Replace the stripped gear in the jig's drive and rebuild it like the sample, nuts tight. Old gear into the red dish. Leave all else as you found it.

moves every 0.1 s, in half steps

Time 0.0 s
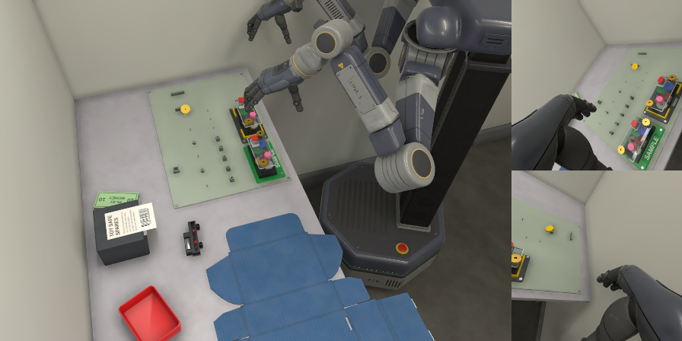C551 R511706552500600500402500519096t515488623i521606624m504606625r487607622l472604602e584708524 L512684454500600500598500481096t515512623i521394624m504394625r487393622l472396602e577679400

R502500501 L504498502
R502494501 L504494502
R503484503e500484500 L501482503e500486500
R503470503e502470501 L501468503e500470500
R504456502e500458500 L504456502e500458500
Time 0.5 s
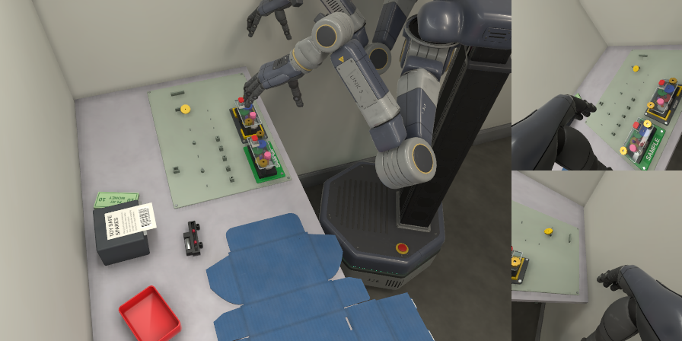C551 R511701553500600500402500519096t515488623i521606624m504606625r487607622l472604602e584704523 L511680454500600500598500481096t515512623i521394624m504394625r487393622l472396602e577675400

R504448502e494452498 L504448502e496454500
R502448501e494454500 L502448501e496454500
R502456501e497458501 L501456503e498458499
R501458503e500458500 L503458503e500460500
R503458503e500458500 L504456502e500458500
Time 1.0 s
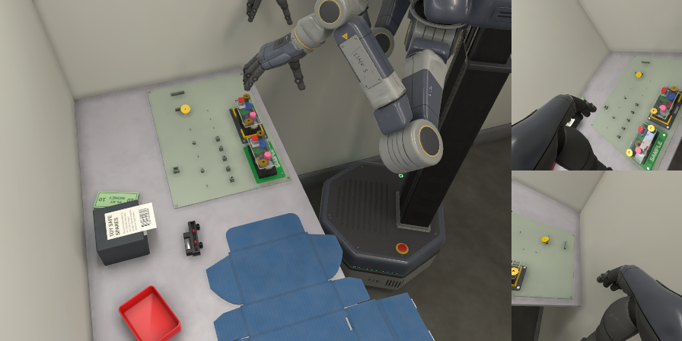C551 R511688553500600500402500519096t515488623i521606624m504606625r487607622l472604602e583691523 L511667454500600500598500481096t515512623i521394624m504394625r487393622l472396602e576663400

R504458502e500458500 L504456502e500460500
R504458502e500460500 L502458501e500460500
R502460501e500460500 L502460501e500462500
R502466501e504464502 L504466502e502466501
R502476501e507472503 L504476502e506474500
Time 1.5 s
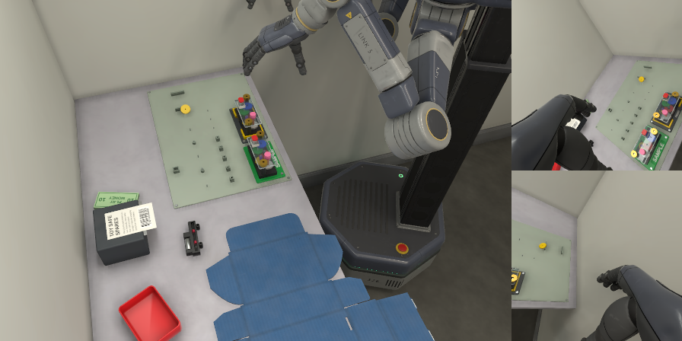C551 R511677552500600500402500519096t515488623i521606624m504606625r487607622l472604602e584681523 L512656454500600500598500481096t515512623i521394624m504394625r487393622l472396602e576652400

hold
hold
hold
L501496503
hold
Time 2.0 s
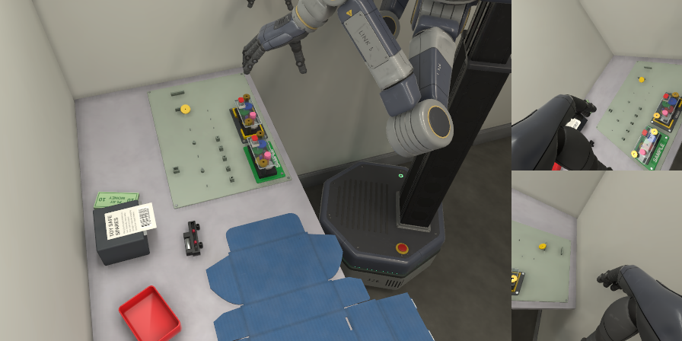C551 R511677552500600500402500519096t515488623i521606624m504606625r487607622l472604602e584679524 L511656454500600500598500481096t515512623i521394624m504394625r487393622l472396602e577651400

hold
B502505504
B506513510
B510522517
B514530523
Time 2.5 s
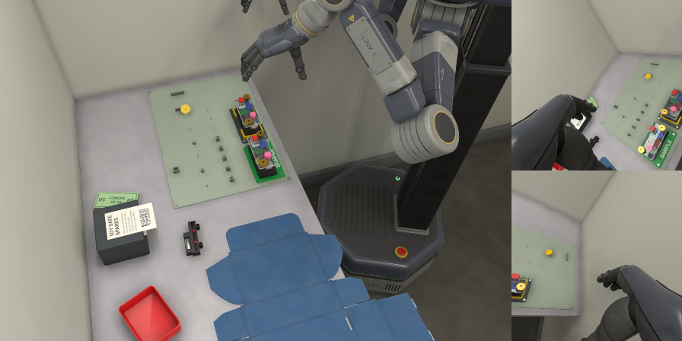C551 R506677543500600500401500515096t515488623i521606624m504606625r487607622l472604602e581679518 L510655445500600500599500485096t515512623i521394624m504394625r487393622l472396602e577650394

B517538529
B520544534
B522549538
B524554541
B525558544
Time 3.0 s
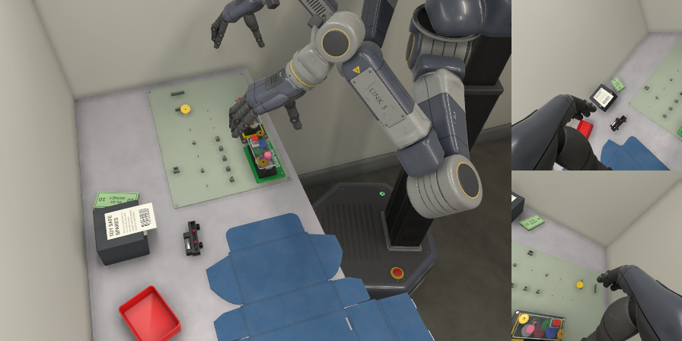C551 R487677500500600500400500501096t515488623i521606624m504606625r487607622l472604602e567679488 L505656403500600500600500499096t515512623i521394624m504394625r487393622l472396602e579650365

B525560546
B525560547
B526560546
B525558545
B524555542
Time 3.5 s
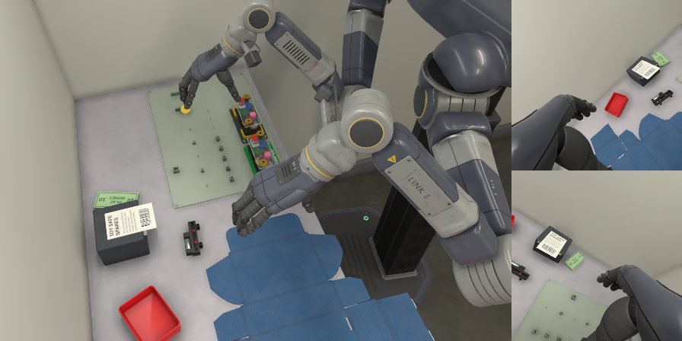C551 R474677444500600500401500483096t515488623i521606624m504606625r487607622l472604602e554679447 L509656352500600500599500517096t515512623i521394624m504394625r487393622l472396602e588650328

B522551539
B520546535
B518540531
B515532525
B511524519
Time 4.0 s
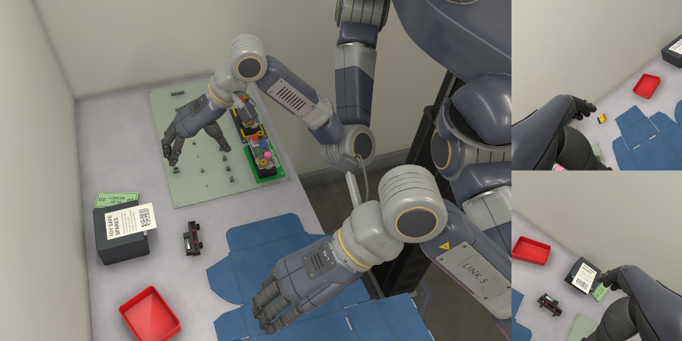C551 R471677406500600500404500472096t515488623i521606624m504606625r487607622l472604602e549679416 L516656319500600501596500528096t515512623i521394624m504394625r487393622l472396602e598650302

B507516513
B504508506
hold
hold
hold
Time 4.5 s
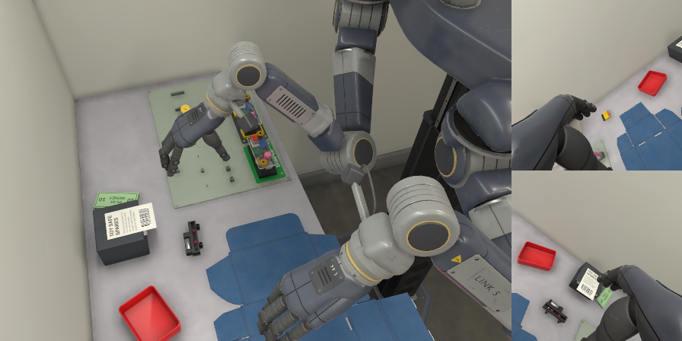C551 R470677402500600500405500470096t515488623i521606624m504606625r487607622l472604602e549679411 L517656315500600500596500530096t515512623i521394624m504394625r487393622l472396602e600650298

hold
hold
hold
hold
hold
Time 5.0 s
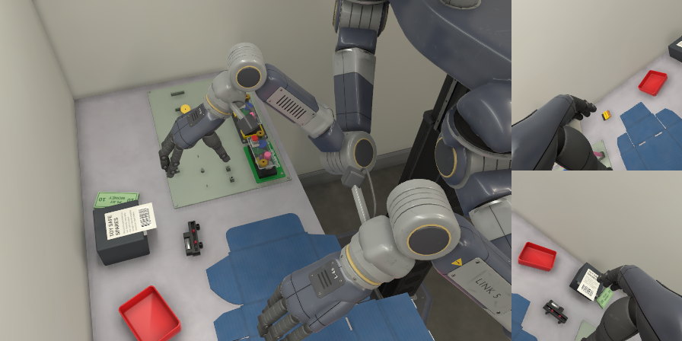C551 R470677401500600500405500470096t515488623i521606624m504606625r487607622l472604602e549679410 L517656314500600500595500530096t515512623i521394624m504394625r487393622l472396602e601650298

hold
Rm500497500
Ri498500500m500480498r500487501l500497502
Ri496500500m500453483r500460494l502476507
Ri495500500m502444459r502439468l506444494
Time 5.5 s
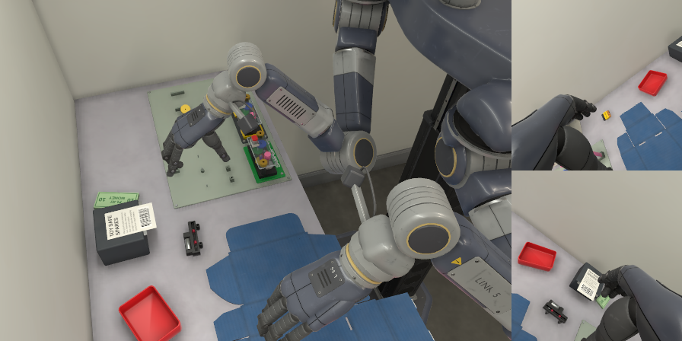C551 R470677401500600500405500470085t515488623i518605624m504570616r487578620l473589608e549679410 L517656315500600500595500530096t515512623i521394624m504394625r487393622l472396602e601650298

Rm503461454r503449451l507439465
Ri498500500m502485467r502476453l504462454
Rr501496474l501491465
Rl500500488
Rr500500498l501500498
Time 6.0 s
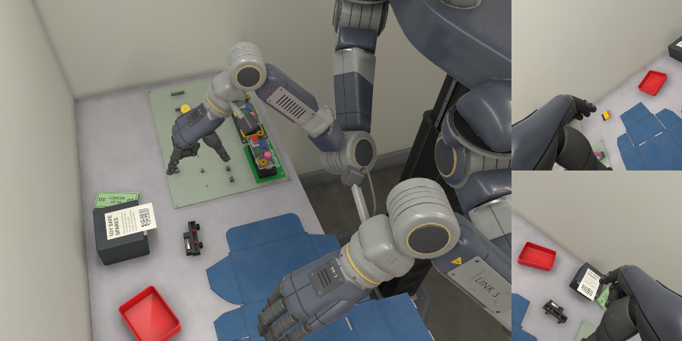C551 R470677401500600500405500470072t515488623i516605624m506544575r490540567l478538563e549679410 L517656315500600500595500530096t515512623i521394624m504394625r487393622l472396602e601650298

Rr500500499l501500498 Lm500503500
Rl500501497 Li498500500m500520498r500513502l500503502
Rl500501497 Li496500500m500547483r500540494l502524507
Li495500500m502556459r502561468l506556494
Lm502539454r503551450l507561465
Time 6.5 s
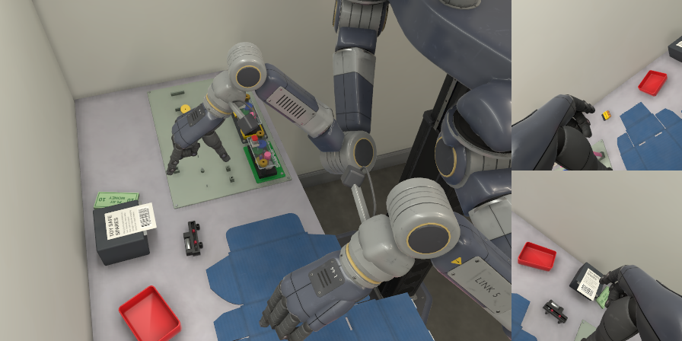C551 R470677401500600500405500470072t515488623i516605624m506544575r490540566l478539560e549679410 L517656315500600500595500530075t515512623i517395624m505450597r488448603l476439605e601650298

Li498500500m502515467r502525457l504537452
Lr501505478l502510467
Ll500499486
Lr500500498l501500498
Lr500500498l501500498
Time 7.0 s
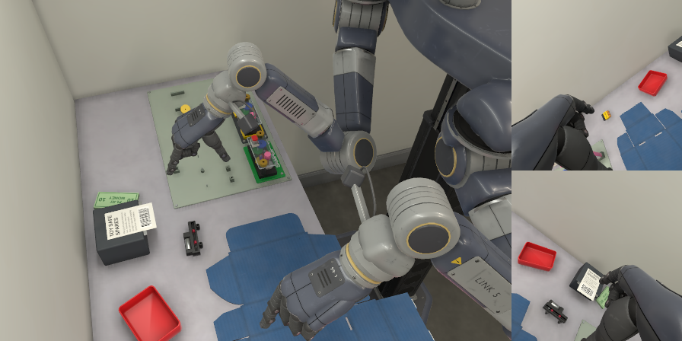C551 R470677401500600500405500470072t515488623i516605624m506544575r490540566l478539560e549679410 L517656315500600500595500530072t515512623i515394624m506456575r490460570l479462562e601650298

R497498507 Lr500500498l500500498
R489498515499502502500 Lr500500498l500500499
R484500523500504504500e480508511 Lr500500498l500499499
R479500530500504504500e473514517 Lr500500498
R473498539500504504500e468514519
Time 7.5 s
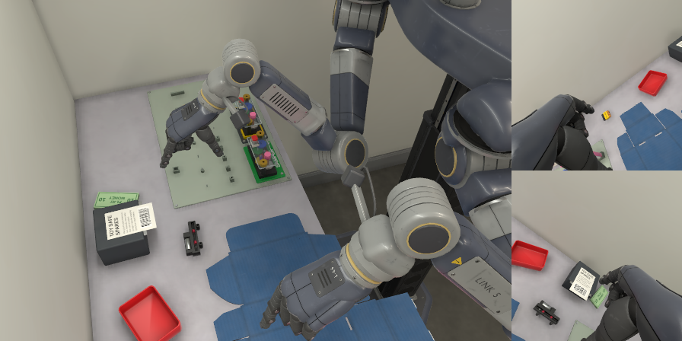C551 R467677405498600500404498472072t515488623i515605624m506544575r490540566l478539560e545681412 L517656315500600500595500530072t515512623i515394624m506456575r490460568l479461560e601650298

R467498547502506505500e465516522 Lr500499499
R464502554501508507500e461520527 Lr500499499
R463502563501508507500e458522532
R463502571503508508500e457522540
R463504578503508508500e456524547
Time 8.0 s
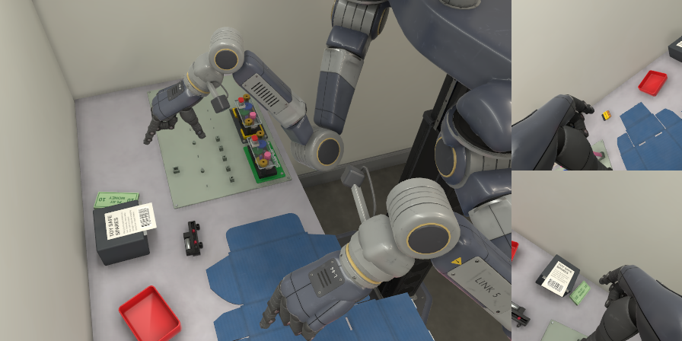C551 R455677422491600503402492479072t515488623i515605624m506544575r490540566l478539560e534686421 L517656315500600500595500530072t515512623i515394624m506456575r490460566l479461560e601650298

R464506585504508506500e459526552
R468508591504508506500e460526559
R475512596507510505500e467528564
R482514601507510505500e471528568
R488516601506508502500e479526571
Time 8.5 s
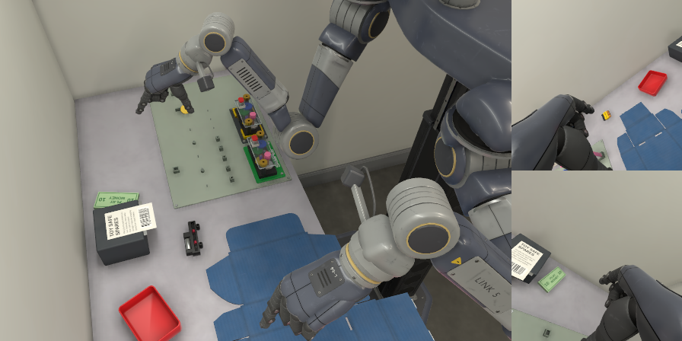C551 R447681448487599509401489487072t515488623i515606624m506544575r490540566l478539560e524693437 L517656315500600500595500530072t515512623i515394624m506456575r490460566l479461560e601651298

R494520602506508502500e487526573
R500524602506508500500e495526574
R509526602505506498500e502524572
R517528598503506497500e510522569
R526530593502506496500e518522566
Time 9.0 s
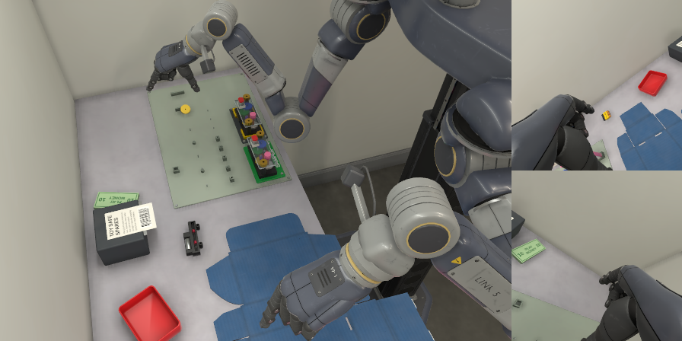C551 R448687473489598515401490492072t515488623i515606624m506544575r490540566l478539560e523700457 L517656315500600500595500530072t515512623i515394624m506456575r490460566l479461560e601650298

R531532587500506496500e525520560
R536532580500506496500e530518554
R541532573498506495500e534518547
R544532566496506494500e538516540
R545532558496506494500e539512531
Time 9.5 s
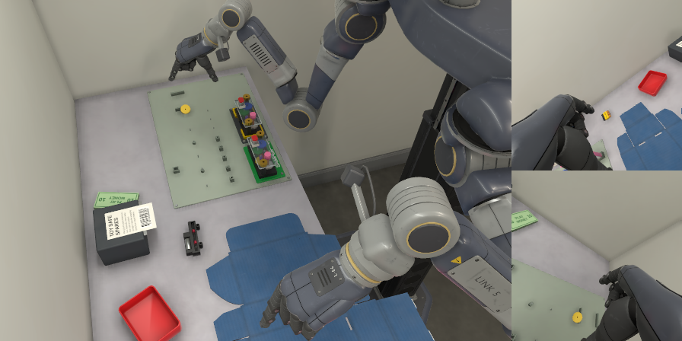C551 R457696494495599514400495498072t515488623i515606624m506544575r490540566l478539560e531705471 L517656315500600500595500530072t515512623i515394624m506456575r490460566l479461560e601650298

R546530550495504496500e539512525
R546528541493504497500e538510518 L502500501
R544526534493504497500e536508513
R540522528493504497500e533506509
R538520523493504497500e530504506
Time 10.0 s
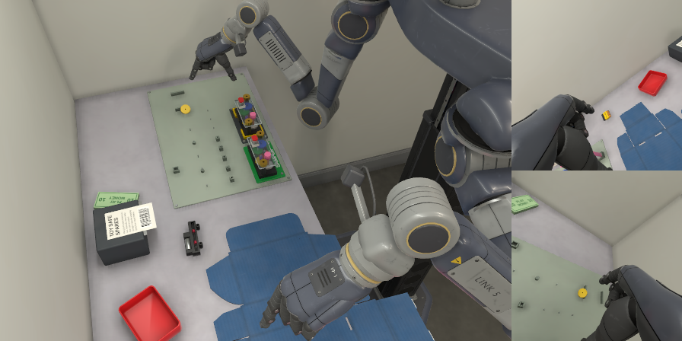C551 R469704504499600508400498502072t515488623i515605624m506544575r490540566l478539560e542707476 L517656315500600500595500530072t515512623i515394624m506456575r490460566l479461560e601651298

R534516517493504497500e527504503
R530514512492502499500e522504500
R526512511494502500500e519504497
R520510509496502500500e514502497
R516506504496502500500e512502498
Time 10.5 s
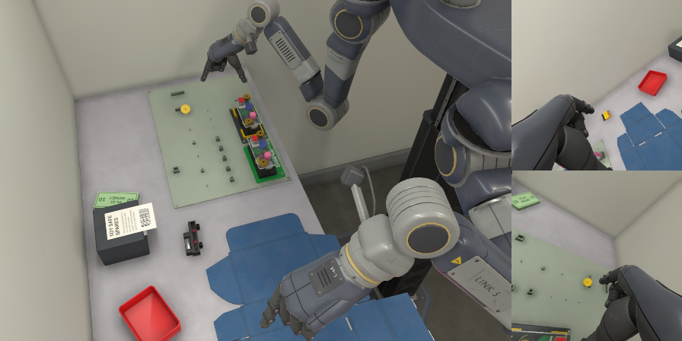C551 R477708507500600501400500505072t515488623i515605624m506544575r490540566l478539560e548708476 L517656315500600500595500530072t515512623i515394624m506456575r490460566l479461560e601651298

R511504505
R507502503
R504500502498500499500
hold
hold
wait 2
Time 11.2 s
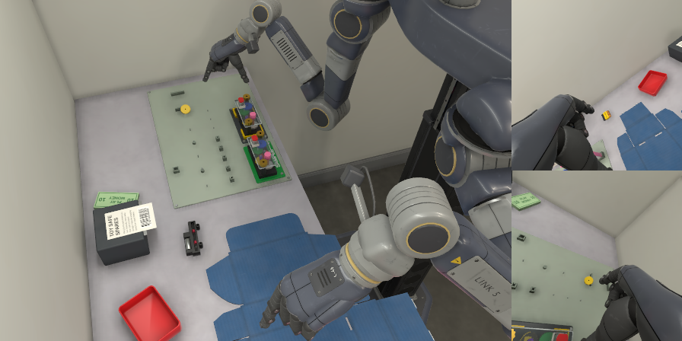C551 R478708508500600500400500505072t515488623i515605624m506544575r490540566l478539560e549709476 L517656315500600500595500530072t515512623i515394624m506456575r490460566l479461560e601651298

R504500502
hold
R503500503
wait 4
L498498504499502502500
L492496510499504502500
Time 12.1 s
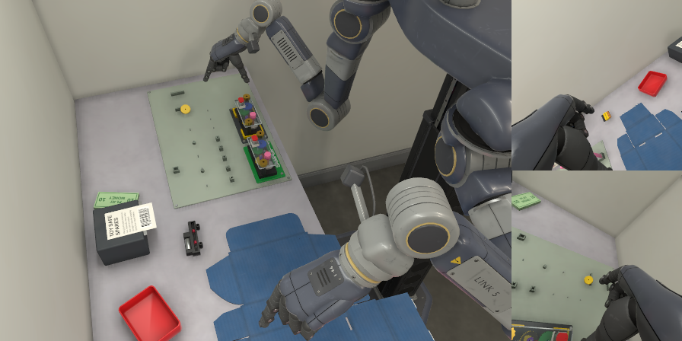C551 R478708508500600500400500505072t515488623i515606624m506544575r490540566l478539560e549709476 L517656315500600500596500529072t515512623i515394624m506456575r490460566l479461560e601651298

L485494515498506504500e472512499
L478494521499508508500e464522502
L471494527498512510500e462524503
L467492532498514510500e455526505
L462490538498514510500e443530506
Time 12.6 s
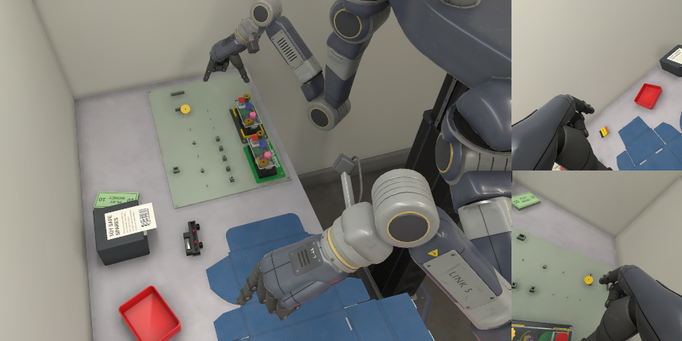C551 R478708508500600500400500505072t515488623i515605624m506544575r490540566l478539560e549708476 L509654322492600499598508519072t515512623i515394624m506456575r490460566l479461560e591656298

L460492544497516512500e436536512
L457492551498518514500e431540521
L454492557500518515500e427542528
L455492561500518515500e424544535
L459494567503520514500e425548544
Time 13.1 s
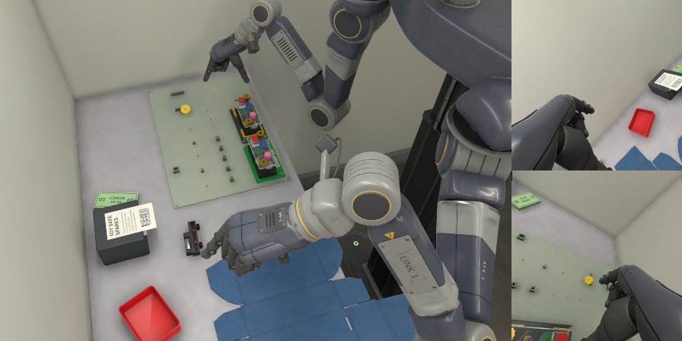C551 R478708508500600500400500505072t515488623i515605624m506544575r490540566l478539560e549708476 L496652335480598500598520504072t515512623i515394624m506456575r490460566l479461560e572666304

L461498573504520512500e426550553
L462502575504518512500e431550562
L467506579506516511500e436550571
L472512582507516509500e443552578
L478518584506516507500e452550584
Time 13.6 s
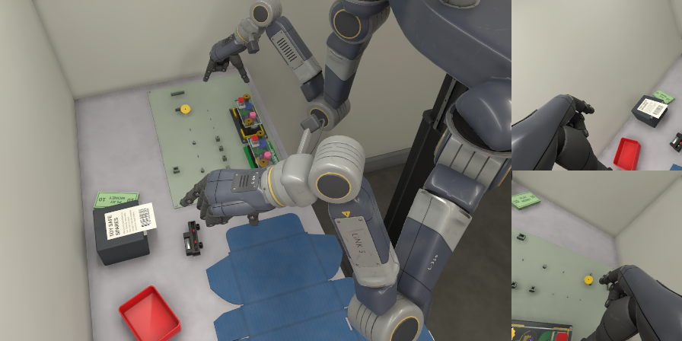C551 R478708508500600500400500505072t515488623i515606624m506544575r490540566l478539560e549709476 L485654358471595510594530487072t515512623i515394624m506456575r490460566l479461560e553680322

L484522584505516504500e463548589
L490528585506514502500e475546591
L497536584505514498500e487544592
L505542580502512494500e497542590
L511546576500512494500e507538586
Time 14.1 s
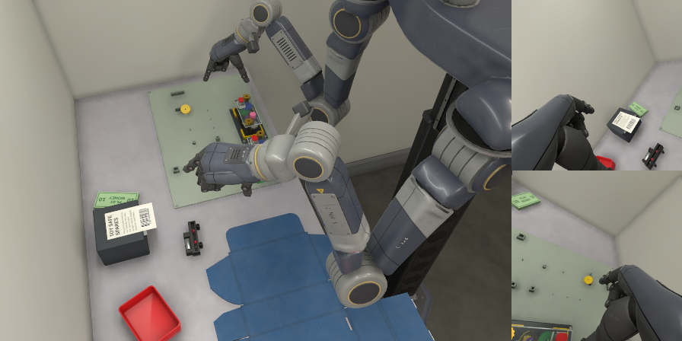C551 R478708508500600500400500505072t515488623i515606624m506544575r490540566l478539560e549708476 L483664381474595517592529476072t515512623i515394624m506456575r490460566l479461560e546692346

L517550572499512493500e519536579
L523552568498512490500e525532574
L528554562496510490500e531528565
L533556555494510489500e537526557
L536556550492510488500e539522547
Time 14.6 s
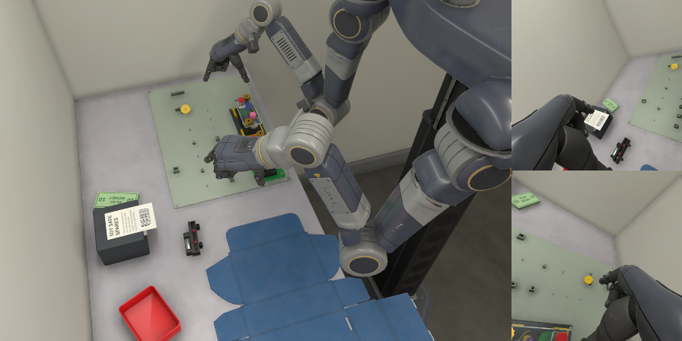C551 R478708508500600500400500505072t515488623i515606624m506544575r490540566l478539560e549708476 L489678397484597516592520466072t515512623i515394624m506456575r490460566l479461560e554701366

L539552542489510489500e540520539
L540550534489508489500e541516532
L538546529489508491500e539514525
L536540522490508492500e535512519
L532536516490506494500e531510513
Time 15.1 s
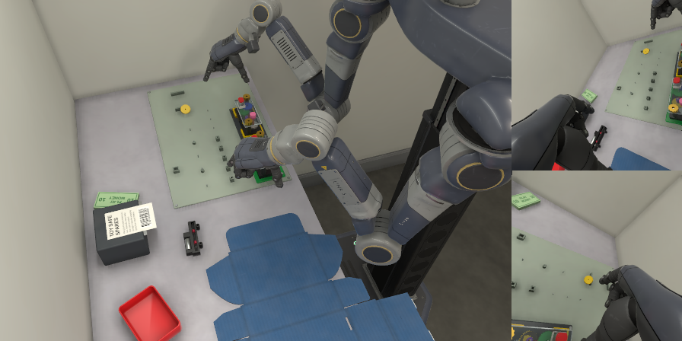C551 R478708508500600500400500505072t515488623i515605624m506544575r490540566l478539560e549708476 L500692407496600507590507457072t515512623i515394624m506456575r490460566l479461560e565705374

L530532512492506494500e527508509
L525524508492506494500e521506507
L521518507493504495500e516504504
L516514504494502498500e512502503
L510508502
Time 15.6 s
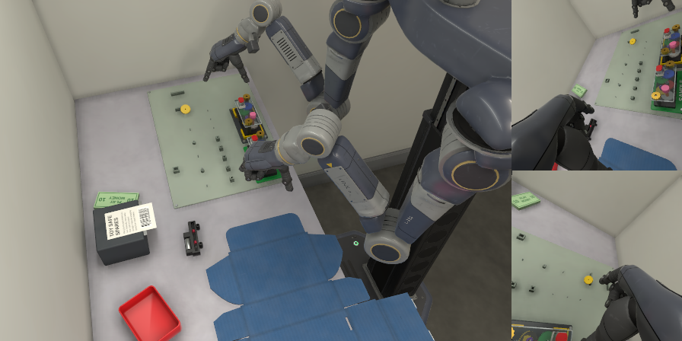C551 R478708508500600500400500505072t515488623i515605624m506544575r490540566l478539560e549708476 L505698409500600500588500453072t515512623i515394624m506456575r490460566l479461560e571707376

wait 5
L505498498
hold
hold
hold
R510504502497514503500t500506502i500494502 L499504519503506497500t500494502i500506502
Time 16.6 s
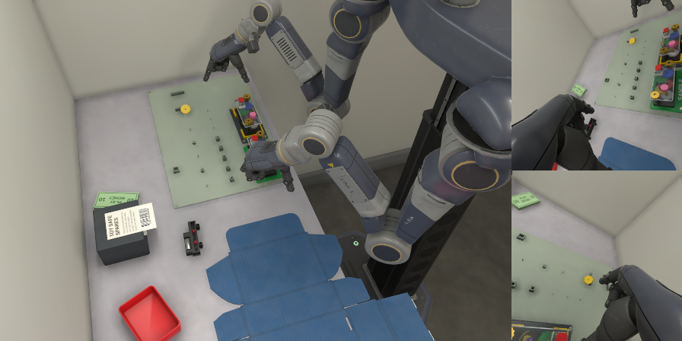C551 R478708508500600500400500505072t515488623i515605624m506544575r490540566l478539560e549708476 L506698409500600500588500453072t515512623i515394624m506456575r490460566l479461560e571707376

R520512504491530507500t500512501i500489501 L496508542504510495500t500488501i500511501
R529522508485544511500i500488501 L492514566505514493500i500512501
R537528511479556513500t500511500i500489500 L491518583508518492500t500489500i500511500
R540532513477562514500t500511500i500488500 L490518591509520493500t500489500i500512500
R540532513477564514500t500512500i500488500 L487518592510520491500t500488500i500512500
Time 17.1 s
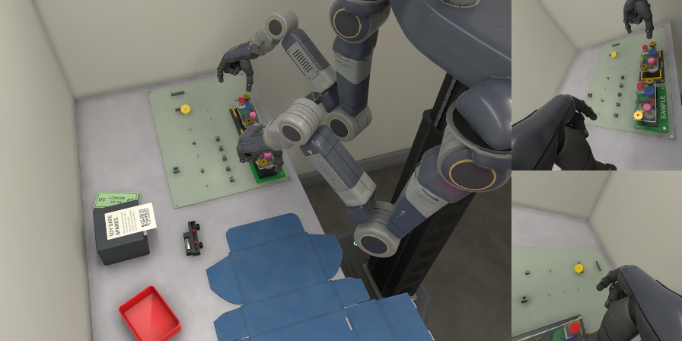C551 R485715510488598486412496548047t515504625i516588626m506544575r490540566l478539560e563708464 L503702428507600505581497441047t515496625i515412626m506456575r490460566l479461560e565705380

R540532513479562515500t500512500i500489500 L487520592510520491500t500488500i500511500
R537528509481558514500t500511500i500488500 L489520593510520491500t500489500i500512500
R530522506485546511500t500510500i500488500 L489520593512522492500t500490500i500512500
R520516504489530506500t500509500i500495500 L487520594512522492500t500491500i500505500
R510508502495516502500t500498500i500498500 L487520594509520493500t500502500i500502500
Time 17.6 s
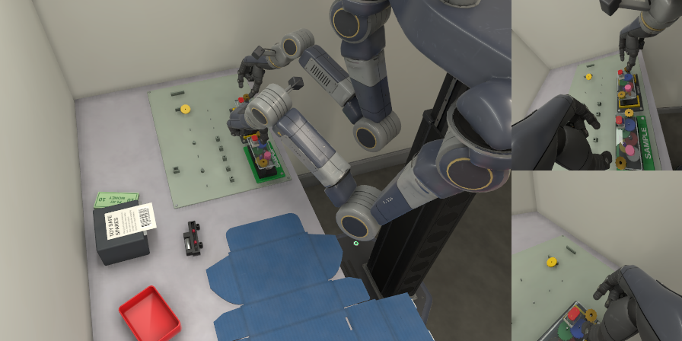C551 R493721513470593480442499582023t515519625i516571626m506544574r490540566l478539560e577704452 L500708451517598511568497427023t515481625i516429626m506456574r490460566l479461560e556700387

Rt501514497i502482496m500500498r500500499l501500499 L487520594509520493500t501486497i502518496m500500498r500500498l500500499
R503498499500500500500t500502500i499498500m500499500r500499500l501500500 L487520594512520492500t500498500i500502500m500501500r500500499l500501500
Rt501515497i501487497m500500499r500500499l500500499 L487520592512520492500t501485497i501513497m500500499l500500499
Rt499497501i498508501m500500501r500500501l500500501 L490528587509518493500t499503501i498492501m500500501r500500501l500500501
Ri499506501 L491536574509516495500
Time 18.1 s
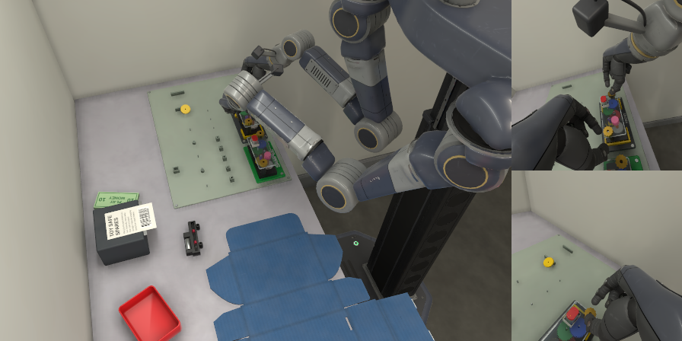C551 R493722513469593480446500584006t516530623i516560624m506543574r490540565l479539559e577704451 L496714478527595515553498415007t516470623i516440624m506457574r490460565l479461559e546690399

L495540543
L498536514504502500500
L501522498
hold
hold
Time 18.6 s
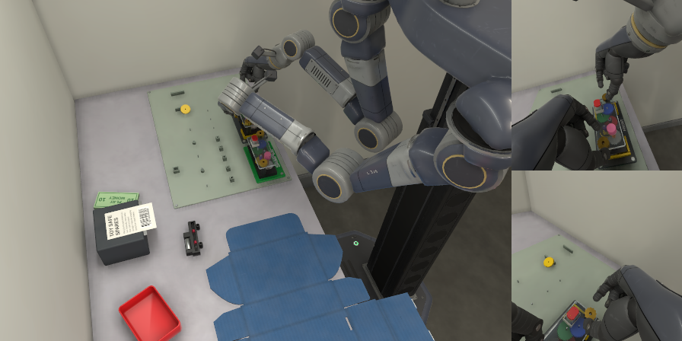C551 R493722513469593480446500584016t515525624i515568625m506544574r490540566l479539560e577704451 L494722486531594517548500412017t515475624i515432625m506456574r490460566l479461560e545687401

hold
R502514501 L502514501500498500500
R503526499 L500528500499496502500
R503528497 L501528498
R501520498 L501520498500498500500
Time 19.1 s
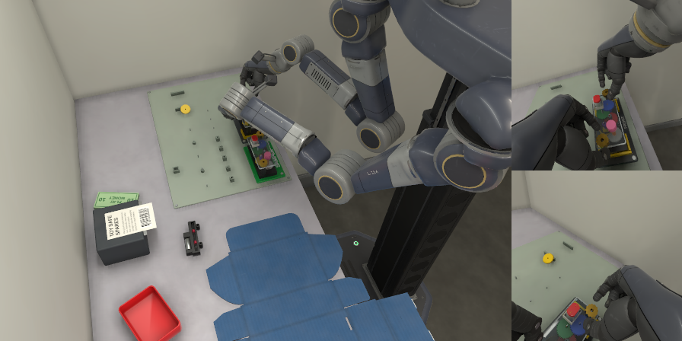C551 R493727513469593480446500584016t515525624i515568625m506544574r490540566l479539560e579703450 L494727486530594517549500413017t515475624i515432625m506456574r490460566l479461560e546688401

R501512498 L503512499
hold
hold
Rt500505500i500495500 Lt500495500i500502500
Rt500506500 Lt500494500i500503500
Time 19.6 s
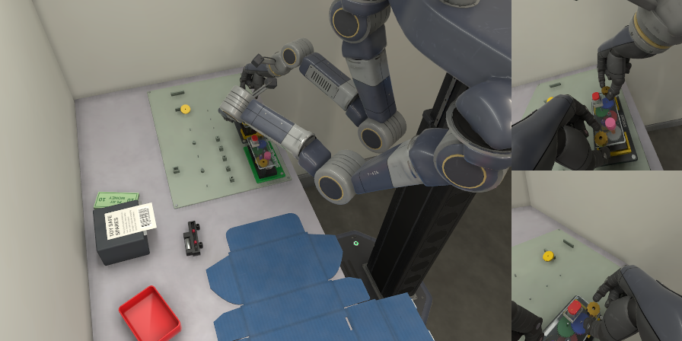C551 R493728513469593480446500584013t515527624i515566626m506544574r490540566l479539560e579703450 L494728486530594517550500413014t515473624i515432625m506456574r490460566l479461560e546688401

Rt500506500i500494500 Lt500494500i500503500
Rt500505500i500495500 Lt500495500i500504500
Rt500502499i500497499 Lt500501500
Rt501506498i501493498m500500498r500500498l500500498 Lt500501500i500504501
Rt501510497i502489496m500500497r500500497l501500497 Li500504500
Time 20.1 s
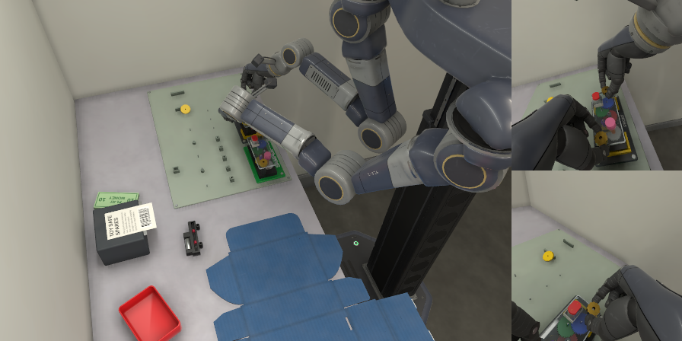C551 R493728513469593480446500584007t515531624i515563625m506544573r490540565l479539559e579703450 L494728486530594517550500413010t515471625i515437626m506457574r490460566l479461560e546688401

Rm500500497 Lt500494499i500503499l500500499
Rt501511497i502489497m500500497r500500497l501501497 Lt501489497i501506497m500500497r500500498l500500498
Rm500500497r500500497 Lt501486496i501509497r500500497l501500497
Rm500500497l500500498 Lm500500497r500500497
R503498499m500500497r500500497l500500498 Lt501489497m500500497r500500497l501499497
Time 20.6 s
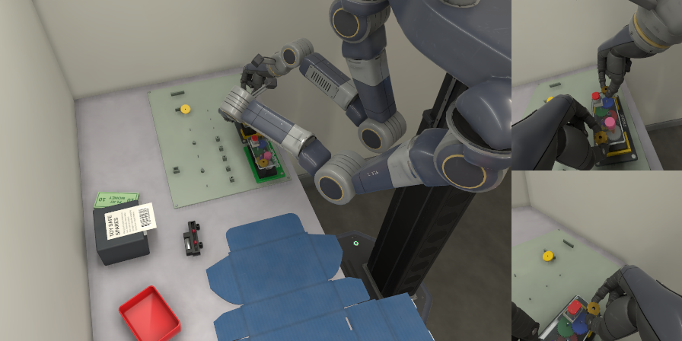C551 R493728513469593480446500584007t515531624i516562625m506544569r490540561l479540555e579703450 L494729486530594517550500413007t515468624i515438625m506456571r490460563l479461557e546688401

Li502510497m500500497r500500497
Rm500500497r500501497l500501498 L503500499m500500497r500500497l500500498
Lm500500497r500500497l500500498
Rm500500497r500501498l500501498
L503498499m500500497r500499497l500499498
hold
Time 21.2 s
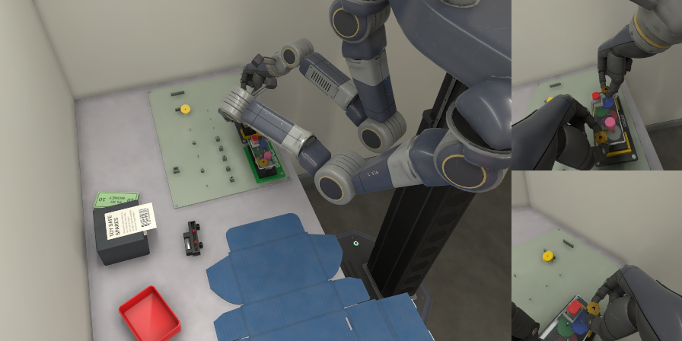C551 R493728513469593480446500584007t515531624i516562625m507544564r490541557l478541552e579703450 L494729486530594517550500413007t515469624i516438625m507456566r490459558l479459553e546688401

Rm500501498r499501499l500501499 Lm500500497l500499498
R503496497 Lm500499498r500499499
Re493500495
Rr500501499
Li501509497m500500499r499499499l500499499
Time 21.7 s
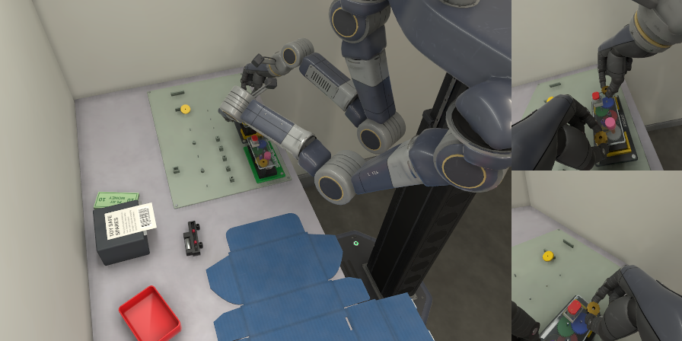C551 R493728513469593480446500584007t515531624i516562626m507545562r490542556l478542551e578703449 L494729486530594517550500413007t515469624i516438625m507455563r490458557l478459551e546688401

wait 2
Rt502516495i502483494m500500501
Rt502521493i503478491
R501498498500482500500i504478491
R500500500498452499500t502521492i504477491
R499500502498430499500t503521492
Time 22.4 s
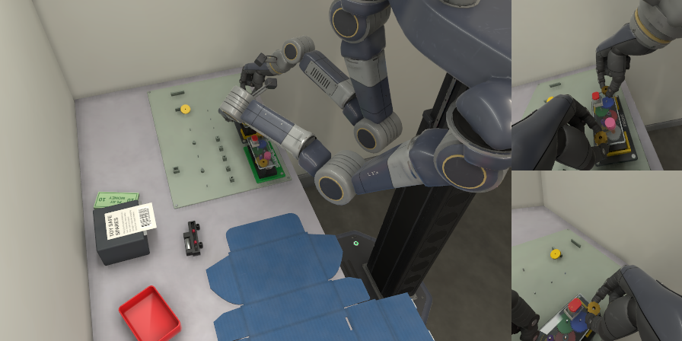C551 R493728513471593477438500578006t515532624i515562625m507545563r490543556l478542551e575704452 L494729486530594517550500413007t515469624i516438625m507455563r490458556l478458551e546688401

R497500501499424502500m500500499
R497498501499422502500
R498498499500422500500
R498498499500440500500
R501498498500472500500
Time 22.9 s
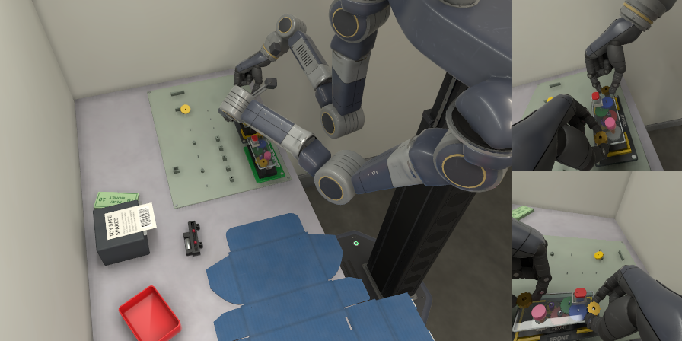C551 R493728513494593463401500515006t515532624i515562625m507545562r490543556l478542551e556709468 L494729486530594517550500413007t515469624i516438625m507455563r490458556l478458551e546688401

Rt501511497i502488497
Rt499500500i500501500
Rt500499500i500501500
Rt500497500i500502500
Rt501497500i500503500
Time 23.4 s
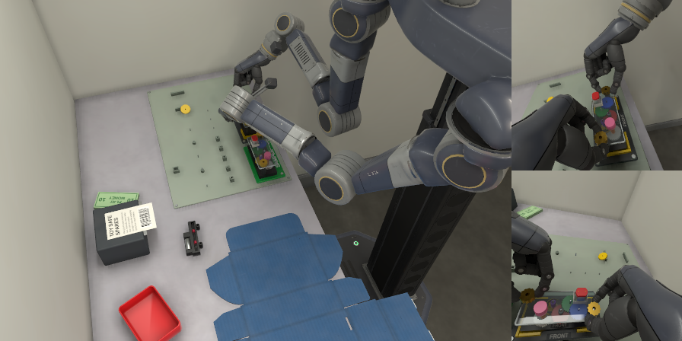C551 R493728513495593463401500513010t515530624i515564626m507545562r490543556l478542551e555709469 L494729486530594517550500413007t515469624i516438625m507455563r490458556l478458551e546688401

hold
Rt500498500m500500502r500499501l500499501
Rm500499506r500497503l500500503
Rr500498506l500499504
Rl501497504
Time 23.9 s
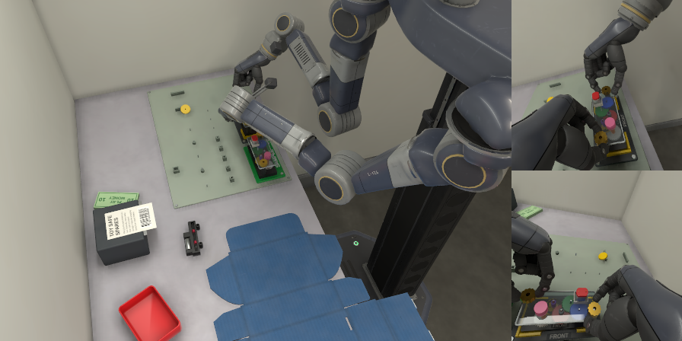C551 R493728513495593463401500513013t515527624i515567626m507544567r490540559l478541554e555709469 L494729486530594517550500413007t515469624i516438625m507455563r490458556l478458551e546688401

Rm500500502r500500503l501498505
Rm500500502r500500502
Rr500500502
Rt500504501i501494500m499500506r500500504l500500502
R502496501
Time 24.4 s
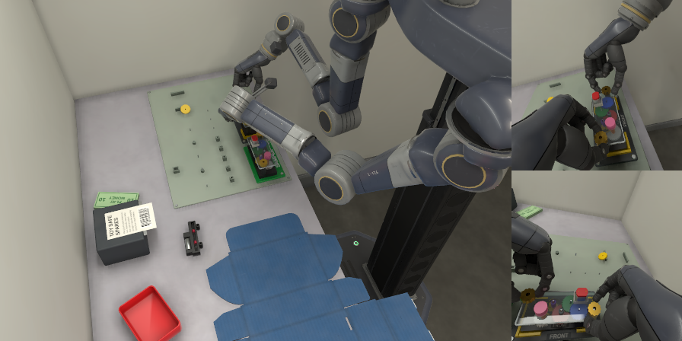C551 R493728513495593463401500513012t515527624i515566626m507543571r490540564l478539559e555709469 L494729486530594517550500413007t515469624i516438625m507455563r490458556l478458551e546688401

Rt500505500i500494500
R503500499t500502499i500497499m500500501
Rt500507497i500493497m500500498r500500498l501500499 Lt502488497r500499500
Rt500511497i501489496m500500497r500500497l501500497
Rm500500497
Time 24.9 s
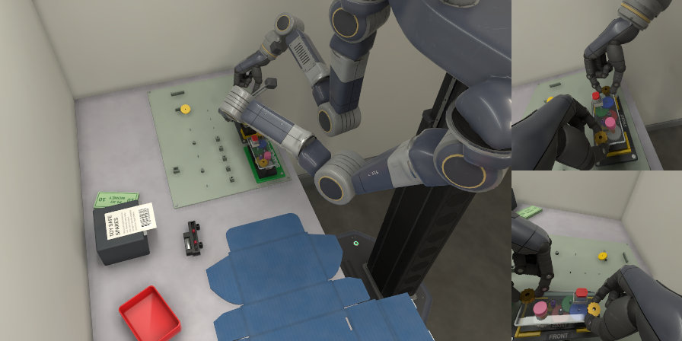C551 R493728513495593463401500513007t515531624i515562625m506544573r490540565l479539559e555709469 L494729486530594517550500413007t515469624i516438625m507455563r490457556l478458551e546688401

Rt501511497i502489497m500500497r500500497l501500497
Rm500500497r500500497
Rm500500497l501501498 Lt502482494i502514495m500500501l501501501
Rm500500497r500500497l500500498 Lt502478492i503519493
L503498499500482500500t502477492
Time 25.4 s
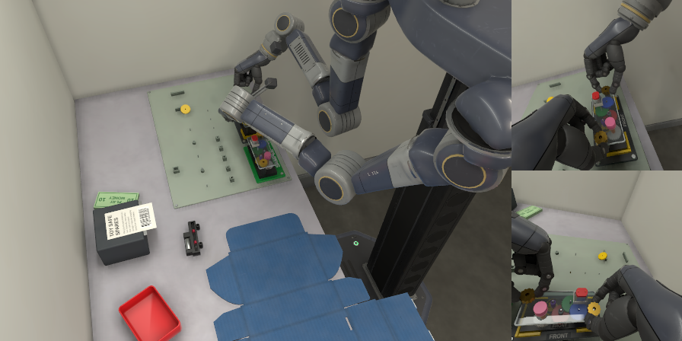C551 R493728513495593463401500513007t515531624i516562625m506544568r490540560l479540554e555709469 L494729486530594518551500414006t515468624i515438625m507455563r490457556l478459551e546688401

Rt500510497m500500497r500501497l500500498 L503500497500452500500i503520493
L503500497499432502500m500499499l500499500e557540489
Rm500500497r500501498l500501498 L505498498499424502500
L505500498500422500500
Rm500501497r500501499 L505500498500422500500
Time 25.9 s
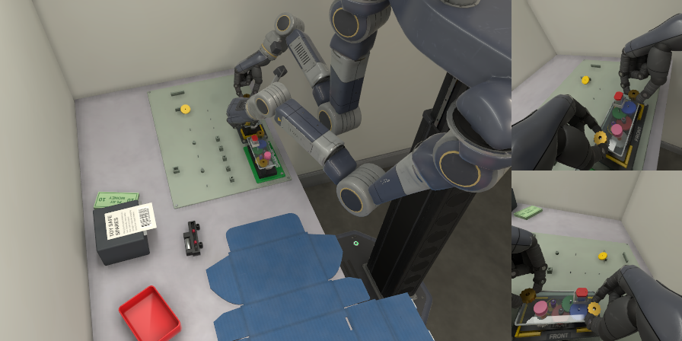C551 R493728513495593463401500513007t515531624i516562626m506544564r490541557l479540552e555709469 L494729486514594531593499462007t514468624i515438625m507455562r490457556l478458551e559697399

L503498497499438502500
Rr499501499l500501499 L501498498501470503500
Lt502488497i501510497
L500498500500498500500t501500500i500499500
Rr500502499 Lt500501500i500498500
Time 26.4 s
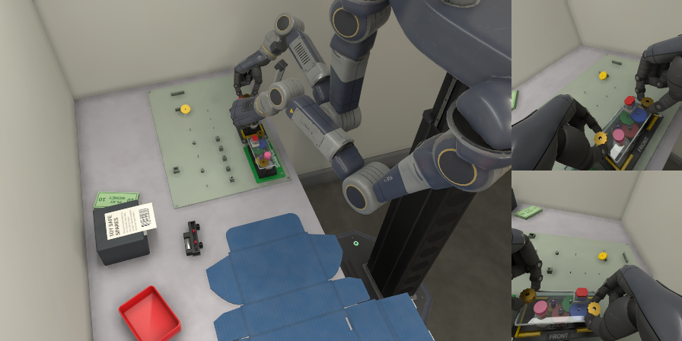C551 R493728513495593463401500513007t515531624i516562625m506545563r490542556l478541551e555709469 L494728486506594534598500482009t513470625i515438625m507455562r490457556l478458551e563698401

Lt500502500i500497500
Lt501502500i500497500
Li500498500
Lt501501499
hold
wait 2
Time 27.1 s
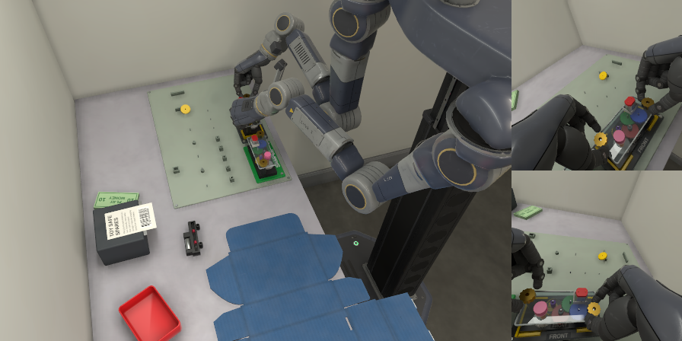C551 R493728513495593463401500513007t515531624i516562625m506545563r490543556l478541551e555709469 L494728486506594534598500482014t514473624i515435625m507455562r490457556l478458551e562697401

hold
Rt501505499i501494498 L503476499t500502500i500498500m500501505r500502503l500502503
Rt501500500i500499500 L502452494t501503500i500497500m500501506r500501503l500501503
Rt500498500i500502500 L505430483t501503501m500500506r500502506l500501504
R503498499t500497500i500503500 L508422464497500501500m500499504r500501503
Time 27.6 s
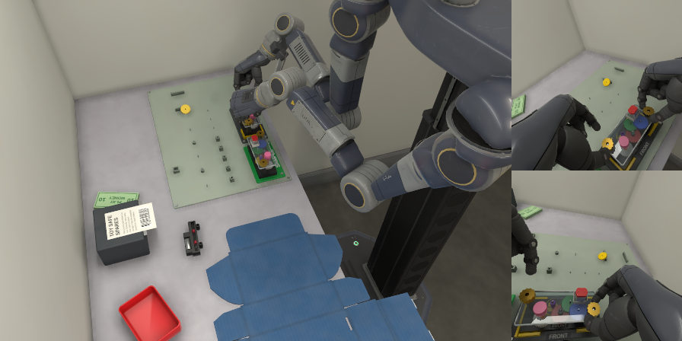C551 R493728513495593463401500513009t516529624i516563626m506545563r490543556l478541551e555709469 L494719484506594534598500482017t515475624i515432625m507456568r490458560l478459554e562697401

R503496499t500497500i500504500 L514438436496498500500m500500502l501502504
R503494499503504499500t500496500i500505500m500500502r500499502l500499501 L518464410494496500500i500499500m499500502r500500502
R504494495510538496500m500499506r500496504l501497503 L521480398491496501500m499500502l501501503
R507496494520572493500i499502500r500499505l501498505 L521484398491498501500m500500502r500500502
R508494492524582490500m500500506r500499503 L520488402491498501500m500500502r500500502
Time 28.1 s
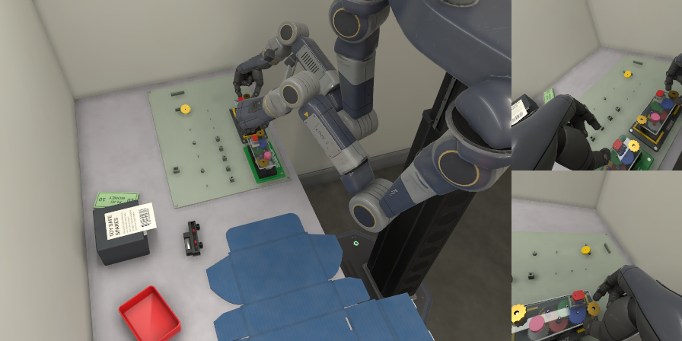C551 R493728513490595472408502539016t515525624i516569626m506544567r490540559l479539554e565708461 L499709462504596528599500485019t515476625i516430625m506455571r490459564l479461559e566702392

R505494493520580489500m500500503r500501505e575480456 L520490406494498500500r500500502
R500496496516578487500m500500502l500501503e545486482 L517490412494498500500
R497498497515578485500m500500502 L514490415493496501500m500501501
R497498497512578481500m500500502r500500502l500500502 L515490413493496501500
R498498499509584478500m500500502l500500501 L519488408492498499500m500501501
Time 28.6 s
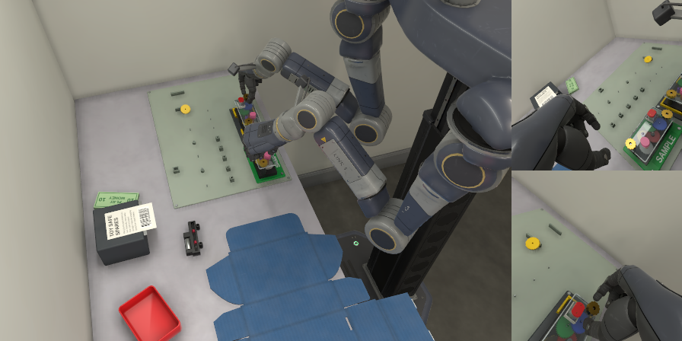C551 R493728512493600496466502594016t515525624i515569626m506544572r490541565l478540558e574706459 L504706434503597522599500488018t515476625i516430625m506456573r490459566l479461559e573707382

R498496499509576480500m500500502r500499501 L520486402492498499500m500500501
R500494500505544489500m500500502r500499501l501500501 L519488397491496501500
R504496502502514496500m500500502 L521488398493496501500
L523486399493498501500
L523486399491498501500
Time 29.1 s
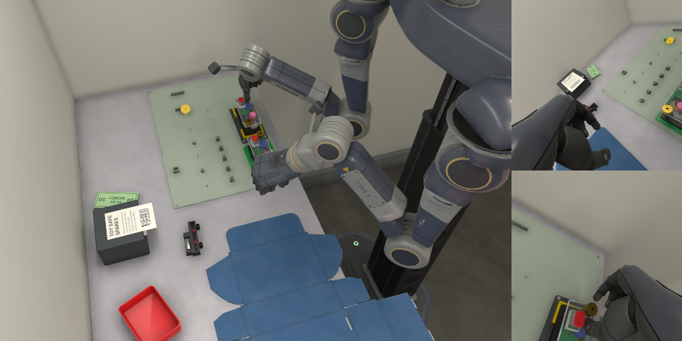C551 R493727513500600500493500600016t515525624i515569626m506544574r490540566l479539559e564708467 L509702406502599515600500491018t515476625i516430625m506456574r490459566l479461559e582709374

L518486399492496499500
L518488399492496499500
L518488399491498501500
L520486400493498501500
R503500499 L520486400493496501500
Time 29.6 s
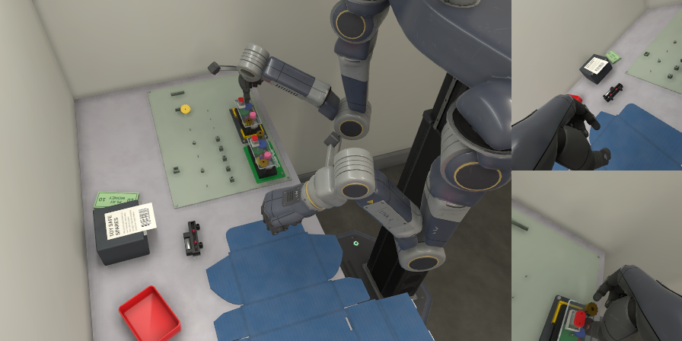C551 R493727513500600500493500600016t515525624i515569626m506544574r490540566l479539559e564708467 L514699378501600509600500494018t515476625i516430625m506456574r490459566l479461559e586709372

L521488398491496501500
L520488400491496501500
L518488410
L513490434496498500500
L509494452496498500500e468496504
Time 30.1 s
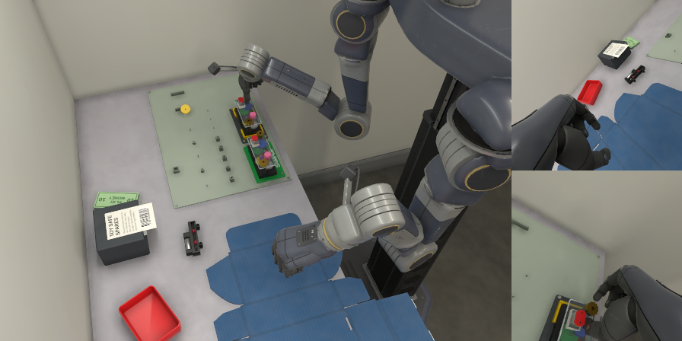C551 R493727512500600500493500600016t515525624i515569626m506544574r490540566l479539559e564708467 L519696356500600504600500497018t515476625i516430625m506456574r490459566l479461559e580708372

L510494461496500500500e471496503
R502498501 L509494463496500500500e480498485
L508494460496498500500e495500465
L507494462e505500457
L507496468498498499500e510498461
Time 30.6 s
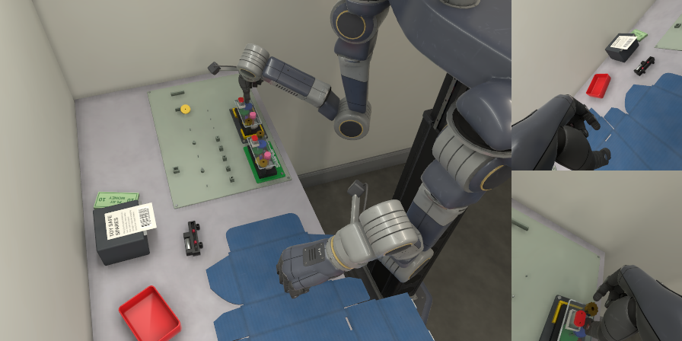C551 R493727512500600500493500600016t515525624i515569626m506544574r490540566l479539559e564709467 L521694344500600500600500497018t515476625i516430625m506456574r490459566l479461559e576708367

L506498481e507500477
hold
hold
hold
hold
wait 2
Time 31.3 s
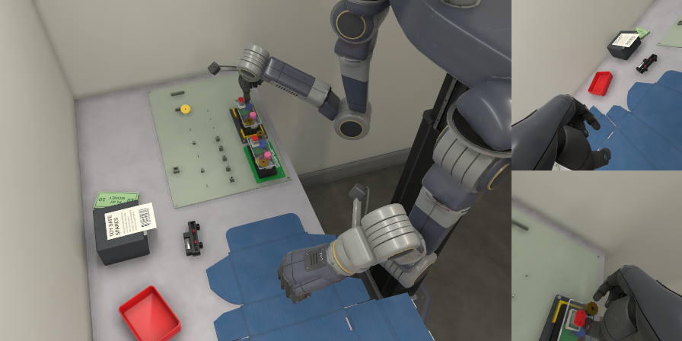C551 R493727512500600500493500600016t515525624i515569626m506544574r490540566l479539559e564708467 L521694343500600500600500498018t515476625i516430625m506456574r490459566l479461559e577708364

R501500503
hold
R502500501
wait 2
R503500499500498500500t499504500i500494500
R503502499
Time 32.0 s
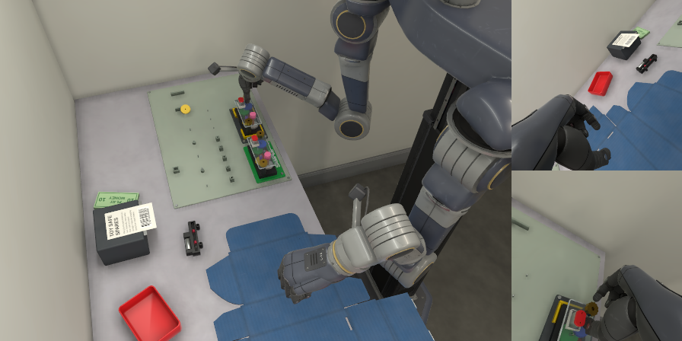C551 R493727512500600500492500600013t515527624i515566626m506544574r490540566l479539559e564708467 L521694343500600500600500498018t515476625i516430625m506456574r490459566l479461559e577708364

R502502501500502500500t500504500i501494500
R502502501500498500500t500504500i500498499
R500500500498462499500t500504500
R501500498498424499500t500501500i500495499
R504498500499408502500t500505498i501491498m500500498r500500498l500500498 L504500500
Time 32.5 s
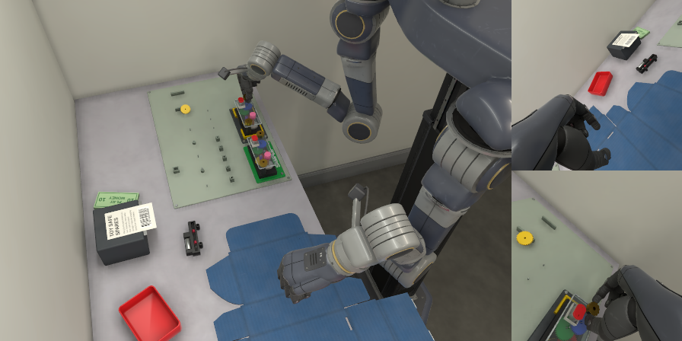C551 R493728512501600499457501590008t515530624i515564625m506544574r490540566l479539559e570707463 L521694343500600500600500498018t515476625i516430625m506456574r490459566l479461559e577708364

R504498502499406502500t501506498i502489498m500500497r500500497
R502500501501406503500t501507498m500500497l501500497
R503500499501406503500m500500497r500500497
R503500499500404500500t500507498m500500497r500500497l501500498
R503500499500404500500t500505499i501492498r500500498
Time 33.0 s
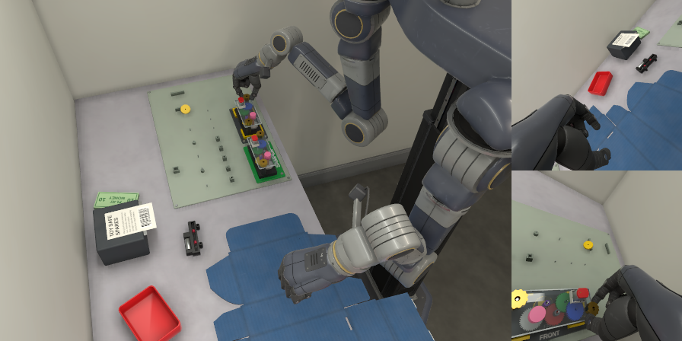C551 R493728513501600500403501523007t515531624i516562626m507544569r490540561l479540556e570707460 L521694343500600500600500498018t515476625i516430625m506456574r490459566l479461559e577708364

R501500498499406502500t500502500i500497500m500500501r500500501l500500501
R503498499499418502500t500499500i500501500
R502496501500484500500t501498500i500502500m500500502
R502498501500556500500t500497500i500503500
R503496497500588500500t500497500i500503500
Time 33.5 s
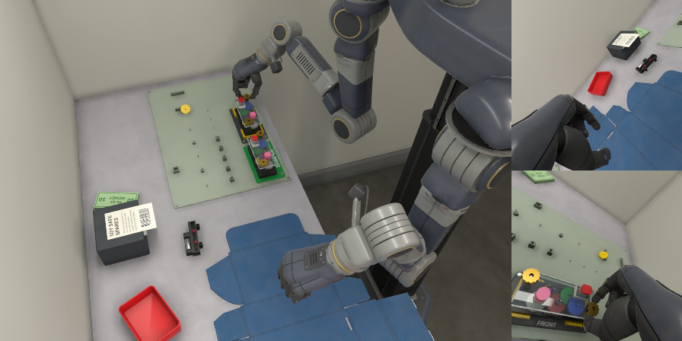C551 R493728513500600500400500501011t515528624i516564626m507544571r490540563l479539557e564708463 L521694343500600500600500498018t515476625i516430625m506456574r490459566l479461559e577708364

R503494499500594500500t500499500i500504500m500500501r500500501e558488466
R502496501502594501500l500500501
R499498502502594501500r500500501
R498498499502594501500m500500501r500500502l500500502
R502498501502594501500t500504500i500493499m500500502r500500502l500500502
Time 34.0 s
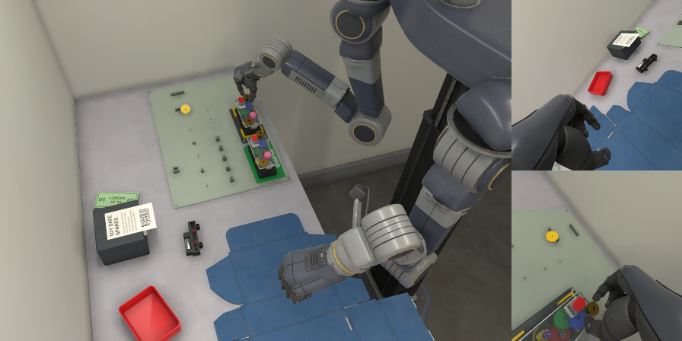C551 R493727512500600500445500583014t515527624i516568626m507544572r490540565l479539558e574706460 L521694343500600500600500498018t515476625i516430625m506456574r490459566l479461559e577708364

R503498503500596500500
R501500503500590500500t500504500
R501500503502556501500t500501500i500497499
R504502502500516500500t500504499i500493498m500500498r500500498l500500499
R504502500498464499500t501507498i501492498m500500497r500500497l501500497
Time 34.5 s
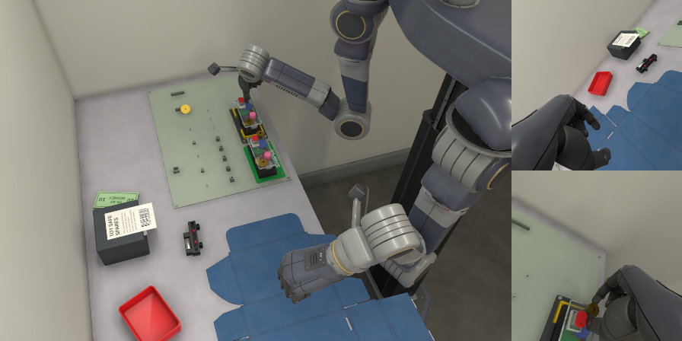C551 R492728513500600500489500599008t515530624i515563625m507544573r490540565l479539559e565709467 L521694343500600500600500498018t515476625i516430625m506456574r490459566l479461559e577708364

R504500500498422499500t501504499i501495499m500500497
R504500500500406500500t500506499i501494499m500500497r500500497
R503500499499406502500t498506498i501492498m500500497r500500497l500500498
R502500501499406502500i501491497m500500497l500500498
R504500502502404501500i501490497m500500497r500500497l500500498
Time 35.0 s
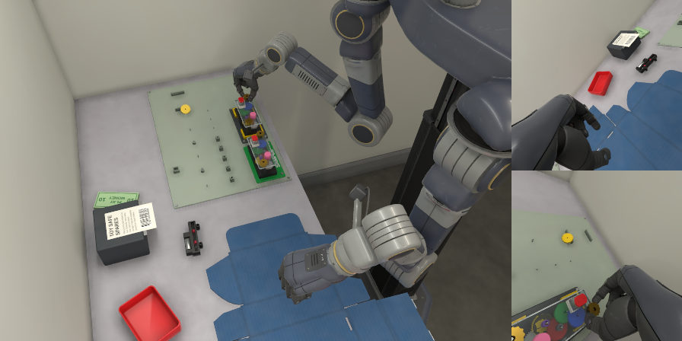C551 R493728512501600499423501563006t516532624i515563625m507544569r491540561l479540555e574706459 L521695343500600500600500498018t515476625i516430625m506456574r490459566l479461559e577708364

R503500503501404503500m500500497l500501498
R503500503499404502500t499505499i501494499 L502498501
R503500503499406502500t500502500i500498500m500500501r500500501l500500501
R501500503499412502500t500499500i500501500m500500502
R501498503499444502500t500498500i500502500
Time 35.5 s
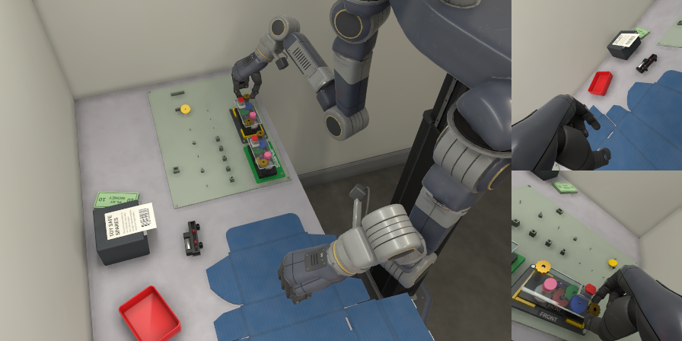C551 R493728512501600500402501482008t517530624i515563626m507544567r491540560l479540554e559709466 L521694343500600500600500498018t515476625i516430625m506456574r490459566l479461559e577708364

R501498503499478502500t499498500i500503500
hold
Rt500499500
R502498501502508501500t500499500m500500502r500500502l500500501
R502498501502540501500i500501500l500500502
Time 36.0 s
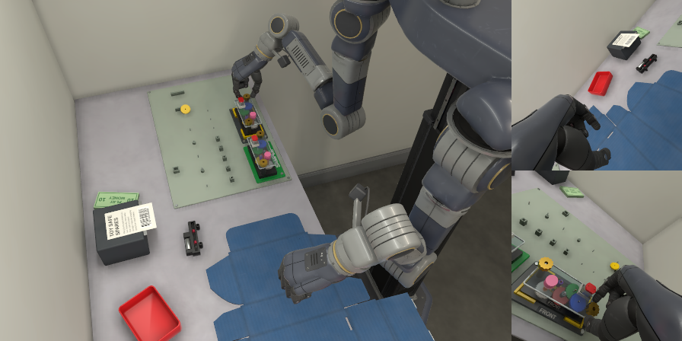C551 R493728513500600500402500479012t516528624i515566626m507544569r491540561l478540555e557709467 L521694343500600500600500498018t515476625i516430625m506456574r490459566l479461559e577708364

R502498501500576500500t499498500
R503496499500592500500m499500502r500500502l500500502
R503494499502594501500m499500502e559486464
R502496501502594501500r500500502l500500502
R502498501499594502500m500500502r499500502
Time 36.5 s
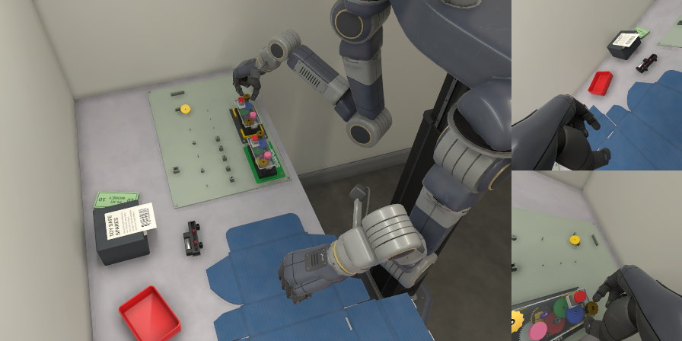C551 R493727512501600500420501560014t515527624i515567626m506544571r491540564l478540558e573706458 L521694343500600500600500498018t515476625i516430625m506456574r490459566l479461559e577708364

R500498500499592502500m500500502r499500502l501499502
R501498503502594501500t500503501i500495500m500500503
R501500503502596501500t500504501i500494500
R503500503500590500500t500504500
R503500503500558500500t500502499i500496499r500501500
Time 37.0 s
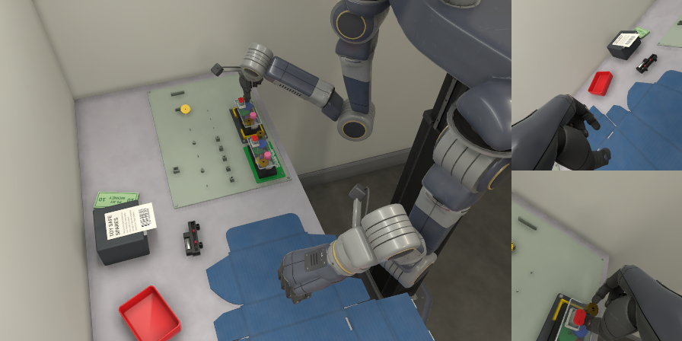C551 R493727513500600500490500600009t515529625i515563626m506544574r490540566l479539560e566708466 L521694343500600500600500498018t515476625i516430625m506456574r490459566l479461559e577708364

R504502502500516500500t500506498i501493498m500500498r500501498l500500498
R504502500500464500500t501508497i501492497m500500497r500500497l501500497
R504500500498422499500t501508498m500500497r500500497
R503500499500406500500t500509498i501492498m500500497r500500497l501501497
R502500501500404500500t499507499m500500497r500500497
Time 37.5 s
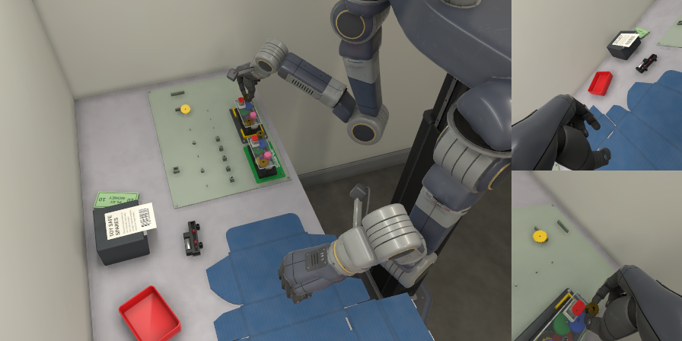C551 R493728512501600500442501581007t516532624i515563625m506544571r490540562l479539556e573707461 L521694343500600500600500498018t515476625i516430625m506456574r490459566l479461559e577708364

R502500501500406500500m500500497l500500498
R502500501501406503500i502490497m500500497r500500497l500500498
R504500502499404502500
R504500502500404500500t499505498i501493498m500500498
R502500501499406502500t500502500i500498500m500500501r500500501
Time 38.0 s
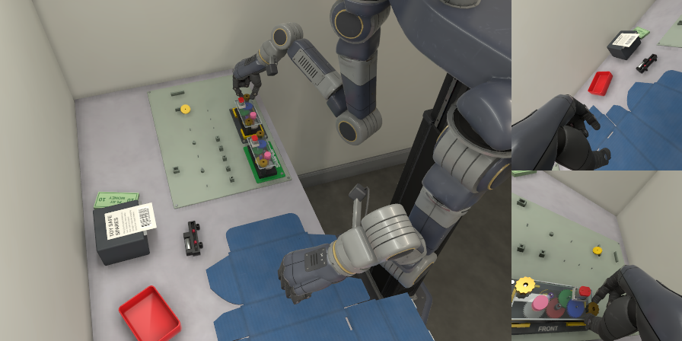C551 R493728512501600500401501515007t516531624i516562625m506544567r490540559l479540554e567708461 L521694343500600500600500498018t515476625i516430625m506456574r490459566l479461559e577708364

R502500501499418502500t500499500i499501500l500500501
R501498503500484500500t500498500i499502500
R501498503500556500500t500497500i500503500
R504496500502588501500t500497500i500503500
R503494497502594501500t500498500
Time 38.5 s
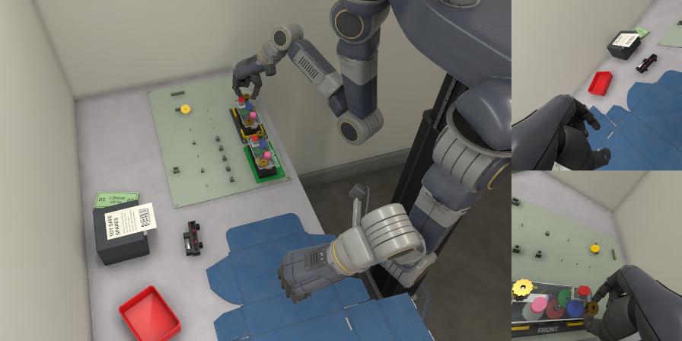C551 R493728513501600500402501519012t516528624i515566626m506544569r490540560l478540555e568708461 L521694343500600500600500498018t515476625i516430625m506456574r490459566l479461559e577708364

R501494498502594501500e544488477
R500496500501594503500
R499498502501594503500
R501500503500594500500t499504500i500495500m500499506r500500506l501499505
R503500503500596500500t499505500i500494500
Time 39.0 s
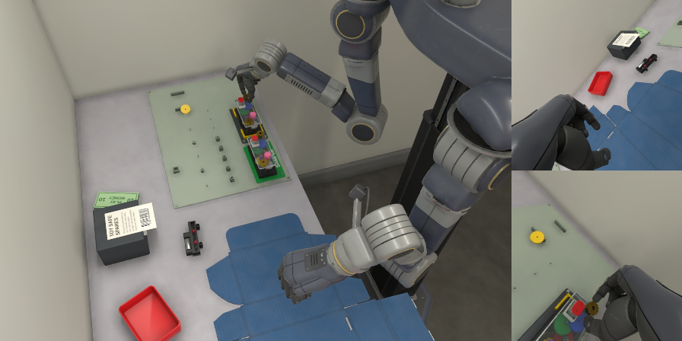C551 R493727512500600500460500592011t515529624i515565626m506543572r490540563l479539557e572707462 L521694343500600500600500498018t515476625i516430625m506456574r490459566l479461559e577708364

R503500503502590501500t499501500i500498500
R501500503502558501500t500504499i501495498m500501500r500501500l500501500
R502500501500516500500t501508498i501492497m500500497r500500497l500500498
R502502501498464499500t501508498l501500497
R504500502498422499500t501508498i501492498m500500497r500500497l501500497
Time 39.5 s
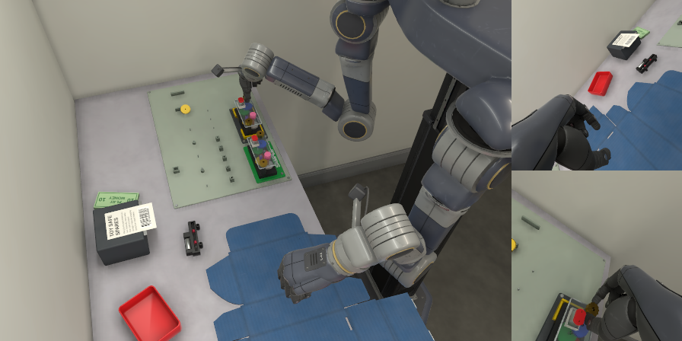C551 R492728513500600500474500597007t515531624i515562625m507544572r490540563l479539557e567708466 L521694343500600500600500498018t515476625i516430625m506456574r490459566l479461559e577708364

R504500500500406500500m500500497r500500497
R503500499500406500500m500500497r500500497l500500498
R502500501500406500500t499507498m500500497r500500497l500500498
R502500501499406502500
R502500501499406502500m500500497r500501497l500501498
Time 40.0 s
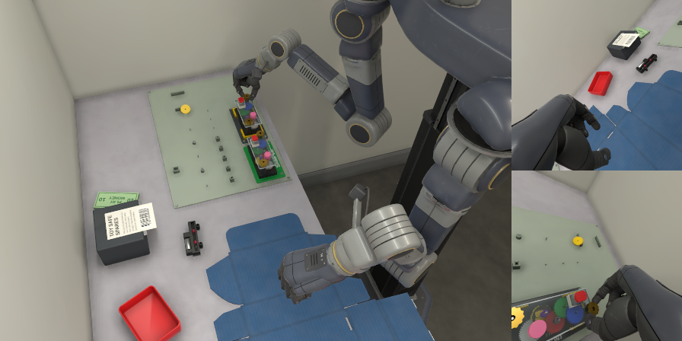C551 R493728512501600500409501541007t515531624i515563625m507544568r491540559l479539554e573706459 L521694343500600500600500498018t515476625i516430625m506456574r490459566l479461559e577708364

R502500501499406502500t500505499i501494498r500501498
R502500501499404502500t500502500i500498500m500500501r500500501l501500500
R502500501500410500500t500499500i500501500l500499501
R502500501500444500500t500498500i500502500
Rt500497500i500503500
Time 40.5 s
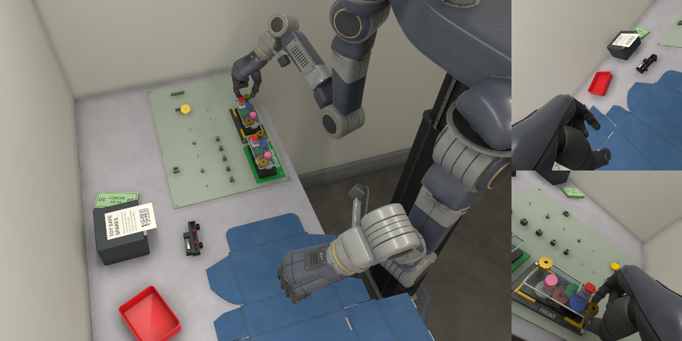C551 R493728513500600500404500473010t516529624i515565625m507544568r491540560l479539554e557709468 L521694343500600500600500498018t515476625i516430625m506456574r490459566l479461559e577708364

Ri500502500
Rt500499500
Rt500499500i500501500m500500502r500500502l500500503
R500498500502506501500m500499504
R500498500502538501500l500500503
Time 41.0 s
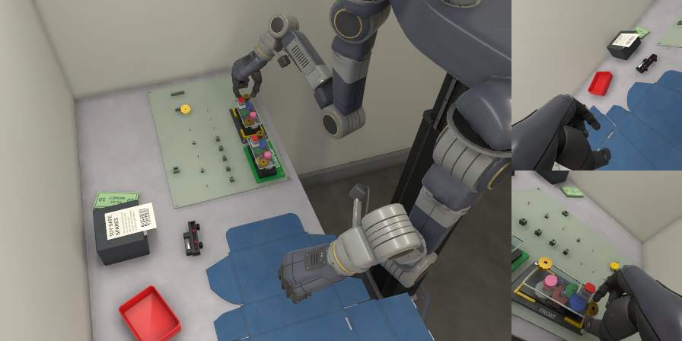C551 R493728513500600501402500478012t516527624i515567625m507543571r491540561l478539556e557709467 L521694343500600500600500498018t515476625i516430625m506456574r490459566l479461559e577708364

R503498499500574500500t500499500m499499503r500500502l500501503
R504496500499592502500m499500502l501500502
R503494499501594503500r500500502l501500502
R500496500502594501500m500501502r499500502e543490479
R500498500500594500500l500500501
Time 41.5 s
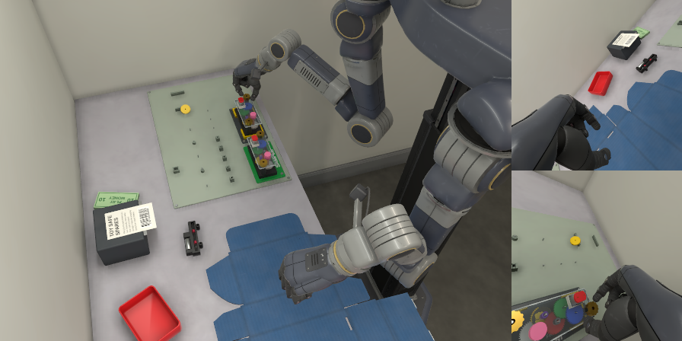C551 R493727512500600500419500559013t515527624i515567626m506543574r490540564l479539559e573706459 L521694343500600500600500498018t515476625i516430625m506456574r490459566l479461559e577708364

R499498502499594502500r500500502
R502500501502594501500t500503500i500496500
R503500503502596501500t500504500i500495500
R503500503500590500500i500495500
R501500503500556500500i500498499
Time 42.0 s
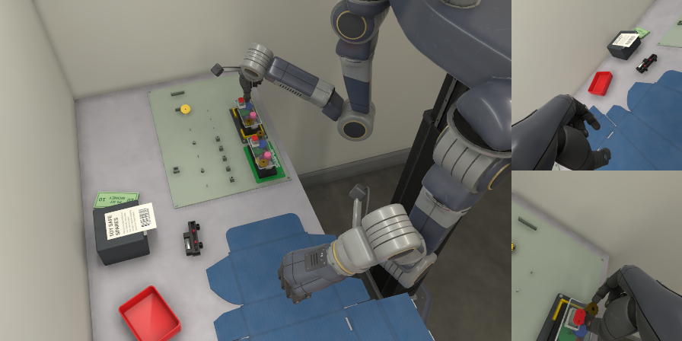C551 R493727512500600500485500599009t515530624i515564626m506543574r490540566l479539560e566708466 L521694343500600500600500498018t515476625i516430625m506456574r490459566l479461559e577708364

R502502501500516500500t500503499i501495498m500500499l500500499
R504502500498464499500t500507498i501492497m500500497r500500497l500500497
R504500500498424499500i501492498l501500497
R503500499500406500500m500500497r500500497
R502500501500404500500m500500497r500500497l501501497
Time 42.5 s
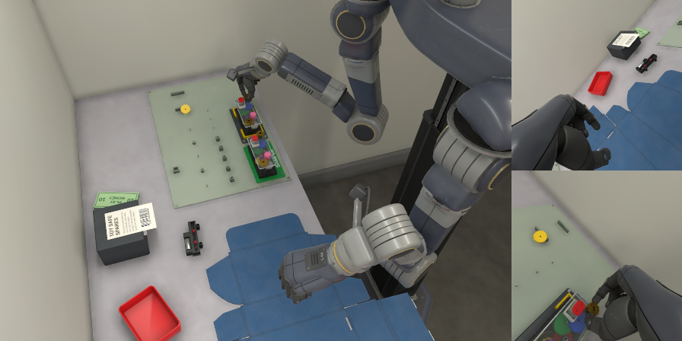C551 R493728512501600500442501581007t516531624i515563625m506544571r491540563l479539557e573707461 L521694343500600500600500498018t515476625i516430625m506456574r490459566l479461559e577708364

R504500502500406500500m500500497
R504500502501406503500m500500497r500500497
R502500501501404503500m500500497r500500497l500500498
R504500502499404502500t500504499i501494499r500500498
R503500503500406500500t500502500i500498500m500500501r500500501l501500500
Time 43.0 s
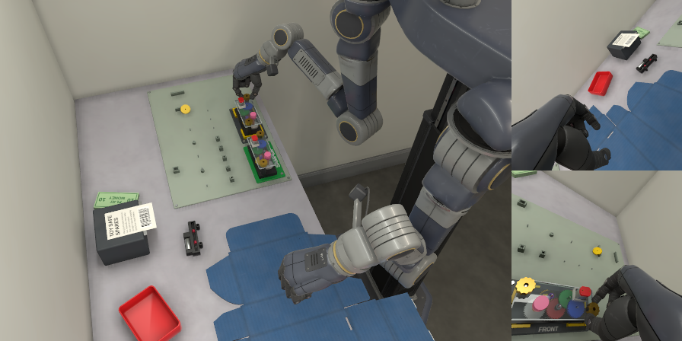C551 R493728512500600500400500506007t516531624i516563625m506544567r491540559l479540553e567708461 L521694343500600500600500498018t515476625i516430625m506456574r490459566l479461559e577708364

R501500503500418500500t500499500i500501500l500500501
R502498501499484502500t500498500i500502500
R502496501500556500500t499498500i500502500l500500501
R503496499500588500500
R504494500502594501500i500501500m500500501r500500501
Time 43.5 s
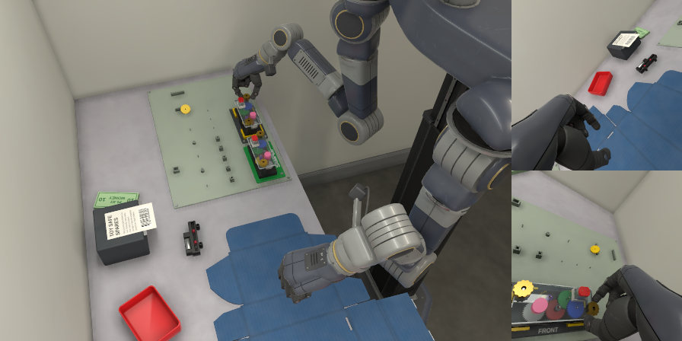C551 R493727512501600500404501528011t516529624i516566626m506544569r491540561l479540555e568708461 L521694343500600500600500498018t515476625i516430625m506456574r490459566l479461559e577708364

R502496501502594501500t500499500i500501500m500500502r500500502l500500502e546488478
R500498500501594503500
R499498502499594502500
R501498503500594500500t500503500i500496500m500500504r499500504l500499504
R501500503502596501500t500504500i500495500l500499503
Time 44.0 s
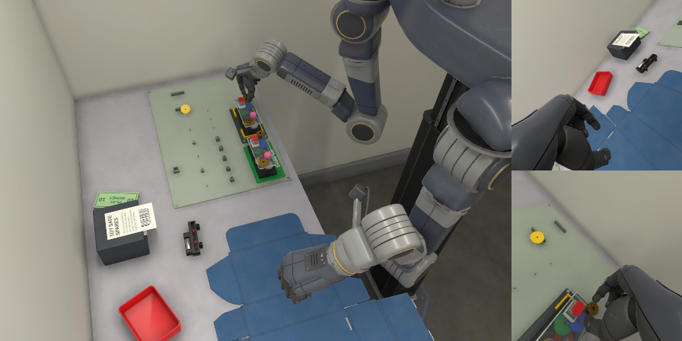C551 R493727512500600500460500592010t516529624i516565626m506544572r490540564l479539558e572707462 L521694343500600500600500498018t515476625i516430625m506456574r490459566l479461559e577708364

R501500503502590501500t499504500i500495500
R504500502500558500500t500501500i500497499
R504502502500516500500t501505498i501493497m500500498r500501498l500501498
R504502502500464500500t501507498i501492497m500500497r500500497l501500497
R504500500498422499500t501508498i501492498m500500497l501501497
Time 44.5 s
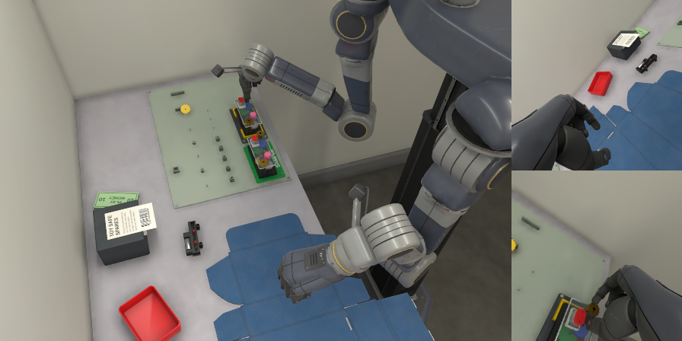C551 R492728513500600500482500598007t516531624i516562625m507544572r490540564l478540558e567708466 L521694343500600500600500498018t515476625i516430625m506456574r490459566l479461559e577708364

R504500500498406499500t500508498m500500497r500500497l501501498
R503500499500404500500m500500497r500500497l501501498
R502500501502406501500i501491498m500500497l500500498
R504500502501406503500t498506499m500500497r500500497l500500498
R503500503499404502500
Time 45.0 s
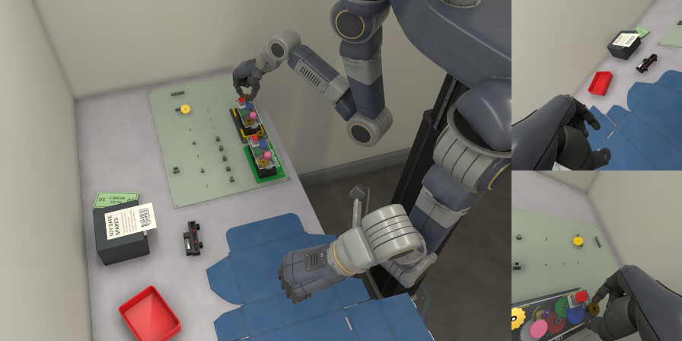C551 R493728512501600500409501541006t516532624i515563626m507544567r490540560l479540554e573706459 L521694343500600500600500498018t515476625i516430625m506456574r490459566l479461559e577708364

R503500503499404502500t499505499i501493498m500500498l500500499
R501500503499404502500t500502499i500498499m500500501r500500501
R501500503499412502500t501500500i500501500l500500501
R501498503501444503500t501498499i500503500
R501498503t500498500i500503500
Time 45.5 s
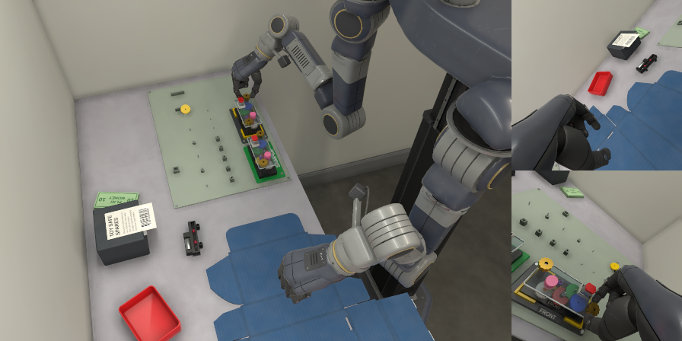C551 R493728513500600501404500473010t517530624i516565625m507544568r490540560l478540554e558709467 L521694343500600500600500498018t515476625i516430625m506456574r490459566l479461559e577708364

R502498501500496500500
hold
Rt499499500i500501500m500500502r500500502l501499502
Rt499498500m500499504r500501504l501498503
R502500501499506502500t499498500l501499504
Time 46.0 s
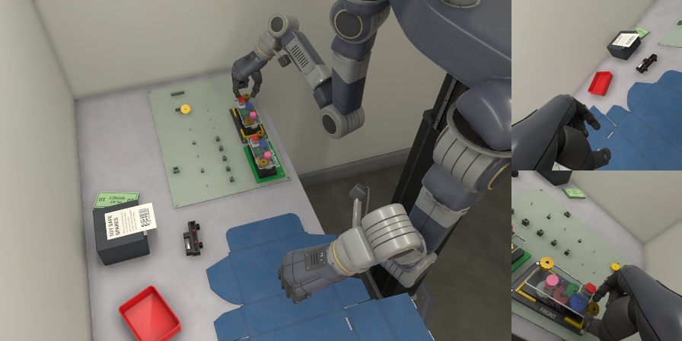C551 R493728513500600500404500473012t516528624i515567625m507543571r490540563l479539557e557709468 L521694343500600500600500498018t515476625i516430625m506456574r490459566l479461559e577708364

R502498501500540500500t499498500m500499503r500501503l500500502
R503498499500576500500m499500502r500500502l500500502
R503496499500590500500m499500502
R503494499500592500500m500501502e559488468
R500496500502594501500
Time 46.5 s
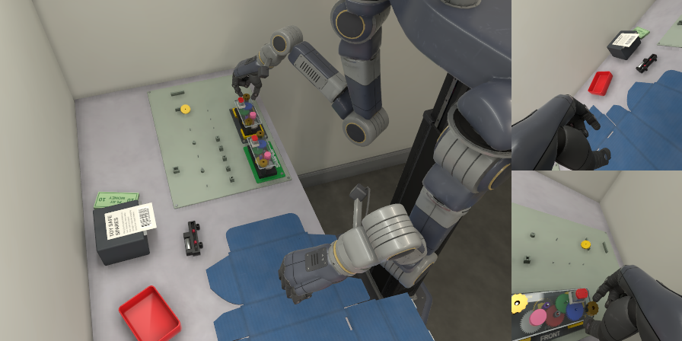C551 R493727512501600500410501544014t516526624i516567625m506543574r490540566l479539559e571707460 L521694343500600500600500498018t515476625i516430625m506456574r490459566l479461559e577708364

R499500502501594503500
R500500500499594502500
R502498501500596500500t499503500i499496500
R501500503500596500500t499504500
R502500505500588500500i500495500
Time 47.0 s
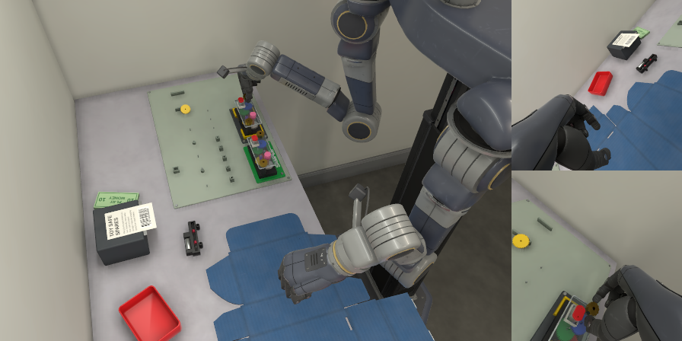C551 R492727512499600500477500597010t515529624i515565626m507544574r490540566l479539559e569708464 L521694343500600500600500498018t515476625i516430625m506456574r490459566l479461559e577708364

R503500503500556500500t500503501i500500499
R502502501500516500500t500501501i500499500
R502502501500464500500t501503499i501495499m500500499
R504500502500424500500t501507497i501490498m500500497r500500497l500500498
R504500500500408500500i501492498l501500497
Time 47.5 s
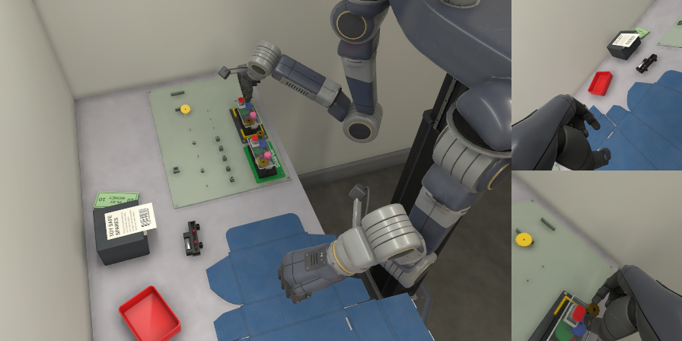C551 R492728513500600499457501590007t516530624i515562625m507544573r490540564l479539558e570707464 L521694343500600500600500498018t515476625i516430625m506456574r490459566l479461559e577708364

R504500500500404500500i501492498m500500497r500500497
R502498501500404500500m500500497r500500497l501501497
R502498501501406503500m500500497r500500497
R502498501501406503500t499506499m500500497r500500497l500500498
R503498503499406502500t499505499i501494498l500500499
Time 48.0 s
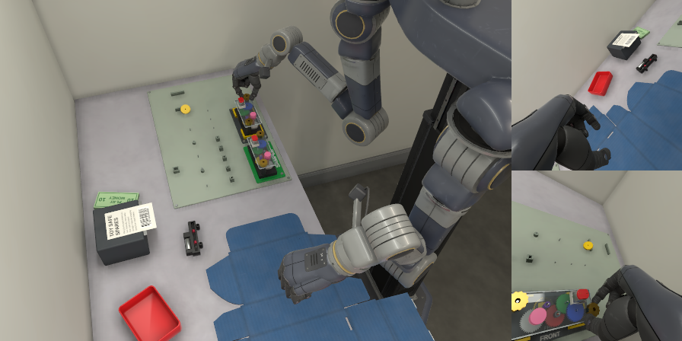C551 R492728512501600500405501532007t516530624i515562625m507544569r490540560l479540555e571707460 L521694343500600500600500498018t515476625i516430625m506456574r490459566l479461559e577708364

R501500503499406502500t500502500i500498500m500500501r500500501
R501498503499418502500t500499500i500501500l500500501
R504496502500484500500t500498500i500503500
R504498502500554500500t500498500i500503500
R503496497500588500500
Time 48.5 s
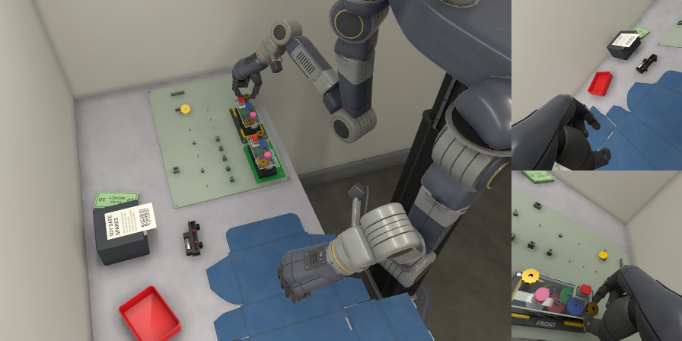C551 R493728513500600500401500510011t516528624i515565625m507544570r491540561l479539555e564708463 L521694343500600500600500498018t515476625i516430625m506456574r490459566l479461559e577708364

R503494499500594500500t500500499i500503500m500500501r500500501l501500501e560488466
R500496500502594501500
R499498502502594501500
R500498500500594500500t499499501m500500502r500500502l500500502
R502498501500594500500t499501501i500496500m499499504r499500504l500500504
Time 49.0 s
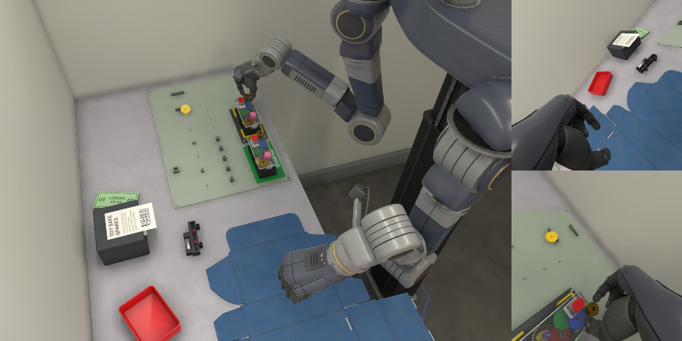C551 R493727512501600499438501578013t516528623i515567625m507544571r491540562l479539556e574706461 L521694343500600500600500498018t515476625i516430625m506456574r490459566l479461559e577708364

R501500503502596501500t499502501
R503500503502590501500t499504500i500495500l500500502
R503500503500556500500t500502500i500499500r500500501
R502502501500516500500t500503499i500496499m500500499r500500499l500500499
R502502501500464500500t501507498i501492497m500500497r500500497l500500497
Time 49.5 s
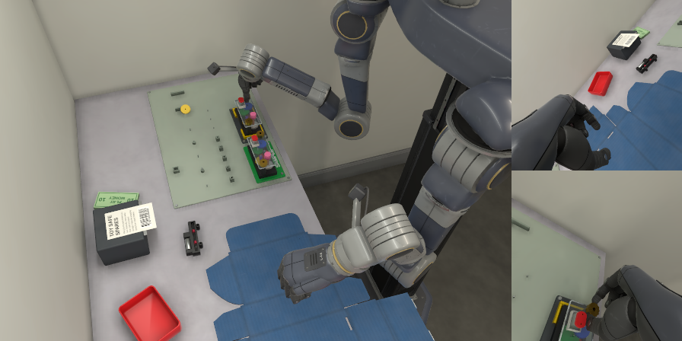C551 R492728513500600500489500599008t515530624i515563625m506543574r490540565l479539559e564709467 L521694343500600500600500498018t515476625i516430625m506456574r490459566l479461559e577708364

R504502500498422499500l501500497
R504500500498408499500t500508498i501492498m500500497r500500497
R504500502500406500500m500500497r500500497l501501497
R502500501501404503500t498506498m500500497
R504500502501404503500m500500497r500500497l500500498
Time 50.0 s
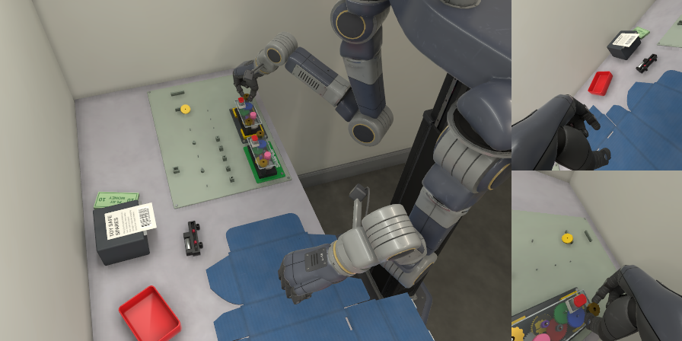C551 R492728512501600500417501556006t516531624i516562625m506543569r490540561l479540555e574706459 L521694343500600500600500498018t515476625i516430625m506456574r490459566l479461559e577708364

R503500503499406502500m500500497r500501497l500500498
R503500503499406502500t499505499i501494498r500500498
R503500503499404502500t500502500i500498500m500500501r500500501l500501500
R501498503499410502500t500499500i500501500m500500502l500500501
R500498504499444502500t500498500i500502500
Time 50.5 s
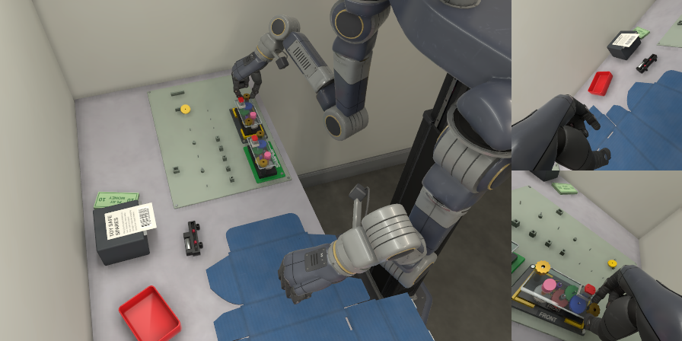C551 R492728512500600500403500476009t517529624i516563625m506543568r490540560l478540554e559709466 L521694343500600500600500498018t515476625i516430625m506456574r490459566l479461559e577708364

Rt499498500i500503500
R502498501500496500500
hold
R503498499500506500500m500500501r500500501l501500501
R502498501500540500500t500499500i500501500m500500502r500500502l501499502
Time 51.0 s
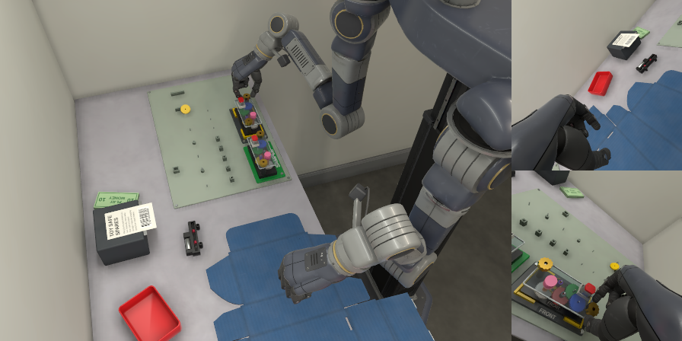C551 R493728513500600500403500474011t516528624i516566625m506543569r490540560l478540554e557709468 L521694343500600500600500498018t515476625i516430625m506456574r490459566l479461559e577708364

R502498501500576500500t499498500m500499503r500501503l501499503
R503496499502590501500m500500502r500500503
R503494499502594501500i499501500m500500502l500500502
R503496499502594501500m500500502r500500502l500500502e546488478
R502498501501594503500m500500502r500500502
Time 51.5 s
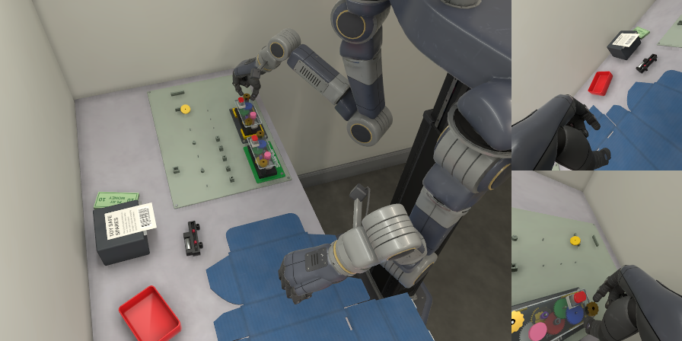C551 R493727512501600500419501559013t515527624i515568625m506543573r490540565l479539559e573706460 L521694343500600500600500498018t515476625i516430625m506456574r490459566l479461559e577708364

R501498503499594502500m500501502
R502498501500594500500t500503500i500495500l500500501
R501500503500596500500t500504500
R501500503502590501500i501494500
R504500502502556501500t500503501i500499500
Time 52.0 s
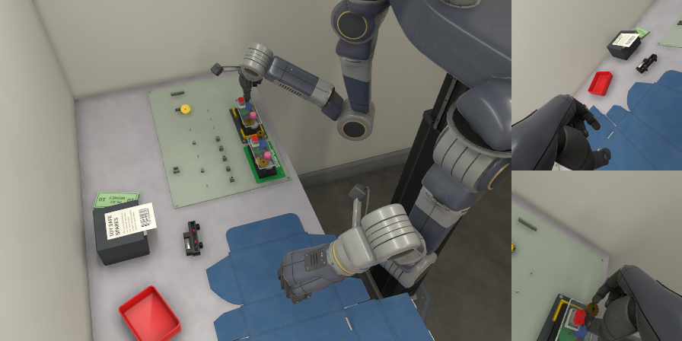C551 R492727513499600501490499599009t515530624i515564626m506544574r490540566l479539560e566708466 L521694343500600500600500498018t515476625i516430625m506456574r490459566l479461559e577708364

R504502502500514500500t500499500i500497499
R504502502498464499500t500504499i500494498m500500499r500500499l500500499
R504502500498424499500t500503499m500500497r500500497l501500497
R504500500500408500500t500504499i501495499
R502500501500404500500t500504499i501495499m500500497r500500497l501500497
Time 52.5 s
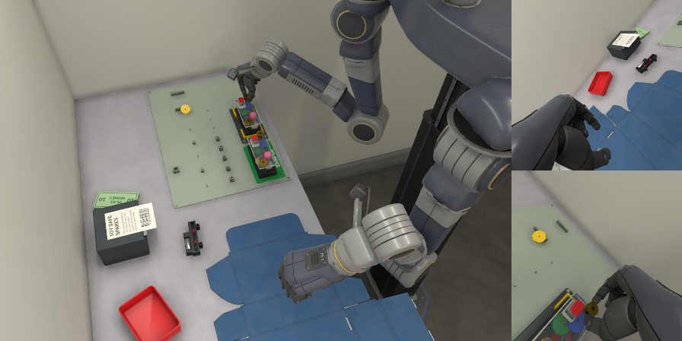C551 R493728513500600500442501581008t516530624i515563625m506544572r490540563l479539557e573707462 L521694343500600500600500498018t515476625i516430625m506456574r490459566l479461559e577708364

R500500500500404500500t500505499i501494499m500500497r500500497
R502500501502404501500t500506498i501493498m500500497l500501498
R502498501501406503500i501492498m500500497r500500497l500501498
R502498501499406502500t500505499i501493498l500500499
R502500501499406502500t500502500i500498500m500500501r500500501l500499500
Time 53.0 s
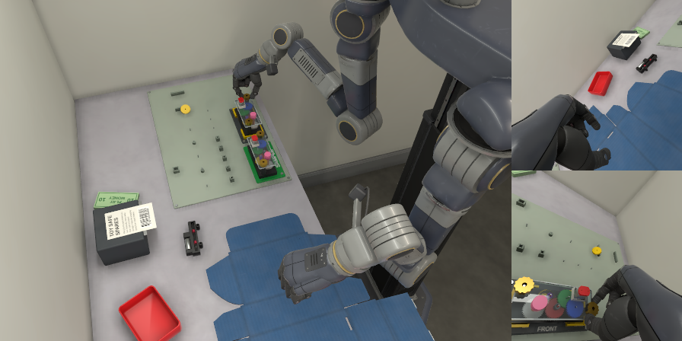C551 R493728513500600500400500506008t516530624i515562625m507544568r490540559l479539554e567708462 L521694343500600500600500498018t515476625i516430625m506456574r490459566l479461559e577708364

R502498501499418502500t500499500i500501500l500500501
R502498501500484500500t500498500i500503500l500500501
R502498501501556498500t500497500i500503500
R505496498500588500500i500503500
R503492497502594501500t500499500i500503500m500500501r500500501l501500501
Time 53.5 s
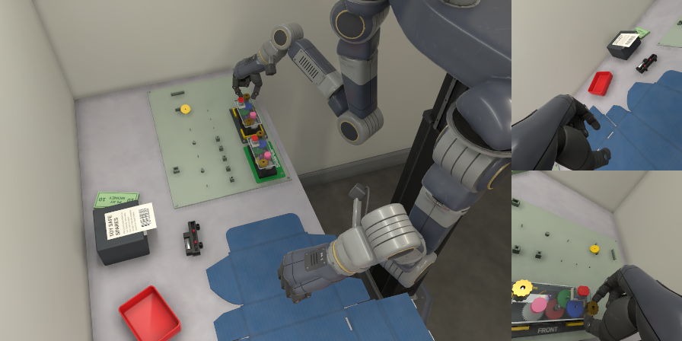C551 R493727513501600499404501528013t516527624i515566626m507544570r490540561l478539555e568708462 L521694343500600500600500498018t515476625i516430625m506456574r490459566l479461559e577708364

R501494498502594501500m500500502r500500502
R499498502501594503500l500500502
R499500502501594503500m500500502r500500502
R501498503500594500500t499503500i500495500m500499503r500500503l500500503
R501500503500594500500t499504500
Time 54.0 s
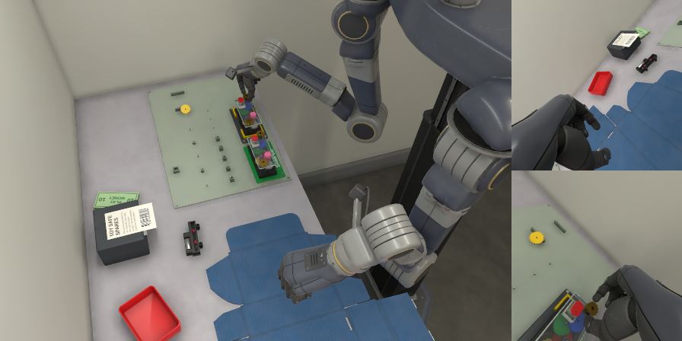C551 R493727513500600500460500592011t515529624i515566626m507543573r491540565l479539558e573707463 L521694343500600500600500498018t515476625i516430625m506456574r490459566l479461559e577708364

R501500503502590501500i500494500
R504500502502558501500t500499500i500498499
R504502502500516500500t501504499i501494498m500500499r499500499l500500499
R504502502498464499500t501508498i501492497m500500497r500500497l500500497
R503500499498422499500i501493498l501500497
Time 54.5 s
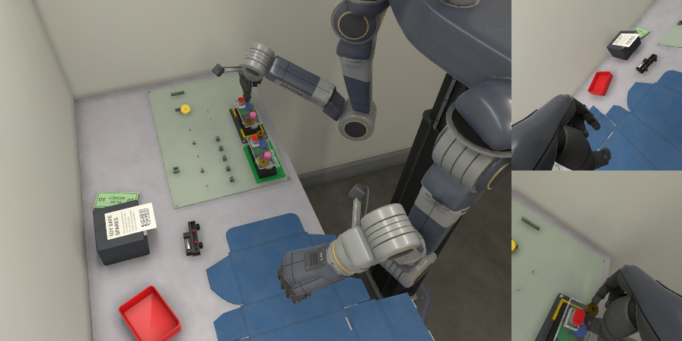C551 R493727513500600500474500596007t516530624i516562625m507543572r490540564l479539557e567708466 L521694343500600500600500498018t515476625i516430625m506456574r490459566l479461559e577708364

R503500499500406500500m500500497r500500497e550488458
R502500501500406500500m500500497r500500497l501501498
R502500501500406500500m500500497l500500498
R502500501500404500500m500500497r500500497l500500498
R502500501499406502500m500500497r500500497l500500498
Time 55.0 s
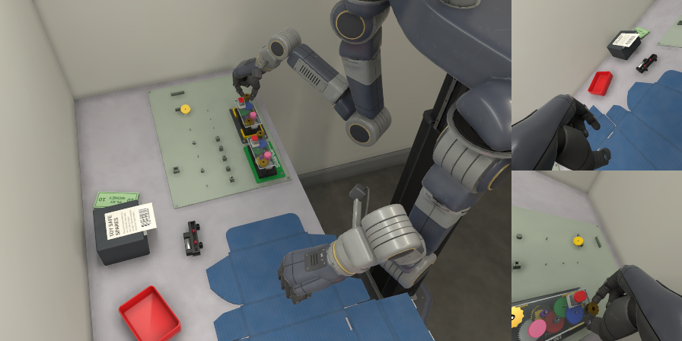C551 R493727513501600500408501540007t516531624i516563625m507543568r490540560l479539554e573707460 L521694343500600500600500498018t515476625i516430625m506456574r490459566l479461559e577708364

R502500501499406502500t500505499i501494499r500500498
R502500501499406502500t500502500i500498500m500500501r500500501l500500501
R502500501499412502500t500499500i500501500
R502500501502444501500t500498500i500502500
R502500501502480501500t500498500i500502500
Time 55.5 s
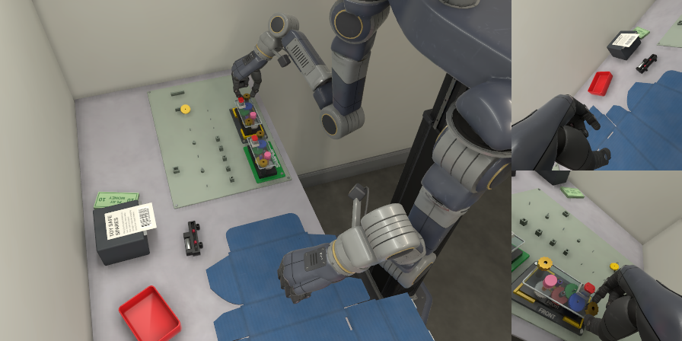C551 R493728513500600501404500473010t516529624i515565625m507543568r491540560l479540555e557709467 L521694343500600500600500498018t515476625i516430625m506456574r490459566l479461559e577708364

hold
hold
R502498501498540499500t500499500i500501500m500500502r500500502l500500502
R502496501498580499500
R503494499500594500500i500501500m500500502r500500502
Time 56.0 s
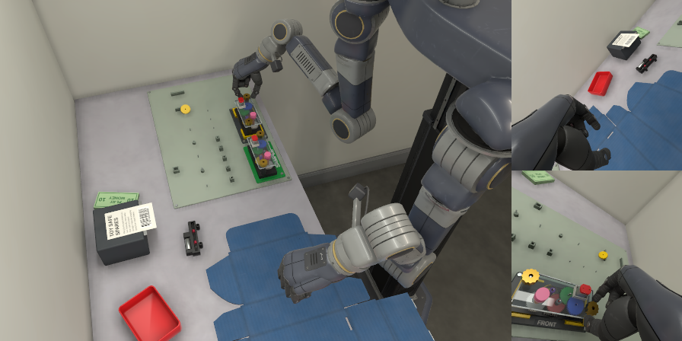C551 R493728513501600499400501501011t516528624i515566625m507543570r491540562l478540556e564709464 L521694343500600500600500498018t515476625i516430625m506456574r490459566l479461559e577708364

R503494499502594501500t499499500m499500502r500500502l500500502
R501496498502594501500t499499500m499500502r500500502
R501498498502594501500m500500502r500500502l500500502
R500500500500594500500t500499500m500500502
R501498503500594500500t500504500i500496500m500500502r499500502l501500501
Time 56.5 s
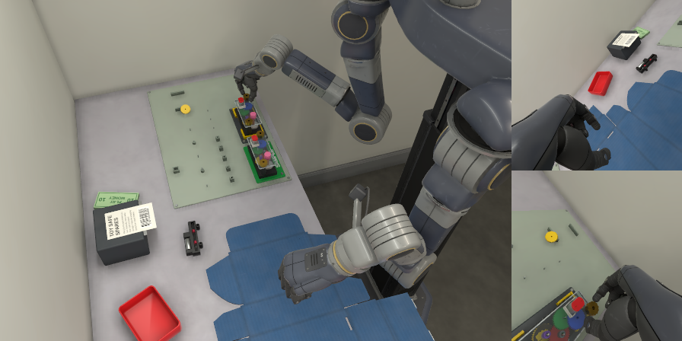C551 R493727512500600499445501584013t515527624i516567626m506543573r491540565l478539559e574707462 L521694343500600500600500498018t515476625i516430625m506456574r490459566l479461559e577708364

R501498503502594501500i500495500
R502500501502588501500t500504500i500495500
R504502502500558500500t500501500i500497499
R504502502500516500500t501505499i501493498m500500499r500501498l500500499
R504502502498464499500t501507498i501492497m500500497r500500497l500500497
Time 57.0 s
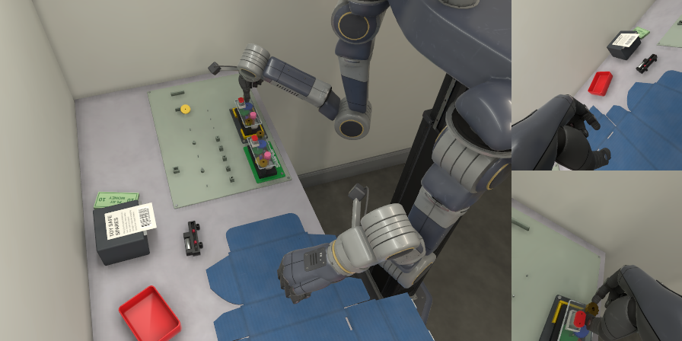C551 R493727512500600500488500599007t515531624i516563625m506543573r490540565l479540559e565709468 L521694343500600500600500498018t515476625i516430625m506456574r490459566l479461559e577708364

R503500499498424499500
R503500499500408500500t500508498i501492498m500500497r500500497
R503500499500404500500m500500497r500500497l501501498e536486461
R502500501500404500500t499507498i501491498m500500497l501501498
R502500501499406502500m500500497r500500497l501501498
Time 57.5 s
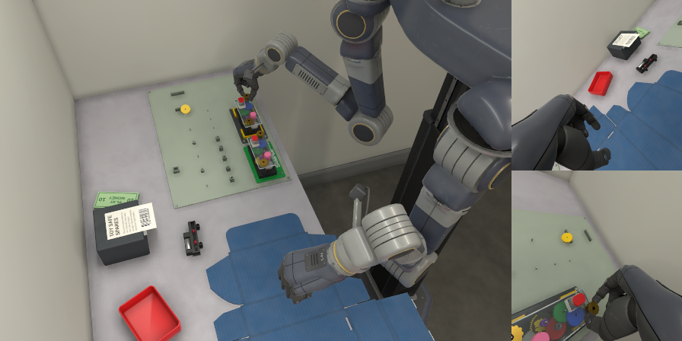C551 R493727512502600500417502556006t516532624i515563625m507543568r490540561l479540555e574706460 L521694343500600500600500498018t515476625i516430625m506456574r490459566l479461559e577708364

R502500501499406502500m500500497l500500498
R502500501499406502500t500505499i501493498
R502500501499404502500t500502500i500498500m500500501r500500501l500500501
R502500501499418502500t501500500i500501500
R502498501499484502500t501498500i500503500
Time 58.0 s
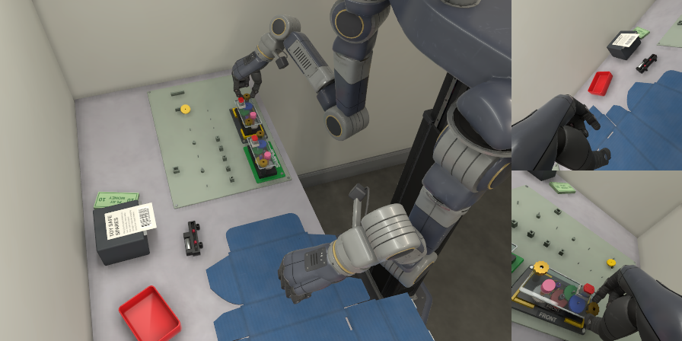C551 R493727513500600500402500482008t516530624i515565626m507543567r490540560l478541555e559709466 L521694343500600500600500498018t515476625i516430625m506456574r490459566l479461559e577708364

R502498501500556500500t500498500i500503500
R504496500503588499500
R504494500502594501500t500498500m500500502r500500502l500500501
R500494500502594501500
R500498500502594501500m500500502l500500501
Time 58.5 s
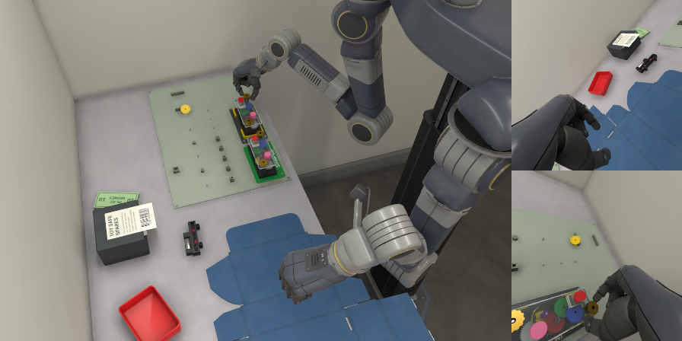C551 R493727512501600500419501559012t516528624i515567626m507543569r490540562l478541556e574706460 L521694343500600500600500498018t515476625i516430625m506456574r490459566l479461559e577708364

R500498500502594501500t500499500m500500502r500500501l500500501
R499498502502594501500t499504500i500494500m500500505r500500504l501498504
R501500503502596501500
R503500503502590501500t499504500
R504500502500556500500t500502499i501495498m499500500r500501500
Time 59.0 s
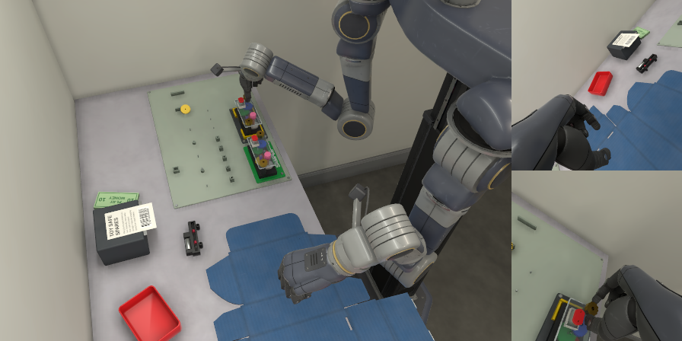C551 R493727512500600500490500599008t514530624i515564626m507543574r490540566l479539560e566708467 L521694343500600500600500498018t515476625i516430625m506456574r490459566l479461559e577708364

R502500501500514500500t501506498i501492497m500500497r500501498l500501498
R502502501498464499500r500500497l501500497
R503500499497424501500t501503499i500497499m500500497r500500497l501500497
R504500500499408502500m500500497r500500497l500500497
R503500499500404500500m500500497
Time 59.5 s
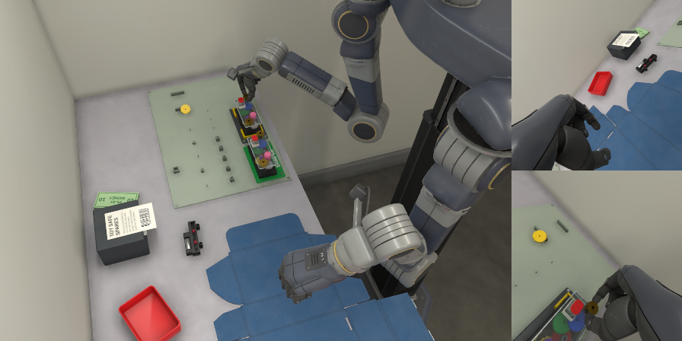C551 R493727512501600499449501586007t516531624i515564625m506543571r490540562l479539556e573707463 L521694343500600500600500498018t515476625i516430625m506456574r490459566l479461559e577708364

R500500500500404500500i501494499m500500497r500501498
R500500500499406502500t500503499i501493498m500500497r500501498l500501499
R502500501499406502500t499504499i501492498r500501498l500501498
R502498501499406502500t500504499i501494498
R503498499499406502500t500501500i500499500m500500501r500500501l500499500
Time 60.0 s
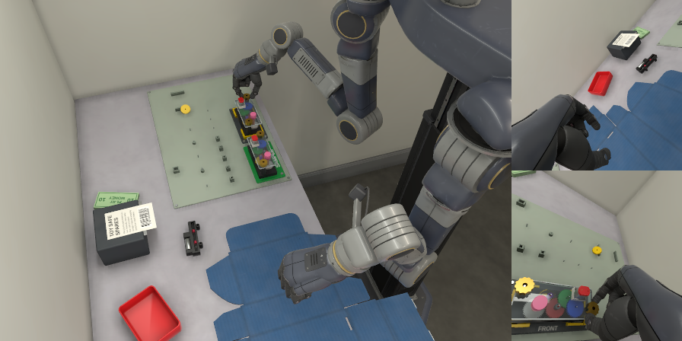C551 R493727513501600500400501506007t516531623i515563625m507543567r490541559l478540553e567708462 L521694343500600500600500498018t515476625i516430625m506456574r490459566l479461559e577708364

R503498499499412502500t500499500i500501500l500499501
R502498501499444502500t500498500i500503500
Rt500498500l500500501
R503498499500496500500
R503498499i500502500m500500501
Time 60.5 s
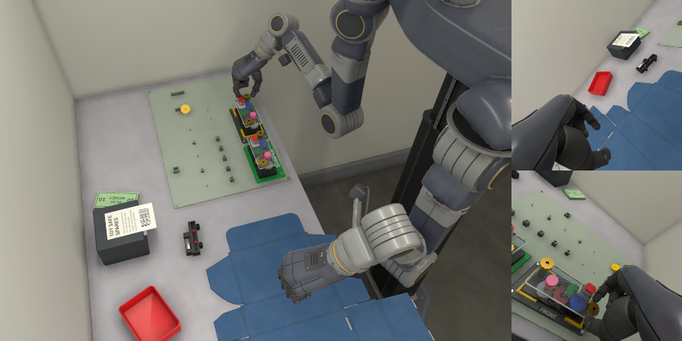C551 R493727512500600500404500472011t516529624i515566625m507544568r490541561l478539555e556709468 L521694343500600500600500498018t515476625i516430625m506456574r490459566l479461559e577708364

Rt500499500i500501500m500500502r500500502l501500502
Rt500498500m500501503
Rm499501503
R502498501500522500500t500498501m500500502r500500502l500500502
R502498501500558500500m500500502
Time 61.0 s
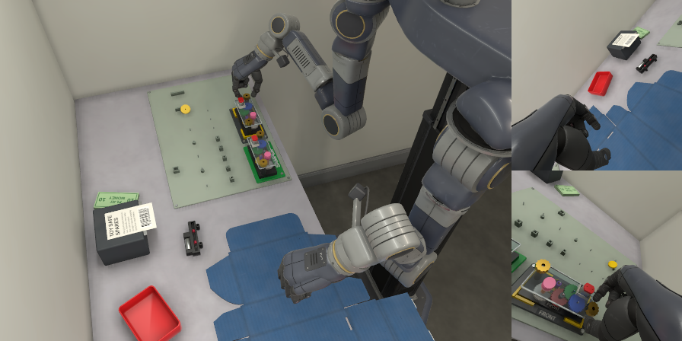C551 R493727513500600500402500479014t515527624i515567625m506544571r490541563l479539557e558709467 L521694343500600500600500498018t515476625i516430625m506456574r490459566l479461559e577708364

R503498499503582499500m500500502r500500502l500500502
R503496499502590501500e569488464
R500496500501590503500m500500502r500499501l500500501
R500498500502590501500r500499501
R500498500500590500500t500506500i500496500
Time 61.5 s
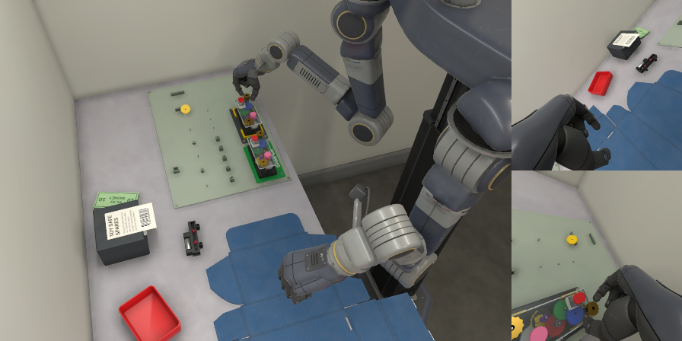C551 R493727512501600500423501563014t515526625i515567625m507544574r490540566l478539559e574706460 L521694343500600500600500498018t515476625i516430625m506456574r490459566l479461559e577708364

R501500503499592502500
R501500503502572501500i500496500
R501502503502536501500t500501500i500499500
R503502503500490500500t500505498i500495498m500500499r500500499l501500499
R504502502498444499500t501509497i501493498m500500497r500500497l501500497
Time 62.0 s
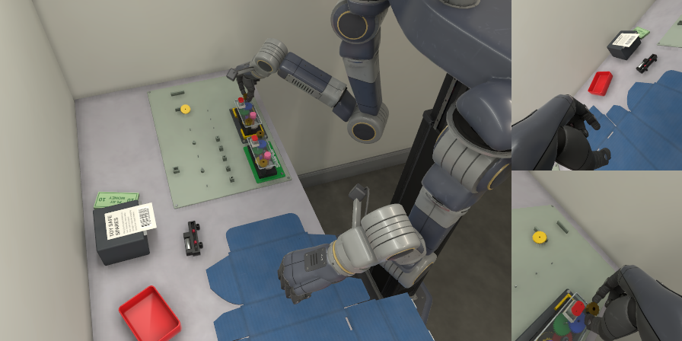C551 R492727512501600500444500583007t516531624i515563625m507544574r490540565l479539559e573707462 L521694343500600500600500498018t515476625i516430625m506456574r490459566l479461559e577708364

R504500502498416499500t500508497
R504498502500410500500i501492498m500500497r500500497
R502500501501410503500m500500497r500500497l501500498
R501500503499410502500t499506499m500500497l501501498
R502498501500408500500t500504499i501496499m500500499r500500499l500500499
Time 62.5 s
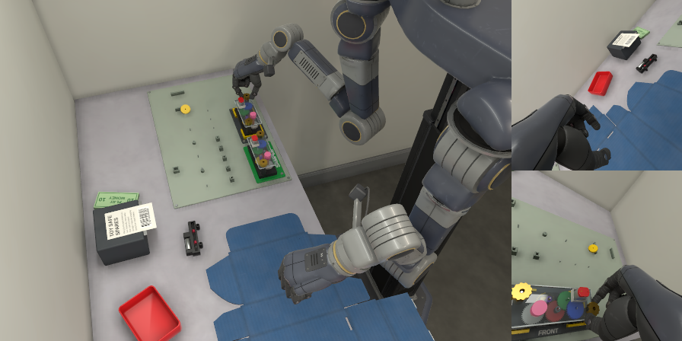C551 R493727513501600500401501514007t516531624i515563625m507544569r491540561l480540555e569707461 L521694343500600500600500498018t515476625i516430625m506456574r490459566l479461559e577708364

R502500501500408500500t500501500i500501500m500500502r500500502l500500501
R502500501499430502500t500499500i500502500r500500502
R502498501499466502500t500499500i500503500
hold
Ri500501500
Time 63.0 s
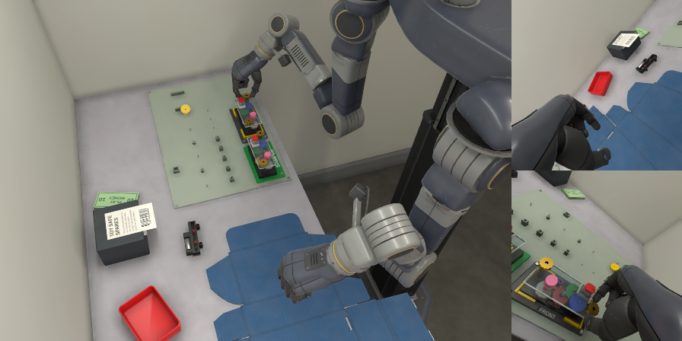C551 R493727513499600500404500473010t516529624i515566625m507544571r491540563l479539556e557709467 L521694343500600500600500498018t515476625i516430625m506456574r490459566l479461559e577708364

hold
R502500501501522498500
R502498501501558498500
R503496499501584498500
R503496499500592500500
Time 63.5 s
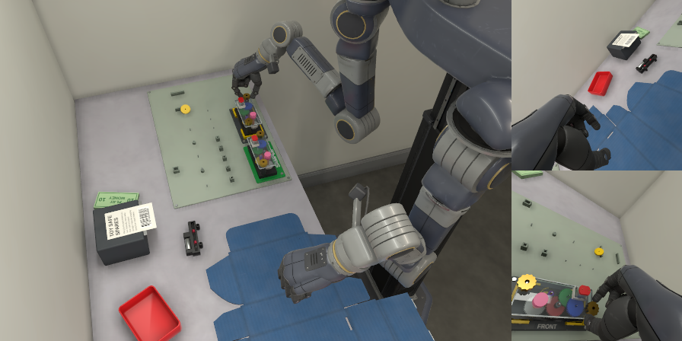C551 R493727513502600500401502510010t516530624i515566625m507544571r491540563l479539556e566708463 L521694343500600500600500498018t515476625i516430625m506456574r490459566l479461559e577708364

R503496499502594501500t500499500
R500498500502594501500l500500501
R500498500501594503500
R501500503501594503500m500500501r500500501
R501500503502596501500t499504500i500497500m499499503r499500503l500500503
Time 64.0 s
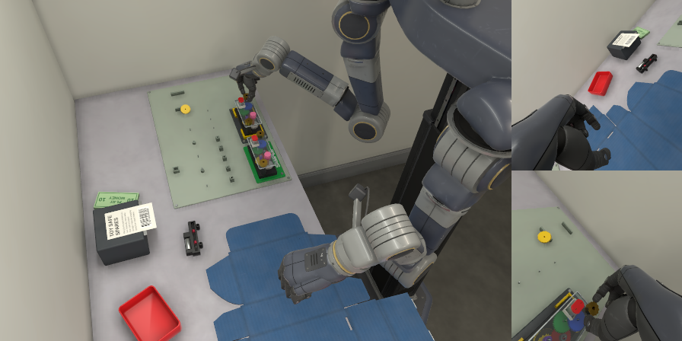C551 R493727512500600500452500588011t516529624i515566625m507544572r491540563l479539557e574707463 L521694343500600500600500498018t515476625i516430625m506456574r490459566l479461559e577708364

R501500503500596500500
R503500503500576500500t499504500
R504500502501538498500t500501500i500499500
R504502502501488498500t501505499i500496499m500500499r500500499l500500499
R502502501498440499500t501509497i501492497m500500497r500500497l500500497
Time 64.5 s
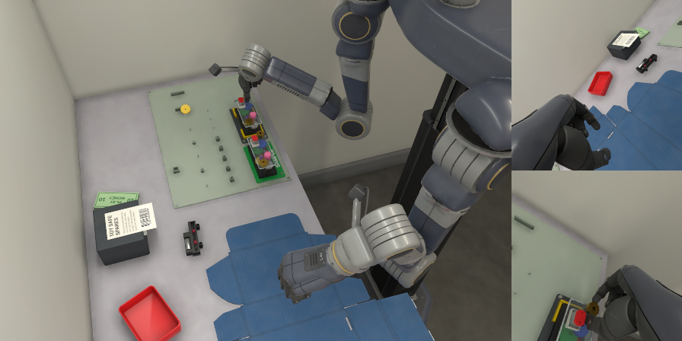C551 R493727513501600500488500599008t515531625i516564625m506543574r490540566l479539559e565708468 L521694343500600500600500498018t515476625i516430625m506456574r490459566l479461559e577708364

R504500502498414499500t501511497i501490497l501500497
R504500502499406502500t500511497m500500497r500500497e547488461
R502500501499406502500i501490498m500500497r500500497l501501498
R502500501499406502500m500500497l501500498
R501500503499404502500m500500497r500500497l500500498
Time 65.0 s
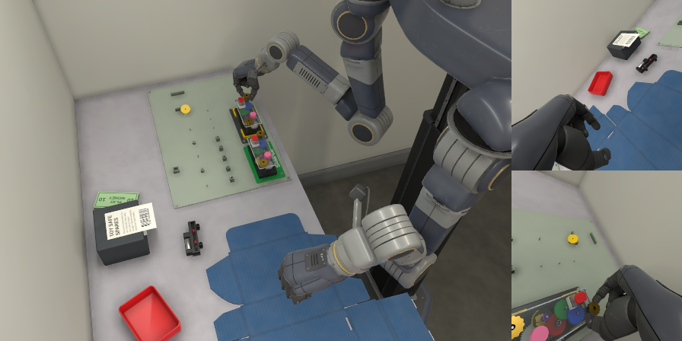C551 R493728512501600500413501549006t515533624i515563625m506543568r490540561l479540555e574706460 L521694343500600500600500498018t515476625i516430625m506456574r490459566l479461559e577708364

R501500503499406502500i502490497m500500497r500501497l500500498
R502500501500406500500
R502500501500406500500m500500497r500501498l500501498
R502498501499426502500
R502496501499464502500
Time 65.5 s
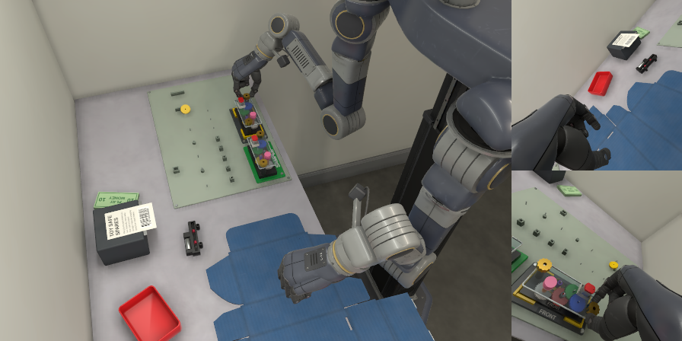C551 R493727513500600500403500477006t514532624i516563625m506543565r490541558l478541552e558709467 L521694343500600500600500498018t515476625i516430625m506456574r490459566l479461559e577708364

R502494501m500501498r500501499l500501499
R502492501
R502490501
R500490500m500501500r500501499l500500499
R500492500
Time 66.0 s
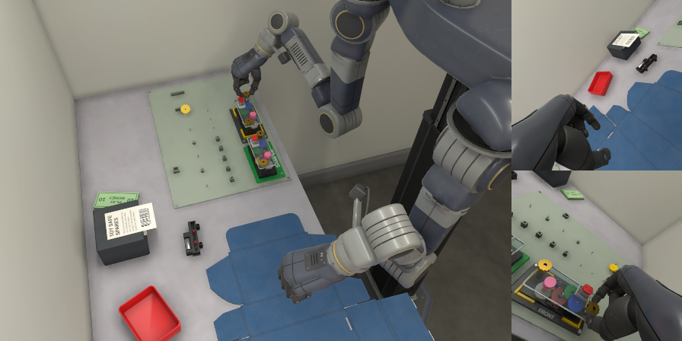C551 R493726513500600500404500473006t514532624i516563625m506544563r490542557l478542551e555709468 L521694343500600500600500498018t515476625i516430625m506456574r490459566l479461559e577708364

hold
hold
hold
R503488514t502509498i501492498r499501500
R501480535500498500500t502508498
R496486568t502507498i501493498
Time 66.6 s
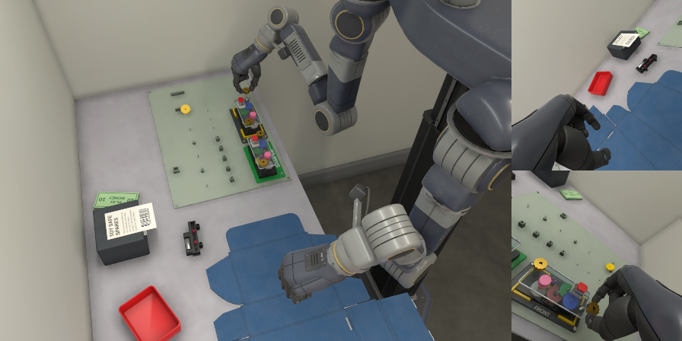C551 R492723516500600500404500473007t515532624i516563625m506545563r490543556l478541551e551709471 L521694343500600500600500498018t515476625i516430625m506456574r490459566l479461559e577708364

R493502590502498501500t501507498i500493498
R493532584501498503500i500494498
R498560562t500507498
R501570533t500506498
R502564510m500500501l501500501
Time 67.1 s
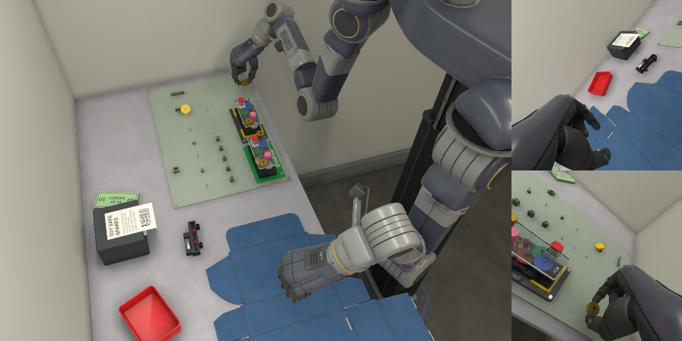C551 R490734535499600500404499471007t515532624i515564625m506545563r489543556l478541551e542707480 L521694343500600500600500498018t515476625i516430625m506456574r490459566l479461559e577708364

R503546499
R503526497t501505499i501496499
R503510499t500502500i500499500l500500499
Rt500499500i500501500m500500499
R501500498500498500500t500498500i500502500
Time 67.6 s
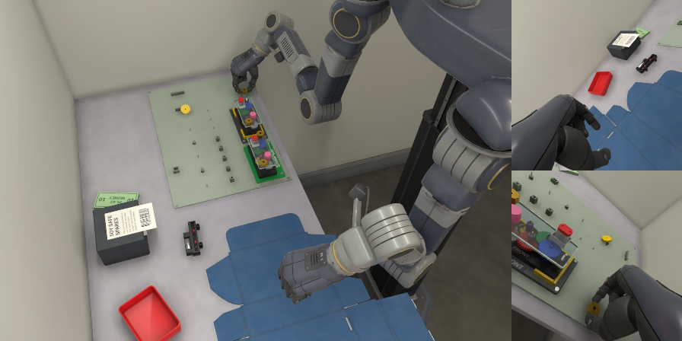C551 R491741535499600501404500472008t515531624i515565625m506545563r489543556l478541551e543708478 L521694343500600500600500498018t515476625i516430625m506456574r490459566l479461559e577708364

Rt500496500i500503500
Rt500496500i500504500
Rt500495500i500502500m500499503r500499502l500499501
Ri500501500m500499507r500498506l500499503
Ri500501500m500498507r500499504l501498506
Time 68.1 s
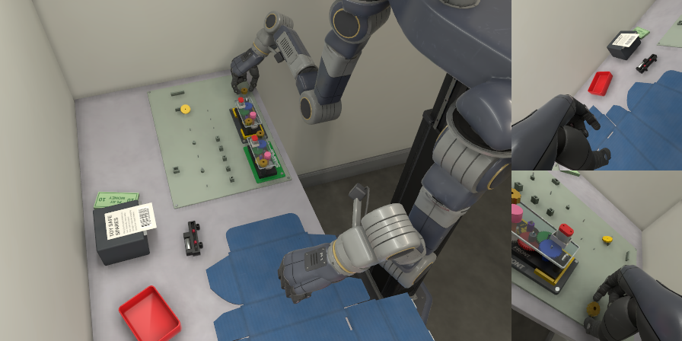C551 R490741535500600500404500471015t514525624i515568625m506544566r490542558l478541552e543708478 L521694343500600500600500498018t515476625i516430625m506456574r490459566l479461559e577708364

Rt501499500r501497504l501500504
Rm500499504r501498504l501500502
Rm500500502r500499505l500500502
Rt500499500m500500502
R502494501m500501502
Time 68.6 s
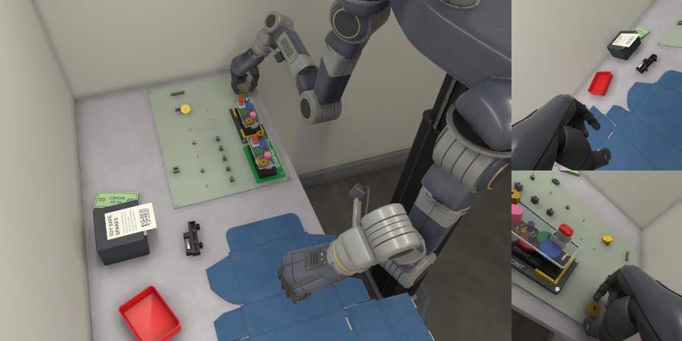C551 R490741535499600501404500471016t515525624i515570625m506542572r490540565l478540557e543708478 L521694343500600500600500498018t515476625i516430625m506456574r490459566l479461559e577708364

R502474501l501500502
R502450496
R503424484m500501501
R504412469500506500500i500501500
R505432457500536500500t500504499i500497499r500500499
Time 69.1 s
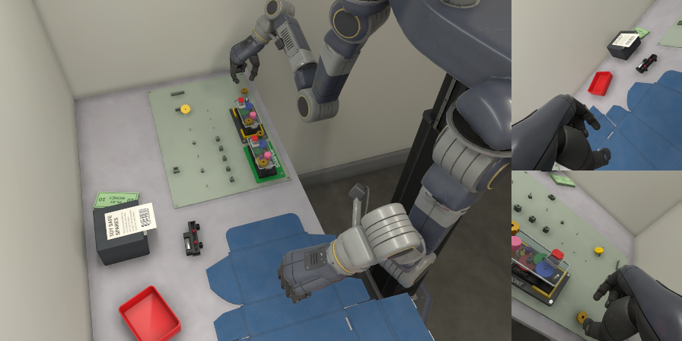C551 R491726531499600501404500473018t515524624i515570625m506544574r490540566l479540559e542707479 L521694343500600500600500498018t515476625i516430625m506456574r490459566l479461559e577708364

R505460446498566499500t500501500i500499500r501500500
R508478434498580499500t500503500i500497500r500500499
R508488425500582500500t500505499i500495499m500500497r500500497l500500498
R507494422500578500500t500506499
R507498422500576500500t500497501i500502501m500500501r500500501l500499501e594482468
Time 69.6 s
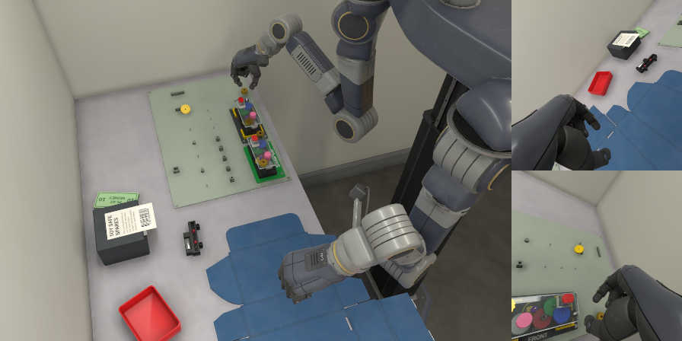C551 R492720513501600501408501540009t515530623i516565624m507544572r490540564l479540557e568708464 L521694343500600500600500498018t515476625i516430625m506456574r490459566l479461559e577708364

R507500422499576502500t500495501l500500502
R506500424499576502500l500500502
R505500422500576500500
R506498424500578500500
R506504440500566500500
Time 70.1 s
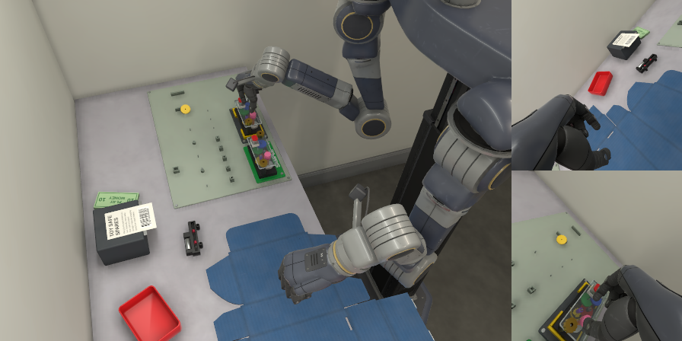C551 R494720491500600500457500590016t515525624i516569626m507544574r490540566l478539559e574707467 L521694343500600500600500498018t515476625i516430625m506456574r490459566l479461559e577708364

R505516463500542500500
R503518484498520499500
hold
hold
hold
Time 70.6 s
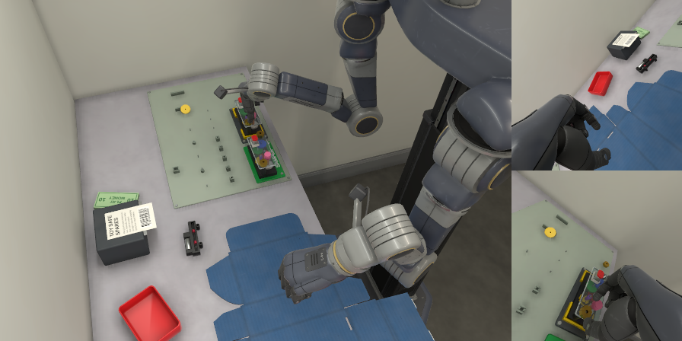C551 R494722486500600500476500597016t515525624i516569626m507544574r490540566l478539559e570708469 L521694343500600500600500498018t515476625i516430625m506456574r490459566l479461559e577708364

R502500501
hold
R502502501
R502514501
R503524499
R503526499
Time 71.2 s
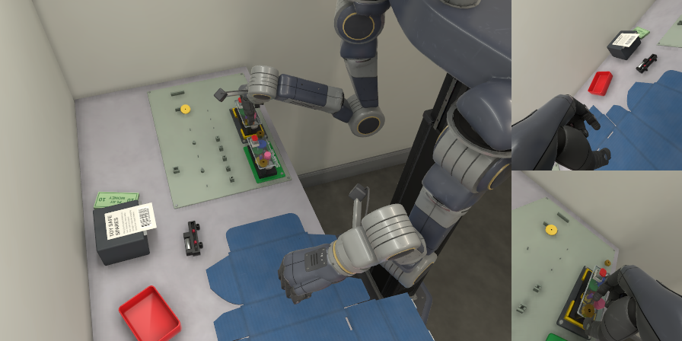C551 R494725486501600500476500597016t515525624i516569626m507544574r490540566l478539559e571707469 L521694343500600500600500498018t515476625i516430625m506456574r490459566l479461559e577708364

R502520501t500505500i500494500
R502510501
Ri500494499
R502498501500502500500t500504500i500496499
R502498501500494500500t500501500
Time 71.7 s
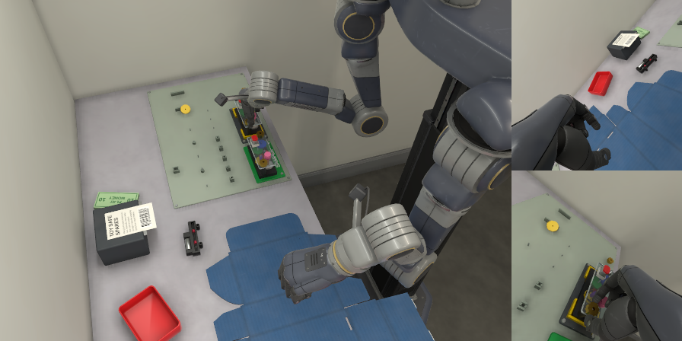C551 R495728486501600500476500597009t515530624i515563625m507544574r490540566l478539559e573707469 L521694343500600500600500498018t515476625i516430625m506456574r490459566l479461559e577708364

R502500501500456500500t500505499i501493499m500500498r500500498l500500499
R502500501500416500500t500507498i501491498m500500497r500500497l501500497
R504500500499400502500m500500497
R504500500499400502500t500508498i501490497m500500497r500500497l501501497
R502500501500402500500m500500497r500500497l501500498
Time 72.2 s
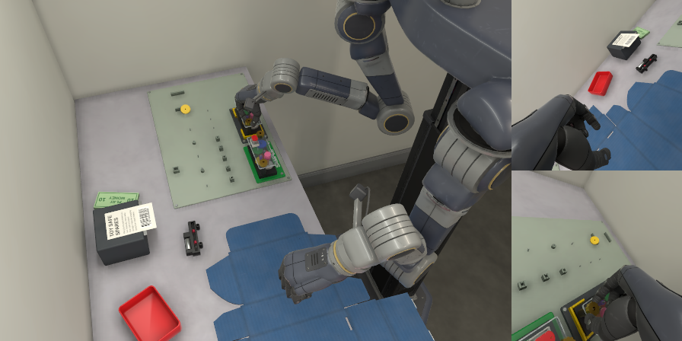C551 R495728486501600499419501559007t516531624i515562626m507544571r490540563l479540556e590701465 L521694343500600500600500498018t515476625i516430625m506456574r490459566l479461559e577708364

R502500501500404500500m500500497l500500498
R504500502499404502500m500500497r500500497l500500498
R504500502499404502500t500506499i501492498
R503500503499402502500t500502499i501497499m500500501r500501500l501500500
R501500503497404501500t500499500i500501500r500500502l500500501
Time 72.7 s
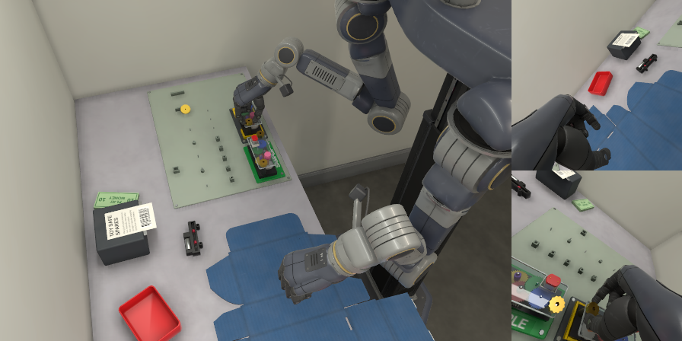C551 R495728486501600501402501482007t516531624i515562626m507544567r490540559l479540554e584704467 L521694343500600500600500498018t515476625i516430625m506456574r490459566l479461559e577708364

R502498501497436501500t500498500i500502500
Rt499497500i499503500l500500501
Rt499497500
Ri500502500
R500500500500504500500i500502500m500500502r500500502l500500502
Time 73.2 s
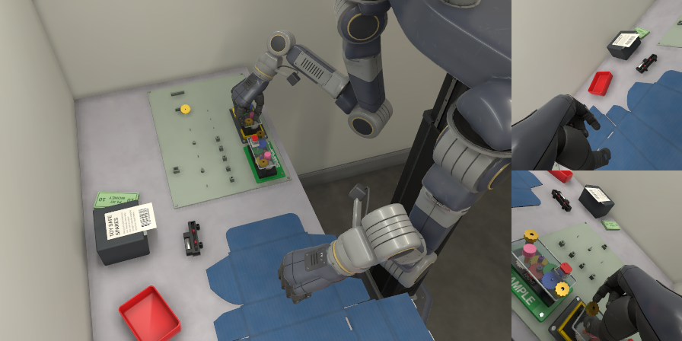C551 R495728486500600500415500448013t516527624i515566626m507544569r490540561l479540555e575707467 L521694343500600500600500498018t515476625i516430625m506456574r490459566l479461559e577708364

R500500500501538498500l500499502
R502498501501576498500r500500502l500499503
R504496500502592501500m499500502r500500502l500500502e584466490
R503494499501596503500
R501496498501596503500m500500502r500500502l500500501
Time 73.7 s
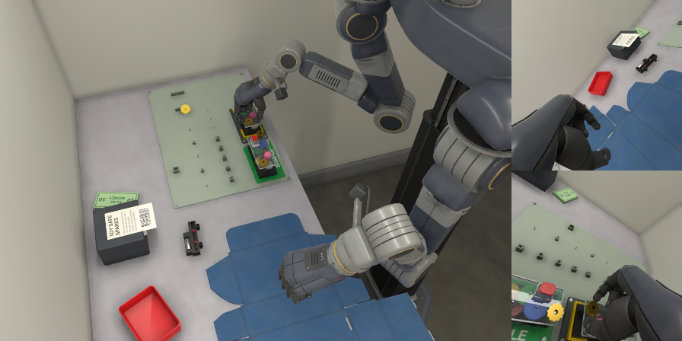C551 R495728486501600500400501510014t515526624i515568626m506544572r490540564l478539559e591700466 L521694343500600500600500498018t515476625i516430625m506456574r490459566l479461559e577708364

R501498498502594501500m500500502
R500498500502596501500
R501498503502600501500t499501500i500497500
R500500504502600501500t499504500i500494500m500500501
R501500503500598500500
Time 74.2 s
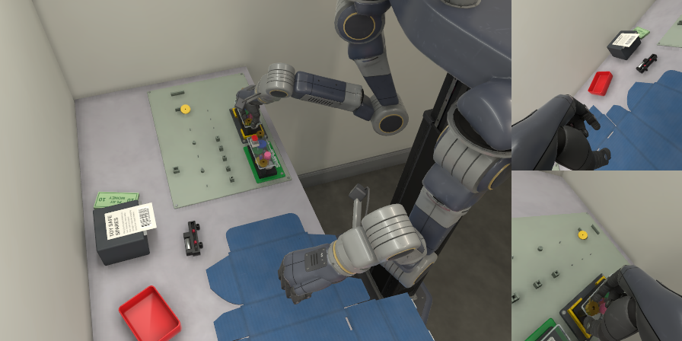C551 R495728485500600500447500585012t515527624i515566626m506544574r490540566l478539559e583704467 L521694343500600500600500498018t515476625i516430625m506456574r490459566l479461559e577708364

R503500503500572500500t500504500i500498499
R504502502501532498500t501501500i501496499
R504502500501478498500t501505499i501492498m500500498r500501499l501500499
R502502501498428499500t501507498i501490498m500500497r500500497l501501497
R504502500498404499500m500500497
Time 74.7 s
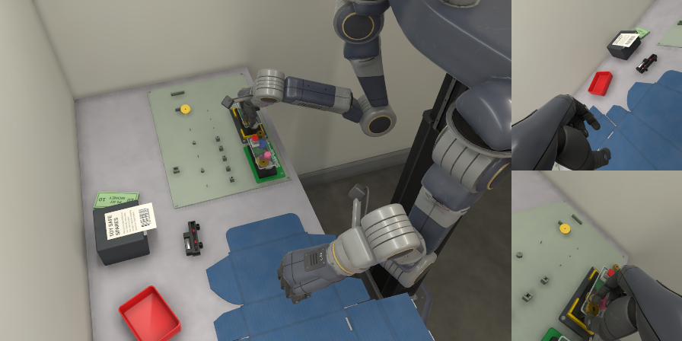C551 R495728486501600500453500588007t516531624i515562625m506544573r491540565l479539558e581705467 L521694343500600500600500498018t515476625i516430625m506456574r490459566l479461559e577708364

R504500500500400500500t500507498m500500497r500500497
R503500499500400500500i502490497m500500497r500500497l500500498
R502500501500402500500t499506498m500500497l500500498
R502500501499404502500m500500497r500500497l500500498
R504500502497404501500m500500497r499500497l500501498
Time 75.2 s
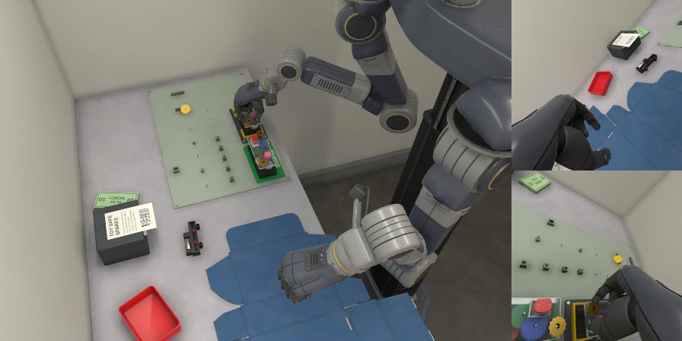C551 R495728486501600500401501517007t515531624i516562625m507544568r491540560l479540554e591700465 L521694343500600500600500498018t515476625i516430625m506456574r490459566l479461559e577708364

R504500502497402501500t500503499i501495499m500500499r500500499l500500499
R502500501499400502500t501500500i499500500m500500502r500500502l500500501
R502498501499444502500t500499500i499502500m500500502r500500502
R502498501500524500500t500497500i500503500
R504498502500580500500i500503500
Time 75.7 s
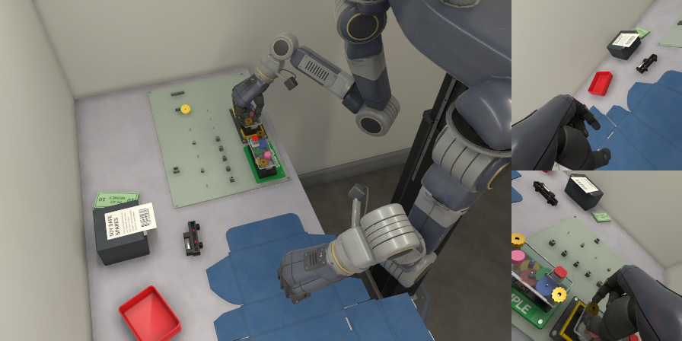C551 R495728486501600500406501467010t516529624i515565626m507544568r490540561l478540555e582704467 L521694343500600500600500498018t515476625i516430625m506456574r490459566l479461559e577708364

R504494500501596503500
R503494499501596503500
R498496499502594501500
R497498501500596500500
R499498502501598503500
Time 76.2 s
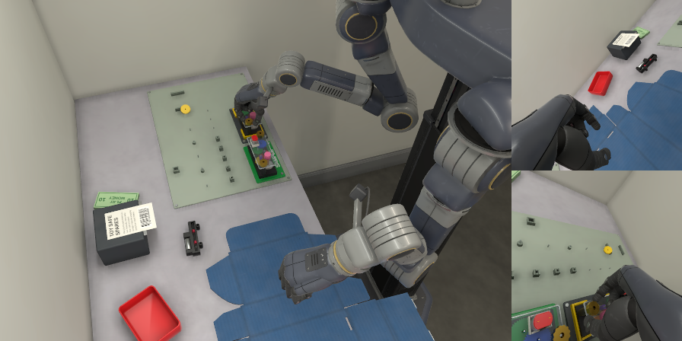C551 R495728485502600500415502553012t516528624i515567626m507544569r490540561l478540555e591700466 L521694343500600500600500498018t515476625i516430625m506456574r490459566l479461559e577708364

R501498503502600501500t499503501i500494500m500499506r500500505l500499505
R501498503502600501500
R501500503502586501500t499504500i500498499
R501502503500548500500t500502499i501495498r500501501
R504502502499500497500i500496499
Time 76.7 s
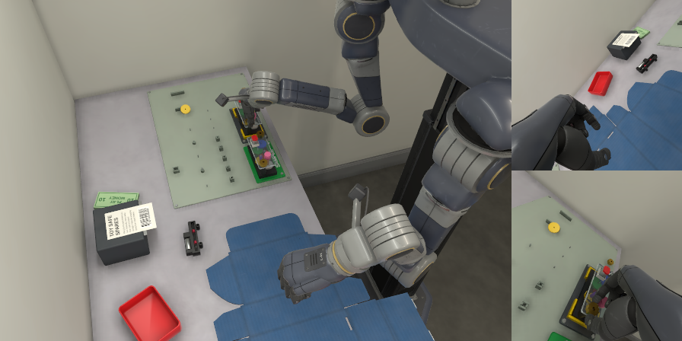C551 R494728486500600500476500597008t514530624i515564625m507543574r490540566l478539560e573707469 L521694343500600500600500498018t515476625i516430625m506456574r490459566l479461559e577708364

R504502500499446497500t501505499i501493499m500500499l501500499
R504500500498412499500t501510498i501490498m500500497r500500497l501500497
R503500499499400502500
R502500501499400502500t500508498i502489497m500500497r500500497
R502500501500402500500m500500497r500500497l501500498
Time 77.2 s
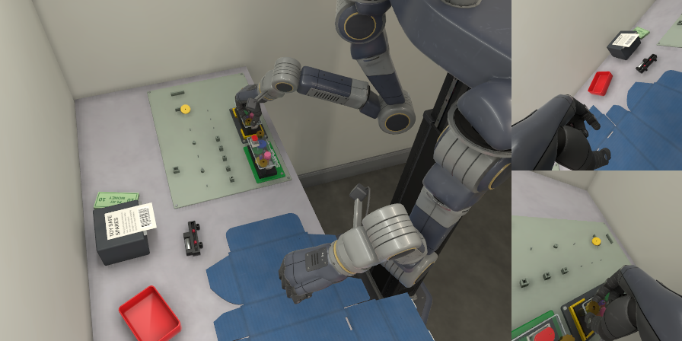C551 R495728486501600500417501556006t516532624i515564626m507543572r490540563l479539557e591701465 L521694343500600500600500498018t515476625i516430625m506456574r490459566l479461559e577708364

R502500501499402502500t499507498m500500497l501500498
R502500501499402502500m500500497r500500497l500500498
R502500501499404502500t500505499i501492498
R502500501499404502500t500502500i500498500m500500501r500500501l500500501
R502500501499410502500t501499500i500501500
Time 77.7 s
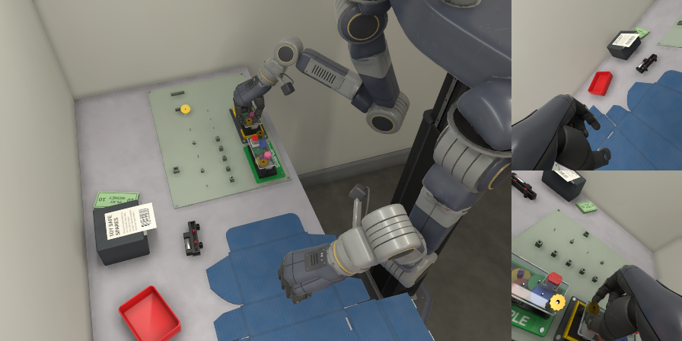C551 R495728486501600500402501478006t515532624i515563626m507543568r491540559l479539554e583704467 L521694343500600500600500498018t515476625i516430625m506456574r490459566l479461559e577708364

R500500500499444502500t501498500i500502500
Rt500497500i500503500
Rt500497500i500504500
hold
R502498501t500499500m500500502r500500502l500500501
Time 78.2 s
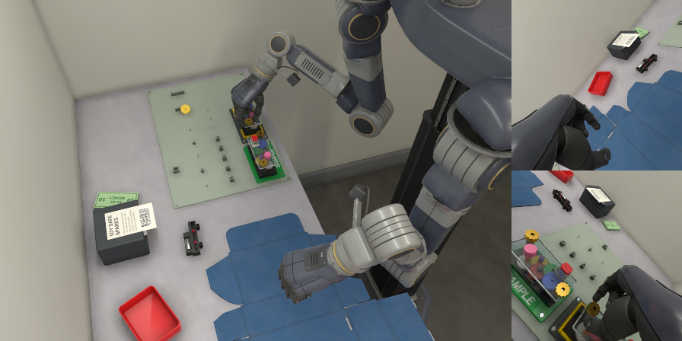C551 R495728486500600500415500447013t516528624i515568626m507543570r491540561l479539556e576706467 L521694343500600500600500498018t515476625i516430625m506456574r490459566l479461559e577708364

R502498501i500500499l500500502
R502498501501526498500t500499500m499500502
R502498501501568498500t499499500m499500502r499500502l500500502
R504496502500590500500i499499500m500500502l500500502e584468492
R503494499501596503500m500500502r500500502
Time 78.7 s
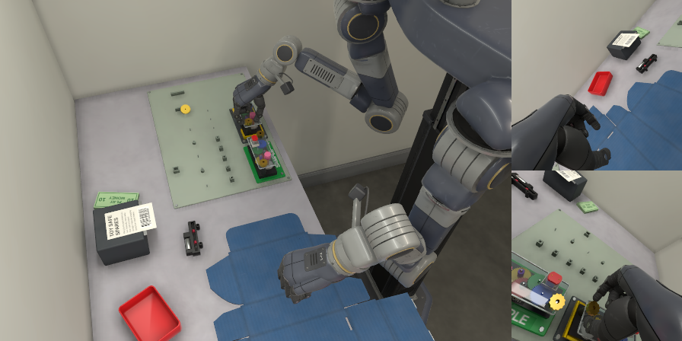C551 R495728486502600500401502486014t515527624i515568625m506543573r490540564l479539559e587702467 L521694343500600500600500498018t515476625i516430625m506456574r490459566l479461559e577708364

R501496498502596501500
R498498499502594501500r500500501
R499498502501596503500
R501498503501598503500
R501500503502600501500t500505500i500495500
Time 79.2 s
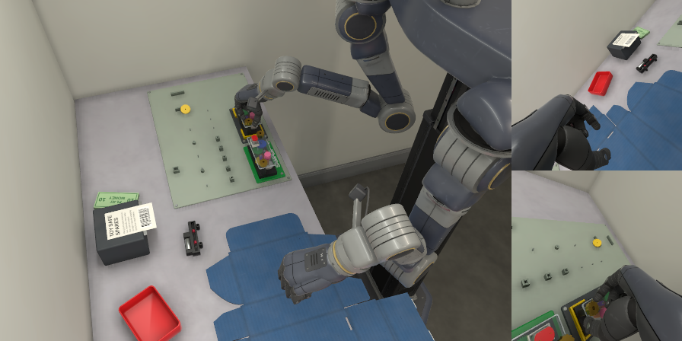C551 R495727485501600500428501569014t515527624i515568625m506543574r490540566l479539559e588702466 L521694343500600500600500498018t515476625i516430625m506456574r490459566l479461559e577708364

R501500503502600501500
R500500504500582500500t500505500i501495500
R501502503501544498500t500502499i500497499
R502502501501494498500t501506498i501494498m500500498r500501498l500500498
R504502502498442499500t502508498i501494498m500500497r500500497l501500497
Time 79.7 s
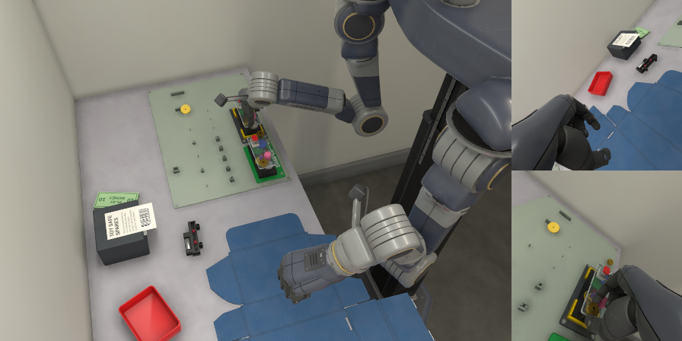C551 R494728486500600501471500596007t515531624i515563625m506543574r490540565l479539559e574707469 L521694343500600500600500498018t515476625i516430625m506456574r490459566l479461559e577708364

R504500502498410499500t501508498i501493498m500500497
R504500500500400500500m500500497r500500497l501501497
R502500501500400500500m500500497r500500497
R500500500500402500500i501492498m500500497l500500498
R502500501499404502500m500500497r500500497l500500498
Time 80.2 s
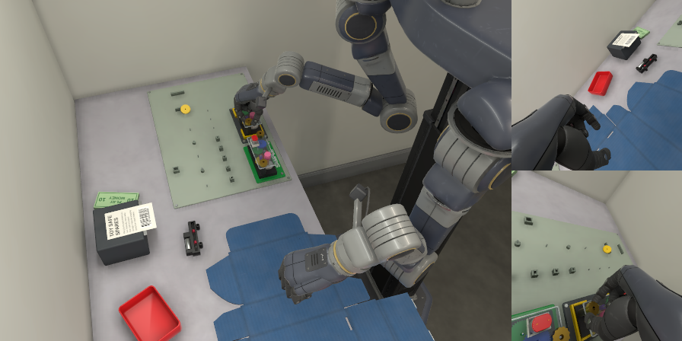C551 R495728486502600500408502538006t516532624i515563625m506544569r490540561l479540555e592700465 L521694343500600500600500498018t515476625i516430625m506456574r490459566l479461559e577708364

R501500503497406501500
R501500503497404501500t500504499i501495499
R500500500499402502500t500501500i500499500m500500501r500500501l500500501
R500500500499426502500t500499500i500501500
R500498500500500500500t500498500i500503500
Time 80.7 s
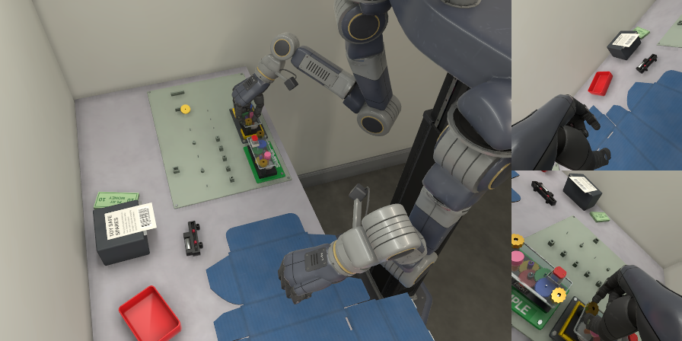C551 R494728486500600500410500457008t517531624i515564625m507543568r490540560l478540554e579705467 L521694343500600500600500498018t515476625i516430625m506456574r490459566l479461559e577708364

R503498499501566498500t499498500r500500501
R505496498500592500500
R503494499501596503500t500499500m500500502r500500502l501500501
R500496500502594501500t500499500l500500502
R500498500500594500500m500500502r500500502
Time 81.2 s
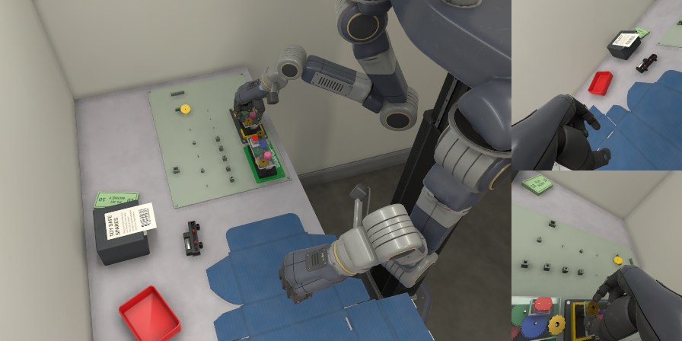C551 R495727486501600500403501523011t516529624i515567625m507543569r490540561l479540555e592700467 L521694343500600500600500498018t515476625i516430625m506456574r490459566l479461559e577708364

R499498502502598501500m500500502r500500502
R501498503502600501500t499504500i500496500m500500505r500500504l501499504
R501500503502600501500
R501502503502594501500i500495500
R501502503502562501500i500497499
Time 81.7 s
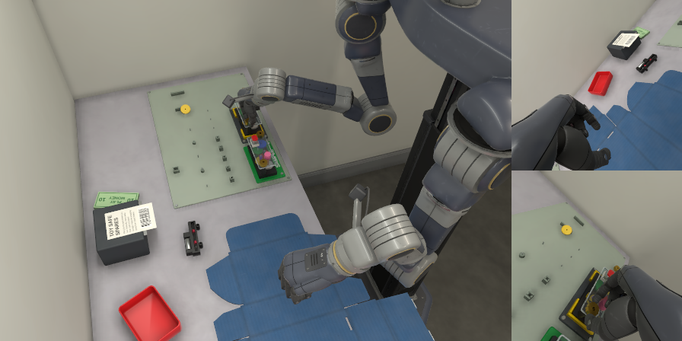C551 R494727486500600500459500591008t515531624i515565626m507543574r490540566l479539560e576706469 L521694343500600500600500498018t515476625i516430625m506456574r490459566l479461559e577708364

R503502503501518498500t501506498i501494498m500500497r500500498l500500498
R504502502499462497500t502508498i501494498r500500497
R504502500498418499500t502510497i501493498m500500497l501500497
R504500500498400499500t501509498m500500497r500500497l501500497
R502500501498400499500t500508498m500500497r500500497
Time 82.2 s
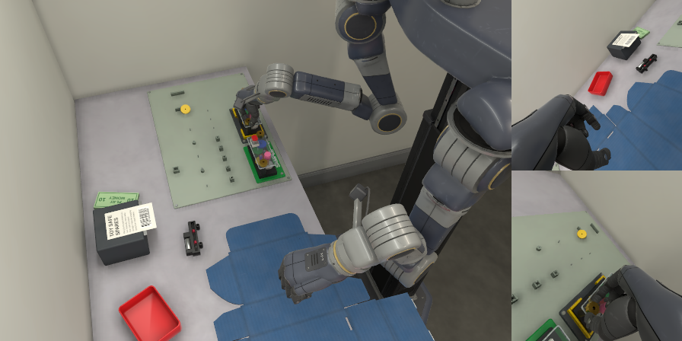C551 R495728486501600500433501574006t517532624i515564625m507544571r491540563l479539557e586703467 L521694343500600500600500498018t515476625i516430625m506456574r490459566l479461559e577708364

R501500503499402502500t499507498i501492498m500500497r500500497l500500498
R501500503499404502500m500500497r500500497l500500498
R501500503499404502500
R501500503499404502500t499506498i501493498m500500498r500500498l500500498
R501500503499404502500t499503499i500497499m499500500r499500500l501500500
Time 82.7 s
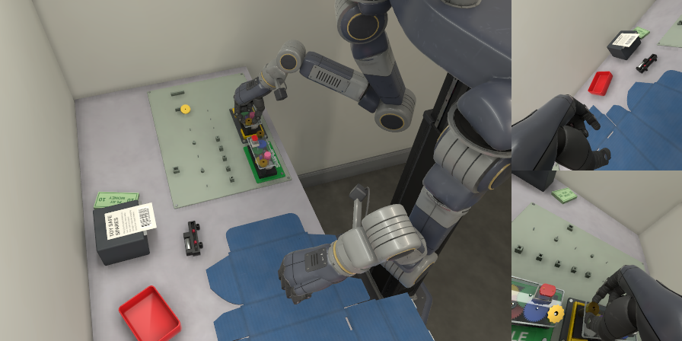C551 R495728486501600500400501492006t516532624i515563625m507544567r491540559l479539554e589702467 L521694343500600500600500498018t515476625i516430625m506456574r490459566l479461559e577708364

R500502500498404499500t500499500i500501500m500500501r500500501l500500501
R500500500498434499500t500498500i500502500
R500498500499472502500t500498500i500503500
R502500501500494500500m500500501
Ri500501500
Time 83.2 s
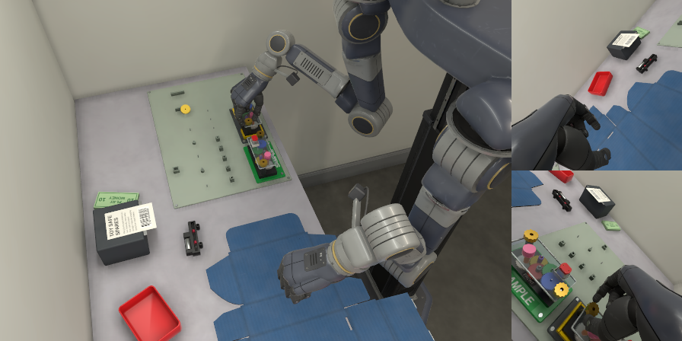C551 R494728486500600500415500447011t517529624i515566625m507544568r491540560l479539554e575706468 L521694343500600500600500498018t515476625i516430625m506456574r490459566l479461559e577708364

hold
Rt499498500m500500502r500500502l500500502
R502498501500502500500m500499503r499501504l500500504
R502498501500534500500t499498500m500499503
R504498502500574500500i500501500m499500502r500501503e580474495
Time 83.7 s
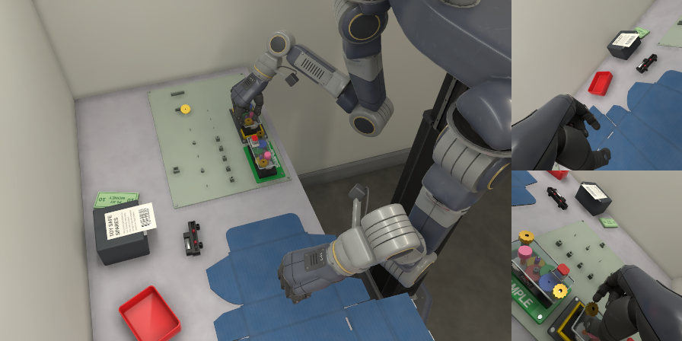C551 R494728486501600500410501456012t516527624i515567625m507543571r490540563l478539558e578706468 L521694343500600500600500498018t515476625i516430625m506456574r490459566l479461559e577708364

R504496500502594501500t499499500m499500502r500500502l500500502
R503494499501596503500m500500502r500500502
R501496498501594503500m500500502
R500500500500594500500m500501502
R499500502500596500500
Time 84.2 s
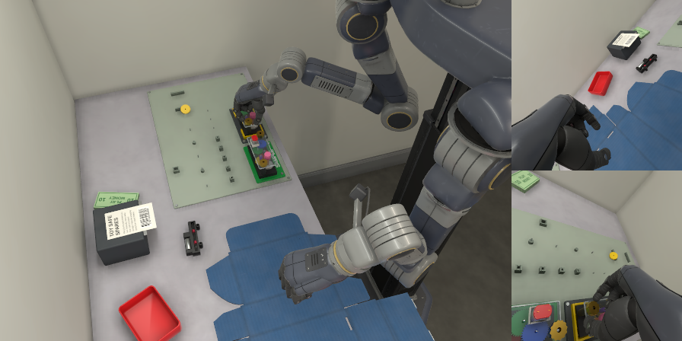C551 R495727486501600500409501542013t515527624i515568625m506543574r490540566l478539560e592700466 L521694343500600500600500498018t515476625i516430625m506456574r490459566l479461559e577708364

R499498502502600501500i500501500
R501498503502602501500t500504500i500497500
R500500504502600501500
R501502503503574499500
R503502503501536498500t500503500i500496500
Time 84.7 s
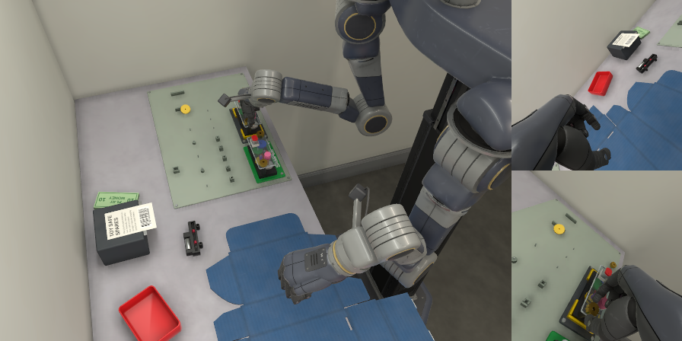C551 R494727486500600501473499596009t515530624i516565625m506543574r490540566l478539560e574707469 L521694343500600500600500498018t515476625i516430625m506456574r490459566l479461559e577708364

R504502502498484499500
R504502502498434499500t500498500i500496500
R504500502498406499500t500502499i500498499m500500499
R502498501500398500500t500507498i501494498m500500497r500500497l501500497
R502498501500400500500t501509498i501493498
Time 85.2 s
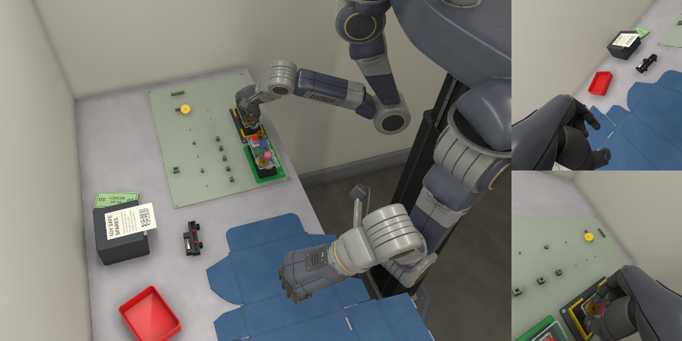C551 R495728486501600499432501573008t515530624i515563625m506544574r490540566l478539560e588702466 L521694343500600500600500498018t515476625i516430625m506456574r490459566l479461559e577708364

R500500500499402502500m500500497r500500497
R500500500499404502500t500506499i501493498m500500497r500500497l501501497
R502498501499406502500m500500497
R502498501499404502500t500503499i501496499m500500499r500500499l500500499
R500500500499402502500t500501500i500499500m500500502r500500502l500499502
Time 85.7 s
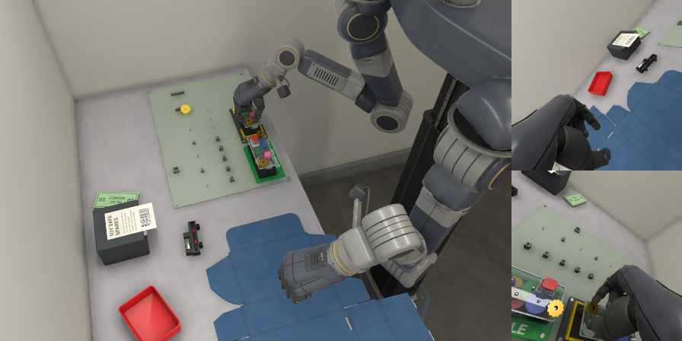C551 R495728486501600500402501482007t516531624i516563625m506544569r490540561l479540555e586703467 L521694343500600500600500498018t515476625i516430625m506456574r490459566l479461559e577708364

R500498500499438502500t500499500i500501500r500500502
R500496500500516500500t500498500i500503500
R503498499500576500500i500502500
R505496498499594502500
R503494499501596503500t500499500
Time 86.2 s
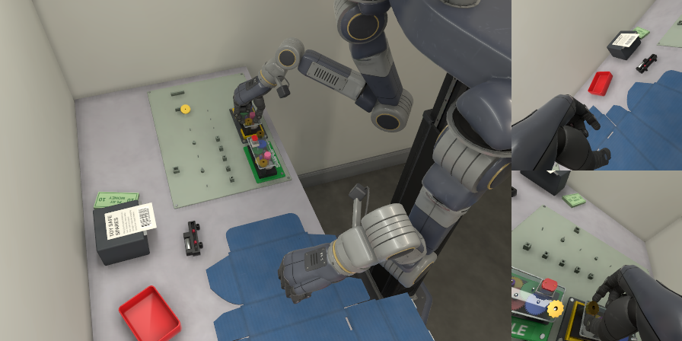C551 R495728486501600500400501501011t516529624i516566625m506544571r490540563l479539557e590701467 L521694343500600500600500498018t515476625i516430625m506456574r490459566l479461559e577708364

R500496500502594501500r500500501
R498498499500594500500
R499498502502598501500m500500501
R500498504502600501500t499504500i500496500m500500503r500500502l500500502
R501500503502600501500
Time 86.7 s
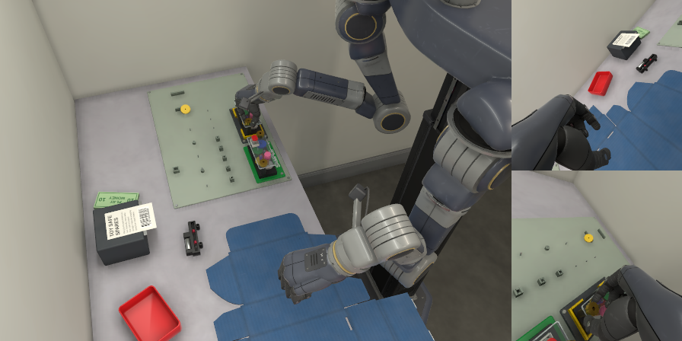C551 R494727486500600499439501579010t516529624i516565625m506544572r490540564l479539558e585703467 L521694343500600500600500498018t515476625i516430625m506456574r490459566l479461559e577708364

R501500503502590501500i500496500l500500502
R503500503501554498500i500497499
R503502503499506497500t501507498i500494498m500500497r500501498l500501498
R504504502498452499500t502508498i501494498r500500497l501500497
R504502500498414499500t502510497i501493498m500500497l501500497
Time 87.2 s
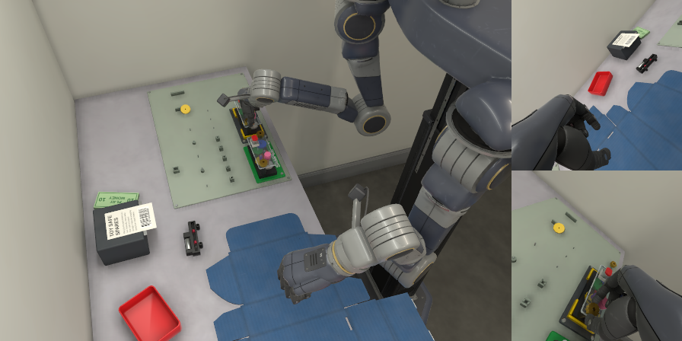C551 R494728486501600500462501592007t515531624i515562625m507544572r490541564l479540558e578706469 L521694343500600500600500498018t515476625i516430625m506456574r490459566l479461559e577708364

R504500500500400500500t501509498m500500497r500500497l501501498
R502502501500398500500i501492498m500500497r500500497l500500498
R499502502499402502500t499507498m500500497l500500498
R501500503499404502500m500500497r500500497l500500498
R501500503499404502500
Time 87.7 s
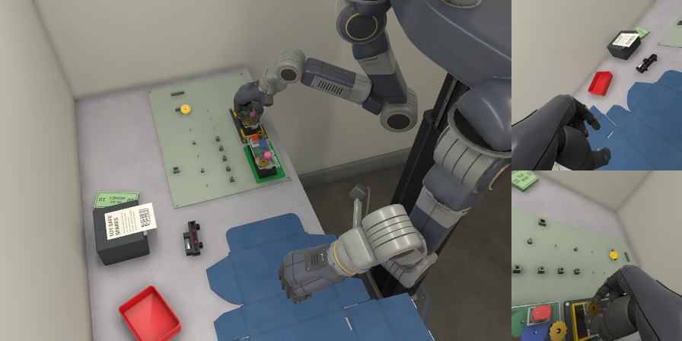C551 R495728486501600500403501525006t516532624i515563625m507544568r491540560l479540554e592700466 L521694343500600500600500498018t515476625i516430625m506456574r490459566l479461559e577708364

R501502503499404502500t500506499i501494499m500500498l500500499
R501502503499402502500t500502500i500498500m500500501r500500501
R500500500497406501500t500499500i500501500l500500501
R500500500497440501500t500498500i500502500
Rt499497500i500503500
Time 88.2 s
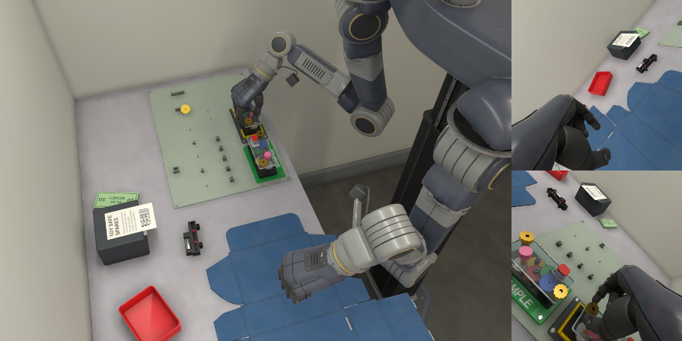C551 R494728486500600500414500448009t517530624i515564625m507544568r491540560l479540554e576706468 L521694343500600500600500498018t515476625i516430625m506456574r490459566l479461559e577708364

hold
R503498499500500500500i500501500
R502498501t500499500m500500502r500500502l500500502
R500498500500506500500t500499500m500499504r500501503l501499503
R501498503501542498500t499499500i499501500m500500505r499500504
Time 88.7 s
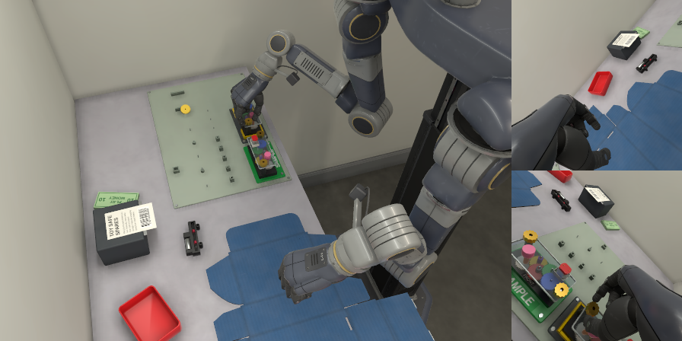C551 R494728486500600500415500448012t516528624i516566626m507544569r491540561l478540555e576706468 L521694343500600500600500498018t515476625i516430625m506456574r490459566l479461559e577708364

R504498502503580499500t499499500m500499503r499500503l500499502
R504496500502594501500m499500502l500500502
R503494499501596503500m499500502r500500502
R501496498501596503500
R498498499501594503500l500500501
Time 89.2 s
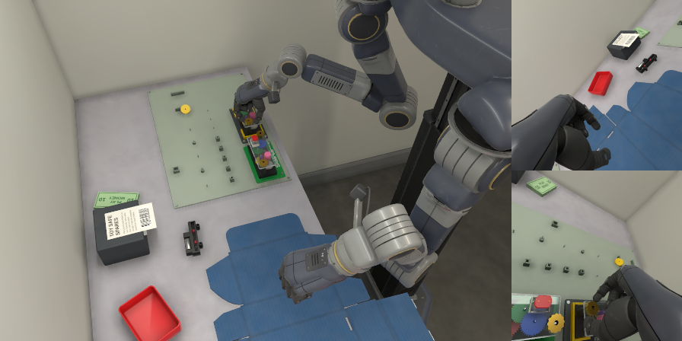C551 R495727486501600500404501529013t515527624i515568626m506543574r490540565l479539559e592700468 L521694343500600500600500498018t515476625i516430625m506456574r490459566l479461559e577708364

R499498502501596503500
R501498503500600500500t500503500i500497500
R501500503500600500500t500505500i501494500
R501500503502598501500t500505500
R501502503503568499500t500504499i500495499
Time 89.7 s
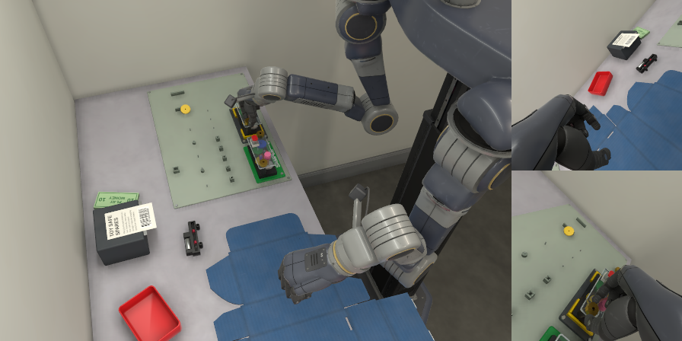C551 R494727486500600500465500594008t515530625i516564626m506543574r490540566l478539560e577706469 L521694343500600500600500498018t515476625i516430625m506456574r490459566l479461559e577708364

Rt501507498i501492498m500500497r500500497l501501498
R504502502499472497500t501508497i501492497
R504502500498426499500t501509498i501492498m500500497r500500497l501500497
R504500500498404499500m500500497r500500497l501500498
R504500502498400499500m500500497l500500498
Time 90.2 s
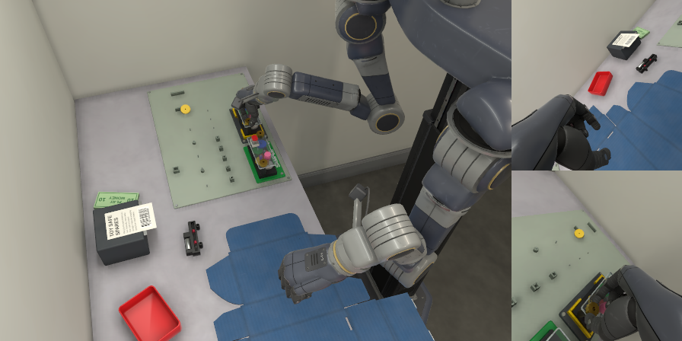C551 R495728486501600500444501583006t516532624i515563625m506543571r490540563l479539557e585703468 L521694343500600500600500498018t515476625i516430625m506456574r490459566l479461559e577708364

R502502501500400500500m500500497r500500497l500500498
R502502501499402502500
R501502503499404502500i501491497m500500497r500501497l500501498
R501502503499406502500t500507498r500500498l500500498
R501502503500404500500t500504499i501496499m500500499r500500499l500500499
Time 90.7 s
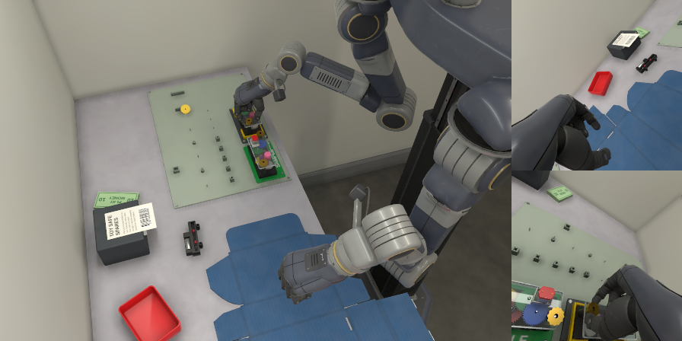C551 R495728486501600501400501497006t516531624i515562625m506544566r490541558l478540553e590701468 L521694343500600500600500498018t515476625i516430625m506456574r490459566l479461559e577708364

R501502503498402499500t499500500i500501501m500500502r500499501l500499501
R499500502497450501500t500499500i500502500r500500502
R500498500499530502500t500497500i500503500
R504496500500582500500t500497500i500503500
R505494498499596502500e563472490
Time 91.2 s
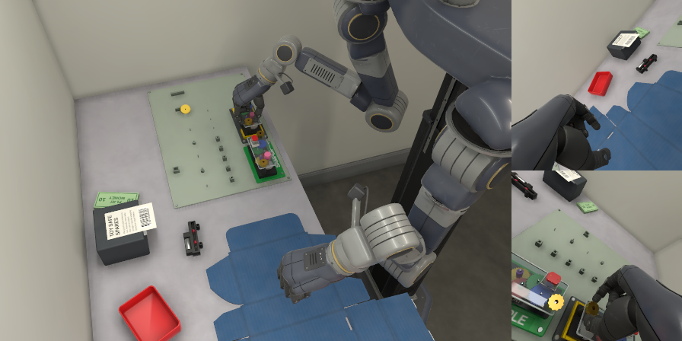C551 R495728486501600500401502486011t516529624i515566626m506544568r490540560l478539554e588702469 L521694343500600500600500498018t515476625i516430625m506456574r490459566l479461559e577708364

R501494498501596503500t499498500m500500502r500500502l501500502
R498498499502594501500
R497500501500596500500m500500502r500500502
R499498502500598500500m500500502r500500502l500500502
R501498503502600501500t500501500i500497499m500500504r500500504l500500503
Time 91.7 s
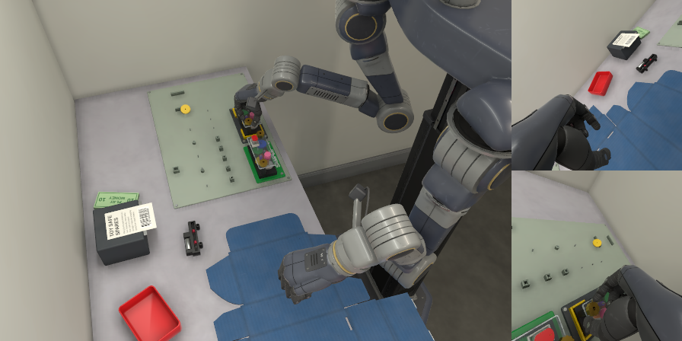C551 R494727485501600499428501569013t515527624i515568626m506543570r490540563l479539557e587702467 L521694343500600500600500498018t515476625i516430625m506456574r490459566l479461559e577708364

R503500503502600501500t500506499i500493498m500500503r500500502l500500502
R503500503502582501500t500503500i500496500m500500503r500500502l500500502
R501502503501544498500i500501500
R502502501499494497500t500502499i500498499m500501500
R504502502498442499500t501507498i501493498m500500497r500500497l501500497
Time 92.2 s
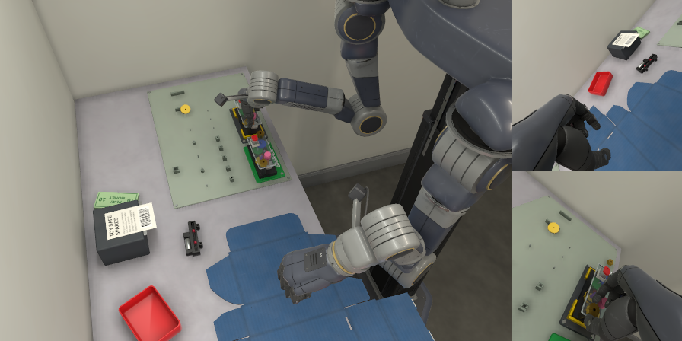C551 R494727486500600500471500596009t515530624i516564625m506543574r490540566l479539560e574707469 L521694343500600500600500498018t515476625i516430625m506456574r490459566l479461559e577708364

R504502502498410499500
R504500502500400500500t500506499m500500497
R504500502500400500500t498506499m500500497r500500497l501500497
R504500502499402502500i501493498m500500497
R503500503499404502500m500500497r500500497
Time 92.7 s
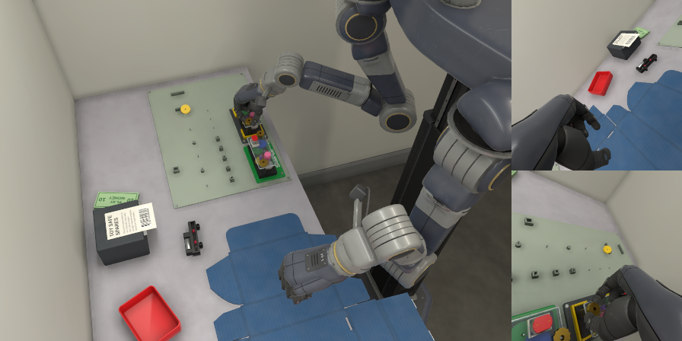C551 R495728485502600500411502546006t517532624i516563625m506544570r491540561l479539555e592700466 L521694343500600500600500498018t515476625i516430625m506456574r490459566l479461559e577708364

R503500503499406502500t498506498m500500497r500500497l500500498
R500500504499404502500t498504499i500495499m500500499r500500499
R500500504499402502500t500501500i500499500m500500501r500500501l500500501
R501500503499412502500t500499500i500501500m500500502
R499498502499448502500t500498500i500503500
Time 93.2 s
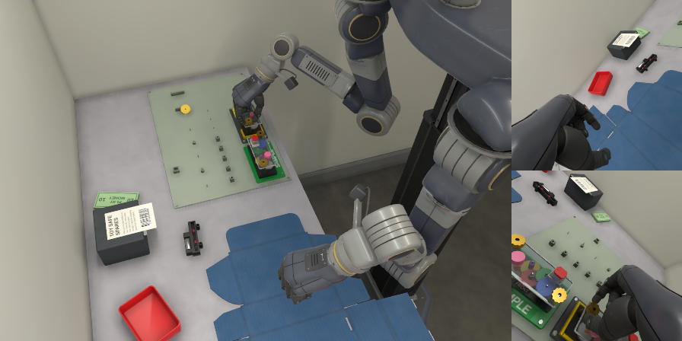C551 R495728486501600501411501454008t517531624i516564625m507544568r491540560l479539554e578706468 L521694343500600500600500498018t515476625i516430625m506456574r490459566l479461559e577708364

R500498500
Ri500501500
hold
R502498501500512500500
R501500503500548500500t499498500m500500502r500500502l500500502
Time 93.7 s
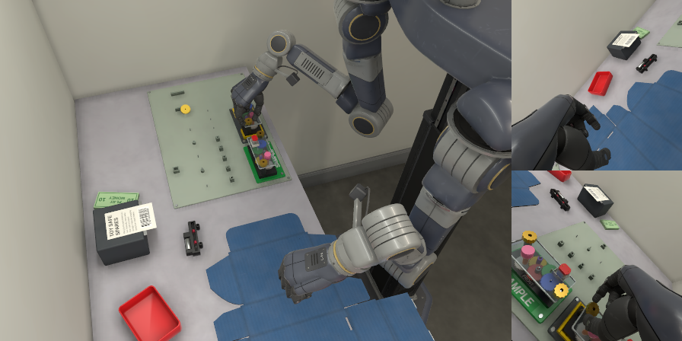C551 R494727486500600500413500451010t517529624i516565625m507544569r491540561l479539555e576706468 L521694343500600500600500498018t515476625i516430625m506456574r490459566l479461559e577708364

R502498501500582500500i500501500
R503496499500596500500t499498500m500500502
R503494499501596503500t499499500m500500502r499500502l500500502
R501496498501594503500t499499500i499501500m500500502
R500498500500594500500m500500502r500500502l500500502
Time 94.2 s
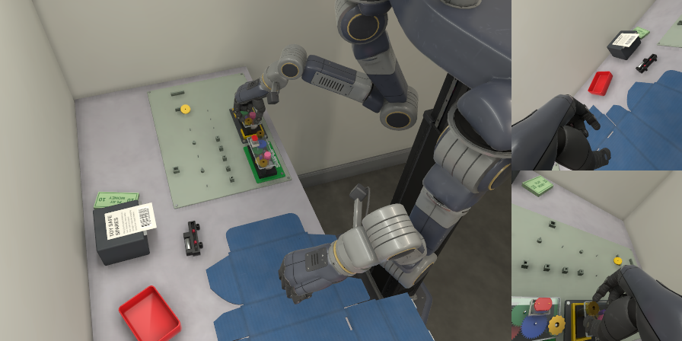C551 R495727486501600500403501523013t516527624i516567625m507544572r490540563l479539557e592700467 L521694343500600500600500498018t515476625i516430625m506456574r490459566l479461559e577708364

R499498502500598500500m500500502r500500502
R501498503502600501500t500504500i500497500l500500501
R501500503502600501500i500496500
R501500503502594501500
R503502503501560498500t499500500i500499500
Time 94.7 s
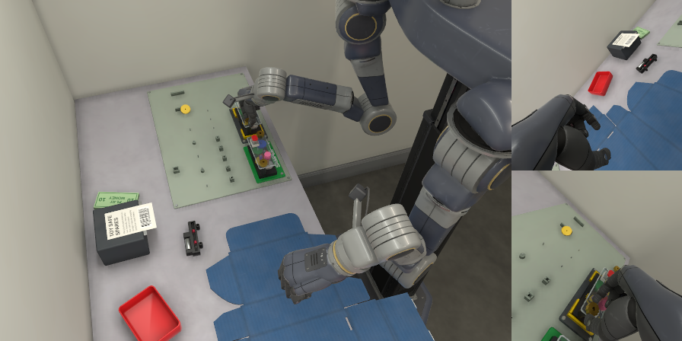C551 R494727486499600500467500594009t516530624i515565625m507543574r490540566l478539559e576707469 L521694343500600500600500498018t515476625i516430625m506456574r490459566l479461559e577708364

R503502503499516497500t500503499i501496499m500500499r500501499l501500499
R504502502499462497500t500505498i501494498m500500497r500500497l501500497
R504502500498420499500t500503499i500497499
R504500500500402500500m500500497r500500497
R504500502500400500500t499503500i500497500m500500497r500501498l500501498
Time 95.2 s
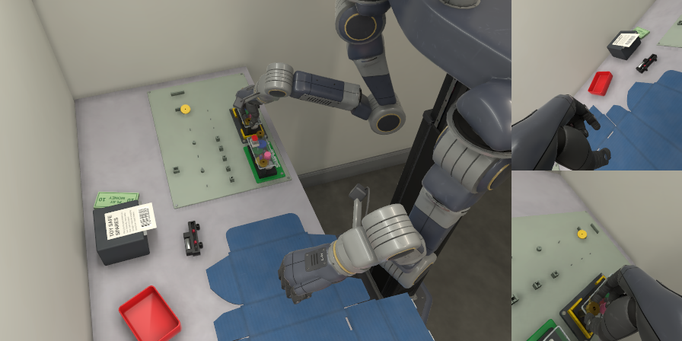C551 R495728486501600500433501574007t516531623i515564625m507544571r490540563l479539556e586703467 L521694343500600500600500498018t515476625i516430625m506456574r490459566l479461559e577708364

R502500501499400502500i501495499m500500497r500501498
R500500500499402502500t499505499i501493498m500500497r500501498l500501498
R499500502499404502500m500500497r500501497l500501498
R501498503499404502500r500500498
R502498501499404502500t500502500i500498500m499500500r500499500l501500500
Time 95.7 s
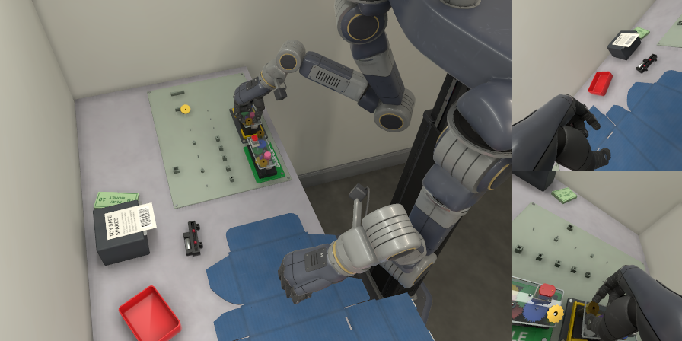C551 R495728486502600500400502501007t515531624i515563625m507544566r490541559l479541554e588702468 L521694343500600500600500498018t515476625i516430625m506456574r490459566l479461559e577708364

R500500500499406502500t501500500i500501500m500500502r500500502l500499501
R500498500499468502500t500498500i500502500r500500502
R502496501500546500500i500503500l500500501
R504496500500588500500i500502500
R503494499500596500500t500499500m500500501l500500501
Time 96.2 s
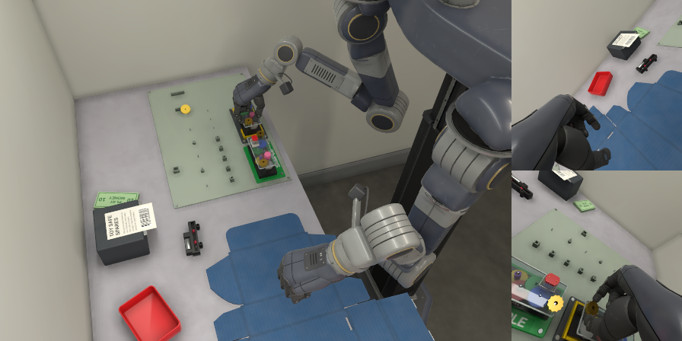C551 R495727486501600500401501490011t516529624i515566625m507544568r490541561l479540555e588702468 L521694343500600500600500498018t515476625i516430625m506456574r490459566l479461559e577708364

R501496498502594501500t500498500m500500502r500500502l500500502
R500498500501594503500
R500498500501596503500m499500502r500500502
R499498502502600501500i500501500m499500505r500500504l501499503
R500498504502600501500t500504500i500497500
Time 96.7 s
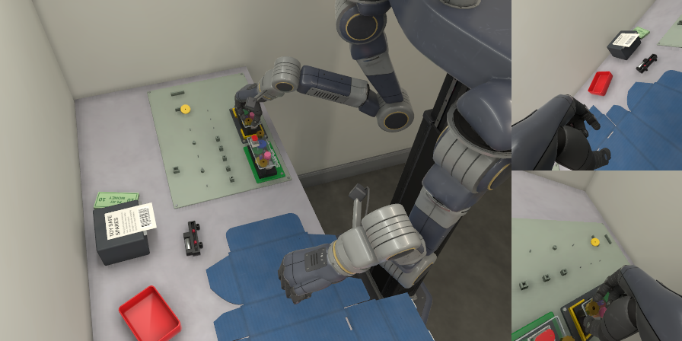C551 R495727485501600500430501572013t516527624i515567625m506543571r491540564l478540557e587703468 L521694343500600500600500498018t515476625i516430625m506456574r490459566l479461559e577708364

R501500503500600500500
R501502503500576500500l500500501
R501502503501536498500t499502500i500496500
R504502502499484497500t499498500
R504502502499434497500t500501500i500499500
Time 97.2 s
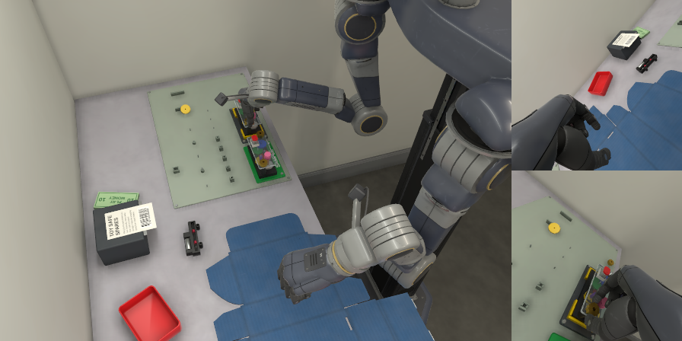C551 R494727486500600500474500597008t515530624i515564625m506543574r491541566l479539560e575707469 L521694343500600500600500498018t515476625i516430625m506456574r490459566l479461559e577708364

R504500502500406500500t501506498i501496498m500500498r500500498l500500498
R504498500499398502500t501509498i501494498m500500497r500500497
R502498501499400502500m500500497l501500497
R500498500499402502500i501492498m500500497r499500497
R500498500499404502500m500500497r499500497l501501497
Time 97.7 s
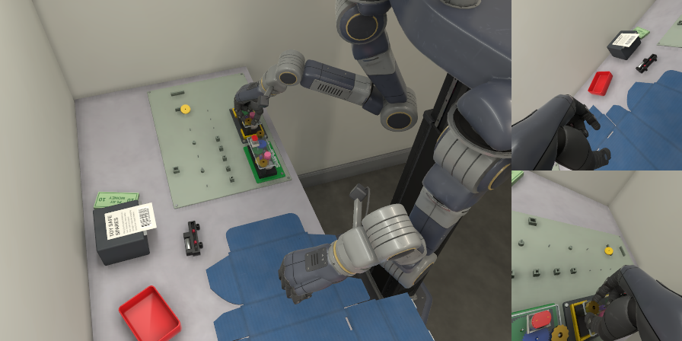C551 R495728486501600500406501534006t516532624i516564625m506544571r490540563l479539557e592700467 L521694343500600500600500498018t515476625i516430625m506456574r490459566l479461559e577708364

R499498502499406502500m500500497
R502500501499404502500t500503499i501496499m500500499r500500499l500500499
R502500501499402502500t500501500i500501500m500500502r500500502l500499501
R501498498499418502500t500499500i500502500
R501498498499458502500t500498500i500502500l500500501
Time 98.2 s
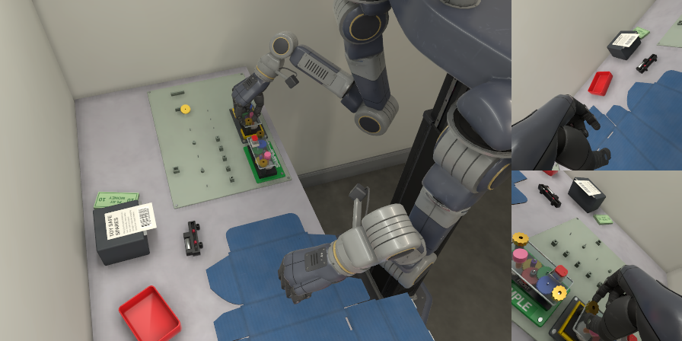C551 R495728486500600500413500451008t516531624i516565625m506544570r490540563l479539556e577706468 L521694343500600500600500498018t515476625i516430625m506456574r490459566l479461559e577708364

R500498500500488500500
Ri499500500
Ri500499500
hold
hold
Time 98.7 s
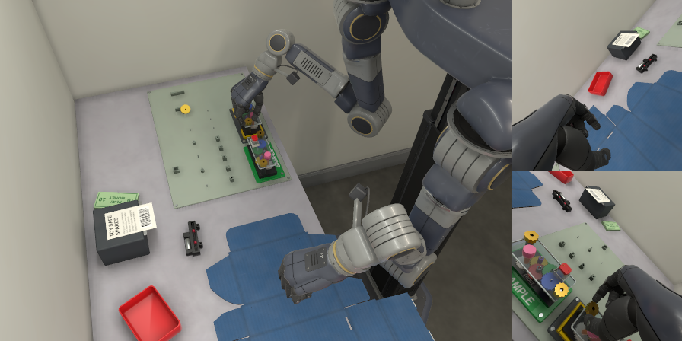C551 R494727486500600500415500447010t516529624i516566625m506544571r490540563l478539556e575707468 L521694343500600500600500498018t515476625i516430625m506456574r490459566l479461559e577708364

R502500501500538500500
R504498500500574500500t499500500
R504494500502586501500
R503496499502588501500t499503500i500498500m500500503r500500503l500500503
R501498498500588500500t499501500i499499500
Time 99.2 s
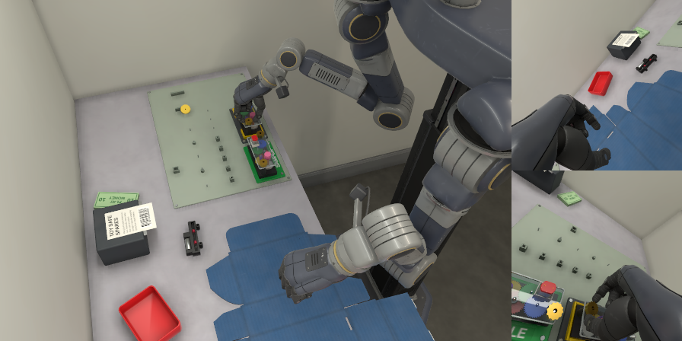C551 R495727486501600500400501504009t516530624i516565625m506544572r490540564l478539557e591701469 L521694343500600500600500498018t515476625i516430625m506456574r490459566l479461559e577708364

R500500500499582502500t500505499i500495499m500500501r500500501l501500501
R501500503501552503500t501506498i501493498m500500497r500500497l501501497
R501502503502514501500l501501497
R503502503501466498500t501507498i501493498m500500497r500500497
R504502502498430499500m500500497r500500497l500500498
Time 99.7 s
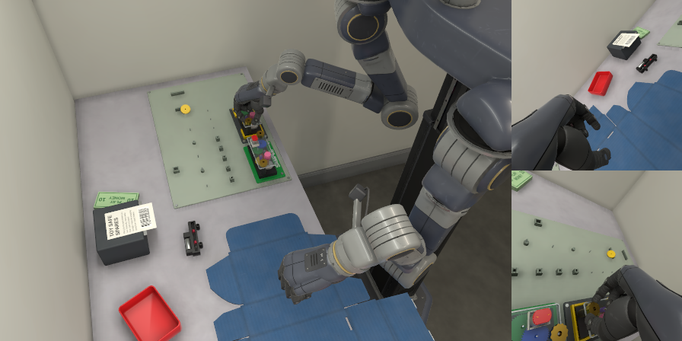C551 R495727486501600500405501532007t516531624i516563625m506544570r490540562l479540556e593700468 L521694343500600500600500498018t515476625i516430625m506456574r490459566l479461559e577708364

R502500501498414499500m500500497l500500498
R501500503499412502500t500505499i500495499
R502500501499412502500t500502500i500498500m500500501r500500501l500500501
R500500500499418502500t499499500i500501500m500500502
R501500498499448502500i501501500
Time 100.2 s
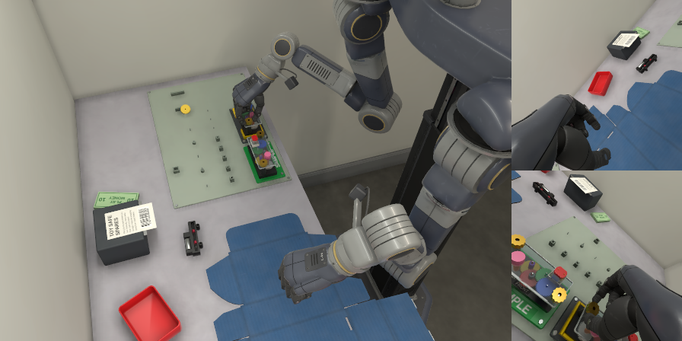C551 R495728486500600500408500461007t516531624i515564625m507544568r490540561l478540555e579706470 L521694343500600500600500498018t515476625i516430625m506456574r490459566l479461559e577708364

R501498498500482500500t500499500
R502498501
Ri500499500
R502500501
hold
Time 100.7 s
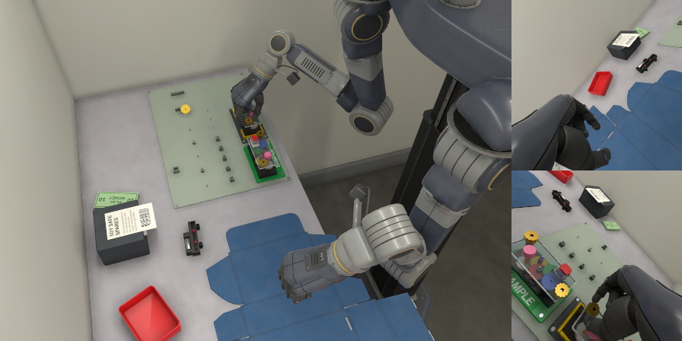C551 R495727486500600500415500447009t516530624i516565625m507544569r490540562l478540556e576707469 L521694343500600500600500498018t515476625i516430625m506456574r490459566l479461559e577708364

R502502501
hold
hold
hold
R501498503500540500500
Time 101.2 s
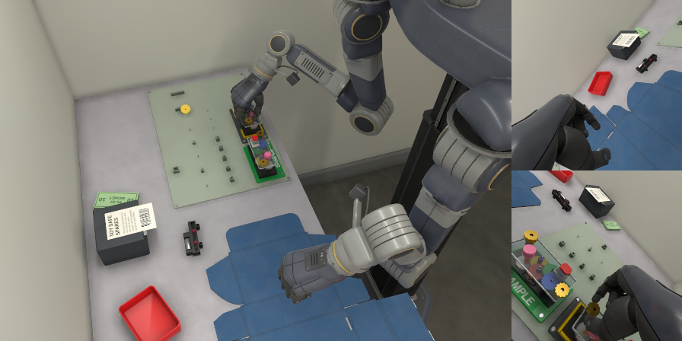C551 R494728486501600500413500451009t516529624i516564625m507544569r490540562l478540556e576706469 L521694343500600500600500498018t515476625i516430625m506456574r490459566l479461559e577708364

R501498503500580500500e583468498
R504496500502594501500
R503494499502594501500
R501496498501592503500
R500498500501592503500i499499499
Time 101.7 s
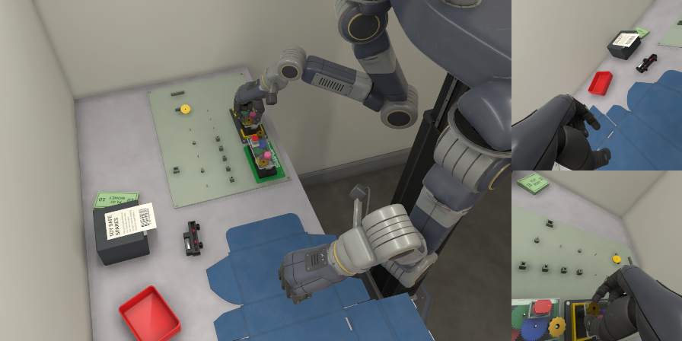C551 R495727486501600500406501534009t516530624i516565625m507544569r490540562l478540556e593700468 L521694343500600500600500498018t515476625i516430625m506456574r490459566l479461559e577708364

R501498503500594500500
R501498503500596500500t499501500i499502500m500500505r500500504l501499504
R501498503502598501500t499503501i500503501
R501500503502596501500i500503501
R501500503502566501500t500504500
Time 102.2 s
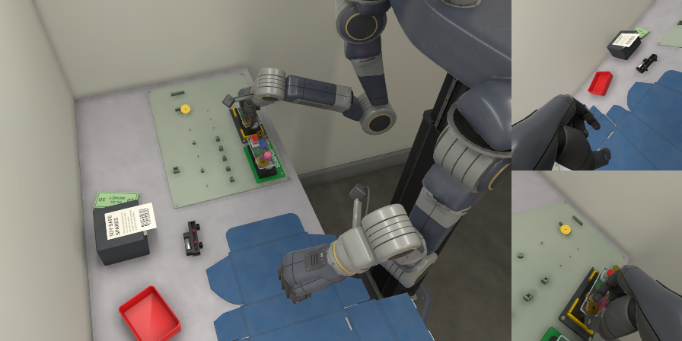C551 R495727486500600500460500592009t515531625i515568625m507544574r490540566l479539559e578706469 L521694343500600500600500498018t515476625i516430625m506456574r490459566l479461559e577708364

R501500503t500503499i500497499
R503502503498472499500t500507497i500493498m500500498r500500499l500500499
R503502503498428499500t501511496i501489497m500500497r500500497l500500497
R504500502500406500500t501511497i501491498m500500497
R501500503500402500500m500500497r500500497l501500497
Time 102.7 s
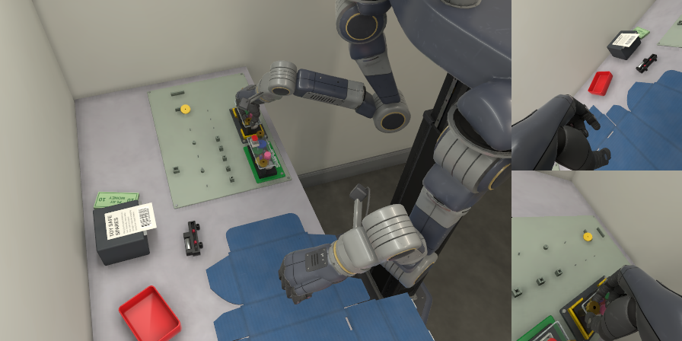C551 R495728486501600500426501568006t516533624i515564625m507544571r490540563l479539557e587702468 L521694343500600500600500498018t515476625i516430625m506456574r490459566l479461559e577708364

R501500503500404500500m500500497r500500497l501501498
R501500503499406502500m500500497l501501498
R501500503499406502500m500500497r500500497l500500498
R501500503499406502500
R499500502499406502500m500500497r500501497l500500498
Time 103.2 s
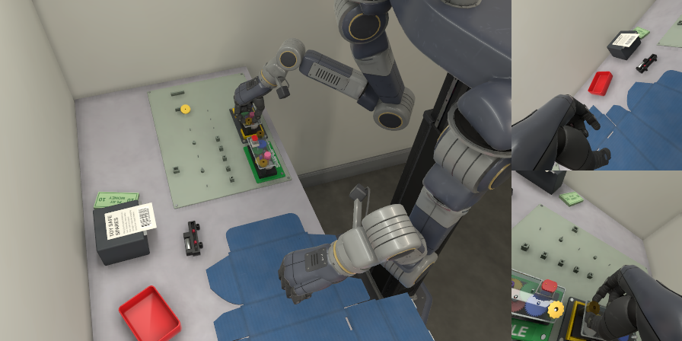C551 R495728486501600500401501486006t516533624i515564625m507544567r490540559l479540554e590701469 L521694343500600500600500498018t515476625i516430625m506456574r490459566l479461559e577708364

R499500502499406502500
R500498500499428502500t499509497m500500497r500501498l500501498
R500496500500466500500
R502494501m500501498r499501499l500501499
R504492502
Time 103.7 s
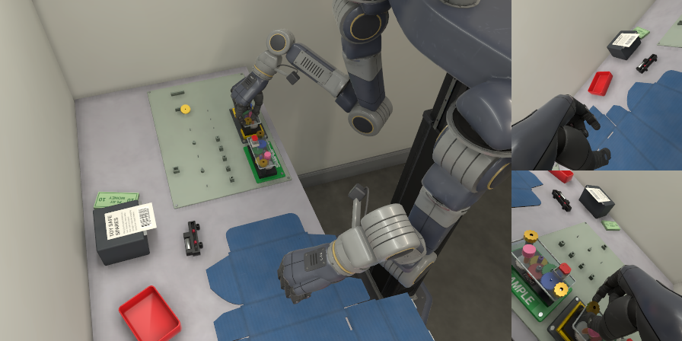C551 R495727486500600500415500447006t515533624i515565625m507544563r490542557l478541551e575706469 L521694343500600500600500498018t515476625i516430625m506456574r490459566l479461559e577708364

R502490501
R500490500i502491497r500501499
R501492498
hold
hold
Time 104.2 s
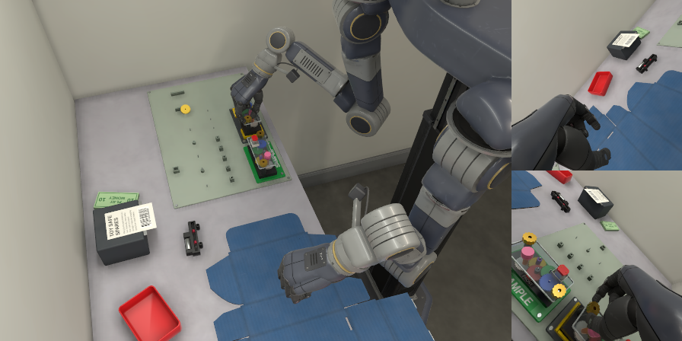C551 R494725486500600500415501447006t514533624i516564624m507545563r490542556l478541551e574707469 L521694343500600500600500498018t515476625i516430625m506456574r490459566l479461559e577708364

Rt502510497i501491498l500501500
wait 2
R502500501
R502502501
R503504499
R503506499
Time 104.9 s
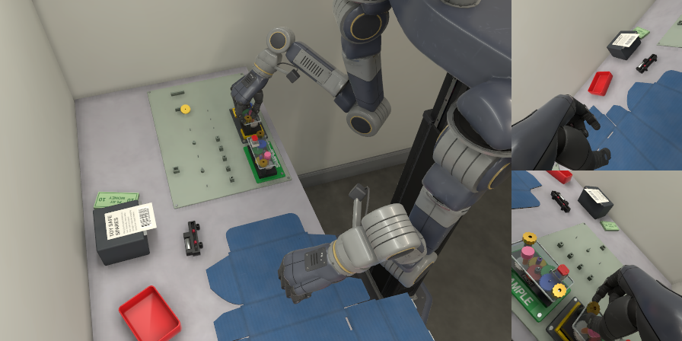C551 R494726486500600500415500447006t514533624i516564625m507545563r490543556l478542551e574707469 L521694343500600500600500498018t515476625i516430625m506456574r490459566l479461559e577708364

R503508499
R503508499
R503508499
R502506501
Rt500505499i500496499
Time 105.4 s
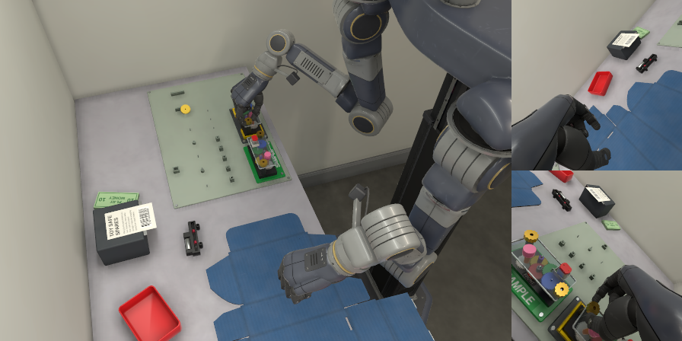C551 R495728486501600500415501447006t515533624i516564625m507545563r490543556l478542551e576706469 L521694343500600500600500498018t515476625i516430625m506456574r490459566l479461559e577708364

Rt499500500i500501500
Rt500498500i500502500
Rt500498500i500502500
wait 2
Rt500497500i500499500m500499502r500499502l500499501
Ri499500500m500499506r500499504l501498503
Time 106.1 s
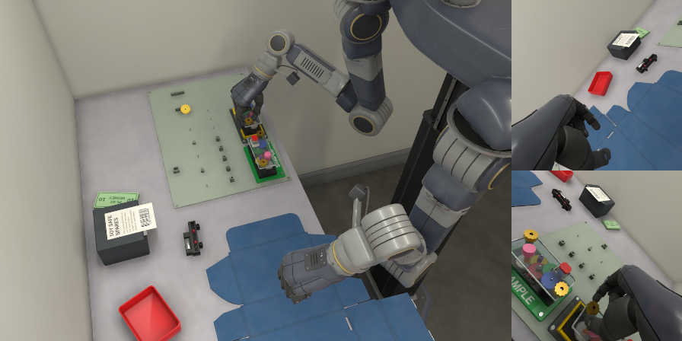C551 R495728486500600500415501447011t514530624i516566625m507545563r490542556l478542551e576706469 L521694343500600500600500498018t515476625i516430625m506456574r490459566l479461559e577708364

Rt500497500m500498507l501498506
Rm499500506r500497504
Ri500501500m499500505r500499505l500500503
Rm500501503l500500502
Rm500500502r500501503
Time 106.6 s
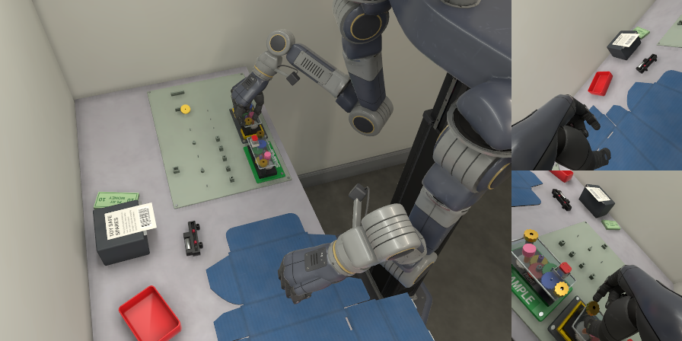C551 R495728486500600500415501447013t514527624i515567625m506543572r490540563l478540557e576706469 L521694343500600500600500498018t515476625i516430625m506456574r490459566l479461559e577708364

Rm500500502r500500502l500500501
Rr500500502l500500501
R501498498
hold
R502498501l501499501
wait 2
R502498501500544500500
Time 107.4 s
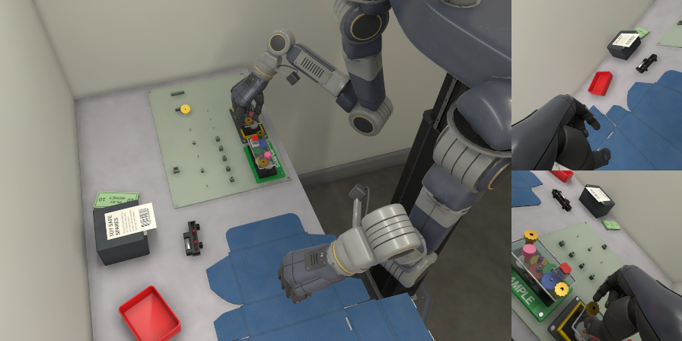C551 R495727486500600500415501447013t514527624i515568625m506543574r490540566l479539560e576706469 L521694343500600500600500498018t515476625i516430625m506456574r490459566l479461559e577708364

R502498501500590500500
R504496500499600502500
R503494499499596502500
R501496498501594503500
R498498499502594501500
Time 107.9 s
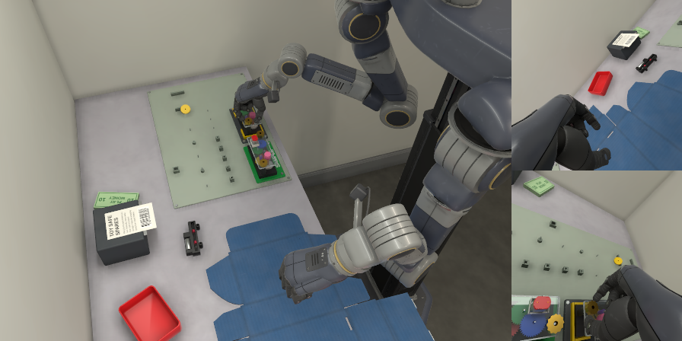C551 R495727486501600500405501531013t514527624i515568625m506543574r490540566l479539560e593700469 L521694343500600500600500498018t515476625i516430625m506456574r490459566l479461559e577708364

R499500502500596500500t501504500i500497500
R498500504502602501500
R501500503502586501500i500497500
R501500503502548501500t500503500i500496500
R501502503500494500500t500501500
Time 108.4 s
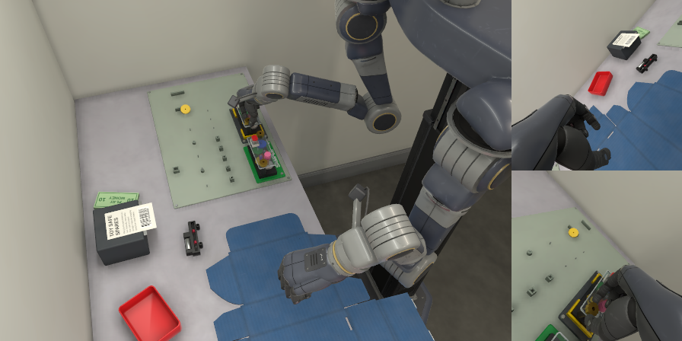C551 R494727486500600500452500588008t515530624i515564625m506543574r490540566l479539560e581705469 L521694343500600500600500498018t515476625i516430625m506456574r490459566l479461559e577708364

R502502501498438499500t500499500i500496500
R504502502498406499500t500501500i500499500
R504500502500400500500t500506499i500495499m500500499r500500499l500500499
R502498501501404503500t500511497i501491497m500500497r500500497l500500497
R502498501499406502500t501511497i502489497l501500497
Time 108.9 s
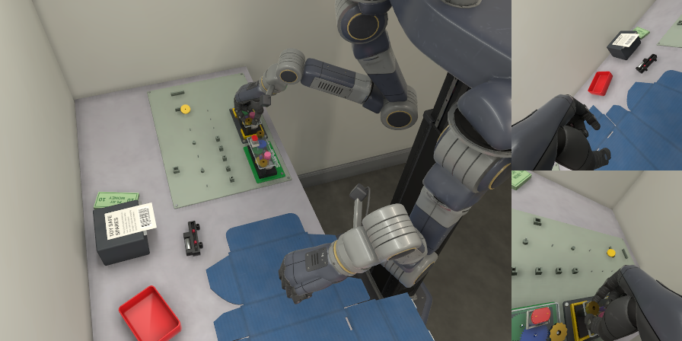C551 R495728486501600500405501530007t515531624i515563625m506543573r490540565l479539559e592700468 L521694343500600500600500498018t515476625i516430625m506456574r490459566l479461559e577708364

R501498503499406502500m500500497r500500497
R499498502499404502500t501511497i502488496m500500497r500500497l501501497
R500498500499400502500m500500497
R501496498499428502500m500500497r500500497l500500498
R501494498499468502500i501489497m500500497r500500497l500500498
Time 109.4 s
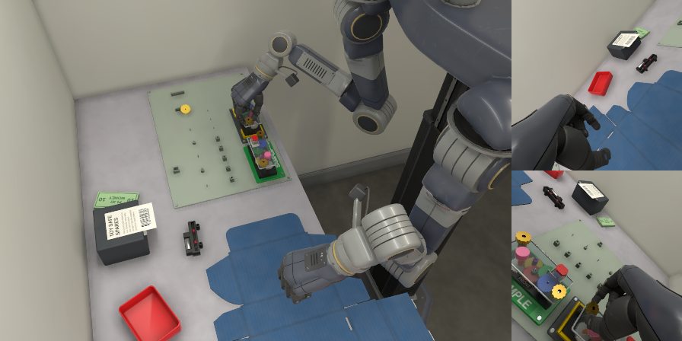C551 R494727486500600500412500453006t515531624i516562625m506543569r490540561l479540555e577706469 L521694343500600500600500498018t515476625i516430625m506456574r490459566l479461559e577708364

R503494499
R504492500m500500497r500501497l500501498
R504490502
R502492501
R500494500m500501498r499501499l500501499
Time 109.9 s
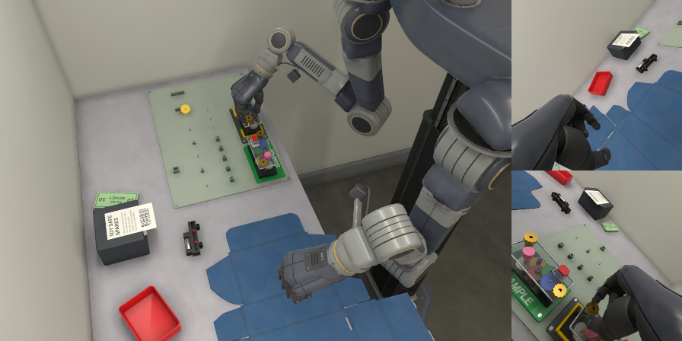C551 R495725486500600500415500447006t515531624i515562625m507543564r490541557l479541552e575707469 L521694343500600500600500498018t515476625i516430625m506456574r490459566l479461559e577708364

hold
hold
R504478502r500502499
R501462507500502500500t501510497i502490497m500501500
R500468537500508500500t501509498i502491498
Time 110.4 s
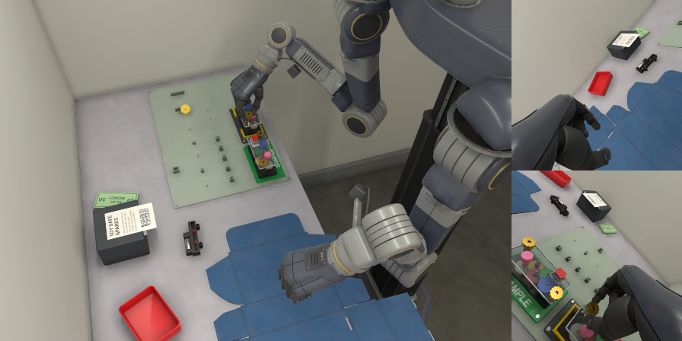C551 R494721487500600500415500447007t515531624i515562625m507545563r490543556l478542551e570708468 L521694343500600500600500498018t515476625i516430625m506456574r490459566l479461559e577708364

R498484571500514500500i501492498
R499494591498516499500t501508498
R498500597501516498500
R498500597501518498500t500507498i501492498
R499502595500518500500
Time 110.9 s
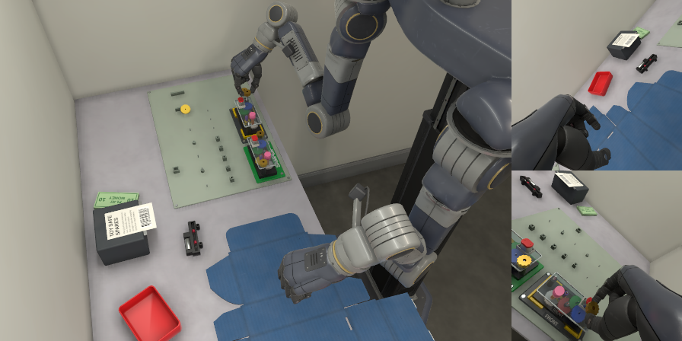C551 R493719510500600499408500461007t515532624i515563626m507545563r490543556l478541551e544708467 L521694343500600500600500498018t515476625i516430625m506456574r490459566l479461559e577708364

R499516591502518501500i501493498m500500501r500500501
R501534581503516499500
R502560553t501507498
R501580522l500500501
R502574505502502501500
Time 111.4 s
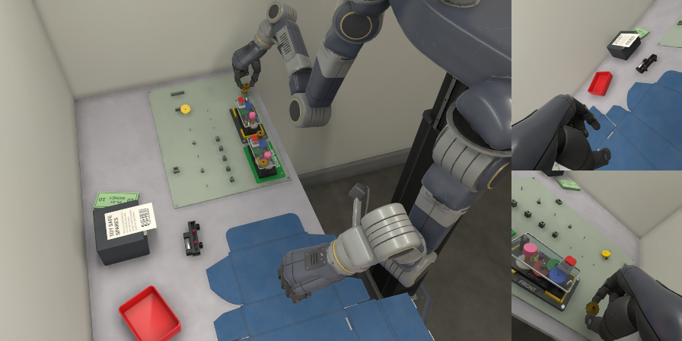C551 R493732527500600499404500471007t515532624i515563626m507545563r490543557l478541551e537706472 L521694343500600500600500498018t515476625i516430625m506456574r490459566l479461559e577708364

R503556499
R503536499
R501520498t501505499i501494498
R501508498t500502500i500498500
Rt500499500i500501500
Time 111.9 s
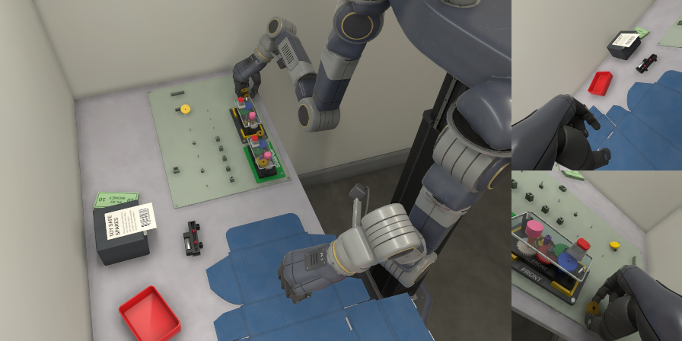C551 R492741527500600500404500471008t515531624i515563625m507545564r490543557l478542552e541707470 L521694343500600500600500498018t515476625i516430625m506456574r490459566l479461559e577708364

Rt500498500i500502500
Rt500497500i500503500
Rt500496500i500504500
Rt500495500i500505500m500498503r500499502l500500502
Rm500499503r500497504l501497503
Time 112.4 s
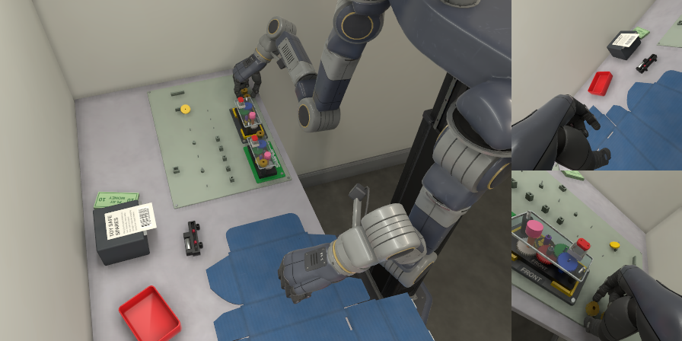C551 R492741527500600500404500471014t515527624i515567626m507545564r490543557l478542552e542707470 L521694343500600500600500498018t515476625i516430625m506456574r490459566l479461559e577708364

Rm500500506r500499504l500499503
Rm500500506
Rm500500506r500500502l500500502
Rm500499504r500500502
Rm499500502r500500502
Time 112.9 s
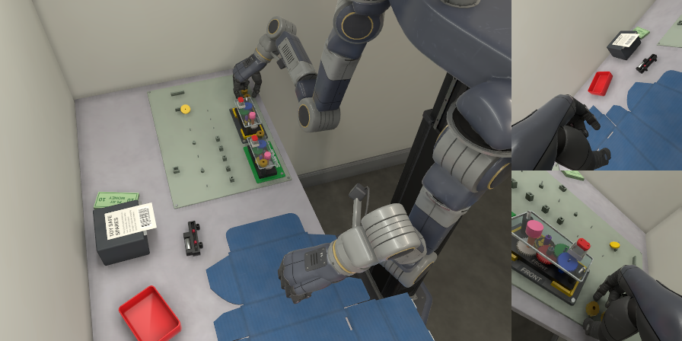C551 R492741527500600500404500471017t515524624i515570626m507544572r490541562l478540556e542707470 L521694343500600500600500498018t515476625i516430625m506456574r490459566l479461559e577708364

Rm499500501r500500502l501500502
Rm500500501r500500502
R502496501m500500501
R502478501r500499501l500500501
R498460499t500496500i500503500r500499501
R479448493504498502500l500500501
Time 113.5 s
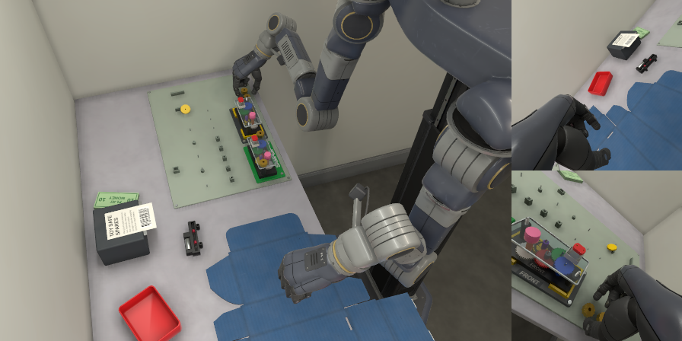C551 R492737527500600500404500471018t515524624i515571626m506543574r490540565l478539559e540707470 L521694343500600500600500498018t515476625i516430625m506456574r490459566l479461559e577708364

R456448486506498500500t500496500r500500501
R431466478510498502500
R417488471514496504500
R410498471514496504500
R408500470514496504500
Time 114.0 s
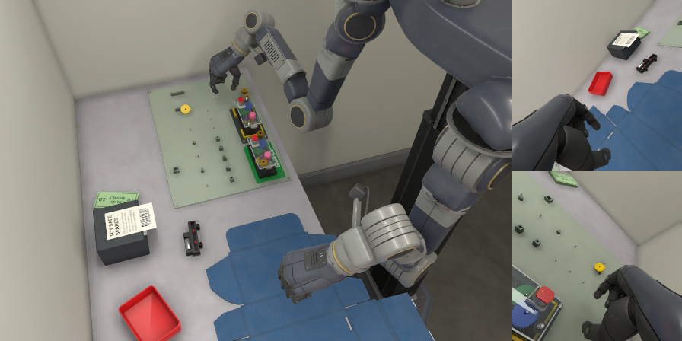C551 R473730522498599510405501468023t515520624i515573626m506544574r490540566l478540559e535706469 L521694343500600500600500498018t515476625i516430625m506456574r490459566l479461559e577708364

R408500470514496504500e473492487
R410498471515496506500e469490485
R414498473515496506500
R422502474514496504500
R447512482
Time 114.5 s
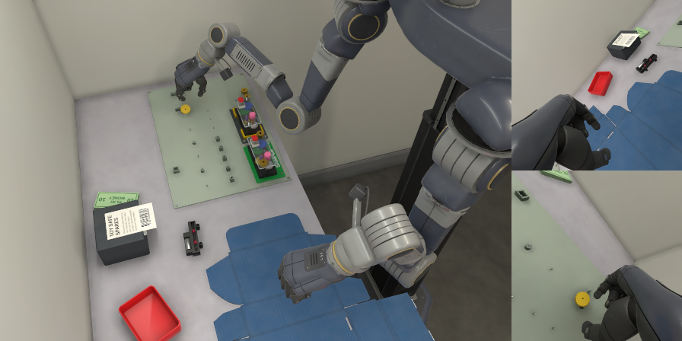C551 R450730515494598521406502465023t515520624i515573626m506544574r490540566l478540559e528703466 L521694343500600500600500498018t515476625i516430625m506456574r490459566l479461559e577708364

R475522492503500503500
R494516498503500503500
hold
hold
hold
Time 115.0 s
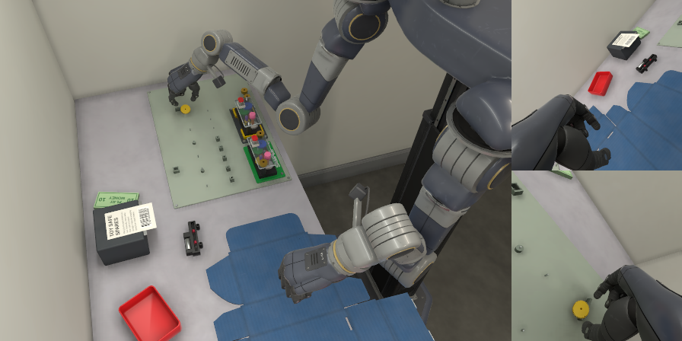C551 R445733513493597525406502465023t515520624i515573626m506544574r490540566l478540559e528703465 L521694343500600500600500498018t515476625i516430625m506456574r490459566l479461559e577708364

R502514501500498500500
R502526501
R502528501500498500500
R503524499
R503520499
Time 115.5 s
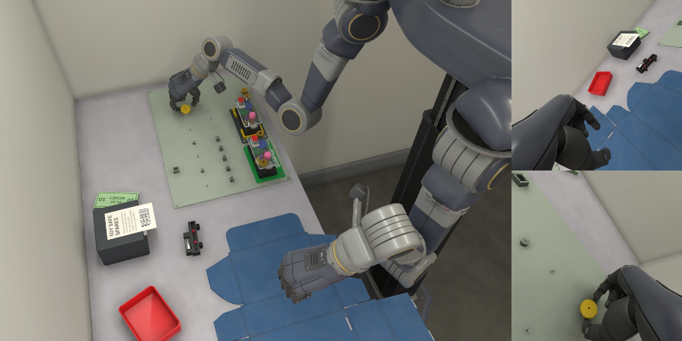C551 R445739513493597524407502463023t515520624i515573626m506544574r490540566l478540559e529704466 L521694343500600500600500498018t515476625i516430625m506456574r490459566l479461559e577708364

R500512500
R500506500
hold
hold
Rt500505500i499495500
Rt500506500
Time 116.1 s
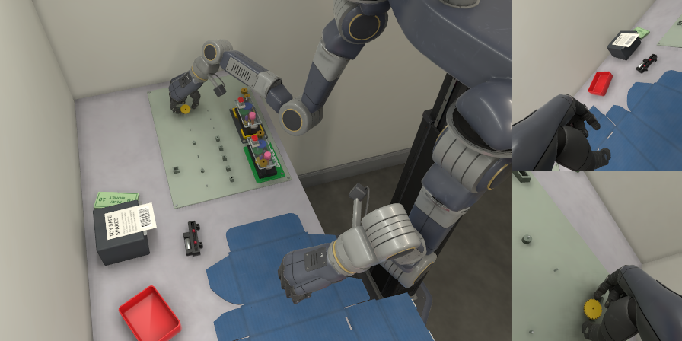C551 R445741513493597524407502463023t515520624i515573626m506544574r490540566l478540559e530704466 L521694343500600500600500498018t515476625i516430625m506456574r490459566l479461559e577708364

Rt500506500i500494500
Rt500505500i500493500
Rt500504500i501493500
Rt500501500i500497499
Rt500505499i501493498m500500499r500500499l501500499
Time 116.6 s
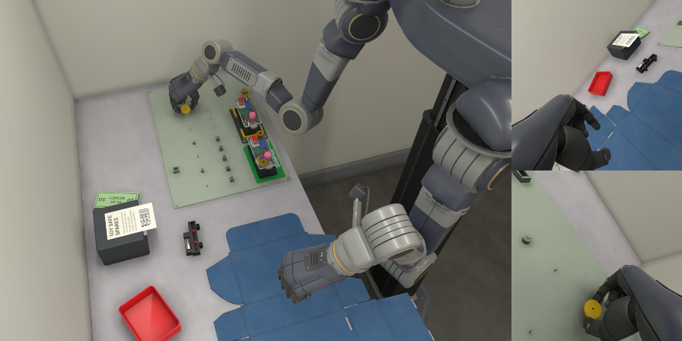C551 R445741513493597524407502463014t515526625i515567626m506543574r490540566l478540559e530704466 L521694343500600500600500498018t515476625i516430625m506456574r490459566l479461559e577708364

Rt501508498i501492498m500500497r500500497l501500497
Rt501509498i501492498
Ri501492498m500500497r500500497
Rm500500497r500500497l500500498
Rm500500497l500500498
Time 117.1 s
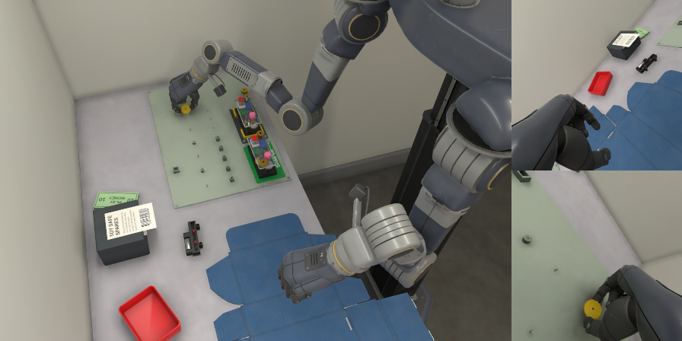C551 R445741513493597524407502463013t515526625i515566626m506544570r490540562l479540556e530704466 L521694343500600500600500498018t515476625i516430625m506456574r490459566l479461559e577708364

Rm500500497r500500497l500500498
R503496499m500500497r500500497l500501498
R503480499
R506462502496500498500m500500497r500501498l500501498
R520454519484502496500
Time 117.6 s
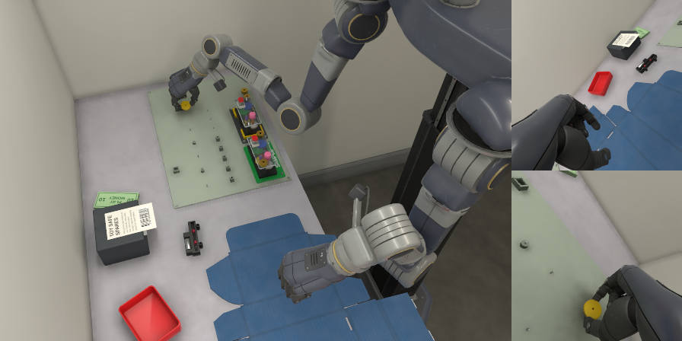C551 R445736513493597522407502463013t515526625i515566626m506544565r490541558l478541553e528703466 L521694343500600500600500498018t515476625i516430625m506456574r490459566l479461559e577708364

R538456540473504493500
R553474555459506489500m500501499r499502499
R564492564449508487500
R566504565447510486500
R560508558453508487500
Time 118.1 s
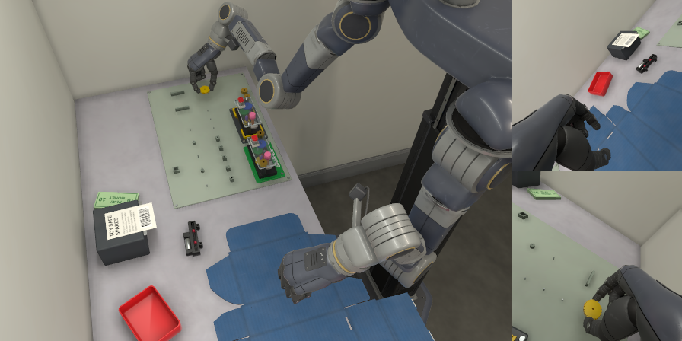C551 R459732526504599485405499469014t515526625i515566626m506545564r490543557l478541552e516696480 L521694343500600500600500498018t515476625i516430625m506456574r490459566l479461559e577708364

R539518536471504492500
R518526514
R506518500
hold
hold
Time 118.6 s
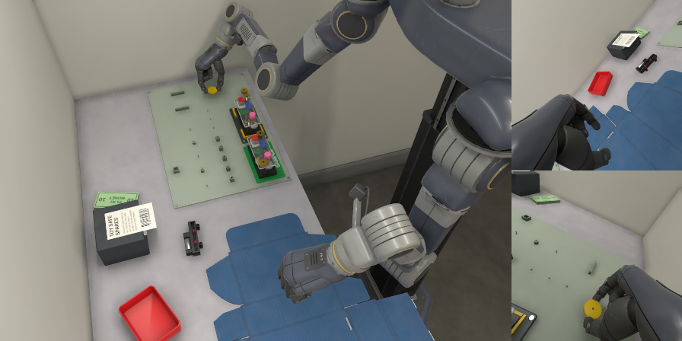C551 R464736531507596472404498471014t515526625i515566626m506545564r490543557l478541552e515694487 L521694343500600500600500498018t515476625i516430625m506456574r490459566l479461559e577708364

hold
R502514501
R500526500502500501500
R500524500
R501516498t501506499i501494499
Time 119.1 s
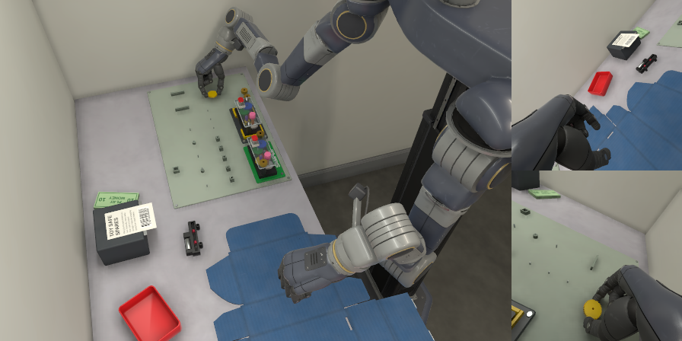C551 R464741531507596473404499471014t515526625i515566626m506545564r490543557l478541552e515695487 L521694343500600500600500498018t515476625i516430625m506456574r490459566l479461559e577708364

Rt500502500i500498500
Rt500499500i500501500
R503502499t500497500i500502500
Rt500496500i500503500
Rt500495500i500504500
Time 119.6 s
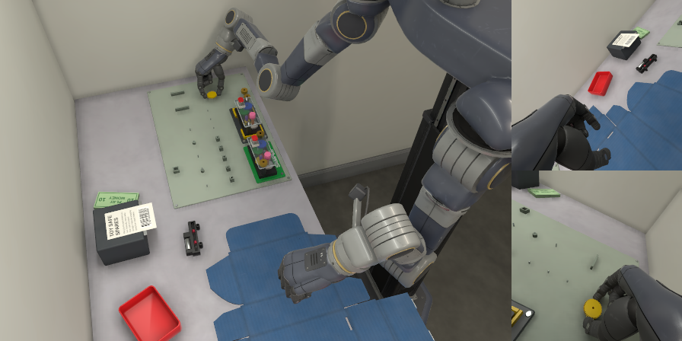C551 R464741531507596473404499471016t516526624i515569626m506545564r490543557l478541552e515695487 L521694343500600500600500498018t515476625i516430625m506456574r490459566l479461559e577708364

Rt499492500i500506499m500499504r500500502l500499503
Rt499491500m500499507r501497504
Rt499492500m500499507r501497504
Rt499493500i500501500m500500506r500499503l500500502
Ri500499500r500500502
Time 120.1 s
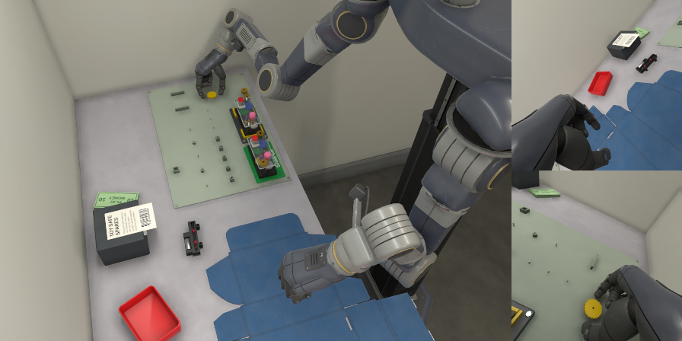C551 R464741531507596473404499471026t515518624i515575625m506543573r490540562l478540556e515695487 L521694343500600500600500498018t515476625i516430625m506456574r490459566l479461559e577708364

Rr500500502l500500502
Rt499497501m500500501r500500502
Rr500500502l501500502
Rt499498501r500500502
R504498500r500500502
R504478500t499498500l500499501e491496496
R503454497t499499500e487492495
R508426490t500503500e489494491
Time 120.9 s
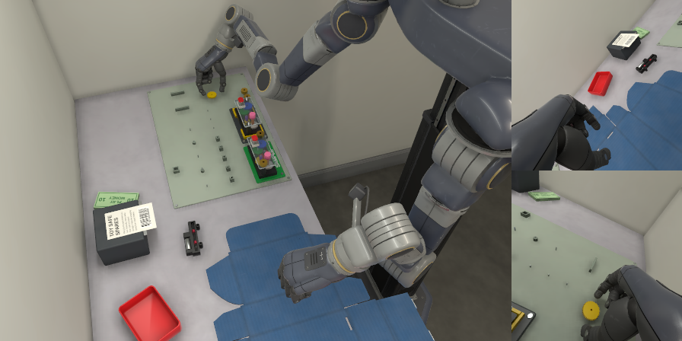C551 R464738531507596473404498471028t515516625i515574625m506543574r490540566l479539559e514694486 L521694343500600500600500498018t515476625i516430625m506456574r490459566l479461559e577708364

R520410478502500501500t500505500i500497500l500500501e494498482
R538420455508500501500t501506500i500496500e511516459
R556444434514500504500t500506499i500496500
R566470421516500504500t500503499i500498500
R570488417514500502500t501507499i501494499m500500498r500500498l501500498
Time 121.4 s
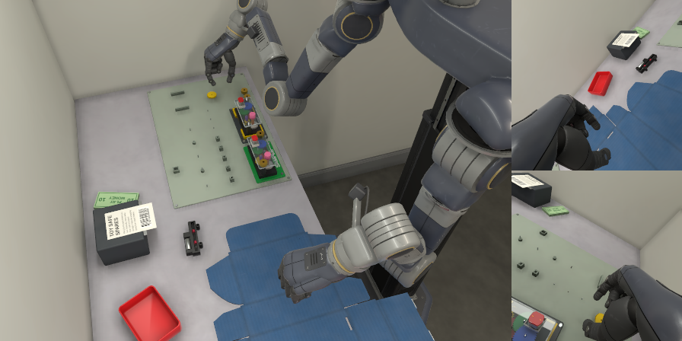C551 R475719518504598483404499471018t515523624i515570625m506543574r490540566l478539560e522700473 L521694343500600500600500498018t515476625i516430625m506456574r490459566l479461559e577708364

R572496417514500502500t501500500i500499500m500500501r499500500l501500500
R571500419516500503500t500504499i500496499m500500499r500500499l500500499
R566500426514500504500t500499500i500501500m500500501r500500501l500500501
R560498434514498504500t500504500i500496500m500500499r500500499l500500499
R548506448510498502500t500500501i500500501m500500501r500500501l501500500e660484528
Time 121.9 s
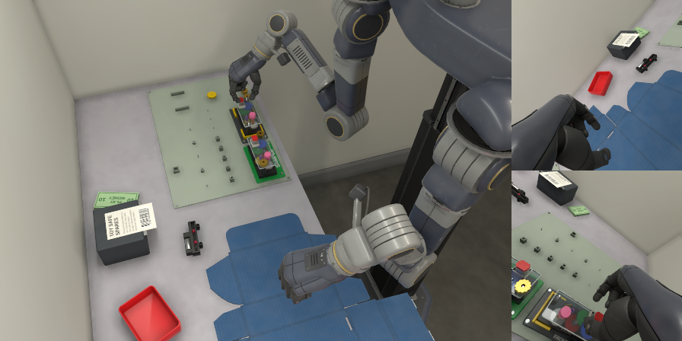C551 R493719498501600498404501471014t515526624i516567625m507543573r490540565l479539559e565708468 L521694343500600500600500498018t515476625i516430625m506456574r490459566l479461559e577708364

R530520465504500502500t500505499i500495499m500500498r500501498l500500498e610478518
R514522482t499497500i499503500m500500501r500500501l500500501
hold
Rt500496501
hold
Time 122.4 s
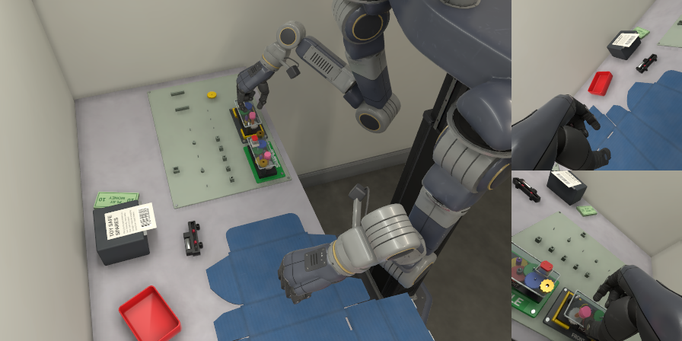C551 R497722493500600500404500471015t515525624i515568625m507543574r490540566l478539560e580705470 L521694343500600500600500498018t515476625i516430625m506456574r490459566l479461559e577708364

hold
R504510502
R502526501
R503530499
R503524499
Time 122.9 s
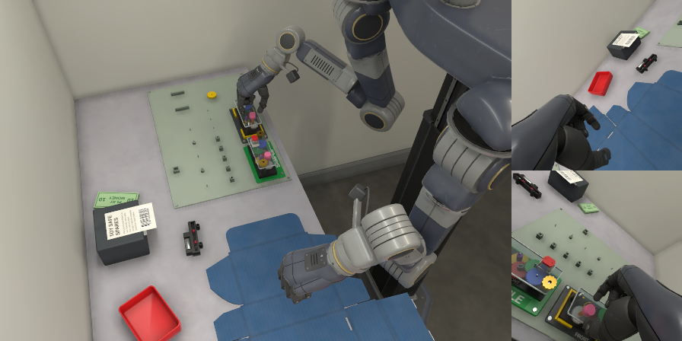C551 R497726493501600500404500471016t515525624i515569625m507543574r490540566l478539560e584704471 L521694343500600500600500498018t515476625i516430625m506456574r490459566l479461559e577708364

R502514501
hold
R502500501
Rt500505500i500496500
hold
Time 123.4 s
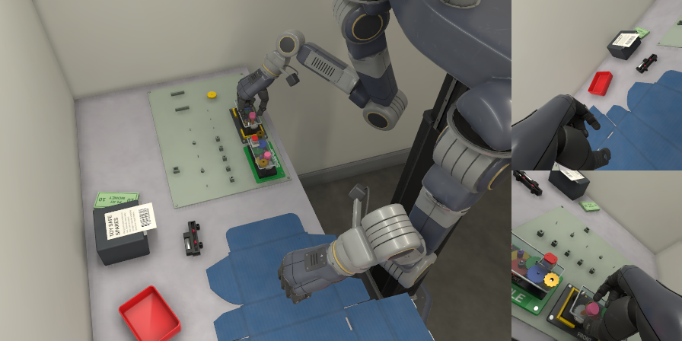C551 R497728493501600500404500471013t515527624i515567625m507543574r490540566l478539560e585704471 L521694343500600500600500498018t515476625i516430625m506456574r490459566l479461559e577708364

Rt500505500i500496500
Rt500504500i501496500
Rt500504500i501496500
Rt499504500i500496500
Rt500504500i500496500
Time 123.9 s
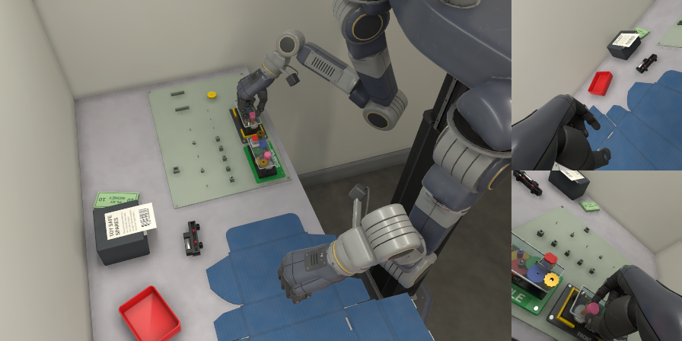C551 R497728493501600500404500471006t515532625i515563626m507543574r490540566l478539560e585704471 L521694343500600500600500498018t515476625i516430625m506456574r490459566l479461559e577708364

Rt500504499i500497499
Rt501509497i501491497m500500497r500500498l500500498
Rt501514495i502487495r500500497l501500497
Rm500500497
Rt501514496i502487496m500500497r500500497l501501497
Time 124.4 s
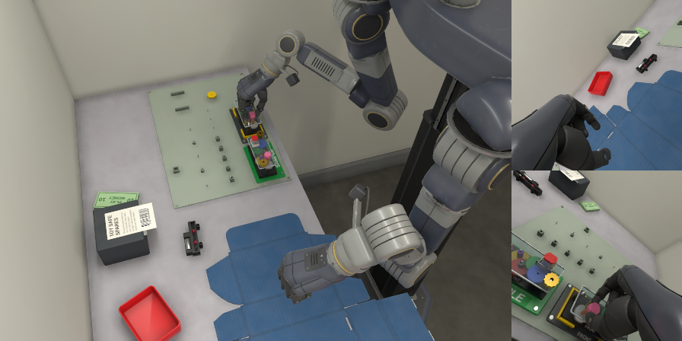C551 R497728493501600500404500471003t515534624i516561625m507543571r490540563l479539557e585704471 L521694343500600500600500498018t515476625i516430625m506456574r490459566l479461559e577708364

Rt501509498i501491498m500500497r500500497
Rt501505499i501495499m500500497l500500498
Rm500500497r500500497l500500498
Rm500500497r500501498
Rl500501498
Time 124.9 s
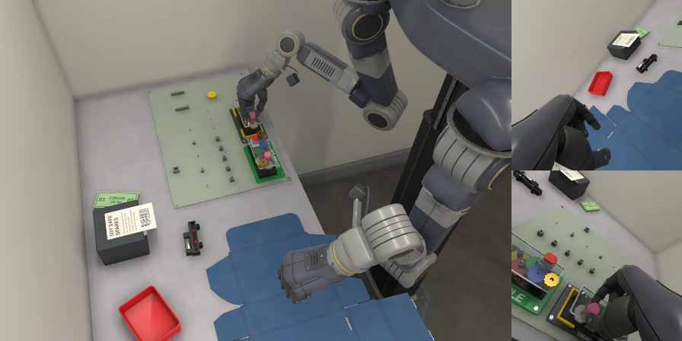C551 R497728493501600500404500471004t515533624i516562625m507544566r490540559l479540554e585704471 L521694343500600500600500498018t515476625i516430625m506456574r490459566l479461559e577708364

R502496501
R502476501m500501499r499501499
R502454501
R500442500
R497438497
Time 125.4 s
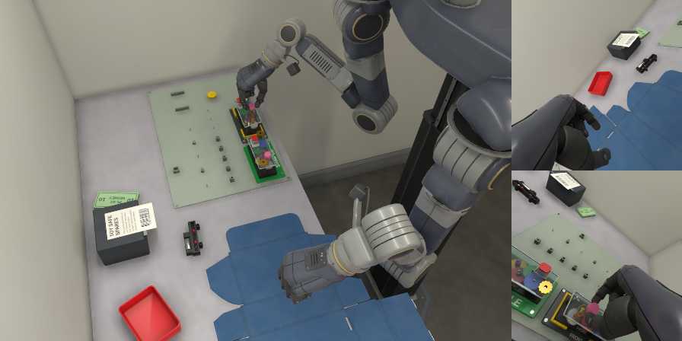C551 R497718493500600500404500471005t515533624i516562625m507545565r490541558l478541553e578706470 L521694343500600500600500498018t515476625i516430625m506456574r490459566l479461559e577708364

R477448488t501507498i501493498r500501500
R450466479t501508497i501492497r500501499
R424486470t501507498i501493498m500500499l500501499
R411502465t500506498i500494498
R415526464
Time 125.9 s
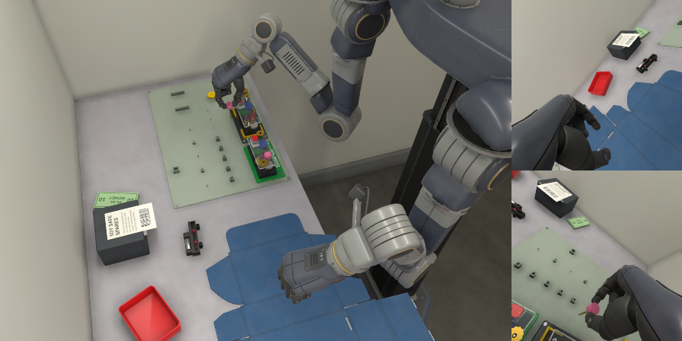C551 R481713486501600500404501471005t515533624i516561625m507545564r490542557l478542552e555709466 L521694343500600500600500498018t515476625i516430625m506456574r490459566l479461559e577708364

R430548471t501508498i501492498
R461554484501500503500t501510497i501491497r500501499
R487546495t501511497i501489497m500500499
R500528500t501512496i502488496
Rt501508498i501492498r500500499l500500499
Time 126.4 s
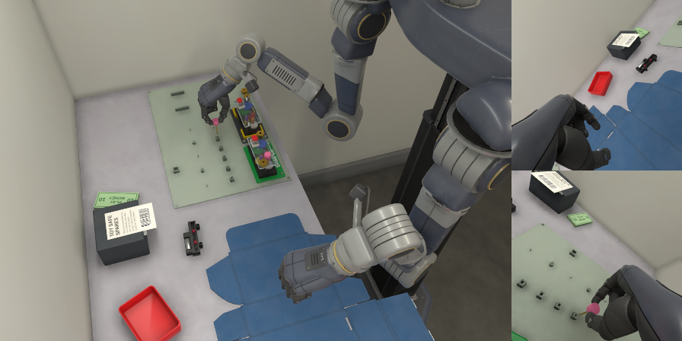C551 R471724482500600500404500471004t515534624i515561625m507545563r490543557l478542551e557709467 L521694343500600500600500498018t515476625i516430625m506456574r490459566l479461559e577708364

Rt501506499i501495499
Rm499500501r500500501l501500501
hold
Rm500500502
R504500502
R503508499499500502500
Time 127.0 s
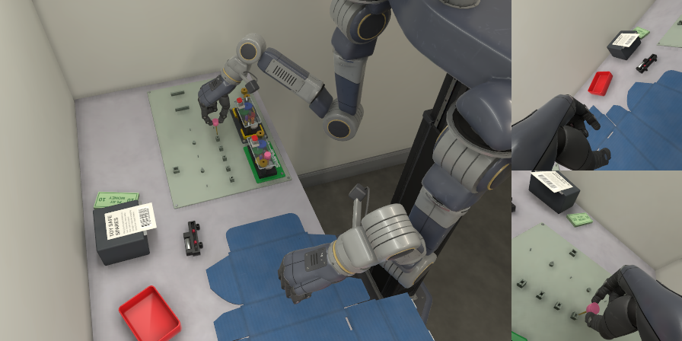C551 R471725482500600500404500471004t515533624i516562626m507544565r490543558l479542552e558709467 L521694343500600500600500498018t515476625i516430625m506456574r490459566l479461559e577708364

R503518499500500504500
R503520499500500504500
R503516499
R503514499
R502512501t500504499r500499500
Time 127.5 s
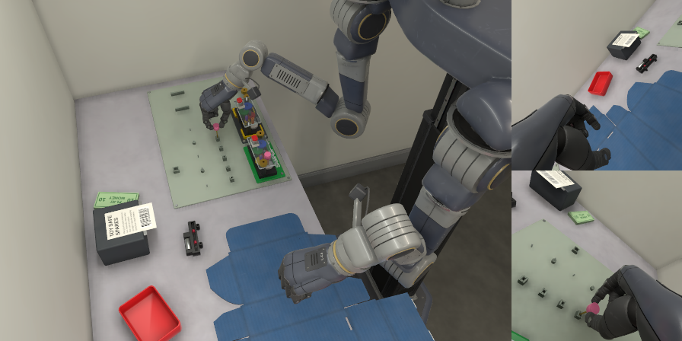C551 R472729482498600500404498471004t515533624i516562626m507544565r490543558l479542552e563709469 L521694343500600500600500498018t515476625i516430625m506456574r490459566l479461559e577708364

R502508501t500502499i500498499r500499500
Rt500499500i500501500r500501500
Rt500498500i500502500r500501500
Rt500497500i500503500
Rt500496500i500504500
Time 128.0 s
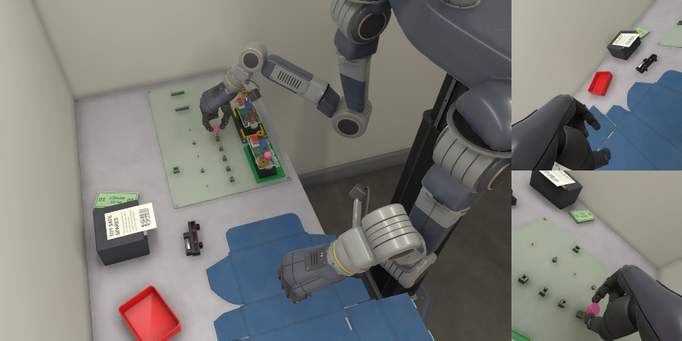C551 R472730482498600500404498471009t515531624i516565625m507545565r490543558l479542552e564709469 L521694343500600500600500498018t515476625i516430625m506456574r490459566l479461559e577708364

Rt500493500i499505500m500500502r500498503l500498502
Rt500495500m500501504r500499503l500498503
Rm500499507r500497504l500499502
Rr500498504l501498503
Rl501498503
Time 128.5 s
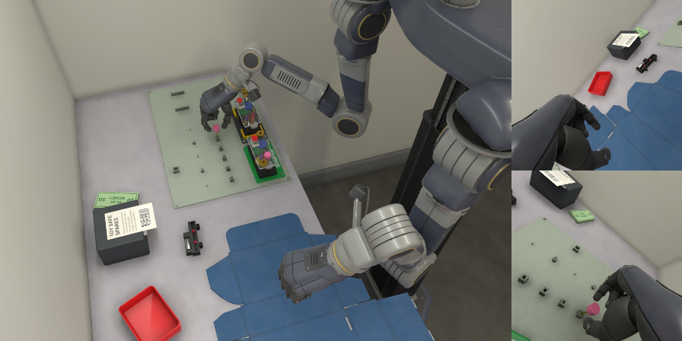C551 R472731482498600500404498471016t515525624i515569626m507543572r490540563l479539556e564709469 L521694343500600500600500498018t515476625i516430625m506456574r490459566l479461559e577708364

Rm499500502r500500502
Rm499500502r500500502l500500502
hold
Rm500500501
R502496501r500501501l500501501
R502482501
R504464502
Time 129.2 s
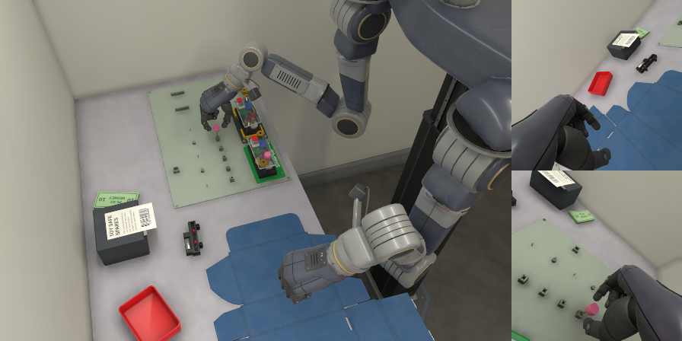C551 R471729482498600500404498471016t515525624i515569626m506543574r490540566l479539559e563709469 L521694343500600500600500498018t515476625i516430625m506456574r490459566l479461559e577708364

R516452513
R533448531
R552466548499500497500
R562488559
R565498562
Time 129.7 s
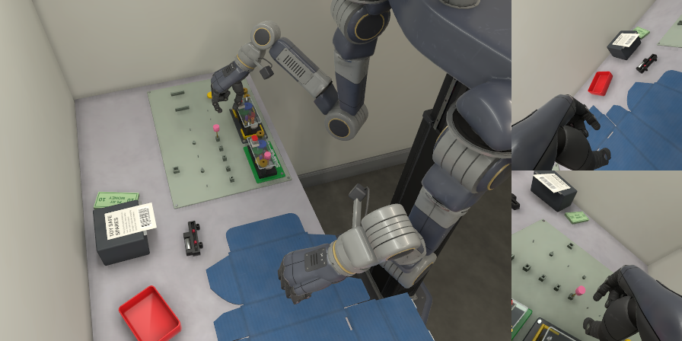C551 R481719491498600500404498471016t515525624i515569626m506543574r490541566l479539559e560709467 L521694343500600500600500498018t515476625i516430625m506456574r490459566l479461559e577708364

R562498559501500498500
R549500544
R533500531499500497500
R519500517
hold
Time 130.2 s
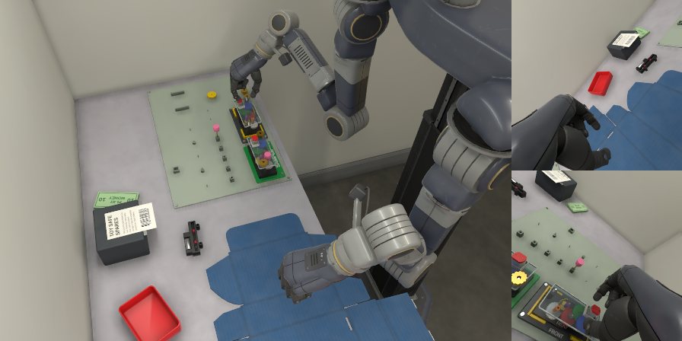C551 R492719502500600499404499471016t515525624i515569626m506543574r490541566l479539559e559709466 L521694343500600500600500498018t515476625i516430625m506456574r490459566l479461559e577708364

hold
hold
Rt500499500i500501500
Rt500492501i501509502m499501510
Rt500479502i503522502m499512533
Rt500470499i506529499m498534546
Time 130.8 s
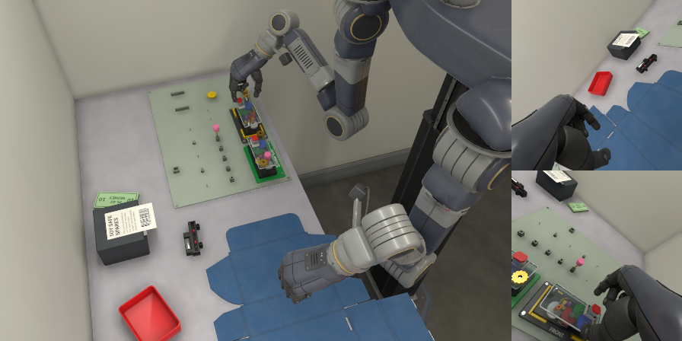C551 R492719502500600500404500471040t515511626i517585628m505547597r490541566l479539559e559709466 L521694343500600500600500498018t515476625i516430625m506456574r490459566l479461559e577708364

Rt500471497i506525497m500555538
Ri506515497m501545519
Rm502531503
Rm501514500
Ri500501500
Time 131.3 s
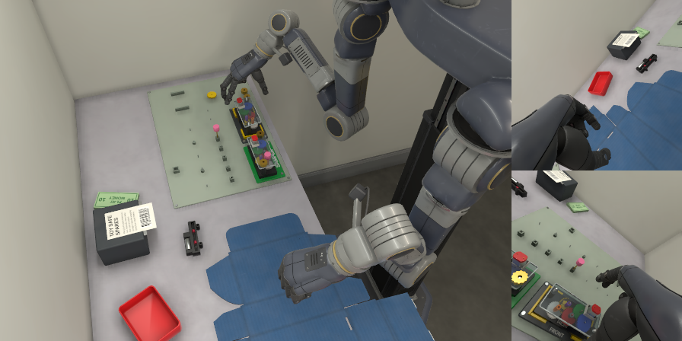C551 R492719502500600500404500471096t515488623i524605624m506605625r490541566l479539559e559709466 L521694343500600500600500498018t515476625i516430625m506456574r490459566l479461559e577708364

hold
hold
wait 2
R499520502502500490500t500513502i500491501m500492500
R497540501503500482500t500517502i500488501m500488500
R496544500501500481500t500515501i500489500m500489500
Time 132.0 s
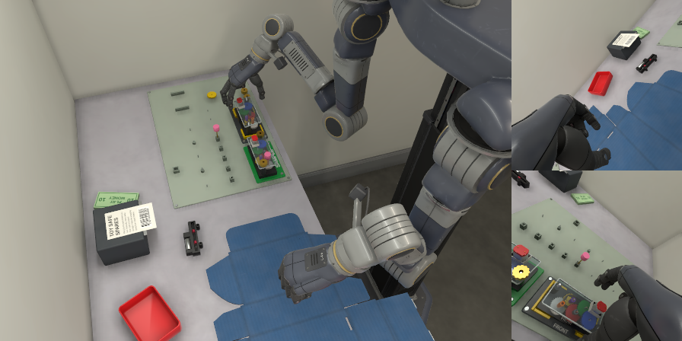C551 R492725503509600501405509471079t515501625i523594626m506597626r490541566l479539559e559709466 L521694343500600500600500498018t515476625i516430625m506456574r490459566l479461559e577708364

R496540500501500483500t500510500i500491500m500489500
R500530500t500502500i500497500m500495500
R504518502t500502500i500496500m500495500
R504508502m500496500
Ri501497500
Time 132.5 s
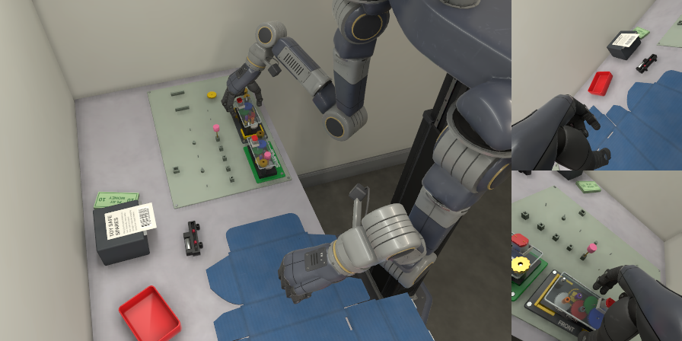C551 R492731503515599501405514471066t515507625i523587626m506588626r490541566l479539559e559709466 L521694343500600500600500498018t515476625i516430625m506456574r490459566l479461559e577708364

Rt500504500i500499500r500500499
Rt500501500i500498500m500497500r500499500
Rt500509500i500490500m500489500
Rt500501500i500499500m500498500
Rt501509499i500496500m500496499r500501498l500500498
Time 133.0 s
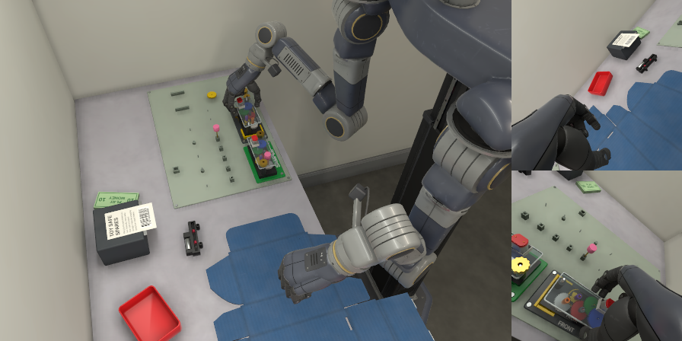C551 R492731503515599501405514471052t515513625i524580626m506580626r490540566l479539559e559709466 L521694343500600500600500498018t515476625i516430625m506456574r490459566l479461559e577708364

Rt500503500i500495500m500496500r500501500l501500500
Rt500504500i500496500m500495500l500500501
Rt499500500i500499500m501500500
Rt500509499i500498499m500498499r500500499l500500499
Rt501516498i499494499m500494498r500500497l501500497
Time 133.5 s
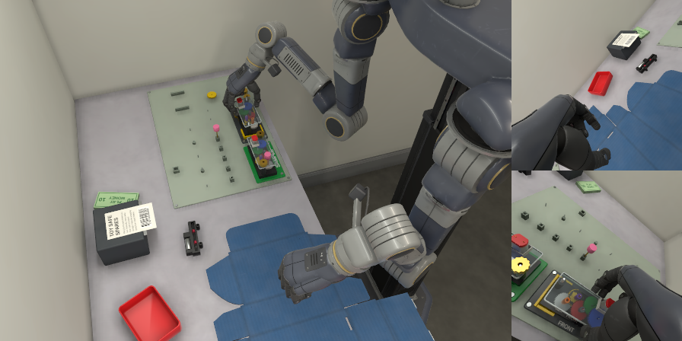C551 R492731503514599501405514471049t515514625i524579626m506579625r490541566l478539559e559709466 L521694343500600500600500498018t515476625i516430625m506456574r490459566l479461559e577708364

Rt502520497i499491499m499491498
Rr500500497l501501497
Rt502519497i499490499m500490498r500500497
Rl500500498
Rt502520496r500500497l500500498
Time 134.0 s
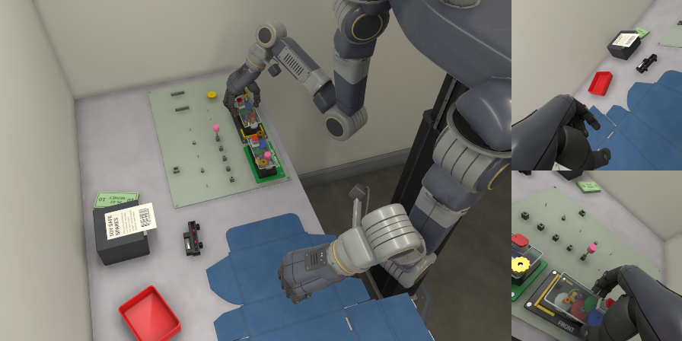C551 R492731503514599501405514471047t515516625i523578626m506578625r490540561l479540555e559709466 L521694343500600500600500498018t515476625i516430625m506456574r490459566l479461559e577708364

Rl500500498
hold
Rr499501497l500501498
R502498501501500503500
R504498500501500513500
R506496500499500523500
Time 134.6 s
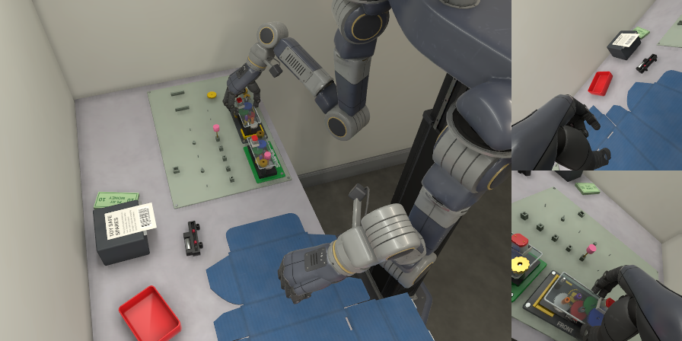C551 R492731503510599502405510471047t515516625i523578626m506578625r490541557l478541552e562709467 L521694343500600500600500498018t515476625i516430625m506456574r490459566l479461559e577708364

R508494501498500521500r500501499l500501499
R506490502499500513500
R502484501
R502478501
R502474501
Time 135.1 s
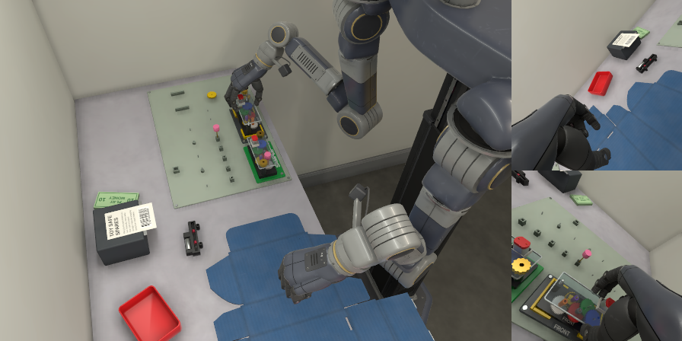C551 R492728503500600501404500471047t516516625i523578626m506578625r490542556l478542551e568708467 L521694343500600500600500498018t515476625i516430625m506456574r490459566l479461559e577708364

R502472501
R503482499
hold
hold
hold
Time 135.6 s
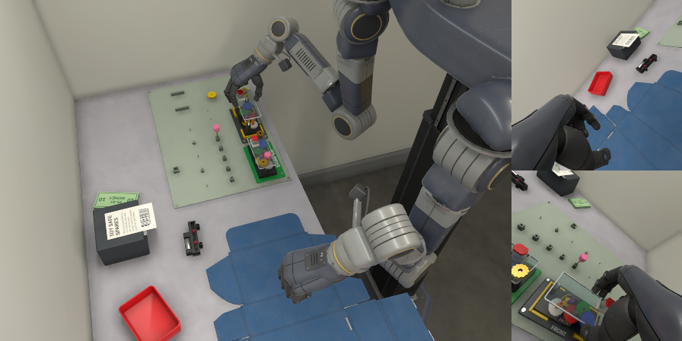C551 R492724503500600501404500471047t516516625i523578626m506578625r490542556l478542551e564709467 L521694343500600500600500498018t515476625i516430625m506456574r490459566l479461559e577708364

R480500511
R457502521
R436502529
R424504535498500499500e376484491
R417504539e381476500
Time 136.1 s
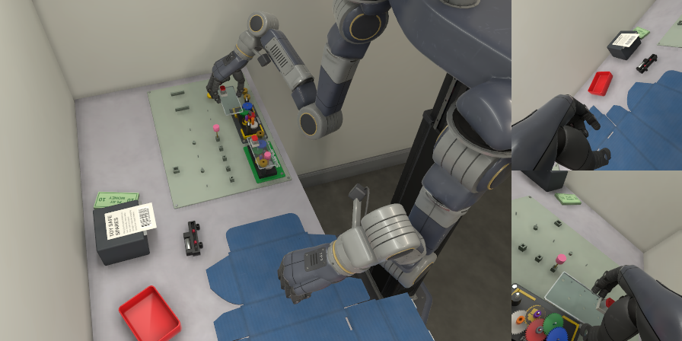C551 R477725510501600499404500471047t516516625i523578626m506578625r490542556l478542551e542707465 L521694343500600500600500498018t515476625i516430625m506456574r490459566l479461559e577708364

R417502539499500502500e400472510
R418502539e414470518
R419502538501498503500e423466522
R417502537t500519496i500490498r500501499
R417504539
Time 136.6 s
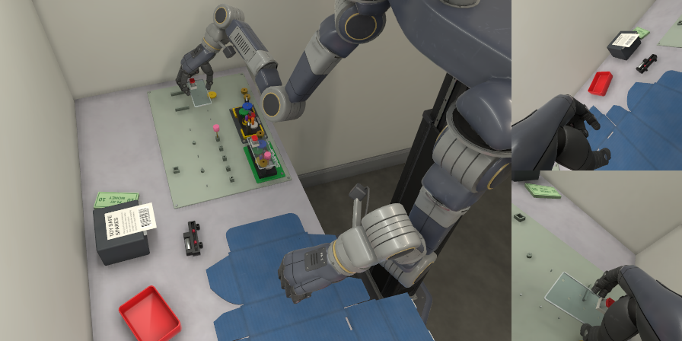C551 R455726519500600499405499470047t516516624i523578626m506578625r490542556l478542551e518698470 L521694343500600500600500498018t515476625i516430625m506456574r490459566l479461559e577708364

R419506538
R425512534499500502500
R447530523
R473546513
R492548503
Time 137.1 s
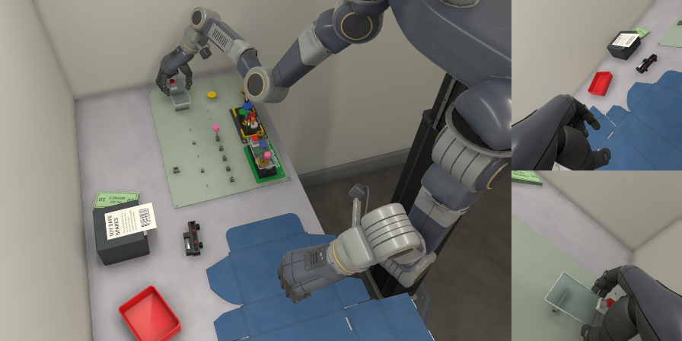C551 R438733527500600498405499470047t514516624i524578625m507578625r490543556l478542551e508690479 L521694343500600500600500498018t515476625i516430625m506456574r490459566l479461559e577708364

R500542500
R503530499t502520496i499491499
R505518498t502515498i499493500m499492499
Rt501505500i500498500m500497500
R503500499t500499500i500501500m500501500
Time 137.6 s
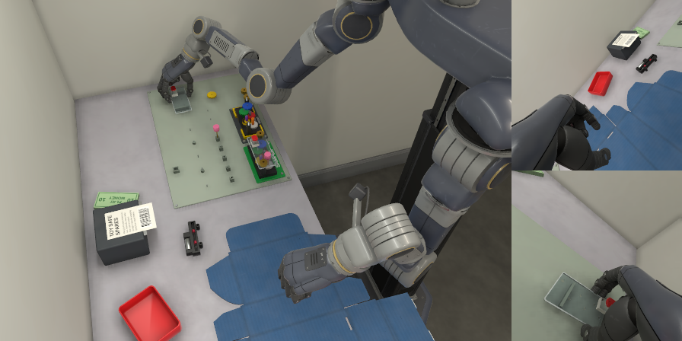C551 R438740527499600498405499470047t515516624i524578626m506579626r490543556l478542551e509691479 L521694343500600500600500498018t515476625i516430625m506456574r490459566l479461559e577708364

Rt500498500i500502500m500502500
Rt500497500i500503500m500503500
Rt500496500i500504500m500504500
Rt500493500i500505500m500506500r500498504l500498504
Rt500495500m500504500r500499503l500499503
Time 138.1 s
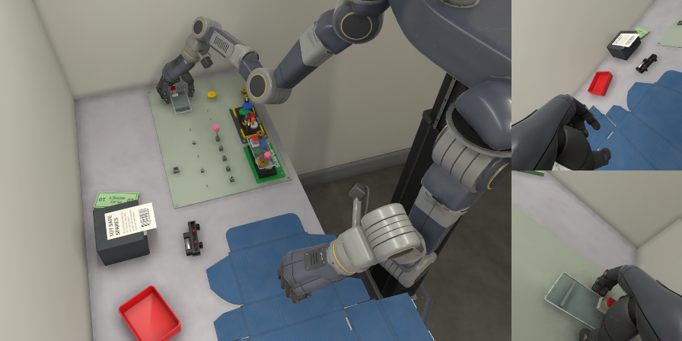C551 R438741527499600498405499470060t515509625i524584626m506585626r490541558l478541553e509692479 L521694343500600500600500498018t515476625i516430625m506456574r490459566l479461559e577708364

Rr500498507l501498506
Ri500501500r500499504l501500503
Rl500500503
Rr500500502l500500502
Rr500500502
Rr500500502
Rr500500502l500500501
R501494498r500500502
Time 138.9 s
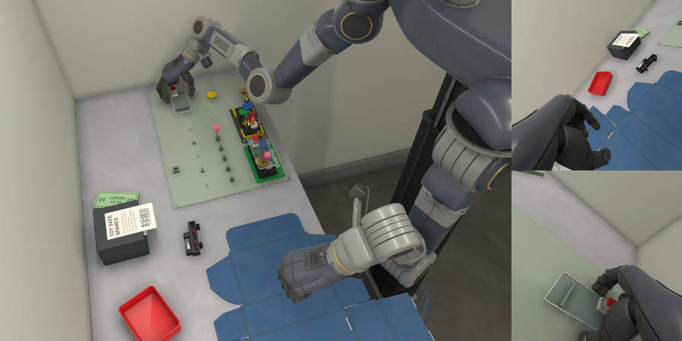C551 R438741527499600498405499470063t515507624i524585626m506586626r490540565l478540558e509692479 L521694343500600500600500498018t515476625i516430625m506456574r490459566l479461559e577708364

R501476498
R503456499l501499501
R515436495
R532426492
R559444484e515516474
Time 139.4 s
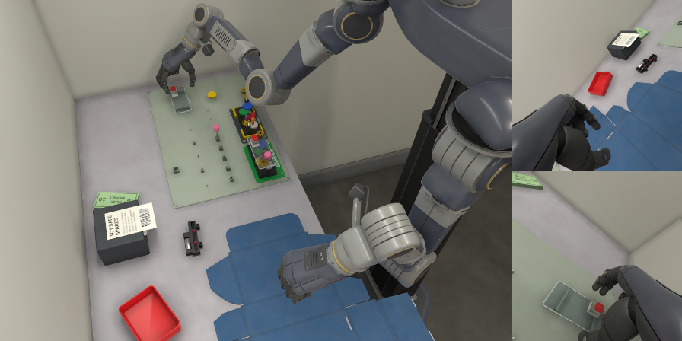C551 R441728526499600499405499470063t515507624i524585626m506586626r490540566l479539560e509691477 L521694343500600500600500498018t515476625i516430625m506456574r490459566l479461559e577708364

R577470476500500500500e530526469
R569488479
R549494486
R525498493
R508500497
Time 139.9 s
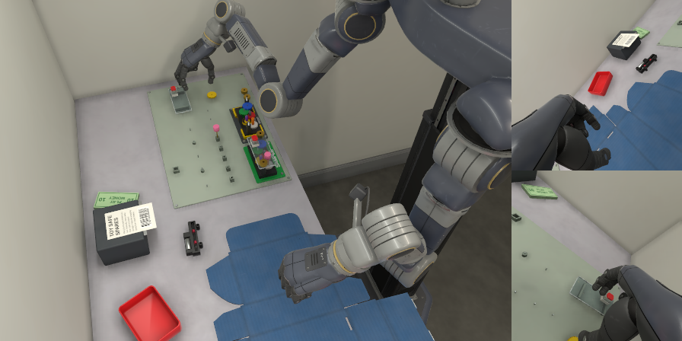C551 R455723522499600499405498470063t515507624i524585626m506586626r490540566l479539560e516697472 L521694343500600500600500498018t515476625i516430625m506456574r490459566l479461559e577708364

hold
hold
hold
Rt500498500i499503500m500495498
Rt500492501i496510501m499481490
Rt500485500i493516500m499463470
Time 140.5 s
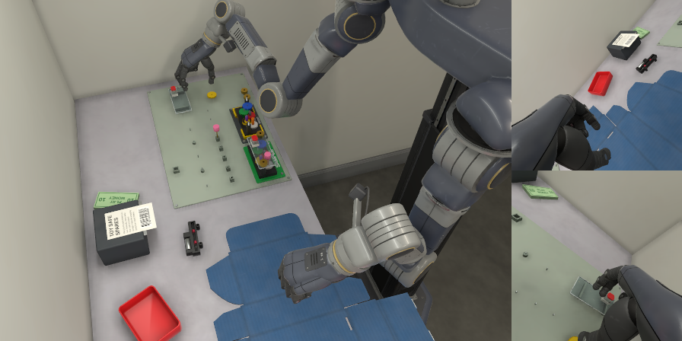C551 R455723522499600499405499470064t515505625i523590626m506578622r490540566l479539560e516697472 L521694343500600500600500498018t515476625i516430625m506456574r490459566l479461559e577708364

Rt500484499i493516498m500465456
Rt500489498m501480462
hold
Rm500499492
hold
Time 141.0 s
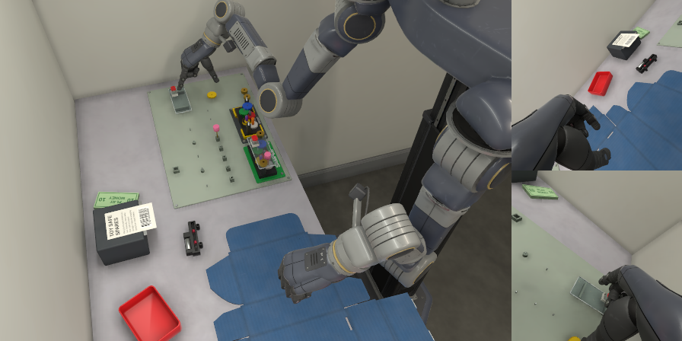C551 R455723522499600499405499470070t515489623i516604624m506544576r490540566l479539560e516697472 L521694343500600500600500498018t515476625i516430625m506456574r490459566l479461559e577708364

R505498498t500504501i499496501m500500499
R523498492500506500500t500513501i499488501
R545498482500514500500t500515501i499488501
R568500472500522500500t500512500i500491499
R586500465501528498500t500511500i500491499
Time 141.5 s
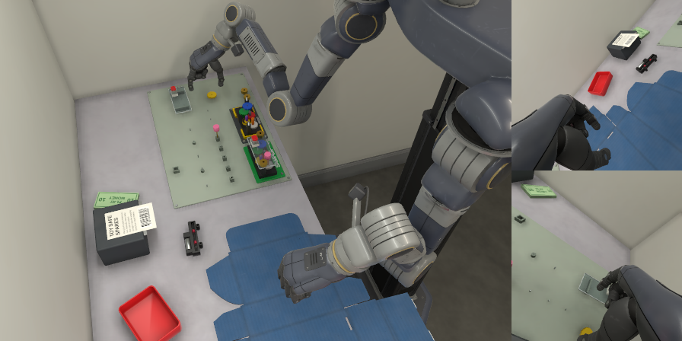C551 R464724518499600499402499479049t515503624i515590626m506544574r490540566l479539560e525702467 L521694343500600500600500498018t515476625i516430625m506456574r490459566l479461559e577708364

R594500461501530498500t500513500i500490500
R592500461501530498500t500513500i500487500
R583500468500528500500t500501500i500496500
R574498475500524500500t501503500i501494500m500500499r500500499l500500499
R561504478498520499500t500502500i500496500m501500500r499500500l500501500
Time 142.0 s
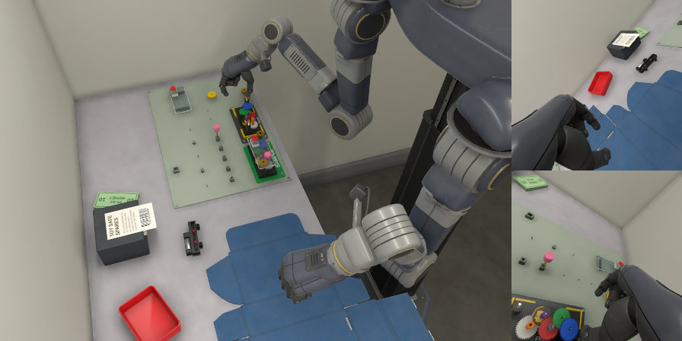C551 R487723509499600501400499506032t515514625i515578625m506544574r490540566l479539560e567708469 L521694343500600500600500498018t515476625i516430625m506456574r490459566l479461559e577708364

R542514483498514499500t500503500r499500500l500501500
R524518490t500504500r500500501l500500501
R510510496t501507499i501493499m500500499r500500499l500500499
Rt500502500i500499500m499500500r501500500l500499500
Ri500501500
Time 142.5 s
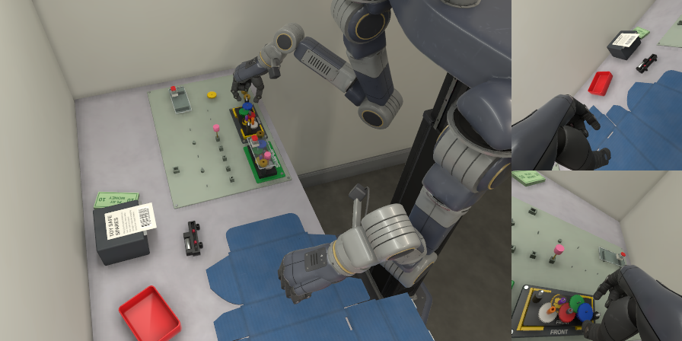C551 R493726507500600500401500512020t516521624i516571625m507544574r490540566l478539559e582704473 L521694343500600500600500498018t515476625i516430625m506456574r490459566l479461559e577708364

R502500501
R502508501
R503524499500502500500
R504530500
R504524502
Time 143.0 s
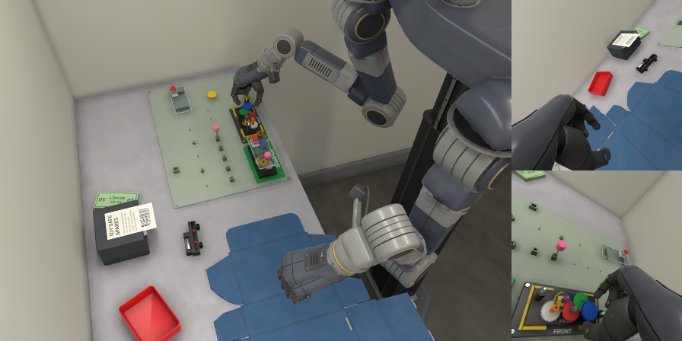C551 R493730507500600500401500513024t515520625i515574625m506544574r491540566l478539560e585703474 L521694343500600500600500498018t515476625i516430625m506456574r490459566l479461559e577708364

R504516502
hold
hold
hold
Rt500506500i500496500
hold
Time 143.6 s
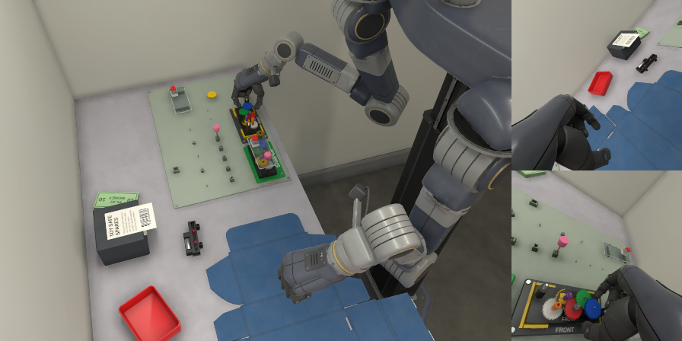C551 R494732507500600500401500513022t515521625i515573625m506544574r491540566l478539560e586703474 L521694343500600500600500498018t515476625i516430625m506456574r490459566l479461559e577708364

Ri500496500
Rt500505500i500496500
Rt500505500i500496500
Rt500505500i500495500
Rt500503499i500497499
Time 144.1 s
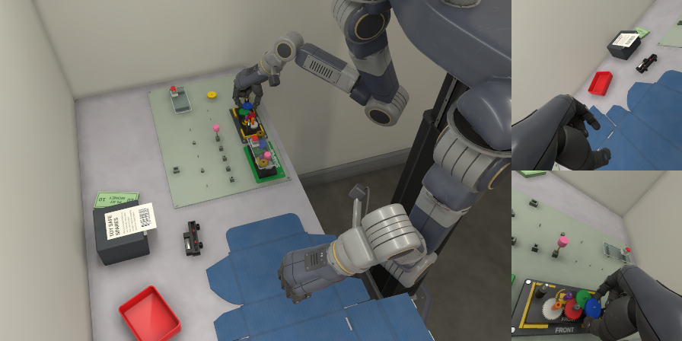C551 R494732507500600500401500513014t515527625i515569626m506544574r491540566l478539560e586703474 L521694343500600500600500498018t515476625i516430625m506456574r490459566l479461559e577708364

Rt500506498i500493498m500500497r499500498l501501498
Rt500507498r500500497
Rt500508498i500492498m500500497l501501497
Rm500500497r500500497
Ri501493499m500500497r500500497l500500498
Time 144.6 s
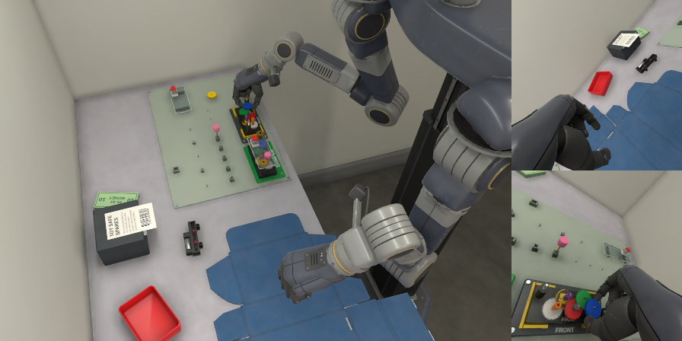C551 R493732507500600500401500513013t515528624i515568625m506544570r490540563l479540557e586703474 L521694343500600500600500498018t515476625i516430625m506456574r490459566l479461559e577708364

Rm500500497r500500497l500500498
R500494500
R502484501m500500497r500501497l500501498
R502472501
R502458501
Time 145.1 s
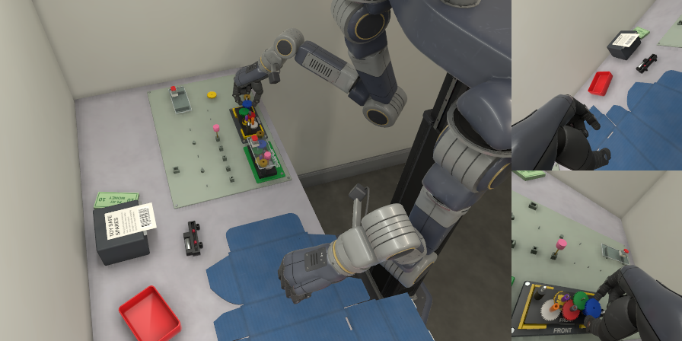C551 R493729507500600500401500513012t515528624i515568625m506544566r491541559l479541554e584703473 L521694343500600500600500498018t515476625i516430625m506456574r490459566l479461559e577708364

R501454498i501492498m500501499r499501499l500501498
R501460498
R502474501
R502488501
hold
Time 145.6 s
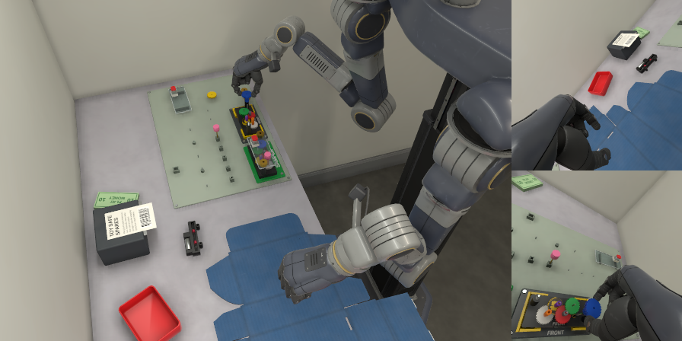C551 R493721507500600500401500513013t515528624i515568625m506545565r490542558l478542552e578706472 L521694343500600500600500498018t515476625i516430625m506456574r490459566l479461559e577708364

hold
R484504513500490500500
R461512525500480500500
R444520531500474500500
R436522534500470500500e335498465
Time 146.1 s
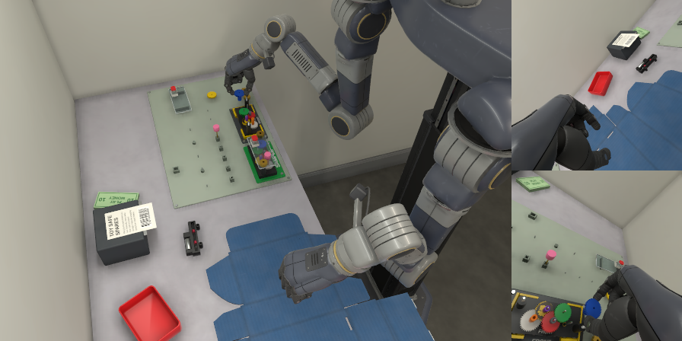C551 R486723511500600500400500501013t515528624i515568625m506545565r490542558l478542552e557709466 L521694343500600500600500498018t515476625i516430625m506456574r490459566l479461559e577708364

R430522538500466500500e341480492
R422520547502460501500
R431528540501464503500
R463544526501480503500
R491548507
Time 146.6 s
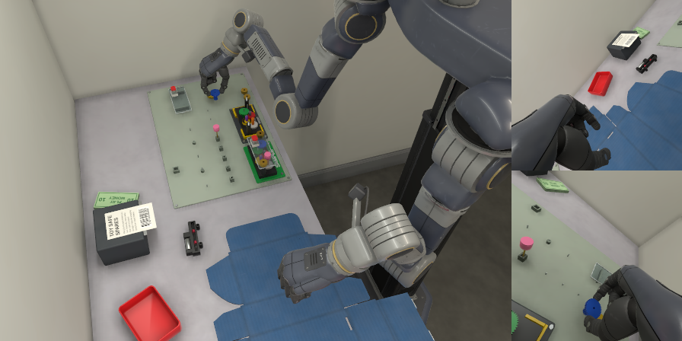C551 R468730520500600499404500472013t515528624i515568625m506545565r490542558l478542552e526703468 L521694343500600500600500498018t515476625i516430625m506456574r490459566l479461559e577708364

R501534498502500501500
R503518497t500504499i501496499
Rt500501500i500499500
Rt500499500i500501500
Rt500497500i500503500
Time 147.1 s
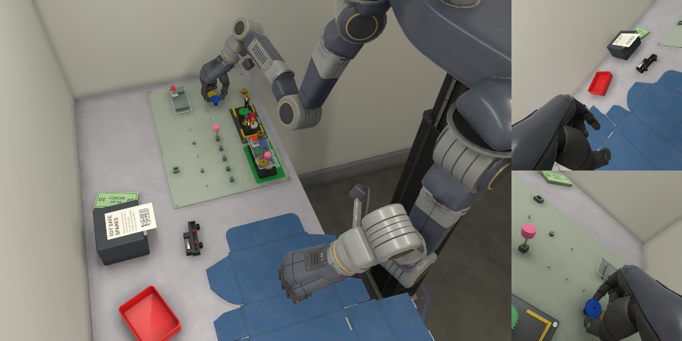C551 R468737521500600500404500471014t515527624i515569625m506545565r490542558l478542552e528704468 L521694343500600500600500498018t515476625i516430625m506456574r490459566l479461559e577708364

Rt500496500i500504500
Rt500494500i500505500m500500502r500500502l500499501
Rt500495500i500503500m500499505l500500503
Rm500500506r501497504l501498505
Rm500500506r500498504l500499503
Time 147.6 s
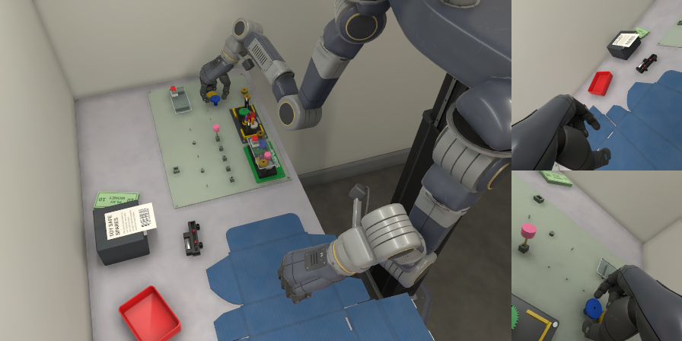C551 R468737521500600500404500471023t515521624i515574625m506544568r490541560l478541554e529704468 L521694343500600500600500498018t515476625i516430625m506456574r490459566l479461559e577708364

Rm500500504
Rm500499503r500500502l500500502
Rr500500502
Rm500500501
Rr500501502l500500501
hold
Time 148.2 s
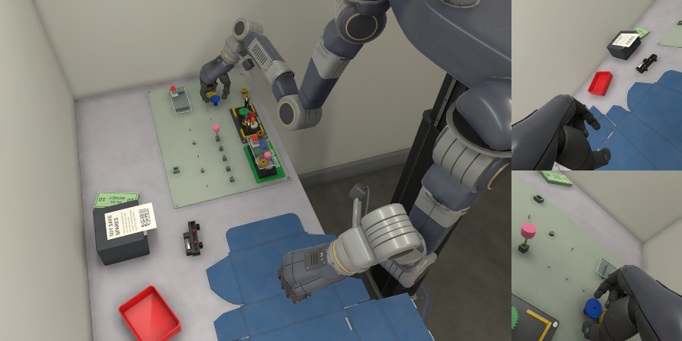C551 R468737521500600500404500471023t515520624i515574625m506543574r490539565l478540558e529704468 L521694343500600500600500498018t515476625i516430625m506456574r490459566l479461559e577708364

R502488501l501500501
R502468501
R509450493500498500500
R524436480500494500500l500499501
R544444462500488500500
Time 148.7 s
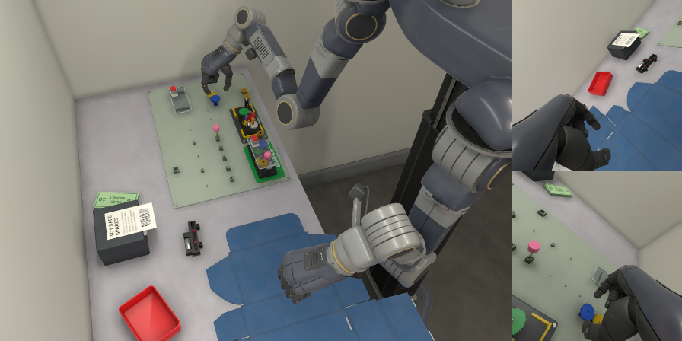C551 R471726518499600500405499468023t515520624i515574625m506543574r490540566l479539560e527703468 L521694343500600500600500498018t515476625i516430625m506456574r490459566l479461559e577708364

R566470447500482500500
R577490441499478497500
R578498439499478497500
R563506448498482499500
R542514468498488499500
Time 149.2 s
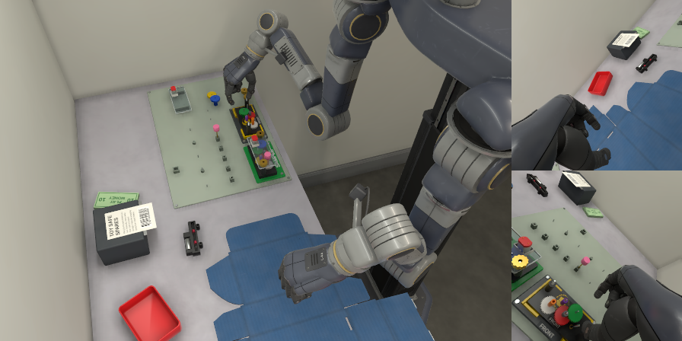C551 R489724503500600500412500452023t515520624i515574625m506543574r490540566l479539560e547708465 L521694343500600500600500498018t515476625i516430625m506456574r490459566l479461559e577708364

R521516485498494499500
R509510495
hold
hold
hold
R502514501
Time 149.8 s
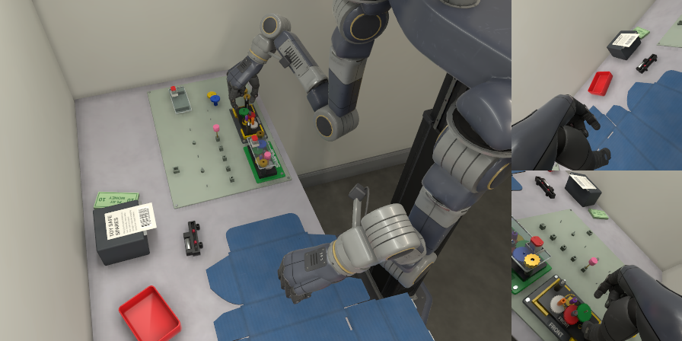C551 R491726502501600500413500451023t515520624i515574625m506543574r490540566l479539560e553709466 L521694343500600500600500498018t515476625i516430625m506456574r490459566l479461559e577708364

R502528501
R502528501
R503524499
R503520499
R502514501
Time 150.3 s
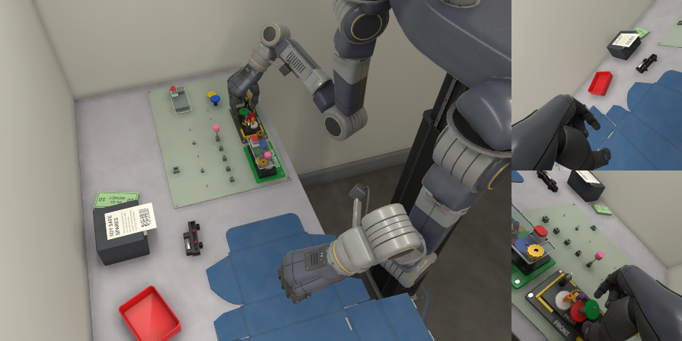C551 R491733502501600500413501451023t515520624i515574625m506543574r490540566l479539560e559709466 L521694343500600500600500498018t515476625i516430625m506456574r490459566l479461559e577708364

hold
hold
R502498501502500501500t500504500i500496500
Rt500505500i500495500
R503500499t500505500
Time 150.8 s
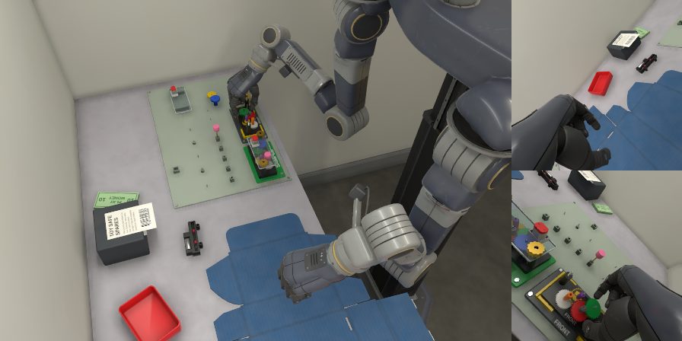C551 R491734502501600500413501451019t515523624i515571625m506543574r490540566l479539560e560709466 L521694343500600500600500498018t515476625i516430625m506456574r490459566l479461559e577708364

Rt500504500i500495500
Rt500504500i500495500
Rt500504500i500495500
Rt500501500i500498500
Rt501505498i501494498m500500499r500500499l500501498
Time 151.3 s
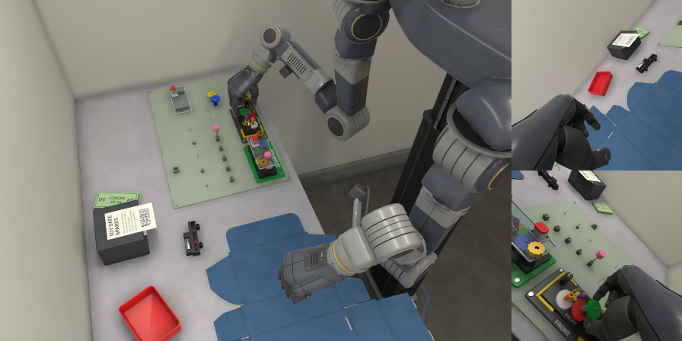C551 R491734502500600500413501451014t515526625i515568626m506543574r490540566l479539560e560709466 L521694343500600500600500498018t515476625i516430625m506456574r490459566l479461559e577708364

Rt501507498i501493498m500500497r500500497l501500497
Rt501509498i501492498l501500497
Rm500500497r500500497l501500497
Rm500500497r500500497
Rm500500497r500500497l500500498
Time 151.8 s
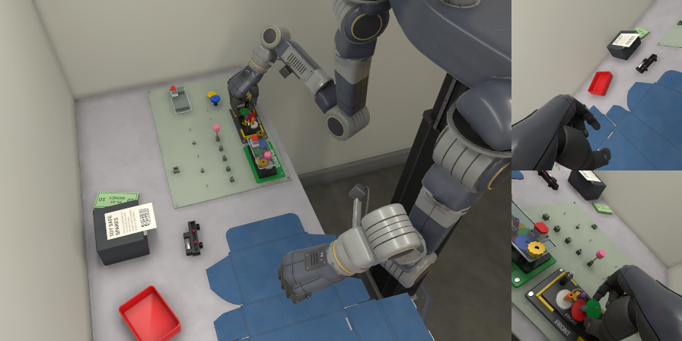C551 R491734502500600500413501451013t515527624i515567625m506544570r490540562l479539556e560709466 L521694343500600500600500498018t515476625i516430625m506456574r490459566l479461559e577708364

R502496501m500500497r500500497l500500498
R502488501
R502476501t500507498m500500497r500501498l500501498
R500462500
R500454500
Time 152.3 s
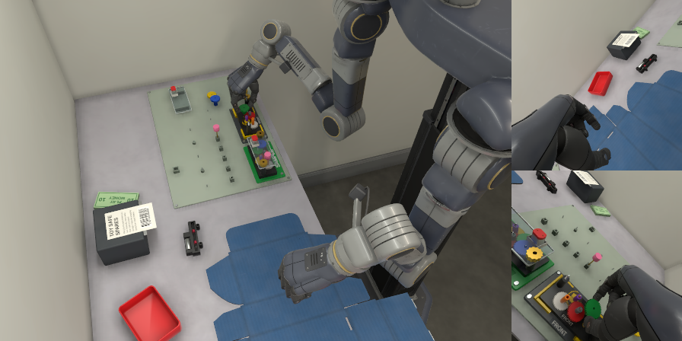C551 R491729502500600500413500451013t515527624i515567625m506544566r490541558l479540553e556709466 L521694343500600500600500498018t515476625i516430625m506456574r490459566l479461559e577708364

R503458499t500507499m500501499r499501499l500501499
R503468499
R502482501
hold
hold
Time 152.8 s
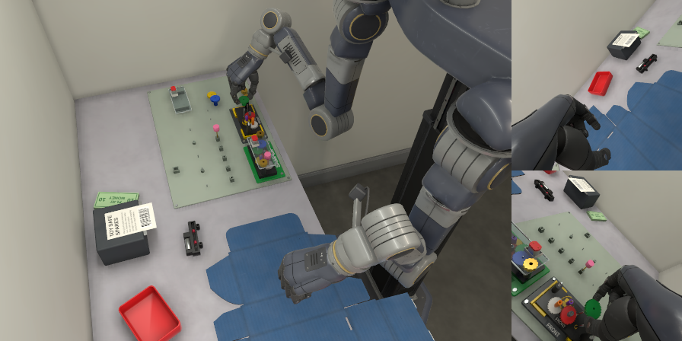C551 R491722502500600500413501451013t515527624i515567625m506545565r490541558l478541552e549709465 L521694343500600500600500498018t515476625i516430625m506456574r490459566l479461559e577708364

hold
R484506506500504500500e481498494
R465512516500510500500
R444520524500518500500
R431528530500522500500
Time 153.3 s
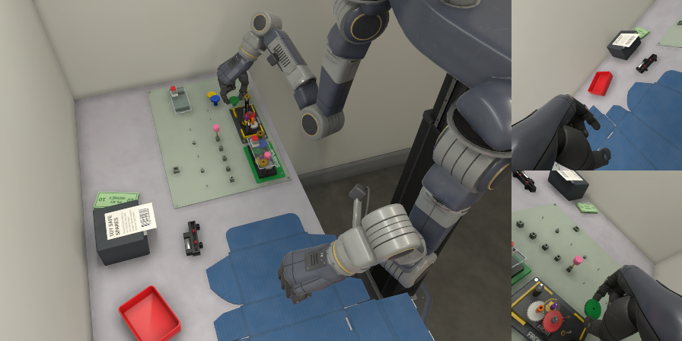C551 R481726506501600500409501459013t515527624i515567625m506545565r490541558l478541552e543708464 L521694343500600500600500498018t515476625i516430625m506456574r490459566l479461559e577708364

R429534531500524500500
R436538528502522501500
R464542518502512501500
R491544507
R502534501
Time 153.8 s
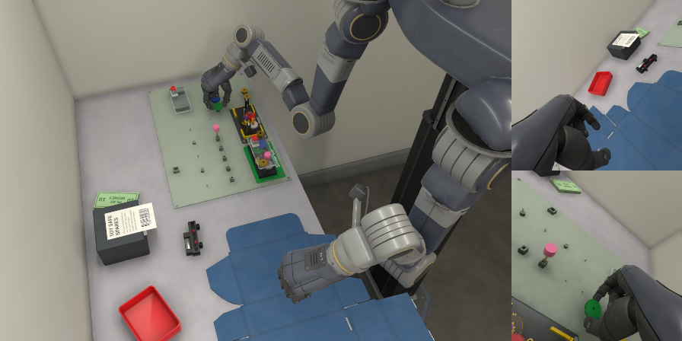C551 R470737511502600500405502470013t515527624i515567625m506545565r490541558l478541552e537706464 L521694343500600500600500498018t515476625i516430625m506456574r490459566l479461559e577708364

R503518499t501506499i501494499r500501500
R503506499t500502500i500498500
Rt500499500i500501500r500499500
R502500501t500498500i500502500r500499500
Rt500497500i500503500
Rt500496500i500504500
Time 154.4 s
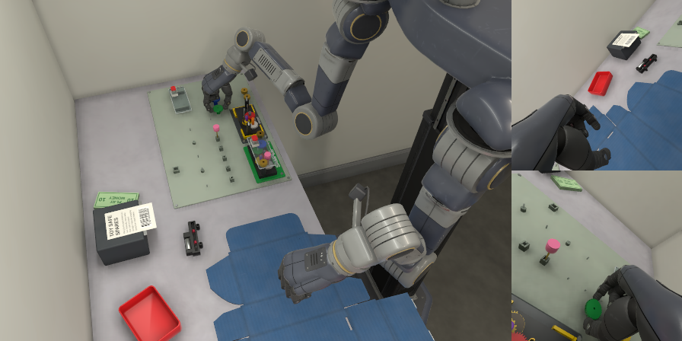C551 R470739511501600500404501470017t515525625i515569626m506545565r490541558l478541552e539707464 L521694343500600500600500498018t515476625i516430625m506456574r490459566l479461559e577708364

Rt500495500i500504500m500499504r500500502l500499503
Rm500499507r500501504
Rm500499507r500499505
Ri500501500m500500505r500499504l501498503
Rm500500503r500499504l501498503
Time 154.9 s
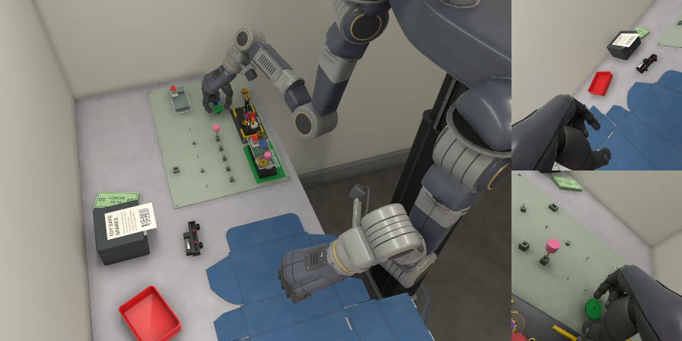C551 R470739511501600500404501470023t514520625i515574626m506543573r490540563l478539556e539707464 L521694343500600500600500498018t515476625i516430625m506456574r490459566l479461559e577708364

Rr500500502l501499503
Rr500500502
hold
Rr500500501l500500501
R503496499m500500501
R503478499l500501501
R503458499500502500500
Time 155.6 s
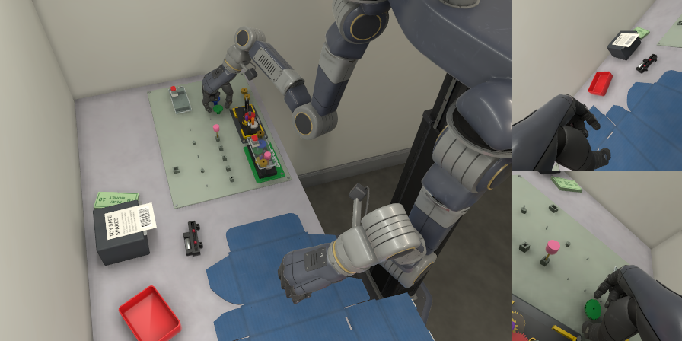C551 R470737511501600500404501470023t515520625i515574626m506543574r490540566l479539559e538707464 L521694343500600500600500498018t515476625i516430625m506456574r490459566l479461559e577708364

R516438494500504500500
R535430484500508500500
R562452472500514500500
R580478464499522502500
R581492467499522502500
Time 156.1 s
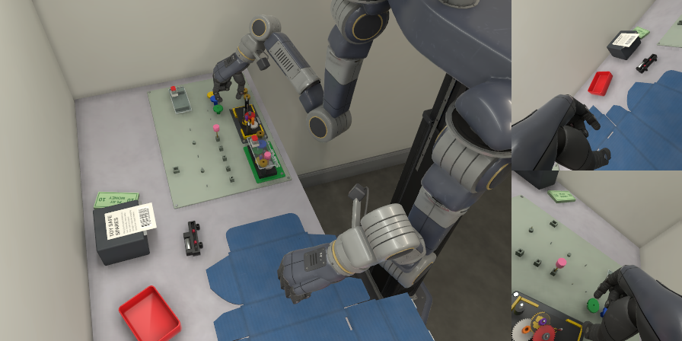C551 R482724505501600501402501482023t515520625i515574626m506543574r490540566l479539559e553709465 L521694343500600500600500498018t515476625i516430625m506456574r490459566l479461559e577708364

R573496472499518502500
R555504473497514501500
R536516481498510499500
R519518491
hold
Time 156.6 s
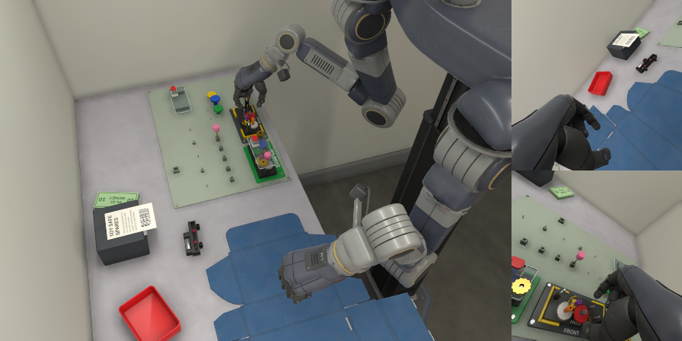C551 R495726500500600500400500493023t515520625i515574626m506543574r490540566l479539559e585703473 L521694343500600500600500498018t515476625i516430625m506456574r490459566l479461559e577708364

hold
R502500501
hold
R504508502
R504522502
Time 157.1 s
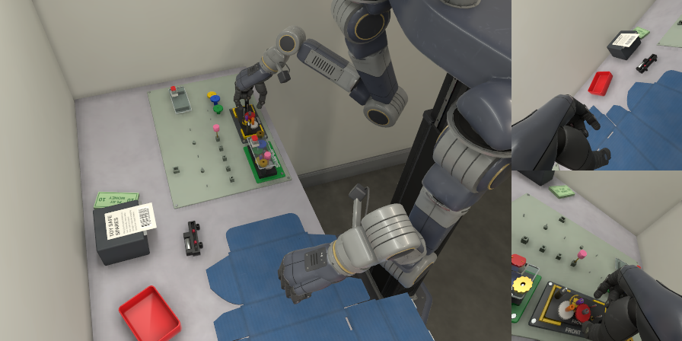C551 R495727500500600500400500493023t515520625i515574626m506543574r490540566l479539559e585703473 L521694343500600500600500498018t515476625i516430625m506456574r490459566l479461559e577708364

R502532501
R502534501
R502528501
R502520501
R502512501
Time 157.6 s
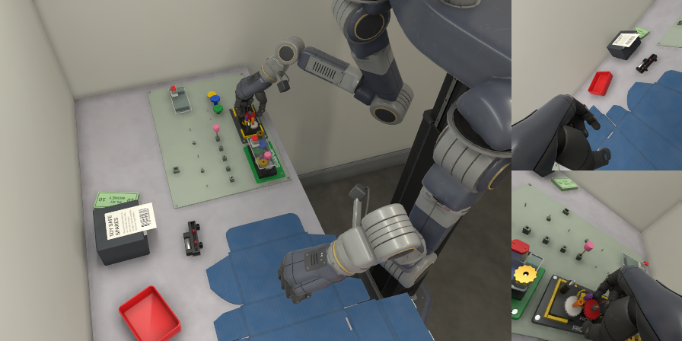C551 R495735500500600500400500493023t515520625i515574626m506543574r490540566l479539559e589701474 L521694343500600500600500498018t515476625i516430625m506456574r490459566l479461559e577708364

hold
hold
Rt501505500i500495500
Rt501506500
Rt500506500i499494500
Rt500505500i500494500
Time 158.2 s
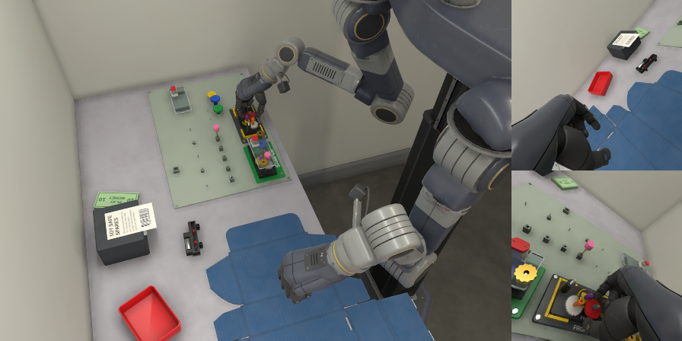C551 R495735500500600500400500493016t515525625i515569626m506543574r490540566l479539559e590701474 L521694343500600500600500498018t515476625i516430625m506456574r490459566l479461559e577708364

Rt500505500i500494500
Rt500502499i500497499
Rt501506498i501493498m500500498r500500499l500500499
Rt500508498i501492498m500500497r500500497l501500497
Rm500500497
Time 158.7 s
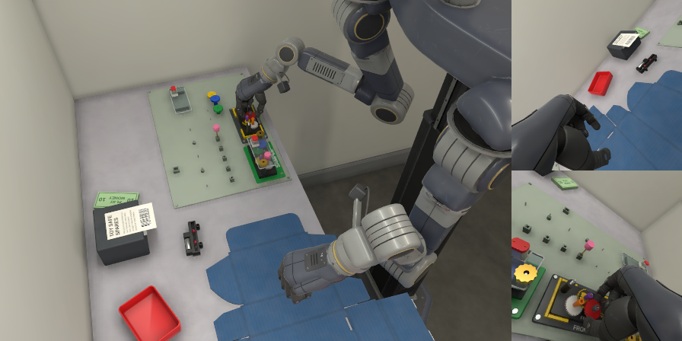C551 R495735500500600500400500493013t515527624i515567625m507543573r490540565l479539558e590701474 L521694343500600500600500498018t515476625i516430625m506456574r490459566l479461559e577708364

Rm500500497r500500497
Rt501508498m500500497r500500497l500500498
Rm500500497l500500498
Rm500500497r500500497l500500498
Ri501492498m500500497l500501498
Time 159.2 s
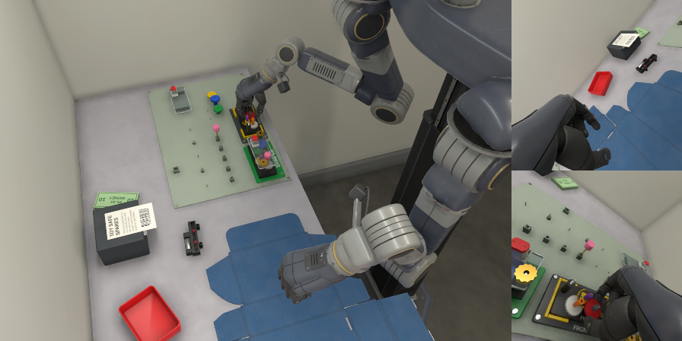C551 R495735500500600500400500493013t515527624i515567626m507544568r490540561l479539555e590701474 L521694343500600500600500498018t515476625i516430625m506456574r490459566l479461559e577708364

R503498499
R503488499t501507499m500501498r500501498l500501498
R502476501
R502464501
R502452501m500500499r500502499
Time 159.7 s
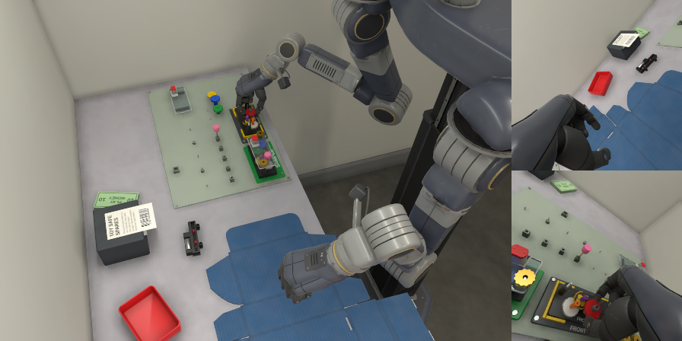C551 R496731500500600500400500493013t515527625i515566625m507544565r490541558l478541552e588702474 L521694343500600500600500498018t515476625i516430625m506456574r490459566l479461559e577708364

R500454500
R500462500
R502476501
hold
hold
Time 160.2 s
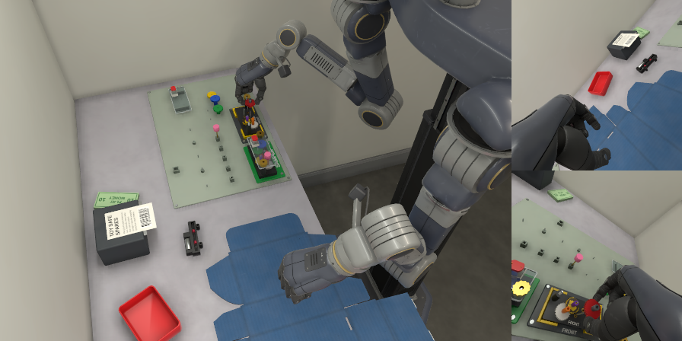C551 R495722500500600500400500493013t515527625i515566625m507544565r490542557l478541552e582704473 L521694343500600500600500498018t515476625i516430625m506456574r490459566l479461559e577708364

R484508502500496500500
R461516505500490500500
R439524507500482500500
R425530508500478500500
R422536506500478500500
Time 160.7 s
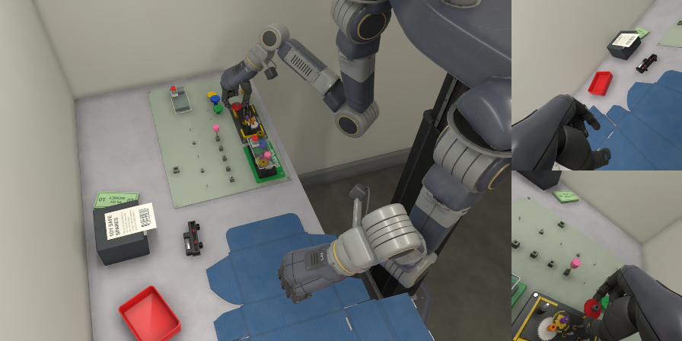C551 R485727501500600500401500483013t515527625i515566625m507544565r490542557l478541552e563709468 L521694343500600500600500498018t515476625i516430625m506456574r490459566l479461559e577708364

R430540505500480500500
R461544505500486500500
R490544502
R504534502
R504518500t500506499i501495499
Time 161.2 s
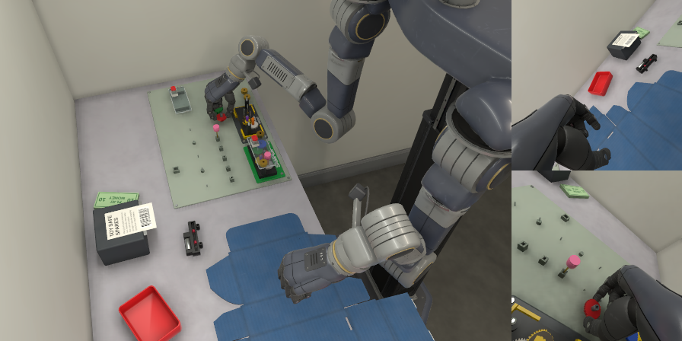C551 R473739502501600500404501471013t515527625i515566625m507544565r490542557l478541552e551709464 L521694343500600500600500498018t515476625i516430625m506456574r490459566l479461559e577708364

R501506498t500502500i500498500
Rt500499500i500501500
R500500500t500498500i500502500
Rt500497500i500503500
Rt500496500i500504500
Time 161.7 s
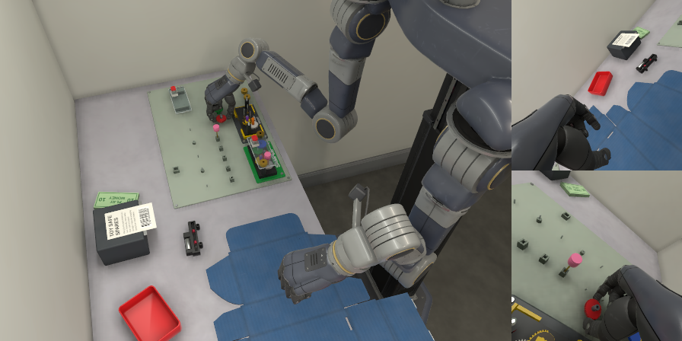C551 R473740502501600500404501471017t515524625i515569626m507544565r490542557l478541552e552709464 L521694343500600500600500498018t515476625i516430625m506456574r490459566l479461559e577708364

Rt500495500i500505500m500499504r500499504l500499503
Rm500500506
Rm500499507
Rm499500505r500500502l500500502
Rm499500504r500500502
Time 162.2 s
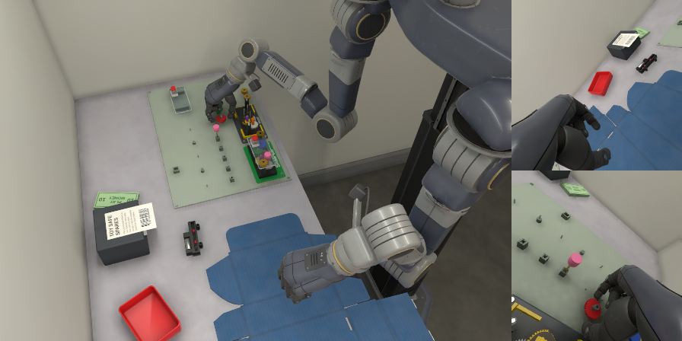C551 R473740502501600500404501471024t515520625i515574626m507543572r490541561l478540555e552709464 L521694343500600500600500498018t515476625i516430625m506456574r490459566l479461559e577708364

Rl500500502
Rr500500502
Rl500500502
Rr500500502
hold
Rr500499501l501500501
R502496501r500499501
R502474501
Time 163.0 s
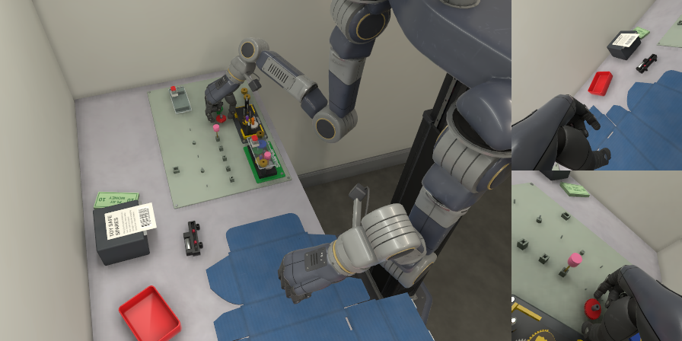C551 R473740502501600500404501471024t515520625i515574626m506543574r490541565l478540559e552709464 L521694343500600500600500498018t515476625i516430625m506456574r490459566l479461559e577708364

R505448498t500506500i500495500l500499501
R523430492499500502500i500494500
R547424487500500504500t500506500i500494500
R569450479500500504500t500506500i500494500
R583480474498500506500t500501499i500498499
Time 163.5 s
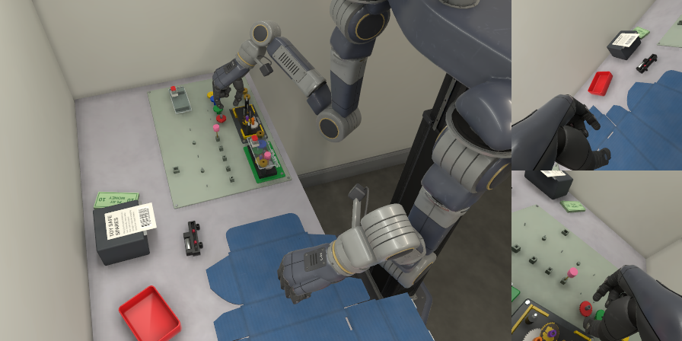C551 R480725500498600500404498471015t515526625i515569626m506543574r490540566l478539560e558709466 L521694343500600500600500498018t515476625i516430625m506456574r490459566l479461559e577708364

R572500478t500506498i500493498m500500499r500500499l500501499e638482538
R548514483497500503500t500501500i500498500m501500500r500500501e599476522
R524516490t500505499i500495499m500500499r500500499e555484508
Rt500505499i500495499m500500497r500500497l501500497
Rt500506499i500494499
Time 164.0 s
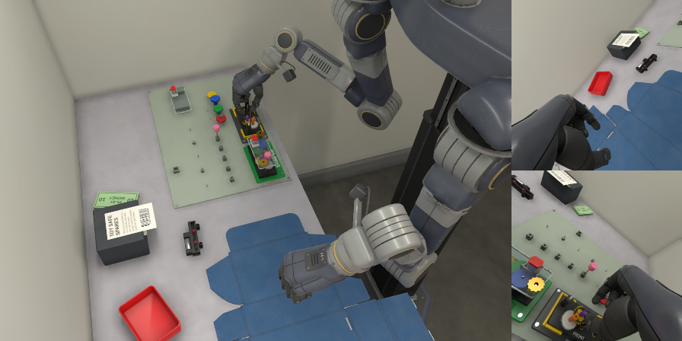C551 R493726495496600498404495471006t515531624i516562625m506543573r490540565l478540559e582705473 L521694343500600500600500498018t515476625i516430625m506456574r490459566l479461559e577708364

Rm500500497r500500497l501500497
Rt500496501i500504501m500500503r500500503l500500503
R504514502i499505501m500500502r500500502l500500503
R504532500m500500502l500500502
R503534499m500500502r499500501l500500501
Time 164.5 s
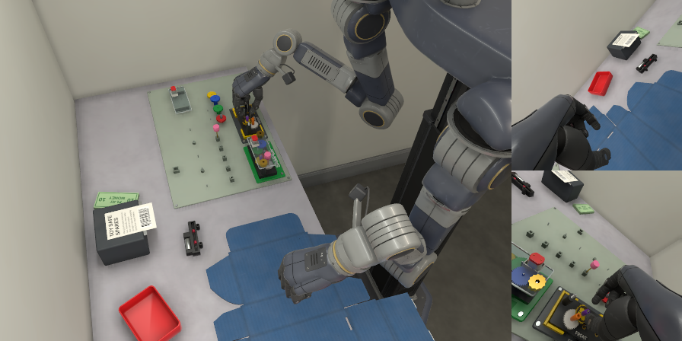C551 R493729495496600498404496471007t515531624i515563625m506543573r491540565l479539559e584704473 L521694343500600500600500498018t515476625i516430625m506456574r490459566l479461559e577708364

R503524499
R502512501
Rr500500501
hold
R503500499t500501500i500499500
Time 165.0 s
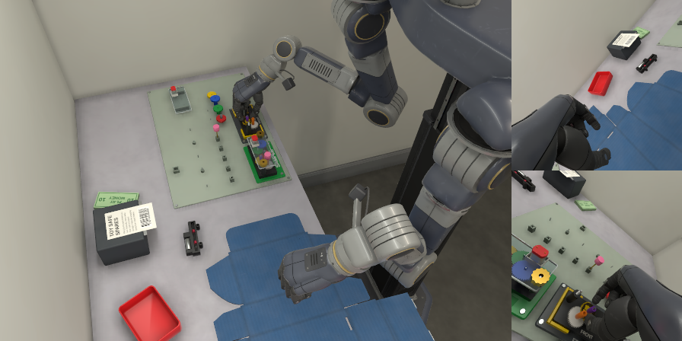C551 R493733495496600498404495471008t515530624i515563625m506543574r490540566l479539560e585703473 L521694343500600500600500498018t515476625i516430625m506456574r490459566l479461559e577708364

Rt500504500i501496500
hold
Ri501496500
Rt500503500i500496500
Rt500503500i500496500
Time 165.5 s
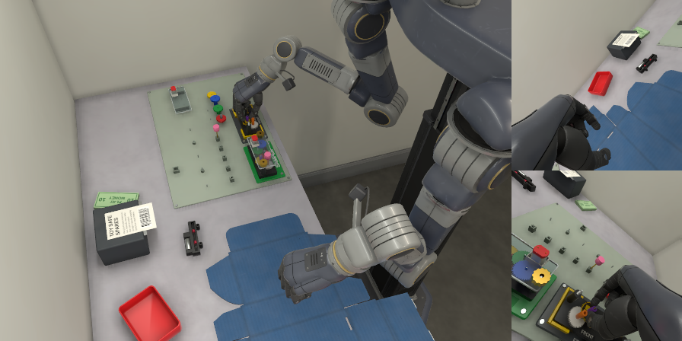C551 R493733495496600498404496471000t515535624i516558625m506543574r490540566l479539560e586703473 L521694343500600500600500498018t515476625i516430625m506456574r490459566l479461559e577708364

Rt500503500i500496500
Rt499503500i500495500
Rt500502499i500498499m500500499r500500499l500500499
Rm500500498r500500498l500500498
Rm500500497r500500497
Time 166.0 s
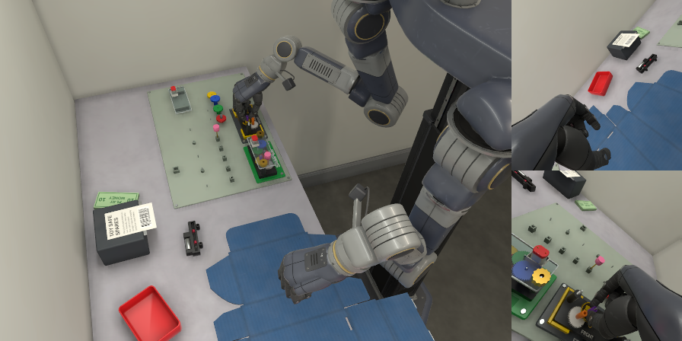C551 R493733495496600498404495471000t515536624i516556625m506543573r490540565l478539558e586703473 L521694343500600500600500498018t515476625i516430625m506456574r490459566l479461559e577708364

Rt500503499i500497499r500501498l501500498
Rm500500498
R502498501
R502488501
R502472501
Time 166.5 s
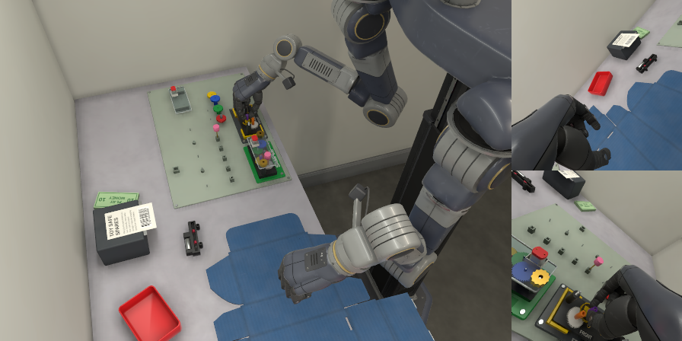C551 R493731495496600498404495471000t515536624i516556625m506543571r490541563l479539557e585703473 L521694343500600500600500498018t515476625i516430625m506456574r490459566l479461559e577708364

R502462501
R502458501
R503470499
hold
R502498501
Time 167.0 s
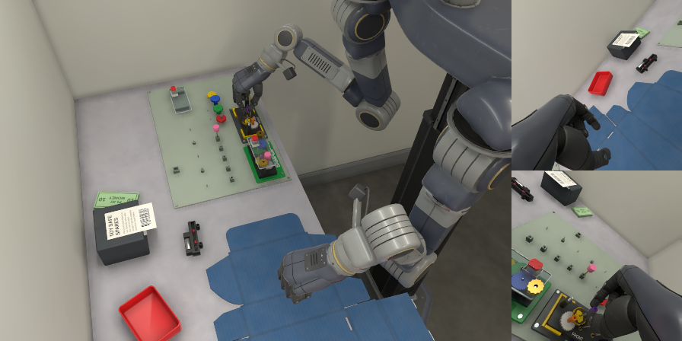C551 R493724495496600498404495471000t515536624i516556625m506543571r490541563l479539557e581705472 L521694343500600500600500498018t515476625i516430625m506456574r490459566l479461559e577708364

hold
R502498501
R494490510
R484482523502504501500t501503500m500500499r500500499
R467484543502506501500
R451494560500508500500
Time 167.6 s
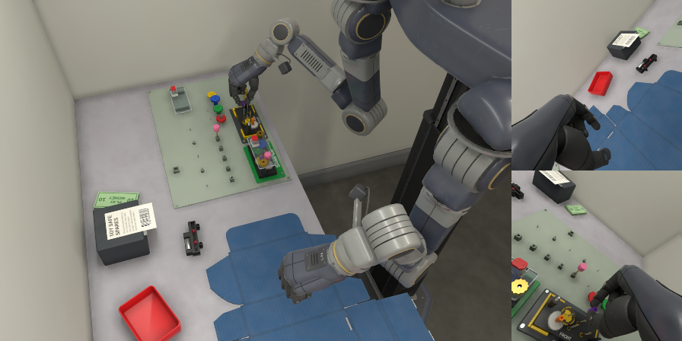C551 R489722500495600499404495474000t515536624i516556625m506544570r490541563l479539557e568708469 L521694343500600500600500498018t515476625i516430625m506456574r490459566l479461559e577708364

R442498571499510497500e326500466
R439498578499512497500
R437498584501512498500
R438500580502512501500
R446518573502510501500
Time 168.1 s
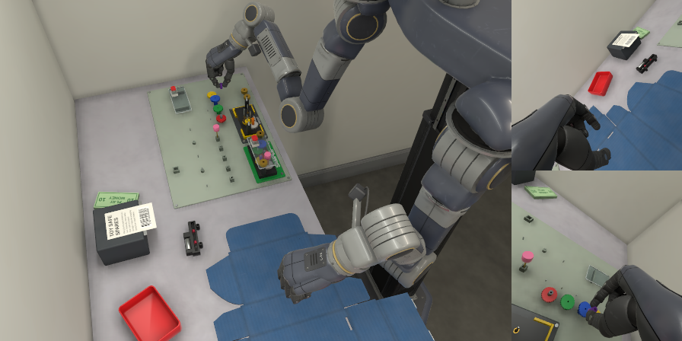C551 R473722519497600498402497483000t515536624i516556625m506544570r490541562l479539557e528703467 L521694343500600500600500498018t515476625i516430625m506456574r490459566l479461559e577708364

R456544559502508501500
R471556538502506501500
R487552514
R497534501
R503514499
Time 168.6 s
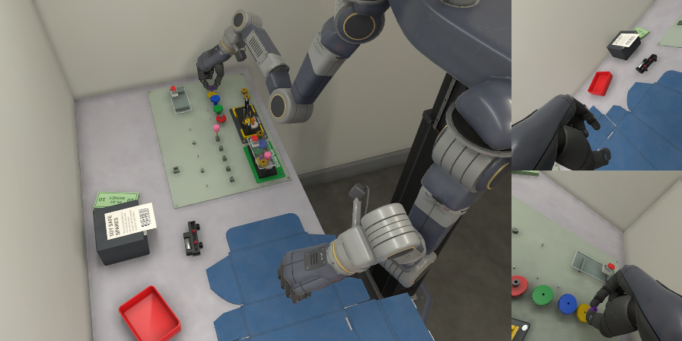C551 R464734530497600499401497488000t515536624i516556625m506544570r490541562l479539557e523701471 L521694343500600500600500498018t515476625i516430625m506456574r490459566l479461559e577708364

hold
hold
R501500498
R501508498
R498514499501500498500
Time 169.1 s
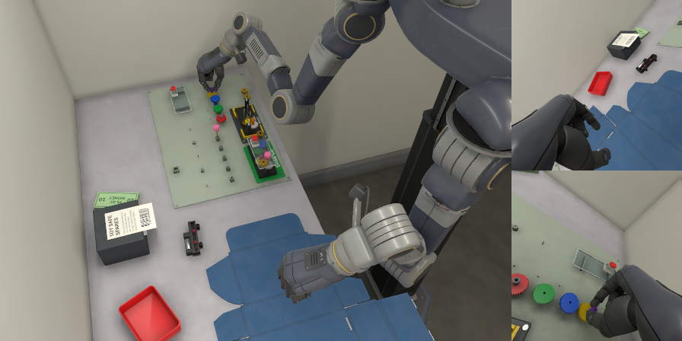C551 R464736530497600499401497488000t515536624i516556625m506544570r490541562l479539557e524702471 L521694343500600500600500498018t515476625i516430625m506456574r490459566l479461559e577708364

R500514500
R501510498i500498500
R503504499t500501500i500499500
Rt500499500i500501500
Rt500497500i500502499
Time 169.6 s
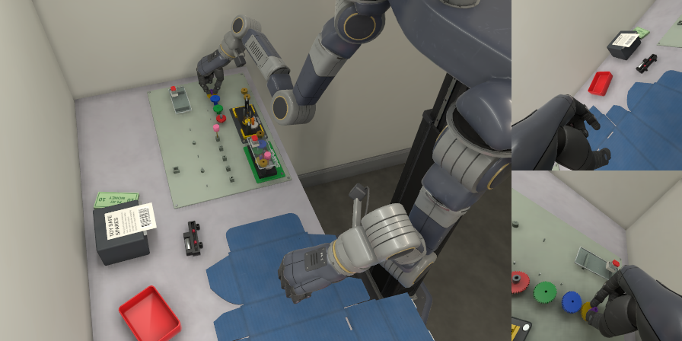C551 R464738530498600499401498488000t515535625i516556626m506544570r490541562l479539557e525702471 L521694343500600500600500498018t515476625i516430625m506456574r490459566l479461559e577708364

Rt500496500i500504500
Rt500495500i499505500
Rt500495500i499506500m500500502r500500502l500500501
Rt500497500l500500502
Rm500500502r500500502
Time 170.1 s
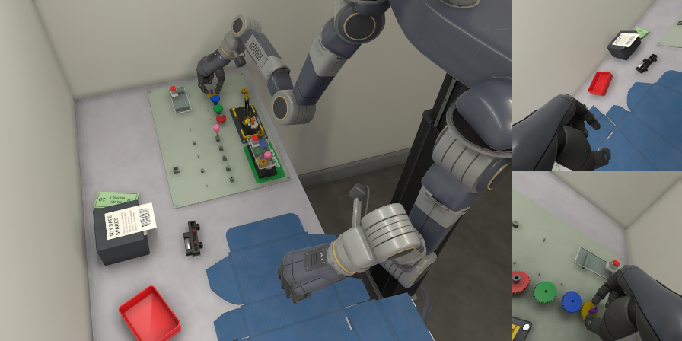C551 R464738530498600499401498488008t515530624i515562625m507544572r490540564l479539558e525702471 L521694343500600500600500498018t515476625i516430625m506456574r490459566l479461559e577708364

Ri500502500m500500502r500500502l500500502
hold
Rm500500502
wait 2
R501498503501502498500
R502496505502502494500
hold
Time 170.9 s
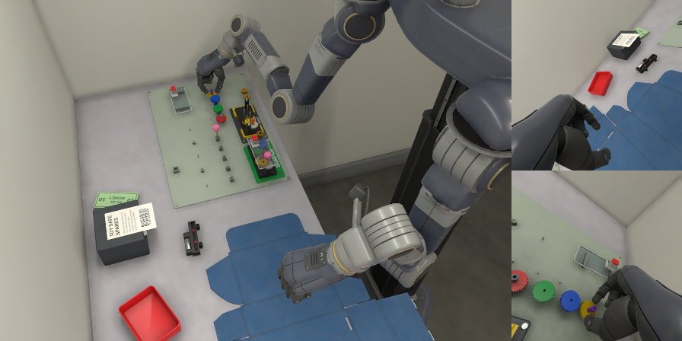C551 R464737530500600500401500489009t515529624i515564625m507544574r490540566l479539560e524702471 L521694343500600500600500498018t515476625i516430625m506456574r490459566l479461559e577708364

hold
hold
Rt500505500i500497501
hold
Rt500505500i500496500
Rt500505500i501493500
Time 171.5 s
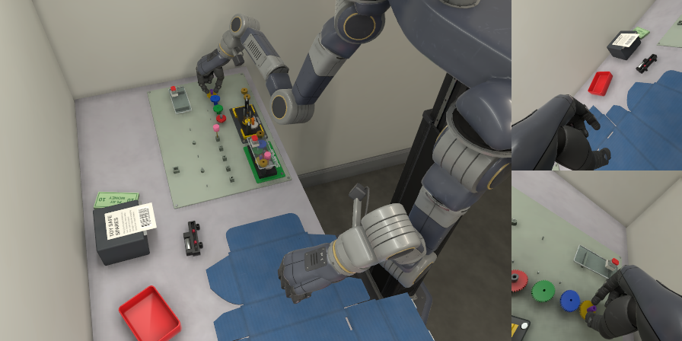C551 R464737531500600500401500489003t515534624i516561626m507544574r490540566l479539560e524702471 L521694343500600500600500498018t515476625i516430625m506456574r490459566l479461559e577708364

Rt500505500i501493500
Rt500505500i501494500
Rt500502499i500496499
Rt500503498i500496498m500500498r500500499l500500499
Rm500500497r500500498l500500498
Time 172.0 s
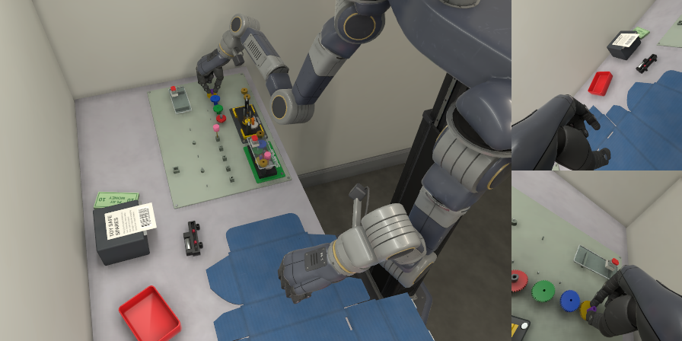C551 R464737531500600500401500489000t515536624i516556626m507544573r490541565l478539559e524702471 L521694343500600500600500498018t515476625i516430625m506456574r490459566l479461559e577708364

Rr500500497
Rm500500498l501500498
hold
hold
R502490501
R502482501
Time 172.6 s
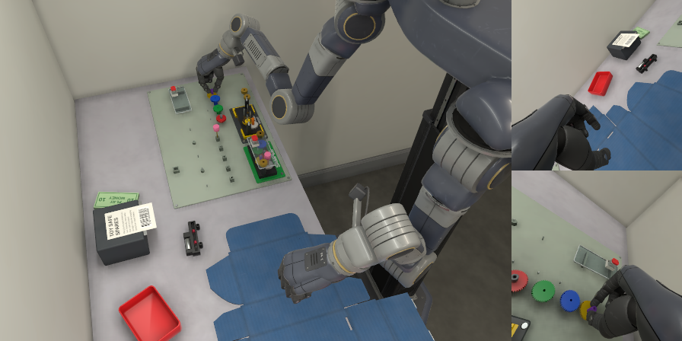C551 R464737531500600500401500489000t515536624i516556626m507544571r490540563l479539557e524701471 L521694343500600500600500498018t515476625i516430625m506456574r490459566l479461559e577708364

R501484498
hold
hold
hold
R501506498t502503500m500500499
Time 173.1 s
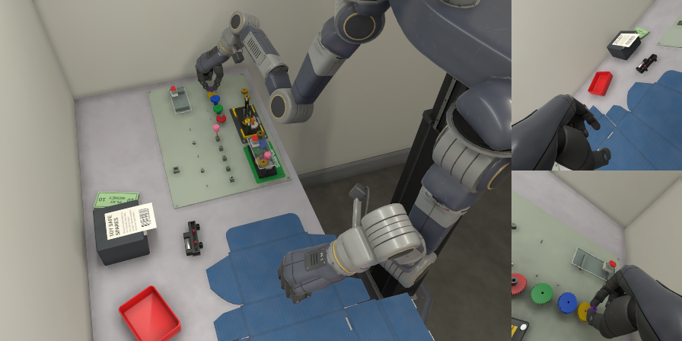C551 R464735530500600501401500489000t515536624i516556626m507544571r490540563l479539557e523701471 L521694343500600500600500498018t515476625i516430625m506456574r490459566l479461559e577708364

R501512498500498500500
R501510498e495498496
R501506498t500503499i500498499
R501504498t500501500i500499500
Rt500499500i500501500
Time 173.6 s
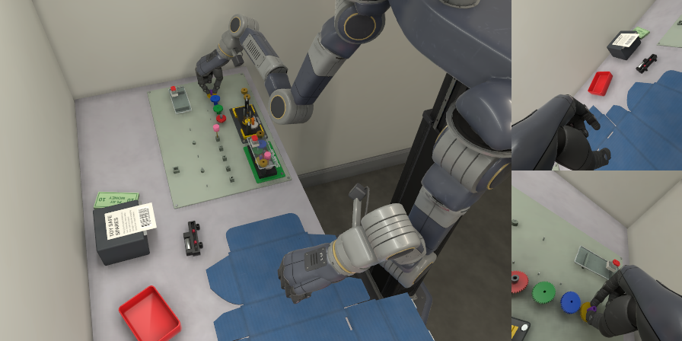C551 R464738530500600500401500488000t515536625i516557626m507544570r490540563l479539557e523701470 L521694343500600500600500498018t515476625i516430625m506456574r490459566l479461559e577708364

Rt500497500i500502500
Rt500496500i500503500
Rt500495500i499505500
Rt500496500i499506500m500500502r500500502l500500501
Rl500500502
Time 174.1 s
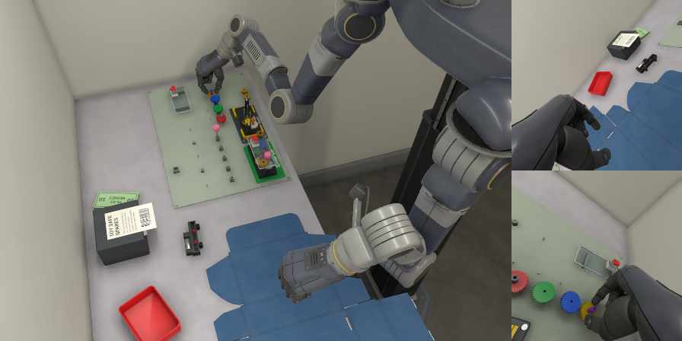C551 R464738530500600500401500488008t515530625i515562625m507544571r490540564l479539557e523701470 L521694343500600500600500498018t515476625i516430625m506456574r490459566l479461559e577708364

Rm500500502r500500502
Rm500500502r500500502l500500502
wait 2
R503474499
R504448495t500496500i500503500m499500501
R520434478500492500500t500490500i500510500
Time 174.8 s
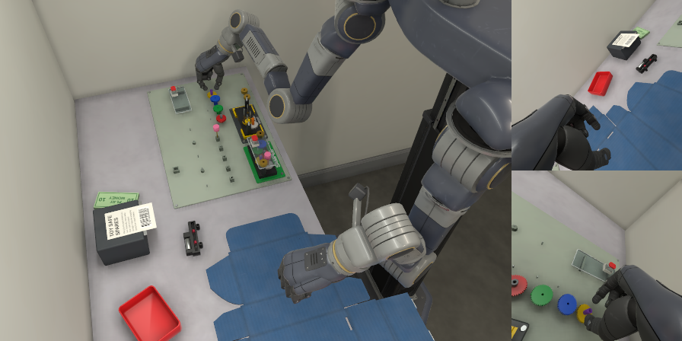C551 R464732530500600501401500488010t515529625i515564625m507544574r490540566l479539560e522701471 L521694343500600500600500498018t515476625i516430625m506456574r490459566l479461559e577708364

R538436457500482500500
R553460436500476500500
R566486421498470499500
R572498415498468499500
R571500415498468499500
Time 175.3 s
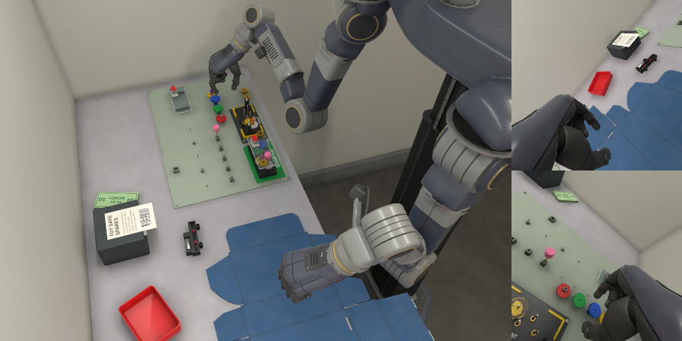C551 R478723513500600501406500466024t515520625i515574626m506544574r490540566l479539560e535706466 L521694343500600500600500498018t515476625i516430625m506456574r490459566l479461559e577708364

R570500417498468499500
R565502423498470499500
R547510444498478499500
R529518467498486499500
R513514486
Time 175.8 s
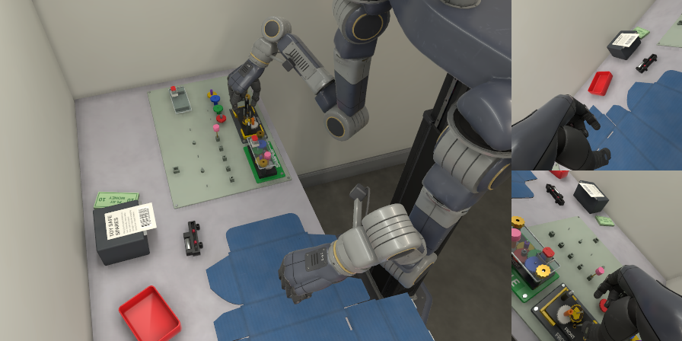C551 R492725496500600501416501446024t515520625i515574626m506544574r490540566l479539560e561709467 L521694343500600500600500498018t515476625i516430625m506456574r490459566l479461559e577708364

hold
R503500499
hold
hold
R504518502
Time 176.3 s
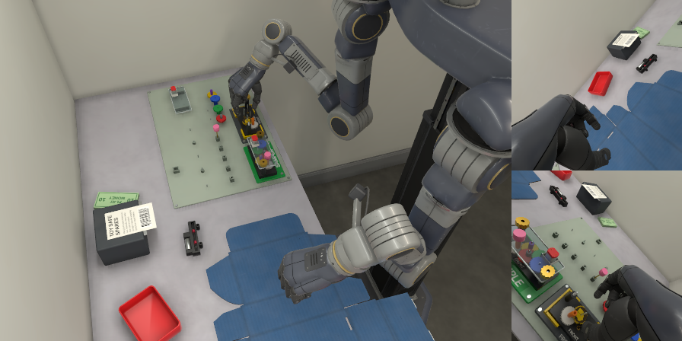C551 R493726495500600500417500445024t515520625i515574626m506544574r490540566l479539560e562709467 L521694343500600500600500498018t515476625i516430625m506456574r490459566l479461559e577708364

R504536502
R504542502
R504540502
R504530500499500502500
R503518499
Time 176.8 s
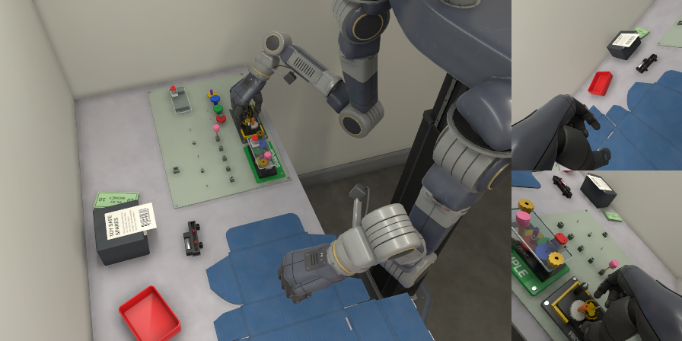C551 R493735495500600500417500445024t515520625i515574626m506544574r490540566l479539560e570708469 L521694343500600500600500498018t515476625i516430625m506456574r490459566l479461559e577708364

hold
hold
R502500501t500505500i500495500
Rt500506500
Rt500506500i500495500
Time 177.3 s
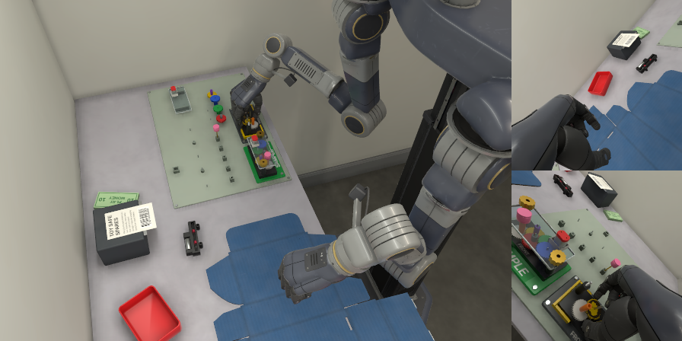C551 R493737495500600500417500445021t515522625i515572626m506544574r490540566l479539560e571708469 L521694343500600500600500498018t515476625i516430625m506456574r490459566l479461559e577708364

R502498501t500505500i500494500
Rt500505500i500494500
Rt500505500i500499500
Rt500504499i500495499m500500499
Rt501507498i501491498m500500497r500500497l500500497
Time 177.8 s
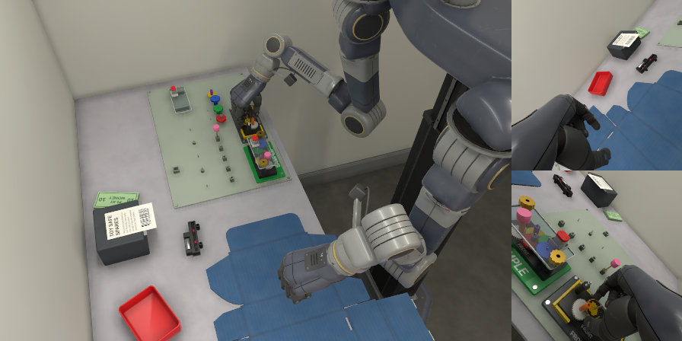C551 R493737495500600500417500445014t515527625i515569626m506544574r490540566l479539560e571708469 L521694343500600500600500498018t515476625i516430625m506456574r490459566l479461559e577708364

Rl501500497
Rt501508498i501490498m500500497r500500497
Rm500500497r500500497l501501498
Rm500500497l500500498
Rm500500497r500500497l500500498
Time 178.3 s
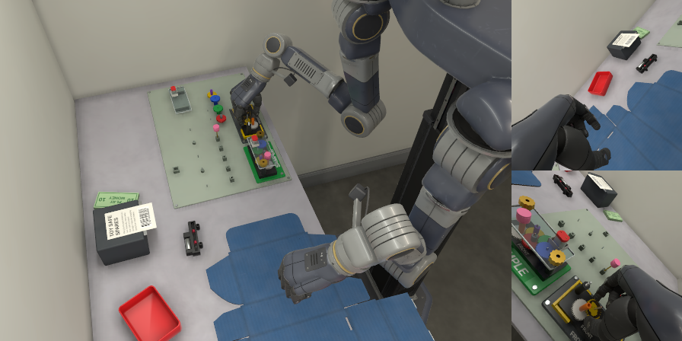C551 R493737495500600500417500445013t515528625i515567626m506544569r490540561l479540555e571708469 L521694343500600500600500498018t515476625i516430625m506456574r490459566l479461559e577708364

R502498501m500500497r500500497l500500498
R502486501
R502470501m500500497r499501498l500501498
R502454501
R502446501
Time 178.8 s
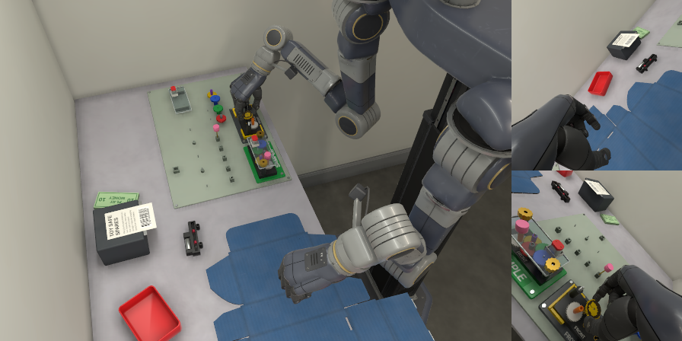C551 R493731495500600500417500445013t515527625i515567626m506544565r490541558l478541553e567708468 L521694343500600500600500498018t515476625i516430625m506456574r490459566l479461559e577708364

R502450501r500502499l500501499
R503460499
R503478499
hold
hold
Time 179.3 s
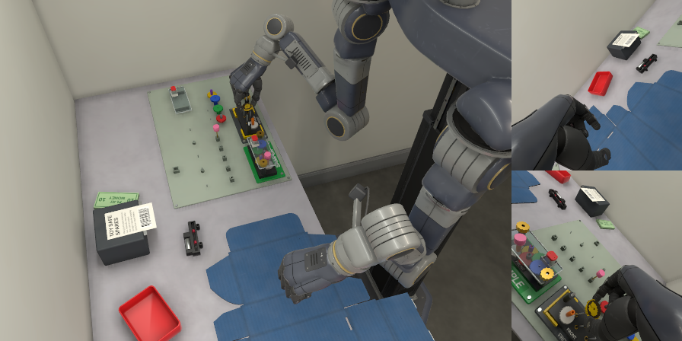C551 R494723495500600500417500445013t515527625i515567626m506544565r490543557l478542552e560709466 L521694343500600500600500498018t515476625i516430625m506456574r490459566l479461559e577708364

R497480492498500499500
R492462477
R480470448497504503500
R471488420494508504500
R468496406491510505500
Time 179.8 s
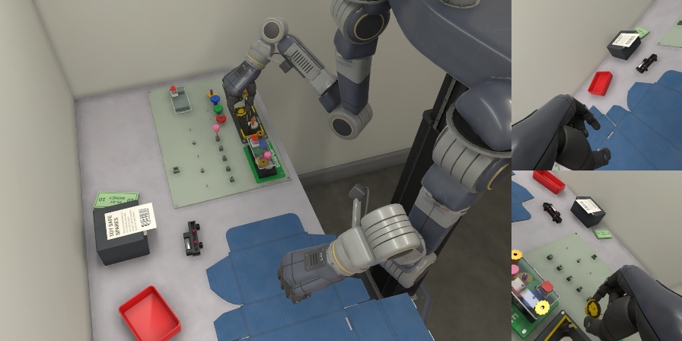C551 R488717482499600497415497448013t515527625i515567626m506544565r490543557l478542552e563709468 L521694343500600500600500498018t515476625i516430625m506456574r490459566l479461559e577708364

R467498404491510505500
R464498405491510505500
R464500405491512505500
R465500403491512505500
R465498403491510505500
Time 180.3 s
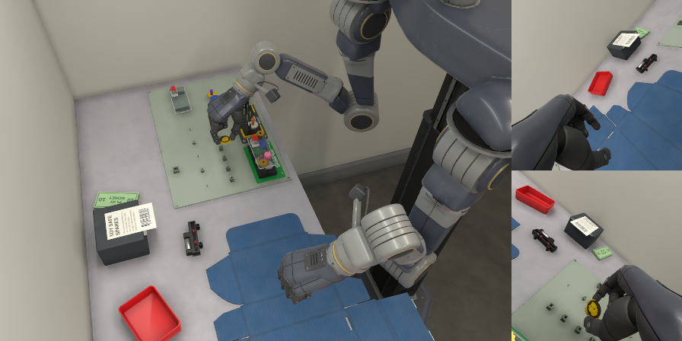C551 R478717455494599489410490458013t515527625i515567626m506544565r490543557l478542552e570708474 L521694343500600500600500498018t515476625i516430625m506456574r490459566l479461559e577708364

R464498405491510507500
R464500405492510508500
R466498405493510506500
R466498405491510505500
R464500405491510505500
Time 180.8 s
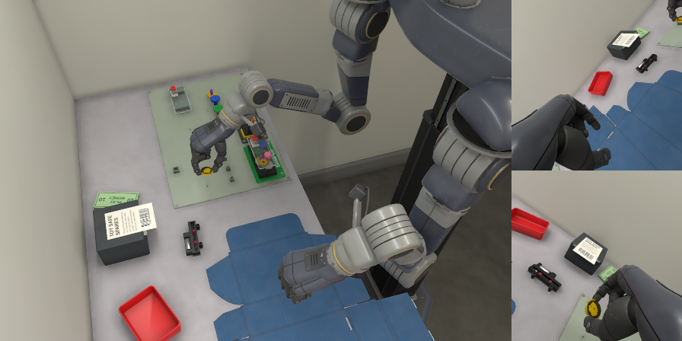C551 R469717431489598484407484466013t515527625i515567626m506544565r490543557l478542552e562709472 L521694343500600500600500498018t515476625i516430625m506456574r490459566l479461559e577708364

R466500405491510505500
R467498404491510505500t499508498m500501500
R467498404491510505500
R466498405491510505500e461494449
R465498407491512505500e463490443
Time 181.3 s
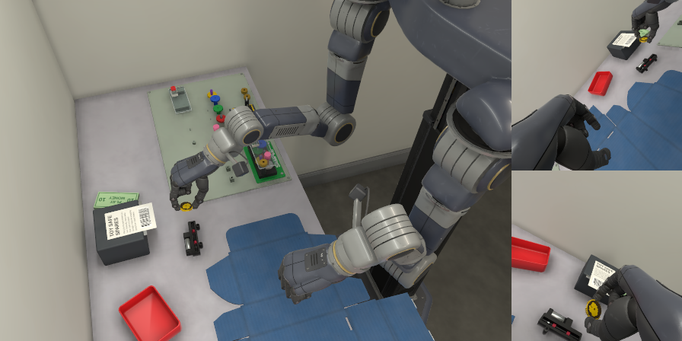C551 R458717401483596477405478478013t514527624i515567626m506545564r490543557l478542552e550708462 L521694343500600500600500498018t515476625i516430625m506456574r490459566l479461559e577708364

R466498405491510505500
R466498405493510506500t502508498
R466498405493510506500
R466498405491510505500
R466500405491510505500
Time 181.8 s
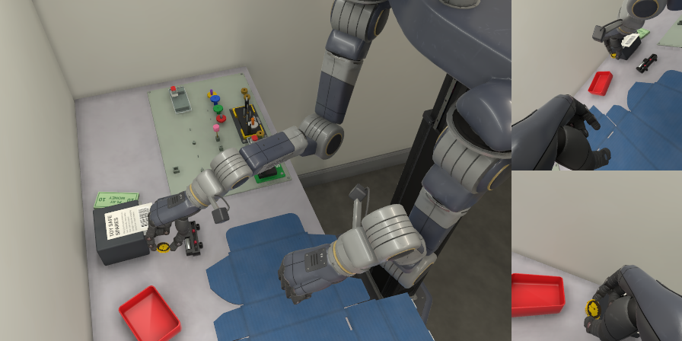C551 R449717374477593472404473489013t515527624i515567626m506545564r490543557l478542552e540703445 L521694343500600500600500498018t515476625i516430625m506456574r490459566l479461559e577708364

R465500407491510505500
R465498407491510505500
R466502410491510505500
R472526423494510504500
R479550446495508502500
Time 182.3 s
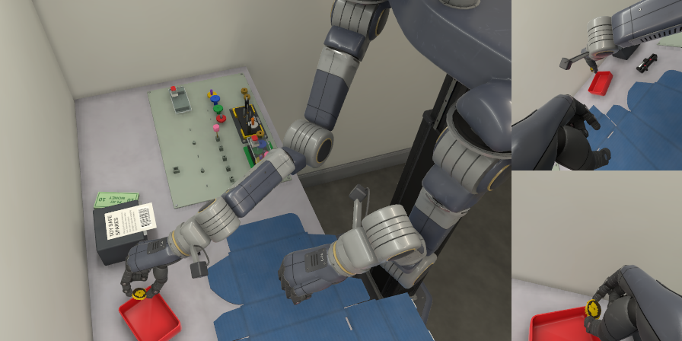C551 R440719351471591469405469498013t515527624i515567626m506545564r490543557l478542552e530691428 L521694342500600500600500498018t515476625i516430625m506456574r490459566l479461559e577708364

R489554474
R497546497
R500526506
hold
R500500504
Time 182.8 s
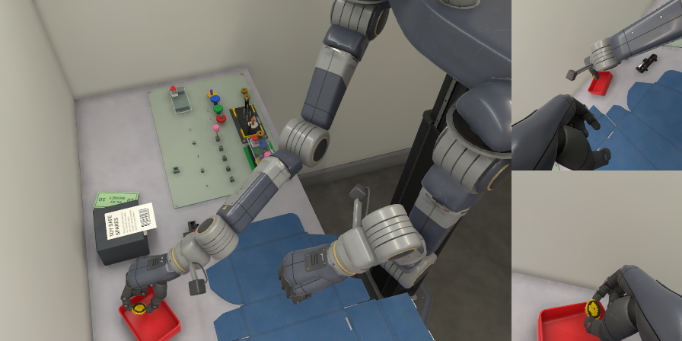C551 R439729347470590468405469500013t515527624i515567626m506545564r490543557l478542552e528687426 L521694343500600500600500498018t515476625i516430625m506456574r490459566l479461559e577708364

hold
R501502503
R500518504
R500536504499500502500
R498544504
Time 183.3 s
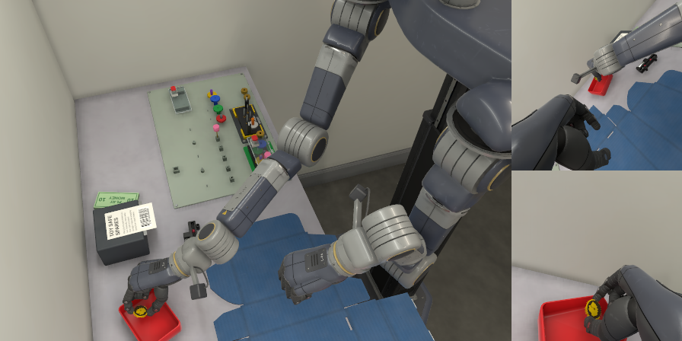C551 R438735347470590468405468500013t515527624i515567626m506545564r490543557l478542552e527687426 L521694343500600500600500498018t515476625i516430625m506456574r490459566l479461559e577708364

R498540504
R500528504
R503516503t501506499i501493498
R503506503t500502500i500498500
Rt500499500i500501500
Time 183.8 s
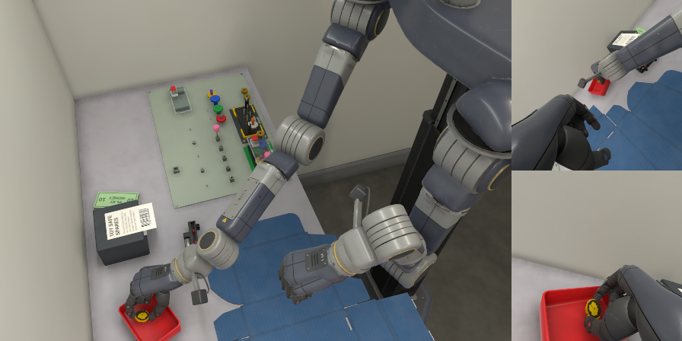C551 R438740347469590468405468500013t515528624i515568626m506545565r490543557l478542552e525686426 L521694343500600500600500498018t515476625i516430625m506456574r490459566l479461559e577708364

Rt500497500i500502500
Rt500495500i500502500
Rt500494500i500503499
Rt500493501
Rt499492501i500502500
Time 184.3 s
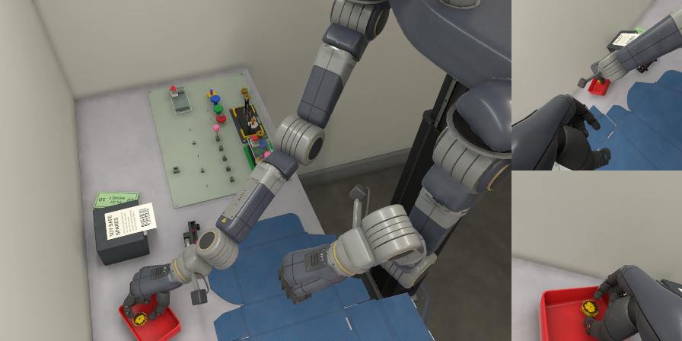C551 R438740347469590468405468500017t515526624i515572625m506545565r490543557l478542552e525685426 L521694343500600500600500498018t515476625i516430625m506456574r490459566l479461559e577708364

R503502503t499492501
Rt499491501
hold
Rt499491501
Rt499491501
Rt499491501
hold
Rt499491501
hold
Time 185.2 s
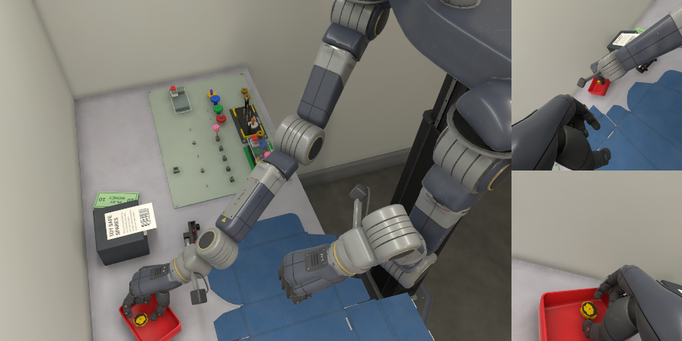C551 R438739347469590468405468500022t515522624i515573626m506545565r490543557l478542552e525685426 L521694343500600500600500498018t515476625i516430625m506456574r490459566l479461559e577708364

hold
R505484504
R505456504
R502422510t500501500m500499502r500499502l500499501
R504406521t501504499i500502499m500499505
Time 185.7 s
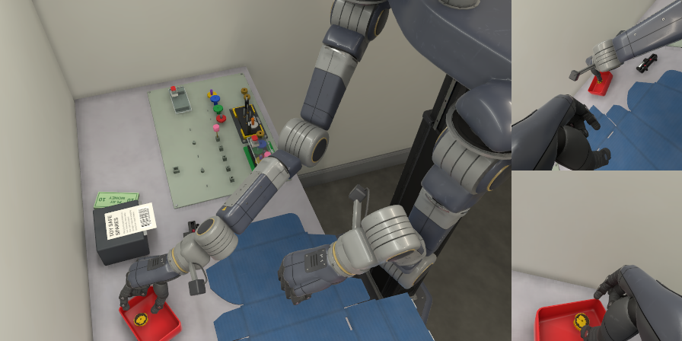C551 R438728348470590468405468500028t514516625i515573626m506544566r490542558l478541552e528688427 L521695342500600500600500498018t515476625i516430625m506456574r490459566l479461559e577708364

R509420551503500499500t501505499i500501499m500500506r500497504l501498503
R514444580506500496500m500500506r500497504l501498504
R515474598507498494500m500500505l501499505
R514492606505498493500r500500502l500500504
R515500608504500495500r500500502
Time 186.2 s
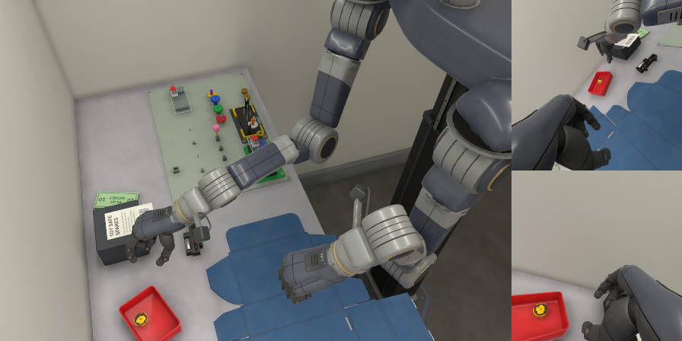C551 R442718372474592472404472498024t515520624i515574625m506544574r490539563l479539558e535698438 L521694343500600500600500498018t515476625i516430625m506456574r490459566l479461559e577708364

R515502608506500496500l500500502
R515502608507498494500r500500502
R516500607505498493500r500501501
R516502607506500496500r500501501
R516502607506500496500r500501501
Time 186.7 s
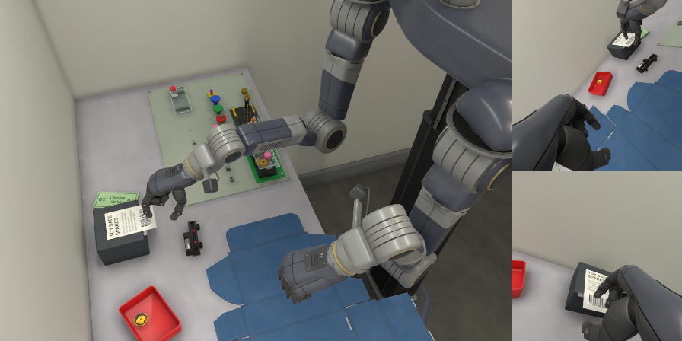C551 R446719401478595477403476496024t515520624i515574625m506544574r490540565l479539560e543706453 L521694343500600500600500498018t515476625i516430625m506456574r490459566l479461559e577708364

R517500605507500494500
R519500605505498493500
R516502607505498493500
R516502607507500494500
R517502605507500494500
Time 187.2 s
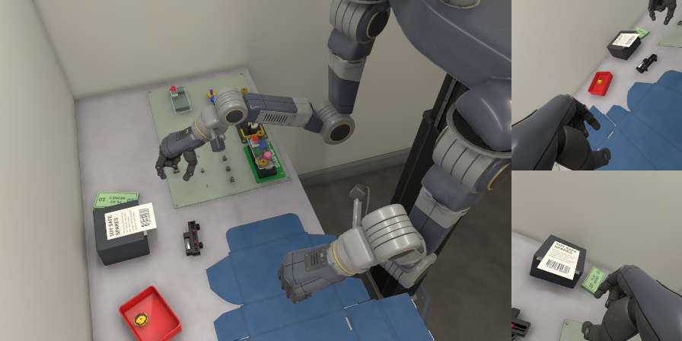C551 R449719427483597481402481494024t515520624i515574625m506544574r490540566l479539560e550708463 L521694343500600500600500498018t515476625i516430625m506456574r490459566l479461559e577708364

R517502605506498496500
R517502605506498496500
R517500605505500493500
R517500605505500493500
R516502607507498494500
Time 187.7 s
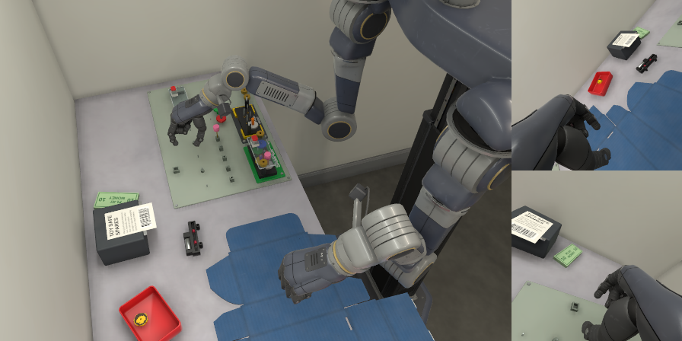C551 R454720459488598486401487492024t515520624i515574625m506544574r490540566l479539560e554709467 L521694343500600500600500498018t515476625i516430625m506456574r490459566l479461559e577708364

R516502607507498494500
R517500605506500496500
R517502605506500496500
R519502605507498494500
R517500605507498494500e444492494
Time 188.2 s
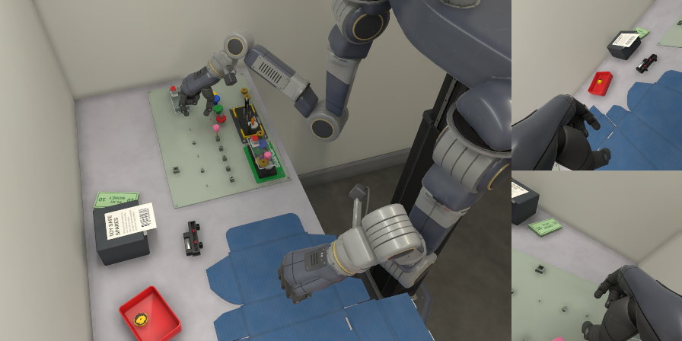C551 R458720486492599491401491490024t515520624i515574625m506544574r490540566l479539560e547708466 L521694343500600500600500498018t515476625i516430625m506456574r490459566l479461559e577708364

R518502603507498494500
R518502603507500494500
R519500605507500494500
R517500605506498496500
R516506602506498496500
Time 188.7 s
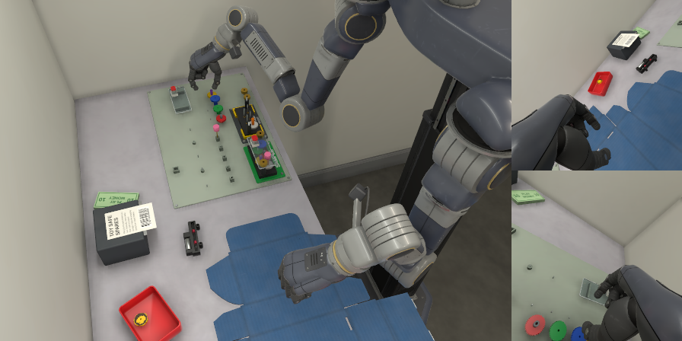C551 R462721515497600497401496489024t515520624i515574625m506544574r490540566l479539560e530704469 L521694343500600500600500498018t515476625i516430625m506456574r490459566l479461559e577708364

R515530589504500495500
R513552568504500495500
R510556539
R505546513
R502526501
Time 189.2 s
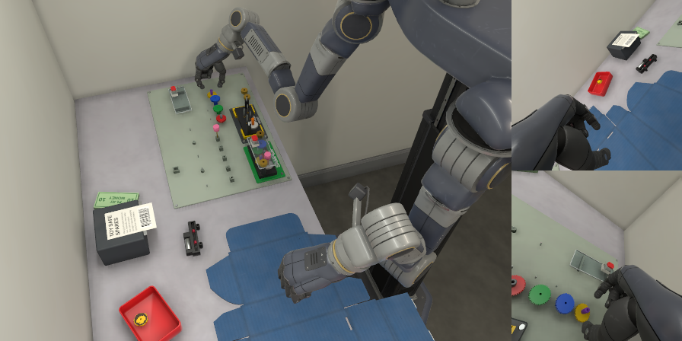C551 R464734531500600499401500488024t515520624i515574625m506544574r490540566l479539560e527703475 L521694343500600500600500498018t515476625i516430625m506456574r490459566l479461559e577708364

hold
hold
hold
hold
R503510499
R503524497502500501500
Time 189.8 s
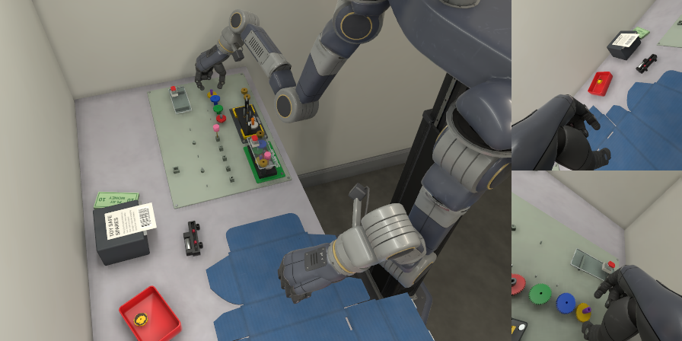C551 R464735531500600499401500488024t515520624i515574625m506544574r490540566l479539560e527703475 L521694343500600500600500498018t515476625i516430625m506456574r490459566l479461559e577708364

R503528497
R503524499
R503518499
R503512499
R503506499
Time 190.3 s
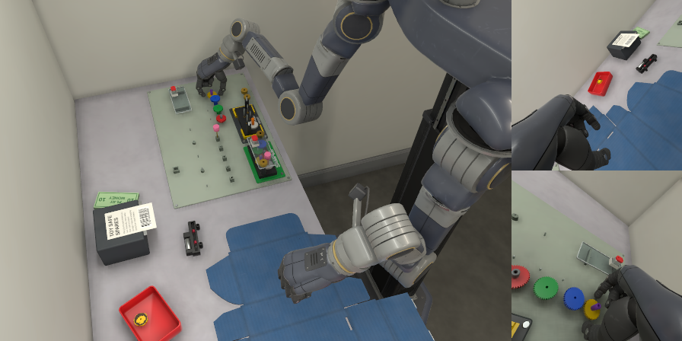C551 R464741531500600500401500488024t515520624i515574625m506544574r490540566l479539560e530704474 L521694343500600500600500498018t515476625i516430625m506456574r490459566l479461559e577708364

hold
hold
Rt500503500i500497500
Rt500504500i500496500
Ri500496500
Rt500503500i500496500
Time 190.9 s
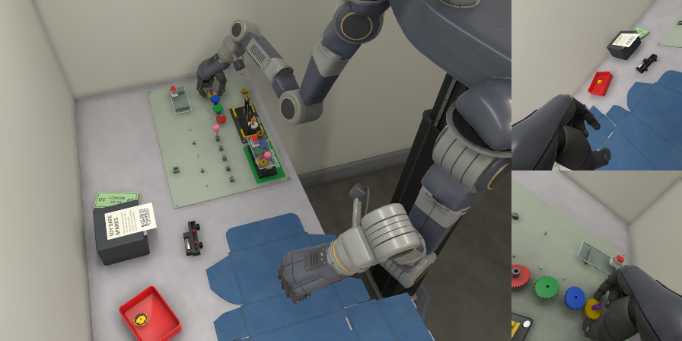C551 R464741530500600500401500488019t515523624i515571625m506544574r490540566l479539560e530704474 L521694343500600500600500498018t515476625i516430625m506456574r490459566l479461559e577708364

Rt500503500i500496500
Rt500503500i500496500
Rt500503500i500496500
Rt500499500i500499500
Rt500504499i500496499m500500499r500500499l500500499
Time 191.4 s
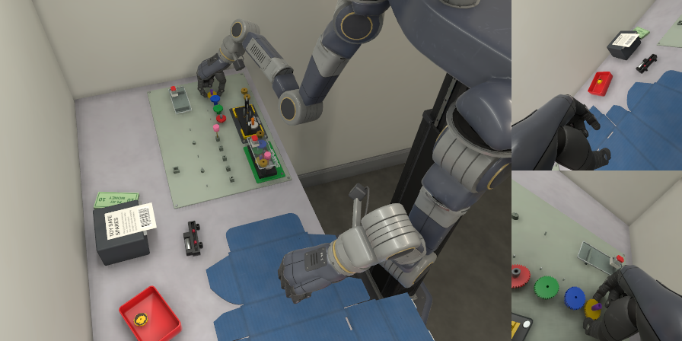C551 R464741530500600500401500488016t515524624i515568626m506544574r490540566l479539560e530704474 L521694343500600500600500498018t515476625i516430625m506456574r490459566l479461559e577708364

Rt501506498i501493498m500500497r500500497l501500497
Ri501494499
Rt500506499i501494499m500500497r500500497
Rm500500497r500500497l500500498
Rm500500497l500500498
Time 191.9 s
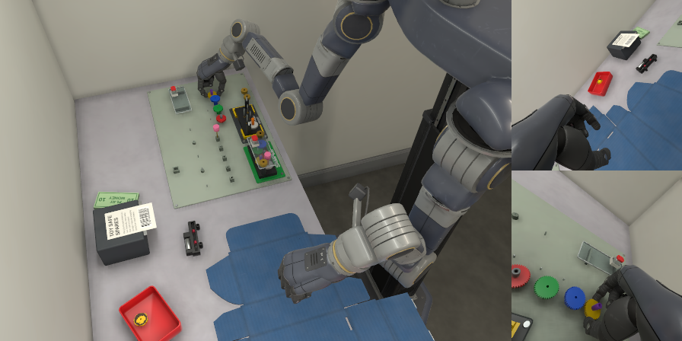C551 R464741530500600500401500488014t515526624i516567625m506544570r490540562l479539556e530704474 L521694343500600500600500498018t515476625i516430625m506456574r490459566l479461559e577708364

Rt500506499m500500497r500500497l500500498
R502496501i500494498m500500497l500501498
R502478501
R503456499m500501498r500501498l500501498
R505432493
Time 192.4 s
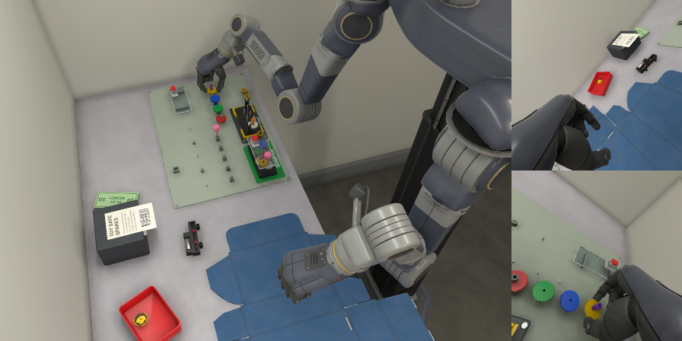C551 R464735530500600500401500488014t515526624i515566625m506545565r490540558l479540553e529704474 L521694343500600500600500498018t515476625i516430625m506456574r490459566l479461559e577708364

R510418487500498500500
R527428466500488500500t500507499i501494499m500500499r499502499l500501499
R546450443500476500500e515506485
R557474431498472499500
R562492424498470499500
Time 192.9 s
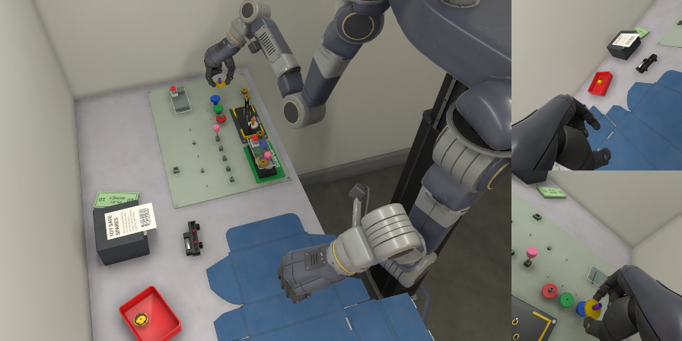C551 R473721520499600501403500474014t515526624i515567625m506545564r490542557l478541552e532705472 L521694343500600500600500498018t515476625i516430625m506456574r490459566l479461559e577708364

R563500422498470499500
R563502422498470499500
R561502426498470499500
R557502431500472500500
R543506449500480500500
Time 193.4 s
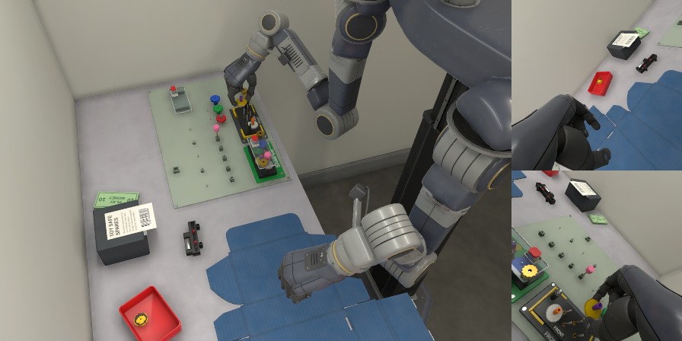C551 R490721498499600501415500448014t515526624i515567625m506545564r490542557l478541552e553709467 L521694343500600500600500498018t515476625i516430625m506456574r490459566l479461559e577708364

R528510469498488499500
R513508484
R504502495498498499500
hold
hold
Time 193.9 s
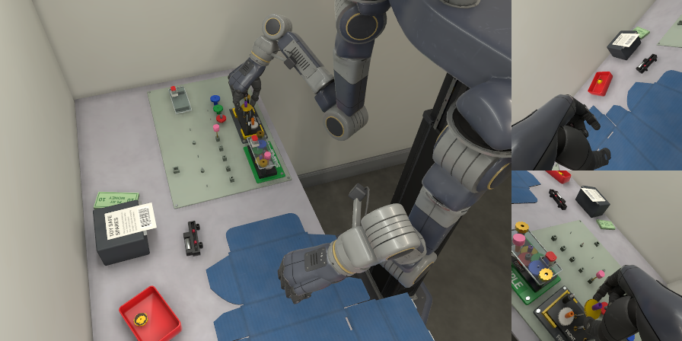C551 R493723495500600500417500444014t515526624i515567625m506545564r490542557l478541552e559709467 L521694343500600500600500498018t515476625i516430625m506456574r490459566l479461559e577708364

R503516503
R503532503
R503530503
R501520503
R500518500
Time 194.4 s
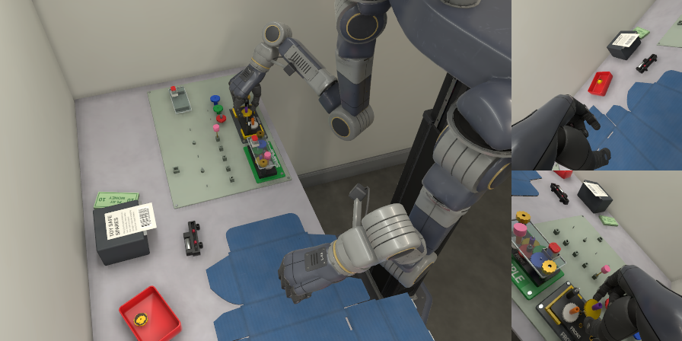C551 R493729496500600500417500444014t515526624i515567625m506545564r490542557l478541552e563709466 L521694343500600500600500498018t515476625i516430625m506456574r490459566l479461559e577708364

R499520497
R501524498
R503528499
R502526501
R502518501500500500500t500504499i501495499
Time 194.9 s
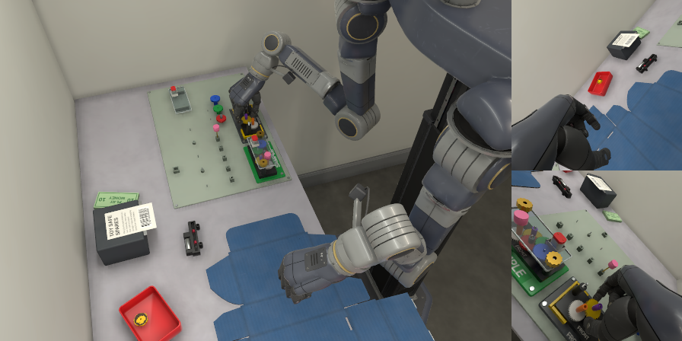C551 R493735495500600500417500444014t515526624i515567625m506545564r490542557l478541552e567708466 L521694343500600500600500498018t515476625i516430625m506456574r490459566l479461559e577708364

R503510499t500501500i500498500
Rt500499500i500501500
Rt500498500i500502500
Rt500497500i500503500
Rt500496500i500504500
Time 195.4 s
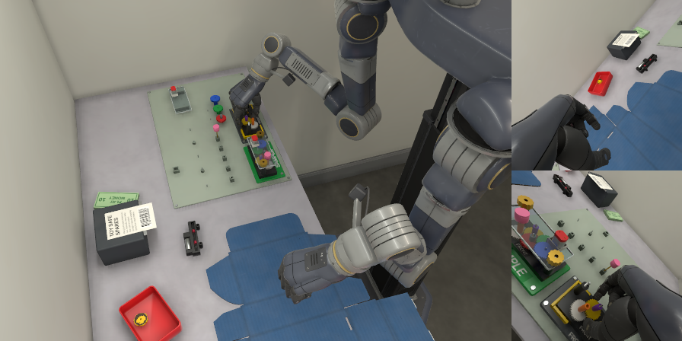C551 R493737495500600500417500444018t515524624i515569625m506545564r490542557l478541552e568708466 L521694343500600500600500498018t515476625i516430625m506456574r490459566l479461559e577708364

Ri500504500m500499502r500499502l500499501
Rt500497500m500499505r500499504l500500503
Rm500500506l501498505
Ri500501500m500500506l500500503
Rm500500505r500500502l500500502
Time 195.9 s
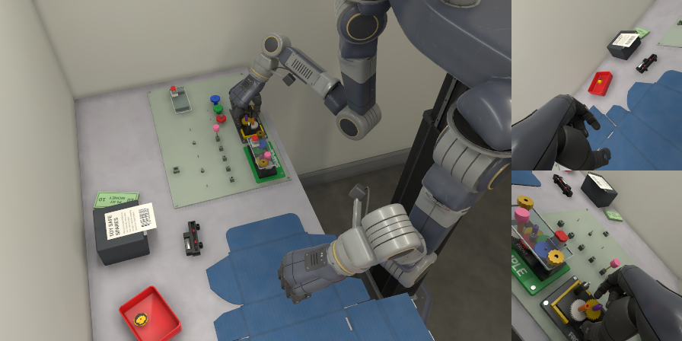C551 R493737495500600500417500444023t515520624i515573625m506544570r490541561l478540556e568708466 L521694343500600500600500498018t515476625i516430625m506456574r490459566l479461559e577708364

R502500501r500500502l500500502
hold
Rm500500501r500500502
Rr500500502l501500501
R502496501
R502480501
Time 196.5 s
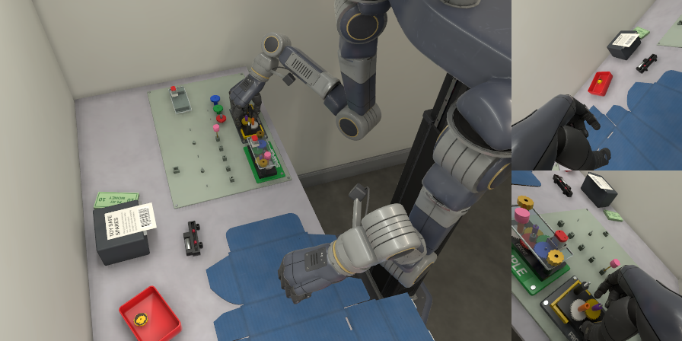C551 R493736495500600500417500444023t515520624i515574625m506544574r490541565l479540559e567708466 L521694343500600500600500498018t515476625i516430625m506456574r490459566l479461559e577708364

R500460500r500499501l500499501
R492440503500504500500
R479434509500510500500
R452456517500522500500r500500501
R429488524500534500500
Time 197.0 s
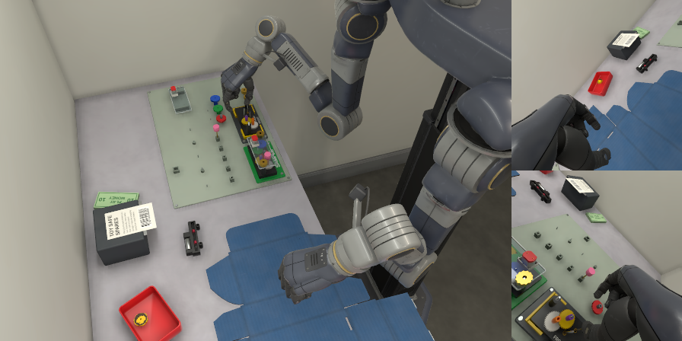C551 R485723498500600500411500455023t515520624i515574625m506544574r490540566l478539560e555709467 L521694343500600500600500498018t515476625i516430625m506456574r490459566l479461559e577708364

R426514525500534500500
R437532521502528501500
R464538513502516501500
R490534504
R500522500
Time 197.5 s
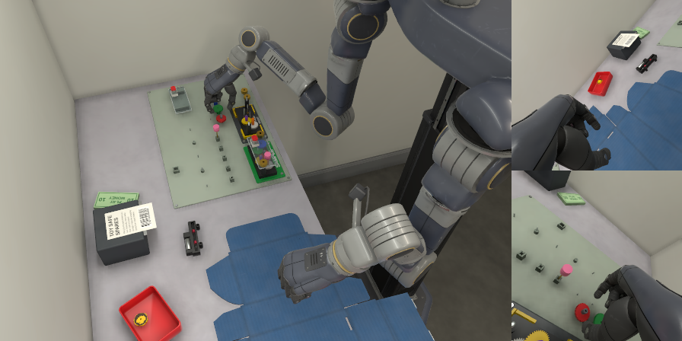C551 R473731502501600500404501471023t515520624i515574625m506544574r490541566l478539560e551709467 L521694343500600500600500498018t515476625i516430625m506456574r490459566l479461559e577708364

hold
hold
hold
R502514501500502500500
R502528501
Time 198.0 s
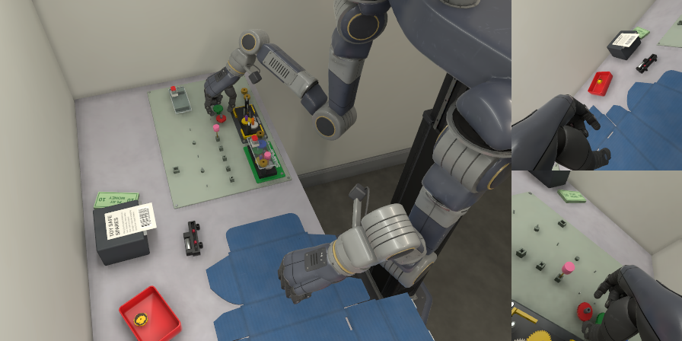C551 R473734502501600500404501472023t515520624i515574625m506544574r490541566l478539560e552709467 L521694343500600500600500498018t515476625i516430625m506456574r490459566l479461559e577708364

R503530499
R503526499
R503520499499500502500
R502512501
R502506501
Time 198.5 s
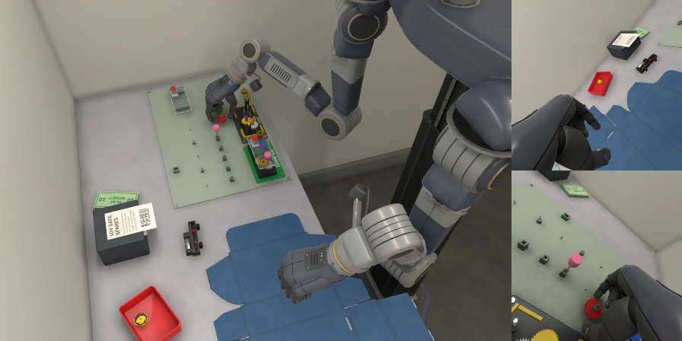C551 R473740501500600500404500471023t515520624i515574625m506544574r490541566l478539560e555709467 L521694343500600500600500498018t515476625i516430625m506456574r490459566l479461559e577708364

hold
hold
Rt500504500i500496500
Rt500505500i500495500
Ri500495500
Rt500504500i500495500
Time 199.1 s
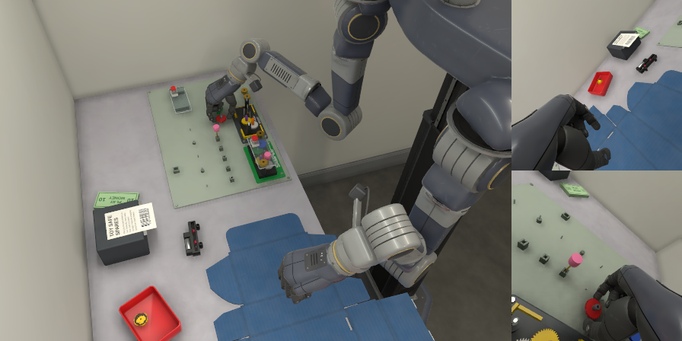C551 R473740501500600500404500472017t515524624i515570625m506544574r490541566l478539560e556709467 L521694343500600500600500498018t515476625i516430625m506456574r490459566l479461559e577708364

Rt500504500i500495500
Ri500495500
Rt500501499i500497499
Rt501506498i501494498m500500498r500500498l501500498
Ri501494498m500500497r500500497
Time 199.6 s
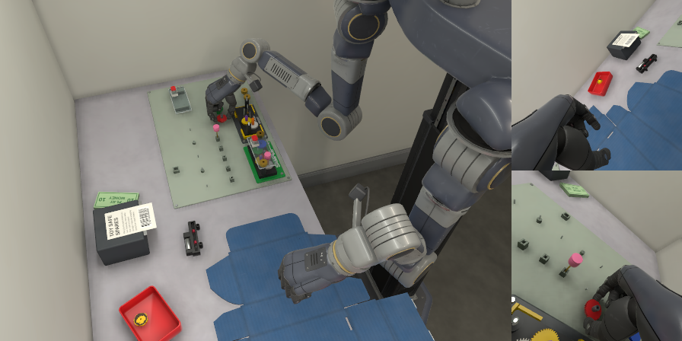C551 R473740501500600500404500472014t515526624i515566625m506544574r490541566l478539559e556709467 L521694343500600500600500498018t515476625i516430625m506456574r490459566l479461559e577708364

Rt501508499i501494499m500500497l501501497
Rt500507499m500500497r500500497
Rm500500497r500500497l501500498
Rt500506499m500500497l500500498
R502496501m500500497r500500497l500500498
R502480501
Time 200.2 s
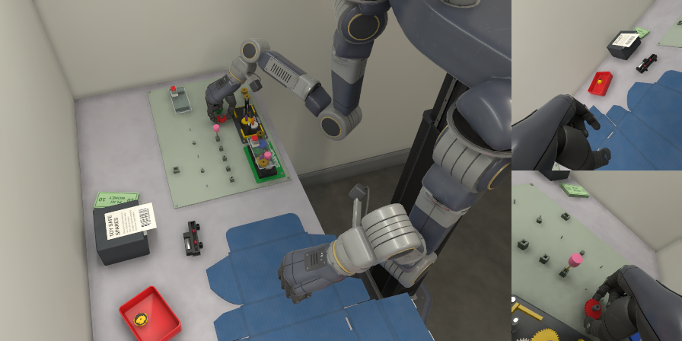C551 R473740501500600500404500472013t515527624i516567625m507544568r490540561l479540555e555709467 L521694343500600500600500498018t515476625i516430625m506456574r490459566l479461559e577708364

R503460499m500500497r500501497l500501498
R505438498
R513424499500502500500
R540434497500512500500
R568456494500520500500
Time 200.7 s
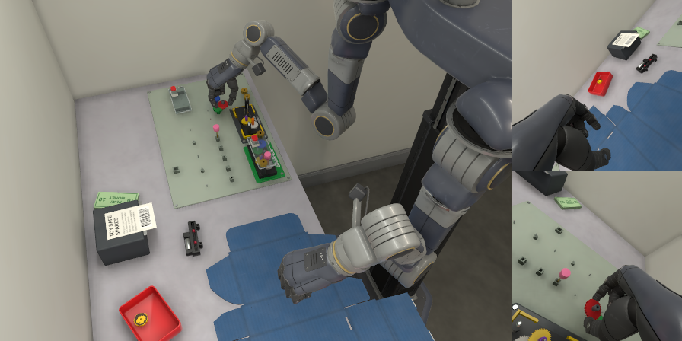C551 R477724501500600500403500475013t515527624i516567625m507544565r490541558l478541553e553709467 L521694343500600500600500498018t515476625i516430625m506456574r490459566l479461559e577708364

R584478492500524500500
R581494493500524500500
R561504495498518499500
R536508496498510499500
R516506498
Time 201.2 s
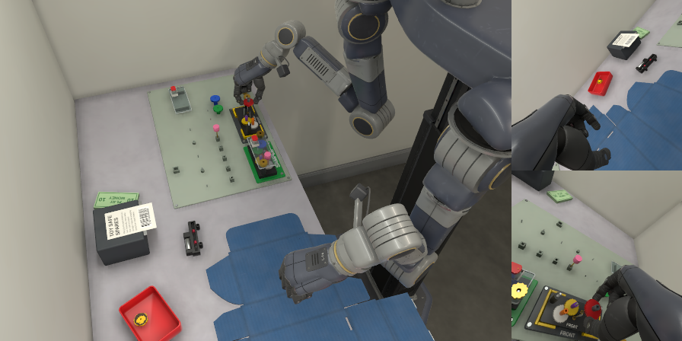C551 R495722500500600500400500493013t515527624i516567625m507544565r490541558l478541553e577706466 L521694343500600500600500498018t515476625i516430625m506456574r490459566l479461559e577708364

R506502500500502500500
R502500501
hold
R502502501
R501512503
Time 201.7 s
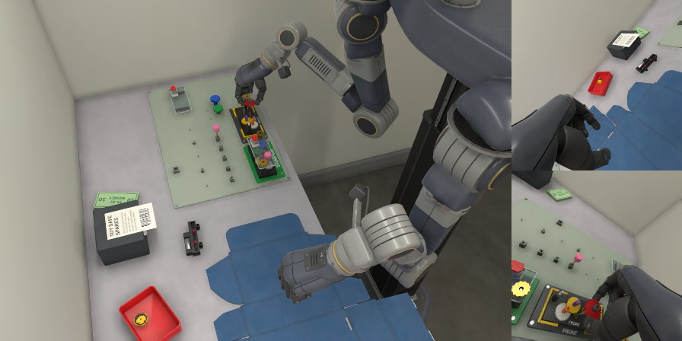C551 R495723500500600500400500494013t515527624i516567625m507544565r490541558l478541553e578706466 L521694343500600500600500498018t515476625i516430625m506456574r490459566l479461559e577708364

R501522503
R501522503
R502518501
R503516499
R503520499
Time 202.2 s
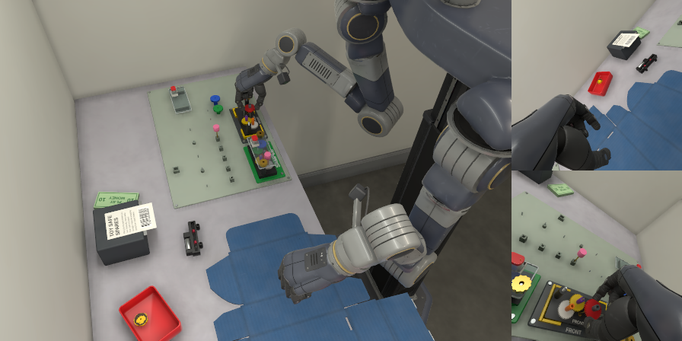C551 R495728500500600500400500494013t515527624i516567625m507544565r490541558l478541553e582705466 L521694343500600500600500498018t515476625i516430625m506456574r490459566l479461559e577708364

R503524499
R502526501
R502524501
R503518499t501505499i500495499m500501500r500501499
R503510499t500502500i500498500m500501500r500501500
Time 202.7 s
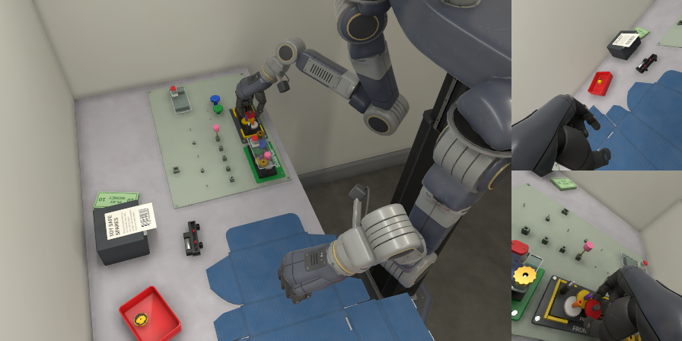C551 R495735500500600500400500494013t515527624i515567625m507544565r490541558l478541553e585703466 L521694343500600500600500498018t515476625i516430625m506456574r490459566l479461559e577708364

Rt500499500i500501500m500499500r500499500
Rt500498500i501502500m500499500r500499500
Rt500497500i500503500
Rt500496500i500504500
Rt500496500i500506500m500500504r500500502l500500502
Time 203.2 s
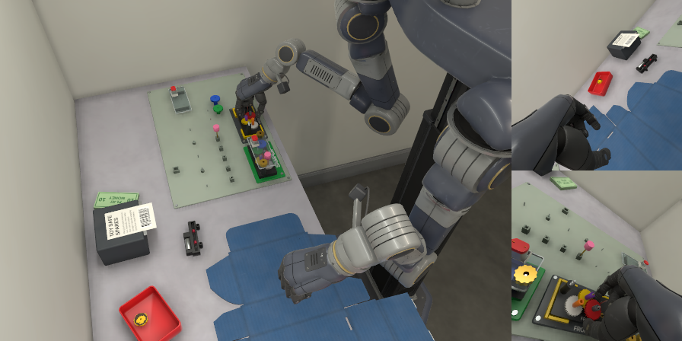C551 R495735500500600500400500494017t515524624i515569626m507543565r490541558l478541553e585703466 L521694343500600500600500498018t515476625i516430625m506456574r490459566l479461559e577708364

Rm500500506r500498503
Rt500498500i500502500m500500506r500499506l500499505
Rm500500505
Rm500500504l501499504
Rr500500502
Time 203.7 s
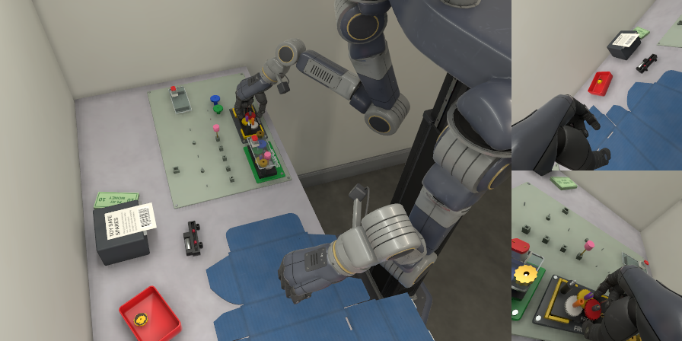C551 R495736500500600500400500494023t515520624i515574626m507543573r490540564l478539558e585703466 L521694343500600500600500498018t515476625i516430625m506456574r490459566l479461559e577708364

Rr500500502
hold
hold
R502476501
R498454504500498500500
R480446511500494500500
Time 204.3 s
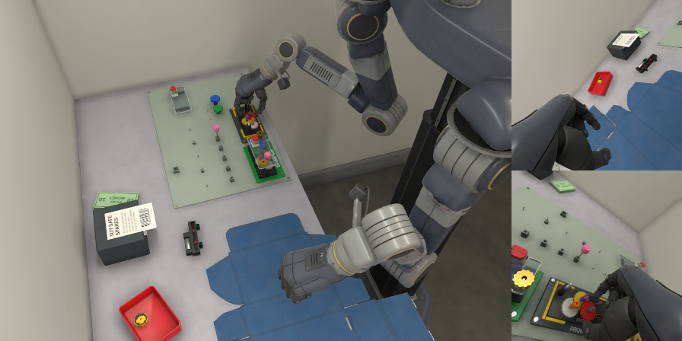C551 R495731500500600500400500493023t515520624i515574626m507543574r490540566l479539559e582704466 L521694343500600500600500498018t515476625i516430625m506456574r490459566l479461559e577708364

R459448520500488500500
R435466531500482500500
R419490538500478500500
R417508539500476500500
R426516536500480500500
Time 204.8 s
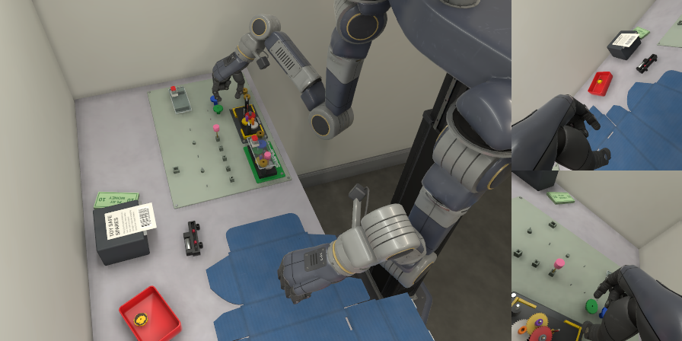C551 R477725508500600500403500476023t515520624i515574626m507543574r490540566l479539559e546708467 L521694343500600500600500498018t515476625i516430625m506456574r490459566l479461559e577708364

R453526524500488500500
R483532510
R501522503
hold
R503500499
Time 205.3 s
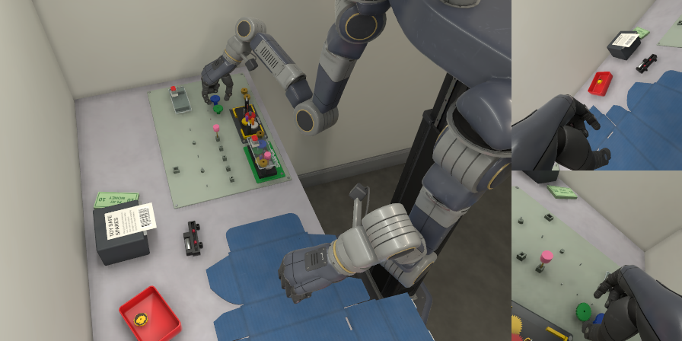C551 R471730511500600500404500471023t515520624i515574626m507543574r490540566l479539559e540707468 L521694343500600500600500498018t515476625i516430625m506456574r490459566l479461559e577708364

hold
R500502500
R500512500
R503524499
R503530499
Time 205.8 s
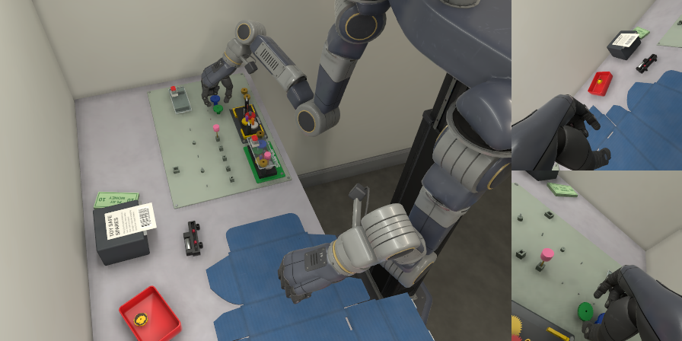C551 R470733511500600500404500471023t515520624i515574626m507543574r490540566l479539559e541707468 L521694343500600500600500498018t515476625i516430625m506456574r490459566l479461559e577708364

R503528499
R501520498
R501512498
R502506501
hold
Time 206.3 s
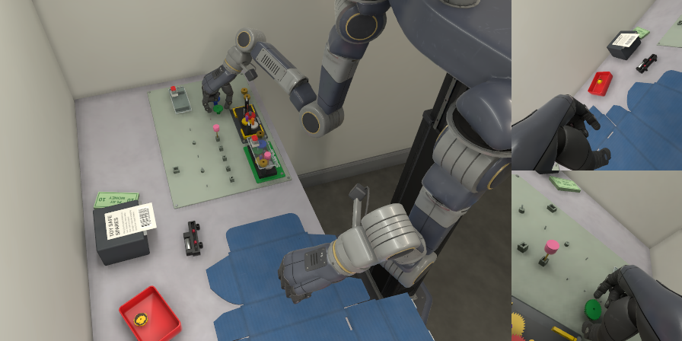C551 R470739511500600500404500471023t515520624i515574626m507543574r490540566l479539559e544708468 L521694343500600500600500498018t515476625i516430625m506456574r490459566l479461559e577708364

hold
Rt500504500i499495500
Rt500505500
Rt500505500i500494500
Rt500504500i500494500
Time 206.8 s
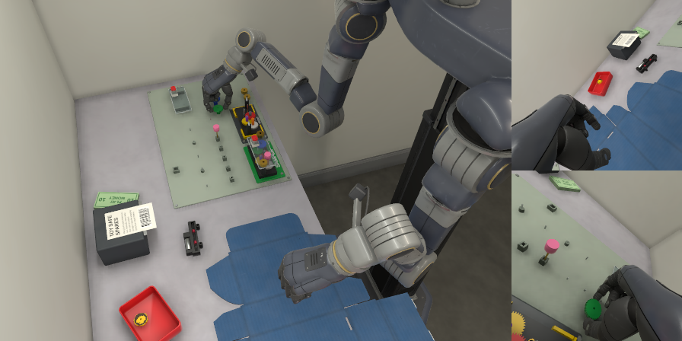C551 R470739511500600500404500471016t515525624i515569626m507543574r490540566l479539559e544708468 L521694343500600500600500498018t515476625i516430625m506456574r490459566l479461559e577708364

Rt500504500i500494500
Rt500499500i500498500
Rt500504499i501495498m500500499r500501499
Rt500508498i501492497m500500497r500500497l500500497
Rt501508498i501493498
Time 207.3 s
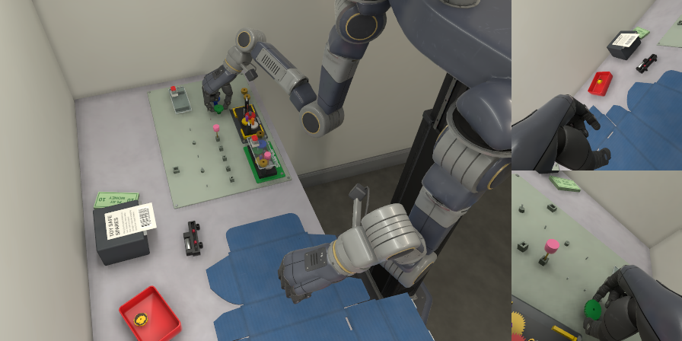C551 R470739511500600500404500471014t515525624i515565625m507543572r490540564l479539558e544708468 L521694343500600500600500498018t515476625i516430625m506456574r490459566l479461559e577708364

Rt501509498i501493499m500500497r500500497
Rm500500497r500500497l501501498
Rt501507499m500500497r500500497l501501498
Rm500500497r500500497l500501498
R503496499
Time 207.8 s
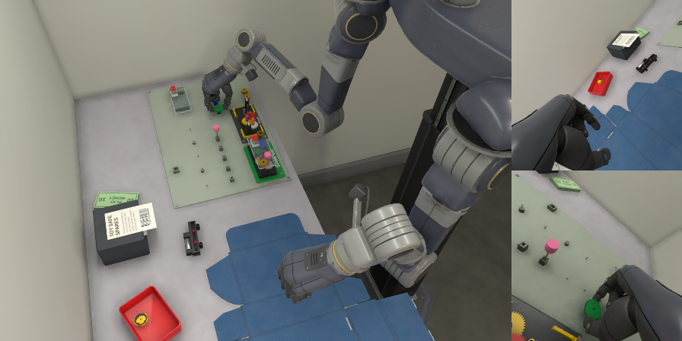C551 R470739511500600500404500471013t515526624i515566626m507543568r490540560l479540554e544708468 L521694343500600500600500498018t515476625i516430625m506456574r490459566l479461559e577708364

R503480499m500500497r500501498l500500498
R503460499
R505436498
R513424495500498500500t500508498m500501499r499501499l500501499
R539436484500488500500
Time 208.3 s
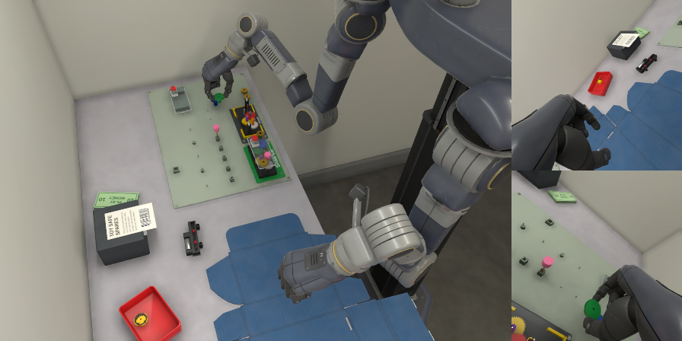C551 R473724510500600500405500470014t515526624i515566626m507544565r490541558l478541552e540707468 L521694343500600500600500498018t515476625i516430625m506456574r490459566l479461559e577708364

R564458472500478500500
R577480465500474500500
R577494467498474499500
R556506476499482497500
R531514487500490500500
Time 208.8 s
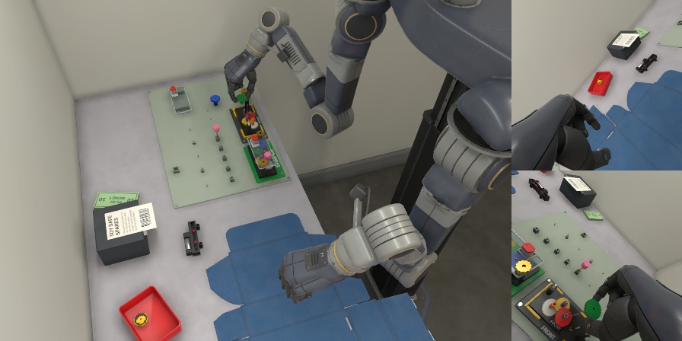C551 R490721503500600501412500452014t515526624i515566626m507544565r490541557l478541552e550709467 L521694343500600500600500498018t515476625i516430625m506456574r490459566l479461559e577708364

R514512493
R505504498498498499500
hold
hold
R502512501
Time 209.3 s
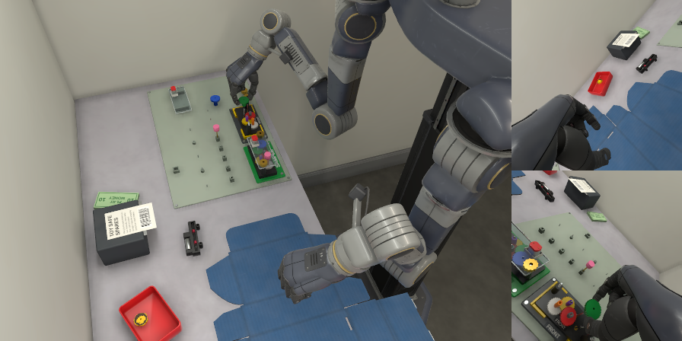C551 R491723502500600500413500450014t515526624i515566626m507544565r490541557l478541552e552709467 L521694343500600500600500498018t515476625i516430625m506456574r490459566l479461559e577708364

R502522501499500502500
R502524501
R502522501
R500526500
R500528500
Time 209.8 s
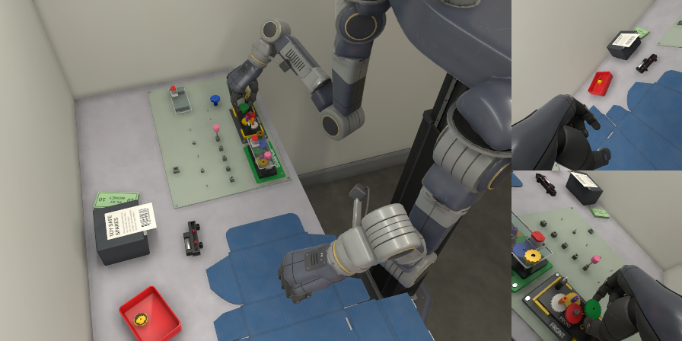C551 R490730502500600500413499450014t515526624i515566626m507544565r490541557l478541552e557709467 L521694343500600500600500498018t515476625i516430625m506456574r490459566l479461559e577708364

R502528501
R504522500t500505499i500494498r500501500
R503512499t500502500i500498500
Rt500499500i500501500r500499500
Rt500498500i500502500r500499500
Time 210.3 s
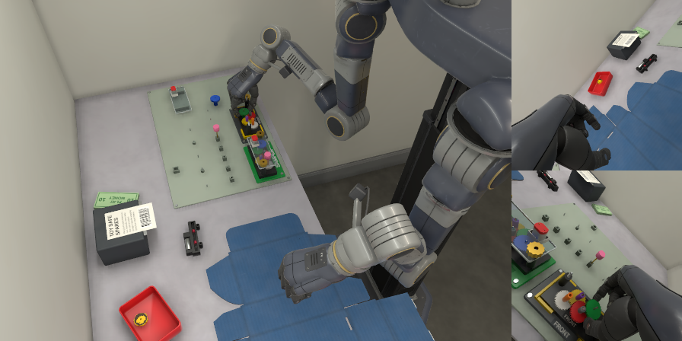C551 R490734502499600500413499450016t515525624i515567626m507544565r490541558l478541552e560709466 L521694343500600500600500498018t515476625i516430625m506456574r490459566l479461559e577708364

Rt500497500i500503500
Rt500496500i500504500
Rt500495500i500506500m500499504r500500502l500499502
Rt500497500m499500506r500499506l501497503
Rm499499507l501498505
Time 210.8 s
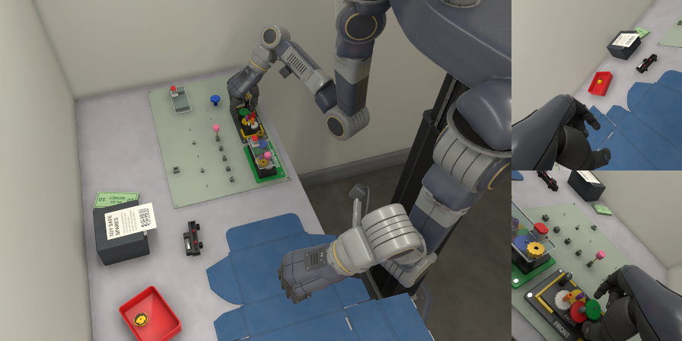C551 R491734502499600500413499450024t515520624i515574626m506544569r490540561l479539555e560709466 L521694343500600500600500498018t515476625i516430625m506456574r490459566l479461559e577708364

Rm500500505
Rm500500502r500501503l500500503
Rm500500502r500500502
Rr500500502l500500502
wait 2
R502478501
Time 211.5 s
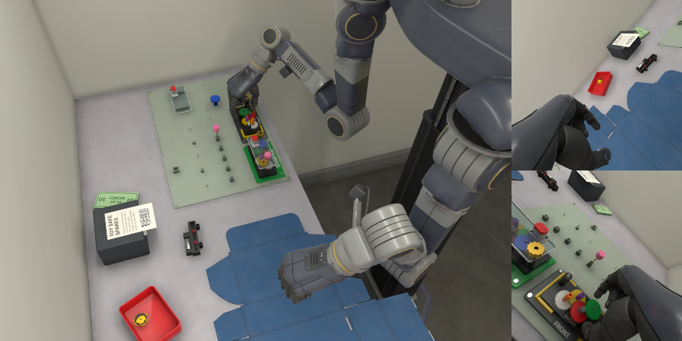C551 R491734502499600500413499450024t515520624i515575626m506543574r490540566l478539559e560709466 L521694343500600500600500498018t515476625i516430625m506456574r490459566l479461559e577708364

R498456504500502500500
R480450517500506500500
R457456534500512500500
R440474551501518498500
R430490559501520498500e404482516
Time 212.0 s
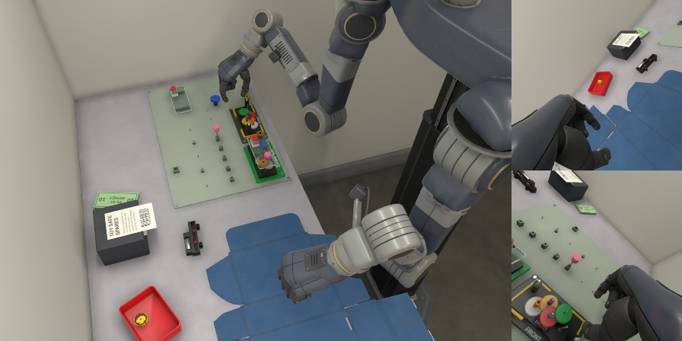C551 R482724509500600500409500458024t515520624i515575626m506543574r490540566l478539559e542708469 L521694343500600500600500498018t515476625i516430625m506456574r490459566l479461559e577708364

R428502563500522500500e415478516
R433508556500522500500
R459520537502514501500
R485530515
R499524502
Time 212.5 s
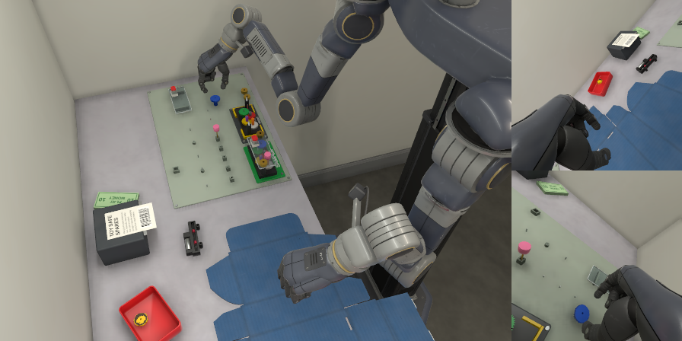C551 R468728521501600500404500471024t515520624i515575626m506543574r490540566l478539559e529704472 L521694343500600500600500498018t515476625i516430625m506456574r490459566l479461559e577708364

R503508499
hold
hold
R503512499
R503526499
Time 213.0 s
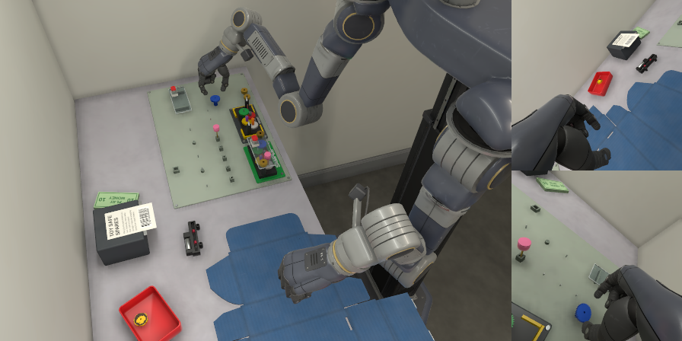C551 R467729521500600500404500471024t515520624i515575626m506543574r490540566l478539559e530704472 L521694343500600500600500498018t515476625i516430625m506456574r490459566l479461559e577708364

R503530499
R502526501
R502520501
R503514499
R503506499
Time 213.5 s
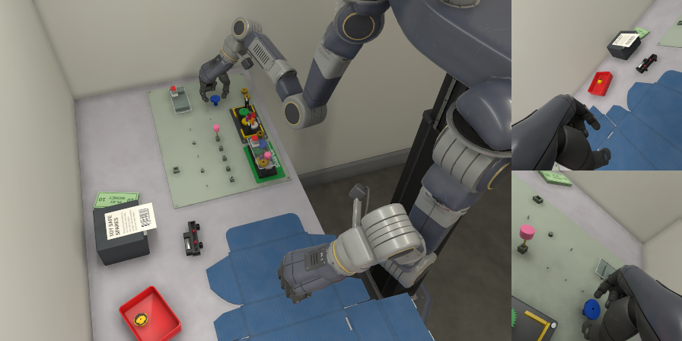C551 R468737521500600500404500471024t515520624i515575626m506543574r490540566l478539559e532705471 L521694343500600500600500498018t515476625i516430625m506456574r490459566l479461559e577708364

hold
hold
Rt500505500i500493500
hold
Rt500505500i500493500
Rt500504500i500493500
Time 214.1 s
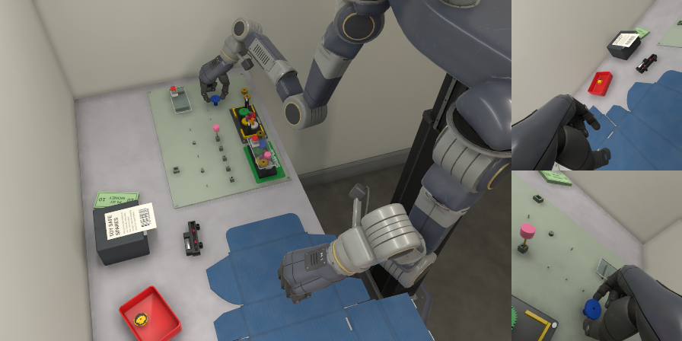C551 R468737521500600500404500471017t515524624i515569626m506543574r490540566l478539559e533705471 L521694343500600500600500498018t515476625i516430625m506456574r490459566l479461559e577708364

Rt500504500i500493500
Rt500501500i500496499
Rt501505499i501493498m500500499r500500499l500500499
Rt501508498i502492497m500500497r500500497l501500497
Rt500510498i501492498
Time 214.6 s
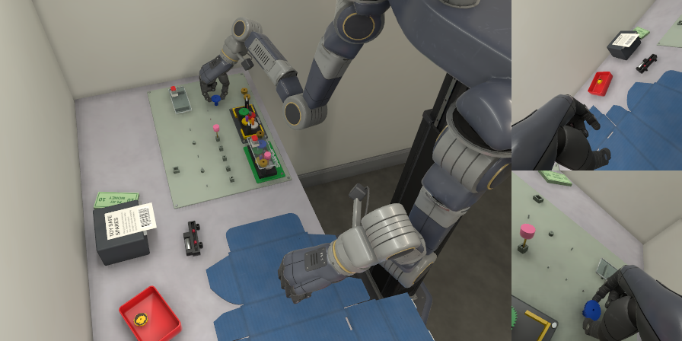C551 R468737521500600500404500471014t515525625i515564626m506543573r490540565l478539558e533705471 L521694343500600500600500498018t515476625i516430625m506456574r490459566l479461559e577708364

Rt500510498m500500497r500500497l501501497
Rt500509498m500500497r500500497l501501498
Ri501491498m500500497l500500498
Rm500500497r500500497l500500498
R503486499
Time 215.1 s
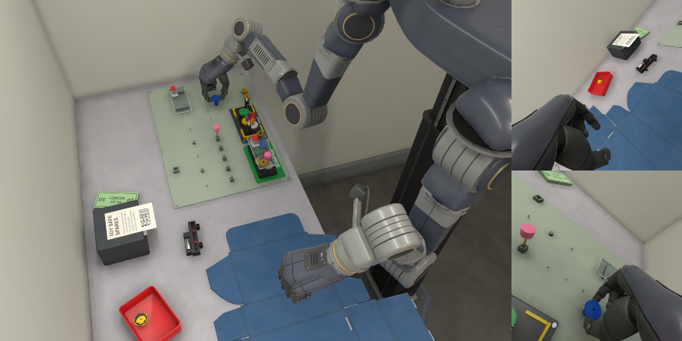C551 R468737521500600500404500471013t515526624i515565626m506543568r490540560l479539554e533705471 L521694343500600500600500498018t515476625i516430625m506456574r490459566l479461559e577708364

R503464499m500500497r500501498l500501498
R508440497
R516420492500504500500
R539426479500516500500m500501499r500501499l500501499
R568456461500534500500
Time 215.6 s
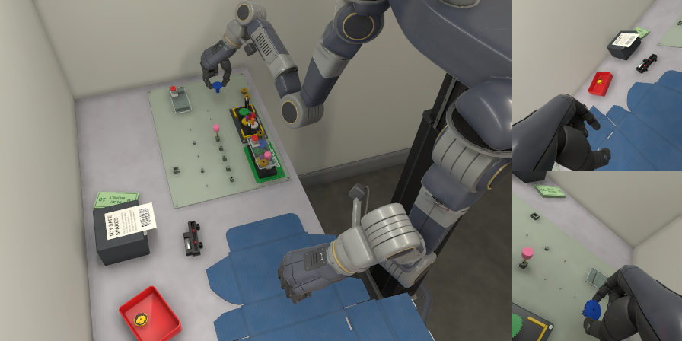C551 R472721519500600500403500476014t515526624i515565626m507544565r490541558l478541552e532705471 L521694343500600500600500498018t515476625i516430625m506456574r490459566l479461559e577708364

R586482451500542500500
R590494451500542500500
R575500460498536499500
R551508472498524499500
R529512484498514499500
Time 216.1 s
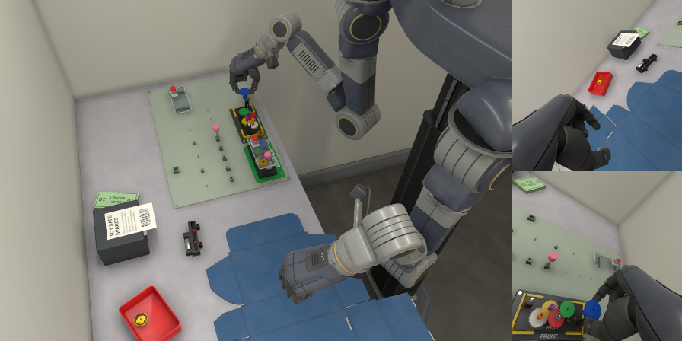C551 R492720507500600501401500510014t515526624i515565626m507544564r490542558l478541552e569708467 L522694343500600500600500498018t515476625i516430625m506456574r490459566l479461559e577708364

R511508494
hold
hold
hold
R502510501
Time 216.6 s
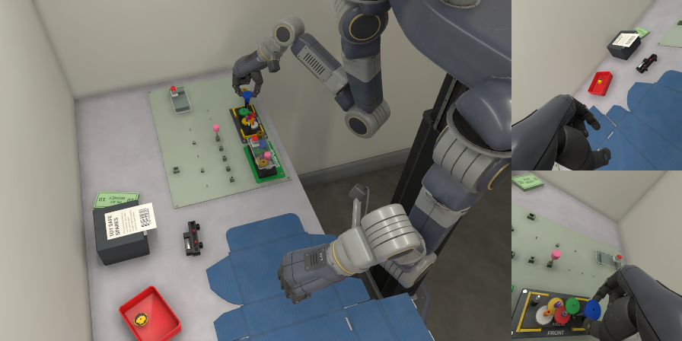C551 R493721507500600500401501513014t515526624i515565626m507544564r490542558l478541552e573707467 L521694343500600500600500498018t515476625i516430625m506456574r490459566l479461559e577708364

R500522500
R500524500
R502522501501500503500
R502526501
R502530501
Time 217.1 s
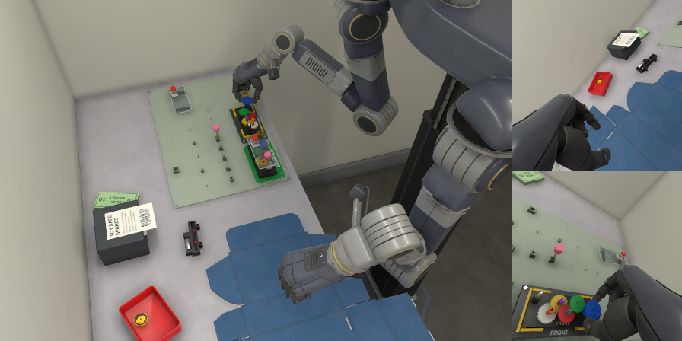C551 R493727507500600500401500513014t515526624i515565626m507544564r490542558l478541552e579705468 L521694343500600500600500498018t515476625i516430625m506456574r490459566l479461559e577708364

R502528501
R502524501t501506499i501493499
Rt500502500i500498500
Rt500499500i500501500
R502500501t500498500i500502500
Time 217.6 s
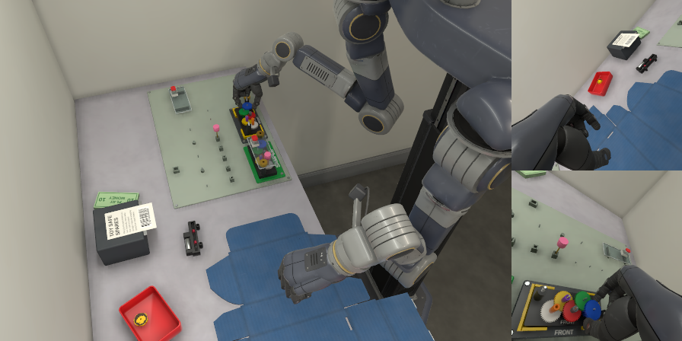C551 R493732507500600500401500513015t515525625i515566626m507544564r490542558l478541552e582705468 L521694343500600500600500498018t515476625i516430625m506456574r490459566l479461559e577708364

Rt500497500i500503500
Rt500496500i500504500
Rt500495500i500507499m500499504r500500502l500500502
Rt500498500m500499505l500499503
Rm500500506r500499506
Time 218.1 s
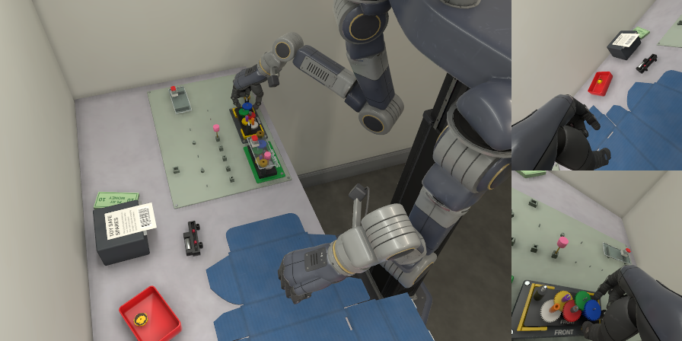C551 R493733507500600500401500513024t515520625i515573625m507543568r490542559l478541553e582705468 L521694343500600500600500498018t515476625i516430625m506456574r490459566l479461559e577708364

Ri500501500m500500506l501497504
Rr500499505l501498503
Rl501499503
hold
Rl500500501
Rm500500501l500500501
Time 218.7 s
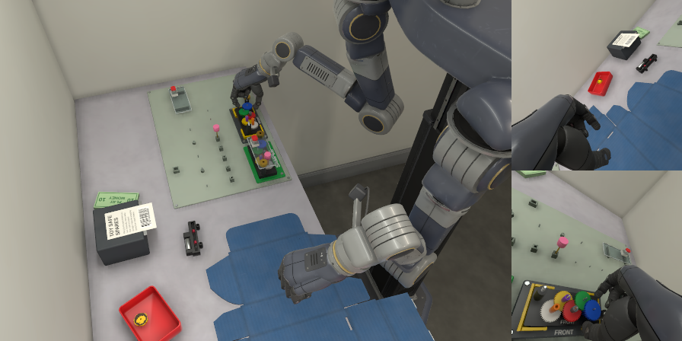C551 R493732507500600500401499513024t515520625i515574625m507543574r490540565l479538558e582705468 L521694343500600500600500498018t515476625i516430625m506456574r490459566l479461559e577708364

R503496499
R503478499l500501501
R499460502500498500500
R486444512500490500500
R474438521501478498500
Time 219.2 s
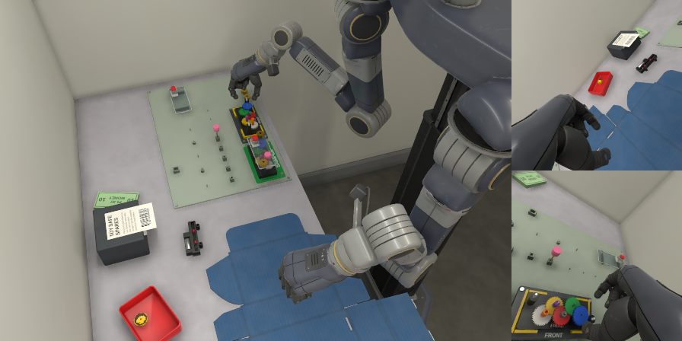C551 R491723508499600501400499507024t515520625i515574625m507543574r490540566l479539559e574707468 L521694343500600500600500498018t515476625i516430625m506456574r490459566l479461559e577708364

R458458528499466497500
R447482534498456499500e327496503
R451492534500456500500e363482521
R463492530500466500500
R479494519500478500500
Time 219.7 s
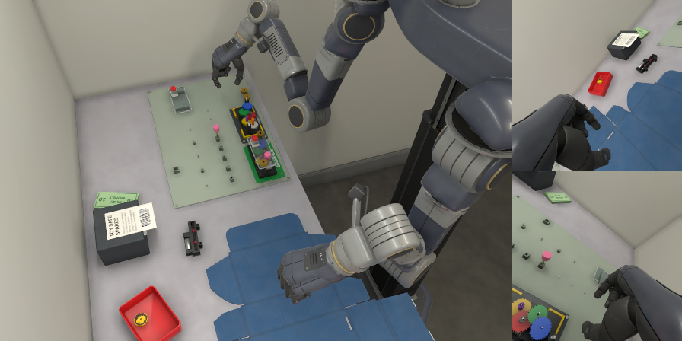C551 R478718516500600499404500473024t515520625i515574625m507543574r490540566l479539559e535706469 L521694343500600500600500498018t515476625i516430625m506456574r490459566l479461559e577708364

hold
R500498500
hold
hold
hold
hold
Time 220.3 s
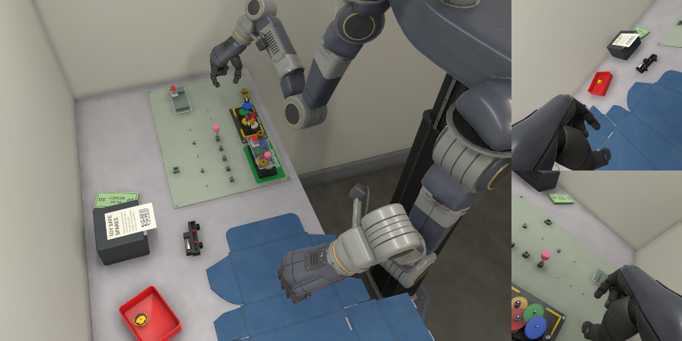C551 R478718517500600500404500471024t515520625i515574625m507543574r490540566l479539559e532705471 L521694343500600500600500498018t515476625i516430625m506456574r490459566l479461559e577708364

Rt500496501i501505501m499500505
Rt500486502i502515502m499504523
Rt500475500i505524500m498527543
Rt500474498i506525498m499550543
Rt501481497i507516497m500556526
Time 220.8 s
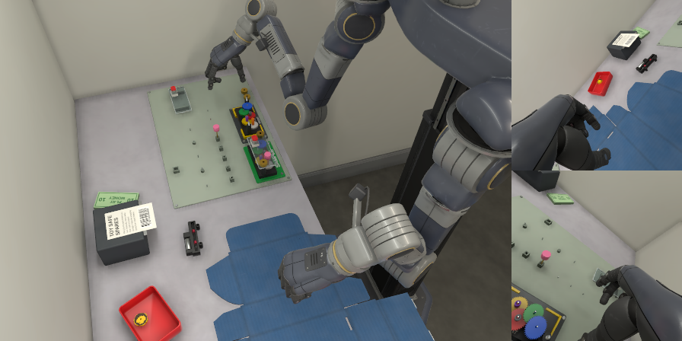C551 R478718517500600500404500471081t515493625i520601625m504578623r490540566l479539559e532705471 L521694343500600500600500498018t515476625i516430625m506456574r490459566l479461559e577708364

Rm503536507
Rm502518500
Rt500499500
hold
hold
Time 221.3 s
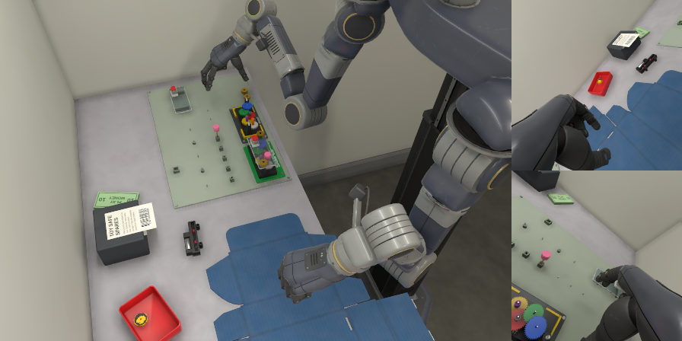C551 R478718517500600500404500471096t515488623i524605624m506606625r490540566l479539559e532705471 L521694343500600500600500498018t515476625i516430625m506456574r490459566l479461559e577708364

R481502505t500504501i500493501m500495500
R454506511t500512501i500485501m500488500
R427510519t500514501i500486500m500488500
R409514525t500512501i500489500m500488500
R402514526m500495500
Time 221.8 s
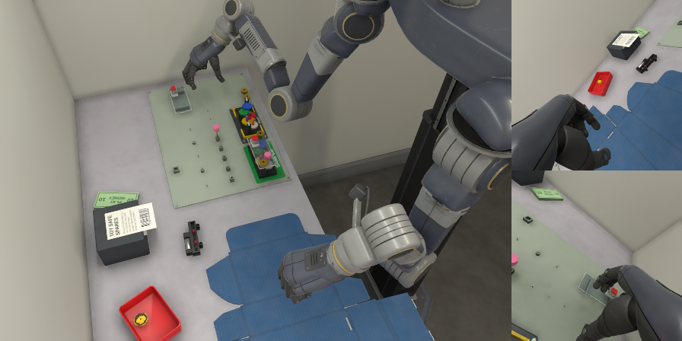C551 R460721521501600500404501471071t515503627i524588625m506591625r490540566l479539559e523701473 L521694343500600500600500498018t515476625i516430625m506456574r490459566l479461559e577708364

R400514525m500495500
R403516524t499501498m500496500
R413520522t499496499i500498500m500498500
R444530515t500503500i500496500m500496500r500500499l500500498
R475536507t500501500i500501500m500499500r500500501l501500500
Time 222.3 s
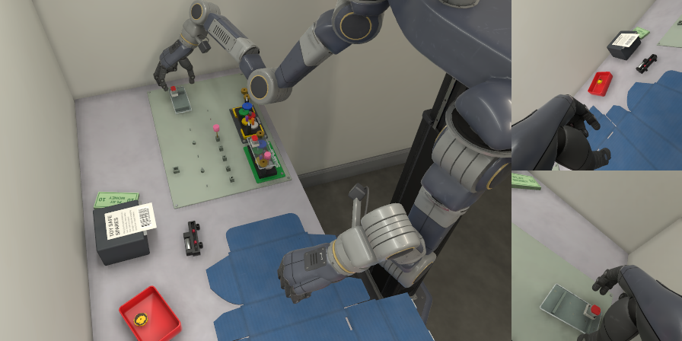C551 R438728526501600500404501471066t515504625i524584626m506586625r490540565l479539559e510692480 L521694343500600500600500498018t515476625i516430625m506456574r490459566l479461559e577708364

R496524500t500505500i500499500m500498500r499500500
R503506499t500501500i500502500m500501500r500500501l500500501
Rt500501500i500499500m500499500
Rt500506500i500497500m500497500r500500498l500500498
R503502499t500501500i500499500m500499500r499500500l501500500
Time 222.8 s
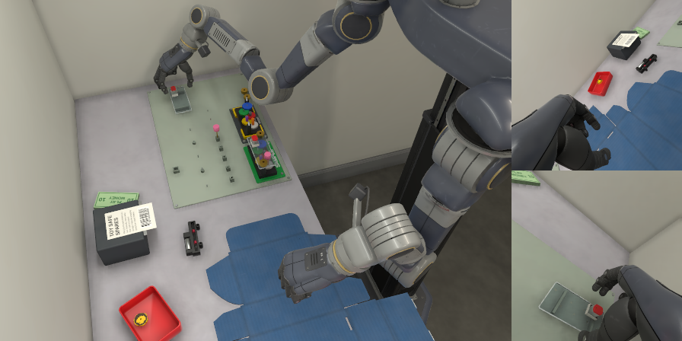C551 R438730526500600500404500471059t515509625i524583626m506584625r490540565l479539558e510692480 L521694343500600500600500498018t515476625i516430625m506456574r490459566l479461559e577708364

R502516501i500502500m500501500l500500501
R502532501500498500500r500500501
R502536501
R503532499501498503500
R503524499
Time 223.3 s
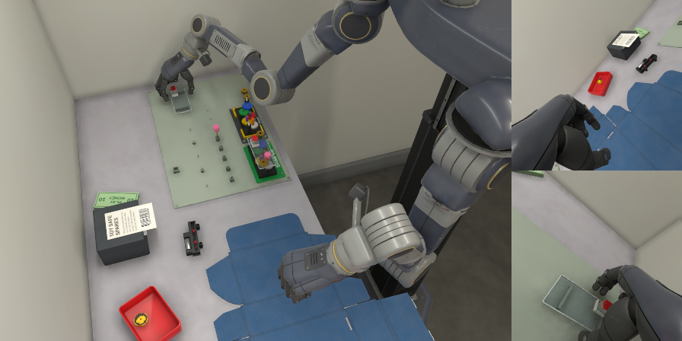C551 R438739527500600500405500470063t515508625i524586626m506586625r490540566l478539560e512693481 L521694343500600500600500498018t515476625i516430625m506456574r490459566l479461559e577708364

R503514499
R502504501500500500500
R503500499
hold
Rt500503500i500496500m500496500
Rt500510500i500490500m500495500
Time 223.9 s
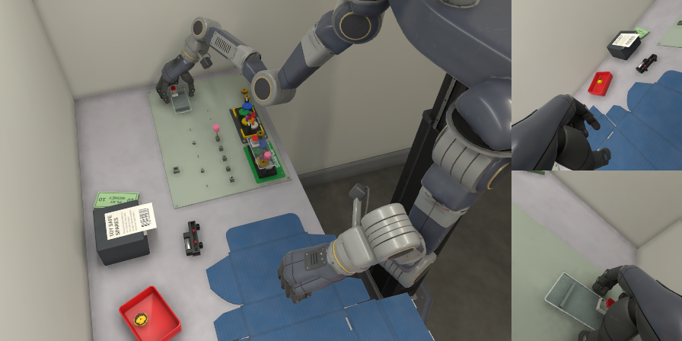C551 R438740527500600500405500470062t515508625i524585626m506585625r490540566l478539560e512694481 L521694343500600500600500498018t515476625i516430625m506456574r490459566l479461559e577708364

Rt500510500i500490500m500495500
Rt500503500i500495500m500495500
Rt500498500i500500499m500495500
Rt501502500i500497500m500499500
Rt501512498i499495499m500498499r500500498l501500498
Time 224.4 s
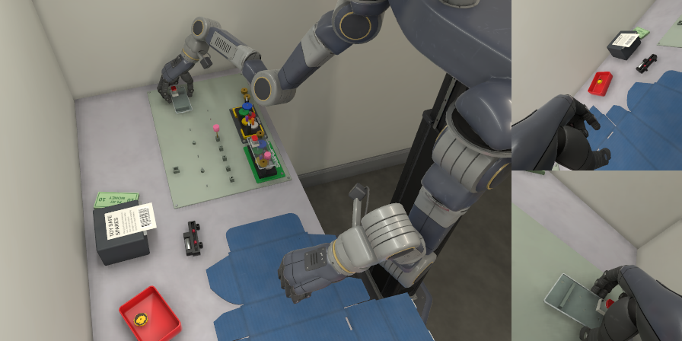C551 R438740527500600500405500470050t515512625i524578625m506578625r490540566l478539560e512694481 L521694343500600500600500498018t515476625i516430625m506456574r490459566l479461559e577708364

Rt501520497i499491499m500495498r500500497
Ri499490498m500493498l501500497
Rt501518497i499487498m500490498r500500497l501500497
Rr500500497
Rt502519497r500500497l500500498
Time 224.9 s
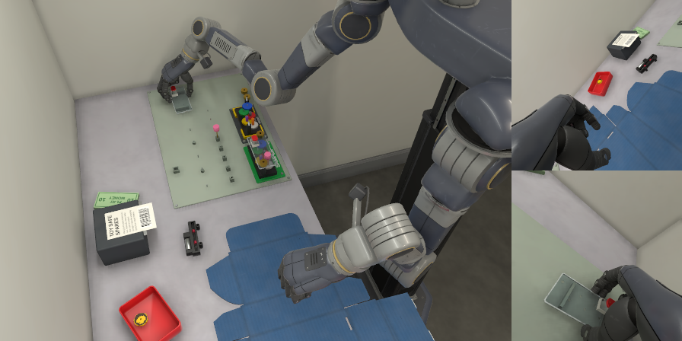C551 R438740527500600500405500470047t515515624i524577625m507578625r490540562l479539556e512694481 L521694343500600500600500498018t515476625i516430625m506456574r490459566l479461559e577708364

Ri499489499m499492499r500500497l500500498
hold
Rr500501497l500501498
hold
hold
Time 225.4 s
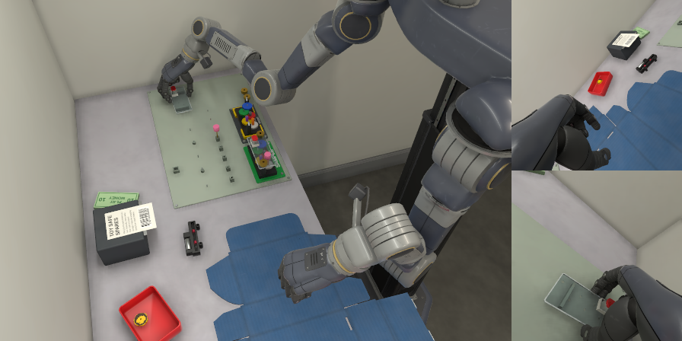C551 R438740527500600500405500470047t515515624i524577626m506578625r490540558l479540553e512694481 L521694343500600500600500498018t515476625i516430625m506456574r490459566l479461559e577708364

R502488501m500492498r500501499l500501498
R502474501
R503454499e486490496
R506438496r499501499l500501499
R522434490
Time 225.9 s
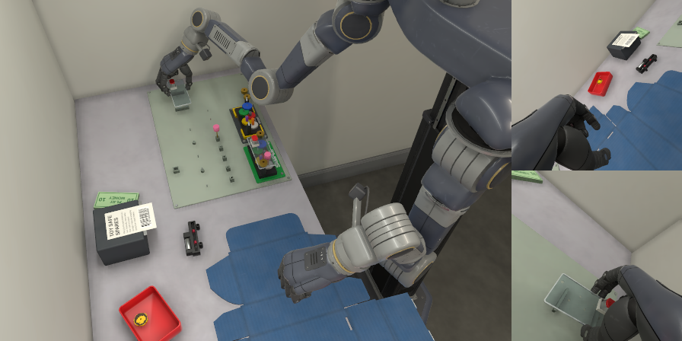C551 R438731526499600500405500470047t515515624i524577626m506578625r490542557l478541551e510692480 L521694343500600500600500498018t515476625i516430625m506456574r490459566l479461559e577708364

R543442481
R564464471
R580486464
R586498460
R586500460
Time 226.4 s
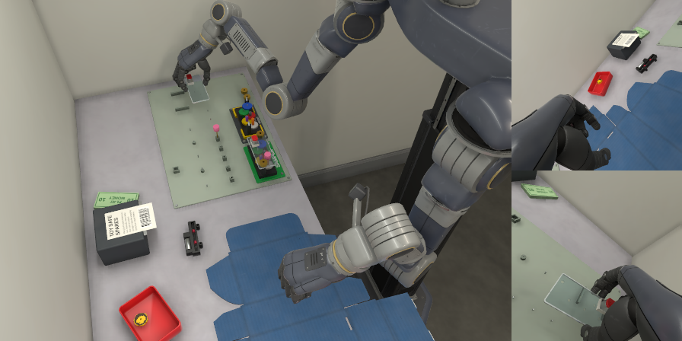C551 R456723519499600501405499470047t515515624i524577626m506578625r490542556l478542551e521700473 L521694343500600500600500498018t515476625i516430625m506456574r490459566l479461559e577708364

R585500462498502499500
R585500462
R585502462
R583500461500500500500
R583500461
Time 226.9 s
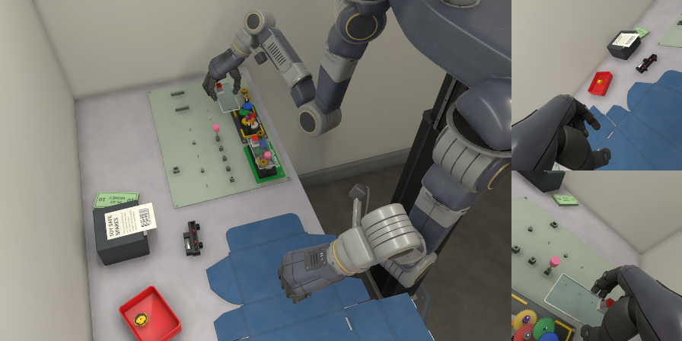C551 R479723508499600501404499471047t515515624i524577626m506578625r490542556l478542551e545708467 L521694343500600500600500498018t515476625i516430625m506456574r490459566l479461559e577708364

R580502464
R561506474498502499500
R539508484
R518506493
R505504498
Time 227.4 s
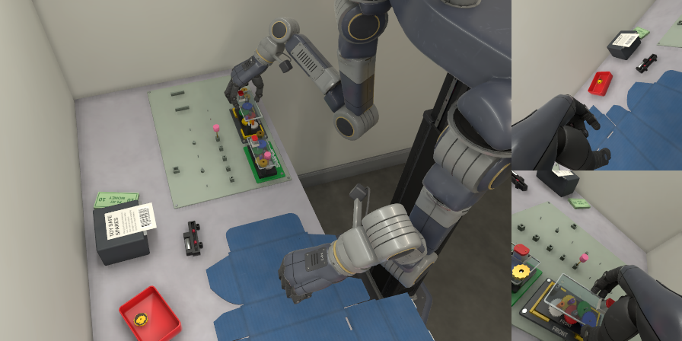C551 R493724502499600500404499471047t515515624i524577626m506578625r490542556l478542551e566708466 L521694343500600500600500498018t515476625i516430625m506456574r490459566l479461559e577708364

hold
hold
hold
R502508501497502501500
R502518501
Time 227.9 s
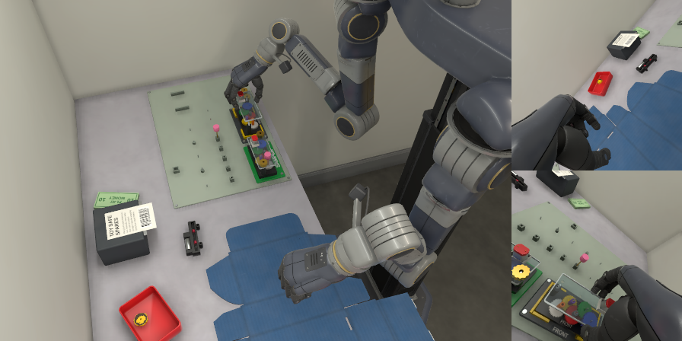C551 R492726502499600499404499472047t515515624i524577626m506578625r490542556l478542551e567708466 L521694343500600500600500498018t515476625i516430625m506456574r490459566l479461559e577708364

R504518502497502501500
R502512501
hold
hold
hold
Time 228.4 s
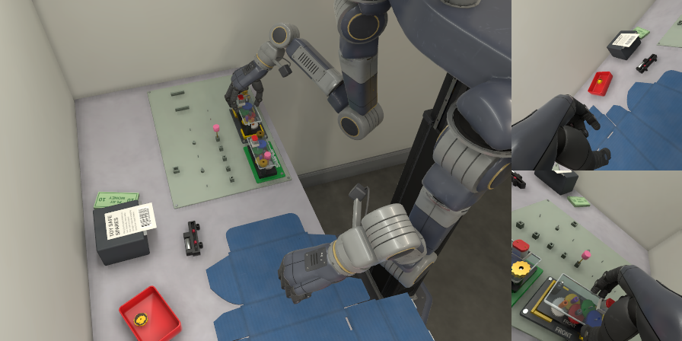C551 R492729502499600498404498473047t515515624i524577626m506578625r490542556l478542551e569708466 L521694343500600500600500498018t515476625i516430625m506456574r490459566l479461559e577708364

R503502499
R503504499
R502506501
R502508501
R502508501
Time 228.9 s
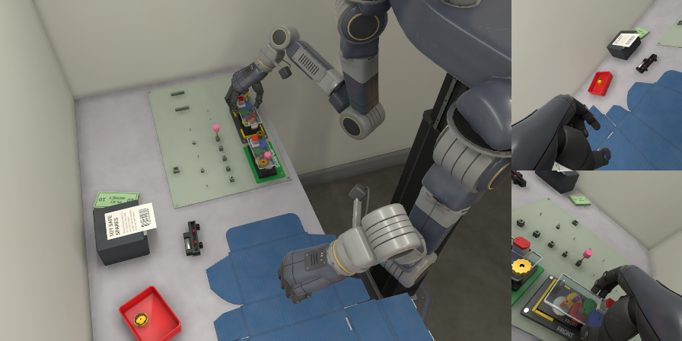C551 R492730502499600498404498473047t515515624i524577626m506578625r490542556l478542551e570708466 L521694343500600500600500498018t515476625i516430625m506456574r490459566l479461559e577708364

R502506501t501515498i499491499m500494499r500501500
Rt500505500i500497500m500498500
Rt500499500i500501500m500501500r500499500
Rt500498500i500502500m500502500r500499500
Rt500497500i500504500m500503500
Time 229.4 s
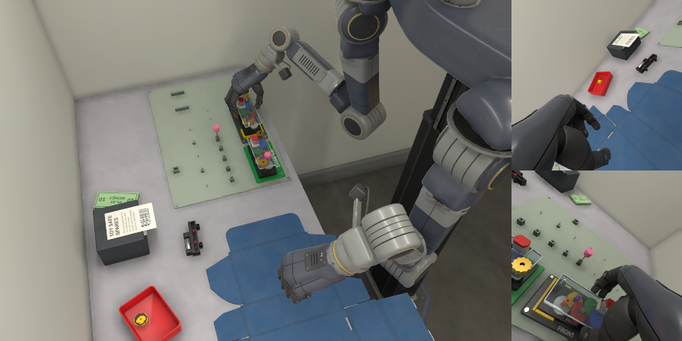C551 R492731502499600498404498473050t514513625i524579626m506579626r490542556l478542550e570708466 L521694343500600500600500498018t515476625i516430625m506456574r490459566l479461559e577708364

Rt500496500i500504500m500504500
Rt500494500i500507500m500506500r500500503l501498504
Rt500496500r500499503l500499503
Rr500499507l501498506
Rl500499503
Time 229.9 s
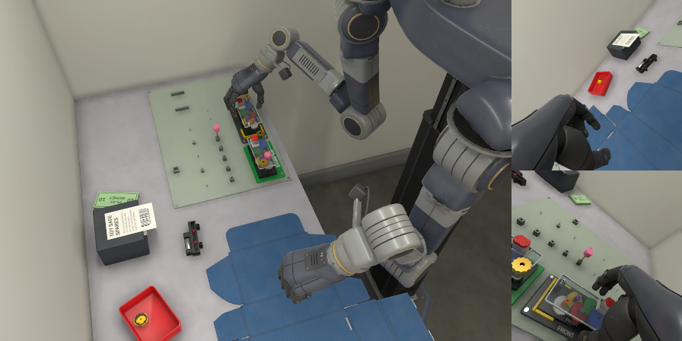C551 R492731502499600498404498473063t514508625i524586626m506586626r490540561l478540555e570708466 L521694343500600500600500498018t515476625i516430625m506456574r490459566l479461559e577708364

hold
Rr500500502l500500502
Rr500500502
Rr500500502
Rl501500502
R503496499r500500501
R503480499
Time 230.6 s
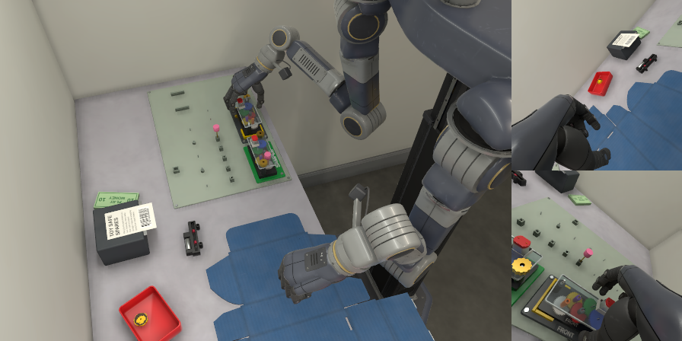C551 R493730502499600498404498473063t514507625i524586626m506586626r490540566l479539559e570708466 L521694343500600500600500498018t515476625i516430625m506456574r490459566l479461559e577708364

R499458497
R490446487503500499500
R481444473503498499500
R478462465501496498500
R479484467501498498500
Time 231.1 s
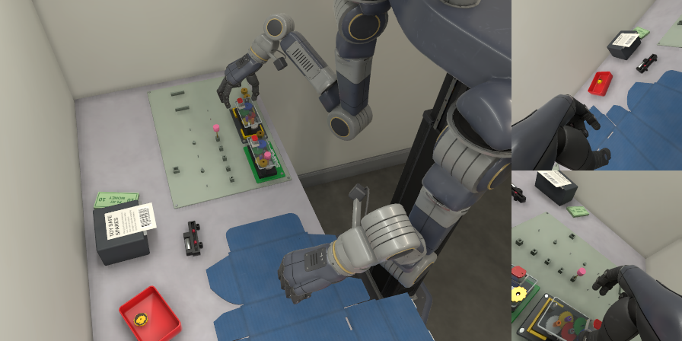C551 R488719496500600500404500471063t514507625i524586626m506586626r490540566l479539559e562709467 L521694343500600500600500498018t515476625i516430625m506456574r490459566l479461559e577708364

R489496480
hold
hold
R502498501
hold
Rt501498500i499503500m500495498
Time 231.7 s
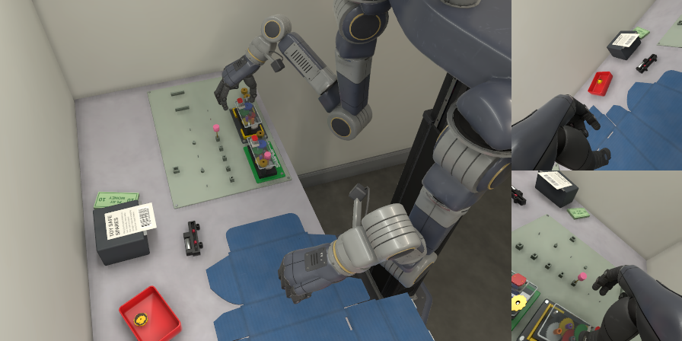C551 R487718495500600500404500472063t514507625i524586626m506586626r490540566l479539559e562709467 L521694343500600500600500498018t515476625i516430625m506456574r490459566l479461559e577708364

Rt500492500i496509500m499481490
Rt500485500i493515499m499462470
Rt500483499i493515498m500465456
Ri495510498m501480462
Rm501495479
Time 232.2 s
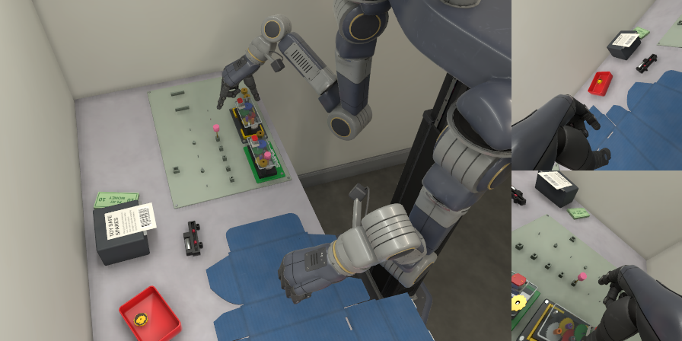C551 R487718495500600500404500472070t515490624i516605624m506544582r490540566l479539559e562709467 L521694343500600500600500498018t515476625i516430625m506456574r490459566l479461559e577708364

Rm500499492
hold
R501500498t500503501i500496501m500500499
R489500489t500511501i500488501
R474500478i500488501
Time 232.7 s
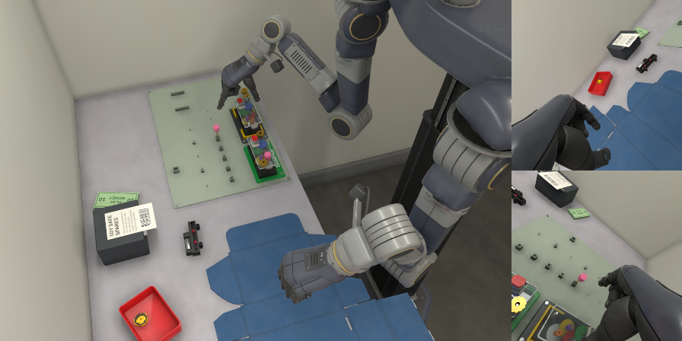C551 R487718494500600500404500472067t515490624i515601625m506543574r490540566l479539559e562709467 L521694343500600500600500498018t515476625i516430625m506456574r490459566l479461559e577708364

R457502467t500512500i500491499
R448504459t500511500i500490500
R446508458t500512500i500488500
R452514460502498501500t500513500i500488500
R471522475t500511500i500489500
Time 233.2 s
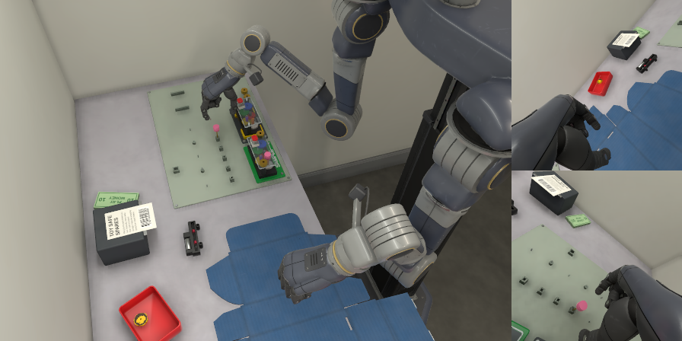C551 R473721483500600501404501471035t515511624i515580626m506544574r490540566l479539559e556709467 L521694343500600500600500498018t515476625i516430625m506456574r490459566l479461559e577708364

R490524492t500510500i500489500
R502516501t500509500i500495500
Rt500504500i500498500
Rt500503499i500493499m500500499r500500499
Rt500502500i499497500m501500500r500499500
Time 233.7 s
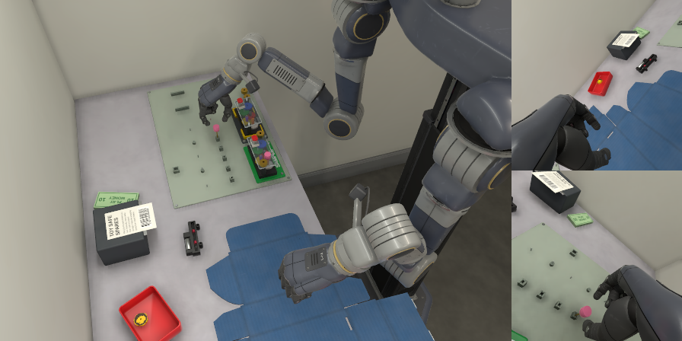C551 R471724482500600501404500471020t515522624i515571625m506544574r490540566l479539559e558709468 L521694343500600500600500498018t515476625i516430625m506456574r490459566l479461559e577708364

Rt500504499i500495499m501500500r500500499
Rt500502500i500501500m500500501r500500501
hold
hold
hold
R502516501498502499500
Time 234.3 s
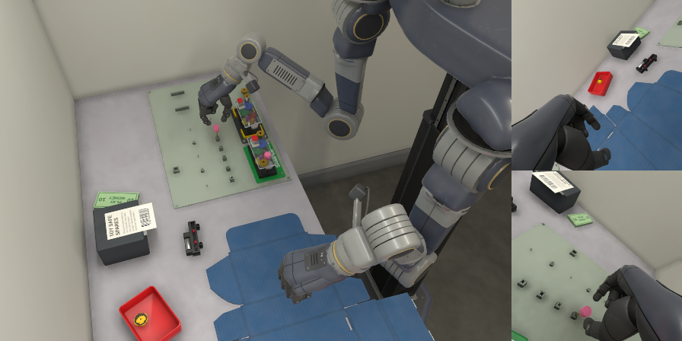C551 R471724482500600501404500471016t515525624i515568625m506544575r490540567l479539560e558709468 L521694343500600500600500498018t515476625i516430625m506456574r490459566l479461559e577708364

R502532501
R502530501
R502518501
R502510501
hold
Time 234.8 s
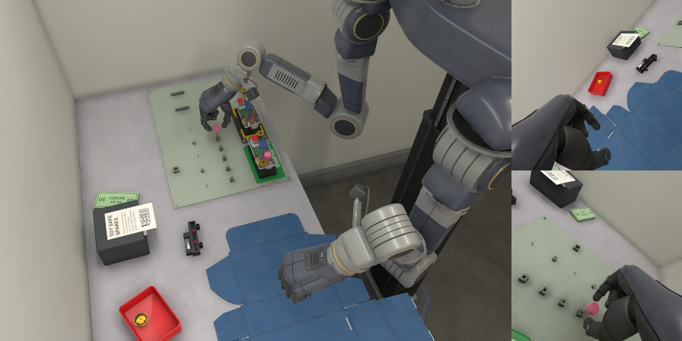C551 R472730482501600500404500471016t515525624i515568625m506544575r490540567l479539560e562709468 L521694343500600500600500498018t515476625i516430625m506456574r490459566l479461559e577708364

hold
Rt500503500i500497500
Rt500504500i500496500
hold
Rt500503500i500496500
Rt500503500i500496500
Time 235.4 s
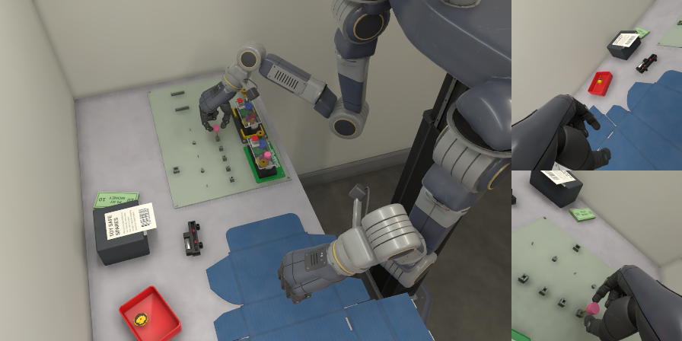C551 R471730482500600500404500471010t515529624i516564625m506544575r490540567l479539560e562709468 L521694343500600500600500498018t515476625i516430625m506456574r490459566l479461559e577708364

Rt500503500i500496500
Rt500503500i500495500
Rt500501500i500499500
Rt500503499i500496498m500500499r500500499
Rt501508498i502492497m500500497r500500497l500500498
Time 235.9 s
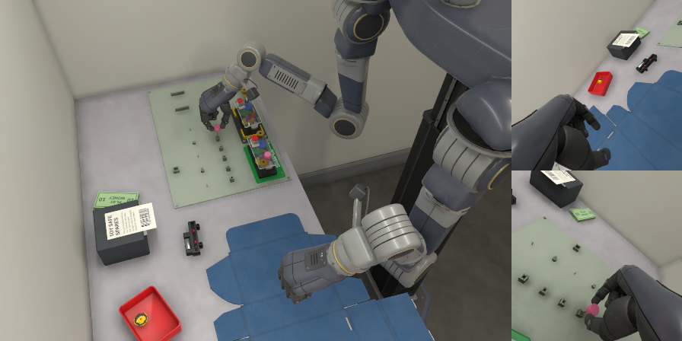C551 R471730482500600500404500471006t515531624i515561625m506544574r490540566l479539560e562709468 L521694343500600500600500498018t515476625i516430625m506456574r490459566l479461559e577708364

Rt501512496i502488496
Rm500500497r500500497l501500497
Rt501512497m500500497r500500497
Rm500500497r500500497l501501498
Ri502488496m500500497r500500497l500500498
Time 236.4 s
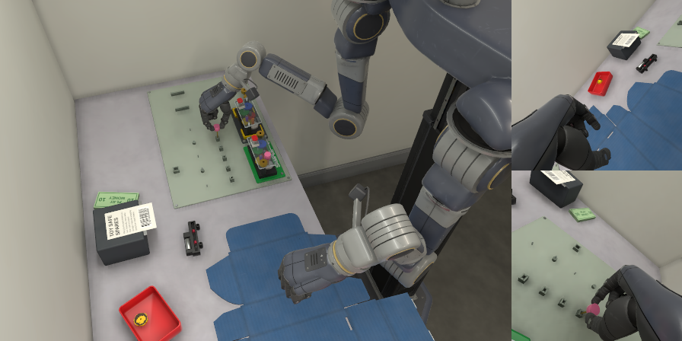C551 R471730482500600500404500471004t515532624i516560625m506544570r490540562l479540556e562709468 L521694343500600500600500498018t515476625i516430625m506456574r490459566l479461559e577708364

R502496501t501512496m500500497r500500497l500500498
R502482501m500500497l500500498
R502466501m500500497r500501497l500501498
R507452503m500500497l500501498
R517442507
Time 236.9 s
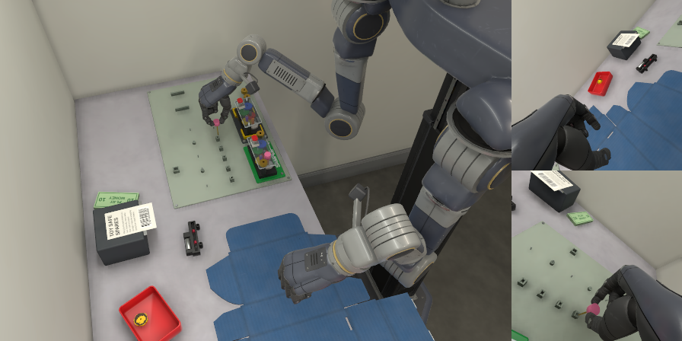C551 R472724482500600500404500471004t515533624i516560625m507544565r490541558l478541553e558709468 L521694343500600500600500498018t515476625i516430625m506456574r490459566l479461559e577708364

R534446512m500501498r500501499l500501498
R545458517
R542474518
R531484513m500500499r499501499
R517492507
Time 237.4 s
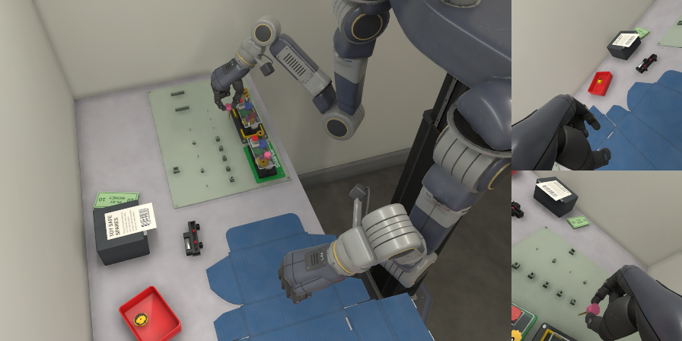C551 R481714486500600500404500472004t515533624i516560625m507545563r490542557l478542551e558709467 L521694343500600500600500498018t515476625i516430625m506456574r490459566l479461559e577708364

hold
hold
hold
hold
R519500506
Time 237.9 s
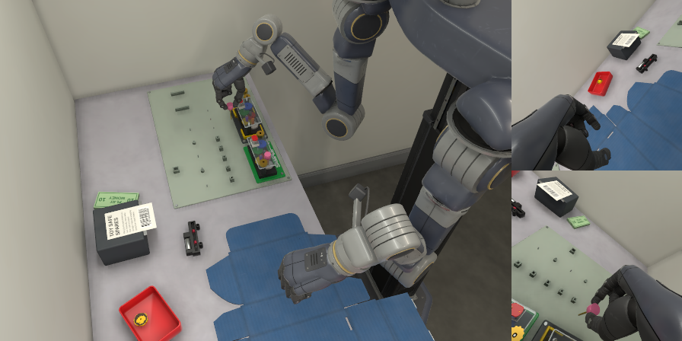C551 R482714486500600500404500471004t515533624i516560625m507545563r490542556l478542551e558709467 L521694343500600500600500498018t515476625i516430625m506456574r490459566l479461559e577708364

R539502514502500501500
R556504521503500503500
R562504522
R555502519502500501500
R539502514
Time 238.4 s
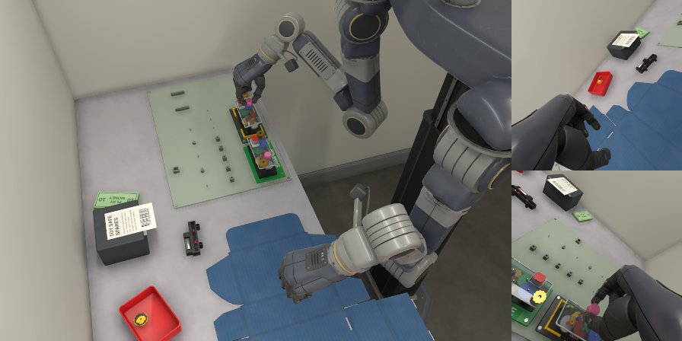C551 R495715491499600502404499471004t515533624i516560625m507545563r490542556l478542551e572707467 L521694343500600500600500498018t515476625i516430625m506456574r490459566l479461559e577708364

R521502507
hold
hold
hold
R502508501e515498506
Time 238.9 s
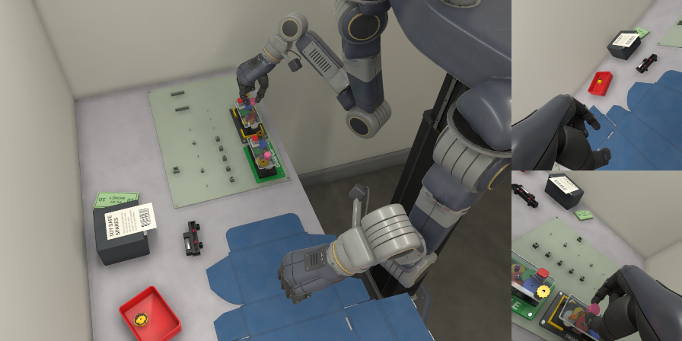C551 R497715492499600502404499471004t515533624i516560625m507545563r490542556l478542551e574707467 L521694343500600500600500498018t515476625i516430625m506456574r490459566l479461559e577708364

R502516501
R502516501
R502514501
R502512501
R502510501
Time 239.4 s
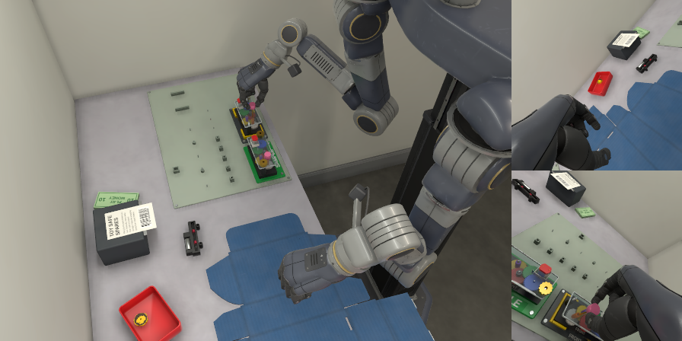C551 R497719492499600502404500471004t515533624i516560625m507545563r490542556l478542551e579706468 L521694343500600500600500498018t515476625i516430625m506456574r490459566l479461559e577708364

R502506501
hold
hold
hold
R502510501
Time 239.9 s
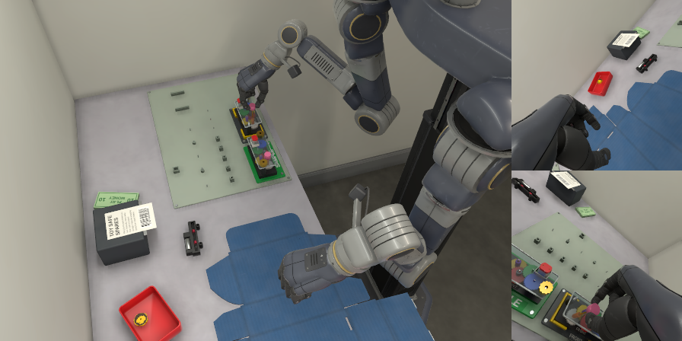C551 R497720492499600502404500471004t515533624i516560625m507545563r490542556l478542551e579705468 L521694343500600500600500498018t515476625i516430625m506456574r490459566l479461559e577708364

R502520501
R502522501
R502520501
R502518501
R502516501
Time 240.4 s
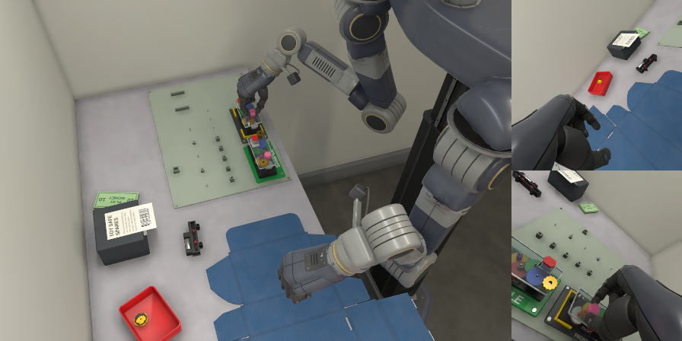C551 R497726492499600502404500471004t515533624i516560625m507545563r490542556l478542551e584704469 L521694343500600500600500498018t515476625i516430625m506456574r490459566l479461559e577708364

R502516501501500503500
R503514499t502509497i501491497r500501500
R503508499500500500500t500503499i500497499
R502502501t500499500i500501500r500499500
Rt500498500i500502500r500499500
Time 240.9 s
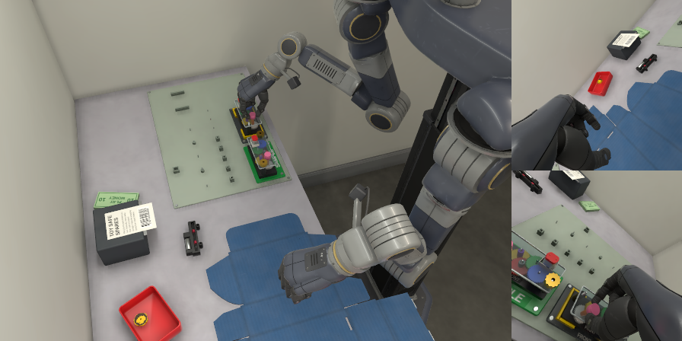C551 R497729492499600502404499471007t515531624i516561625m507545563r490542556l478542551e586703469 L521694343500600500600500498018t515476625i516430625m506456574r490459566l479461559e577708364

Rt500497500i500503500
Rt500496500i500504500
Rt500495500i500505500m500499505r500500503l500498504
Ri500505500m500499506r500499504l500499503
Ri499503500m500500506r500499507l501498506
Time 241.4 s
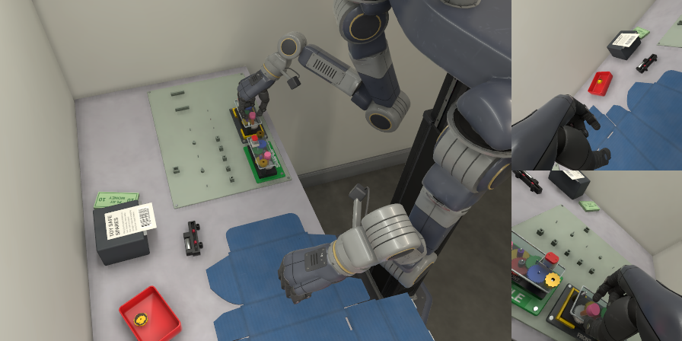C551 R497729492499600502404499471015t515526624i516568625m507544567r490541560l478540554e586703469 L521694343500600500600500498018t515476625i516430625m506456574r490459566l479461559e577708364

Rm500500506l501499504
Rt500499501m500500502r500499504l500500503
Rm499500502r500500502l500500502
Rm499500502r500500502
Rm500500503
Rl501500501
R502496501m500500502
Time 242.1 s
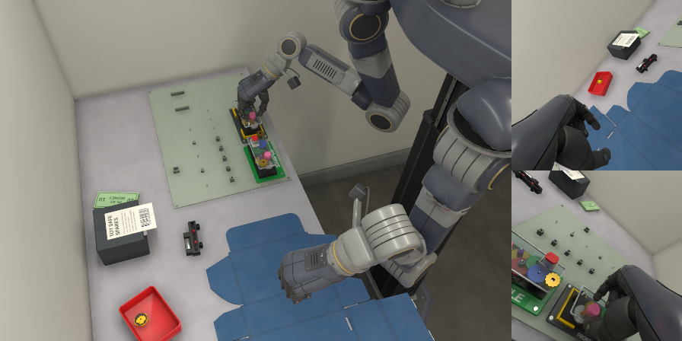C551 R497729492499600502404499471016t515524625i515569625m506544573r490540566l478539559e586703469 L521694343500600500600500498018t515476625i516430625m506456574r490459566l479461559e577708364

R502478501
R501458507i500501501
R497458533
R493466564
R490482585499500497500
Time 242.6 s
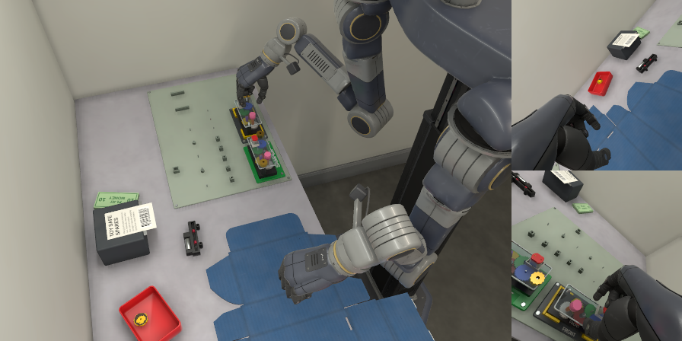C551 R496720500498600502404499471017t515524625i515570626m506543574r490540566l479539559e571707467 L521694343500600500600500498018t515476625i516430625m506456574r490459566l479461559e577708364

R488496595497500497500
R489502598496498498500i500499499
R491508594
R494534576501500498500
R496560550
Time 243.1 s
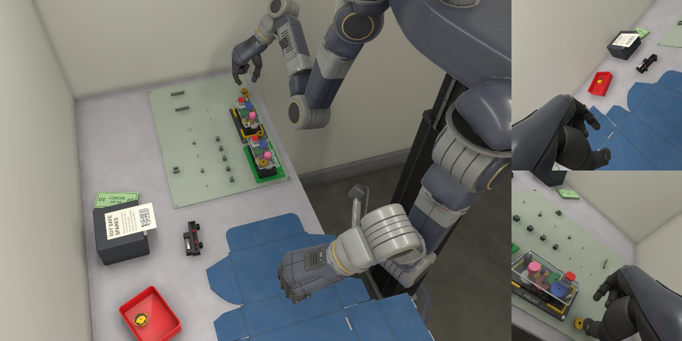C551 R493723524500600500404500471017t515524625i515569625m506543574r490540566l479539559e534706471 L521694343500600500600500498018t515476625i516430625m506456574r490459566l479461559e577708364

R501562524
R501546507
R503524499
hold
hold
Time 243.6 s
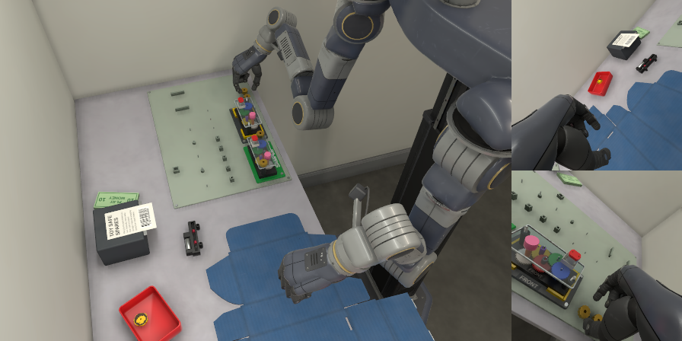C551 R492734527500600500404500471017t515524625i515569625m506543574r490540566l479539559e537706470 L521694343500600500600500498018t515476625i516430625m506456574r490459566l479461559e577708364

hold
R500518500
R500536500
R503534499498500499500
R503522499
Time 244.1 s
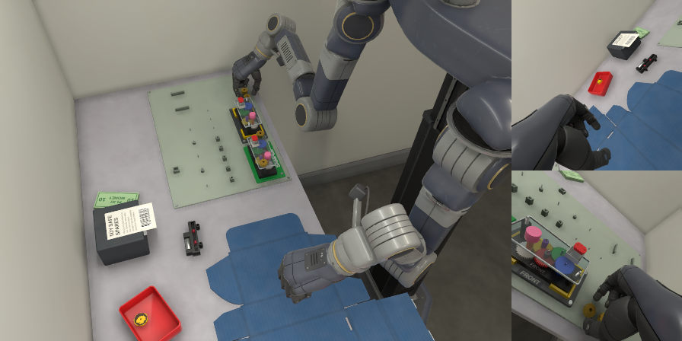C551 R492739527500600500404500471017t515524625i515569625m506543574r490540566l479539559e540707470 L521694343500600500600500498018t515476625i516430625m506456574r490459566l479461559e577708364

hold
hold
hold
R502500501t500506500i500496500
hold
Rt500506500i500496500
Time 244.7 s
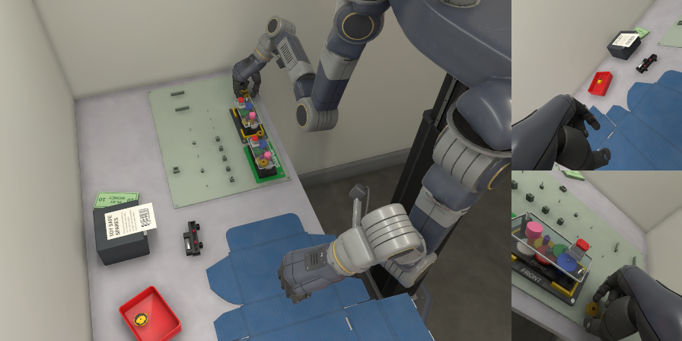C551 R492741527500600500404500471011t515528625i515566625m506543574r490540566l479539559e540707469 L521694343500600500600500498018t515476625i516430625m506456574r490459566l479461559e577708364

Rt500505500i500496500
Rt500505500i500496500
Rt500500499i500498500
Rt500505498i500496499m500500499
Rt501509497i501492498m500500497r500500498l500500498
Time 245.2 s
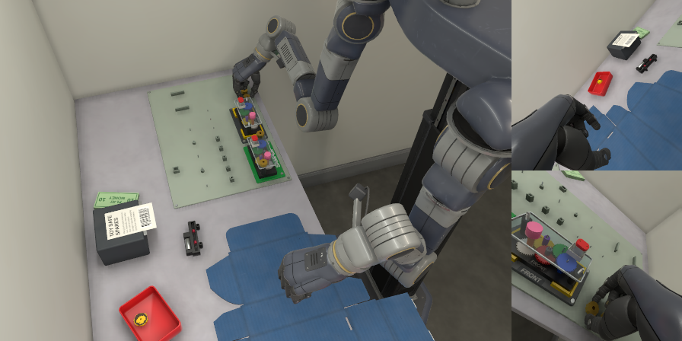C551 R492741527500600500404500471007t515531624i515564626m506543574r490540566l479539559e540707470 L521694343500600500600500498018t515476625i516430625m506456574r490459566l479461559e577708364

Rt501513497i502489497r500500497
Rt501511497m500500497l501500497
Rt501511497i502489497m500500497r500500497
Rm500500497r500500497l501501498
Rm500500497l500500498
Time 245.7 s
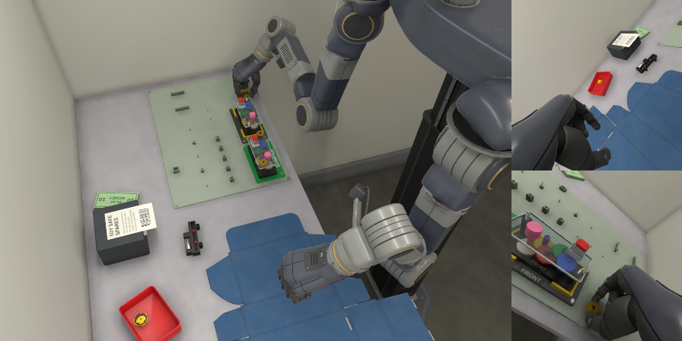C551 R492741527500600500404500471006t515533624i516564626m506544569r490540561l479540555e540707469 L521694343500600500600500498018t515476625i516430625m506456574r490459566l479461559e577708364

Rm500500497r500500497l500500498
hold
R503486499m500500497r500501497l500501498
R503462499
R502434496m500500497r500501498l500501498
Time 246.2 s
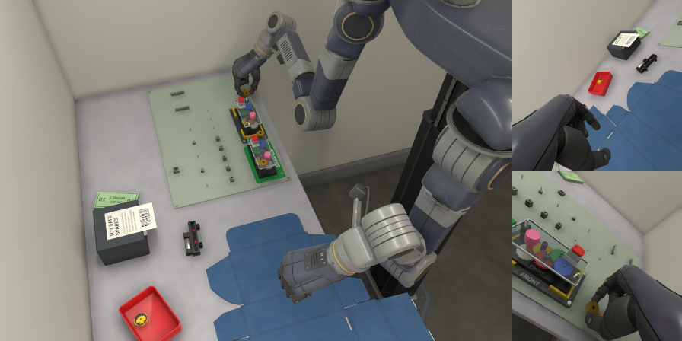C551 R492737527500600500404500471006t515533624i516564626m506544565r490541558l479540553e539707470 L521694343500600500600500498018t515476625i516430625m506456574r490459566l479461559e577708364

R502410490
R503414467500496500500
R503442432500488500500m500501499r500501499l500501499
R505470405500480500500
R507490395500478500500
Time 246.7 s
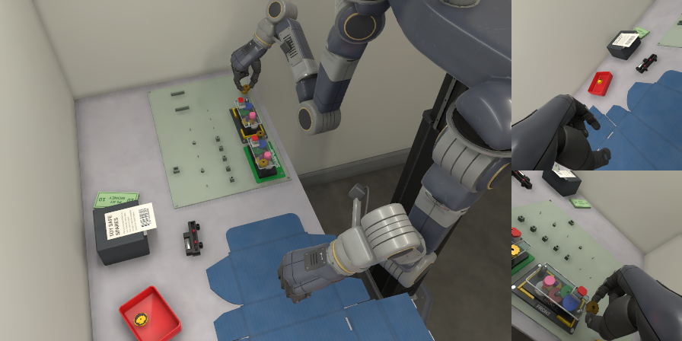C551 R493719511500600501408501461006t515533624i516564626m506545563r490542556l478542551e542707468 L521694343500600500600500498018t515476625i516430625m506456574r490459566l479461559e577708364

R506500392497480501500r499501499
R506502394497482501500
R506502409497484501500
R505502431497488501500
R503500458499492502500
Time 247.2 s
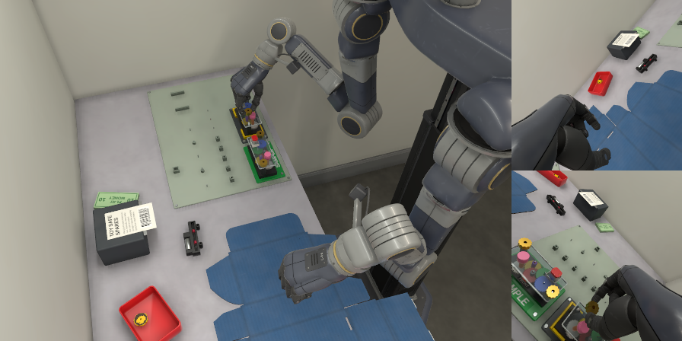C551 R495720487500600500414500448006t515533624i516564626m506545563r490543556l478542551e569708468 L521694343500600500600500498018t515476625i516430625m506456574r490459566l479461559e577708364

R501500483
hold
R502500501498500499500
hold
hold
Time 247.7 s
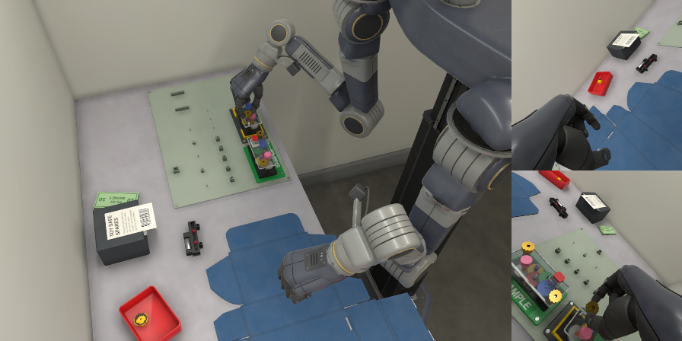C551 R494720486500600500415500447006t515533624i516564626m506545563r490543556l478542551e570708469 L521694343500600500600500498018t515476625i516430625m506456574r490459566l479461559e577708364

R505518504499500502500
R507534505497500503500
R505530504497500503500
R504520502
R502514501
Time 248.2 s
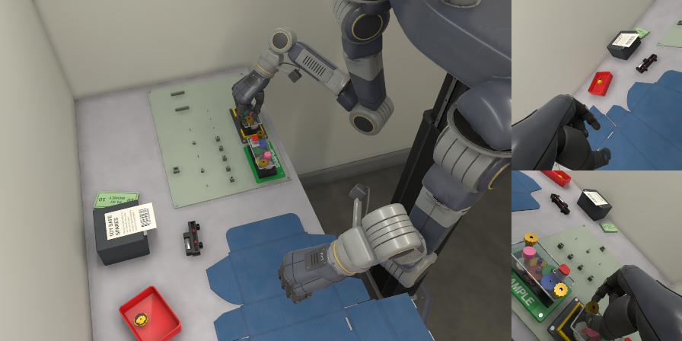C551 R495726486499600498415498447006t515533624i516564626m506545563r490543556l478542551e576706469 L521694343500600500600500498018t515476625i516430625m506456574r490459566l479461559e577708364

R500512500t502511497
hold
R502500501502508501500
R504500502503542499500
R504502500503578497500
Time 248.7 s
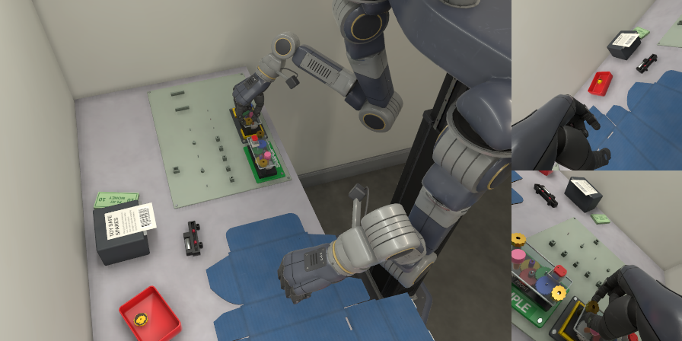C551 R495728486499600499409499459006t516533624i516564626m506545563r490543556l478542551e582704470 L521694343500600500600500498018t515476625i516430625m506456574r490459566l479461559e577708364

R504500500502594496500
R504500500501596498500
R503502499500596500500
R503502497500596500500
R503500499500598500500
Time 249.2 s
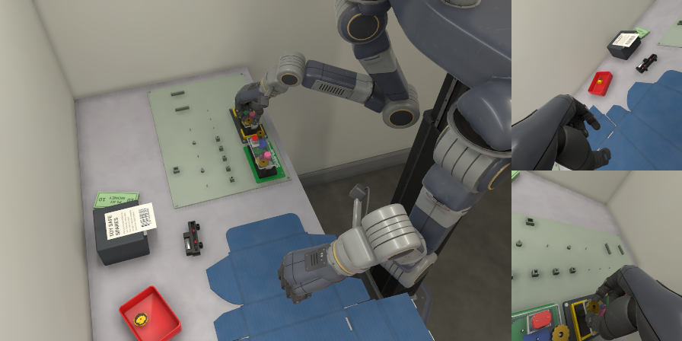C551 R495728486501600499411501545006t515534624i516564626m506545563r490543556l478542551e593699469 L521694343500600500600500498018t515476625i516430625m506456574r490459566l479461559e577708364

R502500501502600501500t503509497i501488496
R502500501502600501500
R502500501501598498500t502508498i501490497
R502500501501568498500t500504499i500496499
R502498501t499500500i501501500
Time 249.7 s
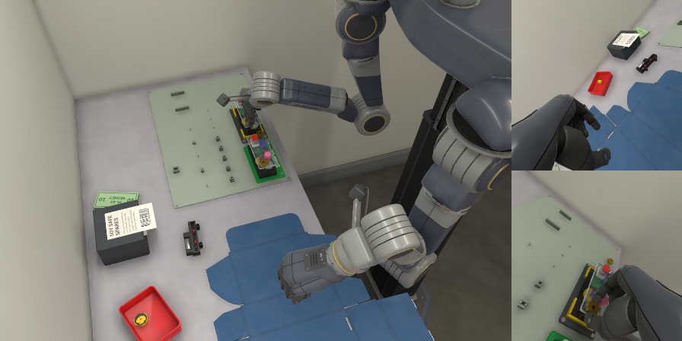C551 R495728486500600500476500597007t516532624i516564625m506545563r490543556l478542551e575707470 L521694343500600500600500498018t515476625i516430625m506456574r490459566l479461559e577708364

Rt499499500i500503501
Rt499498500i500504501
Rt500497500i500504500
Ri500501500
Rt500497500m500499504r500500503l500499503
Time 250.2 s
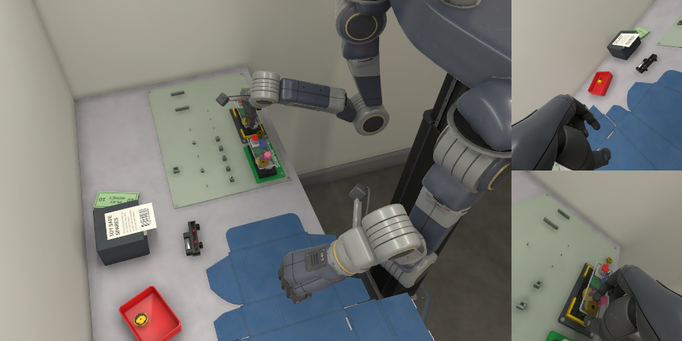C551 R495728486500600500476500597012t516529624i516568626m506545563r490543556l478542551e574707470 L521694343500600500600500498018t515476625i516430625m506456574r490459566l479461559e577708364

Ri499499500m500499506r500499504
Rt499498500m500500506r500498507l501498506
Rm500500503l500499504
Rm500500502r500500504l500500503
Rm500500502r500500502l500500502
Rm500500502r500500502
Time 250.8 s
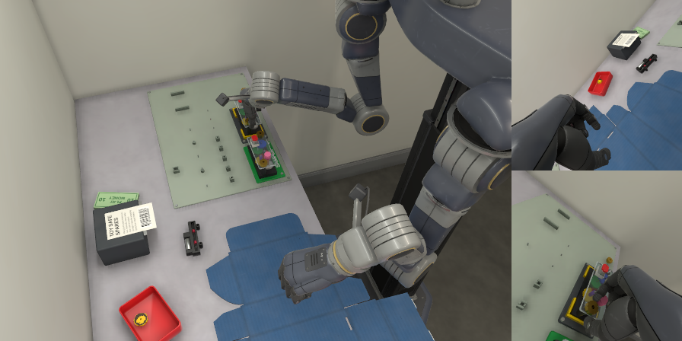C551 R495728486500600500476500597014t515527624i515568626m506544569r490541563l478540557e574707470 L521694343500600500600500498018t515476625i516430625m506456574r490459566l479461559e577708364

Rm500500502
Rm500500502r500500502l501500501
R502500501500472500500m500500502
R500498500500430500500m500500502
R502496501500406500500m500500502l500499501
R502494501499400502500
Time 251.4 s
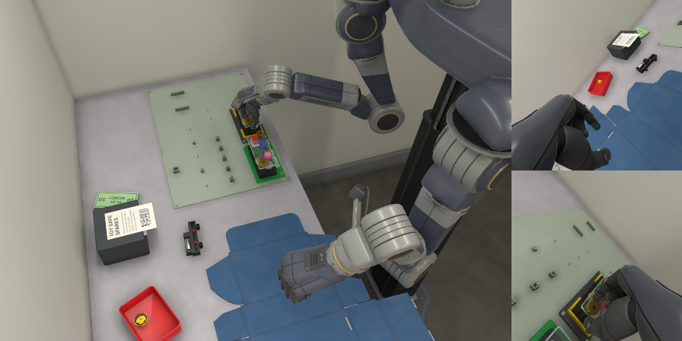C551 R495728486501600500437501578014t515527624i515568626m507543573r490541566l479540559e586703468 L521694343500600500600500498018t515476625i516430625m506456574r490459566l479461559e577708364

R500496500499402502500e556472500
R500496500499404502500
R499498502499406502500
R499498502499406502500
R499498502499404502500t500505500i500493500
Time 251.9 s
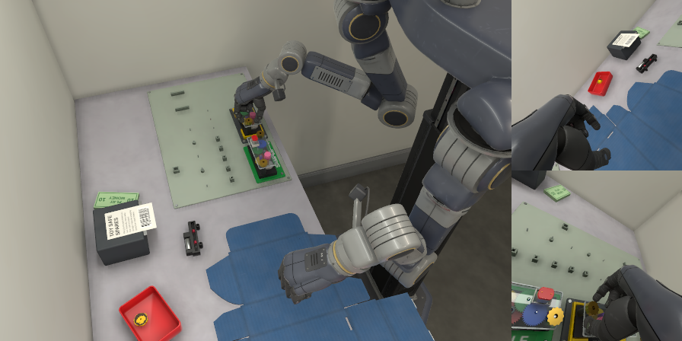C551 R495727486501600500400501499014t515527624i515568626m507543574r490541566l478539560e591701470 L521694343500600500600500498018t515476625i516430625m506456574r490459566l479461559e577708364

R500498500499402502500
R499500497499422502500t500503500i500496499
R501500498499460502500t500504499i501494498m500500499r500500499l501500499
R502502501500510500500t500504499i501497499m499500500r500499500l501500500
R504502502501562498500i501495499
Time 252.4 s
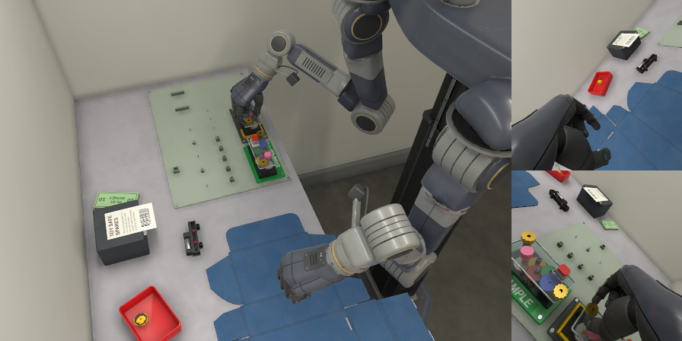C551 R494727486500600500412500452008t515530625i515563625m506544574r490540566l479539559e579705470 L521694343500600500600500498018t515476625i516430625m506456574r490459566l479461559e577708364

R504500502501592498500t500508498i501491498m500500498r500500498l500501498
R503498499500598500500t501509497i501489497m500500497r500500497l501500497
R503500499501596503500i501490497l501500497
R502500501501596503500m500500497r500500497l501500497
R502498501502596501500t503508498m500500497r500500497
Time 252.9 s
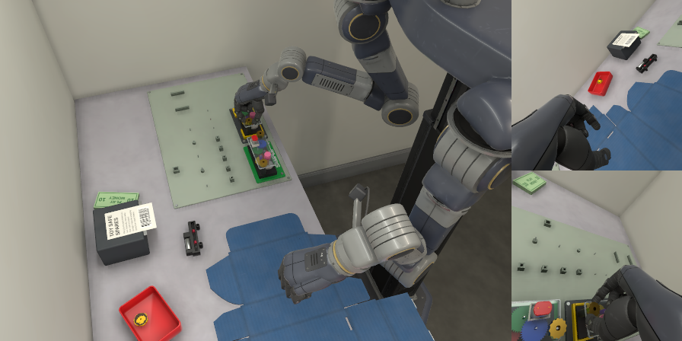C551 R495728486501600500404501529006t514531624i515562626m506544571r490540563l479539557e593699470 L521694343500600500600500498018t515476625i516430625m506456574r490459566l479461559e577708364

R502498501502598501500m500500497l500500498
R502498501500600500500t502505499i501494498m500500499
R500498500500600500500t500501500i500499500m500500501r500500501l500500501
R500498500502570501500t499499500i500501500m500500502
R502496501502494501500t499497500i499502500
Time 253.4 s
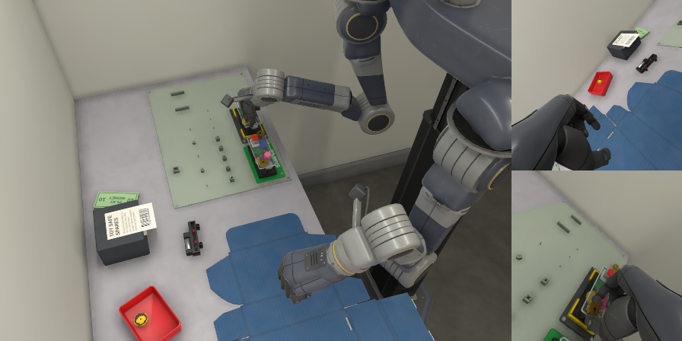C551 R494728486499600500466500594008t514530624i515563626m506544569r490540562l479539555e576706470 L521694343500600500600500498018t515476625i516430625m506456574r490459566l479461559e577708364

R504496500499428497500t500497500i500503500r500500501
R506496500499402497500
R502496501499400502500t501500500
R500496500501402503500
R499498502501404503500t500501500
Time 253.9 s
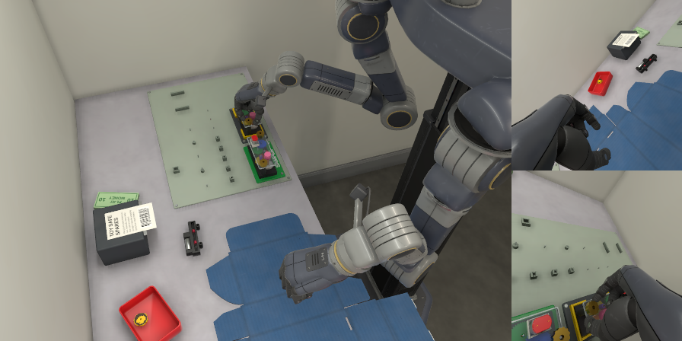C551 R495727486501600500409501540012t514528624i515567626m506544570r490540563l479539556e592700468 L521694343500600500600500498018t515476625i516430625m506456574r490459566l479461559e577708364

R499498502499404502500
R501498503499404502500t501504500i500495499m500500504r500500504l500500504
R500500500499402502500
R501500498499410502500t501502500m500500503r500501502
R501500498499444502500t501505498i501493498m500500498r500501498l500500499
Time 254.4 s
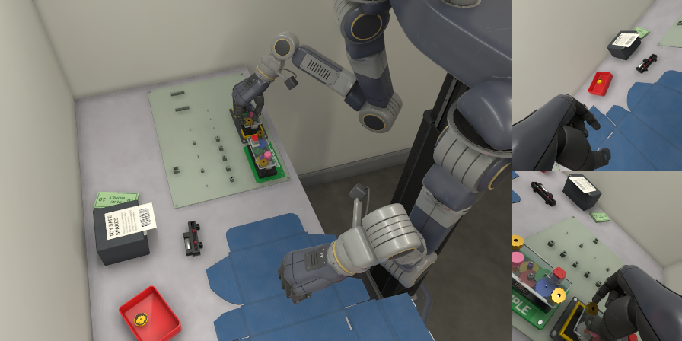C551 R495727486500600500411500455008t515530624i515564625m506544574r490540566l479539559e579705470 L521694343500600500600500498018t515476625i516430625m506456574r490459566l479461559e577708364

R500500500500490500500t500507498i501493498m500500497r500500497l501500497
R504502502501544498500t499508498i501493498m500500497r500500497
R504500502500584500500m500500497r500500497l501501497
R504500500500596500500m500500497r500500497
R503500499502596501500t502507498m500500497r500500497l500500498
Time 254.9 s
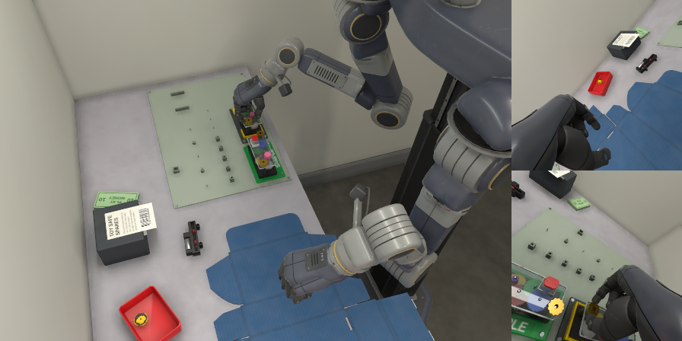C551 R495728486501600500400501495007t514532624i516563625m507544569r490540561l479540555e590701470 L521694343500600500600500498018t515476625i516430625m506456574r490459566l479461559e577708364

R500500500502596501500i501492498m500500497r500500497l500500498
R500500500501596503500
R502500501501598503500m500500497r500501497l500501498
R502500501500598500500t502505499i501494499r500501498
R500500500500600500500t500502500i500498500m500500499r499500500l501500500
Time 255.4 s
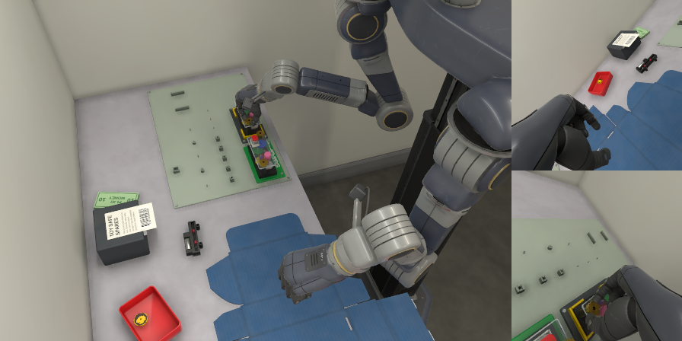C551 R495728486500600499435501576007t514532623i516563625m507544565r490541557l479541552e586703469 L521694343500600500600500498018t515476625i516430625m506456574r490459566l479461559e577708364

R500500500500596500500t499499500i500501500m500500502r500499502l500499501
R502498501501562498500t500498500i500502500
R502498501501524498500
hold
hold
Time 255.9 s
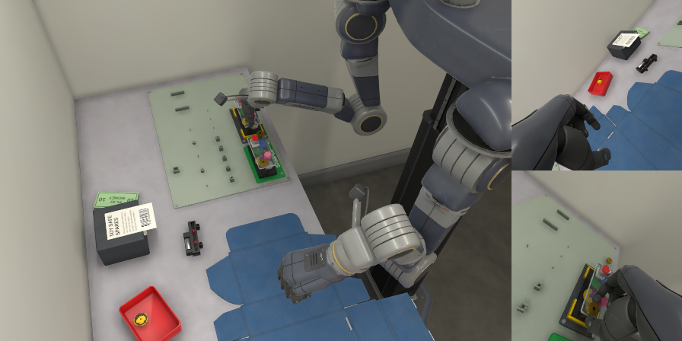C551 R494728486500600500477500597010t514529624i516565625m507544567r490540559l478540553e573707470 L521694343500600500600500498018t515476625i516430625m506456574r490459566l479461559e577708364

R502500501498456499500
R500498500498414499500
R504496500499400502500t500498500i499501500m500500502r500500502l500500502
R504496502499400502500m500499505r500501504l500500503
R502496501501402503500
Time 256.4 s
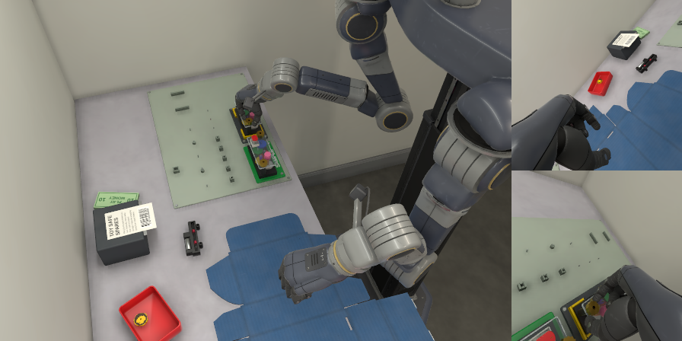C551 R495727486501600499420502561012t514528624i515567626m507544569r491540561l478540555e590701468 L521694343500600500600500498018t515476625i516430625m506456574r490459566l479461559e577708364

R500496500501402503500m500500502r500500502
R501498503499404502500t501499501m500500502r500500502l501499502
R501498503499406502500t501501501i500497500m499501503r500500503l501499503
R502500501499404502500t501504501i501494500
R500500500499402502500t501505500
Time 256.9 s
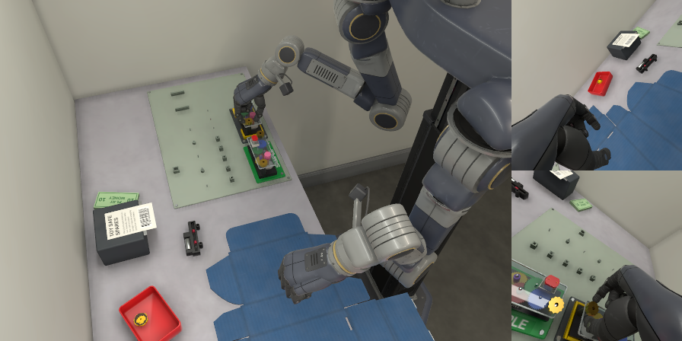C551 R495727486501600500403501475011t515528625i515565626m506544574r491540566l479539559e585703469 L521694343500600500600500498018t515476625i516430625m506456574r490459566l479461559e577708364

R501500498499432502500t501504499i501496499
R501500498t501506498i501493498m500500497r499500497l500501498
R504500502500528500500t500508497l501500497
R504500502500574500500t500509498i501492498m500500497l501500497
R504500500500594500500m500500497r500500497l501500497
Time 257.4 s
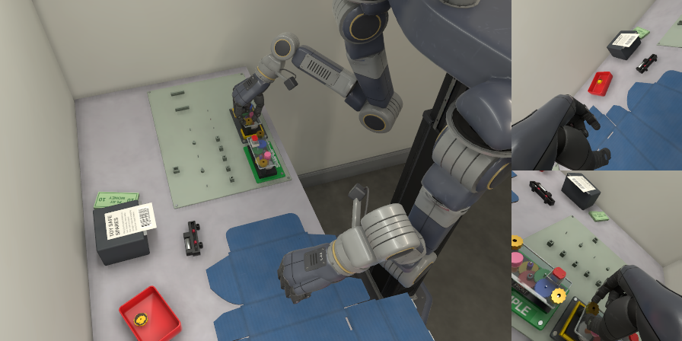C551 R495728486501600500404501471007t515531624i516563625m506544571r490540563l479539557e585703470 L521694343500600500600500498018t515476625i516430625m506456574r490459566l479461559e577708364

R503500499500598500500m500500497
R502500501500598500500m500500497r500500497l500500498
R502500501502596501500i501491497m500500497r500501497l500500498
R502500501502596501500
R502500501502598501500m500500498l500500498
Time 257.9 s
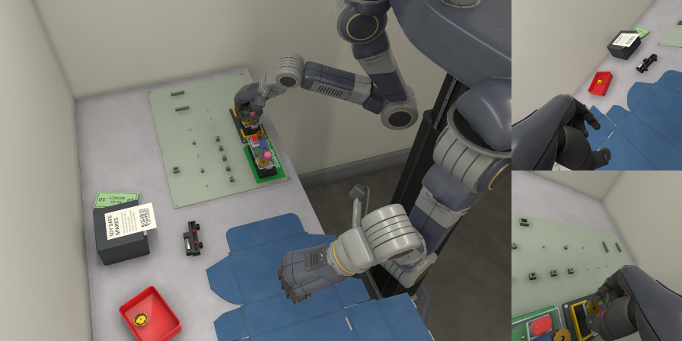C551 R495728486501600499418501558006t514532624i516563625m506544567r490541559l479539553e591700468 L521694343500600500600500498018t515476625i516430625m506456574r490459566l479461559e577708364

R502500501502600501500t501503499i500496499l500500499
R502498501500600500500t499500500i500500501m500500501r500499501l500500501
R502498501500548500500t500498500i500502500
R502498501500468500500t500497500i500502500
R504498502498416499500t501497500i500503500
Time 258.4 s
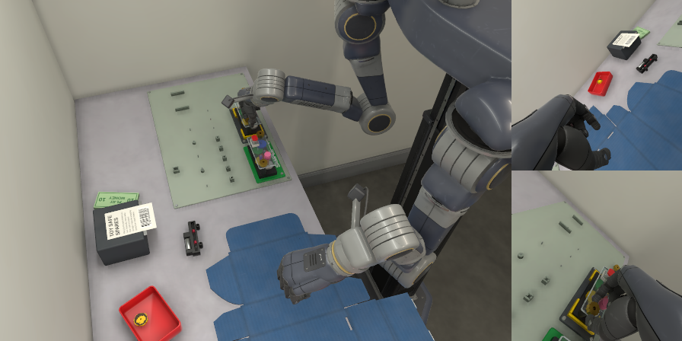C551 R494728486500600500454500589010t514530624i516565626m506544567r490540560l478539554e580705469 L521695343500600500600500498018t515476625i516430625m506456574r490459566l479461559e577708364

R504494502500400500500t500497500
R502494501499400502500i500502500
R500496500499402502500m500500501
R499498502501404503500
R500498504500406504500m500500502r500500501l500500501
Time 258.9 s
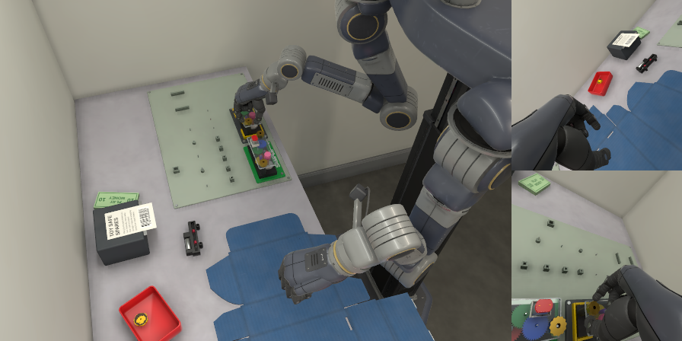C551 R495727485501600500402501517014t514527624i516568626m506544568r490540560l478539554e592700468 L521694343500600500600500498018t515476625i516430625m506456574r490459566l479461559e577708364

R501498503499404502500t501505500i499494499m500499506r500500506l500500506
R500498500499402502500r500500506
R501498498499418502500i500494500
R501500498499456502500t501501499i501498499
R502502501500506500500t501505498i501494498m500500498r500501498l501500498
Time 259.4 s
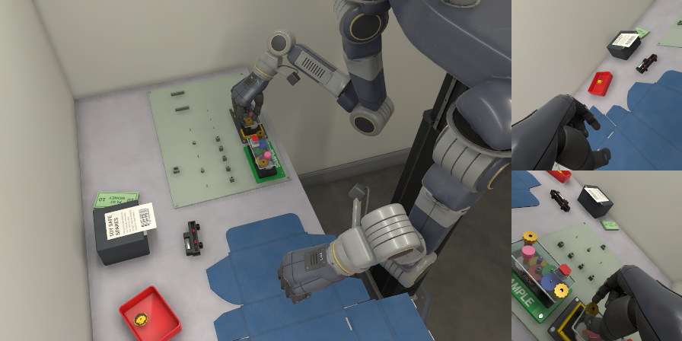C551 R494727486500600500415500447008t515530624i515564626m506543574r490540566l478539560e576706469 L521694343500600500600500498018t515476625i516430625m506456574r490459566l479461559e577708364

R504502502501558498500t500507498i501494498m500500497r500500497
R504500500500590500500t500507498m500500497l501500497
R504500500499598502500m500500497r500500497l501500497
R502500501500596500500i500493498m500500497r500500497
R500500500500596500500t502505499m500500497r500500497l500500498
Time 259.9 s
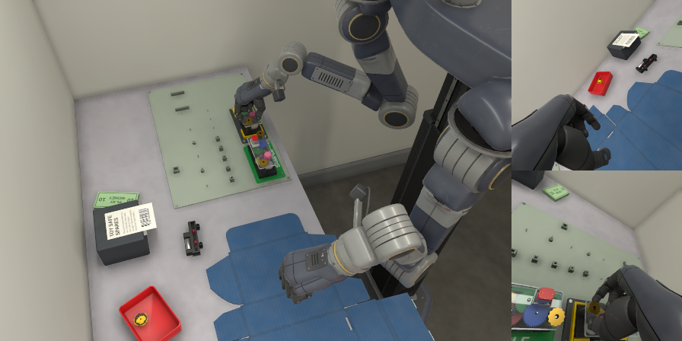C551 R495728486501600499400501509006t514532623i516564625m506543570r490540562l479539556e592700468 L521694343500600500600500498018t515476625i516430625m506456574r490459566l479461559e577708364

R500500500502596501500i501492498m500500497r500500497l500500498
R502498501502598501500
R502498501502600501500t501503499i501495499
R502500501502600501500t500501500i500499500m500500501r500500501l500500501
R501498503500588500500t500499500i500501500
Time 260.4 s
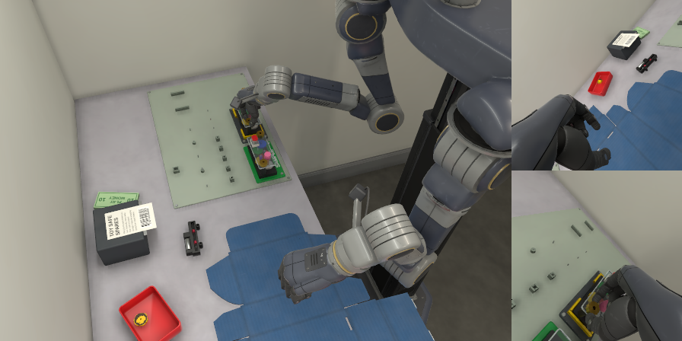C551 R495728486500600500447500585007t515532623i516564625m506543567r490540559l479539554e580705469 L521694343500600500600500498018t515476625i516430625m506456574r490459566l479461559e577708364

R501498503500550500500t500498500i500502500
hold
hold
Ri499500500
R502500501500488500500
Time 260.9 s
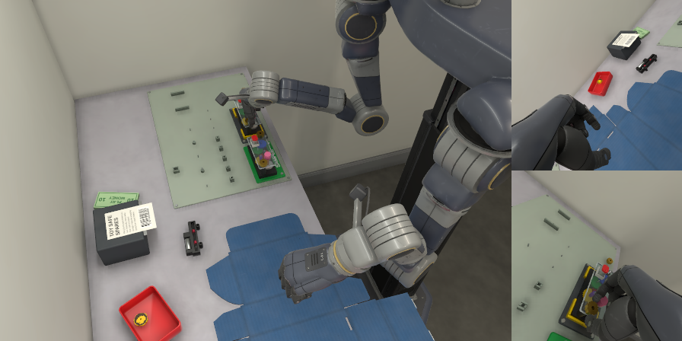C551 R495728486500600500476500597010t515530623i516566625m506543568r491540560l479539555e573707470 L521694343500600500600500498018t515476625i516430625m506456574r490459566l479461559e577708364

R500500500498450499500
R502498501498416499500
R504494502500404500500t500498500m500500502r500500502l500500502
R503494499499400502500t500497501i500501500m500499503l501499502
R500498500499402502500m500499503r500500502l501499502
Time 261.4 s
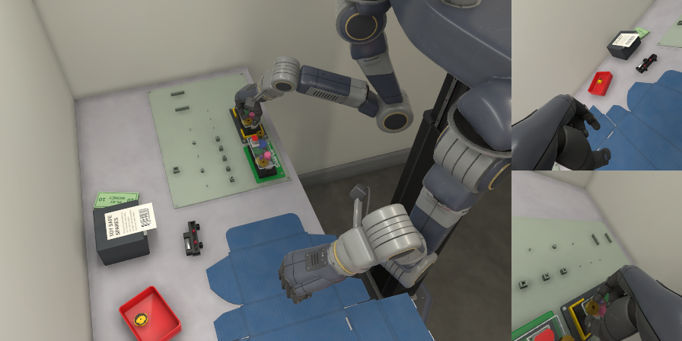C551 R495727486502600499418502557011t514528624i515567625m506543569r491540562l479539556e590701467 L521694343500600500600500498018t515476625i516430625m506456574r490459566l479461559e577708364

R499498502501404503500m500500502r500500502l500500502
R501498503499404502500m500500502
R501498503499404502500t500504500i500496500m500501504r499500503l500501503
R500498500499404502500t500505500i500495500l500500502
R501500498499408502500t500505500i500495500
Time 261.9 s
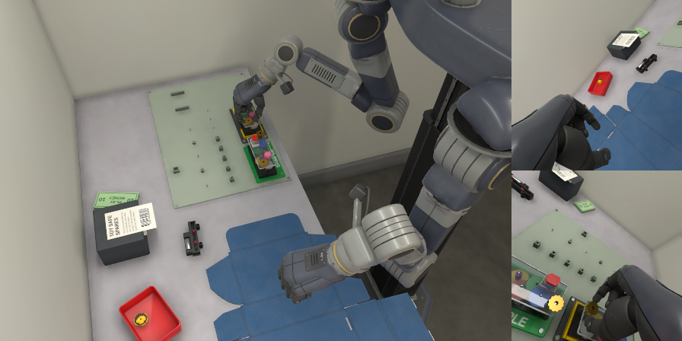C551 R495727486501600500404501471009t514530624i515565626m507543574r490540565l479539559e583704468 L521694343500600500600500498018t515476625i516430625m506456574r490459566l479461559e577708364

R501500498497440501500t501501499i501498499m500501500
R500502500497484501500t501505498i501495498m500500498r500501499l501500498
R502502501500538500500t501508498i501493498m500500497r500500497
R504500502503580499500t500508498i500495499m500500497l501501497
R504500500502596501500m500500497r500500497
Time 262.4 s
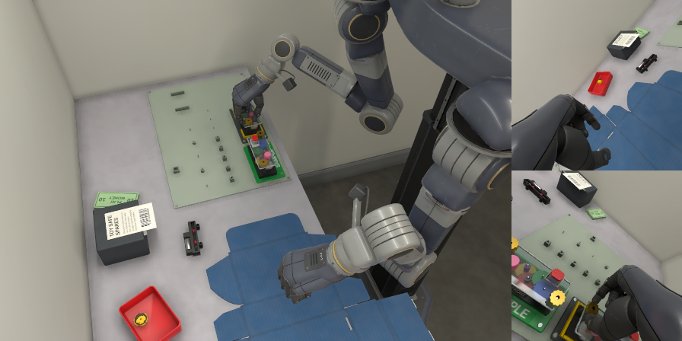C551 R494728486501600500406501466007t515531624i516563625m507544572r490540564l479539558e585703468 L521694343500600500600500498018t515476625i516430625m506456574r490459566l479461559e577708364

R503500499502596501500i501493498m500500497r500500497l501500497
R500500500500594500500m500500497l500500498
R500500500500596500500t502506499m500500497r500500497l500500498
R500500500502598501500m500500497r500501497l500500498
R502500501502598501500t502505499i501494499r500500498
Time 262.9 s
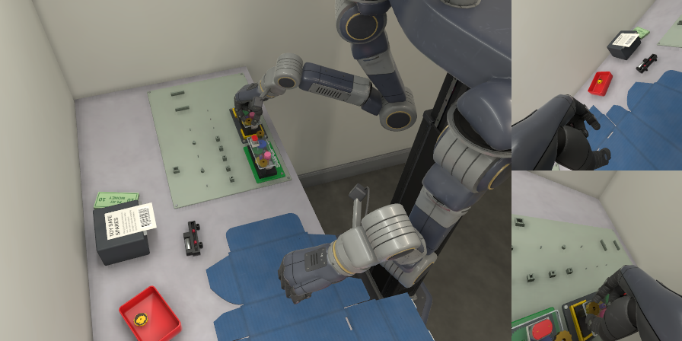C551 R495728486501600499421501561007t514531624i516563625m507544567r490540559l479540554e590701467 L521694343500600500600500498018t515476625i516430625m506456574r490459566l479461559e577708364

R502500501500600500500t501502499i500498499m499500500r500500501l501500500
R500500500500596500500t500499500i500501500m500500502l500500501
R500498500501534498500t500498500i500502500
R502498501501454498500t500498500i500502500l500500501
R506498502498410499500
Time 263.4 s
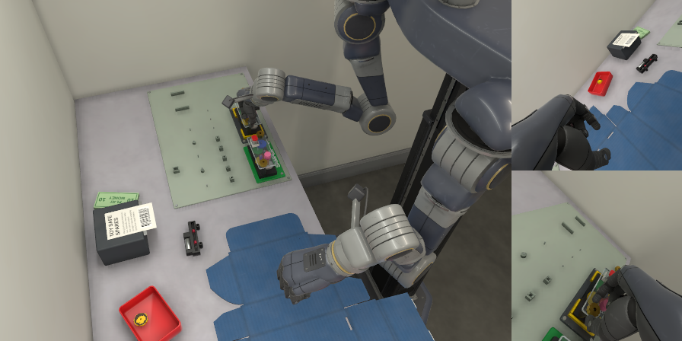C551 R494728486501600500451501587010t514529624i516565625m507544568r490540560l478540554e581705468 L521695343500600500600500498018t515476625i516430625m506456574r490459566l479461559e577708364

R506496500500400500500
R502496501499402502500t501499500m500500502r500500502l500500501
R499498502499404502500
R499498502499404502500t500499500
R501498503499404502500t501499500i500501500m499500504r500500503l501500503
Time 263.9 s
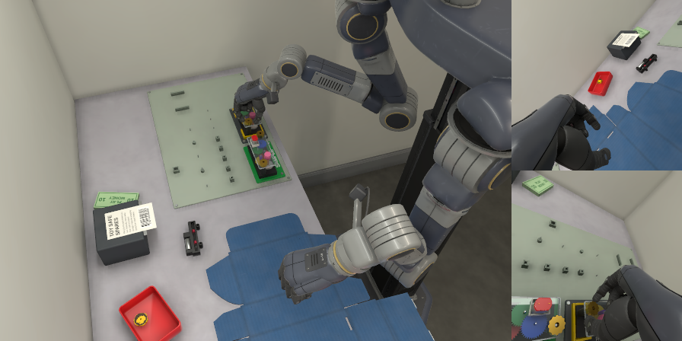C551 R495727486501600500401501514012t514528624i516566625m507544570r490540562l478540556e591700467 L521694343500600500600500498018t515476625i516430625m506456574r490459566l479461559e577708364

R502500501499404502500t501504501i500497501m499500504r500500504l501500504
R500500500499402502500t501503501
R501500498499424502500t500504500i500496500
R501500498499464502500t500504499i500495499
R503502499500518500500t501508498i501492498m500500498r500501498l500500498
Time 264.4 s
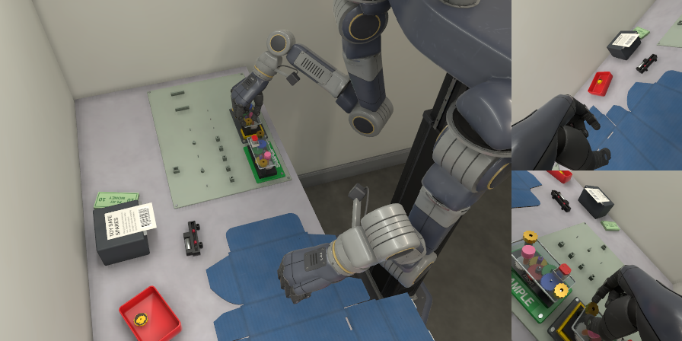C551 R494727486500600500415500448008t515530625i516564626m506544574r490540566l479539560e576706468 L521694343500600500600500498018t515476625i516430625m506456574r490459566l479461559e577708364

R502500501501568498500t501510497i501491497m500500497r500500497e570478495
R504500500501592498500m500500497l501500497
R503500499500596500500m500500497r500500497
R500500500501596503500t501508498i501491498m500500497r500500497l501501498
R500500500502596501500m500500497l500500498
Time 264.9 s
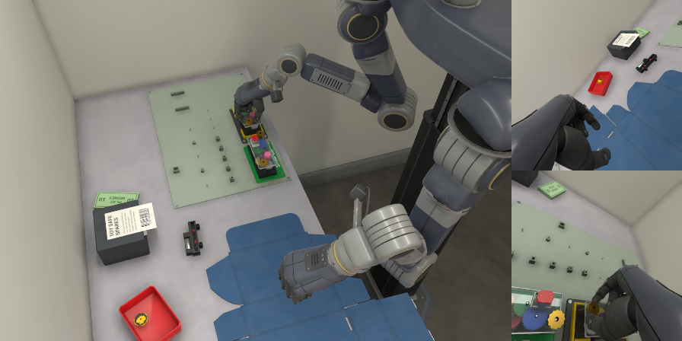C551 R495728486501600500402501522006t515532624i516563625m506544569r490540562l479540556e592700467 L521694343500600500600500498018t515476625i516430625m506456574r490459566l479461559e577708364

R500498500502596501500m500500497r500500497l500500498
R500500500500598500500
R500500500500600500500t501505499i500495499r500500499
R502500501500600500500t500501500i500499500m500500501r500500501l500500501
R502498501502582501500t500499500i500501500
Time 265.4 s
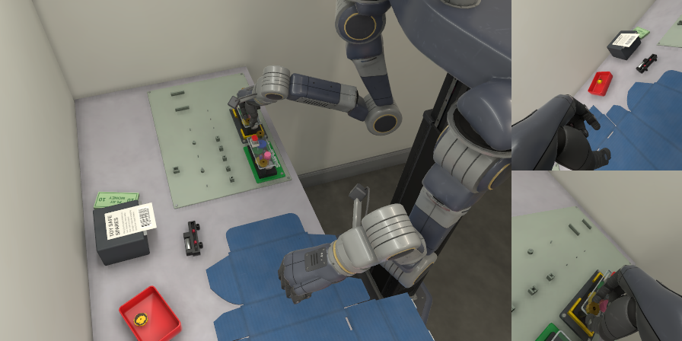C551 R495728486500600499458501591007t514531624i515564626m506544567r490540559l479540554e579706468 L521694343500600500600500498018t515476625i516430625m506456574r490459566l479461559e577708364

R501498503501542498500t500497500i500503500r500500501
R502500501501512498500t501496500i500504500m500500501
R504500502
Rm500500501r500500501l500500501
Rm500500502r500500502l500500502
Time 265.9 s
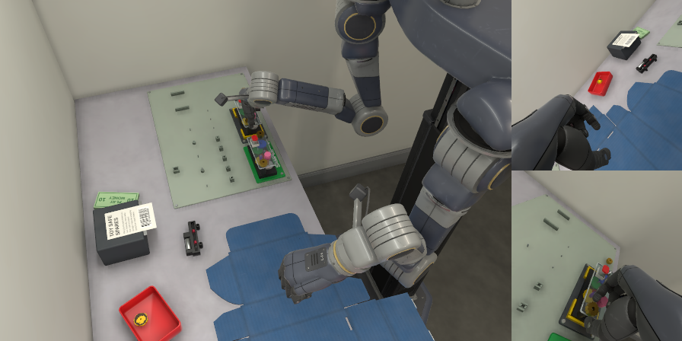C551 R495728486500600500476500597013t514527624i515568626m506544568r491540560l479540555e573707469 L521694343500600500600500498018t515476625i516430625m506456574r490459566l479461559e577708364

R500500500498496499500i500500499m500500502l501499503
R500500500498462499500t501499500i500499499m500500502r500500502
R502498501498422499500m500500502r500500502l500500502
R506496500499404502500m500500502r500500502
R504496500499400502500m500500502r500500502l500500501
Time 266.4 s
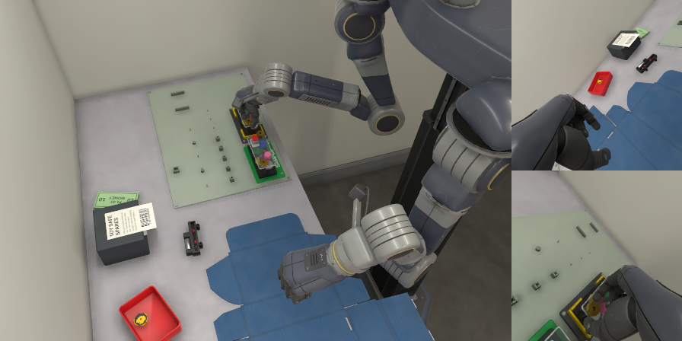C551 R495728486501600499434502575014t515526624i516567625m506544571r491540564l479539559e586703466 L521694343500600500600500498018t515476625i516430625m506456574r490459566l479461559e577708364

R502496501499402502500m500500502
R499496502499404502500m500500502r499500501
R501498503499404502500
R501498503498404504500t500501500
R502500501498404504500t500505500i500496500
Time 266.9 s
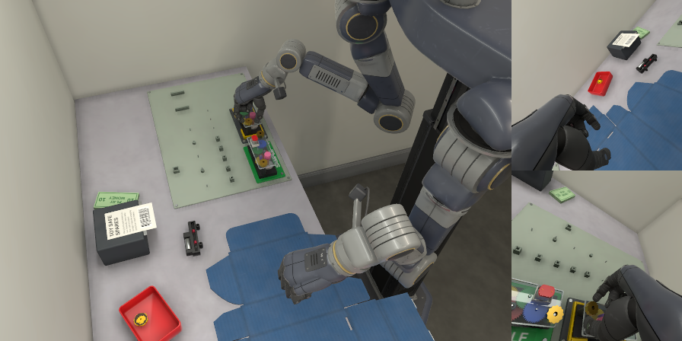C551 R495727486502600499400502503014t515526624i516567625m506544574r490540565l479539559e588702466 L521694343500600500600500498018t515476625i516430625m506456574r490459566l479461559e577708364

R500500500499402502500
R501500498499428502500t500505500
R501500498499468502500t500501500i500499500
R503502499500522500500t500506498i500495498m500500498r500501499l500500499
R504502502501572498500t501508498i501492498m500500497r500500497l501500497
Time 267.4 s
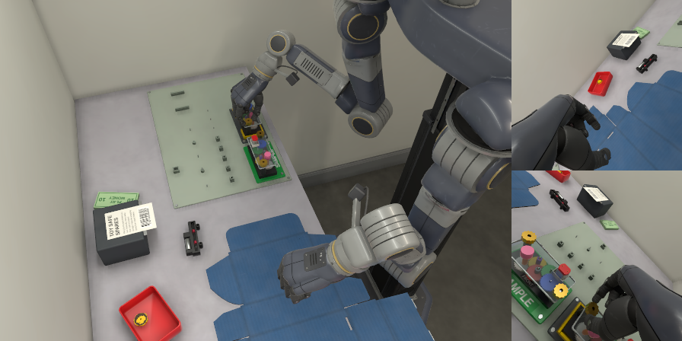C551 R494728486501600499411500454008t515531624i516564625m506544573r490540565l479539559e578706467 L521694343500600500600500498018t515476625i516430625m506456574r490459566l479461559e577708364

R504500500501596498500i501493498m500500497
R503498499502598501500i501493498m500500497r500500497
R500500500502596501500i501492498m500500497r500500497l501501497
R500500500502596501500m500500497
R502498501502596501500m500500497r500501497
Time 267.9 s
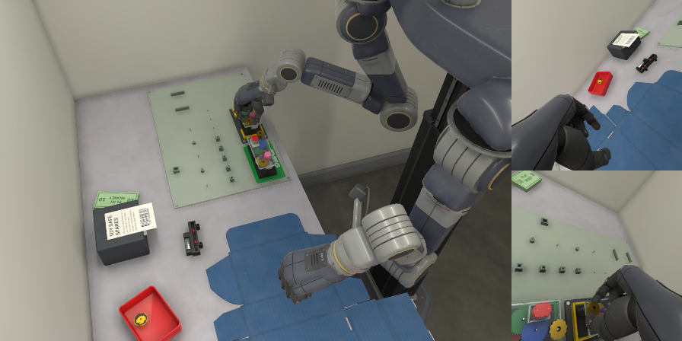C551 R495728486502600499405502532006t515532624i516563625m507544569r490540561l479540555e592700466 L521694343500600500600500498018t515476625i516430625m506456574r490459566l479461559e577708364

R502498501502598501500m500500497r500501497l500500498
R500500500502600501500t500503499i500496499m500500499r500500499l500500499
R502500501502600501500t499500500i500499500m500500502r500499501l500500501
R502498501t500498500i500501500m500500502
R501496503500476500500t500497500i500502500
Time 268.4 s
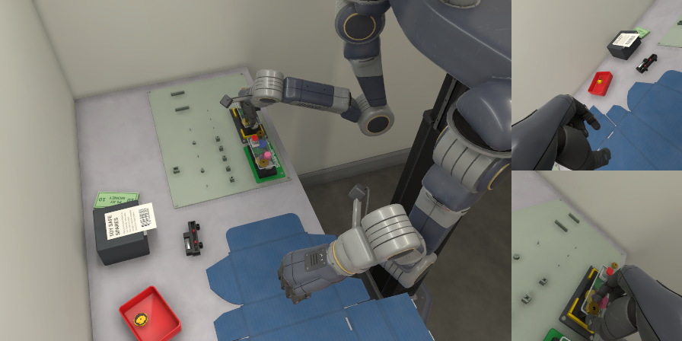C551 R495728486500600500466500594008t514531624i516564625m507544568r490540560l479540554e577706469 L521694343500600500600500498018t515476625i516430625m506456574r490459566l479461559e577708364

R504496502498418499500t501498500i500502500
R504496500497400501500i500501500
R502496501499400502500t501498500m500500501r500500501l500500501
R499496502501402503500t500498500i500498500
R499496502498404504500m500500501
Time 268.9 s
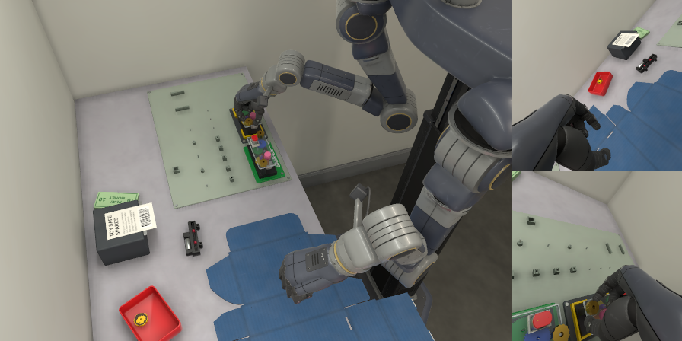C551 R495728486502600499411502545012t515528624i516567625m507544568r490539561l478540555e592700465 L522694343500600500600500498018t515476625i516430625m506456574r490459566l479461559e577708364

R499496502498406504500l501500500
R501498503499404502500t500505500i499500500m500500505r500501505l501499504
R502500501499402502500t500504500
R501500498498416504500t501504500i500501500
R501500498499452502500i501495499l500500501
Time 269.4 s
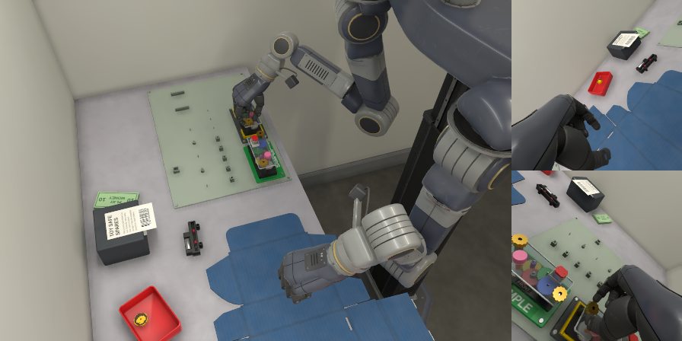C551 R495727486501600499409500458009t515531624i515566625m507543573r490540565l479539559e577706467 L521694343500600500600500498018t515476625i516430625m506456574r490459566l479461559e577708364

R502502501500500500500t501506498i501491498m500500498r500500498l500500498
R502502501501552498500t501507498i501490498m500500497r500500497
R504500502501588498500m500500497l501500497e586468491
R504500502502598501500m500500497r500500497l501501497
R502500501502596501500m500500497r500500497
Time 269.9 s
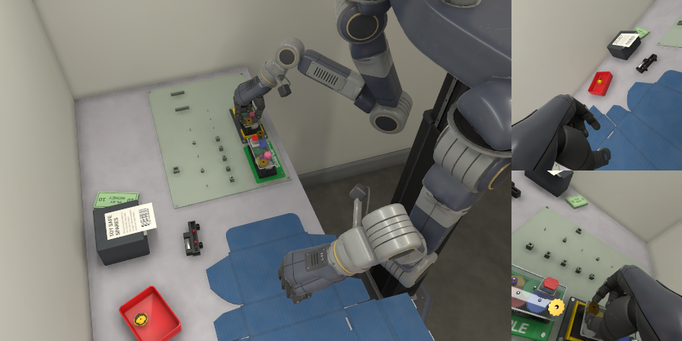C551 R495728486502600499401501489006t515532624i515563625m507544571r490540563l479539557e589701466 L521694343500600500600500498018t515476625i516430625m506456574r490459566l479461559e577708364

R502500501502596501500m500500497l500500498
R502500501502596501500m500500497r500500497l500500498
R502500501502598501500
R502500501500600500500t501504499i501495499
R502498501500600500500t500501500i500498500m500500501r500500501l500500501
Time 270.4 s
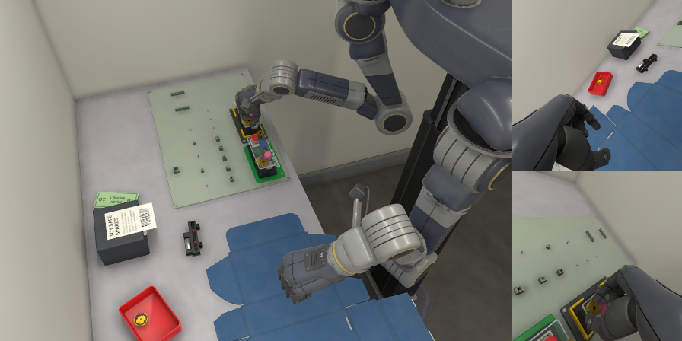C551 R495728486501600499438501578006t515532624i516564625m507544566r491540559l479540553e585703466 L521694343500600500600500498018t515476625i516430625m506456574r490459566l479461559e577708364

R502498501502590501500t500499500i500501500
R501498503502554501500t500498500i500502500
R501498503500518500500t500498500i500502500r500500501
R504500502
hold
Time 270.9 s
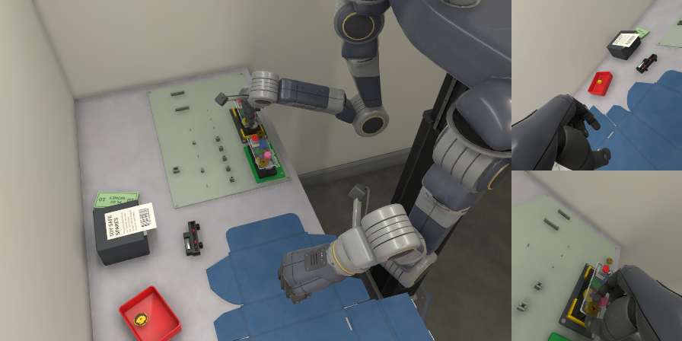C551 R495728486500600500476500597010t515529624i516566626m507544567r491540561l479540554e574707469 L521694343500600500600500498018t515476625i516430625m506456574r490459566l479461559e577708364

R502500501498490499500t501499500m500500502r500500501l500500501
R500498500498454499500t501498500m500499503r500500502l500499502
R500498500500418500500m499500505l501499503
R504496500500404500500t500498501i500501500m499499503r500500502
R504496500499402502500m500500502r499500502l500500502
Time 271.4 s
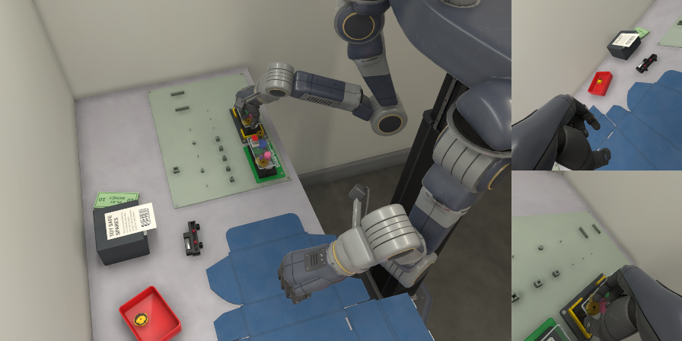C551 R495728486502600499439502579012t515528624i516567626m506543571r491540563l479539557e587702465 L521694343500600500600500498018t515476625i516430625m506456574r490459566l479461559e577708364

R502496501499402502500t500499500m500500502r499500502
R499498502499404502500r500500502l500500502
R499498502498404504500r500500502
R499498502498404504500t500504500i500496500
R502500501499402502500i500494500
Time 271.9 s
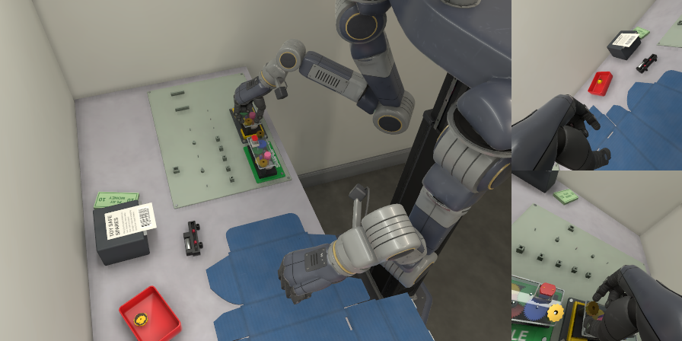C551 R495728486501600499400501491013t515527624i516567626m506543574r490540566l479539559e587702466 L521694343500600500600500498018t515476625i516430625m506456574r490459566l479461559e577708364

R500500500499406502500t500504500i500494500
R500500500499436502500t500501500i500497499
R503500499499478502500t500504499i500494498m500500499r500500499l500501499
R504502500500534500500t500508497i501492497m500500497r500500497l501500497
R504500502501578498500t500508498i501493498
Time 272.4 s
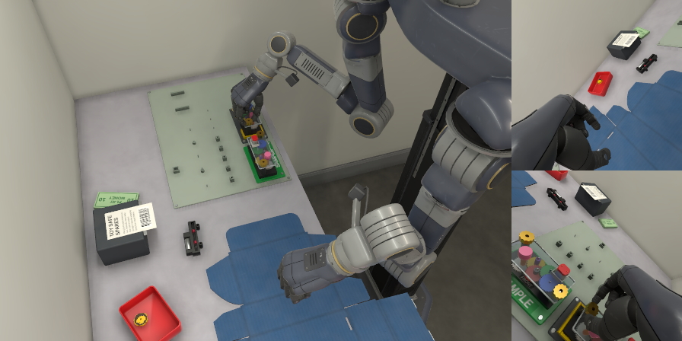C551 R494728486501600499410500457007t515530624i515562625m506543573r490540565l479539558e578705467 L521694343500600500600500498018t515476625i516430625m506456574r490459566l479461559e577708364

R504500502501596498500t501508498i501492498m500500497r500500497l501500497
R503500499502598501500m500500497r500500497l501500497
R503500499502596501500m500500497
R500500500502596501500m500500497r500500497l500500498
R500500500502598501500
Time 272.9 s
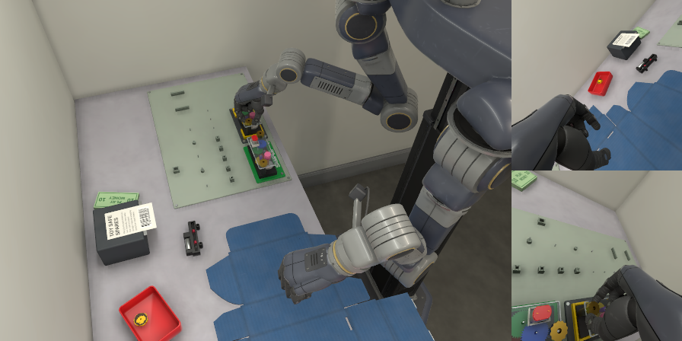C551 R495728486501600499410502544006t514532624i515563625m506543568r490540560l479539554e592700465 L521694343500600500600500498018t515476625i516430625m506456574r490459566l479461559e577708364

R502498501502600501500t502506499i501492498m500500498l500500498
R502498501502600501500t501503499i501497499m500500499l501500500
R502500501502596501500t500499500i500501500m500500501r500500501
R502498501500540500500t500498500i500502500l500500501
R502496501498460499500t500497500i499503500l500500501
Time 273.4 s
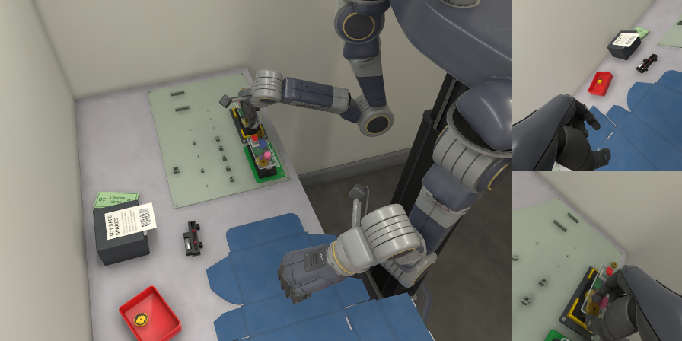C551 R494728486500600500466500594008t514530624i515564625m507543567r490539560l479539554e577706468 L521694343500600500600500498018t515476625i516430625m506456574r490459566l479461559e577708364

R504496502498412499500
R504496500499400502500i500502500m500500501r500500501
R500496500499400502500t500499500m500500502r500500503l500500502
R497496501499402502500m500500502
R499498502499404502500m500500502
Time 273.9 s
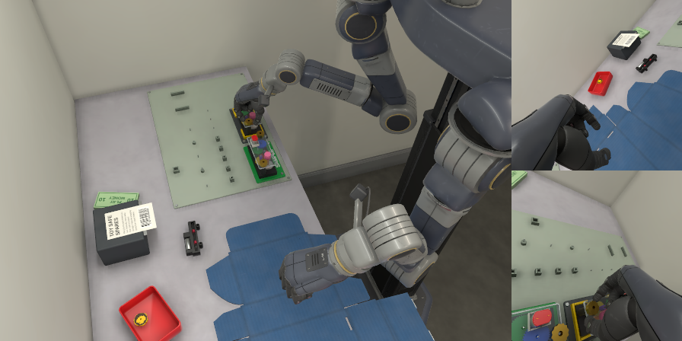C551 R495728486502600499406502533012t514528624i515567626m507543569r491539563l479539556e591700465 L521694343500600500600500498018t515476625i516430625m506456574r490459566l479461559e577708364

R501498503500406504500m500500502r500500502l500500502
R502498501498404504500t501504501i500495500m500500504r499501503l500500503
R500500500499402502500
R498500499499422502500i500495500
R501500498499460502500t500502499i500497499
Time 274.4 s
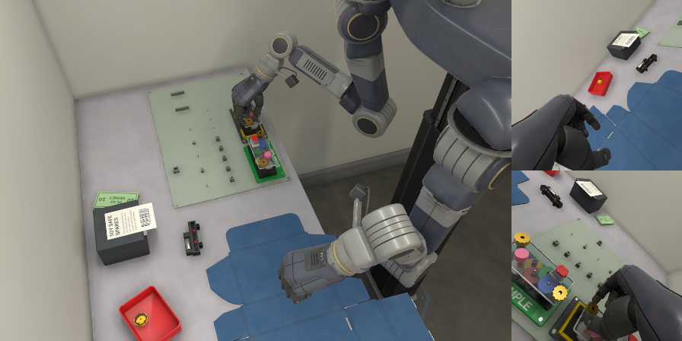C551 R494728486500600500413500451008t515530625i515564626m507543574r490540566l478539559e576706467 L521694343500600500600500498018t515476625i516430625m506456574r490459566l479461559e577708364

R503502499500512500500t500507498i501494498m500500498r500500498l501500498
R504502502501564498500t500508497i501493497m500500497r500500497e567480491
R504500502501590498500t500509497i501492498m500500497l501501497
R504498500502596501500m500500497r500500497
R503498499501596503500t502507498i501491498m500500497r500500497l501500498
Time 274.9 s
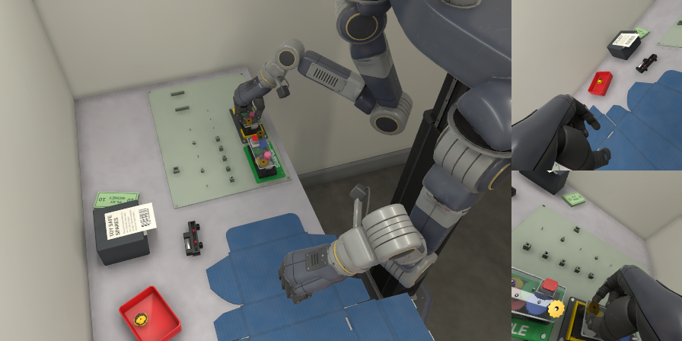C551 R495728486502600500400502493006t514532624i515563625m507543571r490540563l479540557e589701465 L521694343500600500600500498018t515476625i516430625m506456574r490459566l479461559e577708364

R500500500501596503500m500500497l500500498
R500500500502598501500m500500497r500500497l500500498
R500498500500598500500
R502498501500600500500t501504499i501495499
R502498501503600499500t500501500i500499500m500500501r500500501l500500501
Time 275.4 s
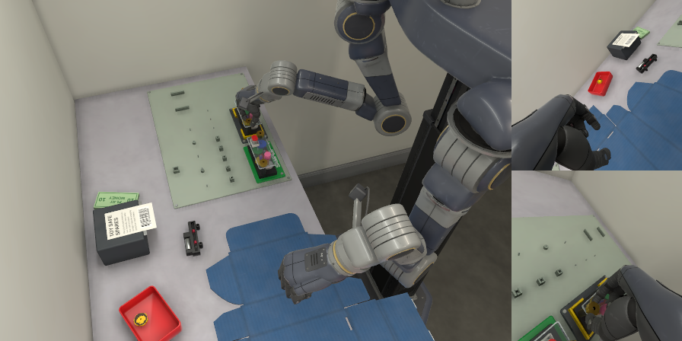C551 R495728486500600499441501581006t515532624i515563625m507544567r490540559l479540554e585703465 L521694343500600500600500498018t515476625i516430625m506456574r490459566l479461559e577708364

R502498501503584499500t500499500i500501500
R502498501500546500500t500497500i500502500
R502498501500514500500i500503500m500500501
hold
Rm500500502r500500502l501500501
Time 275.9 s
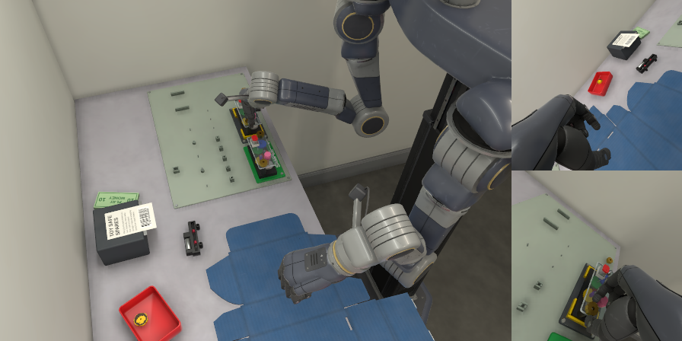C551 R495728486500600500476500597011t514528624i515566626m507544568r490540560l478540555e573707468 L521694343500600500600500498018t515476625i516430625m506456574r490459566l479461559e577708364

R500500500498484499500t501499500r500500503l500500502
R500500500498446499500t501498501m499500502r500501503l500500503
R502498501498414499500m499500502r500500502l500500502
R504496500499402502500m500500502r500500502l500500502
R504496502501404503500t500506500i500494500m500500504r500500502l501499502
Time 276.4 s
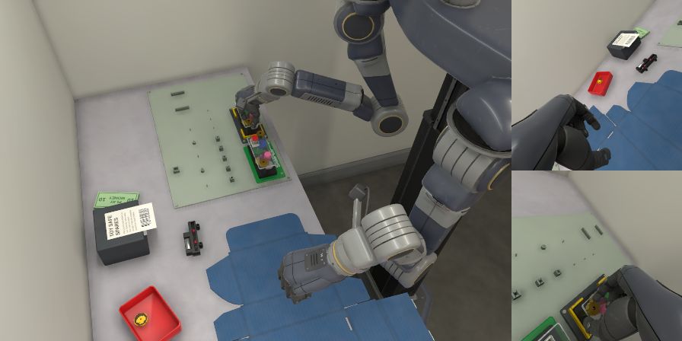C551 R495728485502600499429502571014t515526625i515567626m506543571r490540564l478540558e587702464 L521694343500600500600500498018t515476625i516430625m506456574r490459566l479461559e577708364

R501498503501410503500t500506499i500494499m500500503r500500501l501499501e539482501
R499498502499418502500t500504500i500496500r500500501l501499501
R500500500499448502500t500502499i500495499
R500500500499486502500t500507498i501491498m500500498r500500498l500500498
R503502499500534500500t500509497i501491497m500500497r500500497l501500497
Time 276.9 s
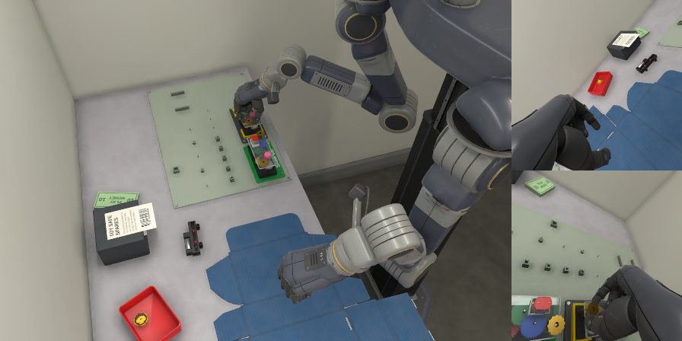C551 R495728486501600499402501522007t515530624i515563626m506543573r490540565l479539559e592700465 L521694343500600500600500498018t515476625i516430625m506456574r490459566l479461559e577708364

R503502499500574500500t501510497i502491497m500500497
R503500499500592500500m500500497r500500497l501501497
R502500501500596500500t502507498i501492498l500500498
R500500500502598501500t501503499i500496499m500500499r500500499l500500499
R500500500503596499500t500499500i499500500m500500502r500500502l500500502
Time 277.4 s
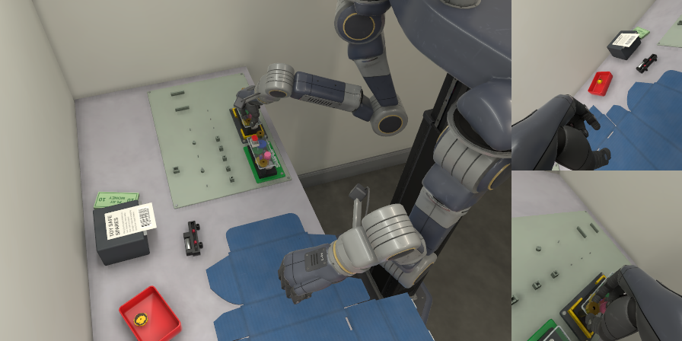C551 R495728486500600499449501586007t514531624i515563626m506543569r490540561l479539555e582704466 L521694343500600500600500498018t515476625i516430625m506456574r490459566l479461559e577708364

R502498501501566498500t500498500i500502500r500500502l500500502
Rt500497500i500503500
hold
R504500502500500500500
R502500501m500500501r500500501l500500501
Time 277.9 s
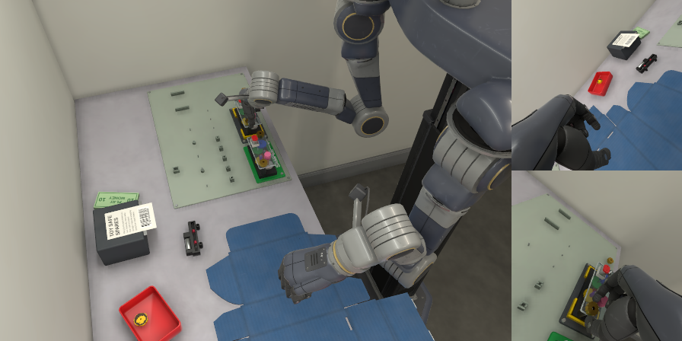C551 R495728486500600500476500597012t514528624i515566626m507543571r490540563l479539557e573707468 L521694343500600500600500498018t515476625i516430625m506456574r490459566l479461559e577708364

Rt501499501m500500502r500500502l500500502
hold
Rm500500502r500500502
R502490501l500500501
R502468501t500499500
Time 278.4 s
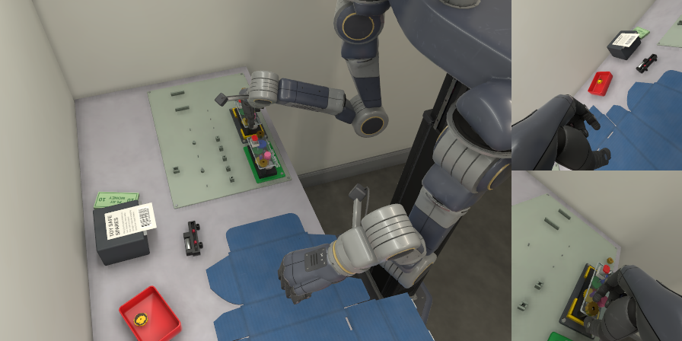C551 R495727486500600500476500597013t515527625i515567626m507543574r490540566l478539559e573707468 L521694343500600500600500498018t515476625i516430625m506456574r490459566l479461559e577708364

R500456511498490499500t500497500i499502500
R496464540498462499500
R496480566498440499500i500502500
R499490575500430500500
R497496579501426503500
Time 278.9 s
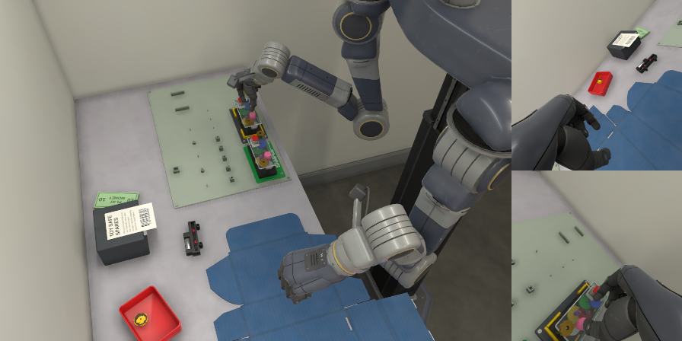C551 R493720497502600498441502581017t515524625i515569626m507543574r490540566l478539559e576706464 L521694343500600500600500498018t515476625i516430625m506456574r490459566l479461559e577708364

R496500581501426503500
R496500581501426503500
R496500583499424502500
R496500583499422502500
R495502580501420503500
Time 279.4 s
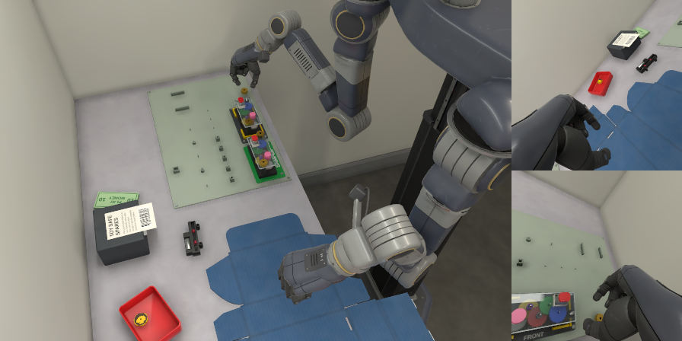C551 R492720519502600499403502522017t515524625i515569626m507543574r490540566l478539559e558709467 L521694343500600500600500498018t515476625i516430625m506456574r490459566l479461559e577708364

R495506578501418503500
R497526564501434503500
R498552547502456501500
R501560524500478500500
R503550508500492500500
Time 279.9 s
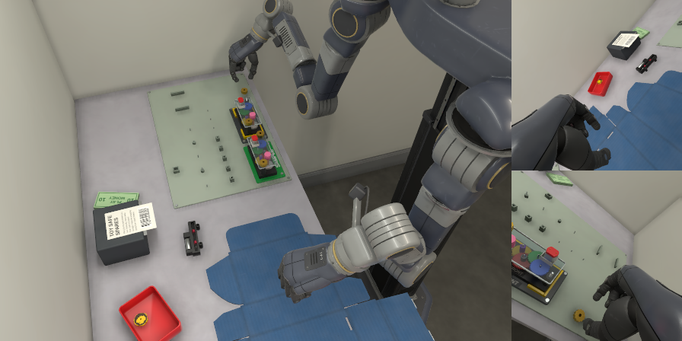C551 R490730535500600499404500472017t515524625i515569626m507543574r490540566l478539559e541707482 L521694343500600500600500498018t515476625i516430625m506456574r490459566l479461559e577708364

R504530500
hold
R501500498
hold
R503500499
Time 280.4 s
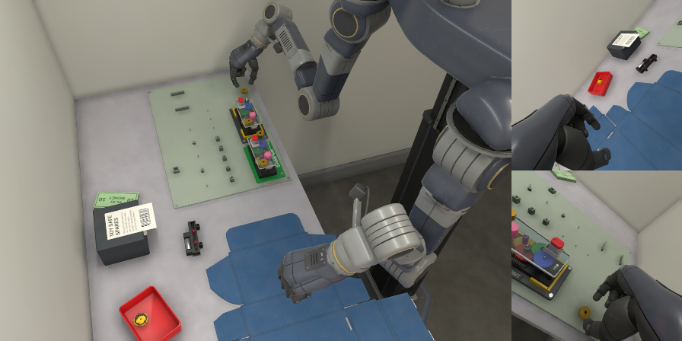C551 R490734535501600499404500471017t515524625i515569626m507543574r490540566l478539559e542707481 L521694343500600500600500498018t515476625i516430625m506456574r490459566l479461559e577708364

R503514499502502501500
R502532501502504501500
R502534501
R503524499
R503512499
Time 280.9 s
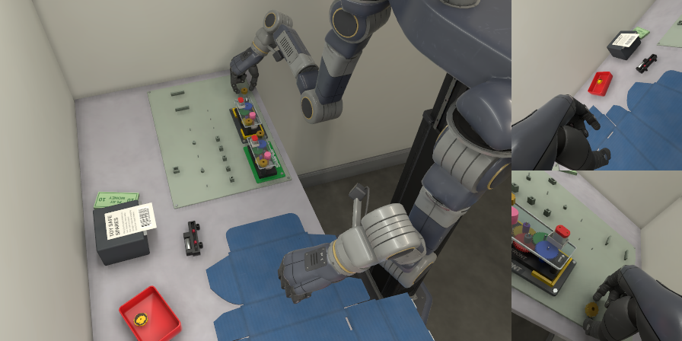C551 R490741535500600500404500473017t515524625i515569626m507543574r490540566l478539559e544708479 L521694343500600500600500498018t515476625i516430625m506456574r490459566l479461559e577708364

hold
hold
Rt501504500i500497500
Rt500507500i500494500
Ri500494500
Rt500506500i500494500
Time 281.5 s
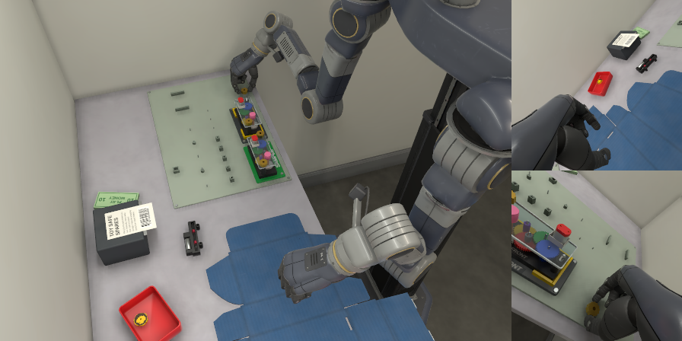C551 R490741535500600500404500473010t515529625i515565626m507543574r490540566l478539559e544708479 L521694343500600500600500498018t515476625i516430625m506456574r490459566l479461559e577708364

Rt500505500i500494500
Rt500503499i500496499
Rt501508497i502492497m500500498r500501498l501500499
Rt501512496i502488496m500500497r500500497l501500497
Rm500500497
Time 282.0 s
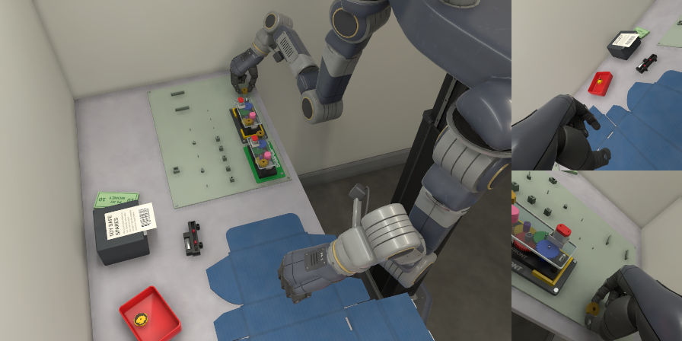C551 R490741535500600500404500473007t515531625i516562626m507544573r490540565l479539559e544708479 L521694343500600500600500498018t515476625i516430625m506456574r490459566l479461559e577708364

Rt501512496m500500497r500500497l501500497
Rm500500497r500500497l501500498
Rt501512497i502488496m500500497l500500498
Rm500500497r500500497l500500498
hold
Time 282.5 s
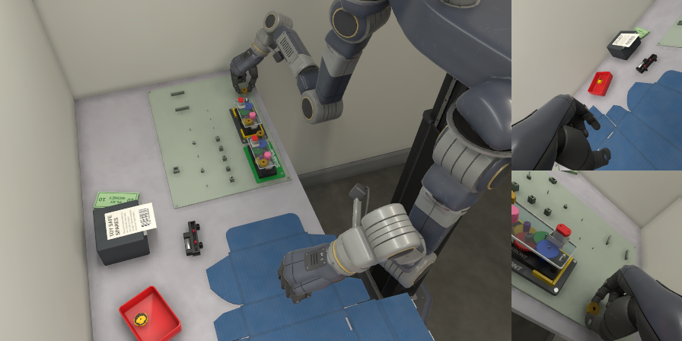C551 R490741535500600500404500473006t515531624i516562625m507544568r491540560l479539555e544708479 L521694343500600500600500498018t515476625i516430625m506456574r490459566l479461559e577708364

R500482500m500500497r500500497l500501498
R500462500
R501438498m500500497r499501498l500501498
R502418494
R505422472
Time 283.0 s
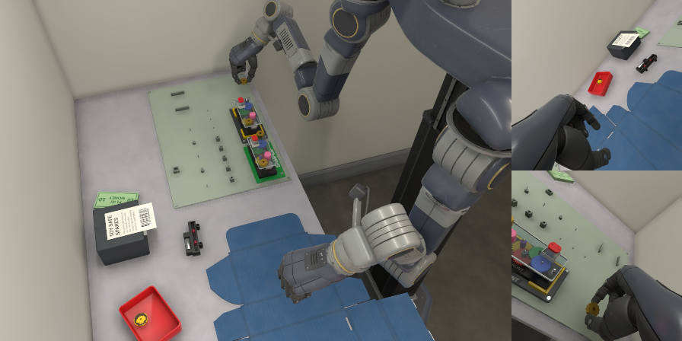C551 R490728534500600500404500473006t515531625i516562625m507544564r490540557l479540552e542707481 L521694343500600500600500498018t515476625i516430625m506456574r490459566l479461559e577708364

R508438445m500501498r500502499l500501499
R510466424
R510488415
R509500428
R508502449
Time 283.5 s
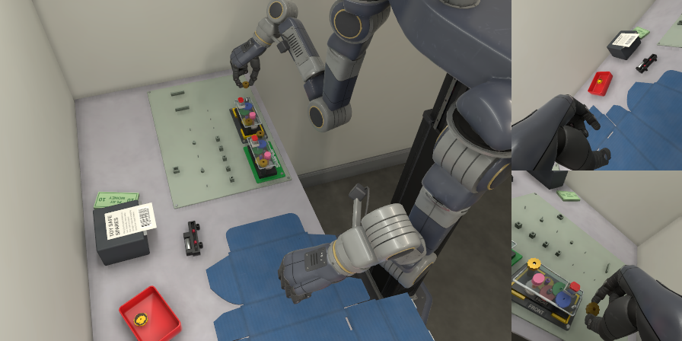C551 R492720516500600500404500473007t515531625i516562625m507545562r490542556l478541551e550709472 L521694343500600500600500498018t515476625i516430625m506456574r490459566l479461559e577708364

R505502474
hold
hold
hold
R502516501
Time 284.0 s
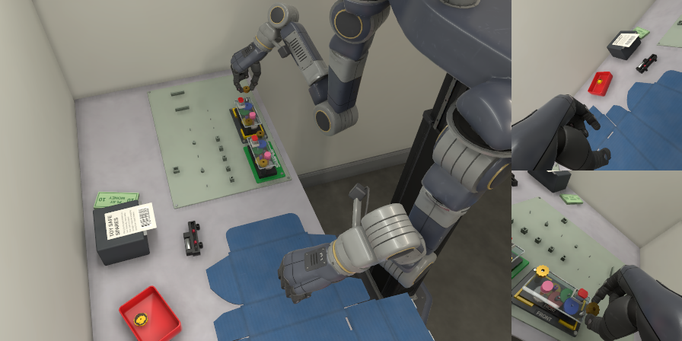C551 R493720512500600500404500473007t515531625i516562625m507545562r490542556l478541551e553709470 L521694343500600500600500498018t515476625i516430625m506456574r490459566l479461559e577708364

R502532501502502501500
R502530501
R502518501
R500514500
R500512500
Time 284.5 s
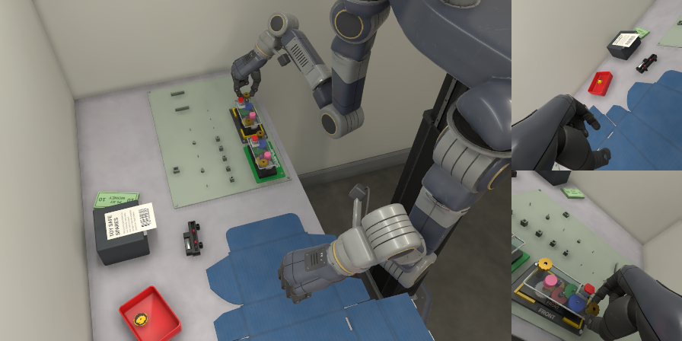C551 R492727513500600501404500473007t515531625i516562625m507545562r490542556l478541551e557709468 L521694343500600500600500498018t515476625i516430625m506456574r490459566l479461559e577708364

R502506501
R502500501499506502500
R502502501500538500500t502513496i501490497r500501499
R502502501500574500500
R502500501500592500500
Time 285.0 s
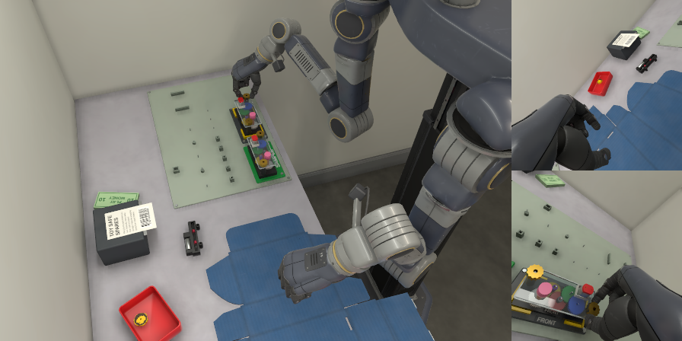C551 R492728513500600500400500501007t515531624i515561625m507545562r490543556l478541551e564708463 L521694343500600500600500498018t515476625i516430625m506456574r490459566l479461559e577708364

R504500502500596500500
R502500501500594500500
R502502501502594501500
R502500501502594501500
R502500501500594500500
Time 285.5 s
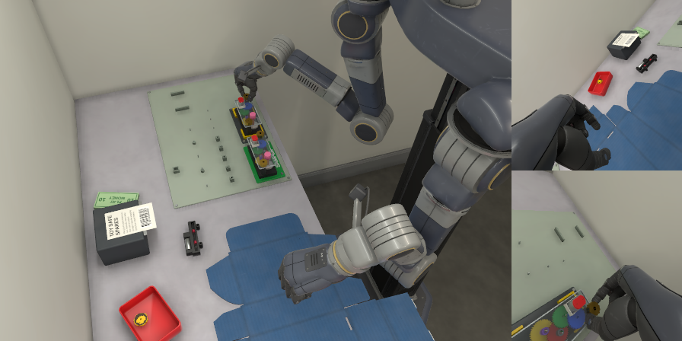C551 R493728512501600500438500578007t515532624i515562625m507545562r490543556l478541551e574706461 L521694343500600500600500498018t515476625i516430625m506456574r490459566l479461559e577708364

R501500503500596500500
R501500503502590501500t502509498i501491498
R501500503502556501500t501503499i501497499
Rt500499500i500501500
R504500502t500498500i500502500
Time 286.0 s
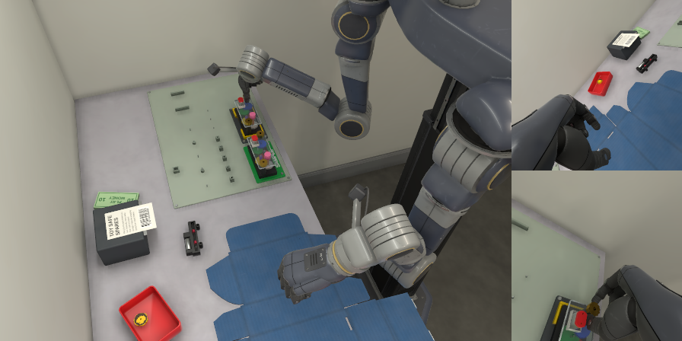C551 R492728513500600501493499600008t514530624i515562626m507545562r490543556l478541551e565709468 L521694343500600500600500498018t515476625i516430625m506456574r490459566l479461559e577708364

Rt500497500i499504500
Rt500497500
Ri500503500
Rt501499500m500499505r500498504l500500503
Rm500499506r500499503l500499503
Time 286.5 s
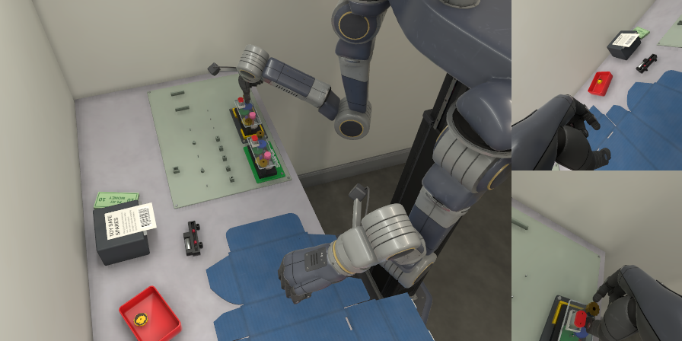C551 R493728513500600500493500600014t514527624i515567626m507544563r490542556l478541551e564709468 L521694343500600500600500498018t515476625i516430625m506456574r490459566l479461559e577708364

Rm499501507r500498507l501498506
Rm499500502r500499504l500499503
Rm500500502
Rm500500502r500500502l500500502
R502500501500494500500
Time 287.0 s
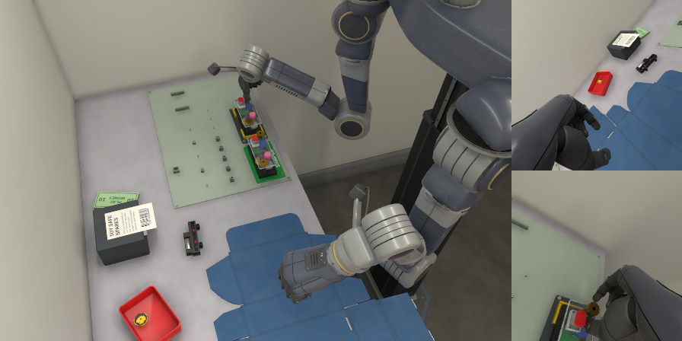C551 R493728513500600500493500600014t515527624i515568626m506544569r490541562l478540556e564709468 L521694343500600500600500498018t515476625i516430625m506456574r490459566l479461559e577708364

R502498501498462499500m500500502r500500502
R503496499498426499500m500500502r500500502l500500502
R503494499499408502500m500500502e550486458
R503494499499406502500m500500502l501500501
R502496501499406502500r500500501
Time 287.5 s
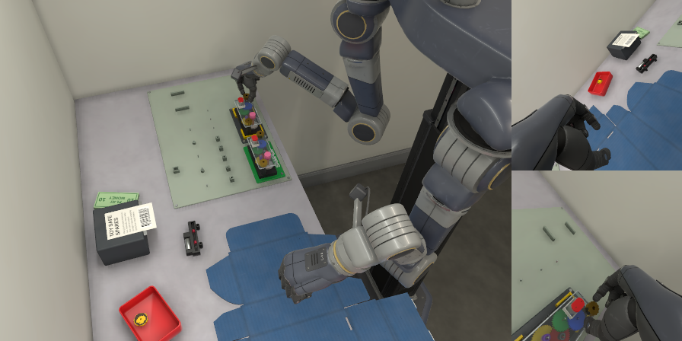C551 R493727513501600499442501581014t515527624i515568626m506544572r490541565l478540559e574706461 L521694343500600500600500498018t515476625i516430625m506456574r490459566l479461559e577708364

R502498501501406503500m500500502
R501498503501406503500
R500498500500406500500t500504500i500495500
R500498500500406500500t500505500i500494500
R500500500499412502500t500505500i500494500
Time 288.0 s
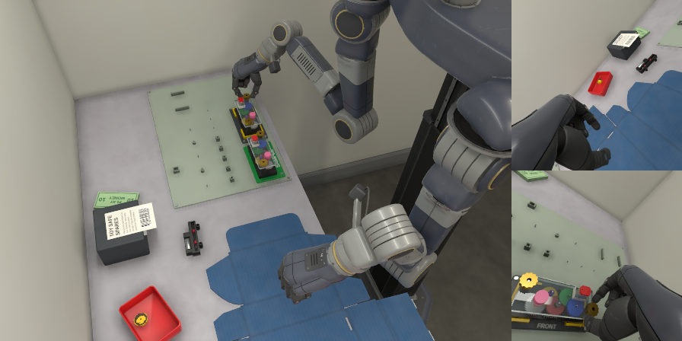C551 R493727513501600500400501498009t515529624i515564626m506544575r490541566l479540559e563708464 L521694343500600500600500498018t515476625i516430625m506456574r490459566l479461559e577708364

R501500498499442502500t500503499i500496499m500500499
R503500499500484500500t500507498i501493498m500500497r500500498l500500498
R503502499500536500500t500509497i501492497r500500497
R503500499500578500500t500509498i502491498m500500497l500500497
R503500499500594500500i501492498m500500497r500500497
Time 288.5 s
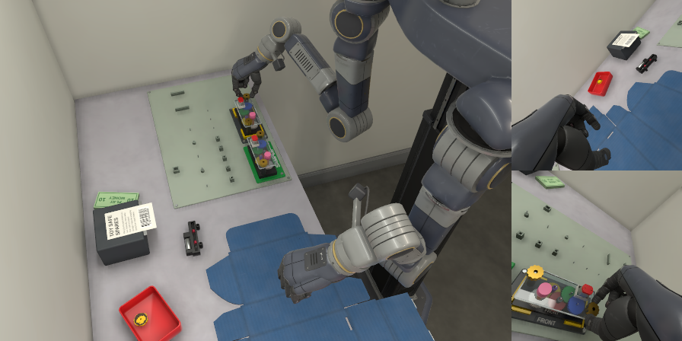C551 R492727513500600500400500502007t514531624i515562625m507544572r490540563l479540557e564708464 L521694343500600500600500498018t515476625i516430625m506456574r490459566l479461559e577708364

R503500499500594500500m500500497r500500497l501500498
R502500501502594501500m500500497l501501498
R500500500503594499500m500500497r499500497l500501498
R500500500500594500500
R502500501500594500500t502506498i501494498m500500498r500500498l500500499
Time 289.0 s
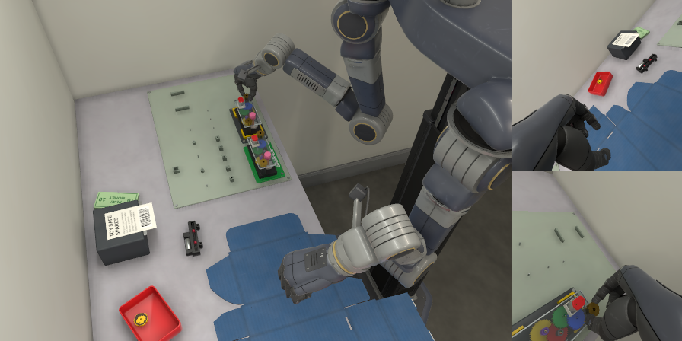C551 R492727512500600499438501579007t514531624i515562626m507544567r490540559l479541554e574706462 L521694343500600500600500498018t515476625i516430625m506456574r490459566l479461559e577708364

R502500501500594500500t501502499i500498499m500500501r500500501l501500500
R502500501502582501500t500499500i500501500r501500502l501500501
R500498500502516501500t500498500i500502500
R500496500498444499500t500497500i500503500
R504496500498412499500t500496500i500503500
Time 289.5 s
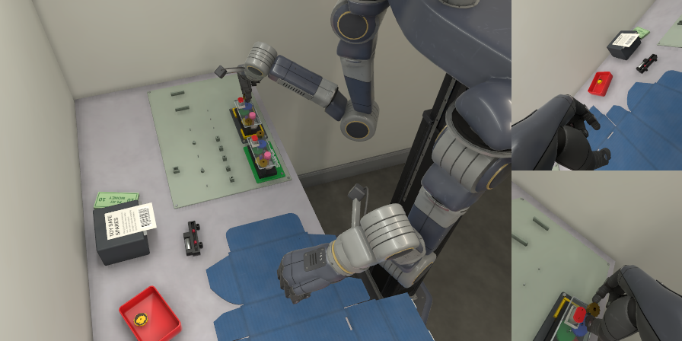C551 R492727512500600499465501594010t514529624i515565626m507544568r491540561l479541555e570708465 L521694343500600500600500498018t515476625i516430625m506456574r490459566l479461559e577708364

R504496500500406500500t500498500i499503500e531490463
R502496501501406503500t501499500i500502500m500500502r499500502l500499502
R501498503499406502500i500501500
R501498503499406502500l500499503
R501500503499406502500t501503501i500495500m499499505r500500504l500499503
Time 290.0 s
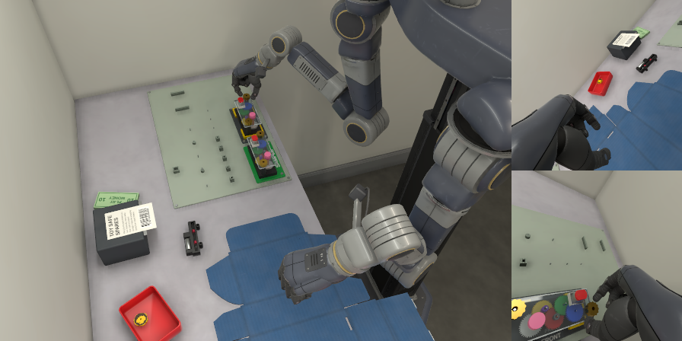C551 R493727512501600499405501533014t514527624i515568626m507544570r490540563l479540557e570707460 L521694343500600500600500498018t515476625i516430625m506456574r490459566l479461559e577708364

R500500500499406502500t501504501r500500503
R501500498501412503500t500504500i500494500
R502500501501442503500t500503499i500496499m500500501
R502500501500484500500t501507498i501493498m500500498r500500498l500501499
R503502499501536498500t500509497i501491497m500500497r500500497l501500497
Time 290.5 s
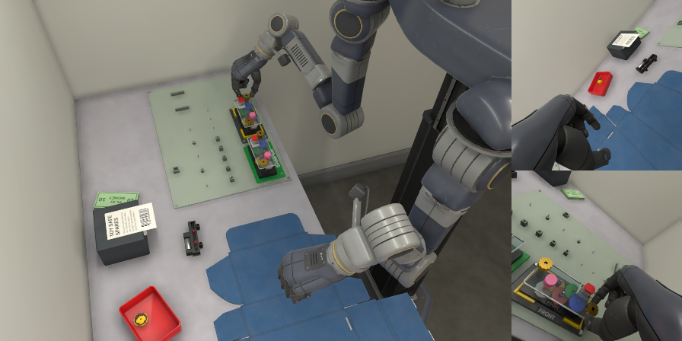C551 R492727513500600500403500474008t515530624i515562625m506543574r490540565l479539559e557709468 L521694343500600500600500498018t515476625i516430625m506456574r490459566l479461559e577708364

R503500499501578498500m500500497
R503498499500594500500t501509498m500500497r500500497l501501497
R503500499502594501500m500500497r500500497l501500497
R503500499502594501500m500500497l500500498
R500500500502594501500m500500497r500500497l500500498
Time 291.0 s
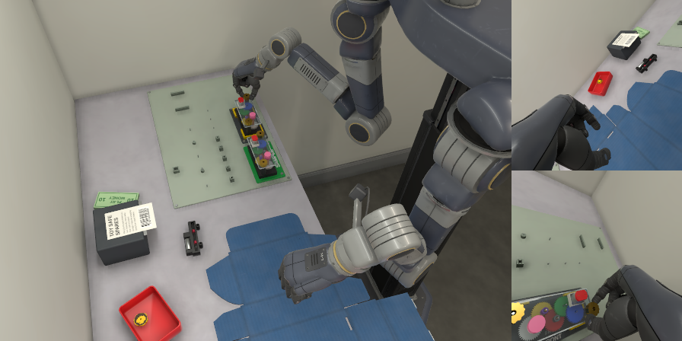C551 R493728512501600500415501552007t514531624i515562625m506544569r490540561l479539555e574706460 L521694343500600500600500498018t515476625i516430625m506456574r490459566l479461559e577708364

R500500500500594500500
R500498500500594500500t502506499i501494499m500500498l500500498
R500500500502596501500t501502500i501498500m500500501r500500501l501500500
R502500501502590501500t500499500i500501500l500500501
R502498501503556499500t500498500i499502500
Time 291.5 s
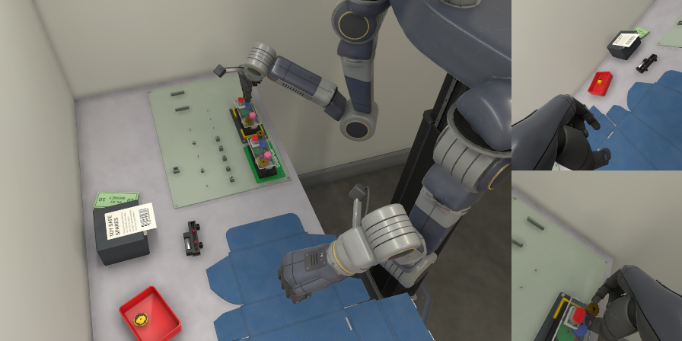C551 R492728513499600500485500599008t514530624i516563626m506544568r491540560l479540553e566708467 L521694343500600500600500498018t515476625i516430625m506456574r490459566l479461559e577708364

R502498501501520498500t500497500i499503500
hold
Rr500500501
Rt501499500i500501500m500500502r500500502l500500502
R500500500500492500500i500501500r500501503
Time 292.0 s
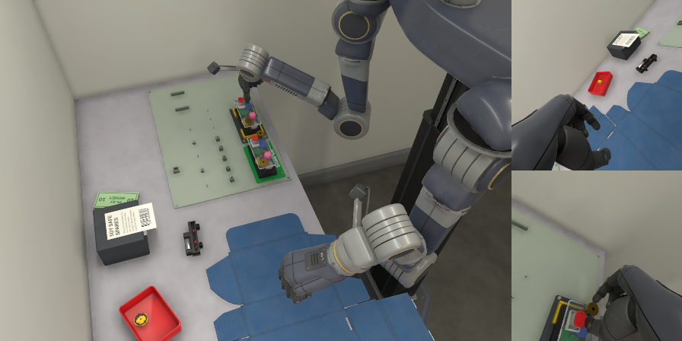C551 R493727513500600500494500600012t514527624i515566626m506544569r491540561l479540555e564709468 L521694343500600500600500498018t515476625i516430625m506456574r490459566l479461559e577708364

R500500500500460500500t501499500m500500502r499501503
R503498499498424499500m500500502r499501503l500500502
R504496500498408499500m500500502r500500502
R504496500499406502500m500500502r500500502l500500502e531490461
R502496501501406503500m500500502l500500502
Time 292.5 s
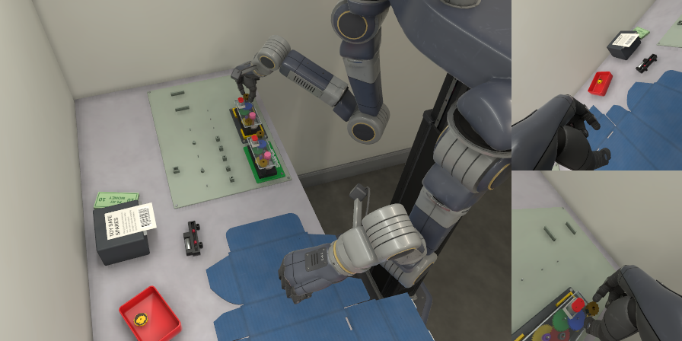C551 R493727512501600499441502581013t514527624i515567626m506543572r490541565l478540557e574706461 L521694343500600500600500498018t515476625i516430625m506456574r490459566l479461559e577708364

R502498501501408503500m500500502
R502498501499406502500l501500501
R502500501500406500500t500505500i500494500
R500500500499406502500
R500500500499410502500t500505500
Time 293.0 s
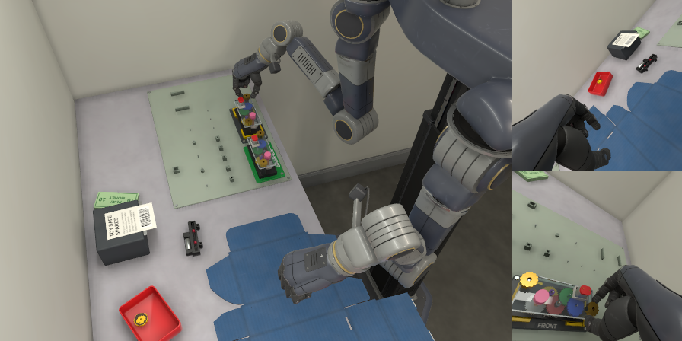C551 R493727512501600500400501507010t515529624i515565626m506543574r490541566l479540559e563709464 L521694343500600500600500498018t515476625i516430625m506456574r490459566l479461559e577708364

R502500501499442502500t501503499i501495498
R503502499500484500500t501508498i501492497m500500497r500500497l500500498
R503502499501536498500
R503500499501578498500t500509498i501491498m500500497r500500497l501500497
R503500497500594500500m500500497r500500497
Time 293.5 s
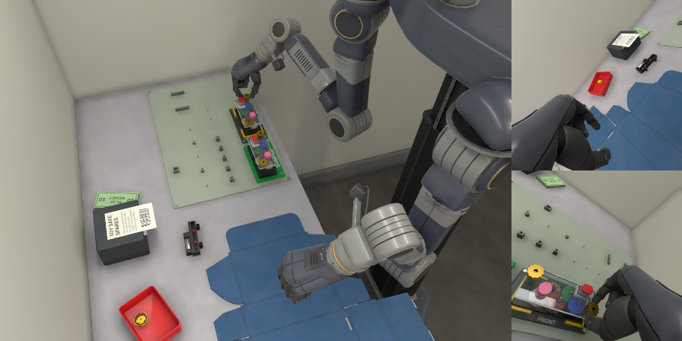C551 R493728513501600500400501501007t514531624i515562625m507544571r490541563l479540557e564708464 L521694343500600500600500498018t515476625i516430625m506456574r490459566l479461559e577708364

R503500499502594501500m500500497l501501498
R502500501502594501500t503508498m500500497r500500497l500500498
R502500501502594501500
R501500498502594501500m500500497r500501497l500500498
R501500498500594500500t501506498i501493498m500500498r500500498
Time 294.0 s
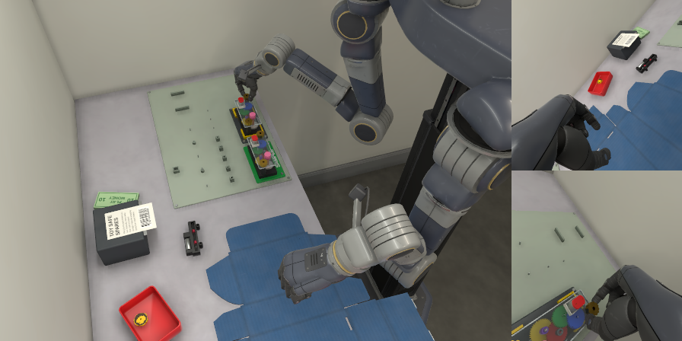C551 R493728512500600500438501578007t515531624i515563626m507544567r490541559l479540554e574706461 L521694343500600500600500498018t515476625i516430625m506456574r490459566l479461559e577708364

R500500500500594500500t500502499i500497499m499500500r500500501l501500500
R500500500503582499500t500499500i500501500m500500502l500500501
R503498499501516498500t500498500i500502500
R503498499498444499500t501497500i500503500l500500501
R504496500500412500500t500496500i499504500
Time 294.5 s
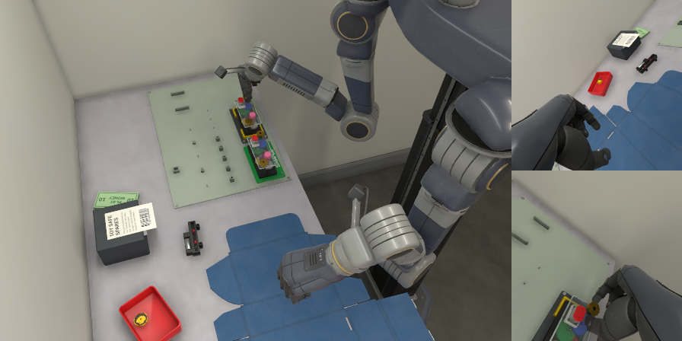C551 R492728512501600499465501594010t514529624i515565626m507544568r490541560l478540554e570708464 L521694343500600500600500498018t515476625i516430625m506456574r490459566l479461559e577708364

R504494500500406500500t500497500i500503500e529488462
R502496501499406502500i500502500m500500501
R499500502499406502500m500500502r500500502l500500502
R499500502500406500500t501500500m500499503
R501498503499406502500t501504500i500494499m499500505r500500505l500499505
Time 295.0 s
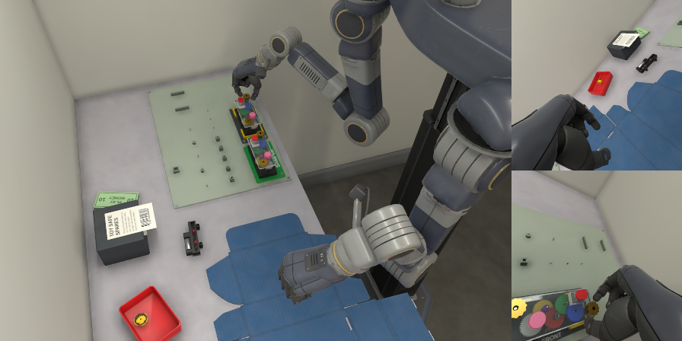C551 R493727512501600500409501540014t514526624i515568626m507544569r490541561l478540556e570707460 L521694343500600500600500498018t515476625i516430625m506456574r490459566l479461559e577708364

R502500501499406502500
R501500498499410502500i500494500
R500500500499442502500t500503500i500501500
R502500501500484500500i500497499l501500499
R503502499500536500500t500506498i501493497m500500497r500500498l501500497
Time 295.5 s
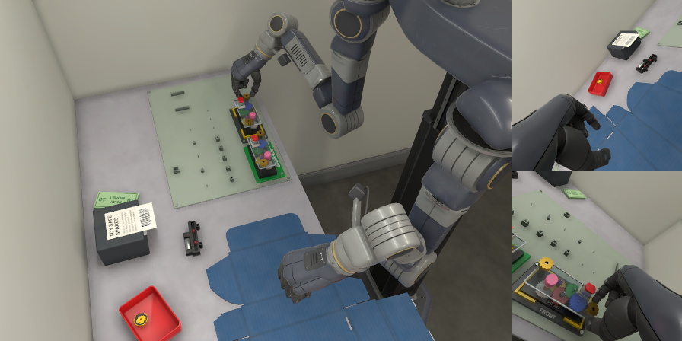C551 R493727513500600500404500473009t515530624i515564625m506544574r490541566l478539560e557709468 L521694343500600500600500498018t515476625i516430625m506456574r490459566l479461559e577708364

R503500499500578500500t501507498i501492498r500500497
R503500499503594499500t501508498i501492498m500500497l501500497
R503500499502594501500t502508498m500500497r500500497l501501497
R503498499502594501500m500500497r500500497
R503500499500594500500m500500497l500500498
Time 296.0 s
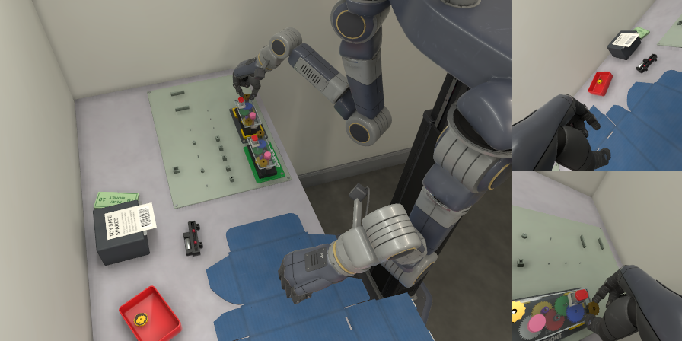C551 R493728512501600499414501552007t514531624i515563625m506544569r490541561l479540555e574706460 L521694343500600500600500498018t515476625i516430625m506456574r490459566l479461559e577708364

R500500500502594501500t502506499m500500497r500500497l500500498
R500498500502596501500t501505499i501494499
R500498500502596501500t500502500i500498500m500500501r500501500l500501500
R500500500501588498500t500499500i500501500r500500502l500500501
R502498501501556498500t500498500i500502500
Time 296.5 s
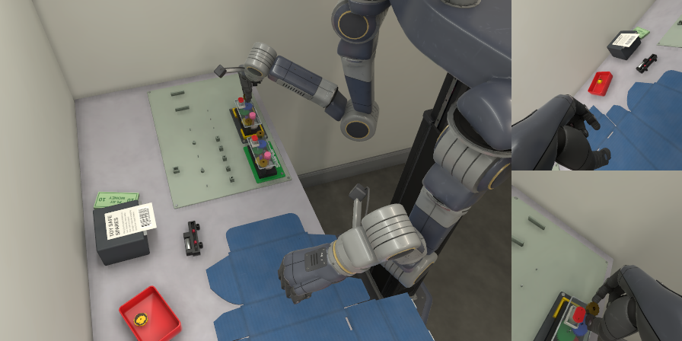C551 R493728512500600499484500599008t514530624i515564626m506544568r491541560l479540554e566708467 L521694343500600500600500498018t515476625i516430625m506456574r490459566l479461559e577708364

Ri500502500
R504498500500504500500
hold
Rt501499500i500501500m500500502r500500502l500500502
R500500500500492500500
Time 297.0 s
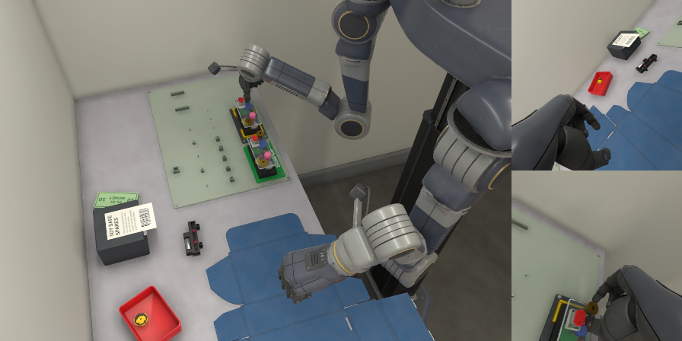C551 R493727512500600500494500600011t514529624i515566626m506544568r491540561l479540554e564708468 L521694343500600500600500498018t515476625i516430625m506456574r490459566l479461559e577708364

R500500500500460500500t501498500m500500502
R502498501500426500500m500500502r500500502l500500502
R504496502500408500500m500499503
R504496500500406500500i500501500m500500503r499500502l500500502
R502496501499406502500r499500502e507496473
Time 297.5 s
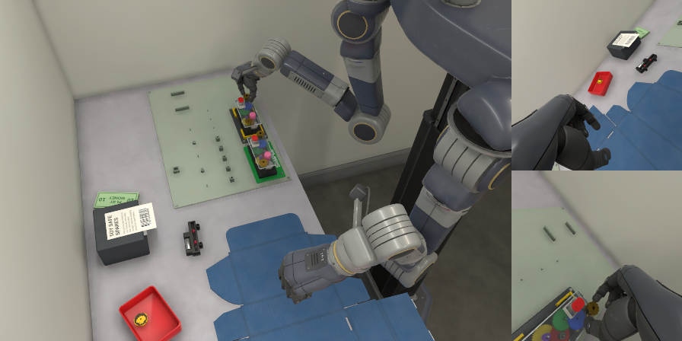C551 R493727512501600499434501576013t515527624i516567626m506543573r490540564l478540558e574706461 L521694343500600500600500498018t515476625i516430625m506456574r490459566l479461559e577708364

R501498503499406502500l500500501
R501498503501406503500m500500501r500500501
R502500501500406500500t500503501i500495500l501500501
R503500499500406500500
R501500498499410502500t500504500i500494500
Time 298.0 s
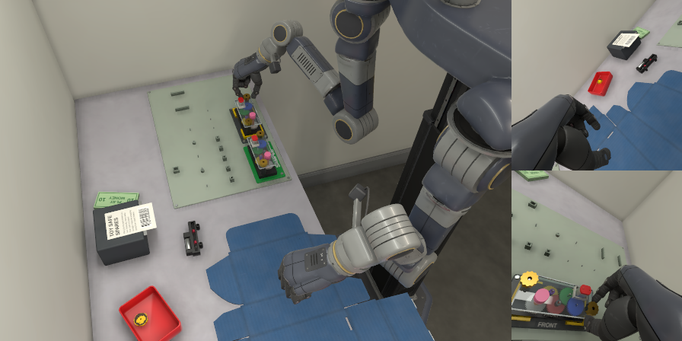C551 R493727512501600500400501497010t515529625i516565626m506544574r490540566l479539559e563708464 L521694343500600500600500498018t515476625i516430625m506456574r490459566l479461559e577708364

R502500501499442502500t500502499i500497499
R502502501500484500500t500506498i500494498m500500498r500500498l500500498
R503502499500536500500t501508497i501492497m500500497r500500497
R503500499500578500500t500507498i501493498m500500497l501500497
R503500499500594500500t501508498i501492498m500500497r500500497
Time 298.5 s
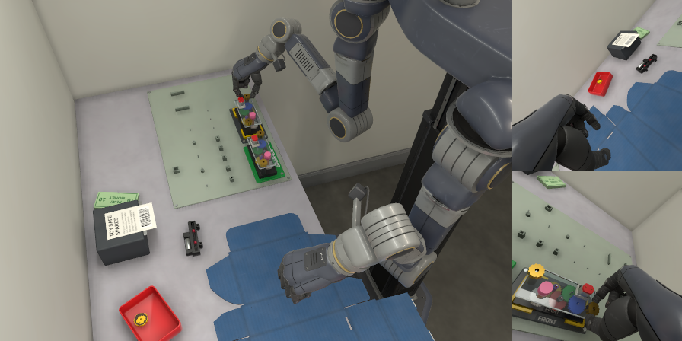C551 R493728513501600500400500492007t515531624i515562625m506544572r490540564l479540558e564708463 L521694343500600500600500498018t515476625i516430625m506456574r490459566l479461559e577708364

R503500499502594501500m500500497r500500497l501500498
R503498499502594501500m500500497l500500498
R503500499500594500500t502506499m500500497r500500497l500500498
R502500501500596500500
R503500499503596499500t501505499i501493498m500500498l500500499
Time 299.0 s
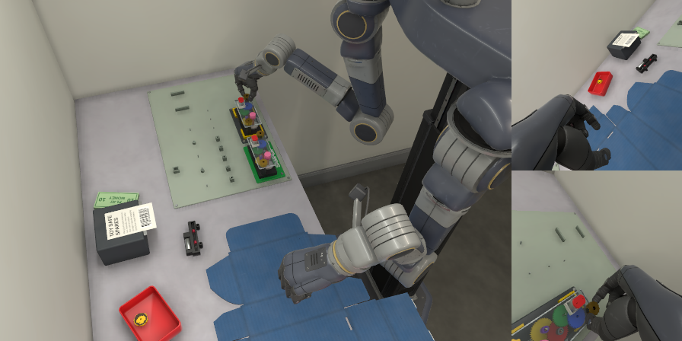C551 R493728512500600499438501578007t515532624i515563625m507544567r490540560l479540554e574706461 L521694343500600500600500498018t515476625i516430625m506456574r490459566l479461559e577708364

R503500499503594499500t500502499i500498499m500500501r500500501
R502498501502582501500t499499500i500501500l500500501
R502498501500516500500t499498500i500502500
R500498500498444499500t500497500i500503500
R503496499498412499500t500498500i500502500
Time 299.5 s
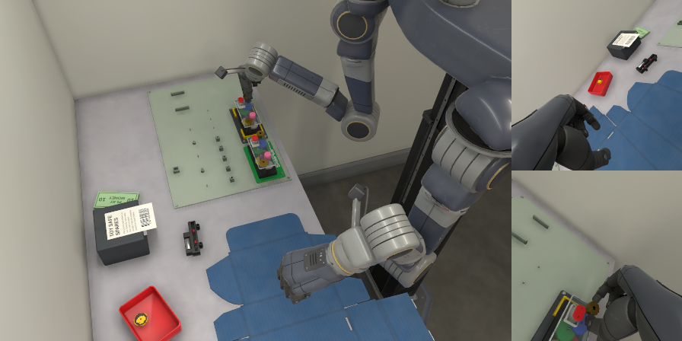C551 R493728512501600499465501594010t514530624i515566625m507544568r490540561l478540555e570707464 L521694343500600500600500498018t515476625i516430625m506456574r490459566l479461559e577708364

R504494500499406502500m500500501r500500501e529490462
R502496501501406503500m500500502r500500502l500500501
R499498502501406503500
R499498502499404502500
R501498503499406502500t501503501i500495500m500500505r500500504l501499504
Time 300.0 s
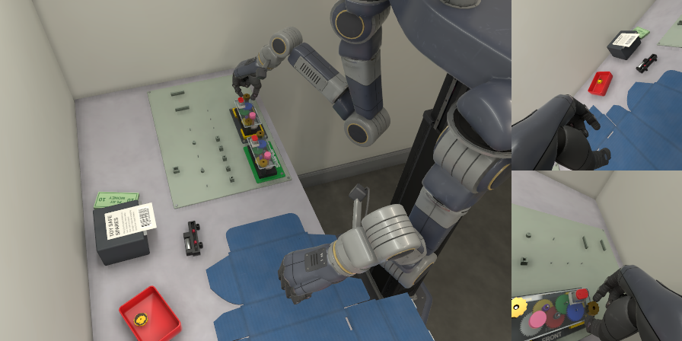C551 R493727512501600500405501532012t514528624i515567626m507544570r490540562l478540556e570707460 L521694343500600500600500498018t515476625i516430625m506456574r490459566l479461559e577708364

R502498501499406502500
R502500501499410502500t500504500i500495500
R500500500500442500500t500503499i500496499m499500500
R501502498500486500500t500507497i501492497m500500497r500500497l500501498
R503502499500538500500t500508497l501500497
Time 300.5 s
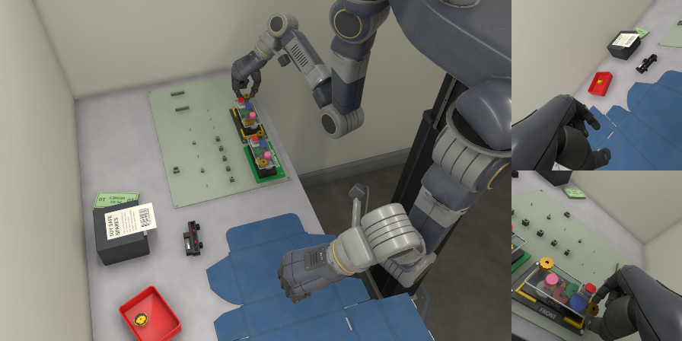C551 R493728512500600500404500474007t515531624i515563625m506544573r490540565l479539559e557709468 L521694343500600500600500498018t515476625i516430625m506456574r490459566l479461559e577708364

R504500500500576500500t500510498i501492498m500500497l501500497
R504498500502592501500t501509498m500500497r500500497l501500497
R503498499502594501500t502508498m500500497
R502500501502594501500t502507498m500500497r500500497l500500498
R500500500500594500500m500500497r500500497l500500498
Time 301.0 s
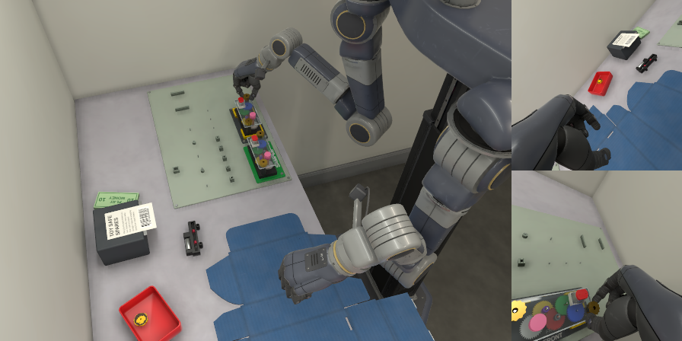C551 R493728512501600500410501544006t514532624i515564626m507544569r491540561l479539555e574706459 L521694343500600500600500498018t515476625i516430625m506456574r490459566l479461559e577708364

R500500500500596500500
R502500501502596501500t501505499i501493498m500500498
R502500501502594501500t500502500i500498500m500500501r500500501
R502498501500588500500t500499500i500501500l500500501
R502498501500556500500t500498500i500502500
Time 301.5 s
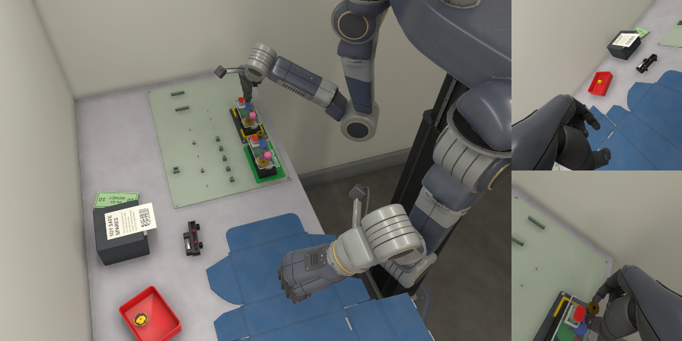C551 R493728512500600500485500599008t515531624i515565626m507544567r491540560l479539553e567708466 L521694343500600500600500498018t515476625i516430625m506456574r490459566l479461559e577708364

Rt500497500i500503500
hold
R502498501500500500500t500498500m500500501r500500501
Rt500498500m500500502r500500502l500500502
R500500500500494500500
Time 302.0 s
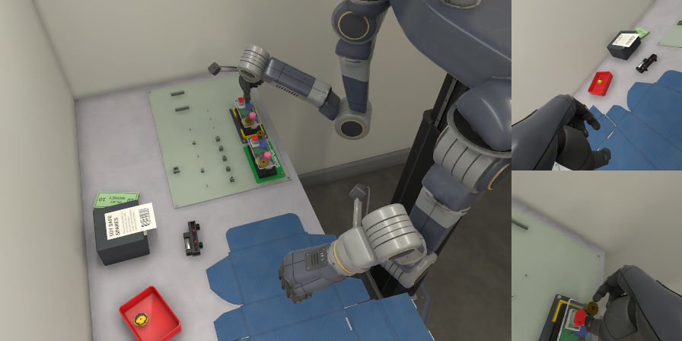C551 R493728512500600500493500600013t514528624i515568626m507544569r491540561l479539555e564709468 L521694343500600500600500498018t515476625i516430625m506456574r490459566l479461559e577708364

R502500501498460499500m500500502r500500502
R504498502498424499500m500500502r500500502l500500502
R504496500500410500500
R503496499499406502500t501499500m499500502r499500502l500500502e531488463
R502496501499406502500m499500502l500500502
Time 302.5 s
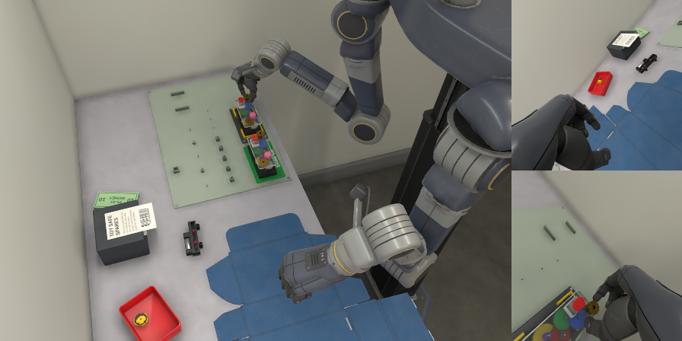C551 R493727512501600499434502576014t515527624i515568626m507544571r491540564l478539558e574706460 L521694343500600500600500498018t515476625i516430625m506456574r490459566l479461559e577708364

R501498503501406503500m500500502r500500502
R501498503501406503500m500500502
R501498503499406502500t500504500i500494499r500501501
R500500500500406500500i500493499
R500500500500410500500t499504500i500494500
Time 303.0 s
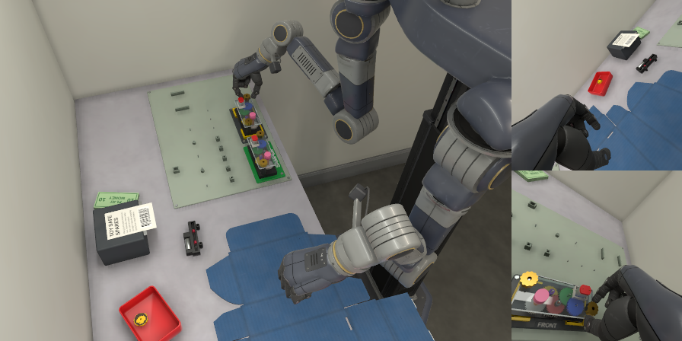C551 R493727513501600500400501498010t515529624i515564625m506544574r490540566l478539559e563708464 L521694343500600500600500498018t515476625i516430625m506456574r490459566l479461559e577708364

R502500501499442502500t500499500i500499500
R502502501499484502500t500504499i501496499m500500499r500500499
R503502499500536500500t501508498i501492497m500500497r500500497l501500497
R503500497501578498500
R505500498501594498500t501508498i501492498m500500497r500500497
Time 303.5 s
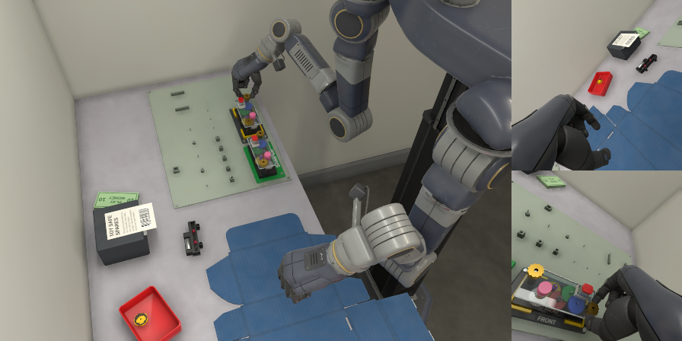C551 R493728513501600500400501501007t515530624i515562625m506544572r490540563l479539557e564708463 L521694343500600500600500498018t515476625i516430625m506456574r490459566l479461559e577708364

R503500499502594501500m500500497r500500497l501501498
R503500499502594501500m500500497l501501498e546488478
R503500499502596501500m500500497r500500497l500501498
R501500498502596501500
R501498498502594501500t501504499i501494498m500500498l500500499
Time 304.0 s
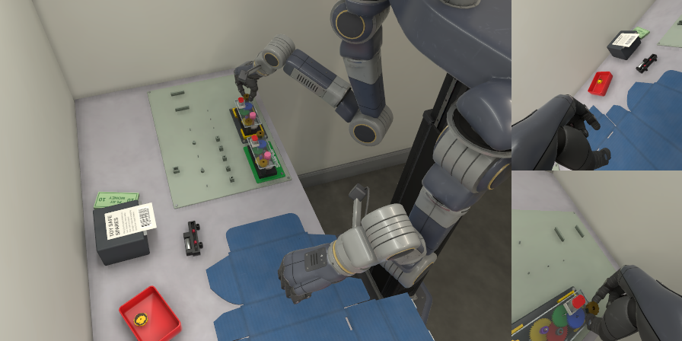C551 R493728512501600500438501578007t514531624i515563625m506544568r490540560l479540554e574706460 L521694343500600500600500498018t515476625i516430625m506456574r490459566l479461559e577708364

R502498501500594500500t500502500i500498500m500500501r500500501
R500498500500582500500t500499500i500501500l501500501
R500498500502516501500t500498500i500502500
R502498501500446500500t501497500i500503500
R504496500500414500500
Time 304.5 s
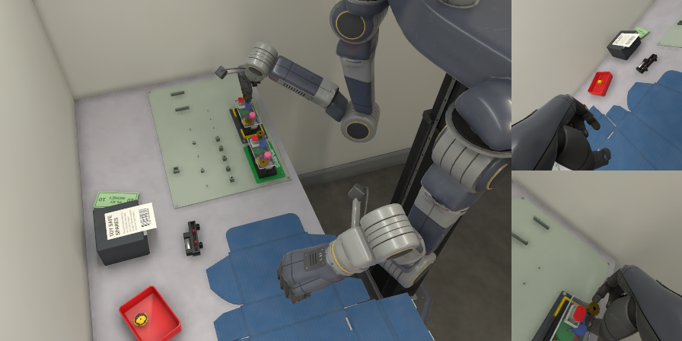C551 R493728512500600499465501594010t514529624i516565626m506544568r490540561l479540555e570707464 L521694343500600500600500498018t515476625i516430625m506456574r490459566l479461559e577708364

R504494500500406500500i500502500m500500501r500500501l500500501
R502496501500404500500m500499503r500500502l500499502
R499498502500406500500m500500502
R499500502499406502500m500500502r500500502l500500502
R502500501499404502500t501503501i500495500m500500504r500500504l500500503
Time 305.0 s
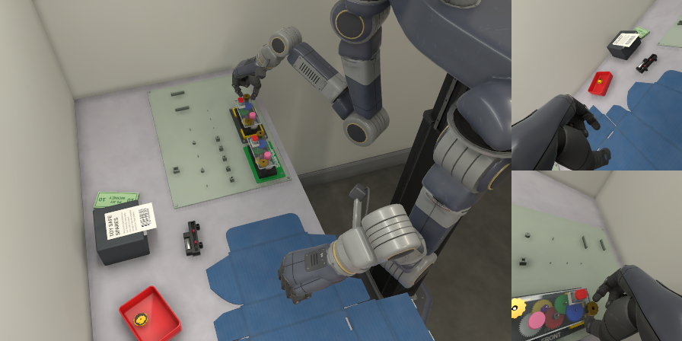C551 R493727512502600500409502541013t515528624i516567626m506544571r490540563l479539556e570707460 L521694343500600500600500498018t515476625i516430625m506456574r490459566l479461559e577708364

R502498501499404502500t501504501
R501500498499412502500t501505500i500495500
R501502498499444502500t500502499i500497499m499500500r499500500
R502502501500484500500t500506497i501493497m500500497r500500497l500500498
R503500499501536498500t500507497i501493497
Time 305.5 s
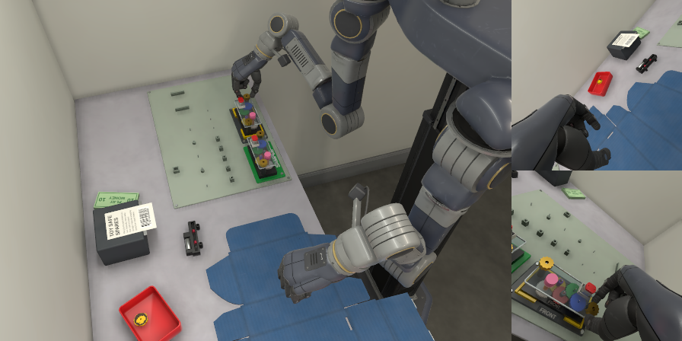C551 R493728513500600500404500473008t515530625i515563626m506543574r490540566l479539559e557709468 L521694343500600500600500498018t515476625i516430625m506456574r490459566l479461559e577708364

R503500499501578498500t500509498i501492498m500500497r500500497l501500497
R503498499502592501500m500500497r500500497
R503498499502594501500m500500497r500500497l501501498
R502500501502596501500i501491498m500500497r500500497l500500498e549488477
R502500501502594501500t502507498m500500497r500500497l500500498
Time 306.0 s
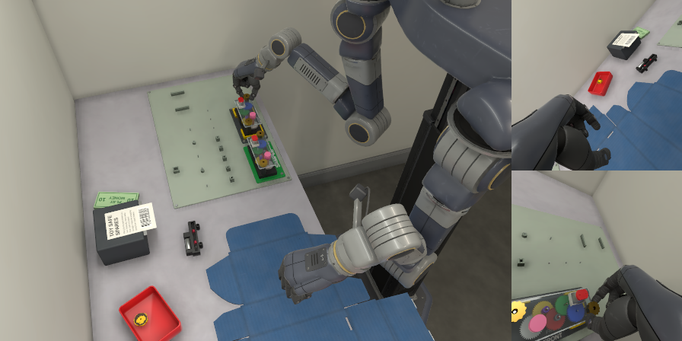C551 R493728512501600499415501552006t514532624i516563625m506544569r490540561l479540555e573706459 L521694343500600500600500498018t515476625i516430625m506456574r490459566l479461559e577708364

R502500501502594501500
R500500500502594501500t501505499i501493498m500500498l500500499
R502500501502596501500t500502500i500498500m500500501r500500501
R502498501502588501500t500499500i500501500l500500501
R502498501500556500500t500498500i500502500
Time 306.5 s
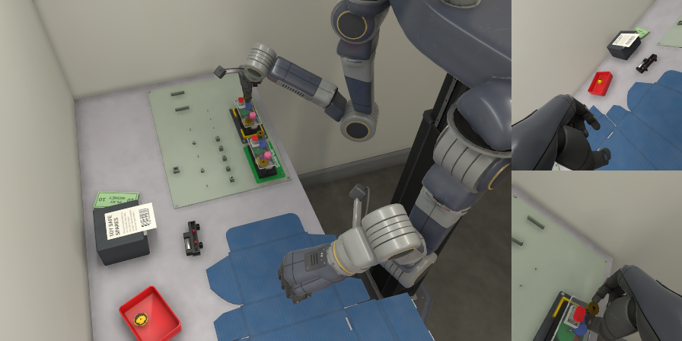C551 R493728512500600500477500597008t515531624i516564626m506544567r491540559l479540553e566708466 L521694343500600500600500498018t515476625i516430625m506456574r490459566l479461559e577708364

Rt500497500i500503500
Ri500503500
Rt500498500m500500501r500500501
R502498501500494500500m500500502r500500502l500500502
R500498500500460500500m500500502l501499503
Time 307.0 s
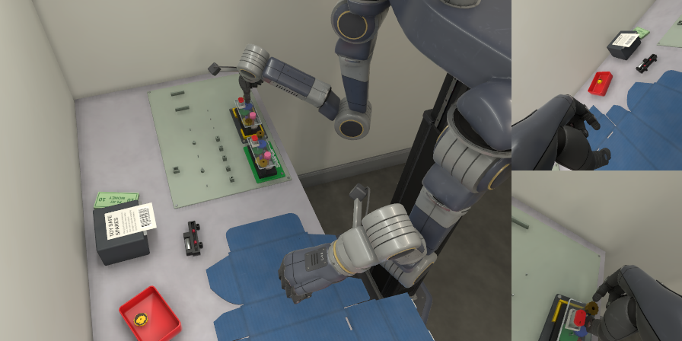C551 R493728512501600500492500600013t514528624i516568626m507544569r491540561l478540555e565708467 L521694343500600500600500498018t515476625i516430625m506456574r490459566l479461559e577708364

R500498500499424502500t500499500m500500502r500500502
R502496501499408502500m500500502r500500502l501499502
R504496502499406502500t501499500m500500502r500500502l500500502
R502498501499406502500m500500502r500500502
R502498501502406501500m500500502
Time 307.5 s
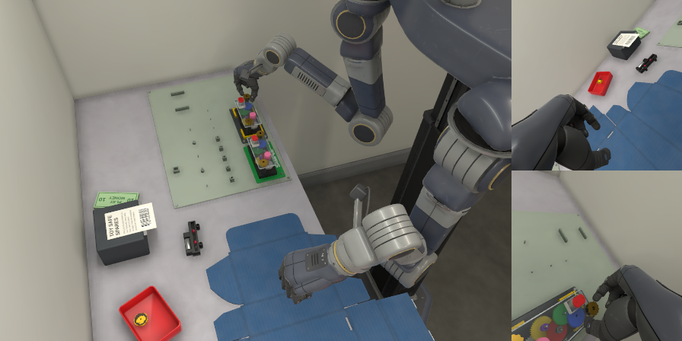C551 R493727512501600499422501563014t515527624i516568626m507543572r491540564l479539559e574706459 L521694343500600500600500498018t515476625i516430625m506456574r490459566l479461559e577708364

R502498501502406501500m500500502r499500502l500500501
R500498500499406502500t500504500i500494499
R500500500499406502500t500505500r500501501
R502500501499412502500i500494500
R502500501499442502500t500501500i500499500
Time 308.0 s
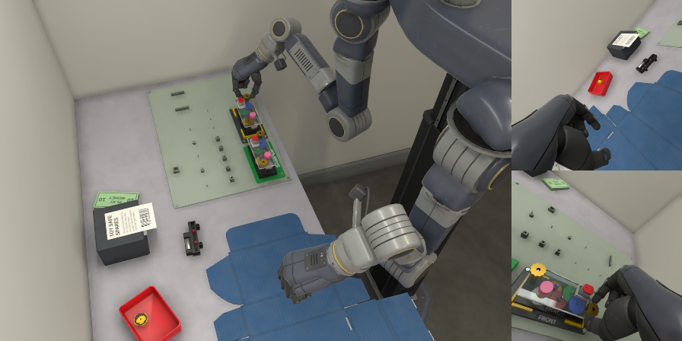C551 R493727512500600500402500481009t515530625i516564625m507543574r490540566l479539560e559709466 L521694343500600500600500498018t515476625i516430625m506456574r490459566l479461559e577708364

R502502501500484500500t500505499i500495499m500500499r500500499l500500499
R503502499501536498500t500508497i501493497m500500497r500500497l501500497
R503500497501576498500
R503500497500594500500t501509498i501492498m500500497r500500497l501501497
R503500499502596501500m500500497r500500497l501500497
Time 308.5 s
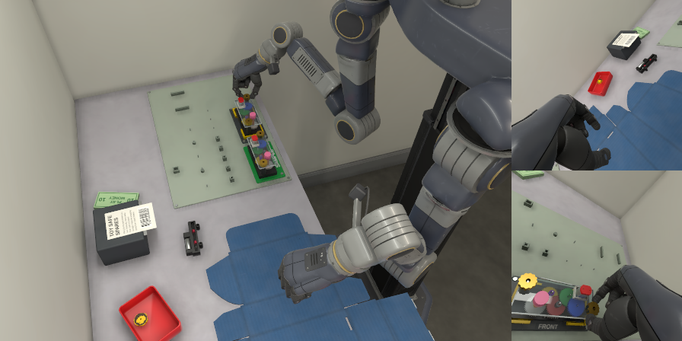C551 R493728512501600500400501510007t514531623i516563625m507544571r491540563l479539557e568708461 L521694343500600500600500498018t515476625i516430625m506456574r490459566l479461559e577708364

R500498500502594501500t502507499i501491498m500500497l500500498e546488478
R500500500502594501500m500500497r500500497l500500498
R500500500502594501500
R501500498500594500500t502506498i501493498m500500498l500500498
R502500501500596500500t500502500i500498500m500500501r500500501l501500500
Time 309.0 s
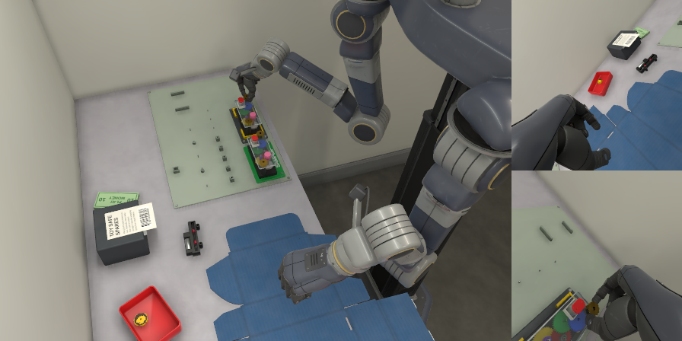C551 R493728512500600500445501583007t514531624i515563625m507544567r491540559l479539554e572707462 L521694343500600500600500498018t515476625i516430625m506456574r490459566l479461559e577708364

R502498501502582501500t500499500i500501500l500500501
R500498500502516501500t500498500i500502500
R503498499501444498500t501497500i500503500
R504496500498412499500i500503500
R504494500500406500500t500498500i500502500
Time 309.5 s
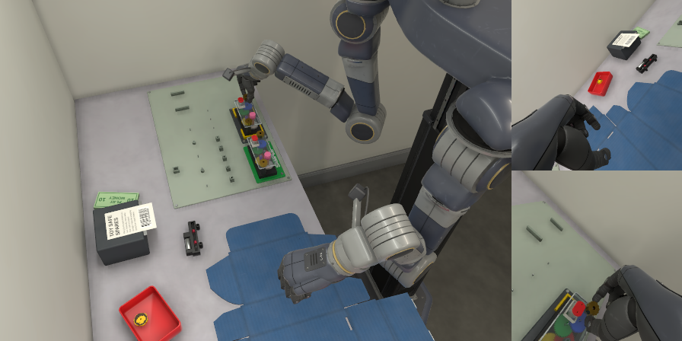C551 R493728512501600500457501590011t514528624i515566626m507544568r491540561l479539554e573707462 L521694343500600500600500498018t515476625i516430625m506456574r490459566l479461559e577708364

R502496501500406500500m500500501r500500501l500500501
R499498502499406502500t500499500m500500502r500500502l500500502
R499500502499406502500
R502500501499406502500t501504500i500496500m499500505r499500505l500500504
R502500501499404502500t501505500i500495500
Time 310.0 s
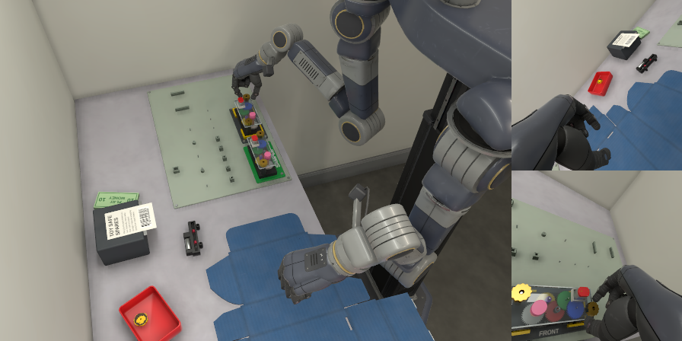C551 R493728512501600499401501515012t514527624i515567626m507543571r491540563l479539557e567708462 L521694343500600500600500498018t515476625i516430625m506456574r490459566l479461559e577708364

R500500500501410503500i500495500
R501500498502444501500t500502499i500497499m500500501r500501500
R503500499500484500500t500506498i501494498m500500498r500500497l501500498
R503500499498536499500t500508498i501493498m500500497
R503500499500578500500t500508498i501492498m500500497r500500497l501501497
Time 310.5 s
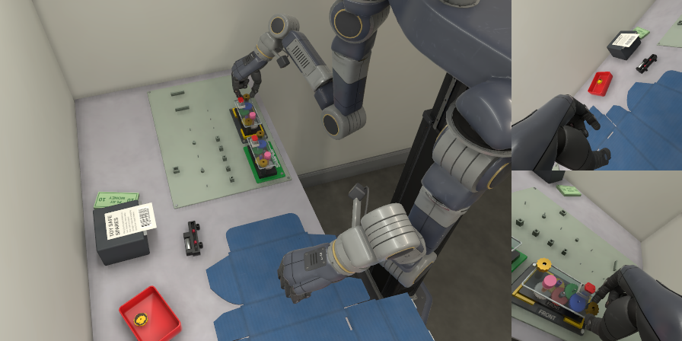C551 R493728513500600500403500477007t515531624i516563625m506544573r490540565l479539558e560709466 L521694343500600500600500498018t515476625i516430625m506456574r490459566l479461559e577708364

R503500499502594501500t501508498m500500497r500500497
R503500499502594501500m500500497r500500497l501500498
R502500501500594500500m500500497r500500497l500500498e543490479
R502500501500594500500m500500497r500500497l500500498
R502500501502594501500
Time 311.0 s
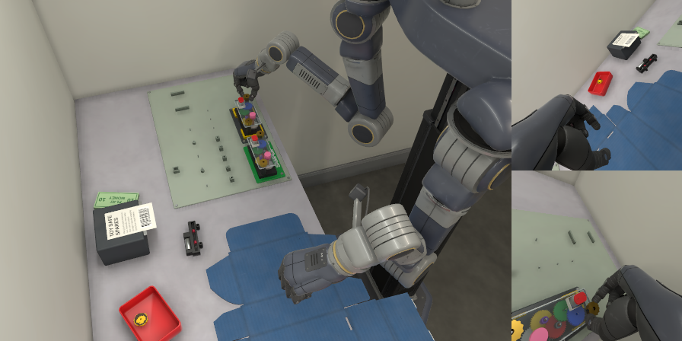C551 R493728512500600499420501559007t514531624i516563625m506544568r490540560l479540555e574706459 L521694343500600500600500498018t515476625i516430625m506456574r490459566l479461559e577708364

R500500500502594501500t501505499i500494498m500500498l500500499
R502500501500596500500t500502500i500498500m500500501r500500501
R502498501500588500500t500499500i500501500l500500501
R502498501502556501500t500498500i500502500
Rt500497500i500502500
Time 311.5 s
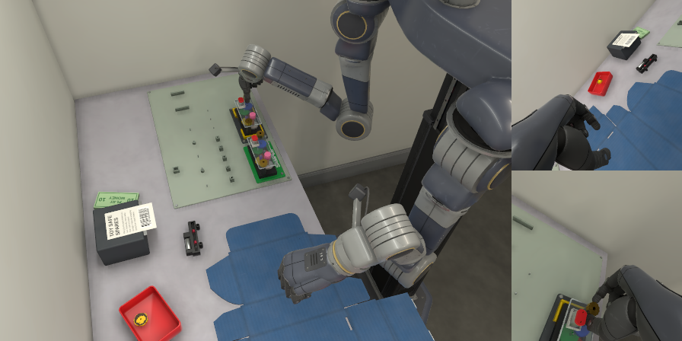C551 R493728512500600500492500600009t514530624i515565626m506544567r490540560l478540554e565709467 L521694343500600500600500498018t515476625i516430625m506456574r490459566l479461559e577708364

hold
Ri500502500m500500501r500500501
R502498501498494499500m500500502r500500502l500500502
R499498502498462499500t501499500m500500502l500500503
R502498501498428499500m500500502r500500502
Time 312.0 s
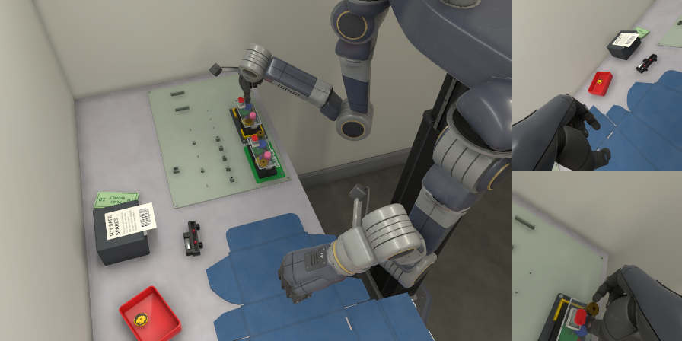C551 R492728512500600500481501598012t514528624i515567626m506544569r490540562l478540556e567708466 L521694343500600500600500498018t515476625i516430625m506456574r490459566l479461559e577708364

R504496500500412500500t501498500m500500502r500500502
R503496499499410502500m500500502r500500502l500500502
R502496501499410502500m500500502r500500502
R501498503499410502500t500503501i500495500m500500503r500500502l501499502
R501500503501410503500t500504501r500500502
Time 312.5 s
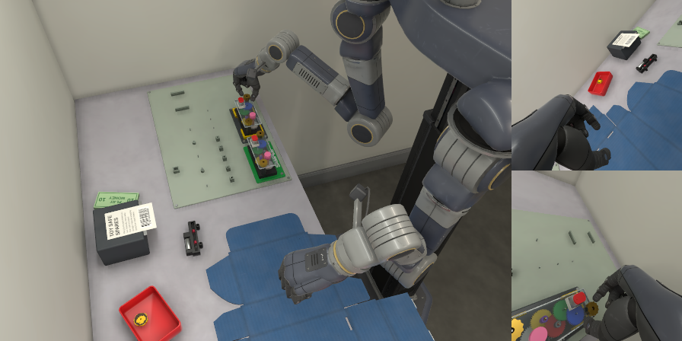C551 R493727512501600499415501552013t515527624i515567626m506543572r490540565l478540559e573707459 L521694343500600500600500498018t515476625i516430625m506456574r490459566l479461559e577708364

R502502501501416503500t500504500i500494500
R501500498499446502500i500497499
R501500498500484500500t500506498i501494498m500500499r500501498l500500498
R503502499501534498500t500508497i501492497m500500497r500500497
R503500499500574500500l501500497
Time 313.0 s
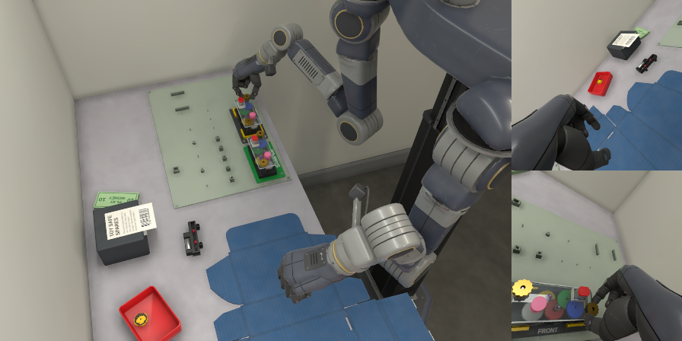C551 R493728513501600500403501525007t515530624i516562625m506544573r490540564l479539558e569707461 L521694343500600500600500498018t515476625i516430625m506456574r490459566l479461559e577708364

R503500499500588500500t501508498m500500497r500500497
R503500499502590501500i501492498m500500497r500500497l501501497
R502500501502590501500t502507499m500500497r500500497
R502500501500590500500t502505499i501494499l500500499
R500498500501592498500t500502500i500498500m500500501r500500501l500499501
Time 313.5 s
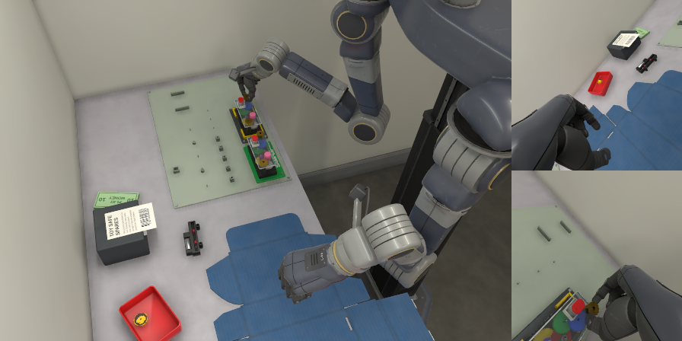C551 R493728512500600499454501589007t515531624i515563625m507544568r490540560l479540555e572707462 L521694343500600500600500498018t515476625i516430625m506456574r490459566l479461559e577708364

R500498500501586498500t499499500i500501500m500500502
R502498501502552501500t500498500i500502500
R502500501500518500500t500498499
hold
Rt500499500
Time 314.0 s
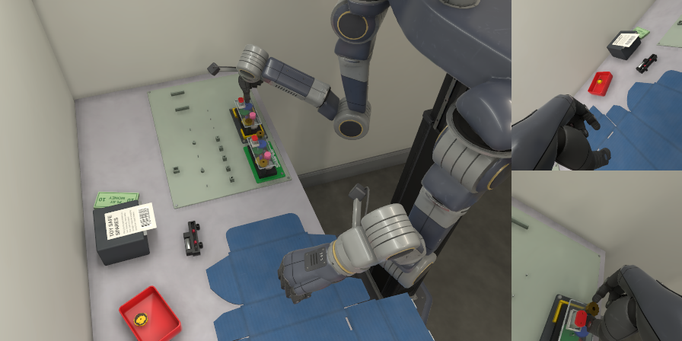C551 R493728512501600500494500600010t514529623i515565626m507544570r491540562l479539556e564709468 L521694343500600500600500498018t515476625i516430625m506456574r490459566l479461559e577708364

R502498501499494502500t500498500i500502499 L500500504t500498499i499499500
R503498499497462512500 L497504523502502501500t500493498i500504499
R506498500493432521500t501498500i500502500m500500501r500500502l500500502 L493506547503504499500t500499500i500501500
R508496501491422522500t501498501i500502501m500500502e558480440 L493508569505506498500t501493499i501506499m500500499r500500499
R507496505491422522500r500500502 L489510582506508500500t501486497i501513497m500500497r500500497l500500497
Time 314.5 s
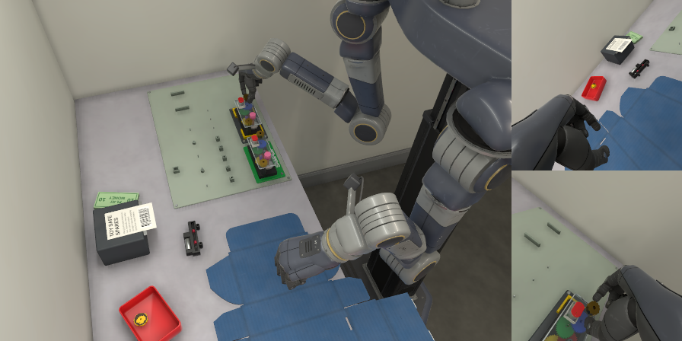C551 R493728512491599493454502589014t515526624i516568625m507544571r491540563l479539557e575706459 L520696352501600502600499495013t515472624i516432625m506456574r490459565l479461559e580709366

R504498506487424521500m500500502r500500502l500500502 L484512589506508500500t500503501i499499501m500500499r500501500l501500500
R501498507486426518500i499500500m499500502 L484512591505506498500m500500502l500500501
R499500508482424516500 L483512593507508499500i499492502m500500502r500500502
R497500507479418515500r499500501 L483514597507508499500l500500501
R498496506480430511500m500500501 L483514601507508499500
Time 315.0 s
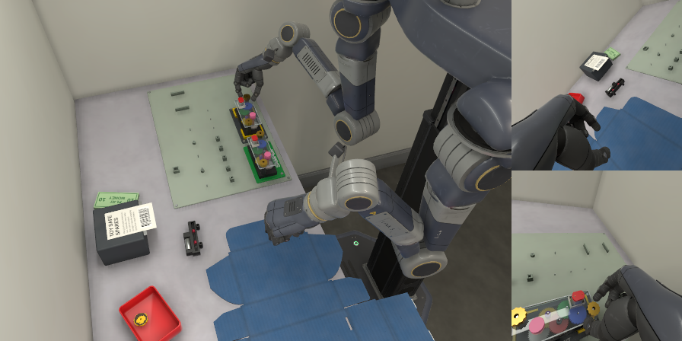C551 R493728513490594468406501535016t515525624i515569626m506544573r490540565l479539559e563708463 L514699377503600508599498488016t515475625i515432625m506456574r490460566l478461559e585709368

R499496502491464507500 L483514603509510499500
R503498499497490501500 L483514601509510499500
Rt500499500 L486514600509508499500
L486514600509508499500
L483514601507508499500
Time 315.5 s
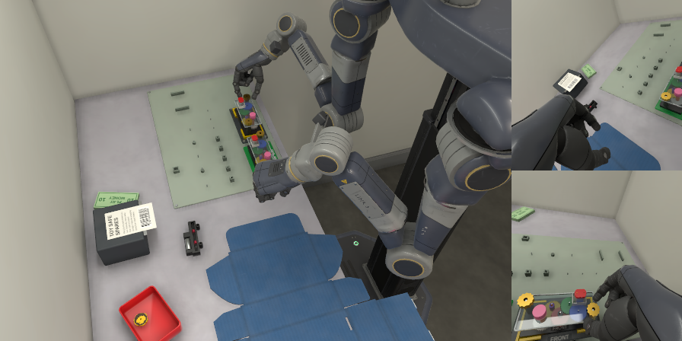C551 R493727513493593463402500519016t515525624i515569626m506543574r490540566l479539559e556709468 L510703404505599514598498480016t515475625i515432625m506456574r490460566l479461560e579708368

L482514601507508499500
L483514601509510499500
L483514601509510499500
L483514601509508499500
L483514601509508499500
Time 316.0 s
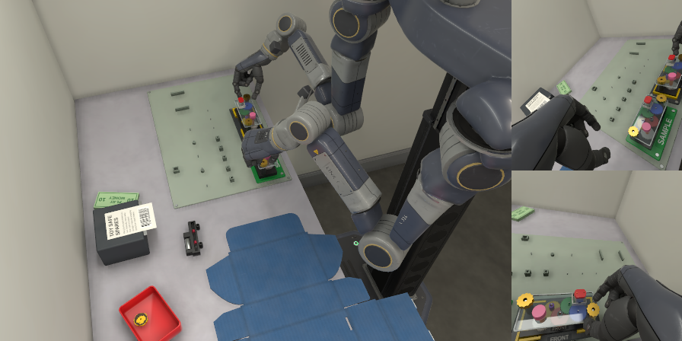C551 R493727513493593463402500519016t515524624i515569626m506543574r490540566l479539559e556709468 L504708435508598520596498471016t515475625i515432625m506456574r490460566l479461560e567706372

L483514601509508499500
L482514601509508499500
L482514601509510499500
L482512599509510499500
L482512599509508499500
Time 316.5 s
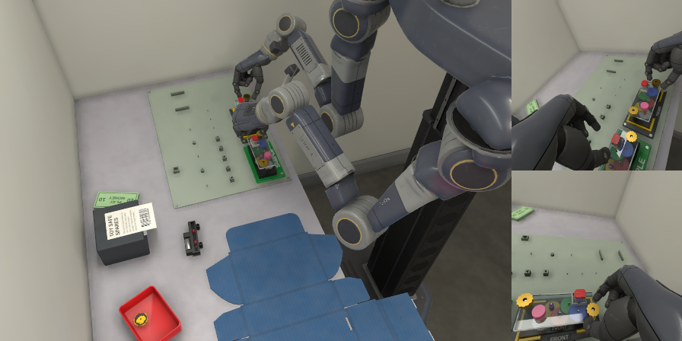C551 R493727513493593463402500519016t515524624i515569626m506543574r490540566l479539559e557709468 L498712464512596526593499463016t515475625i515432625m506456574r490460566l479461560e554700382

L483516597509508499500
L483524593507508499500
L487530573507506499500
L493538536
L499534508
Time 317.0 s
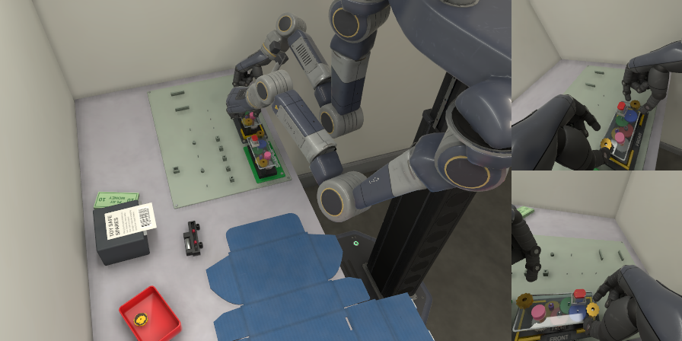C551 R493728513493593463402500519016t515524624i515569626m506543574r490540566l479539559e557709467 L494720485515594530590499457016t515475625i515432625m506456574r490460566l479461560e548694392

L499516497
hold
hold
L501500498
R502500501t500506500i500494500 L503506499
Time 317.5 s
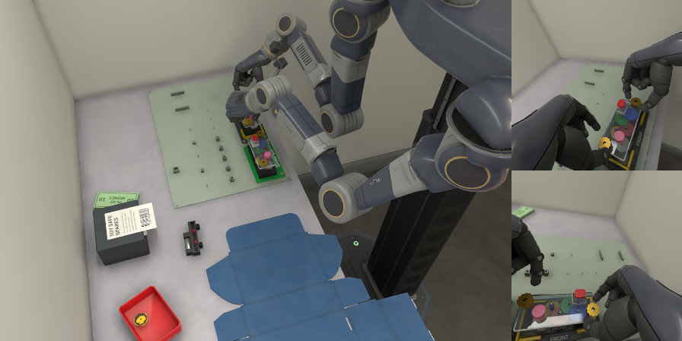C551 R493728513493593463402500519016t515525624i515569626m506543574r490540566l479539559e557709467 L494723485515594531590500457016t515475625i515432625m506456574r490460566l479461560e549694392

R503502499502498501500 L503518497
R503504499502496501500i500493500 L503526497
Rt500505500 L503524499
Rt501503499i501495498 L503518499
R503500499t501507498i502491497m500500498r500501498l500500498
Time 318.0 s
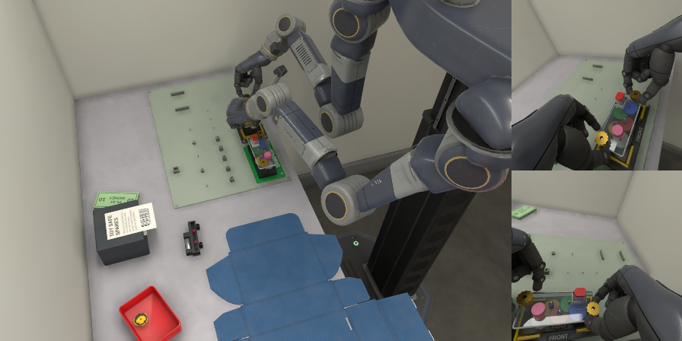C551 R493728513493593463402500518008t515530625i515563626m506544574r490540566l479539559e556709468 L494728485515594531590500457016t515475625i515432625m506456574r490460566l479461560e550695391

Rt501510497i502488496m500500497r500500497l501500497
hold
Rt500511497i501488497m500500497r500500497l501501497 L503498499t500492500i500505500
Rm500500497r500500497
Rt501511497m500500497l501501498 Li500505500
Rm500500497r500501497l500500498 Lt500498499i500502499
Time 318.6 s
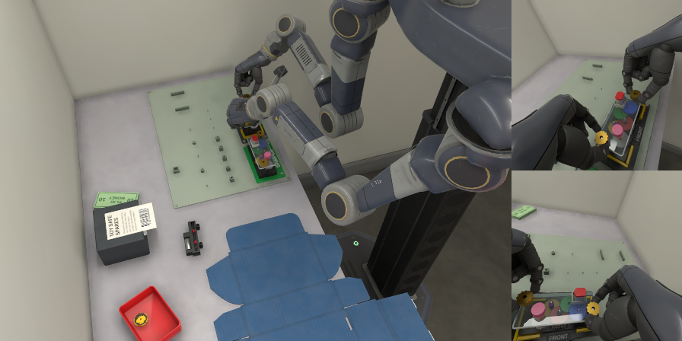C551 R493728513493593463402500518007t515531624i515562626m506544569r490540561l479540555e557709468 L494728485515594531590500457009t515470625i515436626m506456574r490460566l479461560e550695391

Lt501494498i501505499r500500499l500500499
Ri502488496m500500497r500501497l500500498 Lt501489496i501509497m500500497r500500497l501500497
Lt501487496i501510497
Rm500500497r500501498l500501498 Lm500500497r500500497
Lm500500497r500500497l501500497
Rm500501498r500501499l500501499 Lm500500497
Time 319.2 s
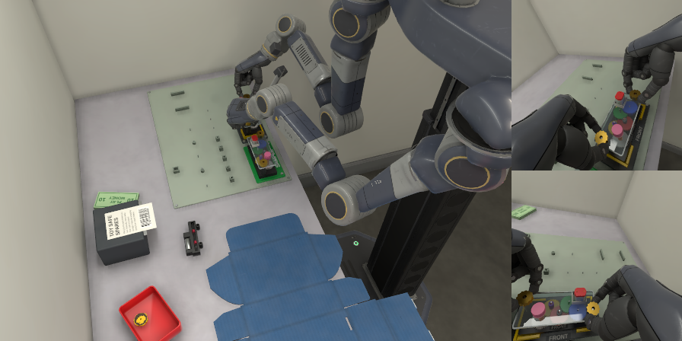C551 R493728513493593463402500518007t515531624i515562626m506544564r490542557l478541551e557709468 L494729485515594531590500457007t515468624i515438625m507456570r490460561l479461555e550695391

Lm500500497r500500497
Lm500500497r500499497l500500498
Rm500500499r500501499l500501500
Lt502483495i503515495m500500497r500499498l500499498
Lt502478492i503520493m500500497
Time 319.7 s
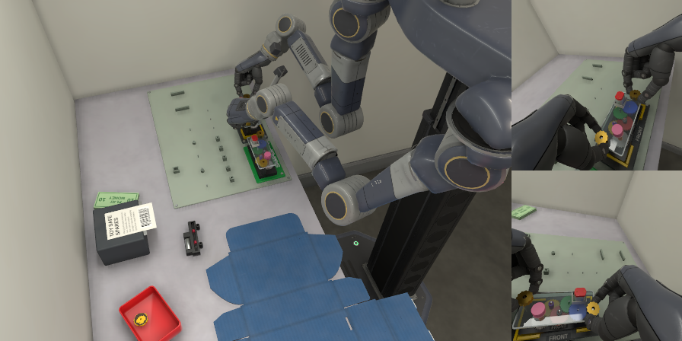C551 R493728513493593463402500518007t515531624i515562626m506545563r490543556l478542551e557709468 L494729485515594531590500457006t515468624i516438625m507456565r490459558l479460552e550695391

L500498500500516500500t502477492r499499498l500499499
L499500502500552500500m500499498l500499499
L497502501500578500500t503477492
L497502501500588500500i504520492r500498499l500499499
L498500504500586500500
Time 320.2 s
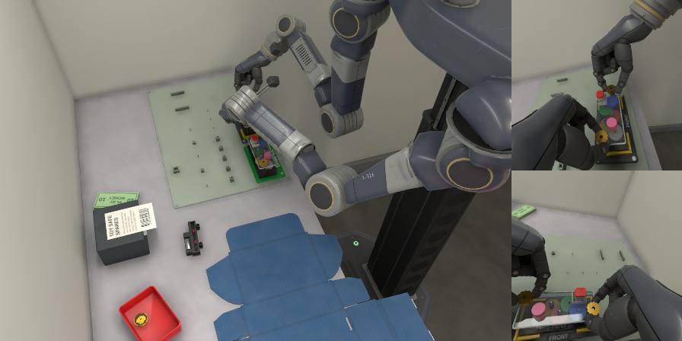C551 R493728513493593463402500518007t515531624i515562626m506545563r490543556l478542551e557709468 L494729485529594517552499414006t516468624i516438625m507455563r490457556l478459551e541688392

L501498503502558501500
L504498500502524501500t501481493i502517493e482474512
Lt500492498i500507498
Lt500501500i499500500
Lt500502500i500499500
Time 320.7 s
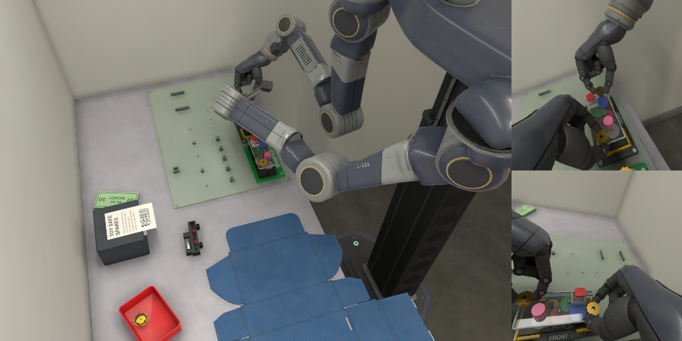C551 R493728513493593463402500518007t515531624i515562626m506545563r490543556l478542551e557709467 L494729485532594512535500406009t516469625i516436625m507455563r490457556l478458551e536681396

Lt500503500i500498500
Lt500503500i500497500
Li500498500
Lt500502500m500501502r500501501l500501501
Lt500502500m500501506r500502504
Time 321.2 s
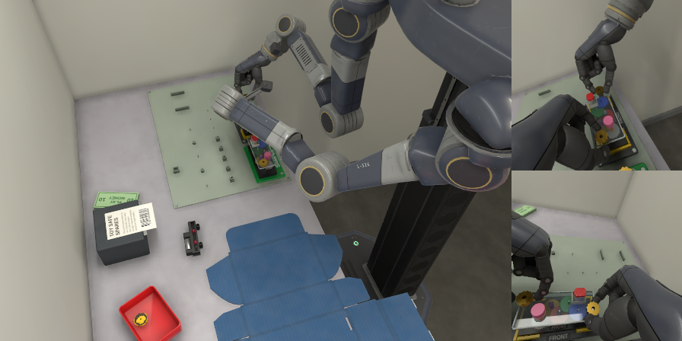C551 R493728513493593463402500518007t515531624i515562626m506545563r490543556l478542551e557709467 L494729485532594512535500406013t516473624i516434625m507456564r490457556l478459551e536681396

Li499499500m500502507l501502505
Lm500501507r500501507l501501504
Lt499500500m500500502r500501505l501502504
Lm500500502r500501505l500500504
L503498499500498500500m500500502r500500502l500500504
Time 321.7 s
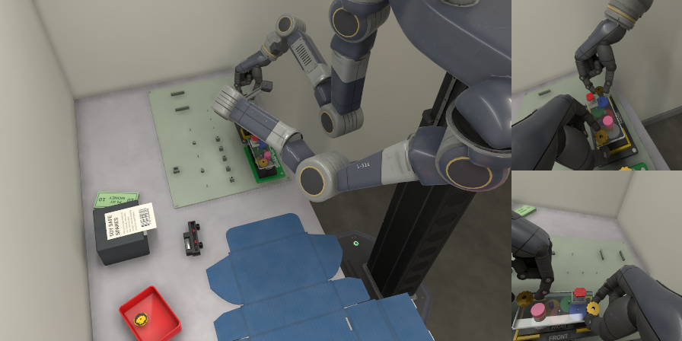C551 R493728513493593463402500518007t515531624i515562626m506545563r490543556l478542551e557709467 L494729485532594512536500407014t515474624i515433625m507457571r490460565l479461558e536681396

L505496498500472500500r500500502l500500502e521532485
L506492496500438500500m499500502l500500501e557564478
L505492493500418500500m499499502e569566481
L505494493500412500500e561550489
L506496496502410501500
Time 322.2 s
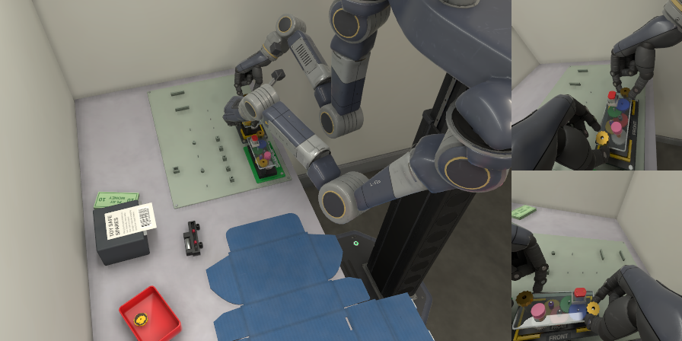C551 R493728513493593463402500518007t515531624i515562626m506545563r490543556l478542551e556709468 L494728485519594529584499446014t515474624i515432625m506457574r490460566l478461559e548694392

L507498499500410500500
L507500499500428500500t500495500i500504500
L504502500499462502500
L503504499t500495500i500505500
Lt500501500i500505500
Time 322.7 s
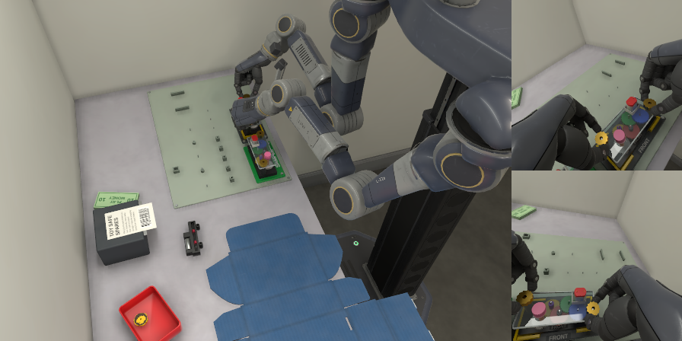C551 R493728513493593463402500518007t515531624i515562626m506545563r490543556l478542551e556709468 L494728485505594534599500486009t515470625i515436625m506456574r490460566l478461559e555697395

L501502498t500496499i500503499l501500500
Lt501491498i501506498m500500497r500500497l501500498
Lt501487496i501508497
Lm500500497r500500497l501500497
Lt501487496i501509497m500500497r500500497
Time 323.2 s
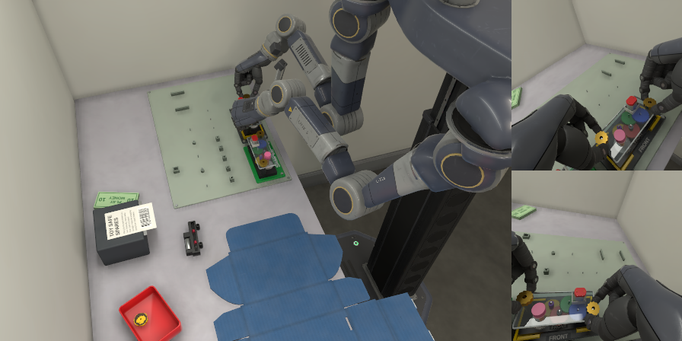C551 R493728513493593463402500518007t515531624i515562626m506545563r490543556l478542551e556709468 L494729485505594534599500485007t515469624i515438625m506456571r490460562l479461556e555697395

Lm500500497r500500497l501500498
Rt501516495i503482494 Lt501488497m500500497r500500497l500500498
Rt501521492i504478491 Lm500500497r500500497l500500498
R504498500500516500500
R505500498500546500500t501522492i504477491 Lm500500497r500499497l500499498
R508500497500566500500
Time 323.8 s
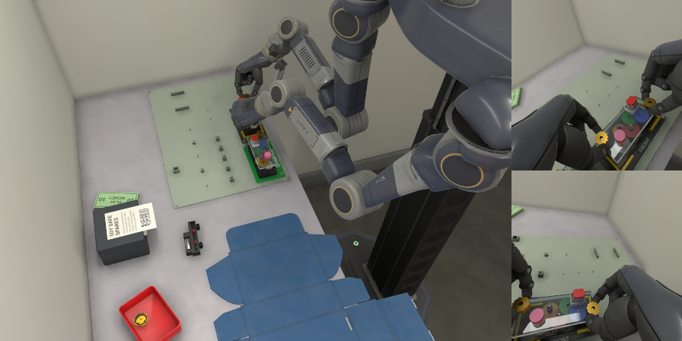C551 R493729513488593465406500533006t514532624i516561625m506545563r490543556l478542551e561709464 L494729485505594534599500485007t515469624i515439625m506456566r490460559l479461553e555697395

R508500497500572500500t503522492 Lm500500497l500499498
R508500497500572500500
R506500496502572501500e562472450 Lm500499498r499499499l500499499
R506498496502556501500
R503498497502528501500
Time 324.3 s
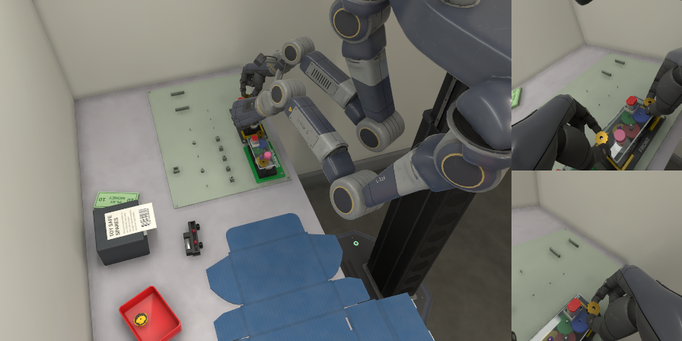C551 R493728513469593479443500582006t513532624i516562626m506545563r490543556l478542551e579703451 L494728485505594534599500485008t515469624i515438625m506455563r490458556l478459551e555696395

R503500499500508500500t502511497i502488496 Lr500498499
Rt501500500i500499500
Rt501498500i500501500
Rt500497500i499502500
Rt500497500i500503500
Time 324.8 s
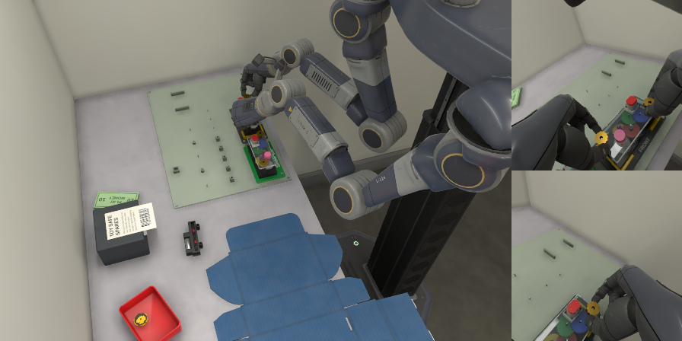C551 R493729513469593480446500584010t514530624i516564626m506545563r490543556l478542551e579703450 L494728485505594534599500485008t515469624i515438625m506455563r490457556l478459551e555696395

Rt500497500i500503500
Rt500499500
Rt500499500
hold
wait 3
R499496502500464500500
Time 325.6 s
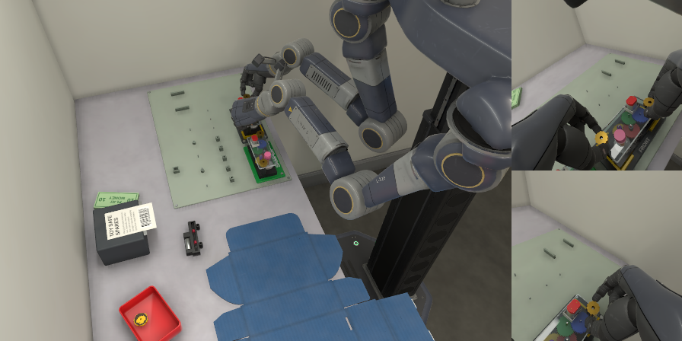C551 R493729513470593478443501582013t514527624i516567626m506545563r490543556l478542551e579703450 L494728485505594534599500485008t515469624i515438625m506455563r490457556l478459551e555696395

R498492504500426500500
R496492505500408500500i500501500m500500502r500499501l500499501
R495494502500402500500t501500500m500499506r500497503l500500503
R494496500499398502500t501499500i499500499m500498507r500498506l500499504
R494496498499400502500t501500501i499497500m500499509r500499509l501497507
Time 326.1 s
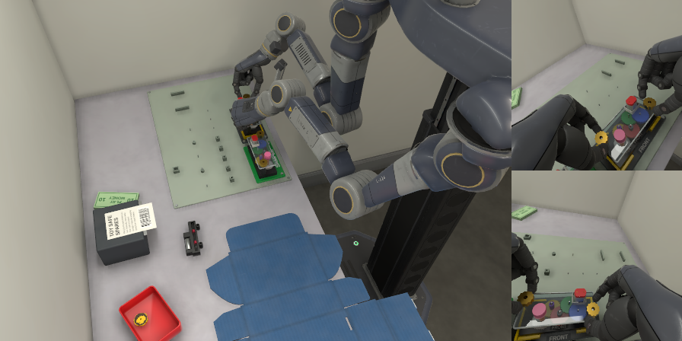C551 R492728513497593462400500507013t514527624i515567625m506543569r490540560l478541554e556709468 L494728485505594534599500485008t515469624i515438625m506455563r490457556l478459551e555696395

R498498499500428500500t501503501i500494500
R503502499l501499504
R505504498500494500500t500505500i500495500
Rt500503499i500496499
Rt501506498i501491497m500500499r500500498l500500499
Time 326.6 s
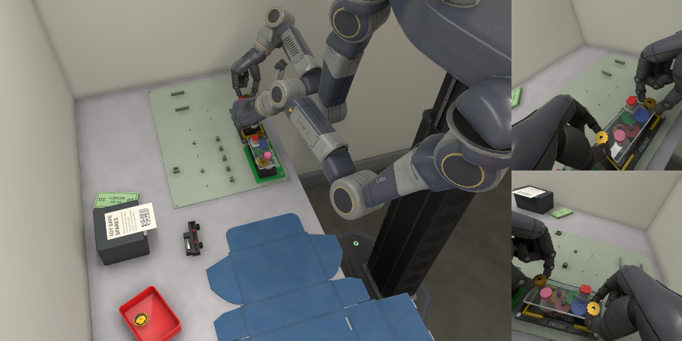C551 R493728513505593463401500485008t515530624i515563626m506543574r490540566l479539560e547708476 L494728485505594534599500485008t515469624i515438625m506455563r490457556l478459551e555697395

Rt501510497i502487496m500500497r500500497l500500497
Ri502487496l501500497
R503500499i502488496m500500497r500500497
Rm500500497r500500497l501501498
Rm500500497l500500498 Lt501487496l500499500
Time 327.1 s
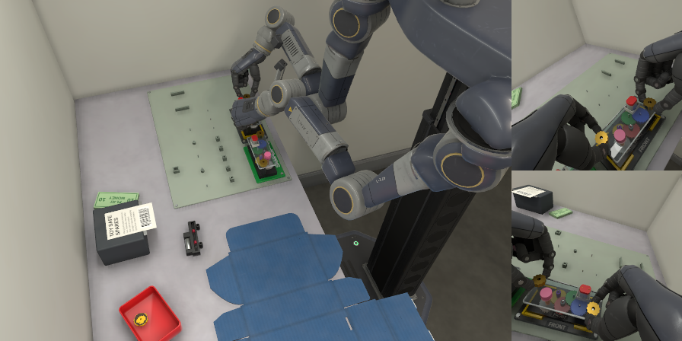C551 R493728513506593463401500485007t515531624i515561625m507544569r490540561l479540556e547708476 L494728485505594534599500485008t515469624i515438625m506455563r490457556l478459551e555697395

Rm500500497r500500497l500500498 Lt502480494i503516495
Rm500500497l500500498 Lt502477492i504520493
Rm500500497r500501497l500501498 L500498500500518500500
L499500502500544500500
Rm500500497r499501498l500501498 L497498501502560501500
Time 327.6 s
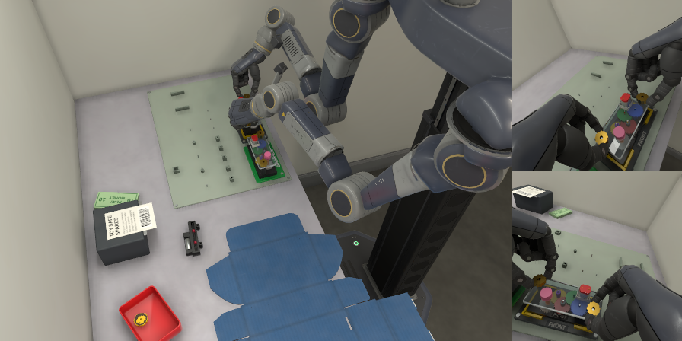C551 R493728513506593463401500485007t515531624i515562625m507544565r490541558l479540553e547708476 L494729485513594532594499465007t514468624i518439625m506455563r490457556l478458551e553696394

L497498501502562501500
L499498502502544501500
Rm500501499r500501499l500501499 Lt503479493i501518493
Lt501490497i500508497
Lt499500500i500499500
Lt500502500i501498500
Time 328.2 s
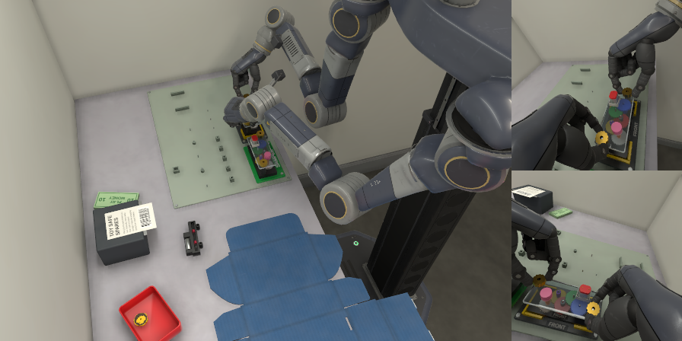C551 R493728513506593463401500485007t515531624i515562625m507545563r490542556l478542551e547708476 L494728485520594528582500442008t515469624i517438625m506455563r490457556l478458551e549695392

Lt500503500i501497500
Lt500503500i500497500
Li500498500
Li499499500m500501502r500501502l500501501
Li498499500m500501506r500502504l501502503
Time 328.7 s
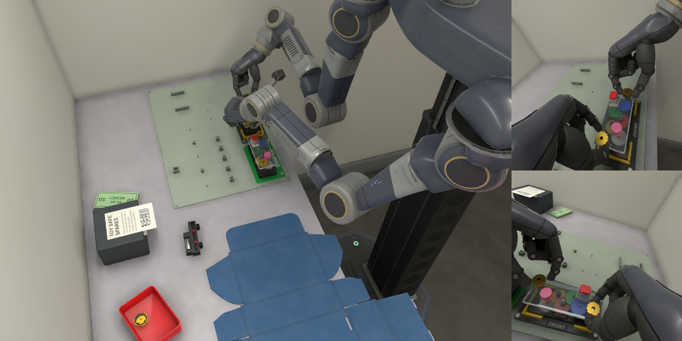C551 R493728513506593463401500485007t515531624i515561625m507545563r490542556l478542551e547708476 L494728485520594528582500442013t515473625i518434625m506456564r490457557l478458552e549695392

Lr500504505l501502506
Li498499500m500500506r500502506l500501503
Li499499500m500500506r500500504l500500502
Lr500499503l500500502
Lm500500502r500500502
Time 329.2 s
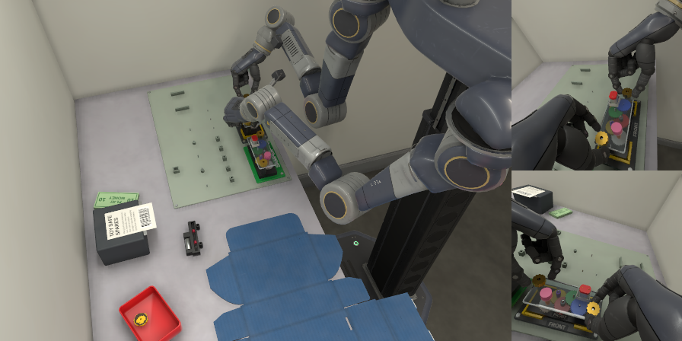C551 R493728513506593463401500485007t515531624i515561625m507545563r490542556l478542551e547708476 L494728485520594528582500442014t515473625i516433625m506456573r490459563l478460556e549695392

L503496497499504502500m500500501r500500502
L503492497499508502500t500497500i499501500m500500501r500500502l501501502
L503494499500506500500t501494500i500504500
L503502499i500504500
L503504499t500496500i500505500
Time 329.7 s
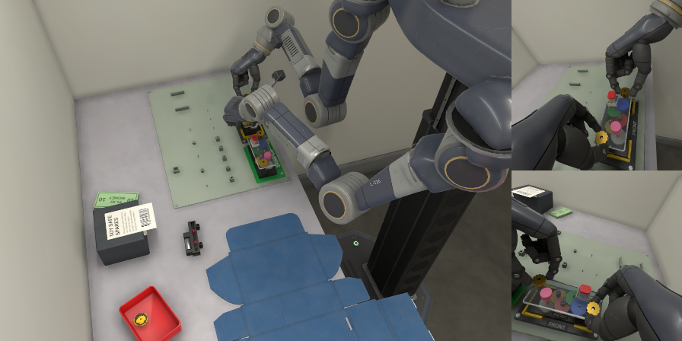C551 R493728513506593463401500485007t515531624i515562625m507545563r490542556l478542551e547708476 L494728485521594527580500439008t515469625i515435625m506456574r490460566l479461559e549694392

L503502499t500499500i500503500
Lt500495498i500504499r500500499
Lt501490497i501508498m500500497r500500497l500499498
Lt501487496i502510497l501500497
Lt501488497m500500497r500500497l501500497
Rt501511497r500501500 Lt501488497i502511497m500500497r500500497l501500498
Rt501517494i503482493 Lm500500497r500500497l500500498
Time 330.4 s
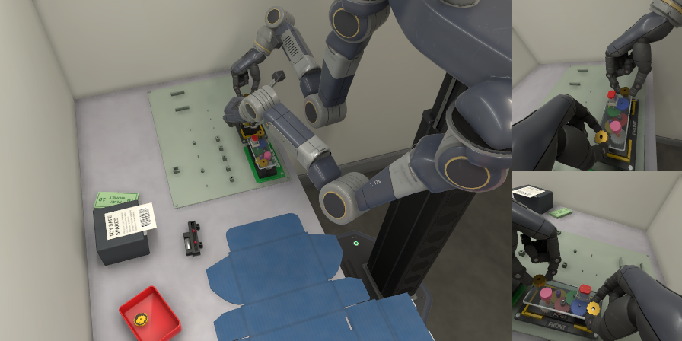C551 R493728513506593463401500485007t515531624i515562625m507545563r490542556l478542551e547708476 L494728485521594527580500439006t515468624i516437625m506456570r490460562l479461556e549694392

Rt502521492i504478491 Lm500500497r500500497l500500498
R504498500500518500500t502522492i504477491
R506498500500546500500 Lm500500497r500499497l500499498
R507498499502560501500t502521493 L503500499
R507498499502562501500
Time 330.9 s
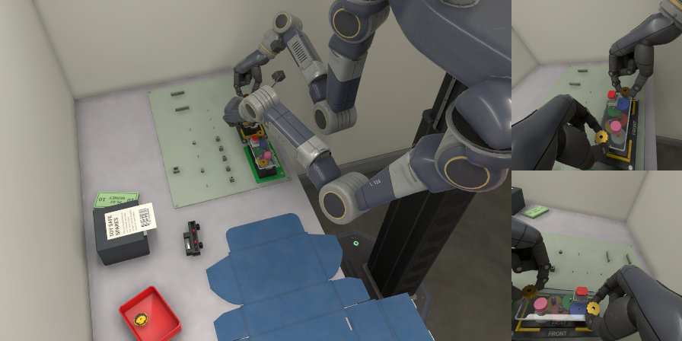C551 R493728513495593463401500513006t514532624i515561625m507545563r490543556l478542551e555709469 L494728485521594527580500439006t515468624i516437625m507456566r490459558l479460553e549694392

R507498499500544500500 Lm500500497r499499498l500499498
R504500500500518500500t503519493i504479492
Rt502508498i502490497
Rt501499500i499500500 Lm500499499r500498499l500499499
Rt500498500i498501500
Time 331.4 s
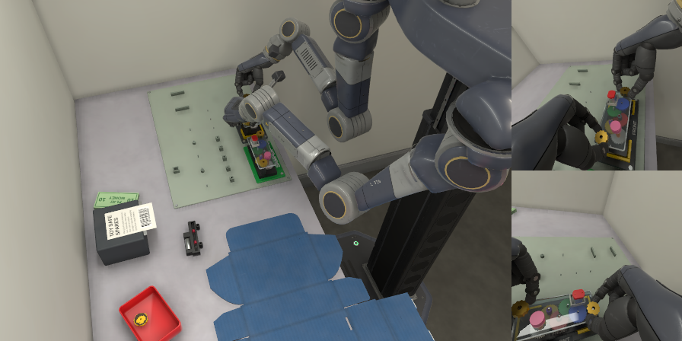C551 R493728513488593465405500532007t514531624i516562626m507545563r490543556l478542551e561709464 L494728485521594527580500439006t515468624i516437625m507456563r490458556l478459551e549694392

Rt500497500i499503500
Rt500496500i500503499
R503498499t500497500
Ri500502500m500500501
Rt501499500m500499505r500498504l500500503
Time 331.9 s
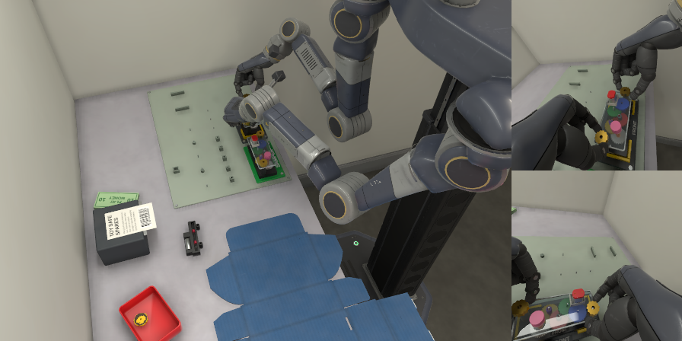C551 R493728513488593465405500532014t514527624i515566625m507545563r490543556l478542551e561709464 L494728485521594527580500439007t515468624i516437625m507455563r490457556l478458550e549694392

Rm500499506r500499504l501498505
Rr500498507l500499503
Rm500498504l501498505
Rm500499504r500499505
Rr500500502
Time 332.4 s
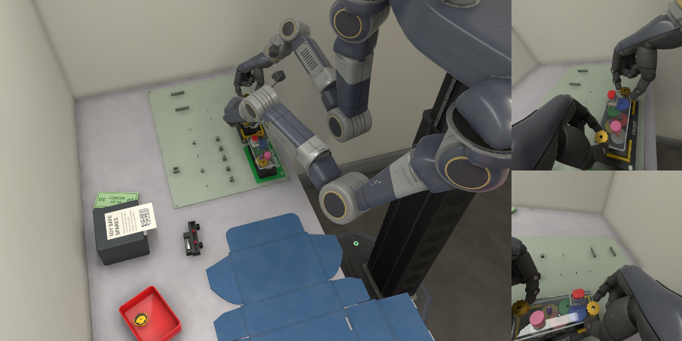C551 R493728513488593465405500532013t514526624i515567626m507542571r490540564l479539558e561709464 L494728485521594527580500439007t515468624i516437625m507455563r490457556l478458550e549694392

R501496498500494500500r500500502l500500502
R501492498500486500500i500498500m499501503
R502496501500488500500t500504501i500495500
R502500501i500494500
R503504499i500495500
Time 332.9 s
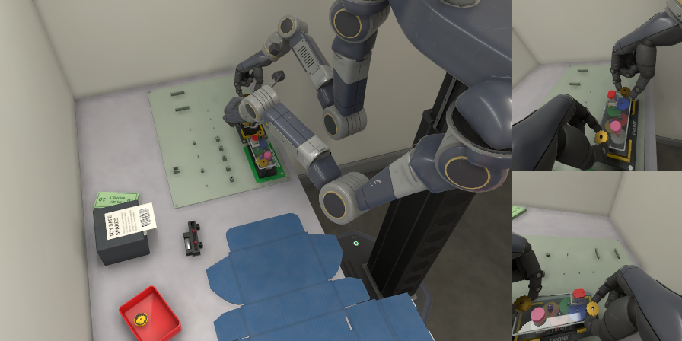C551 R493728513491593464403500525010t515529625i515564626m506543574r490540566l479539559e558709466 L494728485521594527580500439007t515468624i516437625m507455563r490457556l478458550e549694392

Ri500498499
Rt501505498i501494498m500500499r500500499l500500499
Rt501509497i501490497m500500497r500500497l500500497
Rt501511497i502488497l501500497
Rt501510497m500500497r500500497
Rm500500497r500500497l501501498 Lt502488496i501511496
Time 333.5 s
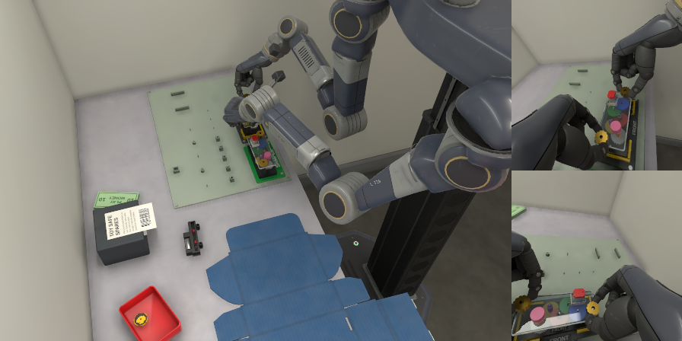C551 R493728513491593464403500525006t515531624i516562626m506544571r490540563l479539556e559709466 L494728485521594527580500439007t515468624i516437625m507455563r490457556l478458550e549694392

Rm500500497r500500497l500500498 Lt502481493i502518493m500500501r500500501l500500501
Rm500500497r500500497l500500498 L503500499500502500500t503477492i503521492
Ri501488496m500500497r500500497l500500498 L502500501500528500500
L498500504498562499500r500500499
Rm500500497r500501497l500501498 L498500504500558500500m500500499
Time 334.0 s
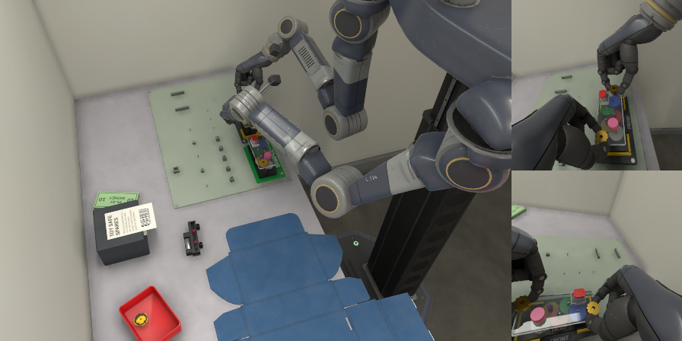C551 R493728513491593464403500525006t515531624i515562625m506544567r490540559l479540553e559709466 L494729485528594520559499420006t518468625i515438625m507455563r490457556l478458551e544690393

L501498503502528501500t500478492
Rm500500497l500501498 Lt499489497i501509497m500499500
L504498500t499500500i500499500m500500501r500500501
Rm500501498r499501499l500501499 Lt499501500i500498500
Lt499502499i500497500
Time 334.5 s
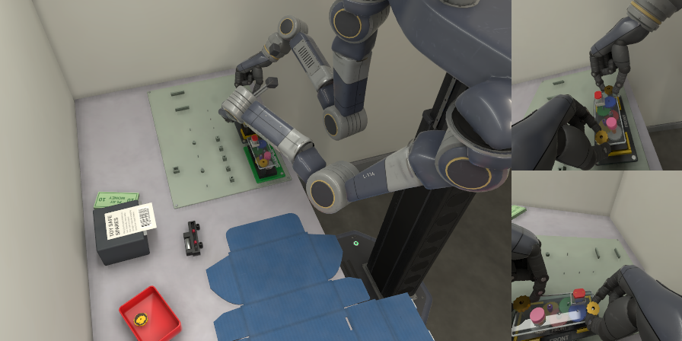C551 R493728513491593464403500525007t515531624i515562625m506544563r490541556l478542551e559709466 L494729486529594518554500416010t518470625i515436625m507455563r490457557l478458551e542688394

Lt500503499i500497500
Rr500502499
Li500500501
Lt499502500i500500501m500501504r500502503l500501501
Lt498502500m500501507r500501504l501503503
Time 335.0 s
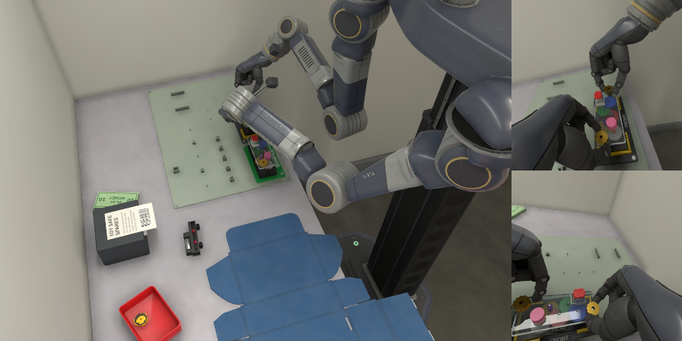C551 R493728513491593464403500525007t515531624i515562625m506545563r490543555l478542551e559709466 L494729486529594518554500416013t518473624i515434626m507456564r490457557l478458552e542688394

Li500499499m500503505r500502506l501501503
Lm500500506r500500504l501501505
Lm499499505r500500503
Lt499500500r500500502l500501504
L503496499500492500500r500500502
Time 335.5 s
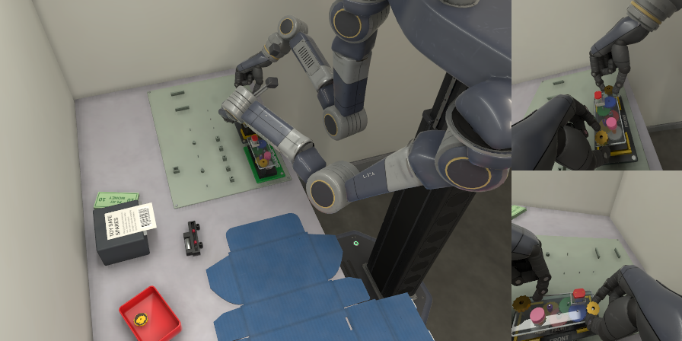C551 R493728513491593464403500525007t515531624i515562625m506545563r490543555l478542551e559709466 L494729486529594519555500416015t516474624i515432625m506456574r490459564l478461558e542688394

L503492497500480500500i500499500m500500501r500501502
L503494497501480503500t500496500i500503500
L503498499501490503500l501500501
L503504499500496500500
Lt500497500i500503500
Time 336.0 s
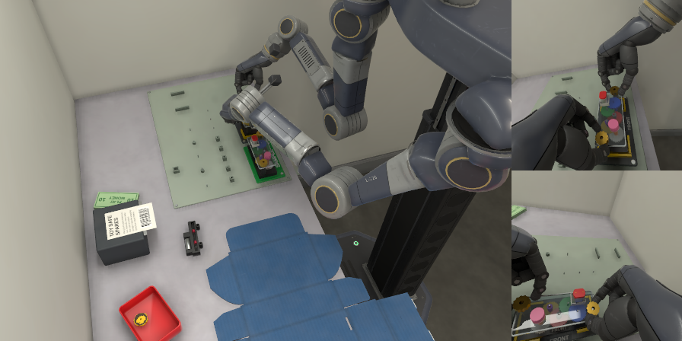C551 R493728513491593464403500525007t515531624i515562625m506545563r490543555l478542551e559709466 L494728486526594522564500423010t516471624i516435625m506457574r490460566l479461560e544691393

Lt500502500i500503500
Li500503500
Li500503500
Lt500496499l500500499
Lt500491498i500506498m500500498r500500498l500500498
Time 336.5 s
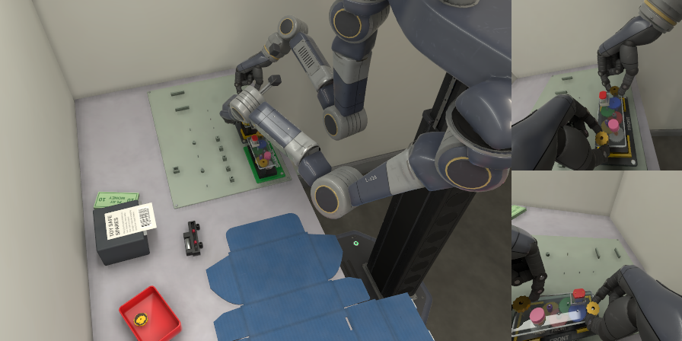C551 R493728513491593464403500525007t515531624i515562625m506545563r490543555l478542551e559709466 L494728486526594522564500423009t515471624i516438625m506457574r490460566l479461559e544691393

Lt500488497i501509497m500500497r500500497l500500497
Rt502517495i503482494r500500501 Lm500500497l501500497
Rt503521493i504479492 Lm500500497r500500497
R505500498500526500500i504478491 Lt501490498i501509497m500500497r500500497l501499498
R508500497500568500500t503521493 Lm500500497l500500498
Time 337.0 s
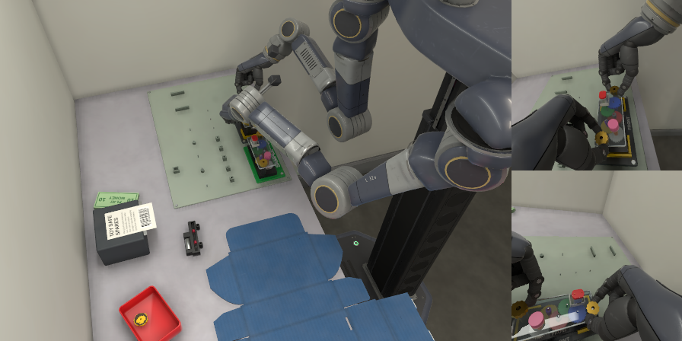C551 R493729513486593465408501539006t515531624i516561625m506545563r490543556l478542551e561709464 L494729486526594522564500423007t515470624i515439625m506456569r490460561l479460555e544691393

R507498494502566501500i503478491r500500499e576482443 Lm500500497r500500497l500500498
R504498495501532503500i503479492 Lm500500497l500500498
Rt502510497i501490497
R502500501500502500500t502500500i501500500r500500501 L500500500m500500497r500499498l500499498
Rt502498500i501501500
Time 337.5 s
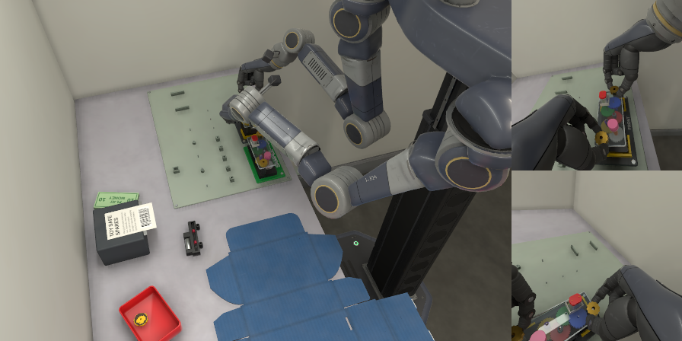C551 R493729513478593470419500559008t514530624i516563626m506545563r490543556l478542551e571706457 L494729486526594522564500423007t515469624i515438625m506456565r491459558l479460552e544691393

Rt501497500i500502500
Rt501497500i500503500 Lm500499498r499499499l500499499
hold
hold
Rt500499500i499501500m500499505r500498503l500499501 Lr500499499l500499499
Rm500499506r500499504l501498505
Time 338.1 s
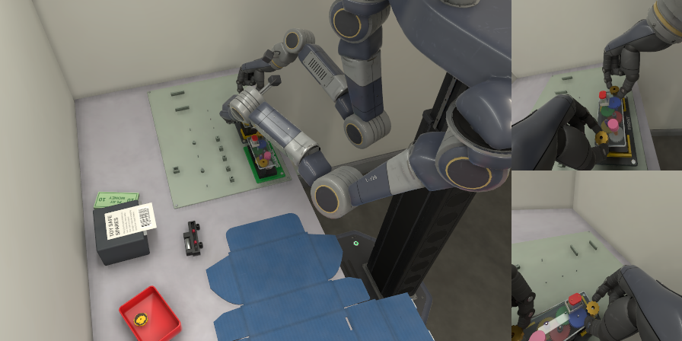C551 R493729513478593470420500559013t515527624i516566626m506545563r490543557l478542551e571706456 L494729486526594522564500423008t515469624i515438625m506455563r490458557l478459551e544691393

Ri499501500m500500506r500500504l500499504
Rm500498504r500499503l500499503
Rm500499504r500500502l501498503
Rm500499503r500500502l501498503
R501496498500488500500m500500502r500500502
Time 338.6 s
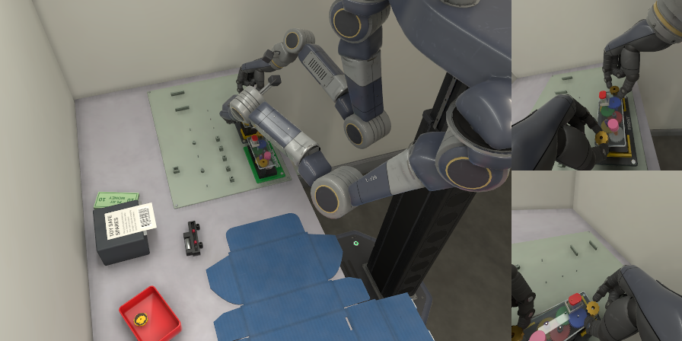C551 R493729513478593470420500559013t515527624i515567626m506542571r490541562l479539557e571706456 L494729486526594522564500423008t515469624i515438625m506455563r490458556l478458551e544691393

R501492498500468500500i500498500m500501503r500499504l500501503
R500492500500468500500t500504501i500494500l500501502
R500498500
R503502497t500504500i500495499
R503502497i500496499
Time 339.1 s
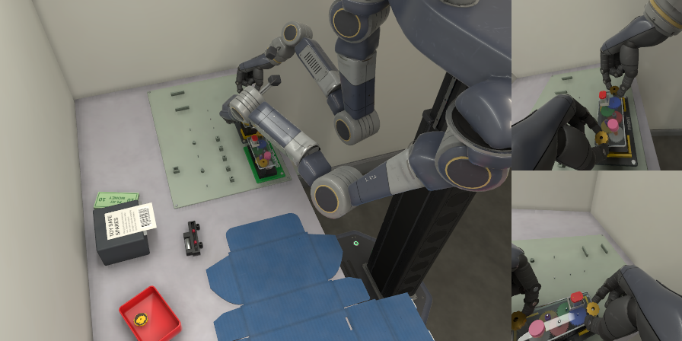C551 R493728513484593467410500544008t515530625i515563626m506543574r490541566l479539560e566708461 L494729486526594522564500423008t515469624i515438625m506455563r490458556l478458551e544691393

Rt501505498i501492498m500500498r500500498l500500499
Rt501509497i502488496m500500497r500500497l500500497
Rt501510497i502487496m500500497l501500497
Rm500500497r500500497
Rm500500497r500500497l501501497
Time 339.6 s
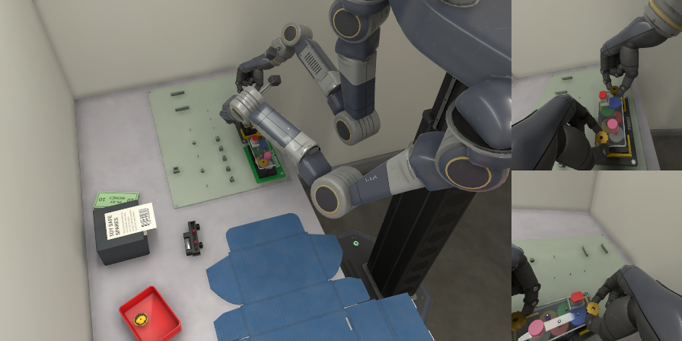C551 R493728513483593467410500544006t515531624i515562625m507543571r490541563l479539557e566708461 L494729486526594522564500423008t515469624i515438625m506455563r490458556l478458551e544691393

Rm500500497
Rt502517495i503482494m500500497r500500497l500500498
Rt502520493i504478492m500500497r499500497l500500498
R505500498500526500500t502521492i504477491m500500497l500500498
R508502497500564500500m500500497r500501497l500501498
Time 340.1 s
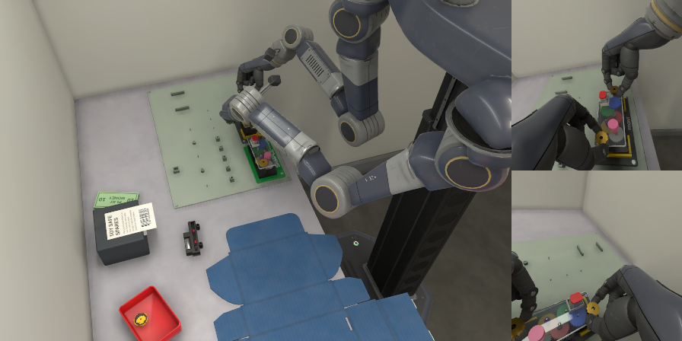C551 R493728513479593469418500557006t514531624i515561625m507544566r490540559l479540553e568707459 L494729486526594522564500423008t515469624i515438625m506455563r490458556l478458551e544691393

R507500494500566500500m500500497r500501498
R506498496502536501500t504521493l500501499
Rt503511497i502488496m500500499
Rt502500500i500499500m500500502r500499501l500499501
Rt502498500i500501500m500500502l500499501
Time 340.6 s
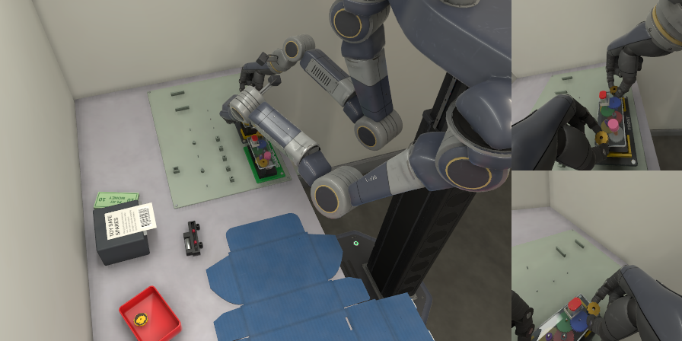C551 R493728513472593475433500575006t512531624i516562626m507544564r490541557l478541552e578704453 L494728486526594522564500423008t515469624i515438625m506455563r490458556l478458551e544690393

Rt501497500i499502500
R503500499t501497500i500503499
hold
Rt500499500
Ri500502500m500500502r500500502l501500501
Rt501499500m500500505l501499502
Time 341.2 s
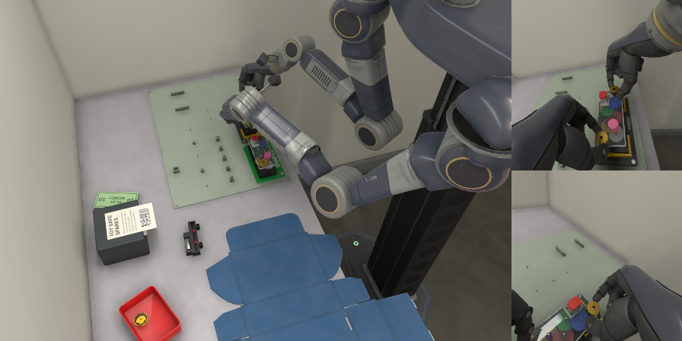C551 R493729513472593475433500575012t514528624i515566625m507544566r490540559l478540553e578704453 L494729486526594522564500423008t515469624i515438625m506455563r490458556l478458551e544691393

Rt501499501r500501504l501499505
Rm499500505r500500504
Rm499499503r500500504 Lt501489497i501508498r500499500
Rm500500502l500500502
Rm500500502r500500502
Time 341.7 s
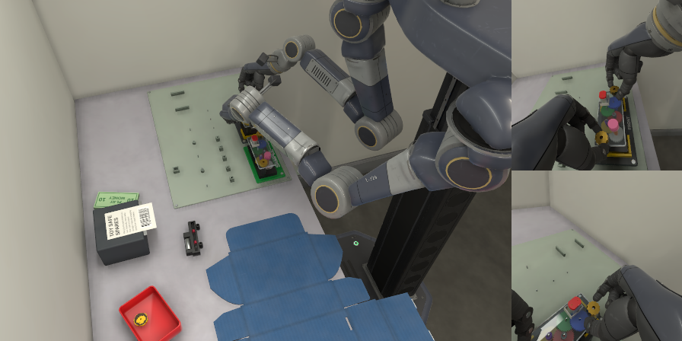C551 R493729513472593475433500575013t514527624i515568625m506543572r490540564l479539558e578704453 L494728486526594522564500423008t515469624i515438625m506455563r490457556l478458551e544691393

Rr500500502l500500502
Rl500500501
Rt501497500i500502500 Lt501492498i501508498
Rt501493500i500507500 Lt500496499i500503499
Lt500501500i500499500
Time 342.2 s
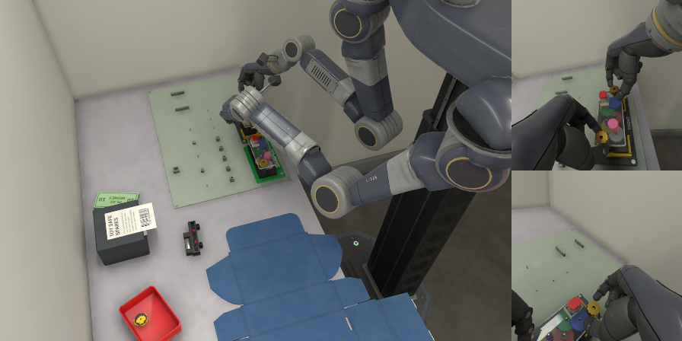C551 R493729513472593475433500575016t515525625i515569625m506543574r490540566l479539559e578704453 L494728486526594522564500423008t515469624i515438625m506455563r490457556l478458551e544691393

Lt500502500i500498500
Lt500503500i500497500
Rt500499500 Lt500504500i500496500
hold
Li500497500m500501505r500502503l500502504
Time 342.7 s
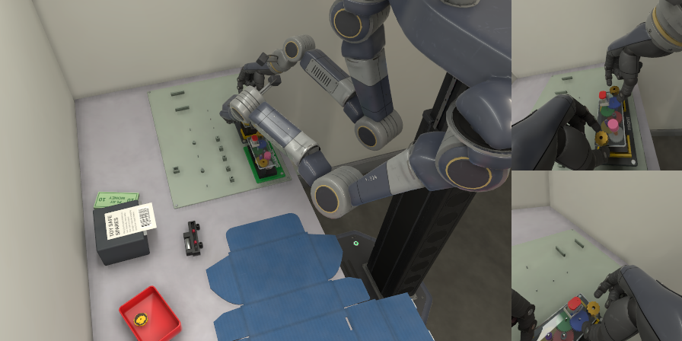C551 R493729513472593475433500575024t515520625i515575625m506543574r490540566l479539559e578704453 L494728486526594522564500423015t515474624i515433625m506455563r490457556l478458551e544691393

Lt500502500m500501506r500501503l500501503
Lm500500506r500502507l501502506
Lm500500502r500500504l501501502
Lm500500502r500500504l500500502
R503496499 Lm500501505r500501504l500501504
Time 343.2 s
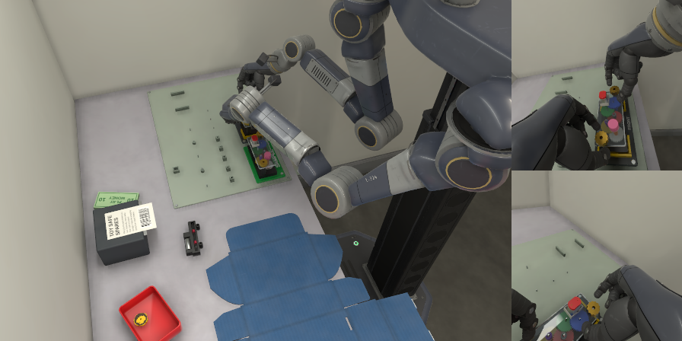C551 R493729513472593475433500575024t515519625i515575625m506543574r490540566l479539559e578704453 L494728486526594522564500423017t515475624i515431625m506456569r490459563l478460556e544691393

R503478499 L503480499m500500502r500500502l500500502
R503454499 L503454497m500500503r500500502l501501503
R497436501505484498500 L502430486499500502500m500500502r500500501
R493430501513466495500 L504416469497498503500m500500502
R490436504522448490500 L507426442492494508500
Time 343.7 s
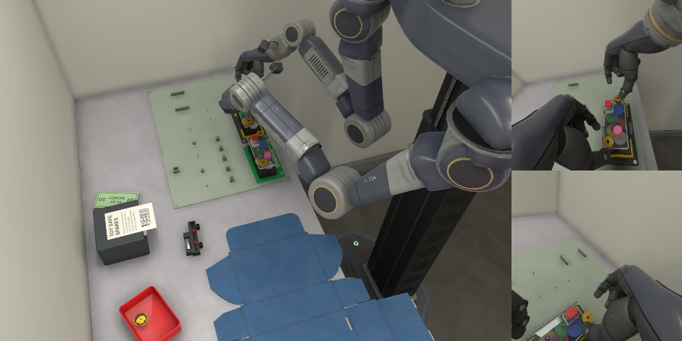C551 R492716513477594477425498566024t515519625i515575625m506543574r490540566l479539559e570707459 L494715482525595521564500424017t515476624i515431625m507457574r490459566l479461560e542690392

R487446505527432487500 L509448417488490512500
R485450505530426486500 L511462402486488513500
R486454503530428486500 L512468399484490513500
R490462502524440489500 L513472397485490511500
R495474502518456493500 L511472396486490513500
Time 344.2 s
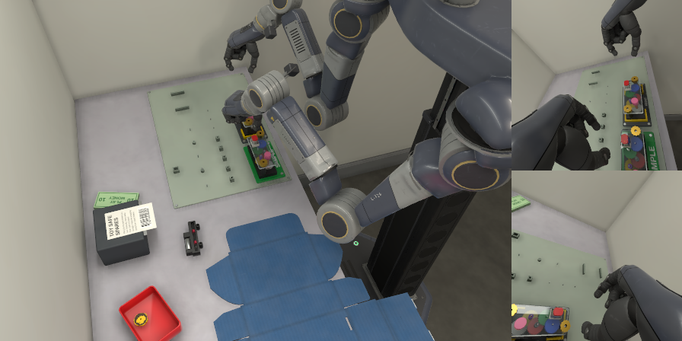C551 R489704515496600494401497513024t515519625i515575625m506543574r490540566l479539559e546708476 L496705460513598512571500430017t515476624i515431625m507457574r490459566l479461560e547696380

R497486501510476496500 L512472399486490513500
L512472403485490511500
R503496499 L509478421487490510500
R503498499500500500500 L507484442491494507500
L505492467494498504500
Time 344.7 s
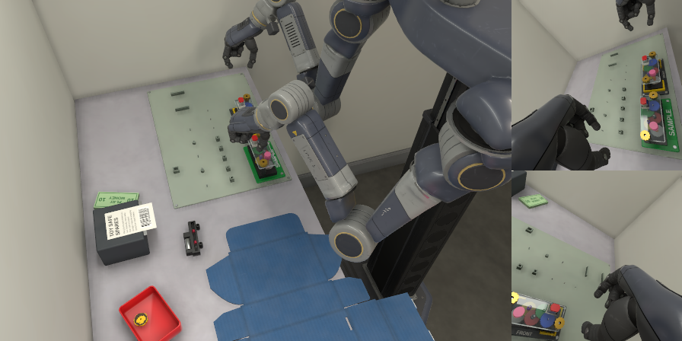C551 R489702516500600500400500497024t515519625i515575625m506543574r490540566l479539559e542707478 L498698435501600502578501437017t515476624i515431625m507457574r490459566l479461560e552700373

hold
hold
hold
hold
R503498497
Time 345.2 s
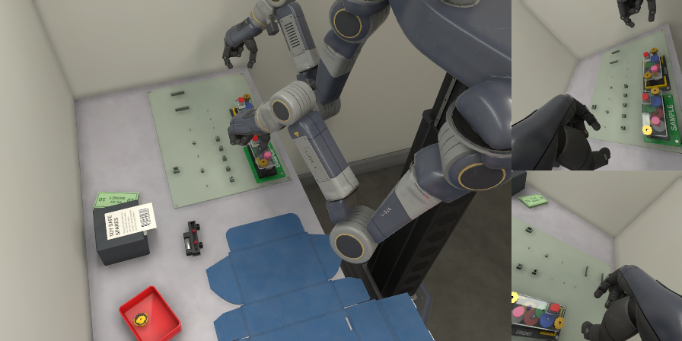C551 R489702516500600500400500497024t515519625i515575625m506543574r490540566l479539559e543707478 L498697433500600500578500438017t515476624i515431625m507457574r490459566l479461560e552700373

R504498495
hold
hold
hold
hold
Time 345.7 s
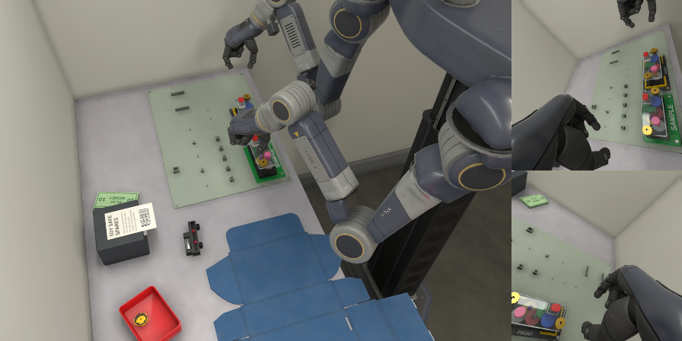C551 R489702516500600500400500497024t515519625i515575625m506543574r490540566l479539559e543707478 L498697433500600500578500438017t515476624i515431625m507457574r490459566l479461560e552700373

hold
hold
hold
hold
hold
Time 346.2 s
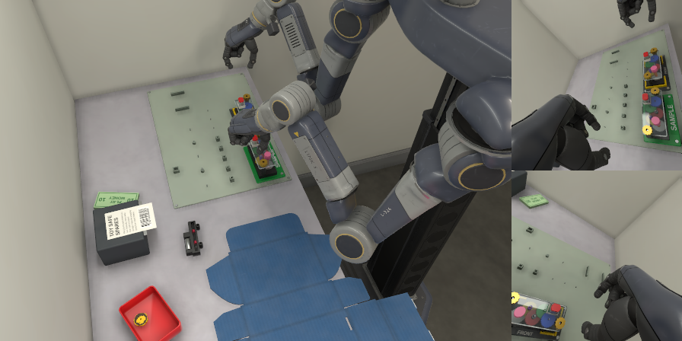C551 R489702516500600500400500497024t515519625i515575625m506543574r490540566l479539559e543707478 L498697433500600500578500438017t515476624i515431625m507457574r490459566l479461560e552700373

done
